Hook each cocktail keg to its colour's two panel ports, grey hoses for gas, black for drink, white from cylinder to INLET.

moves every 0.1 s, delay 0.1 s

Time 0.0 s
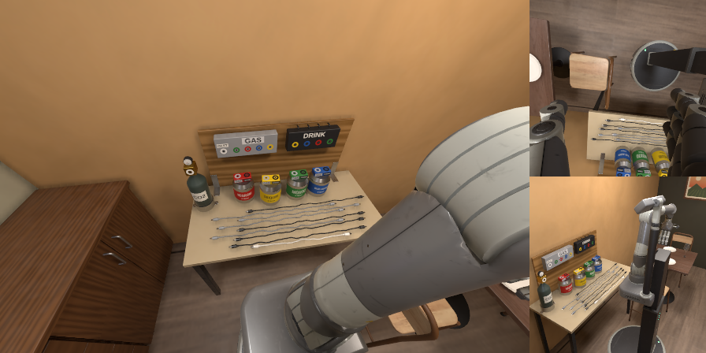C545 R650599277500600500403500477153t500408676i530590678m500590678r470590678e551527274

hold
Ri500503499r500503499
Ri500513494r500513494
Ri500520490r500520490
Ri500527483r500527483
Ri500521485r500521485
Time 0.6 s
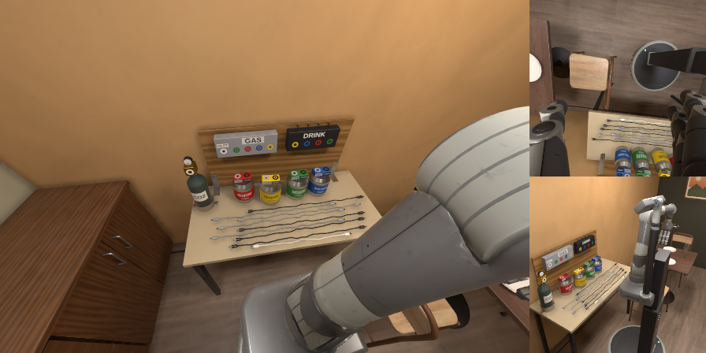C545 R650599277500600500403500477153t500408676i530606671m500590678r470606671e551527274

Ri500513490r500513490
Ri500507494r500507494
hold
Rt500501500m500499500
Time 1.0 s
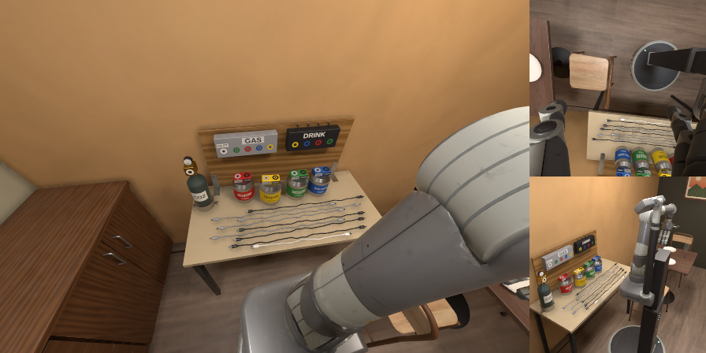C545 R650600277500600500403500477153t500407676i530624657m500590678r470624657e551527274

R500499500t500509500m500491500
R500497500t500512500m500488500
R500497500t500511499m500489499
R500498500t500509499m500490499
Rt500507500m500489500
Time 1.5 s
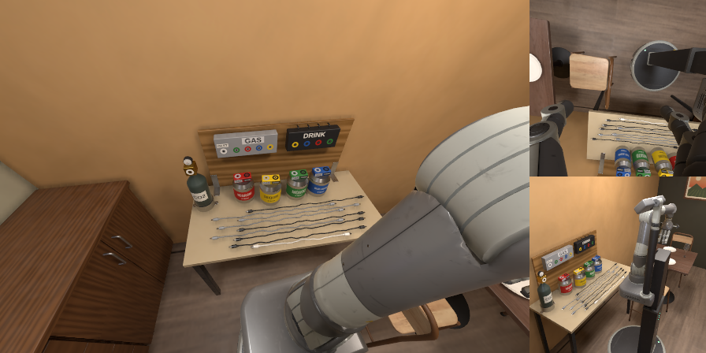C545 R650599277500600500403500477136t500419676i530625657m500578678r470625657e551527274

Rt500507500m500488500
Rt500507500m500488500
Rt500507500m500488500
R500498500t500508500m500488500
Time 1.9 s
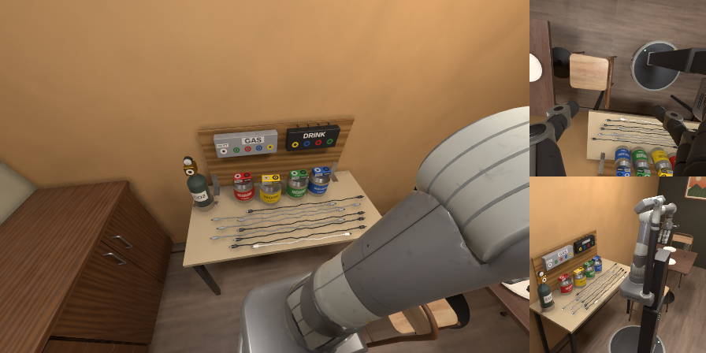C545 R650598277500600500403500477113t500427676i530625657m500564678r470625657e551527274

R500493500t500508499m500488500e500493500
R500487500t500509499m500488500e500486500
R500482500t500509500m500488500e500481500
R499478500t500510500m500488500e500480500
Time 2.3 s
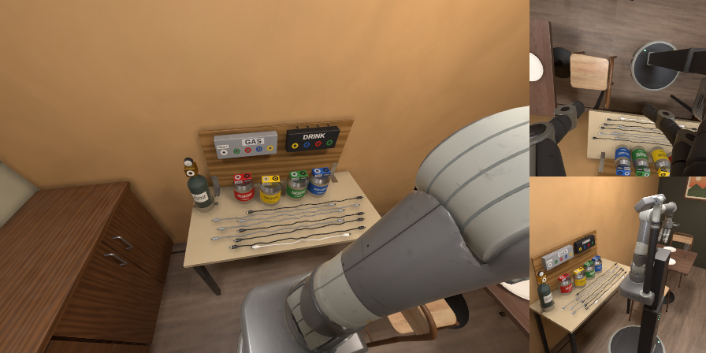C545 R650598277500600500403500477090t500436676i530625657m500549678r470625657e551527274

R500474500t500510500m500488500e500480500
R500477500t500510500m500488500e500480500
R500480500t500511500m500488500e500480500
R500481500t500512500m500489500e500480500
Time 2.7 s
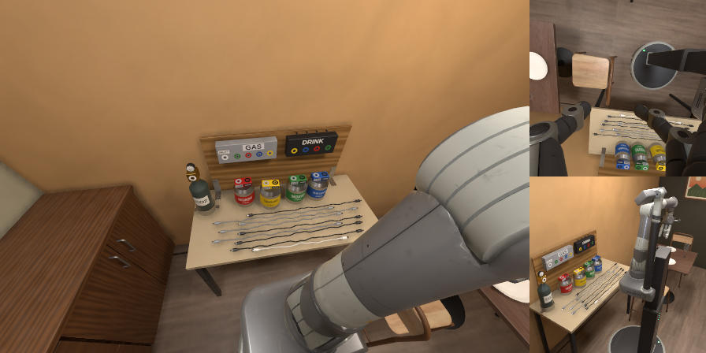C545 R650597277500600500403500477064t500447676i530625657m500534678r470625657e551527274

R500480500t500512500m500495500e500480500
R500480500t500512500m500496500e500480500
R500480500t500512500e500480500
R500480500t500512500e500480500
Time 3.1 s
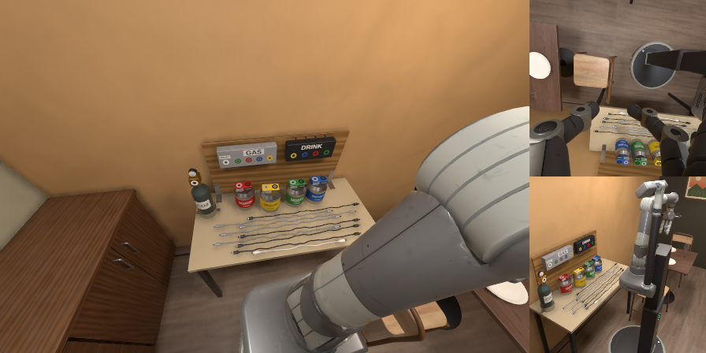C545 R650597277500600500403500477042t500460676i530625657m500525678r470625657e551527274

R500481500t500501500m500498500e500480500
R500481500t500507498i500497503m500486496r500497503e500480500
R500481500t500518493i500493506m500470487r500493506e500480500
R500481500t500505500i500500499m500503501r500500499e500480500
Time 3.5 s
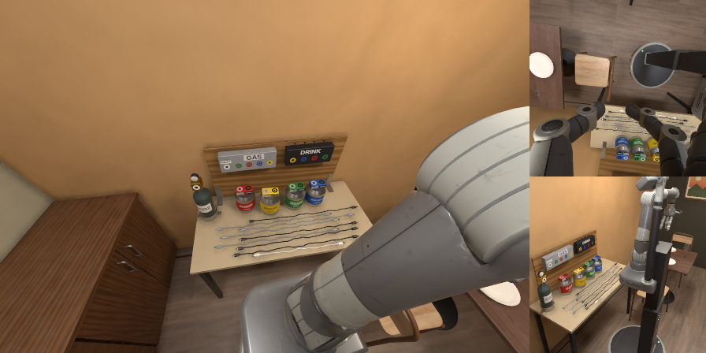C545 R650597278500600500403500477028t500469676i530625657m500520677r470625657e551527274

R499480500t500501502i500503498r500503498e500480500
R499483500e500480500
R500488500e500482500
R500494500e500490500
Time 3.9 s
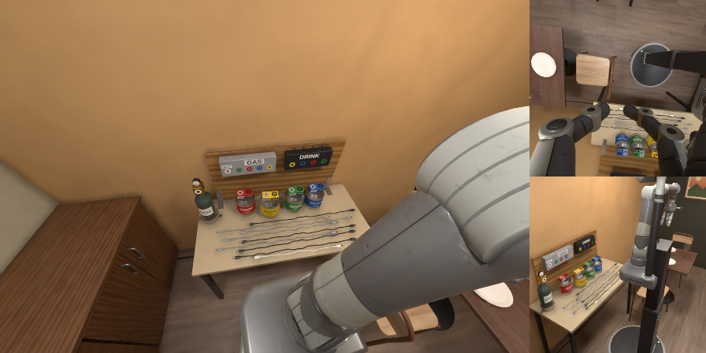C545 R650597277500600500403500477022t500475675i530624657m500520678r470624657e551527274

hold
hold
hold
hold
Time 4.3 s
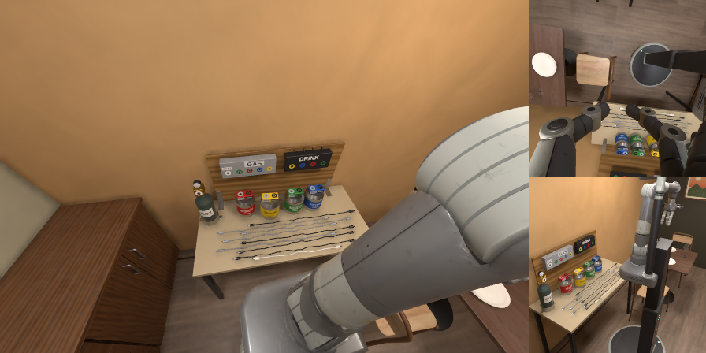C545 R650599277500600500403500477024t500475676i530625657m500522678r470625657e551527274

hold
B500500497
B500500491
B500500482
B500500473
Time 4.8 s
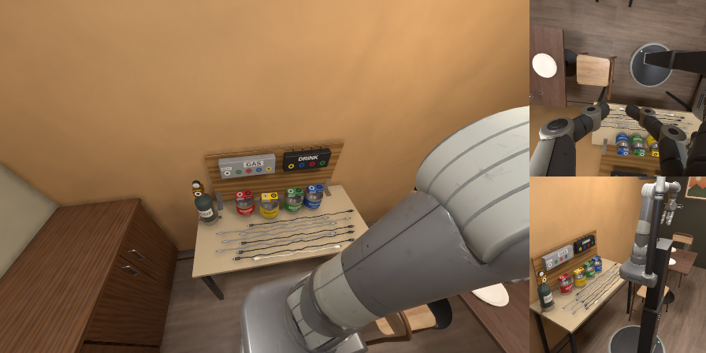C545 R650598277500600500403500477024t500475676i530625657m500522678r470625657e551527274

R501500499 B500500465
B500500458
R500500499 B500500451
B500500445
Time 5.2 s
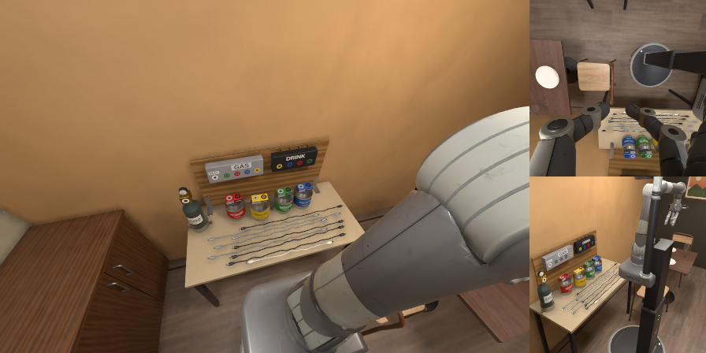C545 R650599277500600500403500477024t500475676i530625657m500522678r470625657e551527274

B500500439
B500500434
B500500429
B500500425
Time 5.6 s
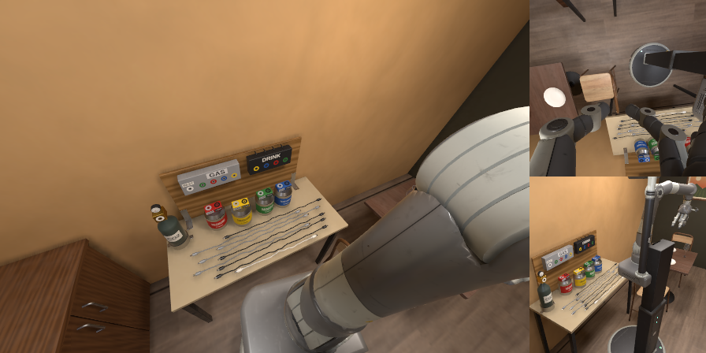C545 R650599277500600500403500477024t500475676i530625657m500522678r470625657e551527274

R500499499 B500500423
B500500422
B500500421
B500500420
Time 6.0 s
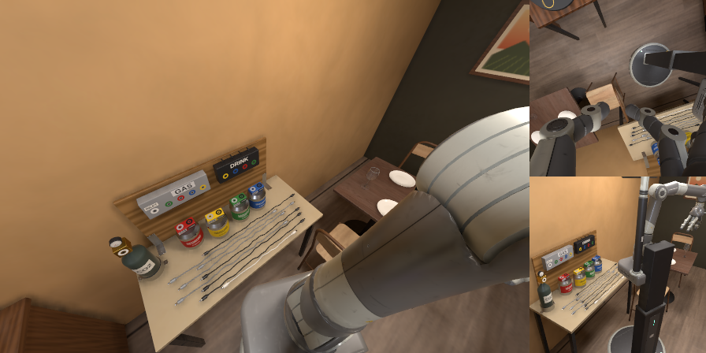C545 R650598277500600500403500477024t500475676i530625657m500522678r470625657e551527274

B500500420
B500500422
B500500425
B500500429
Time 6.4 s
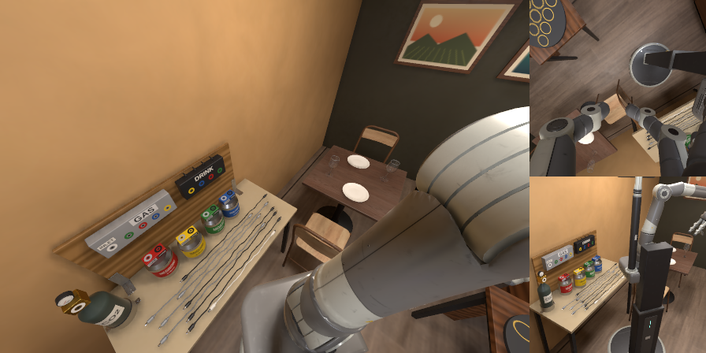C545 R650598277500600500403500477024t500475676i530625657m500522678r470625657e551527274

B500500434
B500500438
B500500444
B500500450
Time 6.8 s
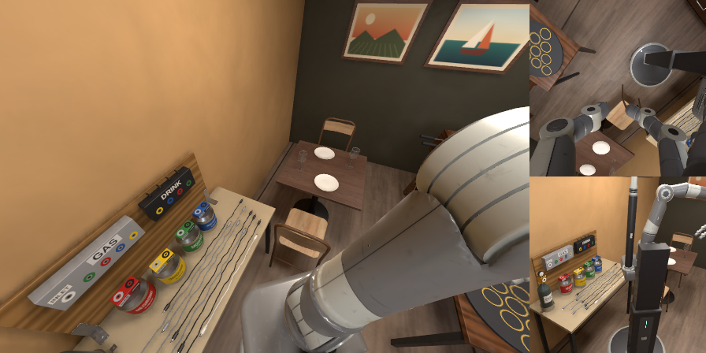C545 R650598277500600500403500477024t500475676i530625657m500522678r470625657e551527274

R499500501 B500500458
B500500465
R500500501 B500500473
B500500481
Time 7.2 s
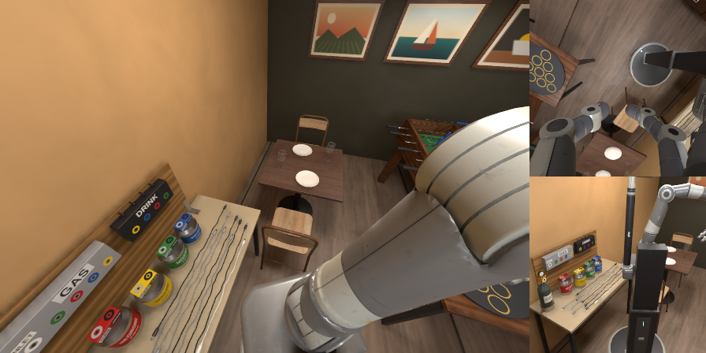C545 R650598277500600500403500477024t500475676i530625657m500522678r470625657e551527274

B500500489
R500500501 B503500496
B513500500
B528500501
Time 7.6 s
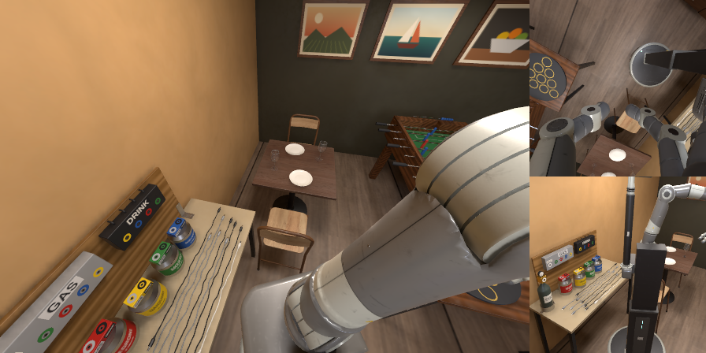C545 R650598277500600500403500477024t500475676i530625657m500522678r470625657e551527275

B541500500
B549500500
B549500500
B541500500
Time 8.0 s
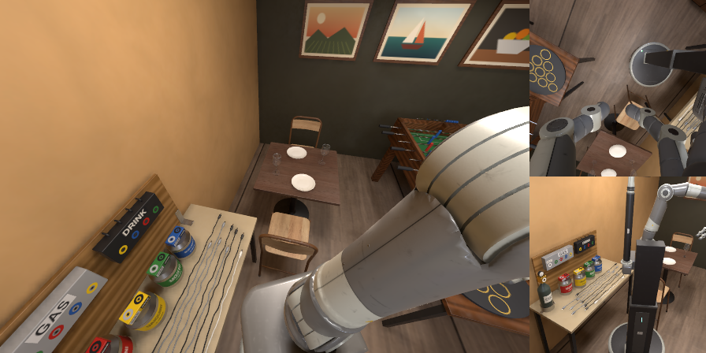C545 R650598278500600500403500477024t500475676i530625657m500522678r470625657e551527274

B528500500
B513500500
B502500504
B499500512
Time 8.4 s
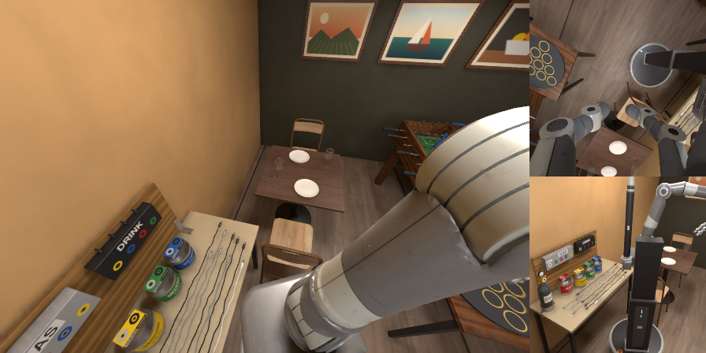C545 R650598277500600500403500477024t500475676i530625657m500522678r470625657e551527273

B499500522
B500500531
R499500503 B500500540
B500500547
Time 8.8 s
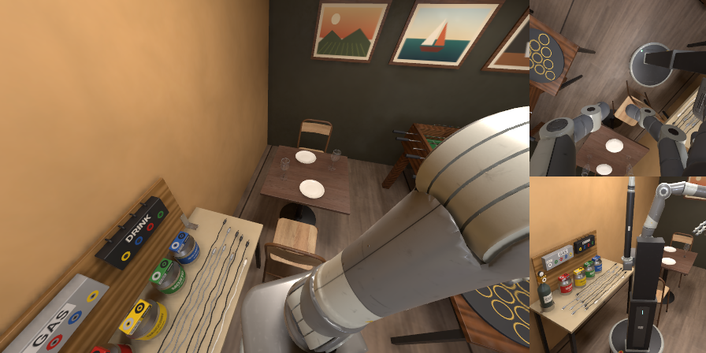C545 R650598277500600500403500477024t500475676i530625657m500522678r470625657e551527274

B500500554
B500500561
B500500567
B500500571
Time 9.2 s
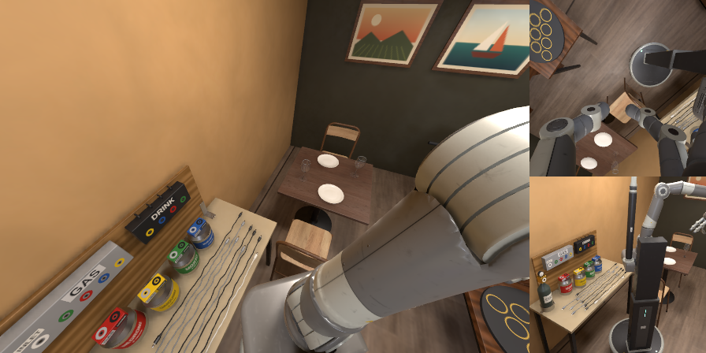C545 R650599278500600500403500477024t500475676i530625657m500522678r470625657e551527274

B500500574
B500500577
R500500501 B500500579
B500500579
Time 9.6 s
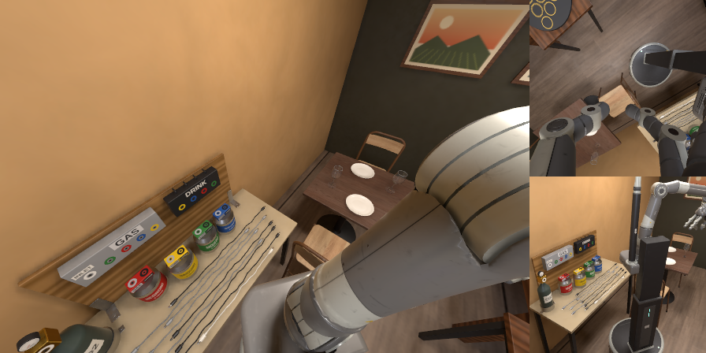C545 R650598278500600500403500477024t500475676i530625657m500522678r470625657e551527274

B500500578
B500500576
B500500573
B500500569
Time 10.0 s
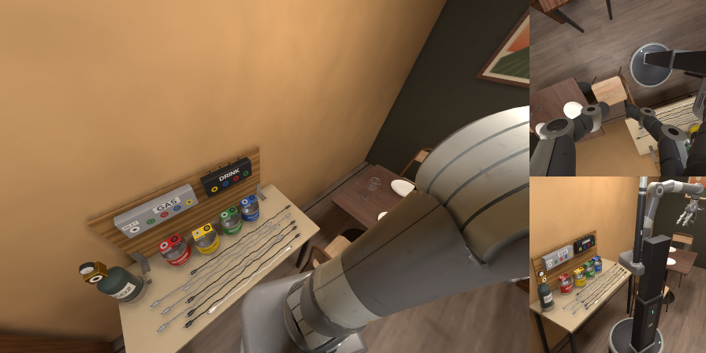C545 R650599278500600500403500477024t500475676i530625657m500522678r470625657e551527274

B500500564
B500500559
B500500552
R500500499 B500500544
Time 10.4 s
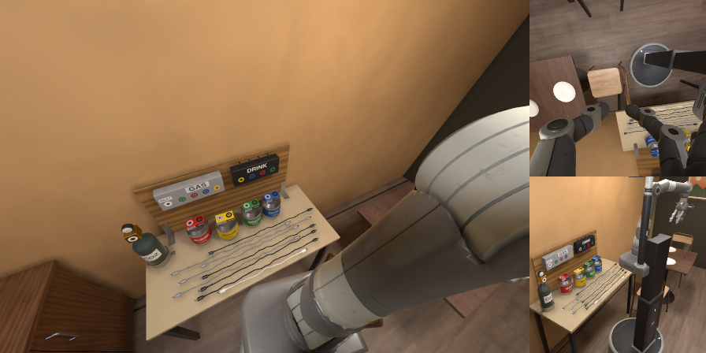C545 R650599278500600500403500477024t500475676i530625657m500522678r470625657e551527274

B500500535
B500500527
B500500518
R500499499 B500500509
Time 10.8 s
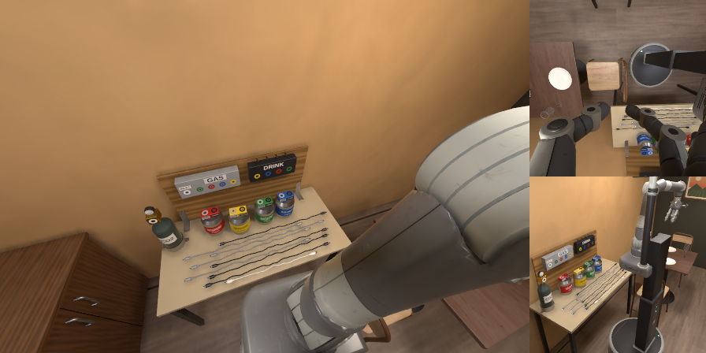C545 R650599278500600500403500477024t500475676i530625657m500522678r470625657e551527274

hold
R500500499
hold
hold
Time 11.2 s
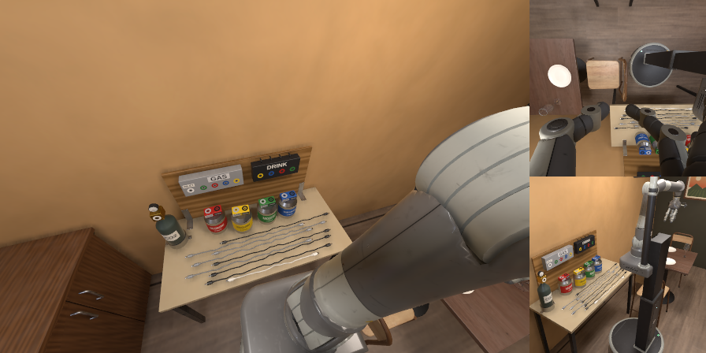C545 R650598277500600500403500477024t500475676i530625657m500522678r470625657e551527274

R499501501
R494507504500499502500
R489514507501498503500
R483522512501496505500
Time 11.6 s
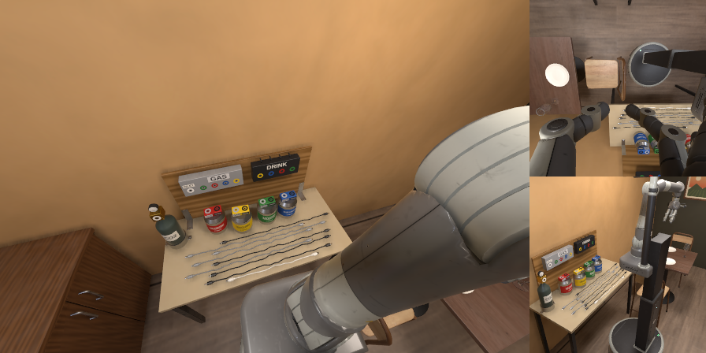C545 R648601279498600500403498476024t500475676i530625657m500522678r470625657e551527274

R477528515501495507500
R472534518502494508500
R470537521503493509500
R469538521503493510500
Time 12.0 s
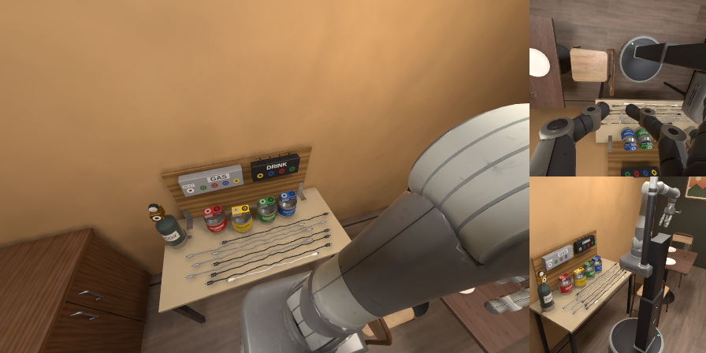C545 R637614286487599502406489467024t500475676i530625657m500522678r470625657e549527275

R469538521503493510500
R469537522504493509500
R468537522504493509500
R467537522504493509500
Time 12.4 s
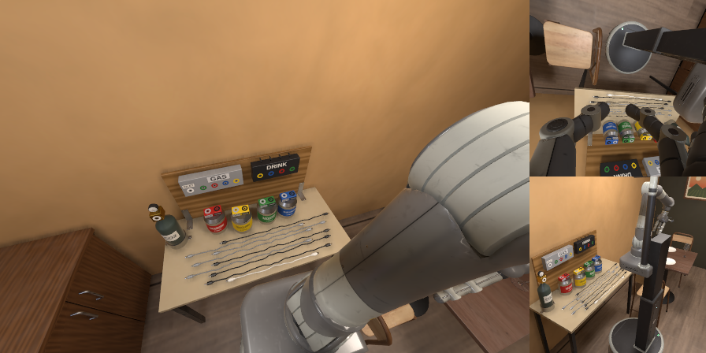C545 R622631296473596505413478456024t500475676i530625657m500522678r470625657e551527277

R467536522504493508500
R467534523504494507500
R466534524504494507500
R466533524505493507500
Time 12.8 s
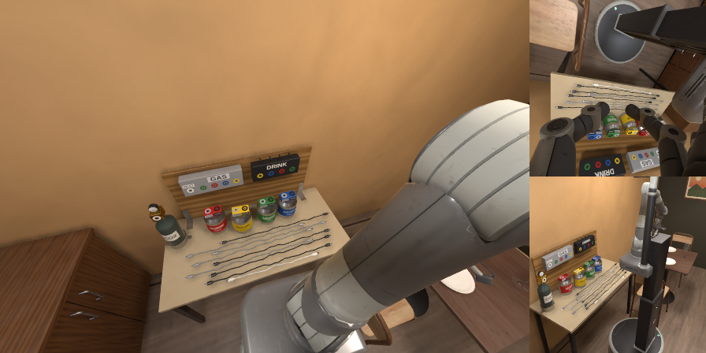C545 R607647306461592507421470446024t500475676i530625657m500522678r470625657e554529281

R466533524505493506500
R465532525505494505500
R464532525505494505500e513506512
R464532525505494505500
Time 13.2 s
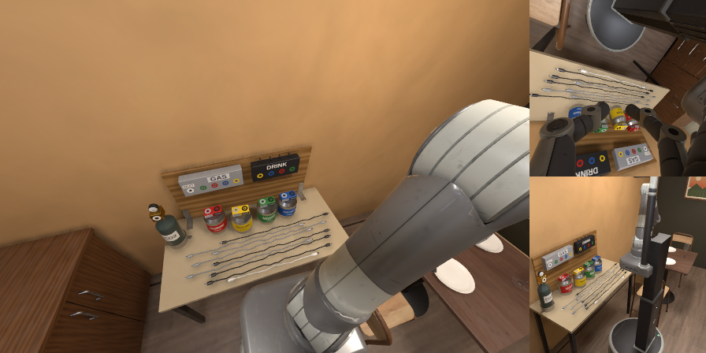C545 R591662317451587508431467436024t500475676i530625657m500522678r470625657e559531287

R465531525505494504500
R466531525506494503500
R465532525506495502500
R464532525505495501500
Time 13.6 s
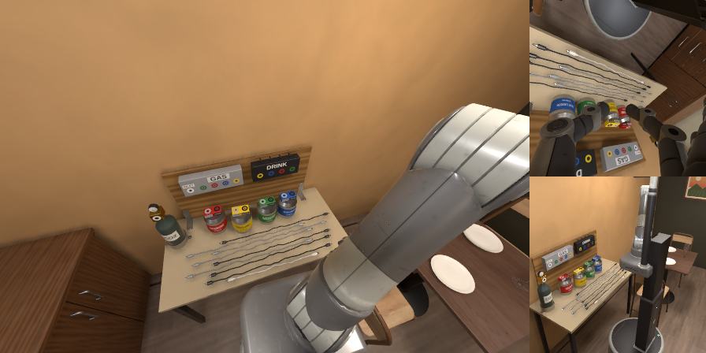C545 R575677328445583510439468427024t500475676i530625657m500522678r470625657e566535295

R465531526505494501500
R465531526505494501500e514516523
R465531526505495500500e514517523
R464531525505494498500e511518525
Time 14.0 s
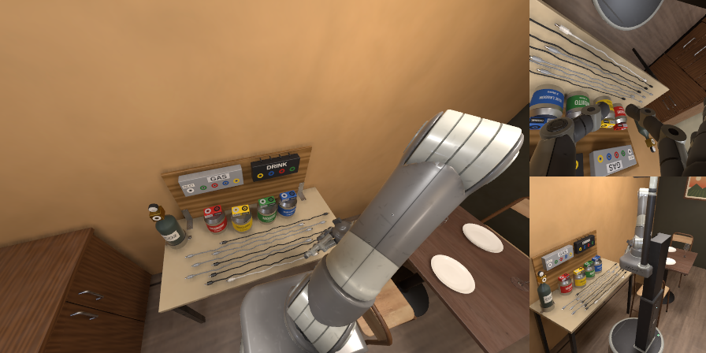C545 R559691340442581510447472420024t500475676i530625657m500522678r470625657e572542306

R464531525505494498500e509520527
R463531525505495497500e507522527
R463530525505495496500
R460528523505494496500
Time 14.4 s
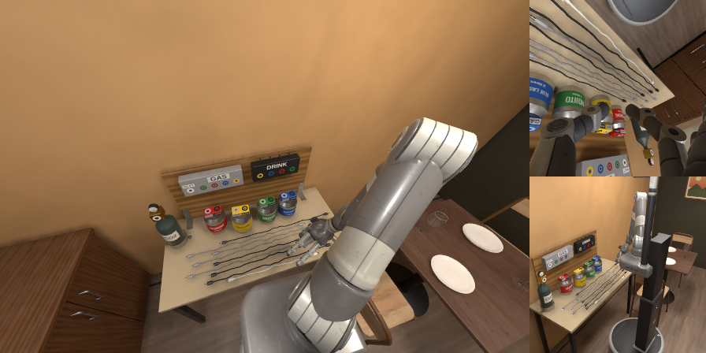C545 R542705351444582510454479414024t500475676i530625657m500522678r470625657e576551319

R458527521504494495500
R456525518504494494500
R453522516504494494500e503525522
R452520514504494493500e508528520
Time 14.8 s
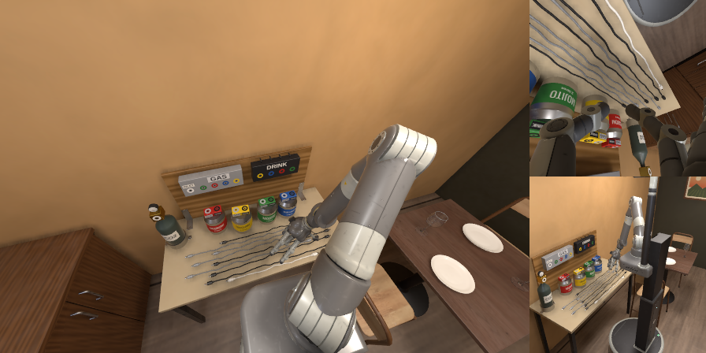C545 R523718359449586509462487409024t500475676i530625657m500522678r470625657e576562332

R450518511504493493500
R448514507503493492500e516542519
R448511506502494492500e499537524
R446511507503494492500e476529530
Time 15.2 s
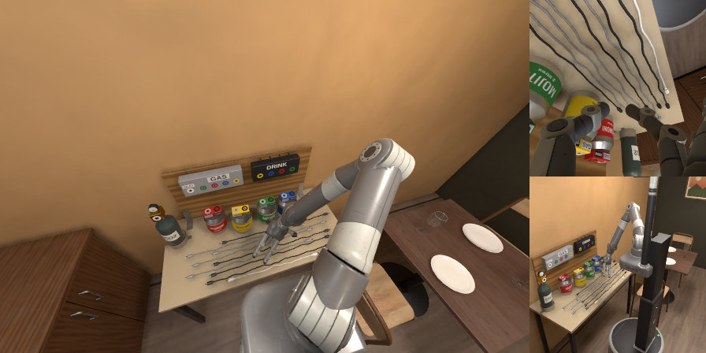C545 R500726363458591507471494404024t500475676i530625657m500522678r470625657e579577341

R446511504502494491500e455519532
R447510503501494491500e441510530
R448510502501493491500e433506525
R449511502501493490500e430506519
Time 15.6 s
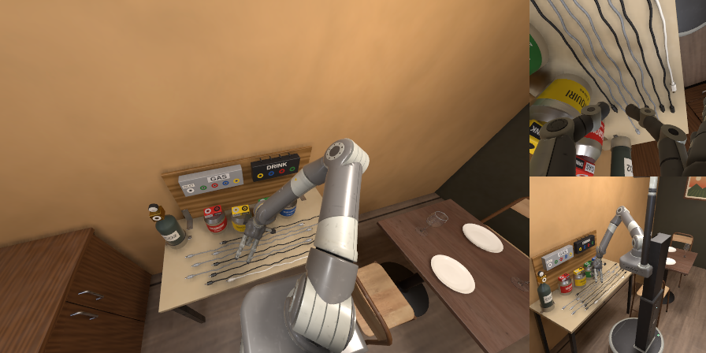C545 R477731364470595506480500402024t500475676i530625657m500522678r470625657e561586355

R448511502501493490500e431508513
R447510503500493490500e435513509
R446510503500493490500e439520506
R447514504500493491500
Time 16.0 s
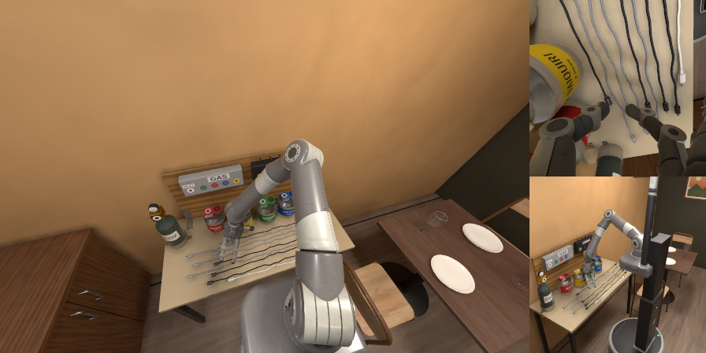C545 R453736366485599503492502400024t500475676i530625657m500522678r470625657e531591362

R451519507500494491500
R464522512500496493500
R479523515500498497500
R491519514
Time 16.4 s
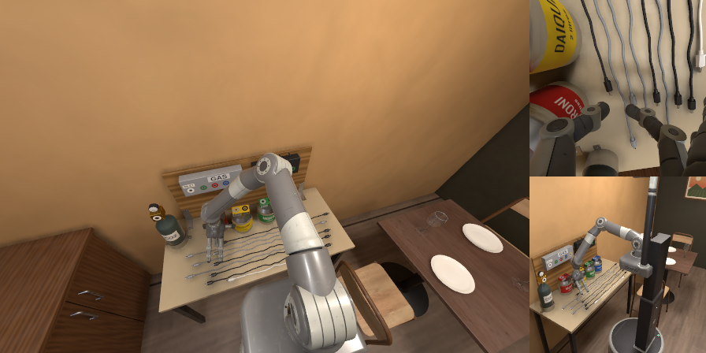C545 R435745369497600501500501400024t500475676i530625657m500522678r470625657e509604362

R497513510
R499507506
hold
R501499501500500500500
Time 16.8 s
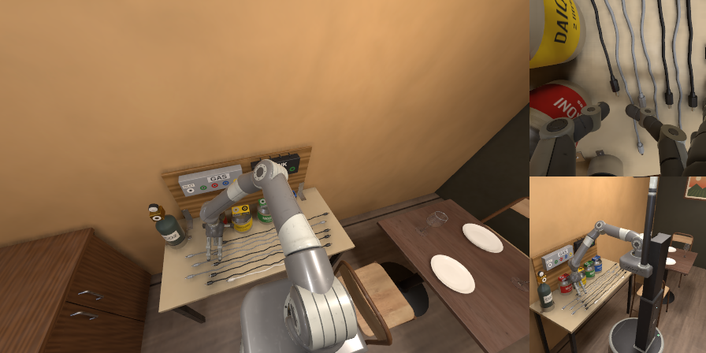C545 R433750373497600502500502400024t500475676i530625657m500522678r470625657e506612363

hold
hold
R505509500t500498500m500502500
R509518501500499501500t500494500m500507500
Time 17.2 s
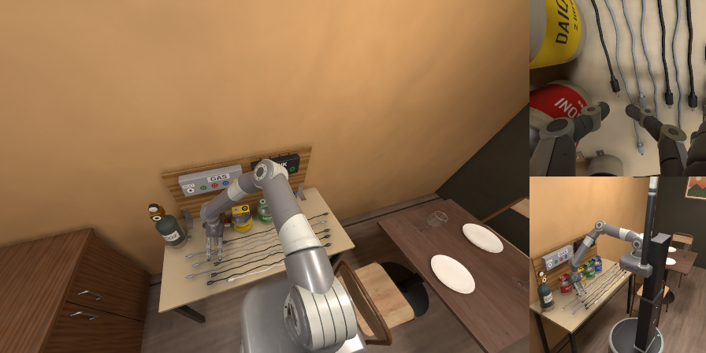C545 R433750373497600502500502400024t500475676i530625657m500523678r470625657e506612363

R511522501500499502500m500506500
R510522501500499502500
R507522501
R504520500
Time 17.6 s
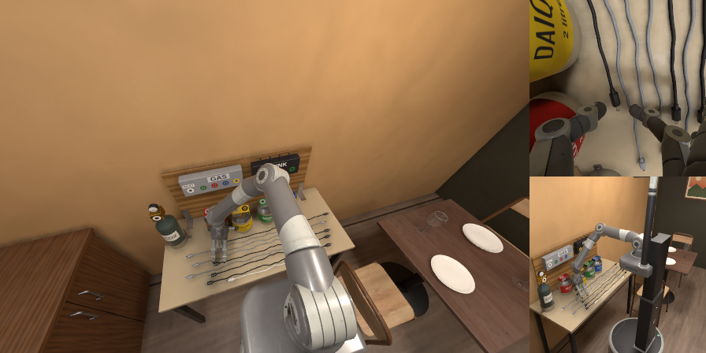C545 R438760373495600501502501400036t500470676i530625657m500529678r470625657e507617364

R501515500
R500511500
R500507500
R501505499
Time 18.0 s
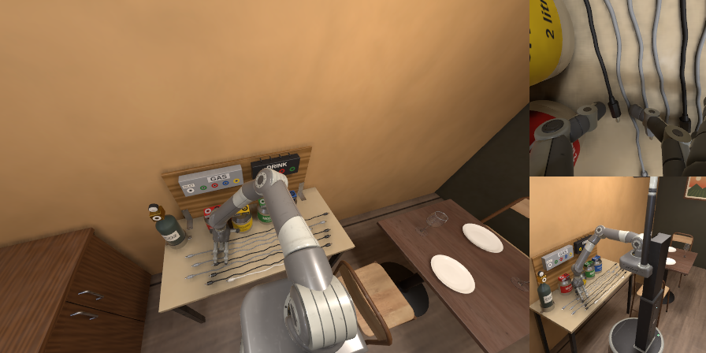C545 R438766374495600501502501400036t500469676i530625657m500529678r470625657e507623364

hold
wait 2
R500501501
R500502501m500501500
R500502500
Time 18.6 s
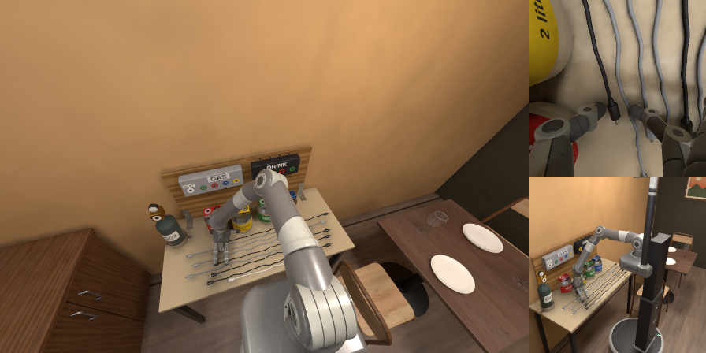C545 R438767374494600501502501400037t500469676i530625657m500529678r470625657e506624363

hold
R500502500
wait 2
Rt500505500m500496500
hold
Rt500505500
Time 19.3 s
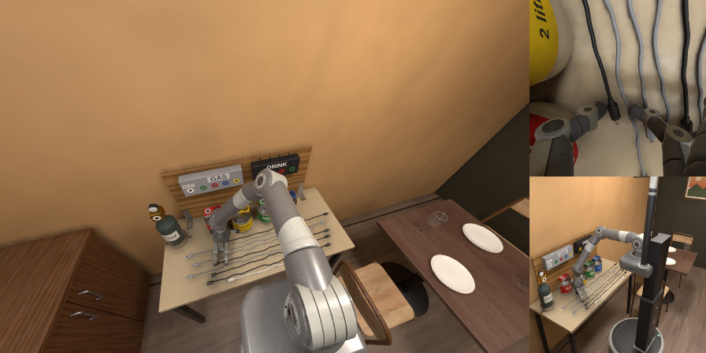C545 R438767374494600501502501400034t500471676i530625657m500528678r470625657e506624364

Rt500505500m500496501
Rt500505500m500496501
Rt500505500m500496500
Rt500505500m500495500
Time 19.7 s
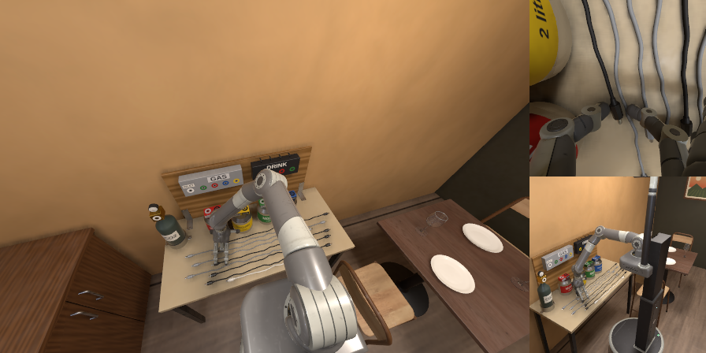C545 R438767373495600501502501400025t500476676i530625657m500524678r470625657e506624364

Rt500505500m500495500
Rt500505500m500495500
Rt500501500m500495500
Rm500494500
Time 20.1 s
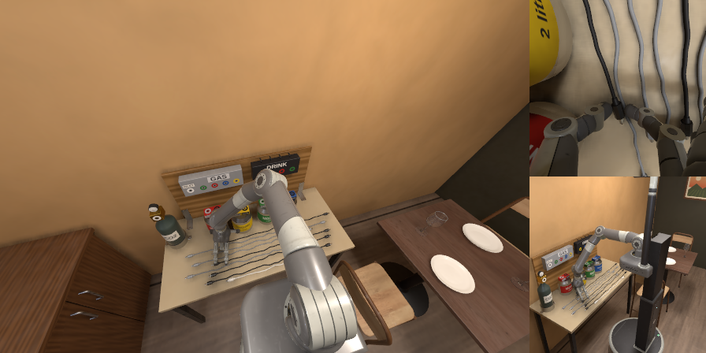C545 R438767374494600501502501400018t500480676i530625657m500521678r470625657e506624364

hold
Rm500493499
Rm500493499
hold
Rm500493499
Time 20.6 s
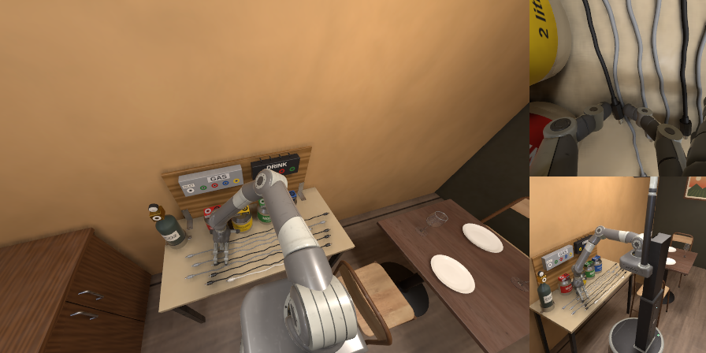C545 R438767373494600501502501400017t500478676i530625657m500518679r470625657e506624364

Rt500501499
Rm500493499
Rm500493499
Rm500493499
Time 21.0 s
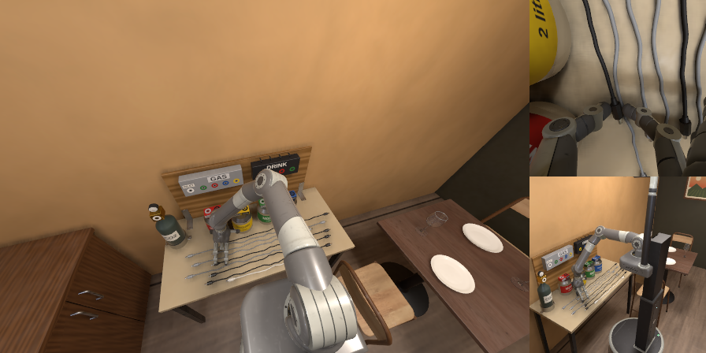C545 R438767373494600501502501400016t500477676i530625657m500517679r470625657e506624364

Rt500501500m500492499
Rt500504499i500499501m500493497r500499501
Rt500508498i500494505m500488495r500494505
Rt500511496i500493506m500484493r500493506
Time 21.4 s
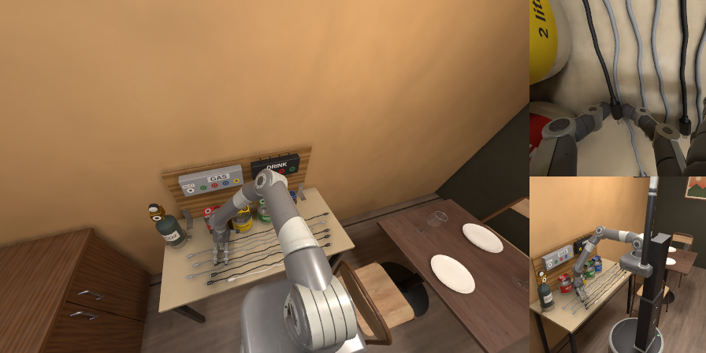C545 R438767373494600501502501400015t500477676i530624657m500516679r470624657e506624364

Ri500492506r500492506
Ri500492506r500492506
Ri500492506r500492506
Ri500492505r500492505
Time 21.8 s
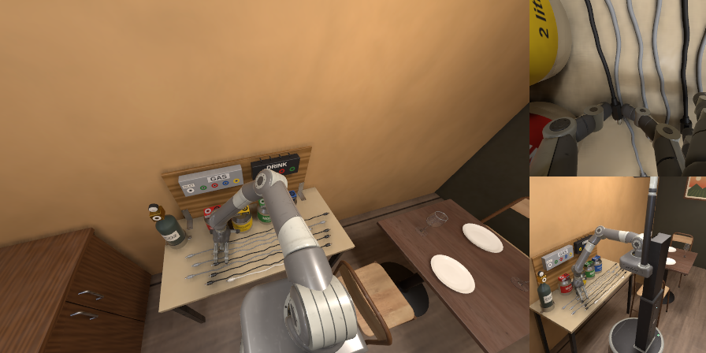C545 R438767373494600501502501400013t500479676i530614665m500515678r470615665e506624364

Ri500492505r500492505
Ri500492505r500492505
Ri500492505r500492505
Ri500492504r500492505
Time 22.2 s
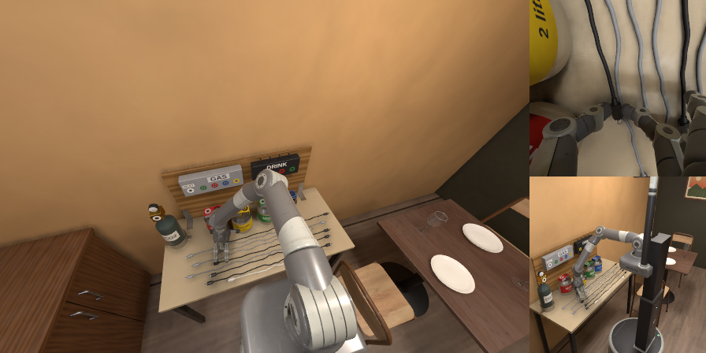C545 R438767373494600500501500400013t500479676i530605671m500515678r470609668e507624364

R501503500502499500500i500492504r500492505
Ri500493503r500492505
hold
Ri500494503r500492505
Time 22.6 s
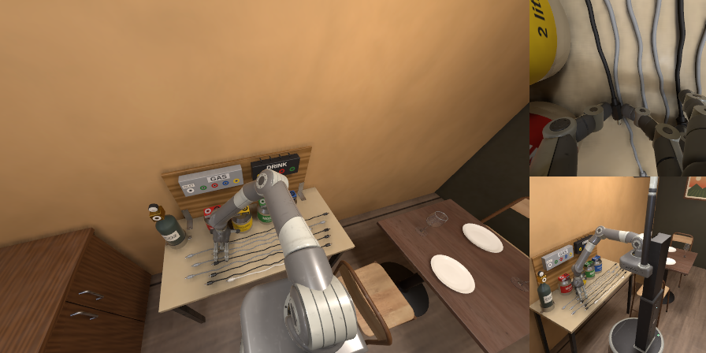C545 R438767373493600500501500400013t500479676i530599674m500515678r470606671e507624364

hold
R501504501503503499500
R501503501503509499500i500496502r500495503
R501503501503512499500
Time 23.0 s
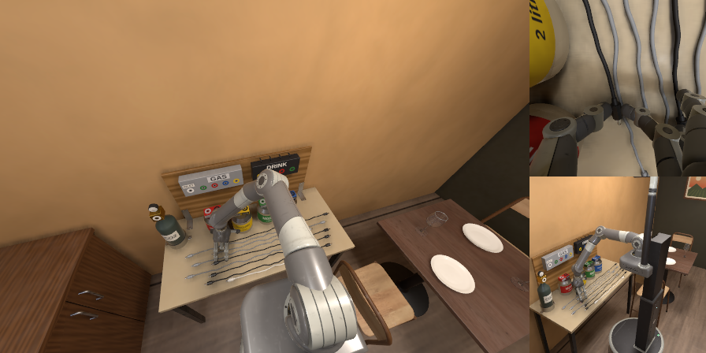C545 R438767373493600500497499400013t500479676i530597675m500515678r470606671e507624364

R500503501503513499500
R499502500502513499500r500495502
R499502500502511499500
R499502500502507499500r500497501
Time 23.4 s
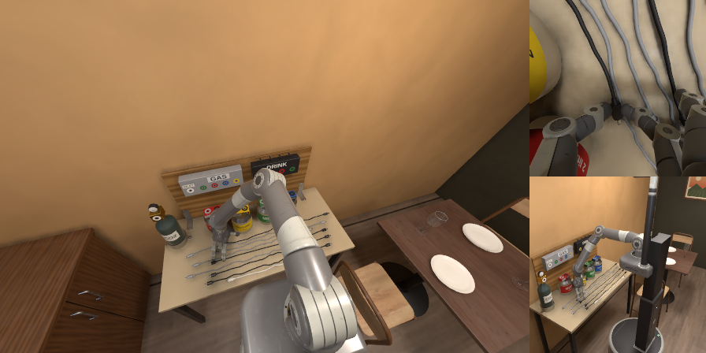C545 R438767374494600501479500402013t500479676i530595676m500515678r470601674e505622363

R499502500502503500500r500495502
Rr500494503
hold
hold
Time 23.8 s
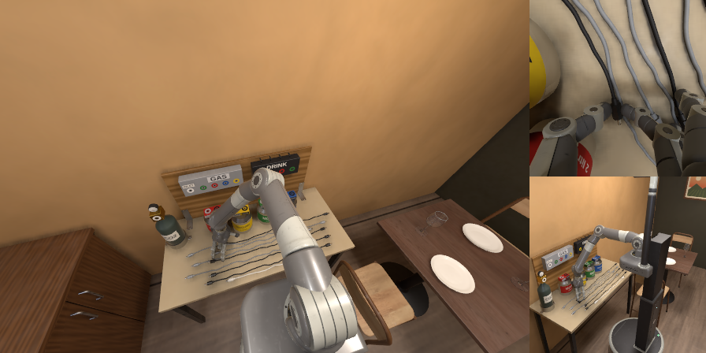C545 R438767374495600502475501403013t500479676i530595676m500515678r470596676e503621363

R500500500500500500500
hold
hold
hold
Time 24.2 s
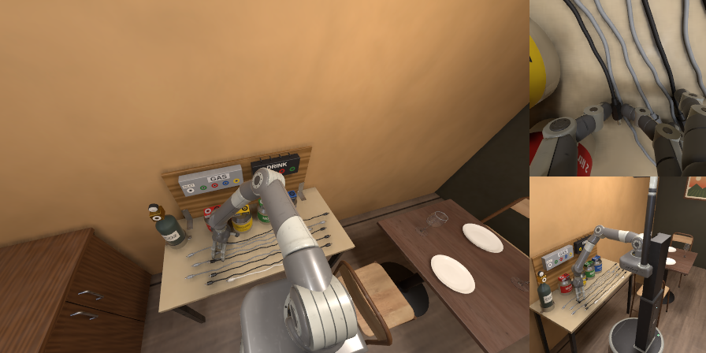C545 R439767373495600501476500403013t500479676i530595676m500515678r470594677e504621363

hold
Rt500508497i500502499m500486494r500502499
Rt500504499i500513493m500494497r500513493
Rt500499500i500517491m500503499r500517491
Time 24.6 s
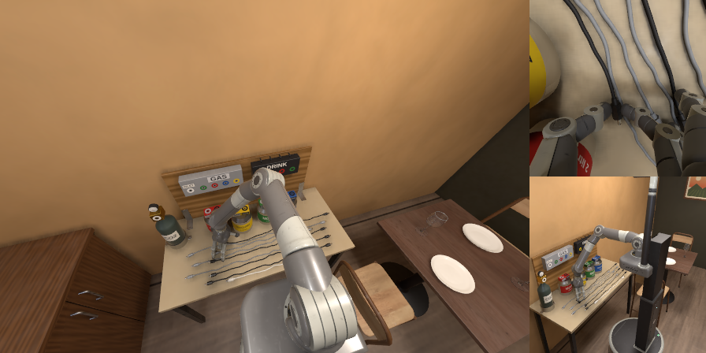C545 R439767373495600502476500403013t500479676i530596676m500515678r470595676e504621363

Rt500497500i500522487m500507500r500521487
Rt500497500i500518487m500507500r500517488
Ri500513490m500506500r500513490
Rm500505500
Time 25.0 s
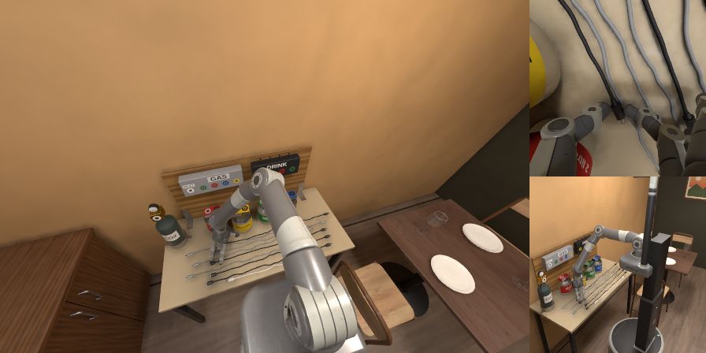C545 R438767373495600502476501403022t500476676i530621661m500521678r470619662e503621363

Rm500501500r500504497
R500501500501498500500m500499500
R500502500501493500500
R500502500501488500500
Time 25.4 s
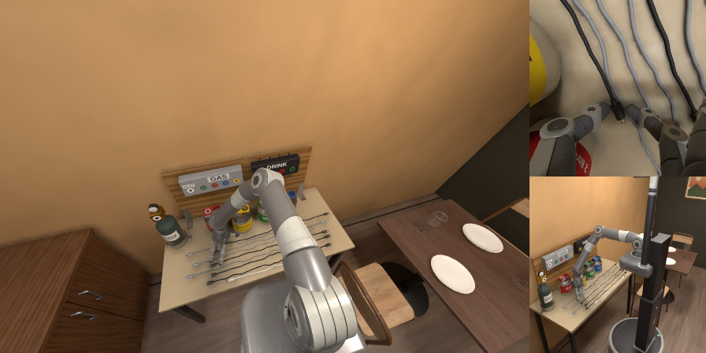C545 R438767373495600503478501402024t500475676i530624658m500523678r470623658e503621362

R501501500500487500500r500502498
R501502500500488500500
R501502500500490500500m500500501
R501502500500492499500r500503497
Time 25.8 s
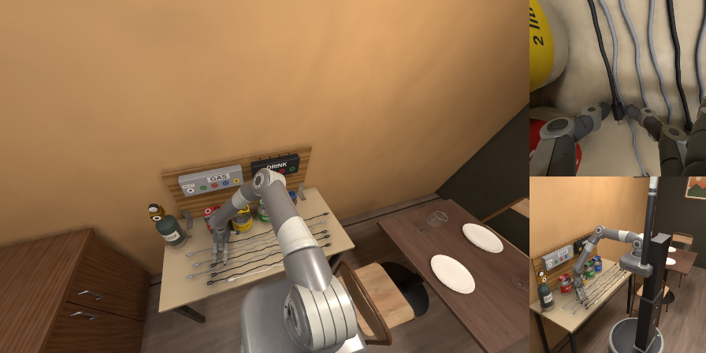C545 R438767373494600502497502400023t500476676i530624658m500522678r470623659e505622363

Rm500500501
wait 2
Rt500505500m500496500r500502498
hold
Rm500496500
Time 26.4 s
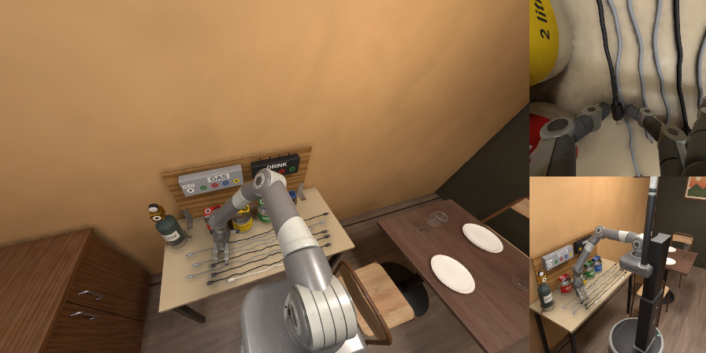C545 R438767373495600502502502400022t500476676i530624658m500521678r470622659e505623363

Rt500500501m500496500
Rt500499500m500495500
hold
R501502501m500494500
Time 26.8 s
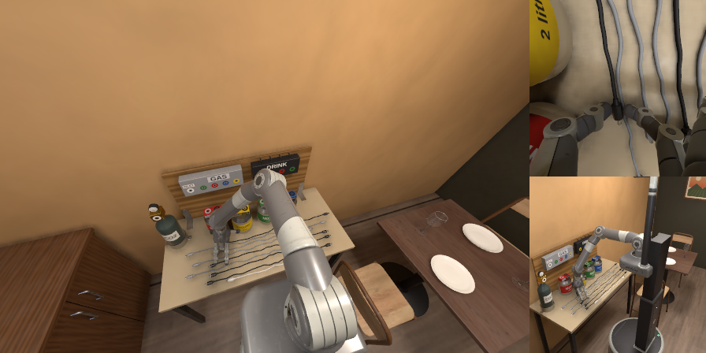C545 R438767374495600502502502400017t500479676i530624658m500519678r470621660e505623363

hold
Rm500494500
Rm500493499
Rm500493499
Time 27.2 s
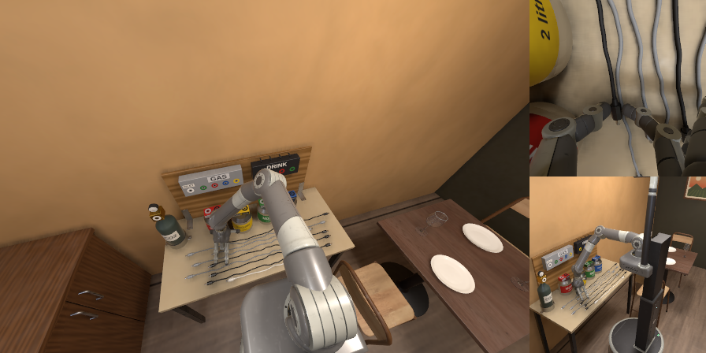C545 R438767373495600501502502400016t500477676i530624658m500516679r470621660e505623363

Rm500492499
hold
Rm500495499
Rt500514495i500499501m500479490r500502499
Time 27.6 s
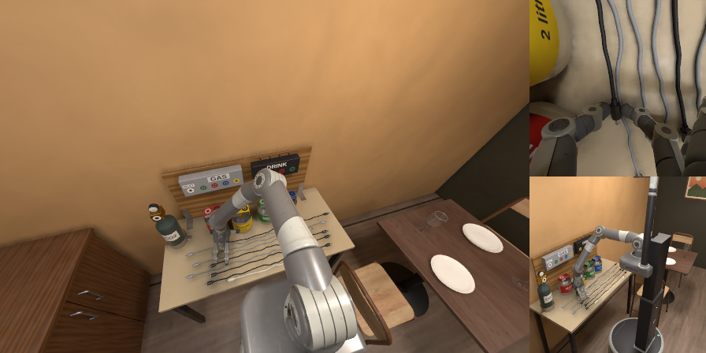C545 R438767373495600501502502400015t500476676i530624658m500514680r470621660e505623363

Rt500527488i500496504m500460476r500498501
R501503501t500537480i500492507m500447461r500494505
Ri500491507r500492506
Ri500492506r500492506
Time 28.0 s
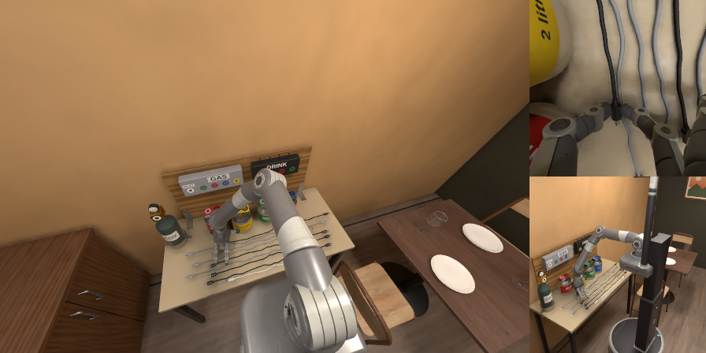C545 R438767374495600502502502400010t500480675i530620661m500513678r470620661e505623363

Ri500492506r500492506
R501501500i500492505r500492505
R501498500r500492505
R501492500r500493504
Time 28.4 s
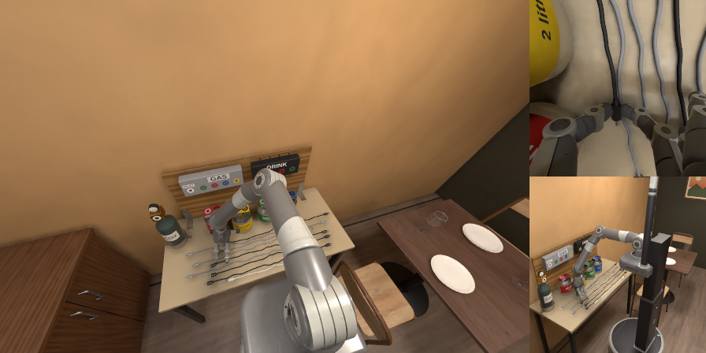C545 R439767374495600502502502400010t500480674i530610669m500513678r470610669e505623363

R501484500i500494503r500493504
R500483500i500493504r500494503
hold
Ri500495502r500497501
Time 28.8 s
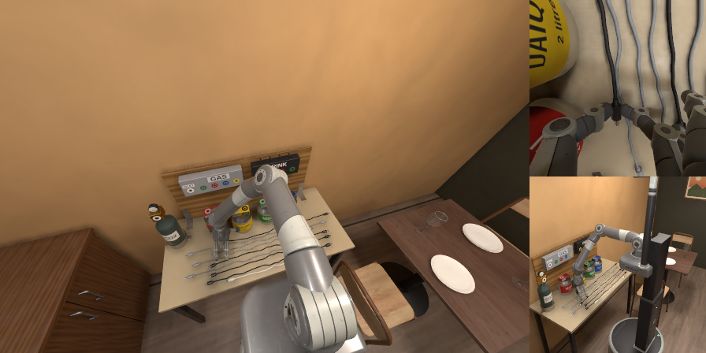C545 R439762374495600502502502400009t500480674i530602673m500513678r470601674e506618363

R500500501r500496501
R500499500
Ri500497501r500497501
Ri500494503r500495503
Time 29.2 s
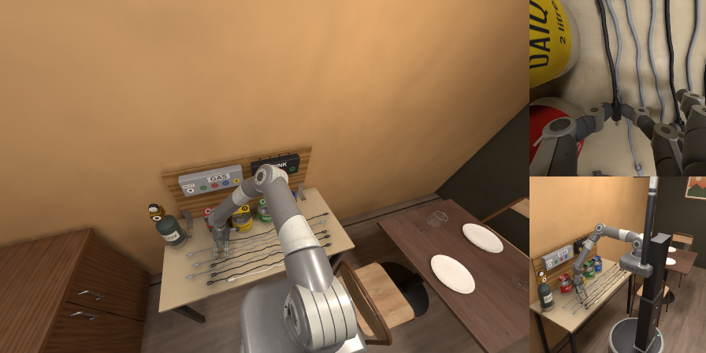C545 R439761374495600502502502400009t500480674i530597675m500513678r470596676e506618363

Ri500493502r500492502
Ri500489503r500477507
Ri500490503r500478507
Ri500490502r500479505
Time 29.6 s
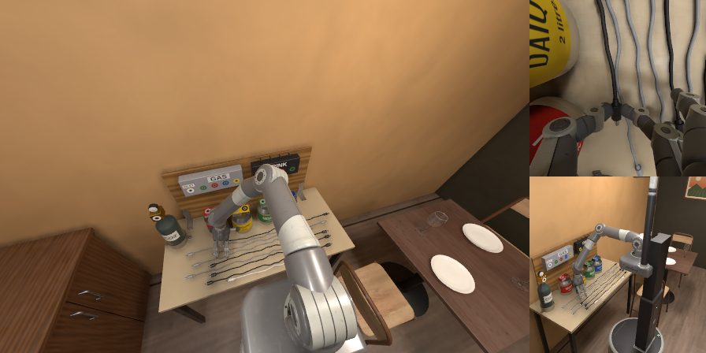C545 R439761373495600502502502400009t500480674i530588678m500513678r470584679e506618363

Ri500491501r500486502
Ri500493501r500491500
Ri500492500r500493499
Ri500492500r500493499
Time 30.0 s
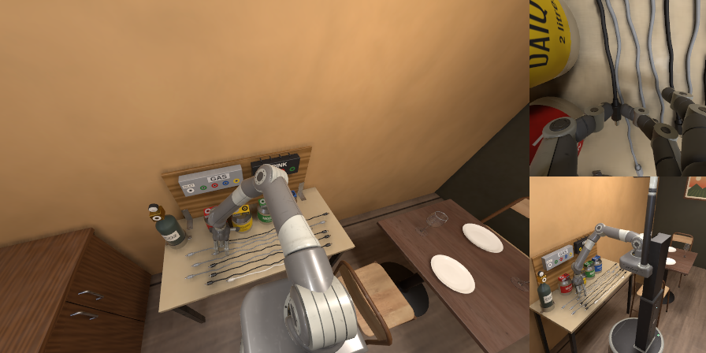C545 R439761373495600502502502400009t500480674i530576680m500513678r470563684e506618363

hold
hold
Ri500493499r500493498
Ri500493499
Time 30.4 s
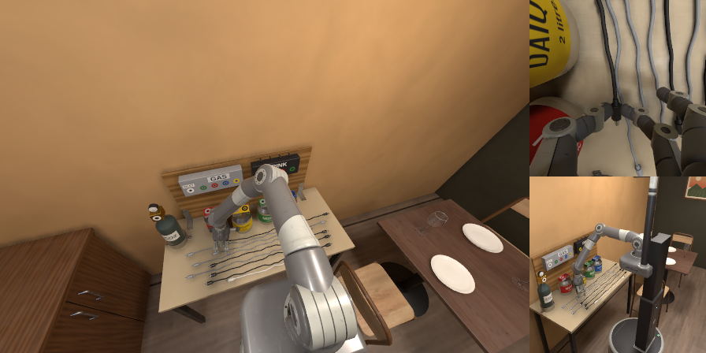C545 R439761373495600502502502400009t500480674i530568680m500513678r470556683e506618363

Ri500493499r500493498
Ri500493498r500493498
Rr500493497
Ri500497499r500494497
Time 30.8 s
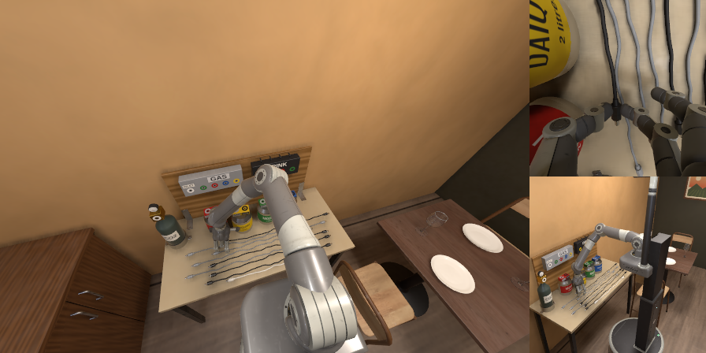C545 R439761373495600502502502400009t500480674i530558678m500513678r470546680e506618363

hold
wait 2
R500495500
R500489500
R502480499501499499500e504485500
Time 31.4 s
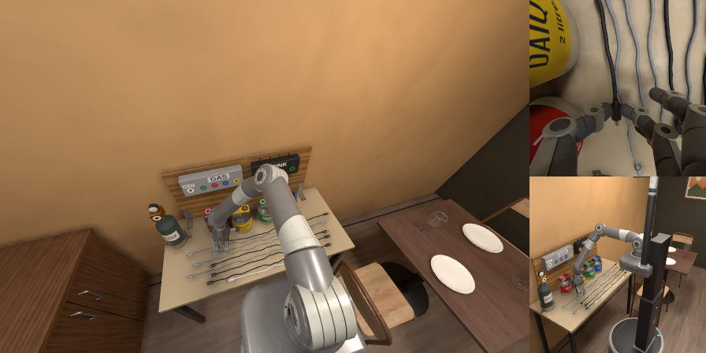C545 R439760373495600502502502400009t500480674i530556678m500513678r470541678e507617363

R504472497503498497500
R508468494506496493500
R512469492509493489500
R512471494511492487500
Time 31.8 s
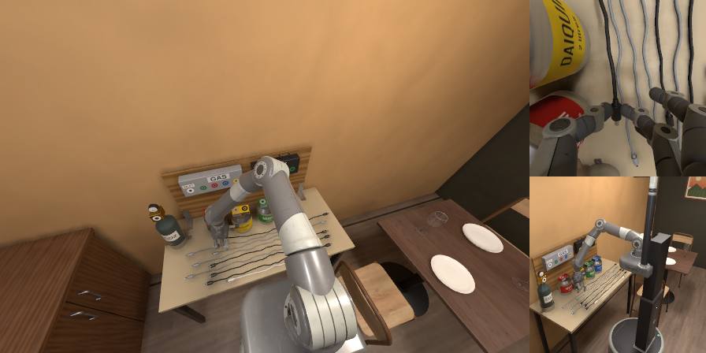C545 R441749372500600507505507400009t500480674i530556678m500513678r470541678e505605361

R513472497511492487500e476469482
R513472500511491488500e480474483
R514472503511490488500e482476483
R513472505511490489500e484477483
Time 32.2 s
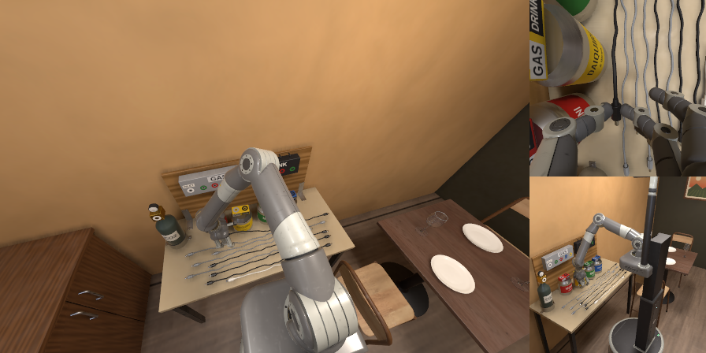C545 R447736371515596525521521405009t500480674i530556678m500513678r470541678e496591354

R512473508511489490500e486479483
R512473511511488490500e490480484
R513472513511487491500e495480486
R513472514510486493500e500480488
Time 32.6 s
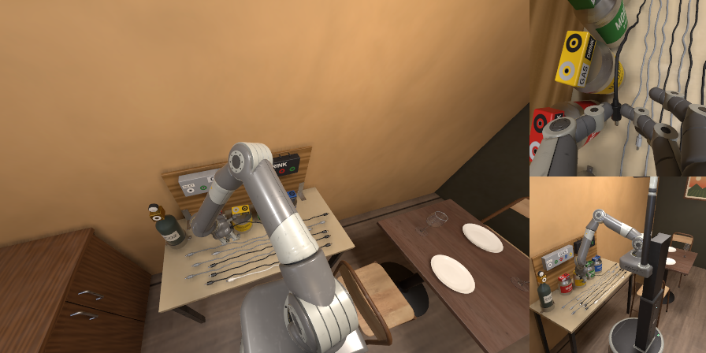C545 R453724375523587544541532415009t500480674i530556678m500513678r470541678e491580347

R513473516509486494500e504480490
R512473517509485494500e508481492
R511474517508485495500
R512475517507484496500
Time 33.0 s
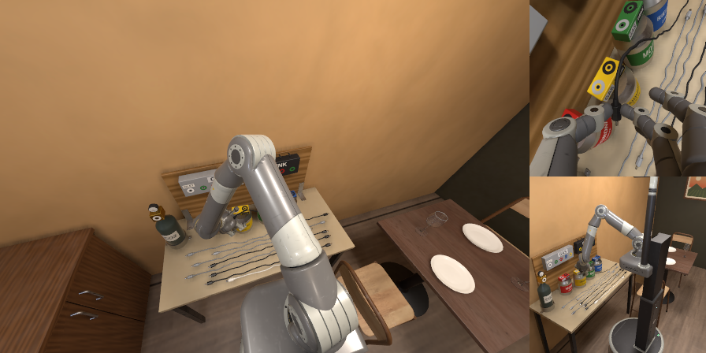C545 R458711383519577561562539432009t500480674i530556678m500513678r470541678e493571342

R512475517507483496500
R512475517507483497500
R511477516506483498500
R511478516505483498500
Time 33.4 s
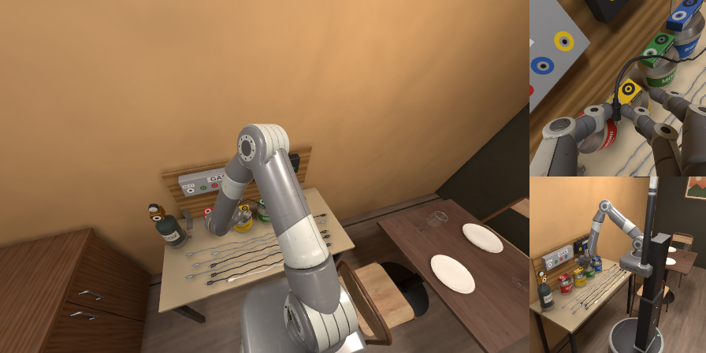C545 R463700391506569572579541454009t500480674i530556678m500513678r470541678e501562339

R511480515506483498500
R512482513506483498500e531490500
R511484512506483499500e532492501
R511487511507483499500
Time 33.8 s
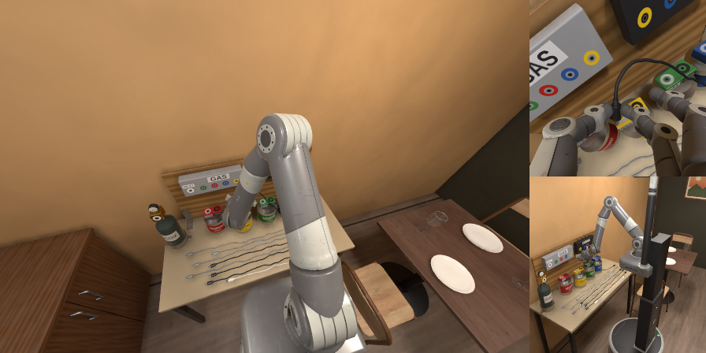C545 R467691397488563577589540480009t500480674i530556678m500513678r470541678e514556338

R511490508508483499500
R510494505509483500500
R509497503509483500500
R509500502509484500500
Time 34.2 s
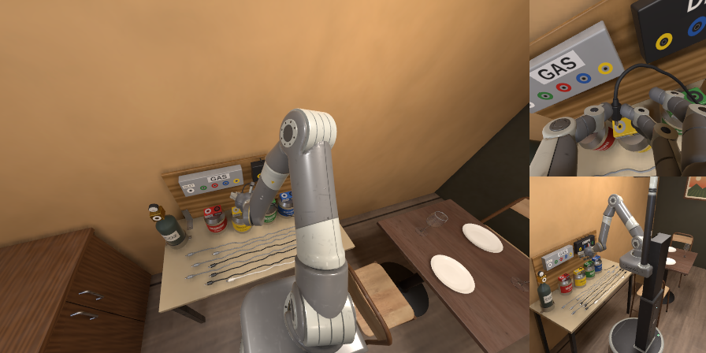C545 R472686401469554578591540508009t500480674i530556678m500513678r470541678e526555340

R508503500510485500500
R508507497512486500500
R508510495514487500500
R508515491516491501500
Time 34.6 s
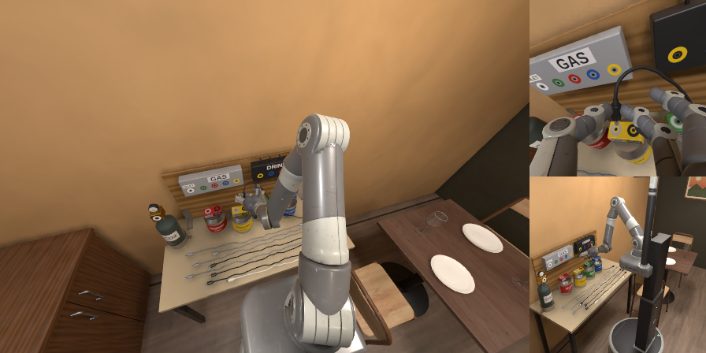C545 R475687401452543576587535535009t500480674i530556678m500513678r470541678e537563346

R507520488517495501500
R505523486517500500500e506563530
R504525485517504499500e495566528
R501528489517506498500e491571524
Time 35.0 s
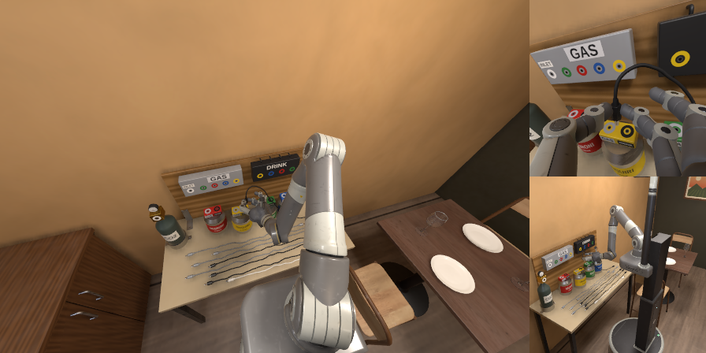C545 R478694396445523580583525550009t500481674i530556678m500513678r470541678e543585358

R498531495516507498500e491573518
R493528506511506498500e494557510
R487520519506505499500e491534504
R487513523e489513502
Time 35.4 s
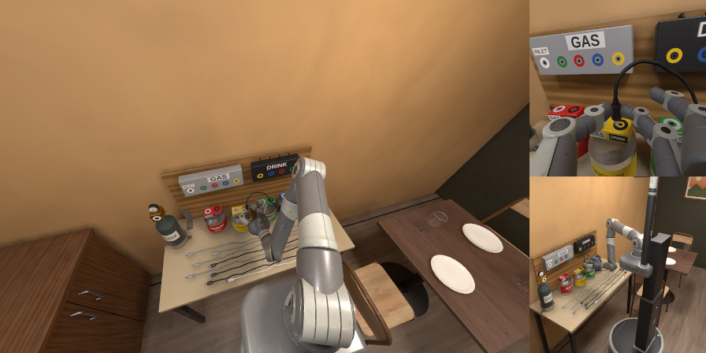C545 R477706394453506588588511547009t500481674i530556678m500513678r470541678e540614366

R489508520e489501501
R494504514e491499500
R497503508e493498500
Re496497500
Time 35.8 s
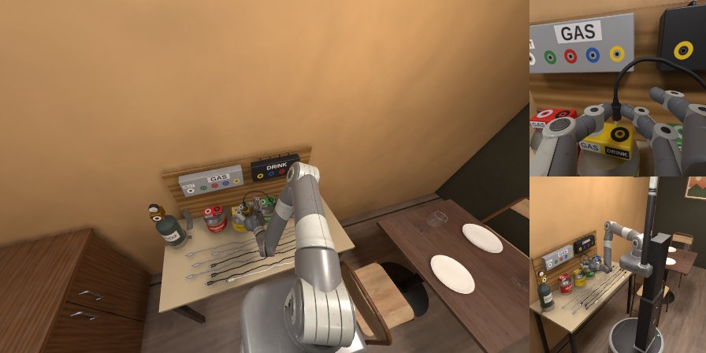C545 R473710403455504589589510545009t500481674i530556678m500513678r470541678e536617367

R499500501
R500500500
hold
hold
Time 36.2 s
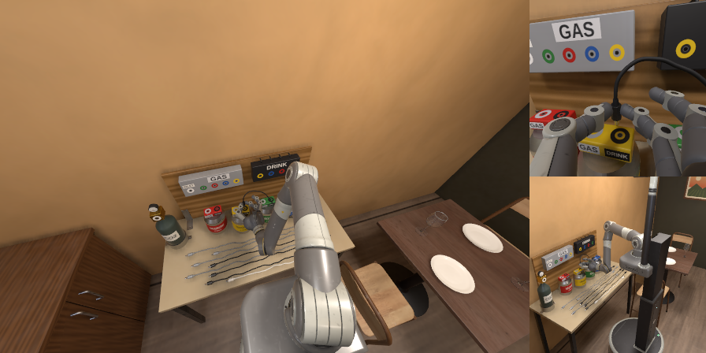C545 R472711404455505589589510545009t500481674i530556678m500513678r470541678e534617367

R500503501
R500508502501500499500
R500511503
R501511503
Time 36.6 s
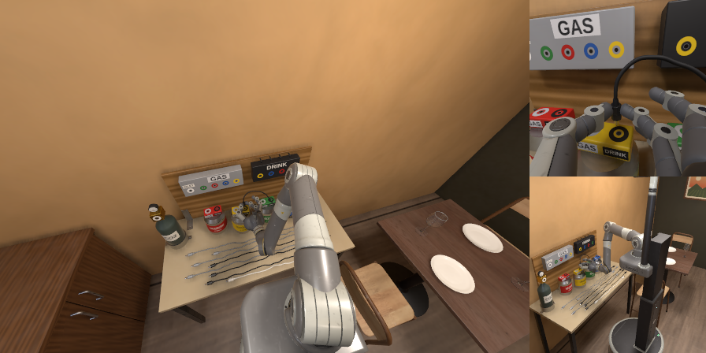C545 R472713405455504589589509545009t500481674i530556678m500513678r470541678e534619367

R501509502
R500508500
R500507500
R500506500
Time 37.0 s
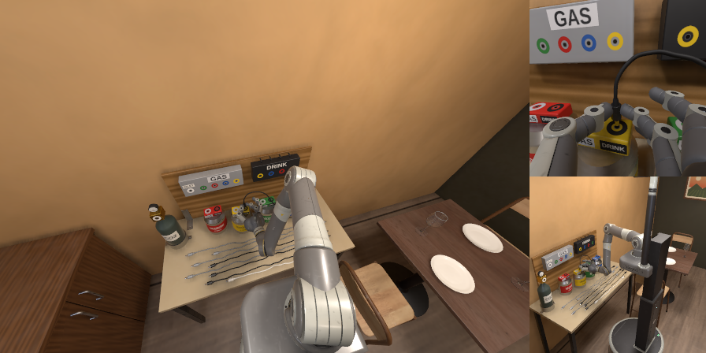C545 R472717405455504589589509545009t500481674i530556678m500513678r470541678e534623367

R500505500
R500505500
R500505500
hold
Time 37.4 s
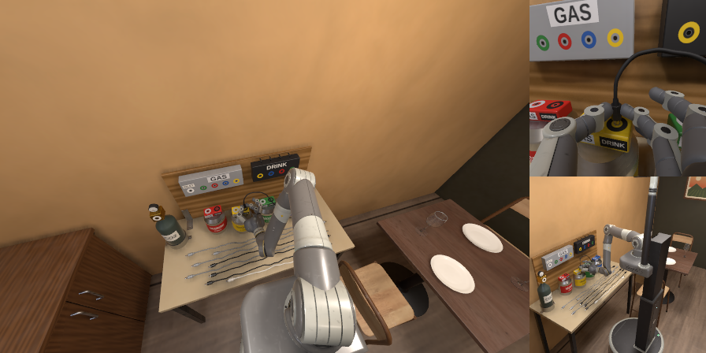C545 R472719406455504589589509545009t500481674i530556678m500513678r470541678e534625367

hold
R500506501e497503500
R500509501e495505500
R500510500
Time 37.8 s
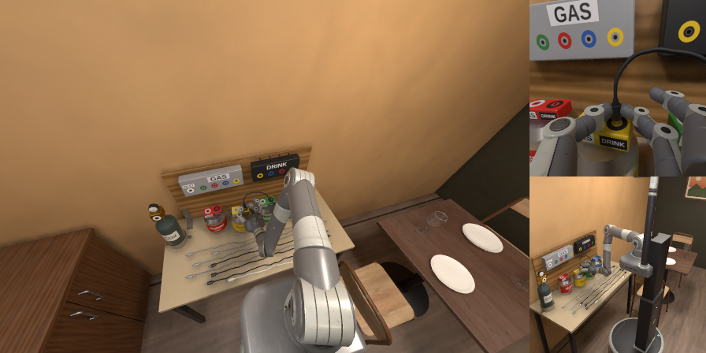C545 R472720406455504589589509545009t500481674i530556678m500513678r470541678e533625367

R500509500
R500511501
R500513501
hold
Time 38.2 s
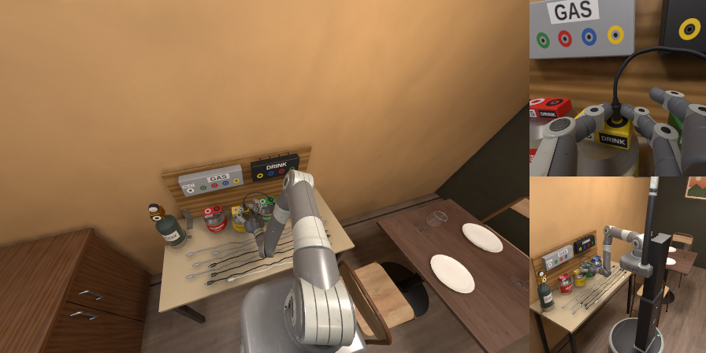C545 R472720406454502589589509545009t500481674i530556678m500513678r470541678e532627368

hold
R500508501
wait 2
R500506501
R500503501
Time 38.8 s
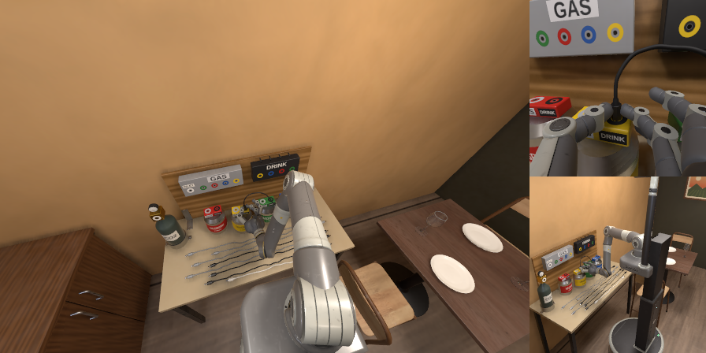C545 R472721406455503589589509545009t500481674i530556678m500513678r470541678e533628367

R500501500
R500500500
R500499500
R500498500
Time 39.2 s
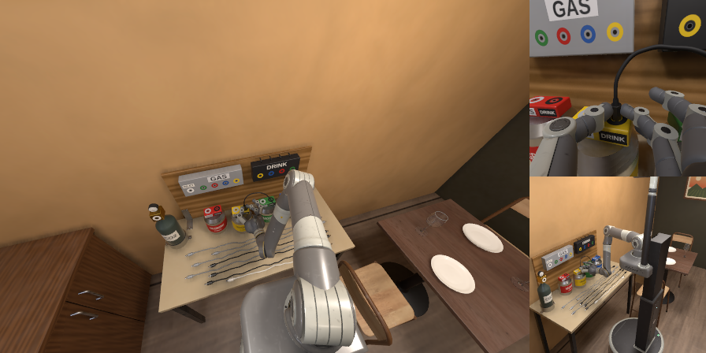C545 R472721405455504589589509545009t500481674i530556678m500513678r470541678e533627367

hold
hold
Rt500493500m500493495
Rt500489500m500509499
Rt500487500
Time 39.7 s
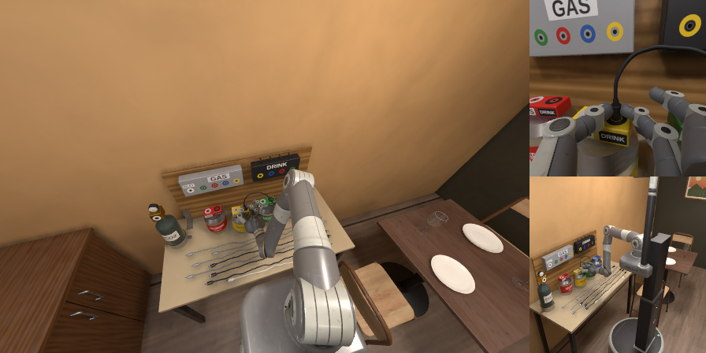C545 R473721405455505589589509544011t500480674i530556678m500513678r470541678e533627367

Rt500491500m500510499
Rt500500501m500509501
Rt500504501m500504501
Rm500501501
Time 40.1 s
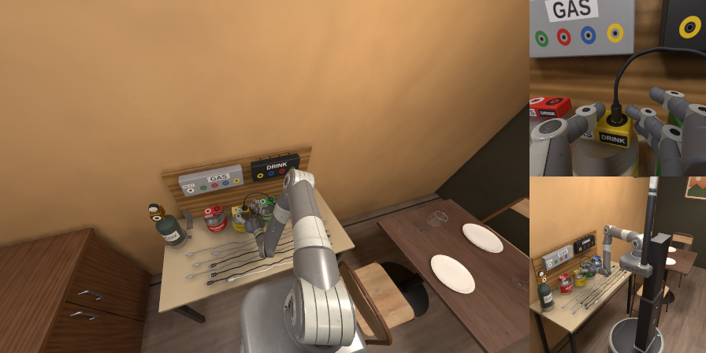C545 R472721405455504589589509545032t500469675i530556678m500524677r470541678e533626367

R500500500
hold
hold
R504500492
R509500482500500499500e510503500
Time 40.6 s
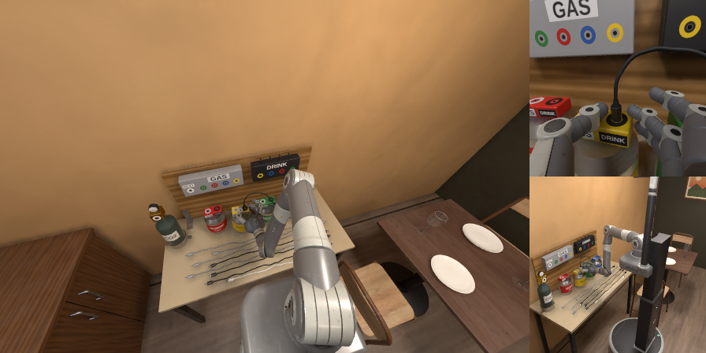C545 R472721405455504589589509545029t500473675i530556678m500525678r470541678e533626367

R514499473498501496500e510498500
R516497468497502492500e509493500
R515495471495502488500e503482501
R515495476493502485500
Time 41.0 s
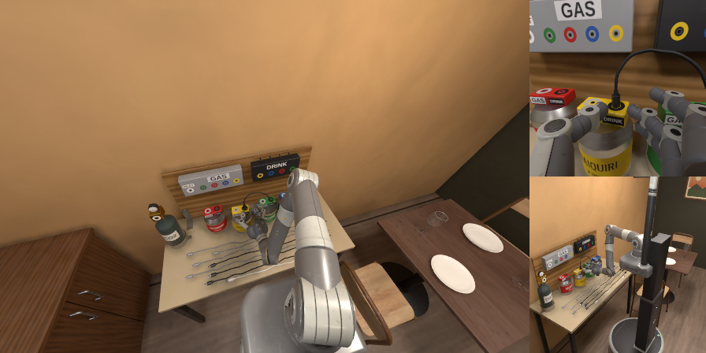C545 R478720394457510590590504543029t500473675i530556678m500525678r470541678e537625367

R515495483492502483500
R516496488492502483500
R518496493492501483500e476458494
R520497498491501483500
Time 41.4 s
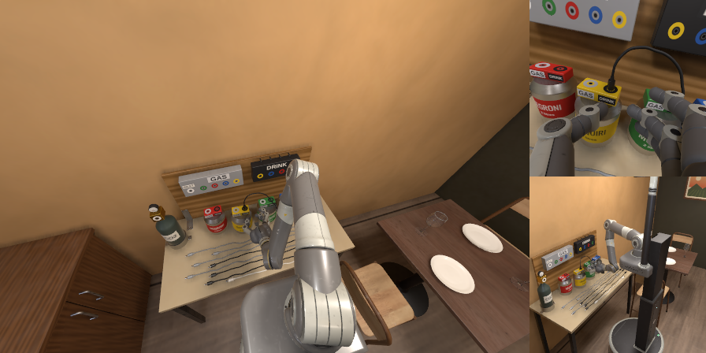C545 R485719386464530588590487541029t500473675i530556678m500525678r470541678e534612366

R522497504491501483500
R525498509491500483500
R527498512491500483500
R528498512490499483500
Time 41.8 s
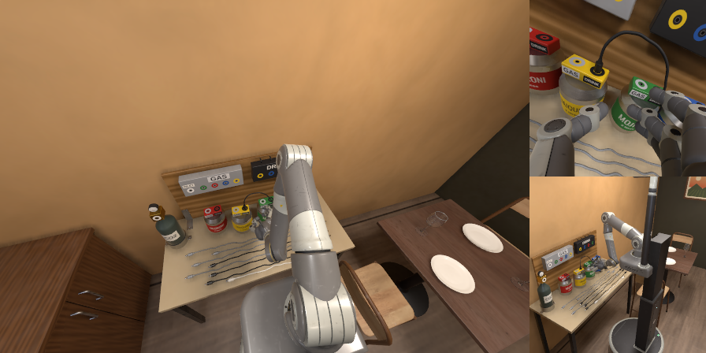C545 R496718387475549583584470544029t500473675i530556678m500525678r470541678e523591361

R529498511490499483500
R531498509490498483500
R532498508489497484500
R533498507489497485500
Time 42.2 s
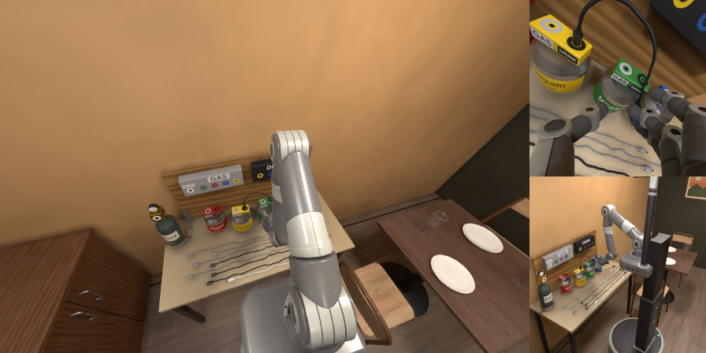C545 R509718391487565575573456551029t500473675i530556678m500525678r470541678e518574353

R534498506489496485500
R536498505488496485500
R538498503488495485500
R539498502488494486500
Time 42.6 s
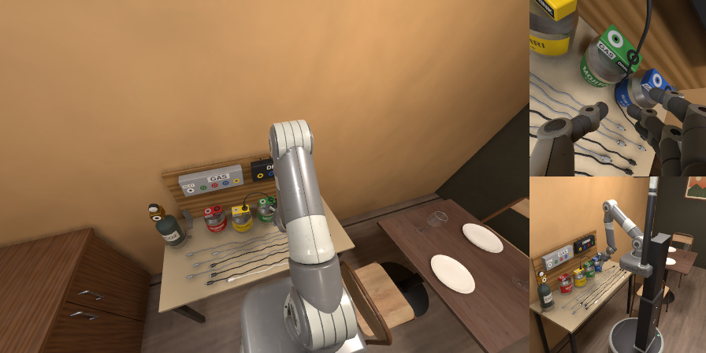C545 R525717394499579562559450564029t500473675i530556678m500525678r470541678e517564346

R541498502488494487500
R543498502488493488500
R545497502487491489500
R547497502486491490500
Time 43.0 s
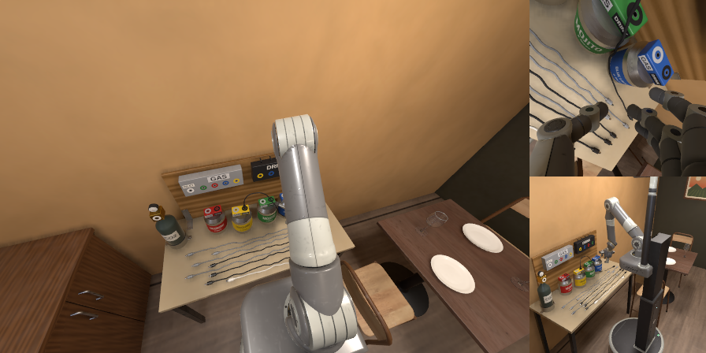C545 R543716394510587548541453578029t500473675i530556678m500525678r470541678e519560343

R549499502486490492500
R549500503487489493500
R547500503489490495500
R542501503490491496500
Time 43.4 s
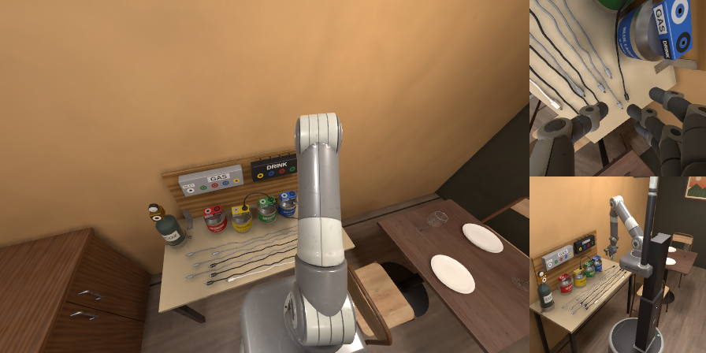C545 R565716395516594531521466592029t500473675i530556678m500525678r470541678e534559343

R541501503490491497500
R543502503490490499500e554509493
R546503504490489500500e553513492
R549504505489488501500e554519492
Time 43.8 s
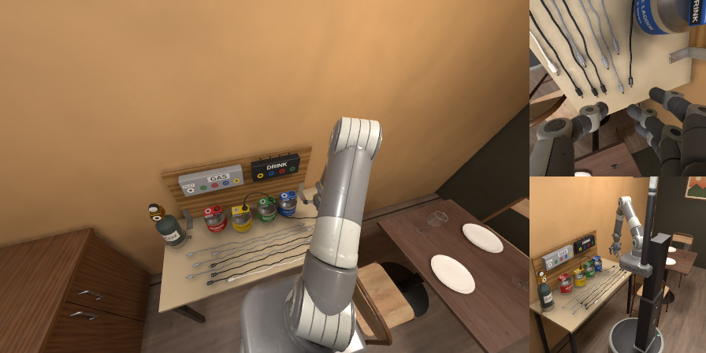C545 R584717396517597518506481598029t500473675i530556678m500525678r470541678e557562341

R550505506489487502500
R544506506491489502500
R536506504493492502500
R524504503495494501500
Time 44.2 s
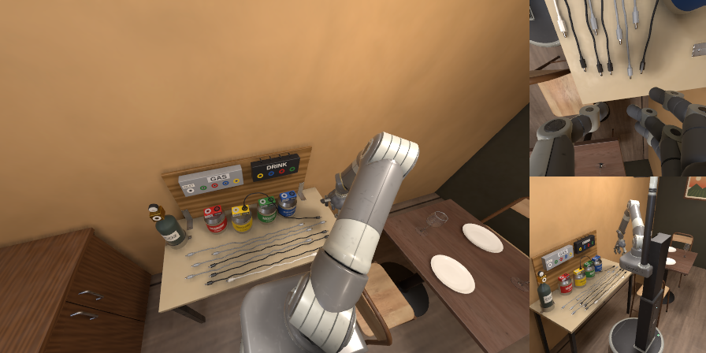C545 R605719398512599505488497599029t500473675i530556678m500525678r470541678e578572338

R515502502497496501500
R508501501499498500500
hold
hold
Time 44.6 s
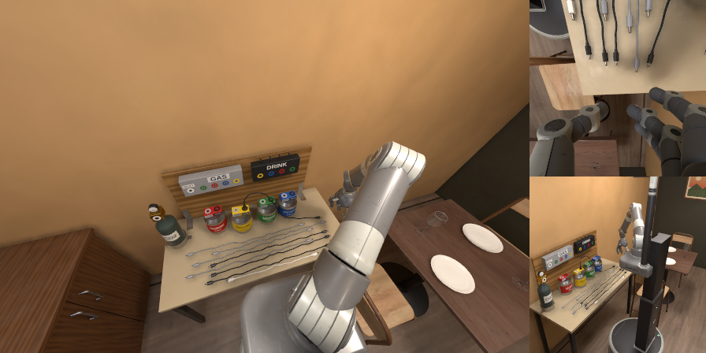C545 R613720399510599500481502598029t500473675i530556678m500525678r470541678e584577338

hold
R496505504t500502500i500524500m500498500r500527503
R492512509500501500500t500505499i500566481m500490497r500582481
R487519514500502500500t500501500i500562478m500499500r500577477
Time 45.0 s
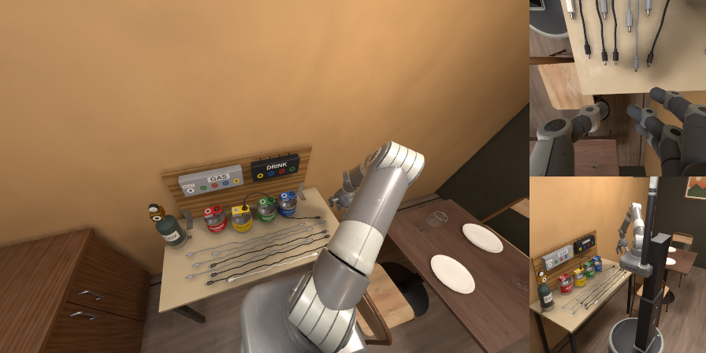C545 R613721400511599500481502598028t500473675i530562679m500524678r470547679e584578339

R483523517500503500500t500507498i500536482m500488496r500546479
R479528520500503500500t500499501m500504502r500513490
R478530522500503500500i500504497r500505496
R480532524500503499500m500507502
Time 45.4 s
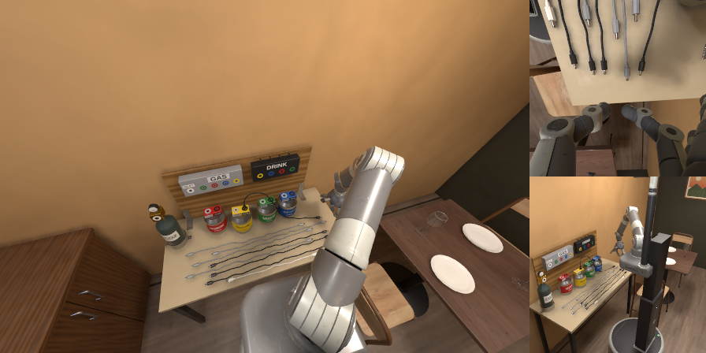C545 R606731408510599499485502599015t500478674i530622659m500516676r470623658e580587347

R483532524501502499500r500505496
R488528520r500503497
R493522516
R496516511
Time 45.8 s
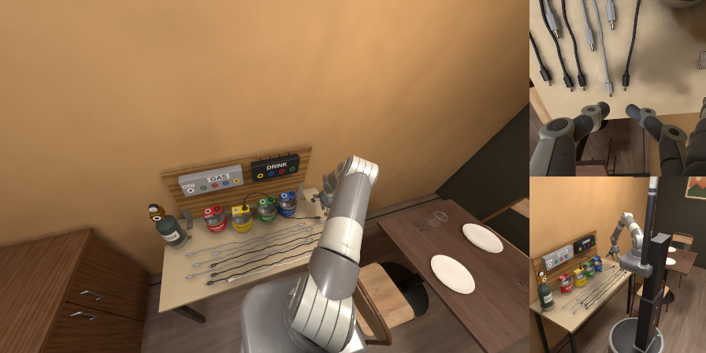C545 R598745417511599499489502599025t500475676i530625657m500523678r470624657e575603354

R498511507
R499505504
hold
hold
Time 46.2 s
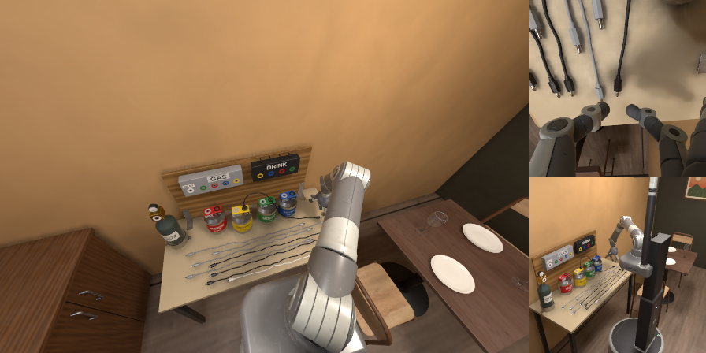C545 R597751421511599499488502599025t500475676i530625657m500523678r470625657e573609357

hold
R496508499t500499500m500501500
R491518499500500499500
R489523499
R490522499
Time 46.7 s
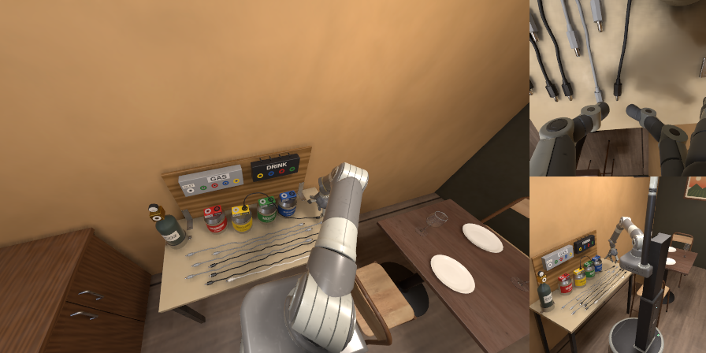C545 R595754421511599499488502599026t500475676i530625657m500524678r470625657e572612358

R494522498
R497519500
R499515500
R500511500
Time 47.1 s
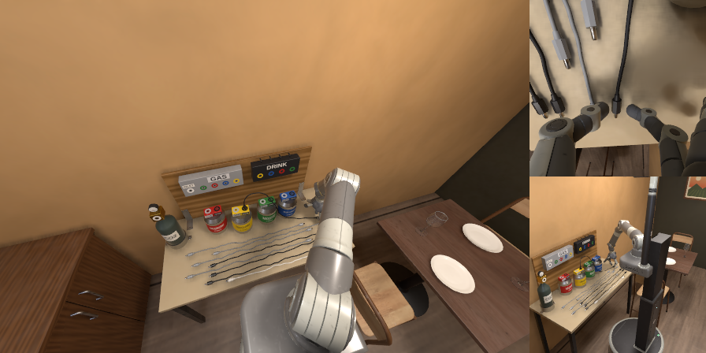C545 R592764421512599499488502599026t500474676i530625657m500524678r470625657e570620359

R500507499
R500505499
R500502500500500499500
hold
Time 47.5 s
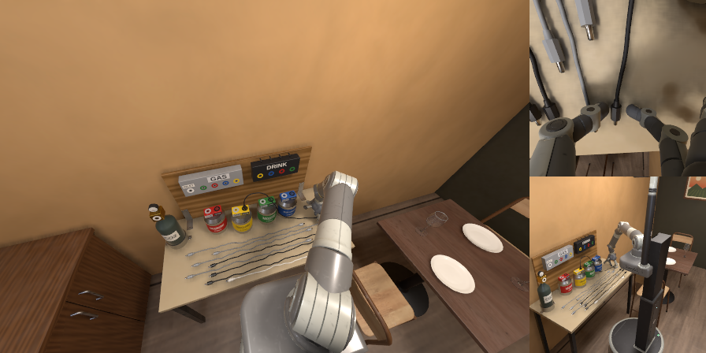C545 R592767421512599500488502599026t500474676i530625657m500523678r470625657e570623359

hold
Rt500504500m500497501
Rt500505500m500496501
hold
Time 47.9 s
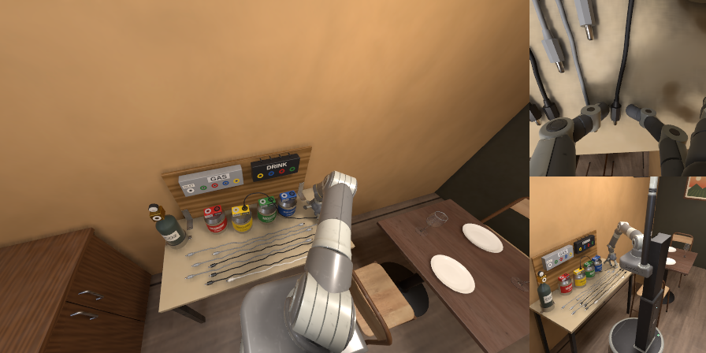C545 R592767421512599500488502599024t500476676i530625657m500522678r470625657e569623360

Rt500505500m500495500
Rt500505500m500495500
Rt500505500m500495500
Rt500501500m500499500
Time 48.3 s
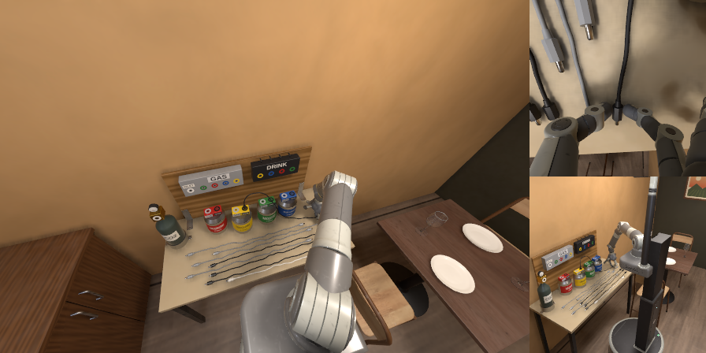C545 R592767421512599500488502599015t500481676i530625657m500518678r470625657e569623360

Rt500512494i500498502m500480491r500496503
Rt500525487i500495505m500461478r500493506
Rt500534480i500492507m500450466r500493506
Rt500533481i500492506m500452467r500492506
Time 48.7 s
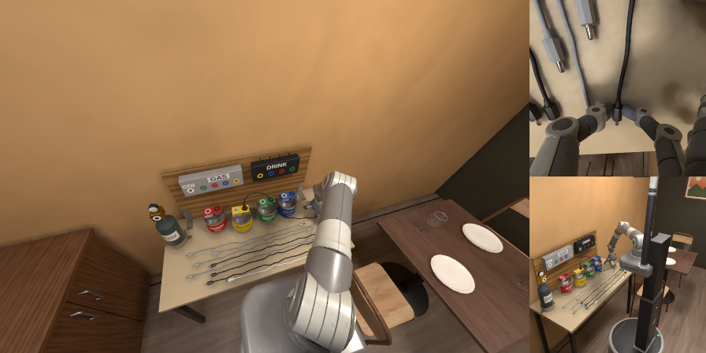C545 R592768421512599499488502599009t500483675i530621660m500515677r470620661e569623360

Ri500492506m500452467r500492506
Ri500492506r500492505
Rt500532482i500492505r500492505
Ri500492505r500492505
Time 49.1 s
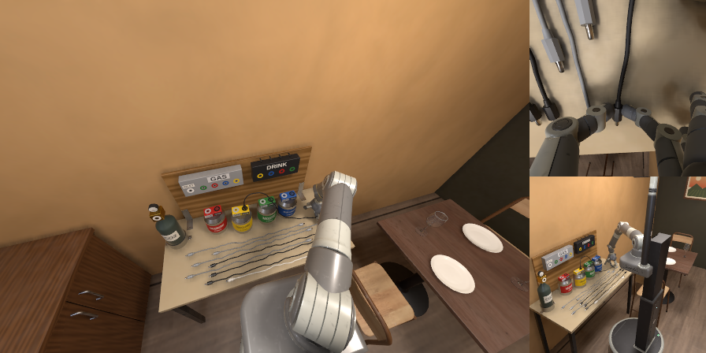C545 R592768421513599499488502599009t500483674i530612668m500515677r470610668e569623360

Ri500510492r500508494
Ri500518487r500517488
Ri500518486r500516488
Rr500511491
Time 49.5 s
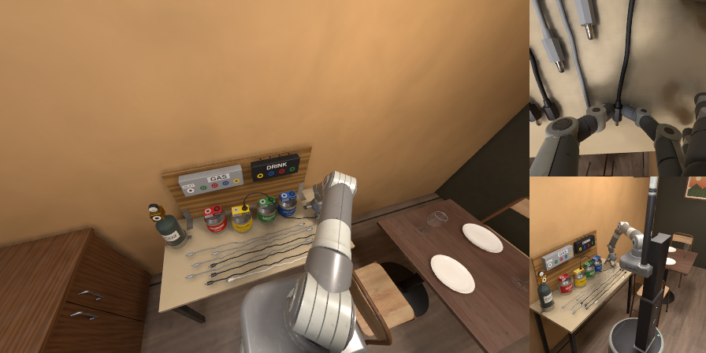C545 R592768421513599499488502599009t500483674i530620661m500515677r470619661e569623360

hold
hold
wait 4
R499496500
R499490500
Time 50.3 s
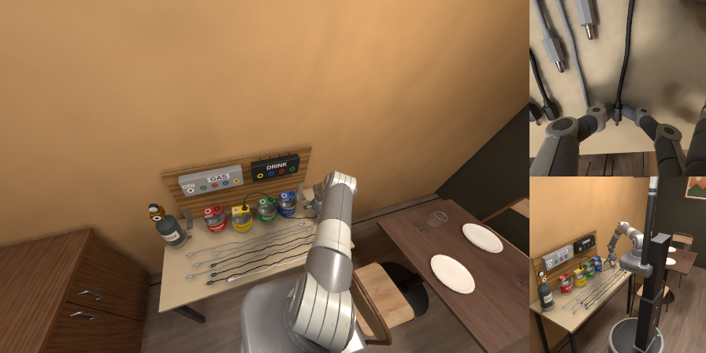C545 R592768421513599499488502599009t500483674i530626655m500515677r470626655e569623360

R500480499500499501500
R499471496500498501500e509472495
R497461490499494502500e511460491
R495455482497489504500
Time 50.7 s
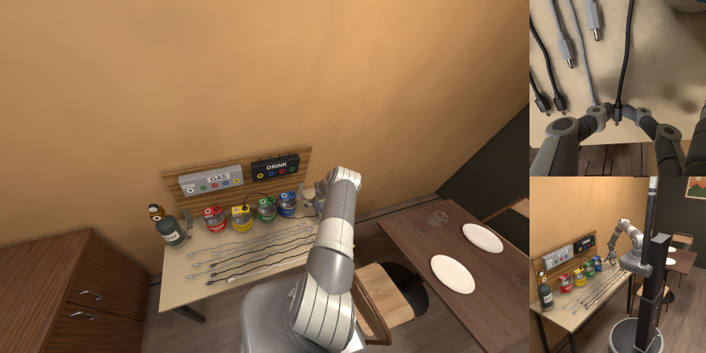C545 R592759420512599500487502599009t500483674i530626655m500515677r470626655e571614358

R493453477497486506500
R492454475497485507500
R491456475497484507500
R490457477497483508500
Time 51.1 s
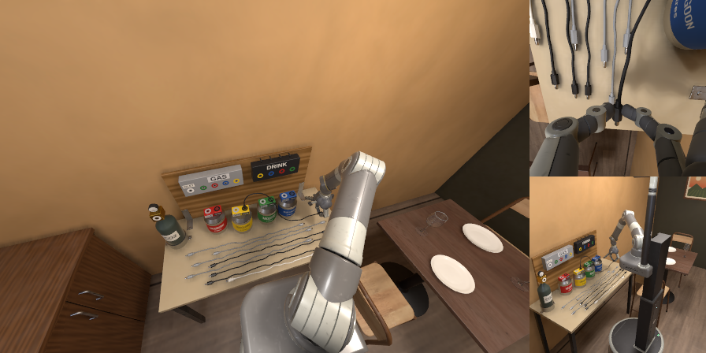C545 R589739411505600499467503594009t500483674i530626655m500515677r470626655e577593351

R487459480498483508500
R484463484498484508500
R479467490498484508500
R476470496499483508500
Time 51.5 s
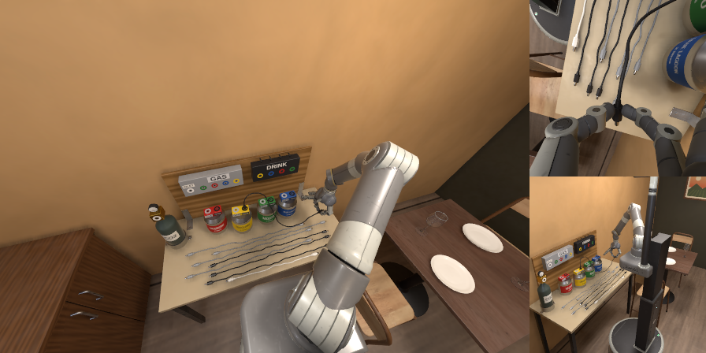C545 R583721402495600497444500583009t500483674i530626655m500515677r470626655e583578339

R472473500500483508500
R469476504501484508500
R465480509502484508500
R462484514502484508500
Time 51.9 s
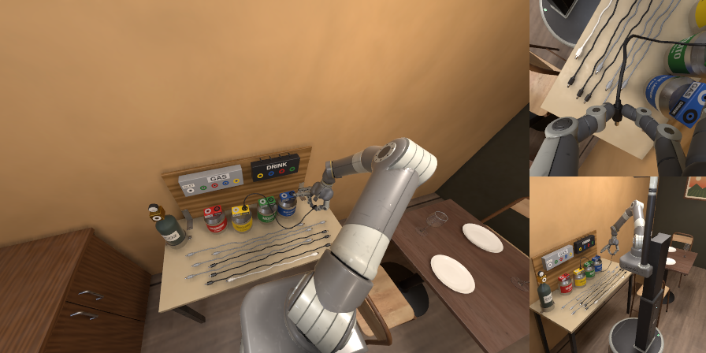C545 R570709401485599495425492565009t500483674i530626655m500515677r470626655e585572334

R459487517502484508500e502510506
R457488520503484508500
R457488520504485508500
R457488519504485508500
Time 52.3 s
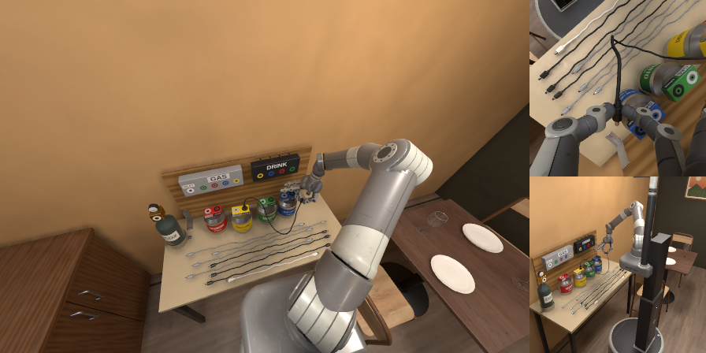C545 R552702408475597494412480543009t500483674i530626655m500515677r470626655e584575336

R457486518505485508500
R458484517506485509500
R459482514507485509500
R460480512507485508500
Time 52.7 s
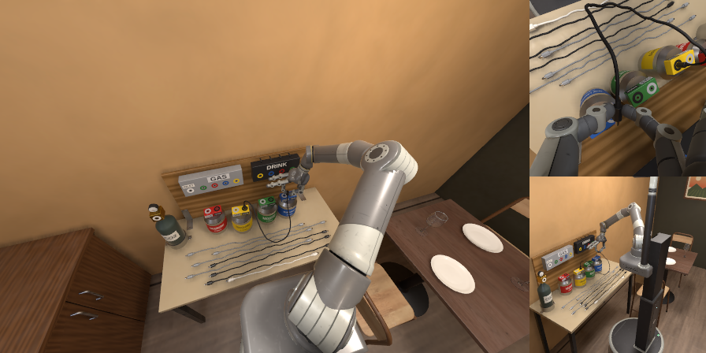C545 R533696416465593494408467520009t500483674i530626655m500515677r470626655e582579341

R460478509507486508500
R460476507507486508500
R461474505508486508500
R464475505508487508500
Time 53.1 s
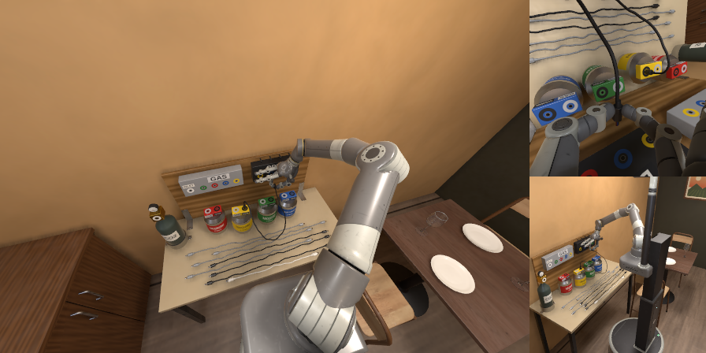C545 R515686421455589494411455494009t500483674i530626655m500515677r470626655e580581343

R471491511506490506500
R479508517504494504500
R487517517
R494515513501500501500
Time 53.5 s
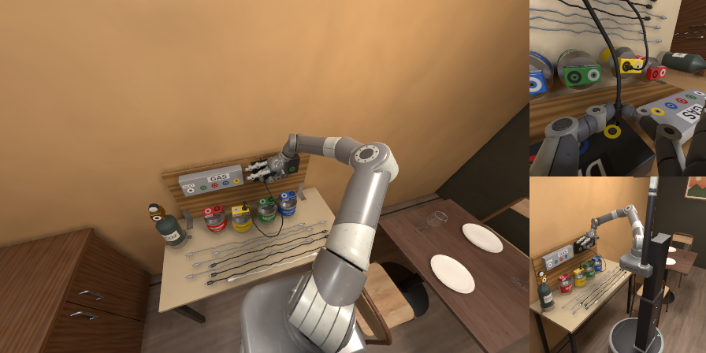C545 R501682426448586495418449476009t500483674i530626655m500515677r470626655e577585347

R497509507
R499506503
R500503502
hold
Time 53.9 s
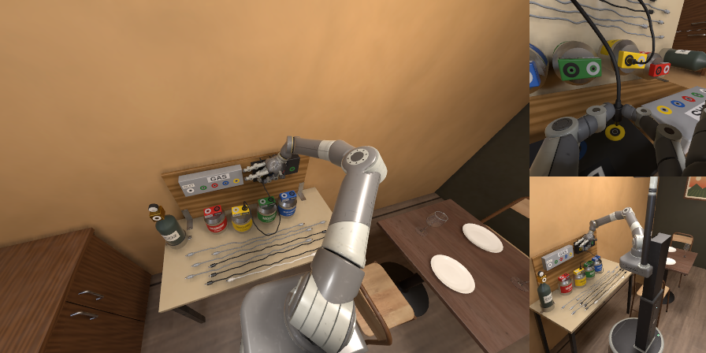C545 R499687430448585495418448475009t500483674i530626655m500515677r470626655e575590351

hold
hold
hold
hold
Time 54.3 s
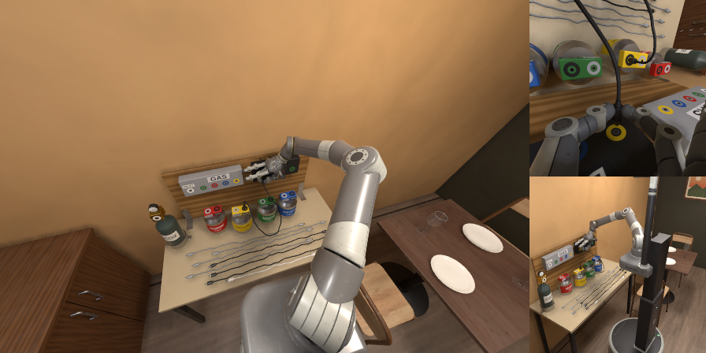C545 R499687430448585496418448475009t500483674i530626655m500515677r470626655e575590351

R499499504
R498499507
R498500507499500499500
R498500506
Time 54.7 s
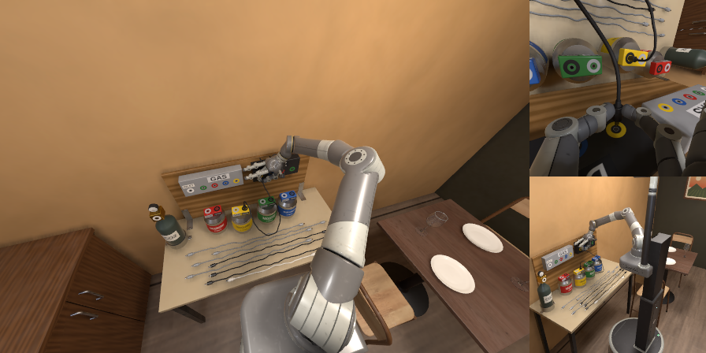C545 R499686432448585496418448475009t500483674i530626655m500515677r470626655e574591352

R498500506
R499500506
R499500505
R498500504
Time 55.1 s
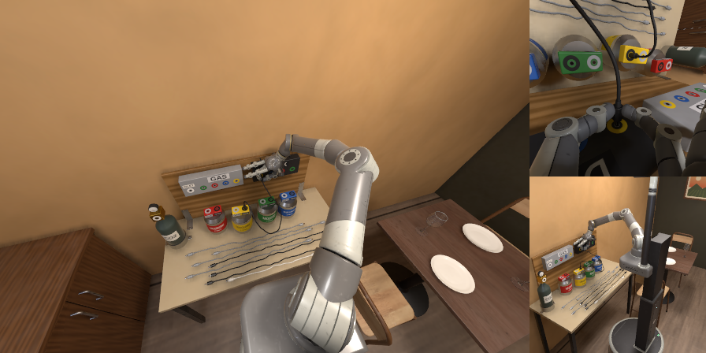C545 R498687434448585495418449476009t500483674i530626655m500515677r470626655e571592353

R499499504
R499500503
hold
hold
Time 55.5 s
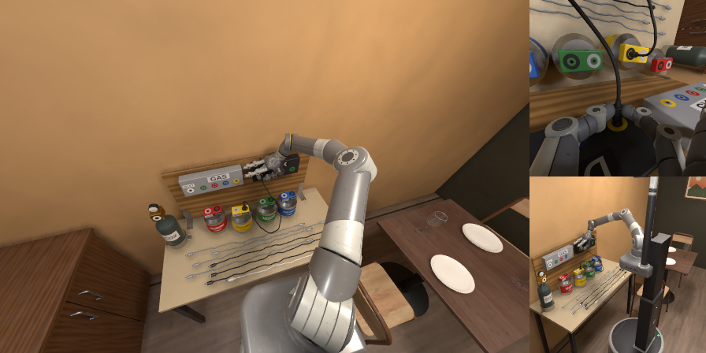C545 R498687435448585495418449476009t500484674i530626655m500515677r470626655e570593354

R498500505
R498500507
R497500509
R497500508
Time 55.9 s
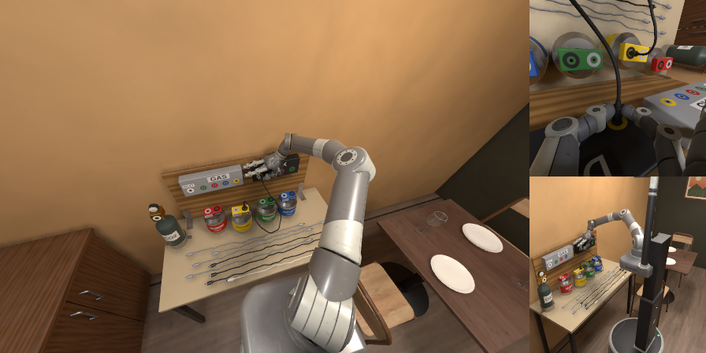C545 R497686436448585495418449476009t500483674i530626655m500515677r470626655e569593355

R497500509
R497501510
R497501510
hold
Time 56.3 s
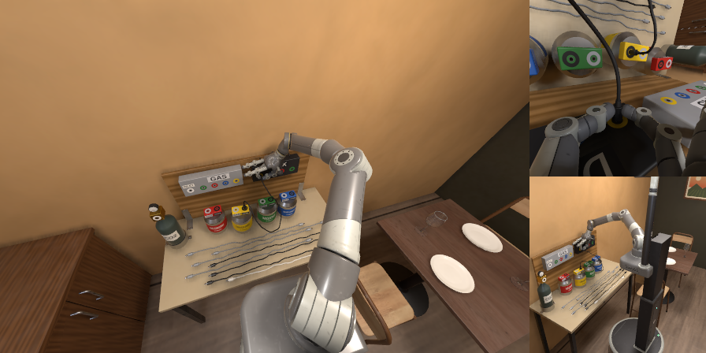C545 R497686438448585494418449476009t500484674i530626655m500515677r470626655e568595356

hold
R497501508
R498500508
hold
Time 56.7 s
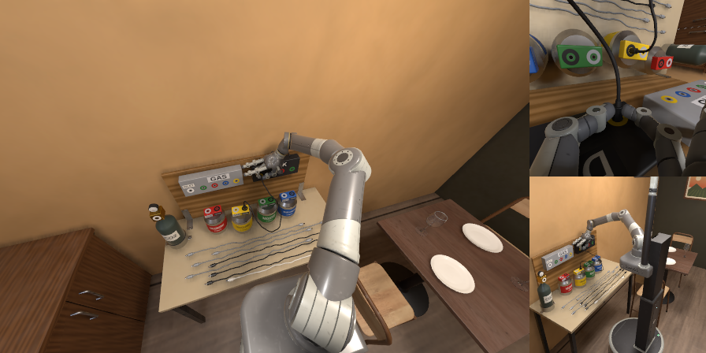C545 R497687438448585494418449476009t500484674i530626655m500515677r470626655e567595357

hold
hold
R498500506
R499500503e505502499
R500500501e506501498
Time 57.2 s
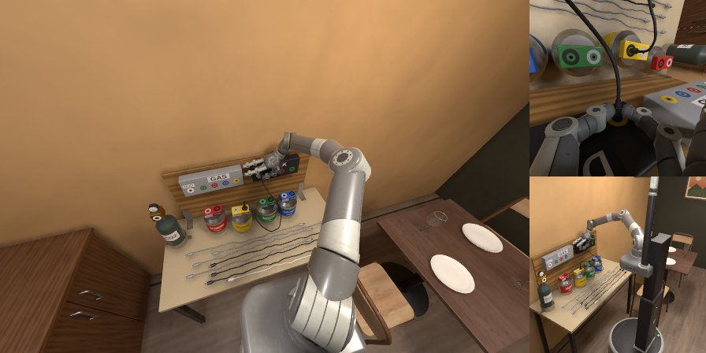C545 R497687438449586494418449476009t500484674i530626655m500515677r470626655e567595356

R500500499
R500500499
R500500498
hold
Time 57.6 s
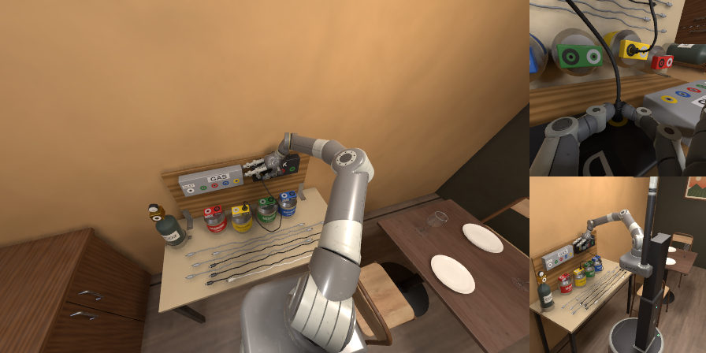C545 R497687437448585495418449475009t500484674i530626655m500515677r470626655e570595355

hold
Rt500517493m500473487
Rt500499500m500499500
Rt500499500m500501500
Rt500498500m500502500
Rt500497500m500503500
hold
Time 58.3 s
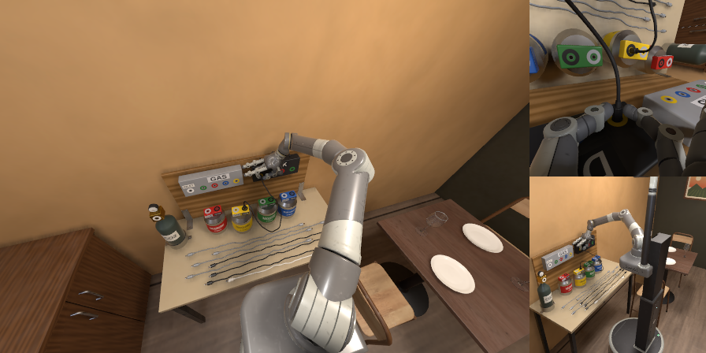C545 R497686437448585495418449476015t500481675i530626655m500518678r470626655e570595355

Rt500498499
hold
Rt500498500i500499501m500502500r500499501
Rt500497501
R503495500m500502500
R509486501t500498501i500499501r500499501
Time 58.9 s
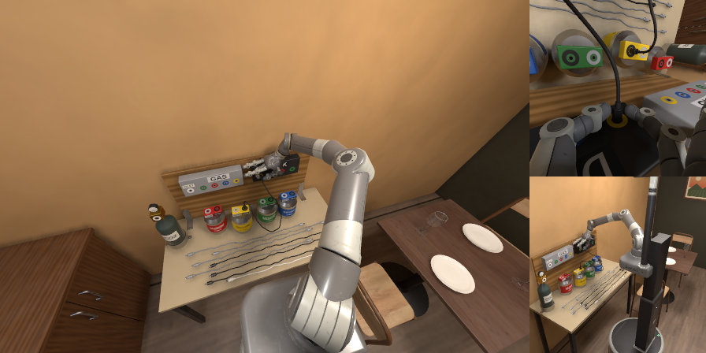C545 R497686437448586495418449476021t500477675i530626656m500521678r470626656e570595355

R515478493499502501500
R520475478498507501500t500499501
R517475463496513502500m500501500
R507476453494518503500
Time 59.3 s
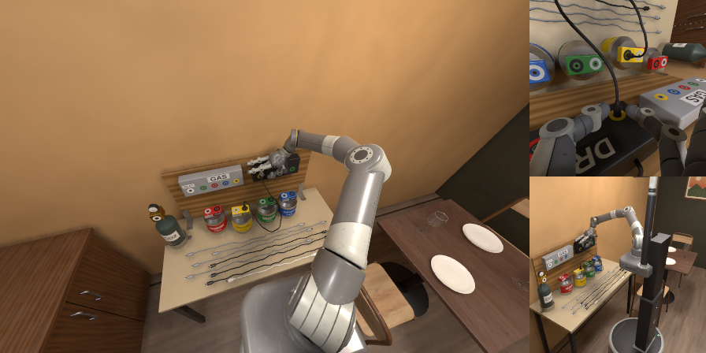C545 R504677430447585498416448483024t500475676i530625657m500522678r470625657e576587349

R494477450492522504500
R480478452490524505500
R471480456489524506500
R466486461489524507500
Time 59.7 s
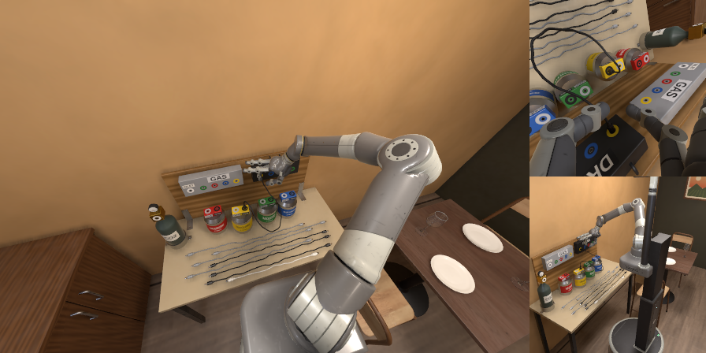C545 R499667410443582507421442519025t500475676i530625657m500523678r470625657e584568331

R463492467489523507500
R462497471488523507500
R460501474488523508500
R460504477488523508500
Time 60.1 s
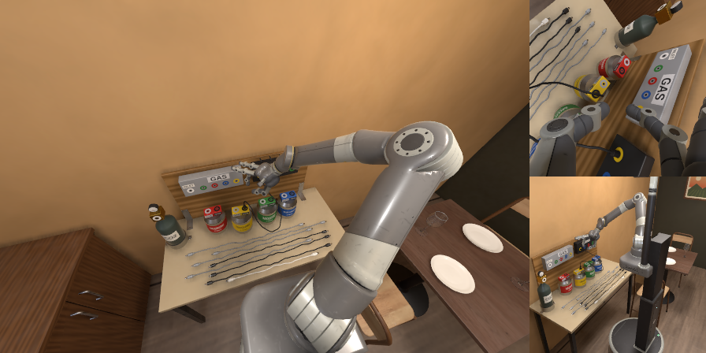C545 R483664395438577515441442556025t500475676i530625657m500523678r470625657e579556322

R460507480487523508500
R459509482487522508500
R458510482487522508500
R458511483486522508500
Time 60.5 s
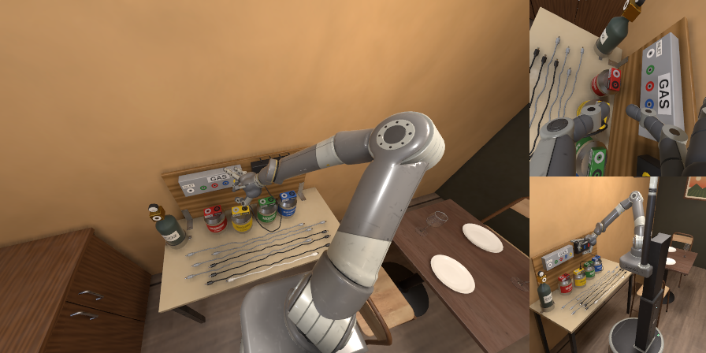C545 R465667386436574523473451583025t500475676i530625657m500523678r470625657e570552325

R459511483485521509500
R460511484485521508500
R461511484485521508500
R460510484485521507500
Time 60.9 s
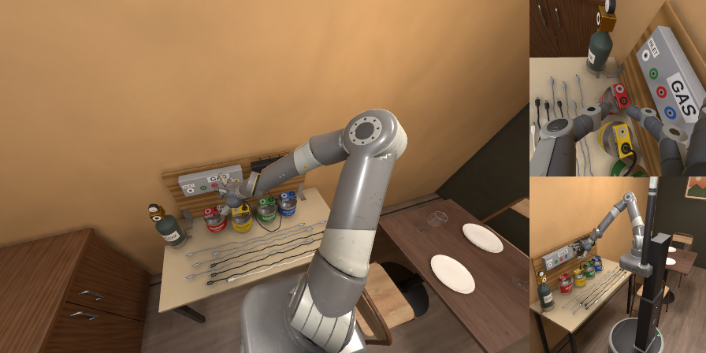C545 R446672379436571527508471595025t500475676i530625657m500523678r470625657e559554333

R461510485485520507500
R462510485484520507500
R463509485484521506500
R463509485484521505500e471519519
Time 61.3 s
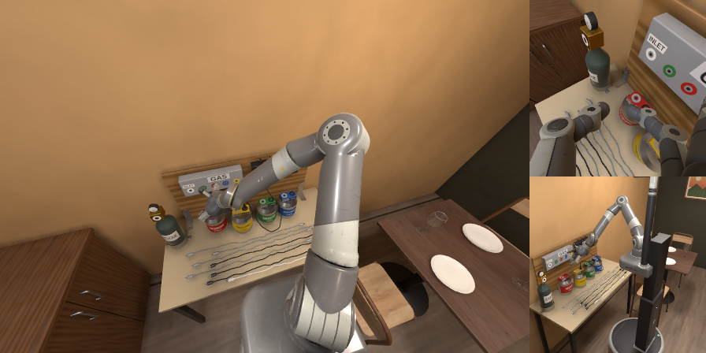C545 R429677372437572530541498591025t500475676i530625657m500523678r470625657e548561343

R463510486484520505500e471521518
R466511487483520505500
R469512487483521504500
R471515487483521503500
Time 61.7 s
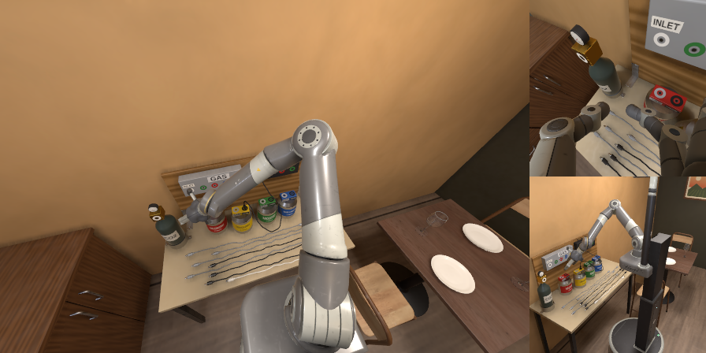C545 R413682366442575530567524570025t500475676i530625657m500523678r470625657e534569351

R473517488484521503500e470520511
R477518490484521502500e471521509
R480520490484522501500e471519506
R481521490484522501500
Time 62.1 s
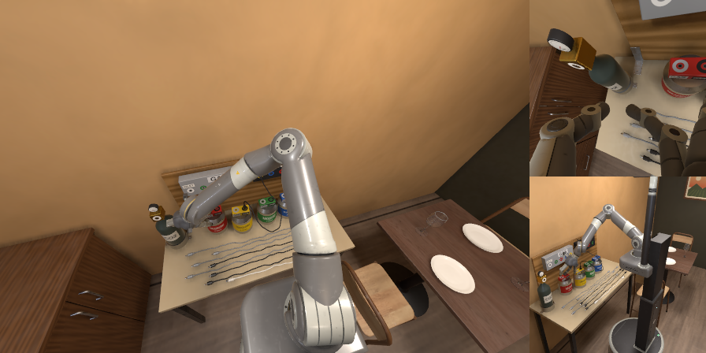C545 R402690361449581528584541536025t500475676i530625657m500523678r470625657e520578355

R482523490484522500500
R486525491485522499500
R488526492486522498500e475520501
R490528492486522498500
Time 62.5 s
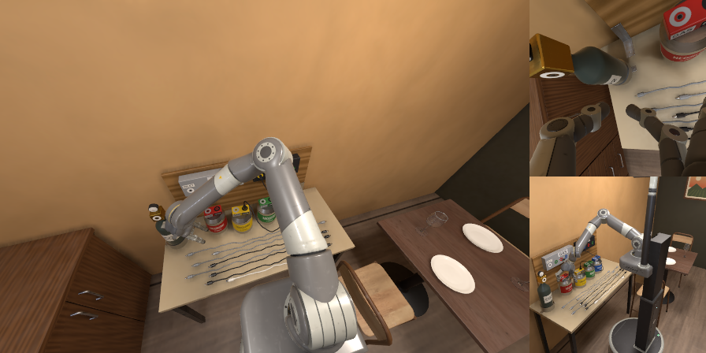C545 R395701357458588523590544495025t500475676i530625657m500523678r470625657e507585356

R492530493486523497500
R493530494486523496500
R494530494487523496500
R495531494488523495500e478524497
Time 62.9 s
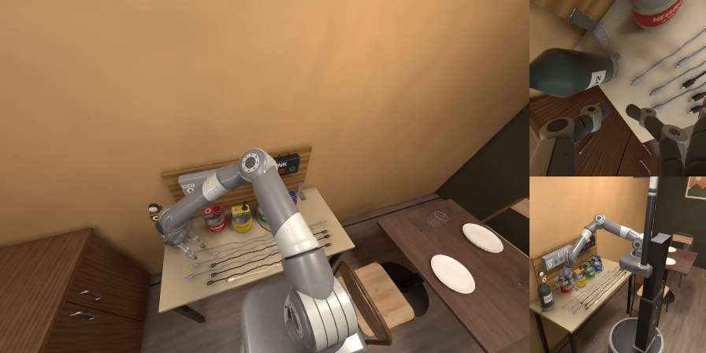C545 R392715354470594516582534454025t500475676i530625657m500523678r470625657e496595356

R495531494489524494500e476526495
R496532494490524493500e475527493
R495533495490524493500
R494535497491524493500
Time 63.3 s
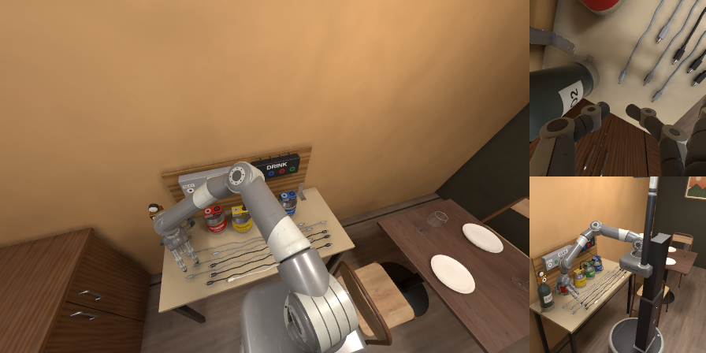C545 R390729351485599508561516422025t500475676i530625657m500523678r470625657e485607353

R494537502493521493500
R493536508495515494500
R494531513498509496500
R496522512500504499500
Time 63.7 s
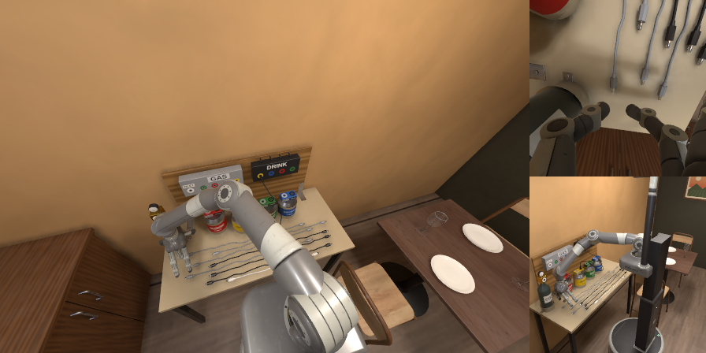C545 R387745353496600500537502407025t500475676i530625657m500523678r470625657e475622348

R498513509
hold
R499500501
hold
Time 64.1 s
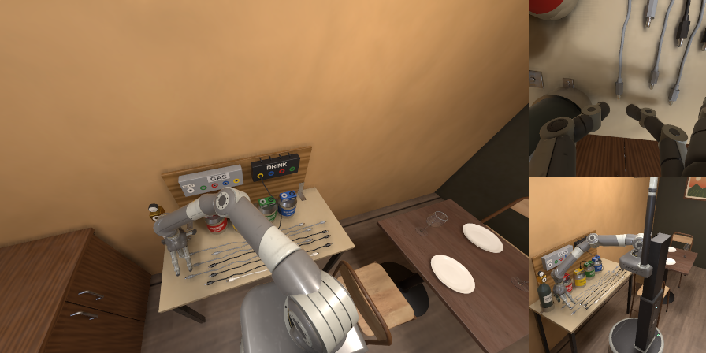C545 R386750356496600500535502406025t500475676i530625657m500523678r470625657e472629346

hold
R505508501t500499500m500501500
R509518502500499500500
R510523502
R509523502500499501500
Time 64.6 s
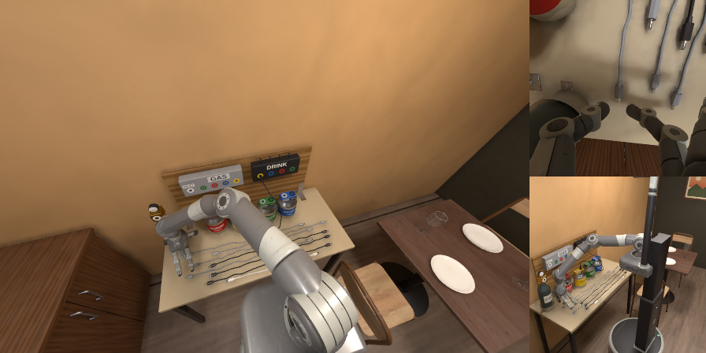C545 R388754356496600501536502407026t500475676i530625657m500524678r470625657e473631346

R506521501500499501500
R504520500
R501515500
R500511500
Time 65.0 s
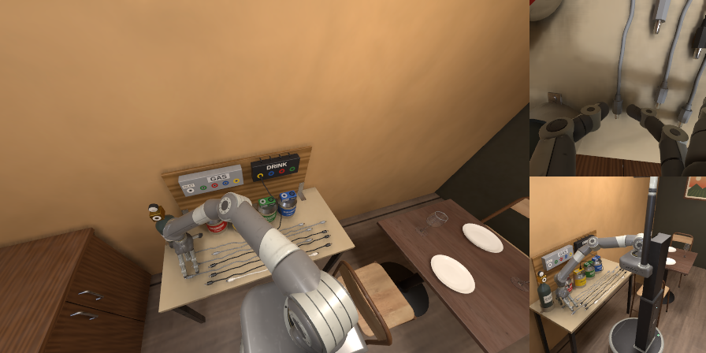C545 R391764357496600500537502407027t500474676i530625657m500524678r470625657e473637346

R500507500
R501504500
hold
R500502500
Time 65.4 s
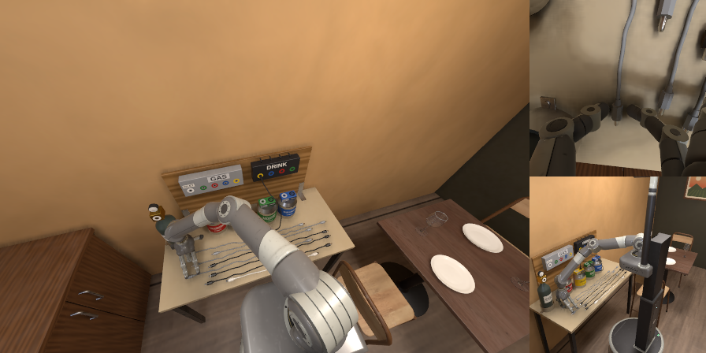C545 R391767357495600500537502407026t500474676i530625657m500524678r470625657e473640345

Rm500500501
Rt500499500
Rt500504500m500497501
Rt500505500m500496500
Rt500505500m500495500
Rt500505500m500495500
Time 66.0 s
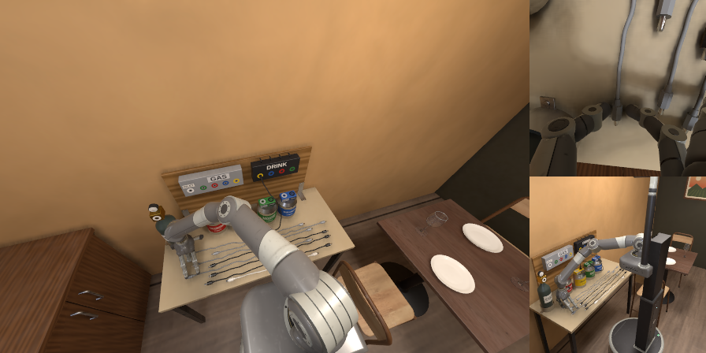C545 R391767357496600500537502407021t500478676i530625657m500522678r470625657e473640345

Rt500505500m500496500
Rt500505500m500496500
Rt500501500m500499500
Rt500513494i500498502m500480491r500497502
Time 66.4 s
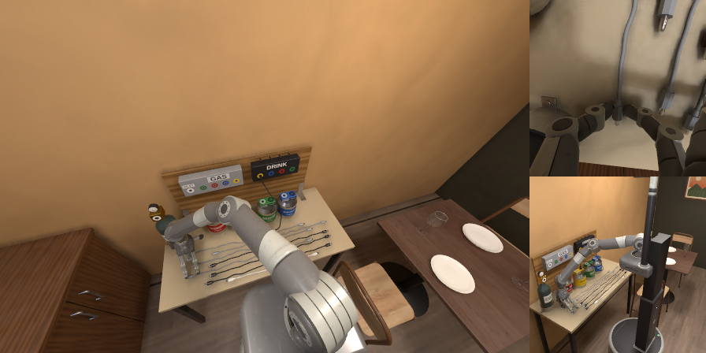C545 R390767357495600501537502407014t500481676i530625657m500518678r470625657e473640345

Rt500526487i500494505m500461479r500494505
Rt500535480i500491508m500451467r500493506
Rt500533481i500492506r500492506
Rt500534481i500492506m500452468r500492506
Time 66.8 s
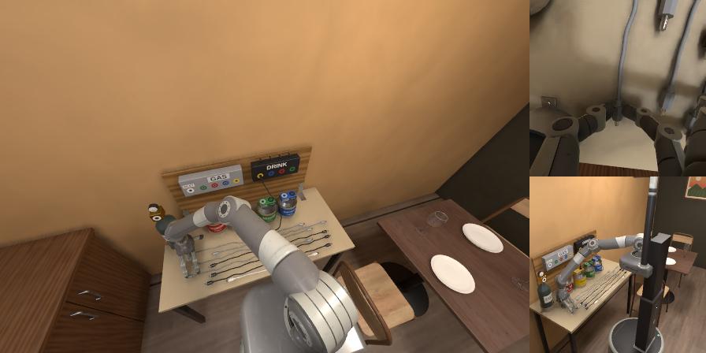C545 R391767357495600501537502407009t500483675i530618663m500515677r470619662e473640345

R501501500i500492506r500492506
R501498500i500492505r500492506
R501494500i500492505r500492505
R500487500r500492505
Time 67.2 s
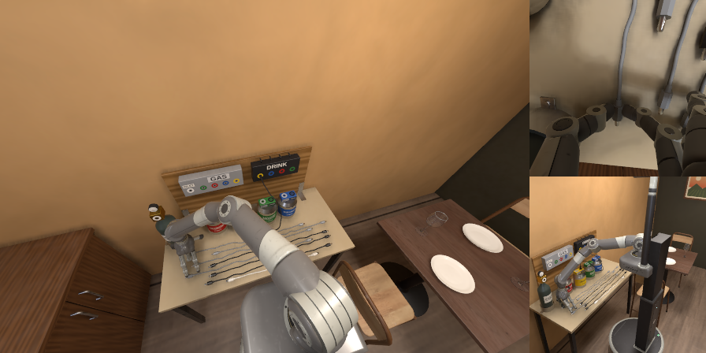C545 R391767357496600500537501407009t500483675i530608670m500516677r470613667e473640345

R500482500i500494503r500492505e504488506
R500487500i500495503r500492505
Ri500495502r500492505
R500500501i500496502r500494503
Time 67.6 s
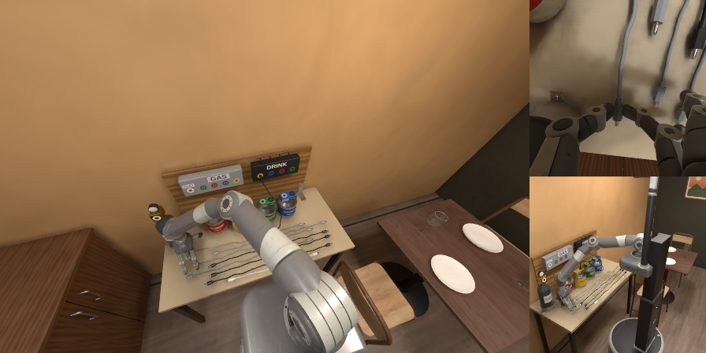C545 R391761356495600500537502407009t500483675i530601674m500516677r470603673e474636347

hold
Ri500493503r500494502
Ri500496501r500495502
Ri500497500
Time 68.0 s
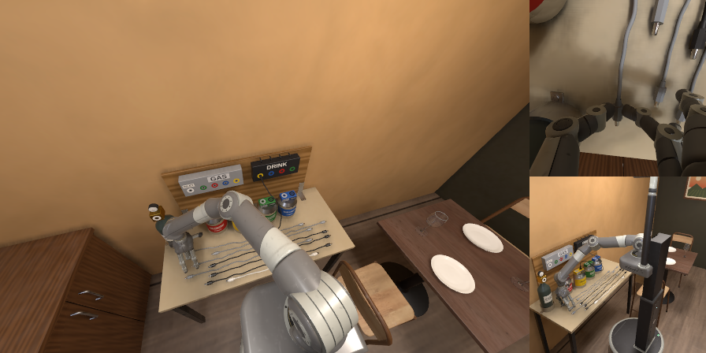C545 R391761357495600500537502407009t500483675i530595676m500516677r470595676e475636347

Ri500497500
Ri500495501
Ri500493501
Ri500493501
hold
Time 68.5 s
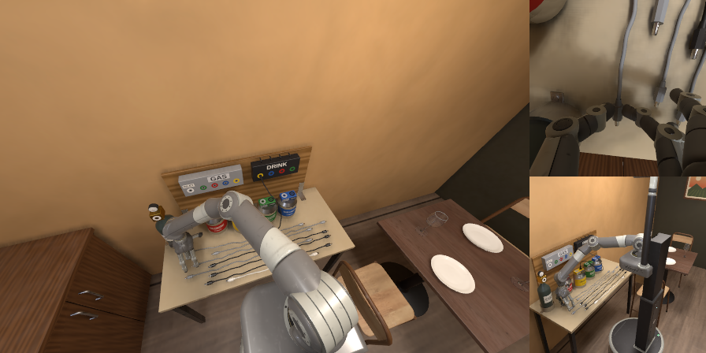C545 R391761357495600500537502407009t500483675i530587677m500516677r470593677e475636347

hold
hold
R500495500
R501489499
R505482495
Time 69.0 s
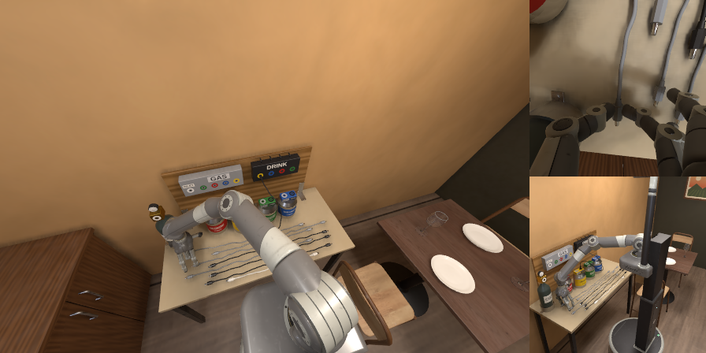C545 R391760357495600500537502407009t500483675i530584678m500516677r470593677e475635347

R512478490
R526484481501500498500
R540493474503500497500
R547494475505501496500
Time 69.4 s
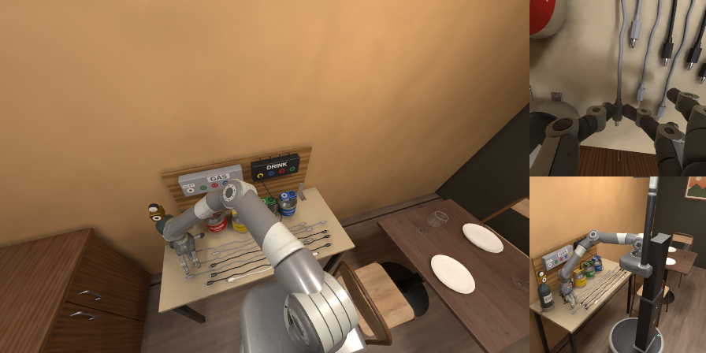C545 R399753350497600502537503407009t500483675i530584678m500516677r470593677e478624351

R549490481506502495500e507463501
R549486488508502493500e504463497
R550483493509502492500e499463492
R549479497510502491500e497464489
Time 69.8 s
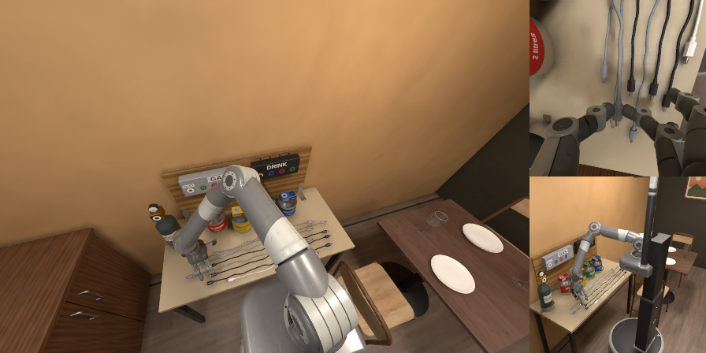C545 R421748343504599514535511407009t500483675i530584678m500516677r470593677e481607351

R548478501511502490500
R547477504512501489500
R546476504512501488500
R546476504513501488500e489477481
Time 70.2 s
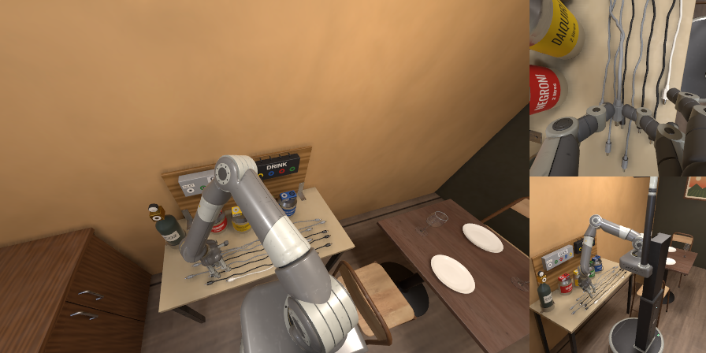C545 R444738344518594530535522409009t500483675i530584678m500516677r470593677e480591345

R546476505514501487500e487482481
R545477505514500486500e484486479
R545478506514499486500e483490479
R545479506514498486500e482495480
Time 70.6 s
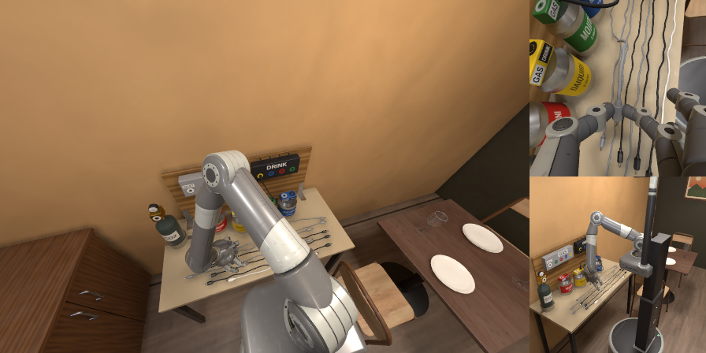C545 R465727346534581548540533415009t500483675i530584678m500516677r470593677e475581337

R543479507514496485500e481499481
R542481508512495484500e481504483
R541482508511495484500e481507485
R539484509511494484500e481512488
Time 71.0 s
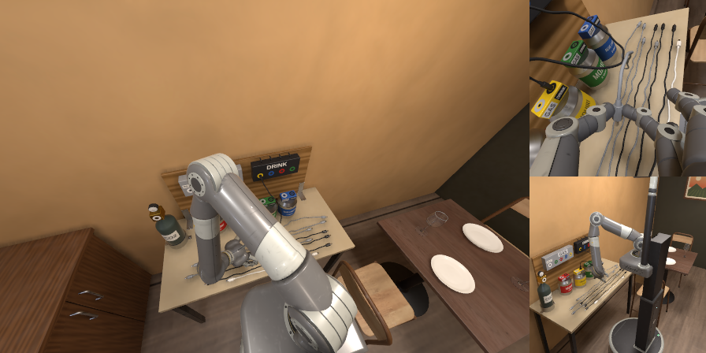C545 R485718350545562564553539425009t500483675i530584678m500516677r470593677e469579330

R536486511510493484500e481516490
R532488513508492484500e482519491
R527490515507492483500e483522493
R519493518507493483500e484526495
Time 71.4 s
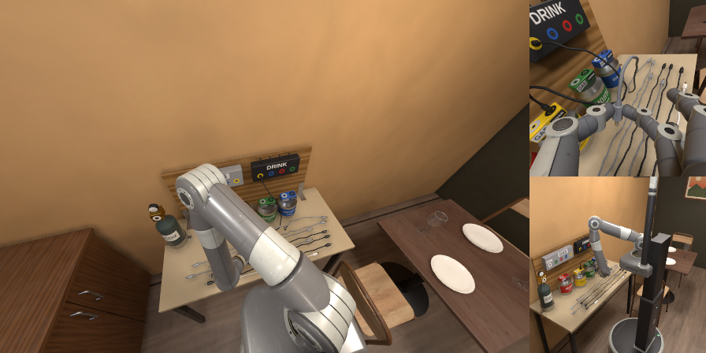C545 R501711356549542576570534437009t500483675i530584678m500516677r470593677e462585325

R512495520506493483500
R506497522505494482500
R501499524505494482500
R497500527505493483500e490529498
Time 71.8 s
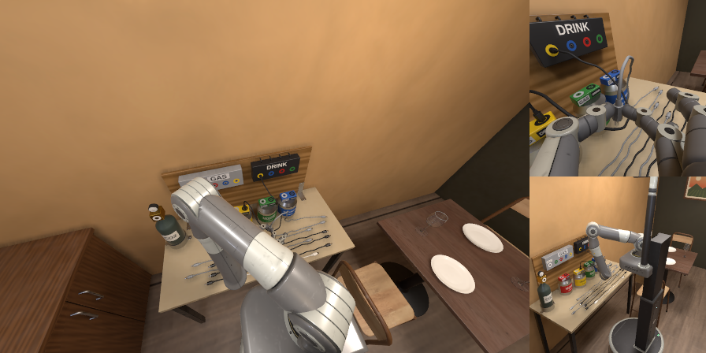C545 R505709365550522584583518447009t500483675i530584678m500516677r470593677e456596324

R493501530505492484500e494528502
R491502534504489487500e497524504
R490501538503485491500e500520505
R490500539502483496500e504514508
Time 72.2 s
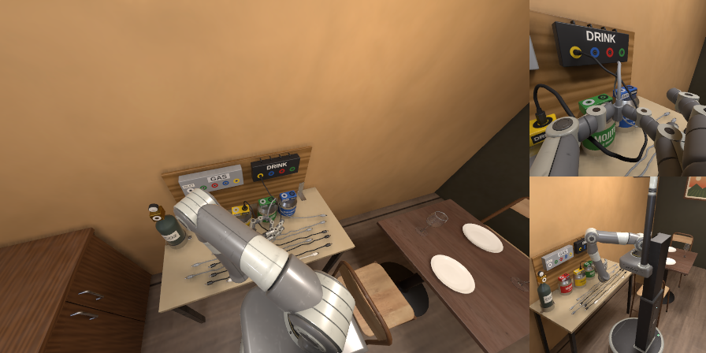C545 R502709380540506592592501460009t500483675i530584678m500516677r470593677e453608324

R491501540501481499500e508510513
R492503544500481500500e512511517
R494505546500483500500e515509521
R498507543499489500500
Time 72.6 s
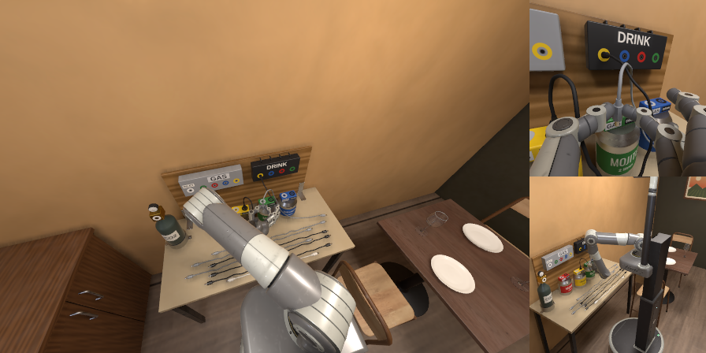C545 R497709399514503599599499486009t500483675i530584678m500516677r470593677e456613329

R500509538499494501500
R501508529
R501505521
R501503513
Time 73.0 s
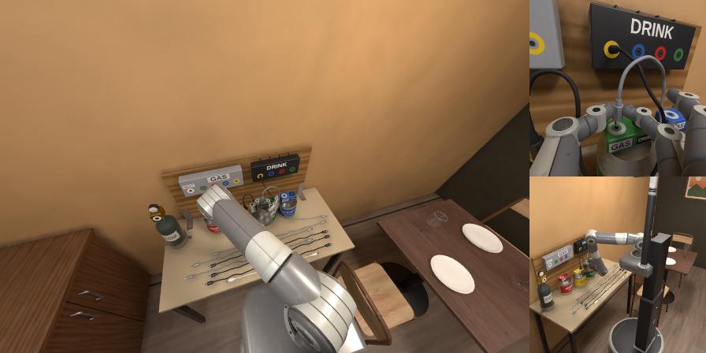C545 R497713414506503600600499494009t500483675i530584678m500516677r470593677e462618337

R501502507
R501501503
hold
hold
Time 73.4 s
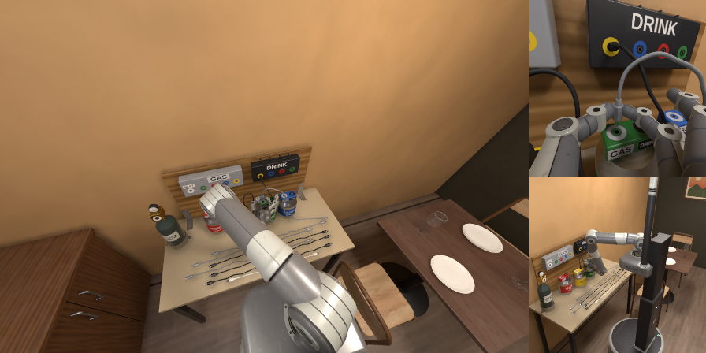C545 R497714417506503600600500494009t500483675i530584678m500516677r470593677e464618339

R500500500
hold
hold
R500503500
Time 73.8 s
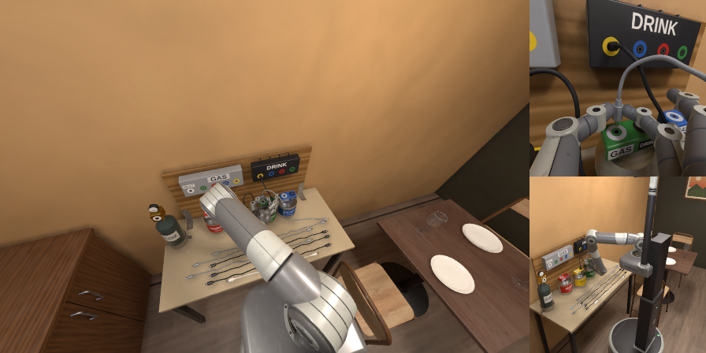C545 R497714417506503600600500494009t500483675i530584678m500516677r470593677e464618339

R500506500499500499500
R500507500
R500506500
R500505500
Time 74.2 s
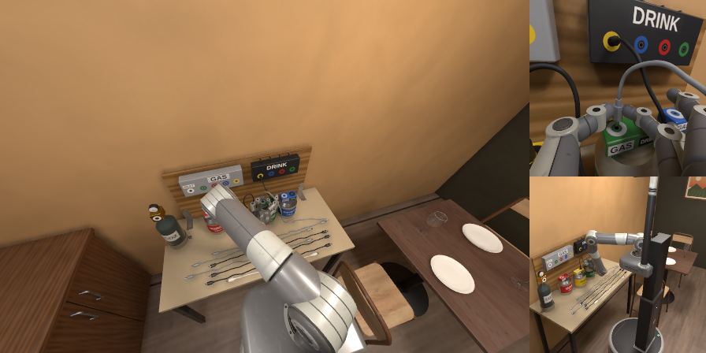C545 R497717417506504600600499494009t500483675i530584678m500516677r470593677e464620339

R500505500
R500505500
R500505500
R500504500
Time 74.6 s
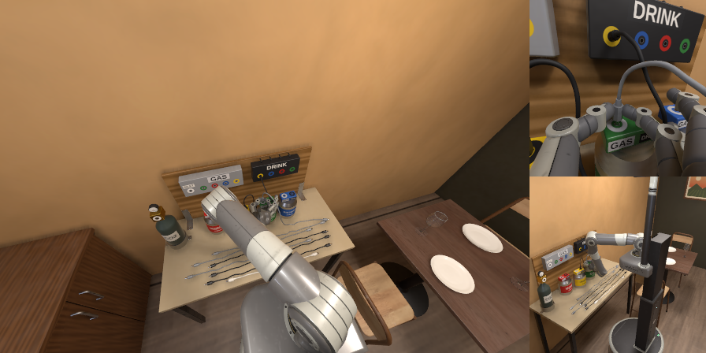C545 R497719417506504600600499494009t500483675i530584678m500516677r470593677e464622339

hold
hold
hold
R500504500
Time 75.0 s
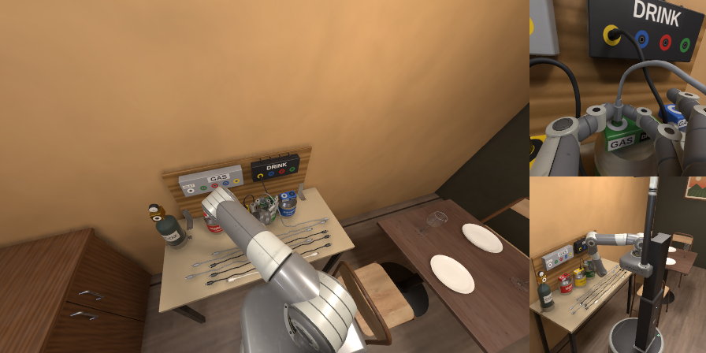C545 R497719418506504600600499494009t500483675i530584678m500516677r470593677e464623340

R500507500
R500508500
R500508500
R500510500
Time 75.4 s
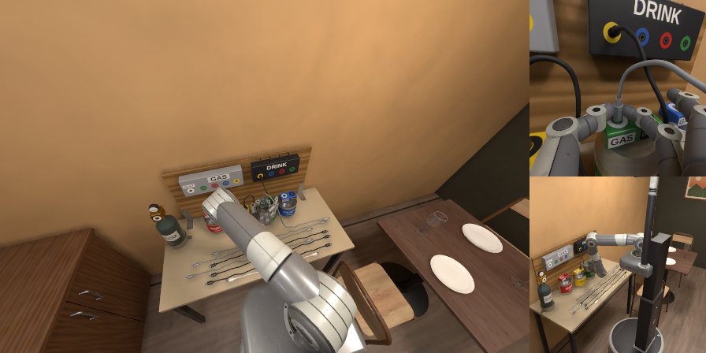C545 R497721418506503600600499494009t500483675i530584678m500516677r470593677e464624340

R500511500
R500509500
hold
hold
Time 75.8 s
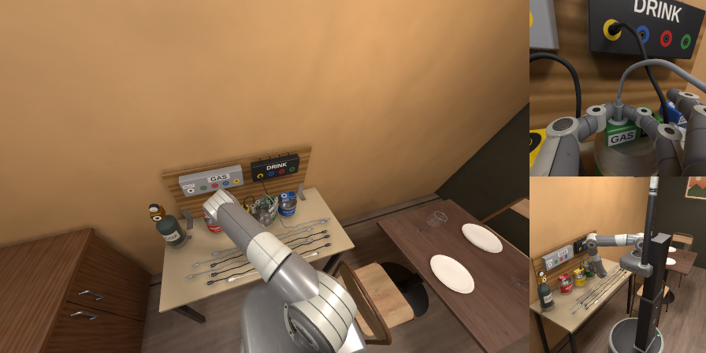C545 R497722418506503600600499494009t500483675i530584678m500516677r470593677e464626340

R500505500
R500503500
R500501500
R500499500
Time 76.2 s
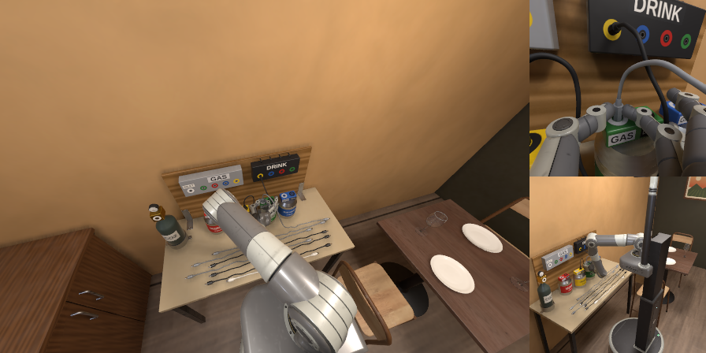C545 R497722418506504600600499494009t500483675i530584678m500516677r470593677e464625340

R500499500
R500498500
hold
hold
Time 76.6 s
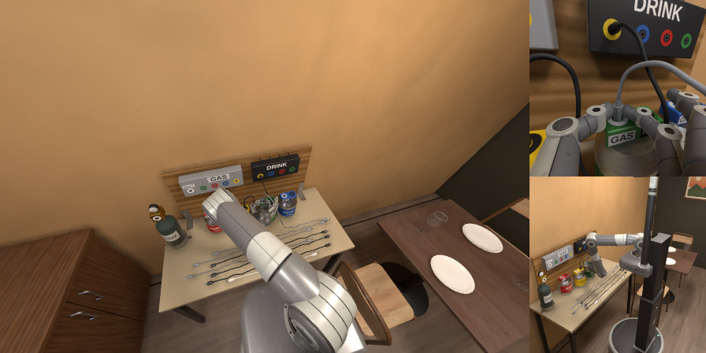C545 R497721417506504600600499494009t500483675i530584678m500516677r470593677e464624339

Rt500491499i500497500m500498496
Rt500481499m500509498
Rt500482498
Rt500485499m500511499
Rt500499501m500507502
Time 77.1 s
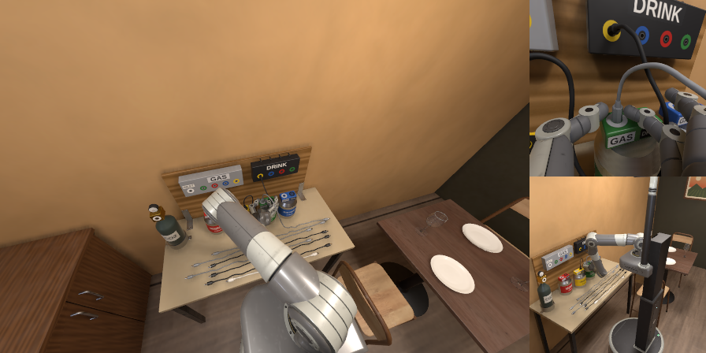C545 R497721418506504600600499494028t500470674i530581678m500521675r470593677e464624339

Rt500506502m500502503
Rm500499503
hold
Rt500503501
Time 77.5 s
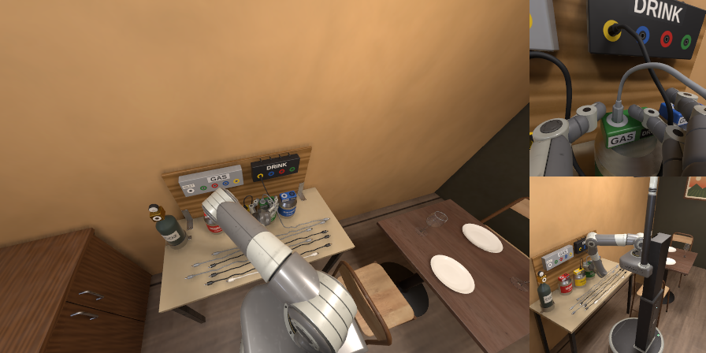C545 R497721417506504600600498494032t500471675i530581678m500526677r470593677e464624339

hold
hold
hold
R499500489
R500500476
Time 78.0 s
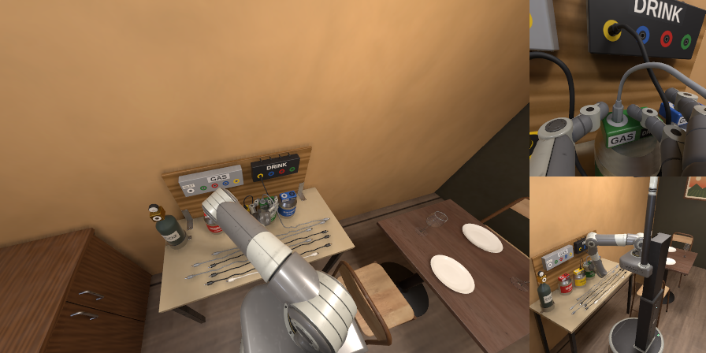C545 R497721417506504600600499494028t500474676i530581678m500525677r470593677e464624339

R502500462500503501500
R505500452500507500500e485500484
R509500448500514499500e485497483
R507500467500512500500e490497490
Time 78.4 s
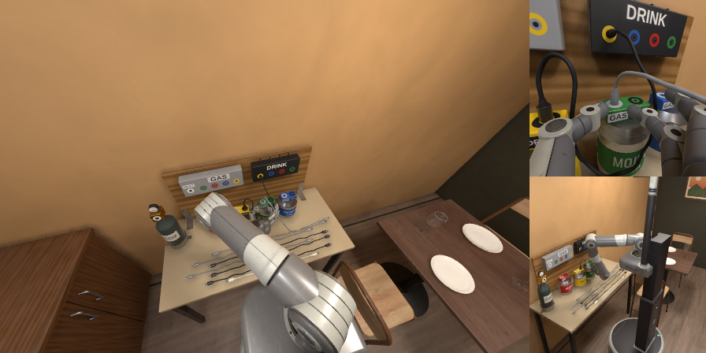C545 R498721402510505599599499490028t500474676i530581678m500525678r470593677e459624334

R502499490501505500500
hold
hold
R500500500
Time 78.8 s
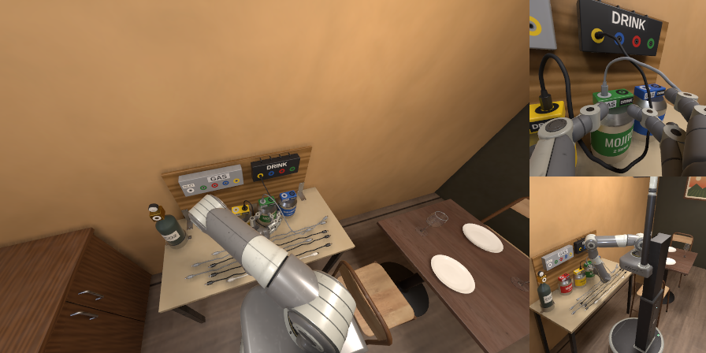C545 R500720393521505598598498479028t500474676i530581678m500525678r470593677e456623330

hold
R500500499
R503499486498506498500
R507499469495513496500
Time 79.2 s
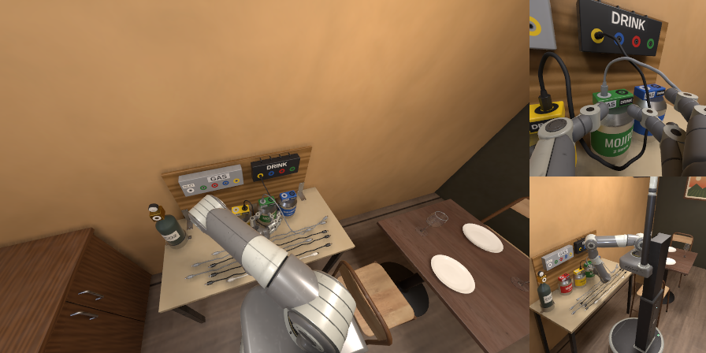C545 R500720393521505598598498479028t500474676i530581678m500525678r470593677e456623330

R509499460494516495500e498485497
R510500459493517494500e500487499
R514500462488513491500e504485503
R518500464482506488500e511481511
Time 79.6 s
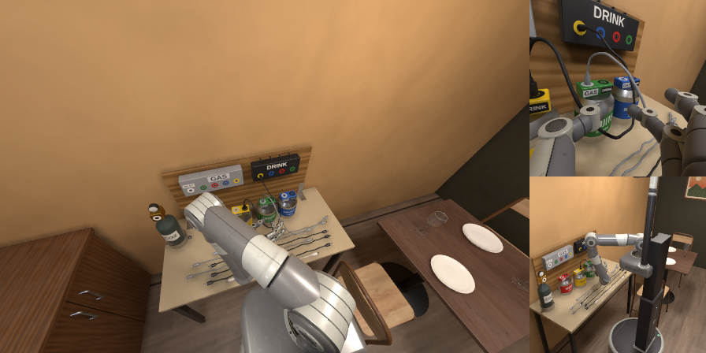C545 R505720377542511590590488459028t500474676i530581678m500525678r470593677e455617329

R525501473478501486500e520482520
R530503485477498486500e529482529
R536505500476496486500e541481537
R541507513476494487500e553481541
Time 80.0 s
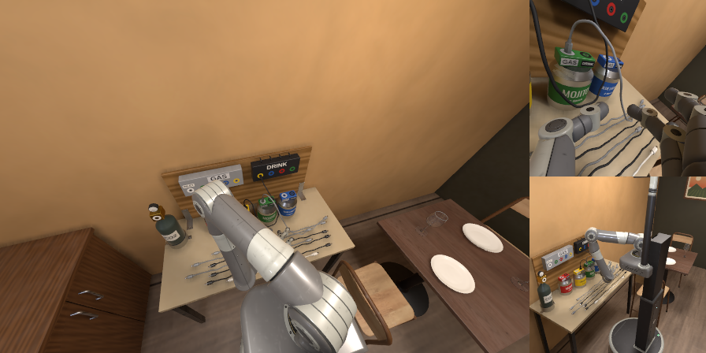C545 R515721365549528583584458464028t500474676i530581678m500525678r470593677e463609337

R544507520477493488500e561477540
R545507521477492488500e564474534
R544507521476490489500e565473525
R543507521476489490500e563471517
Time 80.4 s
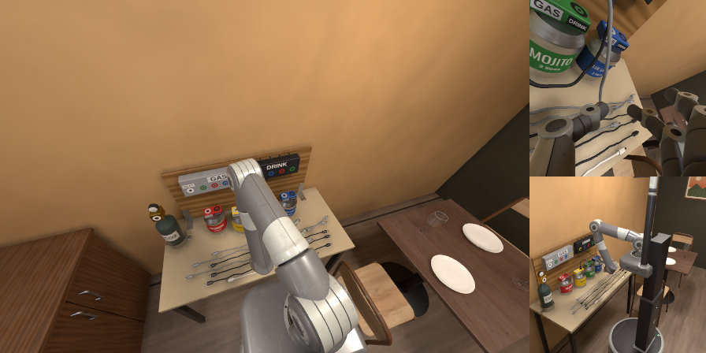C545 R534725372548546574575434493028t500474676i530581678m500525678r470593677e488600354

R543507521477488492500
R543507521477487493500
R543507521477486493500
R542507521477485494500
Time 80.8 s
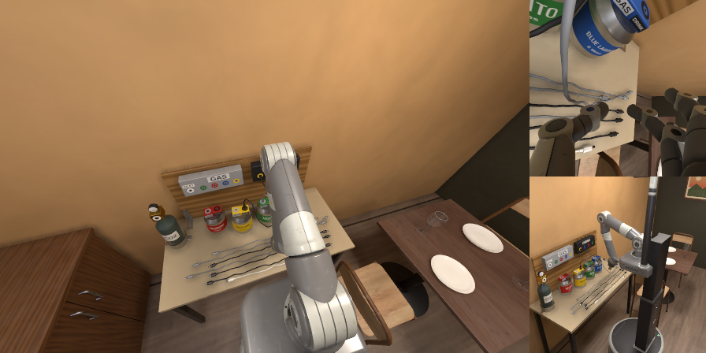C545 R553729382544564563563428530028t500474676i530581678m500525678r470593677e513588359

R541507521478484496500
R541507520478483498500
R542507520478483499500
R541507520479482499500
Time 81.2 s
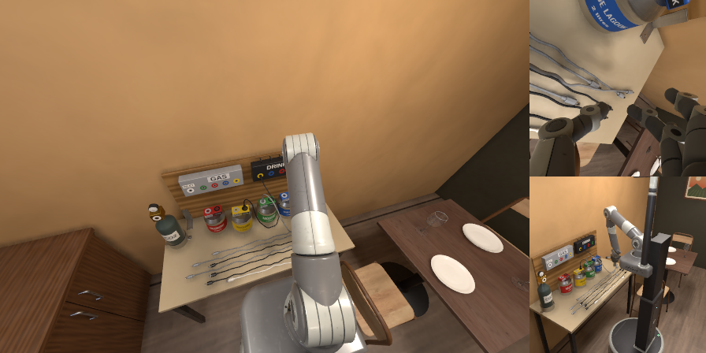C545 R572733391536580548545440566028t500474676i530581678m500525678r470593677e529580357

R540507519479482500500
R540507519480482502500
R539506519481481503500
R539506519481481503500
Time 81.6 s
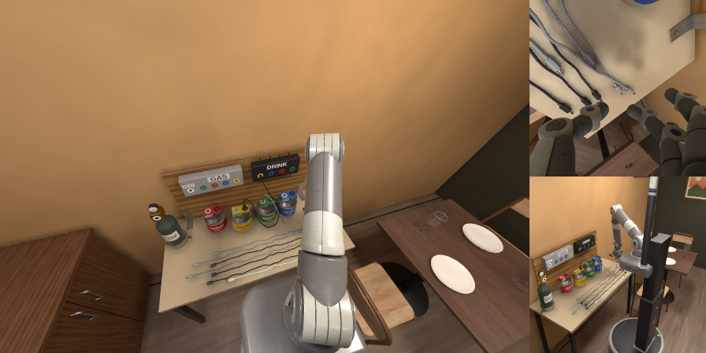C545 R590736400525592529522466591028t500474676i530581678m500525678r470593677e548580356

R536507519483482504500
R533508520484484505500
R528512520487486505500
R517520522491490504500
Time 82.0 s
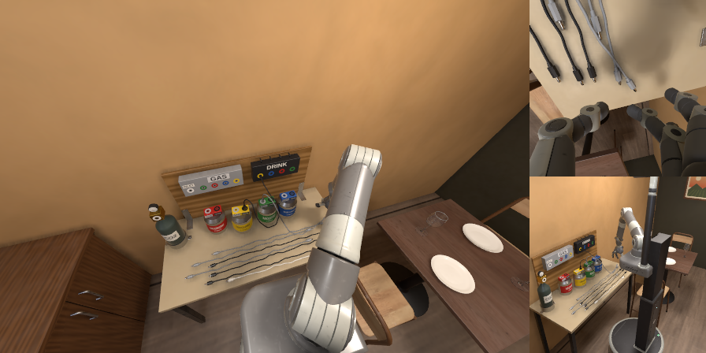C545 R606740408515599508496493600028t500474676i530581678m500525678r470593677e573590352

R506524522495494502500
R499519517
R497512510
R498505504
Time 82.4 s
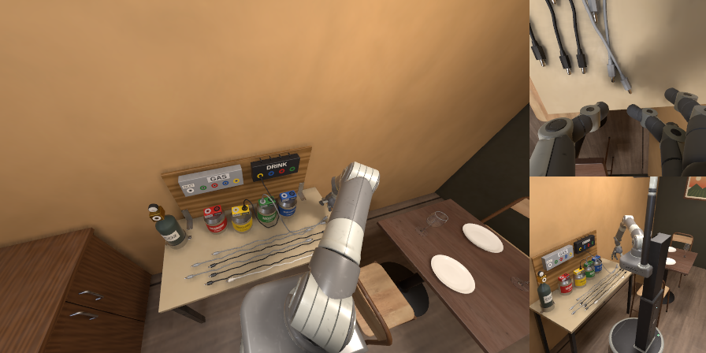C545 R611749416510599499486502599028t500474676i530581678m500525678r470593677e578608353

hold
hold
R499502500500496500500t500497500i500518495m500502501r500523487
R498504500500493500500i500538484r500522488
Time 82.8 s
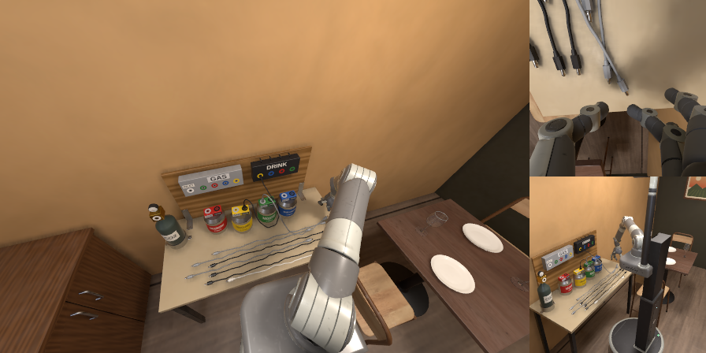C545 R610750417510599500486502599028t500474676i530581678m500525678r470593677e578610354

R497505500500493500500r500517490
R497505500500492500500i500522487m500501500r500514489
R496508500500489500500i500511492r500511491
R496510500500485500500i500506495
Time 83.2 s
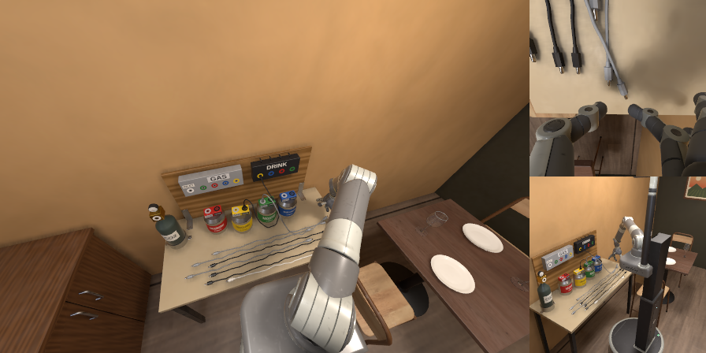C545 R609752418510599501474502597033t500471676i530618662m500527678r470617664e578611354

R495510500500484500500i500503497
R494511500500484500500
R494513500500484500500i500503497
R495514500500486500500
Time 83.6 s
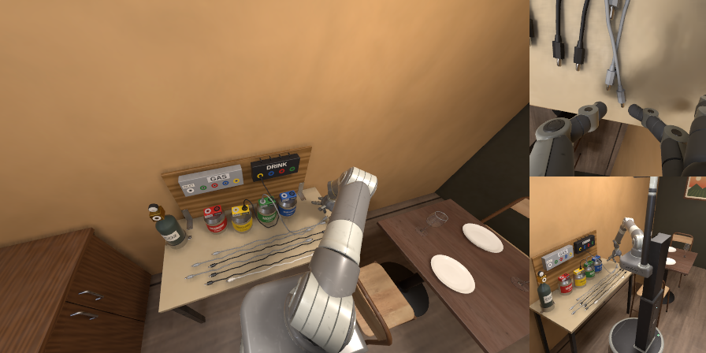C545 R607757418510599503452502588033t500471676i530622660m500527678r470625657e580614354

R497516500501491500500
R499517500501495500500
R500514500
R500510500
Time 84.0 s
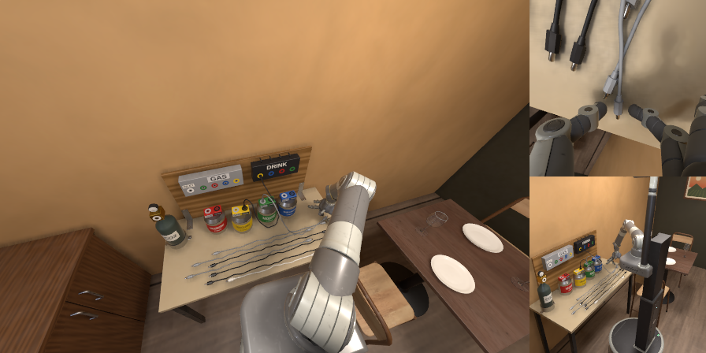C545 R605764418509599505439502579033t500471676i530622659m500527678r470625657e581619354

R500506501
R500504500
R500502499
hold
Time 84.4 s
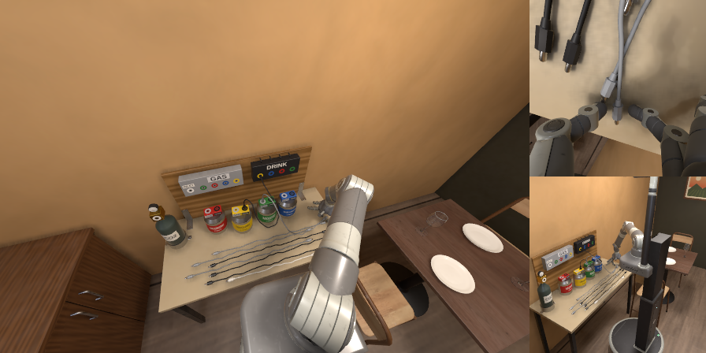C545 R606767418509599505439501579033t500471676i530622659m500527678r470625657e581623354

hold
Rt500504500i500502498m500496500
Rt500505500
Rt500505500m500495500
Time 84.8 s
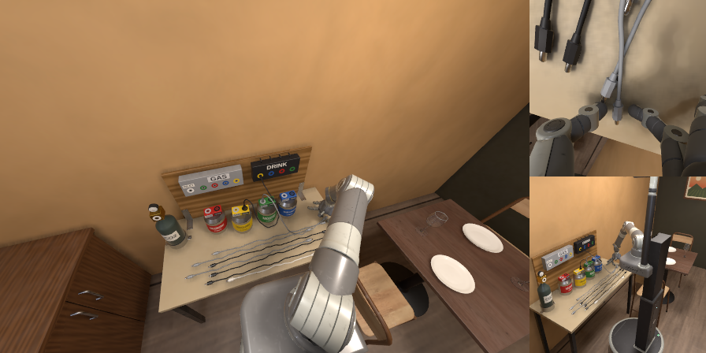C545 R606767418509599506439501579030t500472676i530622660m500526678r470625657e581622354

Rt500505500i500503497m500496500
Rt500505500m500496500
Rt500505500m500496500
Rt500505500m500496500
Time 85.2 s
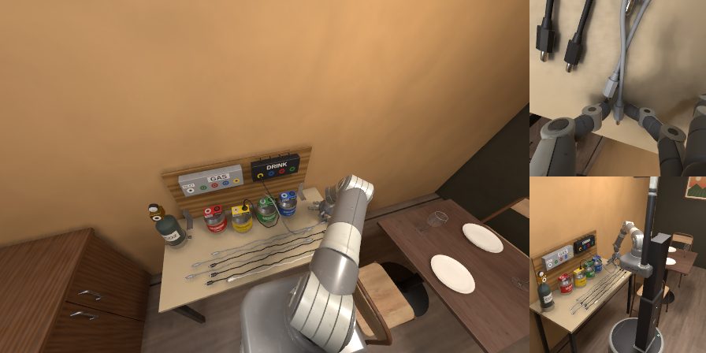C545 R606767418509599505439502579021t500477676i530621660m500521678r470625657e581623354

Rt500505500m500496500
Rt500505500m500496500
Rt500506500m500501500
Rt500507497i500503497m500491496r500499501
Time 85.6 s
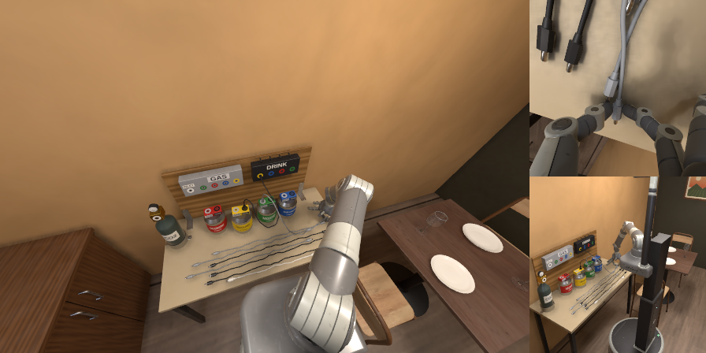C545 R606767418510599505439502579014t500480676i530621661m500518678r470625657e581622354

Rt500519491i500500499m500470485r500496503
Rt500530483i500497502m500453471r500493506
Rt500533480i500495504m500450466r500493506
Rt500533481i500495504r500492506
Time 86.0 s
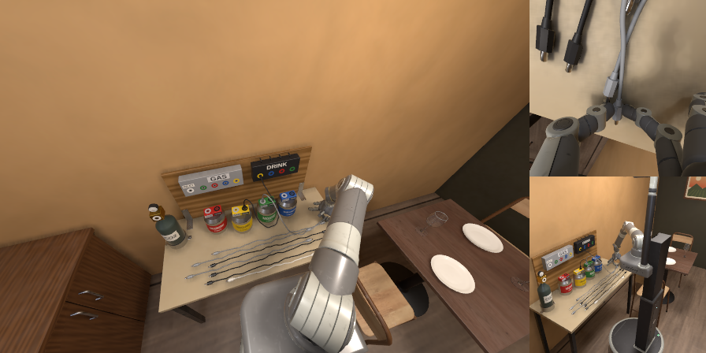C545 R606767418509599505439502579009t500483675i530615665m500515677r470620661e581623354

Ri500497502r500492506
Ri500497502r500492506
Rr500492505
Ri500497502
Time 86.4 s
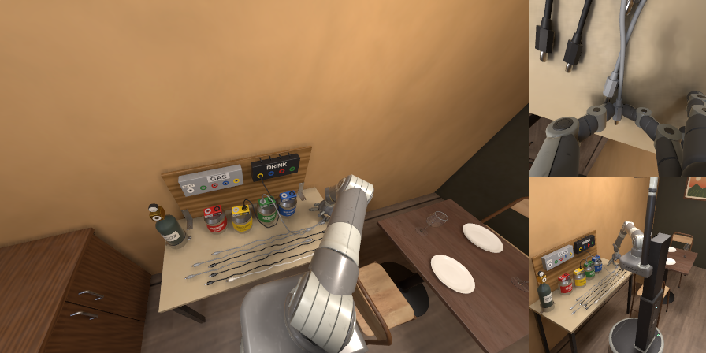C545 R606767418509599505439502579009t500484675i530610669m500516677r470611668e581623354

Ri500508493r500510492
Ri500513490r500518487
Ri500515488r500518486
Ri500511491
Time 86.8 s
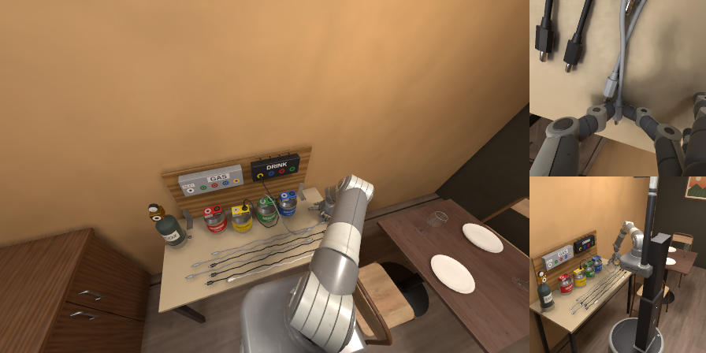C545 R606767418509599505439502579009t500484675i530618663m500516677r470620661e581623354

hold
hold
hold
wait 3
R499496500
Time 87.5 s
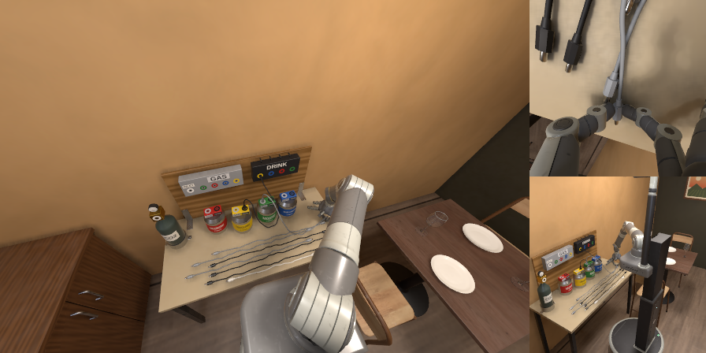C545 R606767418509599505439502579009t500484675i530626656m500516677r470626656e581623354

R499490500
R499480500
R497470498499499500500
R492459496499497502500
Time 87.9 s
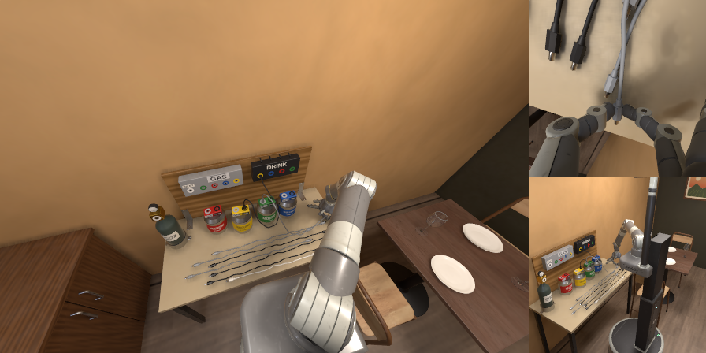C545 R605761418509599505438502579009t500484675i530626656m500516677r470626656e581618354

R485453493499495503500
R481451491499493504500
R478451490498492505500
R478452490498492505500
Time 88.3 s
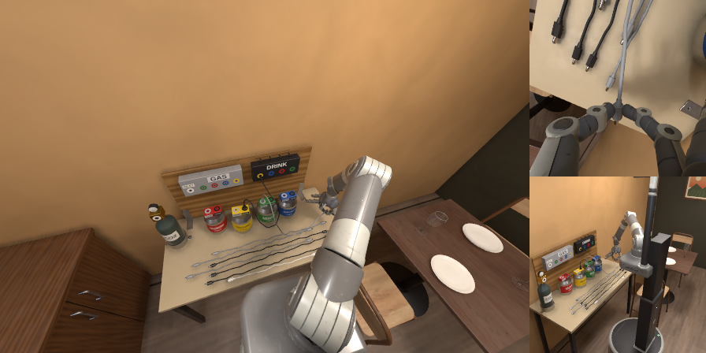C545 R598740415505600505432499573009t500484675i530626656m500516677r470626656e581598350

R478452490498492505500
R478452489498492505500
R478452490499492505500
R477452491499492505500
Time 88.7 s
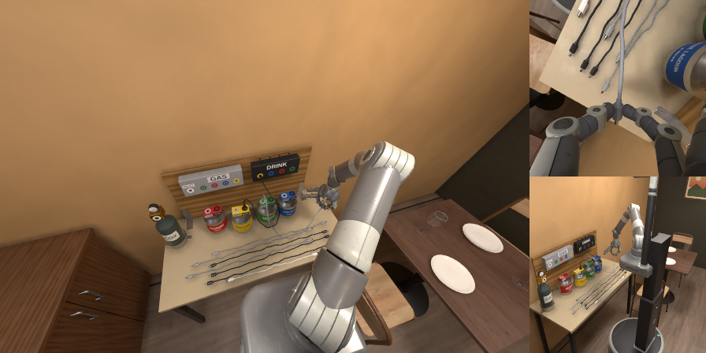C545 R588719410498600504423496564009t500484675i530626656m500516677r470626656e581580342

R474453491498492505500
R471456491499492505500
R466459492499491505500
R462463493499491506500
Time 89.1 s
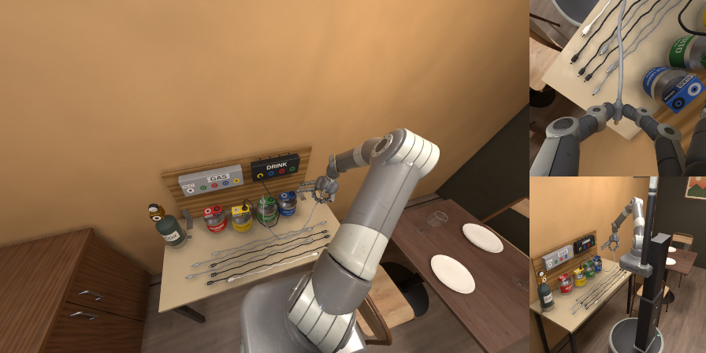C545 R577699406491600503416491553009t500484675i530626656m500516677r470626656e579565332

R458467495499491506500
R455472496500491506500
R452476497500491505500
R450481497500492505500
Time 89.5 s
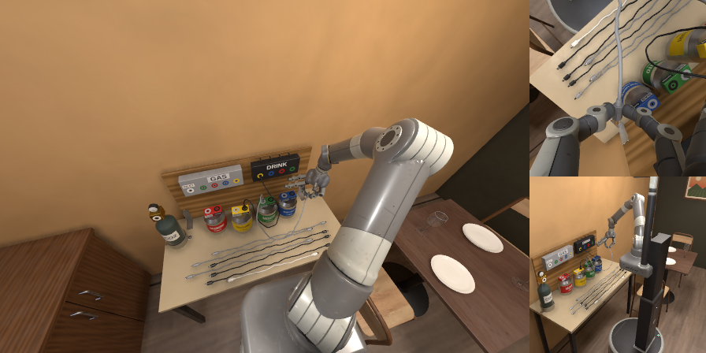C545 R557685403483599501410484541009t500484675i530626656m500516677r470626656e575556326

R449485499500492506500e493495499
R449487499501492505500e494498501
R449488499501492505500e492498503
R448489499501492505500
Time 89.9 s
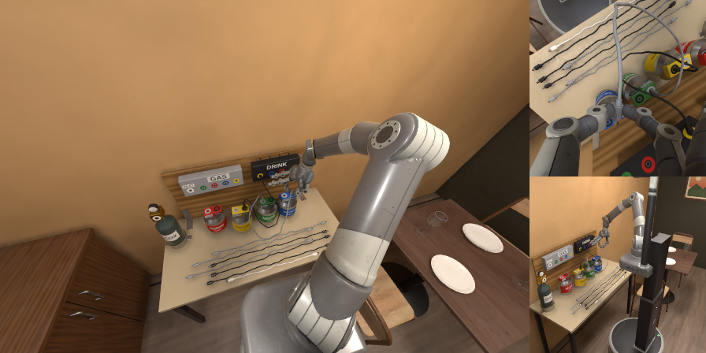C545 R534678402476597500407477529009t500484675i530626656m500516677r470626656e570552325

R447489499501493505500
R448489499501493505500
R449488499502492505500
R449488499502492506500
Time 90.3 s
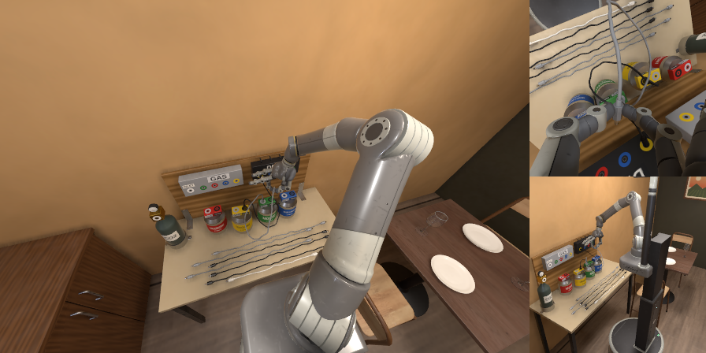C545 R511673402470595499406471517009t500484675i530626656m500516677r470626656e565552327

R448489499502493506500
R448490499502493505500
R448490499502492505500
R448492499503492505500
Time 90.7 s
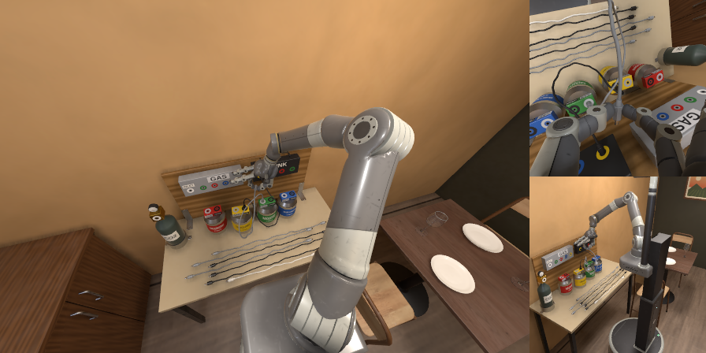C545 R487668401463593497407463505009t500484675i530626656m500516677r470626656e559552331

R448495499503493505500
R447498498503493506500
R447500498503493506500
R448504497503493505500
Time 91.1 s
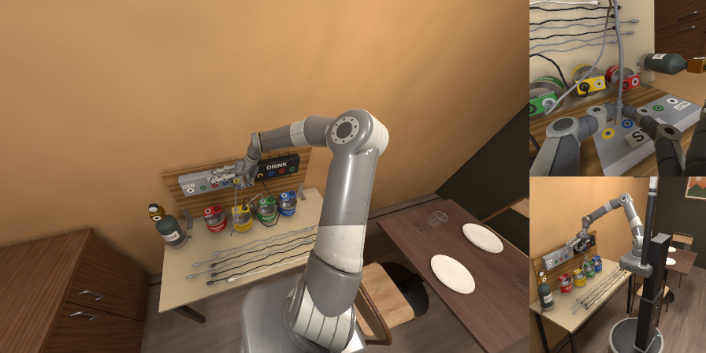C545 R463666401456590496410456493009t500484675i530626656m500516677r470626656e552556337

R449507498504493505500
R449510497504493506500
R449512497504493506500
R451517499504493505500
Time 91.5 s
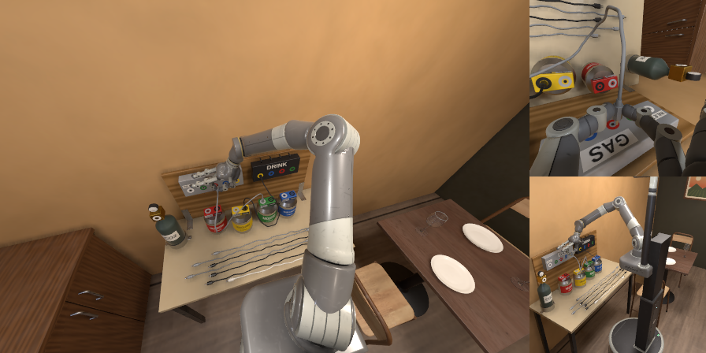C545 R440670399450586495416450481009t500484675i530626656m500516677r470626656e543563346

R454521502503494505500
R466525508502496504500
R479526514502498502500
R490522515
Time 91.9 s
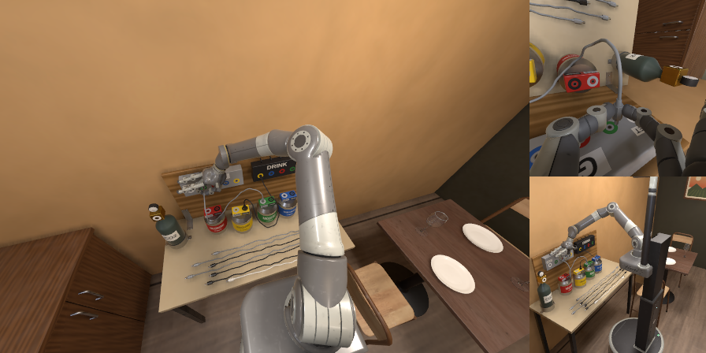C545 R422680401446584494420446472009t500484675i530626656m500516677r470626656e533575354

R496516512
R499511508
R499506504
R500502503
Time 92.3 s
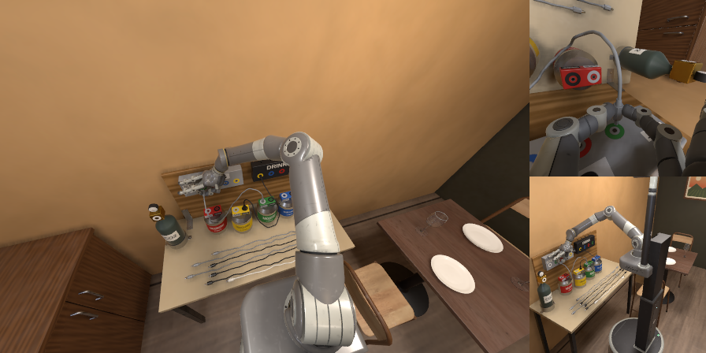C545 R419686406445584494421446471009t500484675i530626656m500516677r470626656e528582358

hold
hold
hold
hold
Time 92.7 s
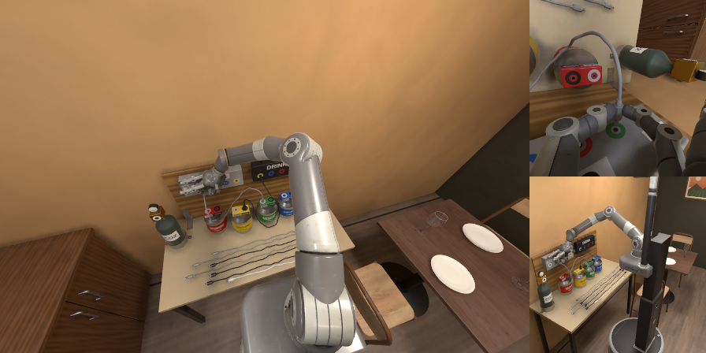C545 R419686406445584495421446471009t500484675i530626656m500516677r470626656e528583358

hold
R499500503
R497500506499500500500
R497500507
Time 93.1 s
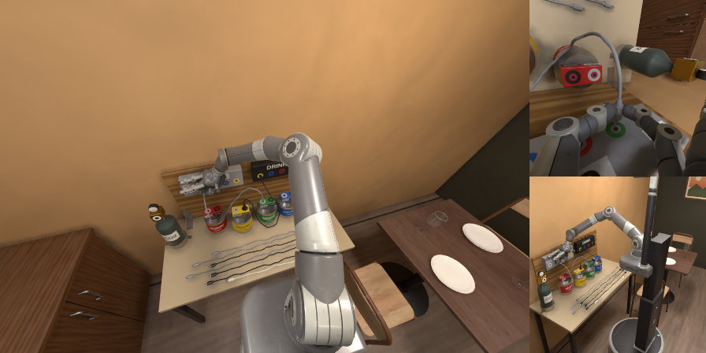C545 R419686407445584495421446472009t500484675i530626656m500516677r470626656e528583359

R498500506
R499499505
R499499505
R498500505
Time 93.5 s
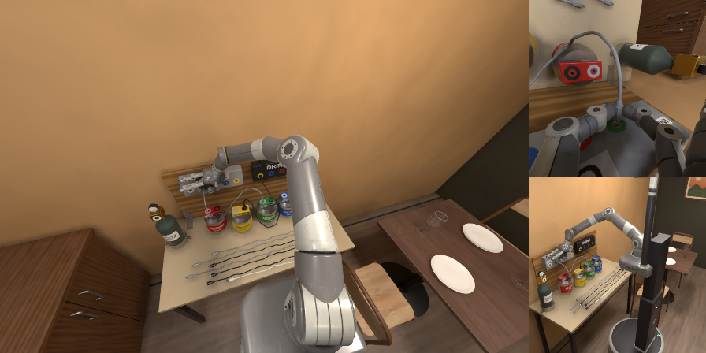C545 R418686410445584494421446472009t500484675i530626656m500516677r470626656e526585359

R498500505
hold
hold
hold
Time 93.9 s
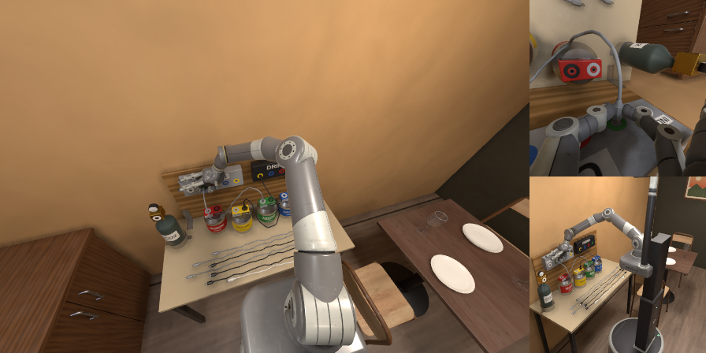C545 R418686411445584494421446472009t500484675i530626656m500516677r470626656e525587360

R499500505
R498500507
R498500508
R498500507
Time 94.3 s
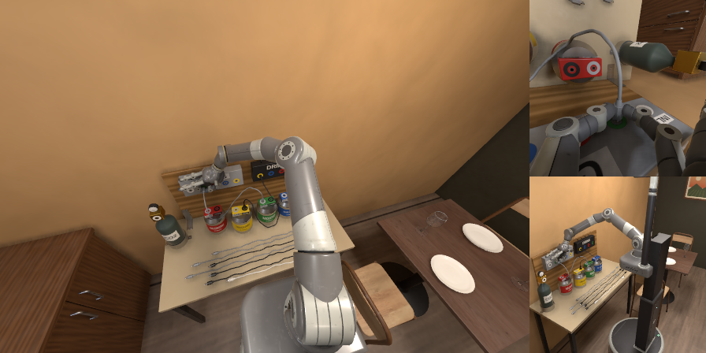C545 R417686412445584494421446472009t500484675i530626656m500516677r470626656e525587360

R498499508
R497500510
R497500511
R497500512
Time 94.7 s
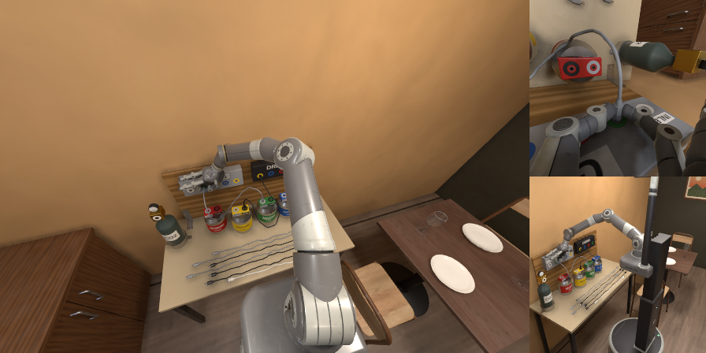C545 R417687413446584493421446472009t500484675i530626656m500516677r470626656e523589361

hold
R497500508
hold
hold
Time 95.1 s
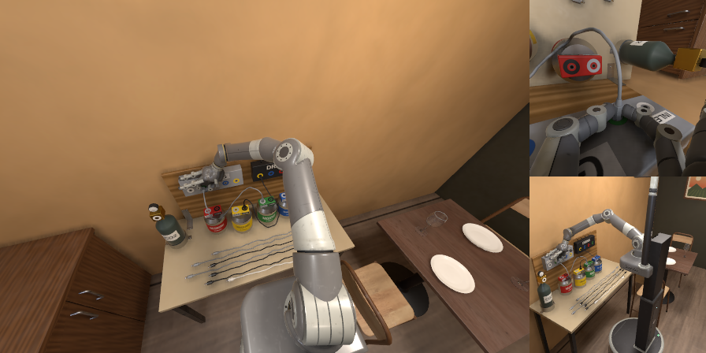C545 R417686414446584493421446472009t500484675i530626656m500515677r470626656e523589361

R498500506
R499500503
R500500501
R500500499
R500500498
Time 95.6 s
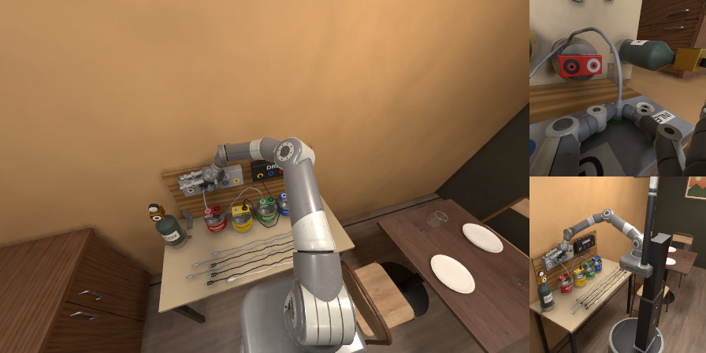C545 R417686414445584494421446472009t500484675i530626656m500516677r470626656e524588360

hold
R500499498
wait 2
Rt500517492m500472486
Rt500499500m500499500
Rt500499500m500501500
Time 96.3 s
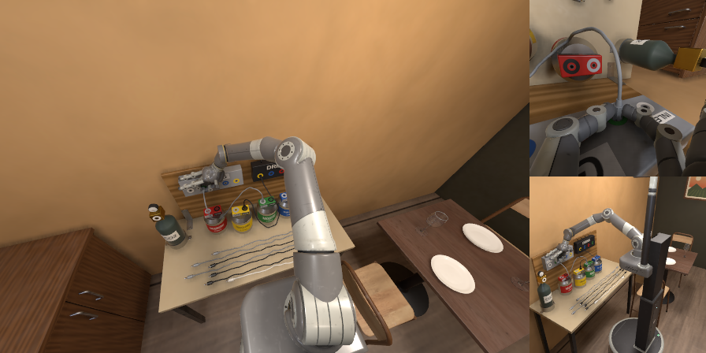C545 R417686413445583494421446472010t500483675i530626656m500516677r470626656e525588360

Rt500498500m500502500
Rt500498500m500503500
Rt500497500m500503500
hold
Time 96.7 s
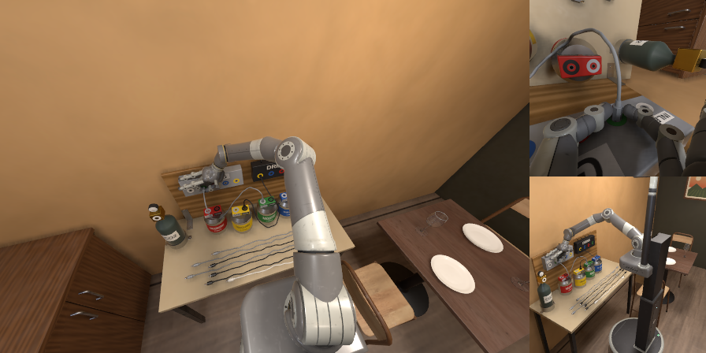C545 R417686413445584494421446472016t500480675i530626656m500519677r470626656e525587360

Rt500498499
hold
Rt500499500m500501500
R504495501t500498501i500499501m500502500r500499501
R510486501499501500500t500498501
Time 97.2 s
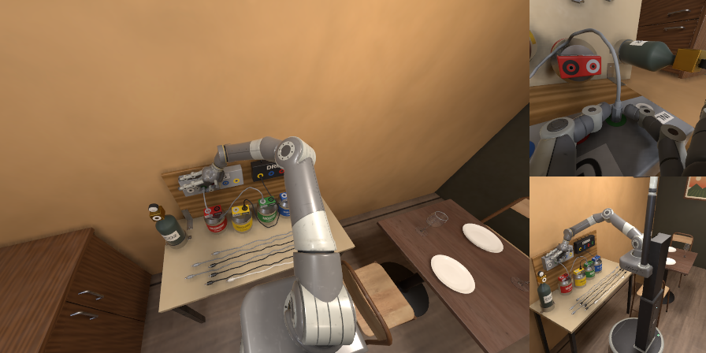C545 R417686413445584494421446472021t500477675i530626656m500521677r470626656e525587360

R515480498498507500500t500498501
R516481491495514500500m500501501r500499501
R514485484493520501500
R511489480492524501500
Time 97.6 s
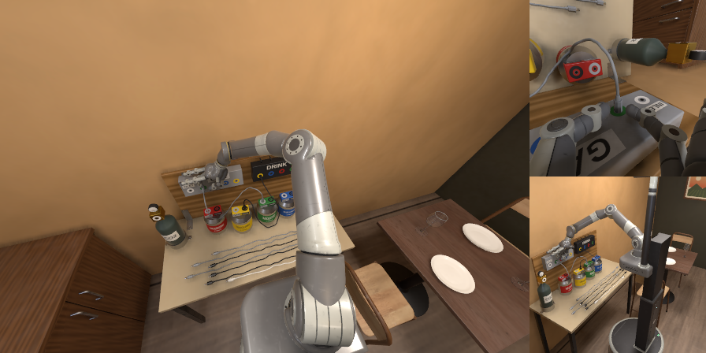C545 R423678411444583498418445487024t500476676i530625657m500523678r470625657e529579357

R509492478491525502500
R506492477491525503500
R506492478491526503500
R504492478490525504500
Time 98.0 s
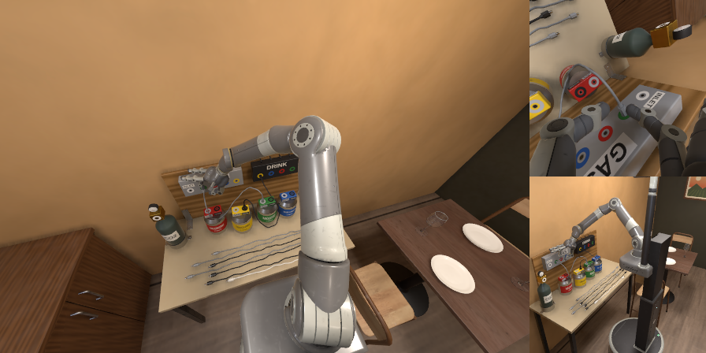C545 R427674401443581510423443527025t500475676i530625657m500523678r470625657e532564347

R502492477490524505500
R501491477490525505500
R499490476490524505500
R497490475490524506500
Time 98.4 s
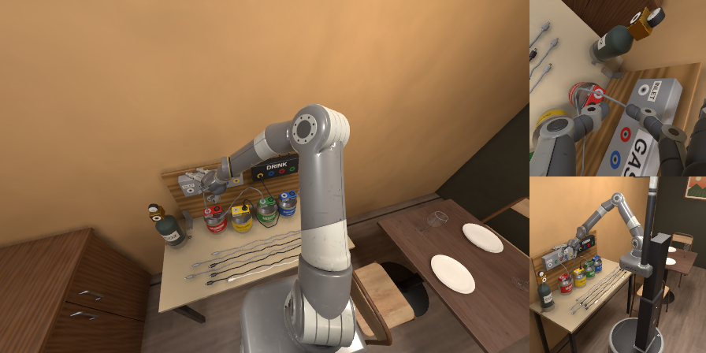C545 R428670391442579520445444563025t500475676i530625657m500523678r470625657e530552337

R496490476489524507500
R495490476488523507500
R495490476488523507500
R494491476489523507500
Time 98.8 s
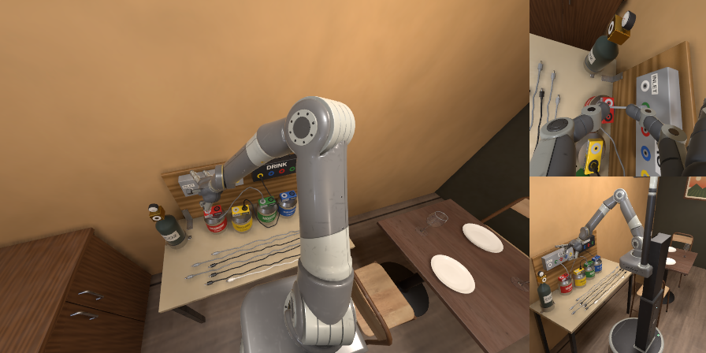C545 R426666380443577528479454586025t500475676i530625657m500523678r470625657e526544326

R494493476488523507500
R495496478488522508500
R495498479488522508500
R495500480487522508500
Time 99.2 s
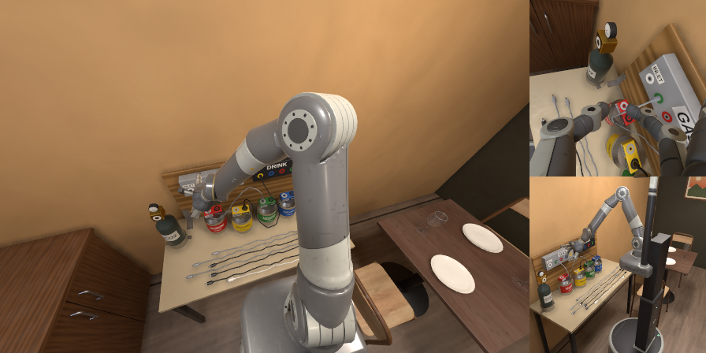C545 R424663370445576534517471594025t500475676i530625657m500523678r470625657e522538317

R495504480487522508500
R495507481487522507500
R495510483486522507500
R496513483486522507500
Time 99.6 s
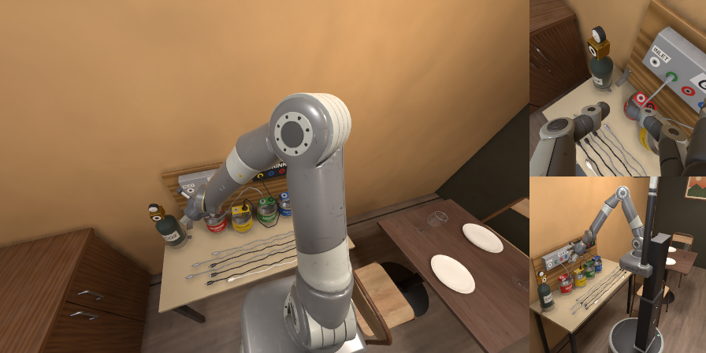C545 R422665362448577537552494585025t500475676i530625657m500523678r470625657e518537313

R496517484486522507500
R496521486486522506500
R496523487486522506500
R496525487486522505500
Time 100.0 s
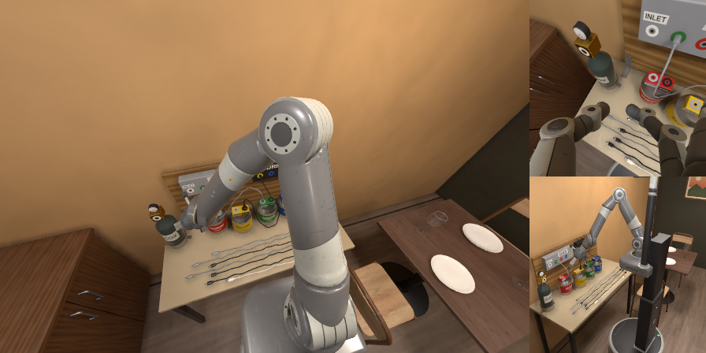C545 R420674355453580537577517561025t500475676i530625657m500523678r470625657e514540318

R496527487485522505500
R496528488485522504500
R497528488486522503500
R496528487486523503500
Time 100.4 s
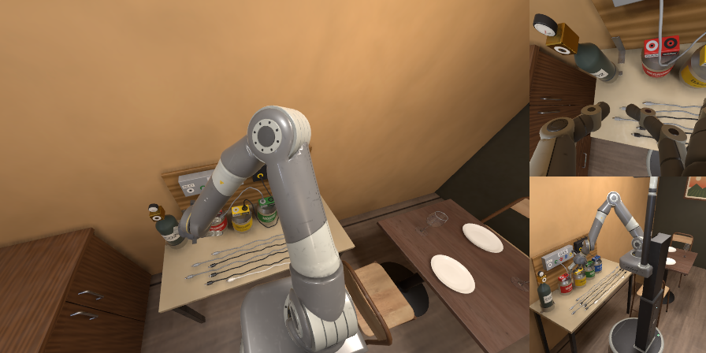C545 R418686349459585533591534525025t500475676i530625657m500523678r470625657e508548327

R496528487486523502500
R496529488486523501500
R496530487486523501500e483524515
R496530486487523500500e483525514
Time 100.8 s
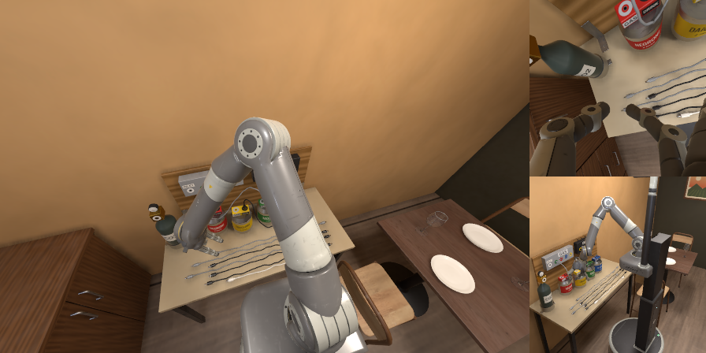C545 R417699343468591527591537483025t500475676i530625657m500523678r470625657e500557334

R496530487487524499500e480525511
R494531488487524498500e479525510
R492532489488524498500e479528509
R491532490488524497500e479531509
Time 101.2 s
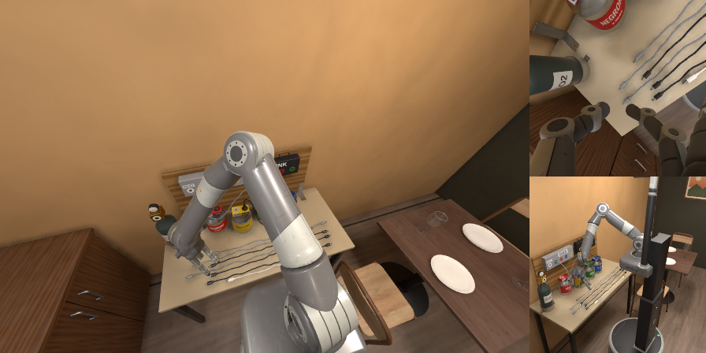C545 R414714338478596518578528444025t500475676i530625657m500523678r470625657e491569340

R489533491489524496500e479533508
R485534493489524495500
R480537497490524495500
R475540502491523495500
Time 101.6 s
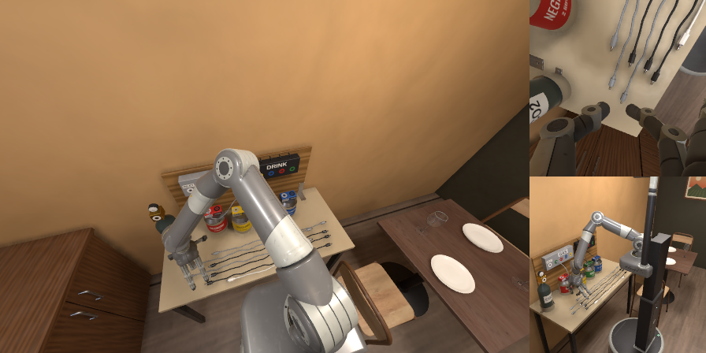C545 R409729334490599507552511415025t500475676i530625657m500523678r470625657e481584343

R477541507494517496500
R484537515497509498500
R491528517
R495518513
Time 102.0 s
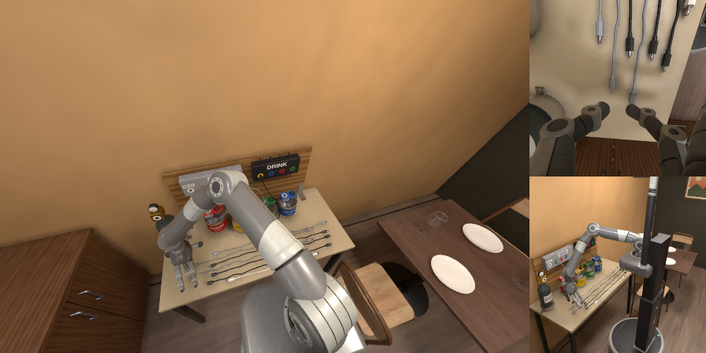C545 R400746338497600500532501405025t500475676i530625657m500523678r470625657e473605344

R497509508
R499503503
R500500501500500500500
hold
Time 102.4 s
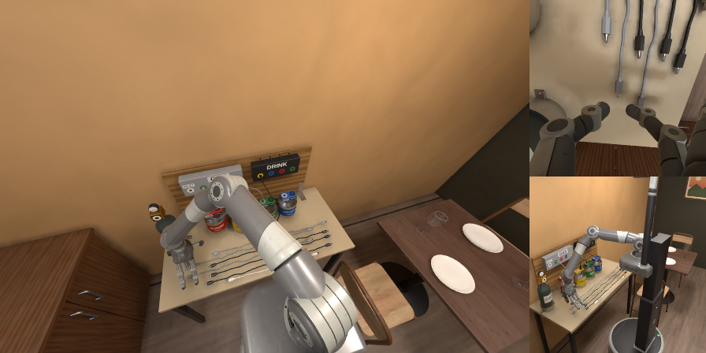C545 R399750341496600500532502405025t500475676i530625657m500523678r470625657e472611345

R500500500
R503505500t500499500m500501500
R507513501
R510519502500501500500
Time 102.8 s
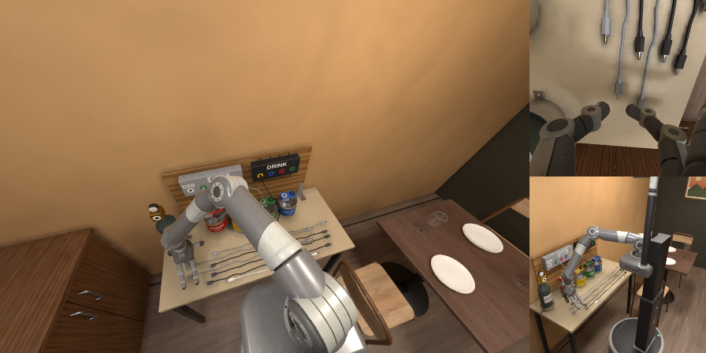C545 R400752341496600500532501405025t500475676i530625657m500523678r470625657e472612345

R511522502t500499500
R509523501e501515502
R505521501e501515501
R502518500e498514499
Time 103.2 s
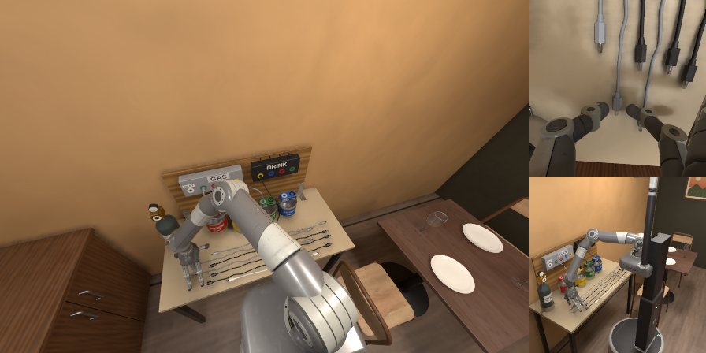C545 R404762342496600500531501405027t500474676i530625657m500524678r470625657e472618346

R501513499e498511499
R500508500e499507499
R501506500
R500503501
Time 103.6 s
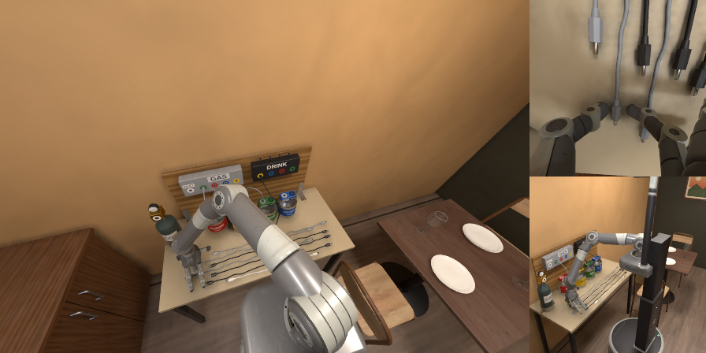C545 R404767342496600500531501405027t500474676i530625657m500524678r470625657e471623346

hold
hold
Rt500504500m500496500
Rt500505500m500495500
Rt500505500
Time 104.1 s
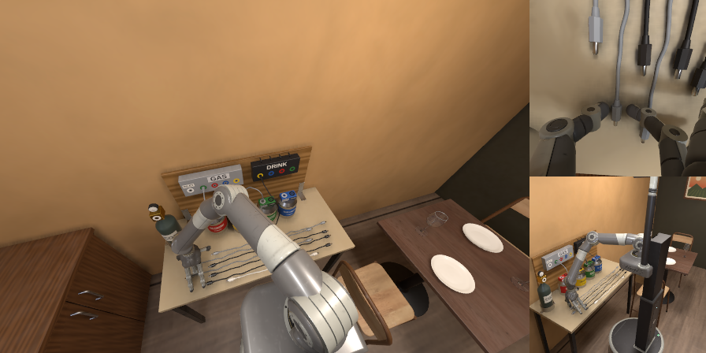C545 R404767342496600500531501405024t500475676i530625657m500523678r470625657e471624346

Rt500505500m500495500
Rt500505500m500495500
Rt500505500m500495500
Rt500501500m500499500
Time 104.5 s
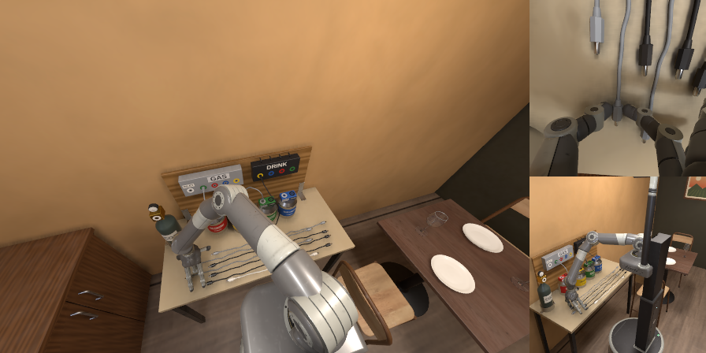C545 R404767342496600501531502405015t500480676i530625657m500518678r470625657e471623346

R501502499t500513494i500497502m500480491r500498502
Rt500526487i500494505m500461478r500494505
R501501499500500500500t500535480i500493506m500451466r500491508
R501501499i500492506r500492506
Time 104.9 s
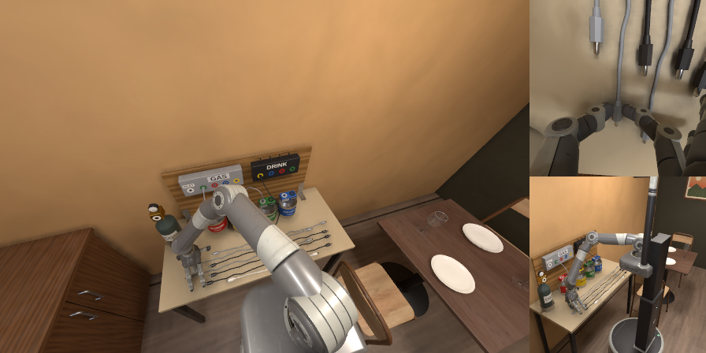C545 R404767342496600501531502405010t500482675i530621660m500515677r470621661e471623345

Rt500534481i500492506m500451467r500492506
R500500500i500492506r500492506
R500497500i500492505r500492505
R501493500i500492505r500492505
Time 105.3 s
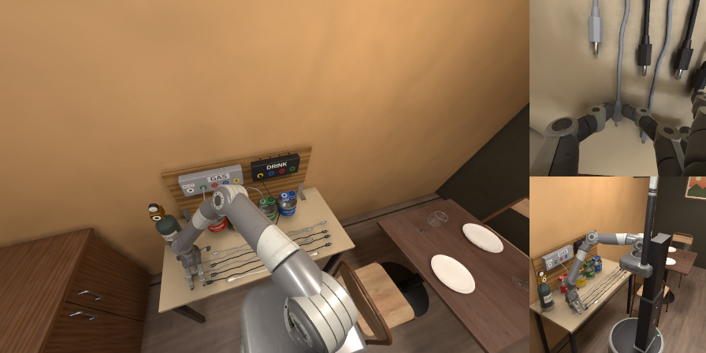C545 R404767342496600500531502405009t500483675i530613667m500515677r470611668e471623345

R501486500i500492505
R500482500i500492505r500494503
R499487501i500492505
Ri500494503r500495502
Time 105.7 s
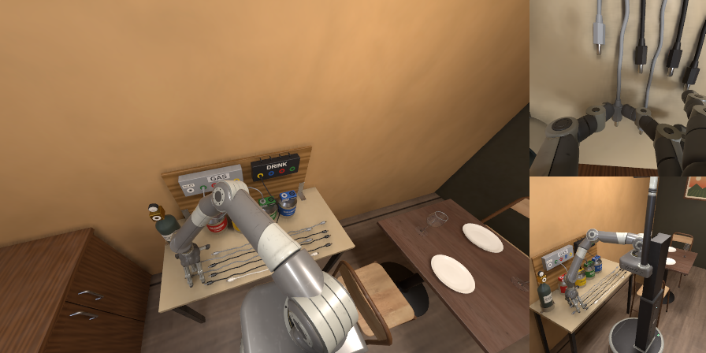C545 R404761342496600501531502405009t500483675i530602673m500515677r470602673e472618346

R500500500i500497501r500495502
Rr500495502
Ri500494502r500495502
Ri500495501r500496502
Ri500495501
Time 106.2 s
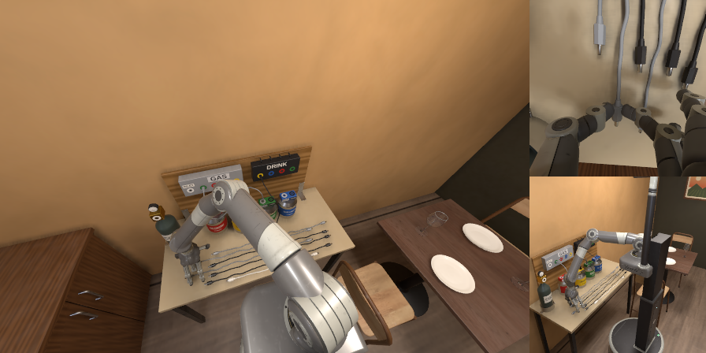C545 R404761342496600501531502405009t500483675i530596675m500515677r470595676e472618346

Ri500495501
Ri500494501
Ri500494501
Ri500494501
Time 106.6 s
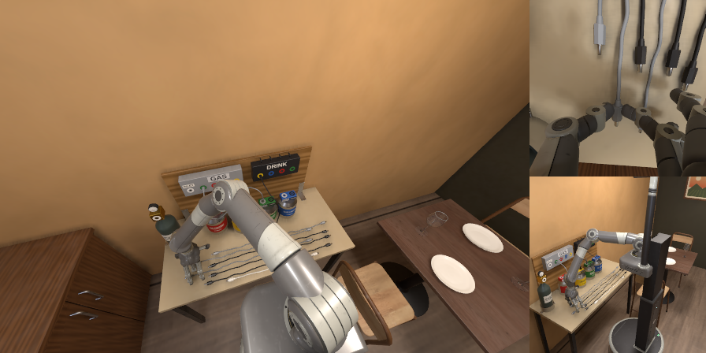C545 R404761342496600501531502405009t500483675i530587677m500515677r470593677e472618346

hold
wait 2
R500495500
R501490497
R503487488502500499500
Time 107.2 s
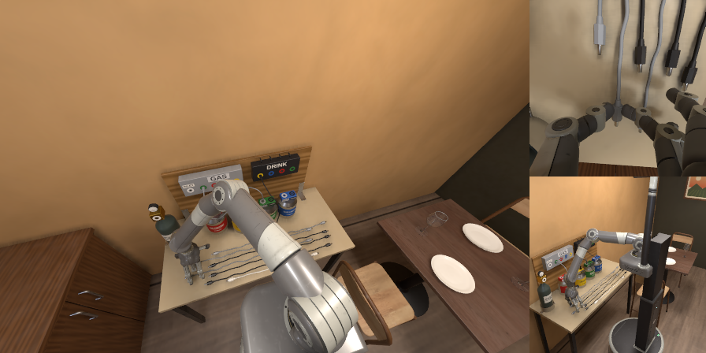C545 R404760342496600501531502405009t500483675i530583678m500515677r470593677e472617346

R506486479504500497500
R505484478508499493500
R504481481512499489500
R503479485514499487500
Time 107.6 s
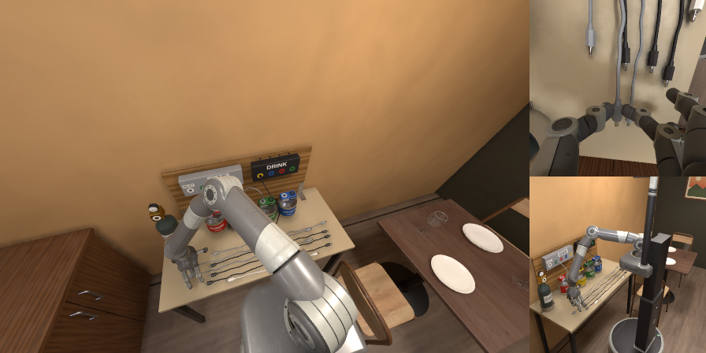C545 R406754335501600507532507406009t500483675i530583678m500515677r470593677e466608340

R503478488515499487500
R504478491516498488500
R506479494516497488500
R508478498515497487500e482497469
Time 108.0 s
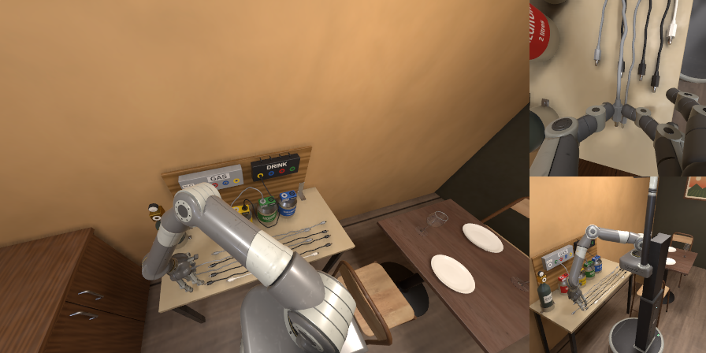C545 R408744330518594529537521409009t500483675i530583678m500515677r470593677e454600322

R510478502515497487500
R511478505515495488500
R511477505514494488500
R512476505514493488500
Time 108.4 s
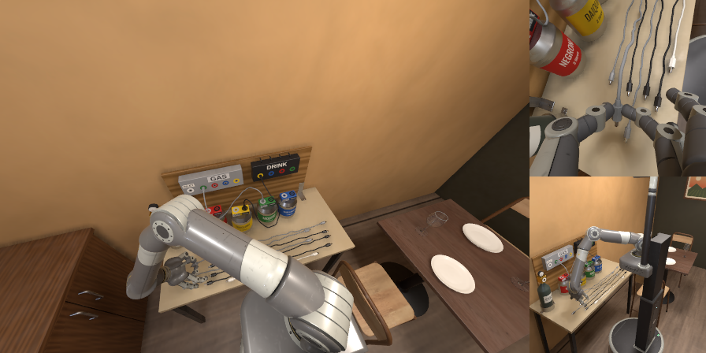C545 R413734330531581551547533418009t500483675i530583678m500515677r470593677e447598309

R513477505514492488500
R513477505513491487500
R512476505512491487500
R513476506511490488500
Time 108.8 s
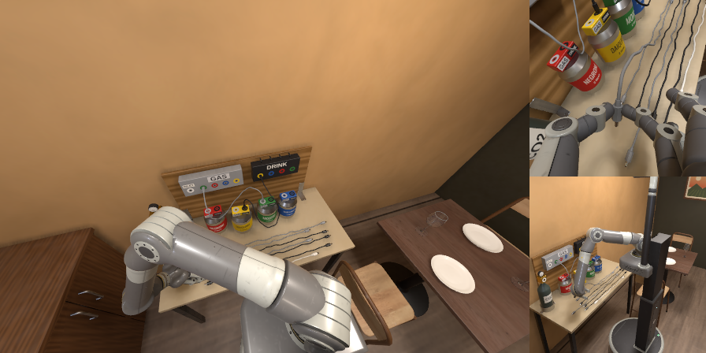C545 R418724333536563569563539432009t500483675i530583678m500515677r470593677e443596299

R513477506511489488500e497496485
R512479507510489488500
R509482509510489488500
R505487512509489487500
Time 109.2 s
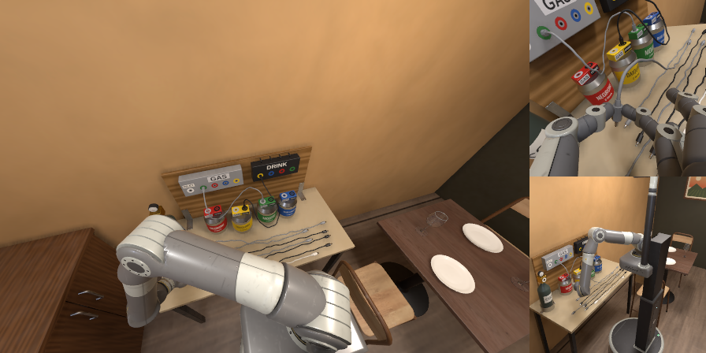C545 R424713336532544584579535450009t500483675i530583678m500515677r470593677e442593292

R501492516509489487500
R498496520509490487500
R496499522509490487500
R495500522509490487500e495521501
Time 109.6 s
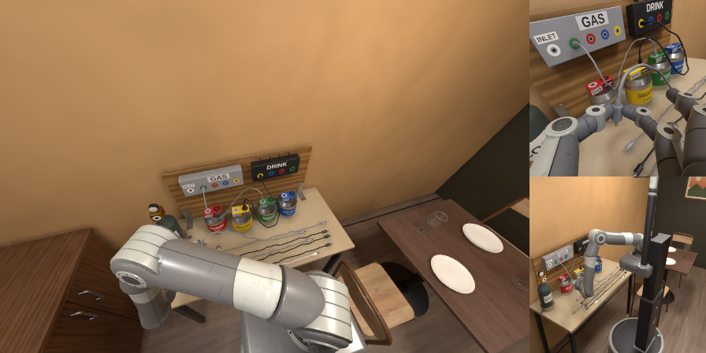C545 R424708344525527593592524469009t500483675i530583678m500515677r470593677e440597288

R494500524509490486500e496522504
R492501533509492487500e498522510
R489501542508493488500
R487501548505495492500
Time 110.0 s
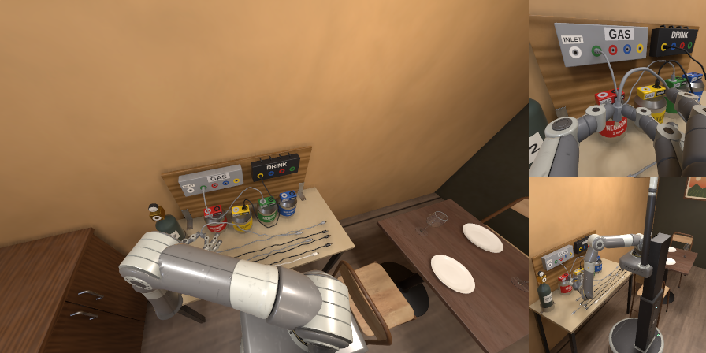C545 R421708356515509598599507485009t500483675i530583678m500515677r470593677e438607290

R486501551502497497500
R489503553e509512533
R492505552e510513533
R497507547e510512528
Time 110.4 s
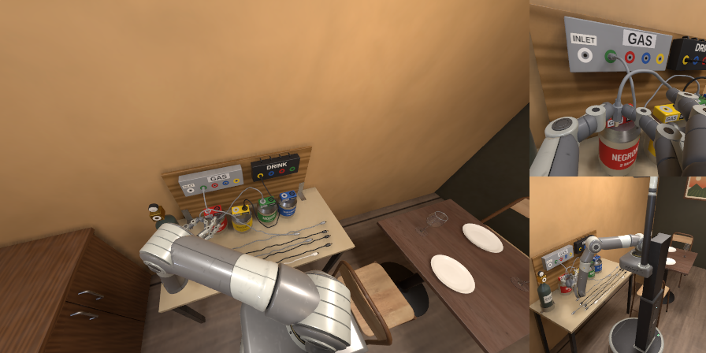C545 R415709378511503599599500489009t500483675i530583678m500515677r470593677e441614302

R501508538
R503507528
R503505521
R502504514500500500500
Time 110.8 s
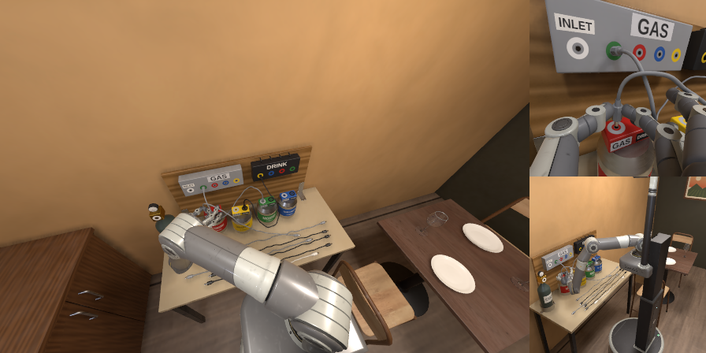C545 R414712395511503599599500489009t500483675i530583678m500515677r470593677e444620311

R501502508
R500501503
R500500501499499500500
hold
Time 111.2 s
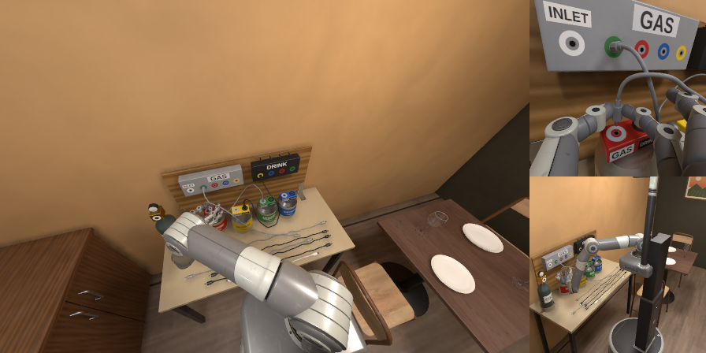C545 R415713400511503599599500489009t500483675i530583678m500515677r470593677e445622313

hold
hold
hold
hold
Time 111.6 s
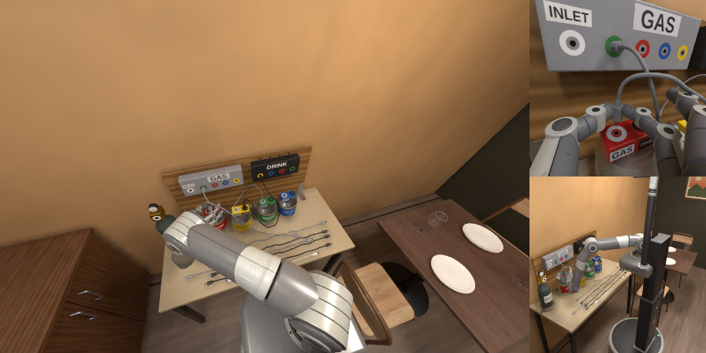C545 R415713400510503599599500490009t500483675i530583678m500515677r470593677e445621313

R501504499499500500500
R501507499498500499500
R500506499498500499500
R500505500
R501505500
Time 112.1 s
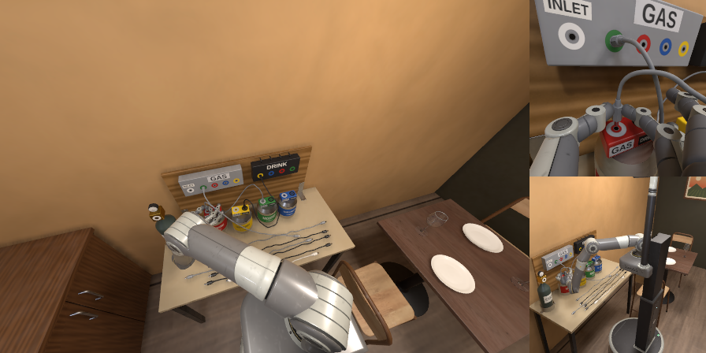C545 R415715399511505599599499490009t500483675i530583678m500515677r470593677e445622313

R501505500
R500505500
R500505500
hold
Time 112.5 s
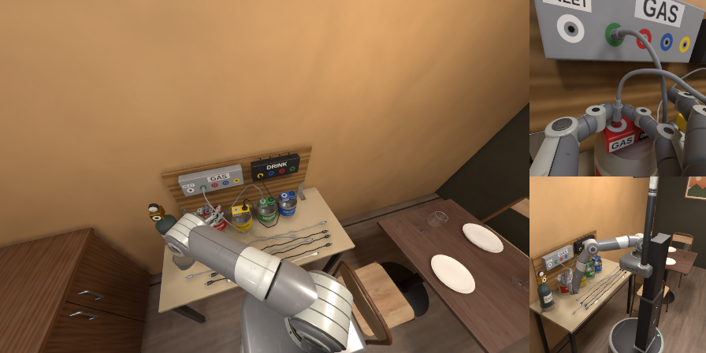C545 R415717399511505599599499490009t500483675i530583678m500515677r470593677e445624313

hold
hold
R500505500
R500508500
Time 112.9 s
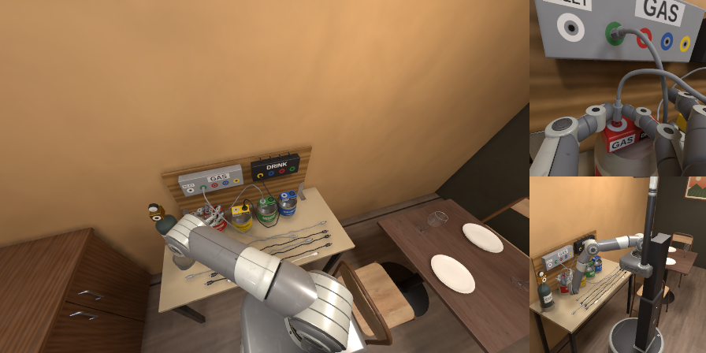C545 R415718399510505599599499490009t500483675i530583678m500515677r470593677e445625314

R501509499
R500509500
R501510499
R501512499
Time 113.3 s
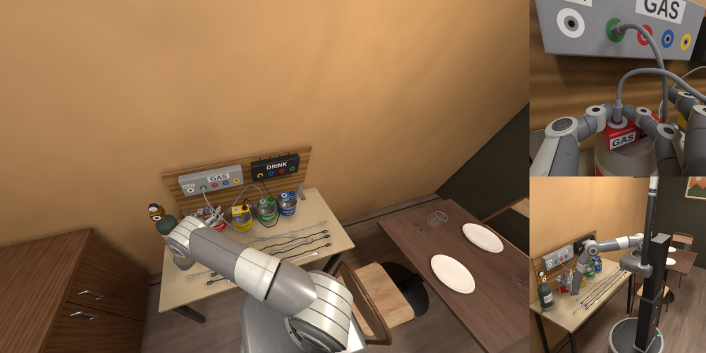C545 R414719400510504599599499490009t500483675i530583678m500515677r470593677e445627314

hold
R501511500
hold
hold
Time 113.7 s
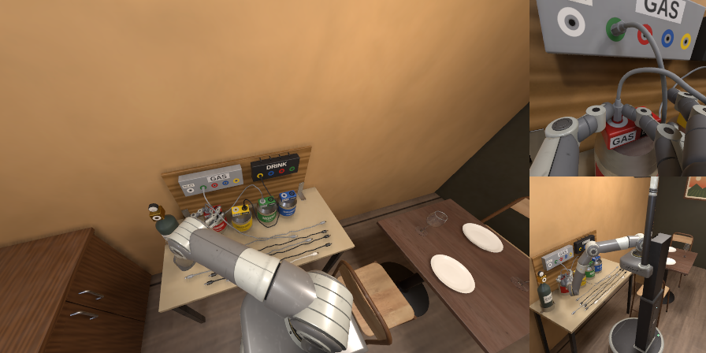C545 R414720400510504599599499490009t500483675i530583678m500515677r470593677e445628314

R500511500
R501511499
hold
hold
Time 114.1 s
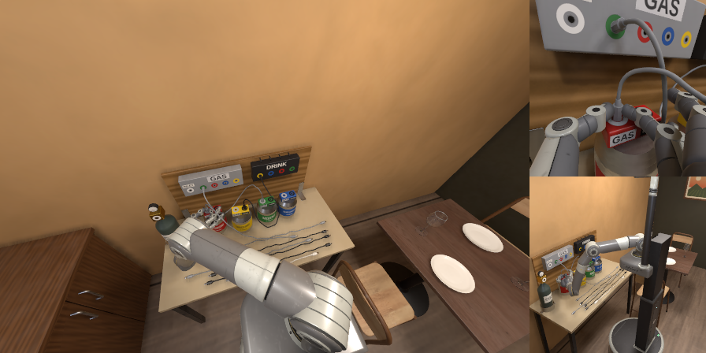C545 R414721400510504599599499490009t500483675i530583678m500515677r470593677e445629314

hold
R500508499
R500505499
R500502499
R500499499
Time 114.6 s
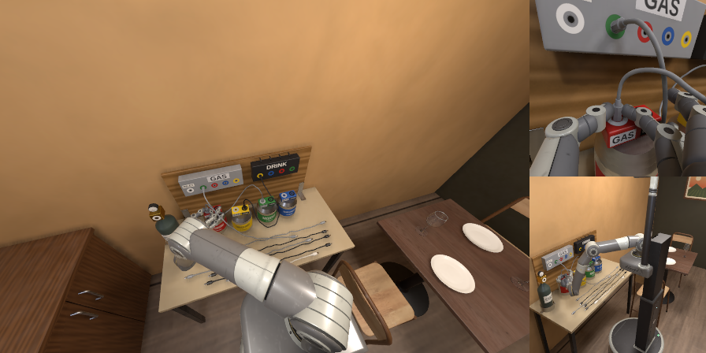C545 R414721400510504599599499490009t500483675i530583678m500515677r470593677e445628313

R500498500
R500498500
hold
hold
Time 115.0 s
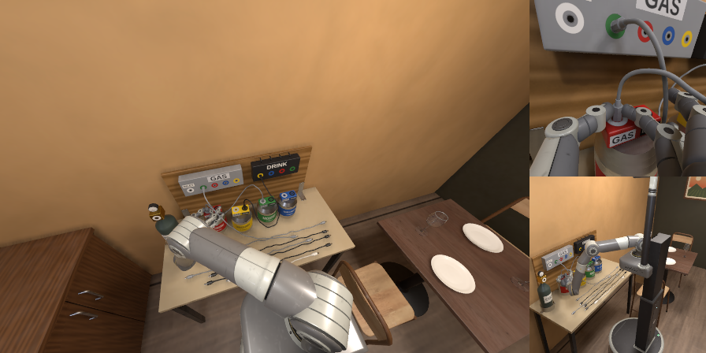C545 R415720399511505599599499490009t500483675i530583678m500515677r470593677e445627313

Rt500491499i500498500m500496496
Rt500481499m500509498
R499498500t500482498
Rt500487500m500511499
Rt500500501m500508502
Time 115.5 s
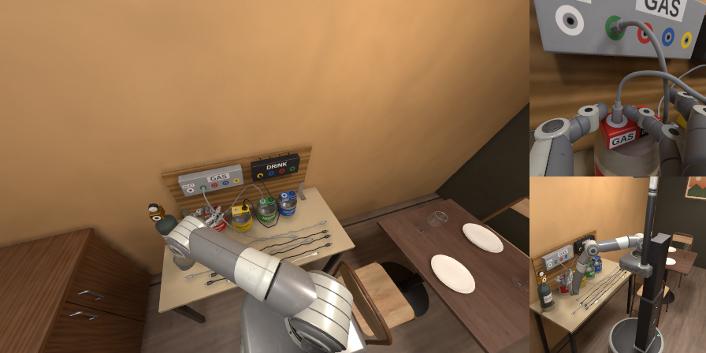C545 R415720399510505599599499490028t500470674i530581678m500521675r470593677e445627313

Rt500506502m500502503
Rt500507502
Rt500505501m500497501
hold
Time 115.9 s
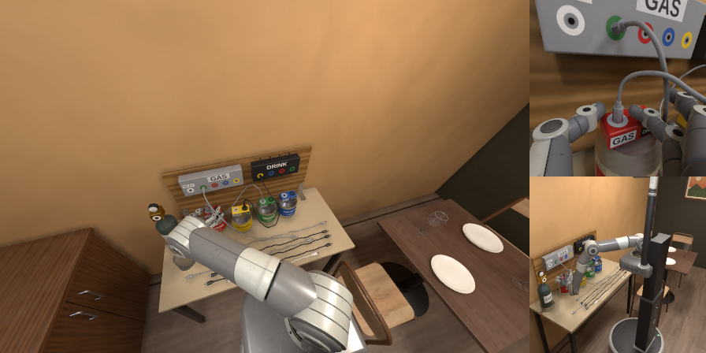C545 R415720399510505599599499490033t500470675i530581678m500527678r470593677e445627313

hold
hold
R500500490
R499500480e496497492
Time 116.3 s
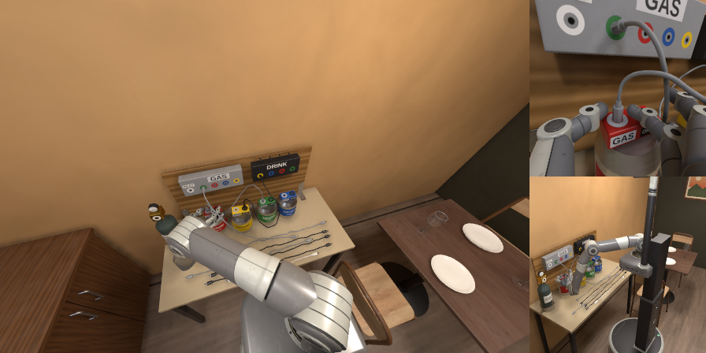C545 R415720399511505599599499489029t500473676i530581678m500525678r470593677e445627313

R499499469e494494487
R503499460e491494481
R507500453500502500500e490494477
R511500450500503500500e490493474
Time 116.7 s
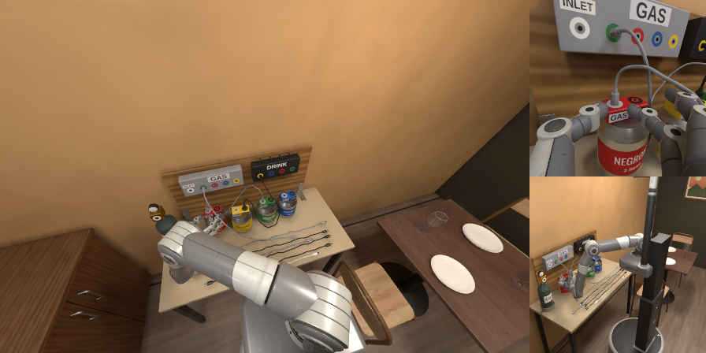C545 R415720383510506599599499490029t500473676i530581678m500525678r470593677e443624307

R514500449498503499500
R514499449496503497500
R514499452491503494500e497479486
R513499457487502491500e502473499
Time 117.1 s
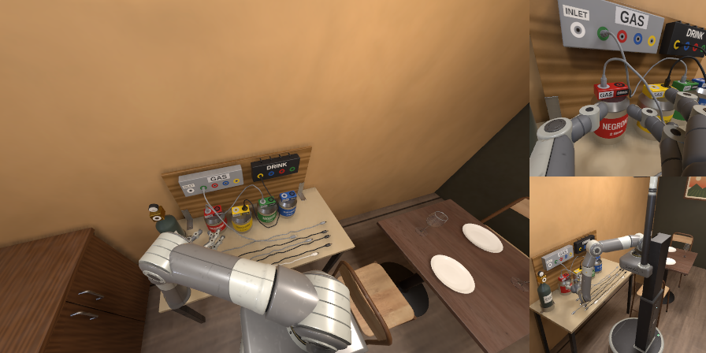C545 R421720361514511598599495487029t500473676i530581678m500525678r470593677e439619296

R515499465485501490500e506471509
R517500472484501490500
R520501478484500491500
R523502484484498491500
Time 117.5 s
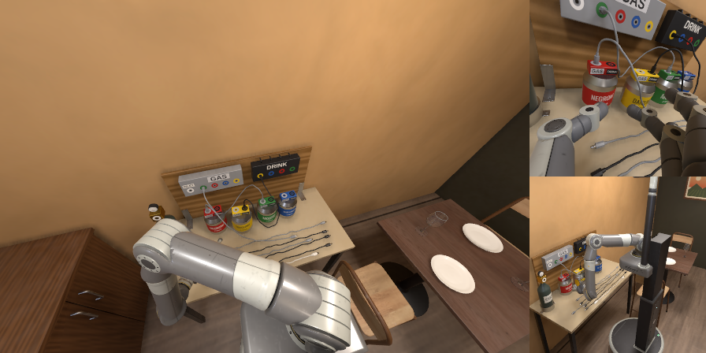C545 R428720345517531593597478490029t500473676i530581678m500525678r470593677e441606298

R527503493483497491500
R532505500483498491500e522480537
R536507504484497491500e525484540
R537509507484496491500e527486540
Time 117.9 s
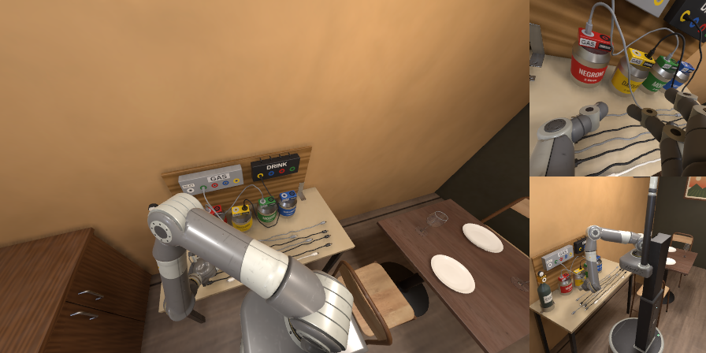C545 R441722342519551584593463502029t500473676i530581678m500525678r470593677e448596310

R537510507484495491500e530488540
R538512506484494492500e532491539
R538513505484494493500e534493537
R538514504484494492500e535495535
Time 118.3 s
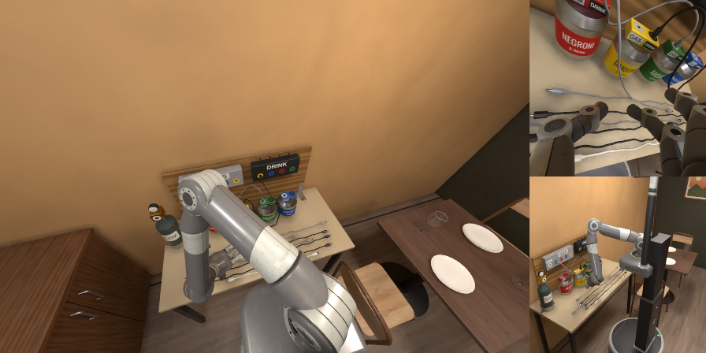C545 R458728345520567572586454520029t500473676i530581678m500525678r470593677e461591327

R538515503484493492500e537498534
R539515504485492493500e539499533
R540516503485491494500e539500530
R540517503485491494500e541501528
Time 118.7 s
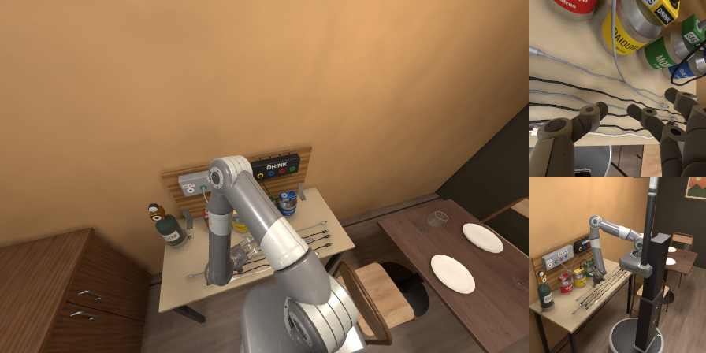C545 R475735346521580557577451541029t500473676i530581678m500525678r470593677e477590342

R540517503485490495500e544503526
R541517503486489495500e543503523
R542518502486489495500e542504520
R542518503486488496500e543504517
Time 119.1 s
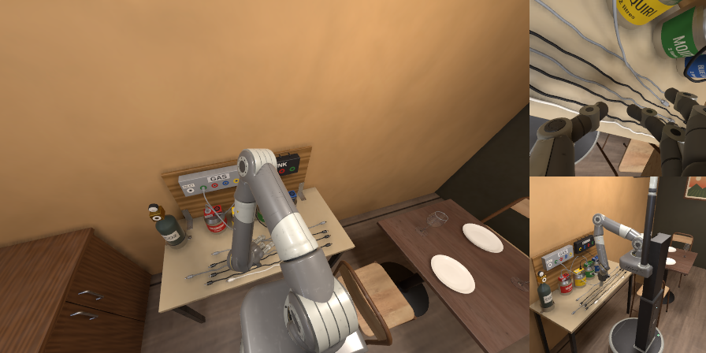C545 R493743347520589541564456563029t500473676i530581678m500525678r470593677e495591354

R542516504487487497500e543502514
R542514506488487497500e540499510
R542511509488487497500e537495506
R540507513488486498500
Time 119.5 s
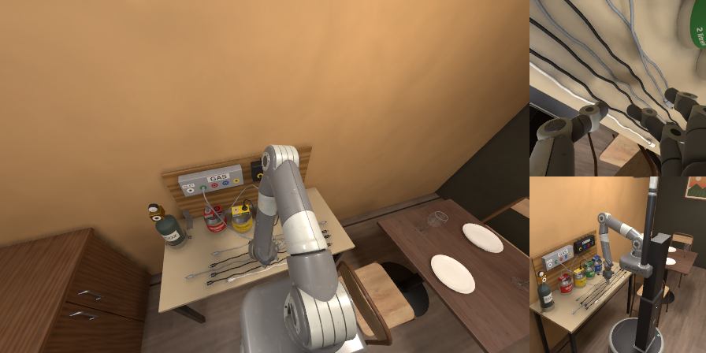C545 R512750349518595527547467582029t500473676i530581678m500525678r470593677e513592360

R539503516489486499500
R539499518490485499500
R537495521490485499500
R535492525490485499500
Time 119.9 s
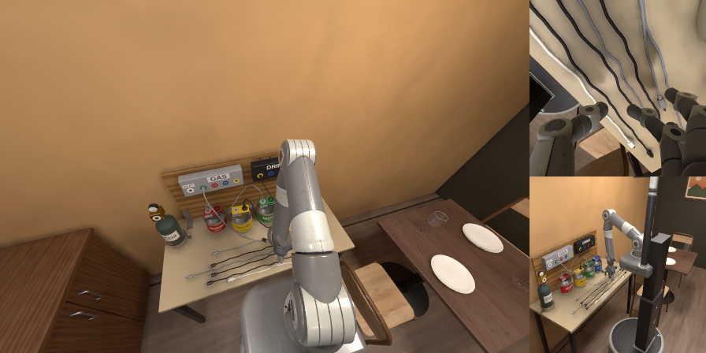C545 R529751356515598515526482595029t500473676i530581678m500525678r470593677e526587360

R534487528491484500500
R533484532491484501500
R531485536492484501500
R527489538493485501500
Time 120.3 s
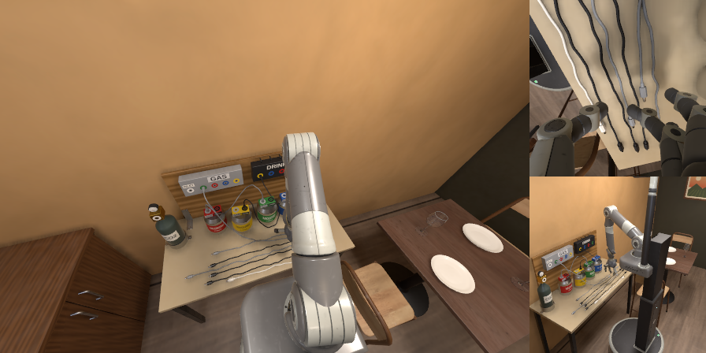C545 R545746369512599504502495600029t500473676i530581678m500525678r470593677e527580357

R516502534495490501500
R505514526497495501500
R499516516
R497512510
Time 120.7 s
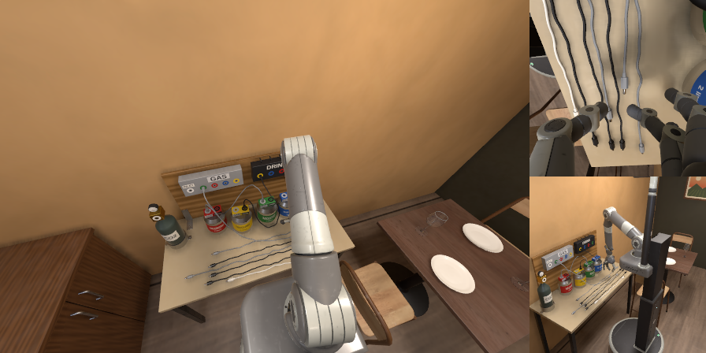C545 R550748383510599499488502599029t500473676i530581678m500525678r470593677e526584358

R498506504
hold
hold
hold
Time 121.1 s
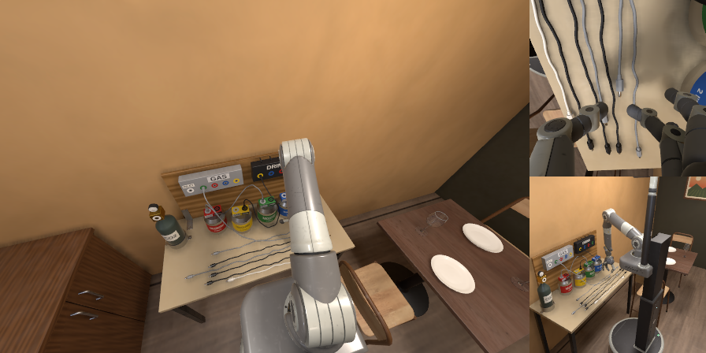C545 R550750384510599499488502599029t500473676i530581678m500525678r470593677e525587360

R499502500501497499500t500498500i500544479m500502500r500529482
R498504500501494498500i500539483
R497505499501492498500i500528484
R497506499501491498500i500509493r500510492
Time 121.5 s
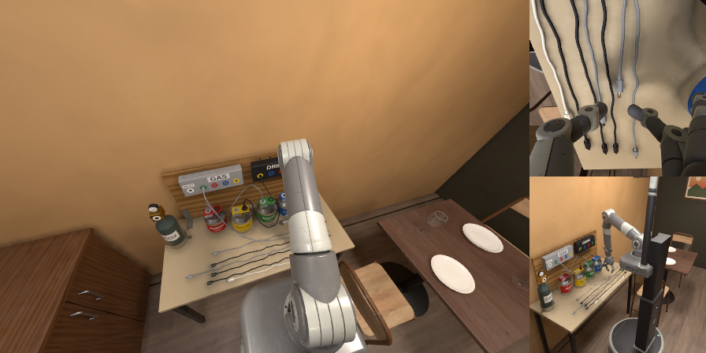C545 R549751384512599501482501598032t500472676i530618663m500526678r470618662e524588360

R496508499501489498500
R495510499502486497500
R495511498502485496500i500503497
R495511498502485496500
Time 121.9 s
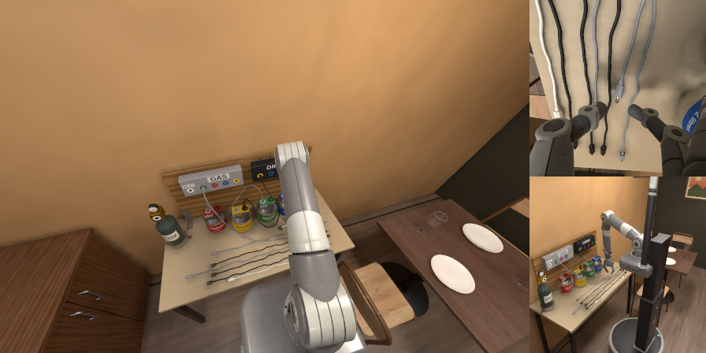C545 R548755384515599506464500593032t500471676i530623658m500526678r470625657e522591361

R495512499502485495500
R495514499501486495500
R496516499501490497500
R498517500501495499500
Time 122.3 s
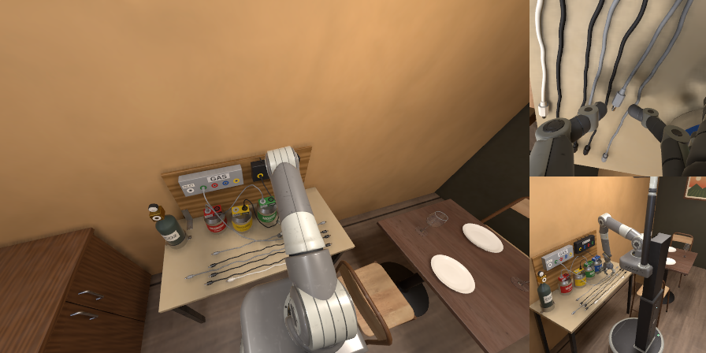C545 R546761384520597511444502583032t500471676i530625657m500526678r470625657e515596362

R500514499
R500510500500500500500
R500507500
R500504500
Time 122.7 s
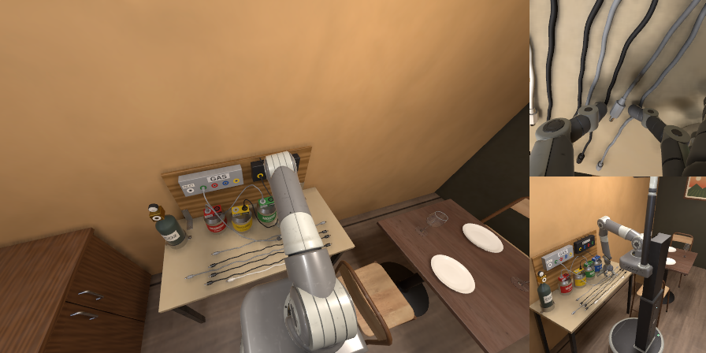C545 R545767384520597512442502582032t500471676i530625657m500526678r470625657e514603363

hold
Rm500501501
hold
Rt500500501
Rt500503501m500497501
Rt500504500m500496500
Rt500505500m500495500
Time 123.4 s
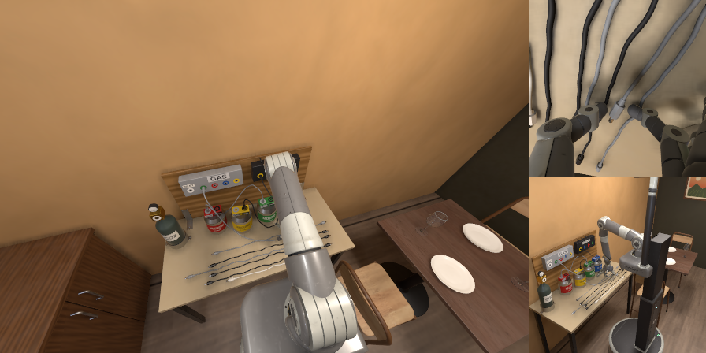C545 R545767384520597513442501582030t500472676i530625657m500525678r470625657e514603363

Rt500506500m500495500
Rm500495500
Rt500506500m500495500
Rt500506500m500495500
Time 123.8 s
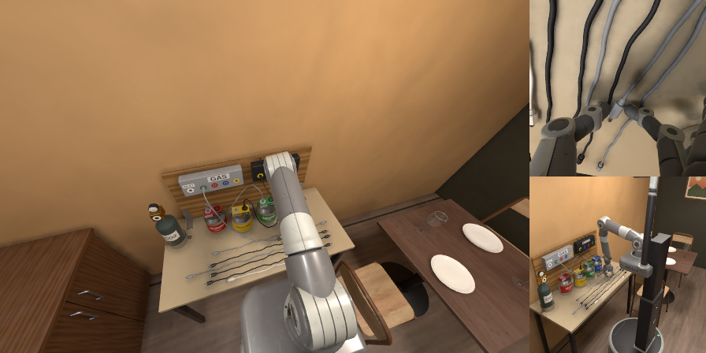C545 R545767384520597512442502582020t500476676i530625657m500520678r470625657e514603363

Rt500506500m500499500
Rt500504499i500499501m500495499r500499501
Rt500507497i500495505m500490496r500497503
Rt500510496i500493506m500485494r500492506
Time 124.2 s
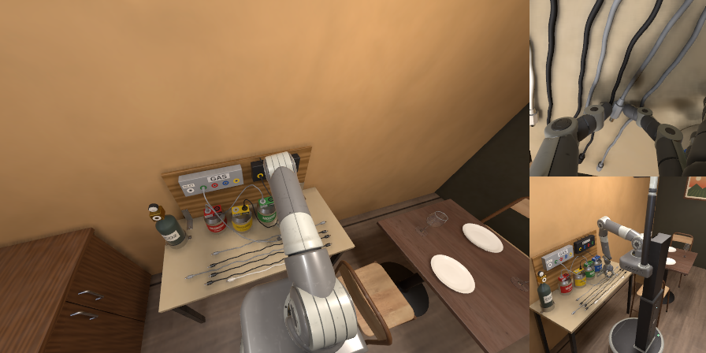C545 R545767384521597512442502582015t500479676i530624657m500518678r470624657e514603363

Ri500493506r500491507
Ri500492506r500492506
Ri500492506m500487495r500492506
Ri500492506r500492505
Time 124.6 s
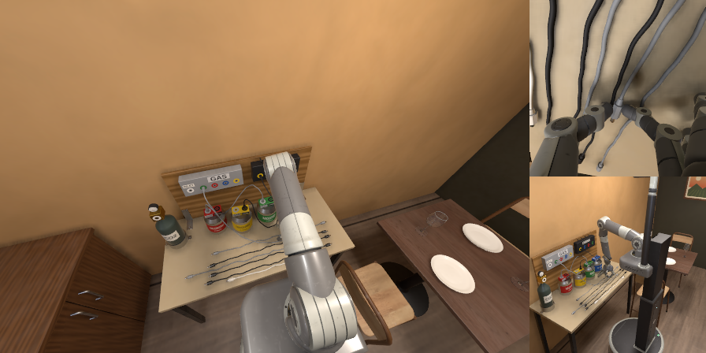C545 R545767384521597512442502582013t500480676i530615665m500516678r470614665e514603363

Ri500492505r500492505
Ri500492505r500492505
R500502500500499500500r500492505
R500501500500494500500i500494503r500492504
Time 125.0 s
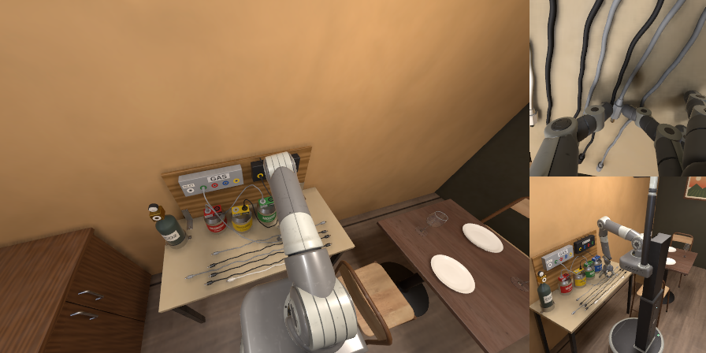C545 R545767384521597512442502582013t500480676i530605671m500516678r470604672e514603363

R500501500500488500500
R500501499500486501500i500495502r500496502
R500500499500486500500i500495503r500496502
R501500499500488500500i500494503
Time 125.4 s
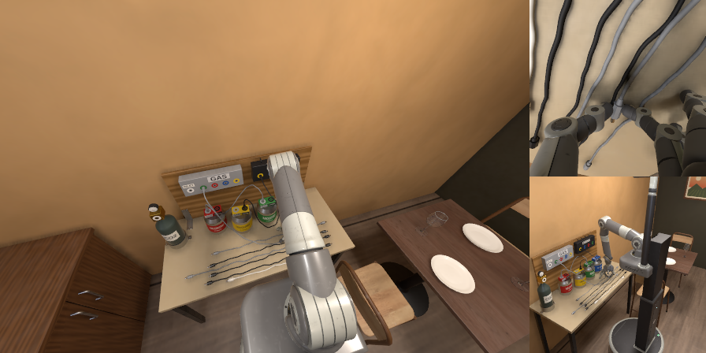C545 R545767384518597515429502571013t500481676i530601673m500516678r470597675e517603364

R500500499500491500500
R500501499500495500500
hold
hold
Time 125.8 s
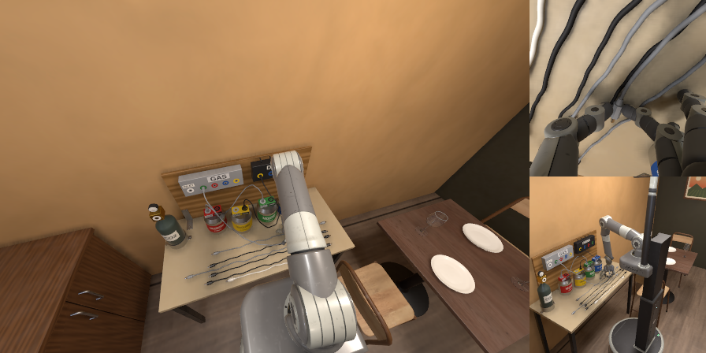C545 R545767384515597518422501562013t500481676i530598675m500516678r470595677e519602364

hold
Rt500505498i500504498m500491497r500508496
Rt500500499i500514492m500500499r500517491
Rt500496500i500516491m500505500r500528482
Rt500495500i500516489m500505500
Rt500495501i500512491m500505501r500510492
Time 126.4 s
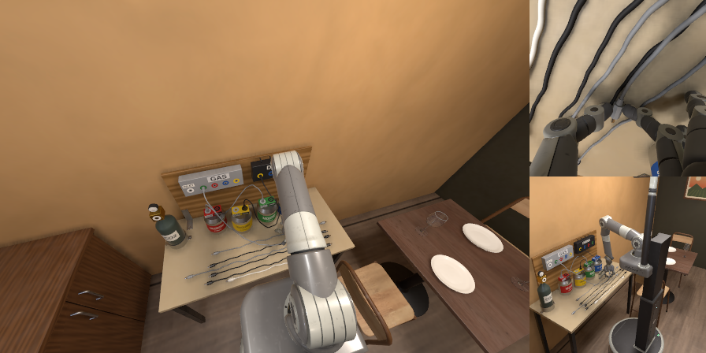C545 R545767383516597518422501562016t500480675i530610668m500519678r470612667e519602364

Rt500495501i500505496r500504496
R500500500499506501500i500505496r500504496
R500501500498512501500i500505495
R499501500498514502500t500499500
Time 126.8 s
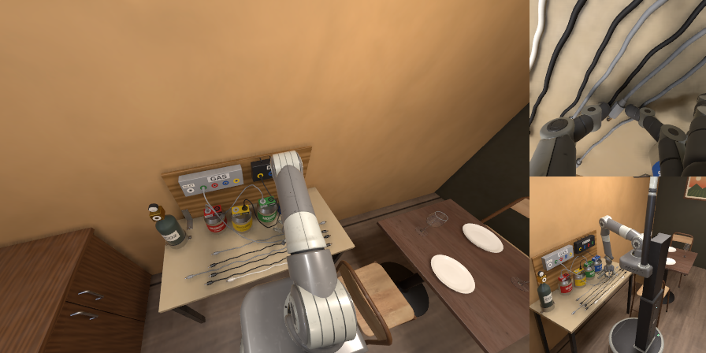C545 R545767383516597516424501565024t500475676i530620661m500522678r470621661e519602364

R499501500499514502500i500504496
R499502500499512501500t500501500i500503497
R499502500499509501500i500503497
R499502500499505501500
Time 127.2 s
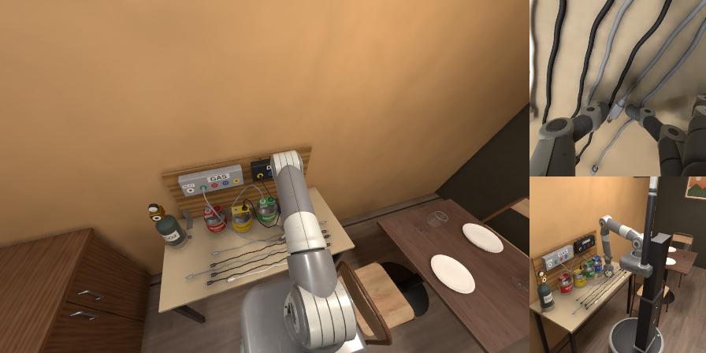C545 R545767383516598511439501579024t500474676i530620661m500522678r470621660e519602364

Ri500503497
Ri500503497
Ri500503497
Rt500504500i500508493m500497500r500504497
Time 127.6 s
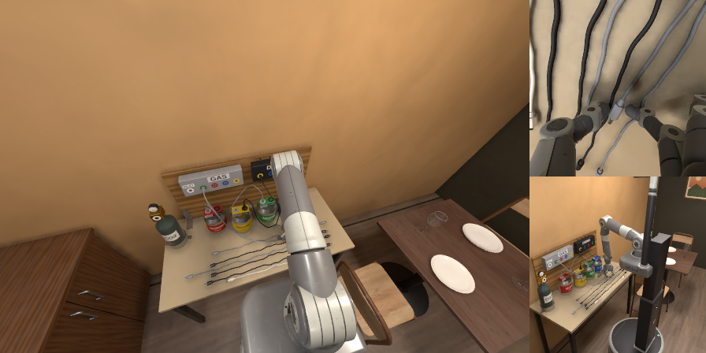C545 R545767383516598510442502582024t500475676i530617664m500522678r470621660e519602364

Rt500505500m500496500
hold
Rt500505500m500496500
Rt500501500i500503497m500499500
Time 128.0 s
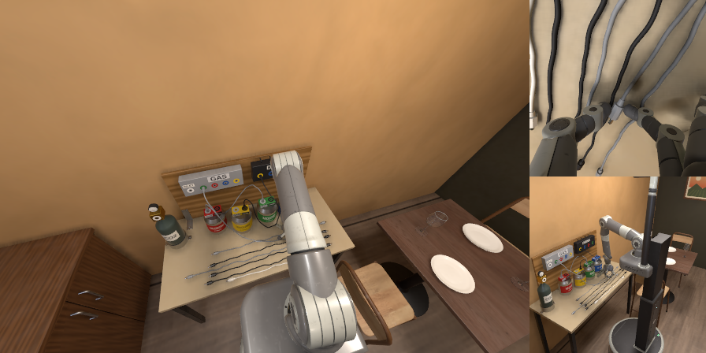C545 R545767383516598509442502582018t500478676i530622659m500519678r470624657e519602364

Rt500514495i500500499m500480492r500497503
Rt500527487i500497502m500461478r500493506
Rt500536480i500494505m500451466r500493506
R500501501i500494504m500452468r500492506
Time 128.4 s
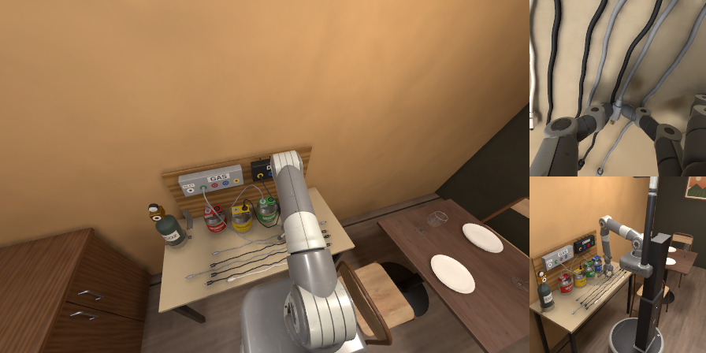C545 R545767383516598509442502582010t500481675i530616664m500515676r470620661e519602364

Ri500495503r500492506
Ri500497502r500492506
Ri500500499r500492505
Ri500502499r500492505
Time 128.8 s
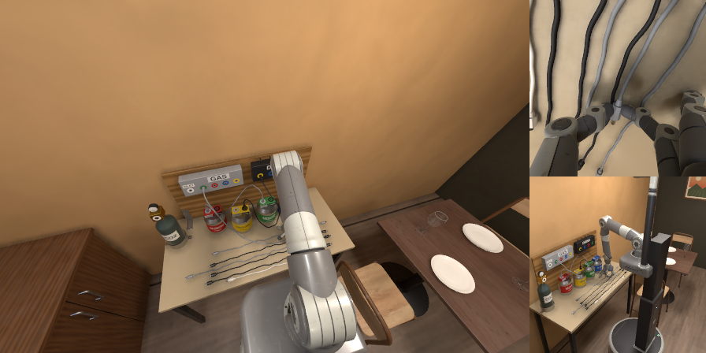C545 R545767383516598509442502582009t500482675i530606672m500514676r470611668e519602364

Rr500493504
Rr500493504
hold
Rr500495502
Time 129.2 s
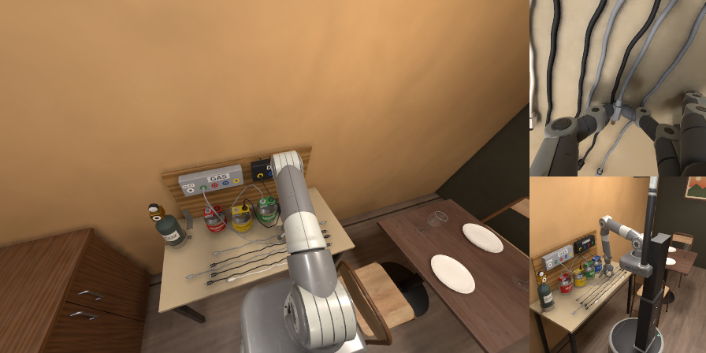C545 R545767383516598509442502582009t500482675i530607671m500514676r470602673e519602364

Ri500508494r500507495
Ri500509494r500520487
Ri500508494r500520487
Ri500508493r500517487
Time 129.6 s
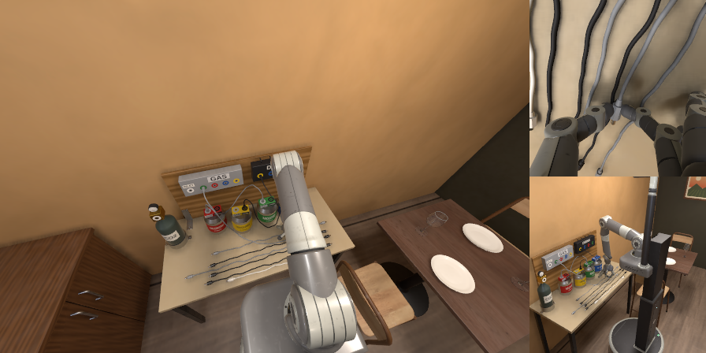C545 R545767383516598509442502582009t500482675i530613667m500514676r470613666e519602364

Ri500511491r500510491
Ri500511491
hold
hold
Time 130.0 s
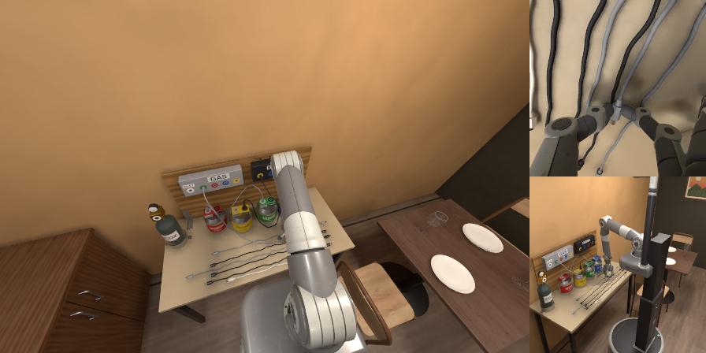C545 R545767383516598509442502582009t500482675i530625657m500514676r470625656e519602364

hold
hold
R500496500
R501490499
R502480496
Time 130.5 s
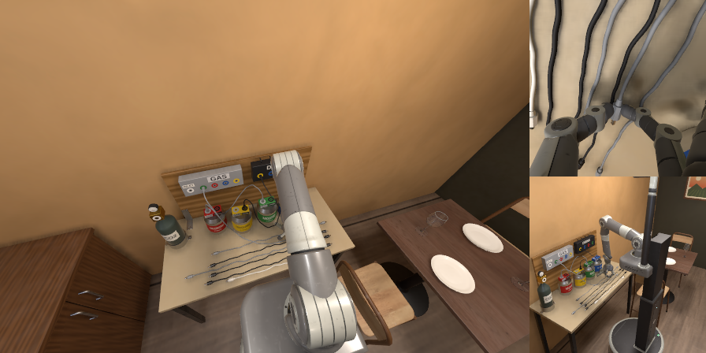C545 R545766383516598510442502582009t500482675i530626656m500515676r470626655e519602364

R503474490
R508478474
R513485458499500501500
R514480455498499504500e541475493
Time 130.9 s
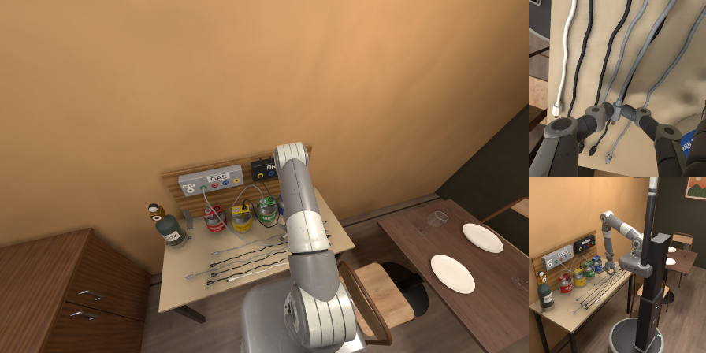C545 R548756375516598510442501581009t500482675i530626655m500515676r470626655e522592361

R512470460498497507500e554465486
R507460470497496509500e554456476
R500452480496496510500e549450466
R496448489496496510500
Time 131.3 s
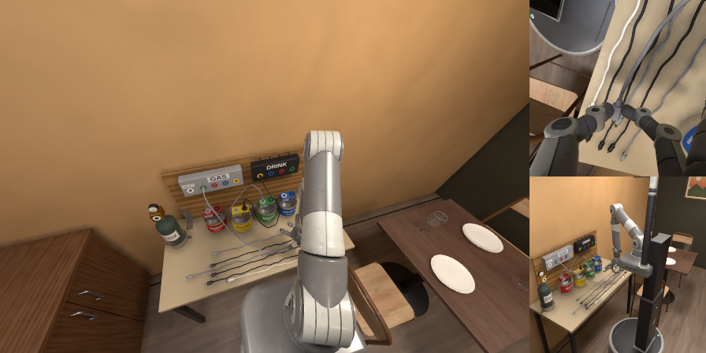C545 R551742359505600507438498579009t500482675i530626655m500515676r470626655e541577355

R494447494497496510500
R492446497497495509500
R490446499497495509500
R489447500498495509500
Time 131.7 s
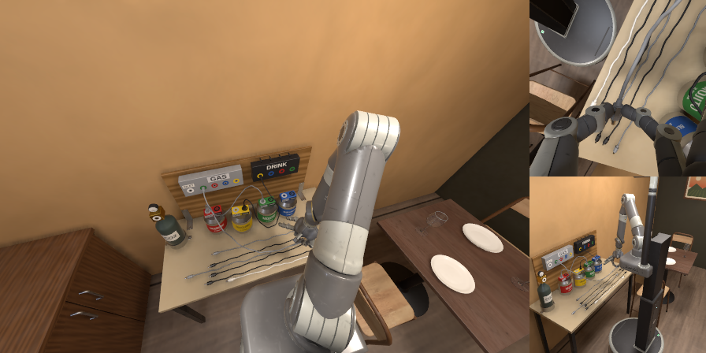C545 R547718356491600503433492574009t500482675i530626655m500515676r470626655e556555335

R490447500498494508500
R490447500499493508500
R488446501499493508500
R486447502499493507500
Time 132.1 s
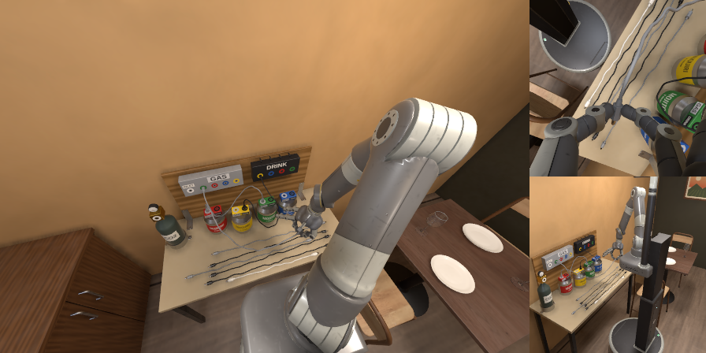C545 R543694355480598501428485568009t500482675i530626655m500515676r470626655e561540312

R484448503500491506500
R477451505501490506500
R470455507502489506500
R463462511502487505500
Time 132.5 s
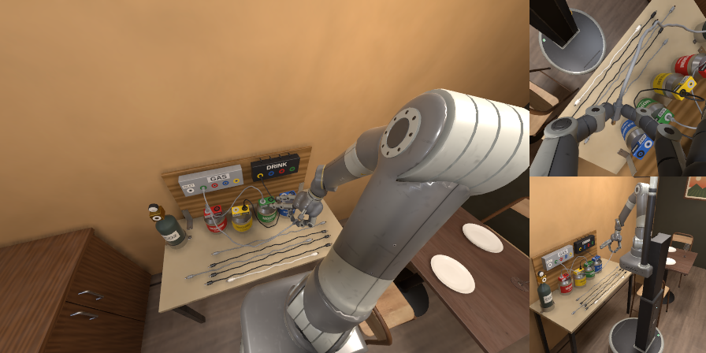C545 R534672357473596499420478557009t500482675i530626655m500515676r470626655e552531295

R457470514503486504500
R451480516504486503500
R448488517504486502500
R448495518504486502500
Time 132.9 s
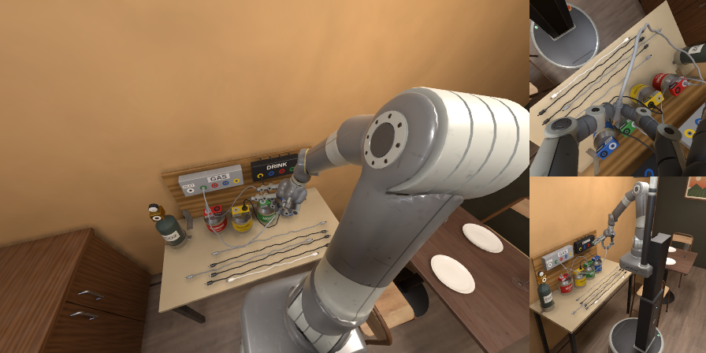C545 R515661362470595498411473537009t500482675i530626655m500515676r470626655e544528290

R449499519505487501500
R448501519505487500500
R448502518505487499500
R449504519506486499500
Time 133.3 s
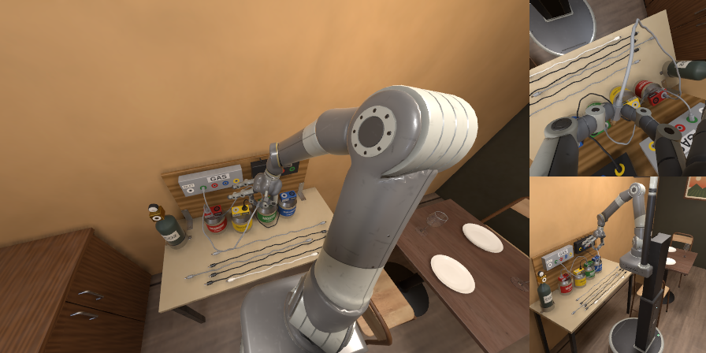C545 R491660370471596498405472516009t500482675i530626655m500515676r470626655e544531301

R450505521506486499500
R451506522506486498500
R451508524506486498500
R452510525506485497500
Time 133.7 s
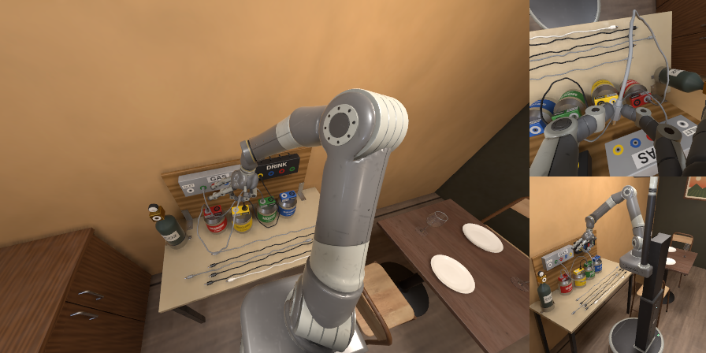C545 R469663380474597499404474492009t500482675i530626655m500515676r470626655e539538316

R454512527506485497500
R456514528506486497500
R458516529505486497500
R460519531505487497500
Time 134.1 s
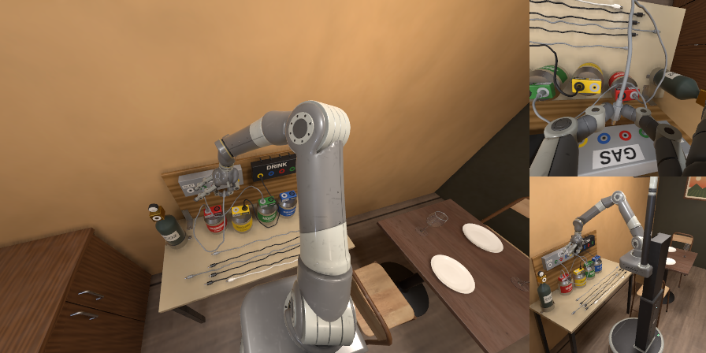C545 R449669392479598501407481469009t500482675i530626655m500515676r470626655e527548332

R465522532504490497500
R474525529503493498500
R484525525
R493521519502499501500
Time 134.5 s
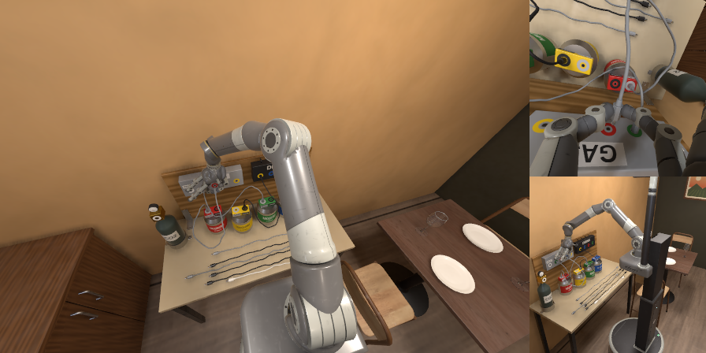C545 R435679404483599503412486455009t500482675i530626655m500515676r470626655e514564345

R497515514
R499510509
R500506505
hold
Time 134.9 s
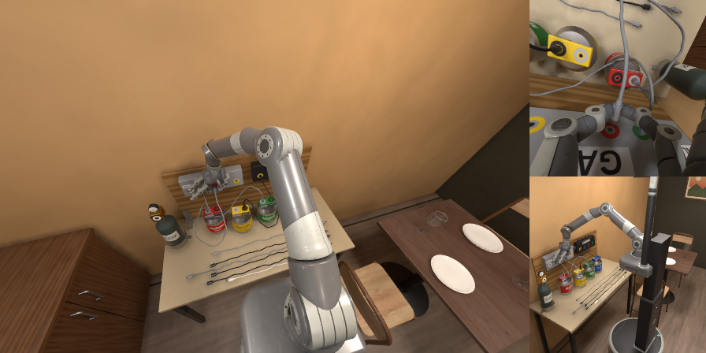C545 R433686410483598504412486454009t500482675i530626655m500515676r470626655e510571349

R501500501
hold
hold
hold
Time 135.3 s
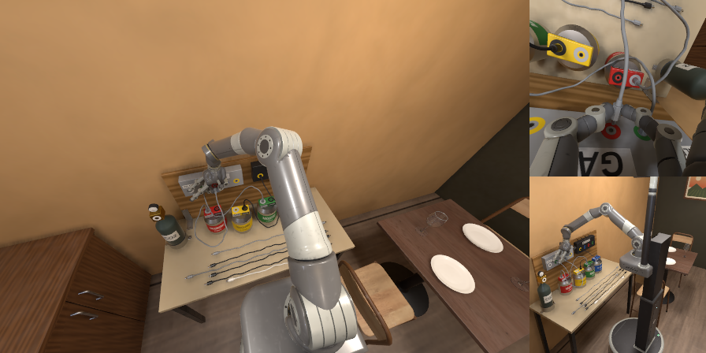C545 R433686410482598504412486454009t500482675i530626655m500515676r470626655e510572350

hold
R499499503499500500500
R498499507
R497500507499500499500
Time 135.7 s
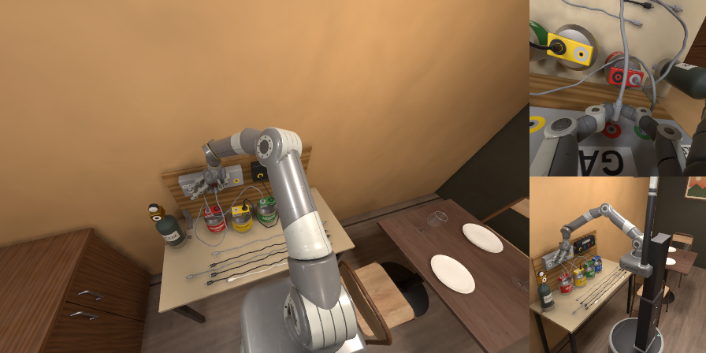C545 R432686412482598503412486455009t500482675i530626655m500515676r470626655e510572350

R498500505
R499500505
R499500505
R499500505
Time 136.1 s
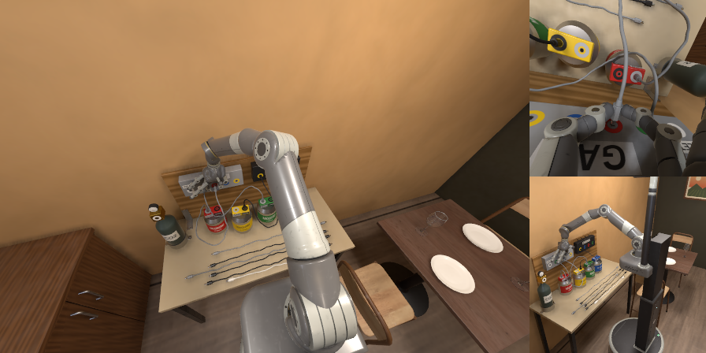C545 R432686414483599503412486455009t500482675i530626655m500515676r470626655e508575351

R498500505
R499500503
hold
hold
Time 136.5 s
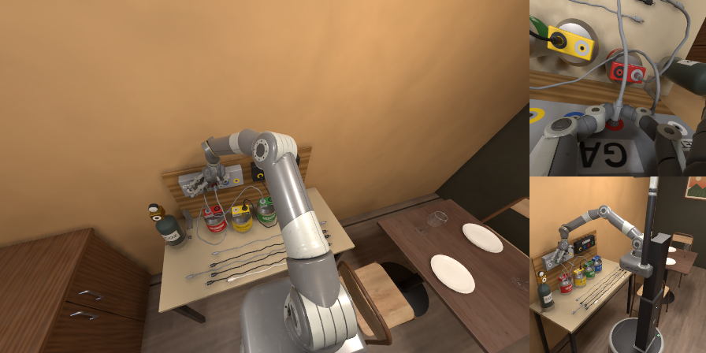C545 R431686415483599502412486455009t500482675i530626655m500515676r470626655e507577352

R499500504
R498499506
R497500507
R497500509
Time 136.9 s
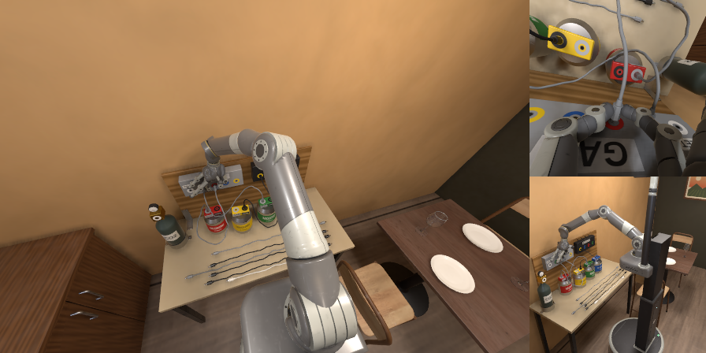C545 R431686416483599502412486455009t500482675i530626655m500515676r470626655e507577352

R497500507
R497499509
R497500510
R497500511
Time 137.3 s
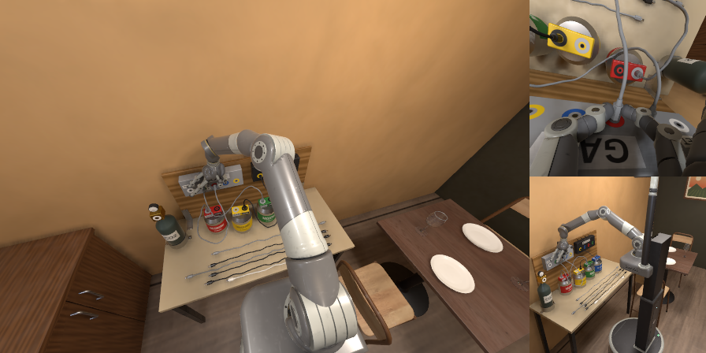C545 R430686418484599501412486455009t500482674i530626655m500515676r470626655e506579353

R497500511502500501500
hold
hold
R496500512
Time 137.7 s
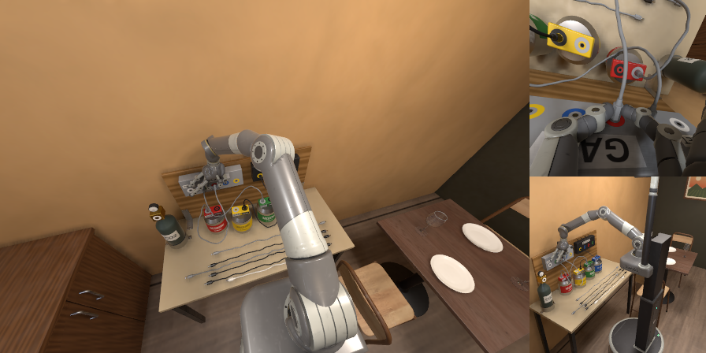C545 R430686418483599502412486455009t500482674i530626655m500515676r470626655e506579354

R496500514
hold
R496500512r500497503
Rr500493507
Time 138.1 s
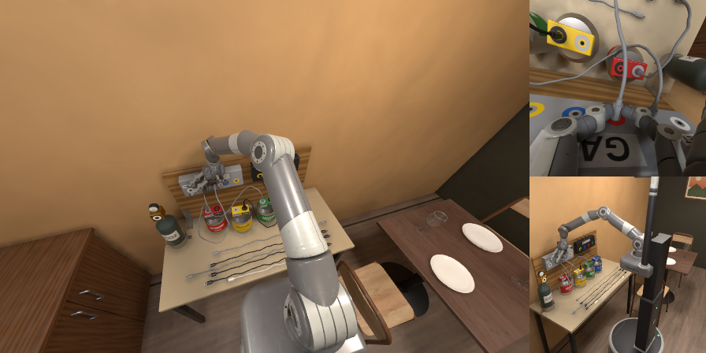C545 R430686419483598503412486455009t500482675i530626655m500514676r470626655e506579354

hold
hold
R497500508
R498500505
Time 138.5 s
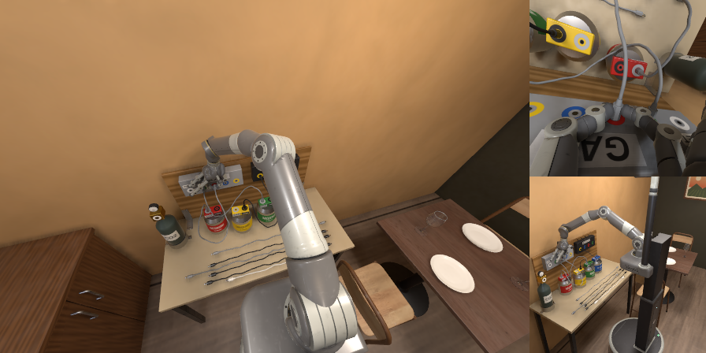C545 R430686419482598504412486455009t500482675i530626655m500514676r470625657e506578354

R499500502
R500500499
R500500498r500504496
R500499497r500506494
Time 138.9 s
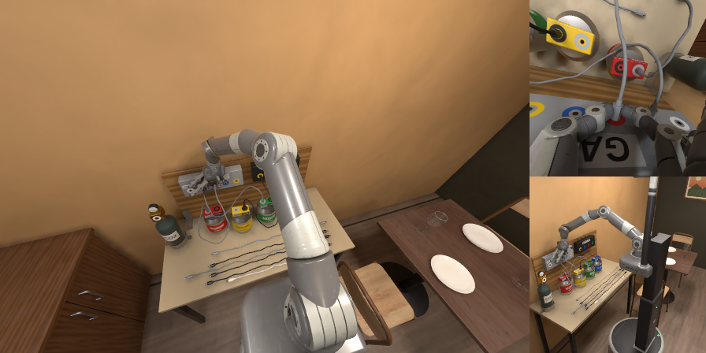C545 R431686417482598505412486454009t500482675i530626655m500514676r470622659e508577352

Rr500505495
Rr500501498
hold
Rr500501499
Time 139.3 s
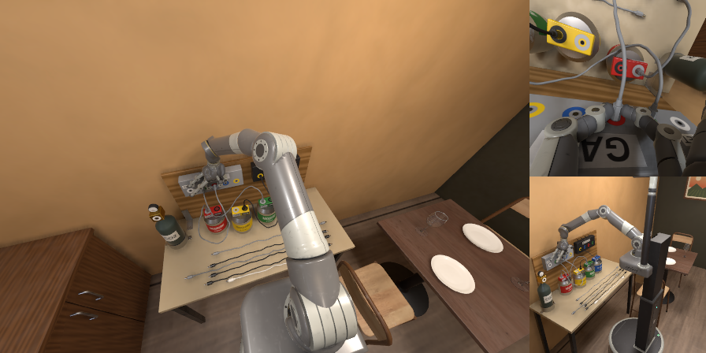C545 R431686417483598504412486455009t500482675i530626655m500514676r470626655e507577352

Rt500526487m500462479
Rt500509497m500486495r500501499
Rt500499500m500501500r500499501
R500500497t500498500m500502500
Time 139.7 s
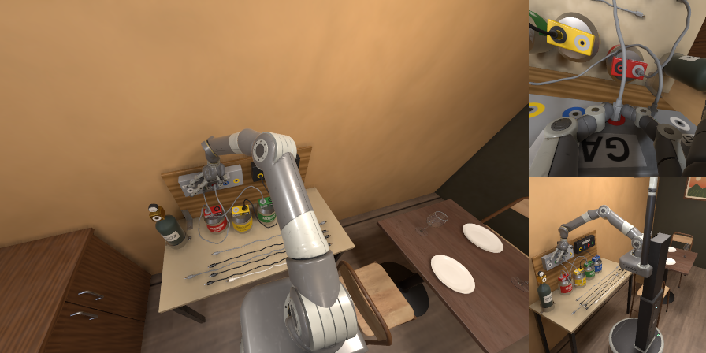C545 R431686417483598504412486455011t500481675i530626655m500515677r470627654e507577352

Rt500497499m500503499
hold
hold
Rt500499500
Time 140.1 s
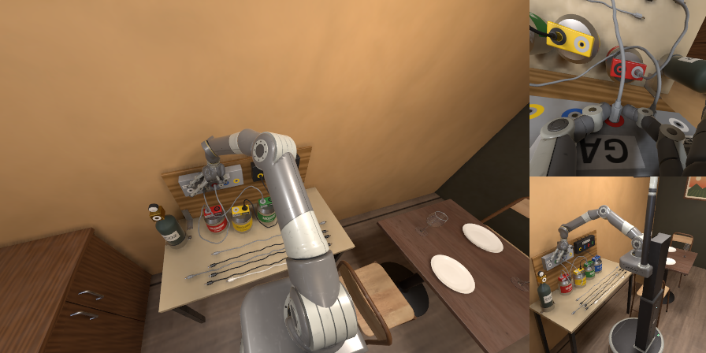C545 R431686417483598503412486455017t500478674i530626655m500518676r470626655e507577352

R500498500
R502490500
R504481498
R508475488500501500500t500499501i500499501m500503501r500499501
R513472478501503500500t500498501
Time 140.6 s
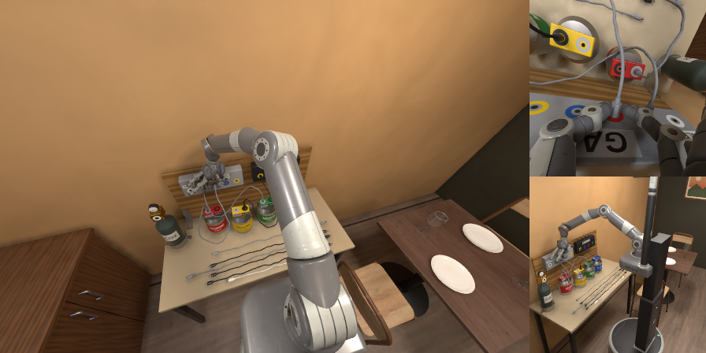C545 R431682416483598503412486455018t500477675i530626655m500518676r470626655e508574351

R521470471503505501500m500504502r500499502
R528469469505506502500i500499501
R533466474505507502500
R535463482504508502500
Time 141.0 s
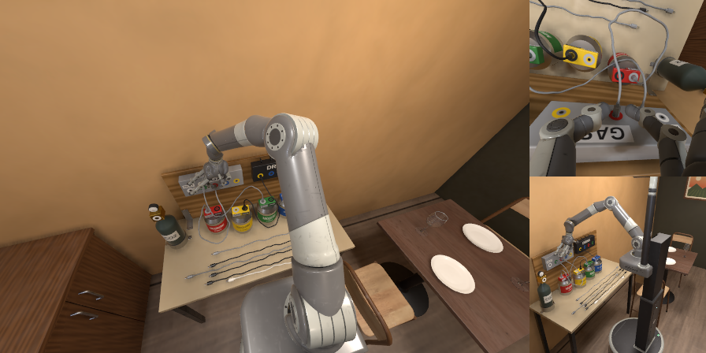C545 R440669405481598510409486460023t500476675i530625656m500522678r470626656e518556339

R536462489504509502500
R536461494505509502500
R537460496505508502500
R537460496504508503500
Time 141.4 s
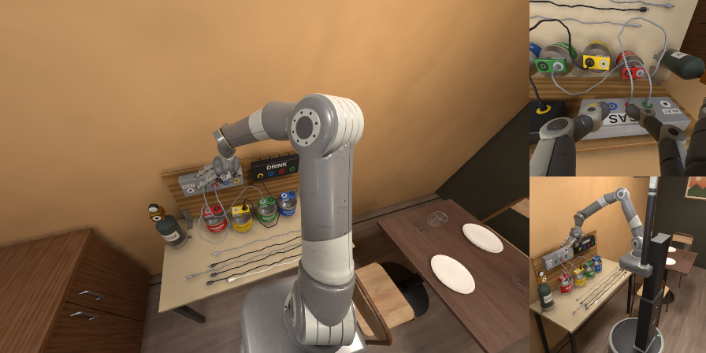C545 R456652399479596520405486472023t500476675i530625657m500522678r470625657e528539320

R537461497504509503500
R539464498505509503500
R543470498505510504500
R547477498505512506500
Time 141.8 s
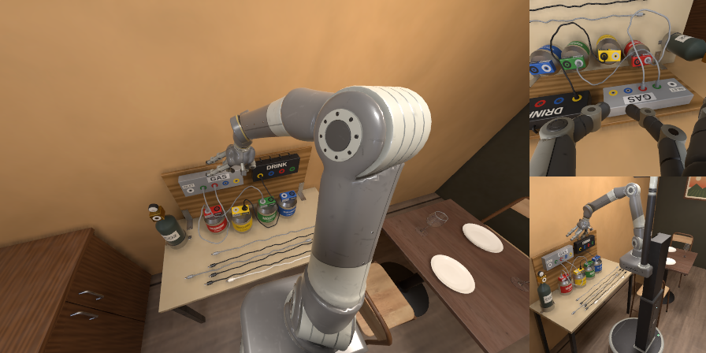C545 R473634398478593531403483483023t500476675i530625657m500522678r470625657e533530298

R549492500505513506500
R550508501504513506500
R546523502503513506500
R542534503502512506500
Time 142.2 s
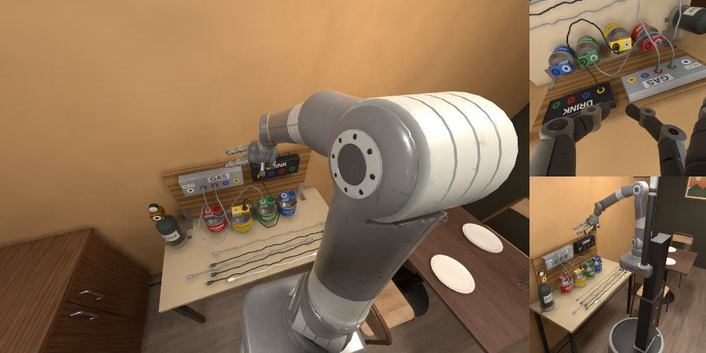C545 R494630398476588542403474500024t500476675i530625657m500522678r470625657e532526283

R536540503502510505500
R533542503501509504500
R532543503500509504500
R532544503499510504500
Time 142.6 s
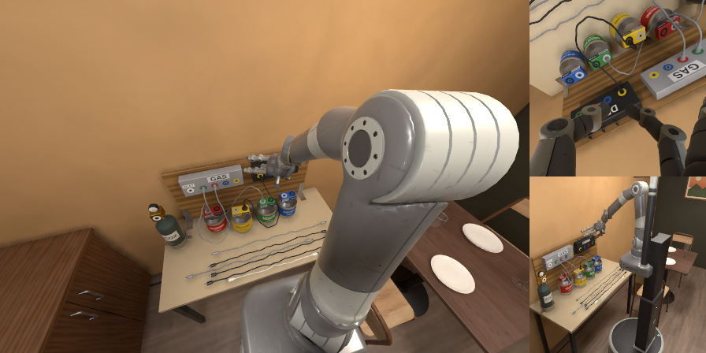C545 R511647399477584548407466515024t500476675i530625657m500522678r470625657e537528289

R531544503499510504500
R531543503498509504500
R531543503497509504500
R531543503497510504500
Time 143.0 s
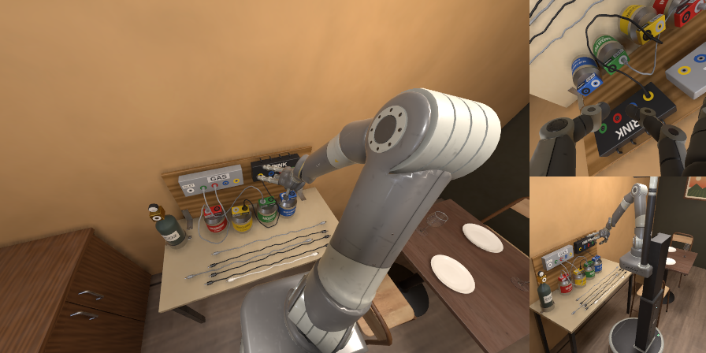C545 R526667401478584550413460530024t500476675i530625657m500522678r470625657e554534303

R531543503496510503500
R531543504495510503500
R531543504494510502500
R531543504493510502500
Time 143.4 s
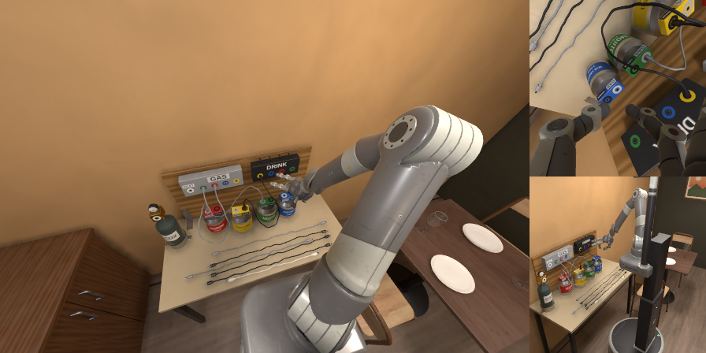C545 R540686402481586547421458545024t500476675i530625657m500522678r470625657e570546316

R531542503493510501500
R533541503492511501500
R535539503491512501500
R536537503491511500500
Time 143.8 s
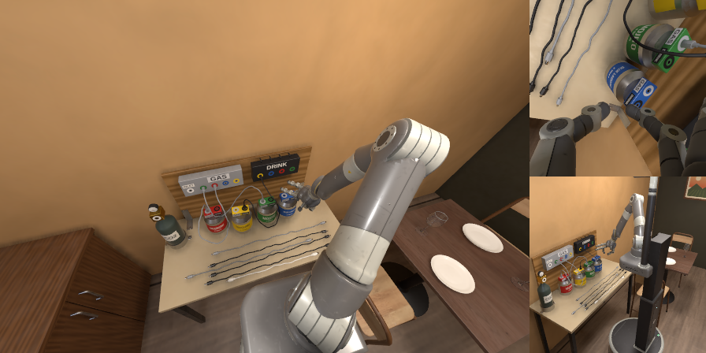C545 R554706404485591539431462562024t500476675i530625657m500522678r470625657e574557328

R538535503490511499500
R541533502489512498500
R543530501489512497500
R544528501489512497500
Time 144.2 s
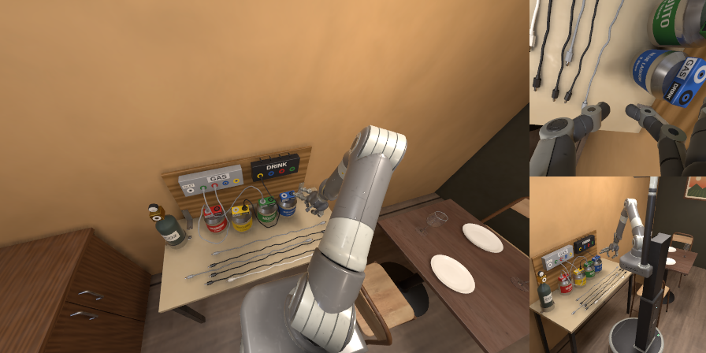C545 R572722405491596527444473578024t500476675i530625657m500522678r470625657e567568342

R546526500489513497500e475534530
R546524500488513496500e478539528
R544526504489512495500e484546525
R540528506490510495500
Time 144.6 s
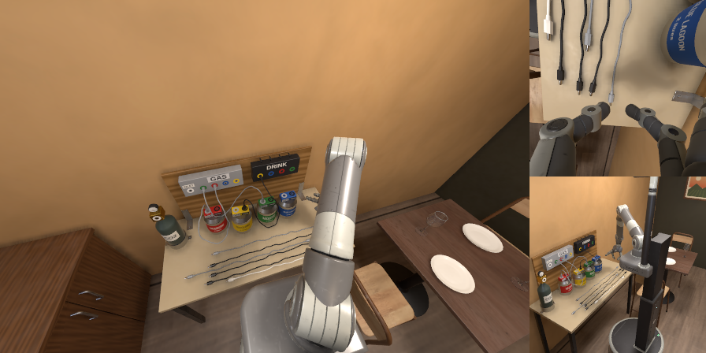C545 R592734405498599510459490591024t500476675i530625657m500522678r470625657e558584355

R525529511493507497500
R510527514497504498500
R501520512
R498512509
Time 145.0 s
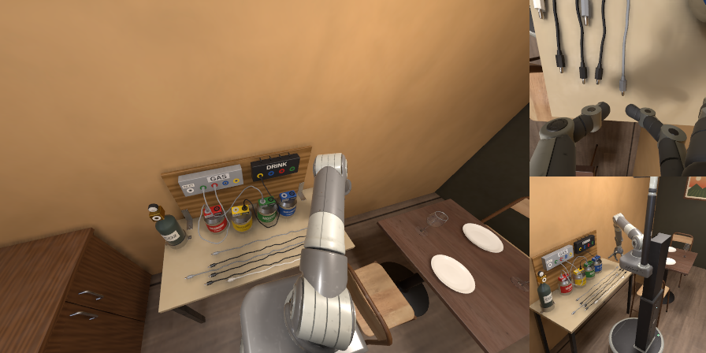C545 R604747409503600499470502595024t500476675i530625657m500522678r470625657e556604362

R498506504
hold
hold
hold
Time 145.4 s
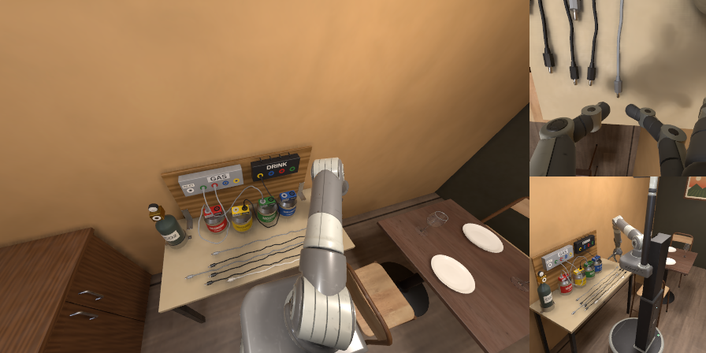C545 R604750411504600499470502595024t500476675i530625657m500522678r470625657e556608363

R495508499500498500500t500498501m500501500
R491518497500497500500
R489522496500496500500m500501500
R489522497500496500500t500499500
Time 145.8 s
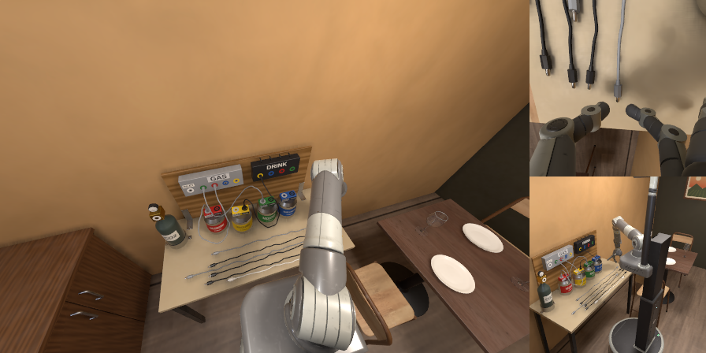C545 R602754411504600499468502595025t500475676i530625657m500523678r470625657e555610363

R492522498
R496521498
R499516499
R500511500
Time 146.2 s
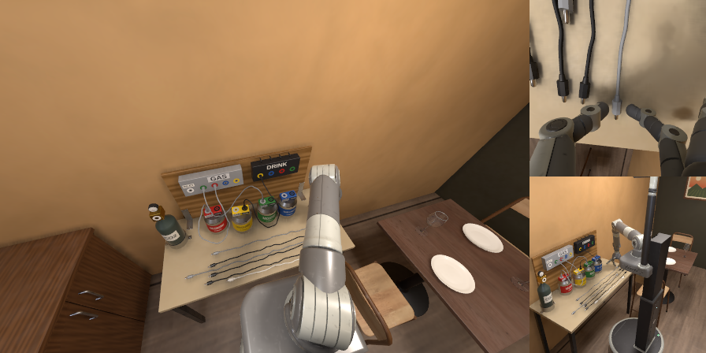C545 R598764409504600499465502593026t500474676i530625657m500523678r470625657e555617364

R499507500
R499504500
R500502500
R500501500500499500500
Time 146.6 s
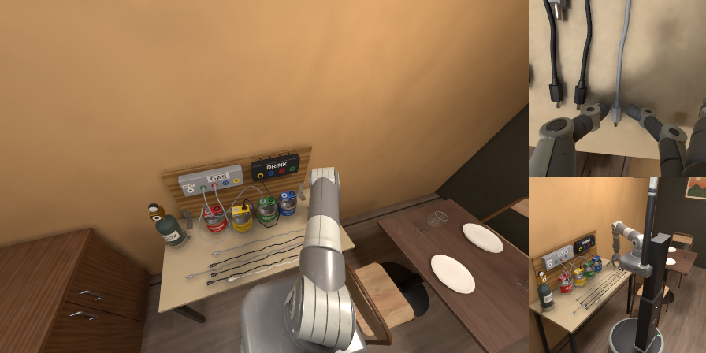C545 R598767410504600499465502594026t500474676i530625657m500523678r470625657e556620364

Rm500502501
hold
Rt500505500m500497501
Rm500496501
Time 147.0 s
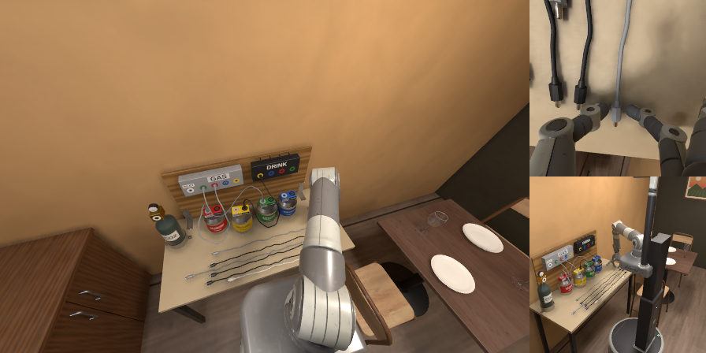C545 R598767410504600499464502593025t500474676i530625657m500522678r470625657e556620364

Rt500505500m500495500
Rt500505500m500494500
Rt500505500m500494500
Rt500501500m500495500
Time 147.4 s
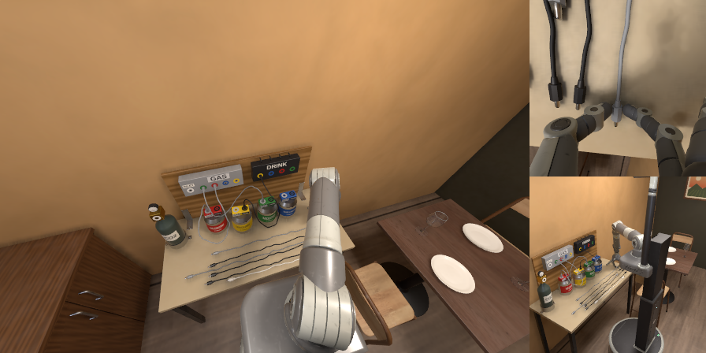C545 R598767410504600500464502593015t500480676i530625657m500518678r470625657e556620364

Rt500513495i500498502m500481492r500497503
Rt500526487i500495505m500462478r500494505
Rt500536479i500491507m500451465r500493506
Rt500534480i500492507r500492506
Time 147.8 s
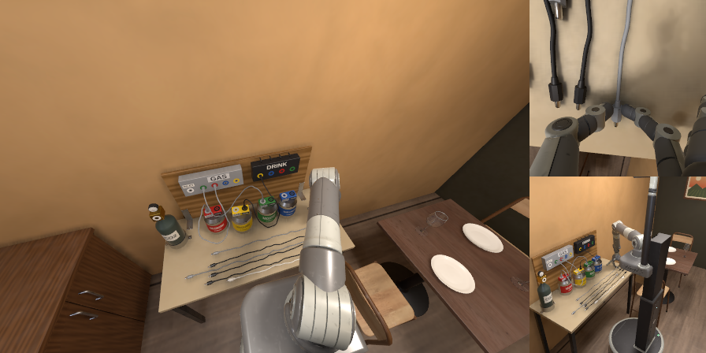C545 R598767410504600500464502593010t500482675i530621660m500515677r470621660e556620364

Rt500534481i500492506m500451466r500492506
R500497499i500492506r500492506
R500493499i500492505r500492505
R500486501i500492505r500492505
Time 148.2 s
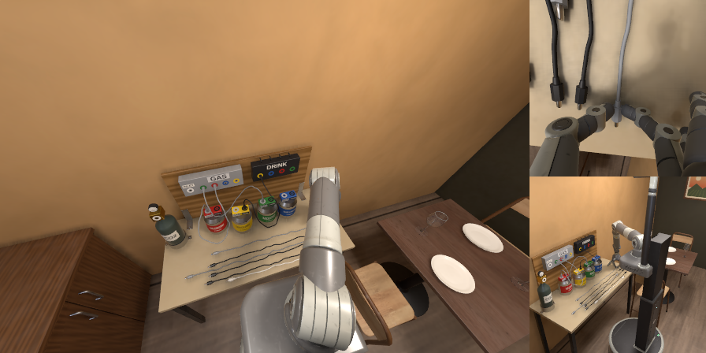C545 R598766409504600499464502593009t500483675i530611668m500515677r470612667e556620364

R500482500i500494504r500492505
R500488500i500493504m500450465r500492505
R500496500i500496502r500493504
hold
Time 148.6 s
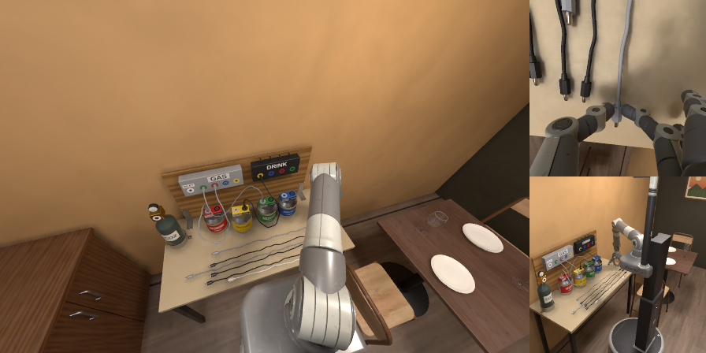C545 R598761410504600500464502593009t500483675i530602673m500515677r470602674e555614364

Ri500498501
Ri500497501
Ri500494503r500505497
Ri500496501
Ri500496501
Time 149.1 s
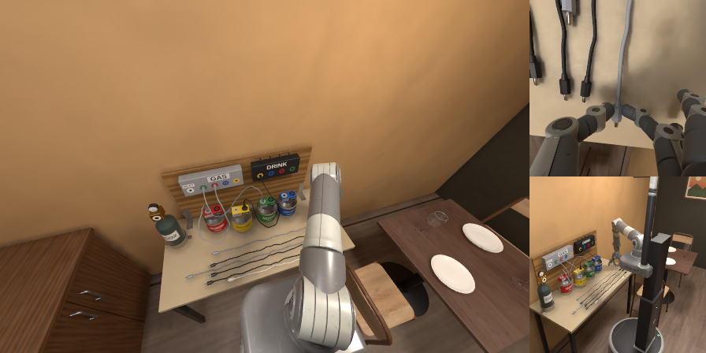C545 R598761410504600499464502593009t500483675i530598675m500515677r470600675e555614364

Ri500497500r500501499
Ri500495501
Ri500494501
Ri500494501
hold
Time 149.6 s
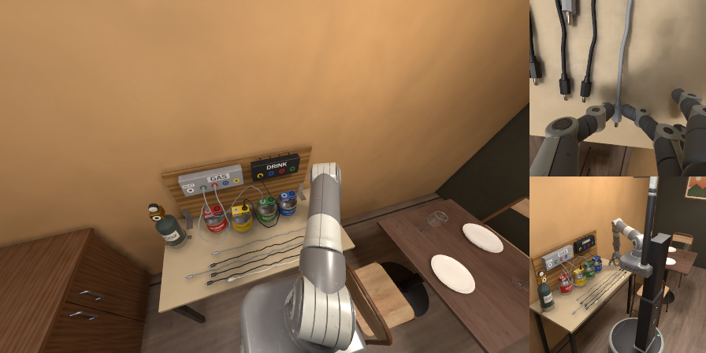C545 R598761409504600499464502593009t500483675i530590677m500515677r470603672e555614364

hold
hold
R500495500e495497501
R499489499
R497480499500501502500
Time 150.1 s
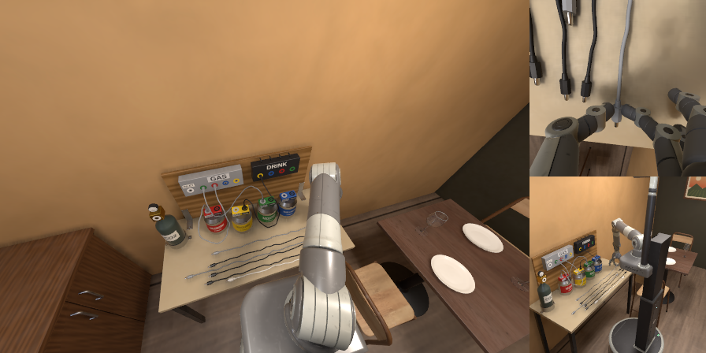C545 R598760409504600499464502593009t500483675i530586678m500515677r470603672e554614364

R494474498500502505500
R488476497499504510500
R480483495497506515500
R478486494497506518500
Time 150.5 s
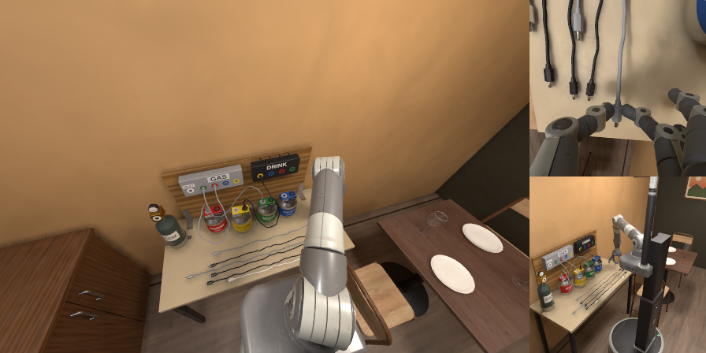C545 R595751409496600499467499594009t500483675i530586678m500515677r470603672e556605362

R478486495497507518500
R479485494497508518500
R478485494498508518500
R477484494498509517500
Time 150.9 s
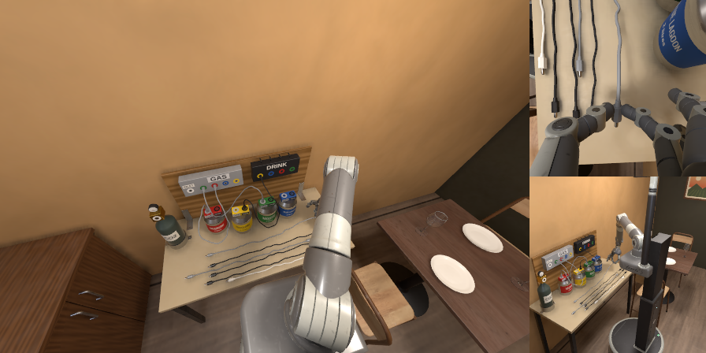C545 R584744406470595497478496597009t500483675i530586678m500515677r470603672e565602359

R477483494498510516500
R476482494499512515500
R475482493500513515500
R476482493501514513500
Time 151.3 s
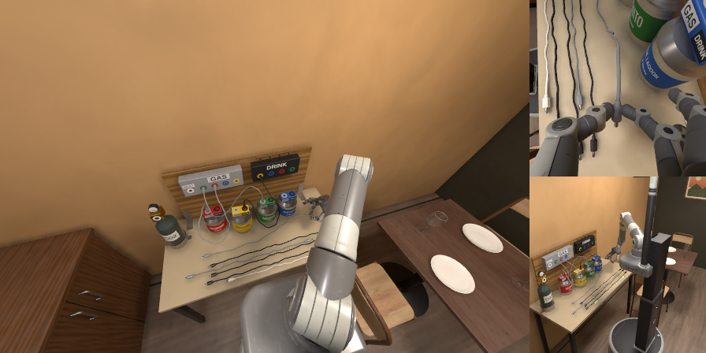C545 R573736403448586502495495600009t500483675i530586678m500515677r470603672e573599355

R478482493502515512500e511483488
R479482493503515511500
R479483493504516509500
R481484493505516508500
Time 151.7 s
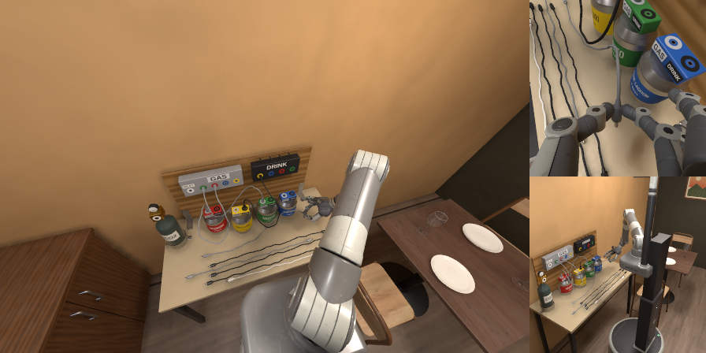C545 R563728401436575517518493598009t500483675i530586678m500515677r470603672e578591349

R482485493505516509500
R483486494506516509500
R485486495507515508500
R486486494507515508500
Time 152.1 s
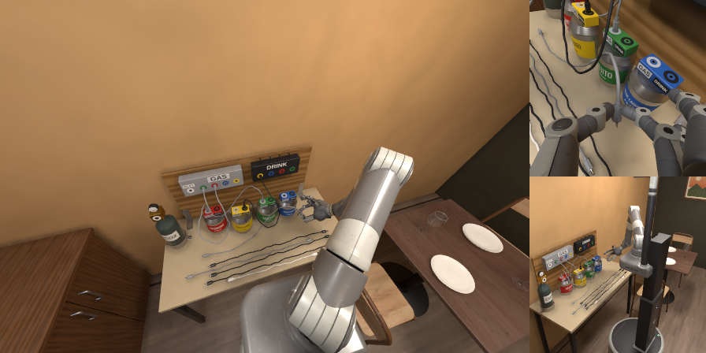C545 R555721399435564540543489589009t500483675i530586678m500515677r470603672e586583341

R487487494507515509500
R488488495508514510500
R489488496508514510500
R490488497509514510500
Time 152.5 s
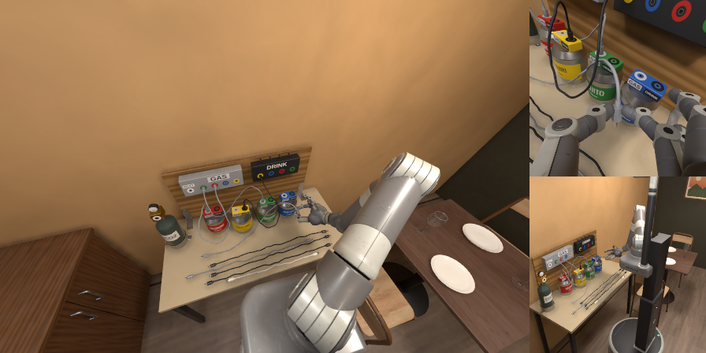C545 R549715397439550561564486576009t500483675i530586678m500515677r470603672e595584333

R491489498509513510500
R492492500509513510500
R493494503510512511500
R494496506510511512500
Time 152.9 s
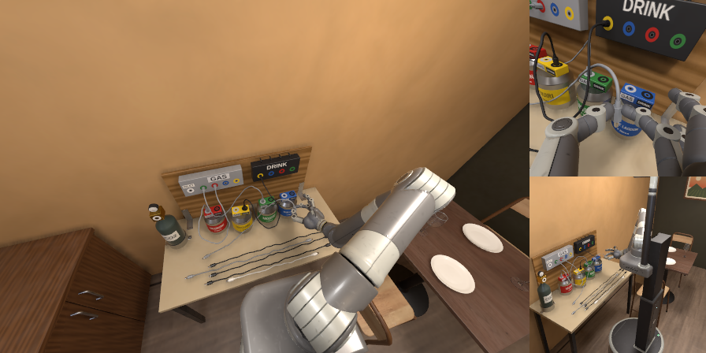C545 R545709397447533578580488559009t500483675i530586678m500515677r470603672e604592327

R494498510511511512500
R493500515511511511500
R491502522510511510500
R488504535507510507500
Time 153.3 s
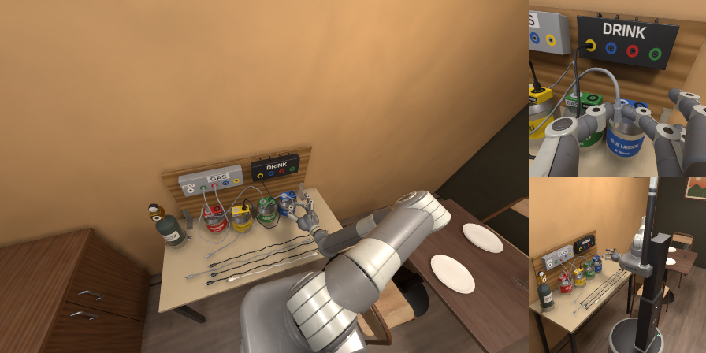C545 R542708402458511590590495543009t500483675i530586678m500515677r470603672e612612324

R485506544503508503500
R484507543501505501500
R487508536e483514520
R491507527
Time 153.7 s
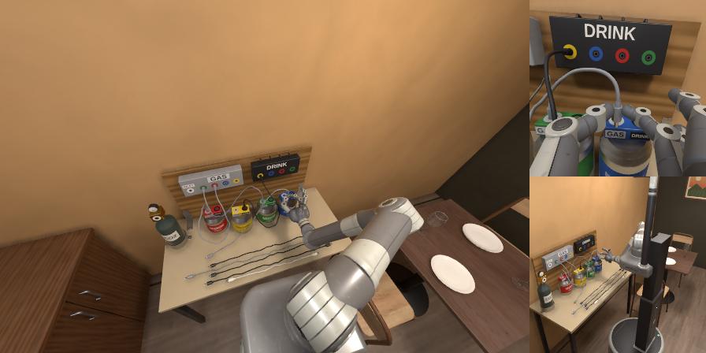C545 R537710419469502595595498531009t500483675i530586678m500515677r470603672e607625331

R494506519
R496503512
R497502507
R498501503
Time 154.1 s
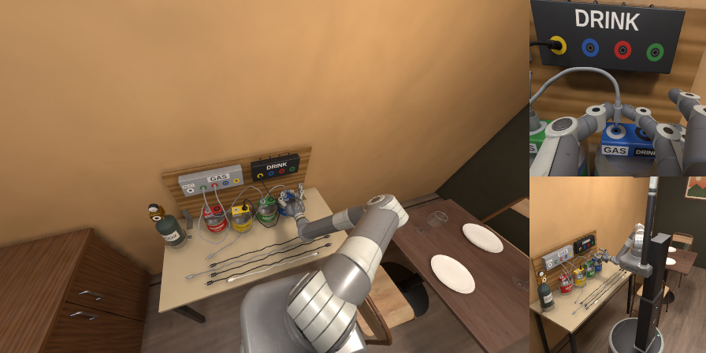C545 R534713428469502595595498531009t500483675i530586678m500515677r470603672e603629336

hold
hold
hold
R501503500
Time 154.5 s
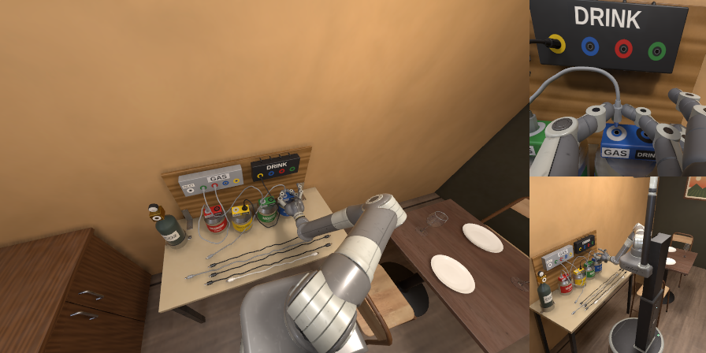C545 R533713429469502595595498531009t500483675i530586678m500515677r470603672e602629337

R501506501
R501507501
R500506500
R500505499
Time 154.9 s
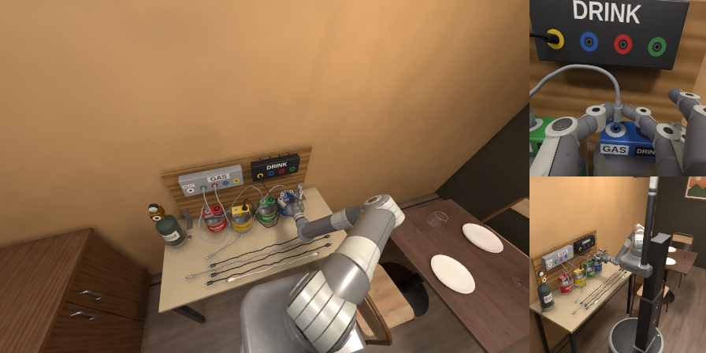C545 R534716429469502595595498531009t500483675i530586678m500515677r470603672e601630337

R500505500
R500505500
R500505500
hold
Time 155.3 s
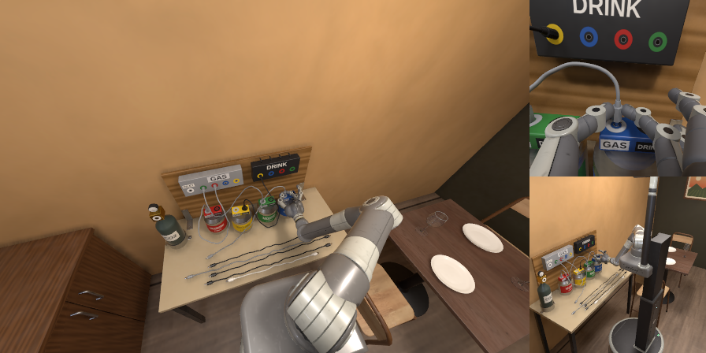C545 R534718429469502595595498531009t500483675i530586678m500515677r470603672e601632338

hold
hold
R499504499
R499506499
R500508500499500500500
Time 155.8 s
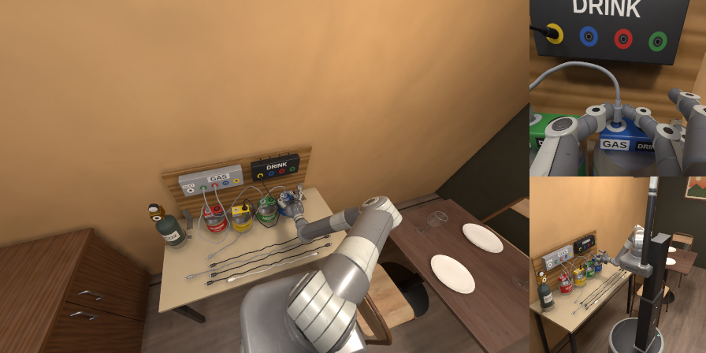C545 R534718430469502595595498531009t500483675i530586678m500515677r470603672e601633338

R500509500
R500507500
R500509499
R500511500
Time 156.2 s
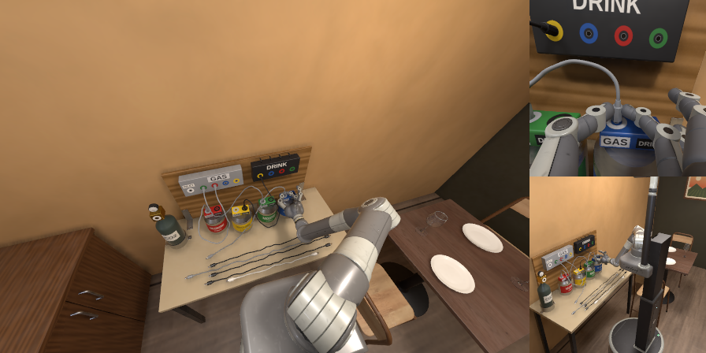C545 R534719430469501595595498531009t500483675i530586678m500515677r470603672e600634339

R500512500
hold
hold
hold
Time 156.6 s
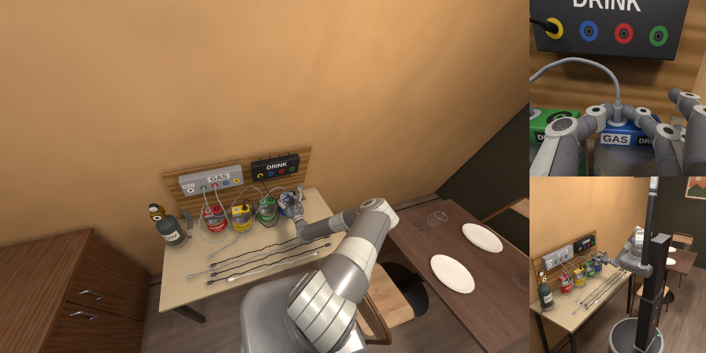C545 R534721430469501595595498531009t500483675i530586678m500515677r470603672e600636339

hold
R500505499
R500503499
R500501499
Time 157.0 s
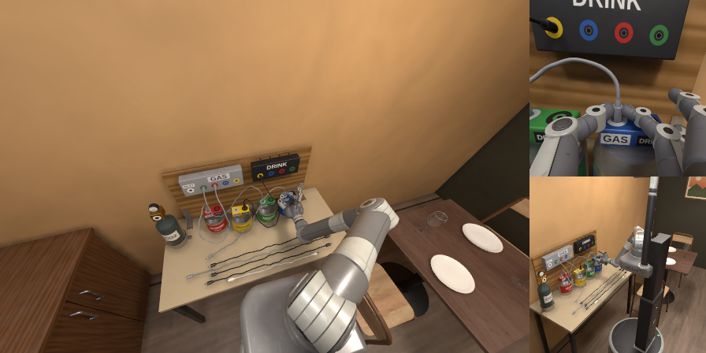C545 R534721430469501595595498531009t500483675i530586678m500515677r470603672e600636339

R500499499
R500498500
hold
hold
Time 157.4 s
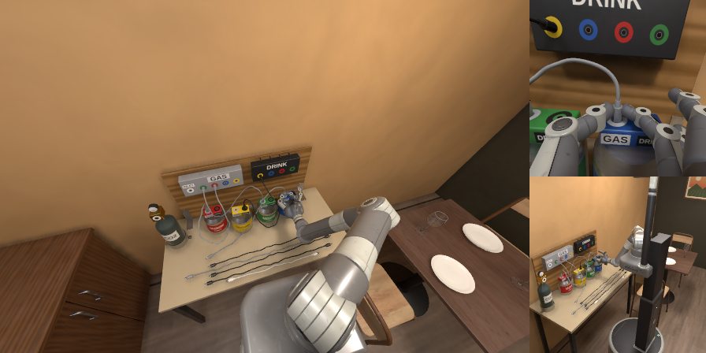C545 R534720429469503595595499531009t500483675i530586678m500515677r470603672e600634338

Rt500491499i500495500m500496496
Rt500481499m500509498
R499498499t500482498
Rt500485499m500511499
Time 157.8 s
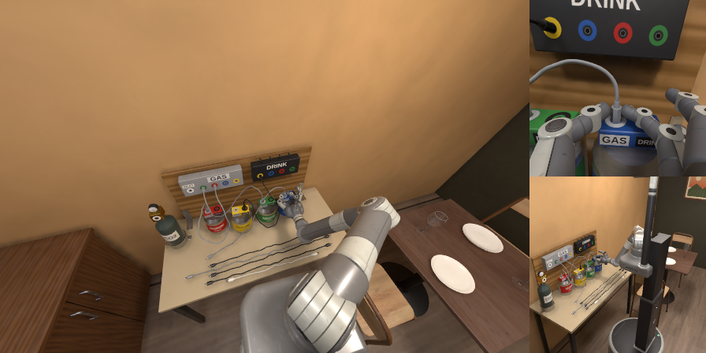C545 R534720430469503595595498531022t500473674i530581678m500518675r470603672e600634338

Rt500500501m500508502
Rt500506502m500503502
Rt500508502m500499502
Rm500498501
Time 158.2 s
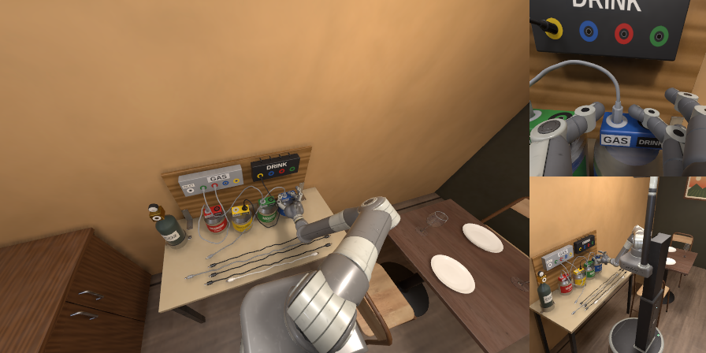C545 R534720429469503595595498531035t500469675i530581678m500527677r470603672e600634338

Rt500503501m500498501
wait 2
Rt500501500
R500500499e502504497
R503500490
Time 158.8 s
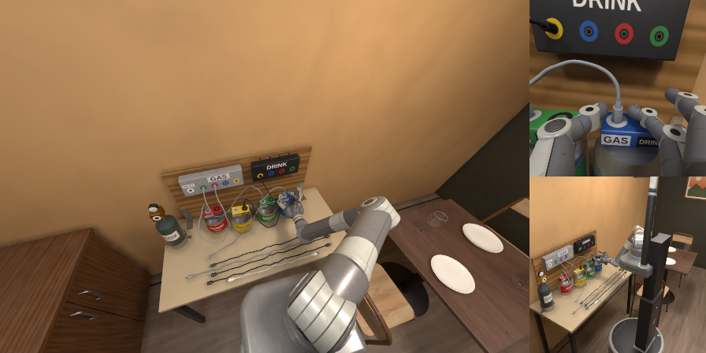C545 R534720429469503595595498531029t500473676i530581678m500525678r470603672e600634338

R508500478
R512500464500497500500
R515499455500493499500
R516499453499486495500
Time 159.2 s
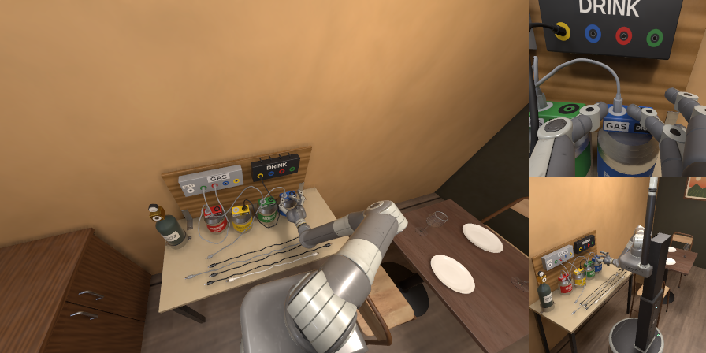C545 R537720420468503595595498532028t500473676i530581678m500525678r470603672e605633333

R514497457498480490500
R508490470498480484500
R500482483498482479500
R495476491499483477500
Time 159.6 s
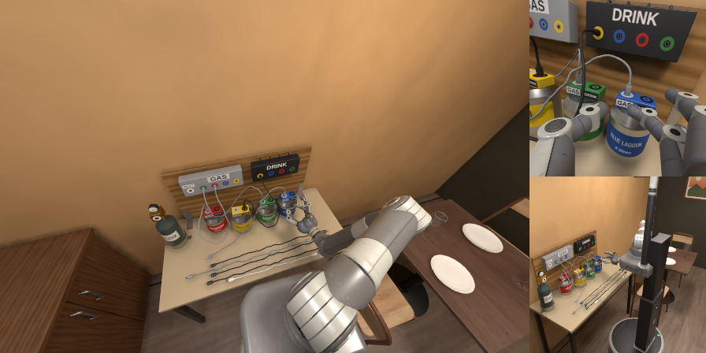C545 R542718402447512584583486554028t500473676i530581678m500524678r470603672e609617329

R492472494500483478500e475435507
R490469496501483478500e470434503
R488466497501483477500e465433499
R485462498502485476500e468434487
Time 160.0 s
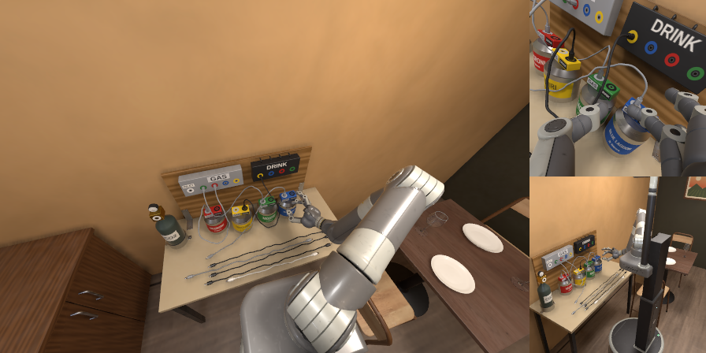C545 R539706398435533569558462572028t500473676i530581678m500524678r470603672e599588331

R484459499502487476500e473438474
R484457498502487476500e474442467
R483457498502486476500e470446465
R482457498502485477500e466452466
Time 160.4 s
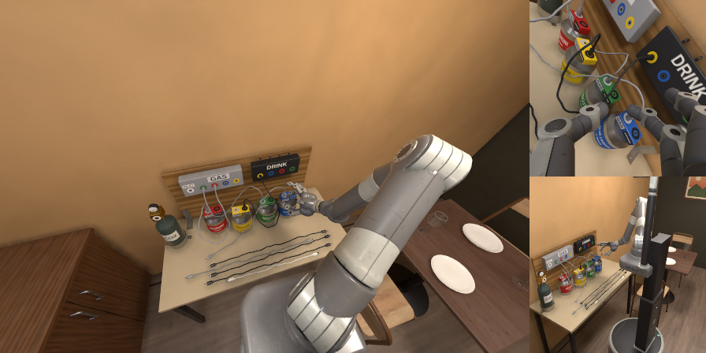C545 R532689397438555556523444580028t500473676i530581678m500524678r470603672e586560321

R482458498501484478500e459457469
R482461497501482479500e447461476
R480464496500481481500e440467481
R478470494500480482500
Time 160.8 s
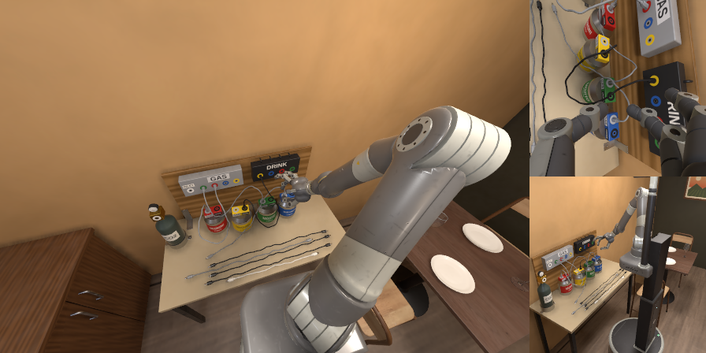C545 R524671395448573544483441579028t500473676i530581678m500524678r470603672e566540308

R476476491500479483500
R475482489499478484500
R474487487498477485500
R472495483498476486500
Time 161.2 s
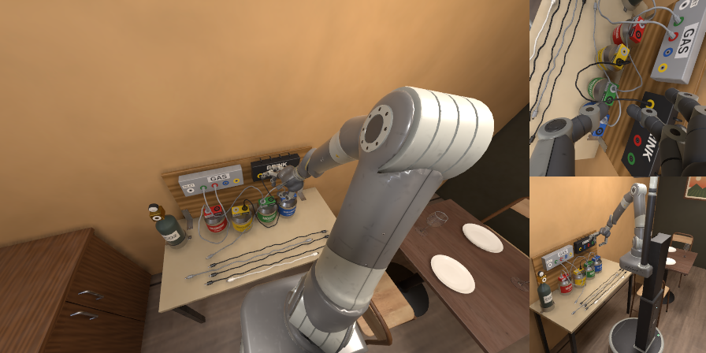C545 R514660391458586529444450566028t500473676i530581678m500524678r470603672e546531300

R470501481499475488500
R468508478499475490500
R467514476499475491500
R465519473499474492500
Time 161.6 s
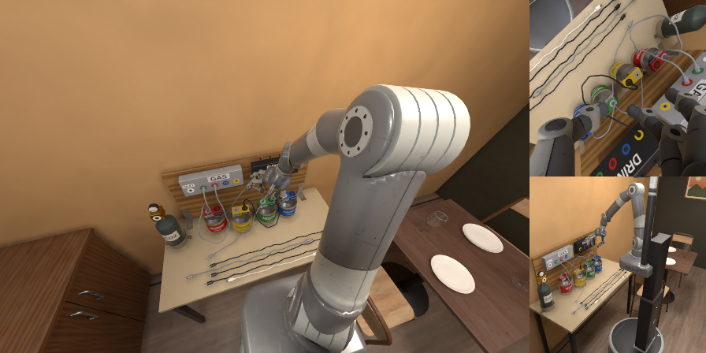C545 R501660382468594514415465540028t500473676i530581678m500524678r470603672e539530300

R464522472499474493500
R464523471499473494500
R464523471499473495500
R464523471500474497500
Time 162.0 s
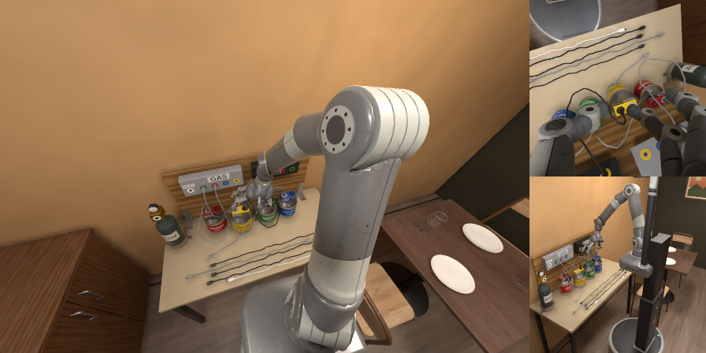C545 R486670369476597501403476502028t500473676i530581678m500524678r470603672e535533307

R463524471501473498500
R464524471501473499500
R465525472501473500500
R466527473502473501500
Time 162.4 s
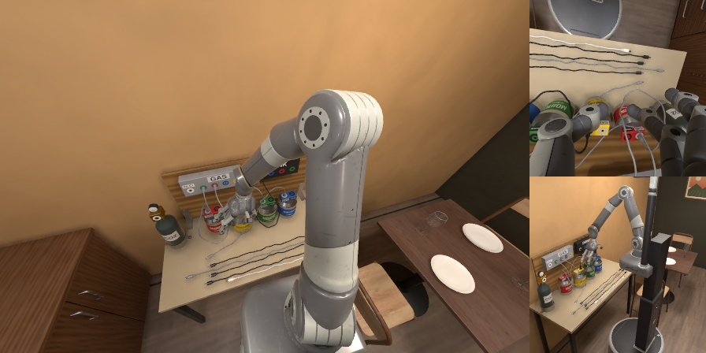C545 R470681356481598493410480462028t500473676i530581678m500524678r470603672e528538317

R467529474502473501500
R468531474503473501500
R469532475503474502500
R471534476503474502500
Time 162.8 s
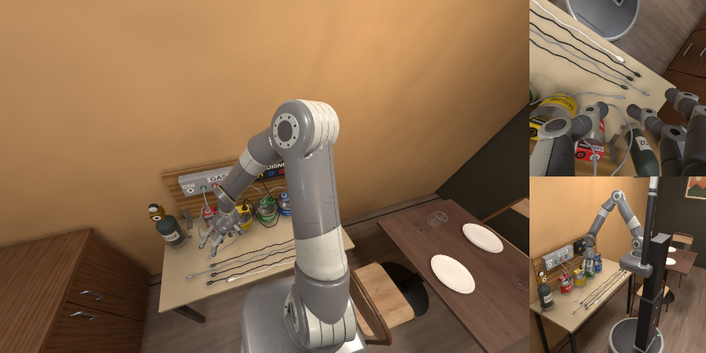C545 R455694344485598489434481427028t500473676i530581678m500524678r470603672e517546327

R472536478504474502500
R473539479505473503500
R474540479505474503500
R476541481505474502500
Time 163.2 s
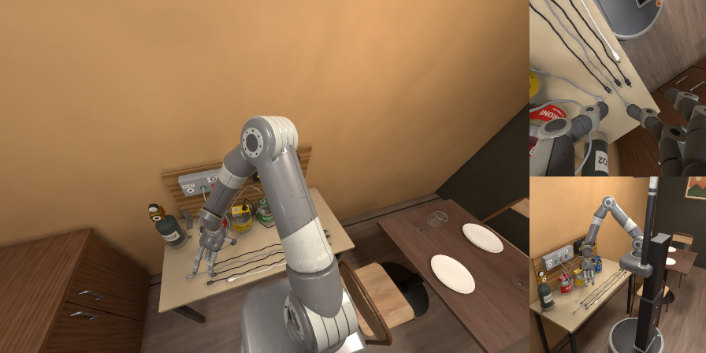C545 R442711334487598488471484406028t500473676i530581678m500524678r470603672e501558335

R477541484506474502500
R477541488506474502500
R478540493506474502500
R481540502506473502500
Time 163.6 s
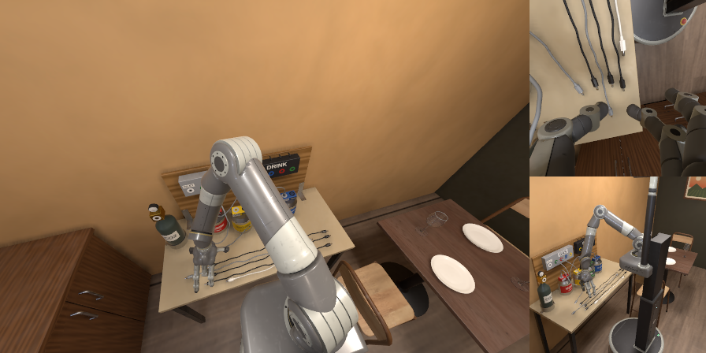C545 R431730327489599490511492401028t500473676i530581678m500524678r470603672e481572335

R483538512506474501500
R483533529505478501500
R484525543504483501500
R487513546502491501500
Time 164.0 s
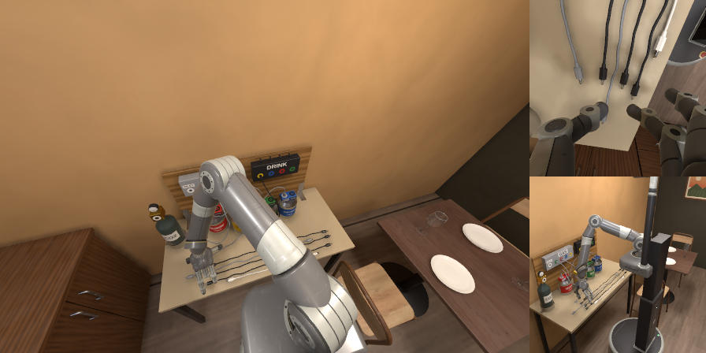C545 R423747332490599494549500413028t500473676i530581678m500524678r470603672e473589339

R489504540
R492500528501500500500
R495499518
R497499509
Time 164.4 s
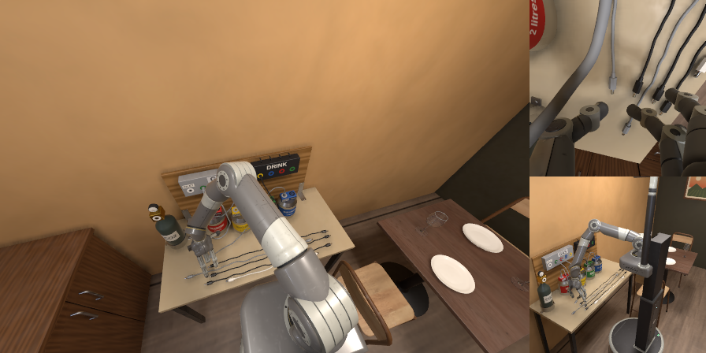C545 R417750349491599495556501417028t500473676i530581678m500524678r470603672e479600348

hold
hold
hold
hold
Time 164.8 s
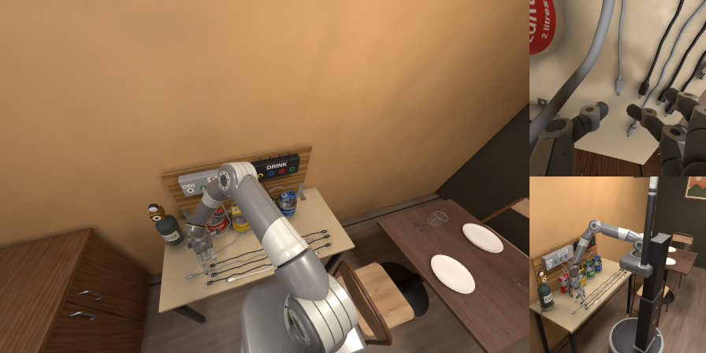C545 R417750352491599496556502417028t500473676i530581678m500524678r470603672e480600348

hold
R501502500i500506499m500499500r500508495
R504509502t500501500i500538484r500519487
R508517504500501501500r500519487
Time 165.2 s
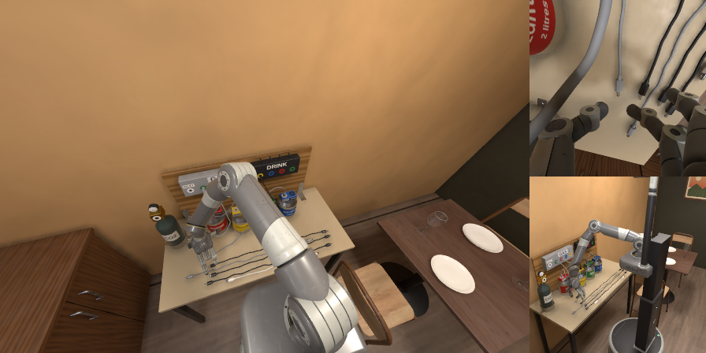C545 R417751352491599496556502417028t500473676i530586677m500524678r470607670e479600348

R510521506i500526485
R510522505i500511492r500505495
R506522503i500508494r500502498
R504520501
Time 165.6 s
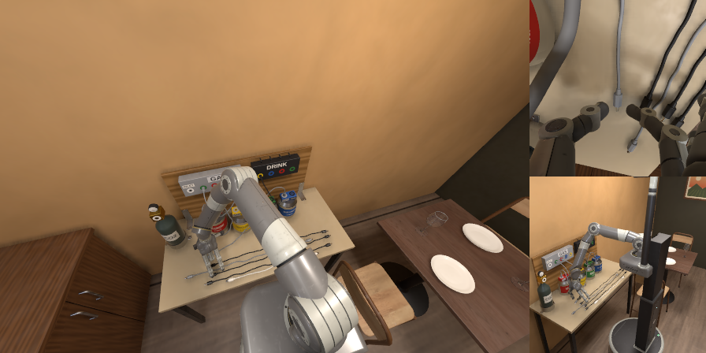C545 R421760354490599496555502417027t500474676i530621660m500524678r470623658e480607350

R501515501500501500500
R500511500
R500507499
R500504500
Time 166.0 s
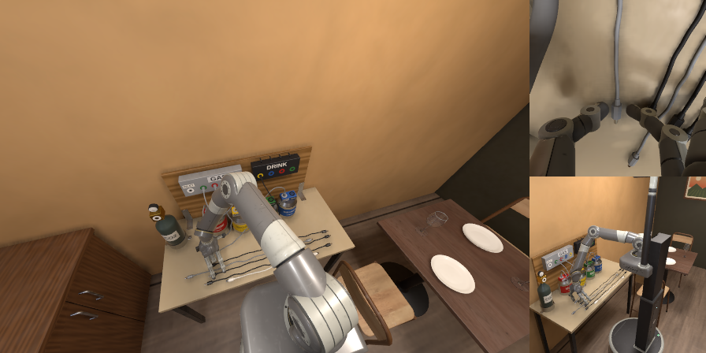C545 R422767354490599495555502416027t500474676i530625657m500524678r470625657e479613351

R500502500
hold
hold
Rt500505500m500496500
hold
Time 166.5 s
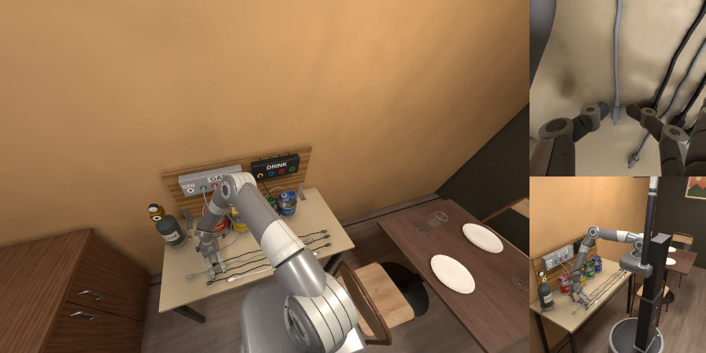C545 R421767354490599495555502416026t500474676i530625657m500524678r470625657e479614351

hold
Rt500505500m500496500
Rt500505500
Rt500505500m500496500
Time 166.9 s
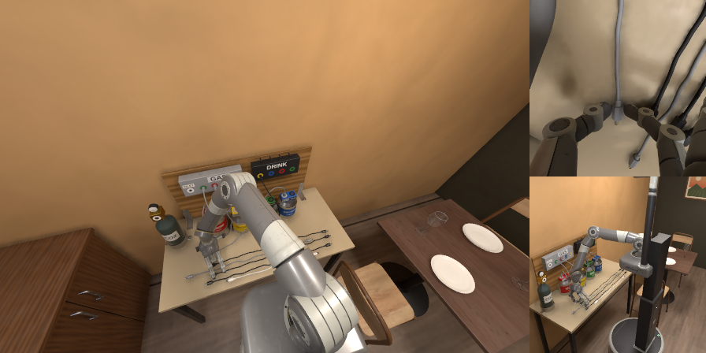C545 R421767354490599496555502416017t500479676i530625657m500519678r470625657e479614350

Rt500505500m500496500
Rt500506498i500499501m500491497r500499501
Rt500519491i500496503m500471486r500494505
Rt500531482i500493506m500455471r500493506
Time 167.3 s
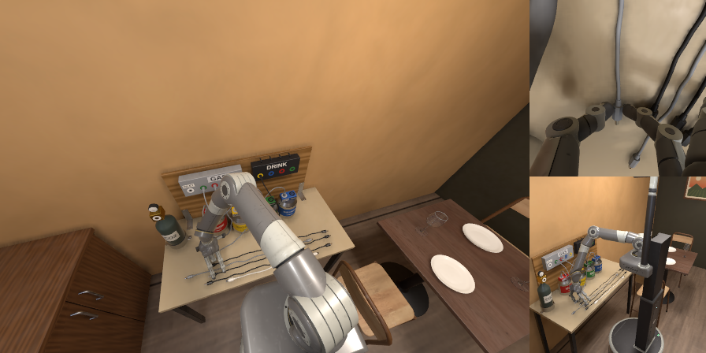C545 R421767354489599496555502416012t500482676i530624657m500517678r470624657e478613350

Rt500534481i500493506m500452467r500492506
Rt500533481i500492506m500451467r500492506
Ri500492506r500492506
Ri500492506r500492505
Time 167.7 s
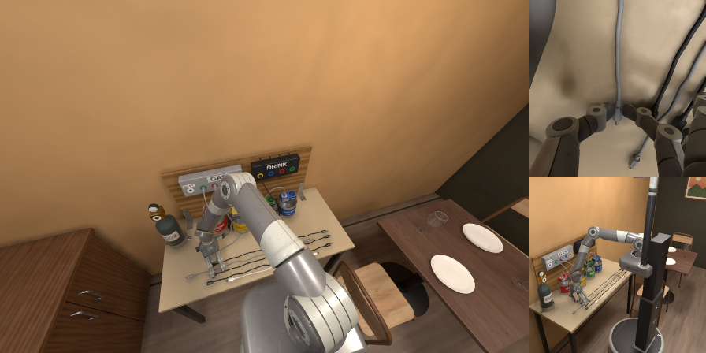C545 R421767354490599496555502416009t500484675i530615665m500516677r470614665e479614350

Rt500533481i500492505r500492505
Rr500492505
Rr500492505
Ri500494503r500492505
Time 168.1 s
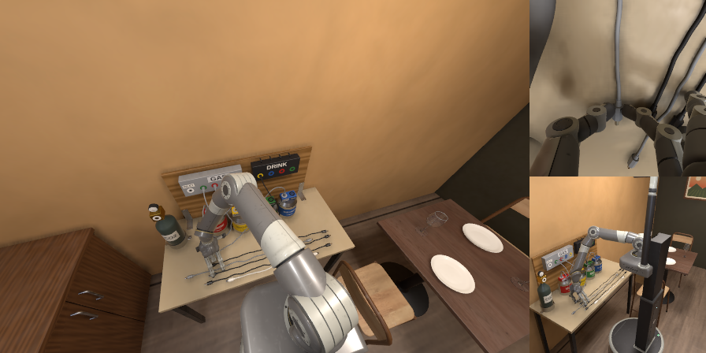C545 R422767354490599495555501416009t500484675i530606671m500516677r470610668e479614351

Ri500493504r500492505
hold
Ri500494503r500492505
hold
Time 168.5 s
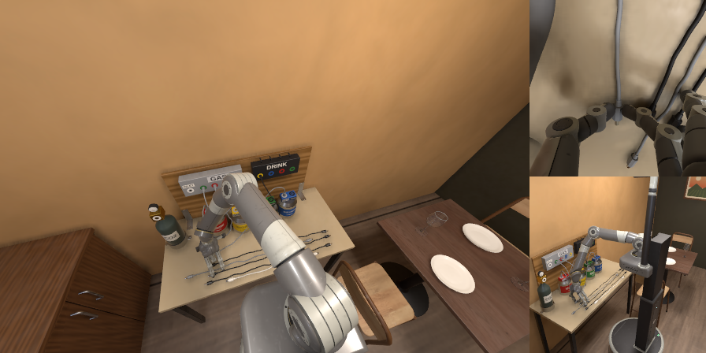C545 R422767354490599494555501416009t500484675i530602673m500516677r470608670e479614351

Ri500516489r500514490
Ri500520486r500519485
Ri500520486r500519485
Ri500513490r500514488
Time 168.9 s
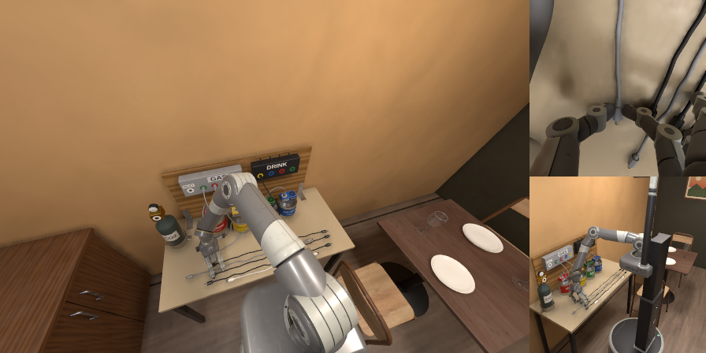C545 R421767354490599495555501416009t500484674i530616664m500516677r470621660e479614351

Ri500507494r500504496
Rr500498502
hold
hold
hold
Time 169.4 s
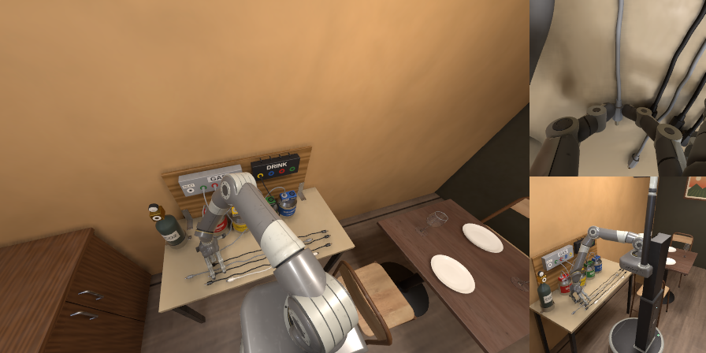C545 R421767354490599496555502416009t500484674i530626656m500516677r470625656e479614351

hold
R500496500
R500490500
R501480497
R503474490
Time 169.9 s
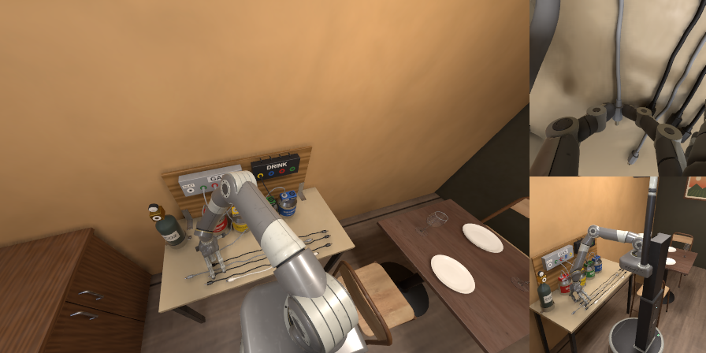C545 R422764354490599496555502416009t500484674i530626656m500516677r470626656e479612350

R508479473
R513486458e479470477
R514486452e473467468
R514480454500501500500e476465465
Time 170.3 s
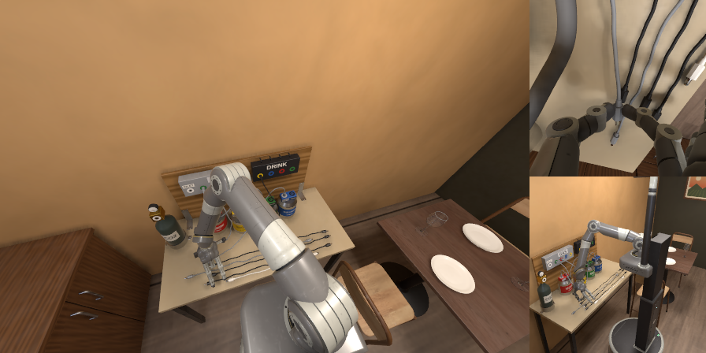C545 R426756340489599496554502416009t500484674i530626656m500516677r470626656e475599344

R516469465499503500500e491459472
R516458478498505500500e508456482
R517452491498507501500e526456495
R517450499498508501500e539458504
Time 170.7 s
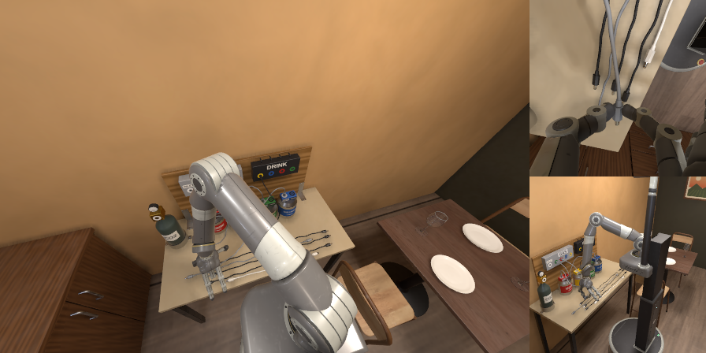C545 R432740327488599495549502413009t500484674i530626656m500516677r470626656e470580331

R517450506497509501500
R517451510497511501500
R518451513497512502500
R517451513496513502500
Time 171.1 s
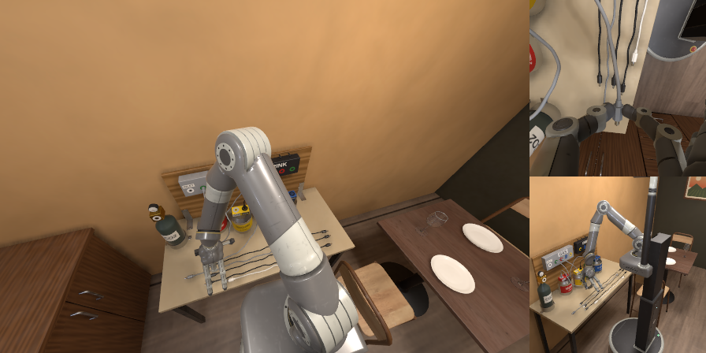C545 R440718329485599495535501406009t500484674i530626656m500516677r470626656e489562332

R517452513496513502500
R517452514496514502500e554475491
R516453515495515503500e547474482
R515454516494516503500e540475475
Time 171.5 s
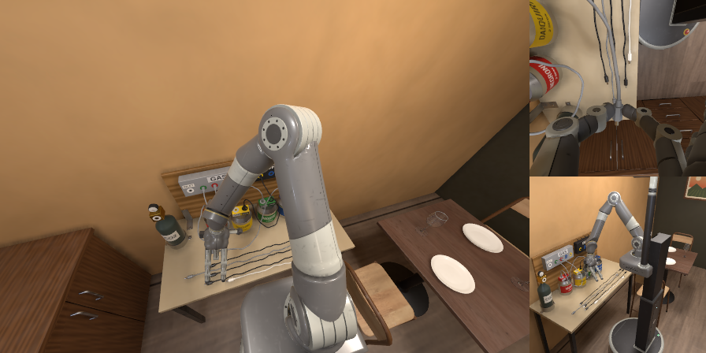C545 R447696334480598494514497401009t500484674i530626656m500516677r470626656e513548330

R514457518494517503500e536481477
R512462520494518503500e533487483
R510469524494518503500e528492489
R508475527494517504500e522496494
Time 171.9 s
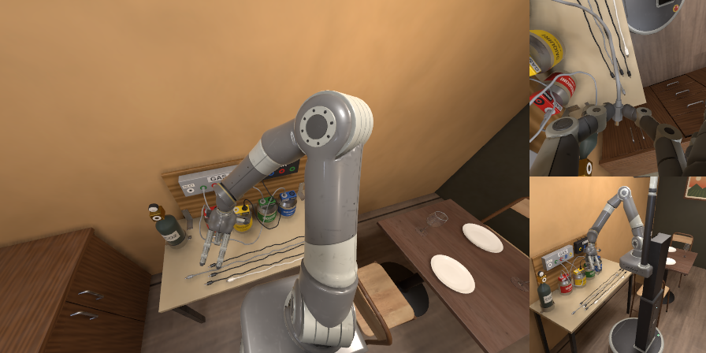C545 R453679342474596492488489401009t500484674i530626656m500516677r470626656e529539319

R505481530493517504500e516501500
R503487532493517503500e512505507
R501495536494517503500e509510515
R499501539494517503500e506513520
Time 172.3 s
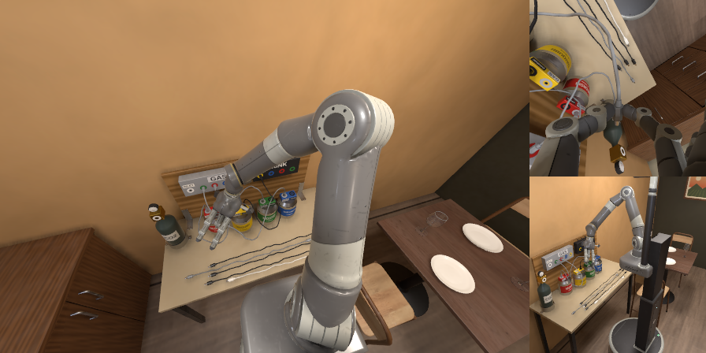C545 R455671356467594491463478410009t500484674i530626656m500516677r470626656e537539319

R498504540494517503500e504515522
R498504539494517503500e503515522
R498504538494517504500e503515520
R498504537494517504500
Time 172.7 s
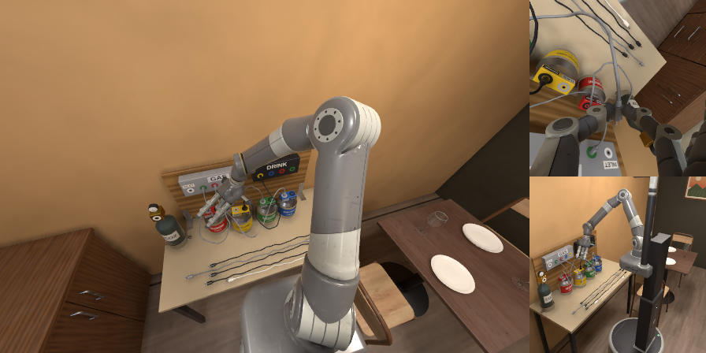C545 R454673373460591491442467425009t500484674i530626656m500516677r470626656e539545328

R498503536493516504500
R498503536493516504500
R498503535493516503500
R498502534493516503500
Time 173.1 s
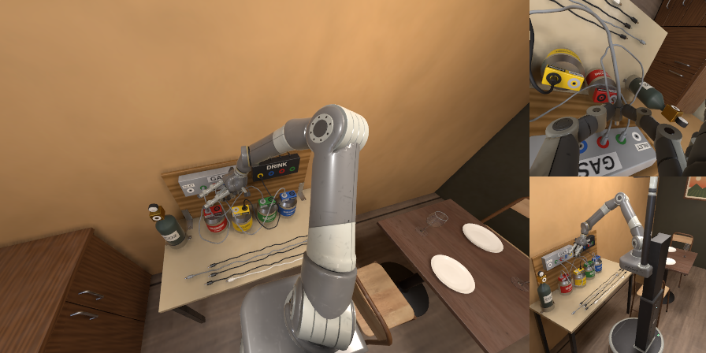C545 R453674390453588492428456446009t500484674i530626656m500516677r470626656e540553337

R497504536493516504500
R497508537493516504500
R497515534495512503500
R494521528497507502500
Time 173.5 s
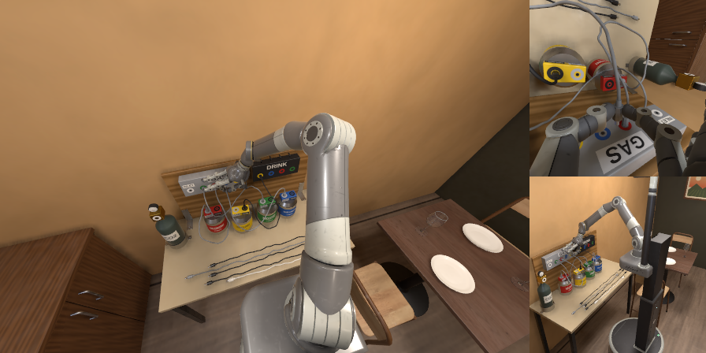C545 R452677406447584494420448470009t500484674i530626656m500516677r470626656e539561345

R495520521499503501500
R496516514
R498511508
R499506504
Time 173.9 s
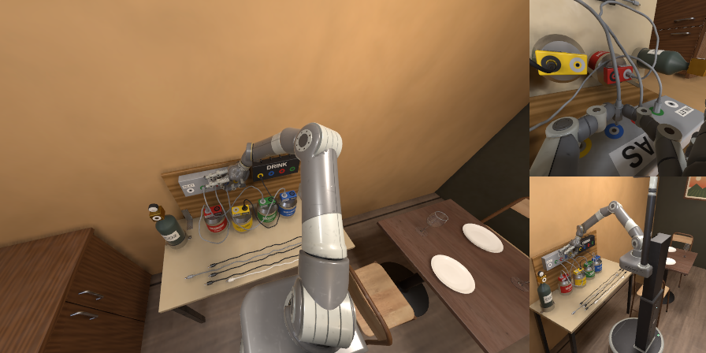C545 R450685414445584494420446475009t500484674i530626656m500516677r470626656e537571352

R499502502
hold
hold
R499500503499500500500
R498500507
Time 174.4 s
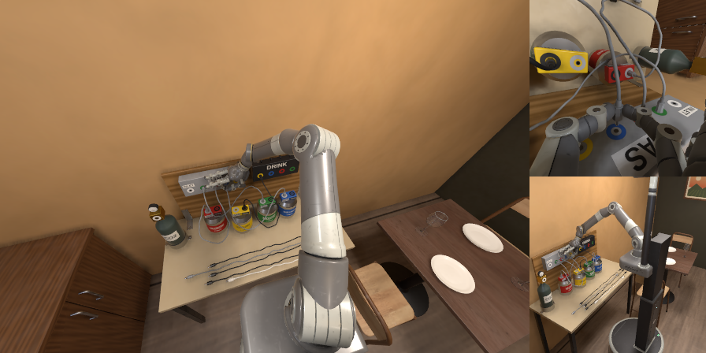C545 R449687415445584495420446475009t500484674i530626656m500516677r470626656e536573353

R497500508
R498500506
R499499505
R499499505
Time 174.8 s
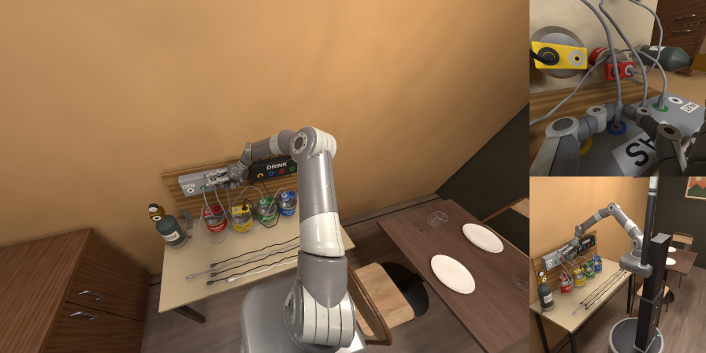C545 R448687418445584494420446475009t500484674i530626656m500516677r470626656e535575354

R498500506
R498500505
R499500504
hold
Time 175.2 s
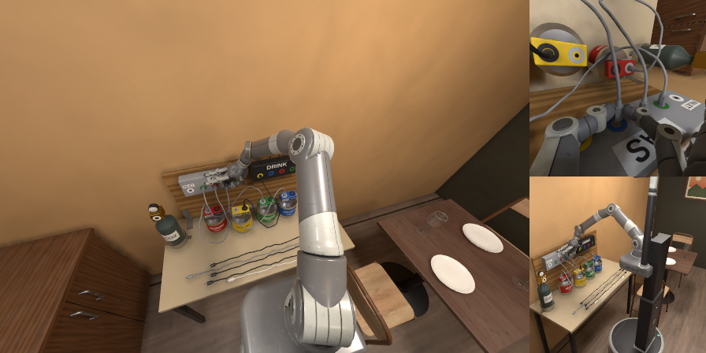C545 R448687420445584494420446475009t500484674i530626656m500516677r470626656e533577356

hold
hold
hold
R498500505
R497500507
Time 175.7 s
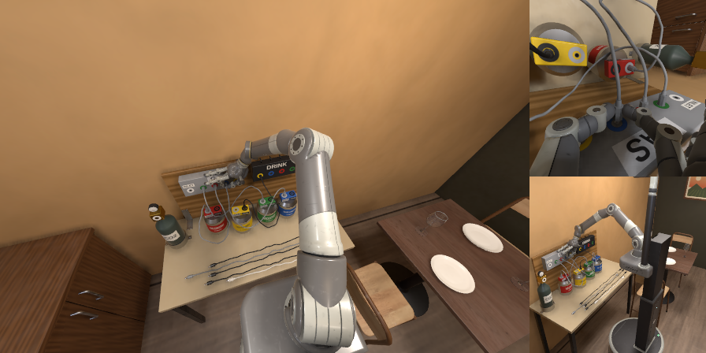C545 R448687420445584494420446475009t500484674i530626656m500516677r470626656e533577356

R497500509
R497500511
R497500509
R497499511501500500500
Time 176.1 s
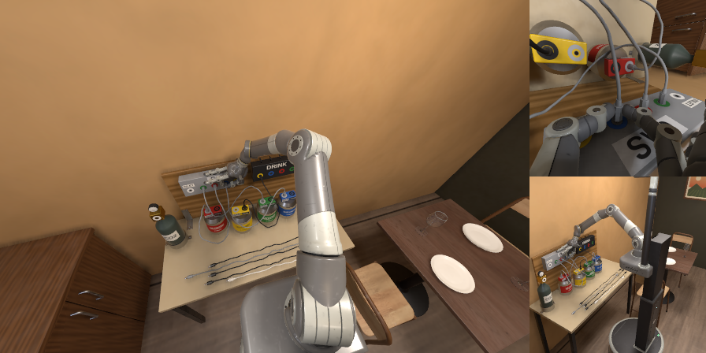C545 R447687422445584493420446475009t500484674i530626656m500516677r470626656e532578357

R496500513
R496500514
R496500514
hold
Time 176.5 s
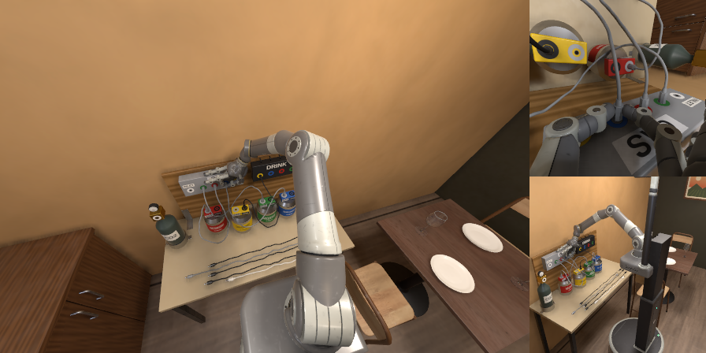C545 R447686423446584493420446475009t500484674i530626656m500516677r470626656e531579358

hold
hold
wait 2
R497500507
R498500504
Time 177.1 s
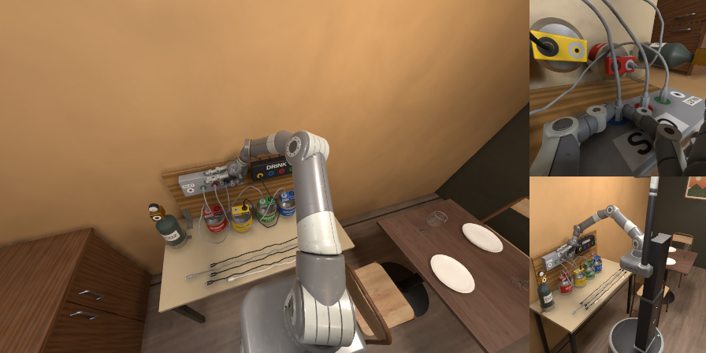C545 R447686424446584493420446475009t500484674i530626656m500516677r470626656e531580358

R499500501
R500500499
R500500498
R500500498
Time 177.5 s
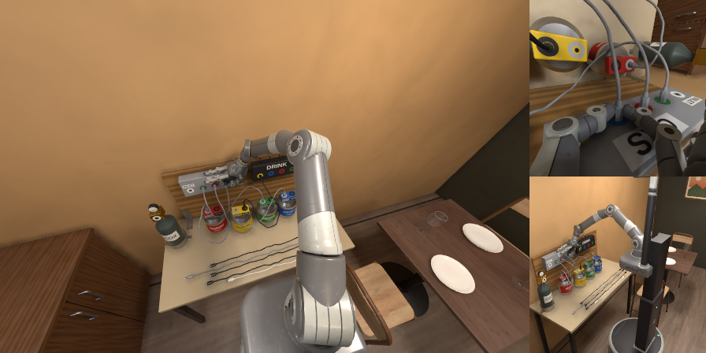C545 R447686422445584494420446475009t500484674i530626656m500516677r470626656e533578356

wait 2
Rt500517492m500472487
Rt500501500m500499500
Rt500499500m500501500
Rt500498500m500502500
Rt500497499m500503499
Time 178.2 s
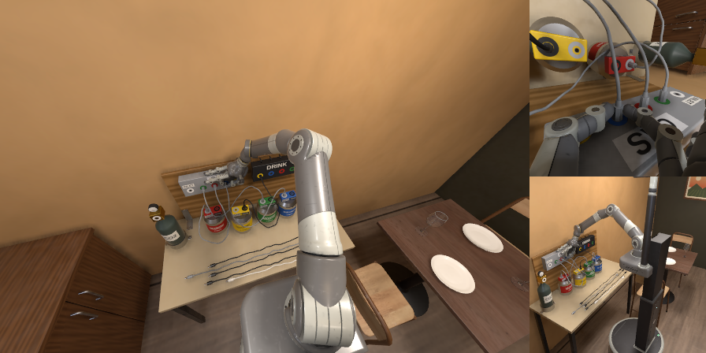C545 R447686422445584494420446475013t500482675i530626656m500518678r470626656e533578356

R500500498
Rt500497500m500502500
Rt500498500
R503496501t500499500
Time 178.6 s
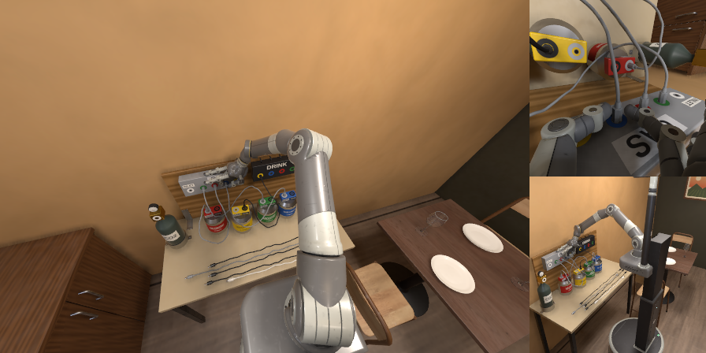C545 R447686422445584494420446475019t500479674i530626656m500520677r470626656e533578356

R508488502t500498501i500499501m500501501r500499500
R514481496500501500500t500498501m500502501
R519478485500504499500t500497501
R524477474500508499500r500504496
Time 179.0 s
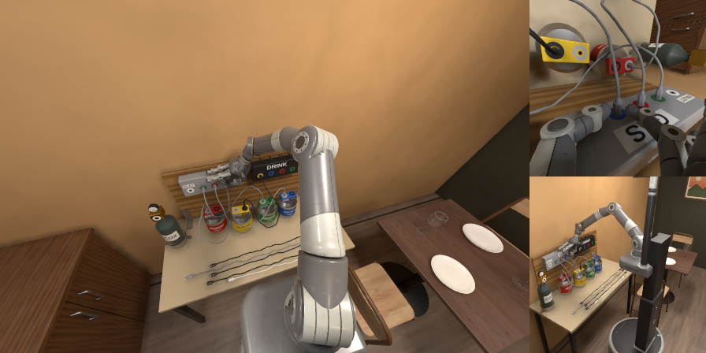C545 R452681420446584495419446476022t500477675i530625656m500522678r470621660e535574353

R528478464500511499500r500505496
R533479462500512498500e515454458
R536478465500512498500
R537477470499512499500r500501499
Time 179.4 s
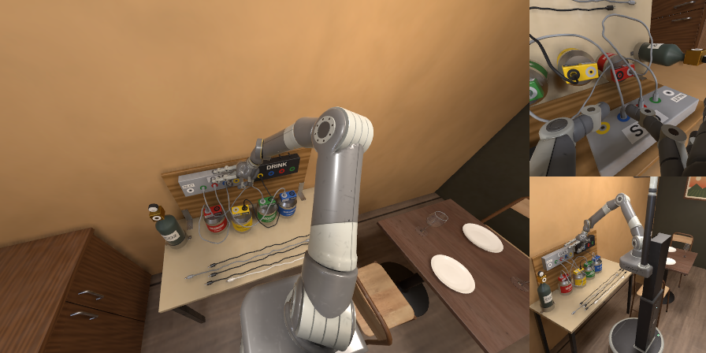C545 R465671406447585505415448490024t500475675i530625656m500522678r470624657e543555338

R541478473499513499500
R545484476499513499500
R547493477498513499500
R547502479498513499500
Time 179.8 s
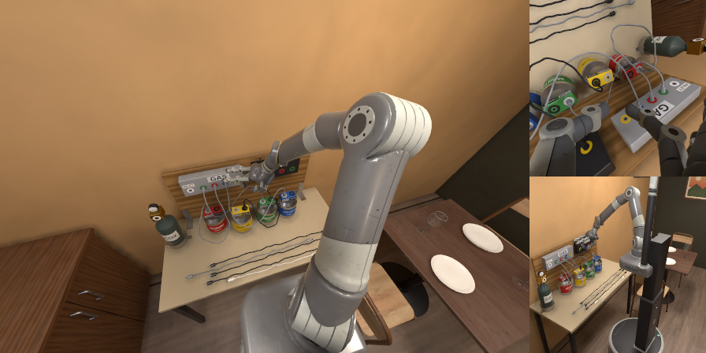C545 R484663394451586516414449508024t500475675i530625656m500522678r470625657e549540318

R548510481498513500500
R548516483497513500500
R547521485497512499500
R545524486497512499500
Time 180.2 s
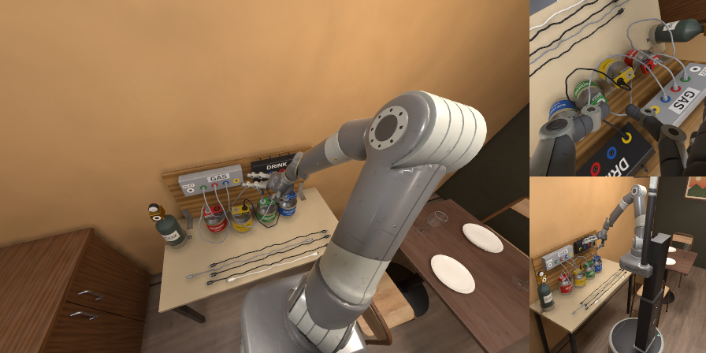C545 R506668386455586523418450527024t500475675i530625656m500522678r470625657e554535306

R544526486496512499500
R544527486496511498500
R544527487496511498500
R544527487495512498500
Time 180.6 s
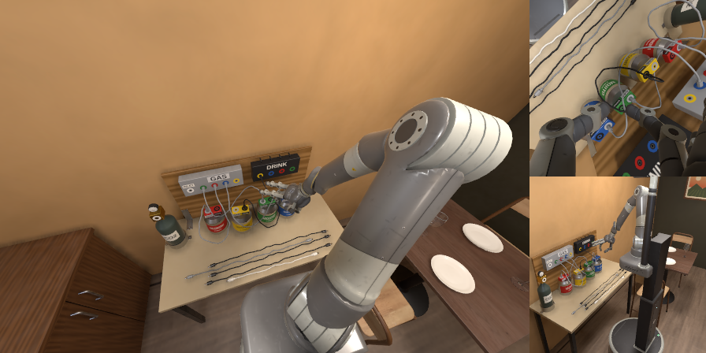C545 R526680380461588526423453544024t500475675i530625656m500522678r470625657e563538305

R543527487495512497500
R543527487495511497500
R544527487494511497500
R544528489493512497500
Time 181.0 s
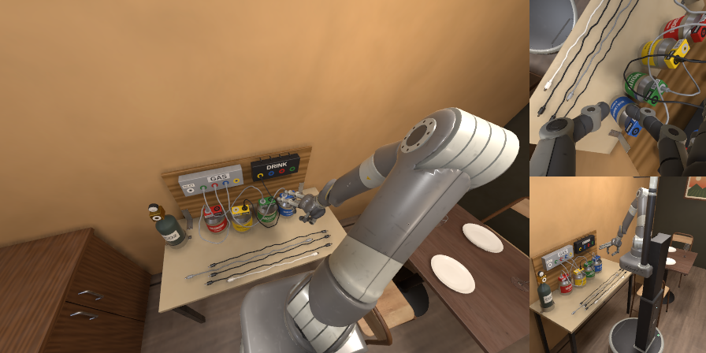C545 R546692374468591525432459561024t500475675i530625656m500522678r470625657e572542307

R543529492493512496500
R543530495493512495500
R542530499493513495500e498516528
R541531504492513494500e494519534
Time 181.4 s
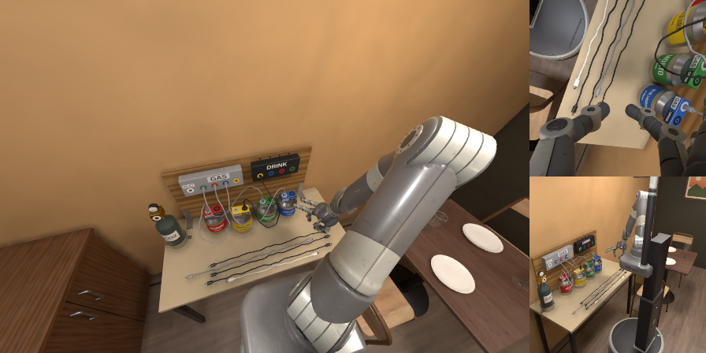C545 R566705371477595520443470576024t500475675i530625656m500522678r470625657e577549314

R540533509492513494500e492523538
R539534513492513493500e488527541
R537533517492513493500e484531542
R535533521493513493500
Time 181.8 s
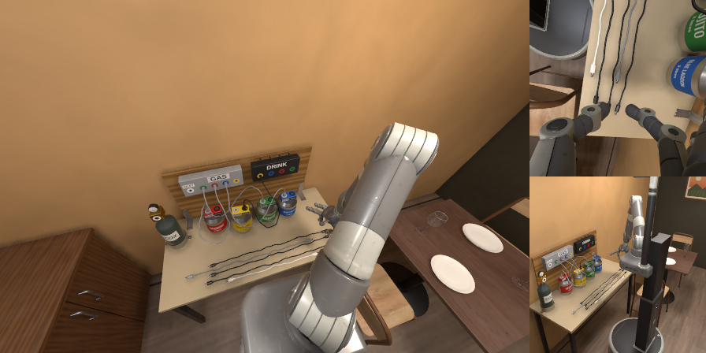C545 R584721374488599512458484589024t500475675i530625656m500522678r470625657e575560330

R533534524493512492500
R530535526493511492500
R525537529494511492500
R517535528496508494500
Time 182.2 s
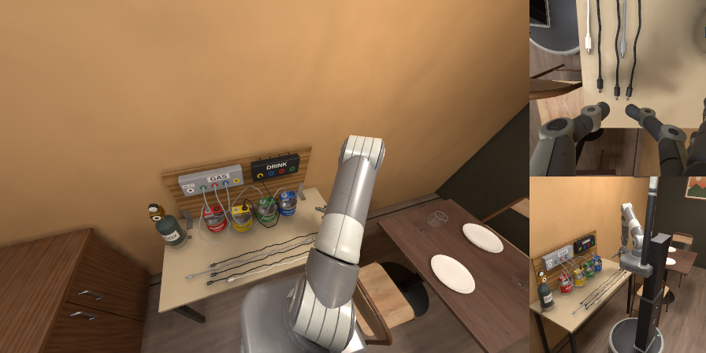C545 R599736384499600502475498597024t500475675i530625656m500522678r470625657e567577348

R506530524499504496500
R500523518500502498500
R496516513
R496510508
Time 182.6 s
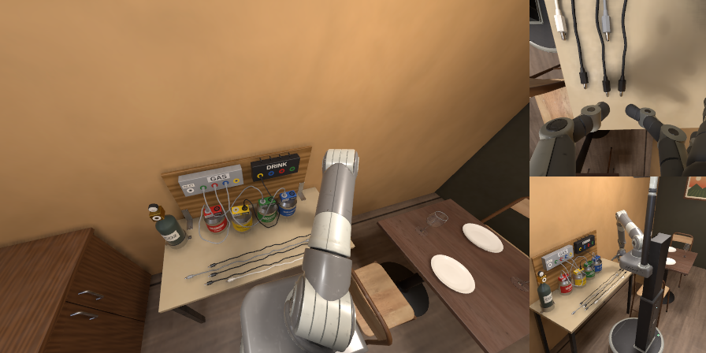C545 R602748393503600498481503598024t500475675i530625656m500522678r470625657e561595358

hold
hold
hold
hold
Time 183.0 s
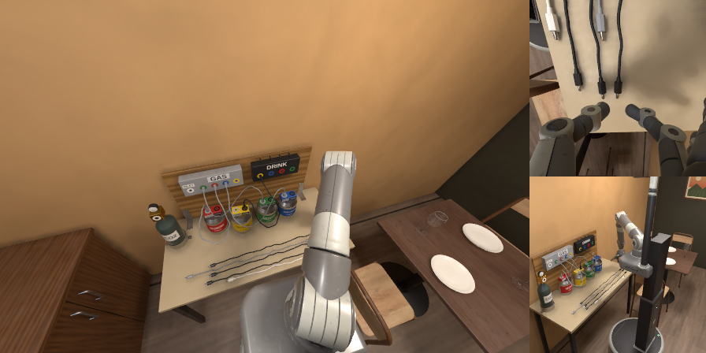C545 R602750395504600499481502598024t500475675i530625656m500522678r470625657e561598359

R495509501500500499500m500499500
R490518501t500501500
R488522502501500499500
R490522502501500499500
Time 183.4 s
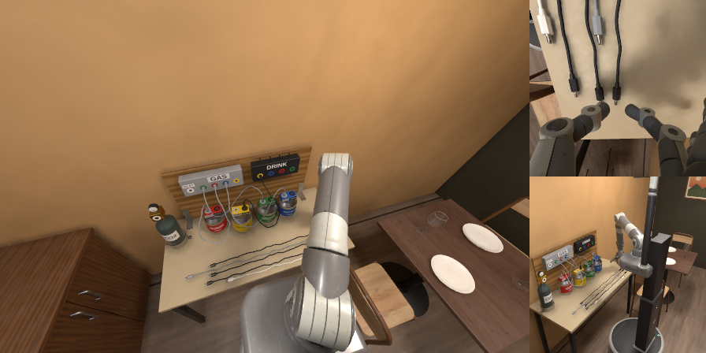C545 R599755395505600499481502598023t500476675i530625656m500522678r470625657e559601360

R493522500500500499500
R496520500m500501500
R499515500
R500511500
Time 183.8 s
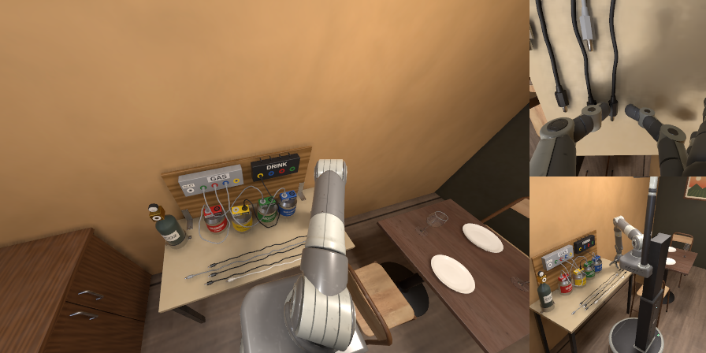C545 R596765395506600499481502598023t500476675i530625656m500522678r470625657e558609362

R500507500
R500504500
R500502500
hold
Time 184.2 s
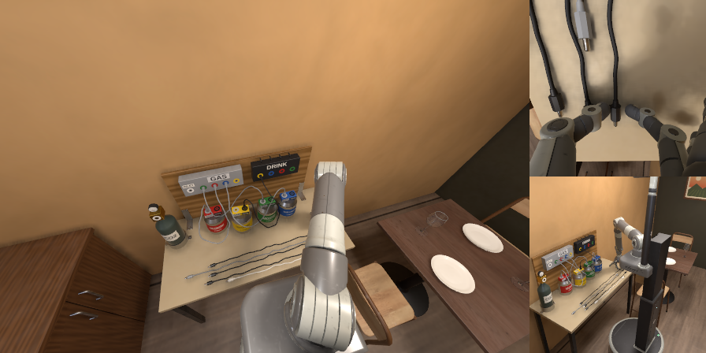C545 R596767396506600499481502598022t500476675i530625656m500522678r470625657e559612363

hold
hold
Rt500504501m500496501
hold
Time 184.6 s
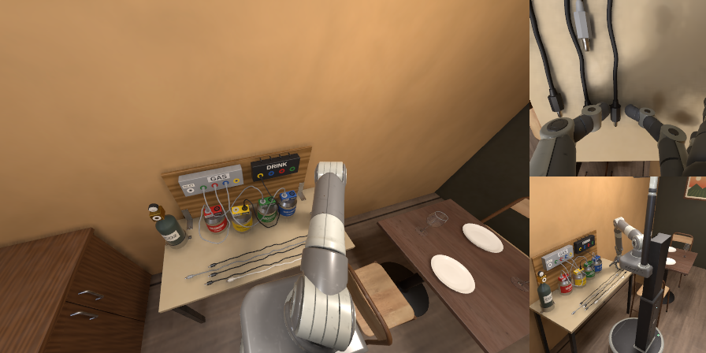C545 R596767396506600499481502598022t500476675i530625656m500521677r470625657e559612363

Rt500505500
Rt500506500m500495500
Rt500506500m500495500
Rt500506497i500499501m500490496r500499501
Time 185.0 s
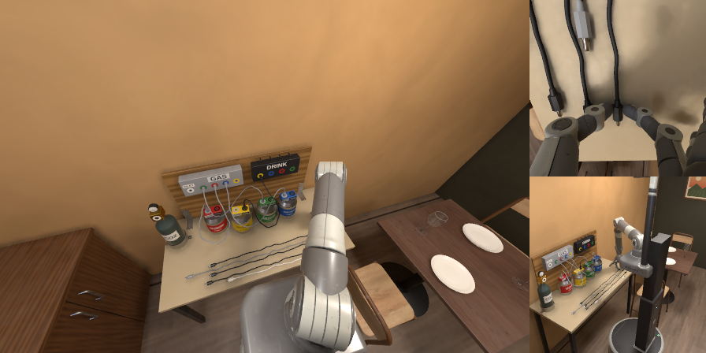C545 R596767396506600499481502598014t500481676i530625656m500518678r470625657e559611363

Rt500519491i500494505m500470485r500496504
Rt500531483i500493506m500453470r500493506
Rt500534480i500492506m500450465r500491507
Ri500492506m500450466r500491507
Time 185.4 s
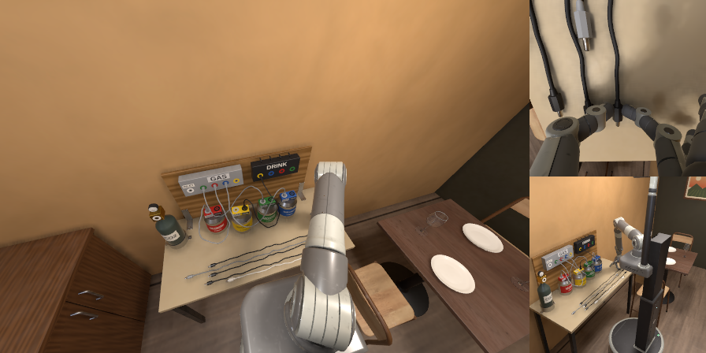C545 R596767396506600499481502598009t500483675i530619661m500515677r470618663e559612363

R500499499i500492506r500494504
R500496499i500492505r500497502
R500490500i500492505
R500483500i500492505e495485499
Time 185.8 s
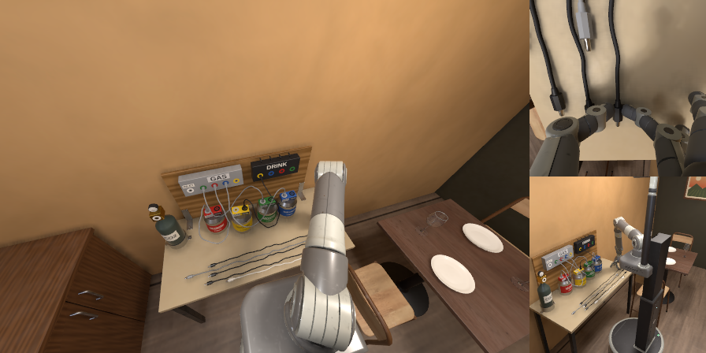C545 R596766395506600499481502598009t500484675i530609668m500516677r470606672e559611362

R500484500i500492505e495486499
R500492500i500492504r500502498e497494500
Ri500492504
hold
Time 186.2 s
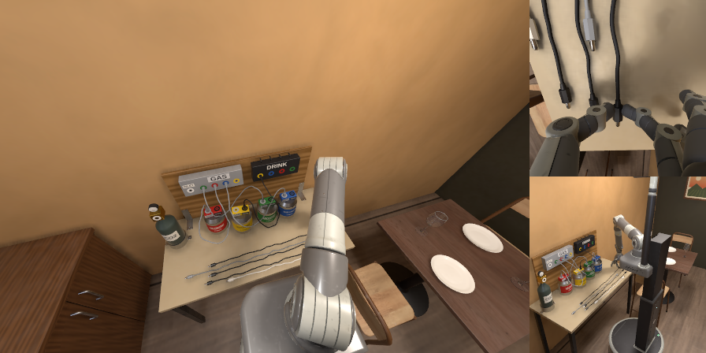C545 R596761396506600499481502598009t500484675i530600674m500516677r470604673e557606362

hold
Ri500495501r500504497
Ri500488504r500509495
Ri500488504r500494503
Ri500488503r500491505
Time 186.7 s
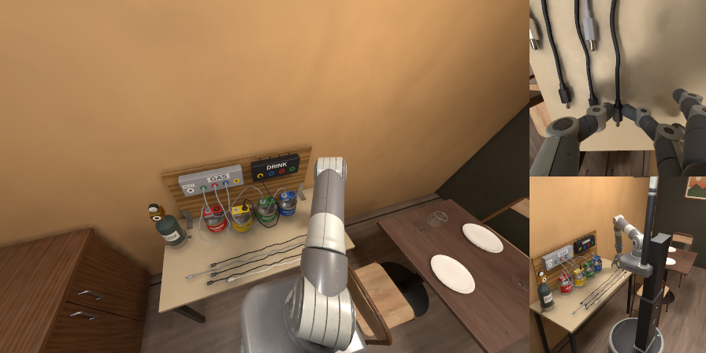C545 R596761396506600499481502598009t500484675i530591677m500516677r470602674e557606362

Ri500491502r500490505
Ri500492501
Ri500492500r500496502
Ri500493500r500492503
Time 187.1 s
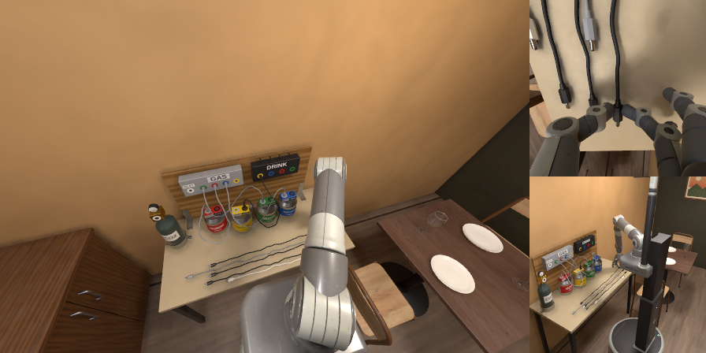C545 R596761396506600499481502598009t500484675i530578681m500516677r470592679e557606362

Ri500493500r500493502
hold
hold
Ri500493499r500508495
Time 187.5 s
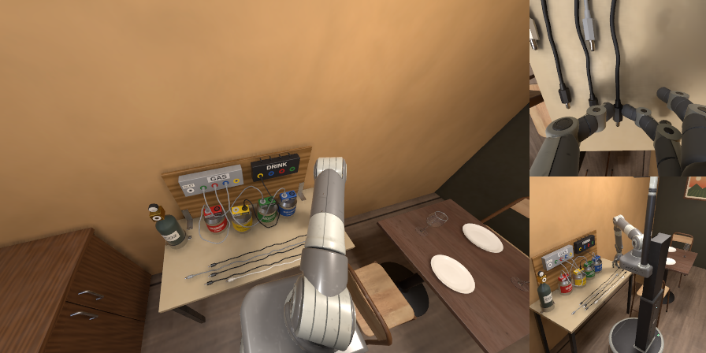C545 R596761396506600499481502598009t500484675i530569681m500516677r470584682e557606362

Rr500491502
Ri500494499r500487503
Ri500494498r500484504
Rr500488502
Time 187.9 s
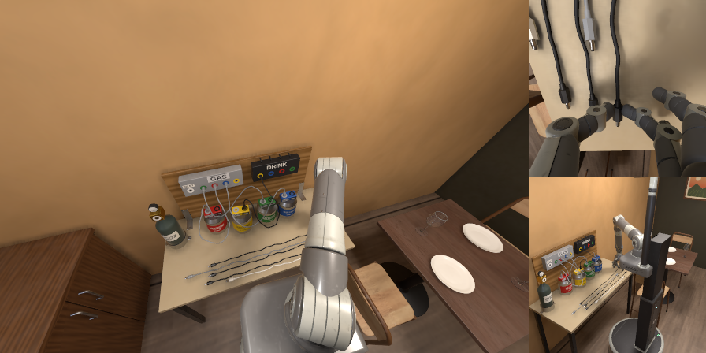C545 R596761396506600499481502598009t500484675i530562680m500516677r470579682e557606362

Rr500491501
Rr500492500
Rr500493500
hold
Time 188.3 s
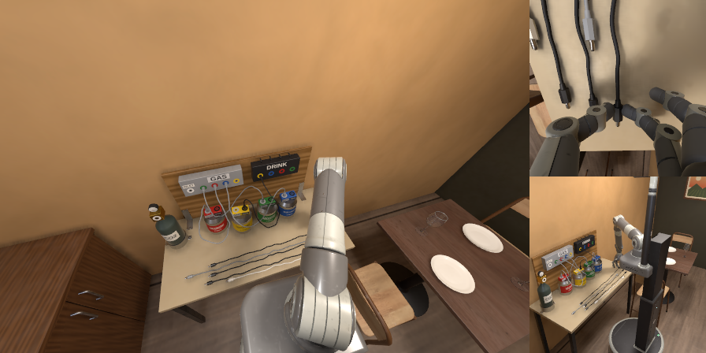C545 R596761396506600499481502598009t500484675i530557678m500516677r470565684e557606362

hold
Rr500494499
Rr500494499
Rr500494499
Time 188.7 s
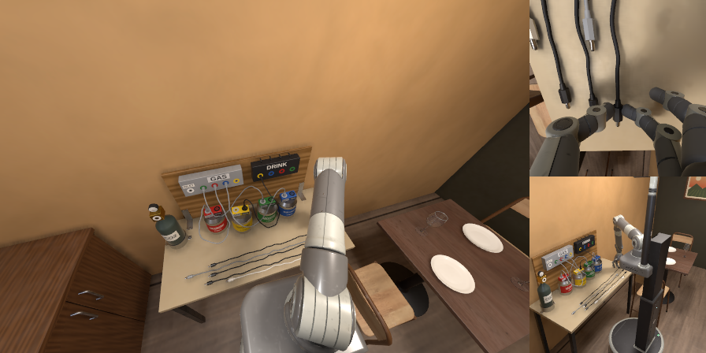C545 R596761396506600499481502598009t500484675i530557678m500516677r470558684e557606362

Rr500494498
Rr500494498
Rr500494498
Rr500493498
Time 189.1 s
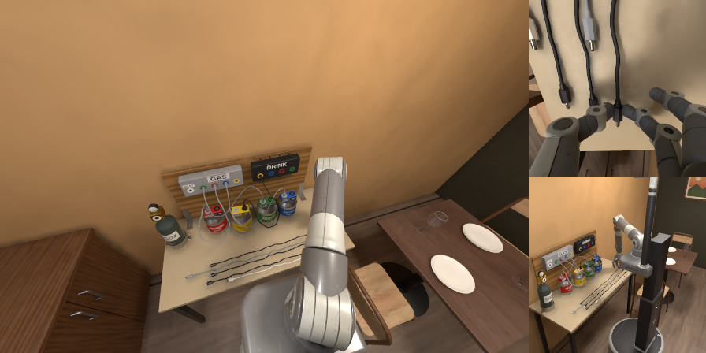C545 R596761396506600499481502598009t500484675i530557678m500516677r470549682e557606362

hold
hold
R500495500
R500489499
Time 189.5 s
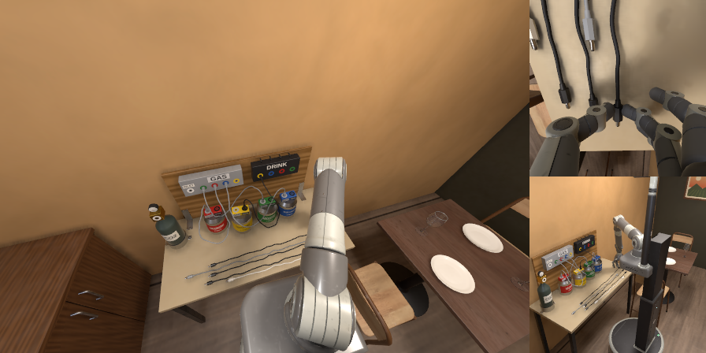C545 R596761395506600499481502598009t500484675i530557678m500516677r470544680e557606362

R499480499501500501500
R497472498501500503500
R493467495503500509500
R490465492505501515500
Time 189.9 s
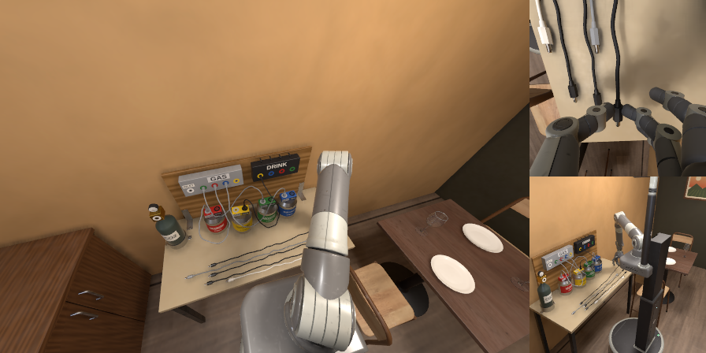C545 R595751395502600501481500598009t500484675i530557678m500516677r470544680e558598360

R493463491507501517500
R496462492507501518500
R497460493507501519500
R498459493507502519500e535480464
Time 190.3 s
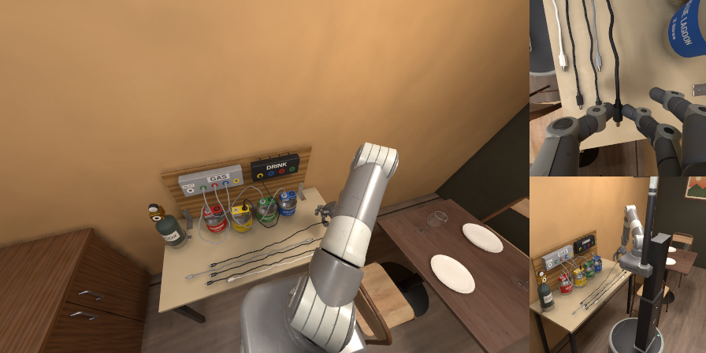C545 R591734392478597511484485598009t500484675i530557678m500516677r470544680e577583346

R499459492507503518500
R500458493507503518500
R500456492507504518500
R500455492506505518500
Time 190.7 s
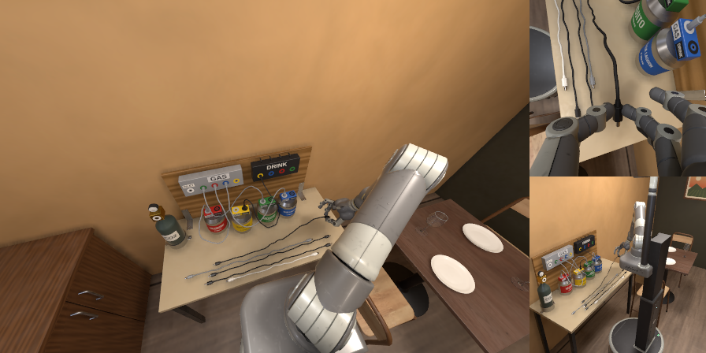C545 R590715389454586523494472596009t500484675i530557678m500516677r470544680e590574331

R500454492506506518500
R499454492506507518500
R498458492506508518500
R497463493505509517500
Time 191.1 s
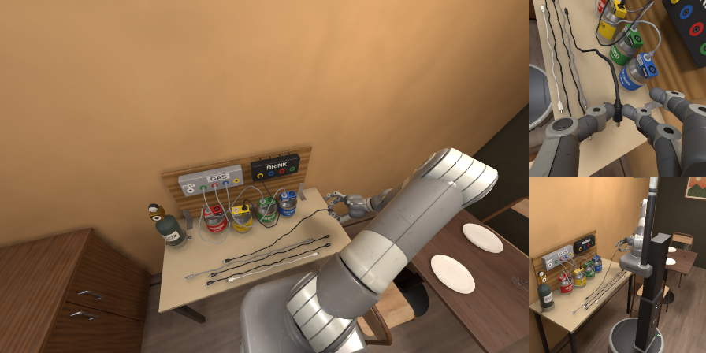C545 R589695385438570535512464592009t500484675i530557678m500516677r470544680e597567316

R494471494504509517500
R491478495504510517500
R488489496503511516500
R487499497502512515500
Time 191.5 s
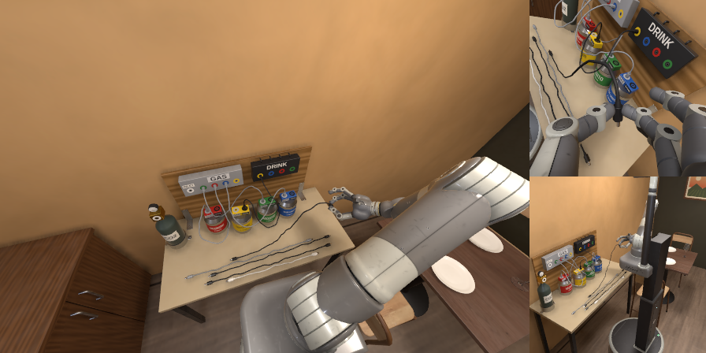C545 R586683383430551549534463587009t500484675i530557678m500516677r470544680e601565306

R483509499501513515500
R481518500501513514500
R479528501501512514500
R478535502500512514500
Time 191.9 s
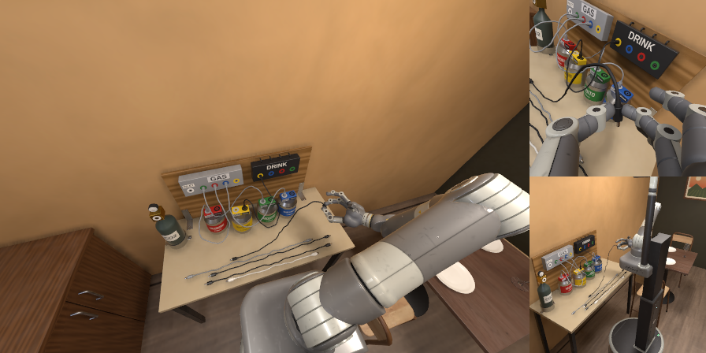C545 R578688383431535564557472577009t500484675i530557678m500516677r470544680e608571303

R477535505500512514500
R478532509500512514500
R479528514500511515500
R481523519501511515500
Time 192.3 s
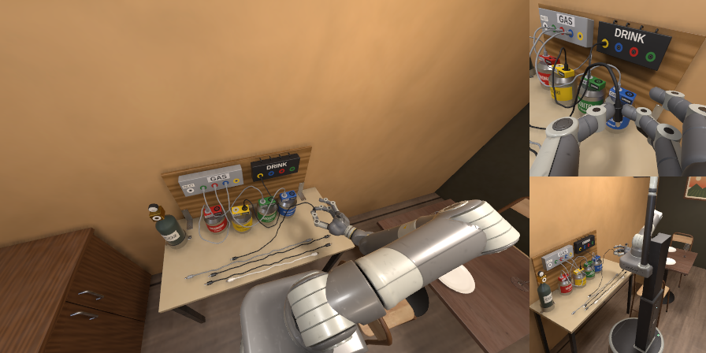C545 R569702387437520576575487565009t500484675i530557678m500516677r470544680e618592303

R483515528501510514500
R484507537501509513500
R484503544501507510500
R484502549500505505500
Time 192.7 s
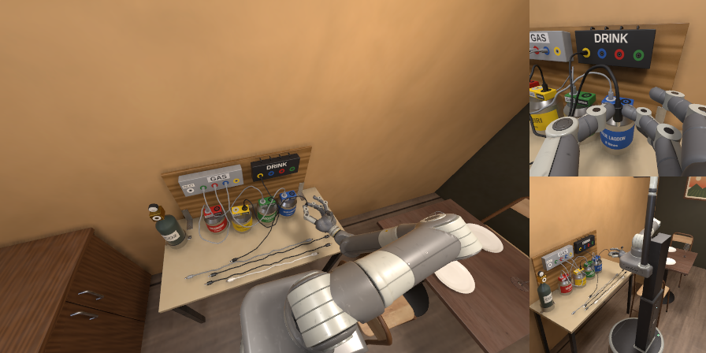C545 R561708401446505584584503554009t500484675i530557678m500516677r470544680e621612307

R482502550500504501500
R481504549500503500500
R481506542
R483507534
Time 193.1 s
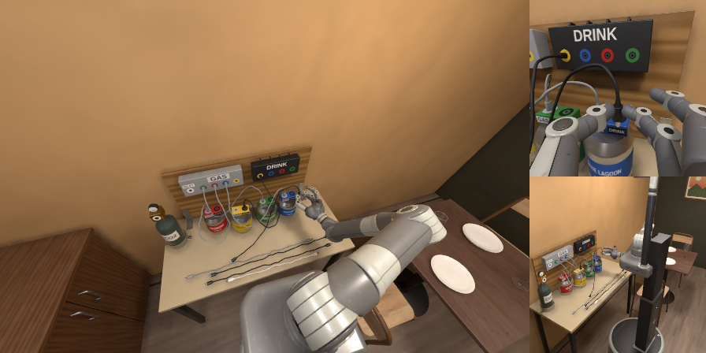C545 R553710422450503586586506550009t500484675i530557678m500516677r470544680e615620320

R486506525
R490505518
R493503511
R496501506
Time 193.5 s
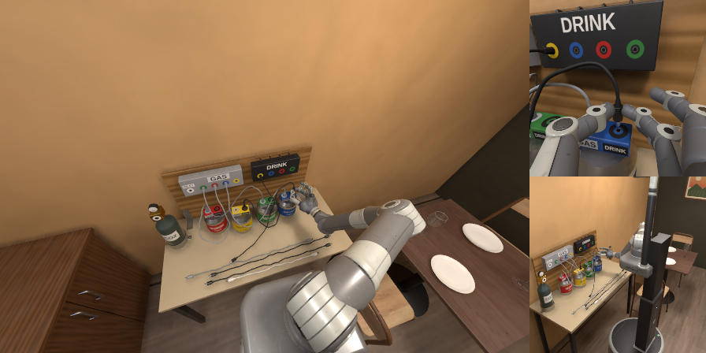C545 R548712433450503587587506550009t500484675i530557678m500516677r470544680e609625329

R498500503
hold
hold
hold
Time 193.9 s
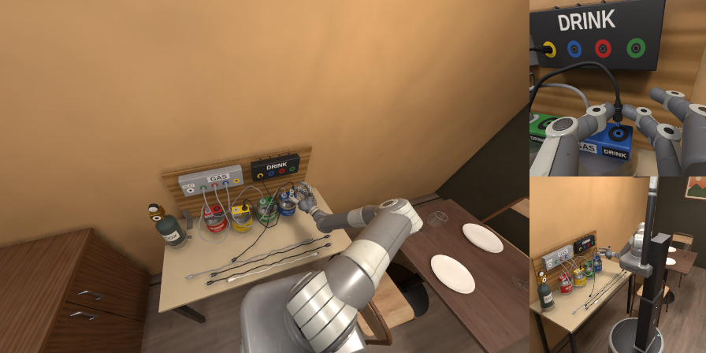C545 R547713434450504587587506550009t500484675i530557678m500516677r470544680e608626330

R500500500
R500504500
R500508500
R500508499
R500506499
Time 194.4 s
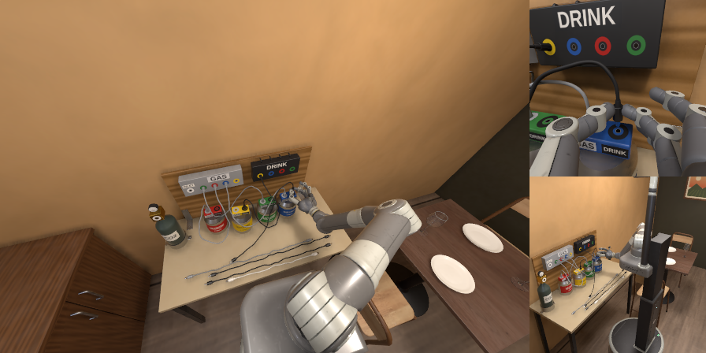C545 R547714434450504587587506550009t500484675i530557678m500516677r470544680e608627330

R500505500
R500505500
R500506500
R500505500
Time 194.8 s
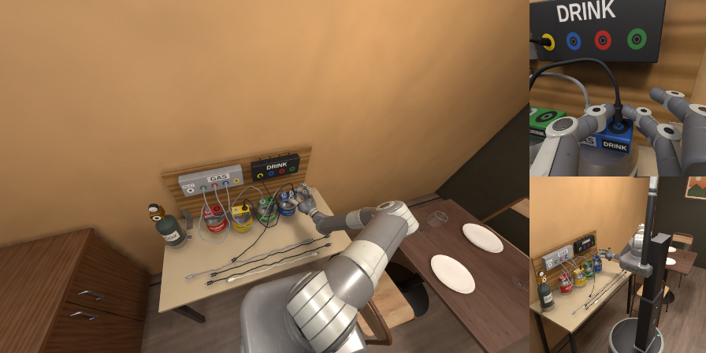C545 R547717434450504587587506550009t500484675i530557678m500516677r470544680e608630330

R500504500
R500503500500500500500
hold
hold
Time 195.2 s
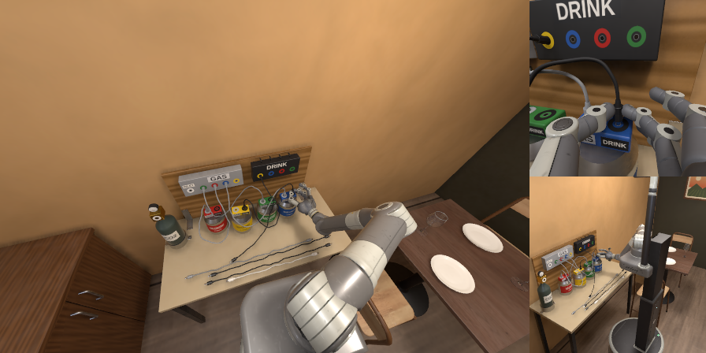C545 R547718434450503587587506550009t500484675i530557678m500516677r470544680e607631331

R499505500
R499507500
R500508499
R500507500
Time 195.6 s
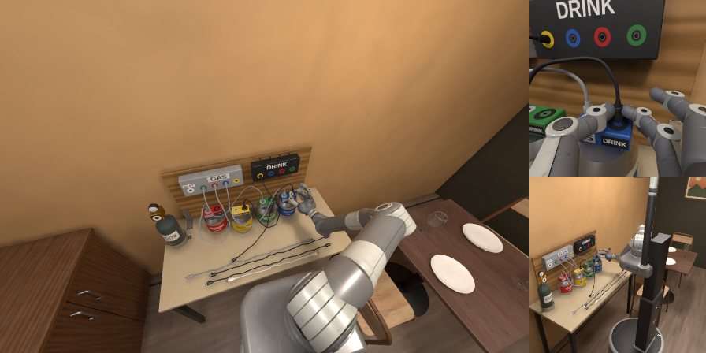C545 R547719434450503587587506549009t500484675i530557678m500516677r470544680e607632331

R499508500
R499510500
R499511500
R499512499
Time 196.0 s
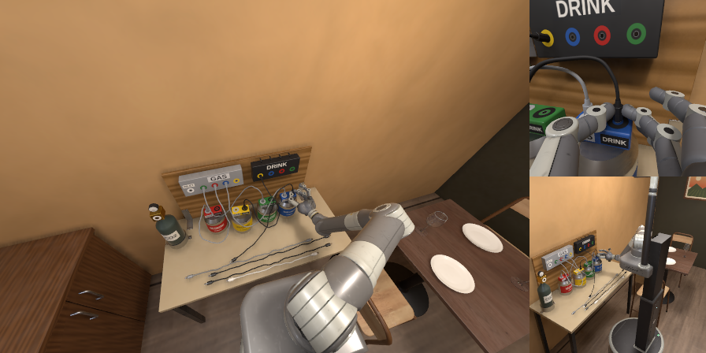C545 R547720434450502587587505550009t500484675i530557678m500516677r470544680e607633331

R499512500
hold
R500508499
hold
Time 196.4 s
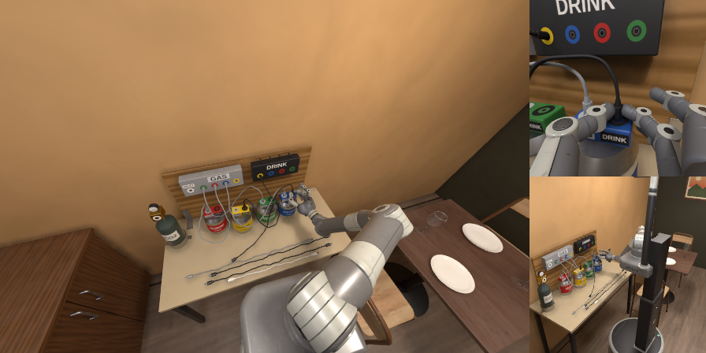C545 R547721434450502587587505550009t500484675i530557678m500516677r470544680e607634332

hold
R500506499
R499503499
R499501499
R500499499
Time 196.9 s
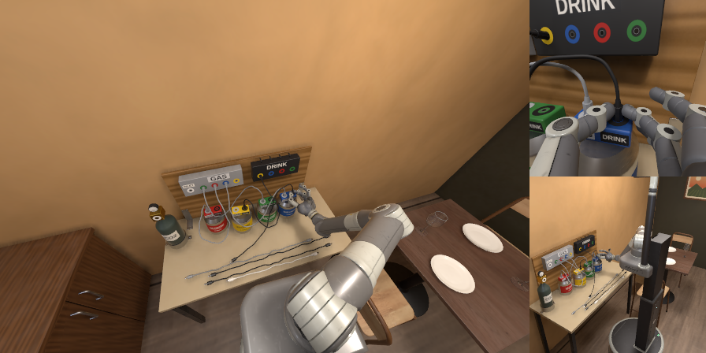C545 R547721434450503587587505549009t500484674i530557678m500516677r470544680e607634331

hold
R500498499
hold
hold
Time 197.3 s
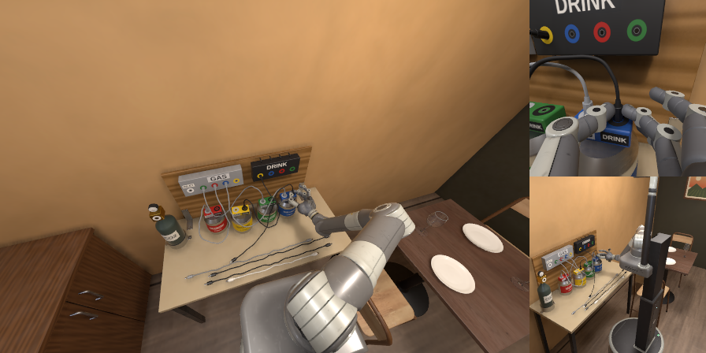C545 R547720434450504587587505549009t500484675i530557678m500516677r470544680e607633331

Rt500490500m500497497r500497498
Rt500481499m500510499
R499498499t500482498m500509498
Rt500487499m500511499
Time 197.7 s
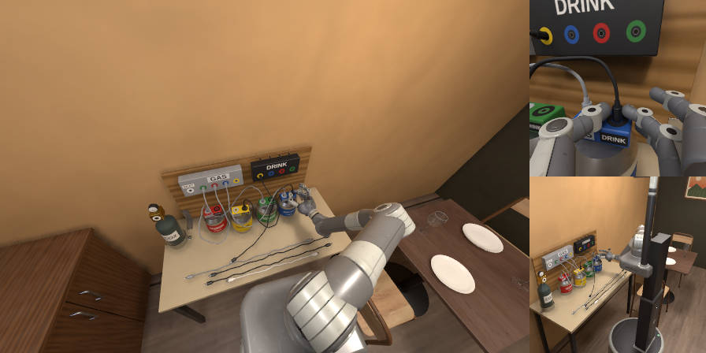C545 R547720434450503587587506550023t500473674i530557678m500519676r470541678e607632331

Rt500500501m500505501
Rt500506502m500501502
Rt500507502
Rm500498501
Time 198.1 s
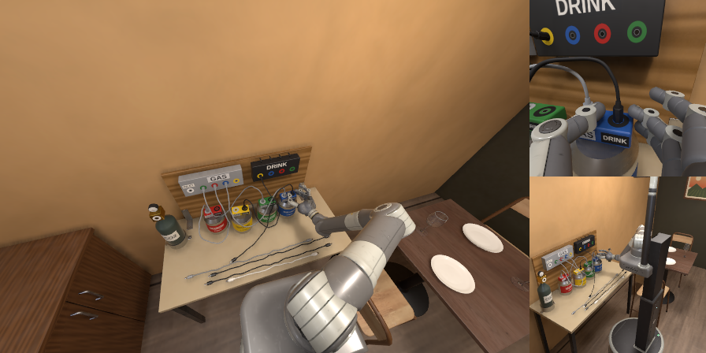C545 R547720433450503587587506550033t500470675i530557678m500526677r470541678e607632331

hold
hold
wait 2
R505500490
R512500478
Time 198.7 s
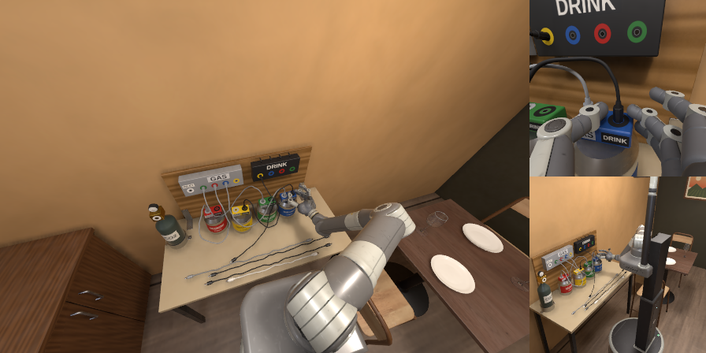C545 R547720433450503587587506550028t500473675i530557678m500525678r470541678e607632331

R518500465500499500500
R519499455500496500500
R521499447500491497500
R521499442499486493500
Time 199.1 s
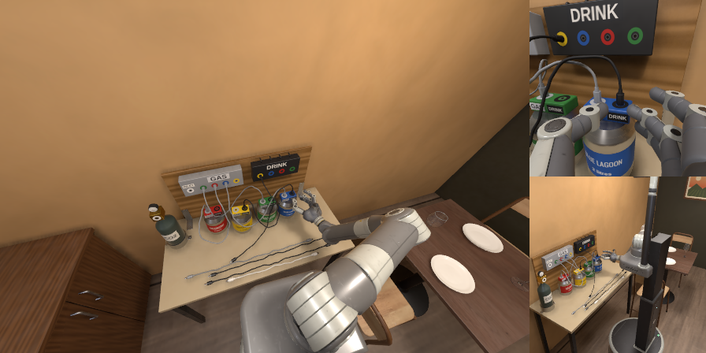C545 R554720419448504586586505551028t500473675i530557678m500525678r470541678e614629322

R517498448498485485500
R512495459499486478500
R506490468499487475500
R501485474499487475500
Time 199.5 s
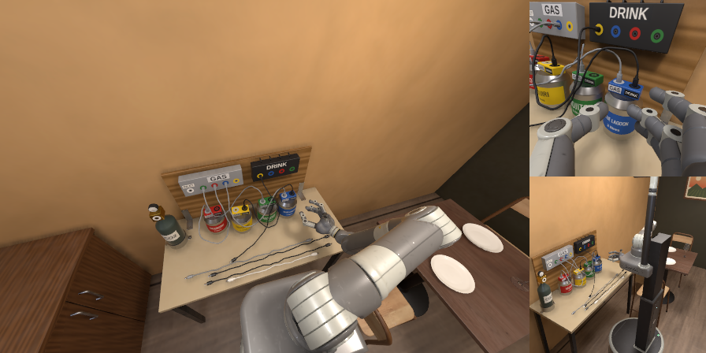C545 R561719396435519574574489567028t500473675i530557678m500525678r470541678e617613315

R495479479499487474500
R491474482499487474500
R488470485499486475500e469434497
R486467487499485477500e471440486
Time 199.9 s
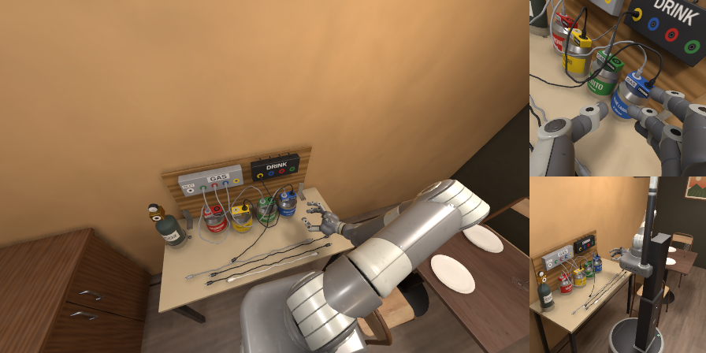C545 R560711385435545562551465579028t500473675i530557678m500525678r470541678e609585315

R484464489499483478500e470444480
R482462490499482478500e465445480
R481461491499481479500e458448484
R480461492499479480500e451452487
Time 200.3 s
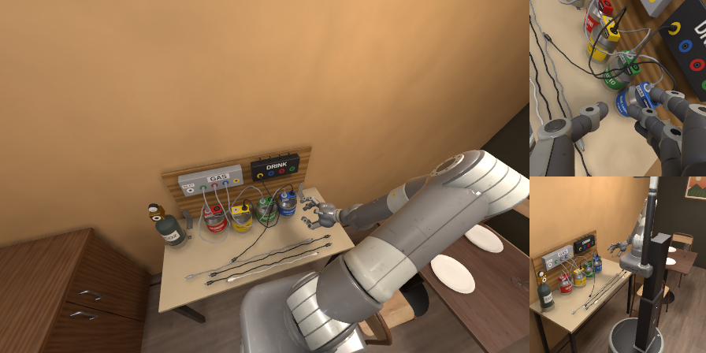C545 R553696380442567546516454587028t500473675i530557678m500525678r470541678e595559307

R480463492499477482500e443457491
R480464491499476484500
R478469491499476485500
R478475490499475486500
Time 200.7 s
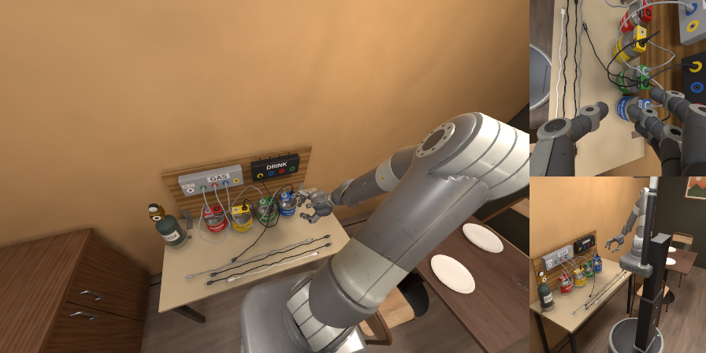C545 R545680375452583528474456586028t500473675i530557678m500525678r470541678e572540302

R478483490499474488500
R478490490499474490500
R477498490499473492500
R476504490499473493500
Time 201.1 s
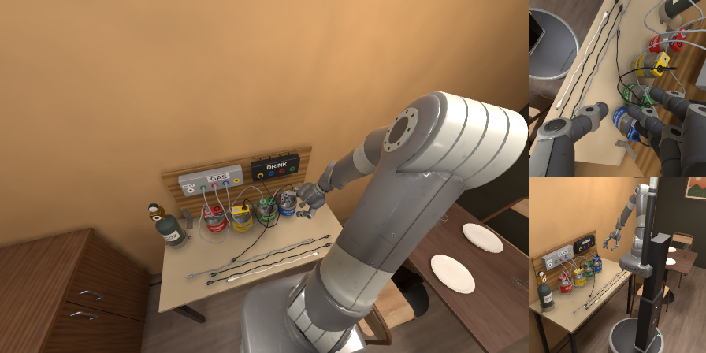C545 R536672370462592510435465568028t500473675i530557678m500525678r470541678e555533299

R476512490500473494500
R475519489500472495500
R475527488501472496500
R475532489502473498500
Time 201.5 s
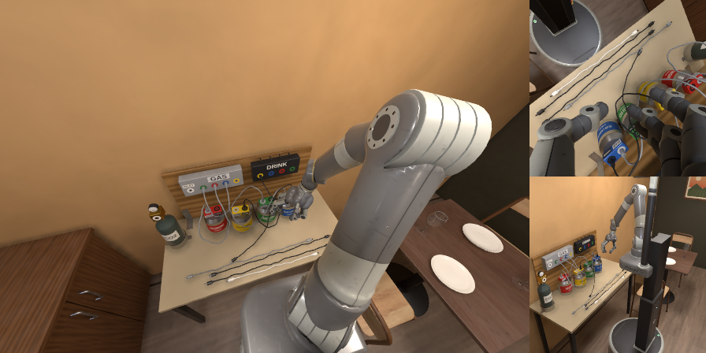C545 R525677365470595495410473534028t500473675i530557678m500525678r470541678e553535306

R475534488502473499500
R475535488502473499500
R475535488503472500500
R475535488504472501500
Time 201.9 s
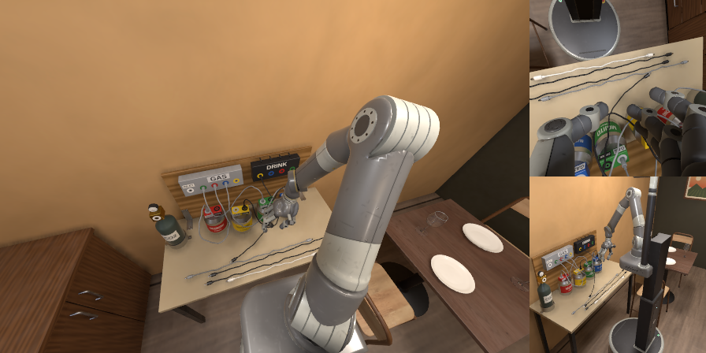C545 R514693359476596486403475493028t500473675i530557678m500525678r470541678e553543321

R476535488504473502500
R475534487504473502500
R475534487505473502500
R475533487505473502500
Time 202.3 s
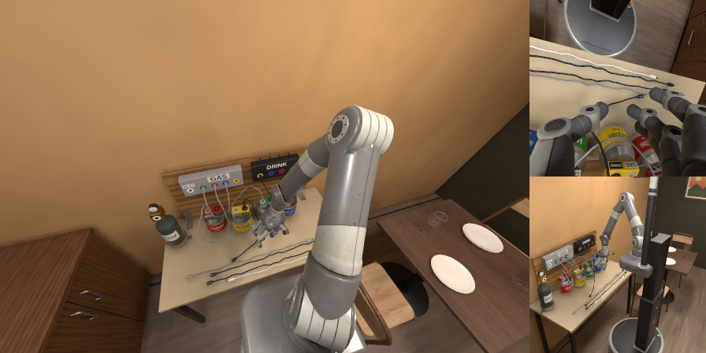C545 R503708353481596482417474451028t500473675i530557678m500525678r470541678e549553336

R474531487506473503500
R474529487506473503500
R473527486506474503500
R470525485506474503500
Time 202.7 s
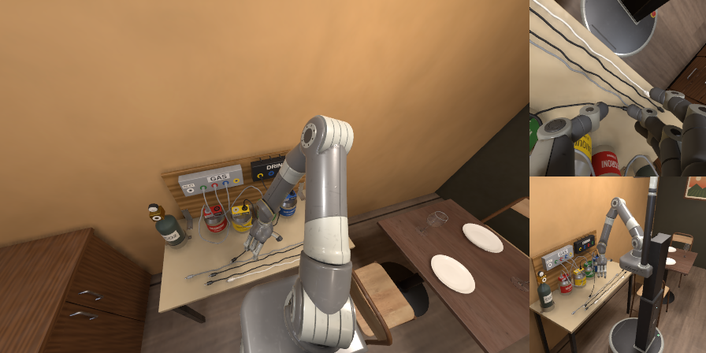C545 R492723348484597482446476419028t500473675i530557678m500525678r470541678e536564347

R469521484507473503500
R467517484507473503500
R465514482507474502500
R463511482507474502500
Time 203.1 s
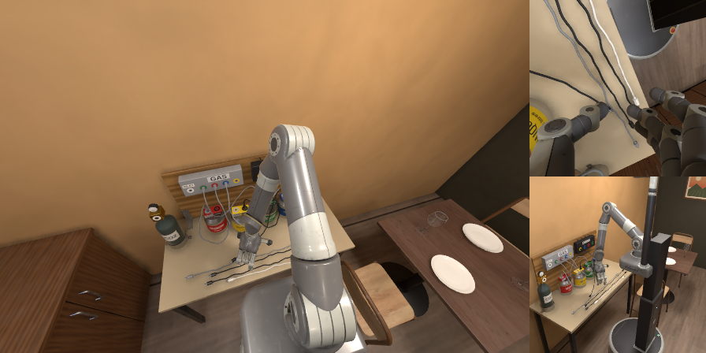C545 R478733341486598485485483403028t500473675i530557678m500525678r470541678e515571350

R464511486507473502500
R467513490507473501500
R473519498507474501500
R478525507507474501500
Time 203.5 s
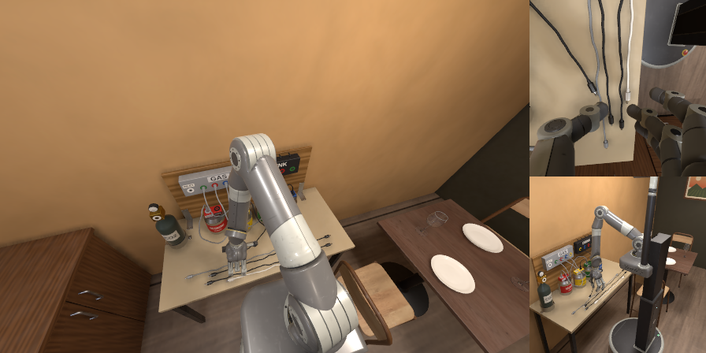C545 R462739335489599490527494404028t500473675i530557678m500525678r470541678e490574342

R484524518505479500500
R489519526504487500500
R494511525502494501500
R495503518501498501500
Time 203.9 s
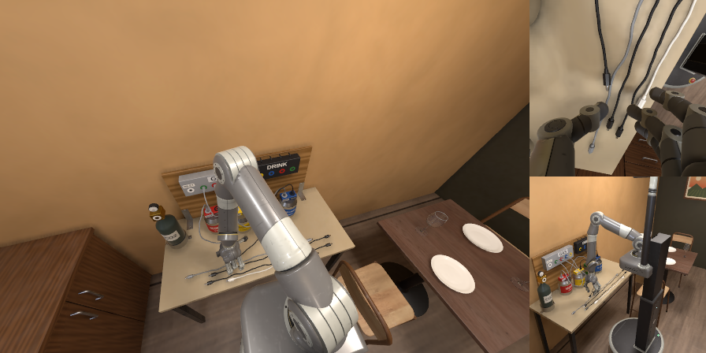C545 R454749341491599495556501417028t500473675i530557678m500525678r470541678e481584342

R497499511
R499500503500500500500
hold
hold
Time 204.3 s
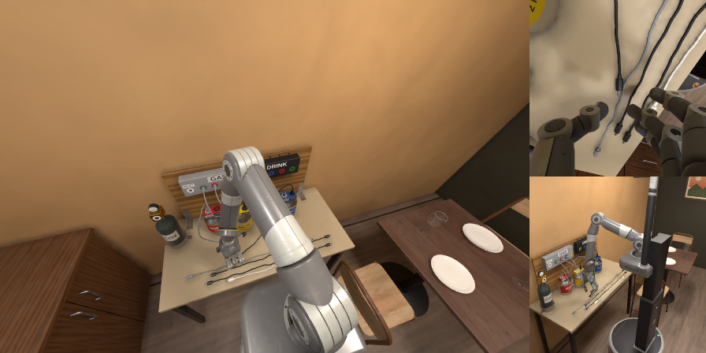C545 R453750347490599495557502418028t500473675i530557678m500525678r470541678e486586347

hold
R505508502499499502500t500499500i500524500m500501500r500527503
R510518504498498503500i500565482r500582481
R512522505497498504500i500554485r500574481
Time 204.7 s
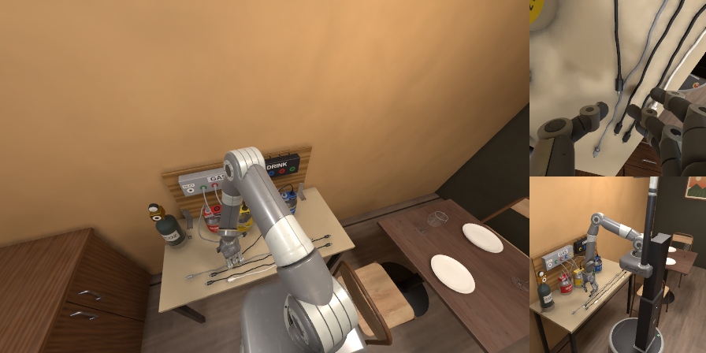C545 R454751347489599495558502419028t500473675i530563679m500525678r470547680e487587349

R510522505497498504500i500535481r500541482
R507522504498499503500i500513489r500513490
R504520502i500510491
R501516500r500505496
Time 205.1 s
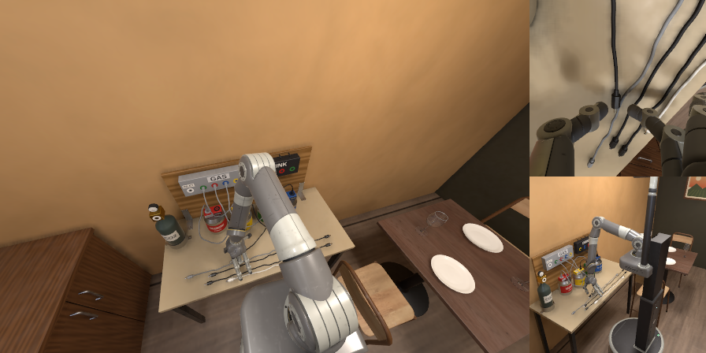C545 R457761349484598490560502420030t500473675i530617663m500525678r470616665e495598356

R500511500i500505496r500505496
R501507500i500505496r500505496
R500504501i500503497r500505495
Ri500501499
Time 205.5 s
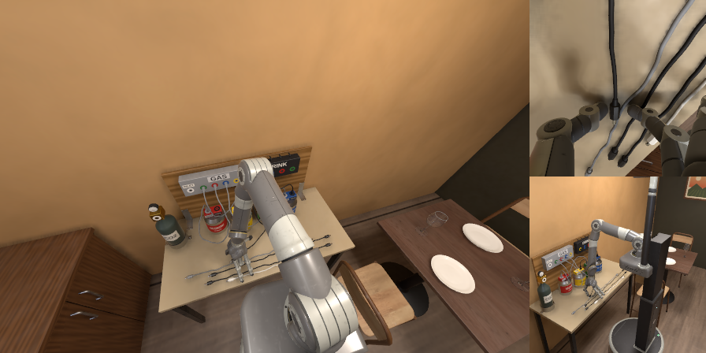C545 R458767349484598490560502420030t500472675i530624658m500525678r470621660e493603356

Rm500500501r500504496
Rt500502499i500501499m500496499r500503497
Rt500507498i500498502m500489497r500500499
Rt500511497i500494505m500483495r500496504
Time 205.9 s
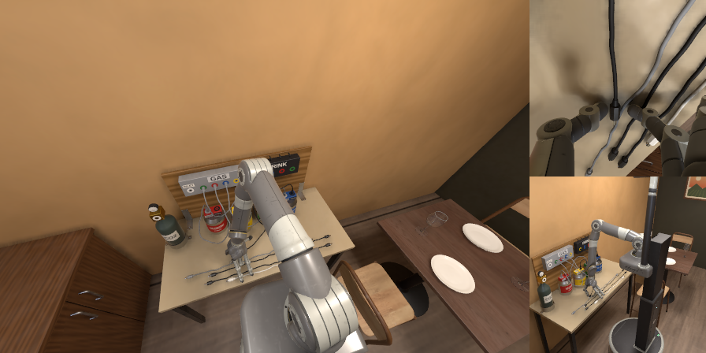C545 R458767349484598490560502420029t500473675i530623659m500525677r470621660e493603357

Rt500515495i500493506m500479492r500495504
Rt500525490i500494505m500467483r500496503
Rt500526488i500495504m500465480r500495504
Rt500521492i500493505m500471486r500492505
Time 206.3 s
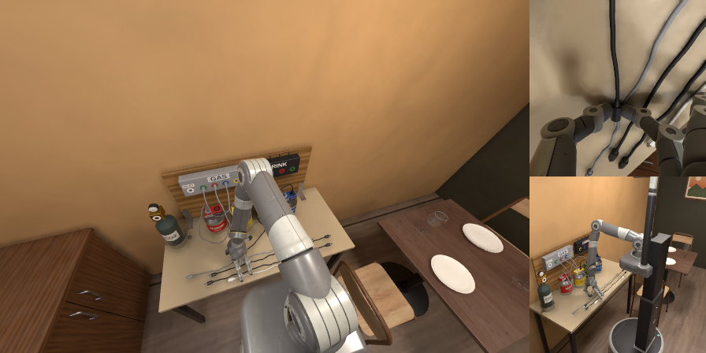C545 R458767349484598490560502420010t500481673i530615665m500514674r470615665e493604356

Rt500515494i500492506m500478490r500492505
Rt500513496m500481492r500494504
R500501500t500517493i500495503m500475488r500493504
Rt500522490m500468483r500495503
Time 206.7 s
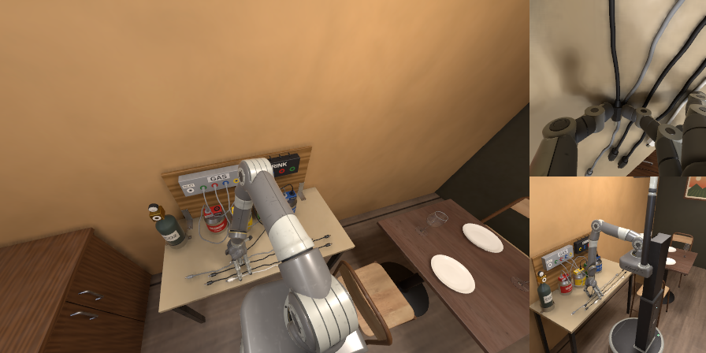C545 R458767349485598490560501420010t500481674i530611668m500515675r470606671e493603357

R500500500500500500500t500522490r500498501
Rr500498501
Rt500522490r500499500
hold
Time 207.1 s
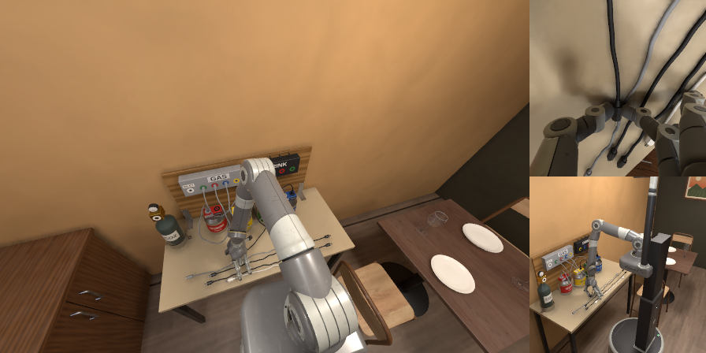C545 R458767348486598489560500420009t500482674i530607671m500515675r470602674e495604357

Ri500502499m500468483
Rt500514494i500506496m500478490r500507496
Rt500501500i500507495m500496499r500516490
Rt500493502i500513490m500507502r500521485
Rt500492502m500509502r500515489
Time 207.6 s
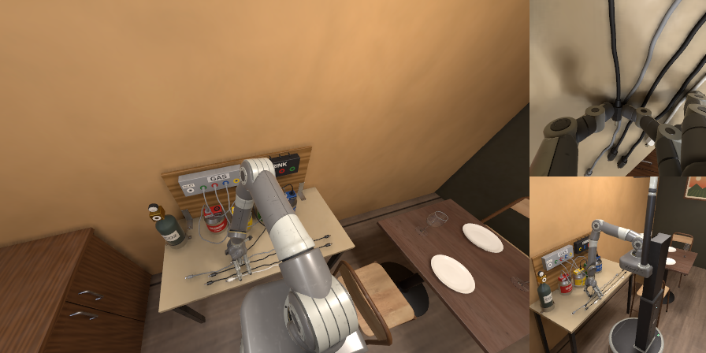C545 R458767349485598489560500420010t500482674i530610669m500515676r470608670e494604357

Rt500493501m500509502r500510492
Ri500505495m500508502
Rt500496501i500504496m500502501
R500499501i500505496
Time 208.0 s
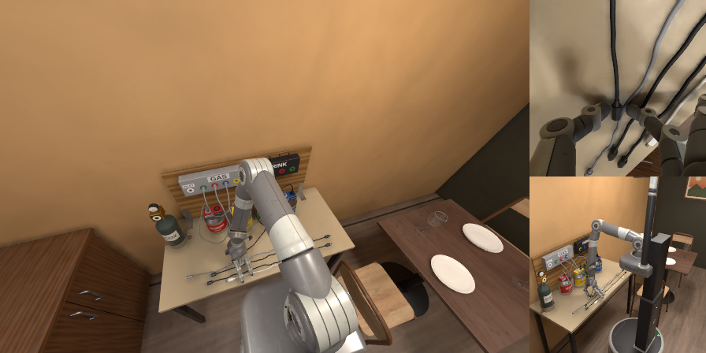C545 R458767349485598490560501420026t500475675i530621660m500524678r470624657e493603357

R500492501500500501500t500501500i500505496m500498499
R500483500t500501500i500504496m500499500
R500473500
R500469500i500502498
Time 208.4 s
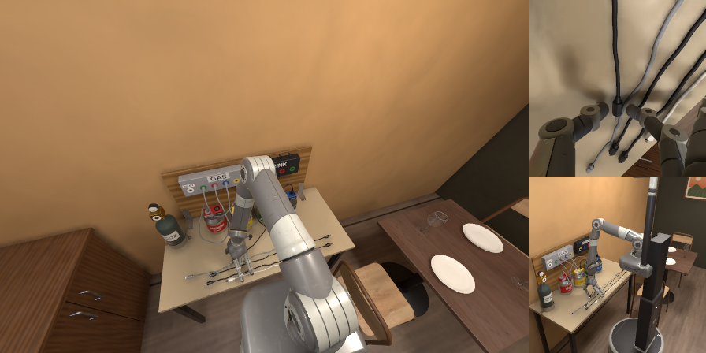C545 R458763349484598490560502420026t500474676i530624658m500523678r470625657e495600357

R500474500i500504496
R500482499
R500489500
R500493500
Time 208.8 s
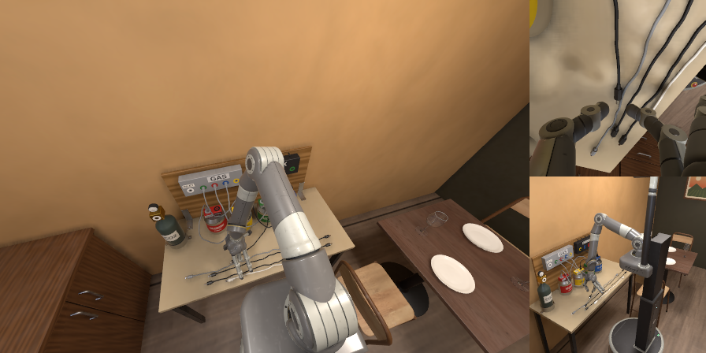C545 R458752349484598490560502420026t500474676i530622659m500523678r470625657e501590356

Ri500503498
hold
hold
hold
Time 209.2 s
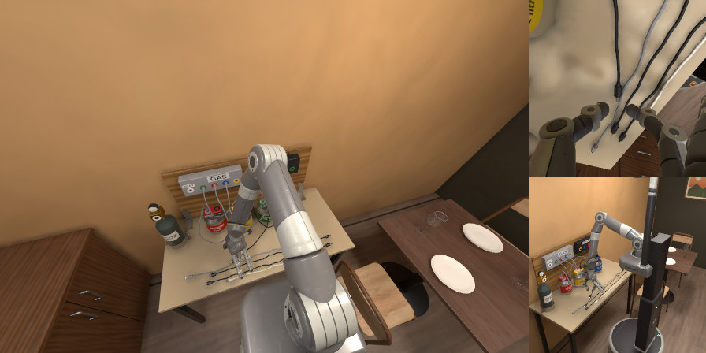C545 R458750349484598490560502420026t500474676i530624658m500523678r470625657e503589356

R500509499501500499500t500498500m500502500
R501518497502499498500
R501523496t500499500
R502523496501500499500
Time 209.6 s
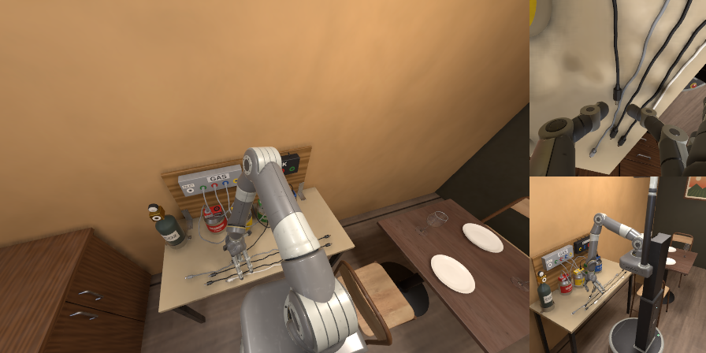C545 R458754348485599491561502421028t500473676i530625657m500525678r470625657e496591355

R503521498501500499500
R501519499
R500513500
R501508499
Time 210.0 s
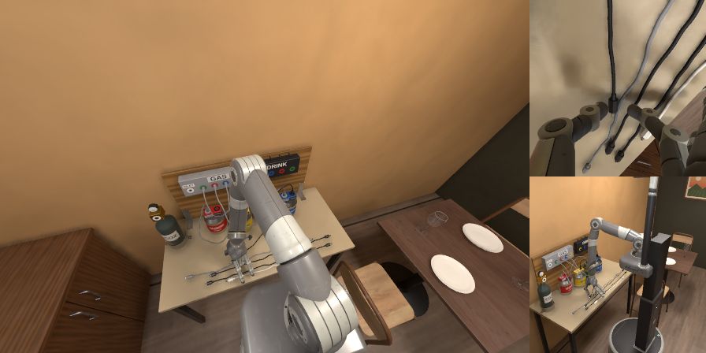C545 R459764347486599492561502421029t500473676i530625657m500525678r470625657e487599353

R501505499
R501504499
R501503500
R500503500
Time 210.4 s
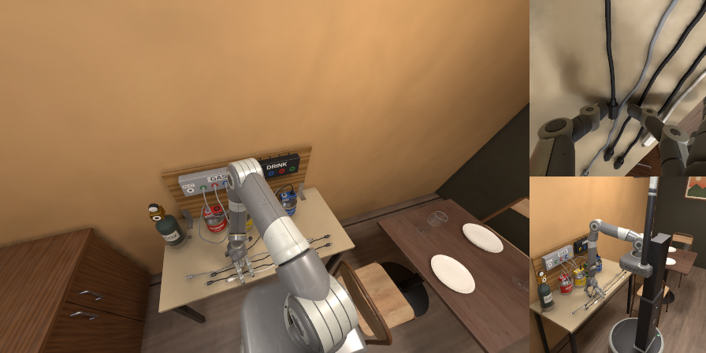C545 R459767347487599492561502421029t500473676i530625657m500525678r470625657e485601352

hold
R500502500
hold
hold
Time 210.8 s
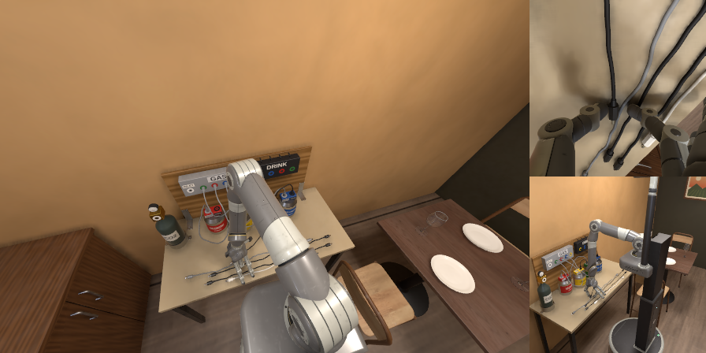C545 R459767347487599492561502421029t500473676i530625657m500525678r470625657e485601352

Rm500496500
hold
Rm500496500
Rm500496500
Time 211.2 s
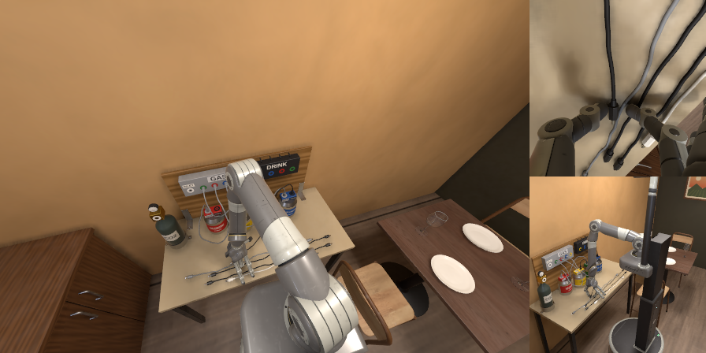C545 R459767347487599492561502421026t500473676i530625657m500522678r470625657e484601352

Rm500496500
Rm500496500
Rm500496501
Rm500496501
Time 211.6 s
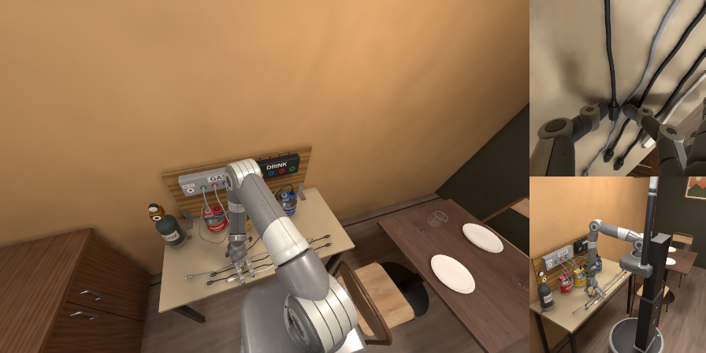C545 R459767347486599492561502421022t500473676i530625657m500518678r470625657e484601351

Rm500496500
Rm500495500
Rm500495500
Rm500495500
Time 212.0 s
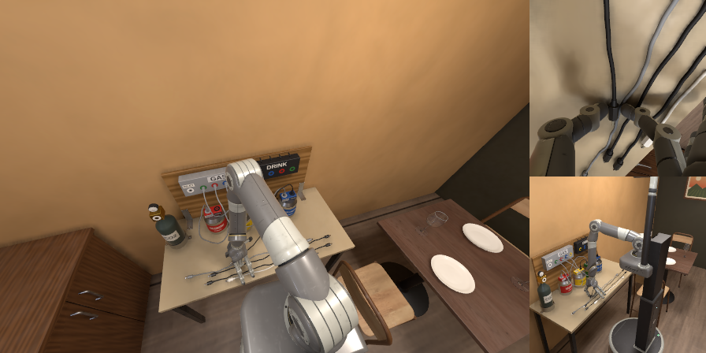C545 R459767347487599492561502421018t500473676i530625657m500514678r470625657e484601352

Rm500495500
Rm500495500
Rm500495500
Rm500495500
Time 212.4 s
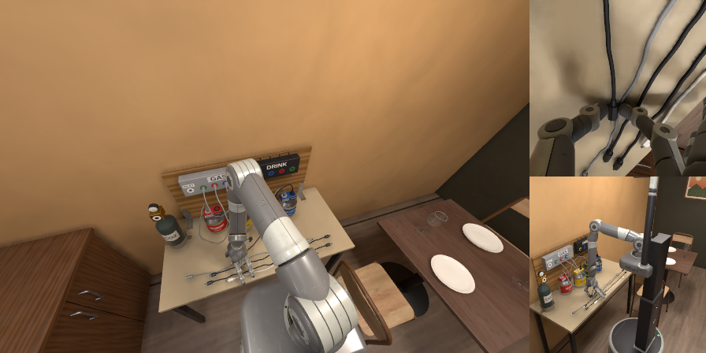C545 R459767347487599492561502421015t500473676i530625657m500511678r470625657e484601352

Rm500494500
hold
Rt500514496i500497503m500479490r500498501
Rt500528488i500493506m500461475r500495504
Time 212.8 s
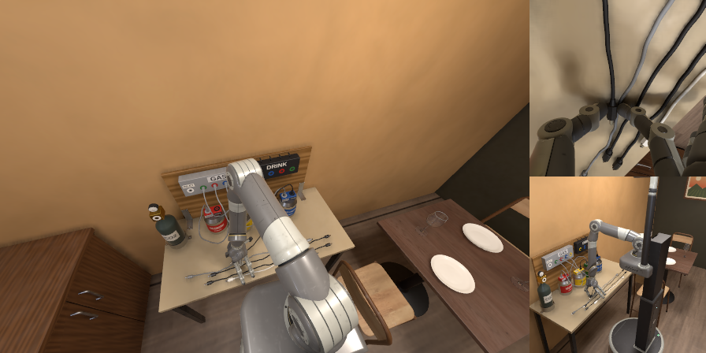C545 R459767347487599492561501421013t500472676i530625657m500509679r470624657e484601352

Rt500539481i500493506m500450460r500493506
Ri500492506r500492506
Rt500536482i500492506r500492506
Ri500492506r500492506
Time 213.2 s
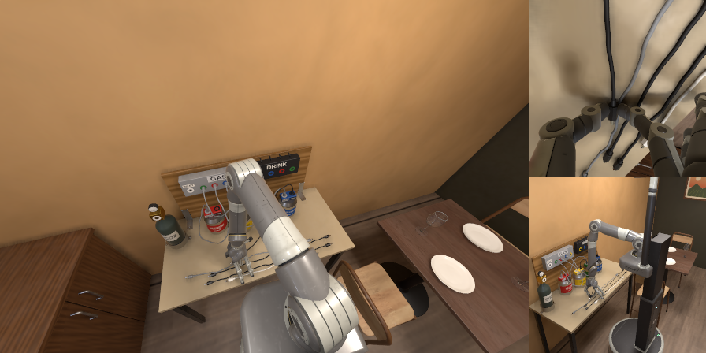C545 R459767347487599492561502421009t500475675i530616664m500508678r470616664e484601352

Ri500492505r500492505
Ri500492505r500492505
Ri500492505r500492505
Ri500517487r500517487
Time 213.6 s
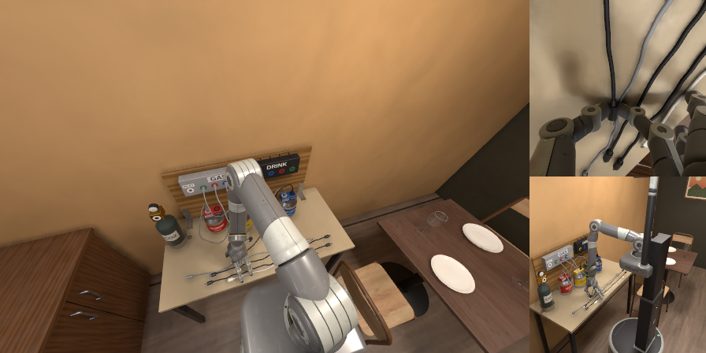C545 R459767347487599492561502421009t500476675i530607670m500508678r470606671e484601352

Ri500519486
Ri500517486r500518486
Ri500507494
hold
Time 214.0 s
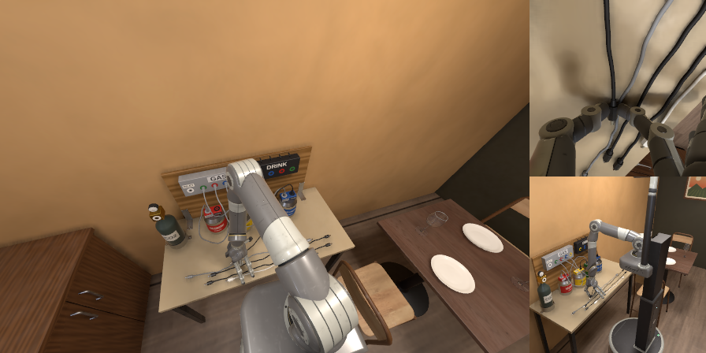C545 R459767347487599492561502421009t500476675i530624657m500508678r470624657e484601352

hold
hold
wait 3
R499497501
R500491500
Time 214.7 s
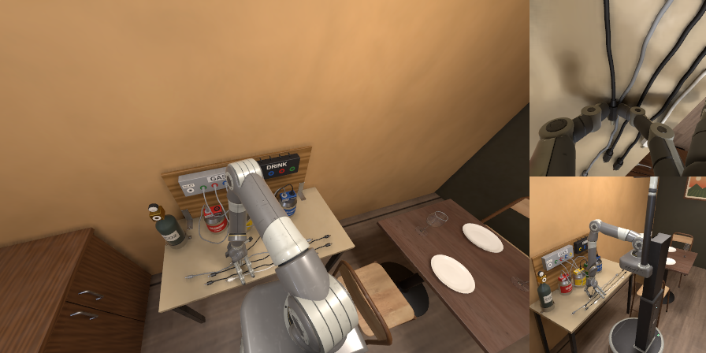C545 R459767347487599492561502421009t500476675i530626655m500507678r470626656e484601352

R500481498
R502472494500501500500
R506469481500504499500
R510468469498508499500
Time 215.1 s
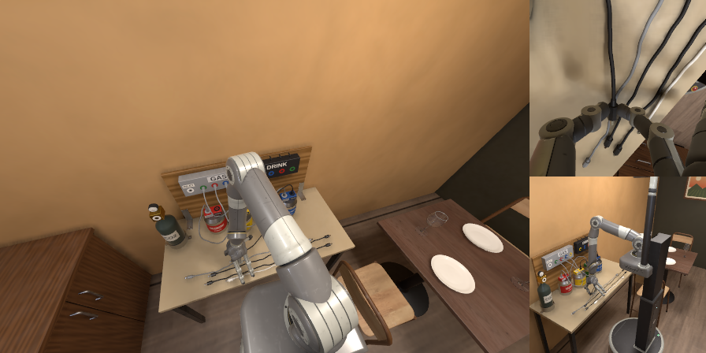C545 R460757345487599492560502420009t500476675i530626656m500507678r470626656e486593350

R507460473497512499500
R505452484497516499500
R505448493496518499500
R502447497496518499500
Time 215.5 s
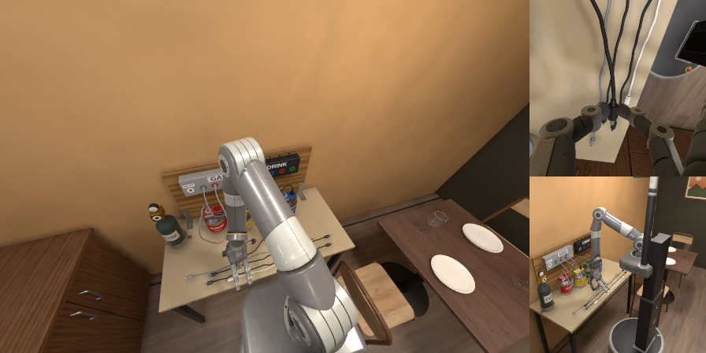C545 R463738335486599492542498409009t500476675i530626656m500507678r470626656e486575340

R500447502496517499500e562465500
R500447504495517499500e561469496
R501447507495517500500e558472491
R503448511496517500500e554474486
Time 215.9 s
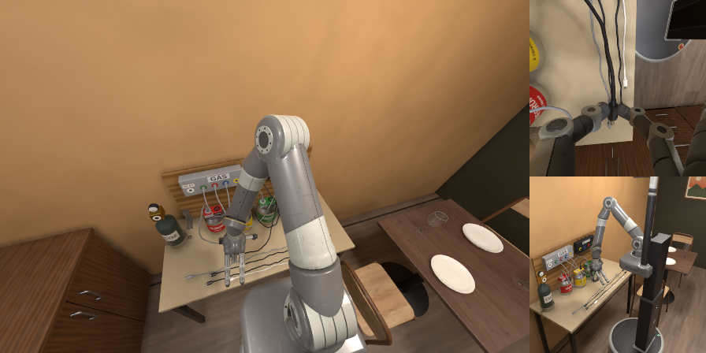C545 R463714335485598490516493402009t500476675i530626656m500507678r470626656e510558339

R507451515496518500500e550478483
R510455519495518501500e545481481
R514459525495518502500e541485481
R517463529495518502500e538489482
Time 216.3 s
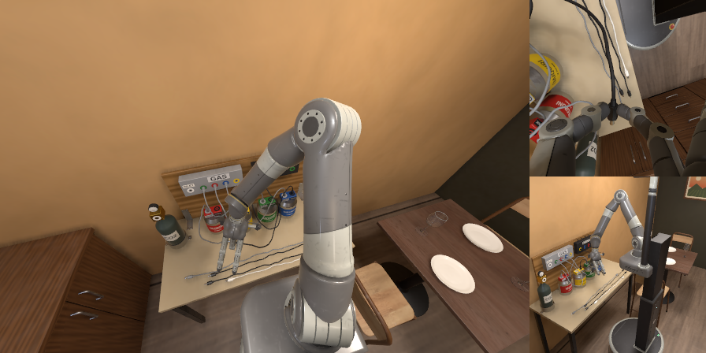C545 R467693342482598489488487402009t500476675i530626656m500507678r470626656e531546330

R521467534495518502500e535493485
R525471538495518502500
R528476541496518503500
R530480543496517503500
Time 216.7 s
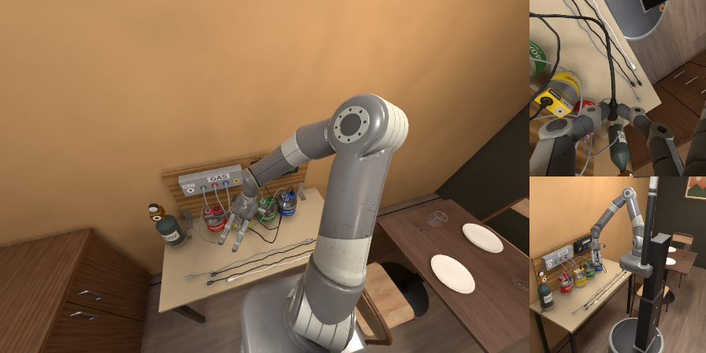C545 R476679357476596489462480410009t500476675i530626656m500507678r470626656e546542322

R531482543495516503500
R530483543495516504500
R530483543496516504500
R531484543496516504500
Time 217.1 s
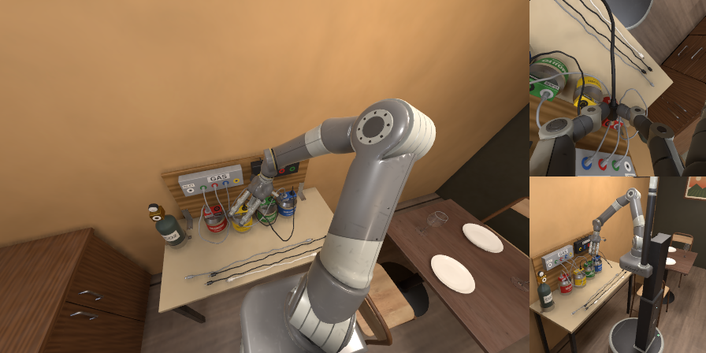C545 R490671376467594489442471424009t500476675i530626656m500507678r470626656e557544321

R530488543495516504500
R529491545494515504500
R528496546494515505500
R527500547494516505500
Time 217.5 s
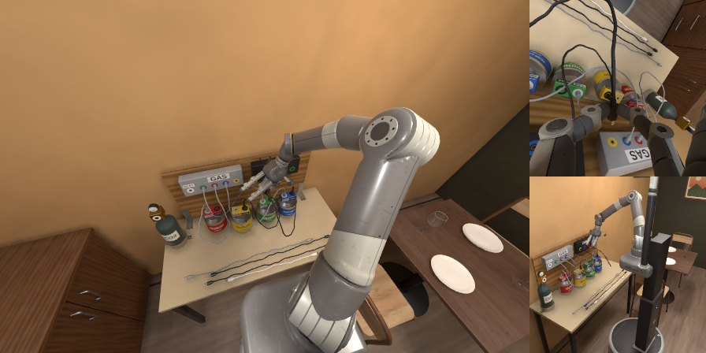C545 R503666396459591490428461442009t500476675i530626656m500507678r470626656e565550325

R525506547494515505500
R522512547495514505500
R518520546495513505500
R514525543495511504500
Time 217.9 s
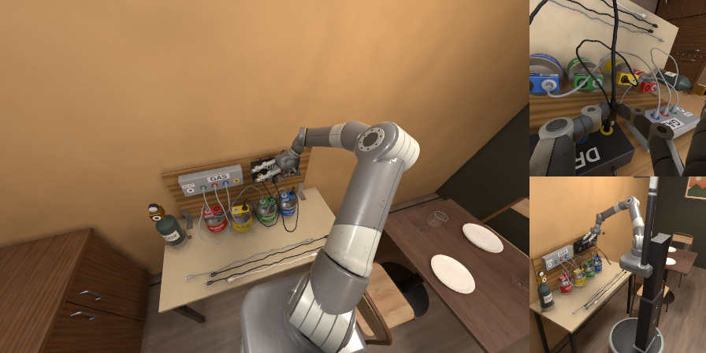C545 R513669417449586492421450464009t500476675i530626656m500507678r470626656e571563336

R507527536497507503500
R499527527
R496522519501501500500
R496516513
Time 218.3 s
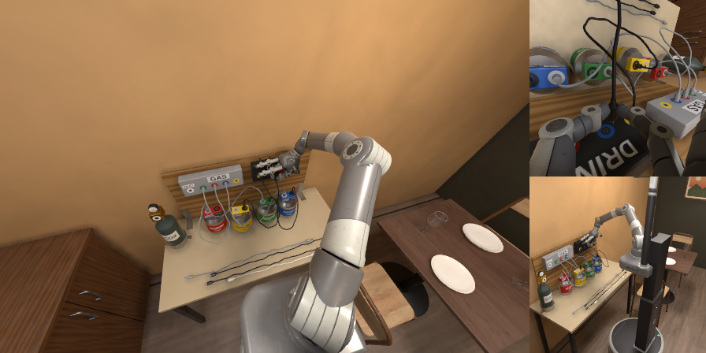C545 R515681431445583492421445474009t500476675i530626656m500507678r470626656e571580348

R497510507
R498506504
R499502502
hold
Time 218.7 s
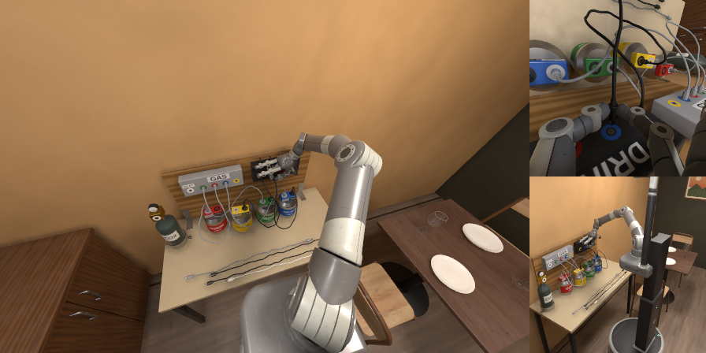C545 R514685435445583493420446474009t500476675i530626656m500507678r470626656e569586352

hold
hold
hold
R499499504
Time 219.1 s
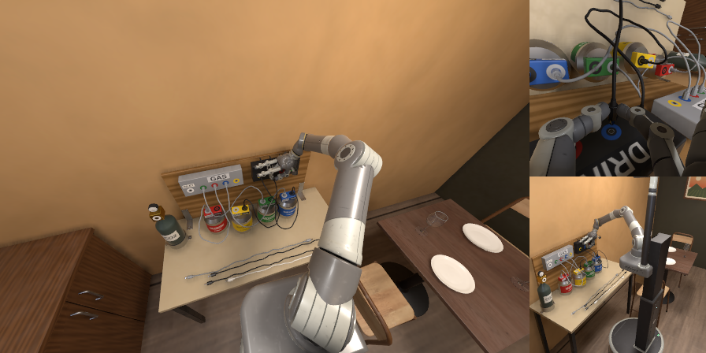C545 R514685435446584493420446473009t500476675i530626656m500507678r470626656e569586352

R498499507499500500500
R497500507
R498500506
R499499505
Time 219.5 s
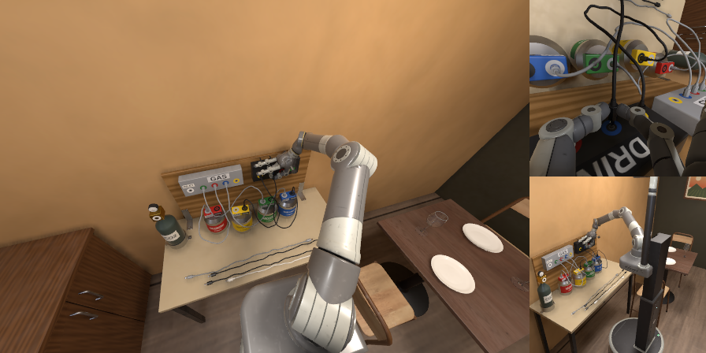C545 R514685437446584492420446474009t500476675i530626656m500507678r470626656e567588353

R499499505
R498500505
R498500505
R499500503
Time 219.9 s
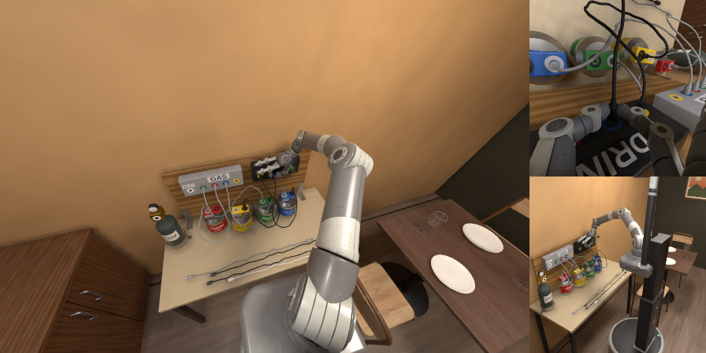C545 R513685440446584492420446474009t500476675i530626656m500507678r470626656e566590355

R499500502500499500500
hold
hold
R499500502
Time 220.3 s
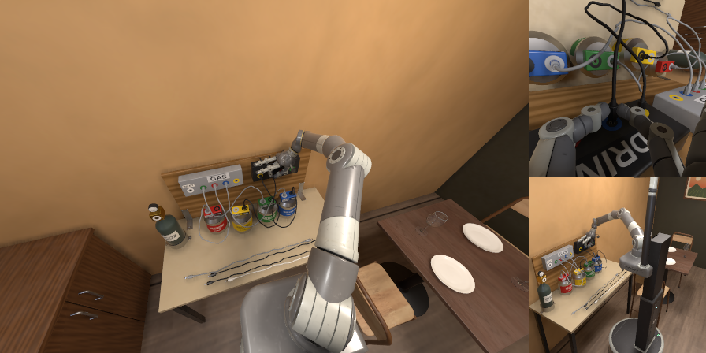C545 R513685440446584491420445474009t500476675i530626656m500507678r470626656e565591356

hold
R498500504
R497500507
R497500508
R497500508
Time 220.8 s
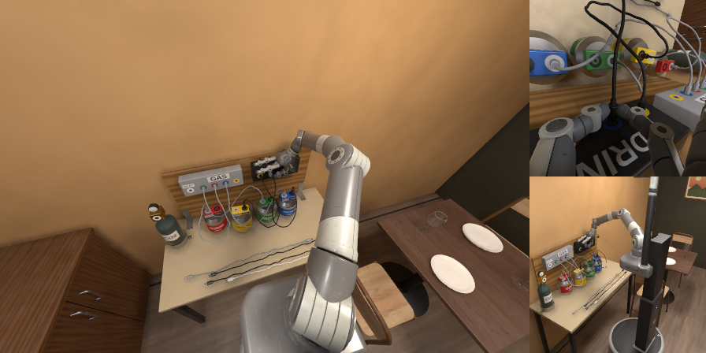C545 R513685441446584491420445474009t500476675i530626656m500507678r470626656e564591357

R497499508
R496500510
R495501512
R495500512
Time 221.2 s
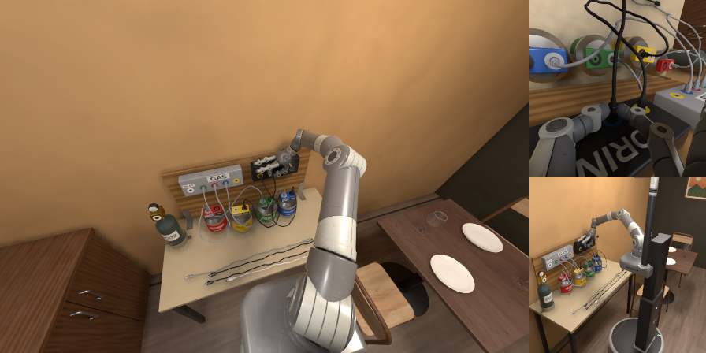C545 R512685443446584490420445474009t500476675i530626656m500507678r470626656e562593358

R496500511
hold
hold
hold
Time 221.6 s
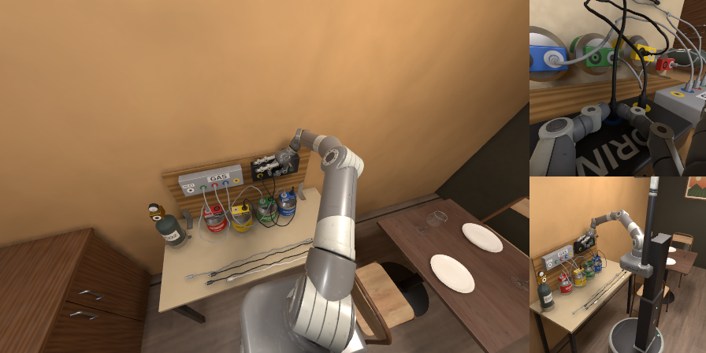C545 R512685444446583490420445474009t500476675i530626656m500507678r470626656e561594359

hold
hold
hold
hold
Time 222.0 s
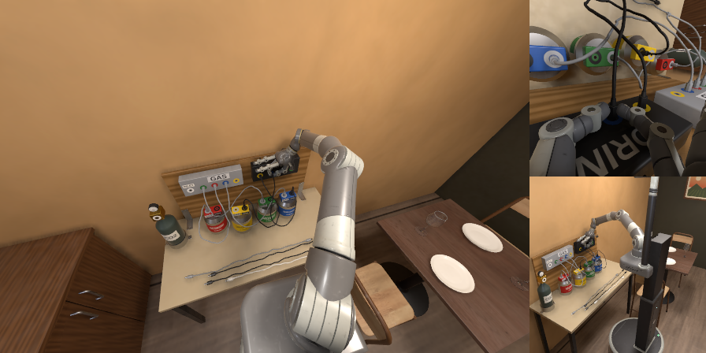C545 R512685444446583490420445474009t500476675i530626656m500507678r470626656e561594359

hold
hold
hold
R497500506
R498500503
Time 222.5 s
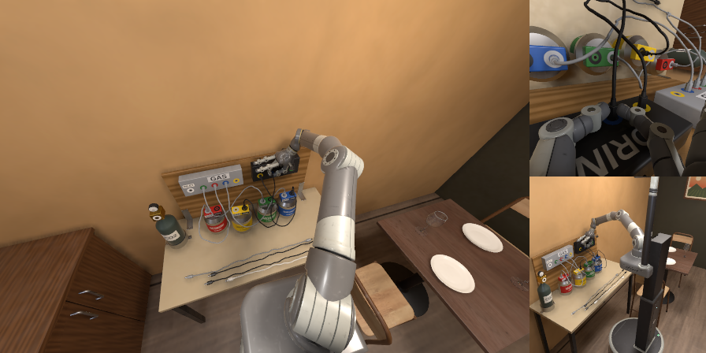C545 R512685444446583490420445474009t500476675i530626656m500507678r470626656e561594359

R499500501
R500500499501500500500
R500500498
R500500498
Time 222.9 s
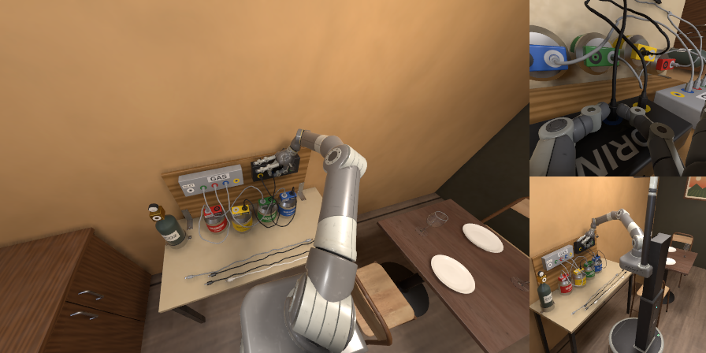C545 R513685442446584491420446474009t500476675i530626656m500507678r470626656e563592357

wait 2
R500500498t500519493m500471484
Rt500499500m500499500
Rt500499500m500501500
Rt500498500m500502500
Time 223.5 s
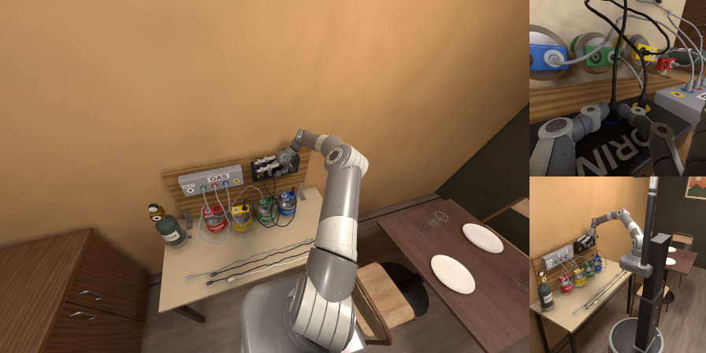C545 R513685442446584492420446473012t500474675i530626656m500509679r470626656e564592356

Rt500497499m500503499
Rt500494500m500509499
Rt500493500i500499501m500515499r500499501
Rt500497501m500511500
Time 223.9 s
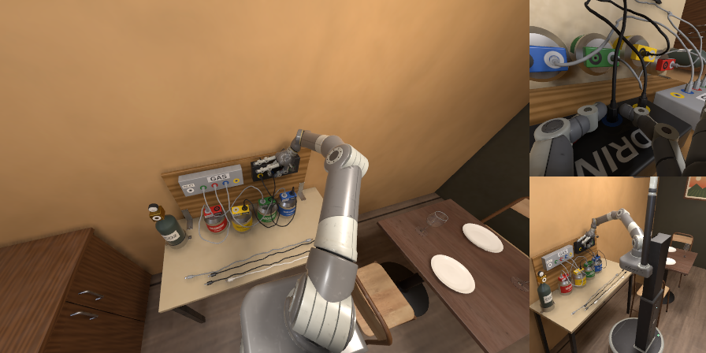C545 R513685442446584491420446474022t500470675i530626656m500515678r470626656e564592356

R503494500t500501500
R509485501500501500500t500504500m500501500
R515479495498506499500t500506500
R519479484495513499500t500506500
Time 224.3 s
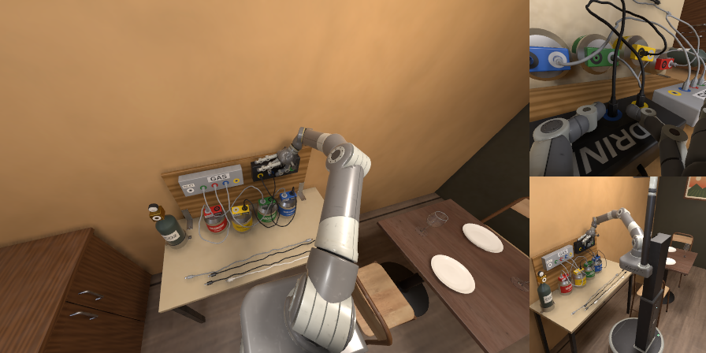C545 R515681442446584492420446475031t500470675i530625656m500523678r470625656e564590355

R516481474494519499500
R508485468492524500500
R497489467491526500500
R488491469491526501500
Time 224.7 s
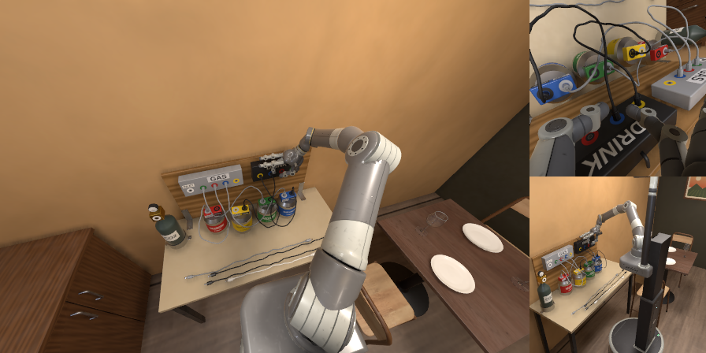C545 R520674430446584501416446508026t500474675i530625656m500523678r470625656e571573344

R480492472491526502500
R473492473491526502500
R468493474490525503500i500499500
R463494475490525504500
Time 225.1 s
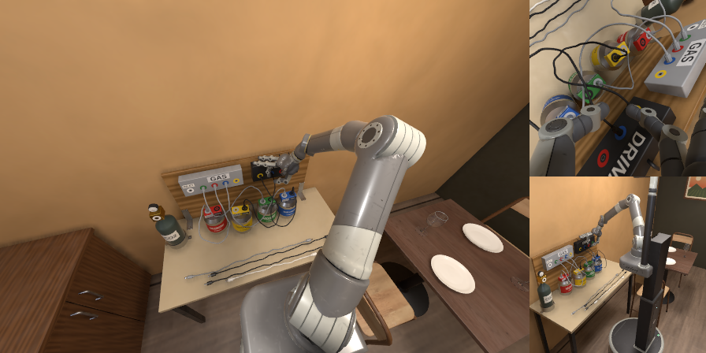C545 R510670418446583512430448548025t500475675i530625657m500523678r470625656e567557332

R462496475490525504500
R463497474490525504500
R463499474490525505500i500501500
R463500473490525506500
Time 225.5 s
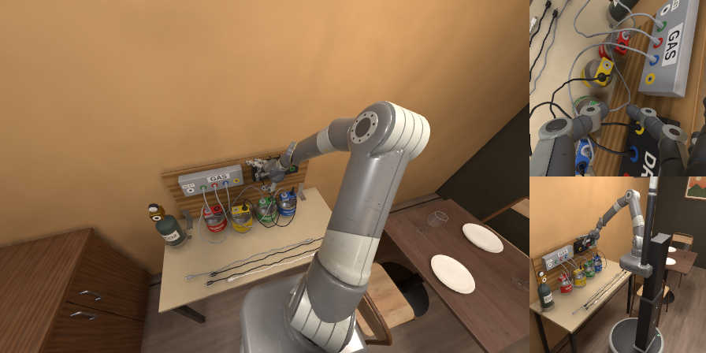C545 R494668407447582520459454579025t500475675i530624657m500523678r470625656e557546324

R464501473490524506500
R464502473490524506500
R463503472489524506500
R463504471489524507500
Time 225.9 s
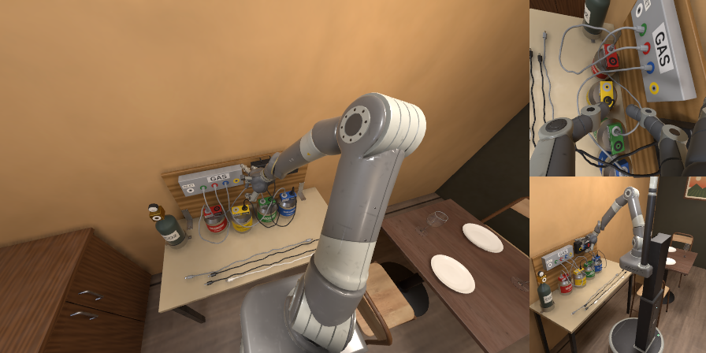C545 R477669395449581527496466594025t500475675i530625657m500523678r470625656e548540319

R463504471489524507500
R465505471489524507500
R464506472488524507500
R464506472488523506500
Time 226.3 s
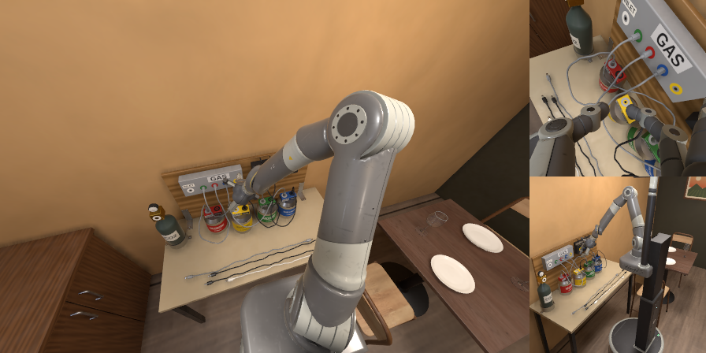C545 R461671382452582532536485592025t500475675i530625657m500523678r470625656e544539318

R464505471488523506500
R463505471488524507500e498515523
R463505471488524507500e489515523
R463505471487523506500e478511518
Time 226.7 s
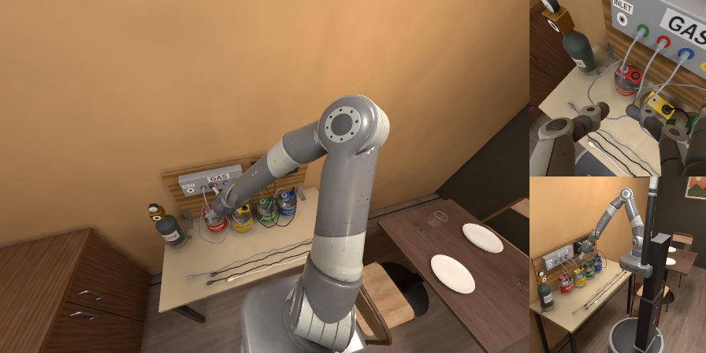C545 R445674369456583534568506574025t500475675i530625657m500523678r470625656e542544326

R463506471487523505500e470509513
R463506471488524505500e465509510
R465507472488524505500e464509509
R467510473487524505500e463511508
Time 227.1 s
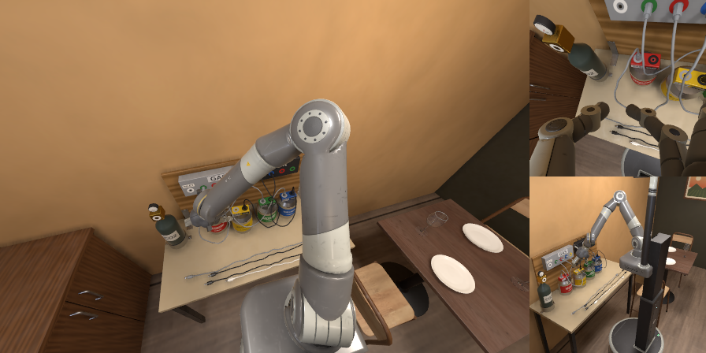C545 R429677356461586532588524541025t500475675i530625657m500523678r470625656e529548332

R469513474487524504500e462513507
R471517475487524503500e462515507
R473520476488525503500e462517506
R476523478488525502500
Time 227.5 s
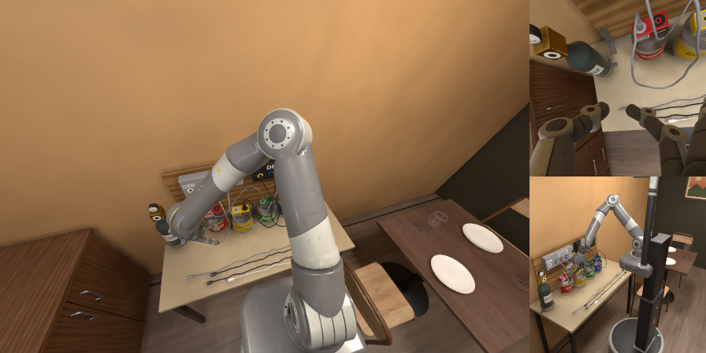C545 R415684344468591528594533500025t500475675i530625657m500523678r470625656e512554336

R480527480488524502500
R482530480488524501500
R485534481488525500500
R487538483489525500500e468529505
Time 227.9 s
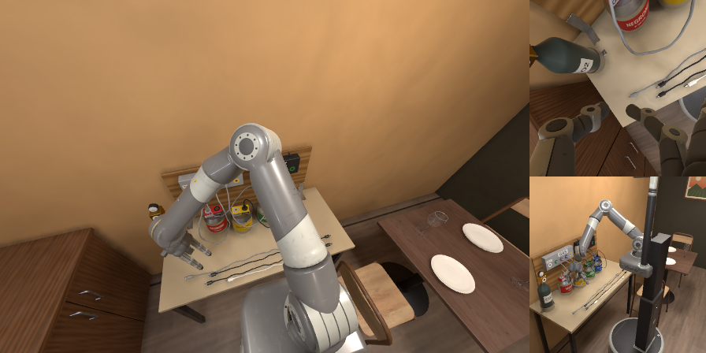C545 R406697334476595521585531458025t500475675i530625657m500523678r470625656e496563338

R489541484490525499500e469532505
R490542484490525499500
R491543484490525498500
R491544484490525497500
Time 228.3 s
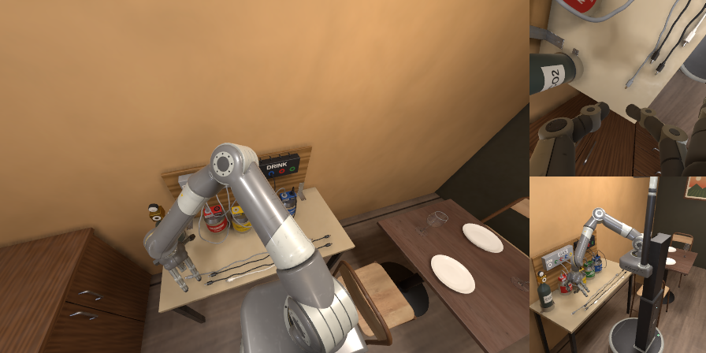C545 R402716327485598513562520424025t500475675i530625657m500523678r470625656e481577339

R490547486491525497500
R490550488491525496500e475545499
R490547494493521496500e481546501
R492541505496513498500
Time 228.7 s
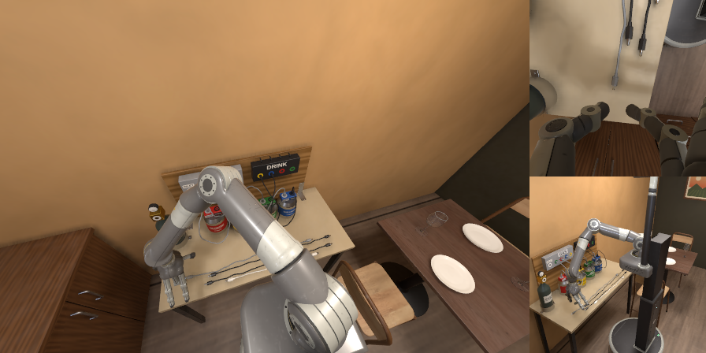C545 R398737321495600503528504404025t500475675i530625657m500523678r470625656e469595338

R494531511498506500500
R496520511
R498510508
R499503504
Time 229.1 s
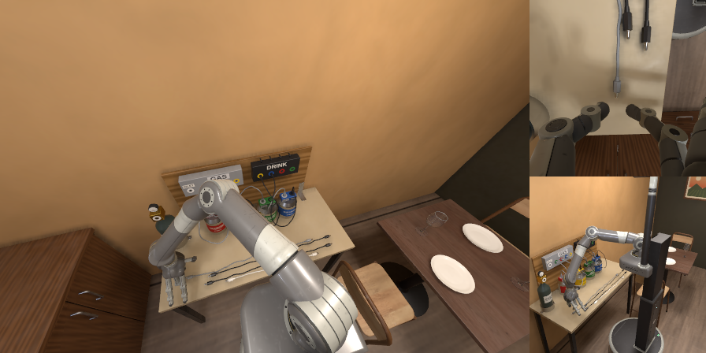C545 R395750325496600500520501402025t500475675i530625657m500523678r470625656e465610339

hold
hold
R505509500t500499500m500501500
R509518500
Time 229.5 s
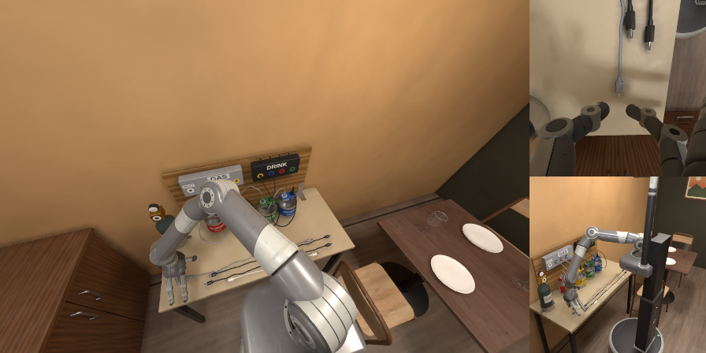C545 R395751325496600501520502402025t500475675i530625657m500523678r470625656e465611339

R511522501500499500500
R509522501
R507522500
R503519500500500501500
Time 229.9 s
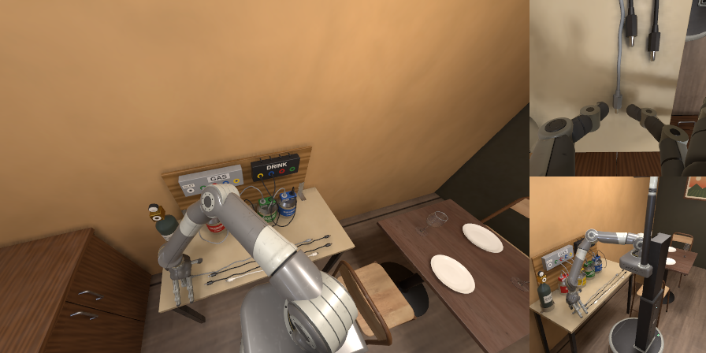C545 R399761326496600501521501402027t500474675i530625657m500524678r470625656e465616340

R502516500
R501511501
R501507500
R500504500
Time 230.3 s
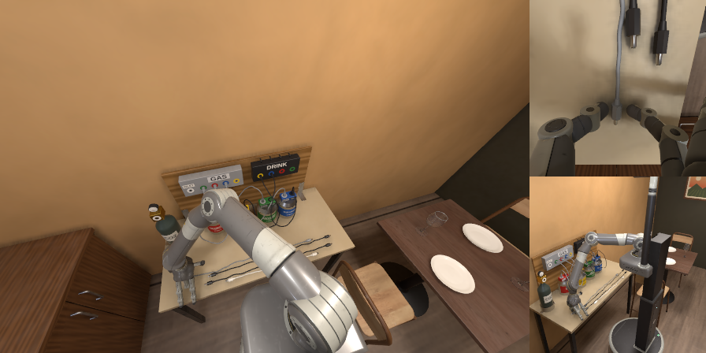C545 R400767326496600501521502402027t500474675i530625657m500524678r470625656e464621339

hold
Rt500503499i500499501m500495499r500498502
Rt500509497i500496504m500487496r500494505
Rt500514495i500492507m500479492r500493506
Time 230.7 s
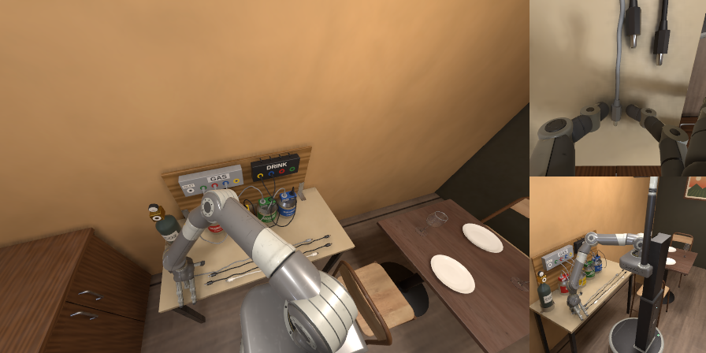C545 R400768326495600501521502402023t500475675i530624657m500521677r470624657e464622339

Rt500501501i500501499m500501502r500502498
Rt500501501i500503497m500498501r500503497
Rt500514495i500501499m500478490r500498501
Rt500527486i500496503m500459474r500492506
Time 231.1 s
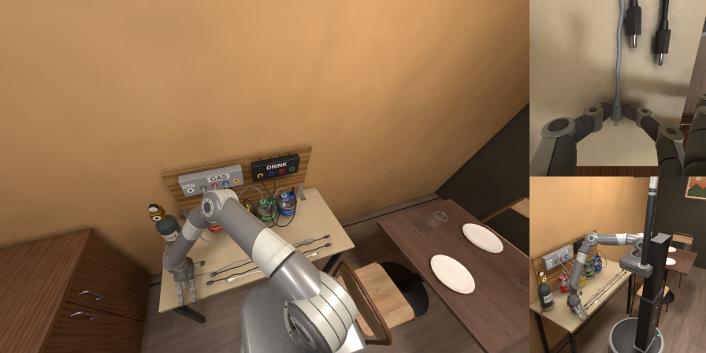C545 R400768326495600501521502402013t500479674i530621660m500515676r470623659e464622339

Rt500531483i500493505m500457470r500492506
Rt500533483i500493505m500457472r500492506
Ri500496503r500492505
R500496500i500499500r500492505
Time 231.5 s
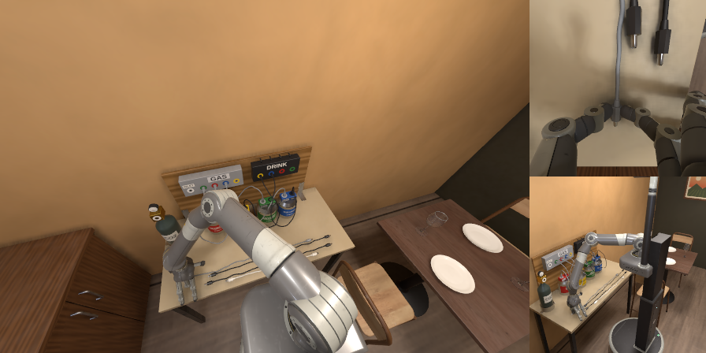C545 R400768326495600501521502402009t500481674i530608670m500513675r470613666e464622339

R500492500t500531484i500501499r500492505
R500486500i500501499m500456471r500492505
R501482500r500492504e504489504
R500488500r500492504
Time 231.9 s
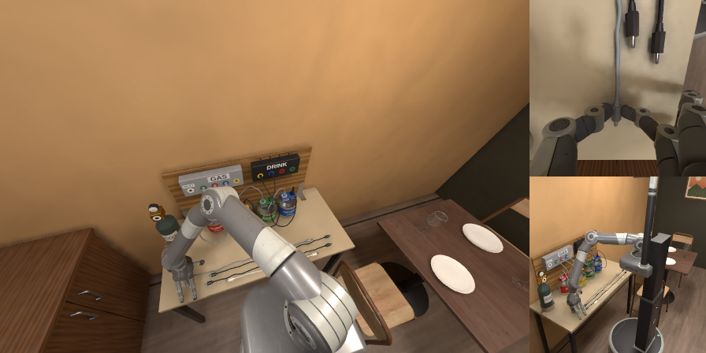C545 R400763326495600501521502402009t500481674i530604673m500513675r470603672e464619339

R500496500r500493504
hold
R500500500
hold
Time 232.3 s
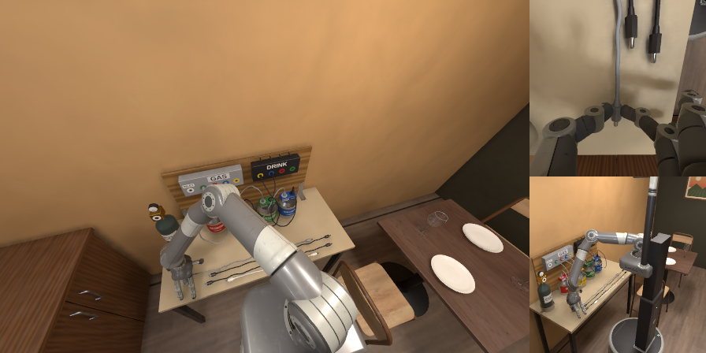C545 R400761326495600501521502402009t500481674i530603673m500513675r470595676e466617340

Ri500507496r500498501
Ri500503498
Ri500500499
Ri500494503
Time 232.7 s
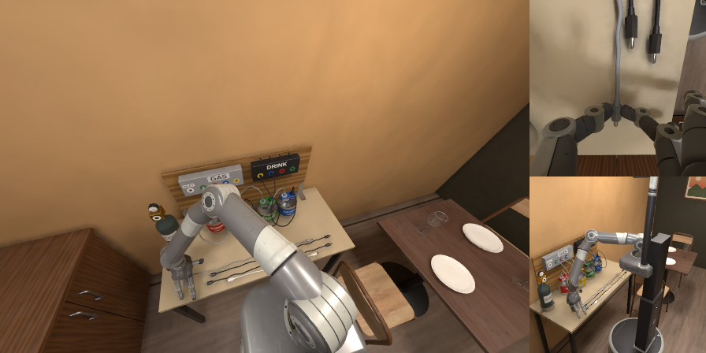C545 R400761326495600501521502402009t500481674i530606671m500513675r470594677e466617340

Ri500491505
Ri500489505
hold
hold
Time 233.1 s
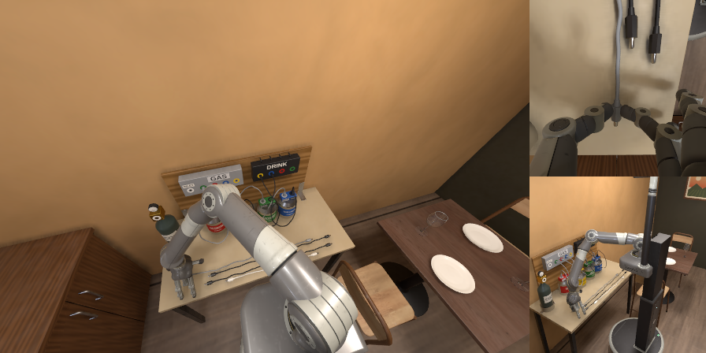C545 R400761326495600501521502402009t500481674i530595677m500513675r470593677e466617340

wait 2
R500495500
R501489500
R505480499502500498500
R510474498504499496500
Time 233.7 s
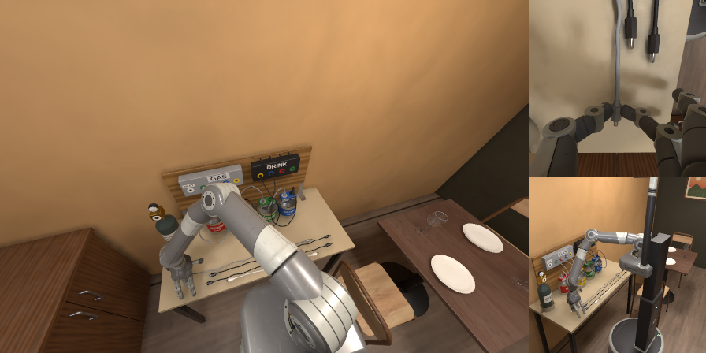C545 R400759326495600501521502402009t500481674i530592678m500513675r470593677e466615340

R519474495507498492500
R528478494511499488500
R530480497513499486500
R528480499513498486500
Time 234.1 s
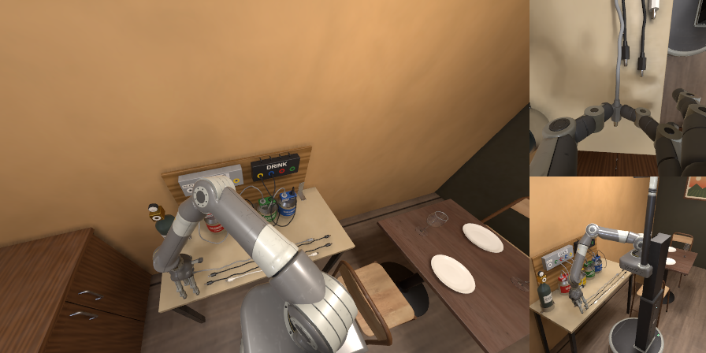C545 R408748324506599512523510403009t500481674i530592678m500513675r470593677e462602334

R525479502513497485500
R523477504513497485500e485490475
R521475506513497486500e487491477
R520474508514496486500e487492476
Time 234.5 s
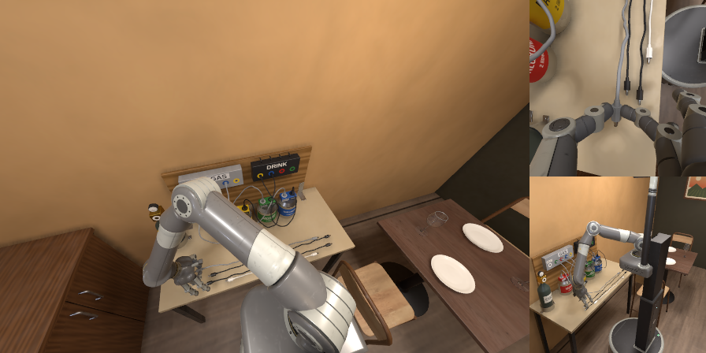C545 R420738325525592531530523408009t500481674i530592678m500513675r470593677e456594323

R518473511514495485500e488493476
R516471514513494486500
R516470516512494486500
R517470516512493486500
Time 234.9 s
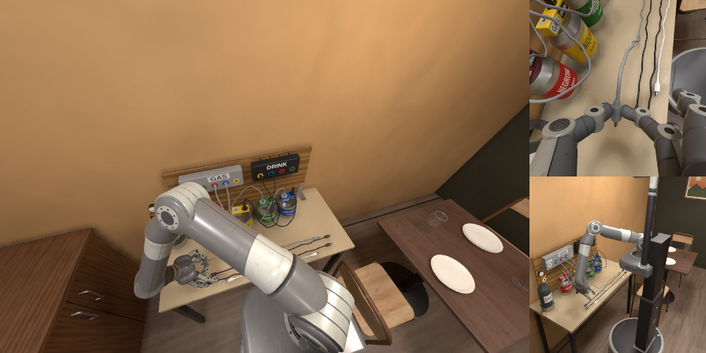C545 R429726331539577550543533416009t500481674i530592678m500513675r470593677e452589313

R518472515512492486500
R520474515511491486500
R523478514510490487500
R526483512510489487500e496499488
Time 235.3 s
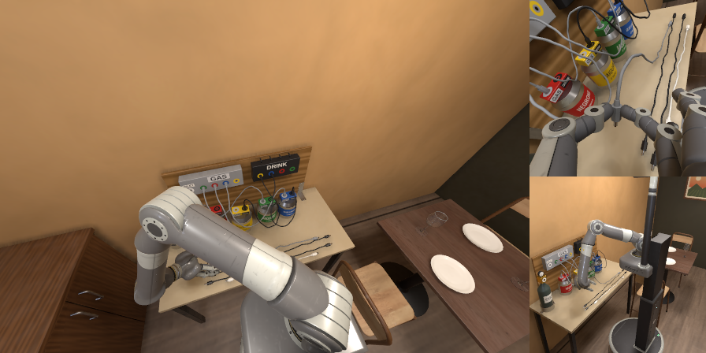C545 R437713338545559567560536428009t500481674i530592678m500513675r470593677e450585306

R529488510510489487500e494503489
R532493508509489487500e493506489
R534499507508489487500e490512487
R534503507507489487500e489518489
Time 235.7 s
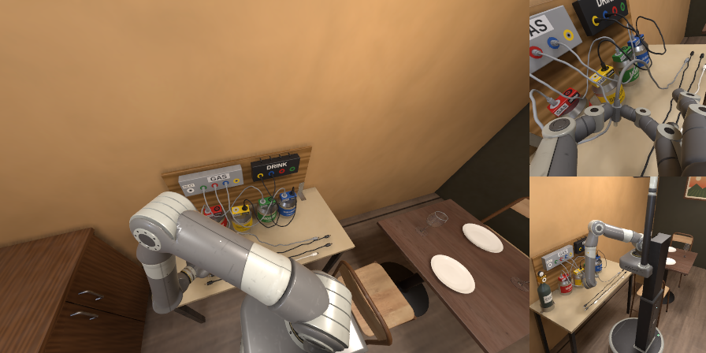C545 R449707343541540582578532445009t500481674i530592678m500513675r470593677e448585301

R527504510507488486500e488523490
R519504515507489486500e489526493
R511503521508490487500e490527495
R504503527508490487500e492527499
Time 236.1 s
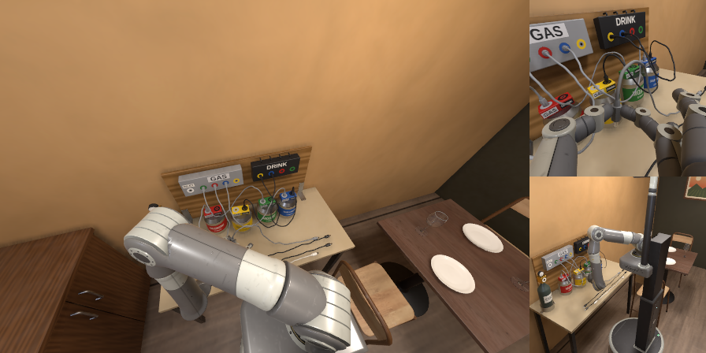C545 R461708348532523592591519464009t500481674i530592678m500513675r470593677e443594297

R496502535507491487500e496525507
R490501542507493488500e500522515
R487501547505496492500e504515521
R486501551502498496500e509509528
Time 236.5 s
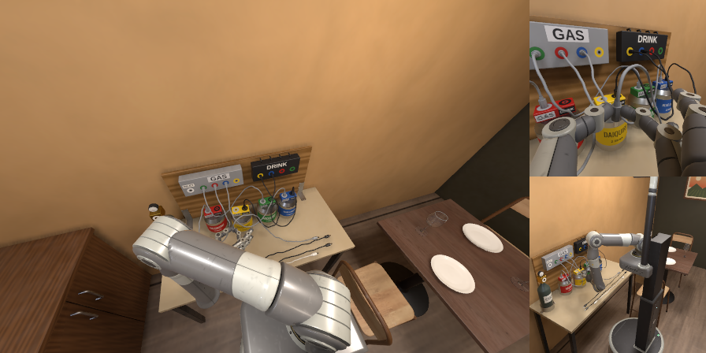C545 R460708363522506597597503478009t500481674i530592678m500513675r470593677e441605300

R489502553e513505533
R494505552e515506534
R499507546e514508530
R504508538e512509524
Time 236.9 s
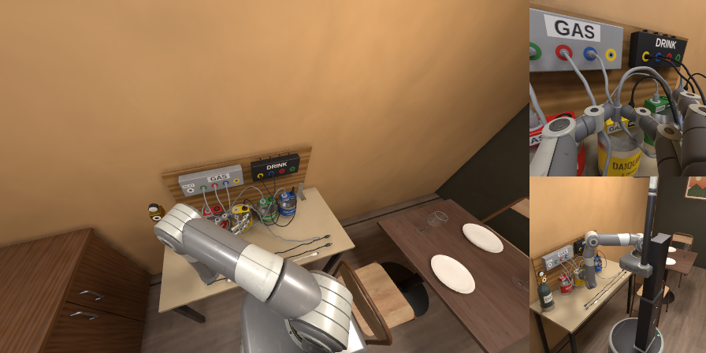C545 R455710386521503598598500479009t500481674i530592678m500513675r470593677e446609313

R505507528e509507517
R504505520e508505514
R503504513
R502503508
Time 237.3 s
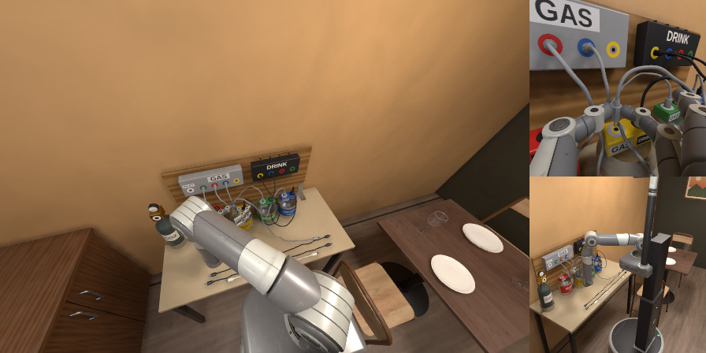C545 R456712400521503598598500479009t500481674i530592678m500513675r470593677e451612322

R502501504
hold
hold
hold
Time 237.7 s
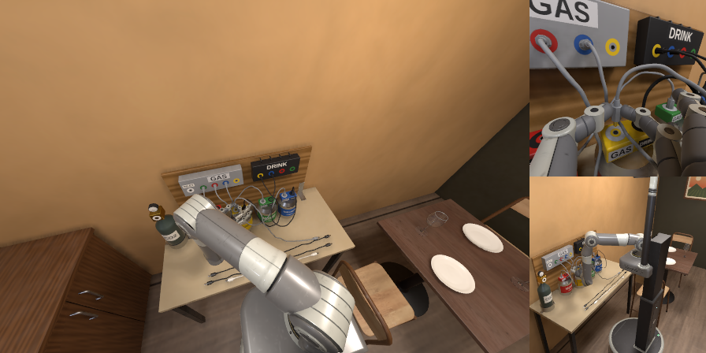C545 R457713402521504598598500479009t500481674i530592678m500513675r470593677e451613323

hold
hold
R500504499
R500507499500500499500
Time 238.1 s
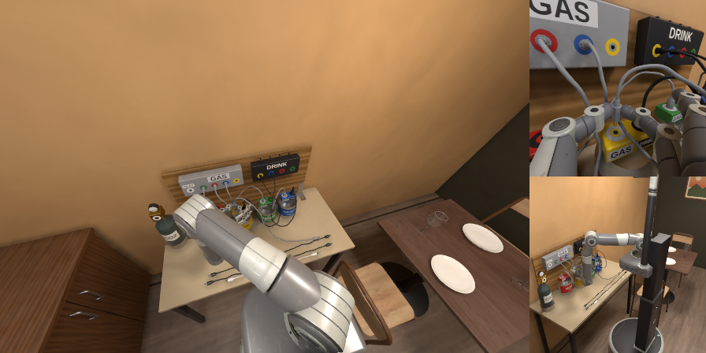C545 R457713402521504598598501479009t500481674i530592678m500513675r470593677e451613323

R500507500
R500506501
R500506500
R501505500
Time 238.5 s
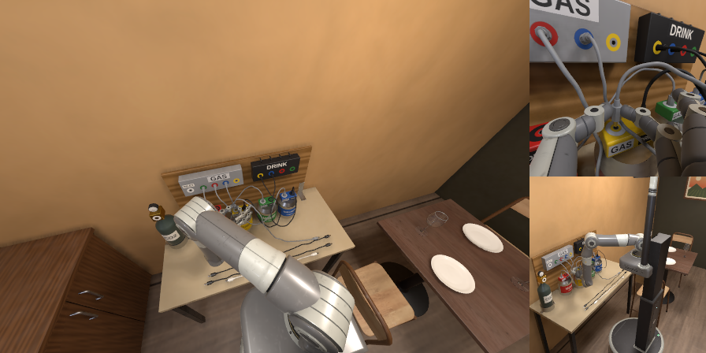C545 R457716402521504598598500479009t500481674i530592678m500513675r470593677e451616323

R501505500
R500505501
R500504500
hold
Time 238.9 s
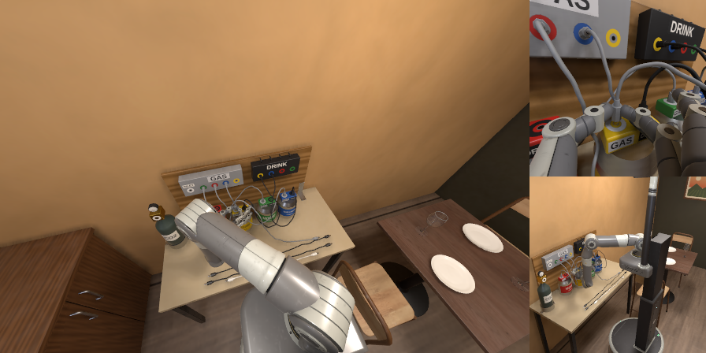C545 R457718402521503598598500479009t500481674i530592678m500513675r470593677e451618323

hold
hold
R500505500
R500507500
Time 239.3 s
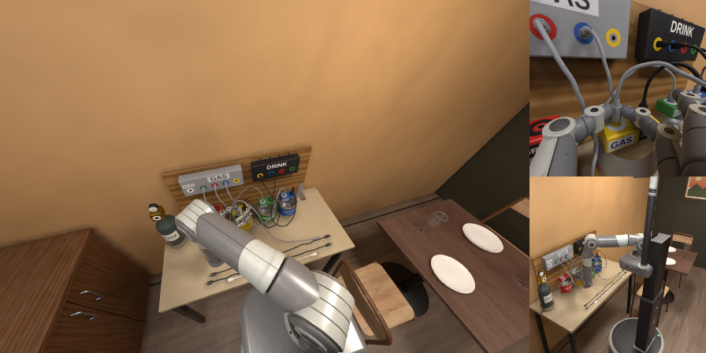C545 R457718402521503598598500479009t500481674i530592678m500513675r470593677e451618323

R500508500
R500508500
R500510500
R500511500
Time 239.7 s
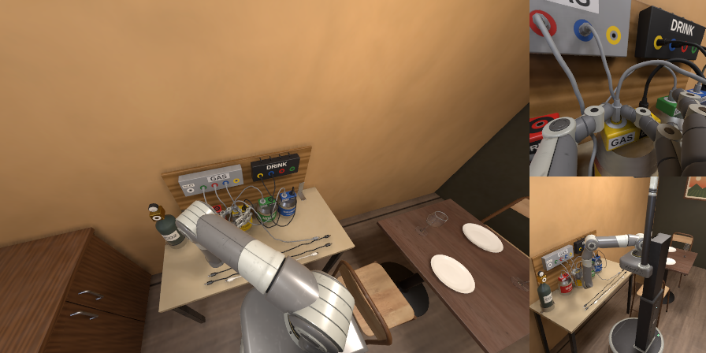C545 R457720402521503598598500479009t500481674i530592678m500513675r470593677e450620323

hold
hold
R500507499
hold
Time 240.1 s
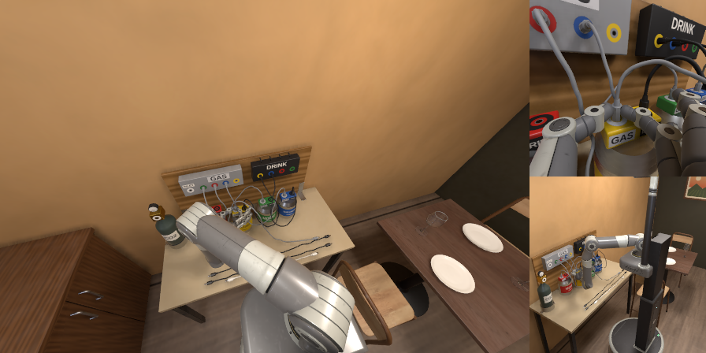C545 R456721402521503598598499479009t500481674i530592678m500513675r470593677e450622323

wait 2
R500505499
R500503499
R500501499
R500499499
R499498500
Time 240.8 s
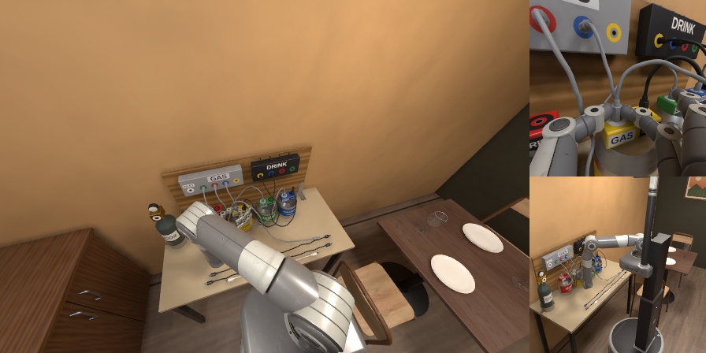C545 R457721402521503598598499479009t500481674i530592678m500513675r470593677e450621322

hold
hold
Rt500493500i500498501m500500496
Rt500489500m500509498
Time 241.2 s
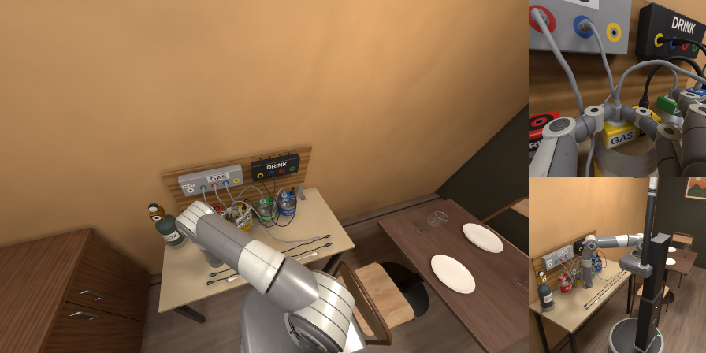C545 R457721402521504598598499479009t500481674i530592678m500513675r470593677e450620322

Rt500487500m500509498
R500500499t500492500m500510498
Rt500500501m500511502
Rt500503501m500505504
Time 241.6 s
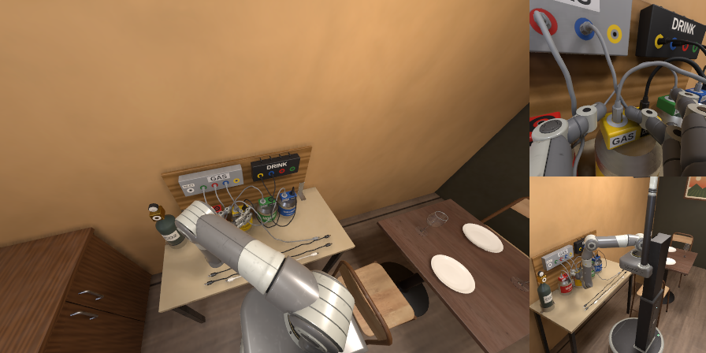C545 R457720402521504598598500479029t500470674i530591678m500522671r470593677e450620322

Rt500503502m500499504
Rm500498503
Rm500500503
hold
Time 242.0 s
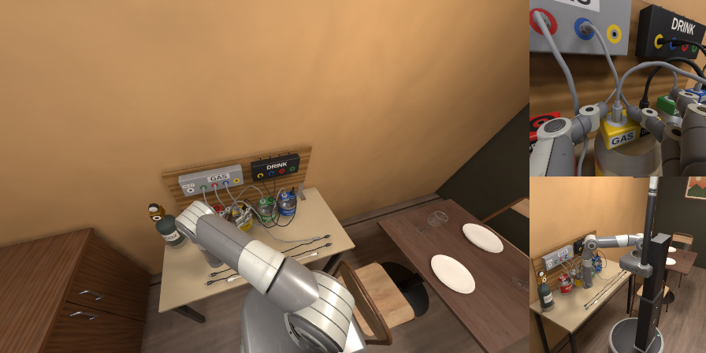C545 R457720402521504598598499479027t500473676i530591678m500523676r470593677e450620322

hold
hold
R498500490
R497500476500501500500e493500489
R498500462500502500500e490499483
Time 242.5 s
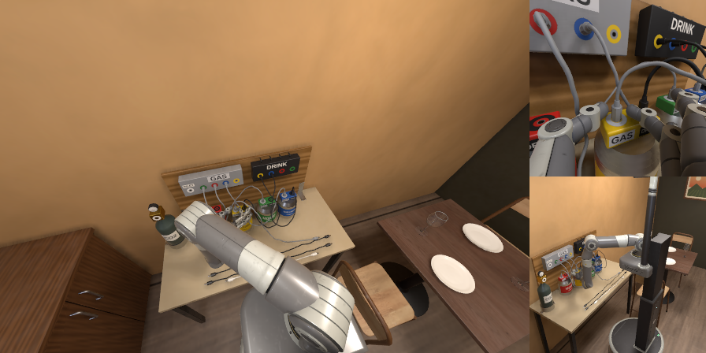C545 R456720400521504598598500479027t500473676i530591678m500524677r470593677e450620321

R502500452500505500500e486500475
R508500444499511499500e485499471
R512500439496516498500e488494474
R514500441489516495500e496482488
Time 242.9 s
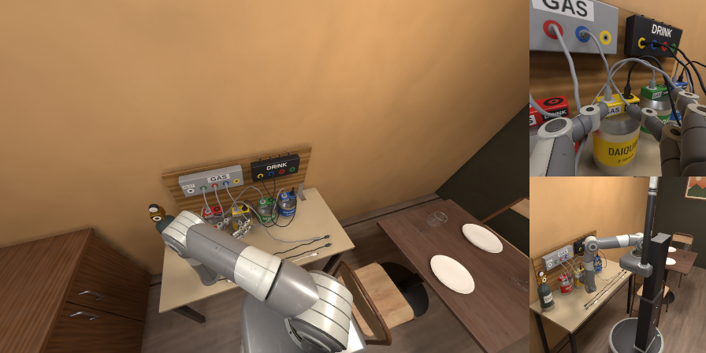C545 R458721379529505596596499471028t500473676i530591678m500524678r470593677e444619311

R515498448482513492500e505472505
R519499460477507491500e514467520
R523500472475501491500e521467530
R528502484474497492500e530470540
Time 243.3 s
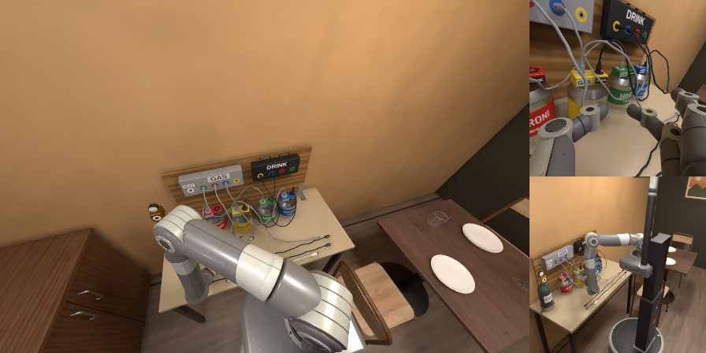C545 R465720356546523586588479458028t500473676i530591678m500524678r470593677e446607312

R533505494474495492500
R538507505474493492500
R541507512475492493500e546474541
R544509514476491494500e548475536
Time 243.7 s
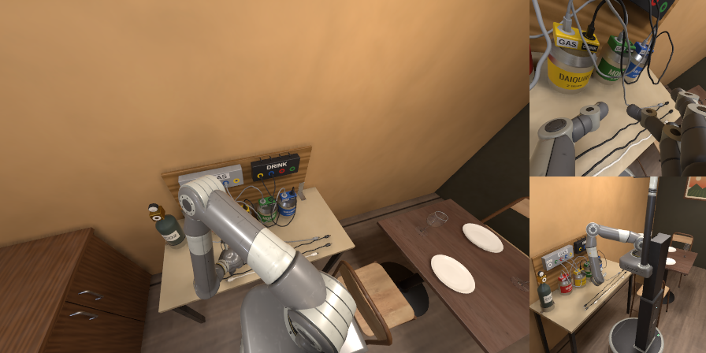C545 R479723352544549575587455478028t500473676i530591678m500524678r470593677e461596331

R545510513477489494500e546476530
R547510511477488494500e551479528
R549511509476487494500
R552512507477485495500
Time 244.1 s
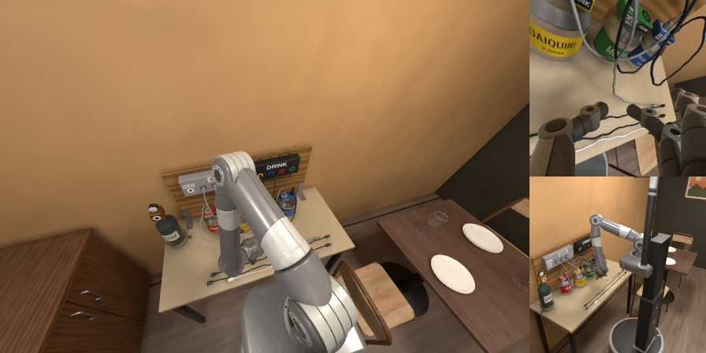C545 R499728358539569560582444511028t500473676i530590679m500524678r470593677e482586345

R553513505478484496500
R553514502479483496500e566490518
R554513501479481497500
R557513501480480497500
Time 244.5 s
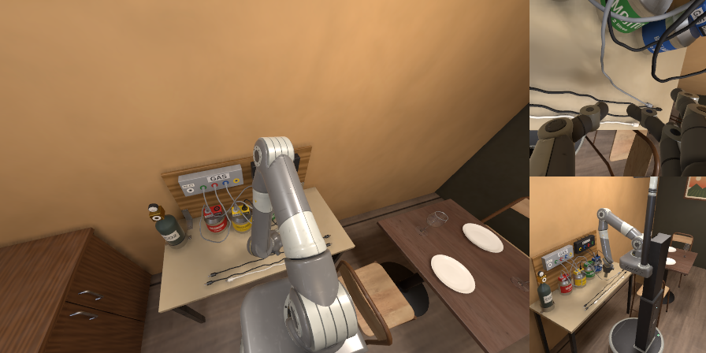C545 R522734360533584543570448549028t500473676i530590679m500524678r470593677e511581355

R558512501482480498500
R558509502483479499500
R560506503483478499500
R562502505484477500500
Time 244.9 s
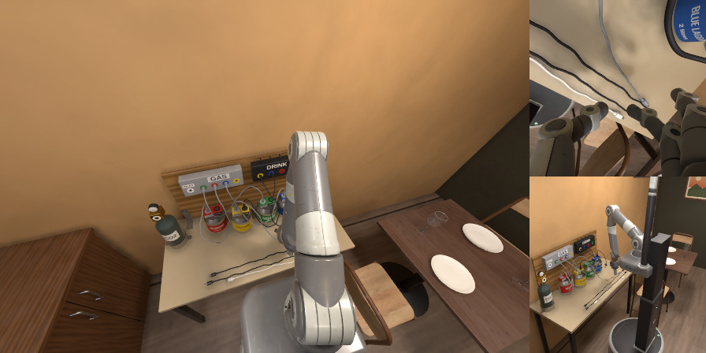C545 R548740360525593526547465581028t500473676i530590679m500524678r470593677e534578356

R562498506486476501500
R560498508487476501500
R556500511487476502500
R542511519488475503500
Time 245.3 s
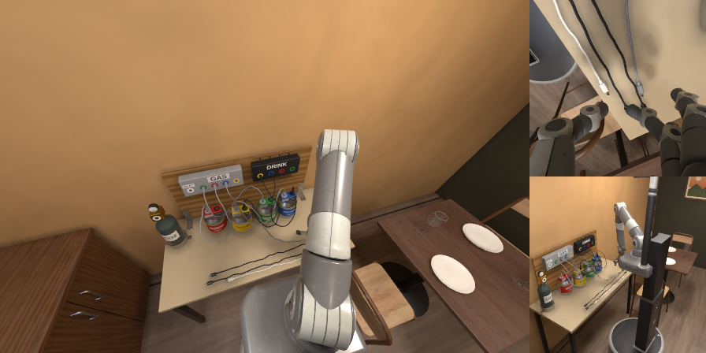C545 R575740362517598512514485598028t500473676i530590679m500524678r470593677e552574352

R524524527490476503500
R506524533493483502500
R493516535496491501500
R490507529
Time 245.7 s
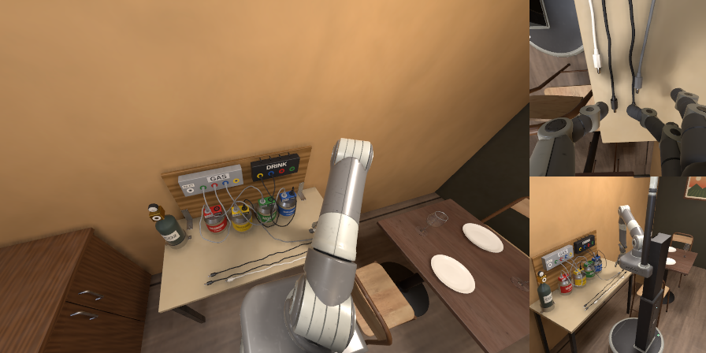C545 R587748373511599501480501598028t500473676i530590679m500524678r470593677e562584353

R493502520
R497500510
R499500504
hold
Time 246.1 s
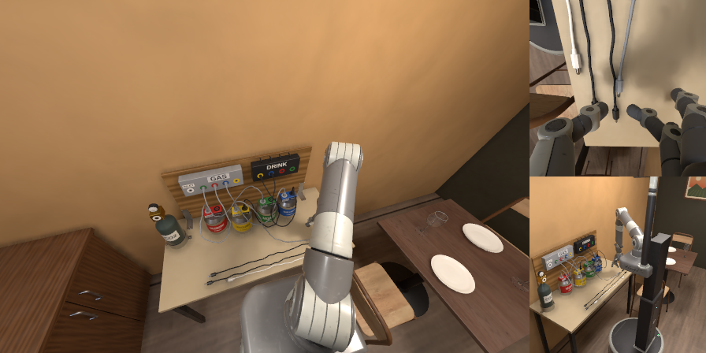C545 R585750382511599500478502597028t500473676i530590679m500524678r470593677e559588356

hold
R495508499500500499500t500501500i500523487m500499500r500522487
R491518498501500498500t500503499i500533479m500496499r500530481
R489523498501501497500t500501500i500529481m500500501r500526482
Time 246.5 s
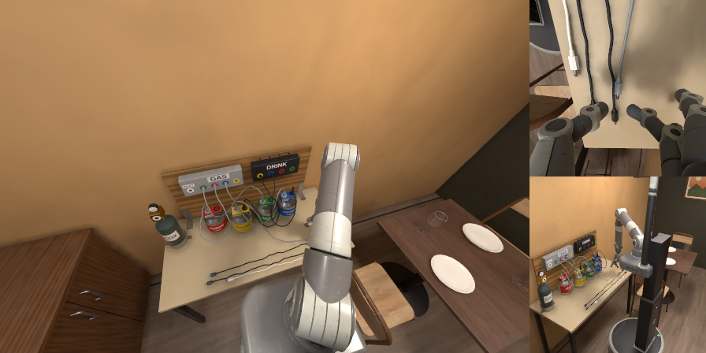C545 R583753383512599501478502597027t500474676i530603672m500524678r470605671e558589357

R490523498i500514490
R493521498500500498500i500505496m500501500
R497519499
R498516500
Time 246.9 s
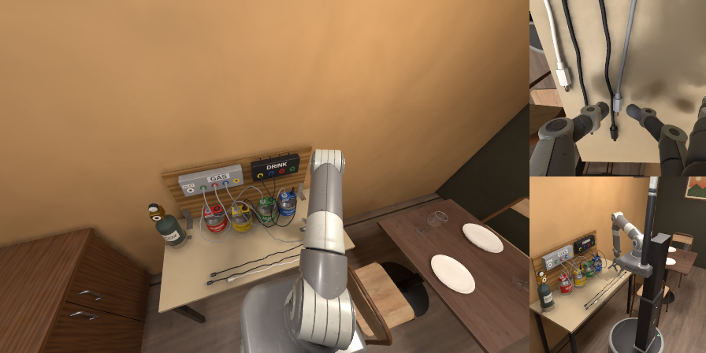C545 R580763382515599501479502598026t500474676i530624657m500524678r470624657e552598362

R500511500
R500507500
R500504500
hold
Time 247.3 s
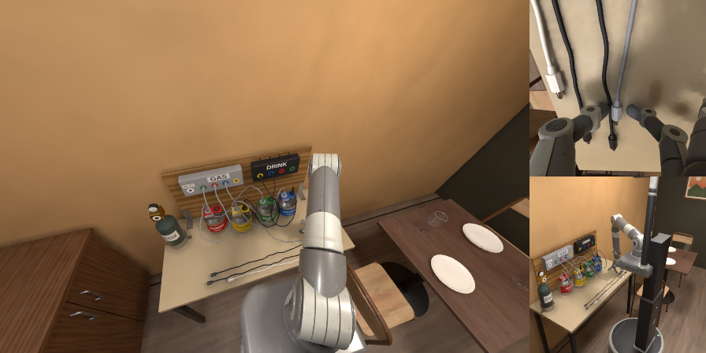C545 R580767382515599501479502598026t500474676i530624657m500523677r470624657e551603363

Rm500501501
hold
hold
hold
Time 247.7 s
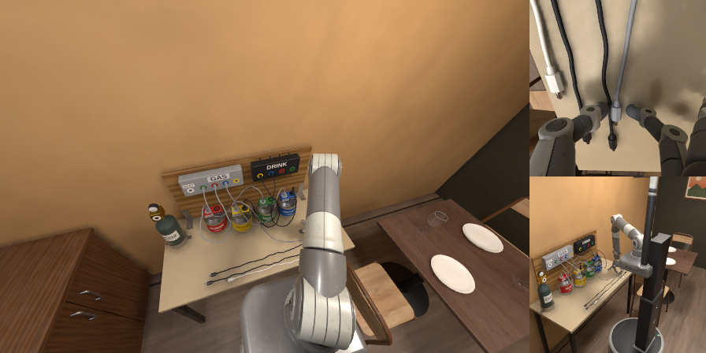C545 R580767382515599501479502598026t500474676i530624657m500523678r470624657e551603363

Rm500502501
Rt500505500m500496501
hold
R500502499t500505500m500496500
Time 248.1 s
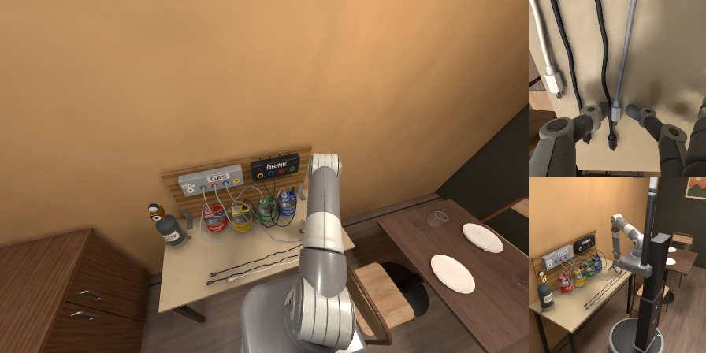C545 R580767382515599501478502598023t500476676i530624657m500522678r470624657e551603363

Rt500505500m500495500
Rt500505500m500495500
Rt500505500m500495500
Rt500506498m500490497r500500501
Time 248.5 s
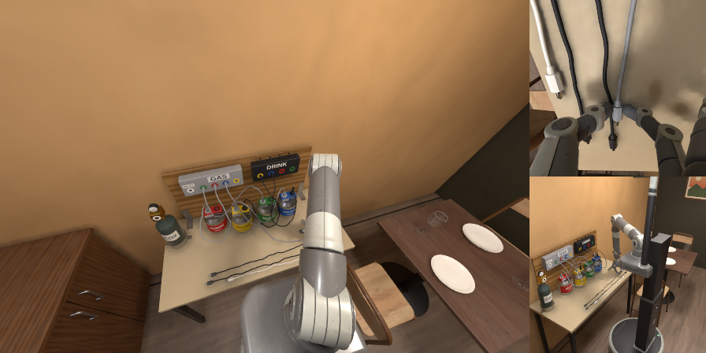C545 R580767382515599501479502598014t500480676i530624657m500518678r470624657e551603363

Rt500520491i500497503m500470485r500496504
Rt500533482i500493506m500453470r500493506
Rt500536479i500491508m500450465r500493506
Rt500535480i500492506r500492506
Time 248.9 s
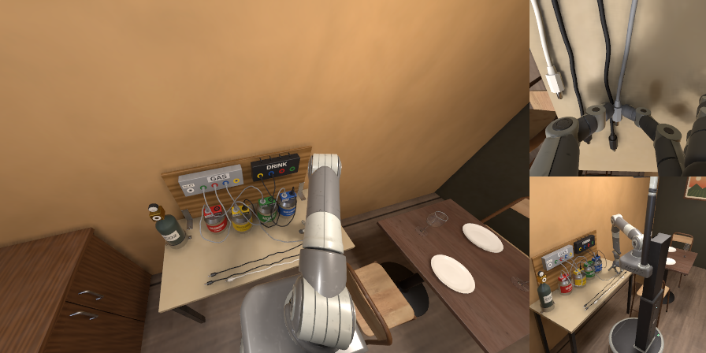C545 R580767382515599501479502598009t500483675i530620661m500515677r470620661e551603363

Ri500491506r500492506
Ri500494504r500492506
Rr500492505
Ri500502499m500451466r500492505
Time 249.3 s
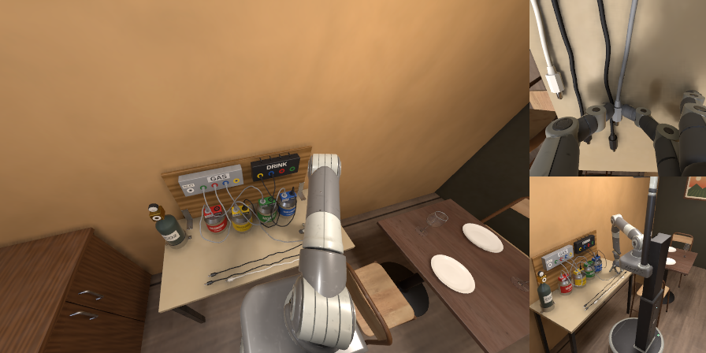C545 R580767382515599501479502598009t500483675i530605672m500515677r470611668e551603363

Ri500508494r500516487
hold
Ri500508494r500517487
Ri500508494
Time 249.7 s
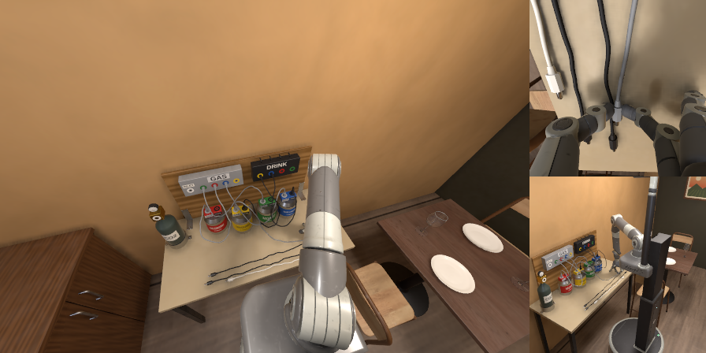C545 R580767382515599501479502598009t500483675i530607671m500515677r470622659e551603363

Ri500508494
Ri500508494
Ri500508494
hold
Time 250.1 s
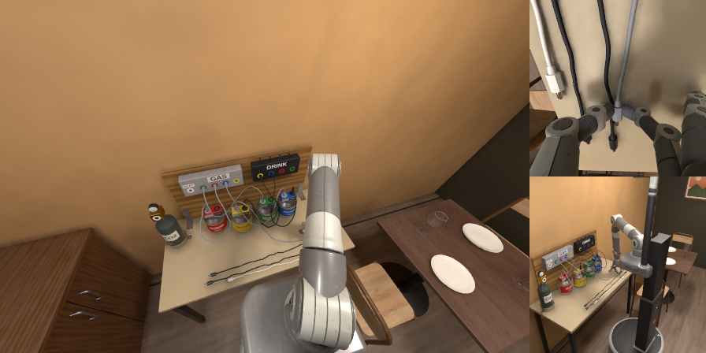C545 R580767382515599501479502598009t500483675i530611668m500515677r470626655e551603363

hold
hold
R500496500
R500490499
R501481496
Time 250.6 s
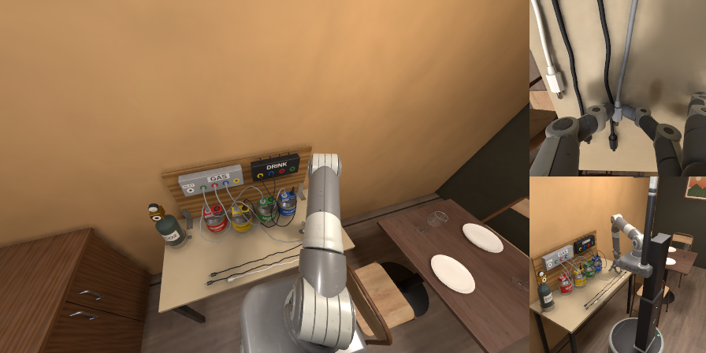C545 R580766382515599501479502598009t500483675i530614666m500515677r470626655e551603363

R503474491
R508478474
R512484458
R513478455500498501500
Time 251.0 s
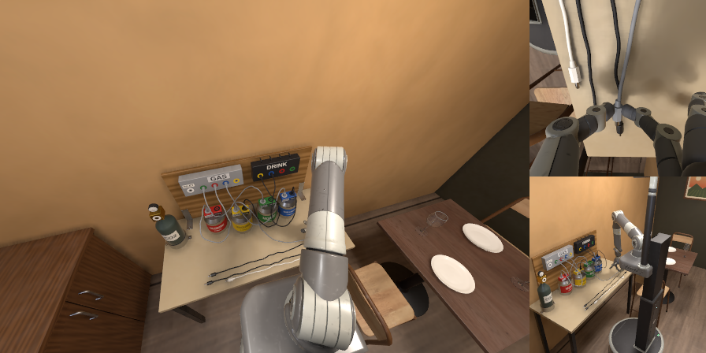C545 R582757376515599501479502598009t500483675i530615666m500515677r470626655e553593360

R510468461499497502500
R502458472498495503500
R494451483498493504500
R489448491498492504500
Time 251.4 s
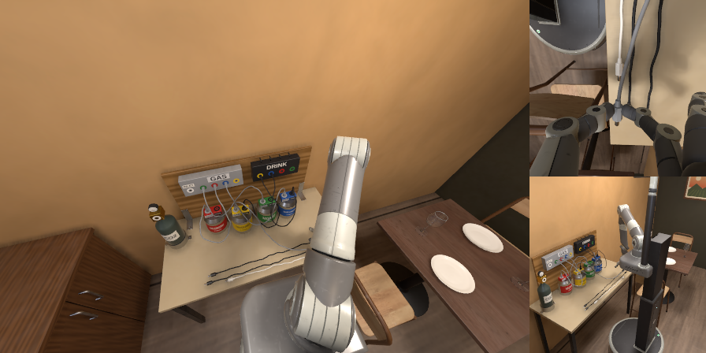C545 R585744359512599502474502596009t500483675i530615666m500515677r470626655e561578351

R486448496498492504500
R484449499498492505500
R483449502498491505500
R482448503498490505500e496463457
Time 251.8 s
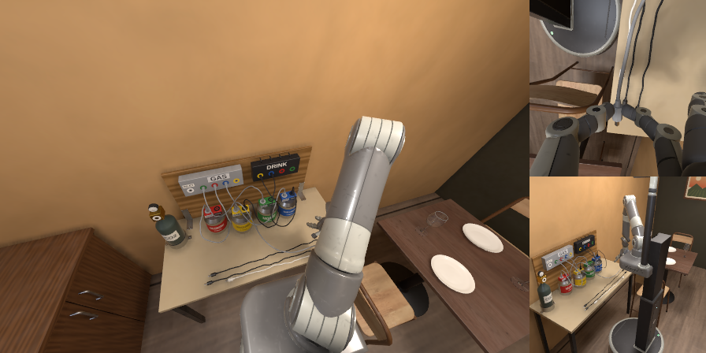C545 R579720356506600501461501592009t500483675i530615666m500515677r470626655e562556334

R481448503498489506500e495467456
R478450505498489507500
R475452508499488507500
R471456512499487507500
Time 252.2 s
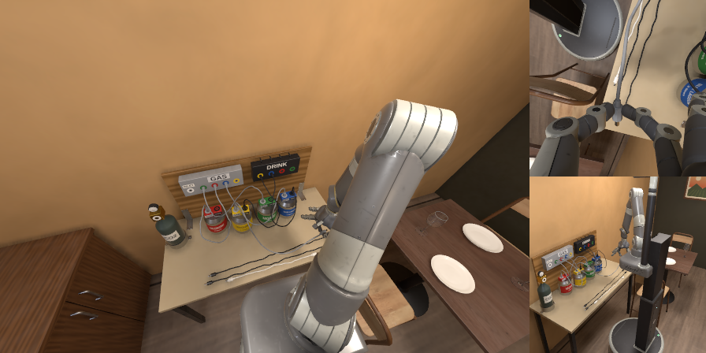C545 R570698357499600500447500585009t500483675i530615666m500515677r470626655e559541314

R467459515499487508500
R463464518500487508500
R459469521500486508500
R456474524501486509500
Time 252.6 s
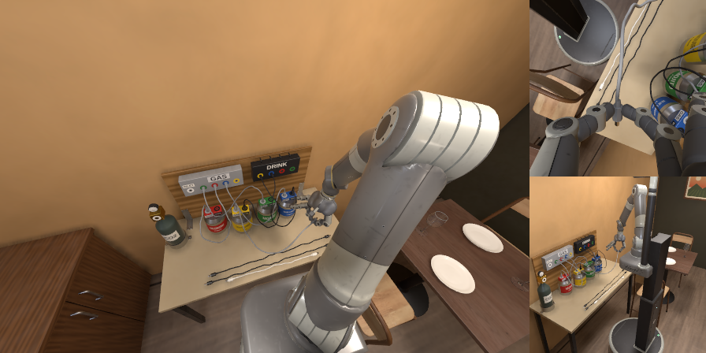C545 R556680362489599498431494572009t500483675i530615666m500515677r470626655e554534303

R455479526501486509500
R454483527502486508500
R454486528502486508500
R453487527503487508500
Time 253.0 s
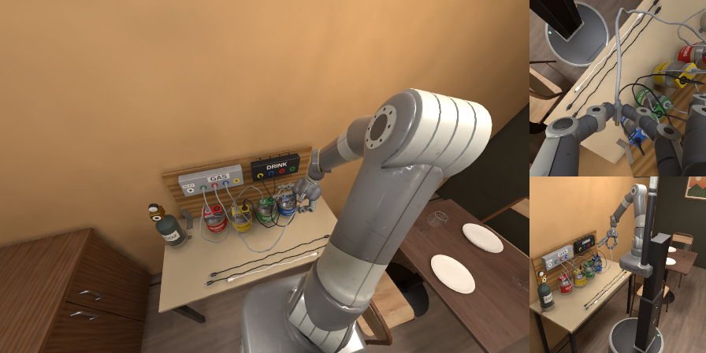C545 R536670373479598497418484555009t500483675i530615666m500515677r470626655e552534304

R454488527503487508500
R454489527504486508500
R453491527505486508500
R453495526505486508500
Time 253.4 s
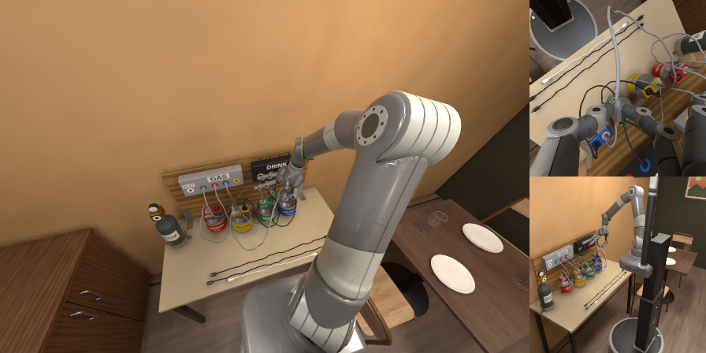C545 R515665385469595495411473536009t500483675i530615665m500515677r470626655e552538312

R453499526505485509500
R454503527506485509500
R454508526507485509500
R454513525508485509500
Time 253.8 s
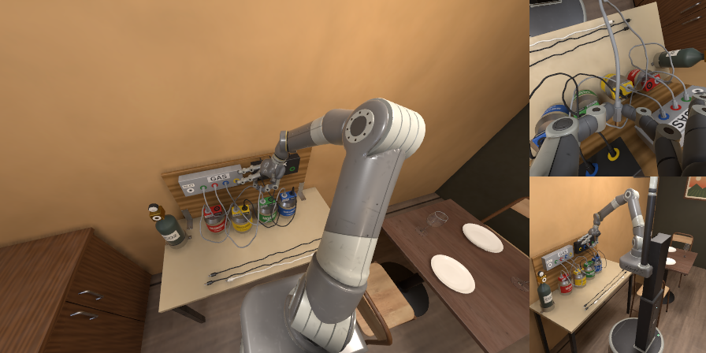C545 R494664397459591493409460512009t500483675i530615665m500515677r470626655e554546325

R455518525508486508500
R459523525508487508500
R463528525508489507500
R473529523506493505500
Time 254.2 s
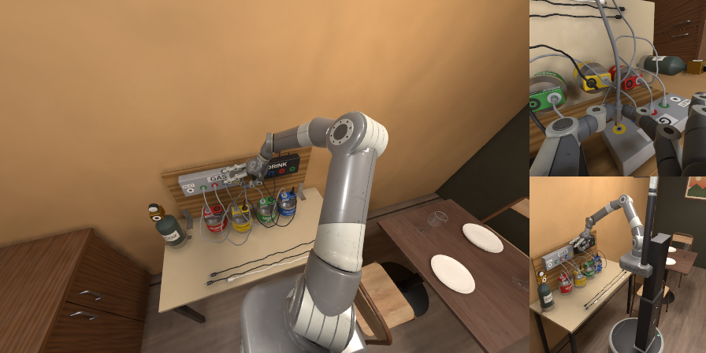C545 R474671408449586492415449487009t500483675i530615665m500515677r470626655e553560341

R483528521503496503500
R492523517
R496517513
R498510508
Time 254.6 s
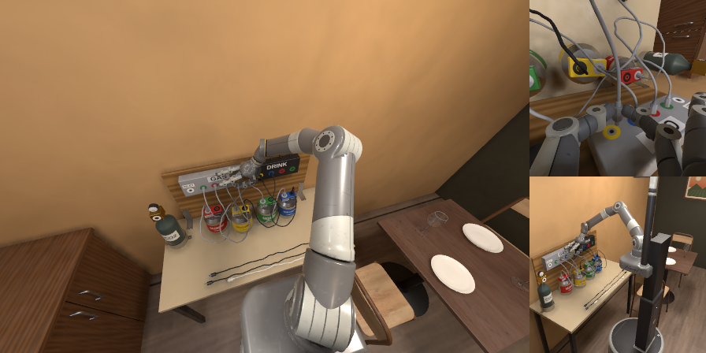C545 R465683417446584492419446477009t500483675i530615665m500515677r470626655e550574352

R499506504
R500503502501500500500
hold
hold
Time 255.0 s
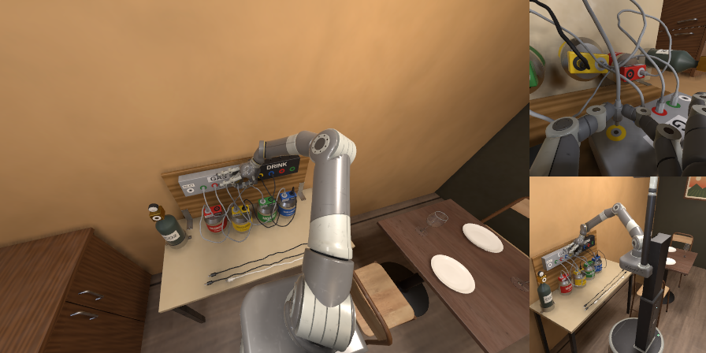C545 R464686419446584493419446477009t500483675i530615665m500515677r470626655e549578354

hold
Ri500507494
hold
Ri500508494
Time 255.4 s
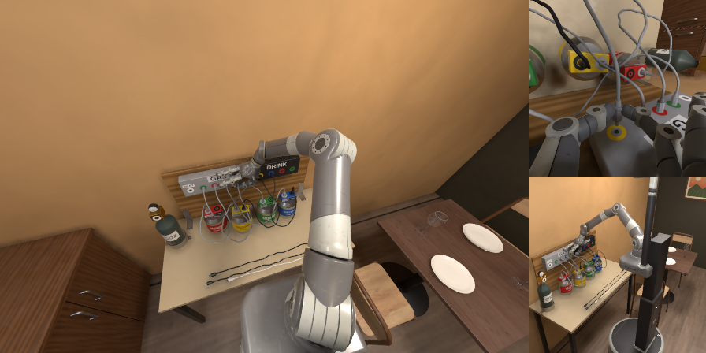C545 R464686420446584493419446477009t500483675i530616665m500515677r470626655e549578354

Ri500507493
Ri500507493
hold
hold
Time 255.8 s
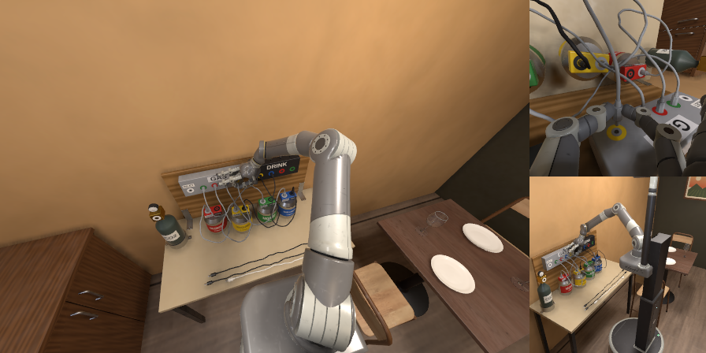C545 R464686420446584493419446477009t500483675i530623658m500515677r470626655e549577354

hold
hold
hold
R499500504
R498500507
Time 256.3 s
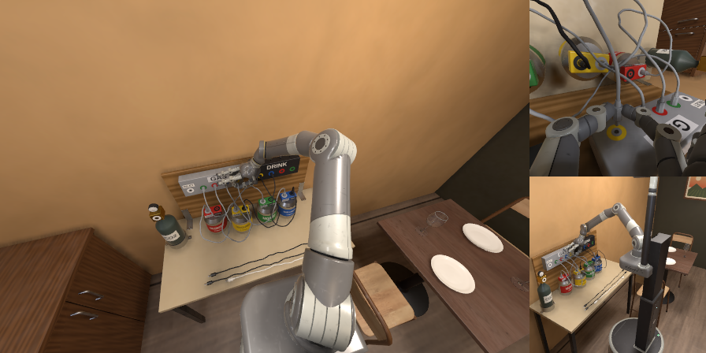C545 R464686420446584493419446477009t500483675i530626655m500515677r470626655e549577354

R497500507499500500500
R498500506
R499500505
R499500505
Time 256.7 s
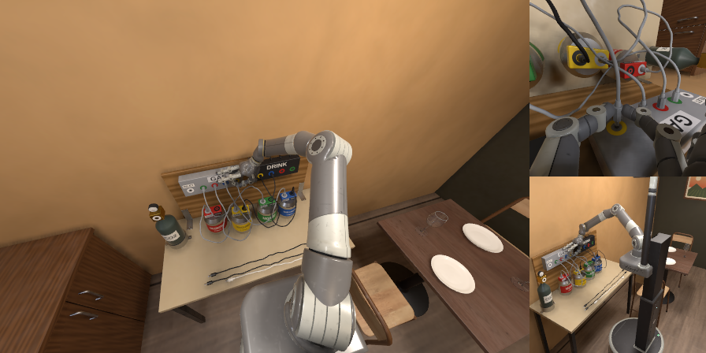C545 R463687423446584492419446477009t500483675i530626655m500515677r470626655e547580356

R498499506
R498500505
hold
R499500503
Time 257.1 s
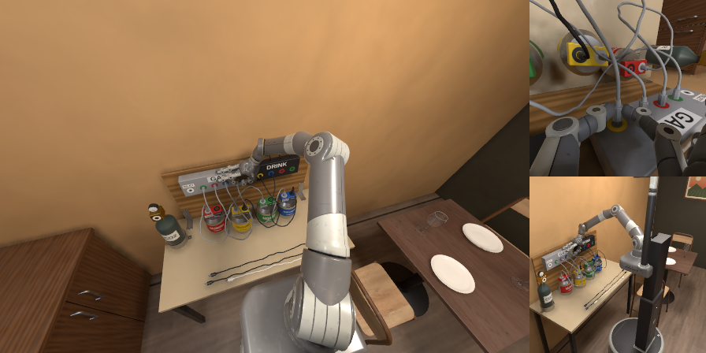C545 R463686425446584492419446477009t500483675i530626655m500515677r470626655e546581357

hold
hold
R498500504
R498500506
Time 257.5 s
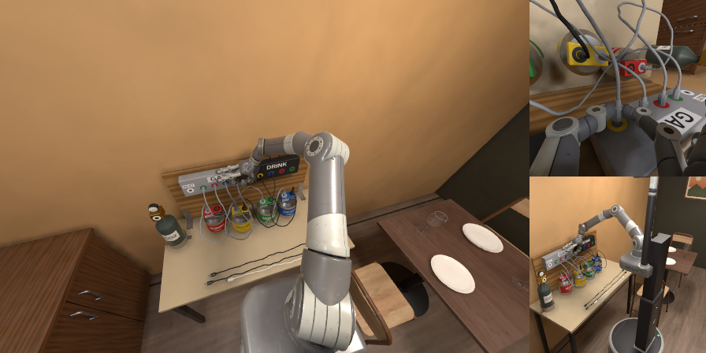C545 R463686425446584492419446477009t500483675i530626655m500515677r470626655e546581357

R497500507
R497500507
R497500509
R497500510
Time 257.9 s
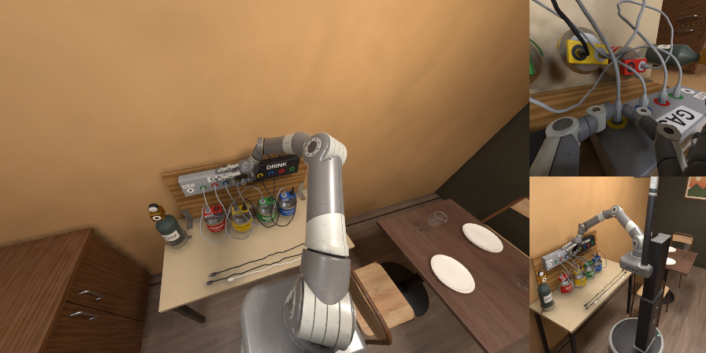C545 R462686427446584492419445478009t500483675i530626655m500515677r470626655e545582358

R496500511
R496501510
hold
hold
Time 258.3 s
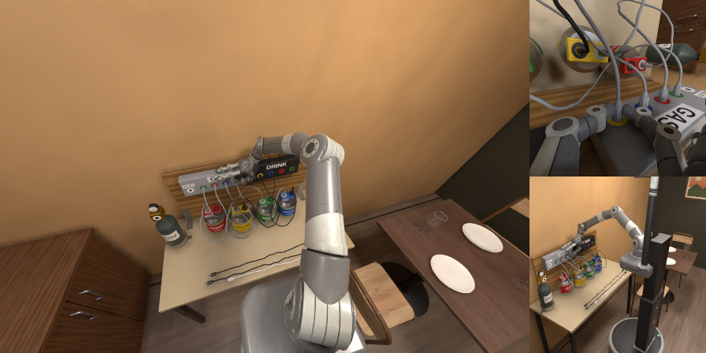C545 R462686428446584491419445478009t500483675i530626655m500515677r470626655e543584359

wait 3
R497500506
R498500503
R499500501
R500500499
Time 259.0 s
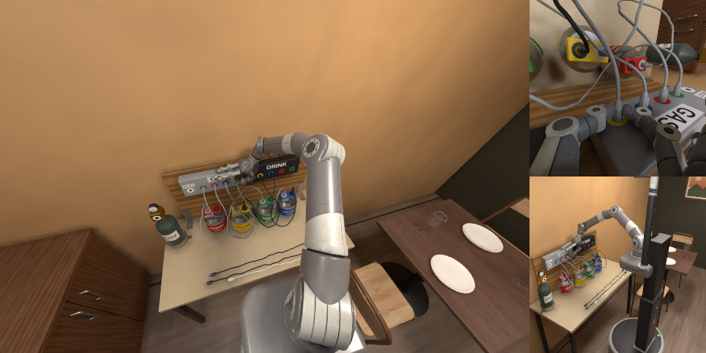C545 R462686427446584492419446478009t500483675i530626655m500515677r470626655e544583358

R500500498
R500500498
hold
R500500498
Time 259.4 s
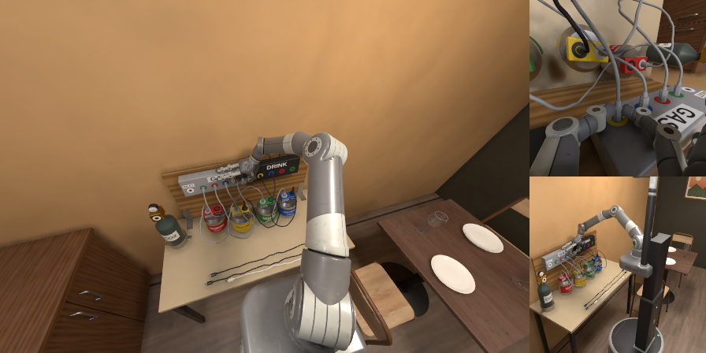C545 R462686426446584492419446477009t500483675i530626655m500515677r470626655e545582357

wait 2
Rt500518492m500472486
Rt500501500m500499500
Rt500499500m500501500
Rt500498500m500502500
Rt500497499m500502499
Rt500495500m500504500
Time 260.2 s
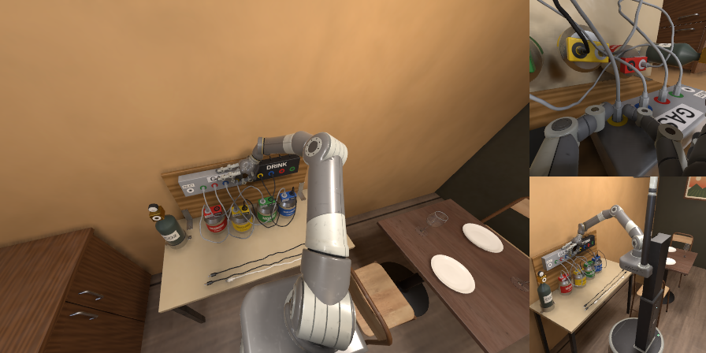C545 R462686426446584492419446477014t500481676i530626655m500518678r470626655e545582357

R500500499t500494500i500499501m500505500r500499501
Rm500504501
R504495501t500498500
R509486501500501500500r500499501
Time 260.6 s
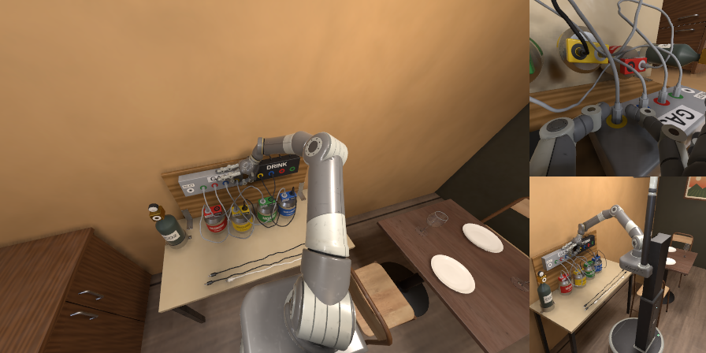C545 R462686426446584492419446477024t500475675i530625656m500522678r470626656e545582357

R515480495498506501500i500500501
R519478484494512501500
R519480475491518501500
R514484468489522502500
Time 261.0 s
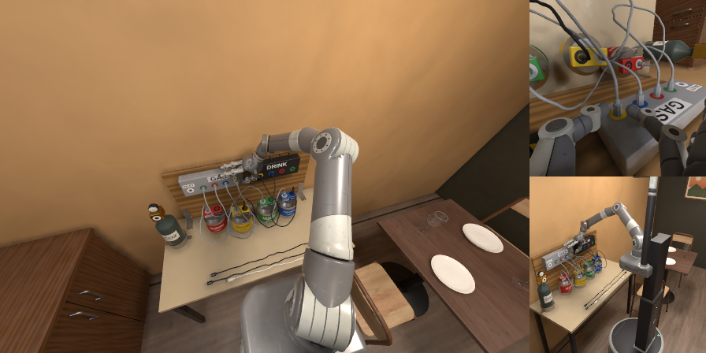C545 R468679423444583494418444488025t500475675i530626656m500523678r470625657e550574352

R509486465488524503500
R503484465487524503500
R497483465486523504500
R490484466486523504500
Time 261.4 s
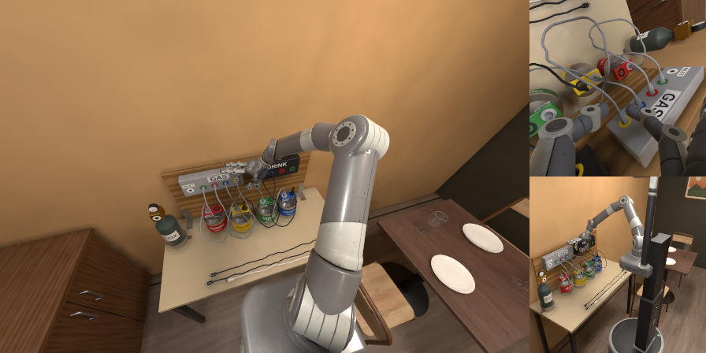C545 R472671409440580501423442528025t500475675i530625657m500523678r470625657e556559339

R484486467486523504500
R479489468486522504500
R476493469486522504500
R474496469485522504500
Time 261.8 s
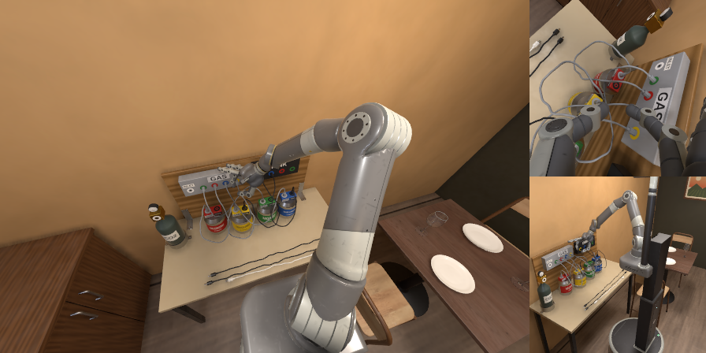C545 R466665394437577507444448564025t500475675i530625657m500523678r470625657e554548328

R473499470485522504500
R471501470485521504500
R469503471484521504500
R468504472484522504500
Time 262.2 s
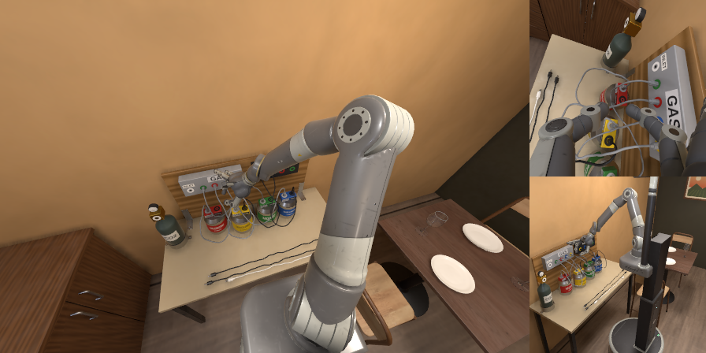C545 R454664380436576511474464590025t500475675i530625657m500523678r470625657e548543323

R468504472484522504500
R468505471484521503500
R467505471484521503500
R466505471484521503500
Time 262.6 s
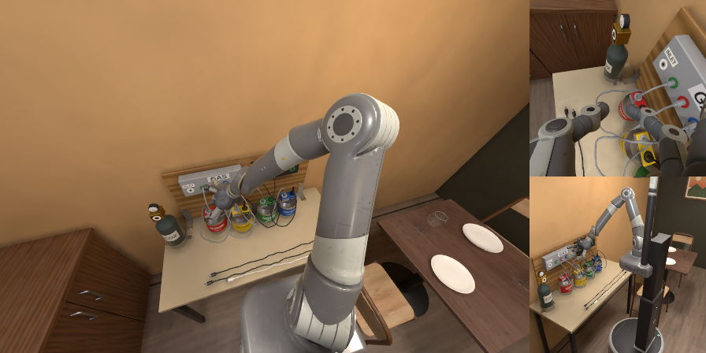C545 R439667368436575514508488599025t500475675i530625657m500523678r470625657e542542324

R467506471484521502500
R467505472484521502500
R467505472484522502500e493530533
R466505472484522501500e480523525
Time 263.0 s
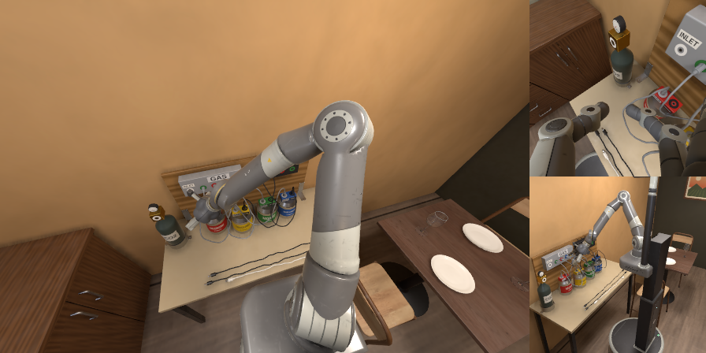C545 R424669354438577516540514591025t500475675i530625657m500523678r470625657e541551335

R466505471484522501500
R466505471484522500500
R468507472484522500500
R472509474485522499500e461508502
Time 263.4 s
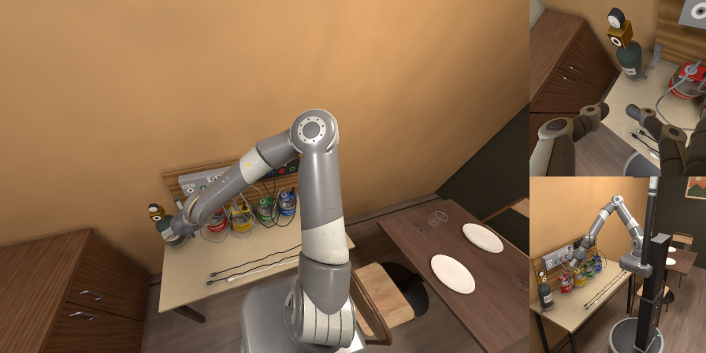C545 R409672342443581516568534565025t500475675i530625657m500523678r470625657e528558342

R476511476485522499500e463508501
R481513478485523498500e465507498
R487516480486523498500e469508497
R492519483486523497500
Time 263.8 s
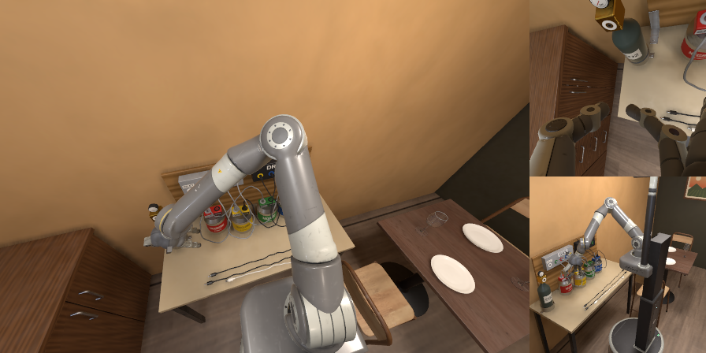C545 R398677331451586515585544528025t500475675i530625657m500523678r470625657e511562343

R497522486486523497500
R501526488487524496500
R507529491488524495500e480512501
R513532493488524495500
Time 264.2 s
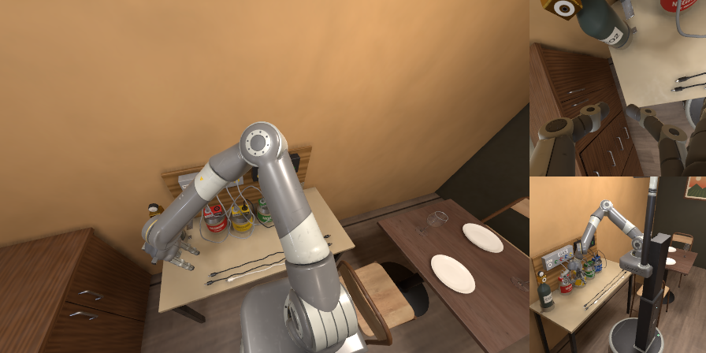C545 R397687324460591512590541486025t500475675i530625657m500523678r470625657e499566341

R519536496489524495500
R523538497490524494500
R525540498490524493500e489518506
R526542498491524493500e489521508
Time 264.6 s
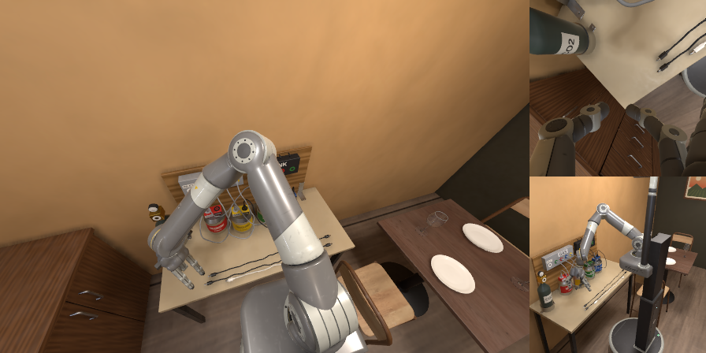C545 R405703322472596509580528447025t500475675i530625657m500523678r470625657e493571342

R528543499492525493500e488521506
R528544499493525492500e486522505
R528548500493524492500e486526506
R528552502494523492500e487532508
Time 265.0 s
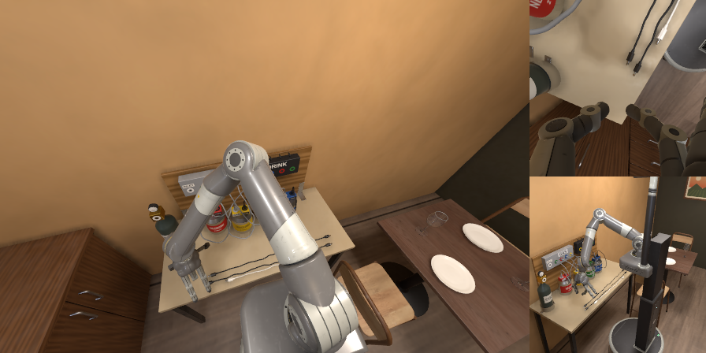C545 R417723321486599504555512418025t500475675i530625657m500523678r470625657e487581345

R523549507496518493500e490534509
R511540513499510496500e493532508
R503530514500504499500
R499520511
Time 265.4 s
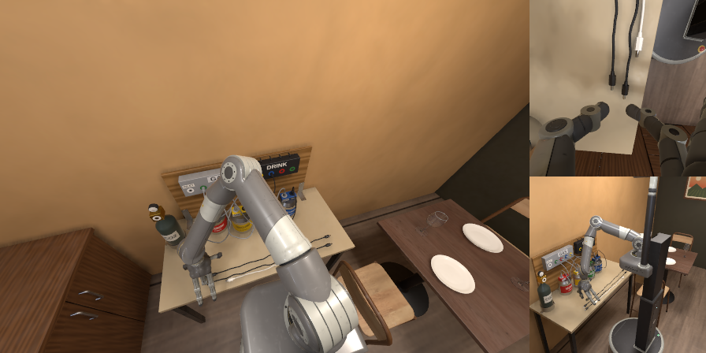C545 R427744324496600501532502405025t500475675i530625657m500523678r470625657e483596349

R498510508
R499504504
hold
hold
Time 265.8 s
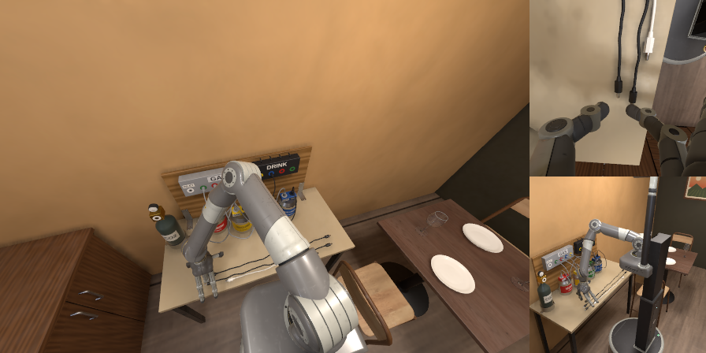C545 R426750328496600501531502405025t500475675i530625657m500523678r470625657e482601350

hold
R505508501
R509517502
R511522502499499501500
R510522503
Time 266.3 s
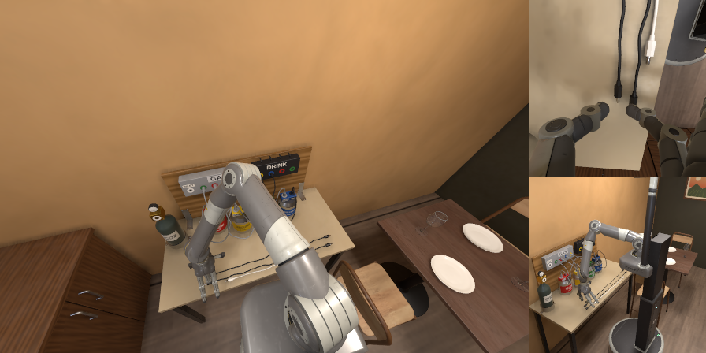C545 R428754328496600501531502405025t500475675i530625657m500523678r470625657e482604351

R507521502
R504520501e499516502
R501516500e500515502
R500511500
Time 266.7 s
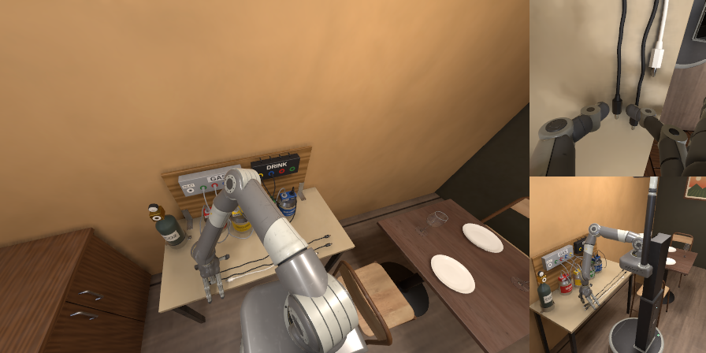C545 R431764329495600500532501405025t500475675i530625657m500523678r470625657e482611352

R500507501
R500504500
hold
hold
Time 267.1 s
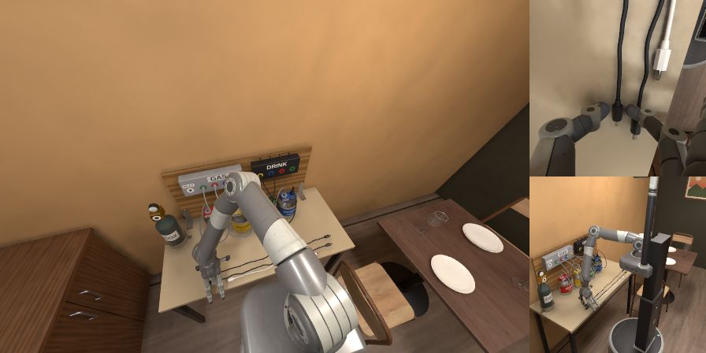C545 R431767329495600500532501405025t500475675i530625657m500522678r470625657e482614353

Rt500503500m500497500
Rt500504500m500496500
hold
Rt500504500m500496500
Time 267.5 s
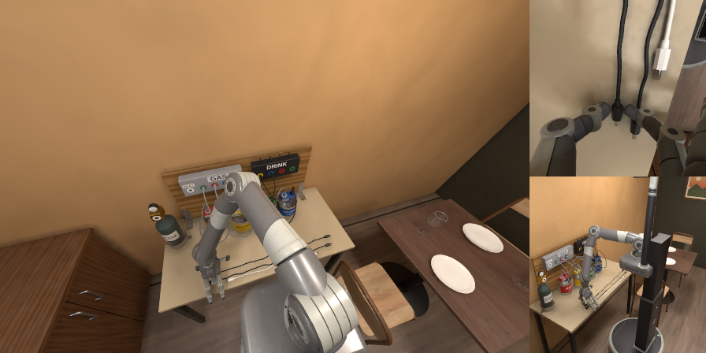C545 R431767329495600500532501405020t500477675i530625657m500520678r470625657e482614352

Rt500504500m500496500
Rt500504500
Rt500499500m500501500
Rt500513495i500498502m500480492r500498502
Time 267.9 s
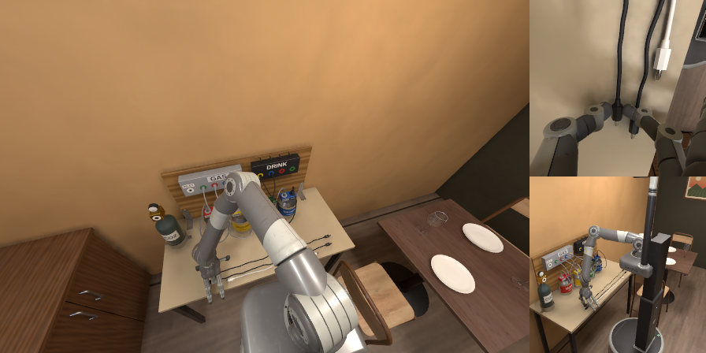C545 R431767329495600500532502405015t500480676i530625657m500517678r470625657e482614352

Rt500526488i500494505m500462479r500494505
Rt500535481i500492507m500451467r500491508
Ri500492506r500492506
Ri500492506m500452467r500492506
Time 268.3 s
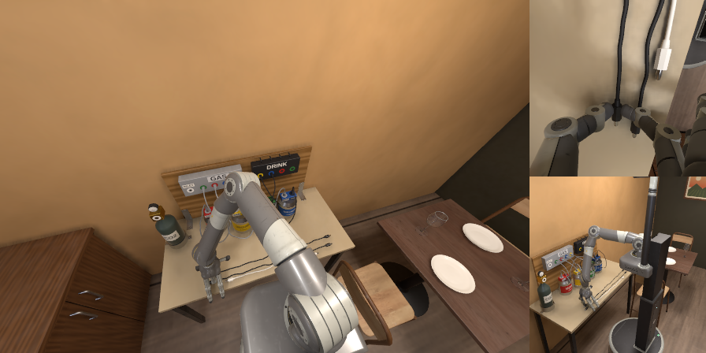C545 R431767329495600500532502405009t500482675i530619662m500514677r470618663e482614352

Ri500492506r500492506
R501498500i500492505r500492505
R501493500i500492505r500492505
R500486500
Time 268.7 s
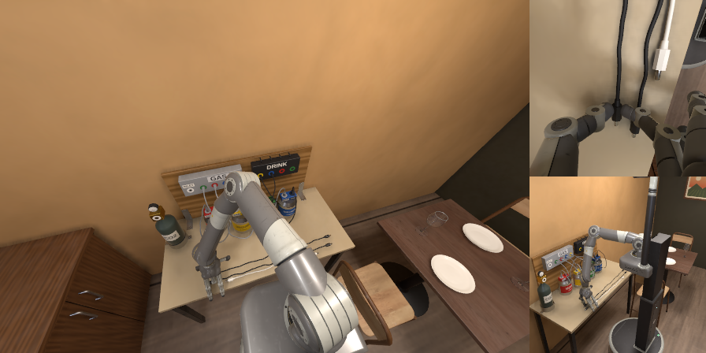C545 R431766329495600500532501405009t500482675i530608670m500514677r470608670e482614352

R500482500i500493504r500494503
R500488500
R499496500i500495503r500495503
Ri500496502r500495502
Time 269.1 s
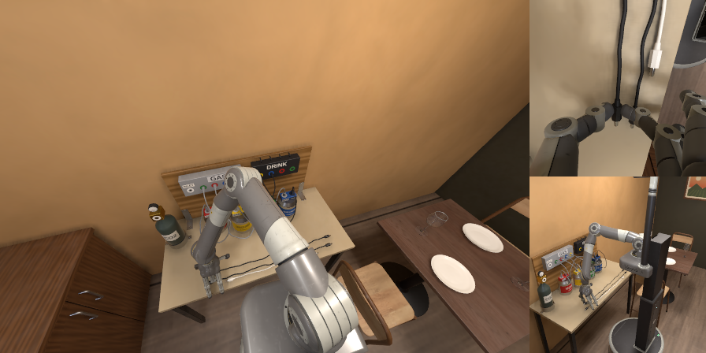C545 R431761329495600500532502405009t500482675i530601674m500514677r470601673e483609352

hold
Ri500494502r500494502
Ri500497500r500495501
Ri500491503r500480507
Ri500489503r500477507
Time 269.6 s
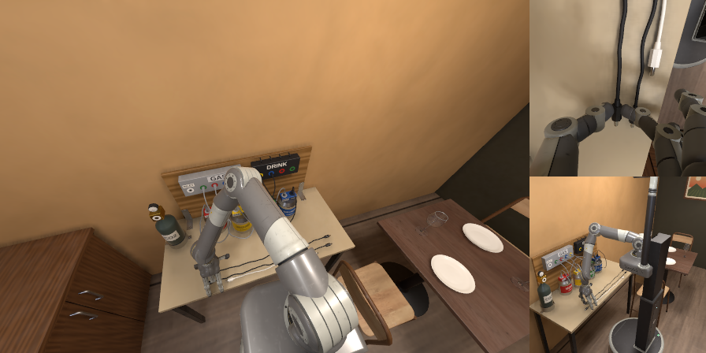C545 R431761329495600500532501405009t500482675i530594676m500514677r470593676e483609352

Ri500488503r500477506
Ri500490502r500484503
Ri500491501r500488501
Ri500491501r500491500
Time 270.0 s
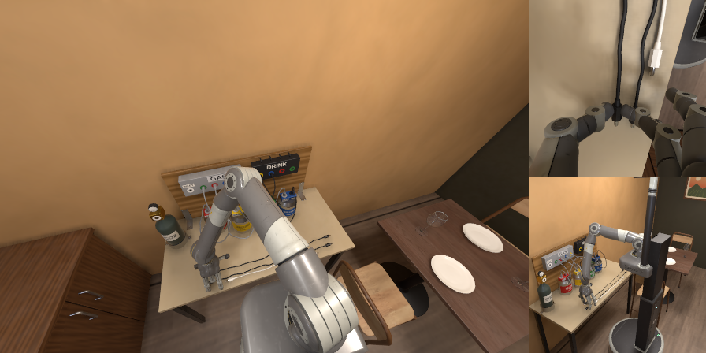C545 R431761329495600500532501405009t500482675i530581680m500514677r470567684e483609352

Ri500491500r500492499
hold
hold
Ri500492499r500493498
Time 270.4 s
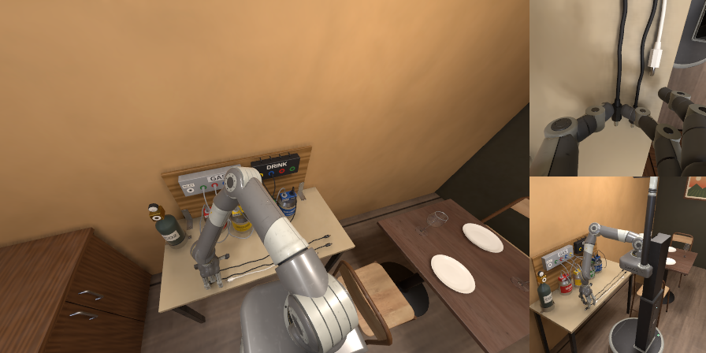C545 R431761329495600500532501405009t500482675i530570680m500514677r470557683e483609352

Ri500492499r500493498
Ri500492499r500493498
Ri500493499r500493498
Rr500493497
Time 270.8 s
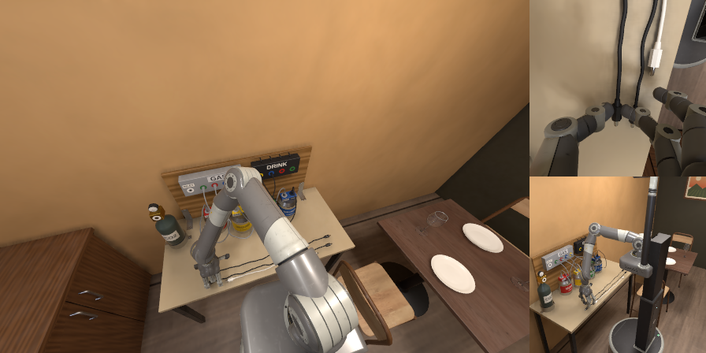C545 R431761329495600500532501405009t500482675i530562679m500514677r470549681e483609352

Rr500494497
hold
hold
hold
R500495500
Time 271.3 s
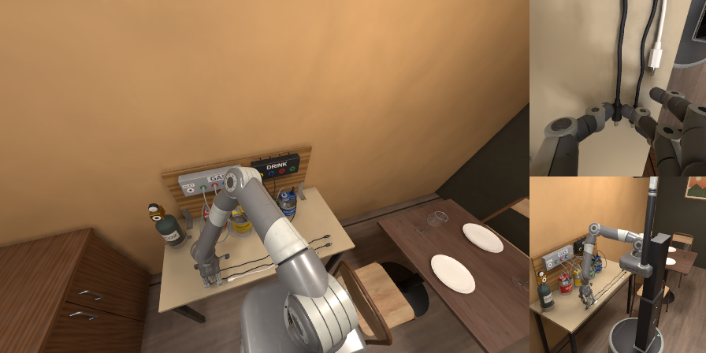C545 R431761329495600500532501405009t500482675i530557678m500514677r470541678e483609352

R501489500501500500500
R502480501503500499500
R503473502505500497500e497474492
R505473504509501494500e488473485
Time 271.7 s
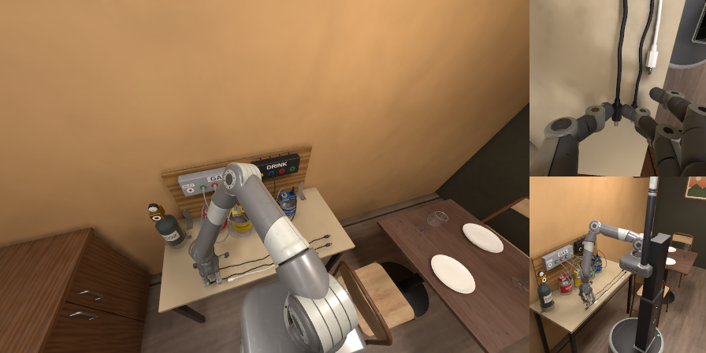C545 R432754329496600503532504405009t500482675i530557678m500514677r470541678e482604351

R507478505514501491500e474477475
R506481505516501490500
R504481504517501490500
R504481504517501489500
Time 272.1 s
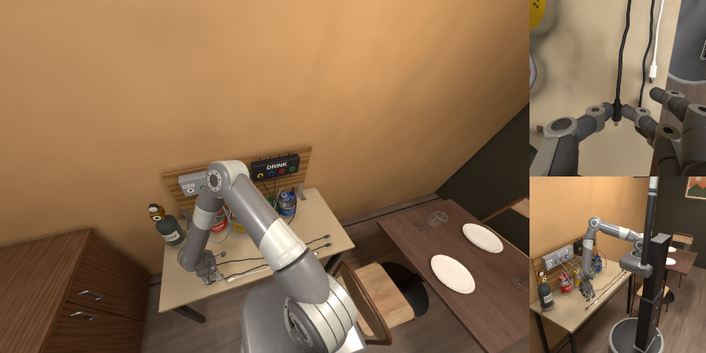C545 R435745332508597523532520407009t500482675i530557678m500514677r470541678e474593342

R504480503516500489500
R502479501516500489500
R500478500517499488500
R499477498516498488500
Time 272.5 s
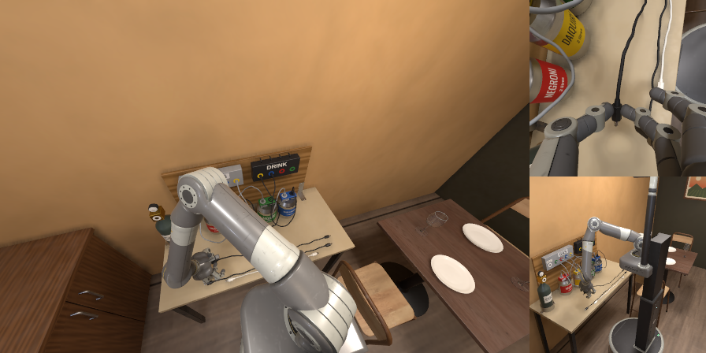C545 R436735334522586546536536414009t500482675i530557678m500514677r470541678e461588327

R499475497516497488500e478502466
R498474498515496488500
R498474497514495487500
R500474498514494487500
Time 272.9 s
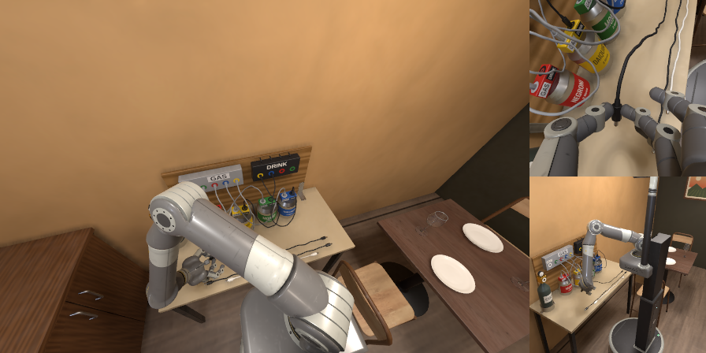C545 R436723333533569565548547426009t500482675i530557678m500514677r470541678e452587312

R503476500513492487500
R508479503511491487500
R512482506509490486500
R516486510508489486500e495504490
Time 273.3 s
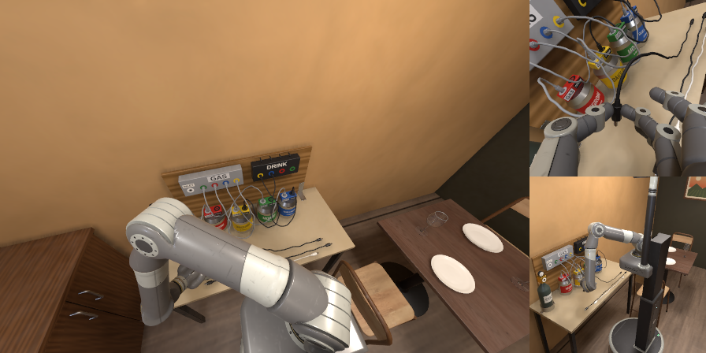C545 R438713334535549580566547442009t500482675i530557678m500514677r470541678e447587299

R519491513508488487500e496505496
R516495517507488487500e495509496
R510497519506488487500e495511497
R505498520506488487500e495513499
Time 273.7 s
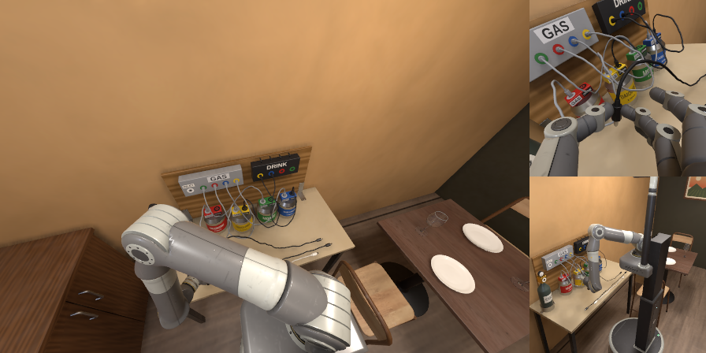C545 R445709341527534590584537461009t500482675i530557678m500514677r470541678e445589296

R502499522506489487500e495515500
R499500522507489486500e495517501
R497500522507489486500
R495501524508490486500
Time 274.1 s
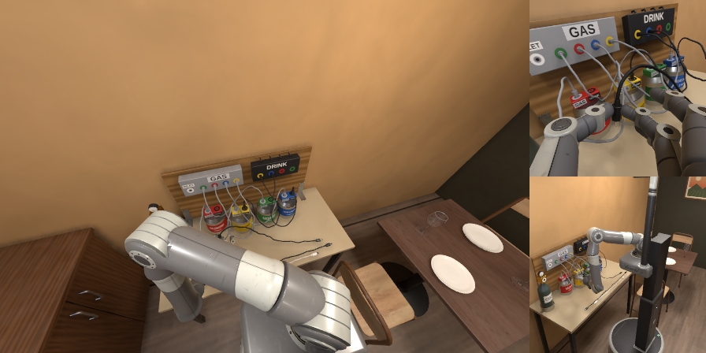C545 R445708351517520597596521479009t500482675i530557678m500514677r470541678e443596297

R493501527508490487500
R492501533507488489500e500519513
R491501540506485491500
R490501545504483495500
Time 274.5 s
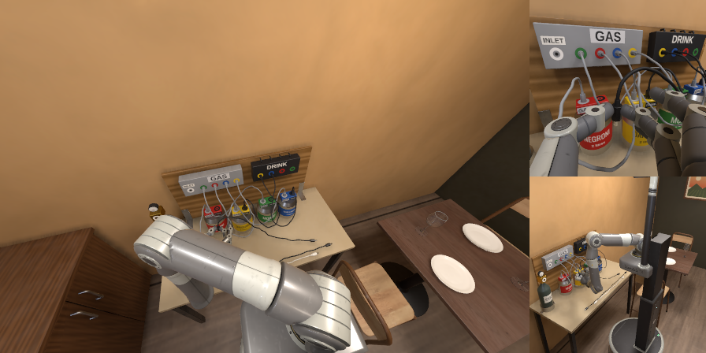C545 R441708365502506600600504498009t500482675i530557678m500514677r470541678e442604300

R488500548502482498500e511504529
R488502550500482499500e515503535
R489505550499484500500e516505534
R489507545499489500500e514507528
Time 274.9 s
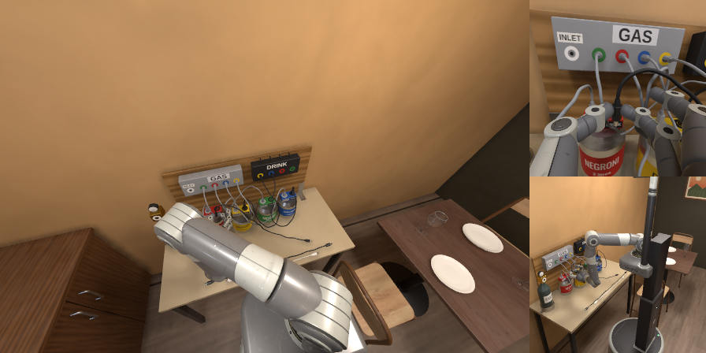C545 R435709386477503597597499523009t500482675i530557678m500514677r470541678e446608311

R489508537499495500500e510509520
R491507528
R494505520499499500500
R497503513
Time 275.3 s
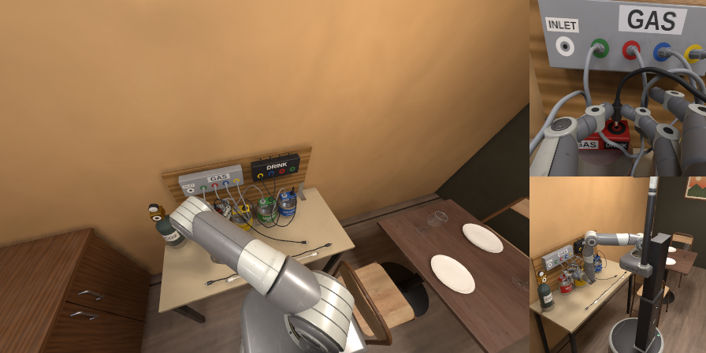C545 R430713401470504595595500530009t500482675i530557678m500514677r470541678e450612321

R498502508
hold
hold
hold
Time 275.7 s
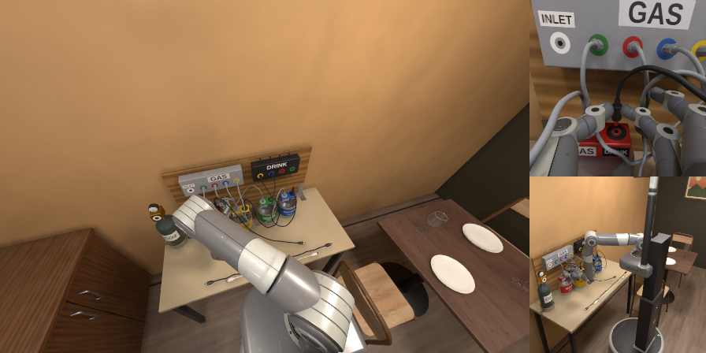C545 R429713404469504595595500531009t500482675i530557678m500514677r470541678e451613322

hold
R501504502
R501507503
R501507503
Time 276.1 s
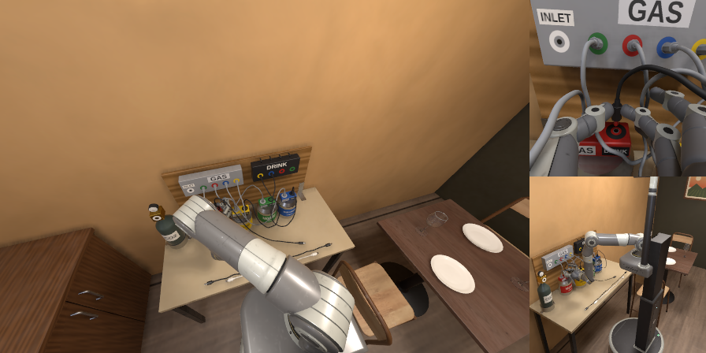C545 R429715404469504595595500531009t500482675i530557678m500514677r470540678e451613323

R501506501
R501506500
R500507500
R500507501
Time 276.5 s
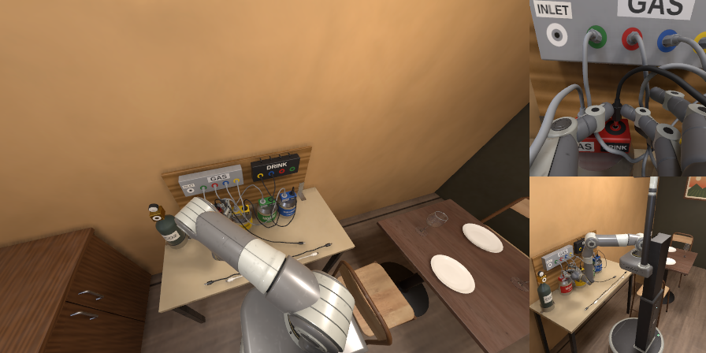C545 R429717404469504595595500531009t500482675i530557678m500514677r470540677e451616323

R500506501
R501505500
hold
hold
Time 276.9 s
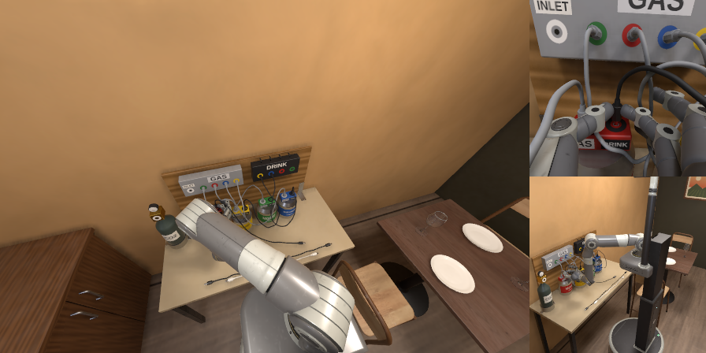C545 R429718404469504595595500531009t500482675i530557678m500514677r470540677e451618324

hold
hold
R500506501
R500509501
R501510501
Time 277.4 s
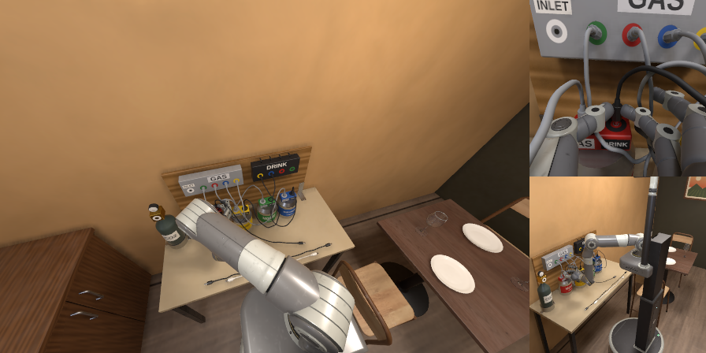C545 R429718405469504595595500531009t500482675i530557678m500514677r470540677e451618324

R500511501
R501511501
R501513501
hold
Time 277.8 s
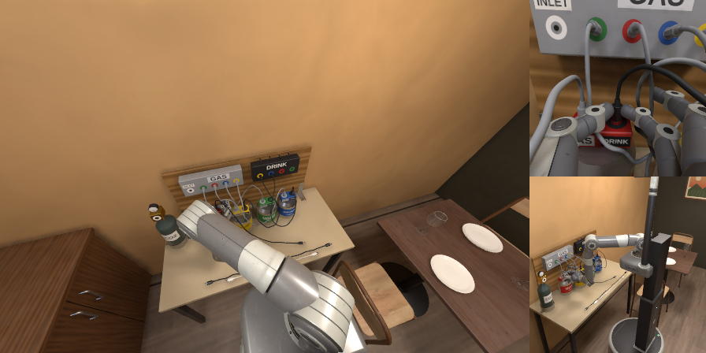C545 R429720405469503595595501531009t500482675i530557678m500514677r470540677e451621324

hold
hold
R501513501
R501514501
hold
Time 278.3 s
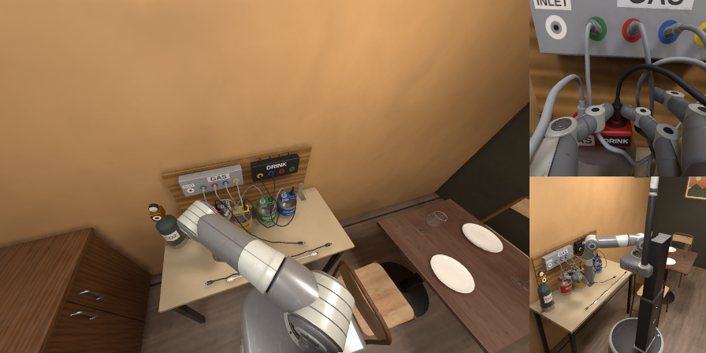C545 R429720405469503595595501531009t500482675i530557678m500514676r470540677e450621324

hold
hold
R501505501
R501500501
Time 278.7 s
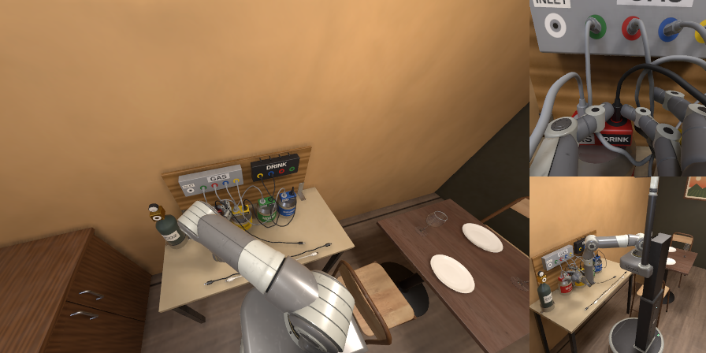C545 R429721405469503595595502531009t500482675i530557678m500514677r470540677e451621324

R500499501
hold
hold
Rt500490500m500497496
Rt500485499m500509498
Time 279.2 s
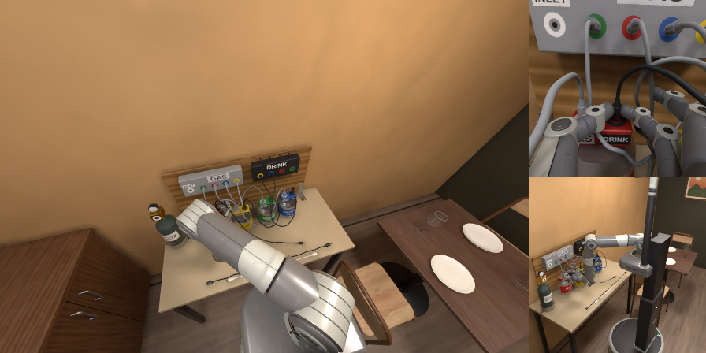C545 R429720404469505595595501531009t500482675i530557678m500514677r470540677e451620324

Rt500481499
Rt500487500m500511499r500500501
Rt500500501m500507502
Rt500506502m500502503
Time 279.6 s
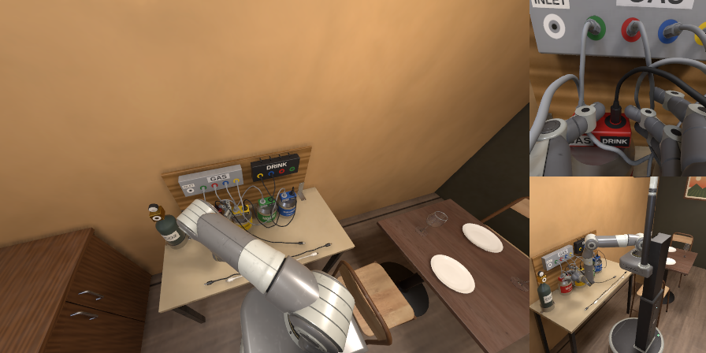C545 R429720405469504595595501531032t500467674i530557678m500522674r470540678e451619324

Rm500499503
Rt500504501m500497502
Rr500501500
hold
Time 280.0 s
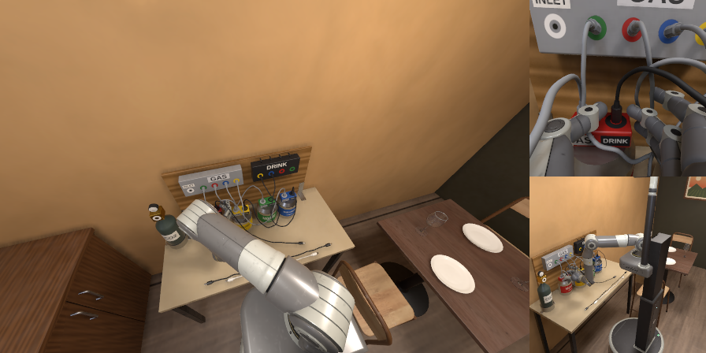C545 R429720404469504595595501531029t500472676i530557678m500524678r470540678e451620324

hold
hold
R500500501
R500498502
R500496502
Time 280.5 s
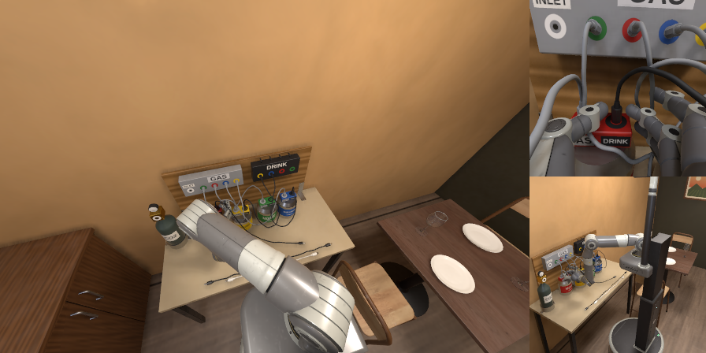C545 R429720404469504595595500531027t500473676i530557678m500523678r470540678e451619324

R499495502501500500500
R499495502
R499495502
hold
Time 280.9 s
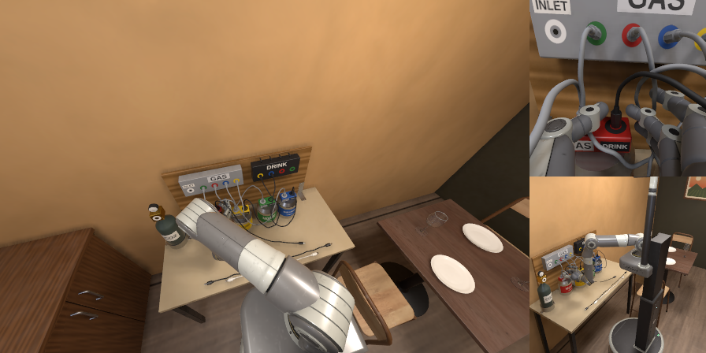C545 R429718405469504595595500531026t500473676i530557678m500523678r470540678e451618323

hold
R500499501
hold
Rt500511500m500490500
R500500501t500522496m500482494
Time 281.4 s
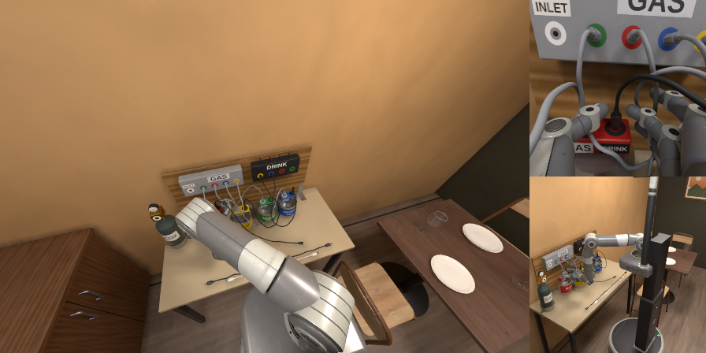C545 R429717405469504595595500531026t500473676i530557678m500523678r470540678e451617323

Rm500481493
Rt500518495m500485493
Rt500524491m500481490
Rt500527488
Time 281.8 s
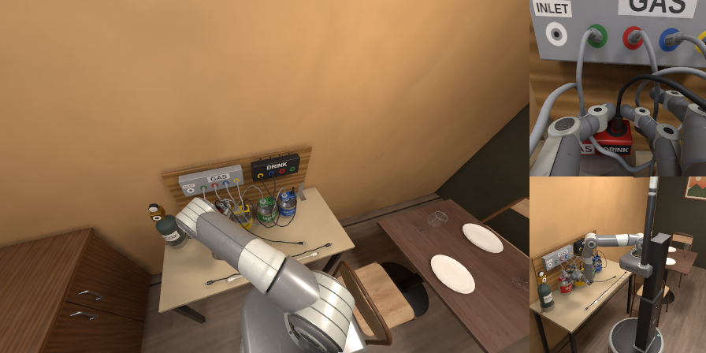C545 R429717405469503595595500531004t500486675i530557678m500513676r470540678e451617323

Rm500479490
Rt500524489
Rt500523489m500477489
hold
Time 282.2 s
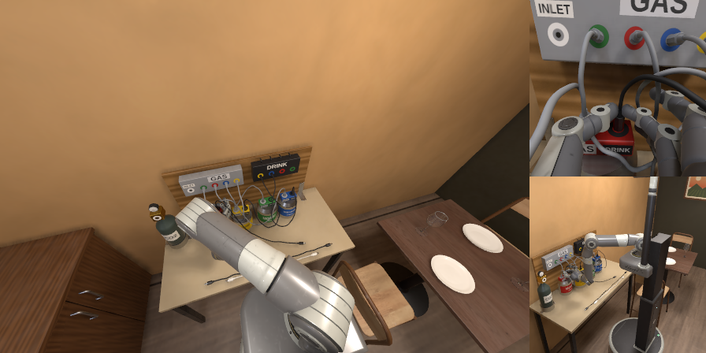C545 R428717405469503595595501531003t500489675i530557678m500515676r470540678e451617323

hold
R504503502
R504505502
R504507502
R504509502
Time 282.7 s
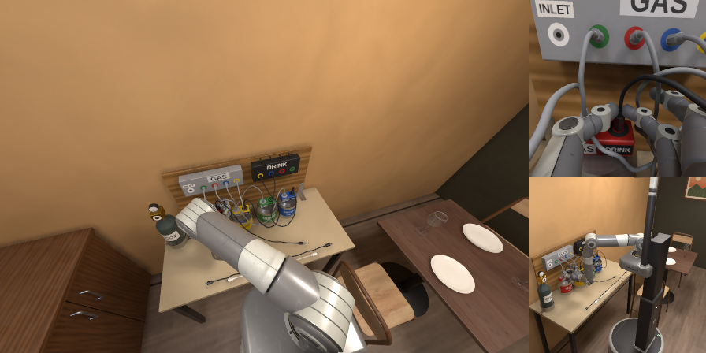C545 R428717405469503595595501531003t500490675i530557678m500516676r470540678e451618324

R505511501
R505512501
hold
hold
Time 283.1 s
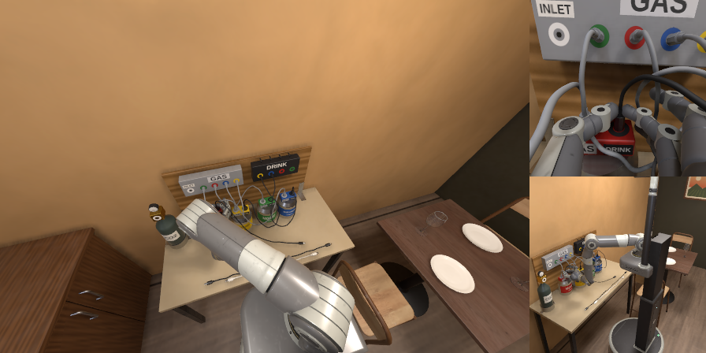C545 R428717406468502595595501532003t500490675i530557678m500516676r470540678e451619324

hold
R504508501
R503505501
R502502501
R502499501
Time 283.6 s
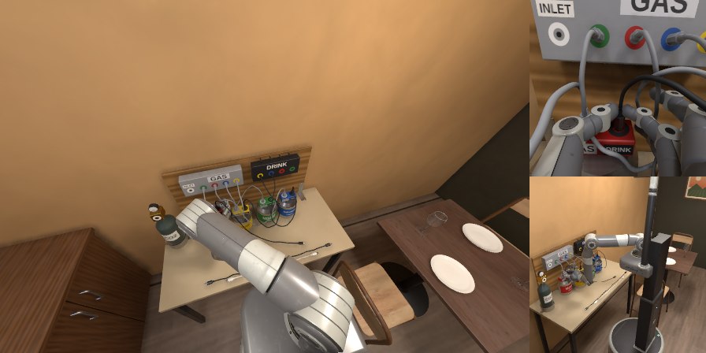C545 R428717405469502595595501531003t500490675i530557678m500516676r470540678e451618324

R501498501
R501498501
hold
hold
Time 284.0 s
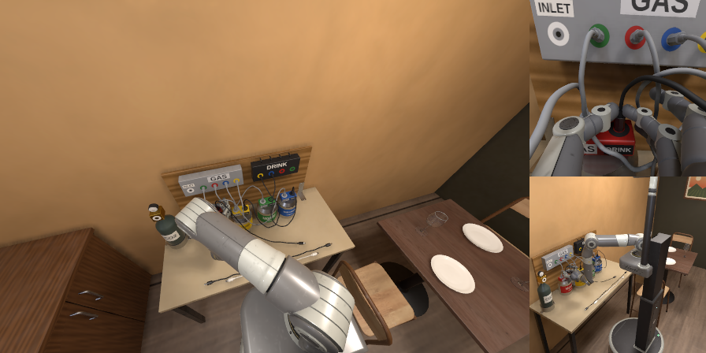C545 R428717405469504595595501531003t500490675i530557678m500516676r470540678e451617323

Rt500484500m500511500
Rt500485497m500510498
R501498501t500487496
Rt500486500m500507501
Rt500493503m500501503
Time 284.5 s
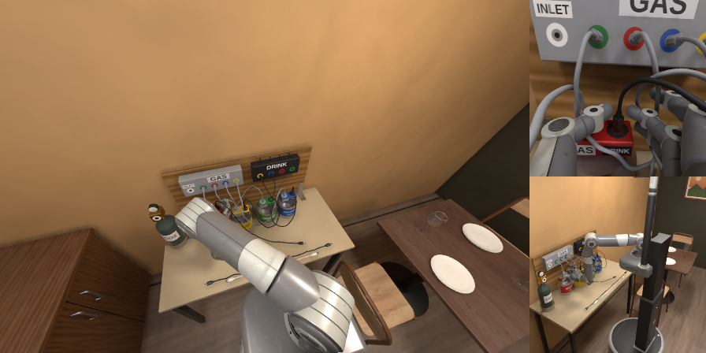C545 R428717405469504595595500531022t500479673i530557678m500524675r470540678e451617323

Rt500497504m500499503
Rt500500502
hold
Rm500499500
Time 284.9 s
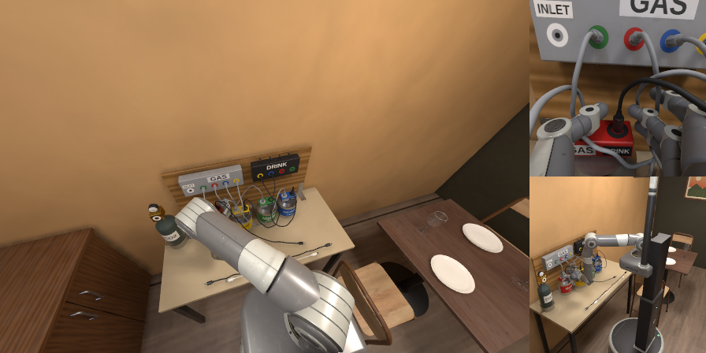C545 R428717405469503595595500531029t500473676i530557678m500526678r470540678e451617323

Rm500499500
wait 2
R503499492
R506499481
R509500470
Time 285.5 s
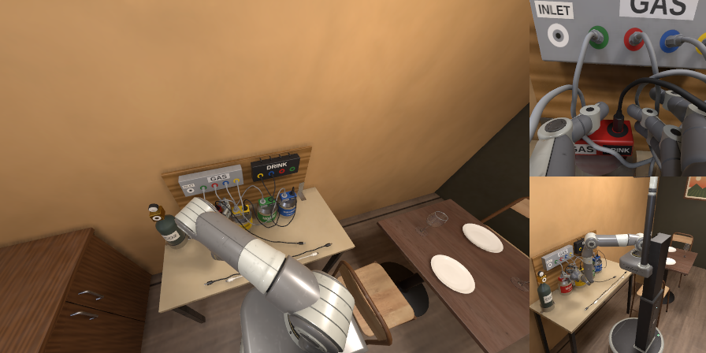C545 R429716404469503595595500531028t500474675i530557678m500525678r470540678e451616322

R511501461500501500500
R514501454
R516501450500502500500
R516500448499503498500
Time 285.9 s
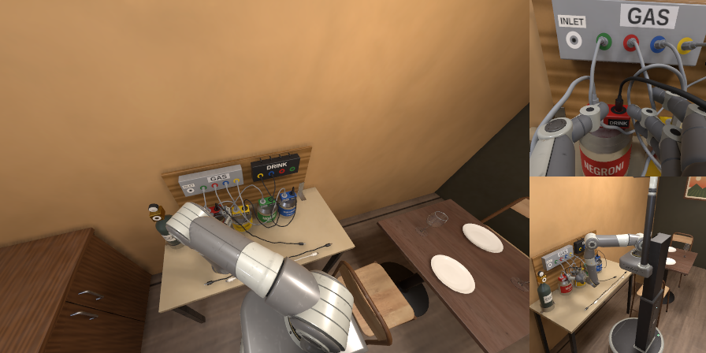C545 R434716387469504595595500531028t500474675i530557679m500525678r470540678e447615316

R515500449497504495500
R514499454494504491500e495484483
R512499460491504487500e502474495
R511499467490504486500e506469503
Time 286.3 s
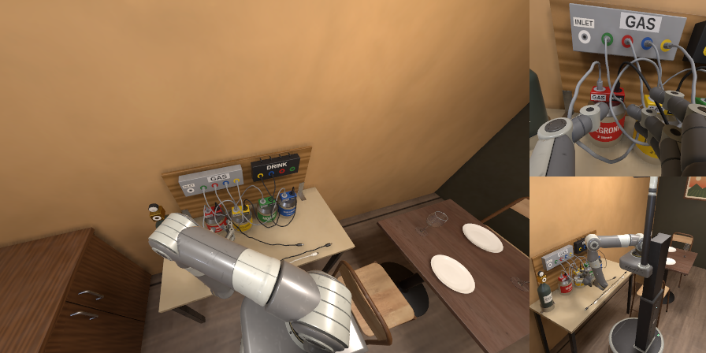C545 R440716366474512596596494527028t500474675i530557678m500525678r470540678e443610306

R510499473489503486500
R511501476488502485500
R513502479488502485500
R515503483488502485500
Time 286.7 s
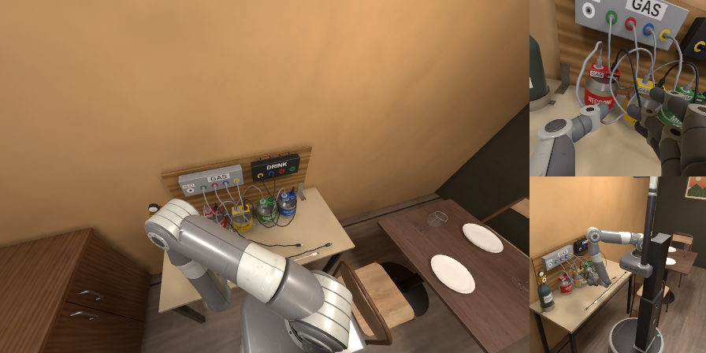C545 R445716352483533593594477525028t500474675i530557678m500525678r470541678e447598308

R517504486488501485500
R520506490488500486500e519483522
R523508493488500486500e520486525
R526509498487500486500e523488527
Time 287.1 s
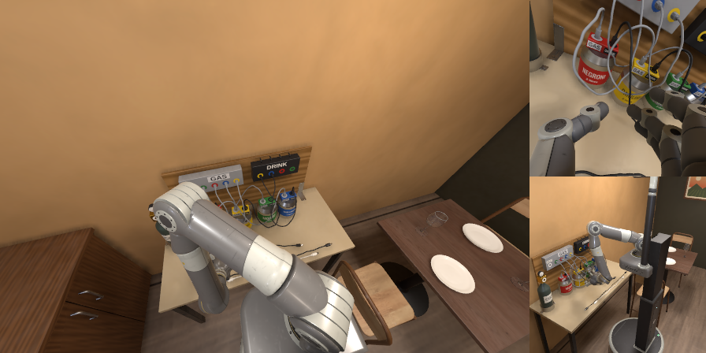C545 R453719346494551586587461530028t500474675i530557678m500525678r470540678e453589315

R529511502487499487500e525489529
R532513505487498487500e527492530
R533514506487498487500e528493529
R535514507486498487500e531494529
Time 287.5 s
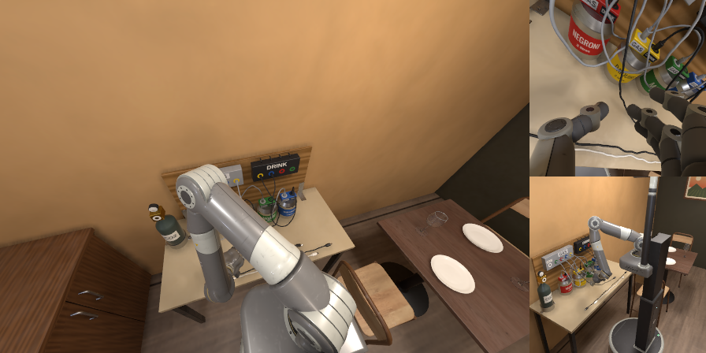C545 R466724346505566575577450539028t500474675i530557678m500525678r470541678e463585327

R536514508486497488500
R538515509486495489500
R540516509485495489500
R542517509485494490500e539499526
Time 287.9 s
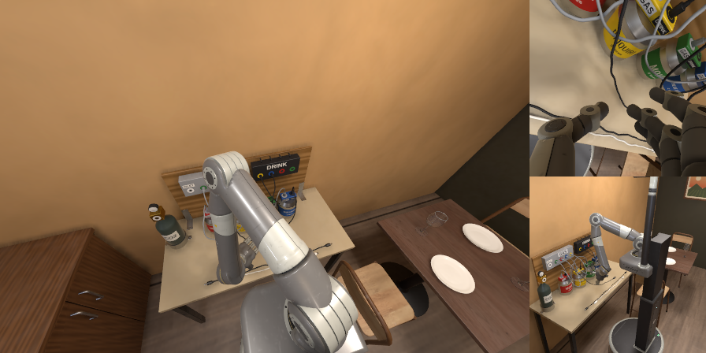C545 R482731349515579560564446554028t500474675i530557678m500525678r470541678e477584339

R543518510485493491500e541501526
R546518510485493493500
R548517510485492494500
R550516509485491495500
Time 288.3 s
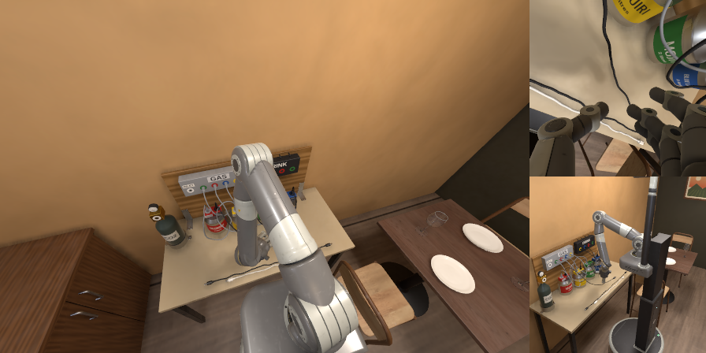C545 R502739353522588543551452572028t500474676i530557678m500525678r470541678e494584350

R551513508486490496500
R552509506487490498500e547497511
R553505503487490499500e549494508
R554500499487490500500
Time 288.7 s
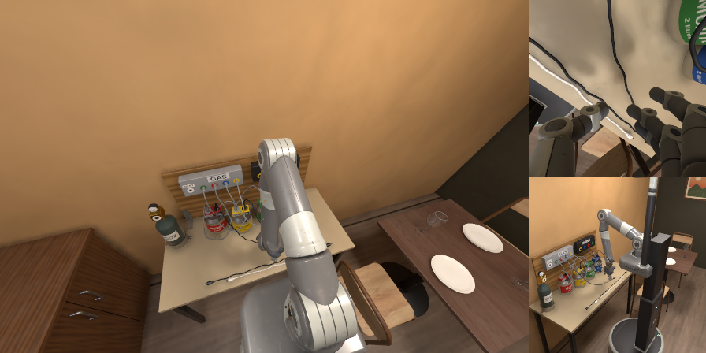C545 R525745356522594526536467587028t500474676i530557678m500525678r470541678e513584357

R553495497488490501500
R552490494490491502500
R551489493490491503500
R548495500489490504500
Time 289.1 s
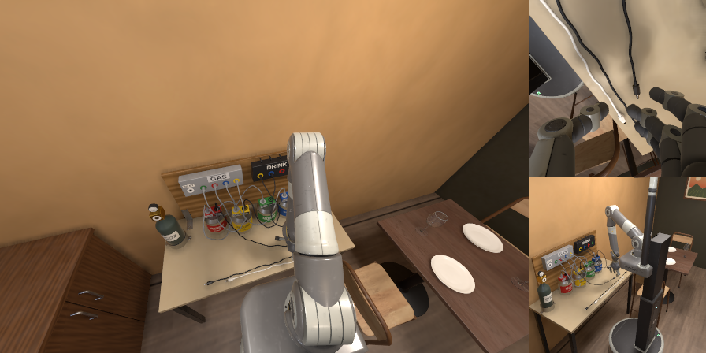C545 R548744354518598512522484596028t500474676i530557678m500525678r470541678e534578356

R542504509490489504500
R522515524492492504500
R501522536495495502500
R490516538
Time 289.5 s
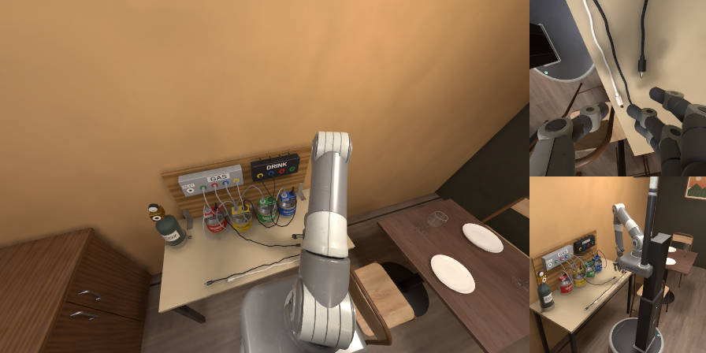C545 R565746358511599500508499600028t500474676i530557678m500525678r470541678e547579355

R488506532499499500500
R492501523500500500500
R496500515
hold
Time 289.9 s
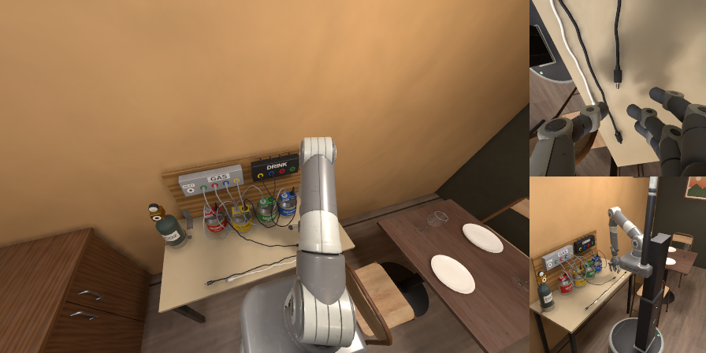C545 R561750372510599497505502600028t500474676i530557678m500525678r470541678e540585359

R499500502
hold
hold
R494504499500499498500t500501500i500558486m500497500r500567491
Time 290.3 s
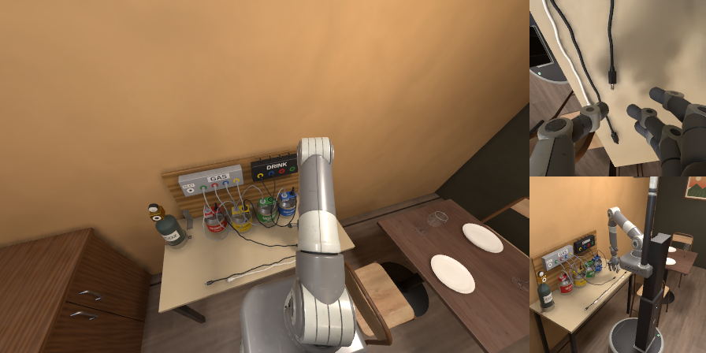C545 R561750374510599498505502600028t500474676i530557678m500525678r470541678e539585359

R487508497500498495500t500506498i500563482m500490497r500580483
R484509496500498494500t500502500i500552478m500496499r500567476
R484511496500498494500t500499501i500518489m500503501r500527483
R485520496500497494500i500507495r500509492
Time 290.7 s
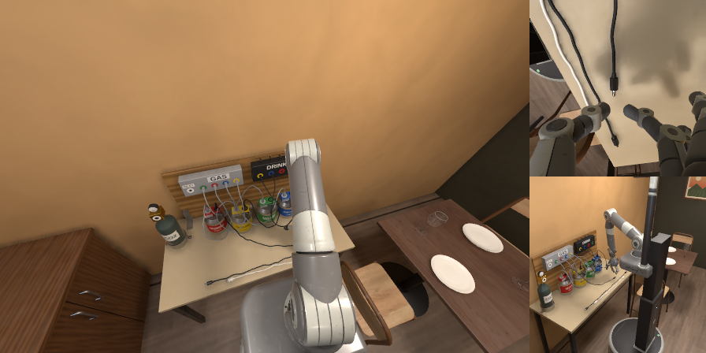C545 R557753373516599498503502600019t500477675i530616663m500518676r470616665e528588360

R486528496500497494500i500503497
R492525498t500499500
R497518500
R501512499
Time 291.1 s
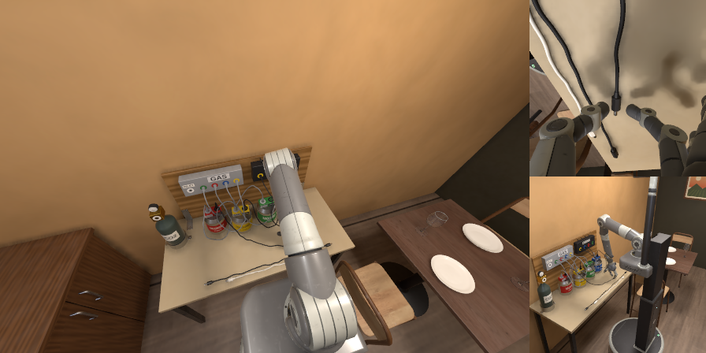C545 R552763371523597498500502600026t500474676i530623658m500524678r470624658e514600362

R500508499
R499505500
R500503500
hold
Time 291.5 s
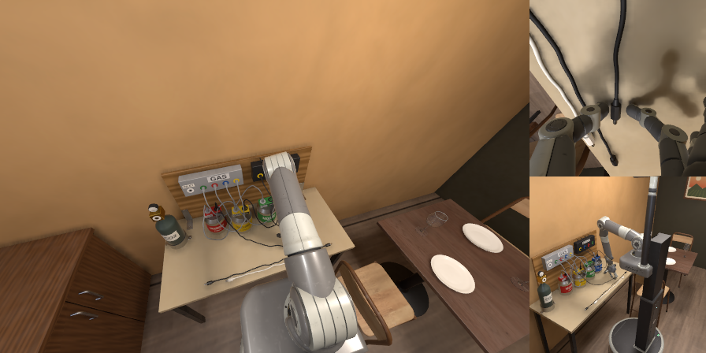C545 R551767371523597499500502600026t500474676i530624657m500523678r470624657e513604363

R500502500
hold
hold
Rt500505500m500496500
hold
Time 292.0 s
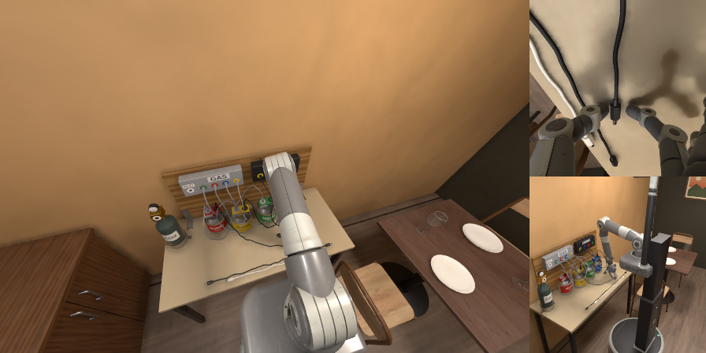C545 R551767371523597499500501600026t500474676i530624657m500523678r470624657e513604363

Rm500496500
Rt500505500m500496500
Rt500505500m500496500
Rt500505500m500496500
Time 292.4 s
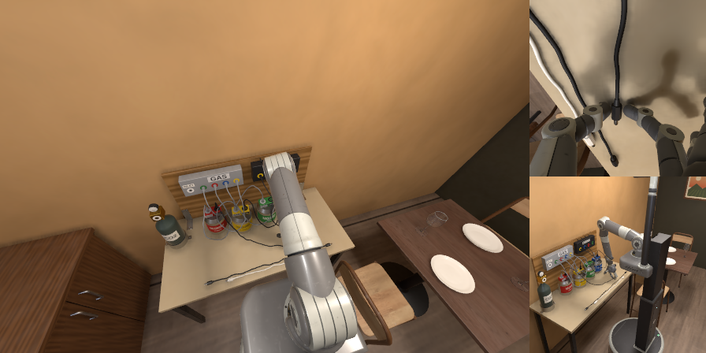C545 R551767371523597498500502600017t500478676i530624657m500518678r470624657e513604363

Rt500505500m500496500
Rt500506498i500499501m500491497r500499501
Rt500520491i500497503m500471485r500494505
Rt500532483i500494505m500455471r500493506
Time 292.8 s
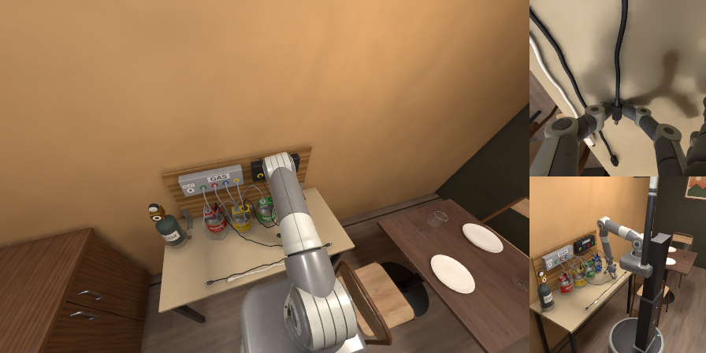C545 R551767371523597498500502600012t500480676i530624657m500515678r470624658e513604363

Rt500535480i500492506m500452466r500492506
Ri500492506m500452467r500492506
Ri500492506r500492506
Ri500492505r500492505
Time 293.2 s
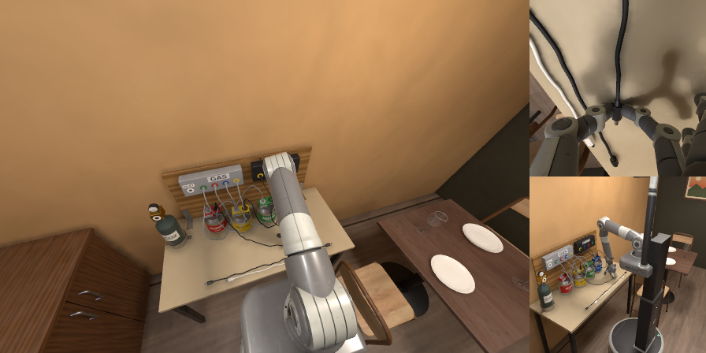C545 R551767371523597498500502600009t500482675i530615664m500514677r470614665e513604363

Ri500492505r500492505
Ri500513491r500516487
Ri500513491r500517487
Ri500513490r500515489
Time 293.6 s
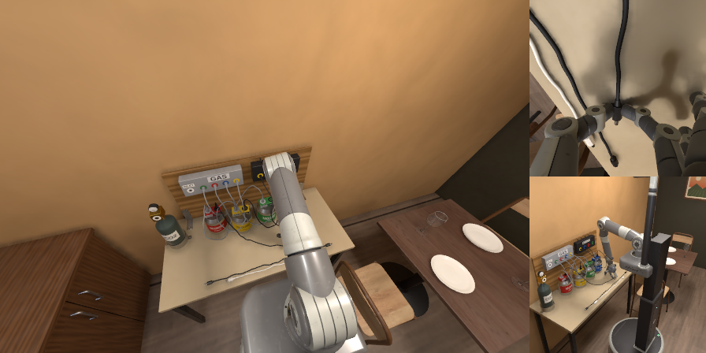C545 R551767371523597498500502600009t500482675i530617663m500514677r470616663e513604363

Ri500507494r500506495
hold
hold
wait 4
R500496501
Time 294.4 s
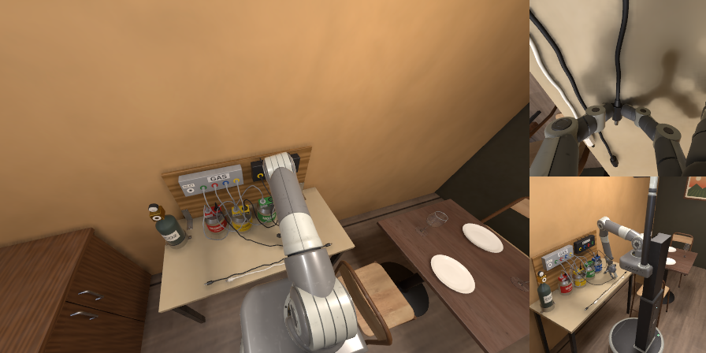C545 R551767371523597498500502600009t500482675i530627655m500514677r470626655e513604363

R500490500
R501480496
R503474491
R508478475
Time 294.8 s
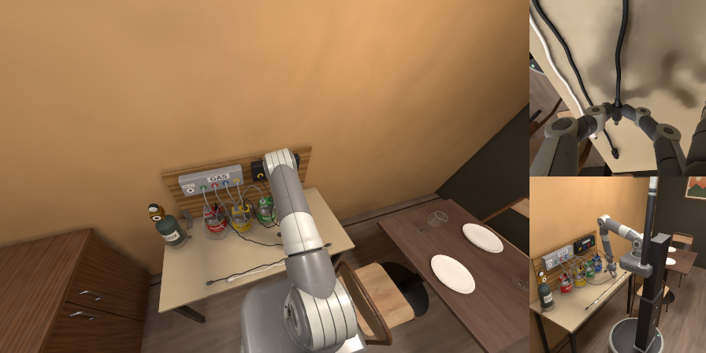C545 R551761370523597499500501600009t500482675i530627655m500514677r470626655e513599362

R513483459
R513476457499497501500
R511465465498495503500
R506456477498493505500
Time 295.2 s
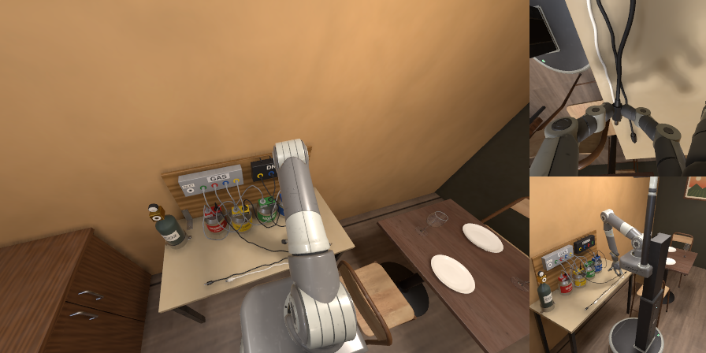C545 R556750354522598499497502600009t500482675i530627655m500514677r470626655e521588360

R503450488497491506500
R500447496497489506500
R498446501497488507500
R497446505497488507500
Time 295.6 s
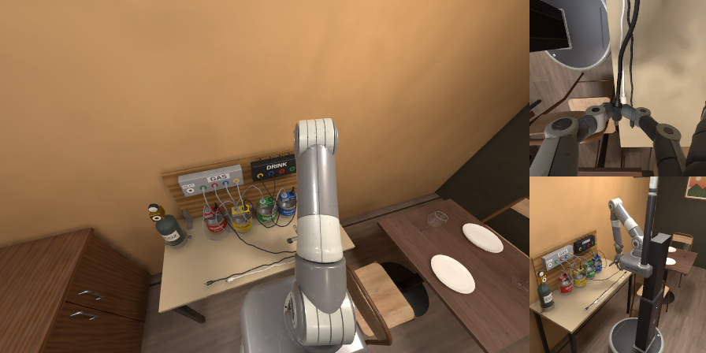C545 R557728349513599499481503598009t500482675i530627655m500514677r470626655e532565348

R497446507498487507500
R497447508498486508500
R496447509498486509500e520466447
R495448512499485509500e512473451
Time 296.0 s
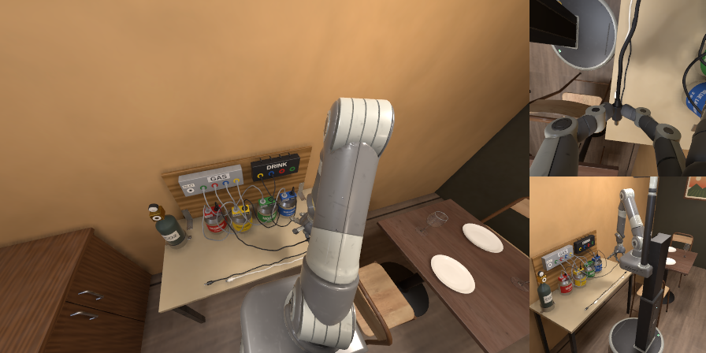C545 R555704352503600498461503592009t500482675i530627655m500514677r470626655e542543325

R492452515499484509500e510481459
R490458519500484509500e508488471
R488464523500484510500
R485470527501483510500
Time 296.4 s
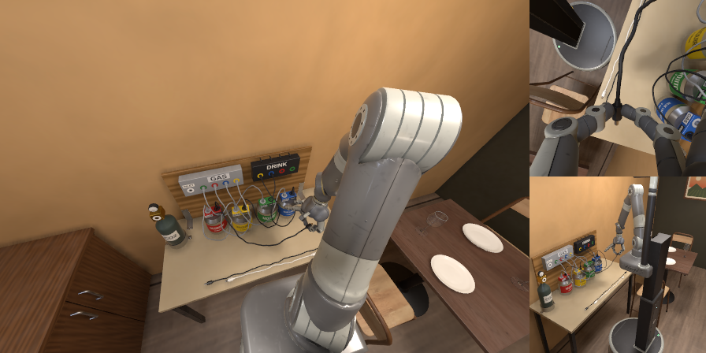C545 R551684358491600498439496579009t500482675i530627655m500514677r470626655e546534306

R483475530502483509500
R481482533502484509500
R479489537502484509500
R479494540504484509500
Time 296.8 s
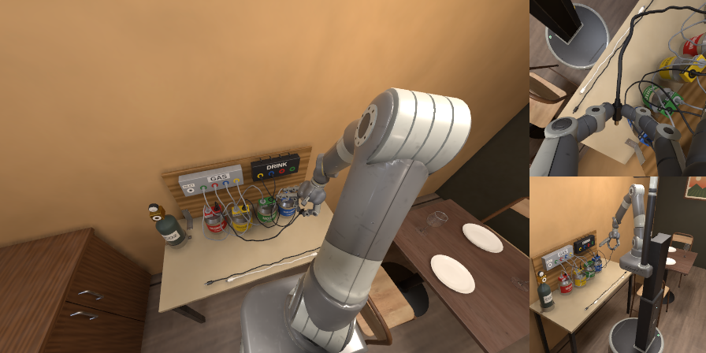C545 R543674372478598496422485561009t500482675i530627655m500514677r470626655e549534306

R480497541504484509500
R484498541505484509500
R487500541506484508500
R491501541506485508500
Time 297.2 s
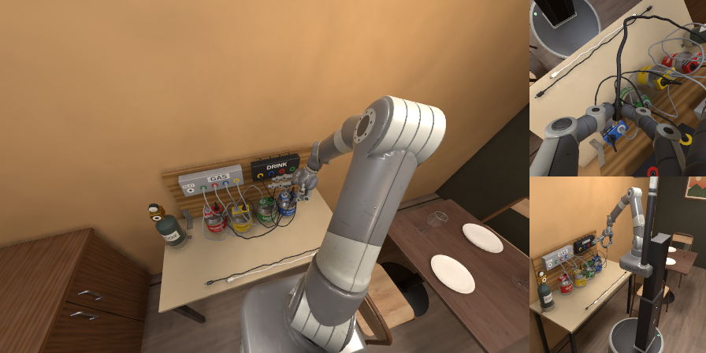C545 R535672390467594495412471538009t500482675i530627655m500514677r470626655e555541317

R494501541506485508500
R498502541507485508500
R500503541507484508500
R503503541508485508500
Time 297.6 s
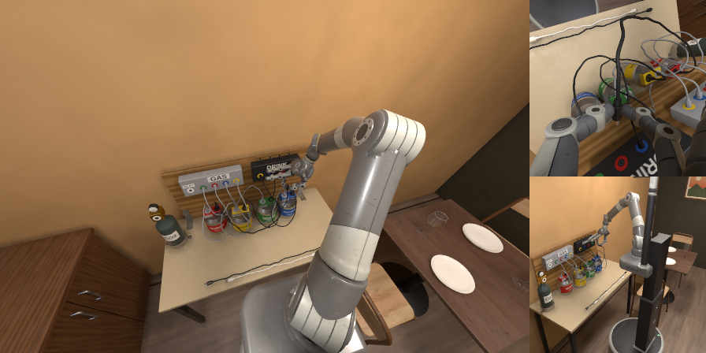C545 R532673408457590494410458512009t500482675i530627655m500514677r470626655e563552330

R505504541508486508500
R506507542508486507500
R505512543508486507500
R501518538507490505500
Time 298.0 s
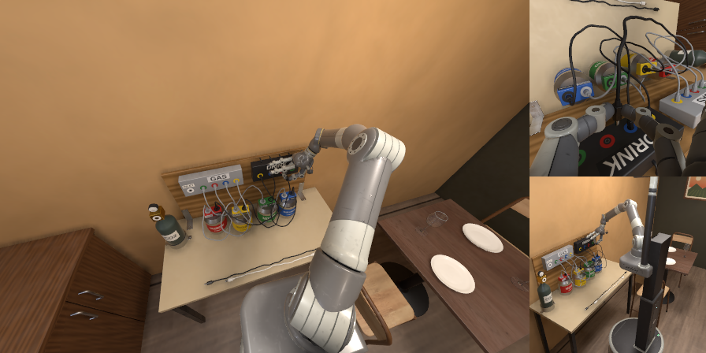C545 R534676427448585493416448486009t500482675i530627655m500514677r470626655e570570342

R498522530504495503500
R496519521502498501500
R497515514
R498510508
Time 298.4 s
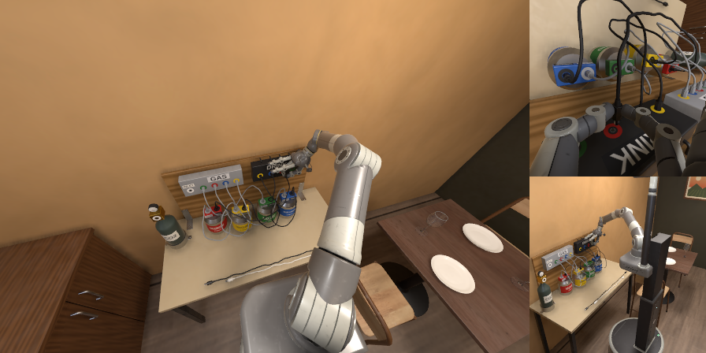C545 R533684439445583492420445477009t500482675i530627655m500514677r470626655e569588352

R499506504
R499502502
hold
hold
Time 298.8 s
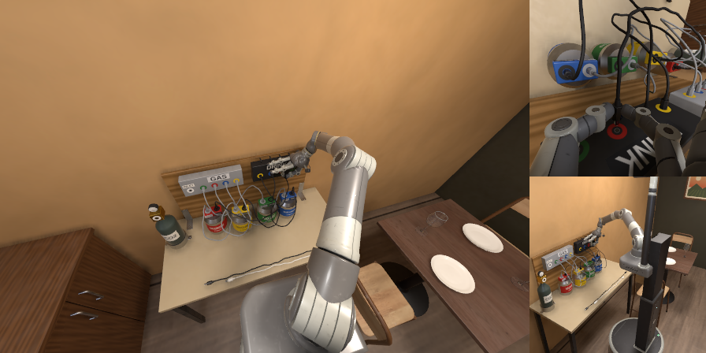C545 R533687441445583493419445477009t500482675i530627655m500514677r470626655e568592354

hold
R499499503
R498499507499499500500
R498500507
R498500506
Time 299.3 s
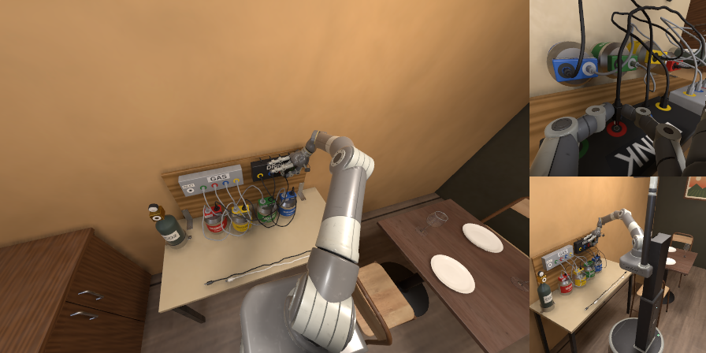C545 R532686443445584492419445477009t500482675i530627655m500514677r470626655e567593356

R498499505
R498499505
R498500505
R499501505
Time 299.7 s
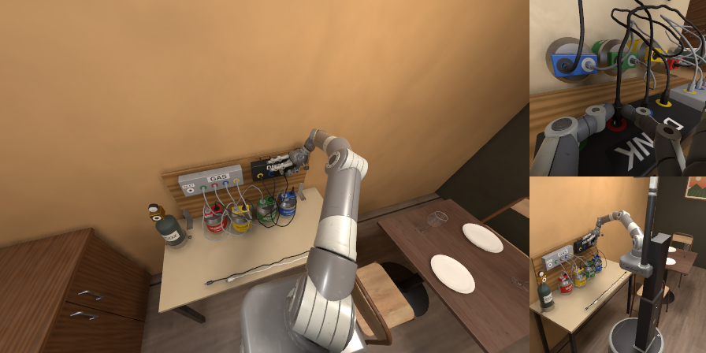C545 R531686445446583492420445477009t500482675i530627655m500514677r470626655e565596357

R499500504500500500500
hold
hold
R499500504
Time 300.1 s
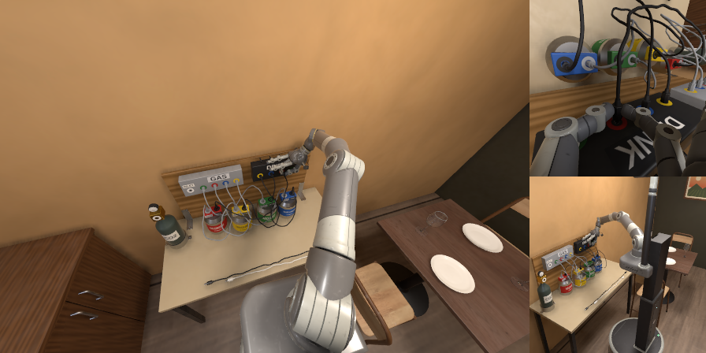C545 R531686446446583492420445477009t500483675i530627655m500514677r470626655e564598358

R499500506
R498500507
R498500507
R498500508
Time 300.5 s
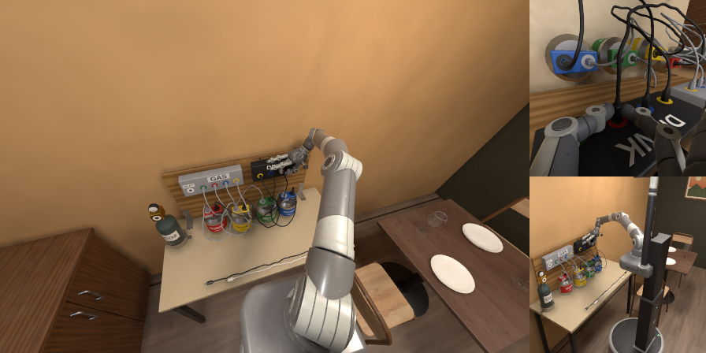C545 R531686447446583491420445477009t500483675i530627655m500514677r470626655e563600360

R497500510
R497500511
R497500510
R497499510501500500500
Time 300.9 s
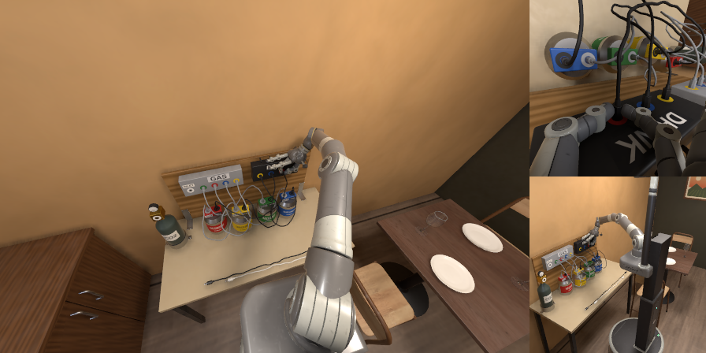C545 R530686449446583491420445477009t500483674i530627655m500515677r470626655e561602361

hold
hold
R499500507
R499500504
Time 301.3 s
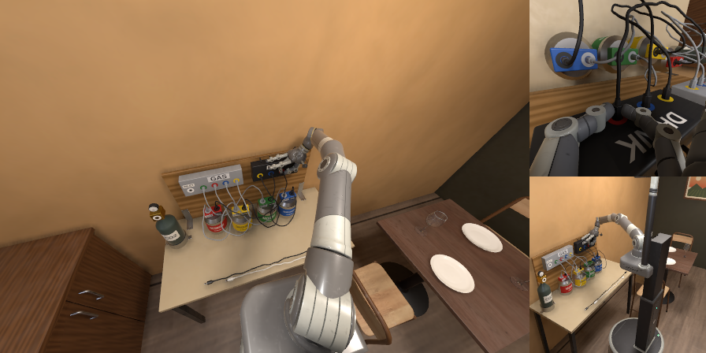C545 R530686450446584491419445477009t500483674i530627655m500515677r470626655e561603362

R500500502
R501499500
R501499499
R501500499
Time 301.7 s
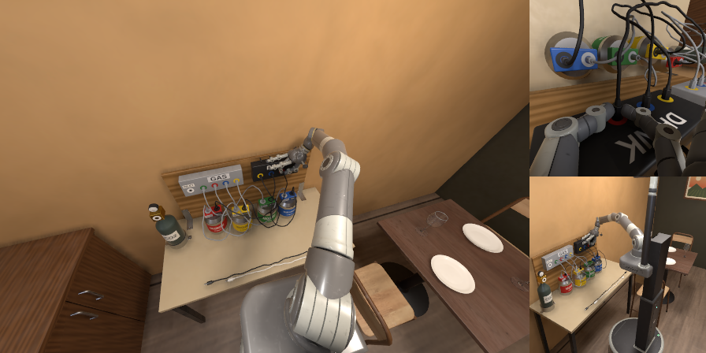C545 R531686448446584491420445477009t500483674i530627655m500514677r470626655e562601359

hold
hold
Rt500518492m500473487
Rt500499500m500499500
Rt500498500m500501500
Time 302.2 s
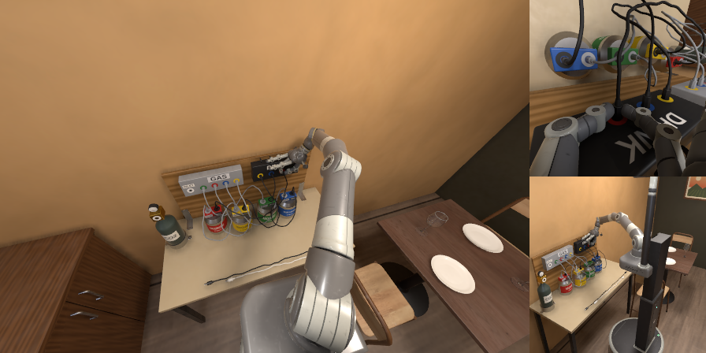C545 R531686448446584492420445477010t500482675i530627655m500515677r470626655e563600359

Rt500497500m500502500
Rt500497500m500502499
Rt500497500m500502499
Rt500499500
hold
R502495500t500499500m500502500
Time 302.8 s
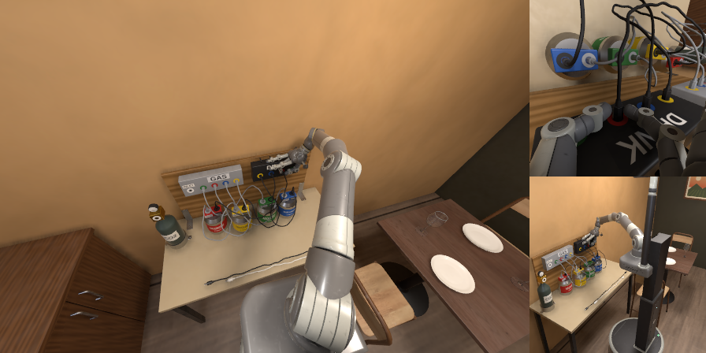C545 R531686448446584492420445477018t500478675i530627655m500519677r470626655e563600359

R507488501t500498501i500499501m500503501r500499501
R513481496501498499500t500497501
R518478486501496498500
R517477474502493497500i500499501r500499501
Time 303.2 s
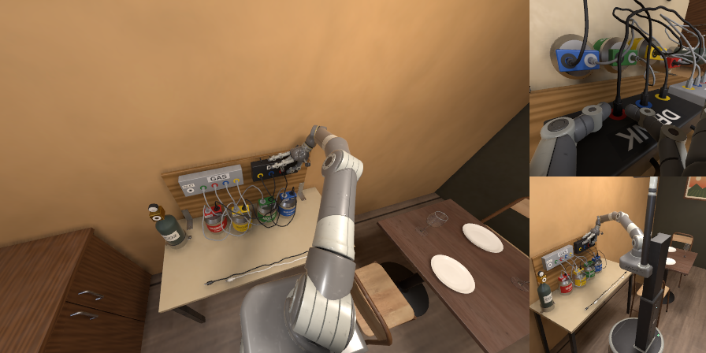C545 R534682447446584491419446476022t500477675i530626656m500522678r470626656e564597358

R511481463503491495500m500501500
R503484456503489494500
R494484452503488495500
R486484452503487495500
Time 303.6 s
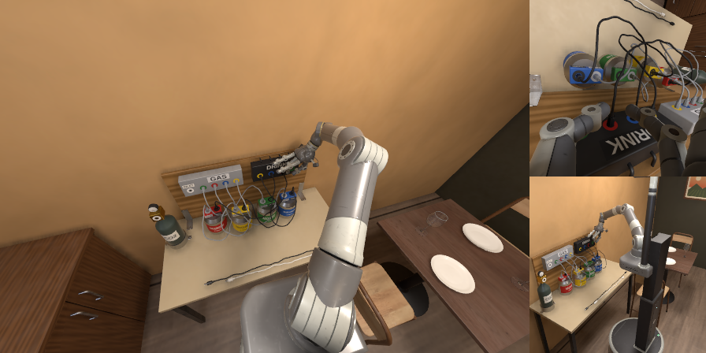C545 R539673432454588489420453463024t500476676i530625657m500523678r470625657e569577347

R481484453502487495500
R476486454502488495500
R473491454502488495500
R470495455502487496500
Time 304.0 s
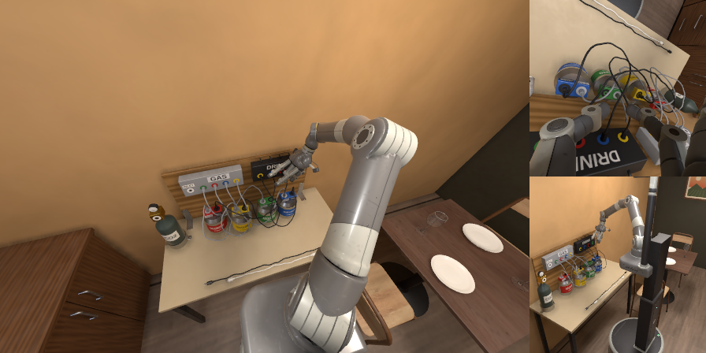C545 R532667411463592486425462446024t500476676i530625657m500523678r470625657e566557333

R468499457502487497500
R467503459501487497500
R466508461502487497500
R464512463502487497500
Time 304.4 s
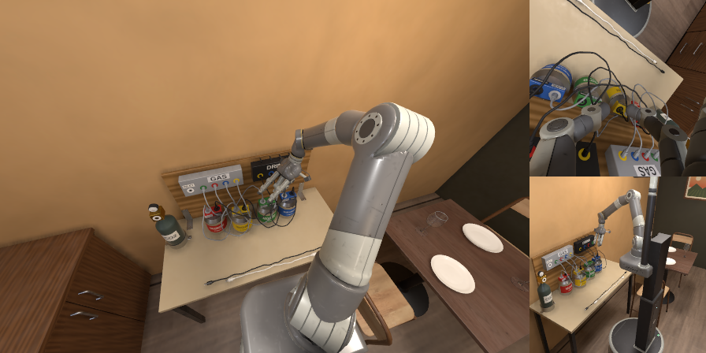C545 R519666391471594484435468431024t500476676i530625657m500523678r470625657e558546323

R464515464502488497500
R464517466503488498500
R463519467503488499500
R463520467502488499500
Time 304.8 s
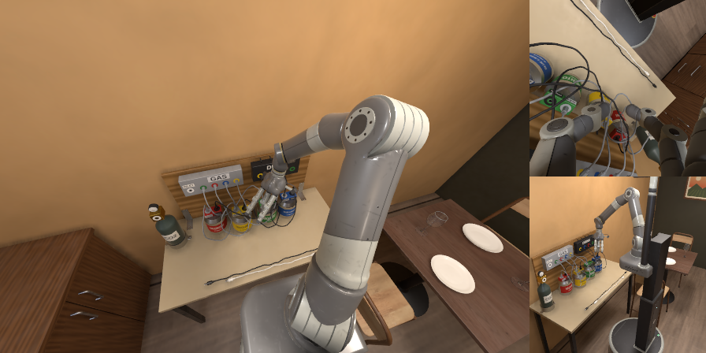C545 R503673375479596483449474418024t500476676i530625657m500523678r470625657e551542320

R464520467503488499500
R464520468503488500500
R464521467503488500500
R466524467504488500500
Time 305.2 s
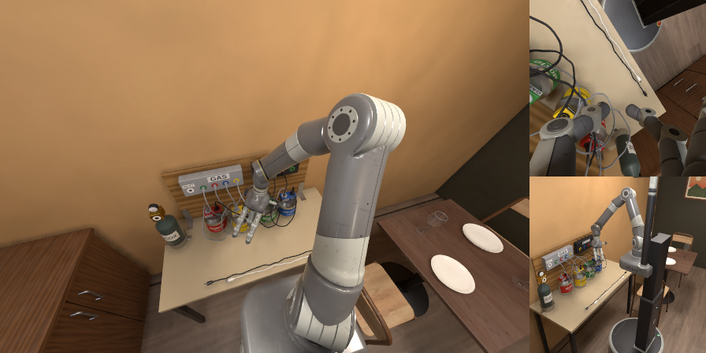C545 R486682360483597484465479409024t500476676i530625657m500523678r470625657e543542323

R468526468504488500500
R470528468504487500500
R472531469504487500500
R476533470504488501500
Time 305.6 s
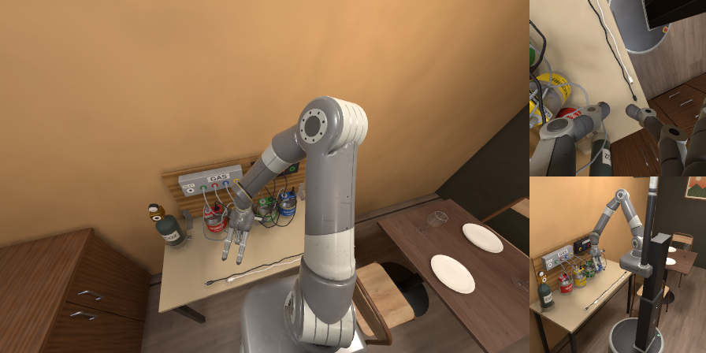C545 R472694346487598487483485403024t500476676i530625657m500523678r470625657e530545328

R480532473504489501500
R484530475504490500500
R487529478504491500500
R489528480504491501500
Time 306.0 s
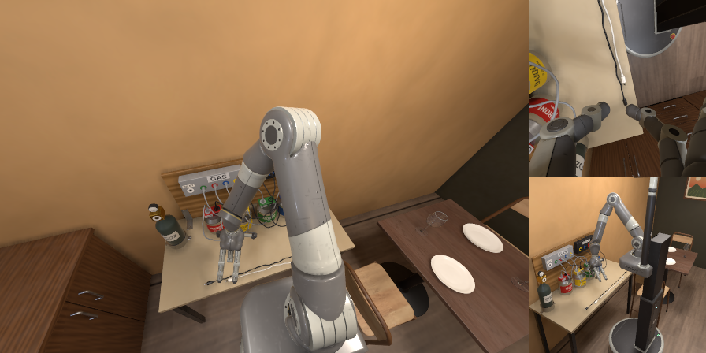C545 R462709334489599490501490400024t500476676i530625657m500523678r470625657e511551332

R491528482504492501500
R492528482503492500500
R492529482503492500500
R492530483503492500500
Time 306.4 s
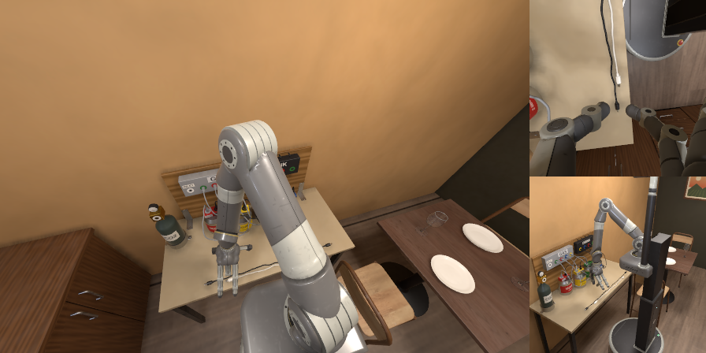C545 R458722325489599494514495401024t500476676i530625657m500523678r470625657e489558328

R491535484504492500500e445529474
R489542487504491500500e443538472
R490540497503493500500e457538483
R493532506502497500500e477532498
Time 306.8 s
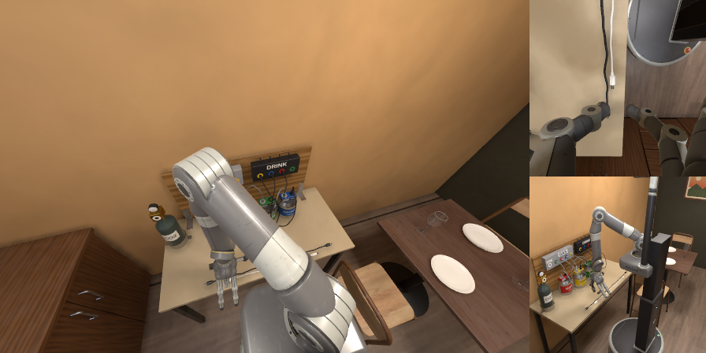C545 R454738318489599497527500404024t500476676i530625657m500523678r470625657e465571318

R496522510
R498514509
R499507505
hold
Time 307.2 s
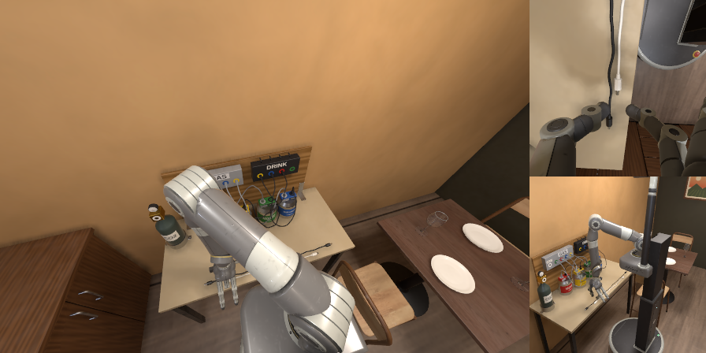C545 R451749321490599498530501404024t500476676i530625657m500523678r470625657e459582319

hold
hold
R504508501t500497500m500503500
R509518503500499500500
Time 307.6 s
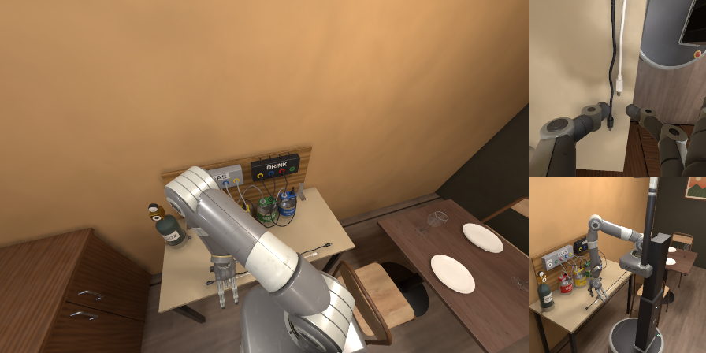C545 R451750322489599498529502404024t500476676i530625657m500523678r470625657e459582319

R511522503
R510522503
R507522502t500499500
R504520501
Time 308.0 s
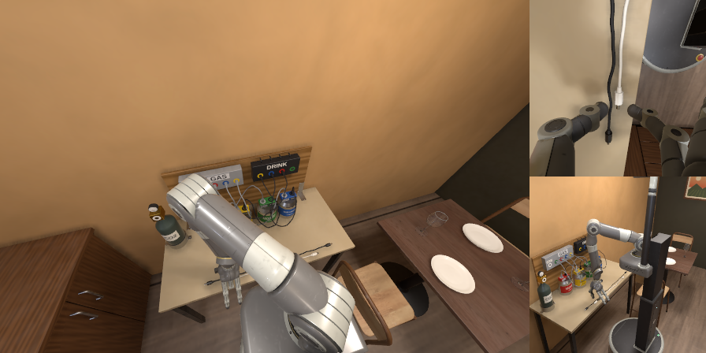C545 R455759323490599498530501405030t500473676i530625657m500526678r470625657e456592321

R501515500
R501511500
R500507500
R500504500
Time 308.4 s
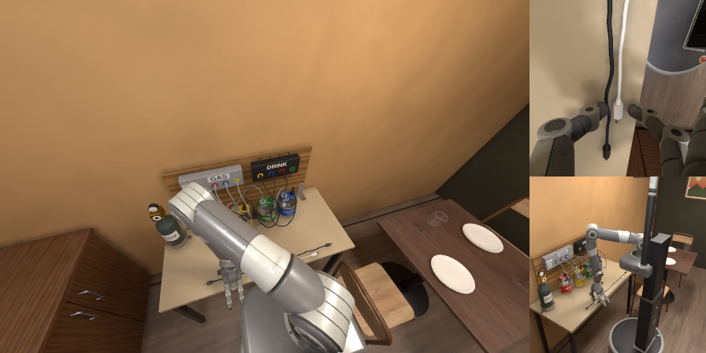C545 R457766323490599498530501405030t500472676i530625657m500526678r470625657e454599322

hold
hold
Rt500505500m500496500
hold
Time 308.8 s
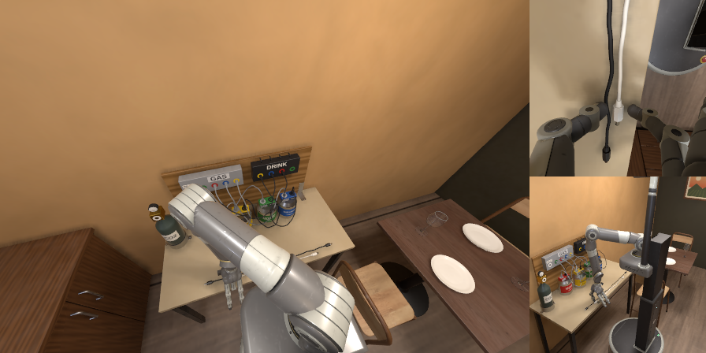C545 R456767323489599498530502405030t500472676i530625657m500526678r470625657e453600322

hold
Rt500505500m500496500
hold
R501501499500500499500t500505500m500496500
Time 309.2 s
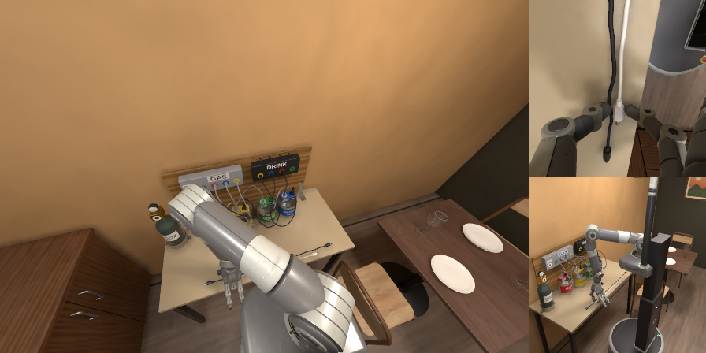C545 R456767324489599499530502405020t500477676i530625657m500521678r470625657e453600322

Rt500505500m500496500
Rt500505500
Rt500505500m500501500
Rt500506498i500499501m500491497r500499501
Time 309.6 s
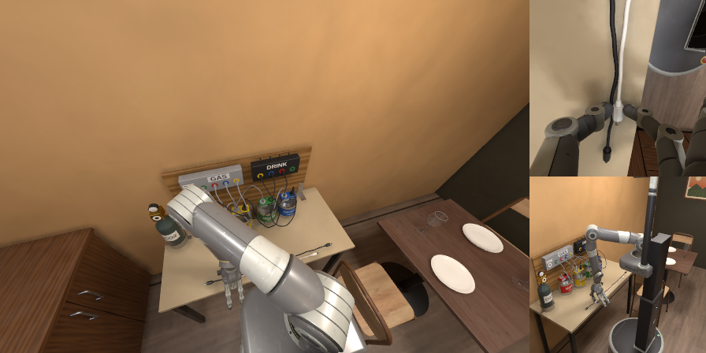C545 R456767324490599499530502405015t500481676i530625657m500518678r470625657e453600321

R501502499t500520491i500496503m500470486r500494505
Rt500531483i500493506m500454472r500493506
Rt500535479i500493506m500450466r500492506
Ri500492506m500451467r500492506
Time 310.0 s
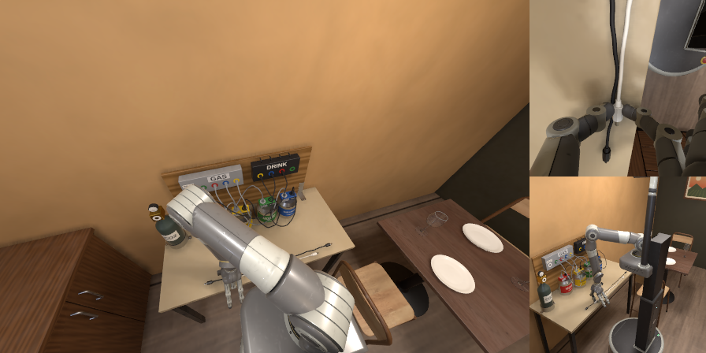C545 R456767324490599499530502405009t500483675i530620661m500516677r470619662e453600321

Rt500534480i500492506r500492506
Ri500492506r500492505
Ri500492505r500492505
Ri500513489r500516487
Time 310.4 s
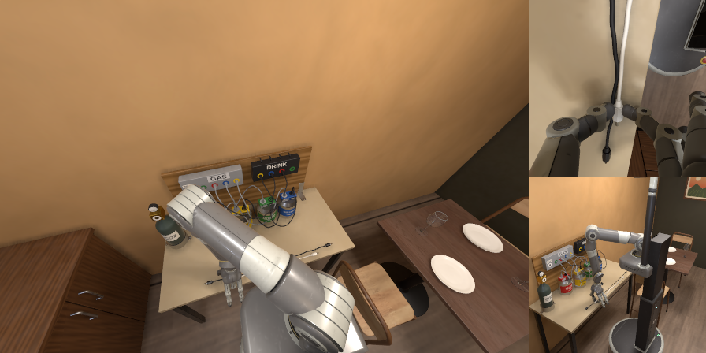C545 R456767324490599499530502405009t500484675i530611668m500516677r470609669e453600321

Ri500513490r500517487
Ri500515487r500515488
hold
hold
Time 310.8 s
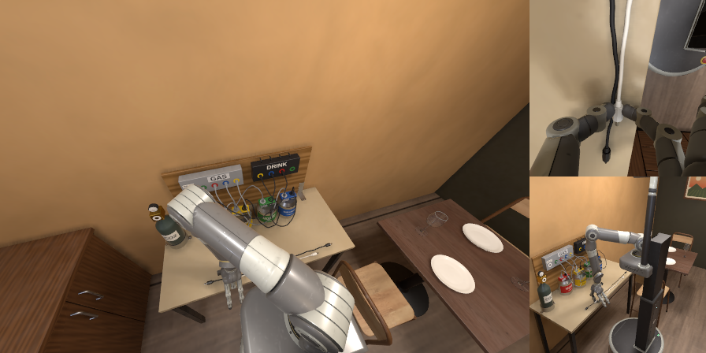C545 R456767324490599499530502405009t500484675i530623659m500516677r470625657e453600321

Ri500505495
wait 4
R501496499
R500490499
R499480501
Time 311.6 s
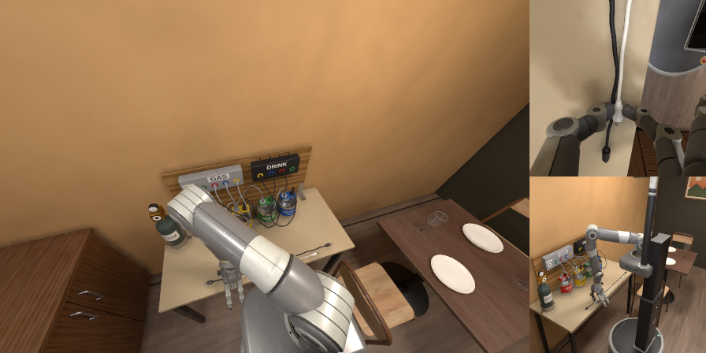C545 R457767323490600499530502405009t500484675i530623659m500516677r470626656e453600321

R496470503500502502500
R487464509500506505500
R476461515499510507500
R468463516498513509500
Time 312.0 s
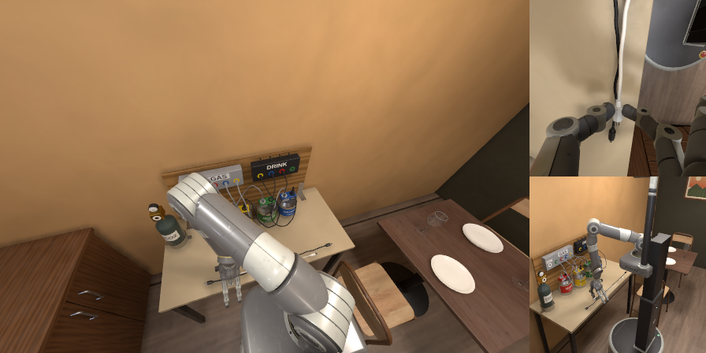C545 R453754325486599499526503404009t500484675i530623659m500516677r470626656e458587322

R463465512498514510500
R459467507497514510500
R457469503496514509500
R456471500495515509500
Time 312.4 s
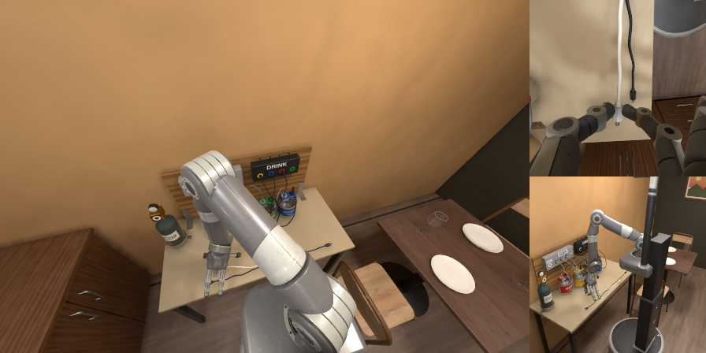C545 R437738331472596501505502400009t500484675i530623659m500516677r470626656e469574326

R455472497495515509500
R455473494494515509500
R455474493493515508500
R456474495492515507500
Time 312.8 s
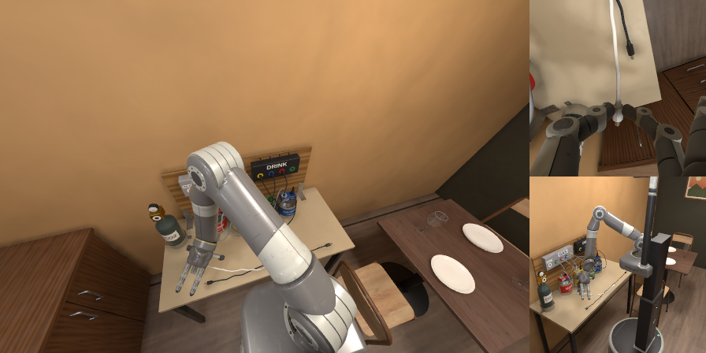C545 R417725329460592501481493402009t500484675i530623659m500516677r470626656e474568325

R458475495491515506500
R461475497491515506500
R464475499490515506500
R468475503490515505500
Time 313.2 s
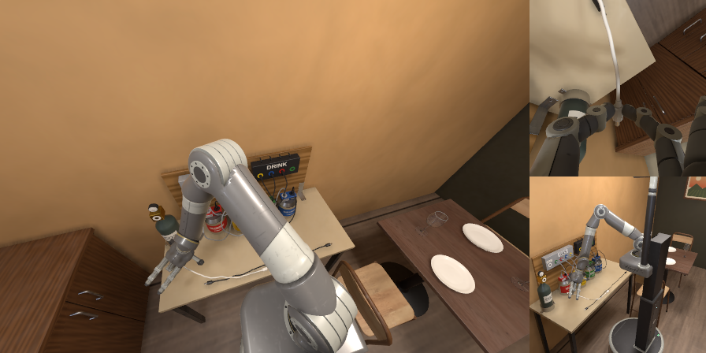C545 R398714327452588500460478411009t500484675i530623659m500516677r470626656e476565325

R472476507489514504500
R476476510489514504500
R480476514489514503500
R483475516488514503500
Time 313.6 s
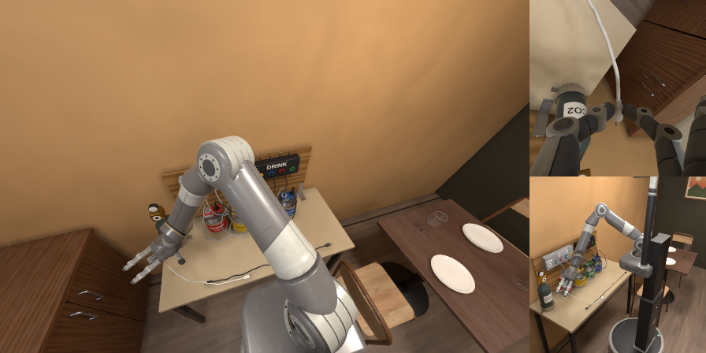C545 R384703330447584498443462428009t500484675i530623659m500516677r470626656e480565328

R485475518488514502500
R488475522488514502500
R491474525487513502500e516501512
R493476529487513502500e515502512
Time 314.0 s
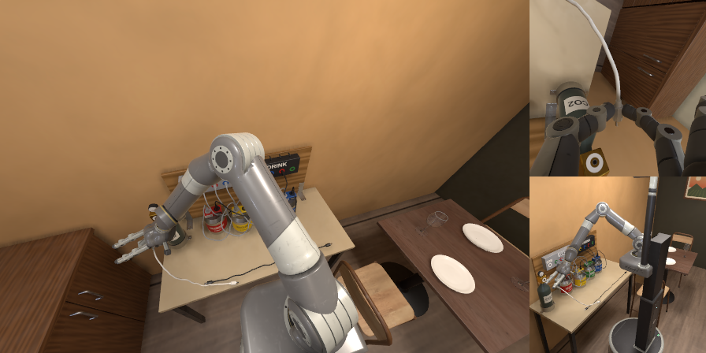C545 R377692338443582495430449450009t500484675i530623659m500516677r470626656e486565333

R494480532488513501500e512506513
R494494533490510501500e506514515
R494509531494506501500e500521516
R494515523497503500500e497521514
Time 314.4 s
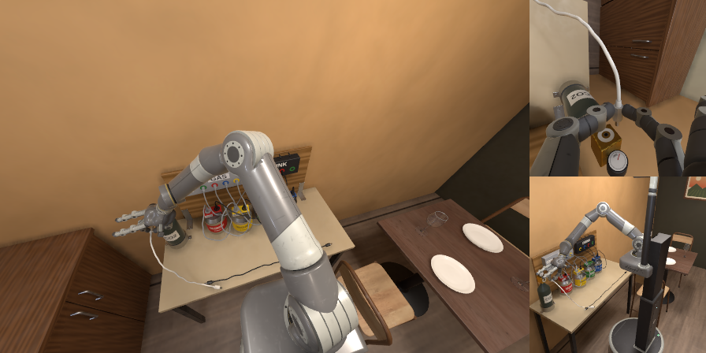C545 R374684352441580491424441474009t500484675i530623658m500516677r470626656e490568338

R496515515
R498510508
R500506504
R500503502
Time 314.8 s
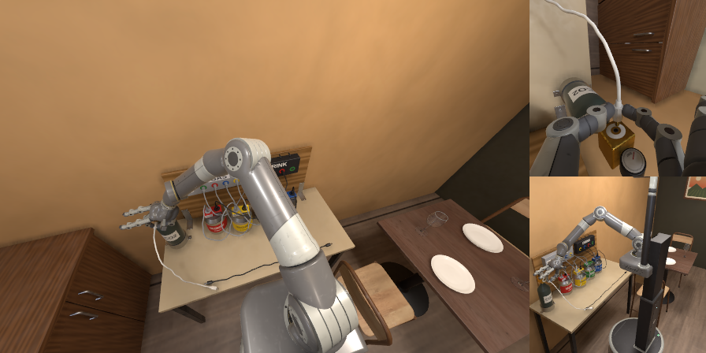C545 R372690359441580490423440478009t500484675i530623658m500516677r470626656e489576343

hold
hold
hold
R499500503
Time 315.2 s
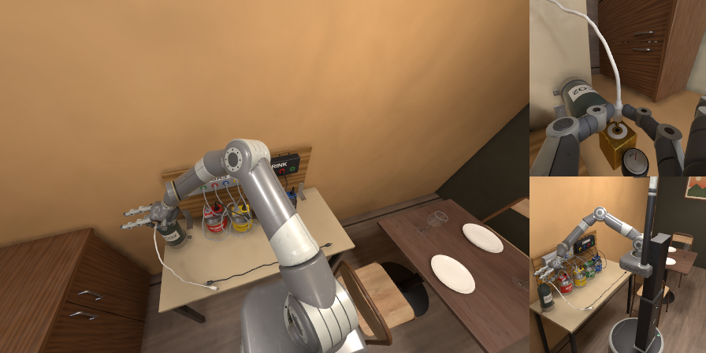C545 R372691360440580490423440478009t500484675i530623658m500516677r470626656e489576343

R498500506
R498500506
R498500506
R499500505
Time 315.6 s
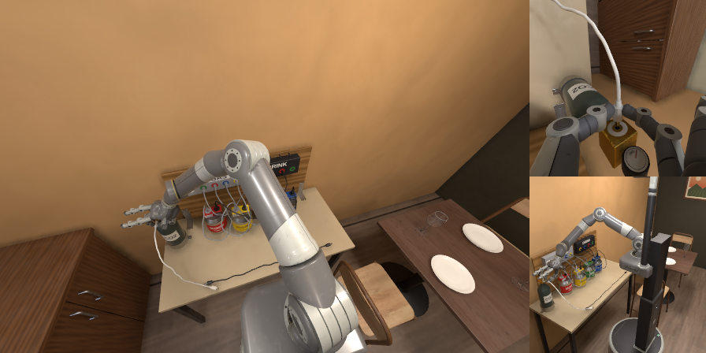C545 R371691362440580490423440478009t500484675i530623658m500516677r470626656e489577344

R499499505
R499499506
R499500505
R499500504
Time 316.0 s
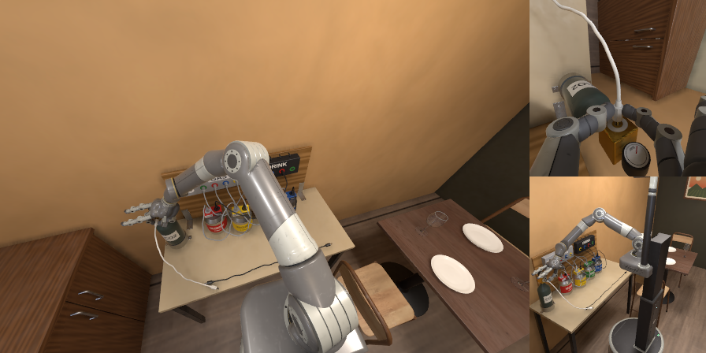C545 R371691364441580490423440478009t500484675i530623658m500516677r470626656e488579344

R499500504
hold
hold
R499499506
R499500508
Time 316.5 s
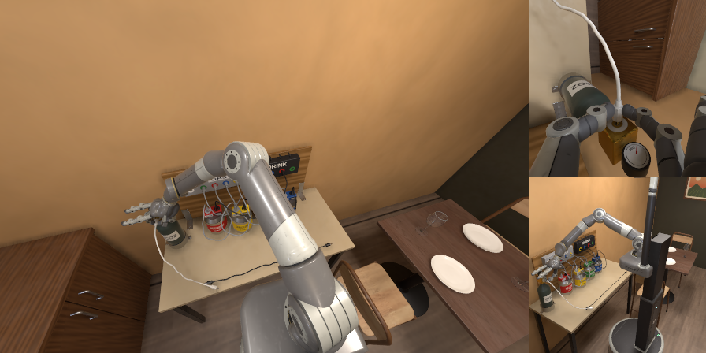C545 R370691364441580490423440478009t500484675i530623658m500516677r470626656e488579345

R498500509
R498499511
R498500510
R497499511
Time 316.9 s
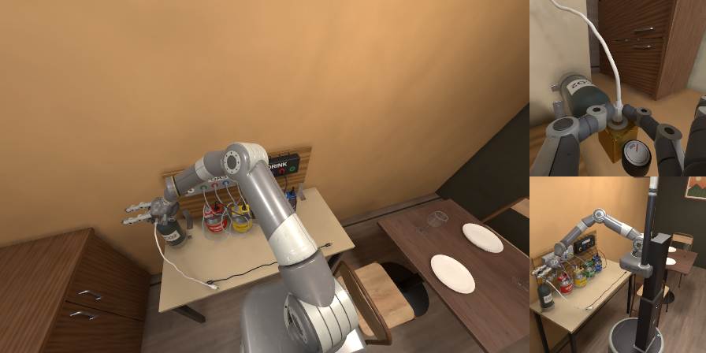C545 R370691366441580489423440478009t500484675i530623658m500516677r470626656e487580345

R497499513
R497500514
R497500514
hold
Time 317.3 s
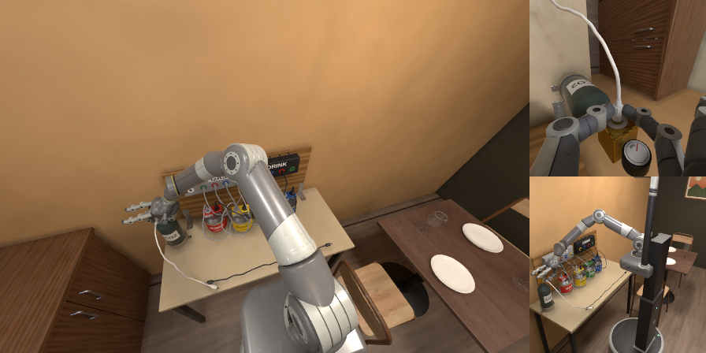C545 R369691367441580489423440478009t500484675i530623658m500516677r470626656e487581346

hold
R497499514
R497499515
R496500517
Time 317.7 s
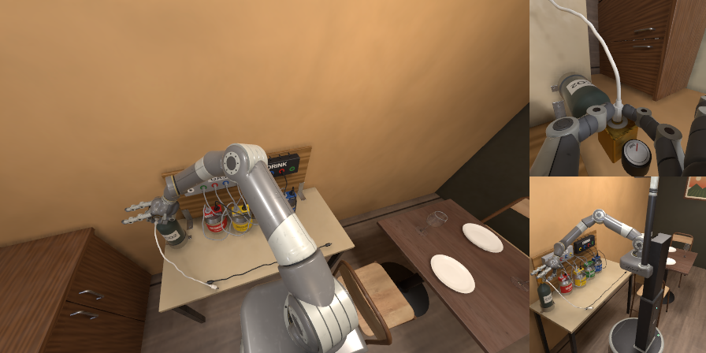C545 R369691367441580489423440478009t500484675i530623658m500516677r470626656e487581346

R496500518
R496499519
R496500515
hold
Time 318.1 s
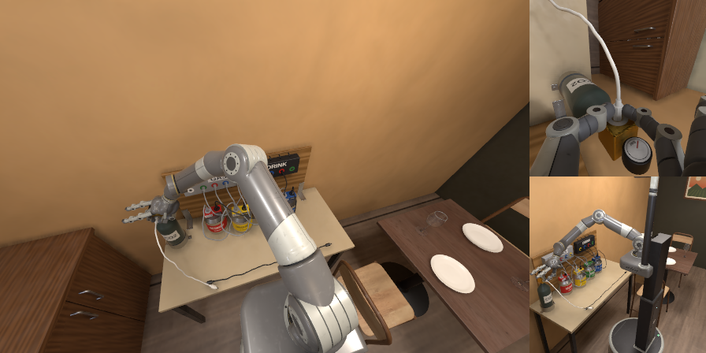C545 R369691368441580488423440478009t500484675i530623658m500516677r470626656e486582346

hold
hold
hold
R497500512
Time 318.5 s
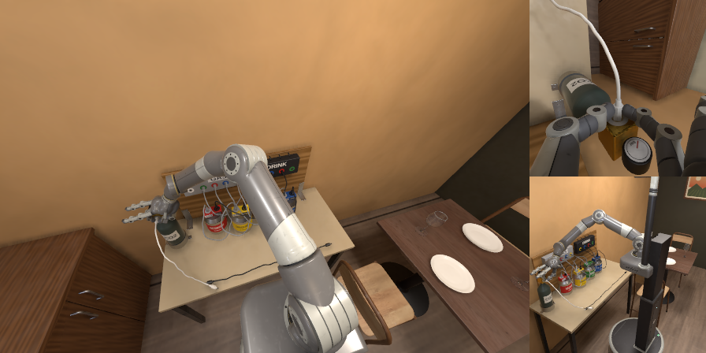C545 R369691368441580488423440478009t500484675i530623658m500516677r470626656e486582347

R499500508
R500500504
R500500501
R501499500
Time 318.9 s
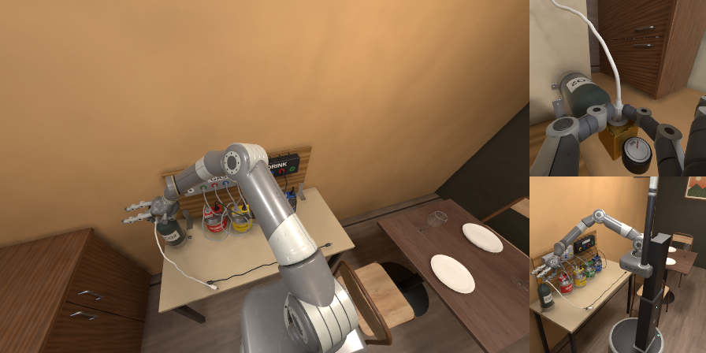C545 R370691367441580490423440478009t500484675i530623658m500516677r470626656e487581345

R501499500
hold
R501499499
hold
hold
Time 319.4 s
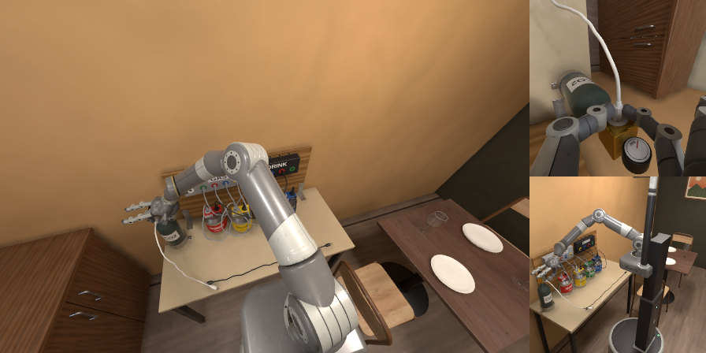C545 R370691366440580491423440478009t500484675i530623658m500516677r470626656e488580345

R501500500t500518492i500502498m500472487
Rt500501500i500501500m500499500
R501500499t500498500m500501500
Rt500497500i500501499m500502500
R500500499t500497499i500499501m500502499
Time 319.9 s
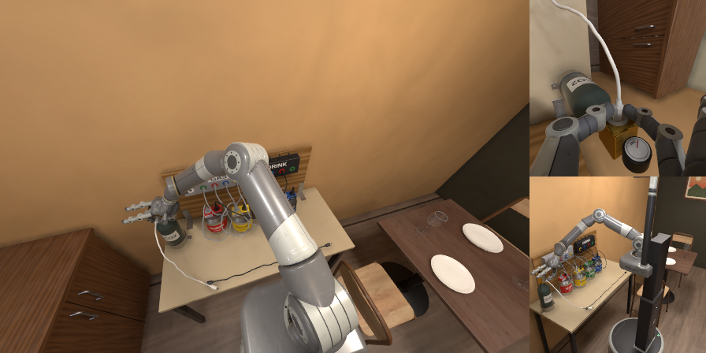C545 R370691366440580491423440478013t500482675i530623659m500518678r470626656e488580345

Rt500496500i500498502m500503500
Rt500497500i500499501m500502500
Rt500497500i500502499
R504495501t500497500m500502500r500499501
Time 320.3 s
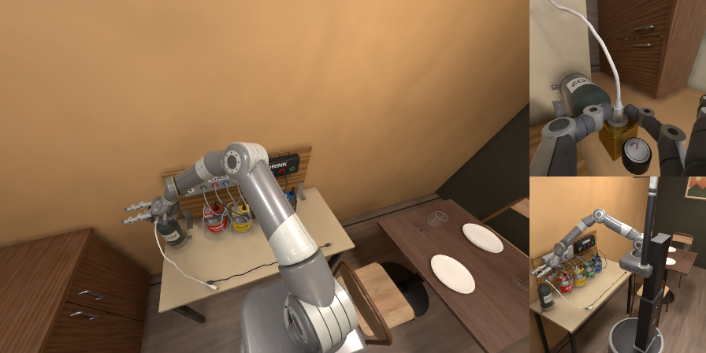C545 R370691366440580490423440478019t500479675i530622660m500521677r470626656e488580345

R510486502499501500500t500497501i500502498
R517480496496504498500m500502501
R521479484492509494500
R522484472489513491500i500503497
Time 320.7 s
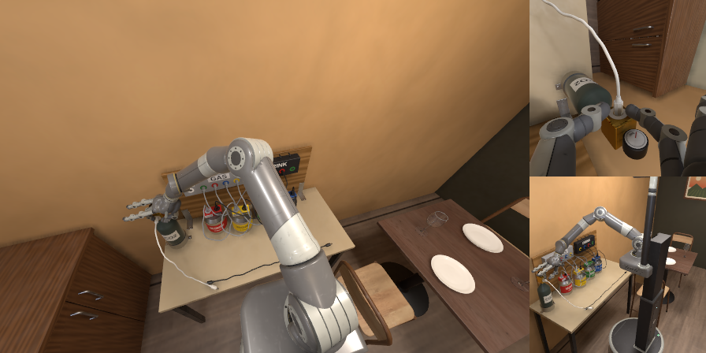C545 R374686366441580490422440482024t500476676i530622659m500522678r470625656e491575343

R521490463487517488500
R521495460486519487500
R521498459487520487500
R522502458488520486500
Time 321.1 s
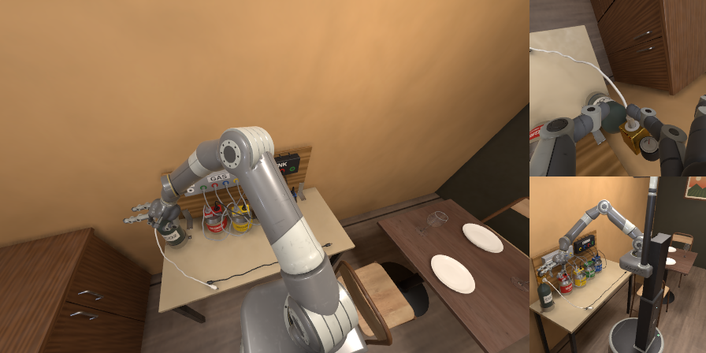C545 R384681351451587488413453513025t500475676i530622659m500523678r470625656e490560331

R522504457488521486500
R522507457489522486500
R523510458491522486500
R523512461493522487500
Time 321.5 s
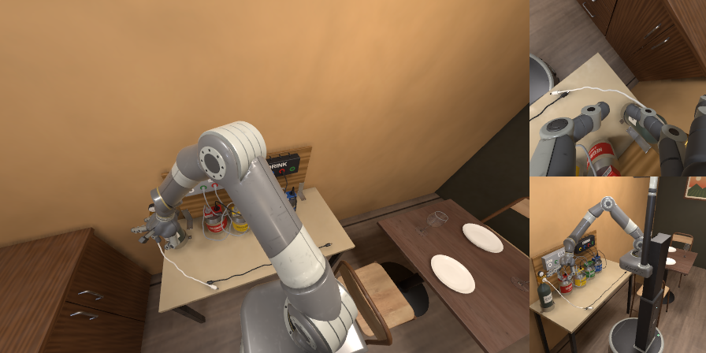C545 R395683332465593485416476549025t500475676i530622659m500523678r470625656e485551316

R523515464494522487500
R524520469495523487500
R524524474496523487500
R525529480497523488500
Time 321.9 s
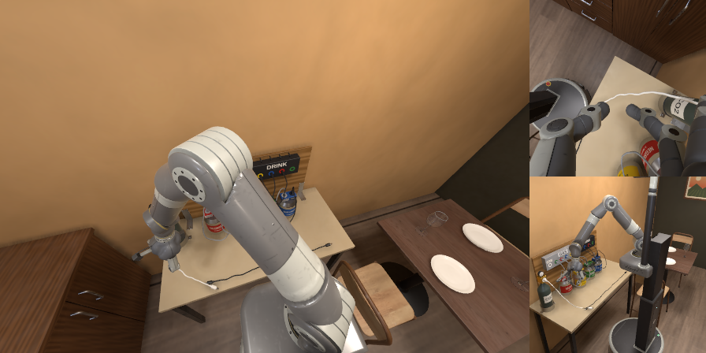C545 R405690316479597486437497577025t500475676i530622659m500523678r470625656e480548303

R525535487498524488500
R526542494499525488500
R526548499501525489500
R527551500502524489500e466530487
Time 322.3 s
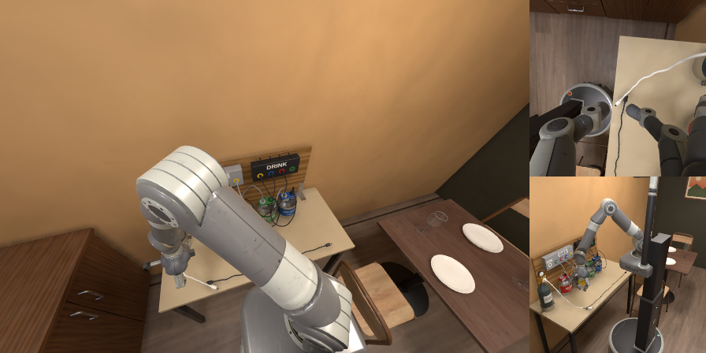C545 R417706310492599488470509595025t500475676i530622659m500523678r470625656e469553296

R530551498503524490500e466533485
R532551495505524491500e469534488
R533552492505522491500
R526548497504517494500
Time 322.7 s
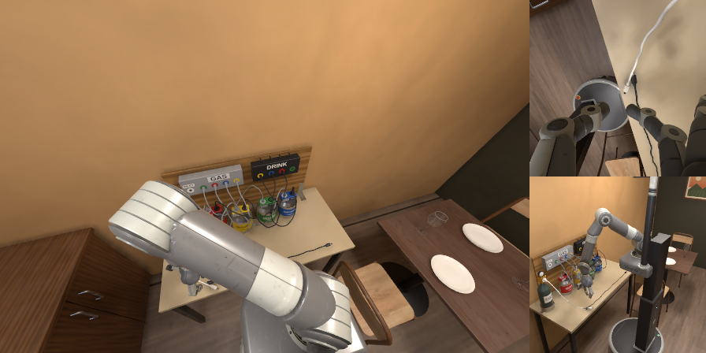C545 R430729309504600493510507599025t500475676i530622659m500523678r470625656e455568291

R511540508503509497500
R502530514
R498519512
R498510507
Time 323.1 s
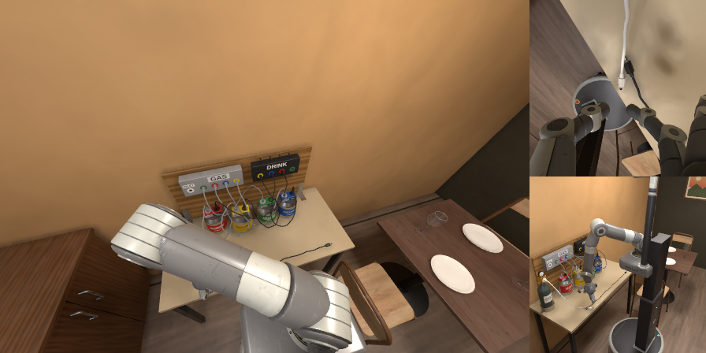C545 R437747312510599496526502596025t500475676i530622659m500523678r470625656e447583293

hold
hold
R500500500
hold
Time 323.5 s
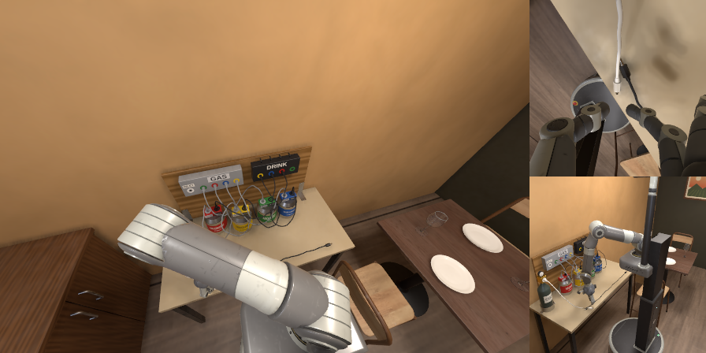C545 R437750313510599496526502597025t500475676i530622659m500523678r470625656e446586295

R500501500500500502500t500497500m500503500
R499503500501500505500
R500506501502500506500m500502500
R501506500502499507500
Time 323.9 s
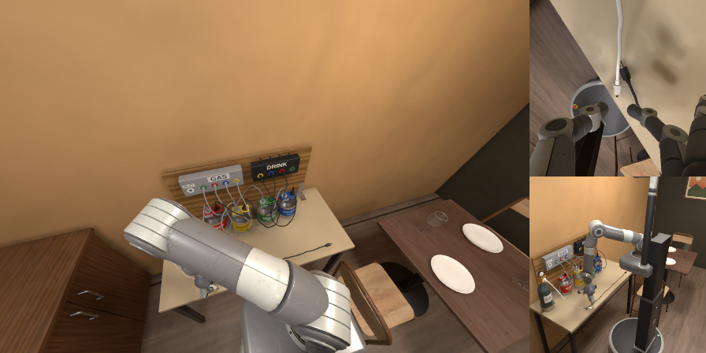C545 R436751314505600497526502597030t500473676i530622659m500526678r470625656e447586298

R500507500502499509500
R500509501502499512500
R500512501503499514500e529516560
R498514501504499515500e531526559
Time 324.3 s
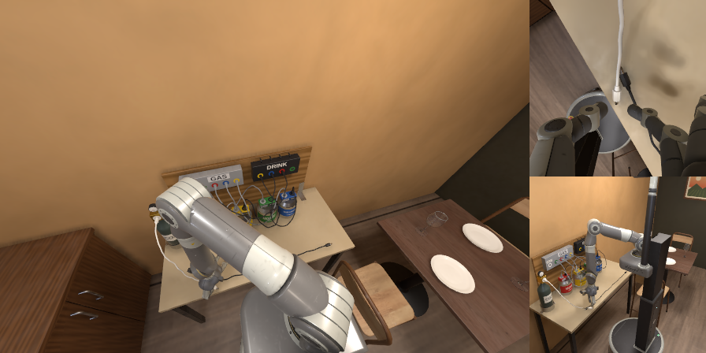C545 R436755314490600501524502597031t500472676i530622659m500526678r470625656e454588315

R496516499503499514500e530532553
R495516500502499510500e520530535
R496516501500500505500e509524518
R497513501
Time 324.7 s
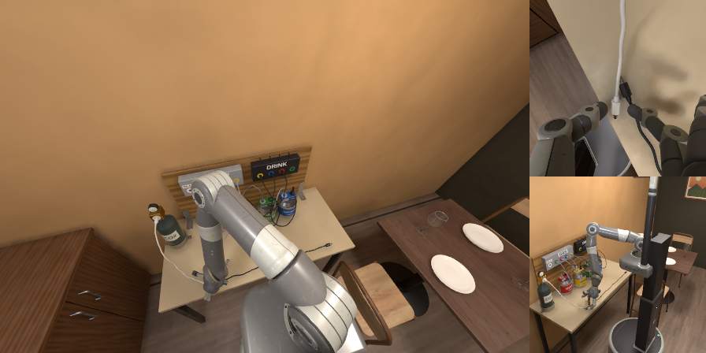C545 R434762314474596505522501598031t500472676i530622659m500526678r470625656e464599334

R498510500500500501500
R498506500
R499504499
hold
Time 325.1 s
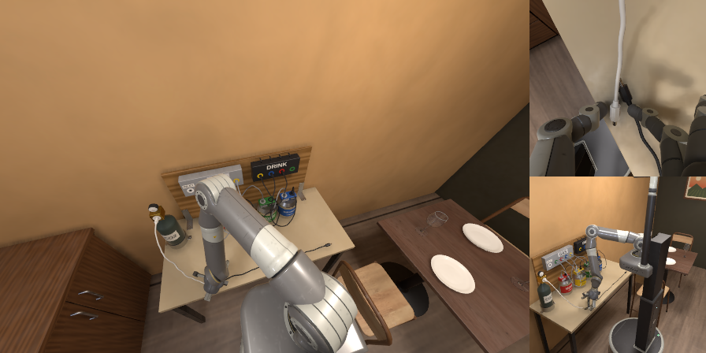C545 R433766315473596505522501597031t500472676i530622659m500526678r470625656e464604337

hold
Rt500502500i500503497
Rt500505500
Rt500505500
Rt500505500i500503497
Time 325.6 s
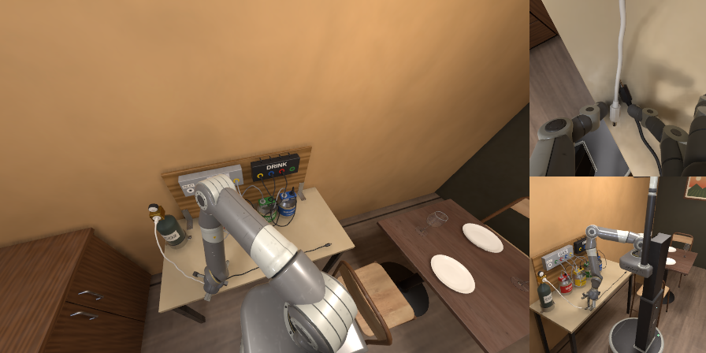C545 R433766315473596505522501597029t500474676i530622660m500526678r470625656e464605337

Rt500505500
Rt500505500
Rt500505500
Rt500505500
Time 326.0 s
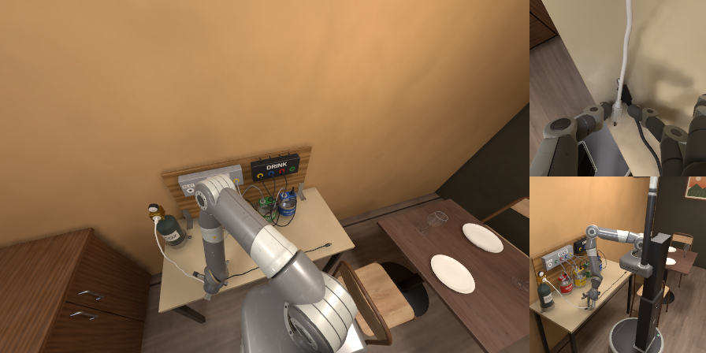C545 R433766315473596505522501597023t500480676i530621660m500526678r470625656e464605337

Rt500505500
Rt500505500
Rt500505500
Rt500505500
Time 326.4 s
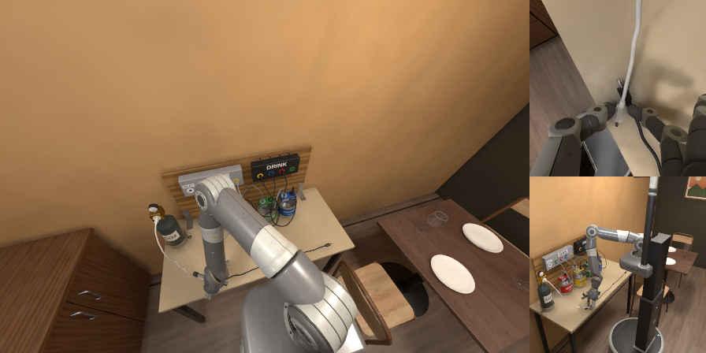C545 R433766315473596505522501597018t500485676i530621660m500526678r470625656e464605337

Rt500503500
Rt500505498i500503497m500492498r500498502
Ri500502498m500491498r500496504
Ri500501499r500495504
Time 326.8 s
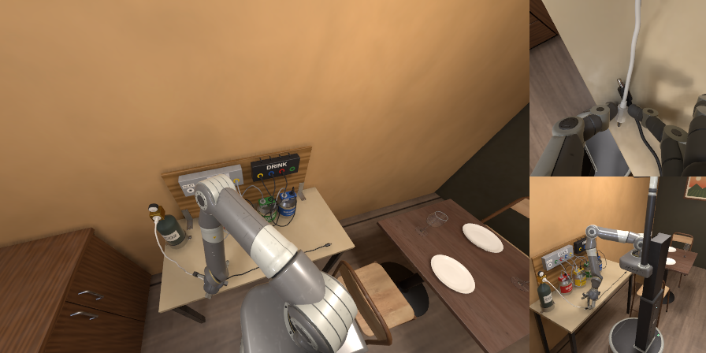C545 R433766315473596505522501597015t500488676i530621661m500526678r470625657e464605337

Rt500505498m500491498
Ri500501499m500490498r500497502
Rt500506497m500489497r500497502
R500500500500500500500t500507497i500501499m500488497r500497503
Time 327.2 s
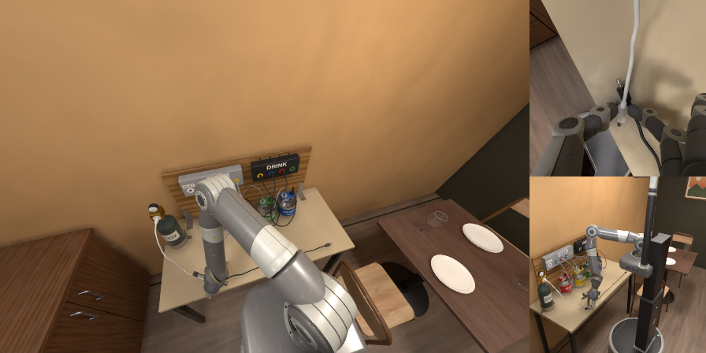C545 R433766315473596505522501597013t500489676i530618663m500525677r470619661e464605337

Rm500487496r500497503
Rt500508496m500486496r500497502
Rt500509496i500502498m500485495r500498501
Rt500510496m500484495r500498501
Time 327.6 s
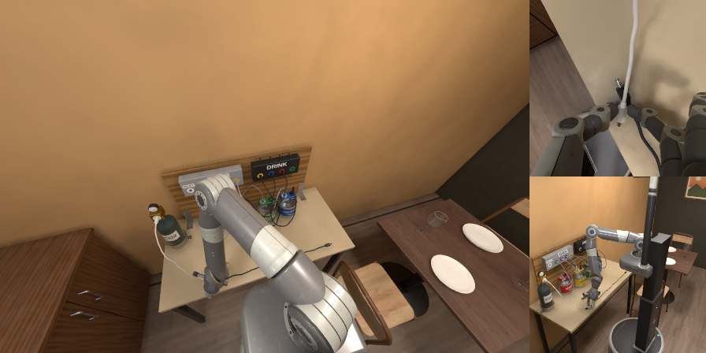C545 R433766315473596506523501597012t500489675i530616664m500524677r470615665e464605337

R500500500500500500500t500510495m500482494
Rt500511495i500503497m500481494r500498501
hold
Rt500512494i500504497m500479493r500498502
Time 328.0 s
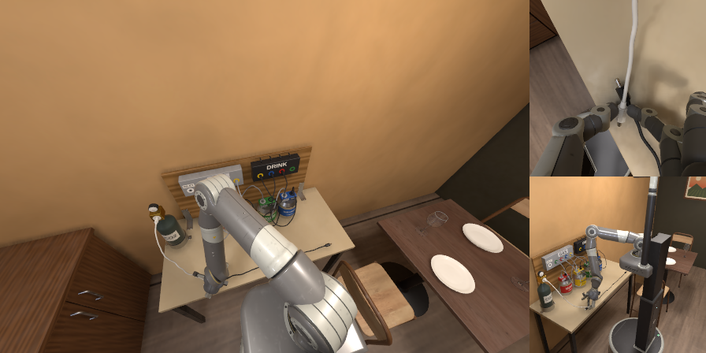C545 R433765315473596506523501597011t500489675i530613667m500524677r470613666e464604337

Rt500511494i500503498m500480493r500500501
Rt500503497i500504497m500486496r500504497
Rt500491500i500505496m500495500r500509493
Rt500486501i500505496m500499501r500511491
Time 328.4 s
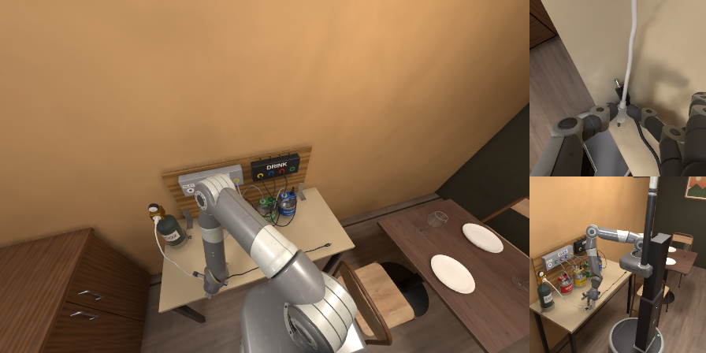C545 R433765315473596506523501597012t500487675i530615665m500523677r470615665e464604337

Rt500487501i500505496m500501501
Ri500505496
Rt500497500i500505495m500502501
Ri500505496
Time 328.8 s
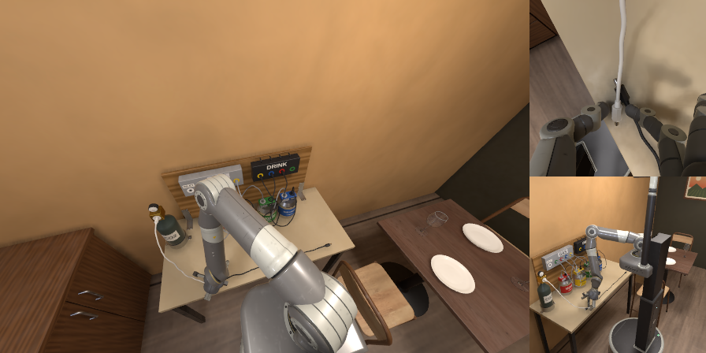C545 R433765315473596506523501597025t500474676i530621661m500522678r470624658e464604337

R501498500i500505496
R503491499499500500500
R505483498i500503497m500502500
R508474498i500501499m500501500
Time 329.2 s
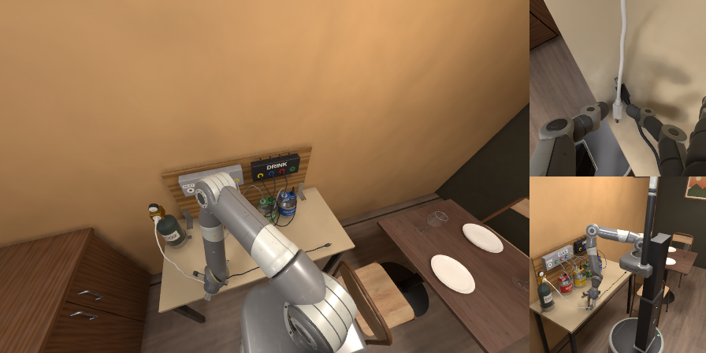C545 R434763314473596505522501597026t500474676i530624657m500523679r470624657e465603337

R509471499m500499500
R507476499
R505484499
R503490500
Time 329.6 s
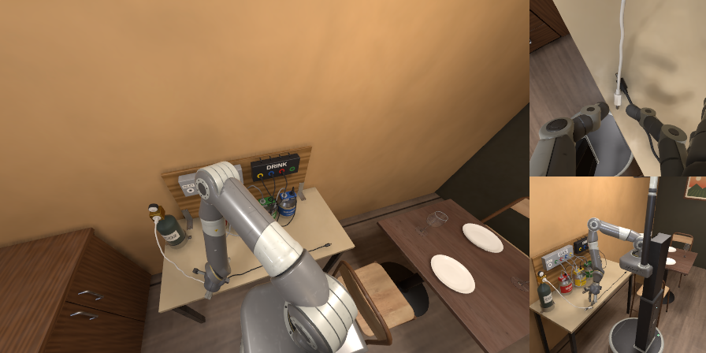C545 R437751314472596505523501597026t500474676i530625657m500523678r470624657e468591336

R501494500
hold
hold
hold
R498509501t500498500m500503500
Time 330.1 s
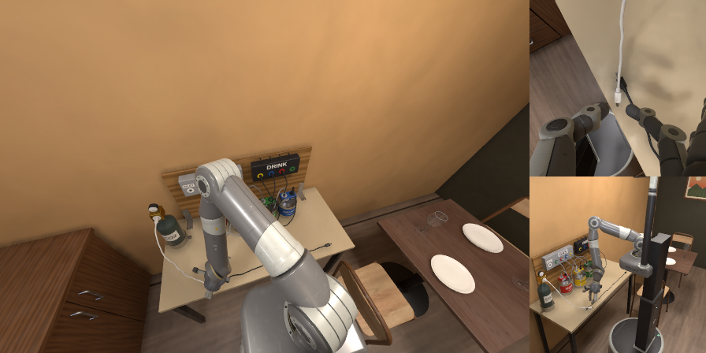C545 R437749314473596505523502597025t500474676i530625657m500523678r470624657e469588336

R496518502500499501500
R496522503
R495522504500499502500
R495521502
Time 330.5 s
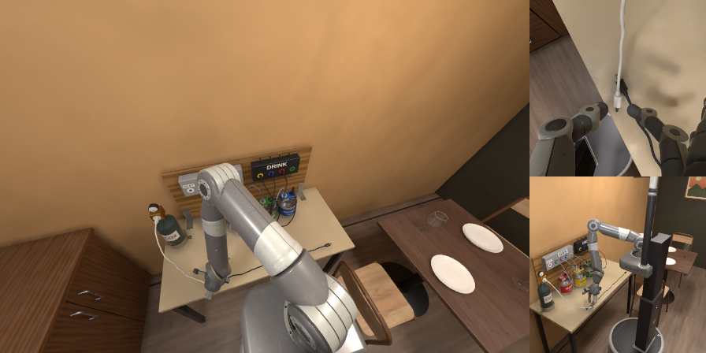C545 R436756314472596504522502598030t500473676i530625657m500525679r470624657e468595338

R495519501
R496514501
R497509501
R499506500
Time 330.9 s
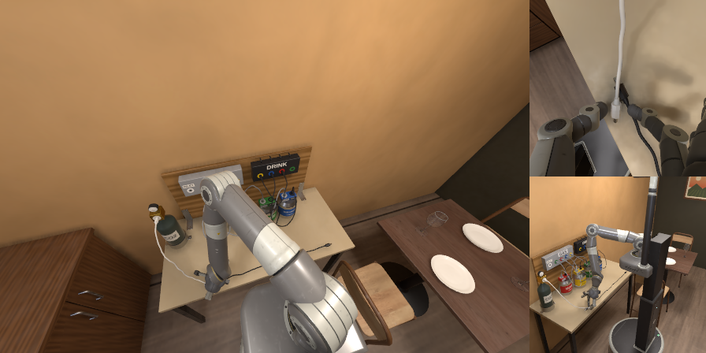C545 R434764315471595504521502598030t500472676i530625657m500526679r470624657e468604340

R499504501
hold
hold
Rm500501500
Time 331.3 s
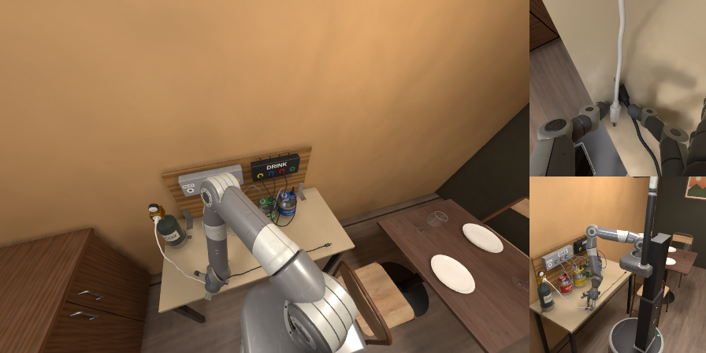C545 R433766316470595504521502598030t500472676i530625657m500525678r470624657e467606340

hold
hold
Rt500505500m500496500
Rm500495500
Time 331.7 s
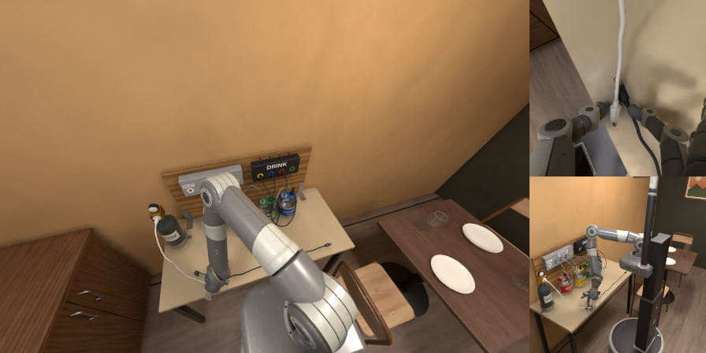C545 R433766315470595504521502598030t500472676i530625657m500525678r470624657e467606340

Rt500505500m500495500
Rt500505500m500495500
Rt500505500m500495500
Rt500505500m500495500
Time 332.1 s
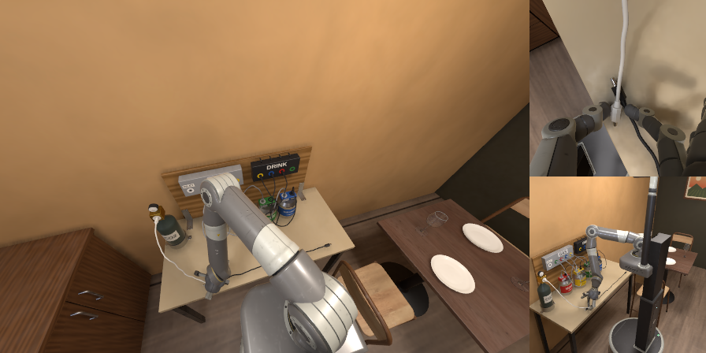C545 R433766315470595504521502598019t500478676i530625657m500520678r470624657e467606340

Rt500502500m500495500
Rt500508497i500498501m500489496r500499501
Rt500522490i500494505m500468484r500494505
Rt500534482i500493506m500452469r500493506
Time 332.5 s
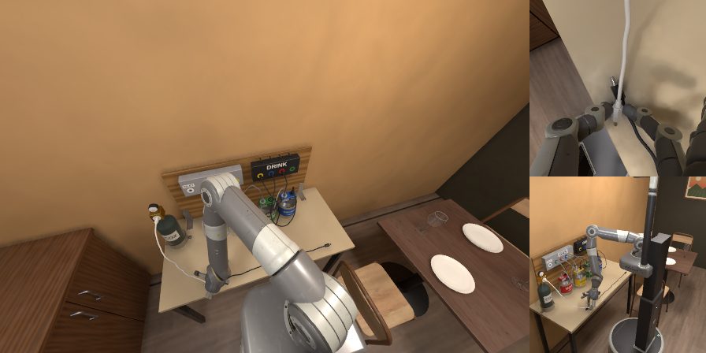C545 R433766315470595504521502598014t500481676i530624657m500517678r470624657e467606340

Rt500536480i500492506m500449465r500492506
Rt500535480i500492506r500492506
Ri500492506r500492506
Ri500492505r500492505
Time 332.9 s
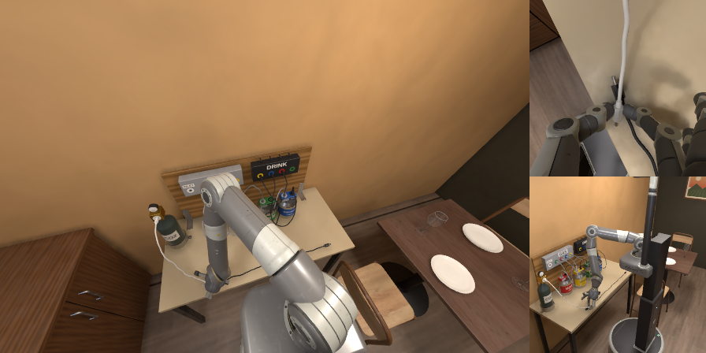C545 R433766315470595504521502598010t500483675i530615664m500516678r470615665e467606340

Ri500492505r500492505
Ri500492505r500492505
Ri500509494r500508495
Ri500519486r500520486
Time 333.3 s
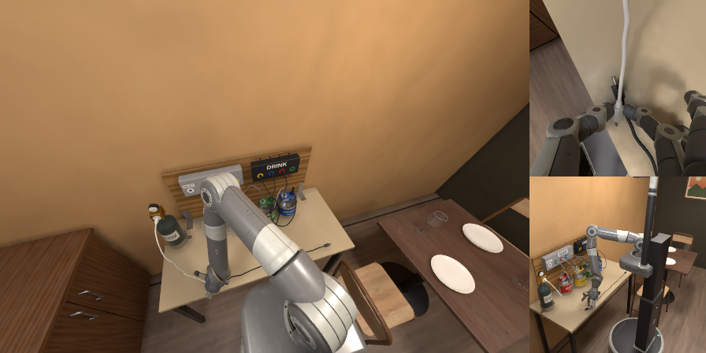C545 R433766315470595504521502598010t500483675i530605671m500517678r470605671e467606340

Ri500519486
Ri500512490r500512490
hold
hold
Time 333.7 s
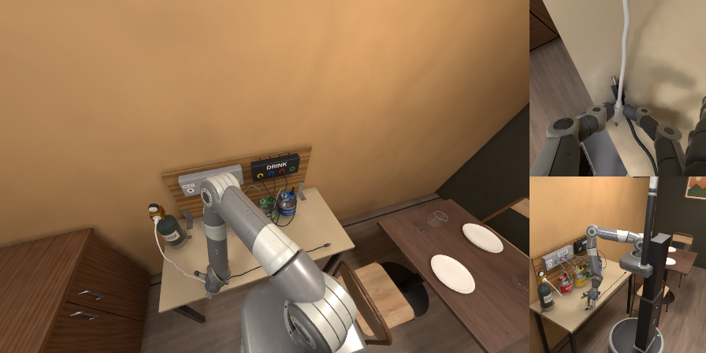C545 R433766315470595504521502598010t500483675i530626656m500517678r470624658e467606340

hold
hold
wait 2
R500496500
R500490500
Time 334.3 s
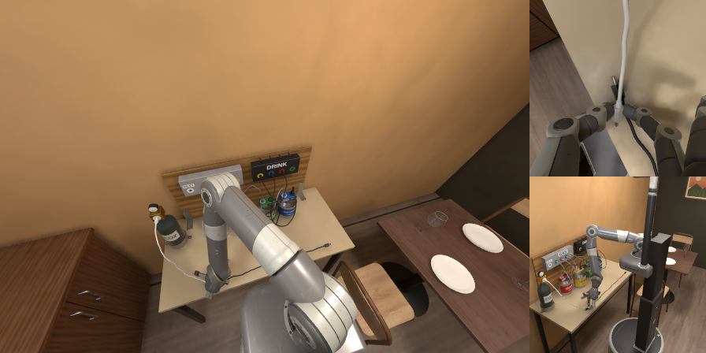C545 R433766315470595504521502598010t500483675i530623658m500517678r470626655e467606340

R500480500501499500500
R499470500501497499500
R498459498502492498500
R498451498504487497500
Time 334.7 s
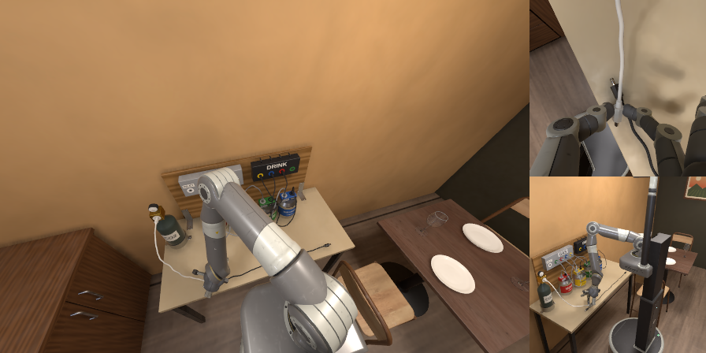C545 R433757315471596505519501598010t500483675i530623658m500516678r470626655e467597337

R498448498504484497500
R497448497504483496500
R497448498504483496500
R497448497504482496500
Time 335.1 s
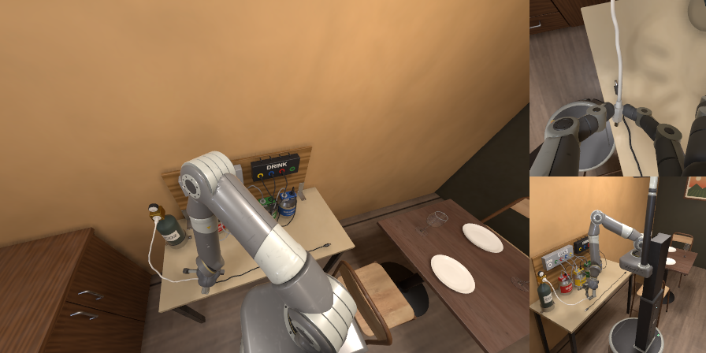C545 R432735314474596504496494600010t500483675i530623658m500516678r470626655e468572322

R497449498504482496500
R497449499504483496500
R497451500504482496500
R496454503504482496500
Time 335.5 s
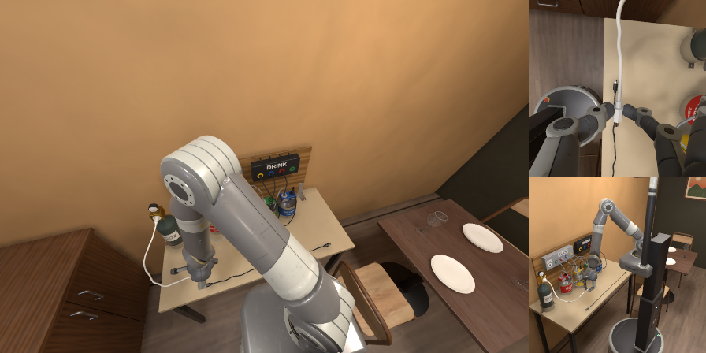C545 R431712314478597504469489595010t500483675i530623658m500516678r470626655e476551303

R496458508504482497500
R496461513504482497500
R496465518504483496500
R494468521504483496500
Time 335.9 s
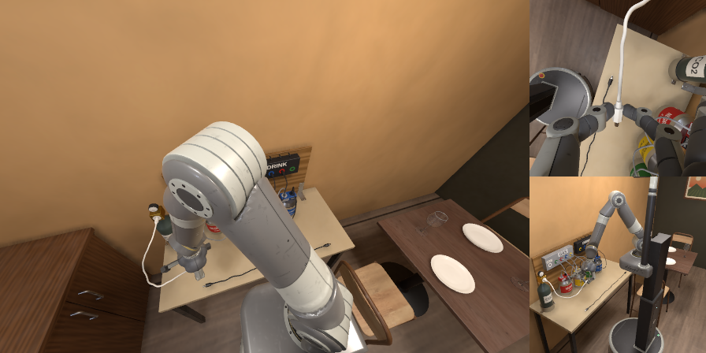C545 R430693317481598505444485581010t500483675i530623658m500516678r470626655e487539292

R494472525503482496500
R494475529503482497500
R494478534503483497500
R494481537503483497500
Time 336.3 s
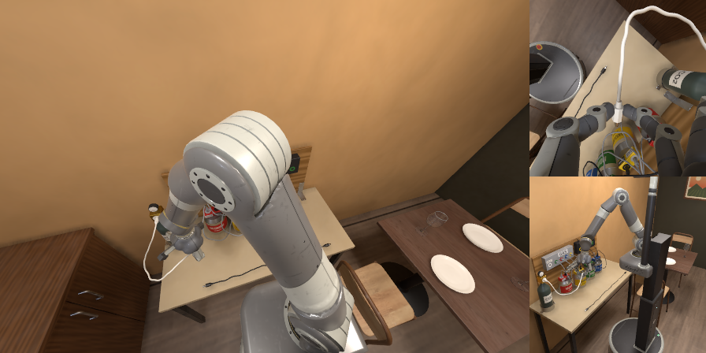C545 R427680327485599505423485562010t500483675i530623658m500516678r470626655e494536293

R493484539503483497500
R493487542504483497500
R492489543504482497500
R491491543503482497500
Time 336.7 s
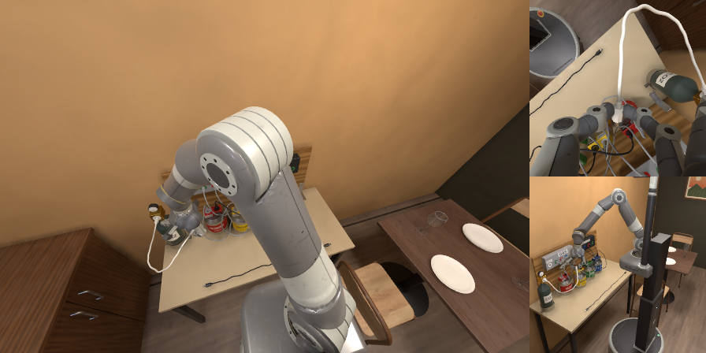C545 R425672345488599506409486538010t500483675i530623658m500516678r470626655e494538300

R489493543503483497500
R487496542503483497500
R485498541503482497500
R484501540503482497500
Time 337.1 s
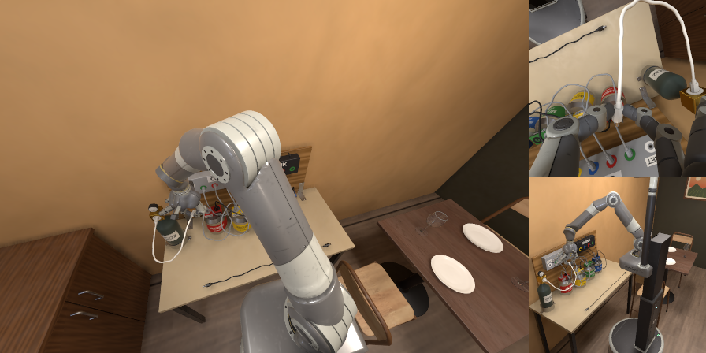C545 R419669364491599508401490511010t500483675i530623658m500516678r470626655e491544310

R481505539503483497500
R478509539503483497500
R476514539503484498500
R475520538502486498500
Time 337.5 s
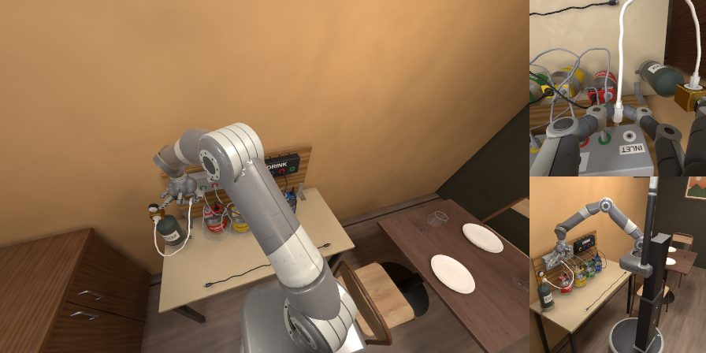C545 R411671382494599509402496483010t500483675i530623658m500516678r470626655e484556322

R481524532502491499500
R487525525502496500500
R493520517
R496515512
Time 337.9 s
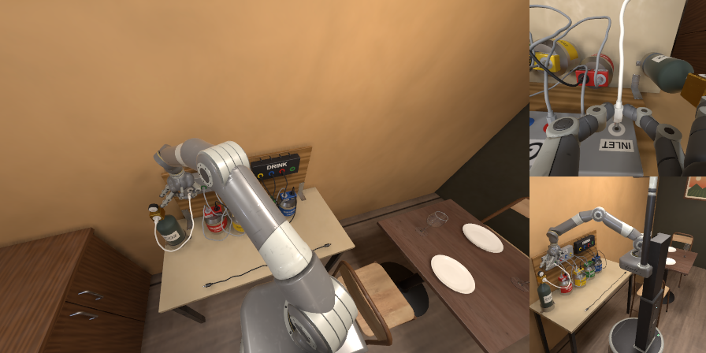C545 R403681396496599510405499468010t500483675i530623658m500516678r470626655e476573331

R498510508
R499506504
R499502502
hold
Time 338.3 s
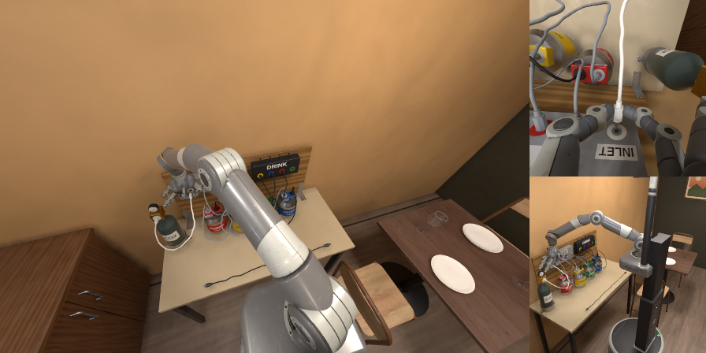C545 R401686400495599511405499468010t500483675i530623658m500516678r470626655e474579334

hold
hold
R500499503499499500500
R498499506
R498500507499500500500
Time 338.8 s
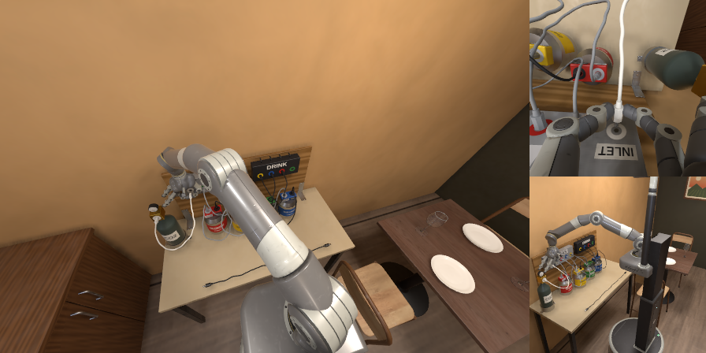C545 R401686401495599511405499468010t500483675i530623658m500516678r470626655e474580335

R498500505
R498499505
R499500505
R499500505
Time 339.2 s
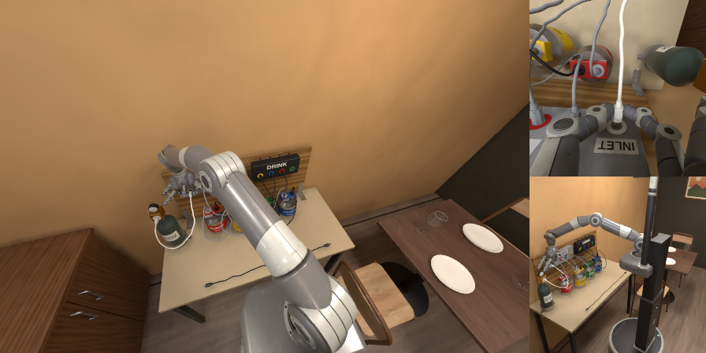C545 R400686404495599510405498468010t500483675i530623658m500516678r470626655e473583336

R499500505
R499499505500500500500
hold
hold
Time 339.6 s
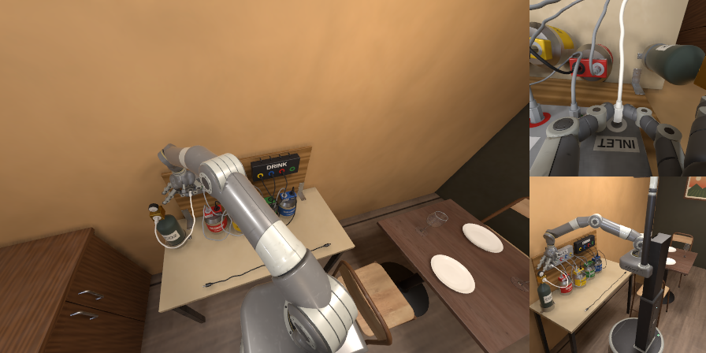C545 R399686405495599509405498468010t500483675i530623658m500516678r470626655e472585337

R499500506
R498500508
R498500510
R498500509
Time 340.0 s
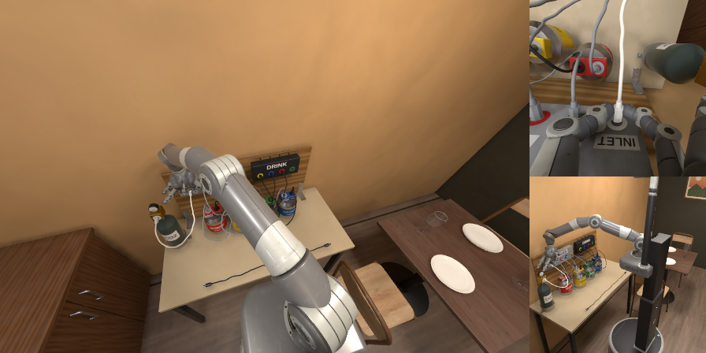C545 R399686406495599509405498468010t500483675i530623658m500516678r470626655e472587337

R498499511
R497500513
R497500514
R497500514
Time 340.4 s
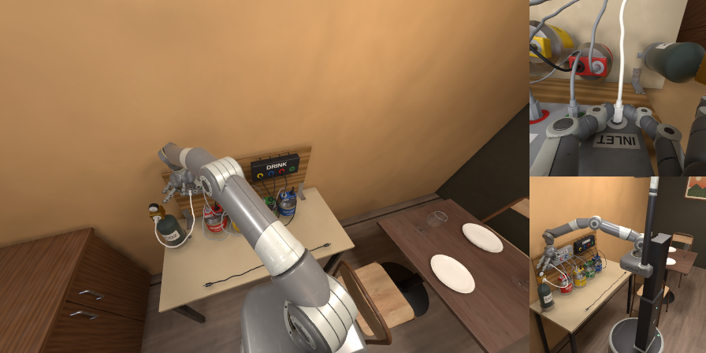C545 R398686408495600508405498468010t500483675i530623658m500516678r470626655e471589339

R497499512
hold
hold
hold
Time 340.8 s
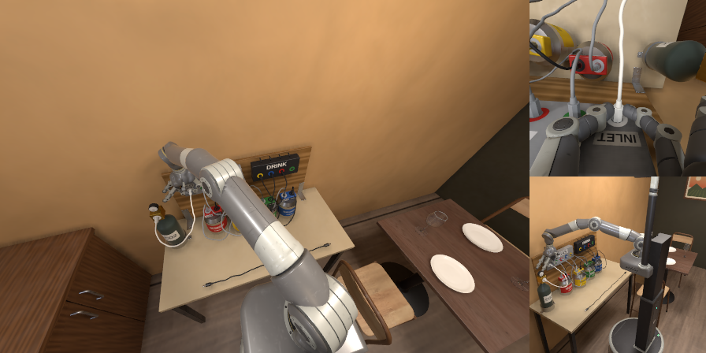C545 R398686409496600508405498468010t500483675i530623658m500516678r470626655e470591339

R498500509
R499500506
R500499503
R501499501
R501500500
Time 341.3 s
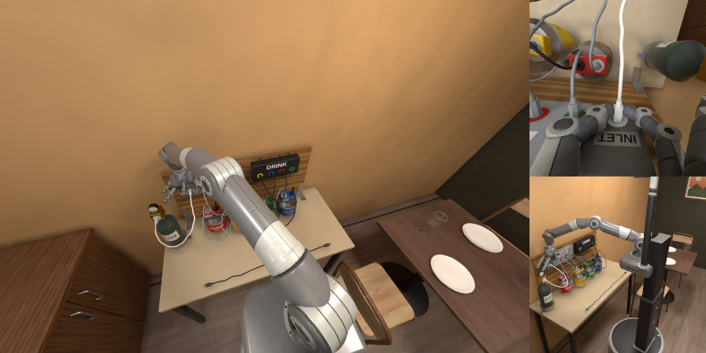C545 R399686408495600509405498468010t500484675i530623658m500516678r470626655e471589338

R501500499
hold
hold
Rt500518492i500502498m500471486
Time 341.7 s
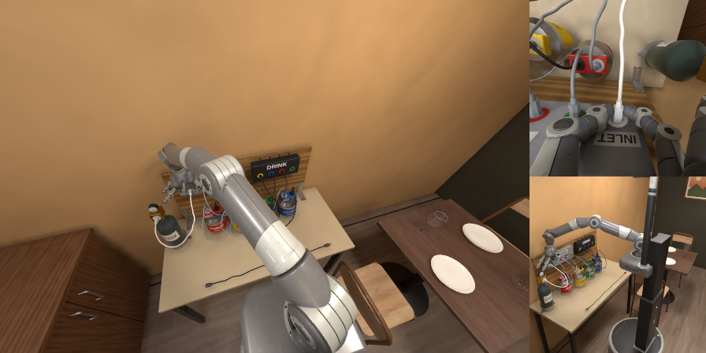C545 R399686407495599510405498468010t500484675i530623658m500517678r470626655e472587337

Rt500501500i500501500m500499500
Rt500499500m500501500
Rt500497500m500502500
Rt500497499i500499501m500502499
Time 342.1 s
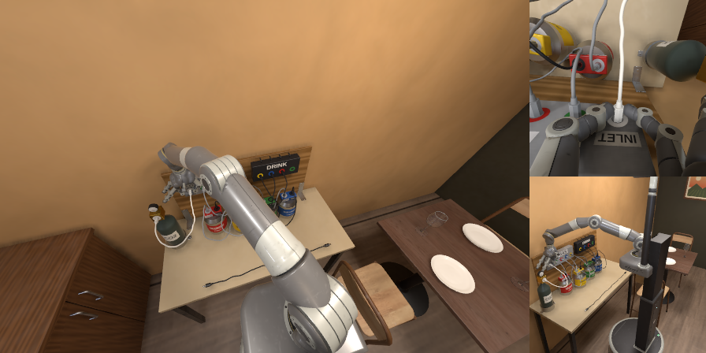C545 R399686407495599510405498468014t500482676i530623659m500519678r470626655e472587337

Rt500495500i500499501m500503500
Rt500494500i500501499m500504500r500499501
Rm500502500
Rt500498500i500502498
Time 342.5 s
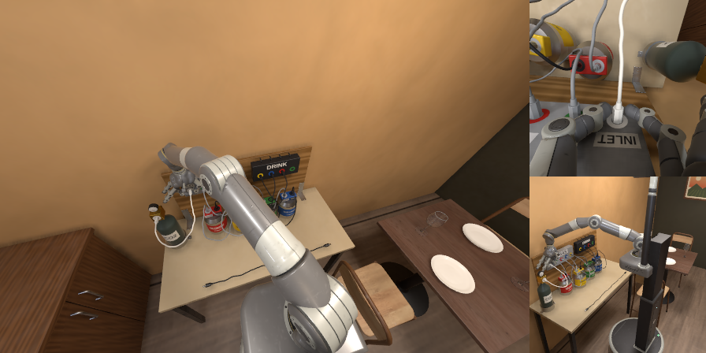C545 R399686407495599509405498468022t500477675i530623659m500522678r470626656e472587337

Rr500499501
R501493499500501500500
R501482498500502500500
R503476494500507502500
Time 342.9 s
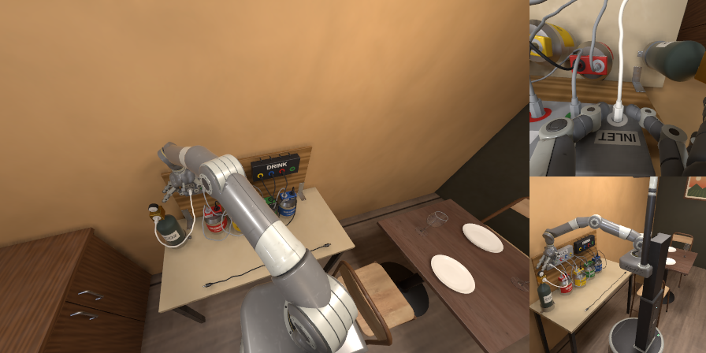C545 R399684407495599510405498469025t500475675i530624657m500523678r470625657e472586337

R505477487500514505500
R507482481500521507500
R508488478499525508500
R508492476499526509500
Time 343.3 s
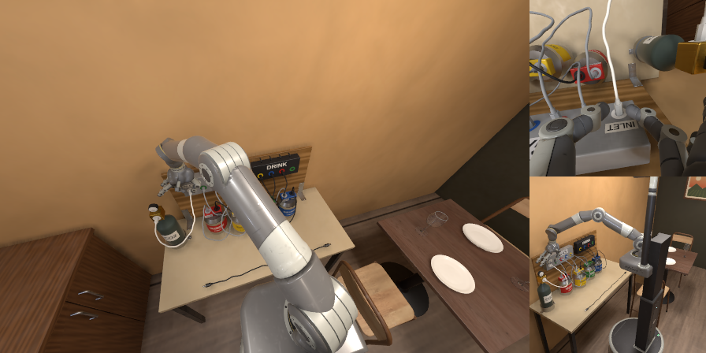C545 R401675400489599512401490494025t500475675i530624657m500523678r470625657e476573332

R508494475498526509500
R508495475497526510500
R507496475496526510500
R507497474496526509500
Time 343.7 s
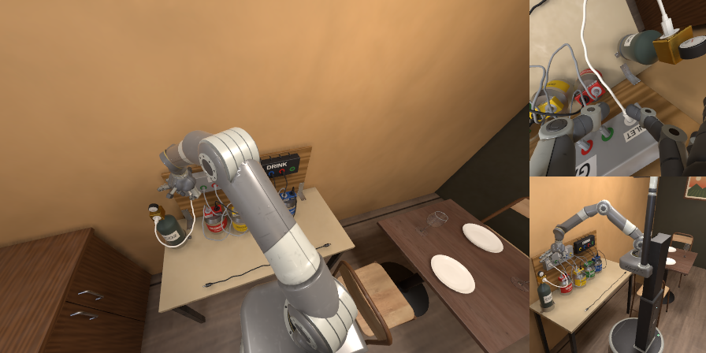C545 R405673390480597515409476534025t500475675i530624657m500523678r470625657e482559324

R506499474495526509500
R506500474494526509500
R506500474494525509500
R507501474494525509500
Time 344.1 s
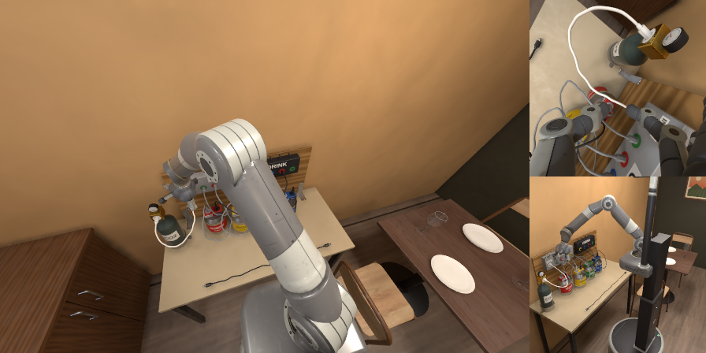C545 R407672378473595517434468569025t500475675i530624657m500523678r470625657e486550315

R506502472493525509500
R506502473492525509500
R506502473492525509500
R506502473491525508500
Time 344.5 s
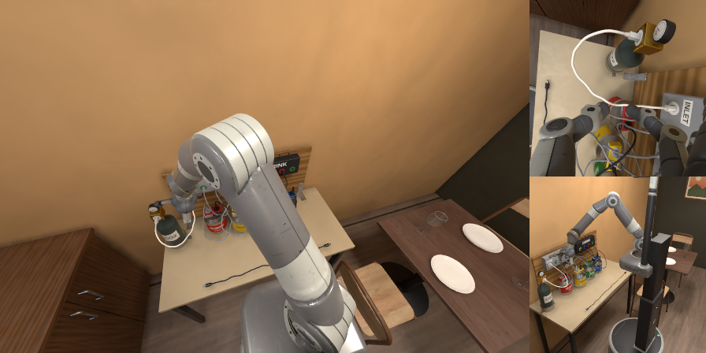C545 R410673366466592519471470591025t500475675i530624657m500523678r470625657e489544306

R506502472491525508500
R506503473490525508500
R506504473490525507500
R506506474490525507500
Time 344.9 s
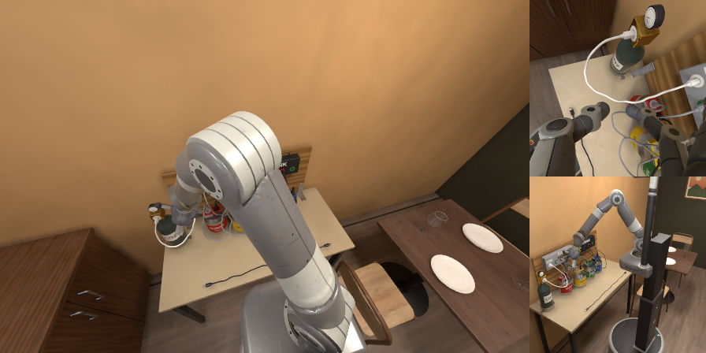C545 R412674354462590520513483598025t500475675i530624657m500523678r470625657e491540299

R505508475489524507500
R506510475489524506500
R506511476489525505500
R506512476489525505500
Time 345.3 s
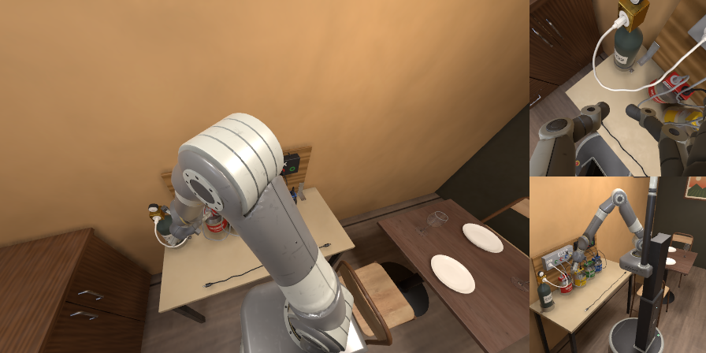C545 R415678342461590520550502587025t500475675i530624657m500523678r470625657e491538293

R507514477489524505500
R507516478488524504500
R507518479488525503500
R506519478488525503500
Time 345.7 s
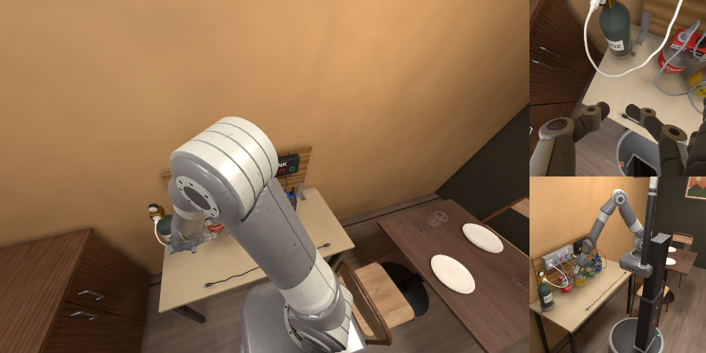C545 R418685332463591519578520559025t500475675i530624657m500523678r470625657e489538292

R506521478489525503500
R507521481489525502500
R507521482488525501500
R506523481489525500500
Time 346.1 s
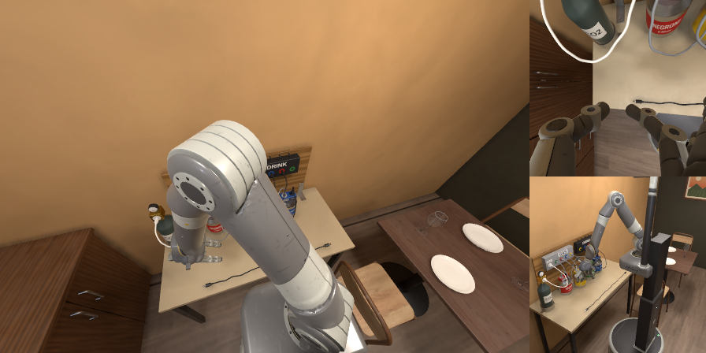C545 R421694323466593517593531519025t500475675i530624657m500523678r470625657e486541295

R505524482489525500500
R505524485489525499500
R504525488490526498500
R502527488491526498500e481518509
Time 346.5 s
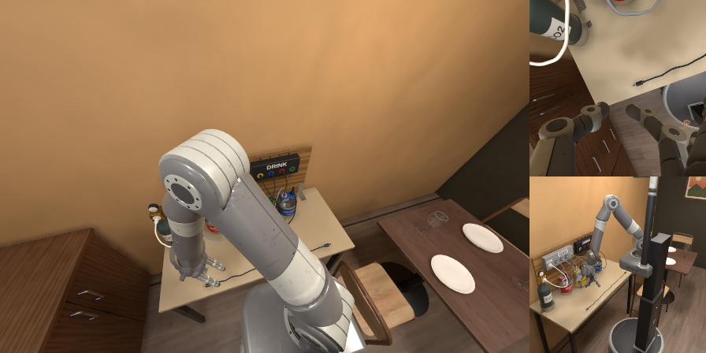C545 R423705315473596513593529476025t500475675i530624657m500523678r470625657e479546299

R502528489491526498500e481520513
R503529493491526497500e480521509
R501530494492526496500
R500532494492526496500
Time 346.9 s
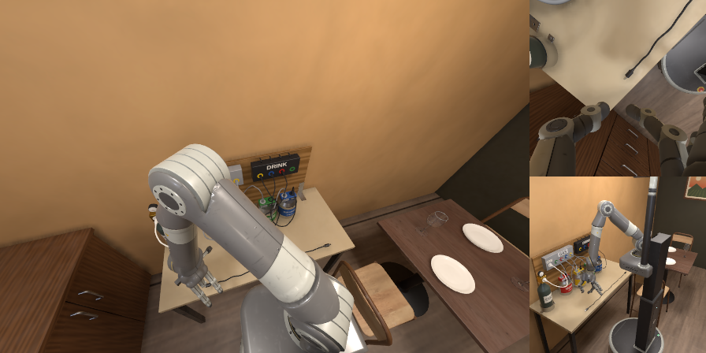C545 R424718311482598509575519437025t500475675i530624657m500523678r470625657e470555303

R500532496493526496500
R500534498493526495500
R498538499494526495500
R497539505496522495500
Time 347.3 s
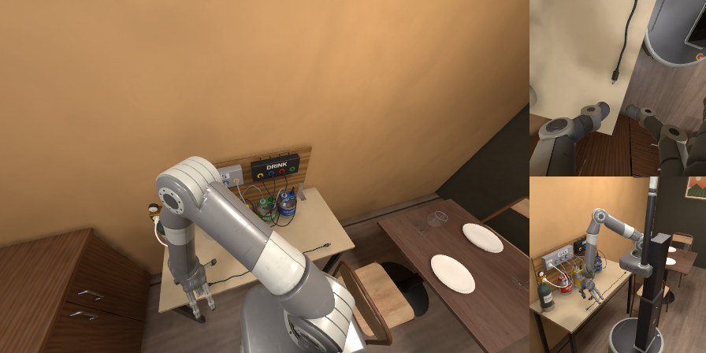C545 R424733310492600503544506410025t500475675i530624657m500523678r470625657e463569312

R496537511497513497500
R496529514498506499500
R497520513
R498511509
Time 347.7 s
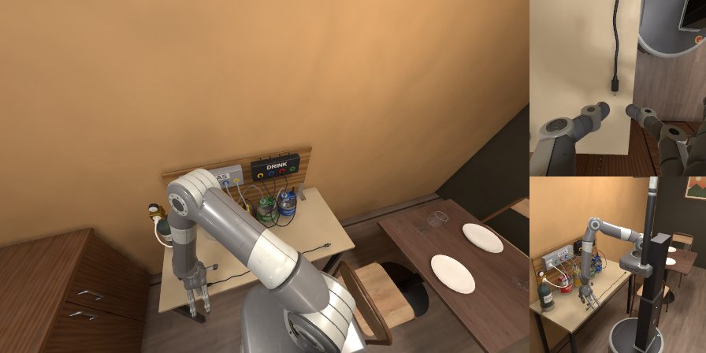C545 R422748314497600500526501404025t500475675i530624657m500523678r470625657e459585321

hold
hold
hold
R500500500
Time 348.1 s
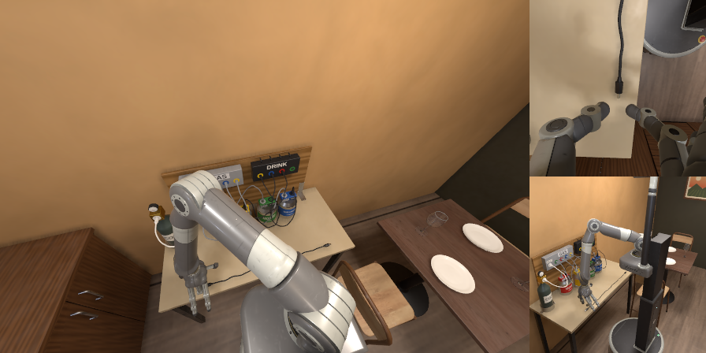C545 R422750316496600500527501404025t500475675i530624657m500523678r470625657e458588323

R500501500t500499500m500501500
R505508501
R510517501500500501500
R511522501
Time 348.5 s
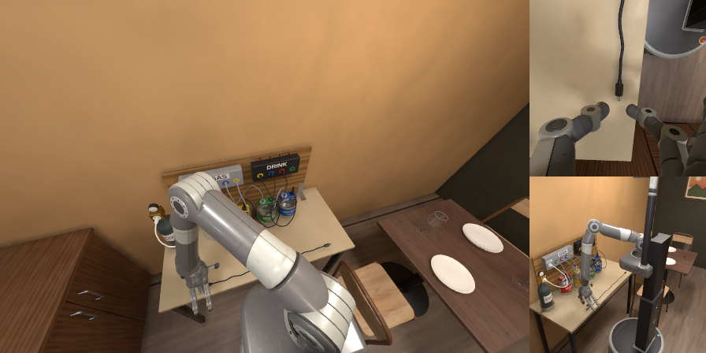C545 R423753316496600500527501404026t500475675i530624657m500524678r470625657e457589322

R510522502500500501500
R507521502500501501500
R504519501
R502516500
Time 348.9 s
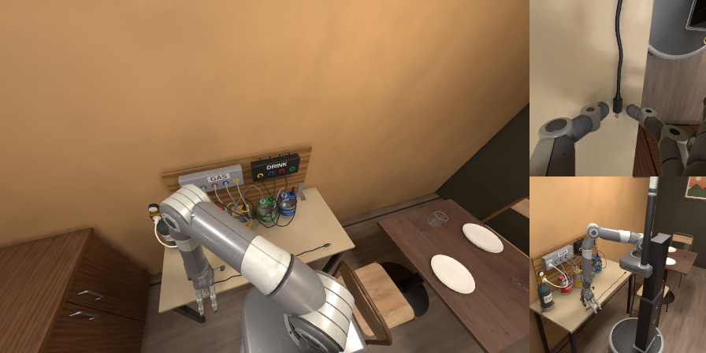C545 R427763316495600500526501404026t500474675i530624657m500524678r470625657e452596317

R500511500
R500507500
R500504500
hold
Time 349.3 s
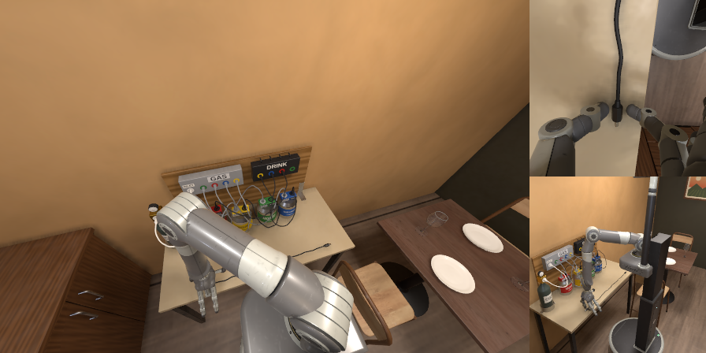C545 R427767316495600500526502403026t500474675i530624657m500523678r470625657e449601314

hold
Rt500504500m500496500
R500501500
Rt500504500
Rt500504501m500496501
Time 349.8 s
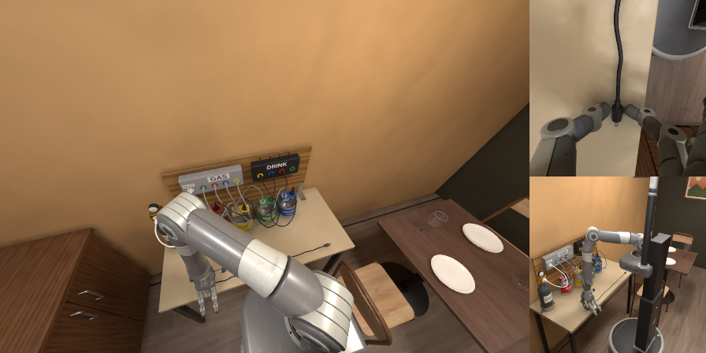C545 R427767317495600500526502403020t500477675i530624657m500520677r470625657e449601315

Rt500504501
Rt500505500m500496500
Rt500506500m500495500
Rt500507498i500499501m500491497
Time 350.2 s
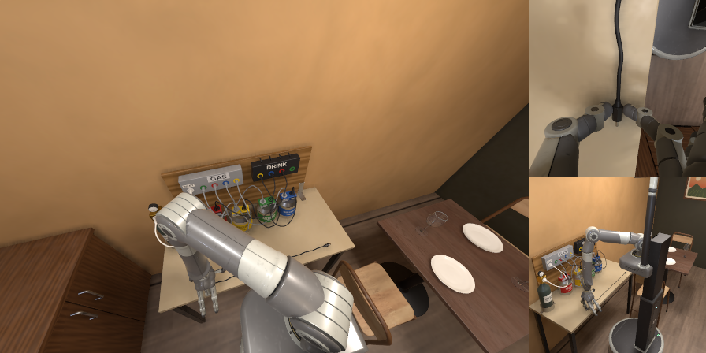C545 R427767317495600500526502403015t500480676i530624657m500518678r470625657e448601314

Rt500519491i500495504m500470485r500496503
Rt500531483i500493506m500454471r500493506
Rt500535479i500492506m500450465r500493506
Rt500534480i500492506m500450465r500492506
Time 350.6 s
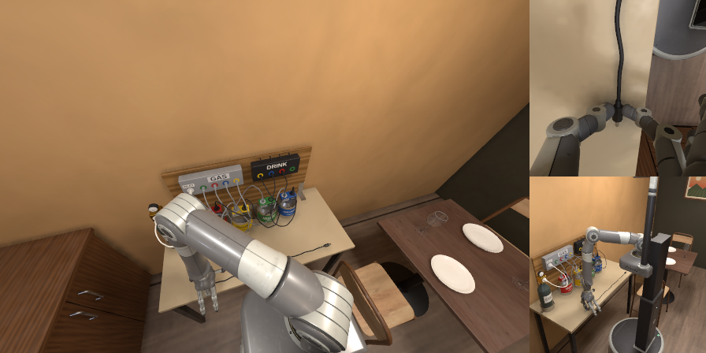C545 R427767317495600501526502403010t500483675i530619661m500516677r470620661e448601314

R501499499i500492506r500492506
R501496500i500492505r500492506
R500490500i500492505r500492505
R500483500t500533481i500492505r500493505
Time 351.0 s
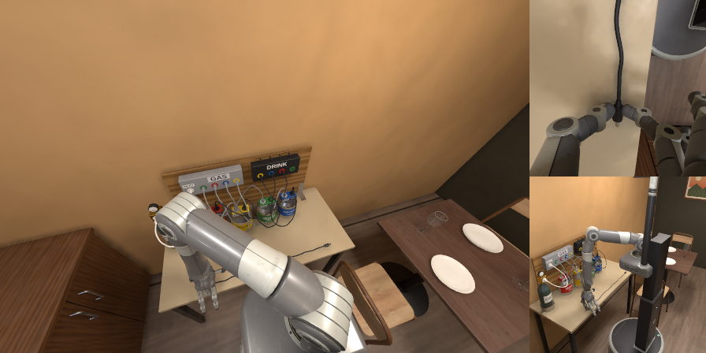C545 R428766317495600500526502404009t500484675i530609668m500516677r470611668e449600314

R500484500i500492505
R501492500i500492504r500496502
Ri500492504r500501499
hold
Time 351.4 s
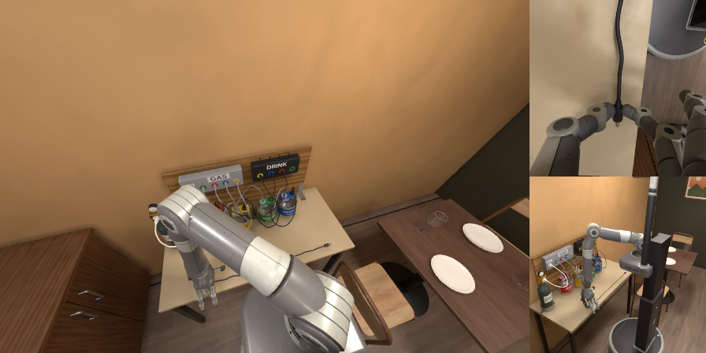C545 R427761317495600500526502404009t500484675i530599674m500516677r470604673e451595316

Ri500496502r500498501
Ri500494501r500489505
Ri500488504r500493503
Ri500488504r500478509
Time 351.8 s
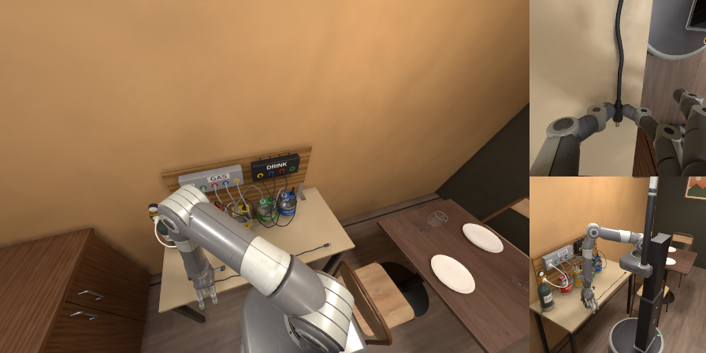C545 R428761317495600500526502404009t500484675i530592677m500516677r470599675e451595316

Ri500487503r500477508
Rr500478507
Ri500492501r500485503
Ri500492500r500488502
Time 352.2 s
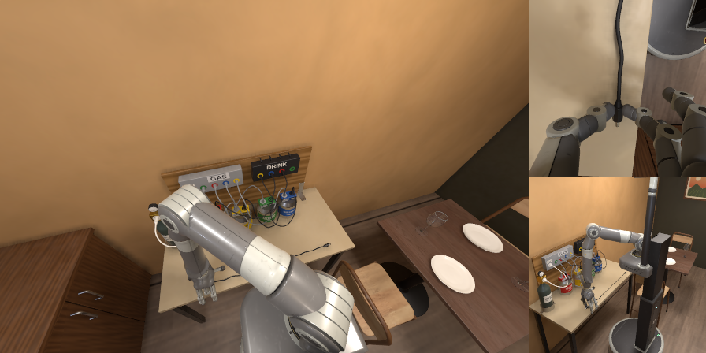C545 R428761317495600500526502404009t500484675i530577680m500516677r470575683e451595316

Ri500492500r500490501
Ri500493500r500491500
hold
hold
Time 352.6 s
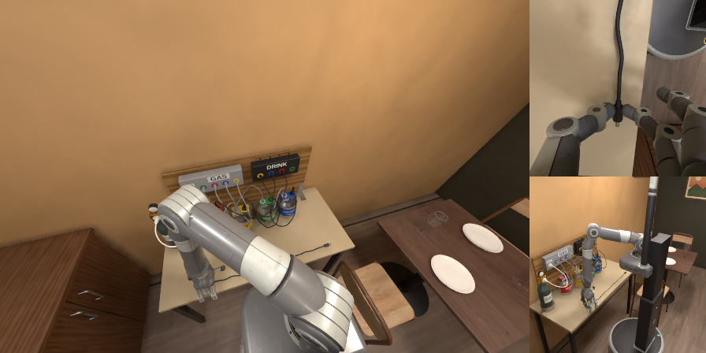C545 R428761317495600500526502404009t500484675i530568680m500516677r470562684e451595316

Ri500493499r500495498
Rr500493499
Ri500494499r500493499
Ri500494498r500492498
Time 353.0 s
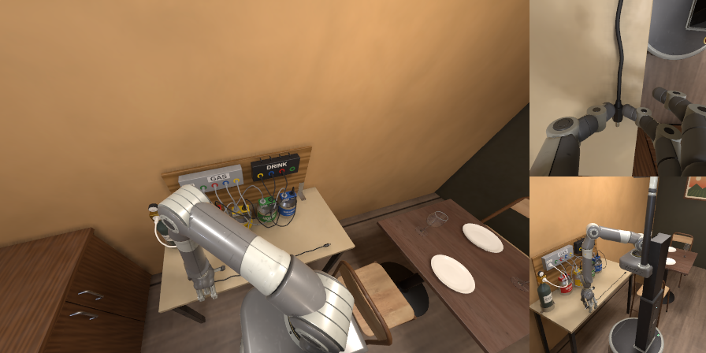C545 R428761317495600500526502404009t500484675i530561680m500516677r470555683e451595316

Rr500493498
Rr500493498
Rr500493497
hold
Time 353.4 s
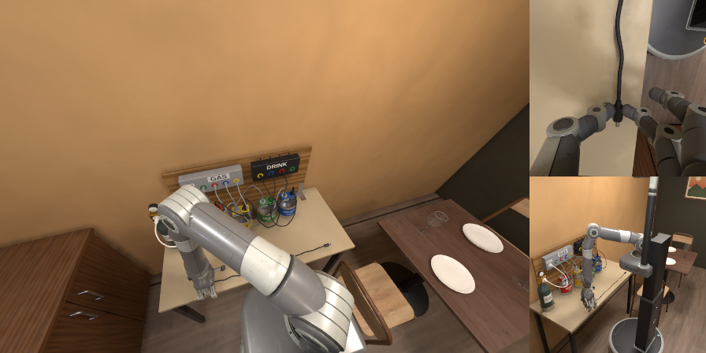C545 R428761317495600500526502404009t500484675i530556678m500516677r470546680e451595316

hold
R500500501
R499500503 B498500500
R499500505 B495500500
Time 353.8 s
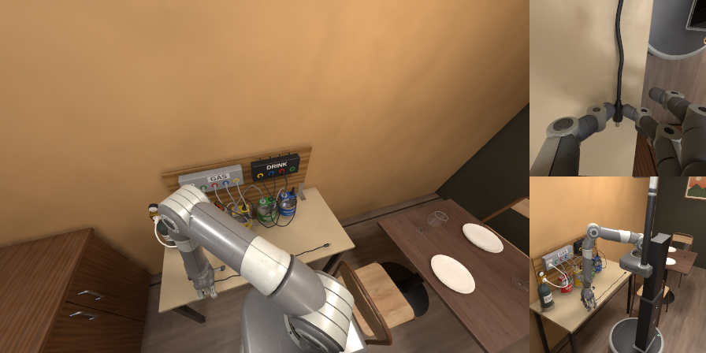C545 R428761317495600500526502404009t500484675i530556678m500516677r470541678e451595316

R498499507 B492500500
R498499509 B489500500
R498500511 B488500500
R498500513 B487500500
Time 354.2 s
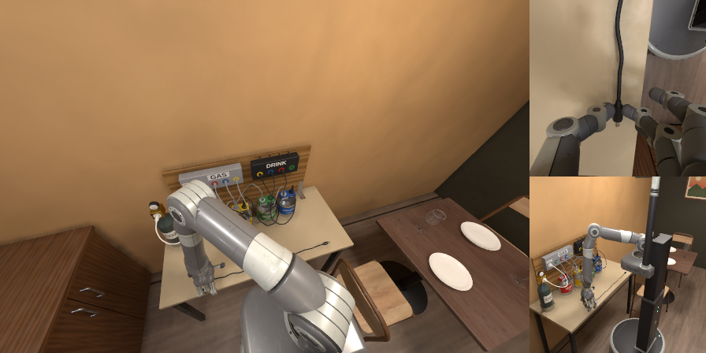C545 R427761320495600500526502404009t500484675i530556678m500516677r470541678e454596322

R496500514 B486500500
R497500514 B485500500
R497499513 B486500500
R497499513500500501500 B486500500
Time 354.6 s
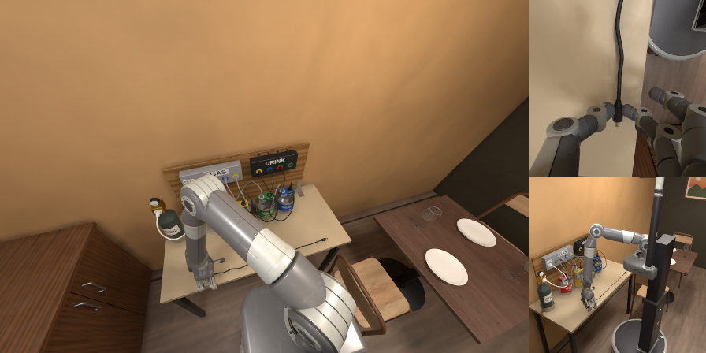C545 R425761327495600500526502403009t500484675i530556678m500516677r470541678e459598330

R498500512 B487500500
R498500510 B489500500
R498500508 B492500501
R498500506 B494500501
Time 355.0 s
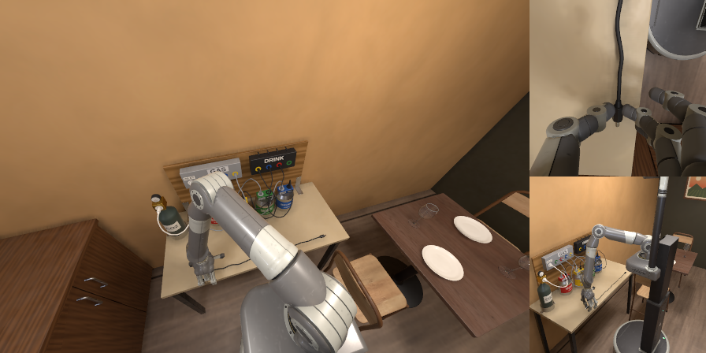C545 R424761332494600500526502403009t500484675i530556678m500516677r470541678e463600335

R499500504 B496500500
hold
hold
hold
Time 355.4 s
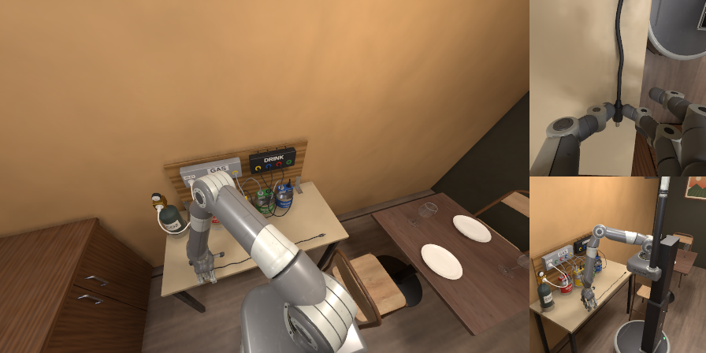C545 R423761333494600500526502404009t500484675i530556678m500516677r470541678e464600336

R500495500
R501489501
R504480504
R510474507
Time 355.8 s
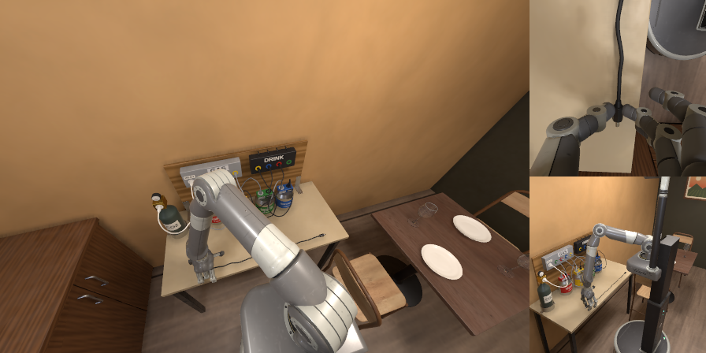C545 R424758333494600500526502404009t500484675i530556678m500516677r470541678e465598336

R525473512
R539474516
R544473518499500499500
R544472518
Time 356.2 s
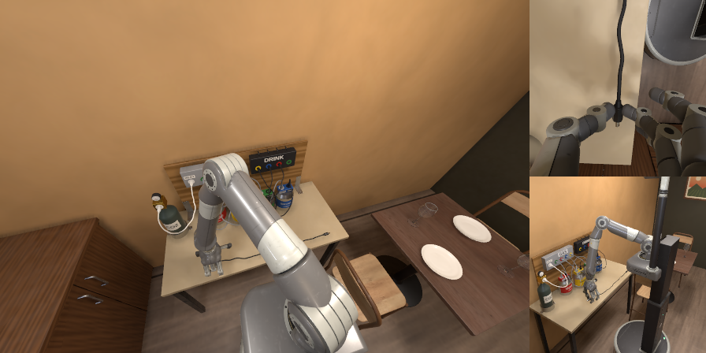C545 R436745339494600500526502404009t500484675i530556678m500516677r470541678e474586339

R541470517500499498500
R539468515500499496500
R538465515499499495500
R537464515498499495500
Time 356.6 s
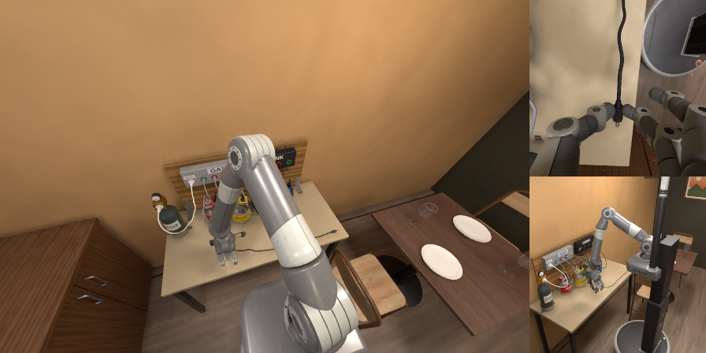C545 R455731346498600500527501404009t500484675i530556678m500516677r470541678e492573343

R535462515498499494500
R533461514499498493500
R532460513499498491500
R531460513498498490500
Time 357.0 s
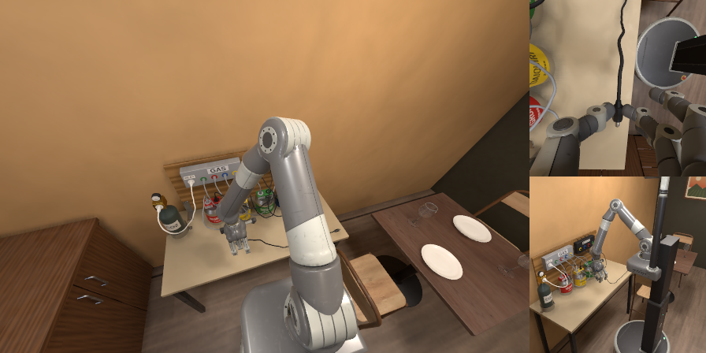C545 R471714353507600499530497405009t500484675i530556678m500516677r470541678e512561342

R531460513498497489500
R532461514498496487500
R532463515498494485500
R533466516498493484500
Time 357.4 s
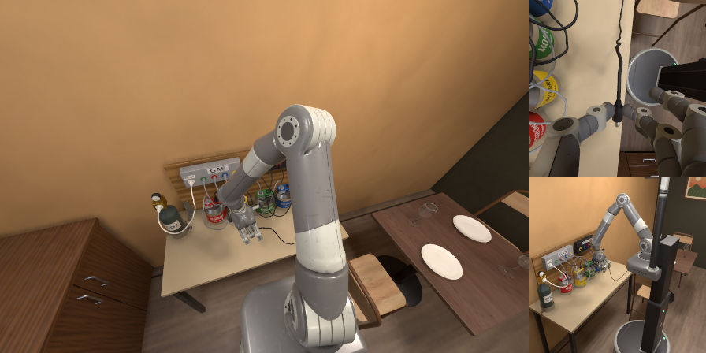C545 R486696359524597498534489406009t500484675i530556678m500516677r470541678e522551335

R534474518499492484500
R534484519500489484500
R532494518501486486500
R529503518503485490500e500504505
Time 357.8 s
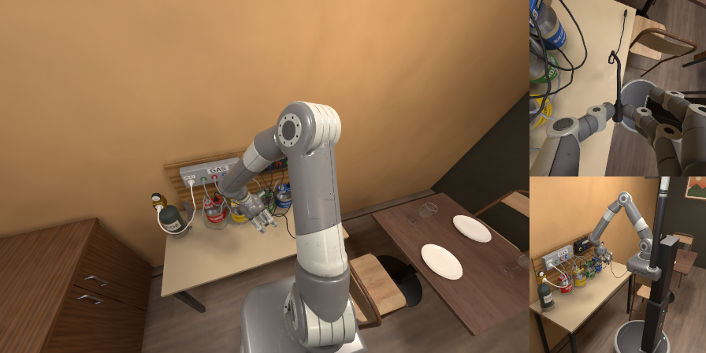C545 R501686366545589502544480412009t500484675i530556678m500516677r470541678e522548331

R526512516504483494500
R523517515505482497500
R519519513506482500500
R515519511506482502500
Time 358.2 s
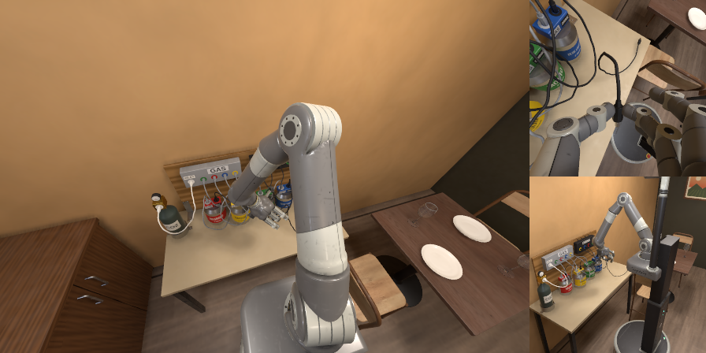C545 R513692374549585520563481425009t500484675i530556678m500516677r470541678e523549332

R513517510506482503500
R510515510507482504500e511503504
R508513509507482504500e514504505
R506512509507482505500e516505506
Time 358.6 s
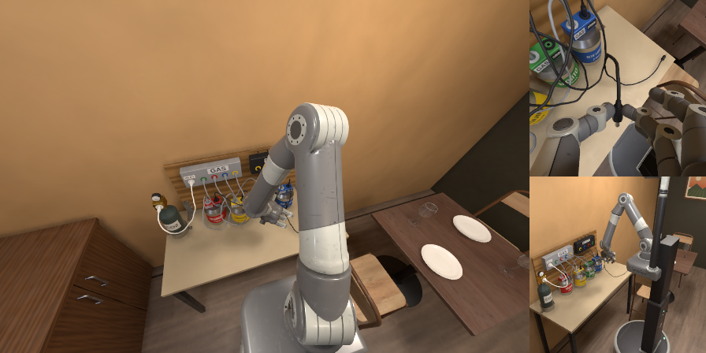C545 R519699379537584539582490444009t500484675i530556678m500516677r470541678e527550334

R505510508508483505500e520507508
R505509508509483505500e525511510
R504509508509483505500e530515512
R503508508510484504500
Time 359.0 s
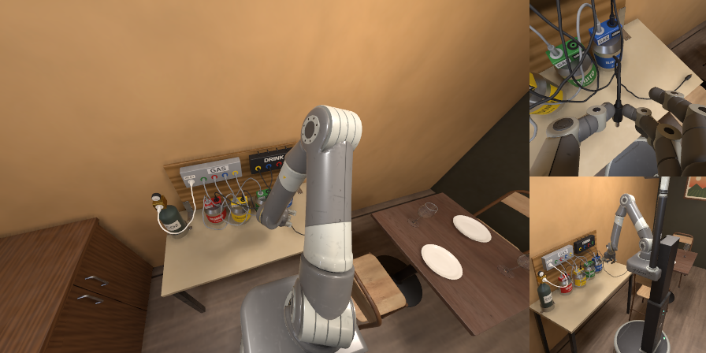C545 R521703383519580556594501466009t500484675i530556678m500516677r470541678e536553337

R503507508511484504500
R502506509511484504500
R501505509512485504500
R500505509512485504500
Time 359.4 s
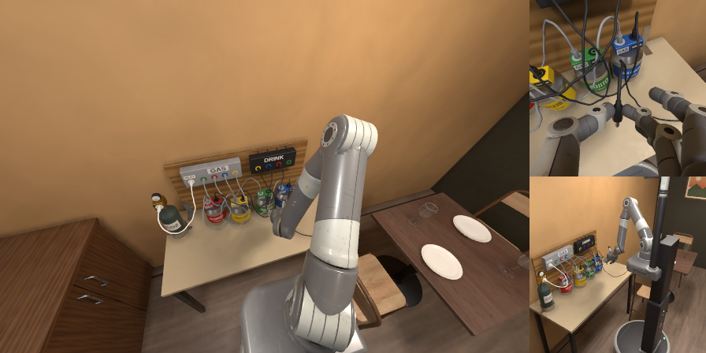C545 R522705387501571570599509490009t500484675i530556678m500516677r470541678e550561343

R500505508513485504500
R500504509514486504500
R499504509514487504500
R499503509515487503500
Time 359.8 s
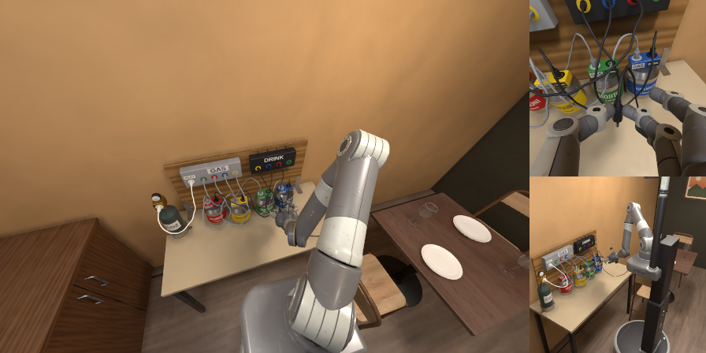C545 R522707391481556581598513514009t500484675i530556678m500516677r470541678e565573347

R498503509516488503500
R498503509516489503500
R498503511516490502500
R497503513517492502500
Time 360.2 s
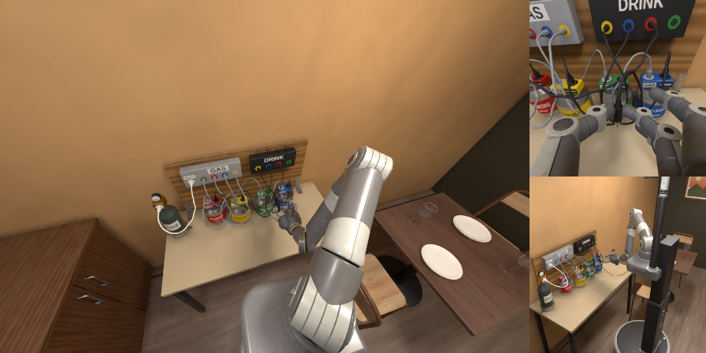C545 R521707395464535587593511534009t500484675i530556678m500516677r470541678e577589349

R495502517518494502500
R493502523518496502500
R489502535515501501500e499536508
R486502545510506501500e489528511
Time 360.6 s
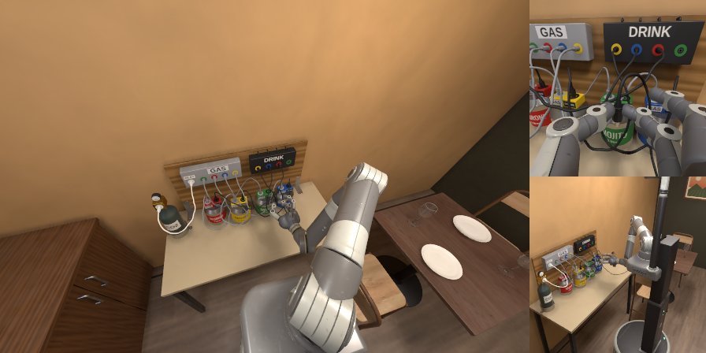C545 R518708404457511590590503543009t500484675i530556678m500516677r470541678e582606351

R483503549505509500500e483521512
R483505549502509500500e481515512
R485507544500506500500e480512511
R488508537499504500500e480508510
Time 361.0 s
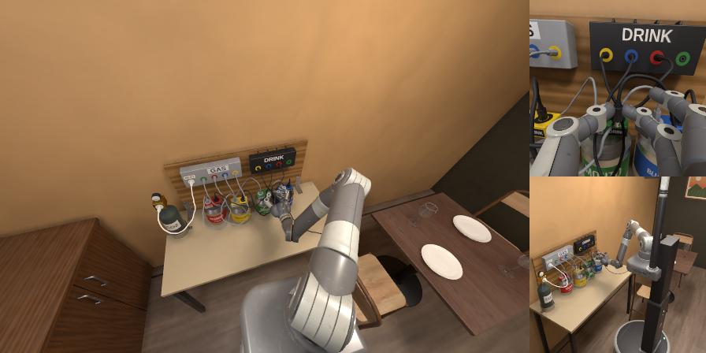C545 R511709426467503594594501533009t500484675i530556678m500516677r470541678e576617356

R491507528
R493506520
R496504513
R498502509
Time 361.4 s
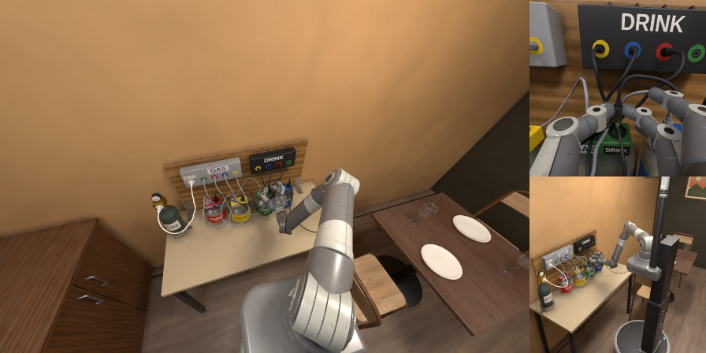C545 R508713437470504595595501530009t500484675i530555678m500516677r470541678e569620360

hold
hold
hold
hold
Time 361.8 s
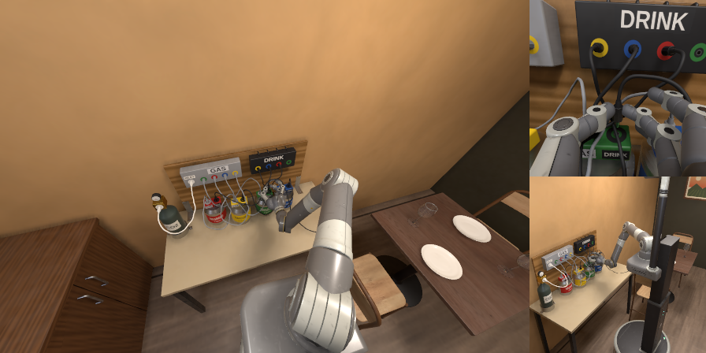C545 R508713438470504595595501530009t500484675i530554678m500516677r470541678e568621360

hold
R499505500501500500500
R500509499502500501500
R500509499
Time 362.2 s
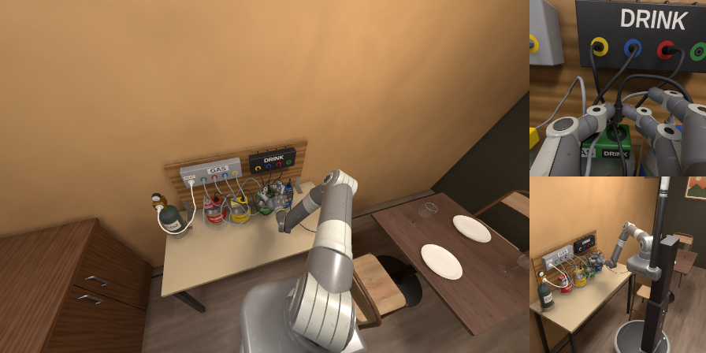C545 R508714438470503595595501530009t500484675i530555678m500516677r470541678e568622360

R500507500
R500507500
R499507500
R499507500
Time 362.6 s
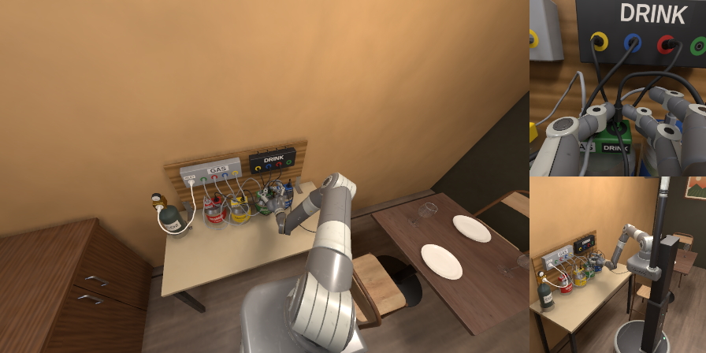C545 R508717438470501595595501530009t500484675i530556678m500516677r470541678e568626360

R500507500
hold
R500504501
hold
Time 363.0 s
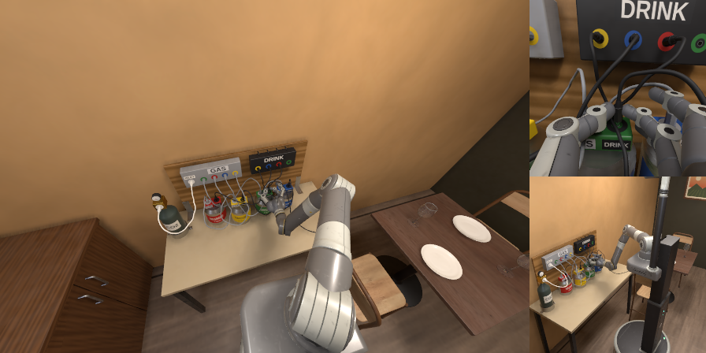C545 R508718438470501595595501530009t500484675i530556678m500516677r470541678e568628360

hold
R500506501
R500508501
R500509501
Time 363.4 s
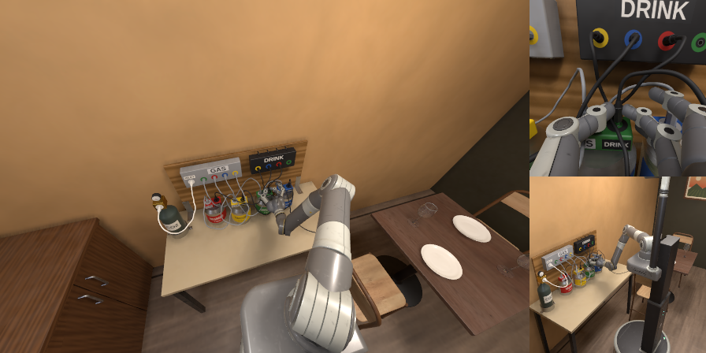C545 R508718439470501595595501530009t500484675i530556678m500516677r470541678e568628360

R500508501
R500509500
R500511501
R500513501
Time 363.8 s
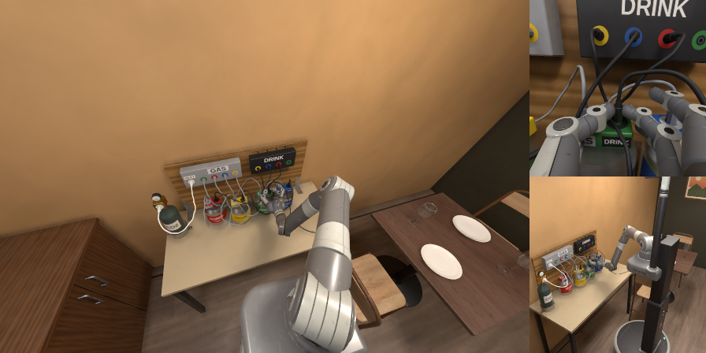C545 R508720439470500595595501530009t500484675i530556678m500516677r470541678e568630361

R500514500
R500513501498500500500
hold
hold
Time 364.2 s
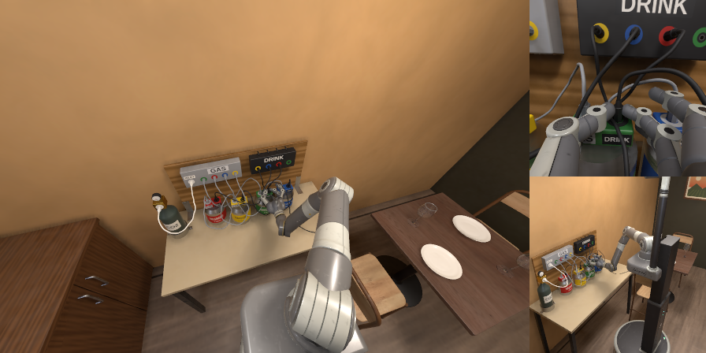C545 R507721439469500595595501531009t500484675i530556678m500516677r470541678e568631360

hold
R500507501
R500504501e496496502
R500502501
R500500501
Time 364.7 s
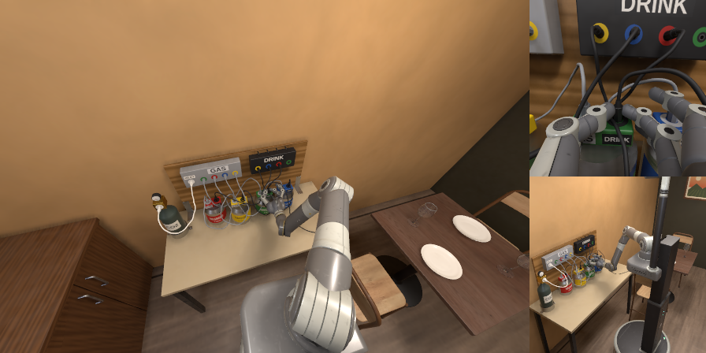C545 R507720438469501595595501531009t500484675i530556678m500516677r470541678e567630360

R500499501
R500498501
hold
hold
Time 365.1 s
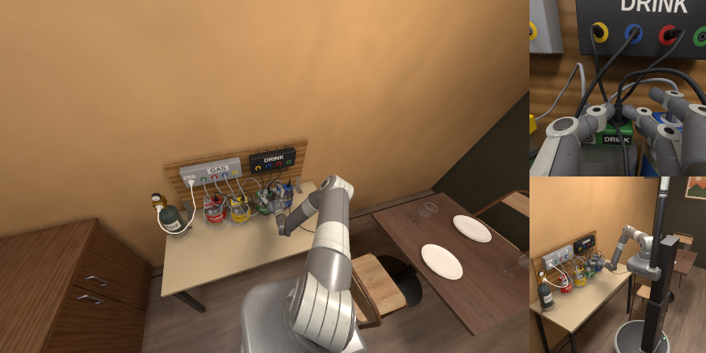C545 R508720438470502595595502530009t500484675i530556678m500516677r470541678e567629360

Rt500490500m500497497r500499500
Rt500481499m500510499
Rt500482498m500509498
Rt500483499m500511499
Rt500498501m500505501r500501500
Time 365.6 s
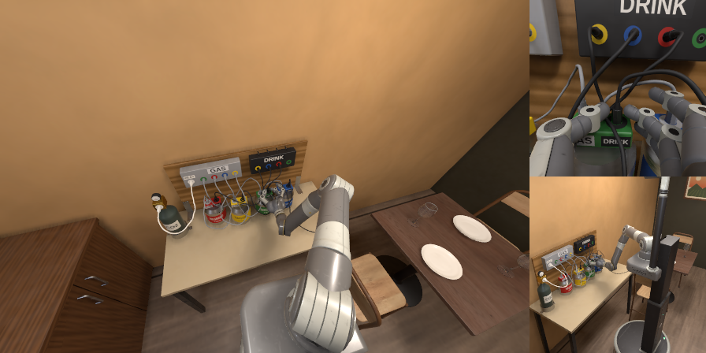C545 R508719438470501595595501530026t500473673i530556678m500522676r470540678e567629360

Rt500504502m500500502
Rt500506502
Rt500504502m500497501
Rt500501502
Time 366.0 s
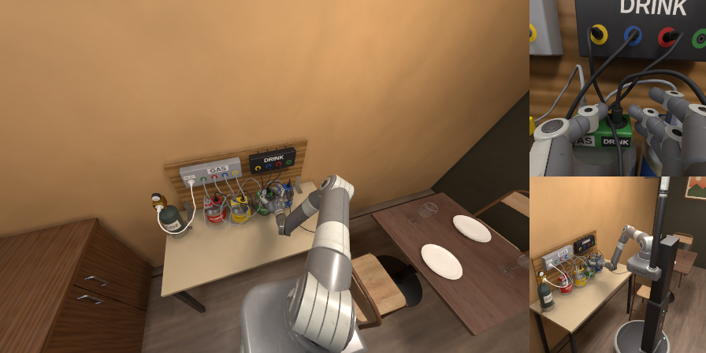C545 R508719438470501595595501530028t500474674i530556678m500525677r470540678e567629360

Rt500499502m500500501
Rt500498501
Rt500497501
hold
R500501498
R502501491
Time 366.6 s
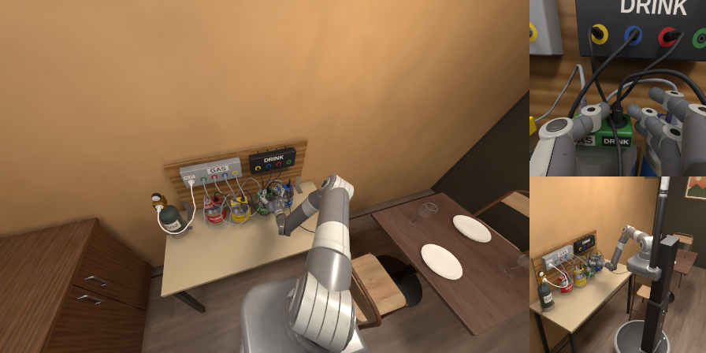C545 R508720438470501595595501530026t500476675i530556678m500525678r470541678e567629360

R505501482
R509501470
R512501460
R514500453e522503489
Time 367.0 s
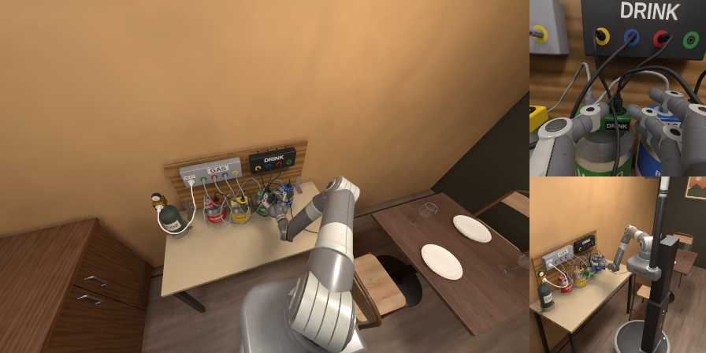C545 R511720428470502595595501530028t500474676i530556678m500525678r470541678e572629358

R516500450499500499500
R516500449495500496500
R515499451492501493500e515483492
R512498460489501491500
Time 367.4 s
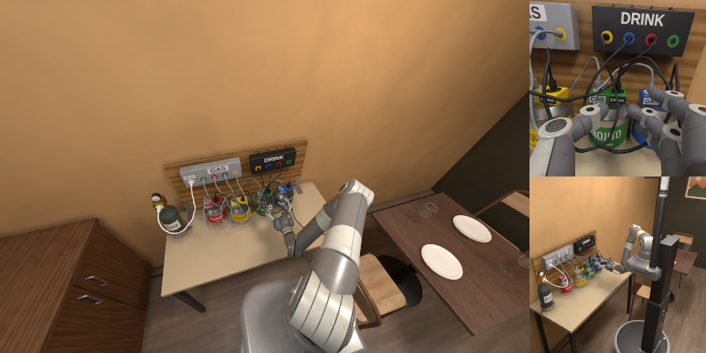C545 R518720406470509595595499530028t500474676i530556678m500525678r470541678e582628353

R509499469486501489500
R508499475485501488500
R509499477485500488500e483457504
R511500480485500488500e478456504
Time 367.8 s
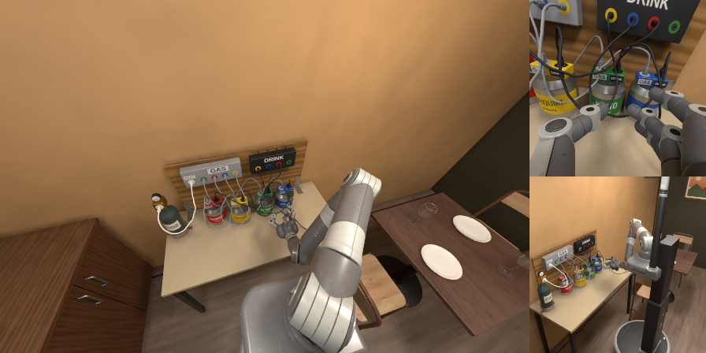C545 R522720392475532591595489530028t500474676i530556678m500525678r470541678e582614353

R512502483485500488500e475456503
R516504487485500488500e471454502
R519506492485499488500e469456499
R523507497484499488500
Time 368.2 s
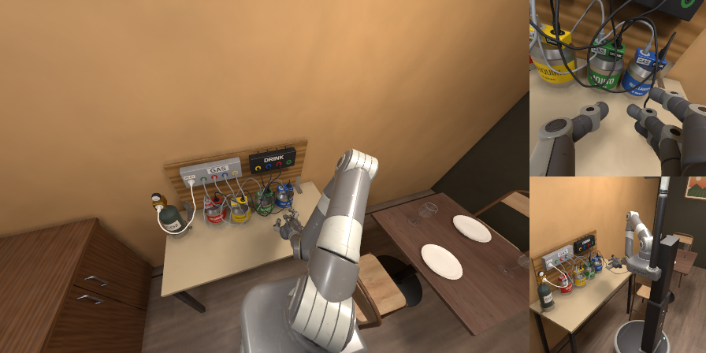C545 R529721385483556581592479534028t500474676i530556678m500525678r470541678e572594354

R527507501484498489500
R530504502484498489500
R532501502484498489500
R533499501484497489500
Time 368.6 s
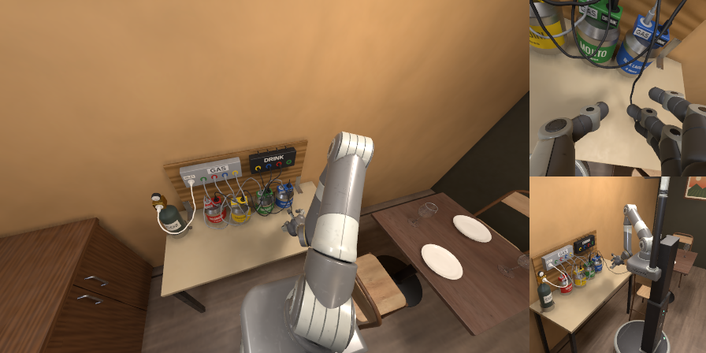C545 R541724385491575566586473542028t500474676i530556678m500525678r470541678e560577351

R535498501483496489500
R537497501483496490500
R540496501483495491500
R543495500484494492500
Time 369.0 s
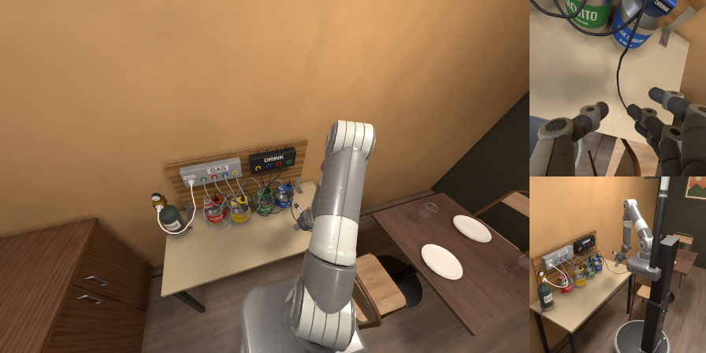C545 R557724385500589545579472555028t500474676i530556678m500525678r470541678e553565345

R546495500484494493500
R550495501483494494500
R553495503483493494500
R555495505485492496500
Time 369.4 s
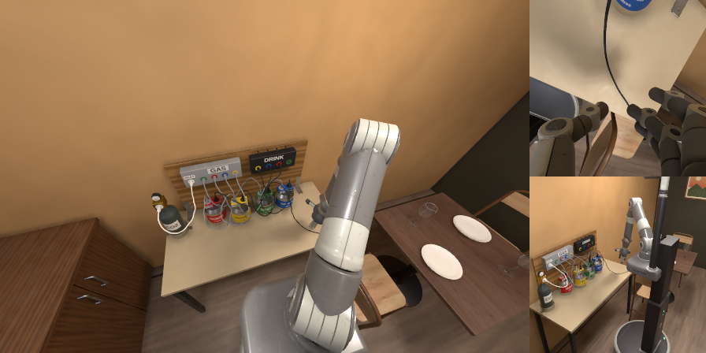C545 R579722385506597522570480568028t500474676i530556678m500525678r470541678e562561339

R554496506486492498500
R554497507487493499500
R551498508488493500500
R543499508491494500500
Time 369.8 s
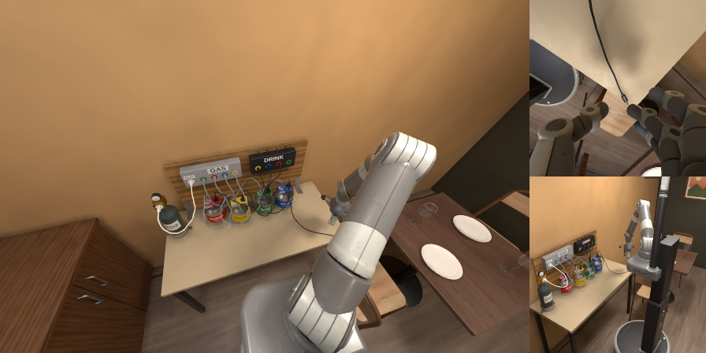C545 R603720388508600502561493579028t500474676i530556678m500525678r470541678e581568333

R534500507494496500500
R523500505496497500500
R514499504497498499500
R507500502
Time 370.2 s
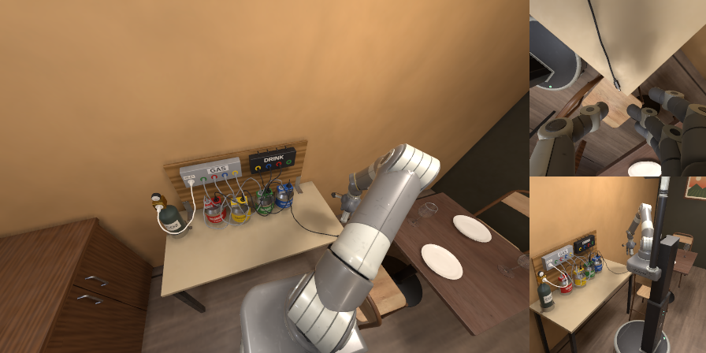C545 R616720390507600494555501583028t500474676i530556678m500525678r470541678e589576333

hold
R499500499500500500500
hold
R500500500
R499501501t500501500i500531499m500499500r500534502
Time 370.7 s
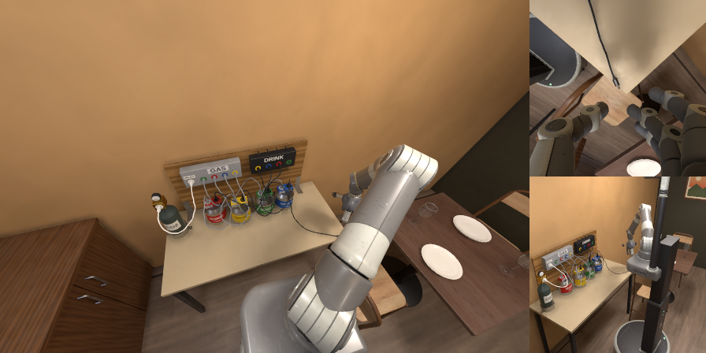C545 R618720390508599493555502583028t500474676i530556678m500525678r470541678e589577334

R494504504500498500500t500504499i500567481m500492498r500582480
R488510508500494500500t500501500i500561478m500499500r500576477e499507506
R484520511500490500500i500534481r500538483e499514510
R486529511500488499500i500511491r500512491e499520513
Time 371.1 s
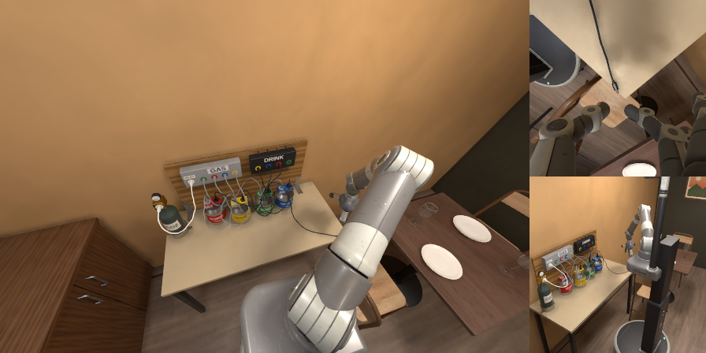C545 R614723393508599493550502587023t500475675i530619662m500521678r470618663e589579336

R495539506501486499500m500501500r500504496e503528513
R505545499501486500500r500509492
R515545491500486500500
R522539486500487500500r500505496
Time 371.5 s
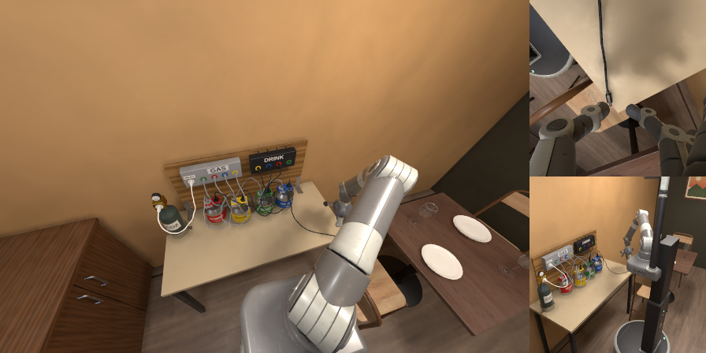C545 R613741394510599495531502595025t500475676i530625657m500523678r470621660e590591341

R523525483501489500500r500503497
R522511482501491500500r500501499
R516501485501494500500
R509498490500497500500
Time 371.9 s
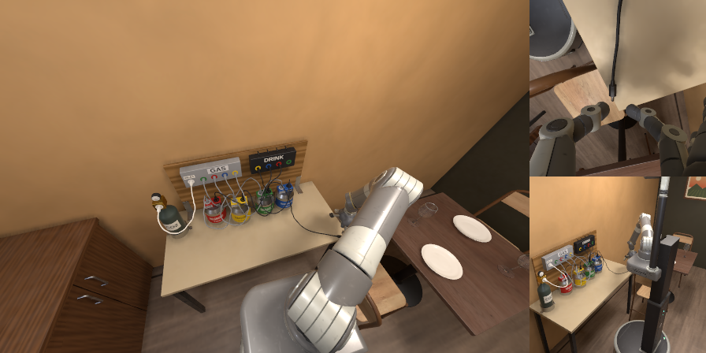C545 R623751387510599497515502599025t500475676i530625657m500523678r470625657e597600338

R504497496
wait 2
R500500499
hold
R501500499 B501500500
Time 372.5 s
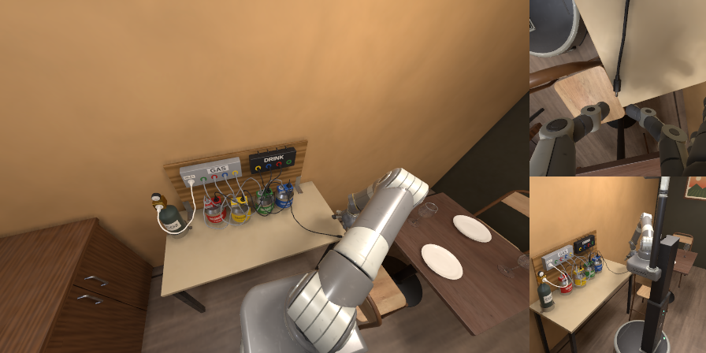C545 R625750385510599497513502599025t500475676i530625657m500523678r470625657e599599336

R501499497 B503500500
R501500495 B505500500
R502500494 B506500500
R502500492 B508500500
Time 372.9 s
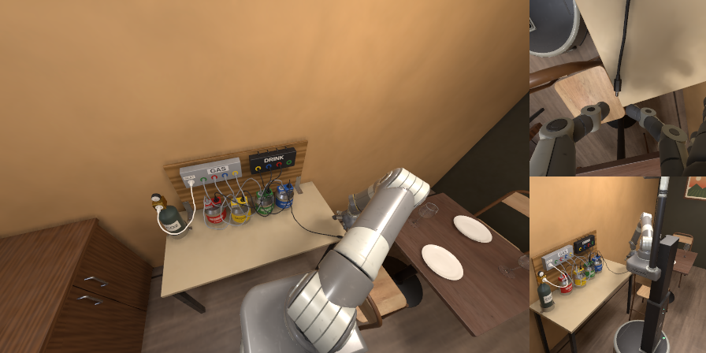C545 R625750384510599497513502599025t500475676i530625657m500523678r470625657e599598336

R502500490 B510500500
R502500488 B512500500
R503500488 B513500500
R503500487 B514500500
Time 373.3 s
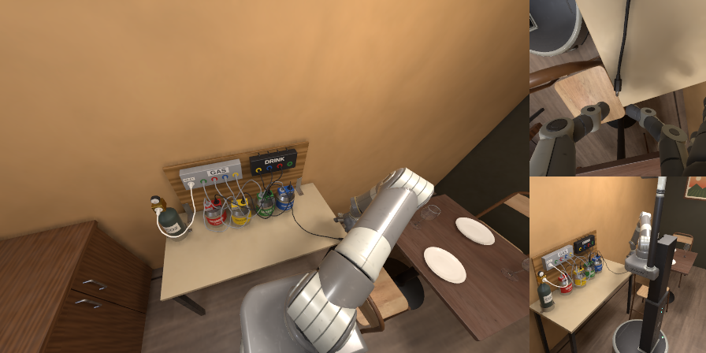C545 R626750380510599497513502599025t500475676i530625657m500523678r470625657e600597334

R503500486 B514500500
R504500485 B515500500
R504500485 B515500500
R503500485e507497491 B516500500
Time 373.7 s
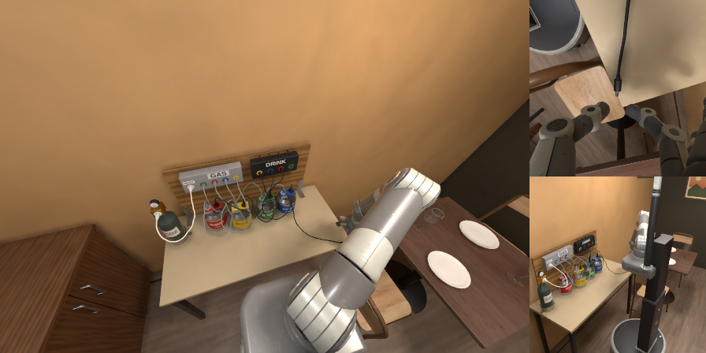C545 R628750373510599497513502599025t500475676i530625657m500523678r470625657e601595332

R503500485e506497492 B516500500
R504500485 B515500500
R503500486 B514500500
R503499487 B513500500
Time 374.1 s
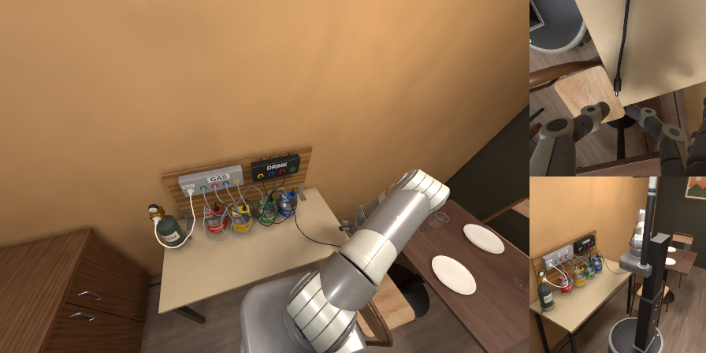C545 R629750366510599497513502599025t500475676i530625657m500523678r470625657e604593328

R502499488 B512500500
R502500489 B511500500
R503500491 B510500500
R502500492 B508500500
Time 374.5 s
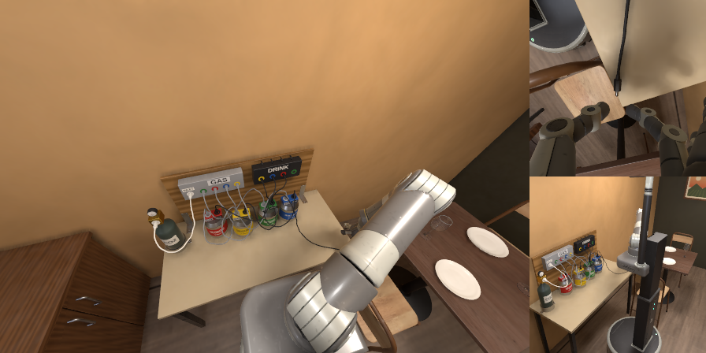C545 R631750361510599497513502599025t500475676i530625657m500523678r470625657e604592327

R501500494 B506500500
R501500496 B504500500
hold
R500500499
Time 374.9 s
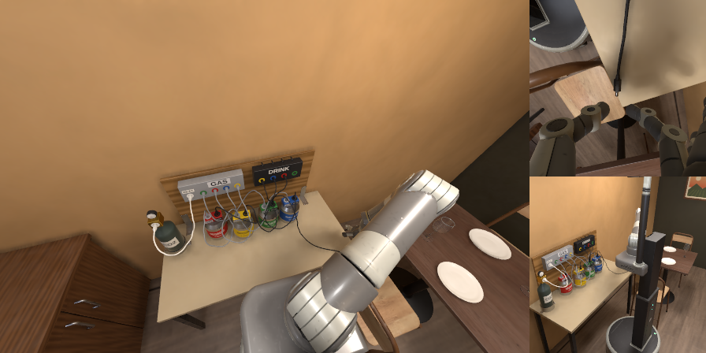C545 R631750359510599497513502599025t500475676i530625657m500523678r470625657e605591325

hold
hold
hold
R495509500500500499500t500499500m500501500
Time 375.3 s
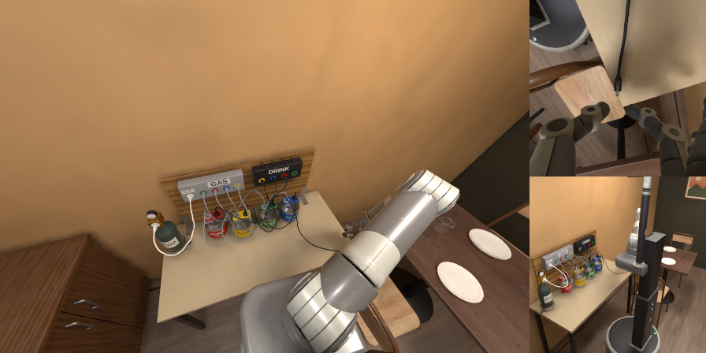C545 R631750358510599497513502599025t500475676i530625657m500523678r470625657e605591326

R490518501500500498500
R488522502500500497500
R490522502500500497500
R493521500
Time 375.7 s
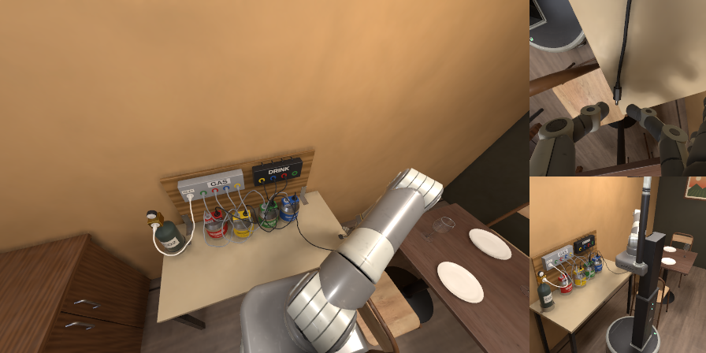C545 R628757359513599497513501599026t500474676i530625657m500524678r470625657e601595332

R496519500
R498516499
R499512500
R500506501
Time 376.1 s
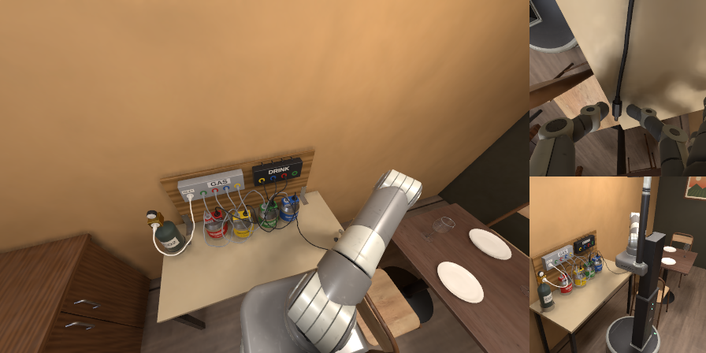C545 R626765359514599496514502599027t500474676i530625657m500524678r470625657e598603338

R500504500
hold
hold
Rt500504500m500498501
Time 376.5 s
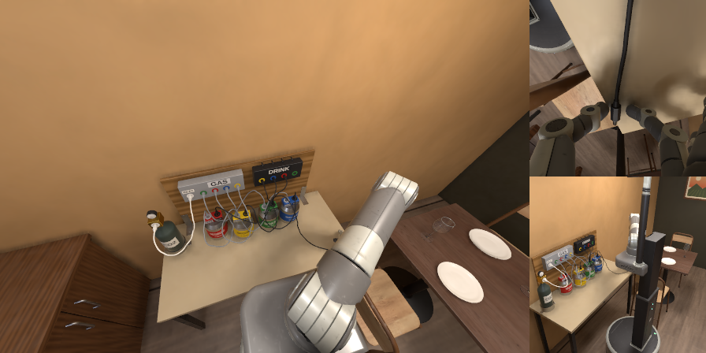C545 R626767359514599497513501599026t500474676i530625657m500523677r470625657e598604339

Rt500505500m500497501
Rm500497501
R500502498499500500500t500505500m500496500
Rt500505500m500495500
Rt500499500
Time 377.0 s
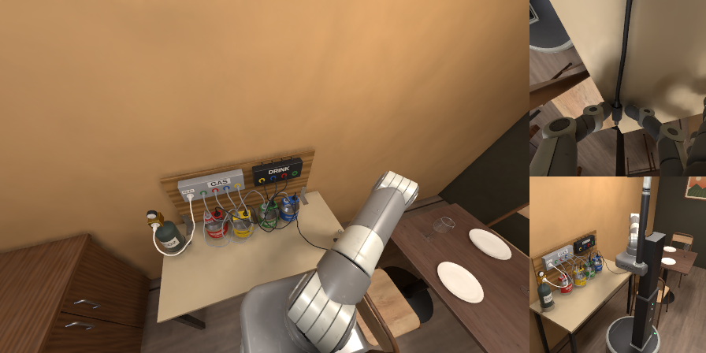C545 R626767360514599497513501599019t500479676i530625657m500521678r470625657e598604339

Rm500496501
Rm500496501
Rm500495500
Rm500494500
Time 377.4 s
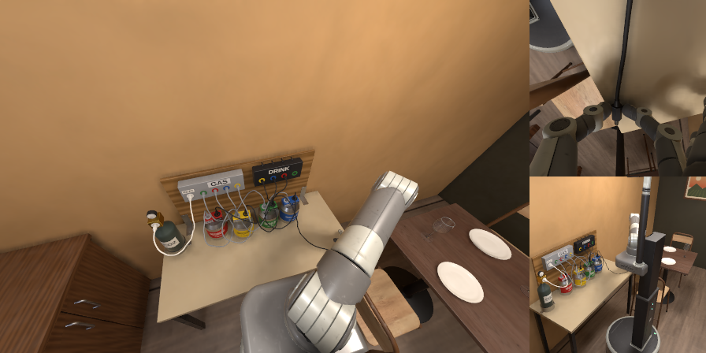C545 R626767360514599497513501599016t500478676i530625657m500517678r470625657e598604339

Rt500507498i500499501m500490496r500499501
Rt500521491i500494505m500472485r500496504
Rt500533483i500493506m500456471r500493506
Rt500536480i500492506m500452466r500491507
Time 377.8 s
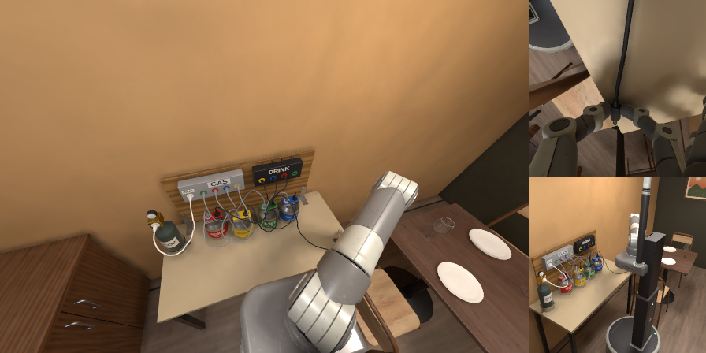C545 R626767359514599497513501599011t500479676i530623658m500513677r470624658e598604339

Rt500535481i500492506r500491507
Ri500492506r500494504
Ri500492505r500497502
Ri500492505
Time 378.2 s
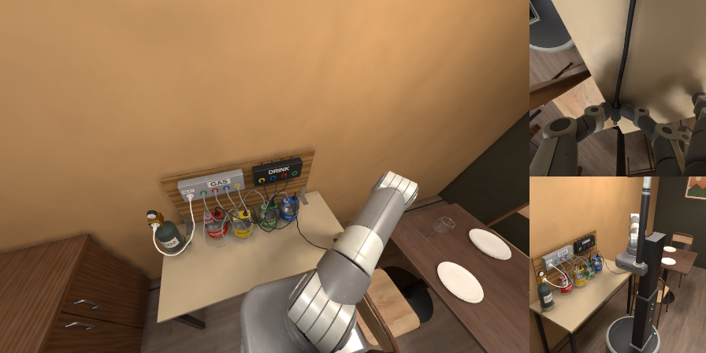C545 R626767359514599497513502599009t500480675i530613666m500513677r470609670e598604339

Ri500492505
Ri500508495r500508494
Ri500518487
Ri500518486r500508494
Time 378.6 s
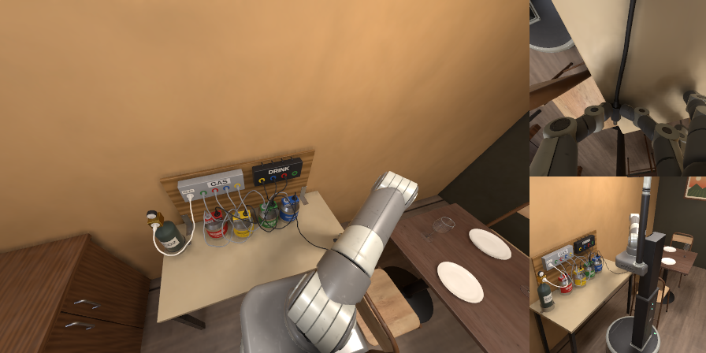C545 R626767359514599497513502599009t500480675i530607670m500513677r470606672e598604339

Ri500512490r500508494
Rr500508494
Rr500508494
Rr500508494
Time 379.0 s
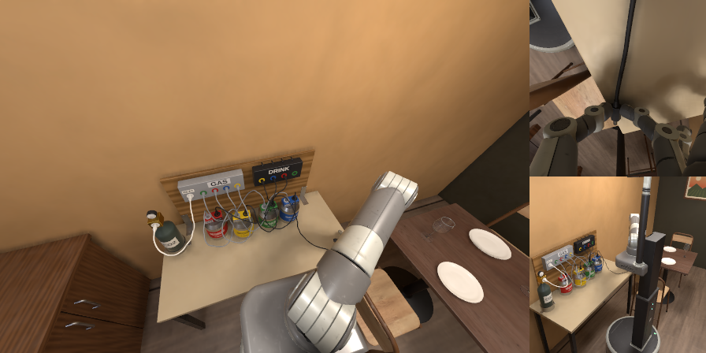C545 R626767359514599497513502599009t500480675i530626656m500513677r470609669e598604339

hold
hold
hold
R499496500
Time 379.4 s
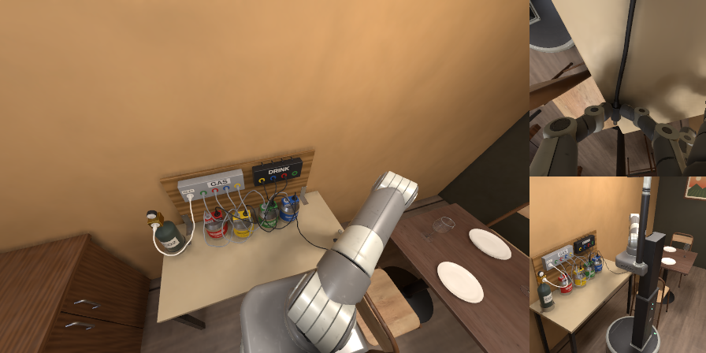C545 R626767359514599497513502599009t500480675i530626655m500513677r470613666e598604339

R499490500
R498480501500499500500
R496471504499497501500
R488467513499491504500
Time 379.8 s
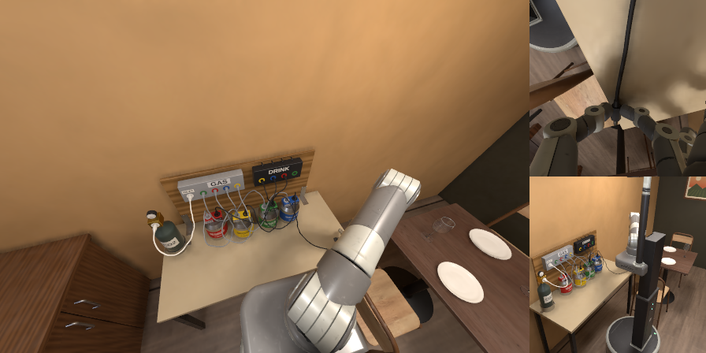C545 R625763359514599497513502599009t500481675i530626655m500513677r470614666e597600338

R480467520498486506500
R477470523498484507500
R477472525498483507500
R480471524499482508500
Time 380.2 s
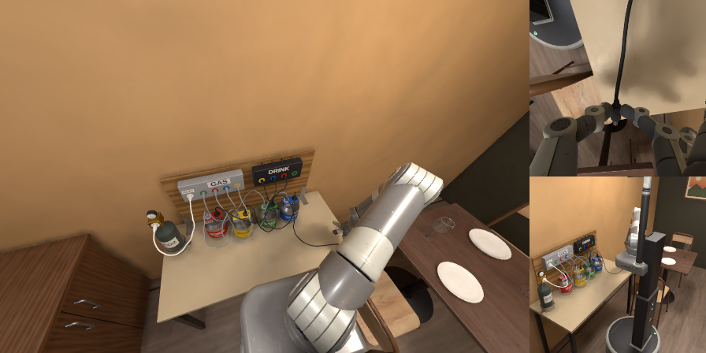C545 R618748367508600497494504600009t500481675i530626655m500513677r470614666e600589331

R482470524499483508500
R485469523500483508500
R486468522500483508500e510495483
R490466521501483508500
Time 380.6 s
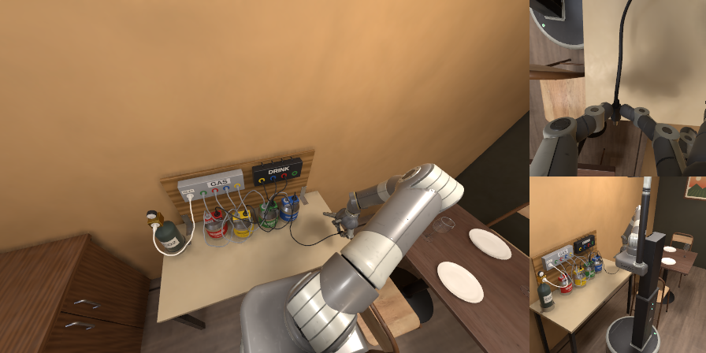C545 R609735377498600496466503594009t500481675i530626655m500513677r470614666e603585324

R492465521501483508500
R494464520502483508500
R495462520502483508500
R497462519502484507500
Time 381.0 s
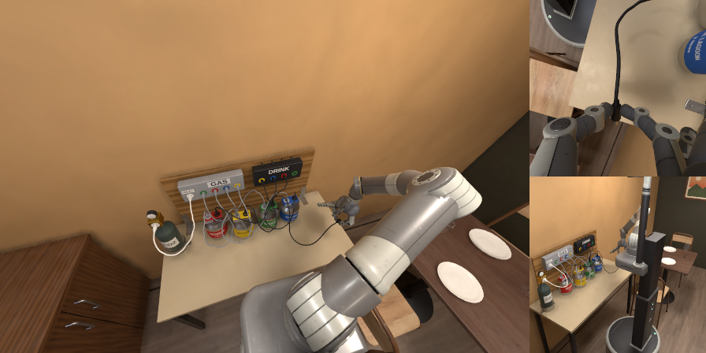C545 R605719387487599496442496581009t500481675i530626655m500513677r470614666e606582318

R496462519503484507500
R494464519503483508500
R491467519503483508500
R487470519504484508500e501504502
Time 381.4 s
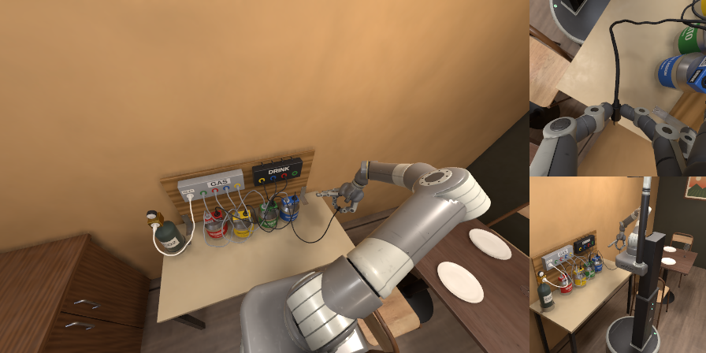C545 R603702395478597496424485563009t500481675i530626655m500513677r470614666e606580317

R483473519505484507500e501505503
R480476519505484507500
R476478520505484508500
R472481521506484508500
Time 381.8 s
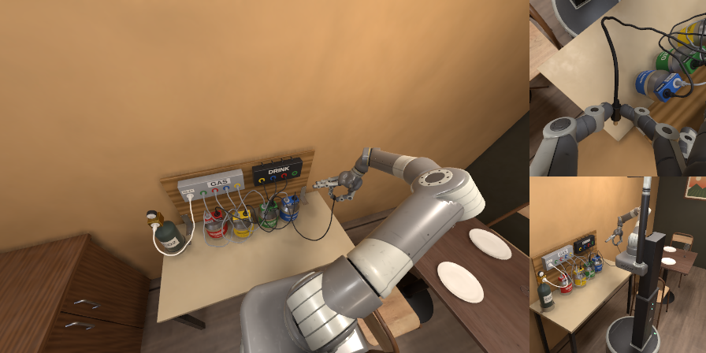C545 R596689404468595496413472541009t500481675i530626655m500513677r470614666e606582318

R469484520506484507500
R465486520506484507500
R462488521507485508500
R460490521508485508500
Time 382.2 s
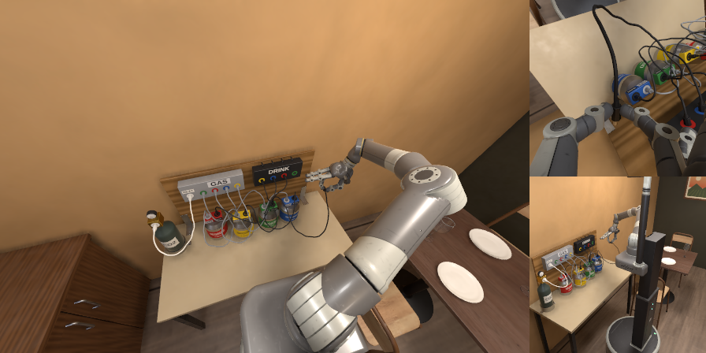C545 R582681413459591495410460515009t500481675i530626655m500513677r470614666e603585324

R459491521508485508500
R458493522508486507500
R459498524508487507500e491519520
R468508525506490505500e490524521
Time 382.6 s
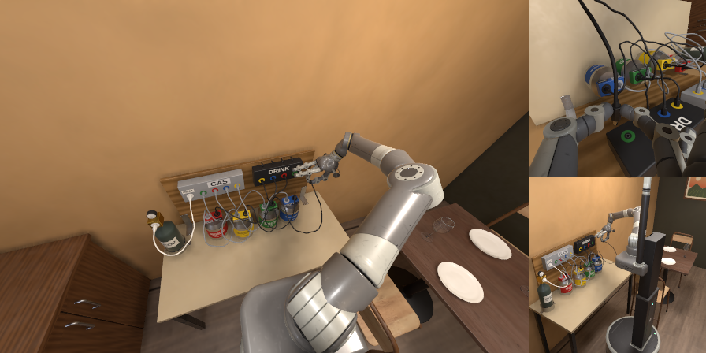C545 R563677423449586495415449488009t500481675i530626655m500513677r470614666e599590332

R479517524504495503500
R488518519502498502500
R494515512
R498510507
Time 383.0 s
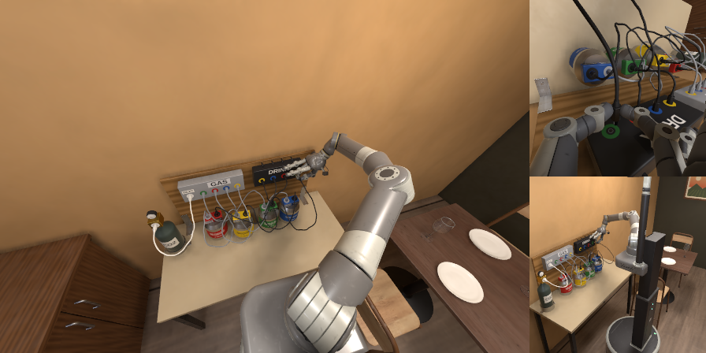C545 R552683432445583494420445476009t500481675i530626655m500513677r470614666e594600341

R500506504
R500503502
hold
hold
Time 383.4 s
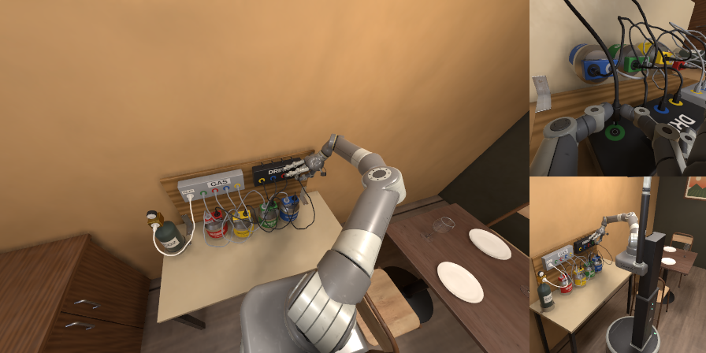C545 R552686435445583494420445476009t500481675i530626655m500513677r470614666e592603343

hold
hold
Rr500508494
R500500500
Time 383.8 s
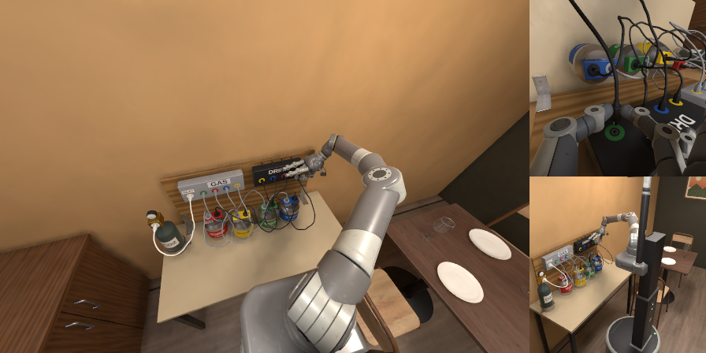C545 R552686435445583495420445476009t500481675i530626655m500513677r470614666e592603343

Rr500508493
Rr500507494
hold
hold
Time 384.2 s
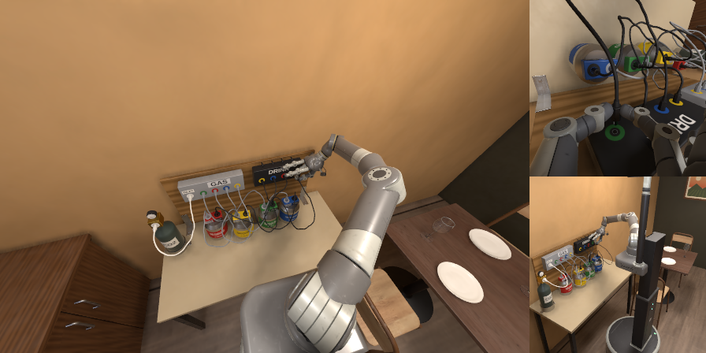C545 R552686435445583495420445476009t500481675i530626655m500513677r470623658e592603343

hold
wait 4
R499499504
R498499508500501500500
R498500508
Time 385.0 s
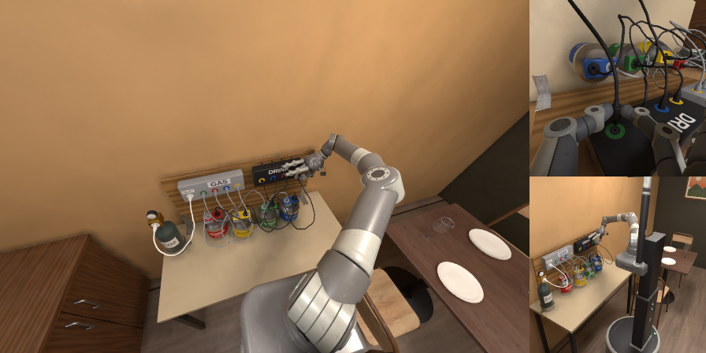C545 R551686436445583495420445476009t500481675i530626655m500513677r470626656e592603344

R499500506
R498499504
R498500505
R498500505
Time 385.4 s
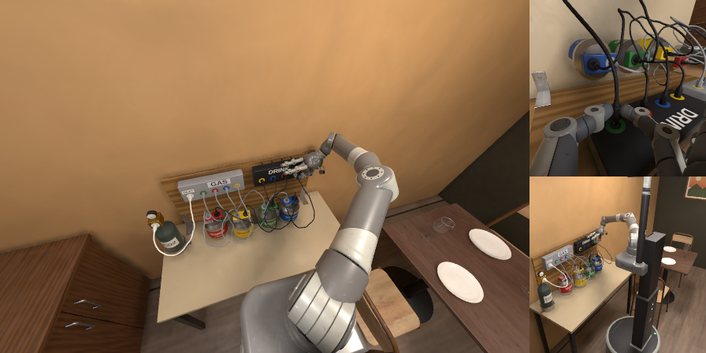C545 R550686439445583495420445477009t500481675i530626655m500513677r470626656e589605346

R498500505
hold
hold
hold
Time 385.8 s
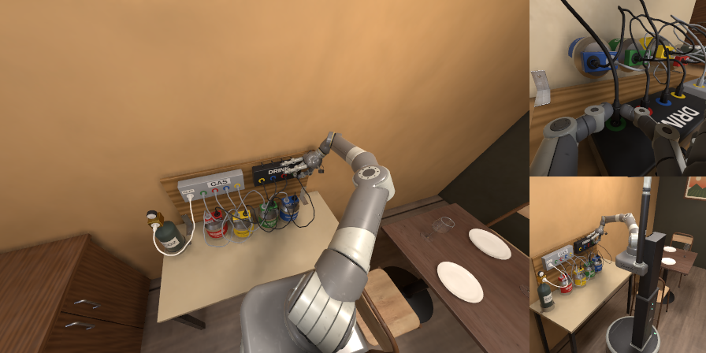C545 R550686440445583495419445477009t500481675i530626655m500513677r470626656e588606348

R498499505
R498500507
R497500508
R497500507
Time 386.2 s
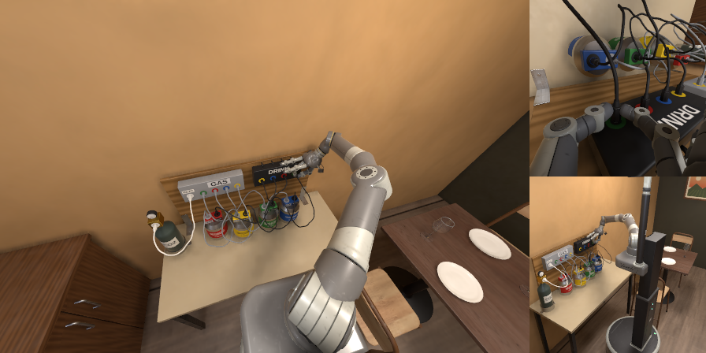C545 R550686442445583495420445477009t500481675i530626655m500513677r470626656e586607349

R497499508
R496500510
R496501512
R496501512
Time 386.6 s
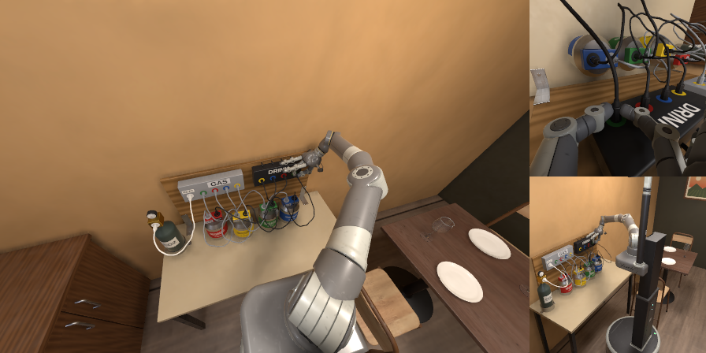C545 R550686443445583494419445477009t500481675i530626655m500513677r470626656e584608351

R496501511
hold
hold
hold
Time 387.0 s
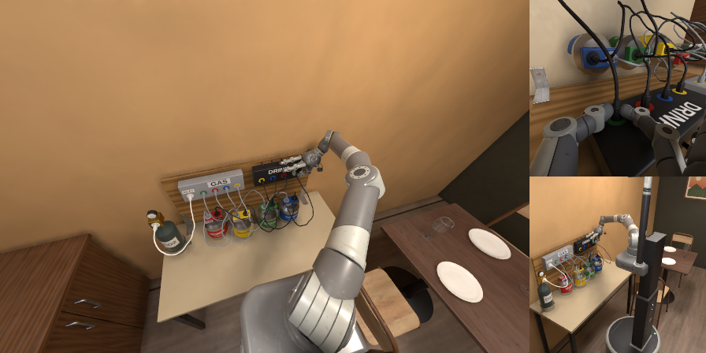C545 R549686444445583494419445478009t500481675i530626655m500513677r470626656e583609352

hold
hold
hold
hold
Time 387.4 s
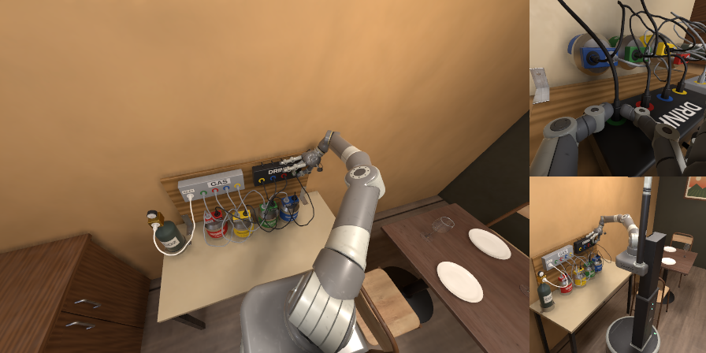C545 R549686444445583494419445478009t500481675i530626655m500513677r470626656e583609352

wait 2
R498500506
R498500504
R499500502
R500500500
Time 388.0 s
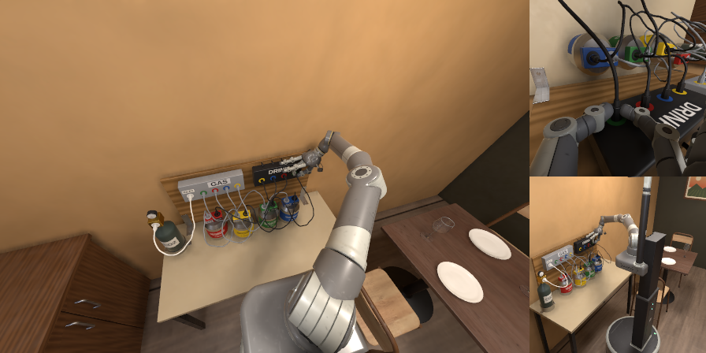C545 R549686443445583494419445477009t500481675i530626655m500513677r470626656e584608351

R500500499
R500500498
hold
hold
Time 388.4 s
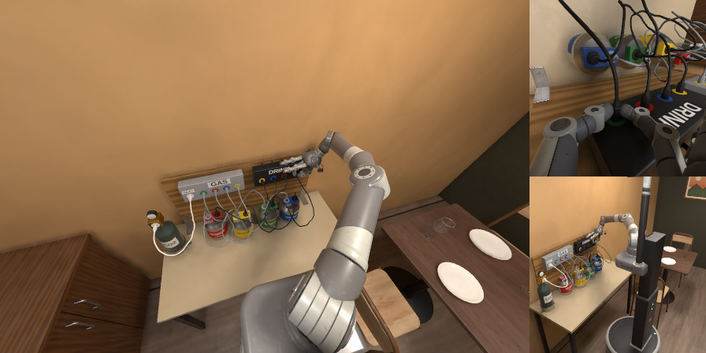C545 R550686442445583495419445477009t500481675i530626655m500513677r470626656e586607349

Rt500526487m500462477
Rt500509496m500486494
Rt500499500m500501500
Rt500498500m500502500
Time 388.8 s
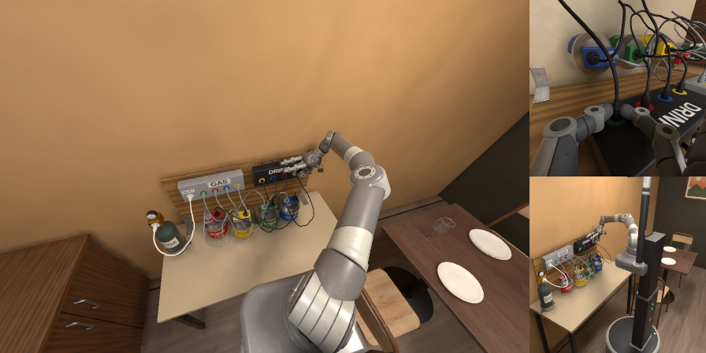C545 R550686442445583495420445477010t500480675i530626655m500513677r470626656e586607349

Rt500497500m500502500
Rt500496500m500503500
hold
hold
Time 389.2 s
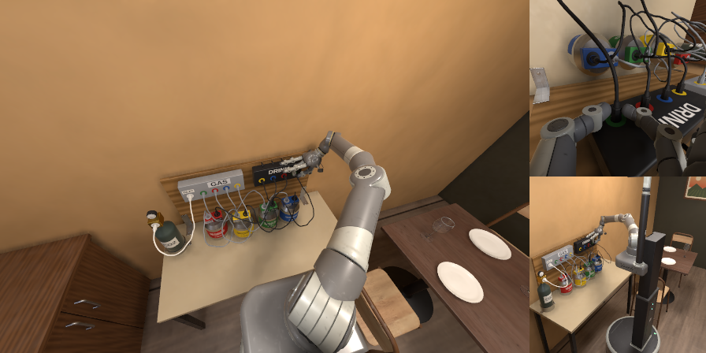C545 R550686442445583495420445477018t500476675i530626655m500517678r470626656e586607349

R501498500t500501500i500499501m500504500r500499500
R505492501t500500501m500504500r500499501
R510485500500500499500
R516480491500501497500i500499501m500502501
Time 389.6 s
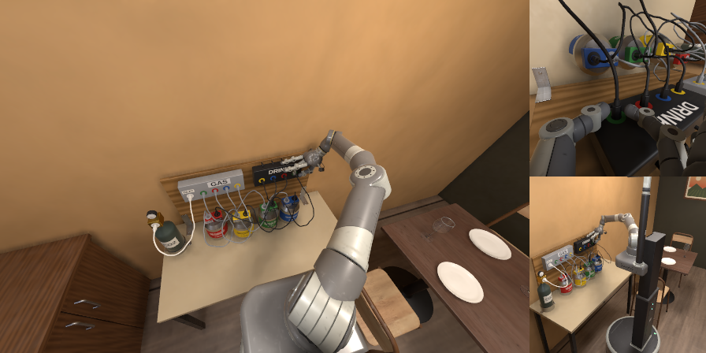C545 R551684442445583495419445477022t500476675i530626656m500521678r470625656e586606349

R521478480499502495500
R523481467498503493500m500501500e523465468
R523488457498504491500e526461461
R524496453498504490500e522462459
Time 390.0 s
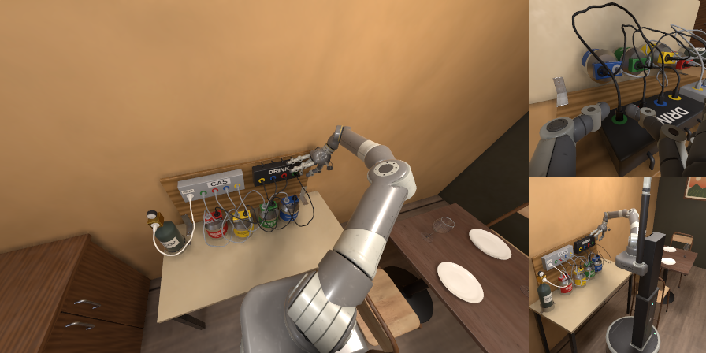C545 R561676431453588496414453481024t500475676i530625657m500522678r470625657e592594340

R524502454498504490500e516466461
R524508455498505490500e512470464
R524510455499505490500e508471465
R524510454499504490500e504472467
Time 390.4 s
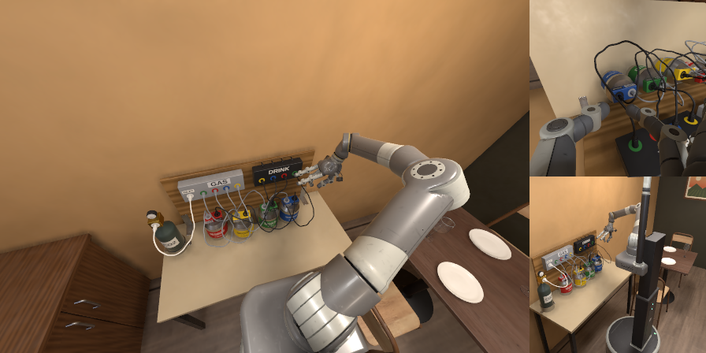C545 R572678411467594498406467489024t500475676i530625657m500523678r470625657e601579322

R524510454499504490500e501474469
R524511455499505490500e498475470
R524511455499505490500e495476472
R524510455499505490500e493476473
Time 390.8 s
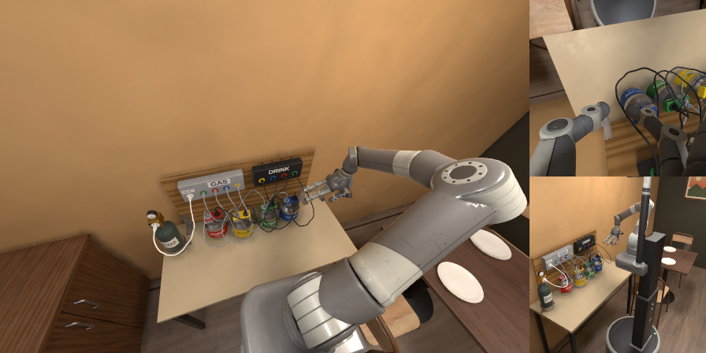C545 R583683390482598499402482496024t500475676i530625657m500523678r470625657e602566307

R523510456499505490500e491478476
R520509462500504491500
R515507471500503493500
R511504480499502496500
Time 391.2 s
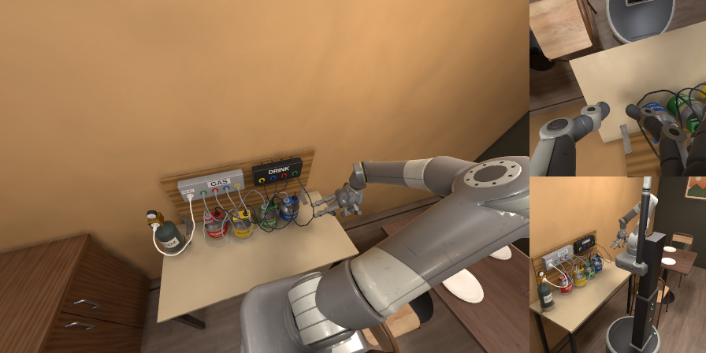C545 R593687373496600501400496503024t500475676i530625657m500523678r470625657e598556296

R507503488499501497500
R503502494
R500500498
R500499500500500500500
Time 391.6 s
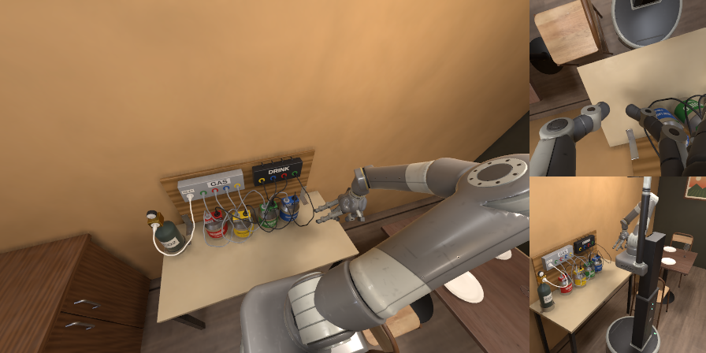C545 R596688368500600500400500504024t500475676i530625657m500523678r470625657e596553294

hold
hold
hold
hold
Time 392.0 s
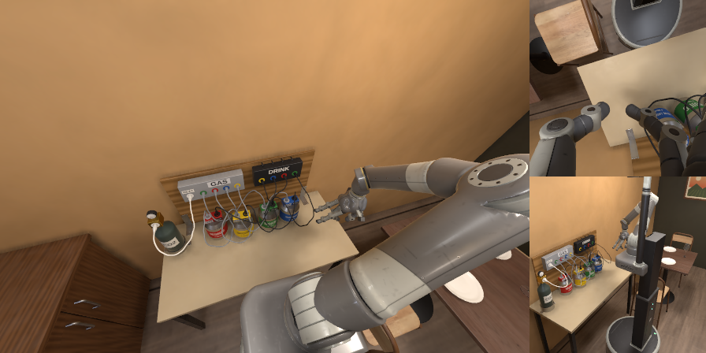C545 R596688368500600500400500504024t500475676i530625657m500523678r470625657e596553294

hold
hold
hold
hold
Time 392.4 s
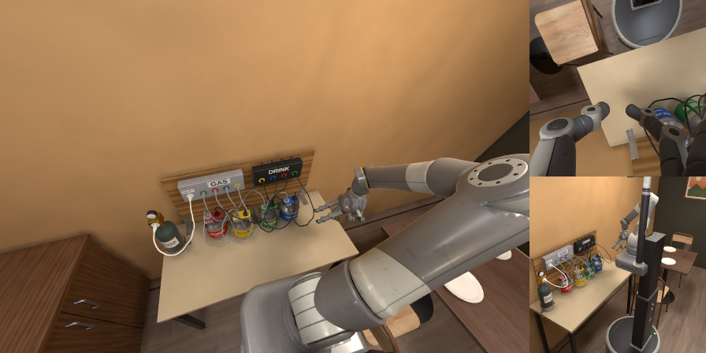C545 R596688368500600500400500504024t500475676i530625657m500523678r470625657e596553294

done
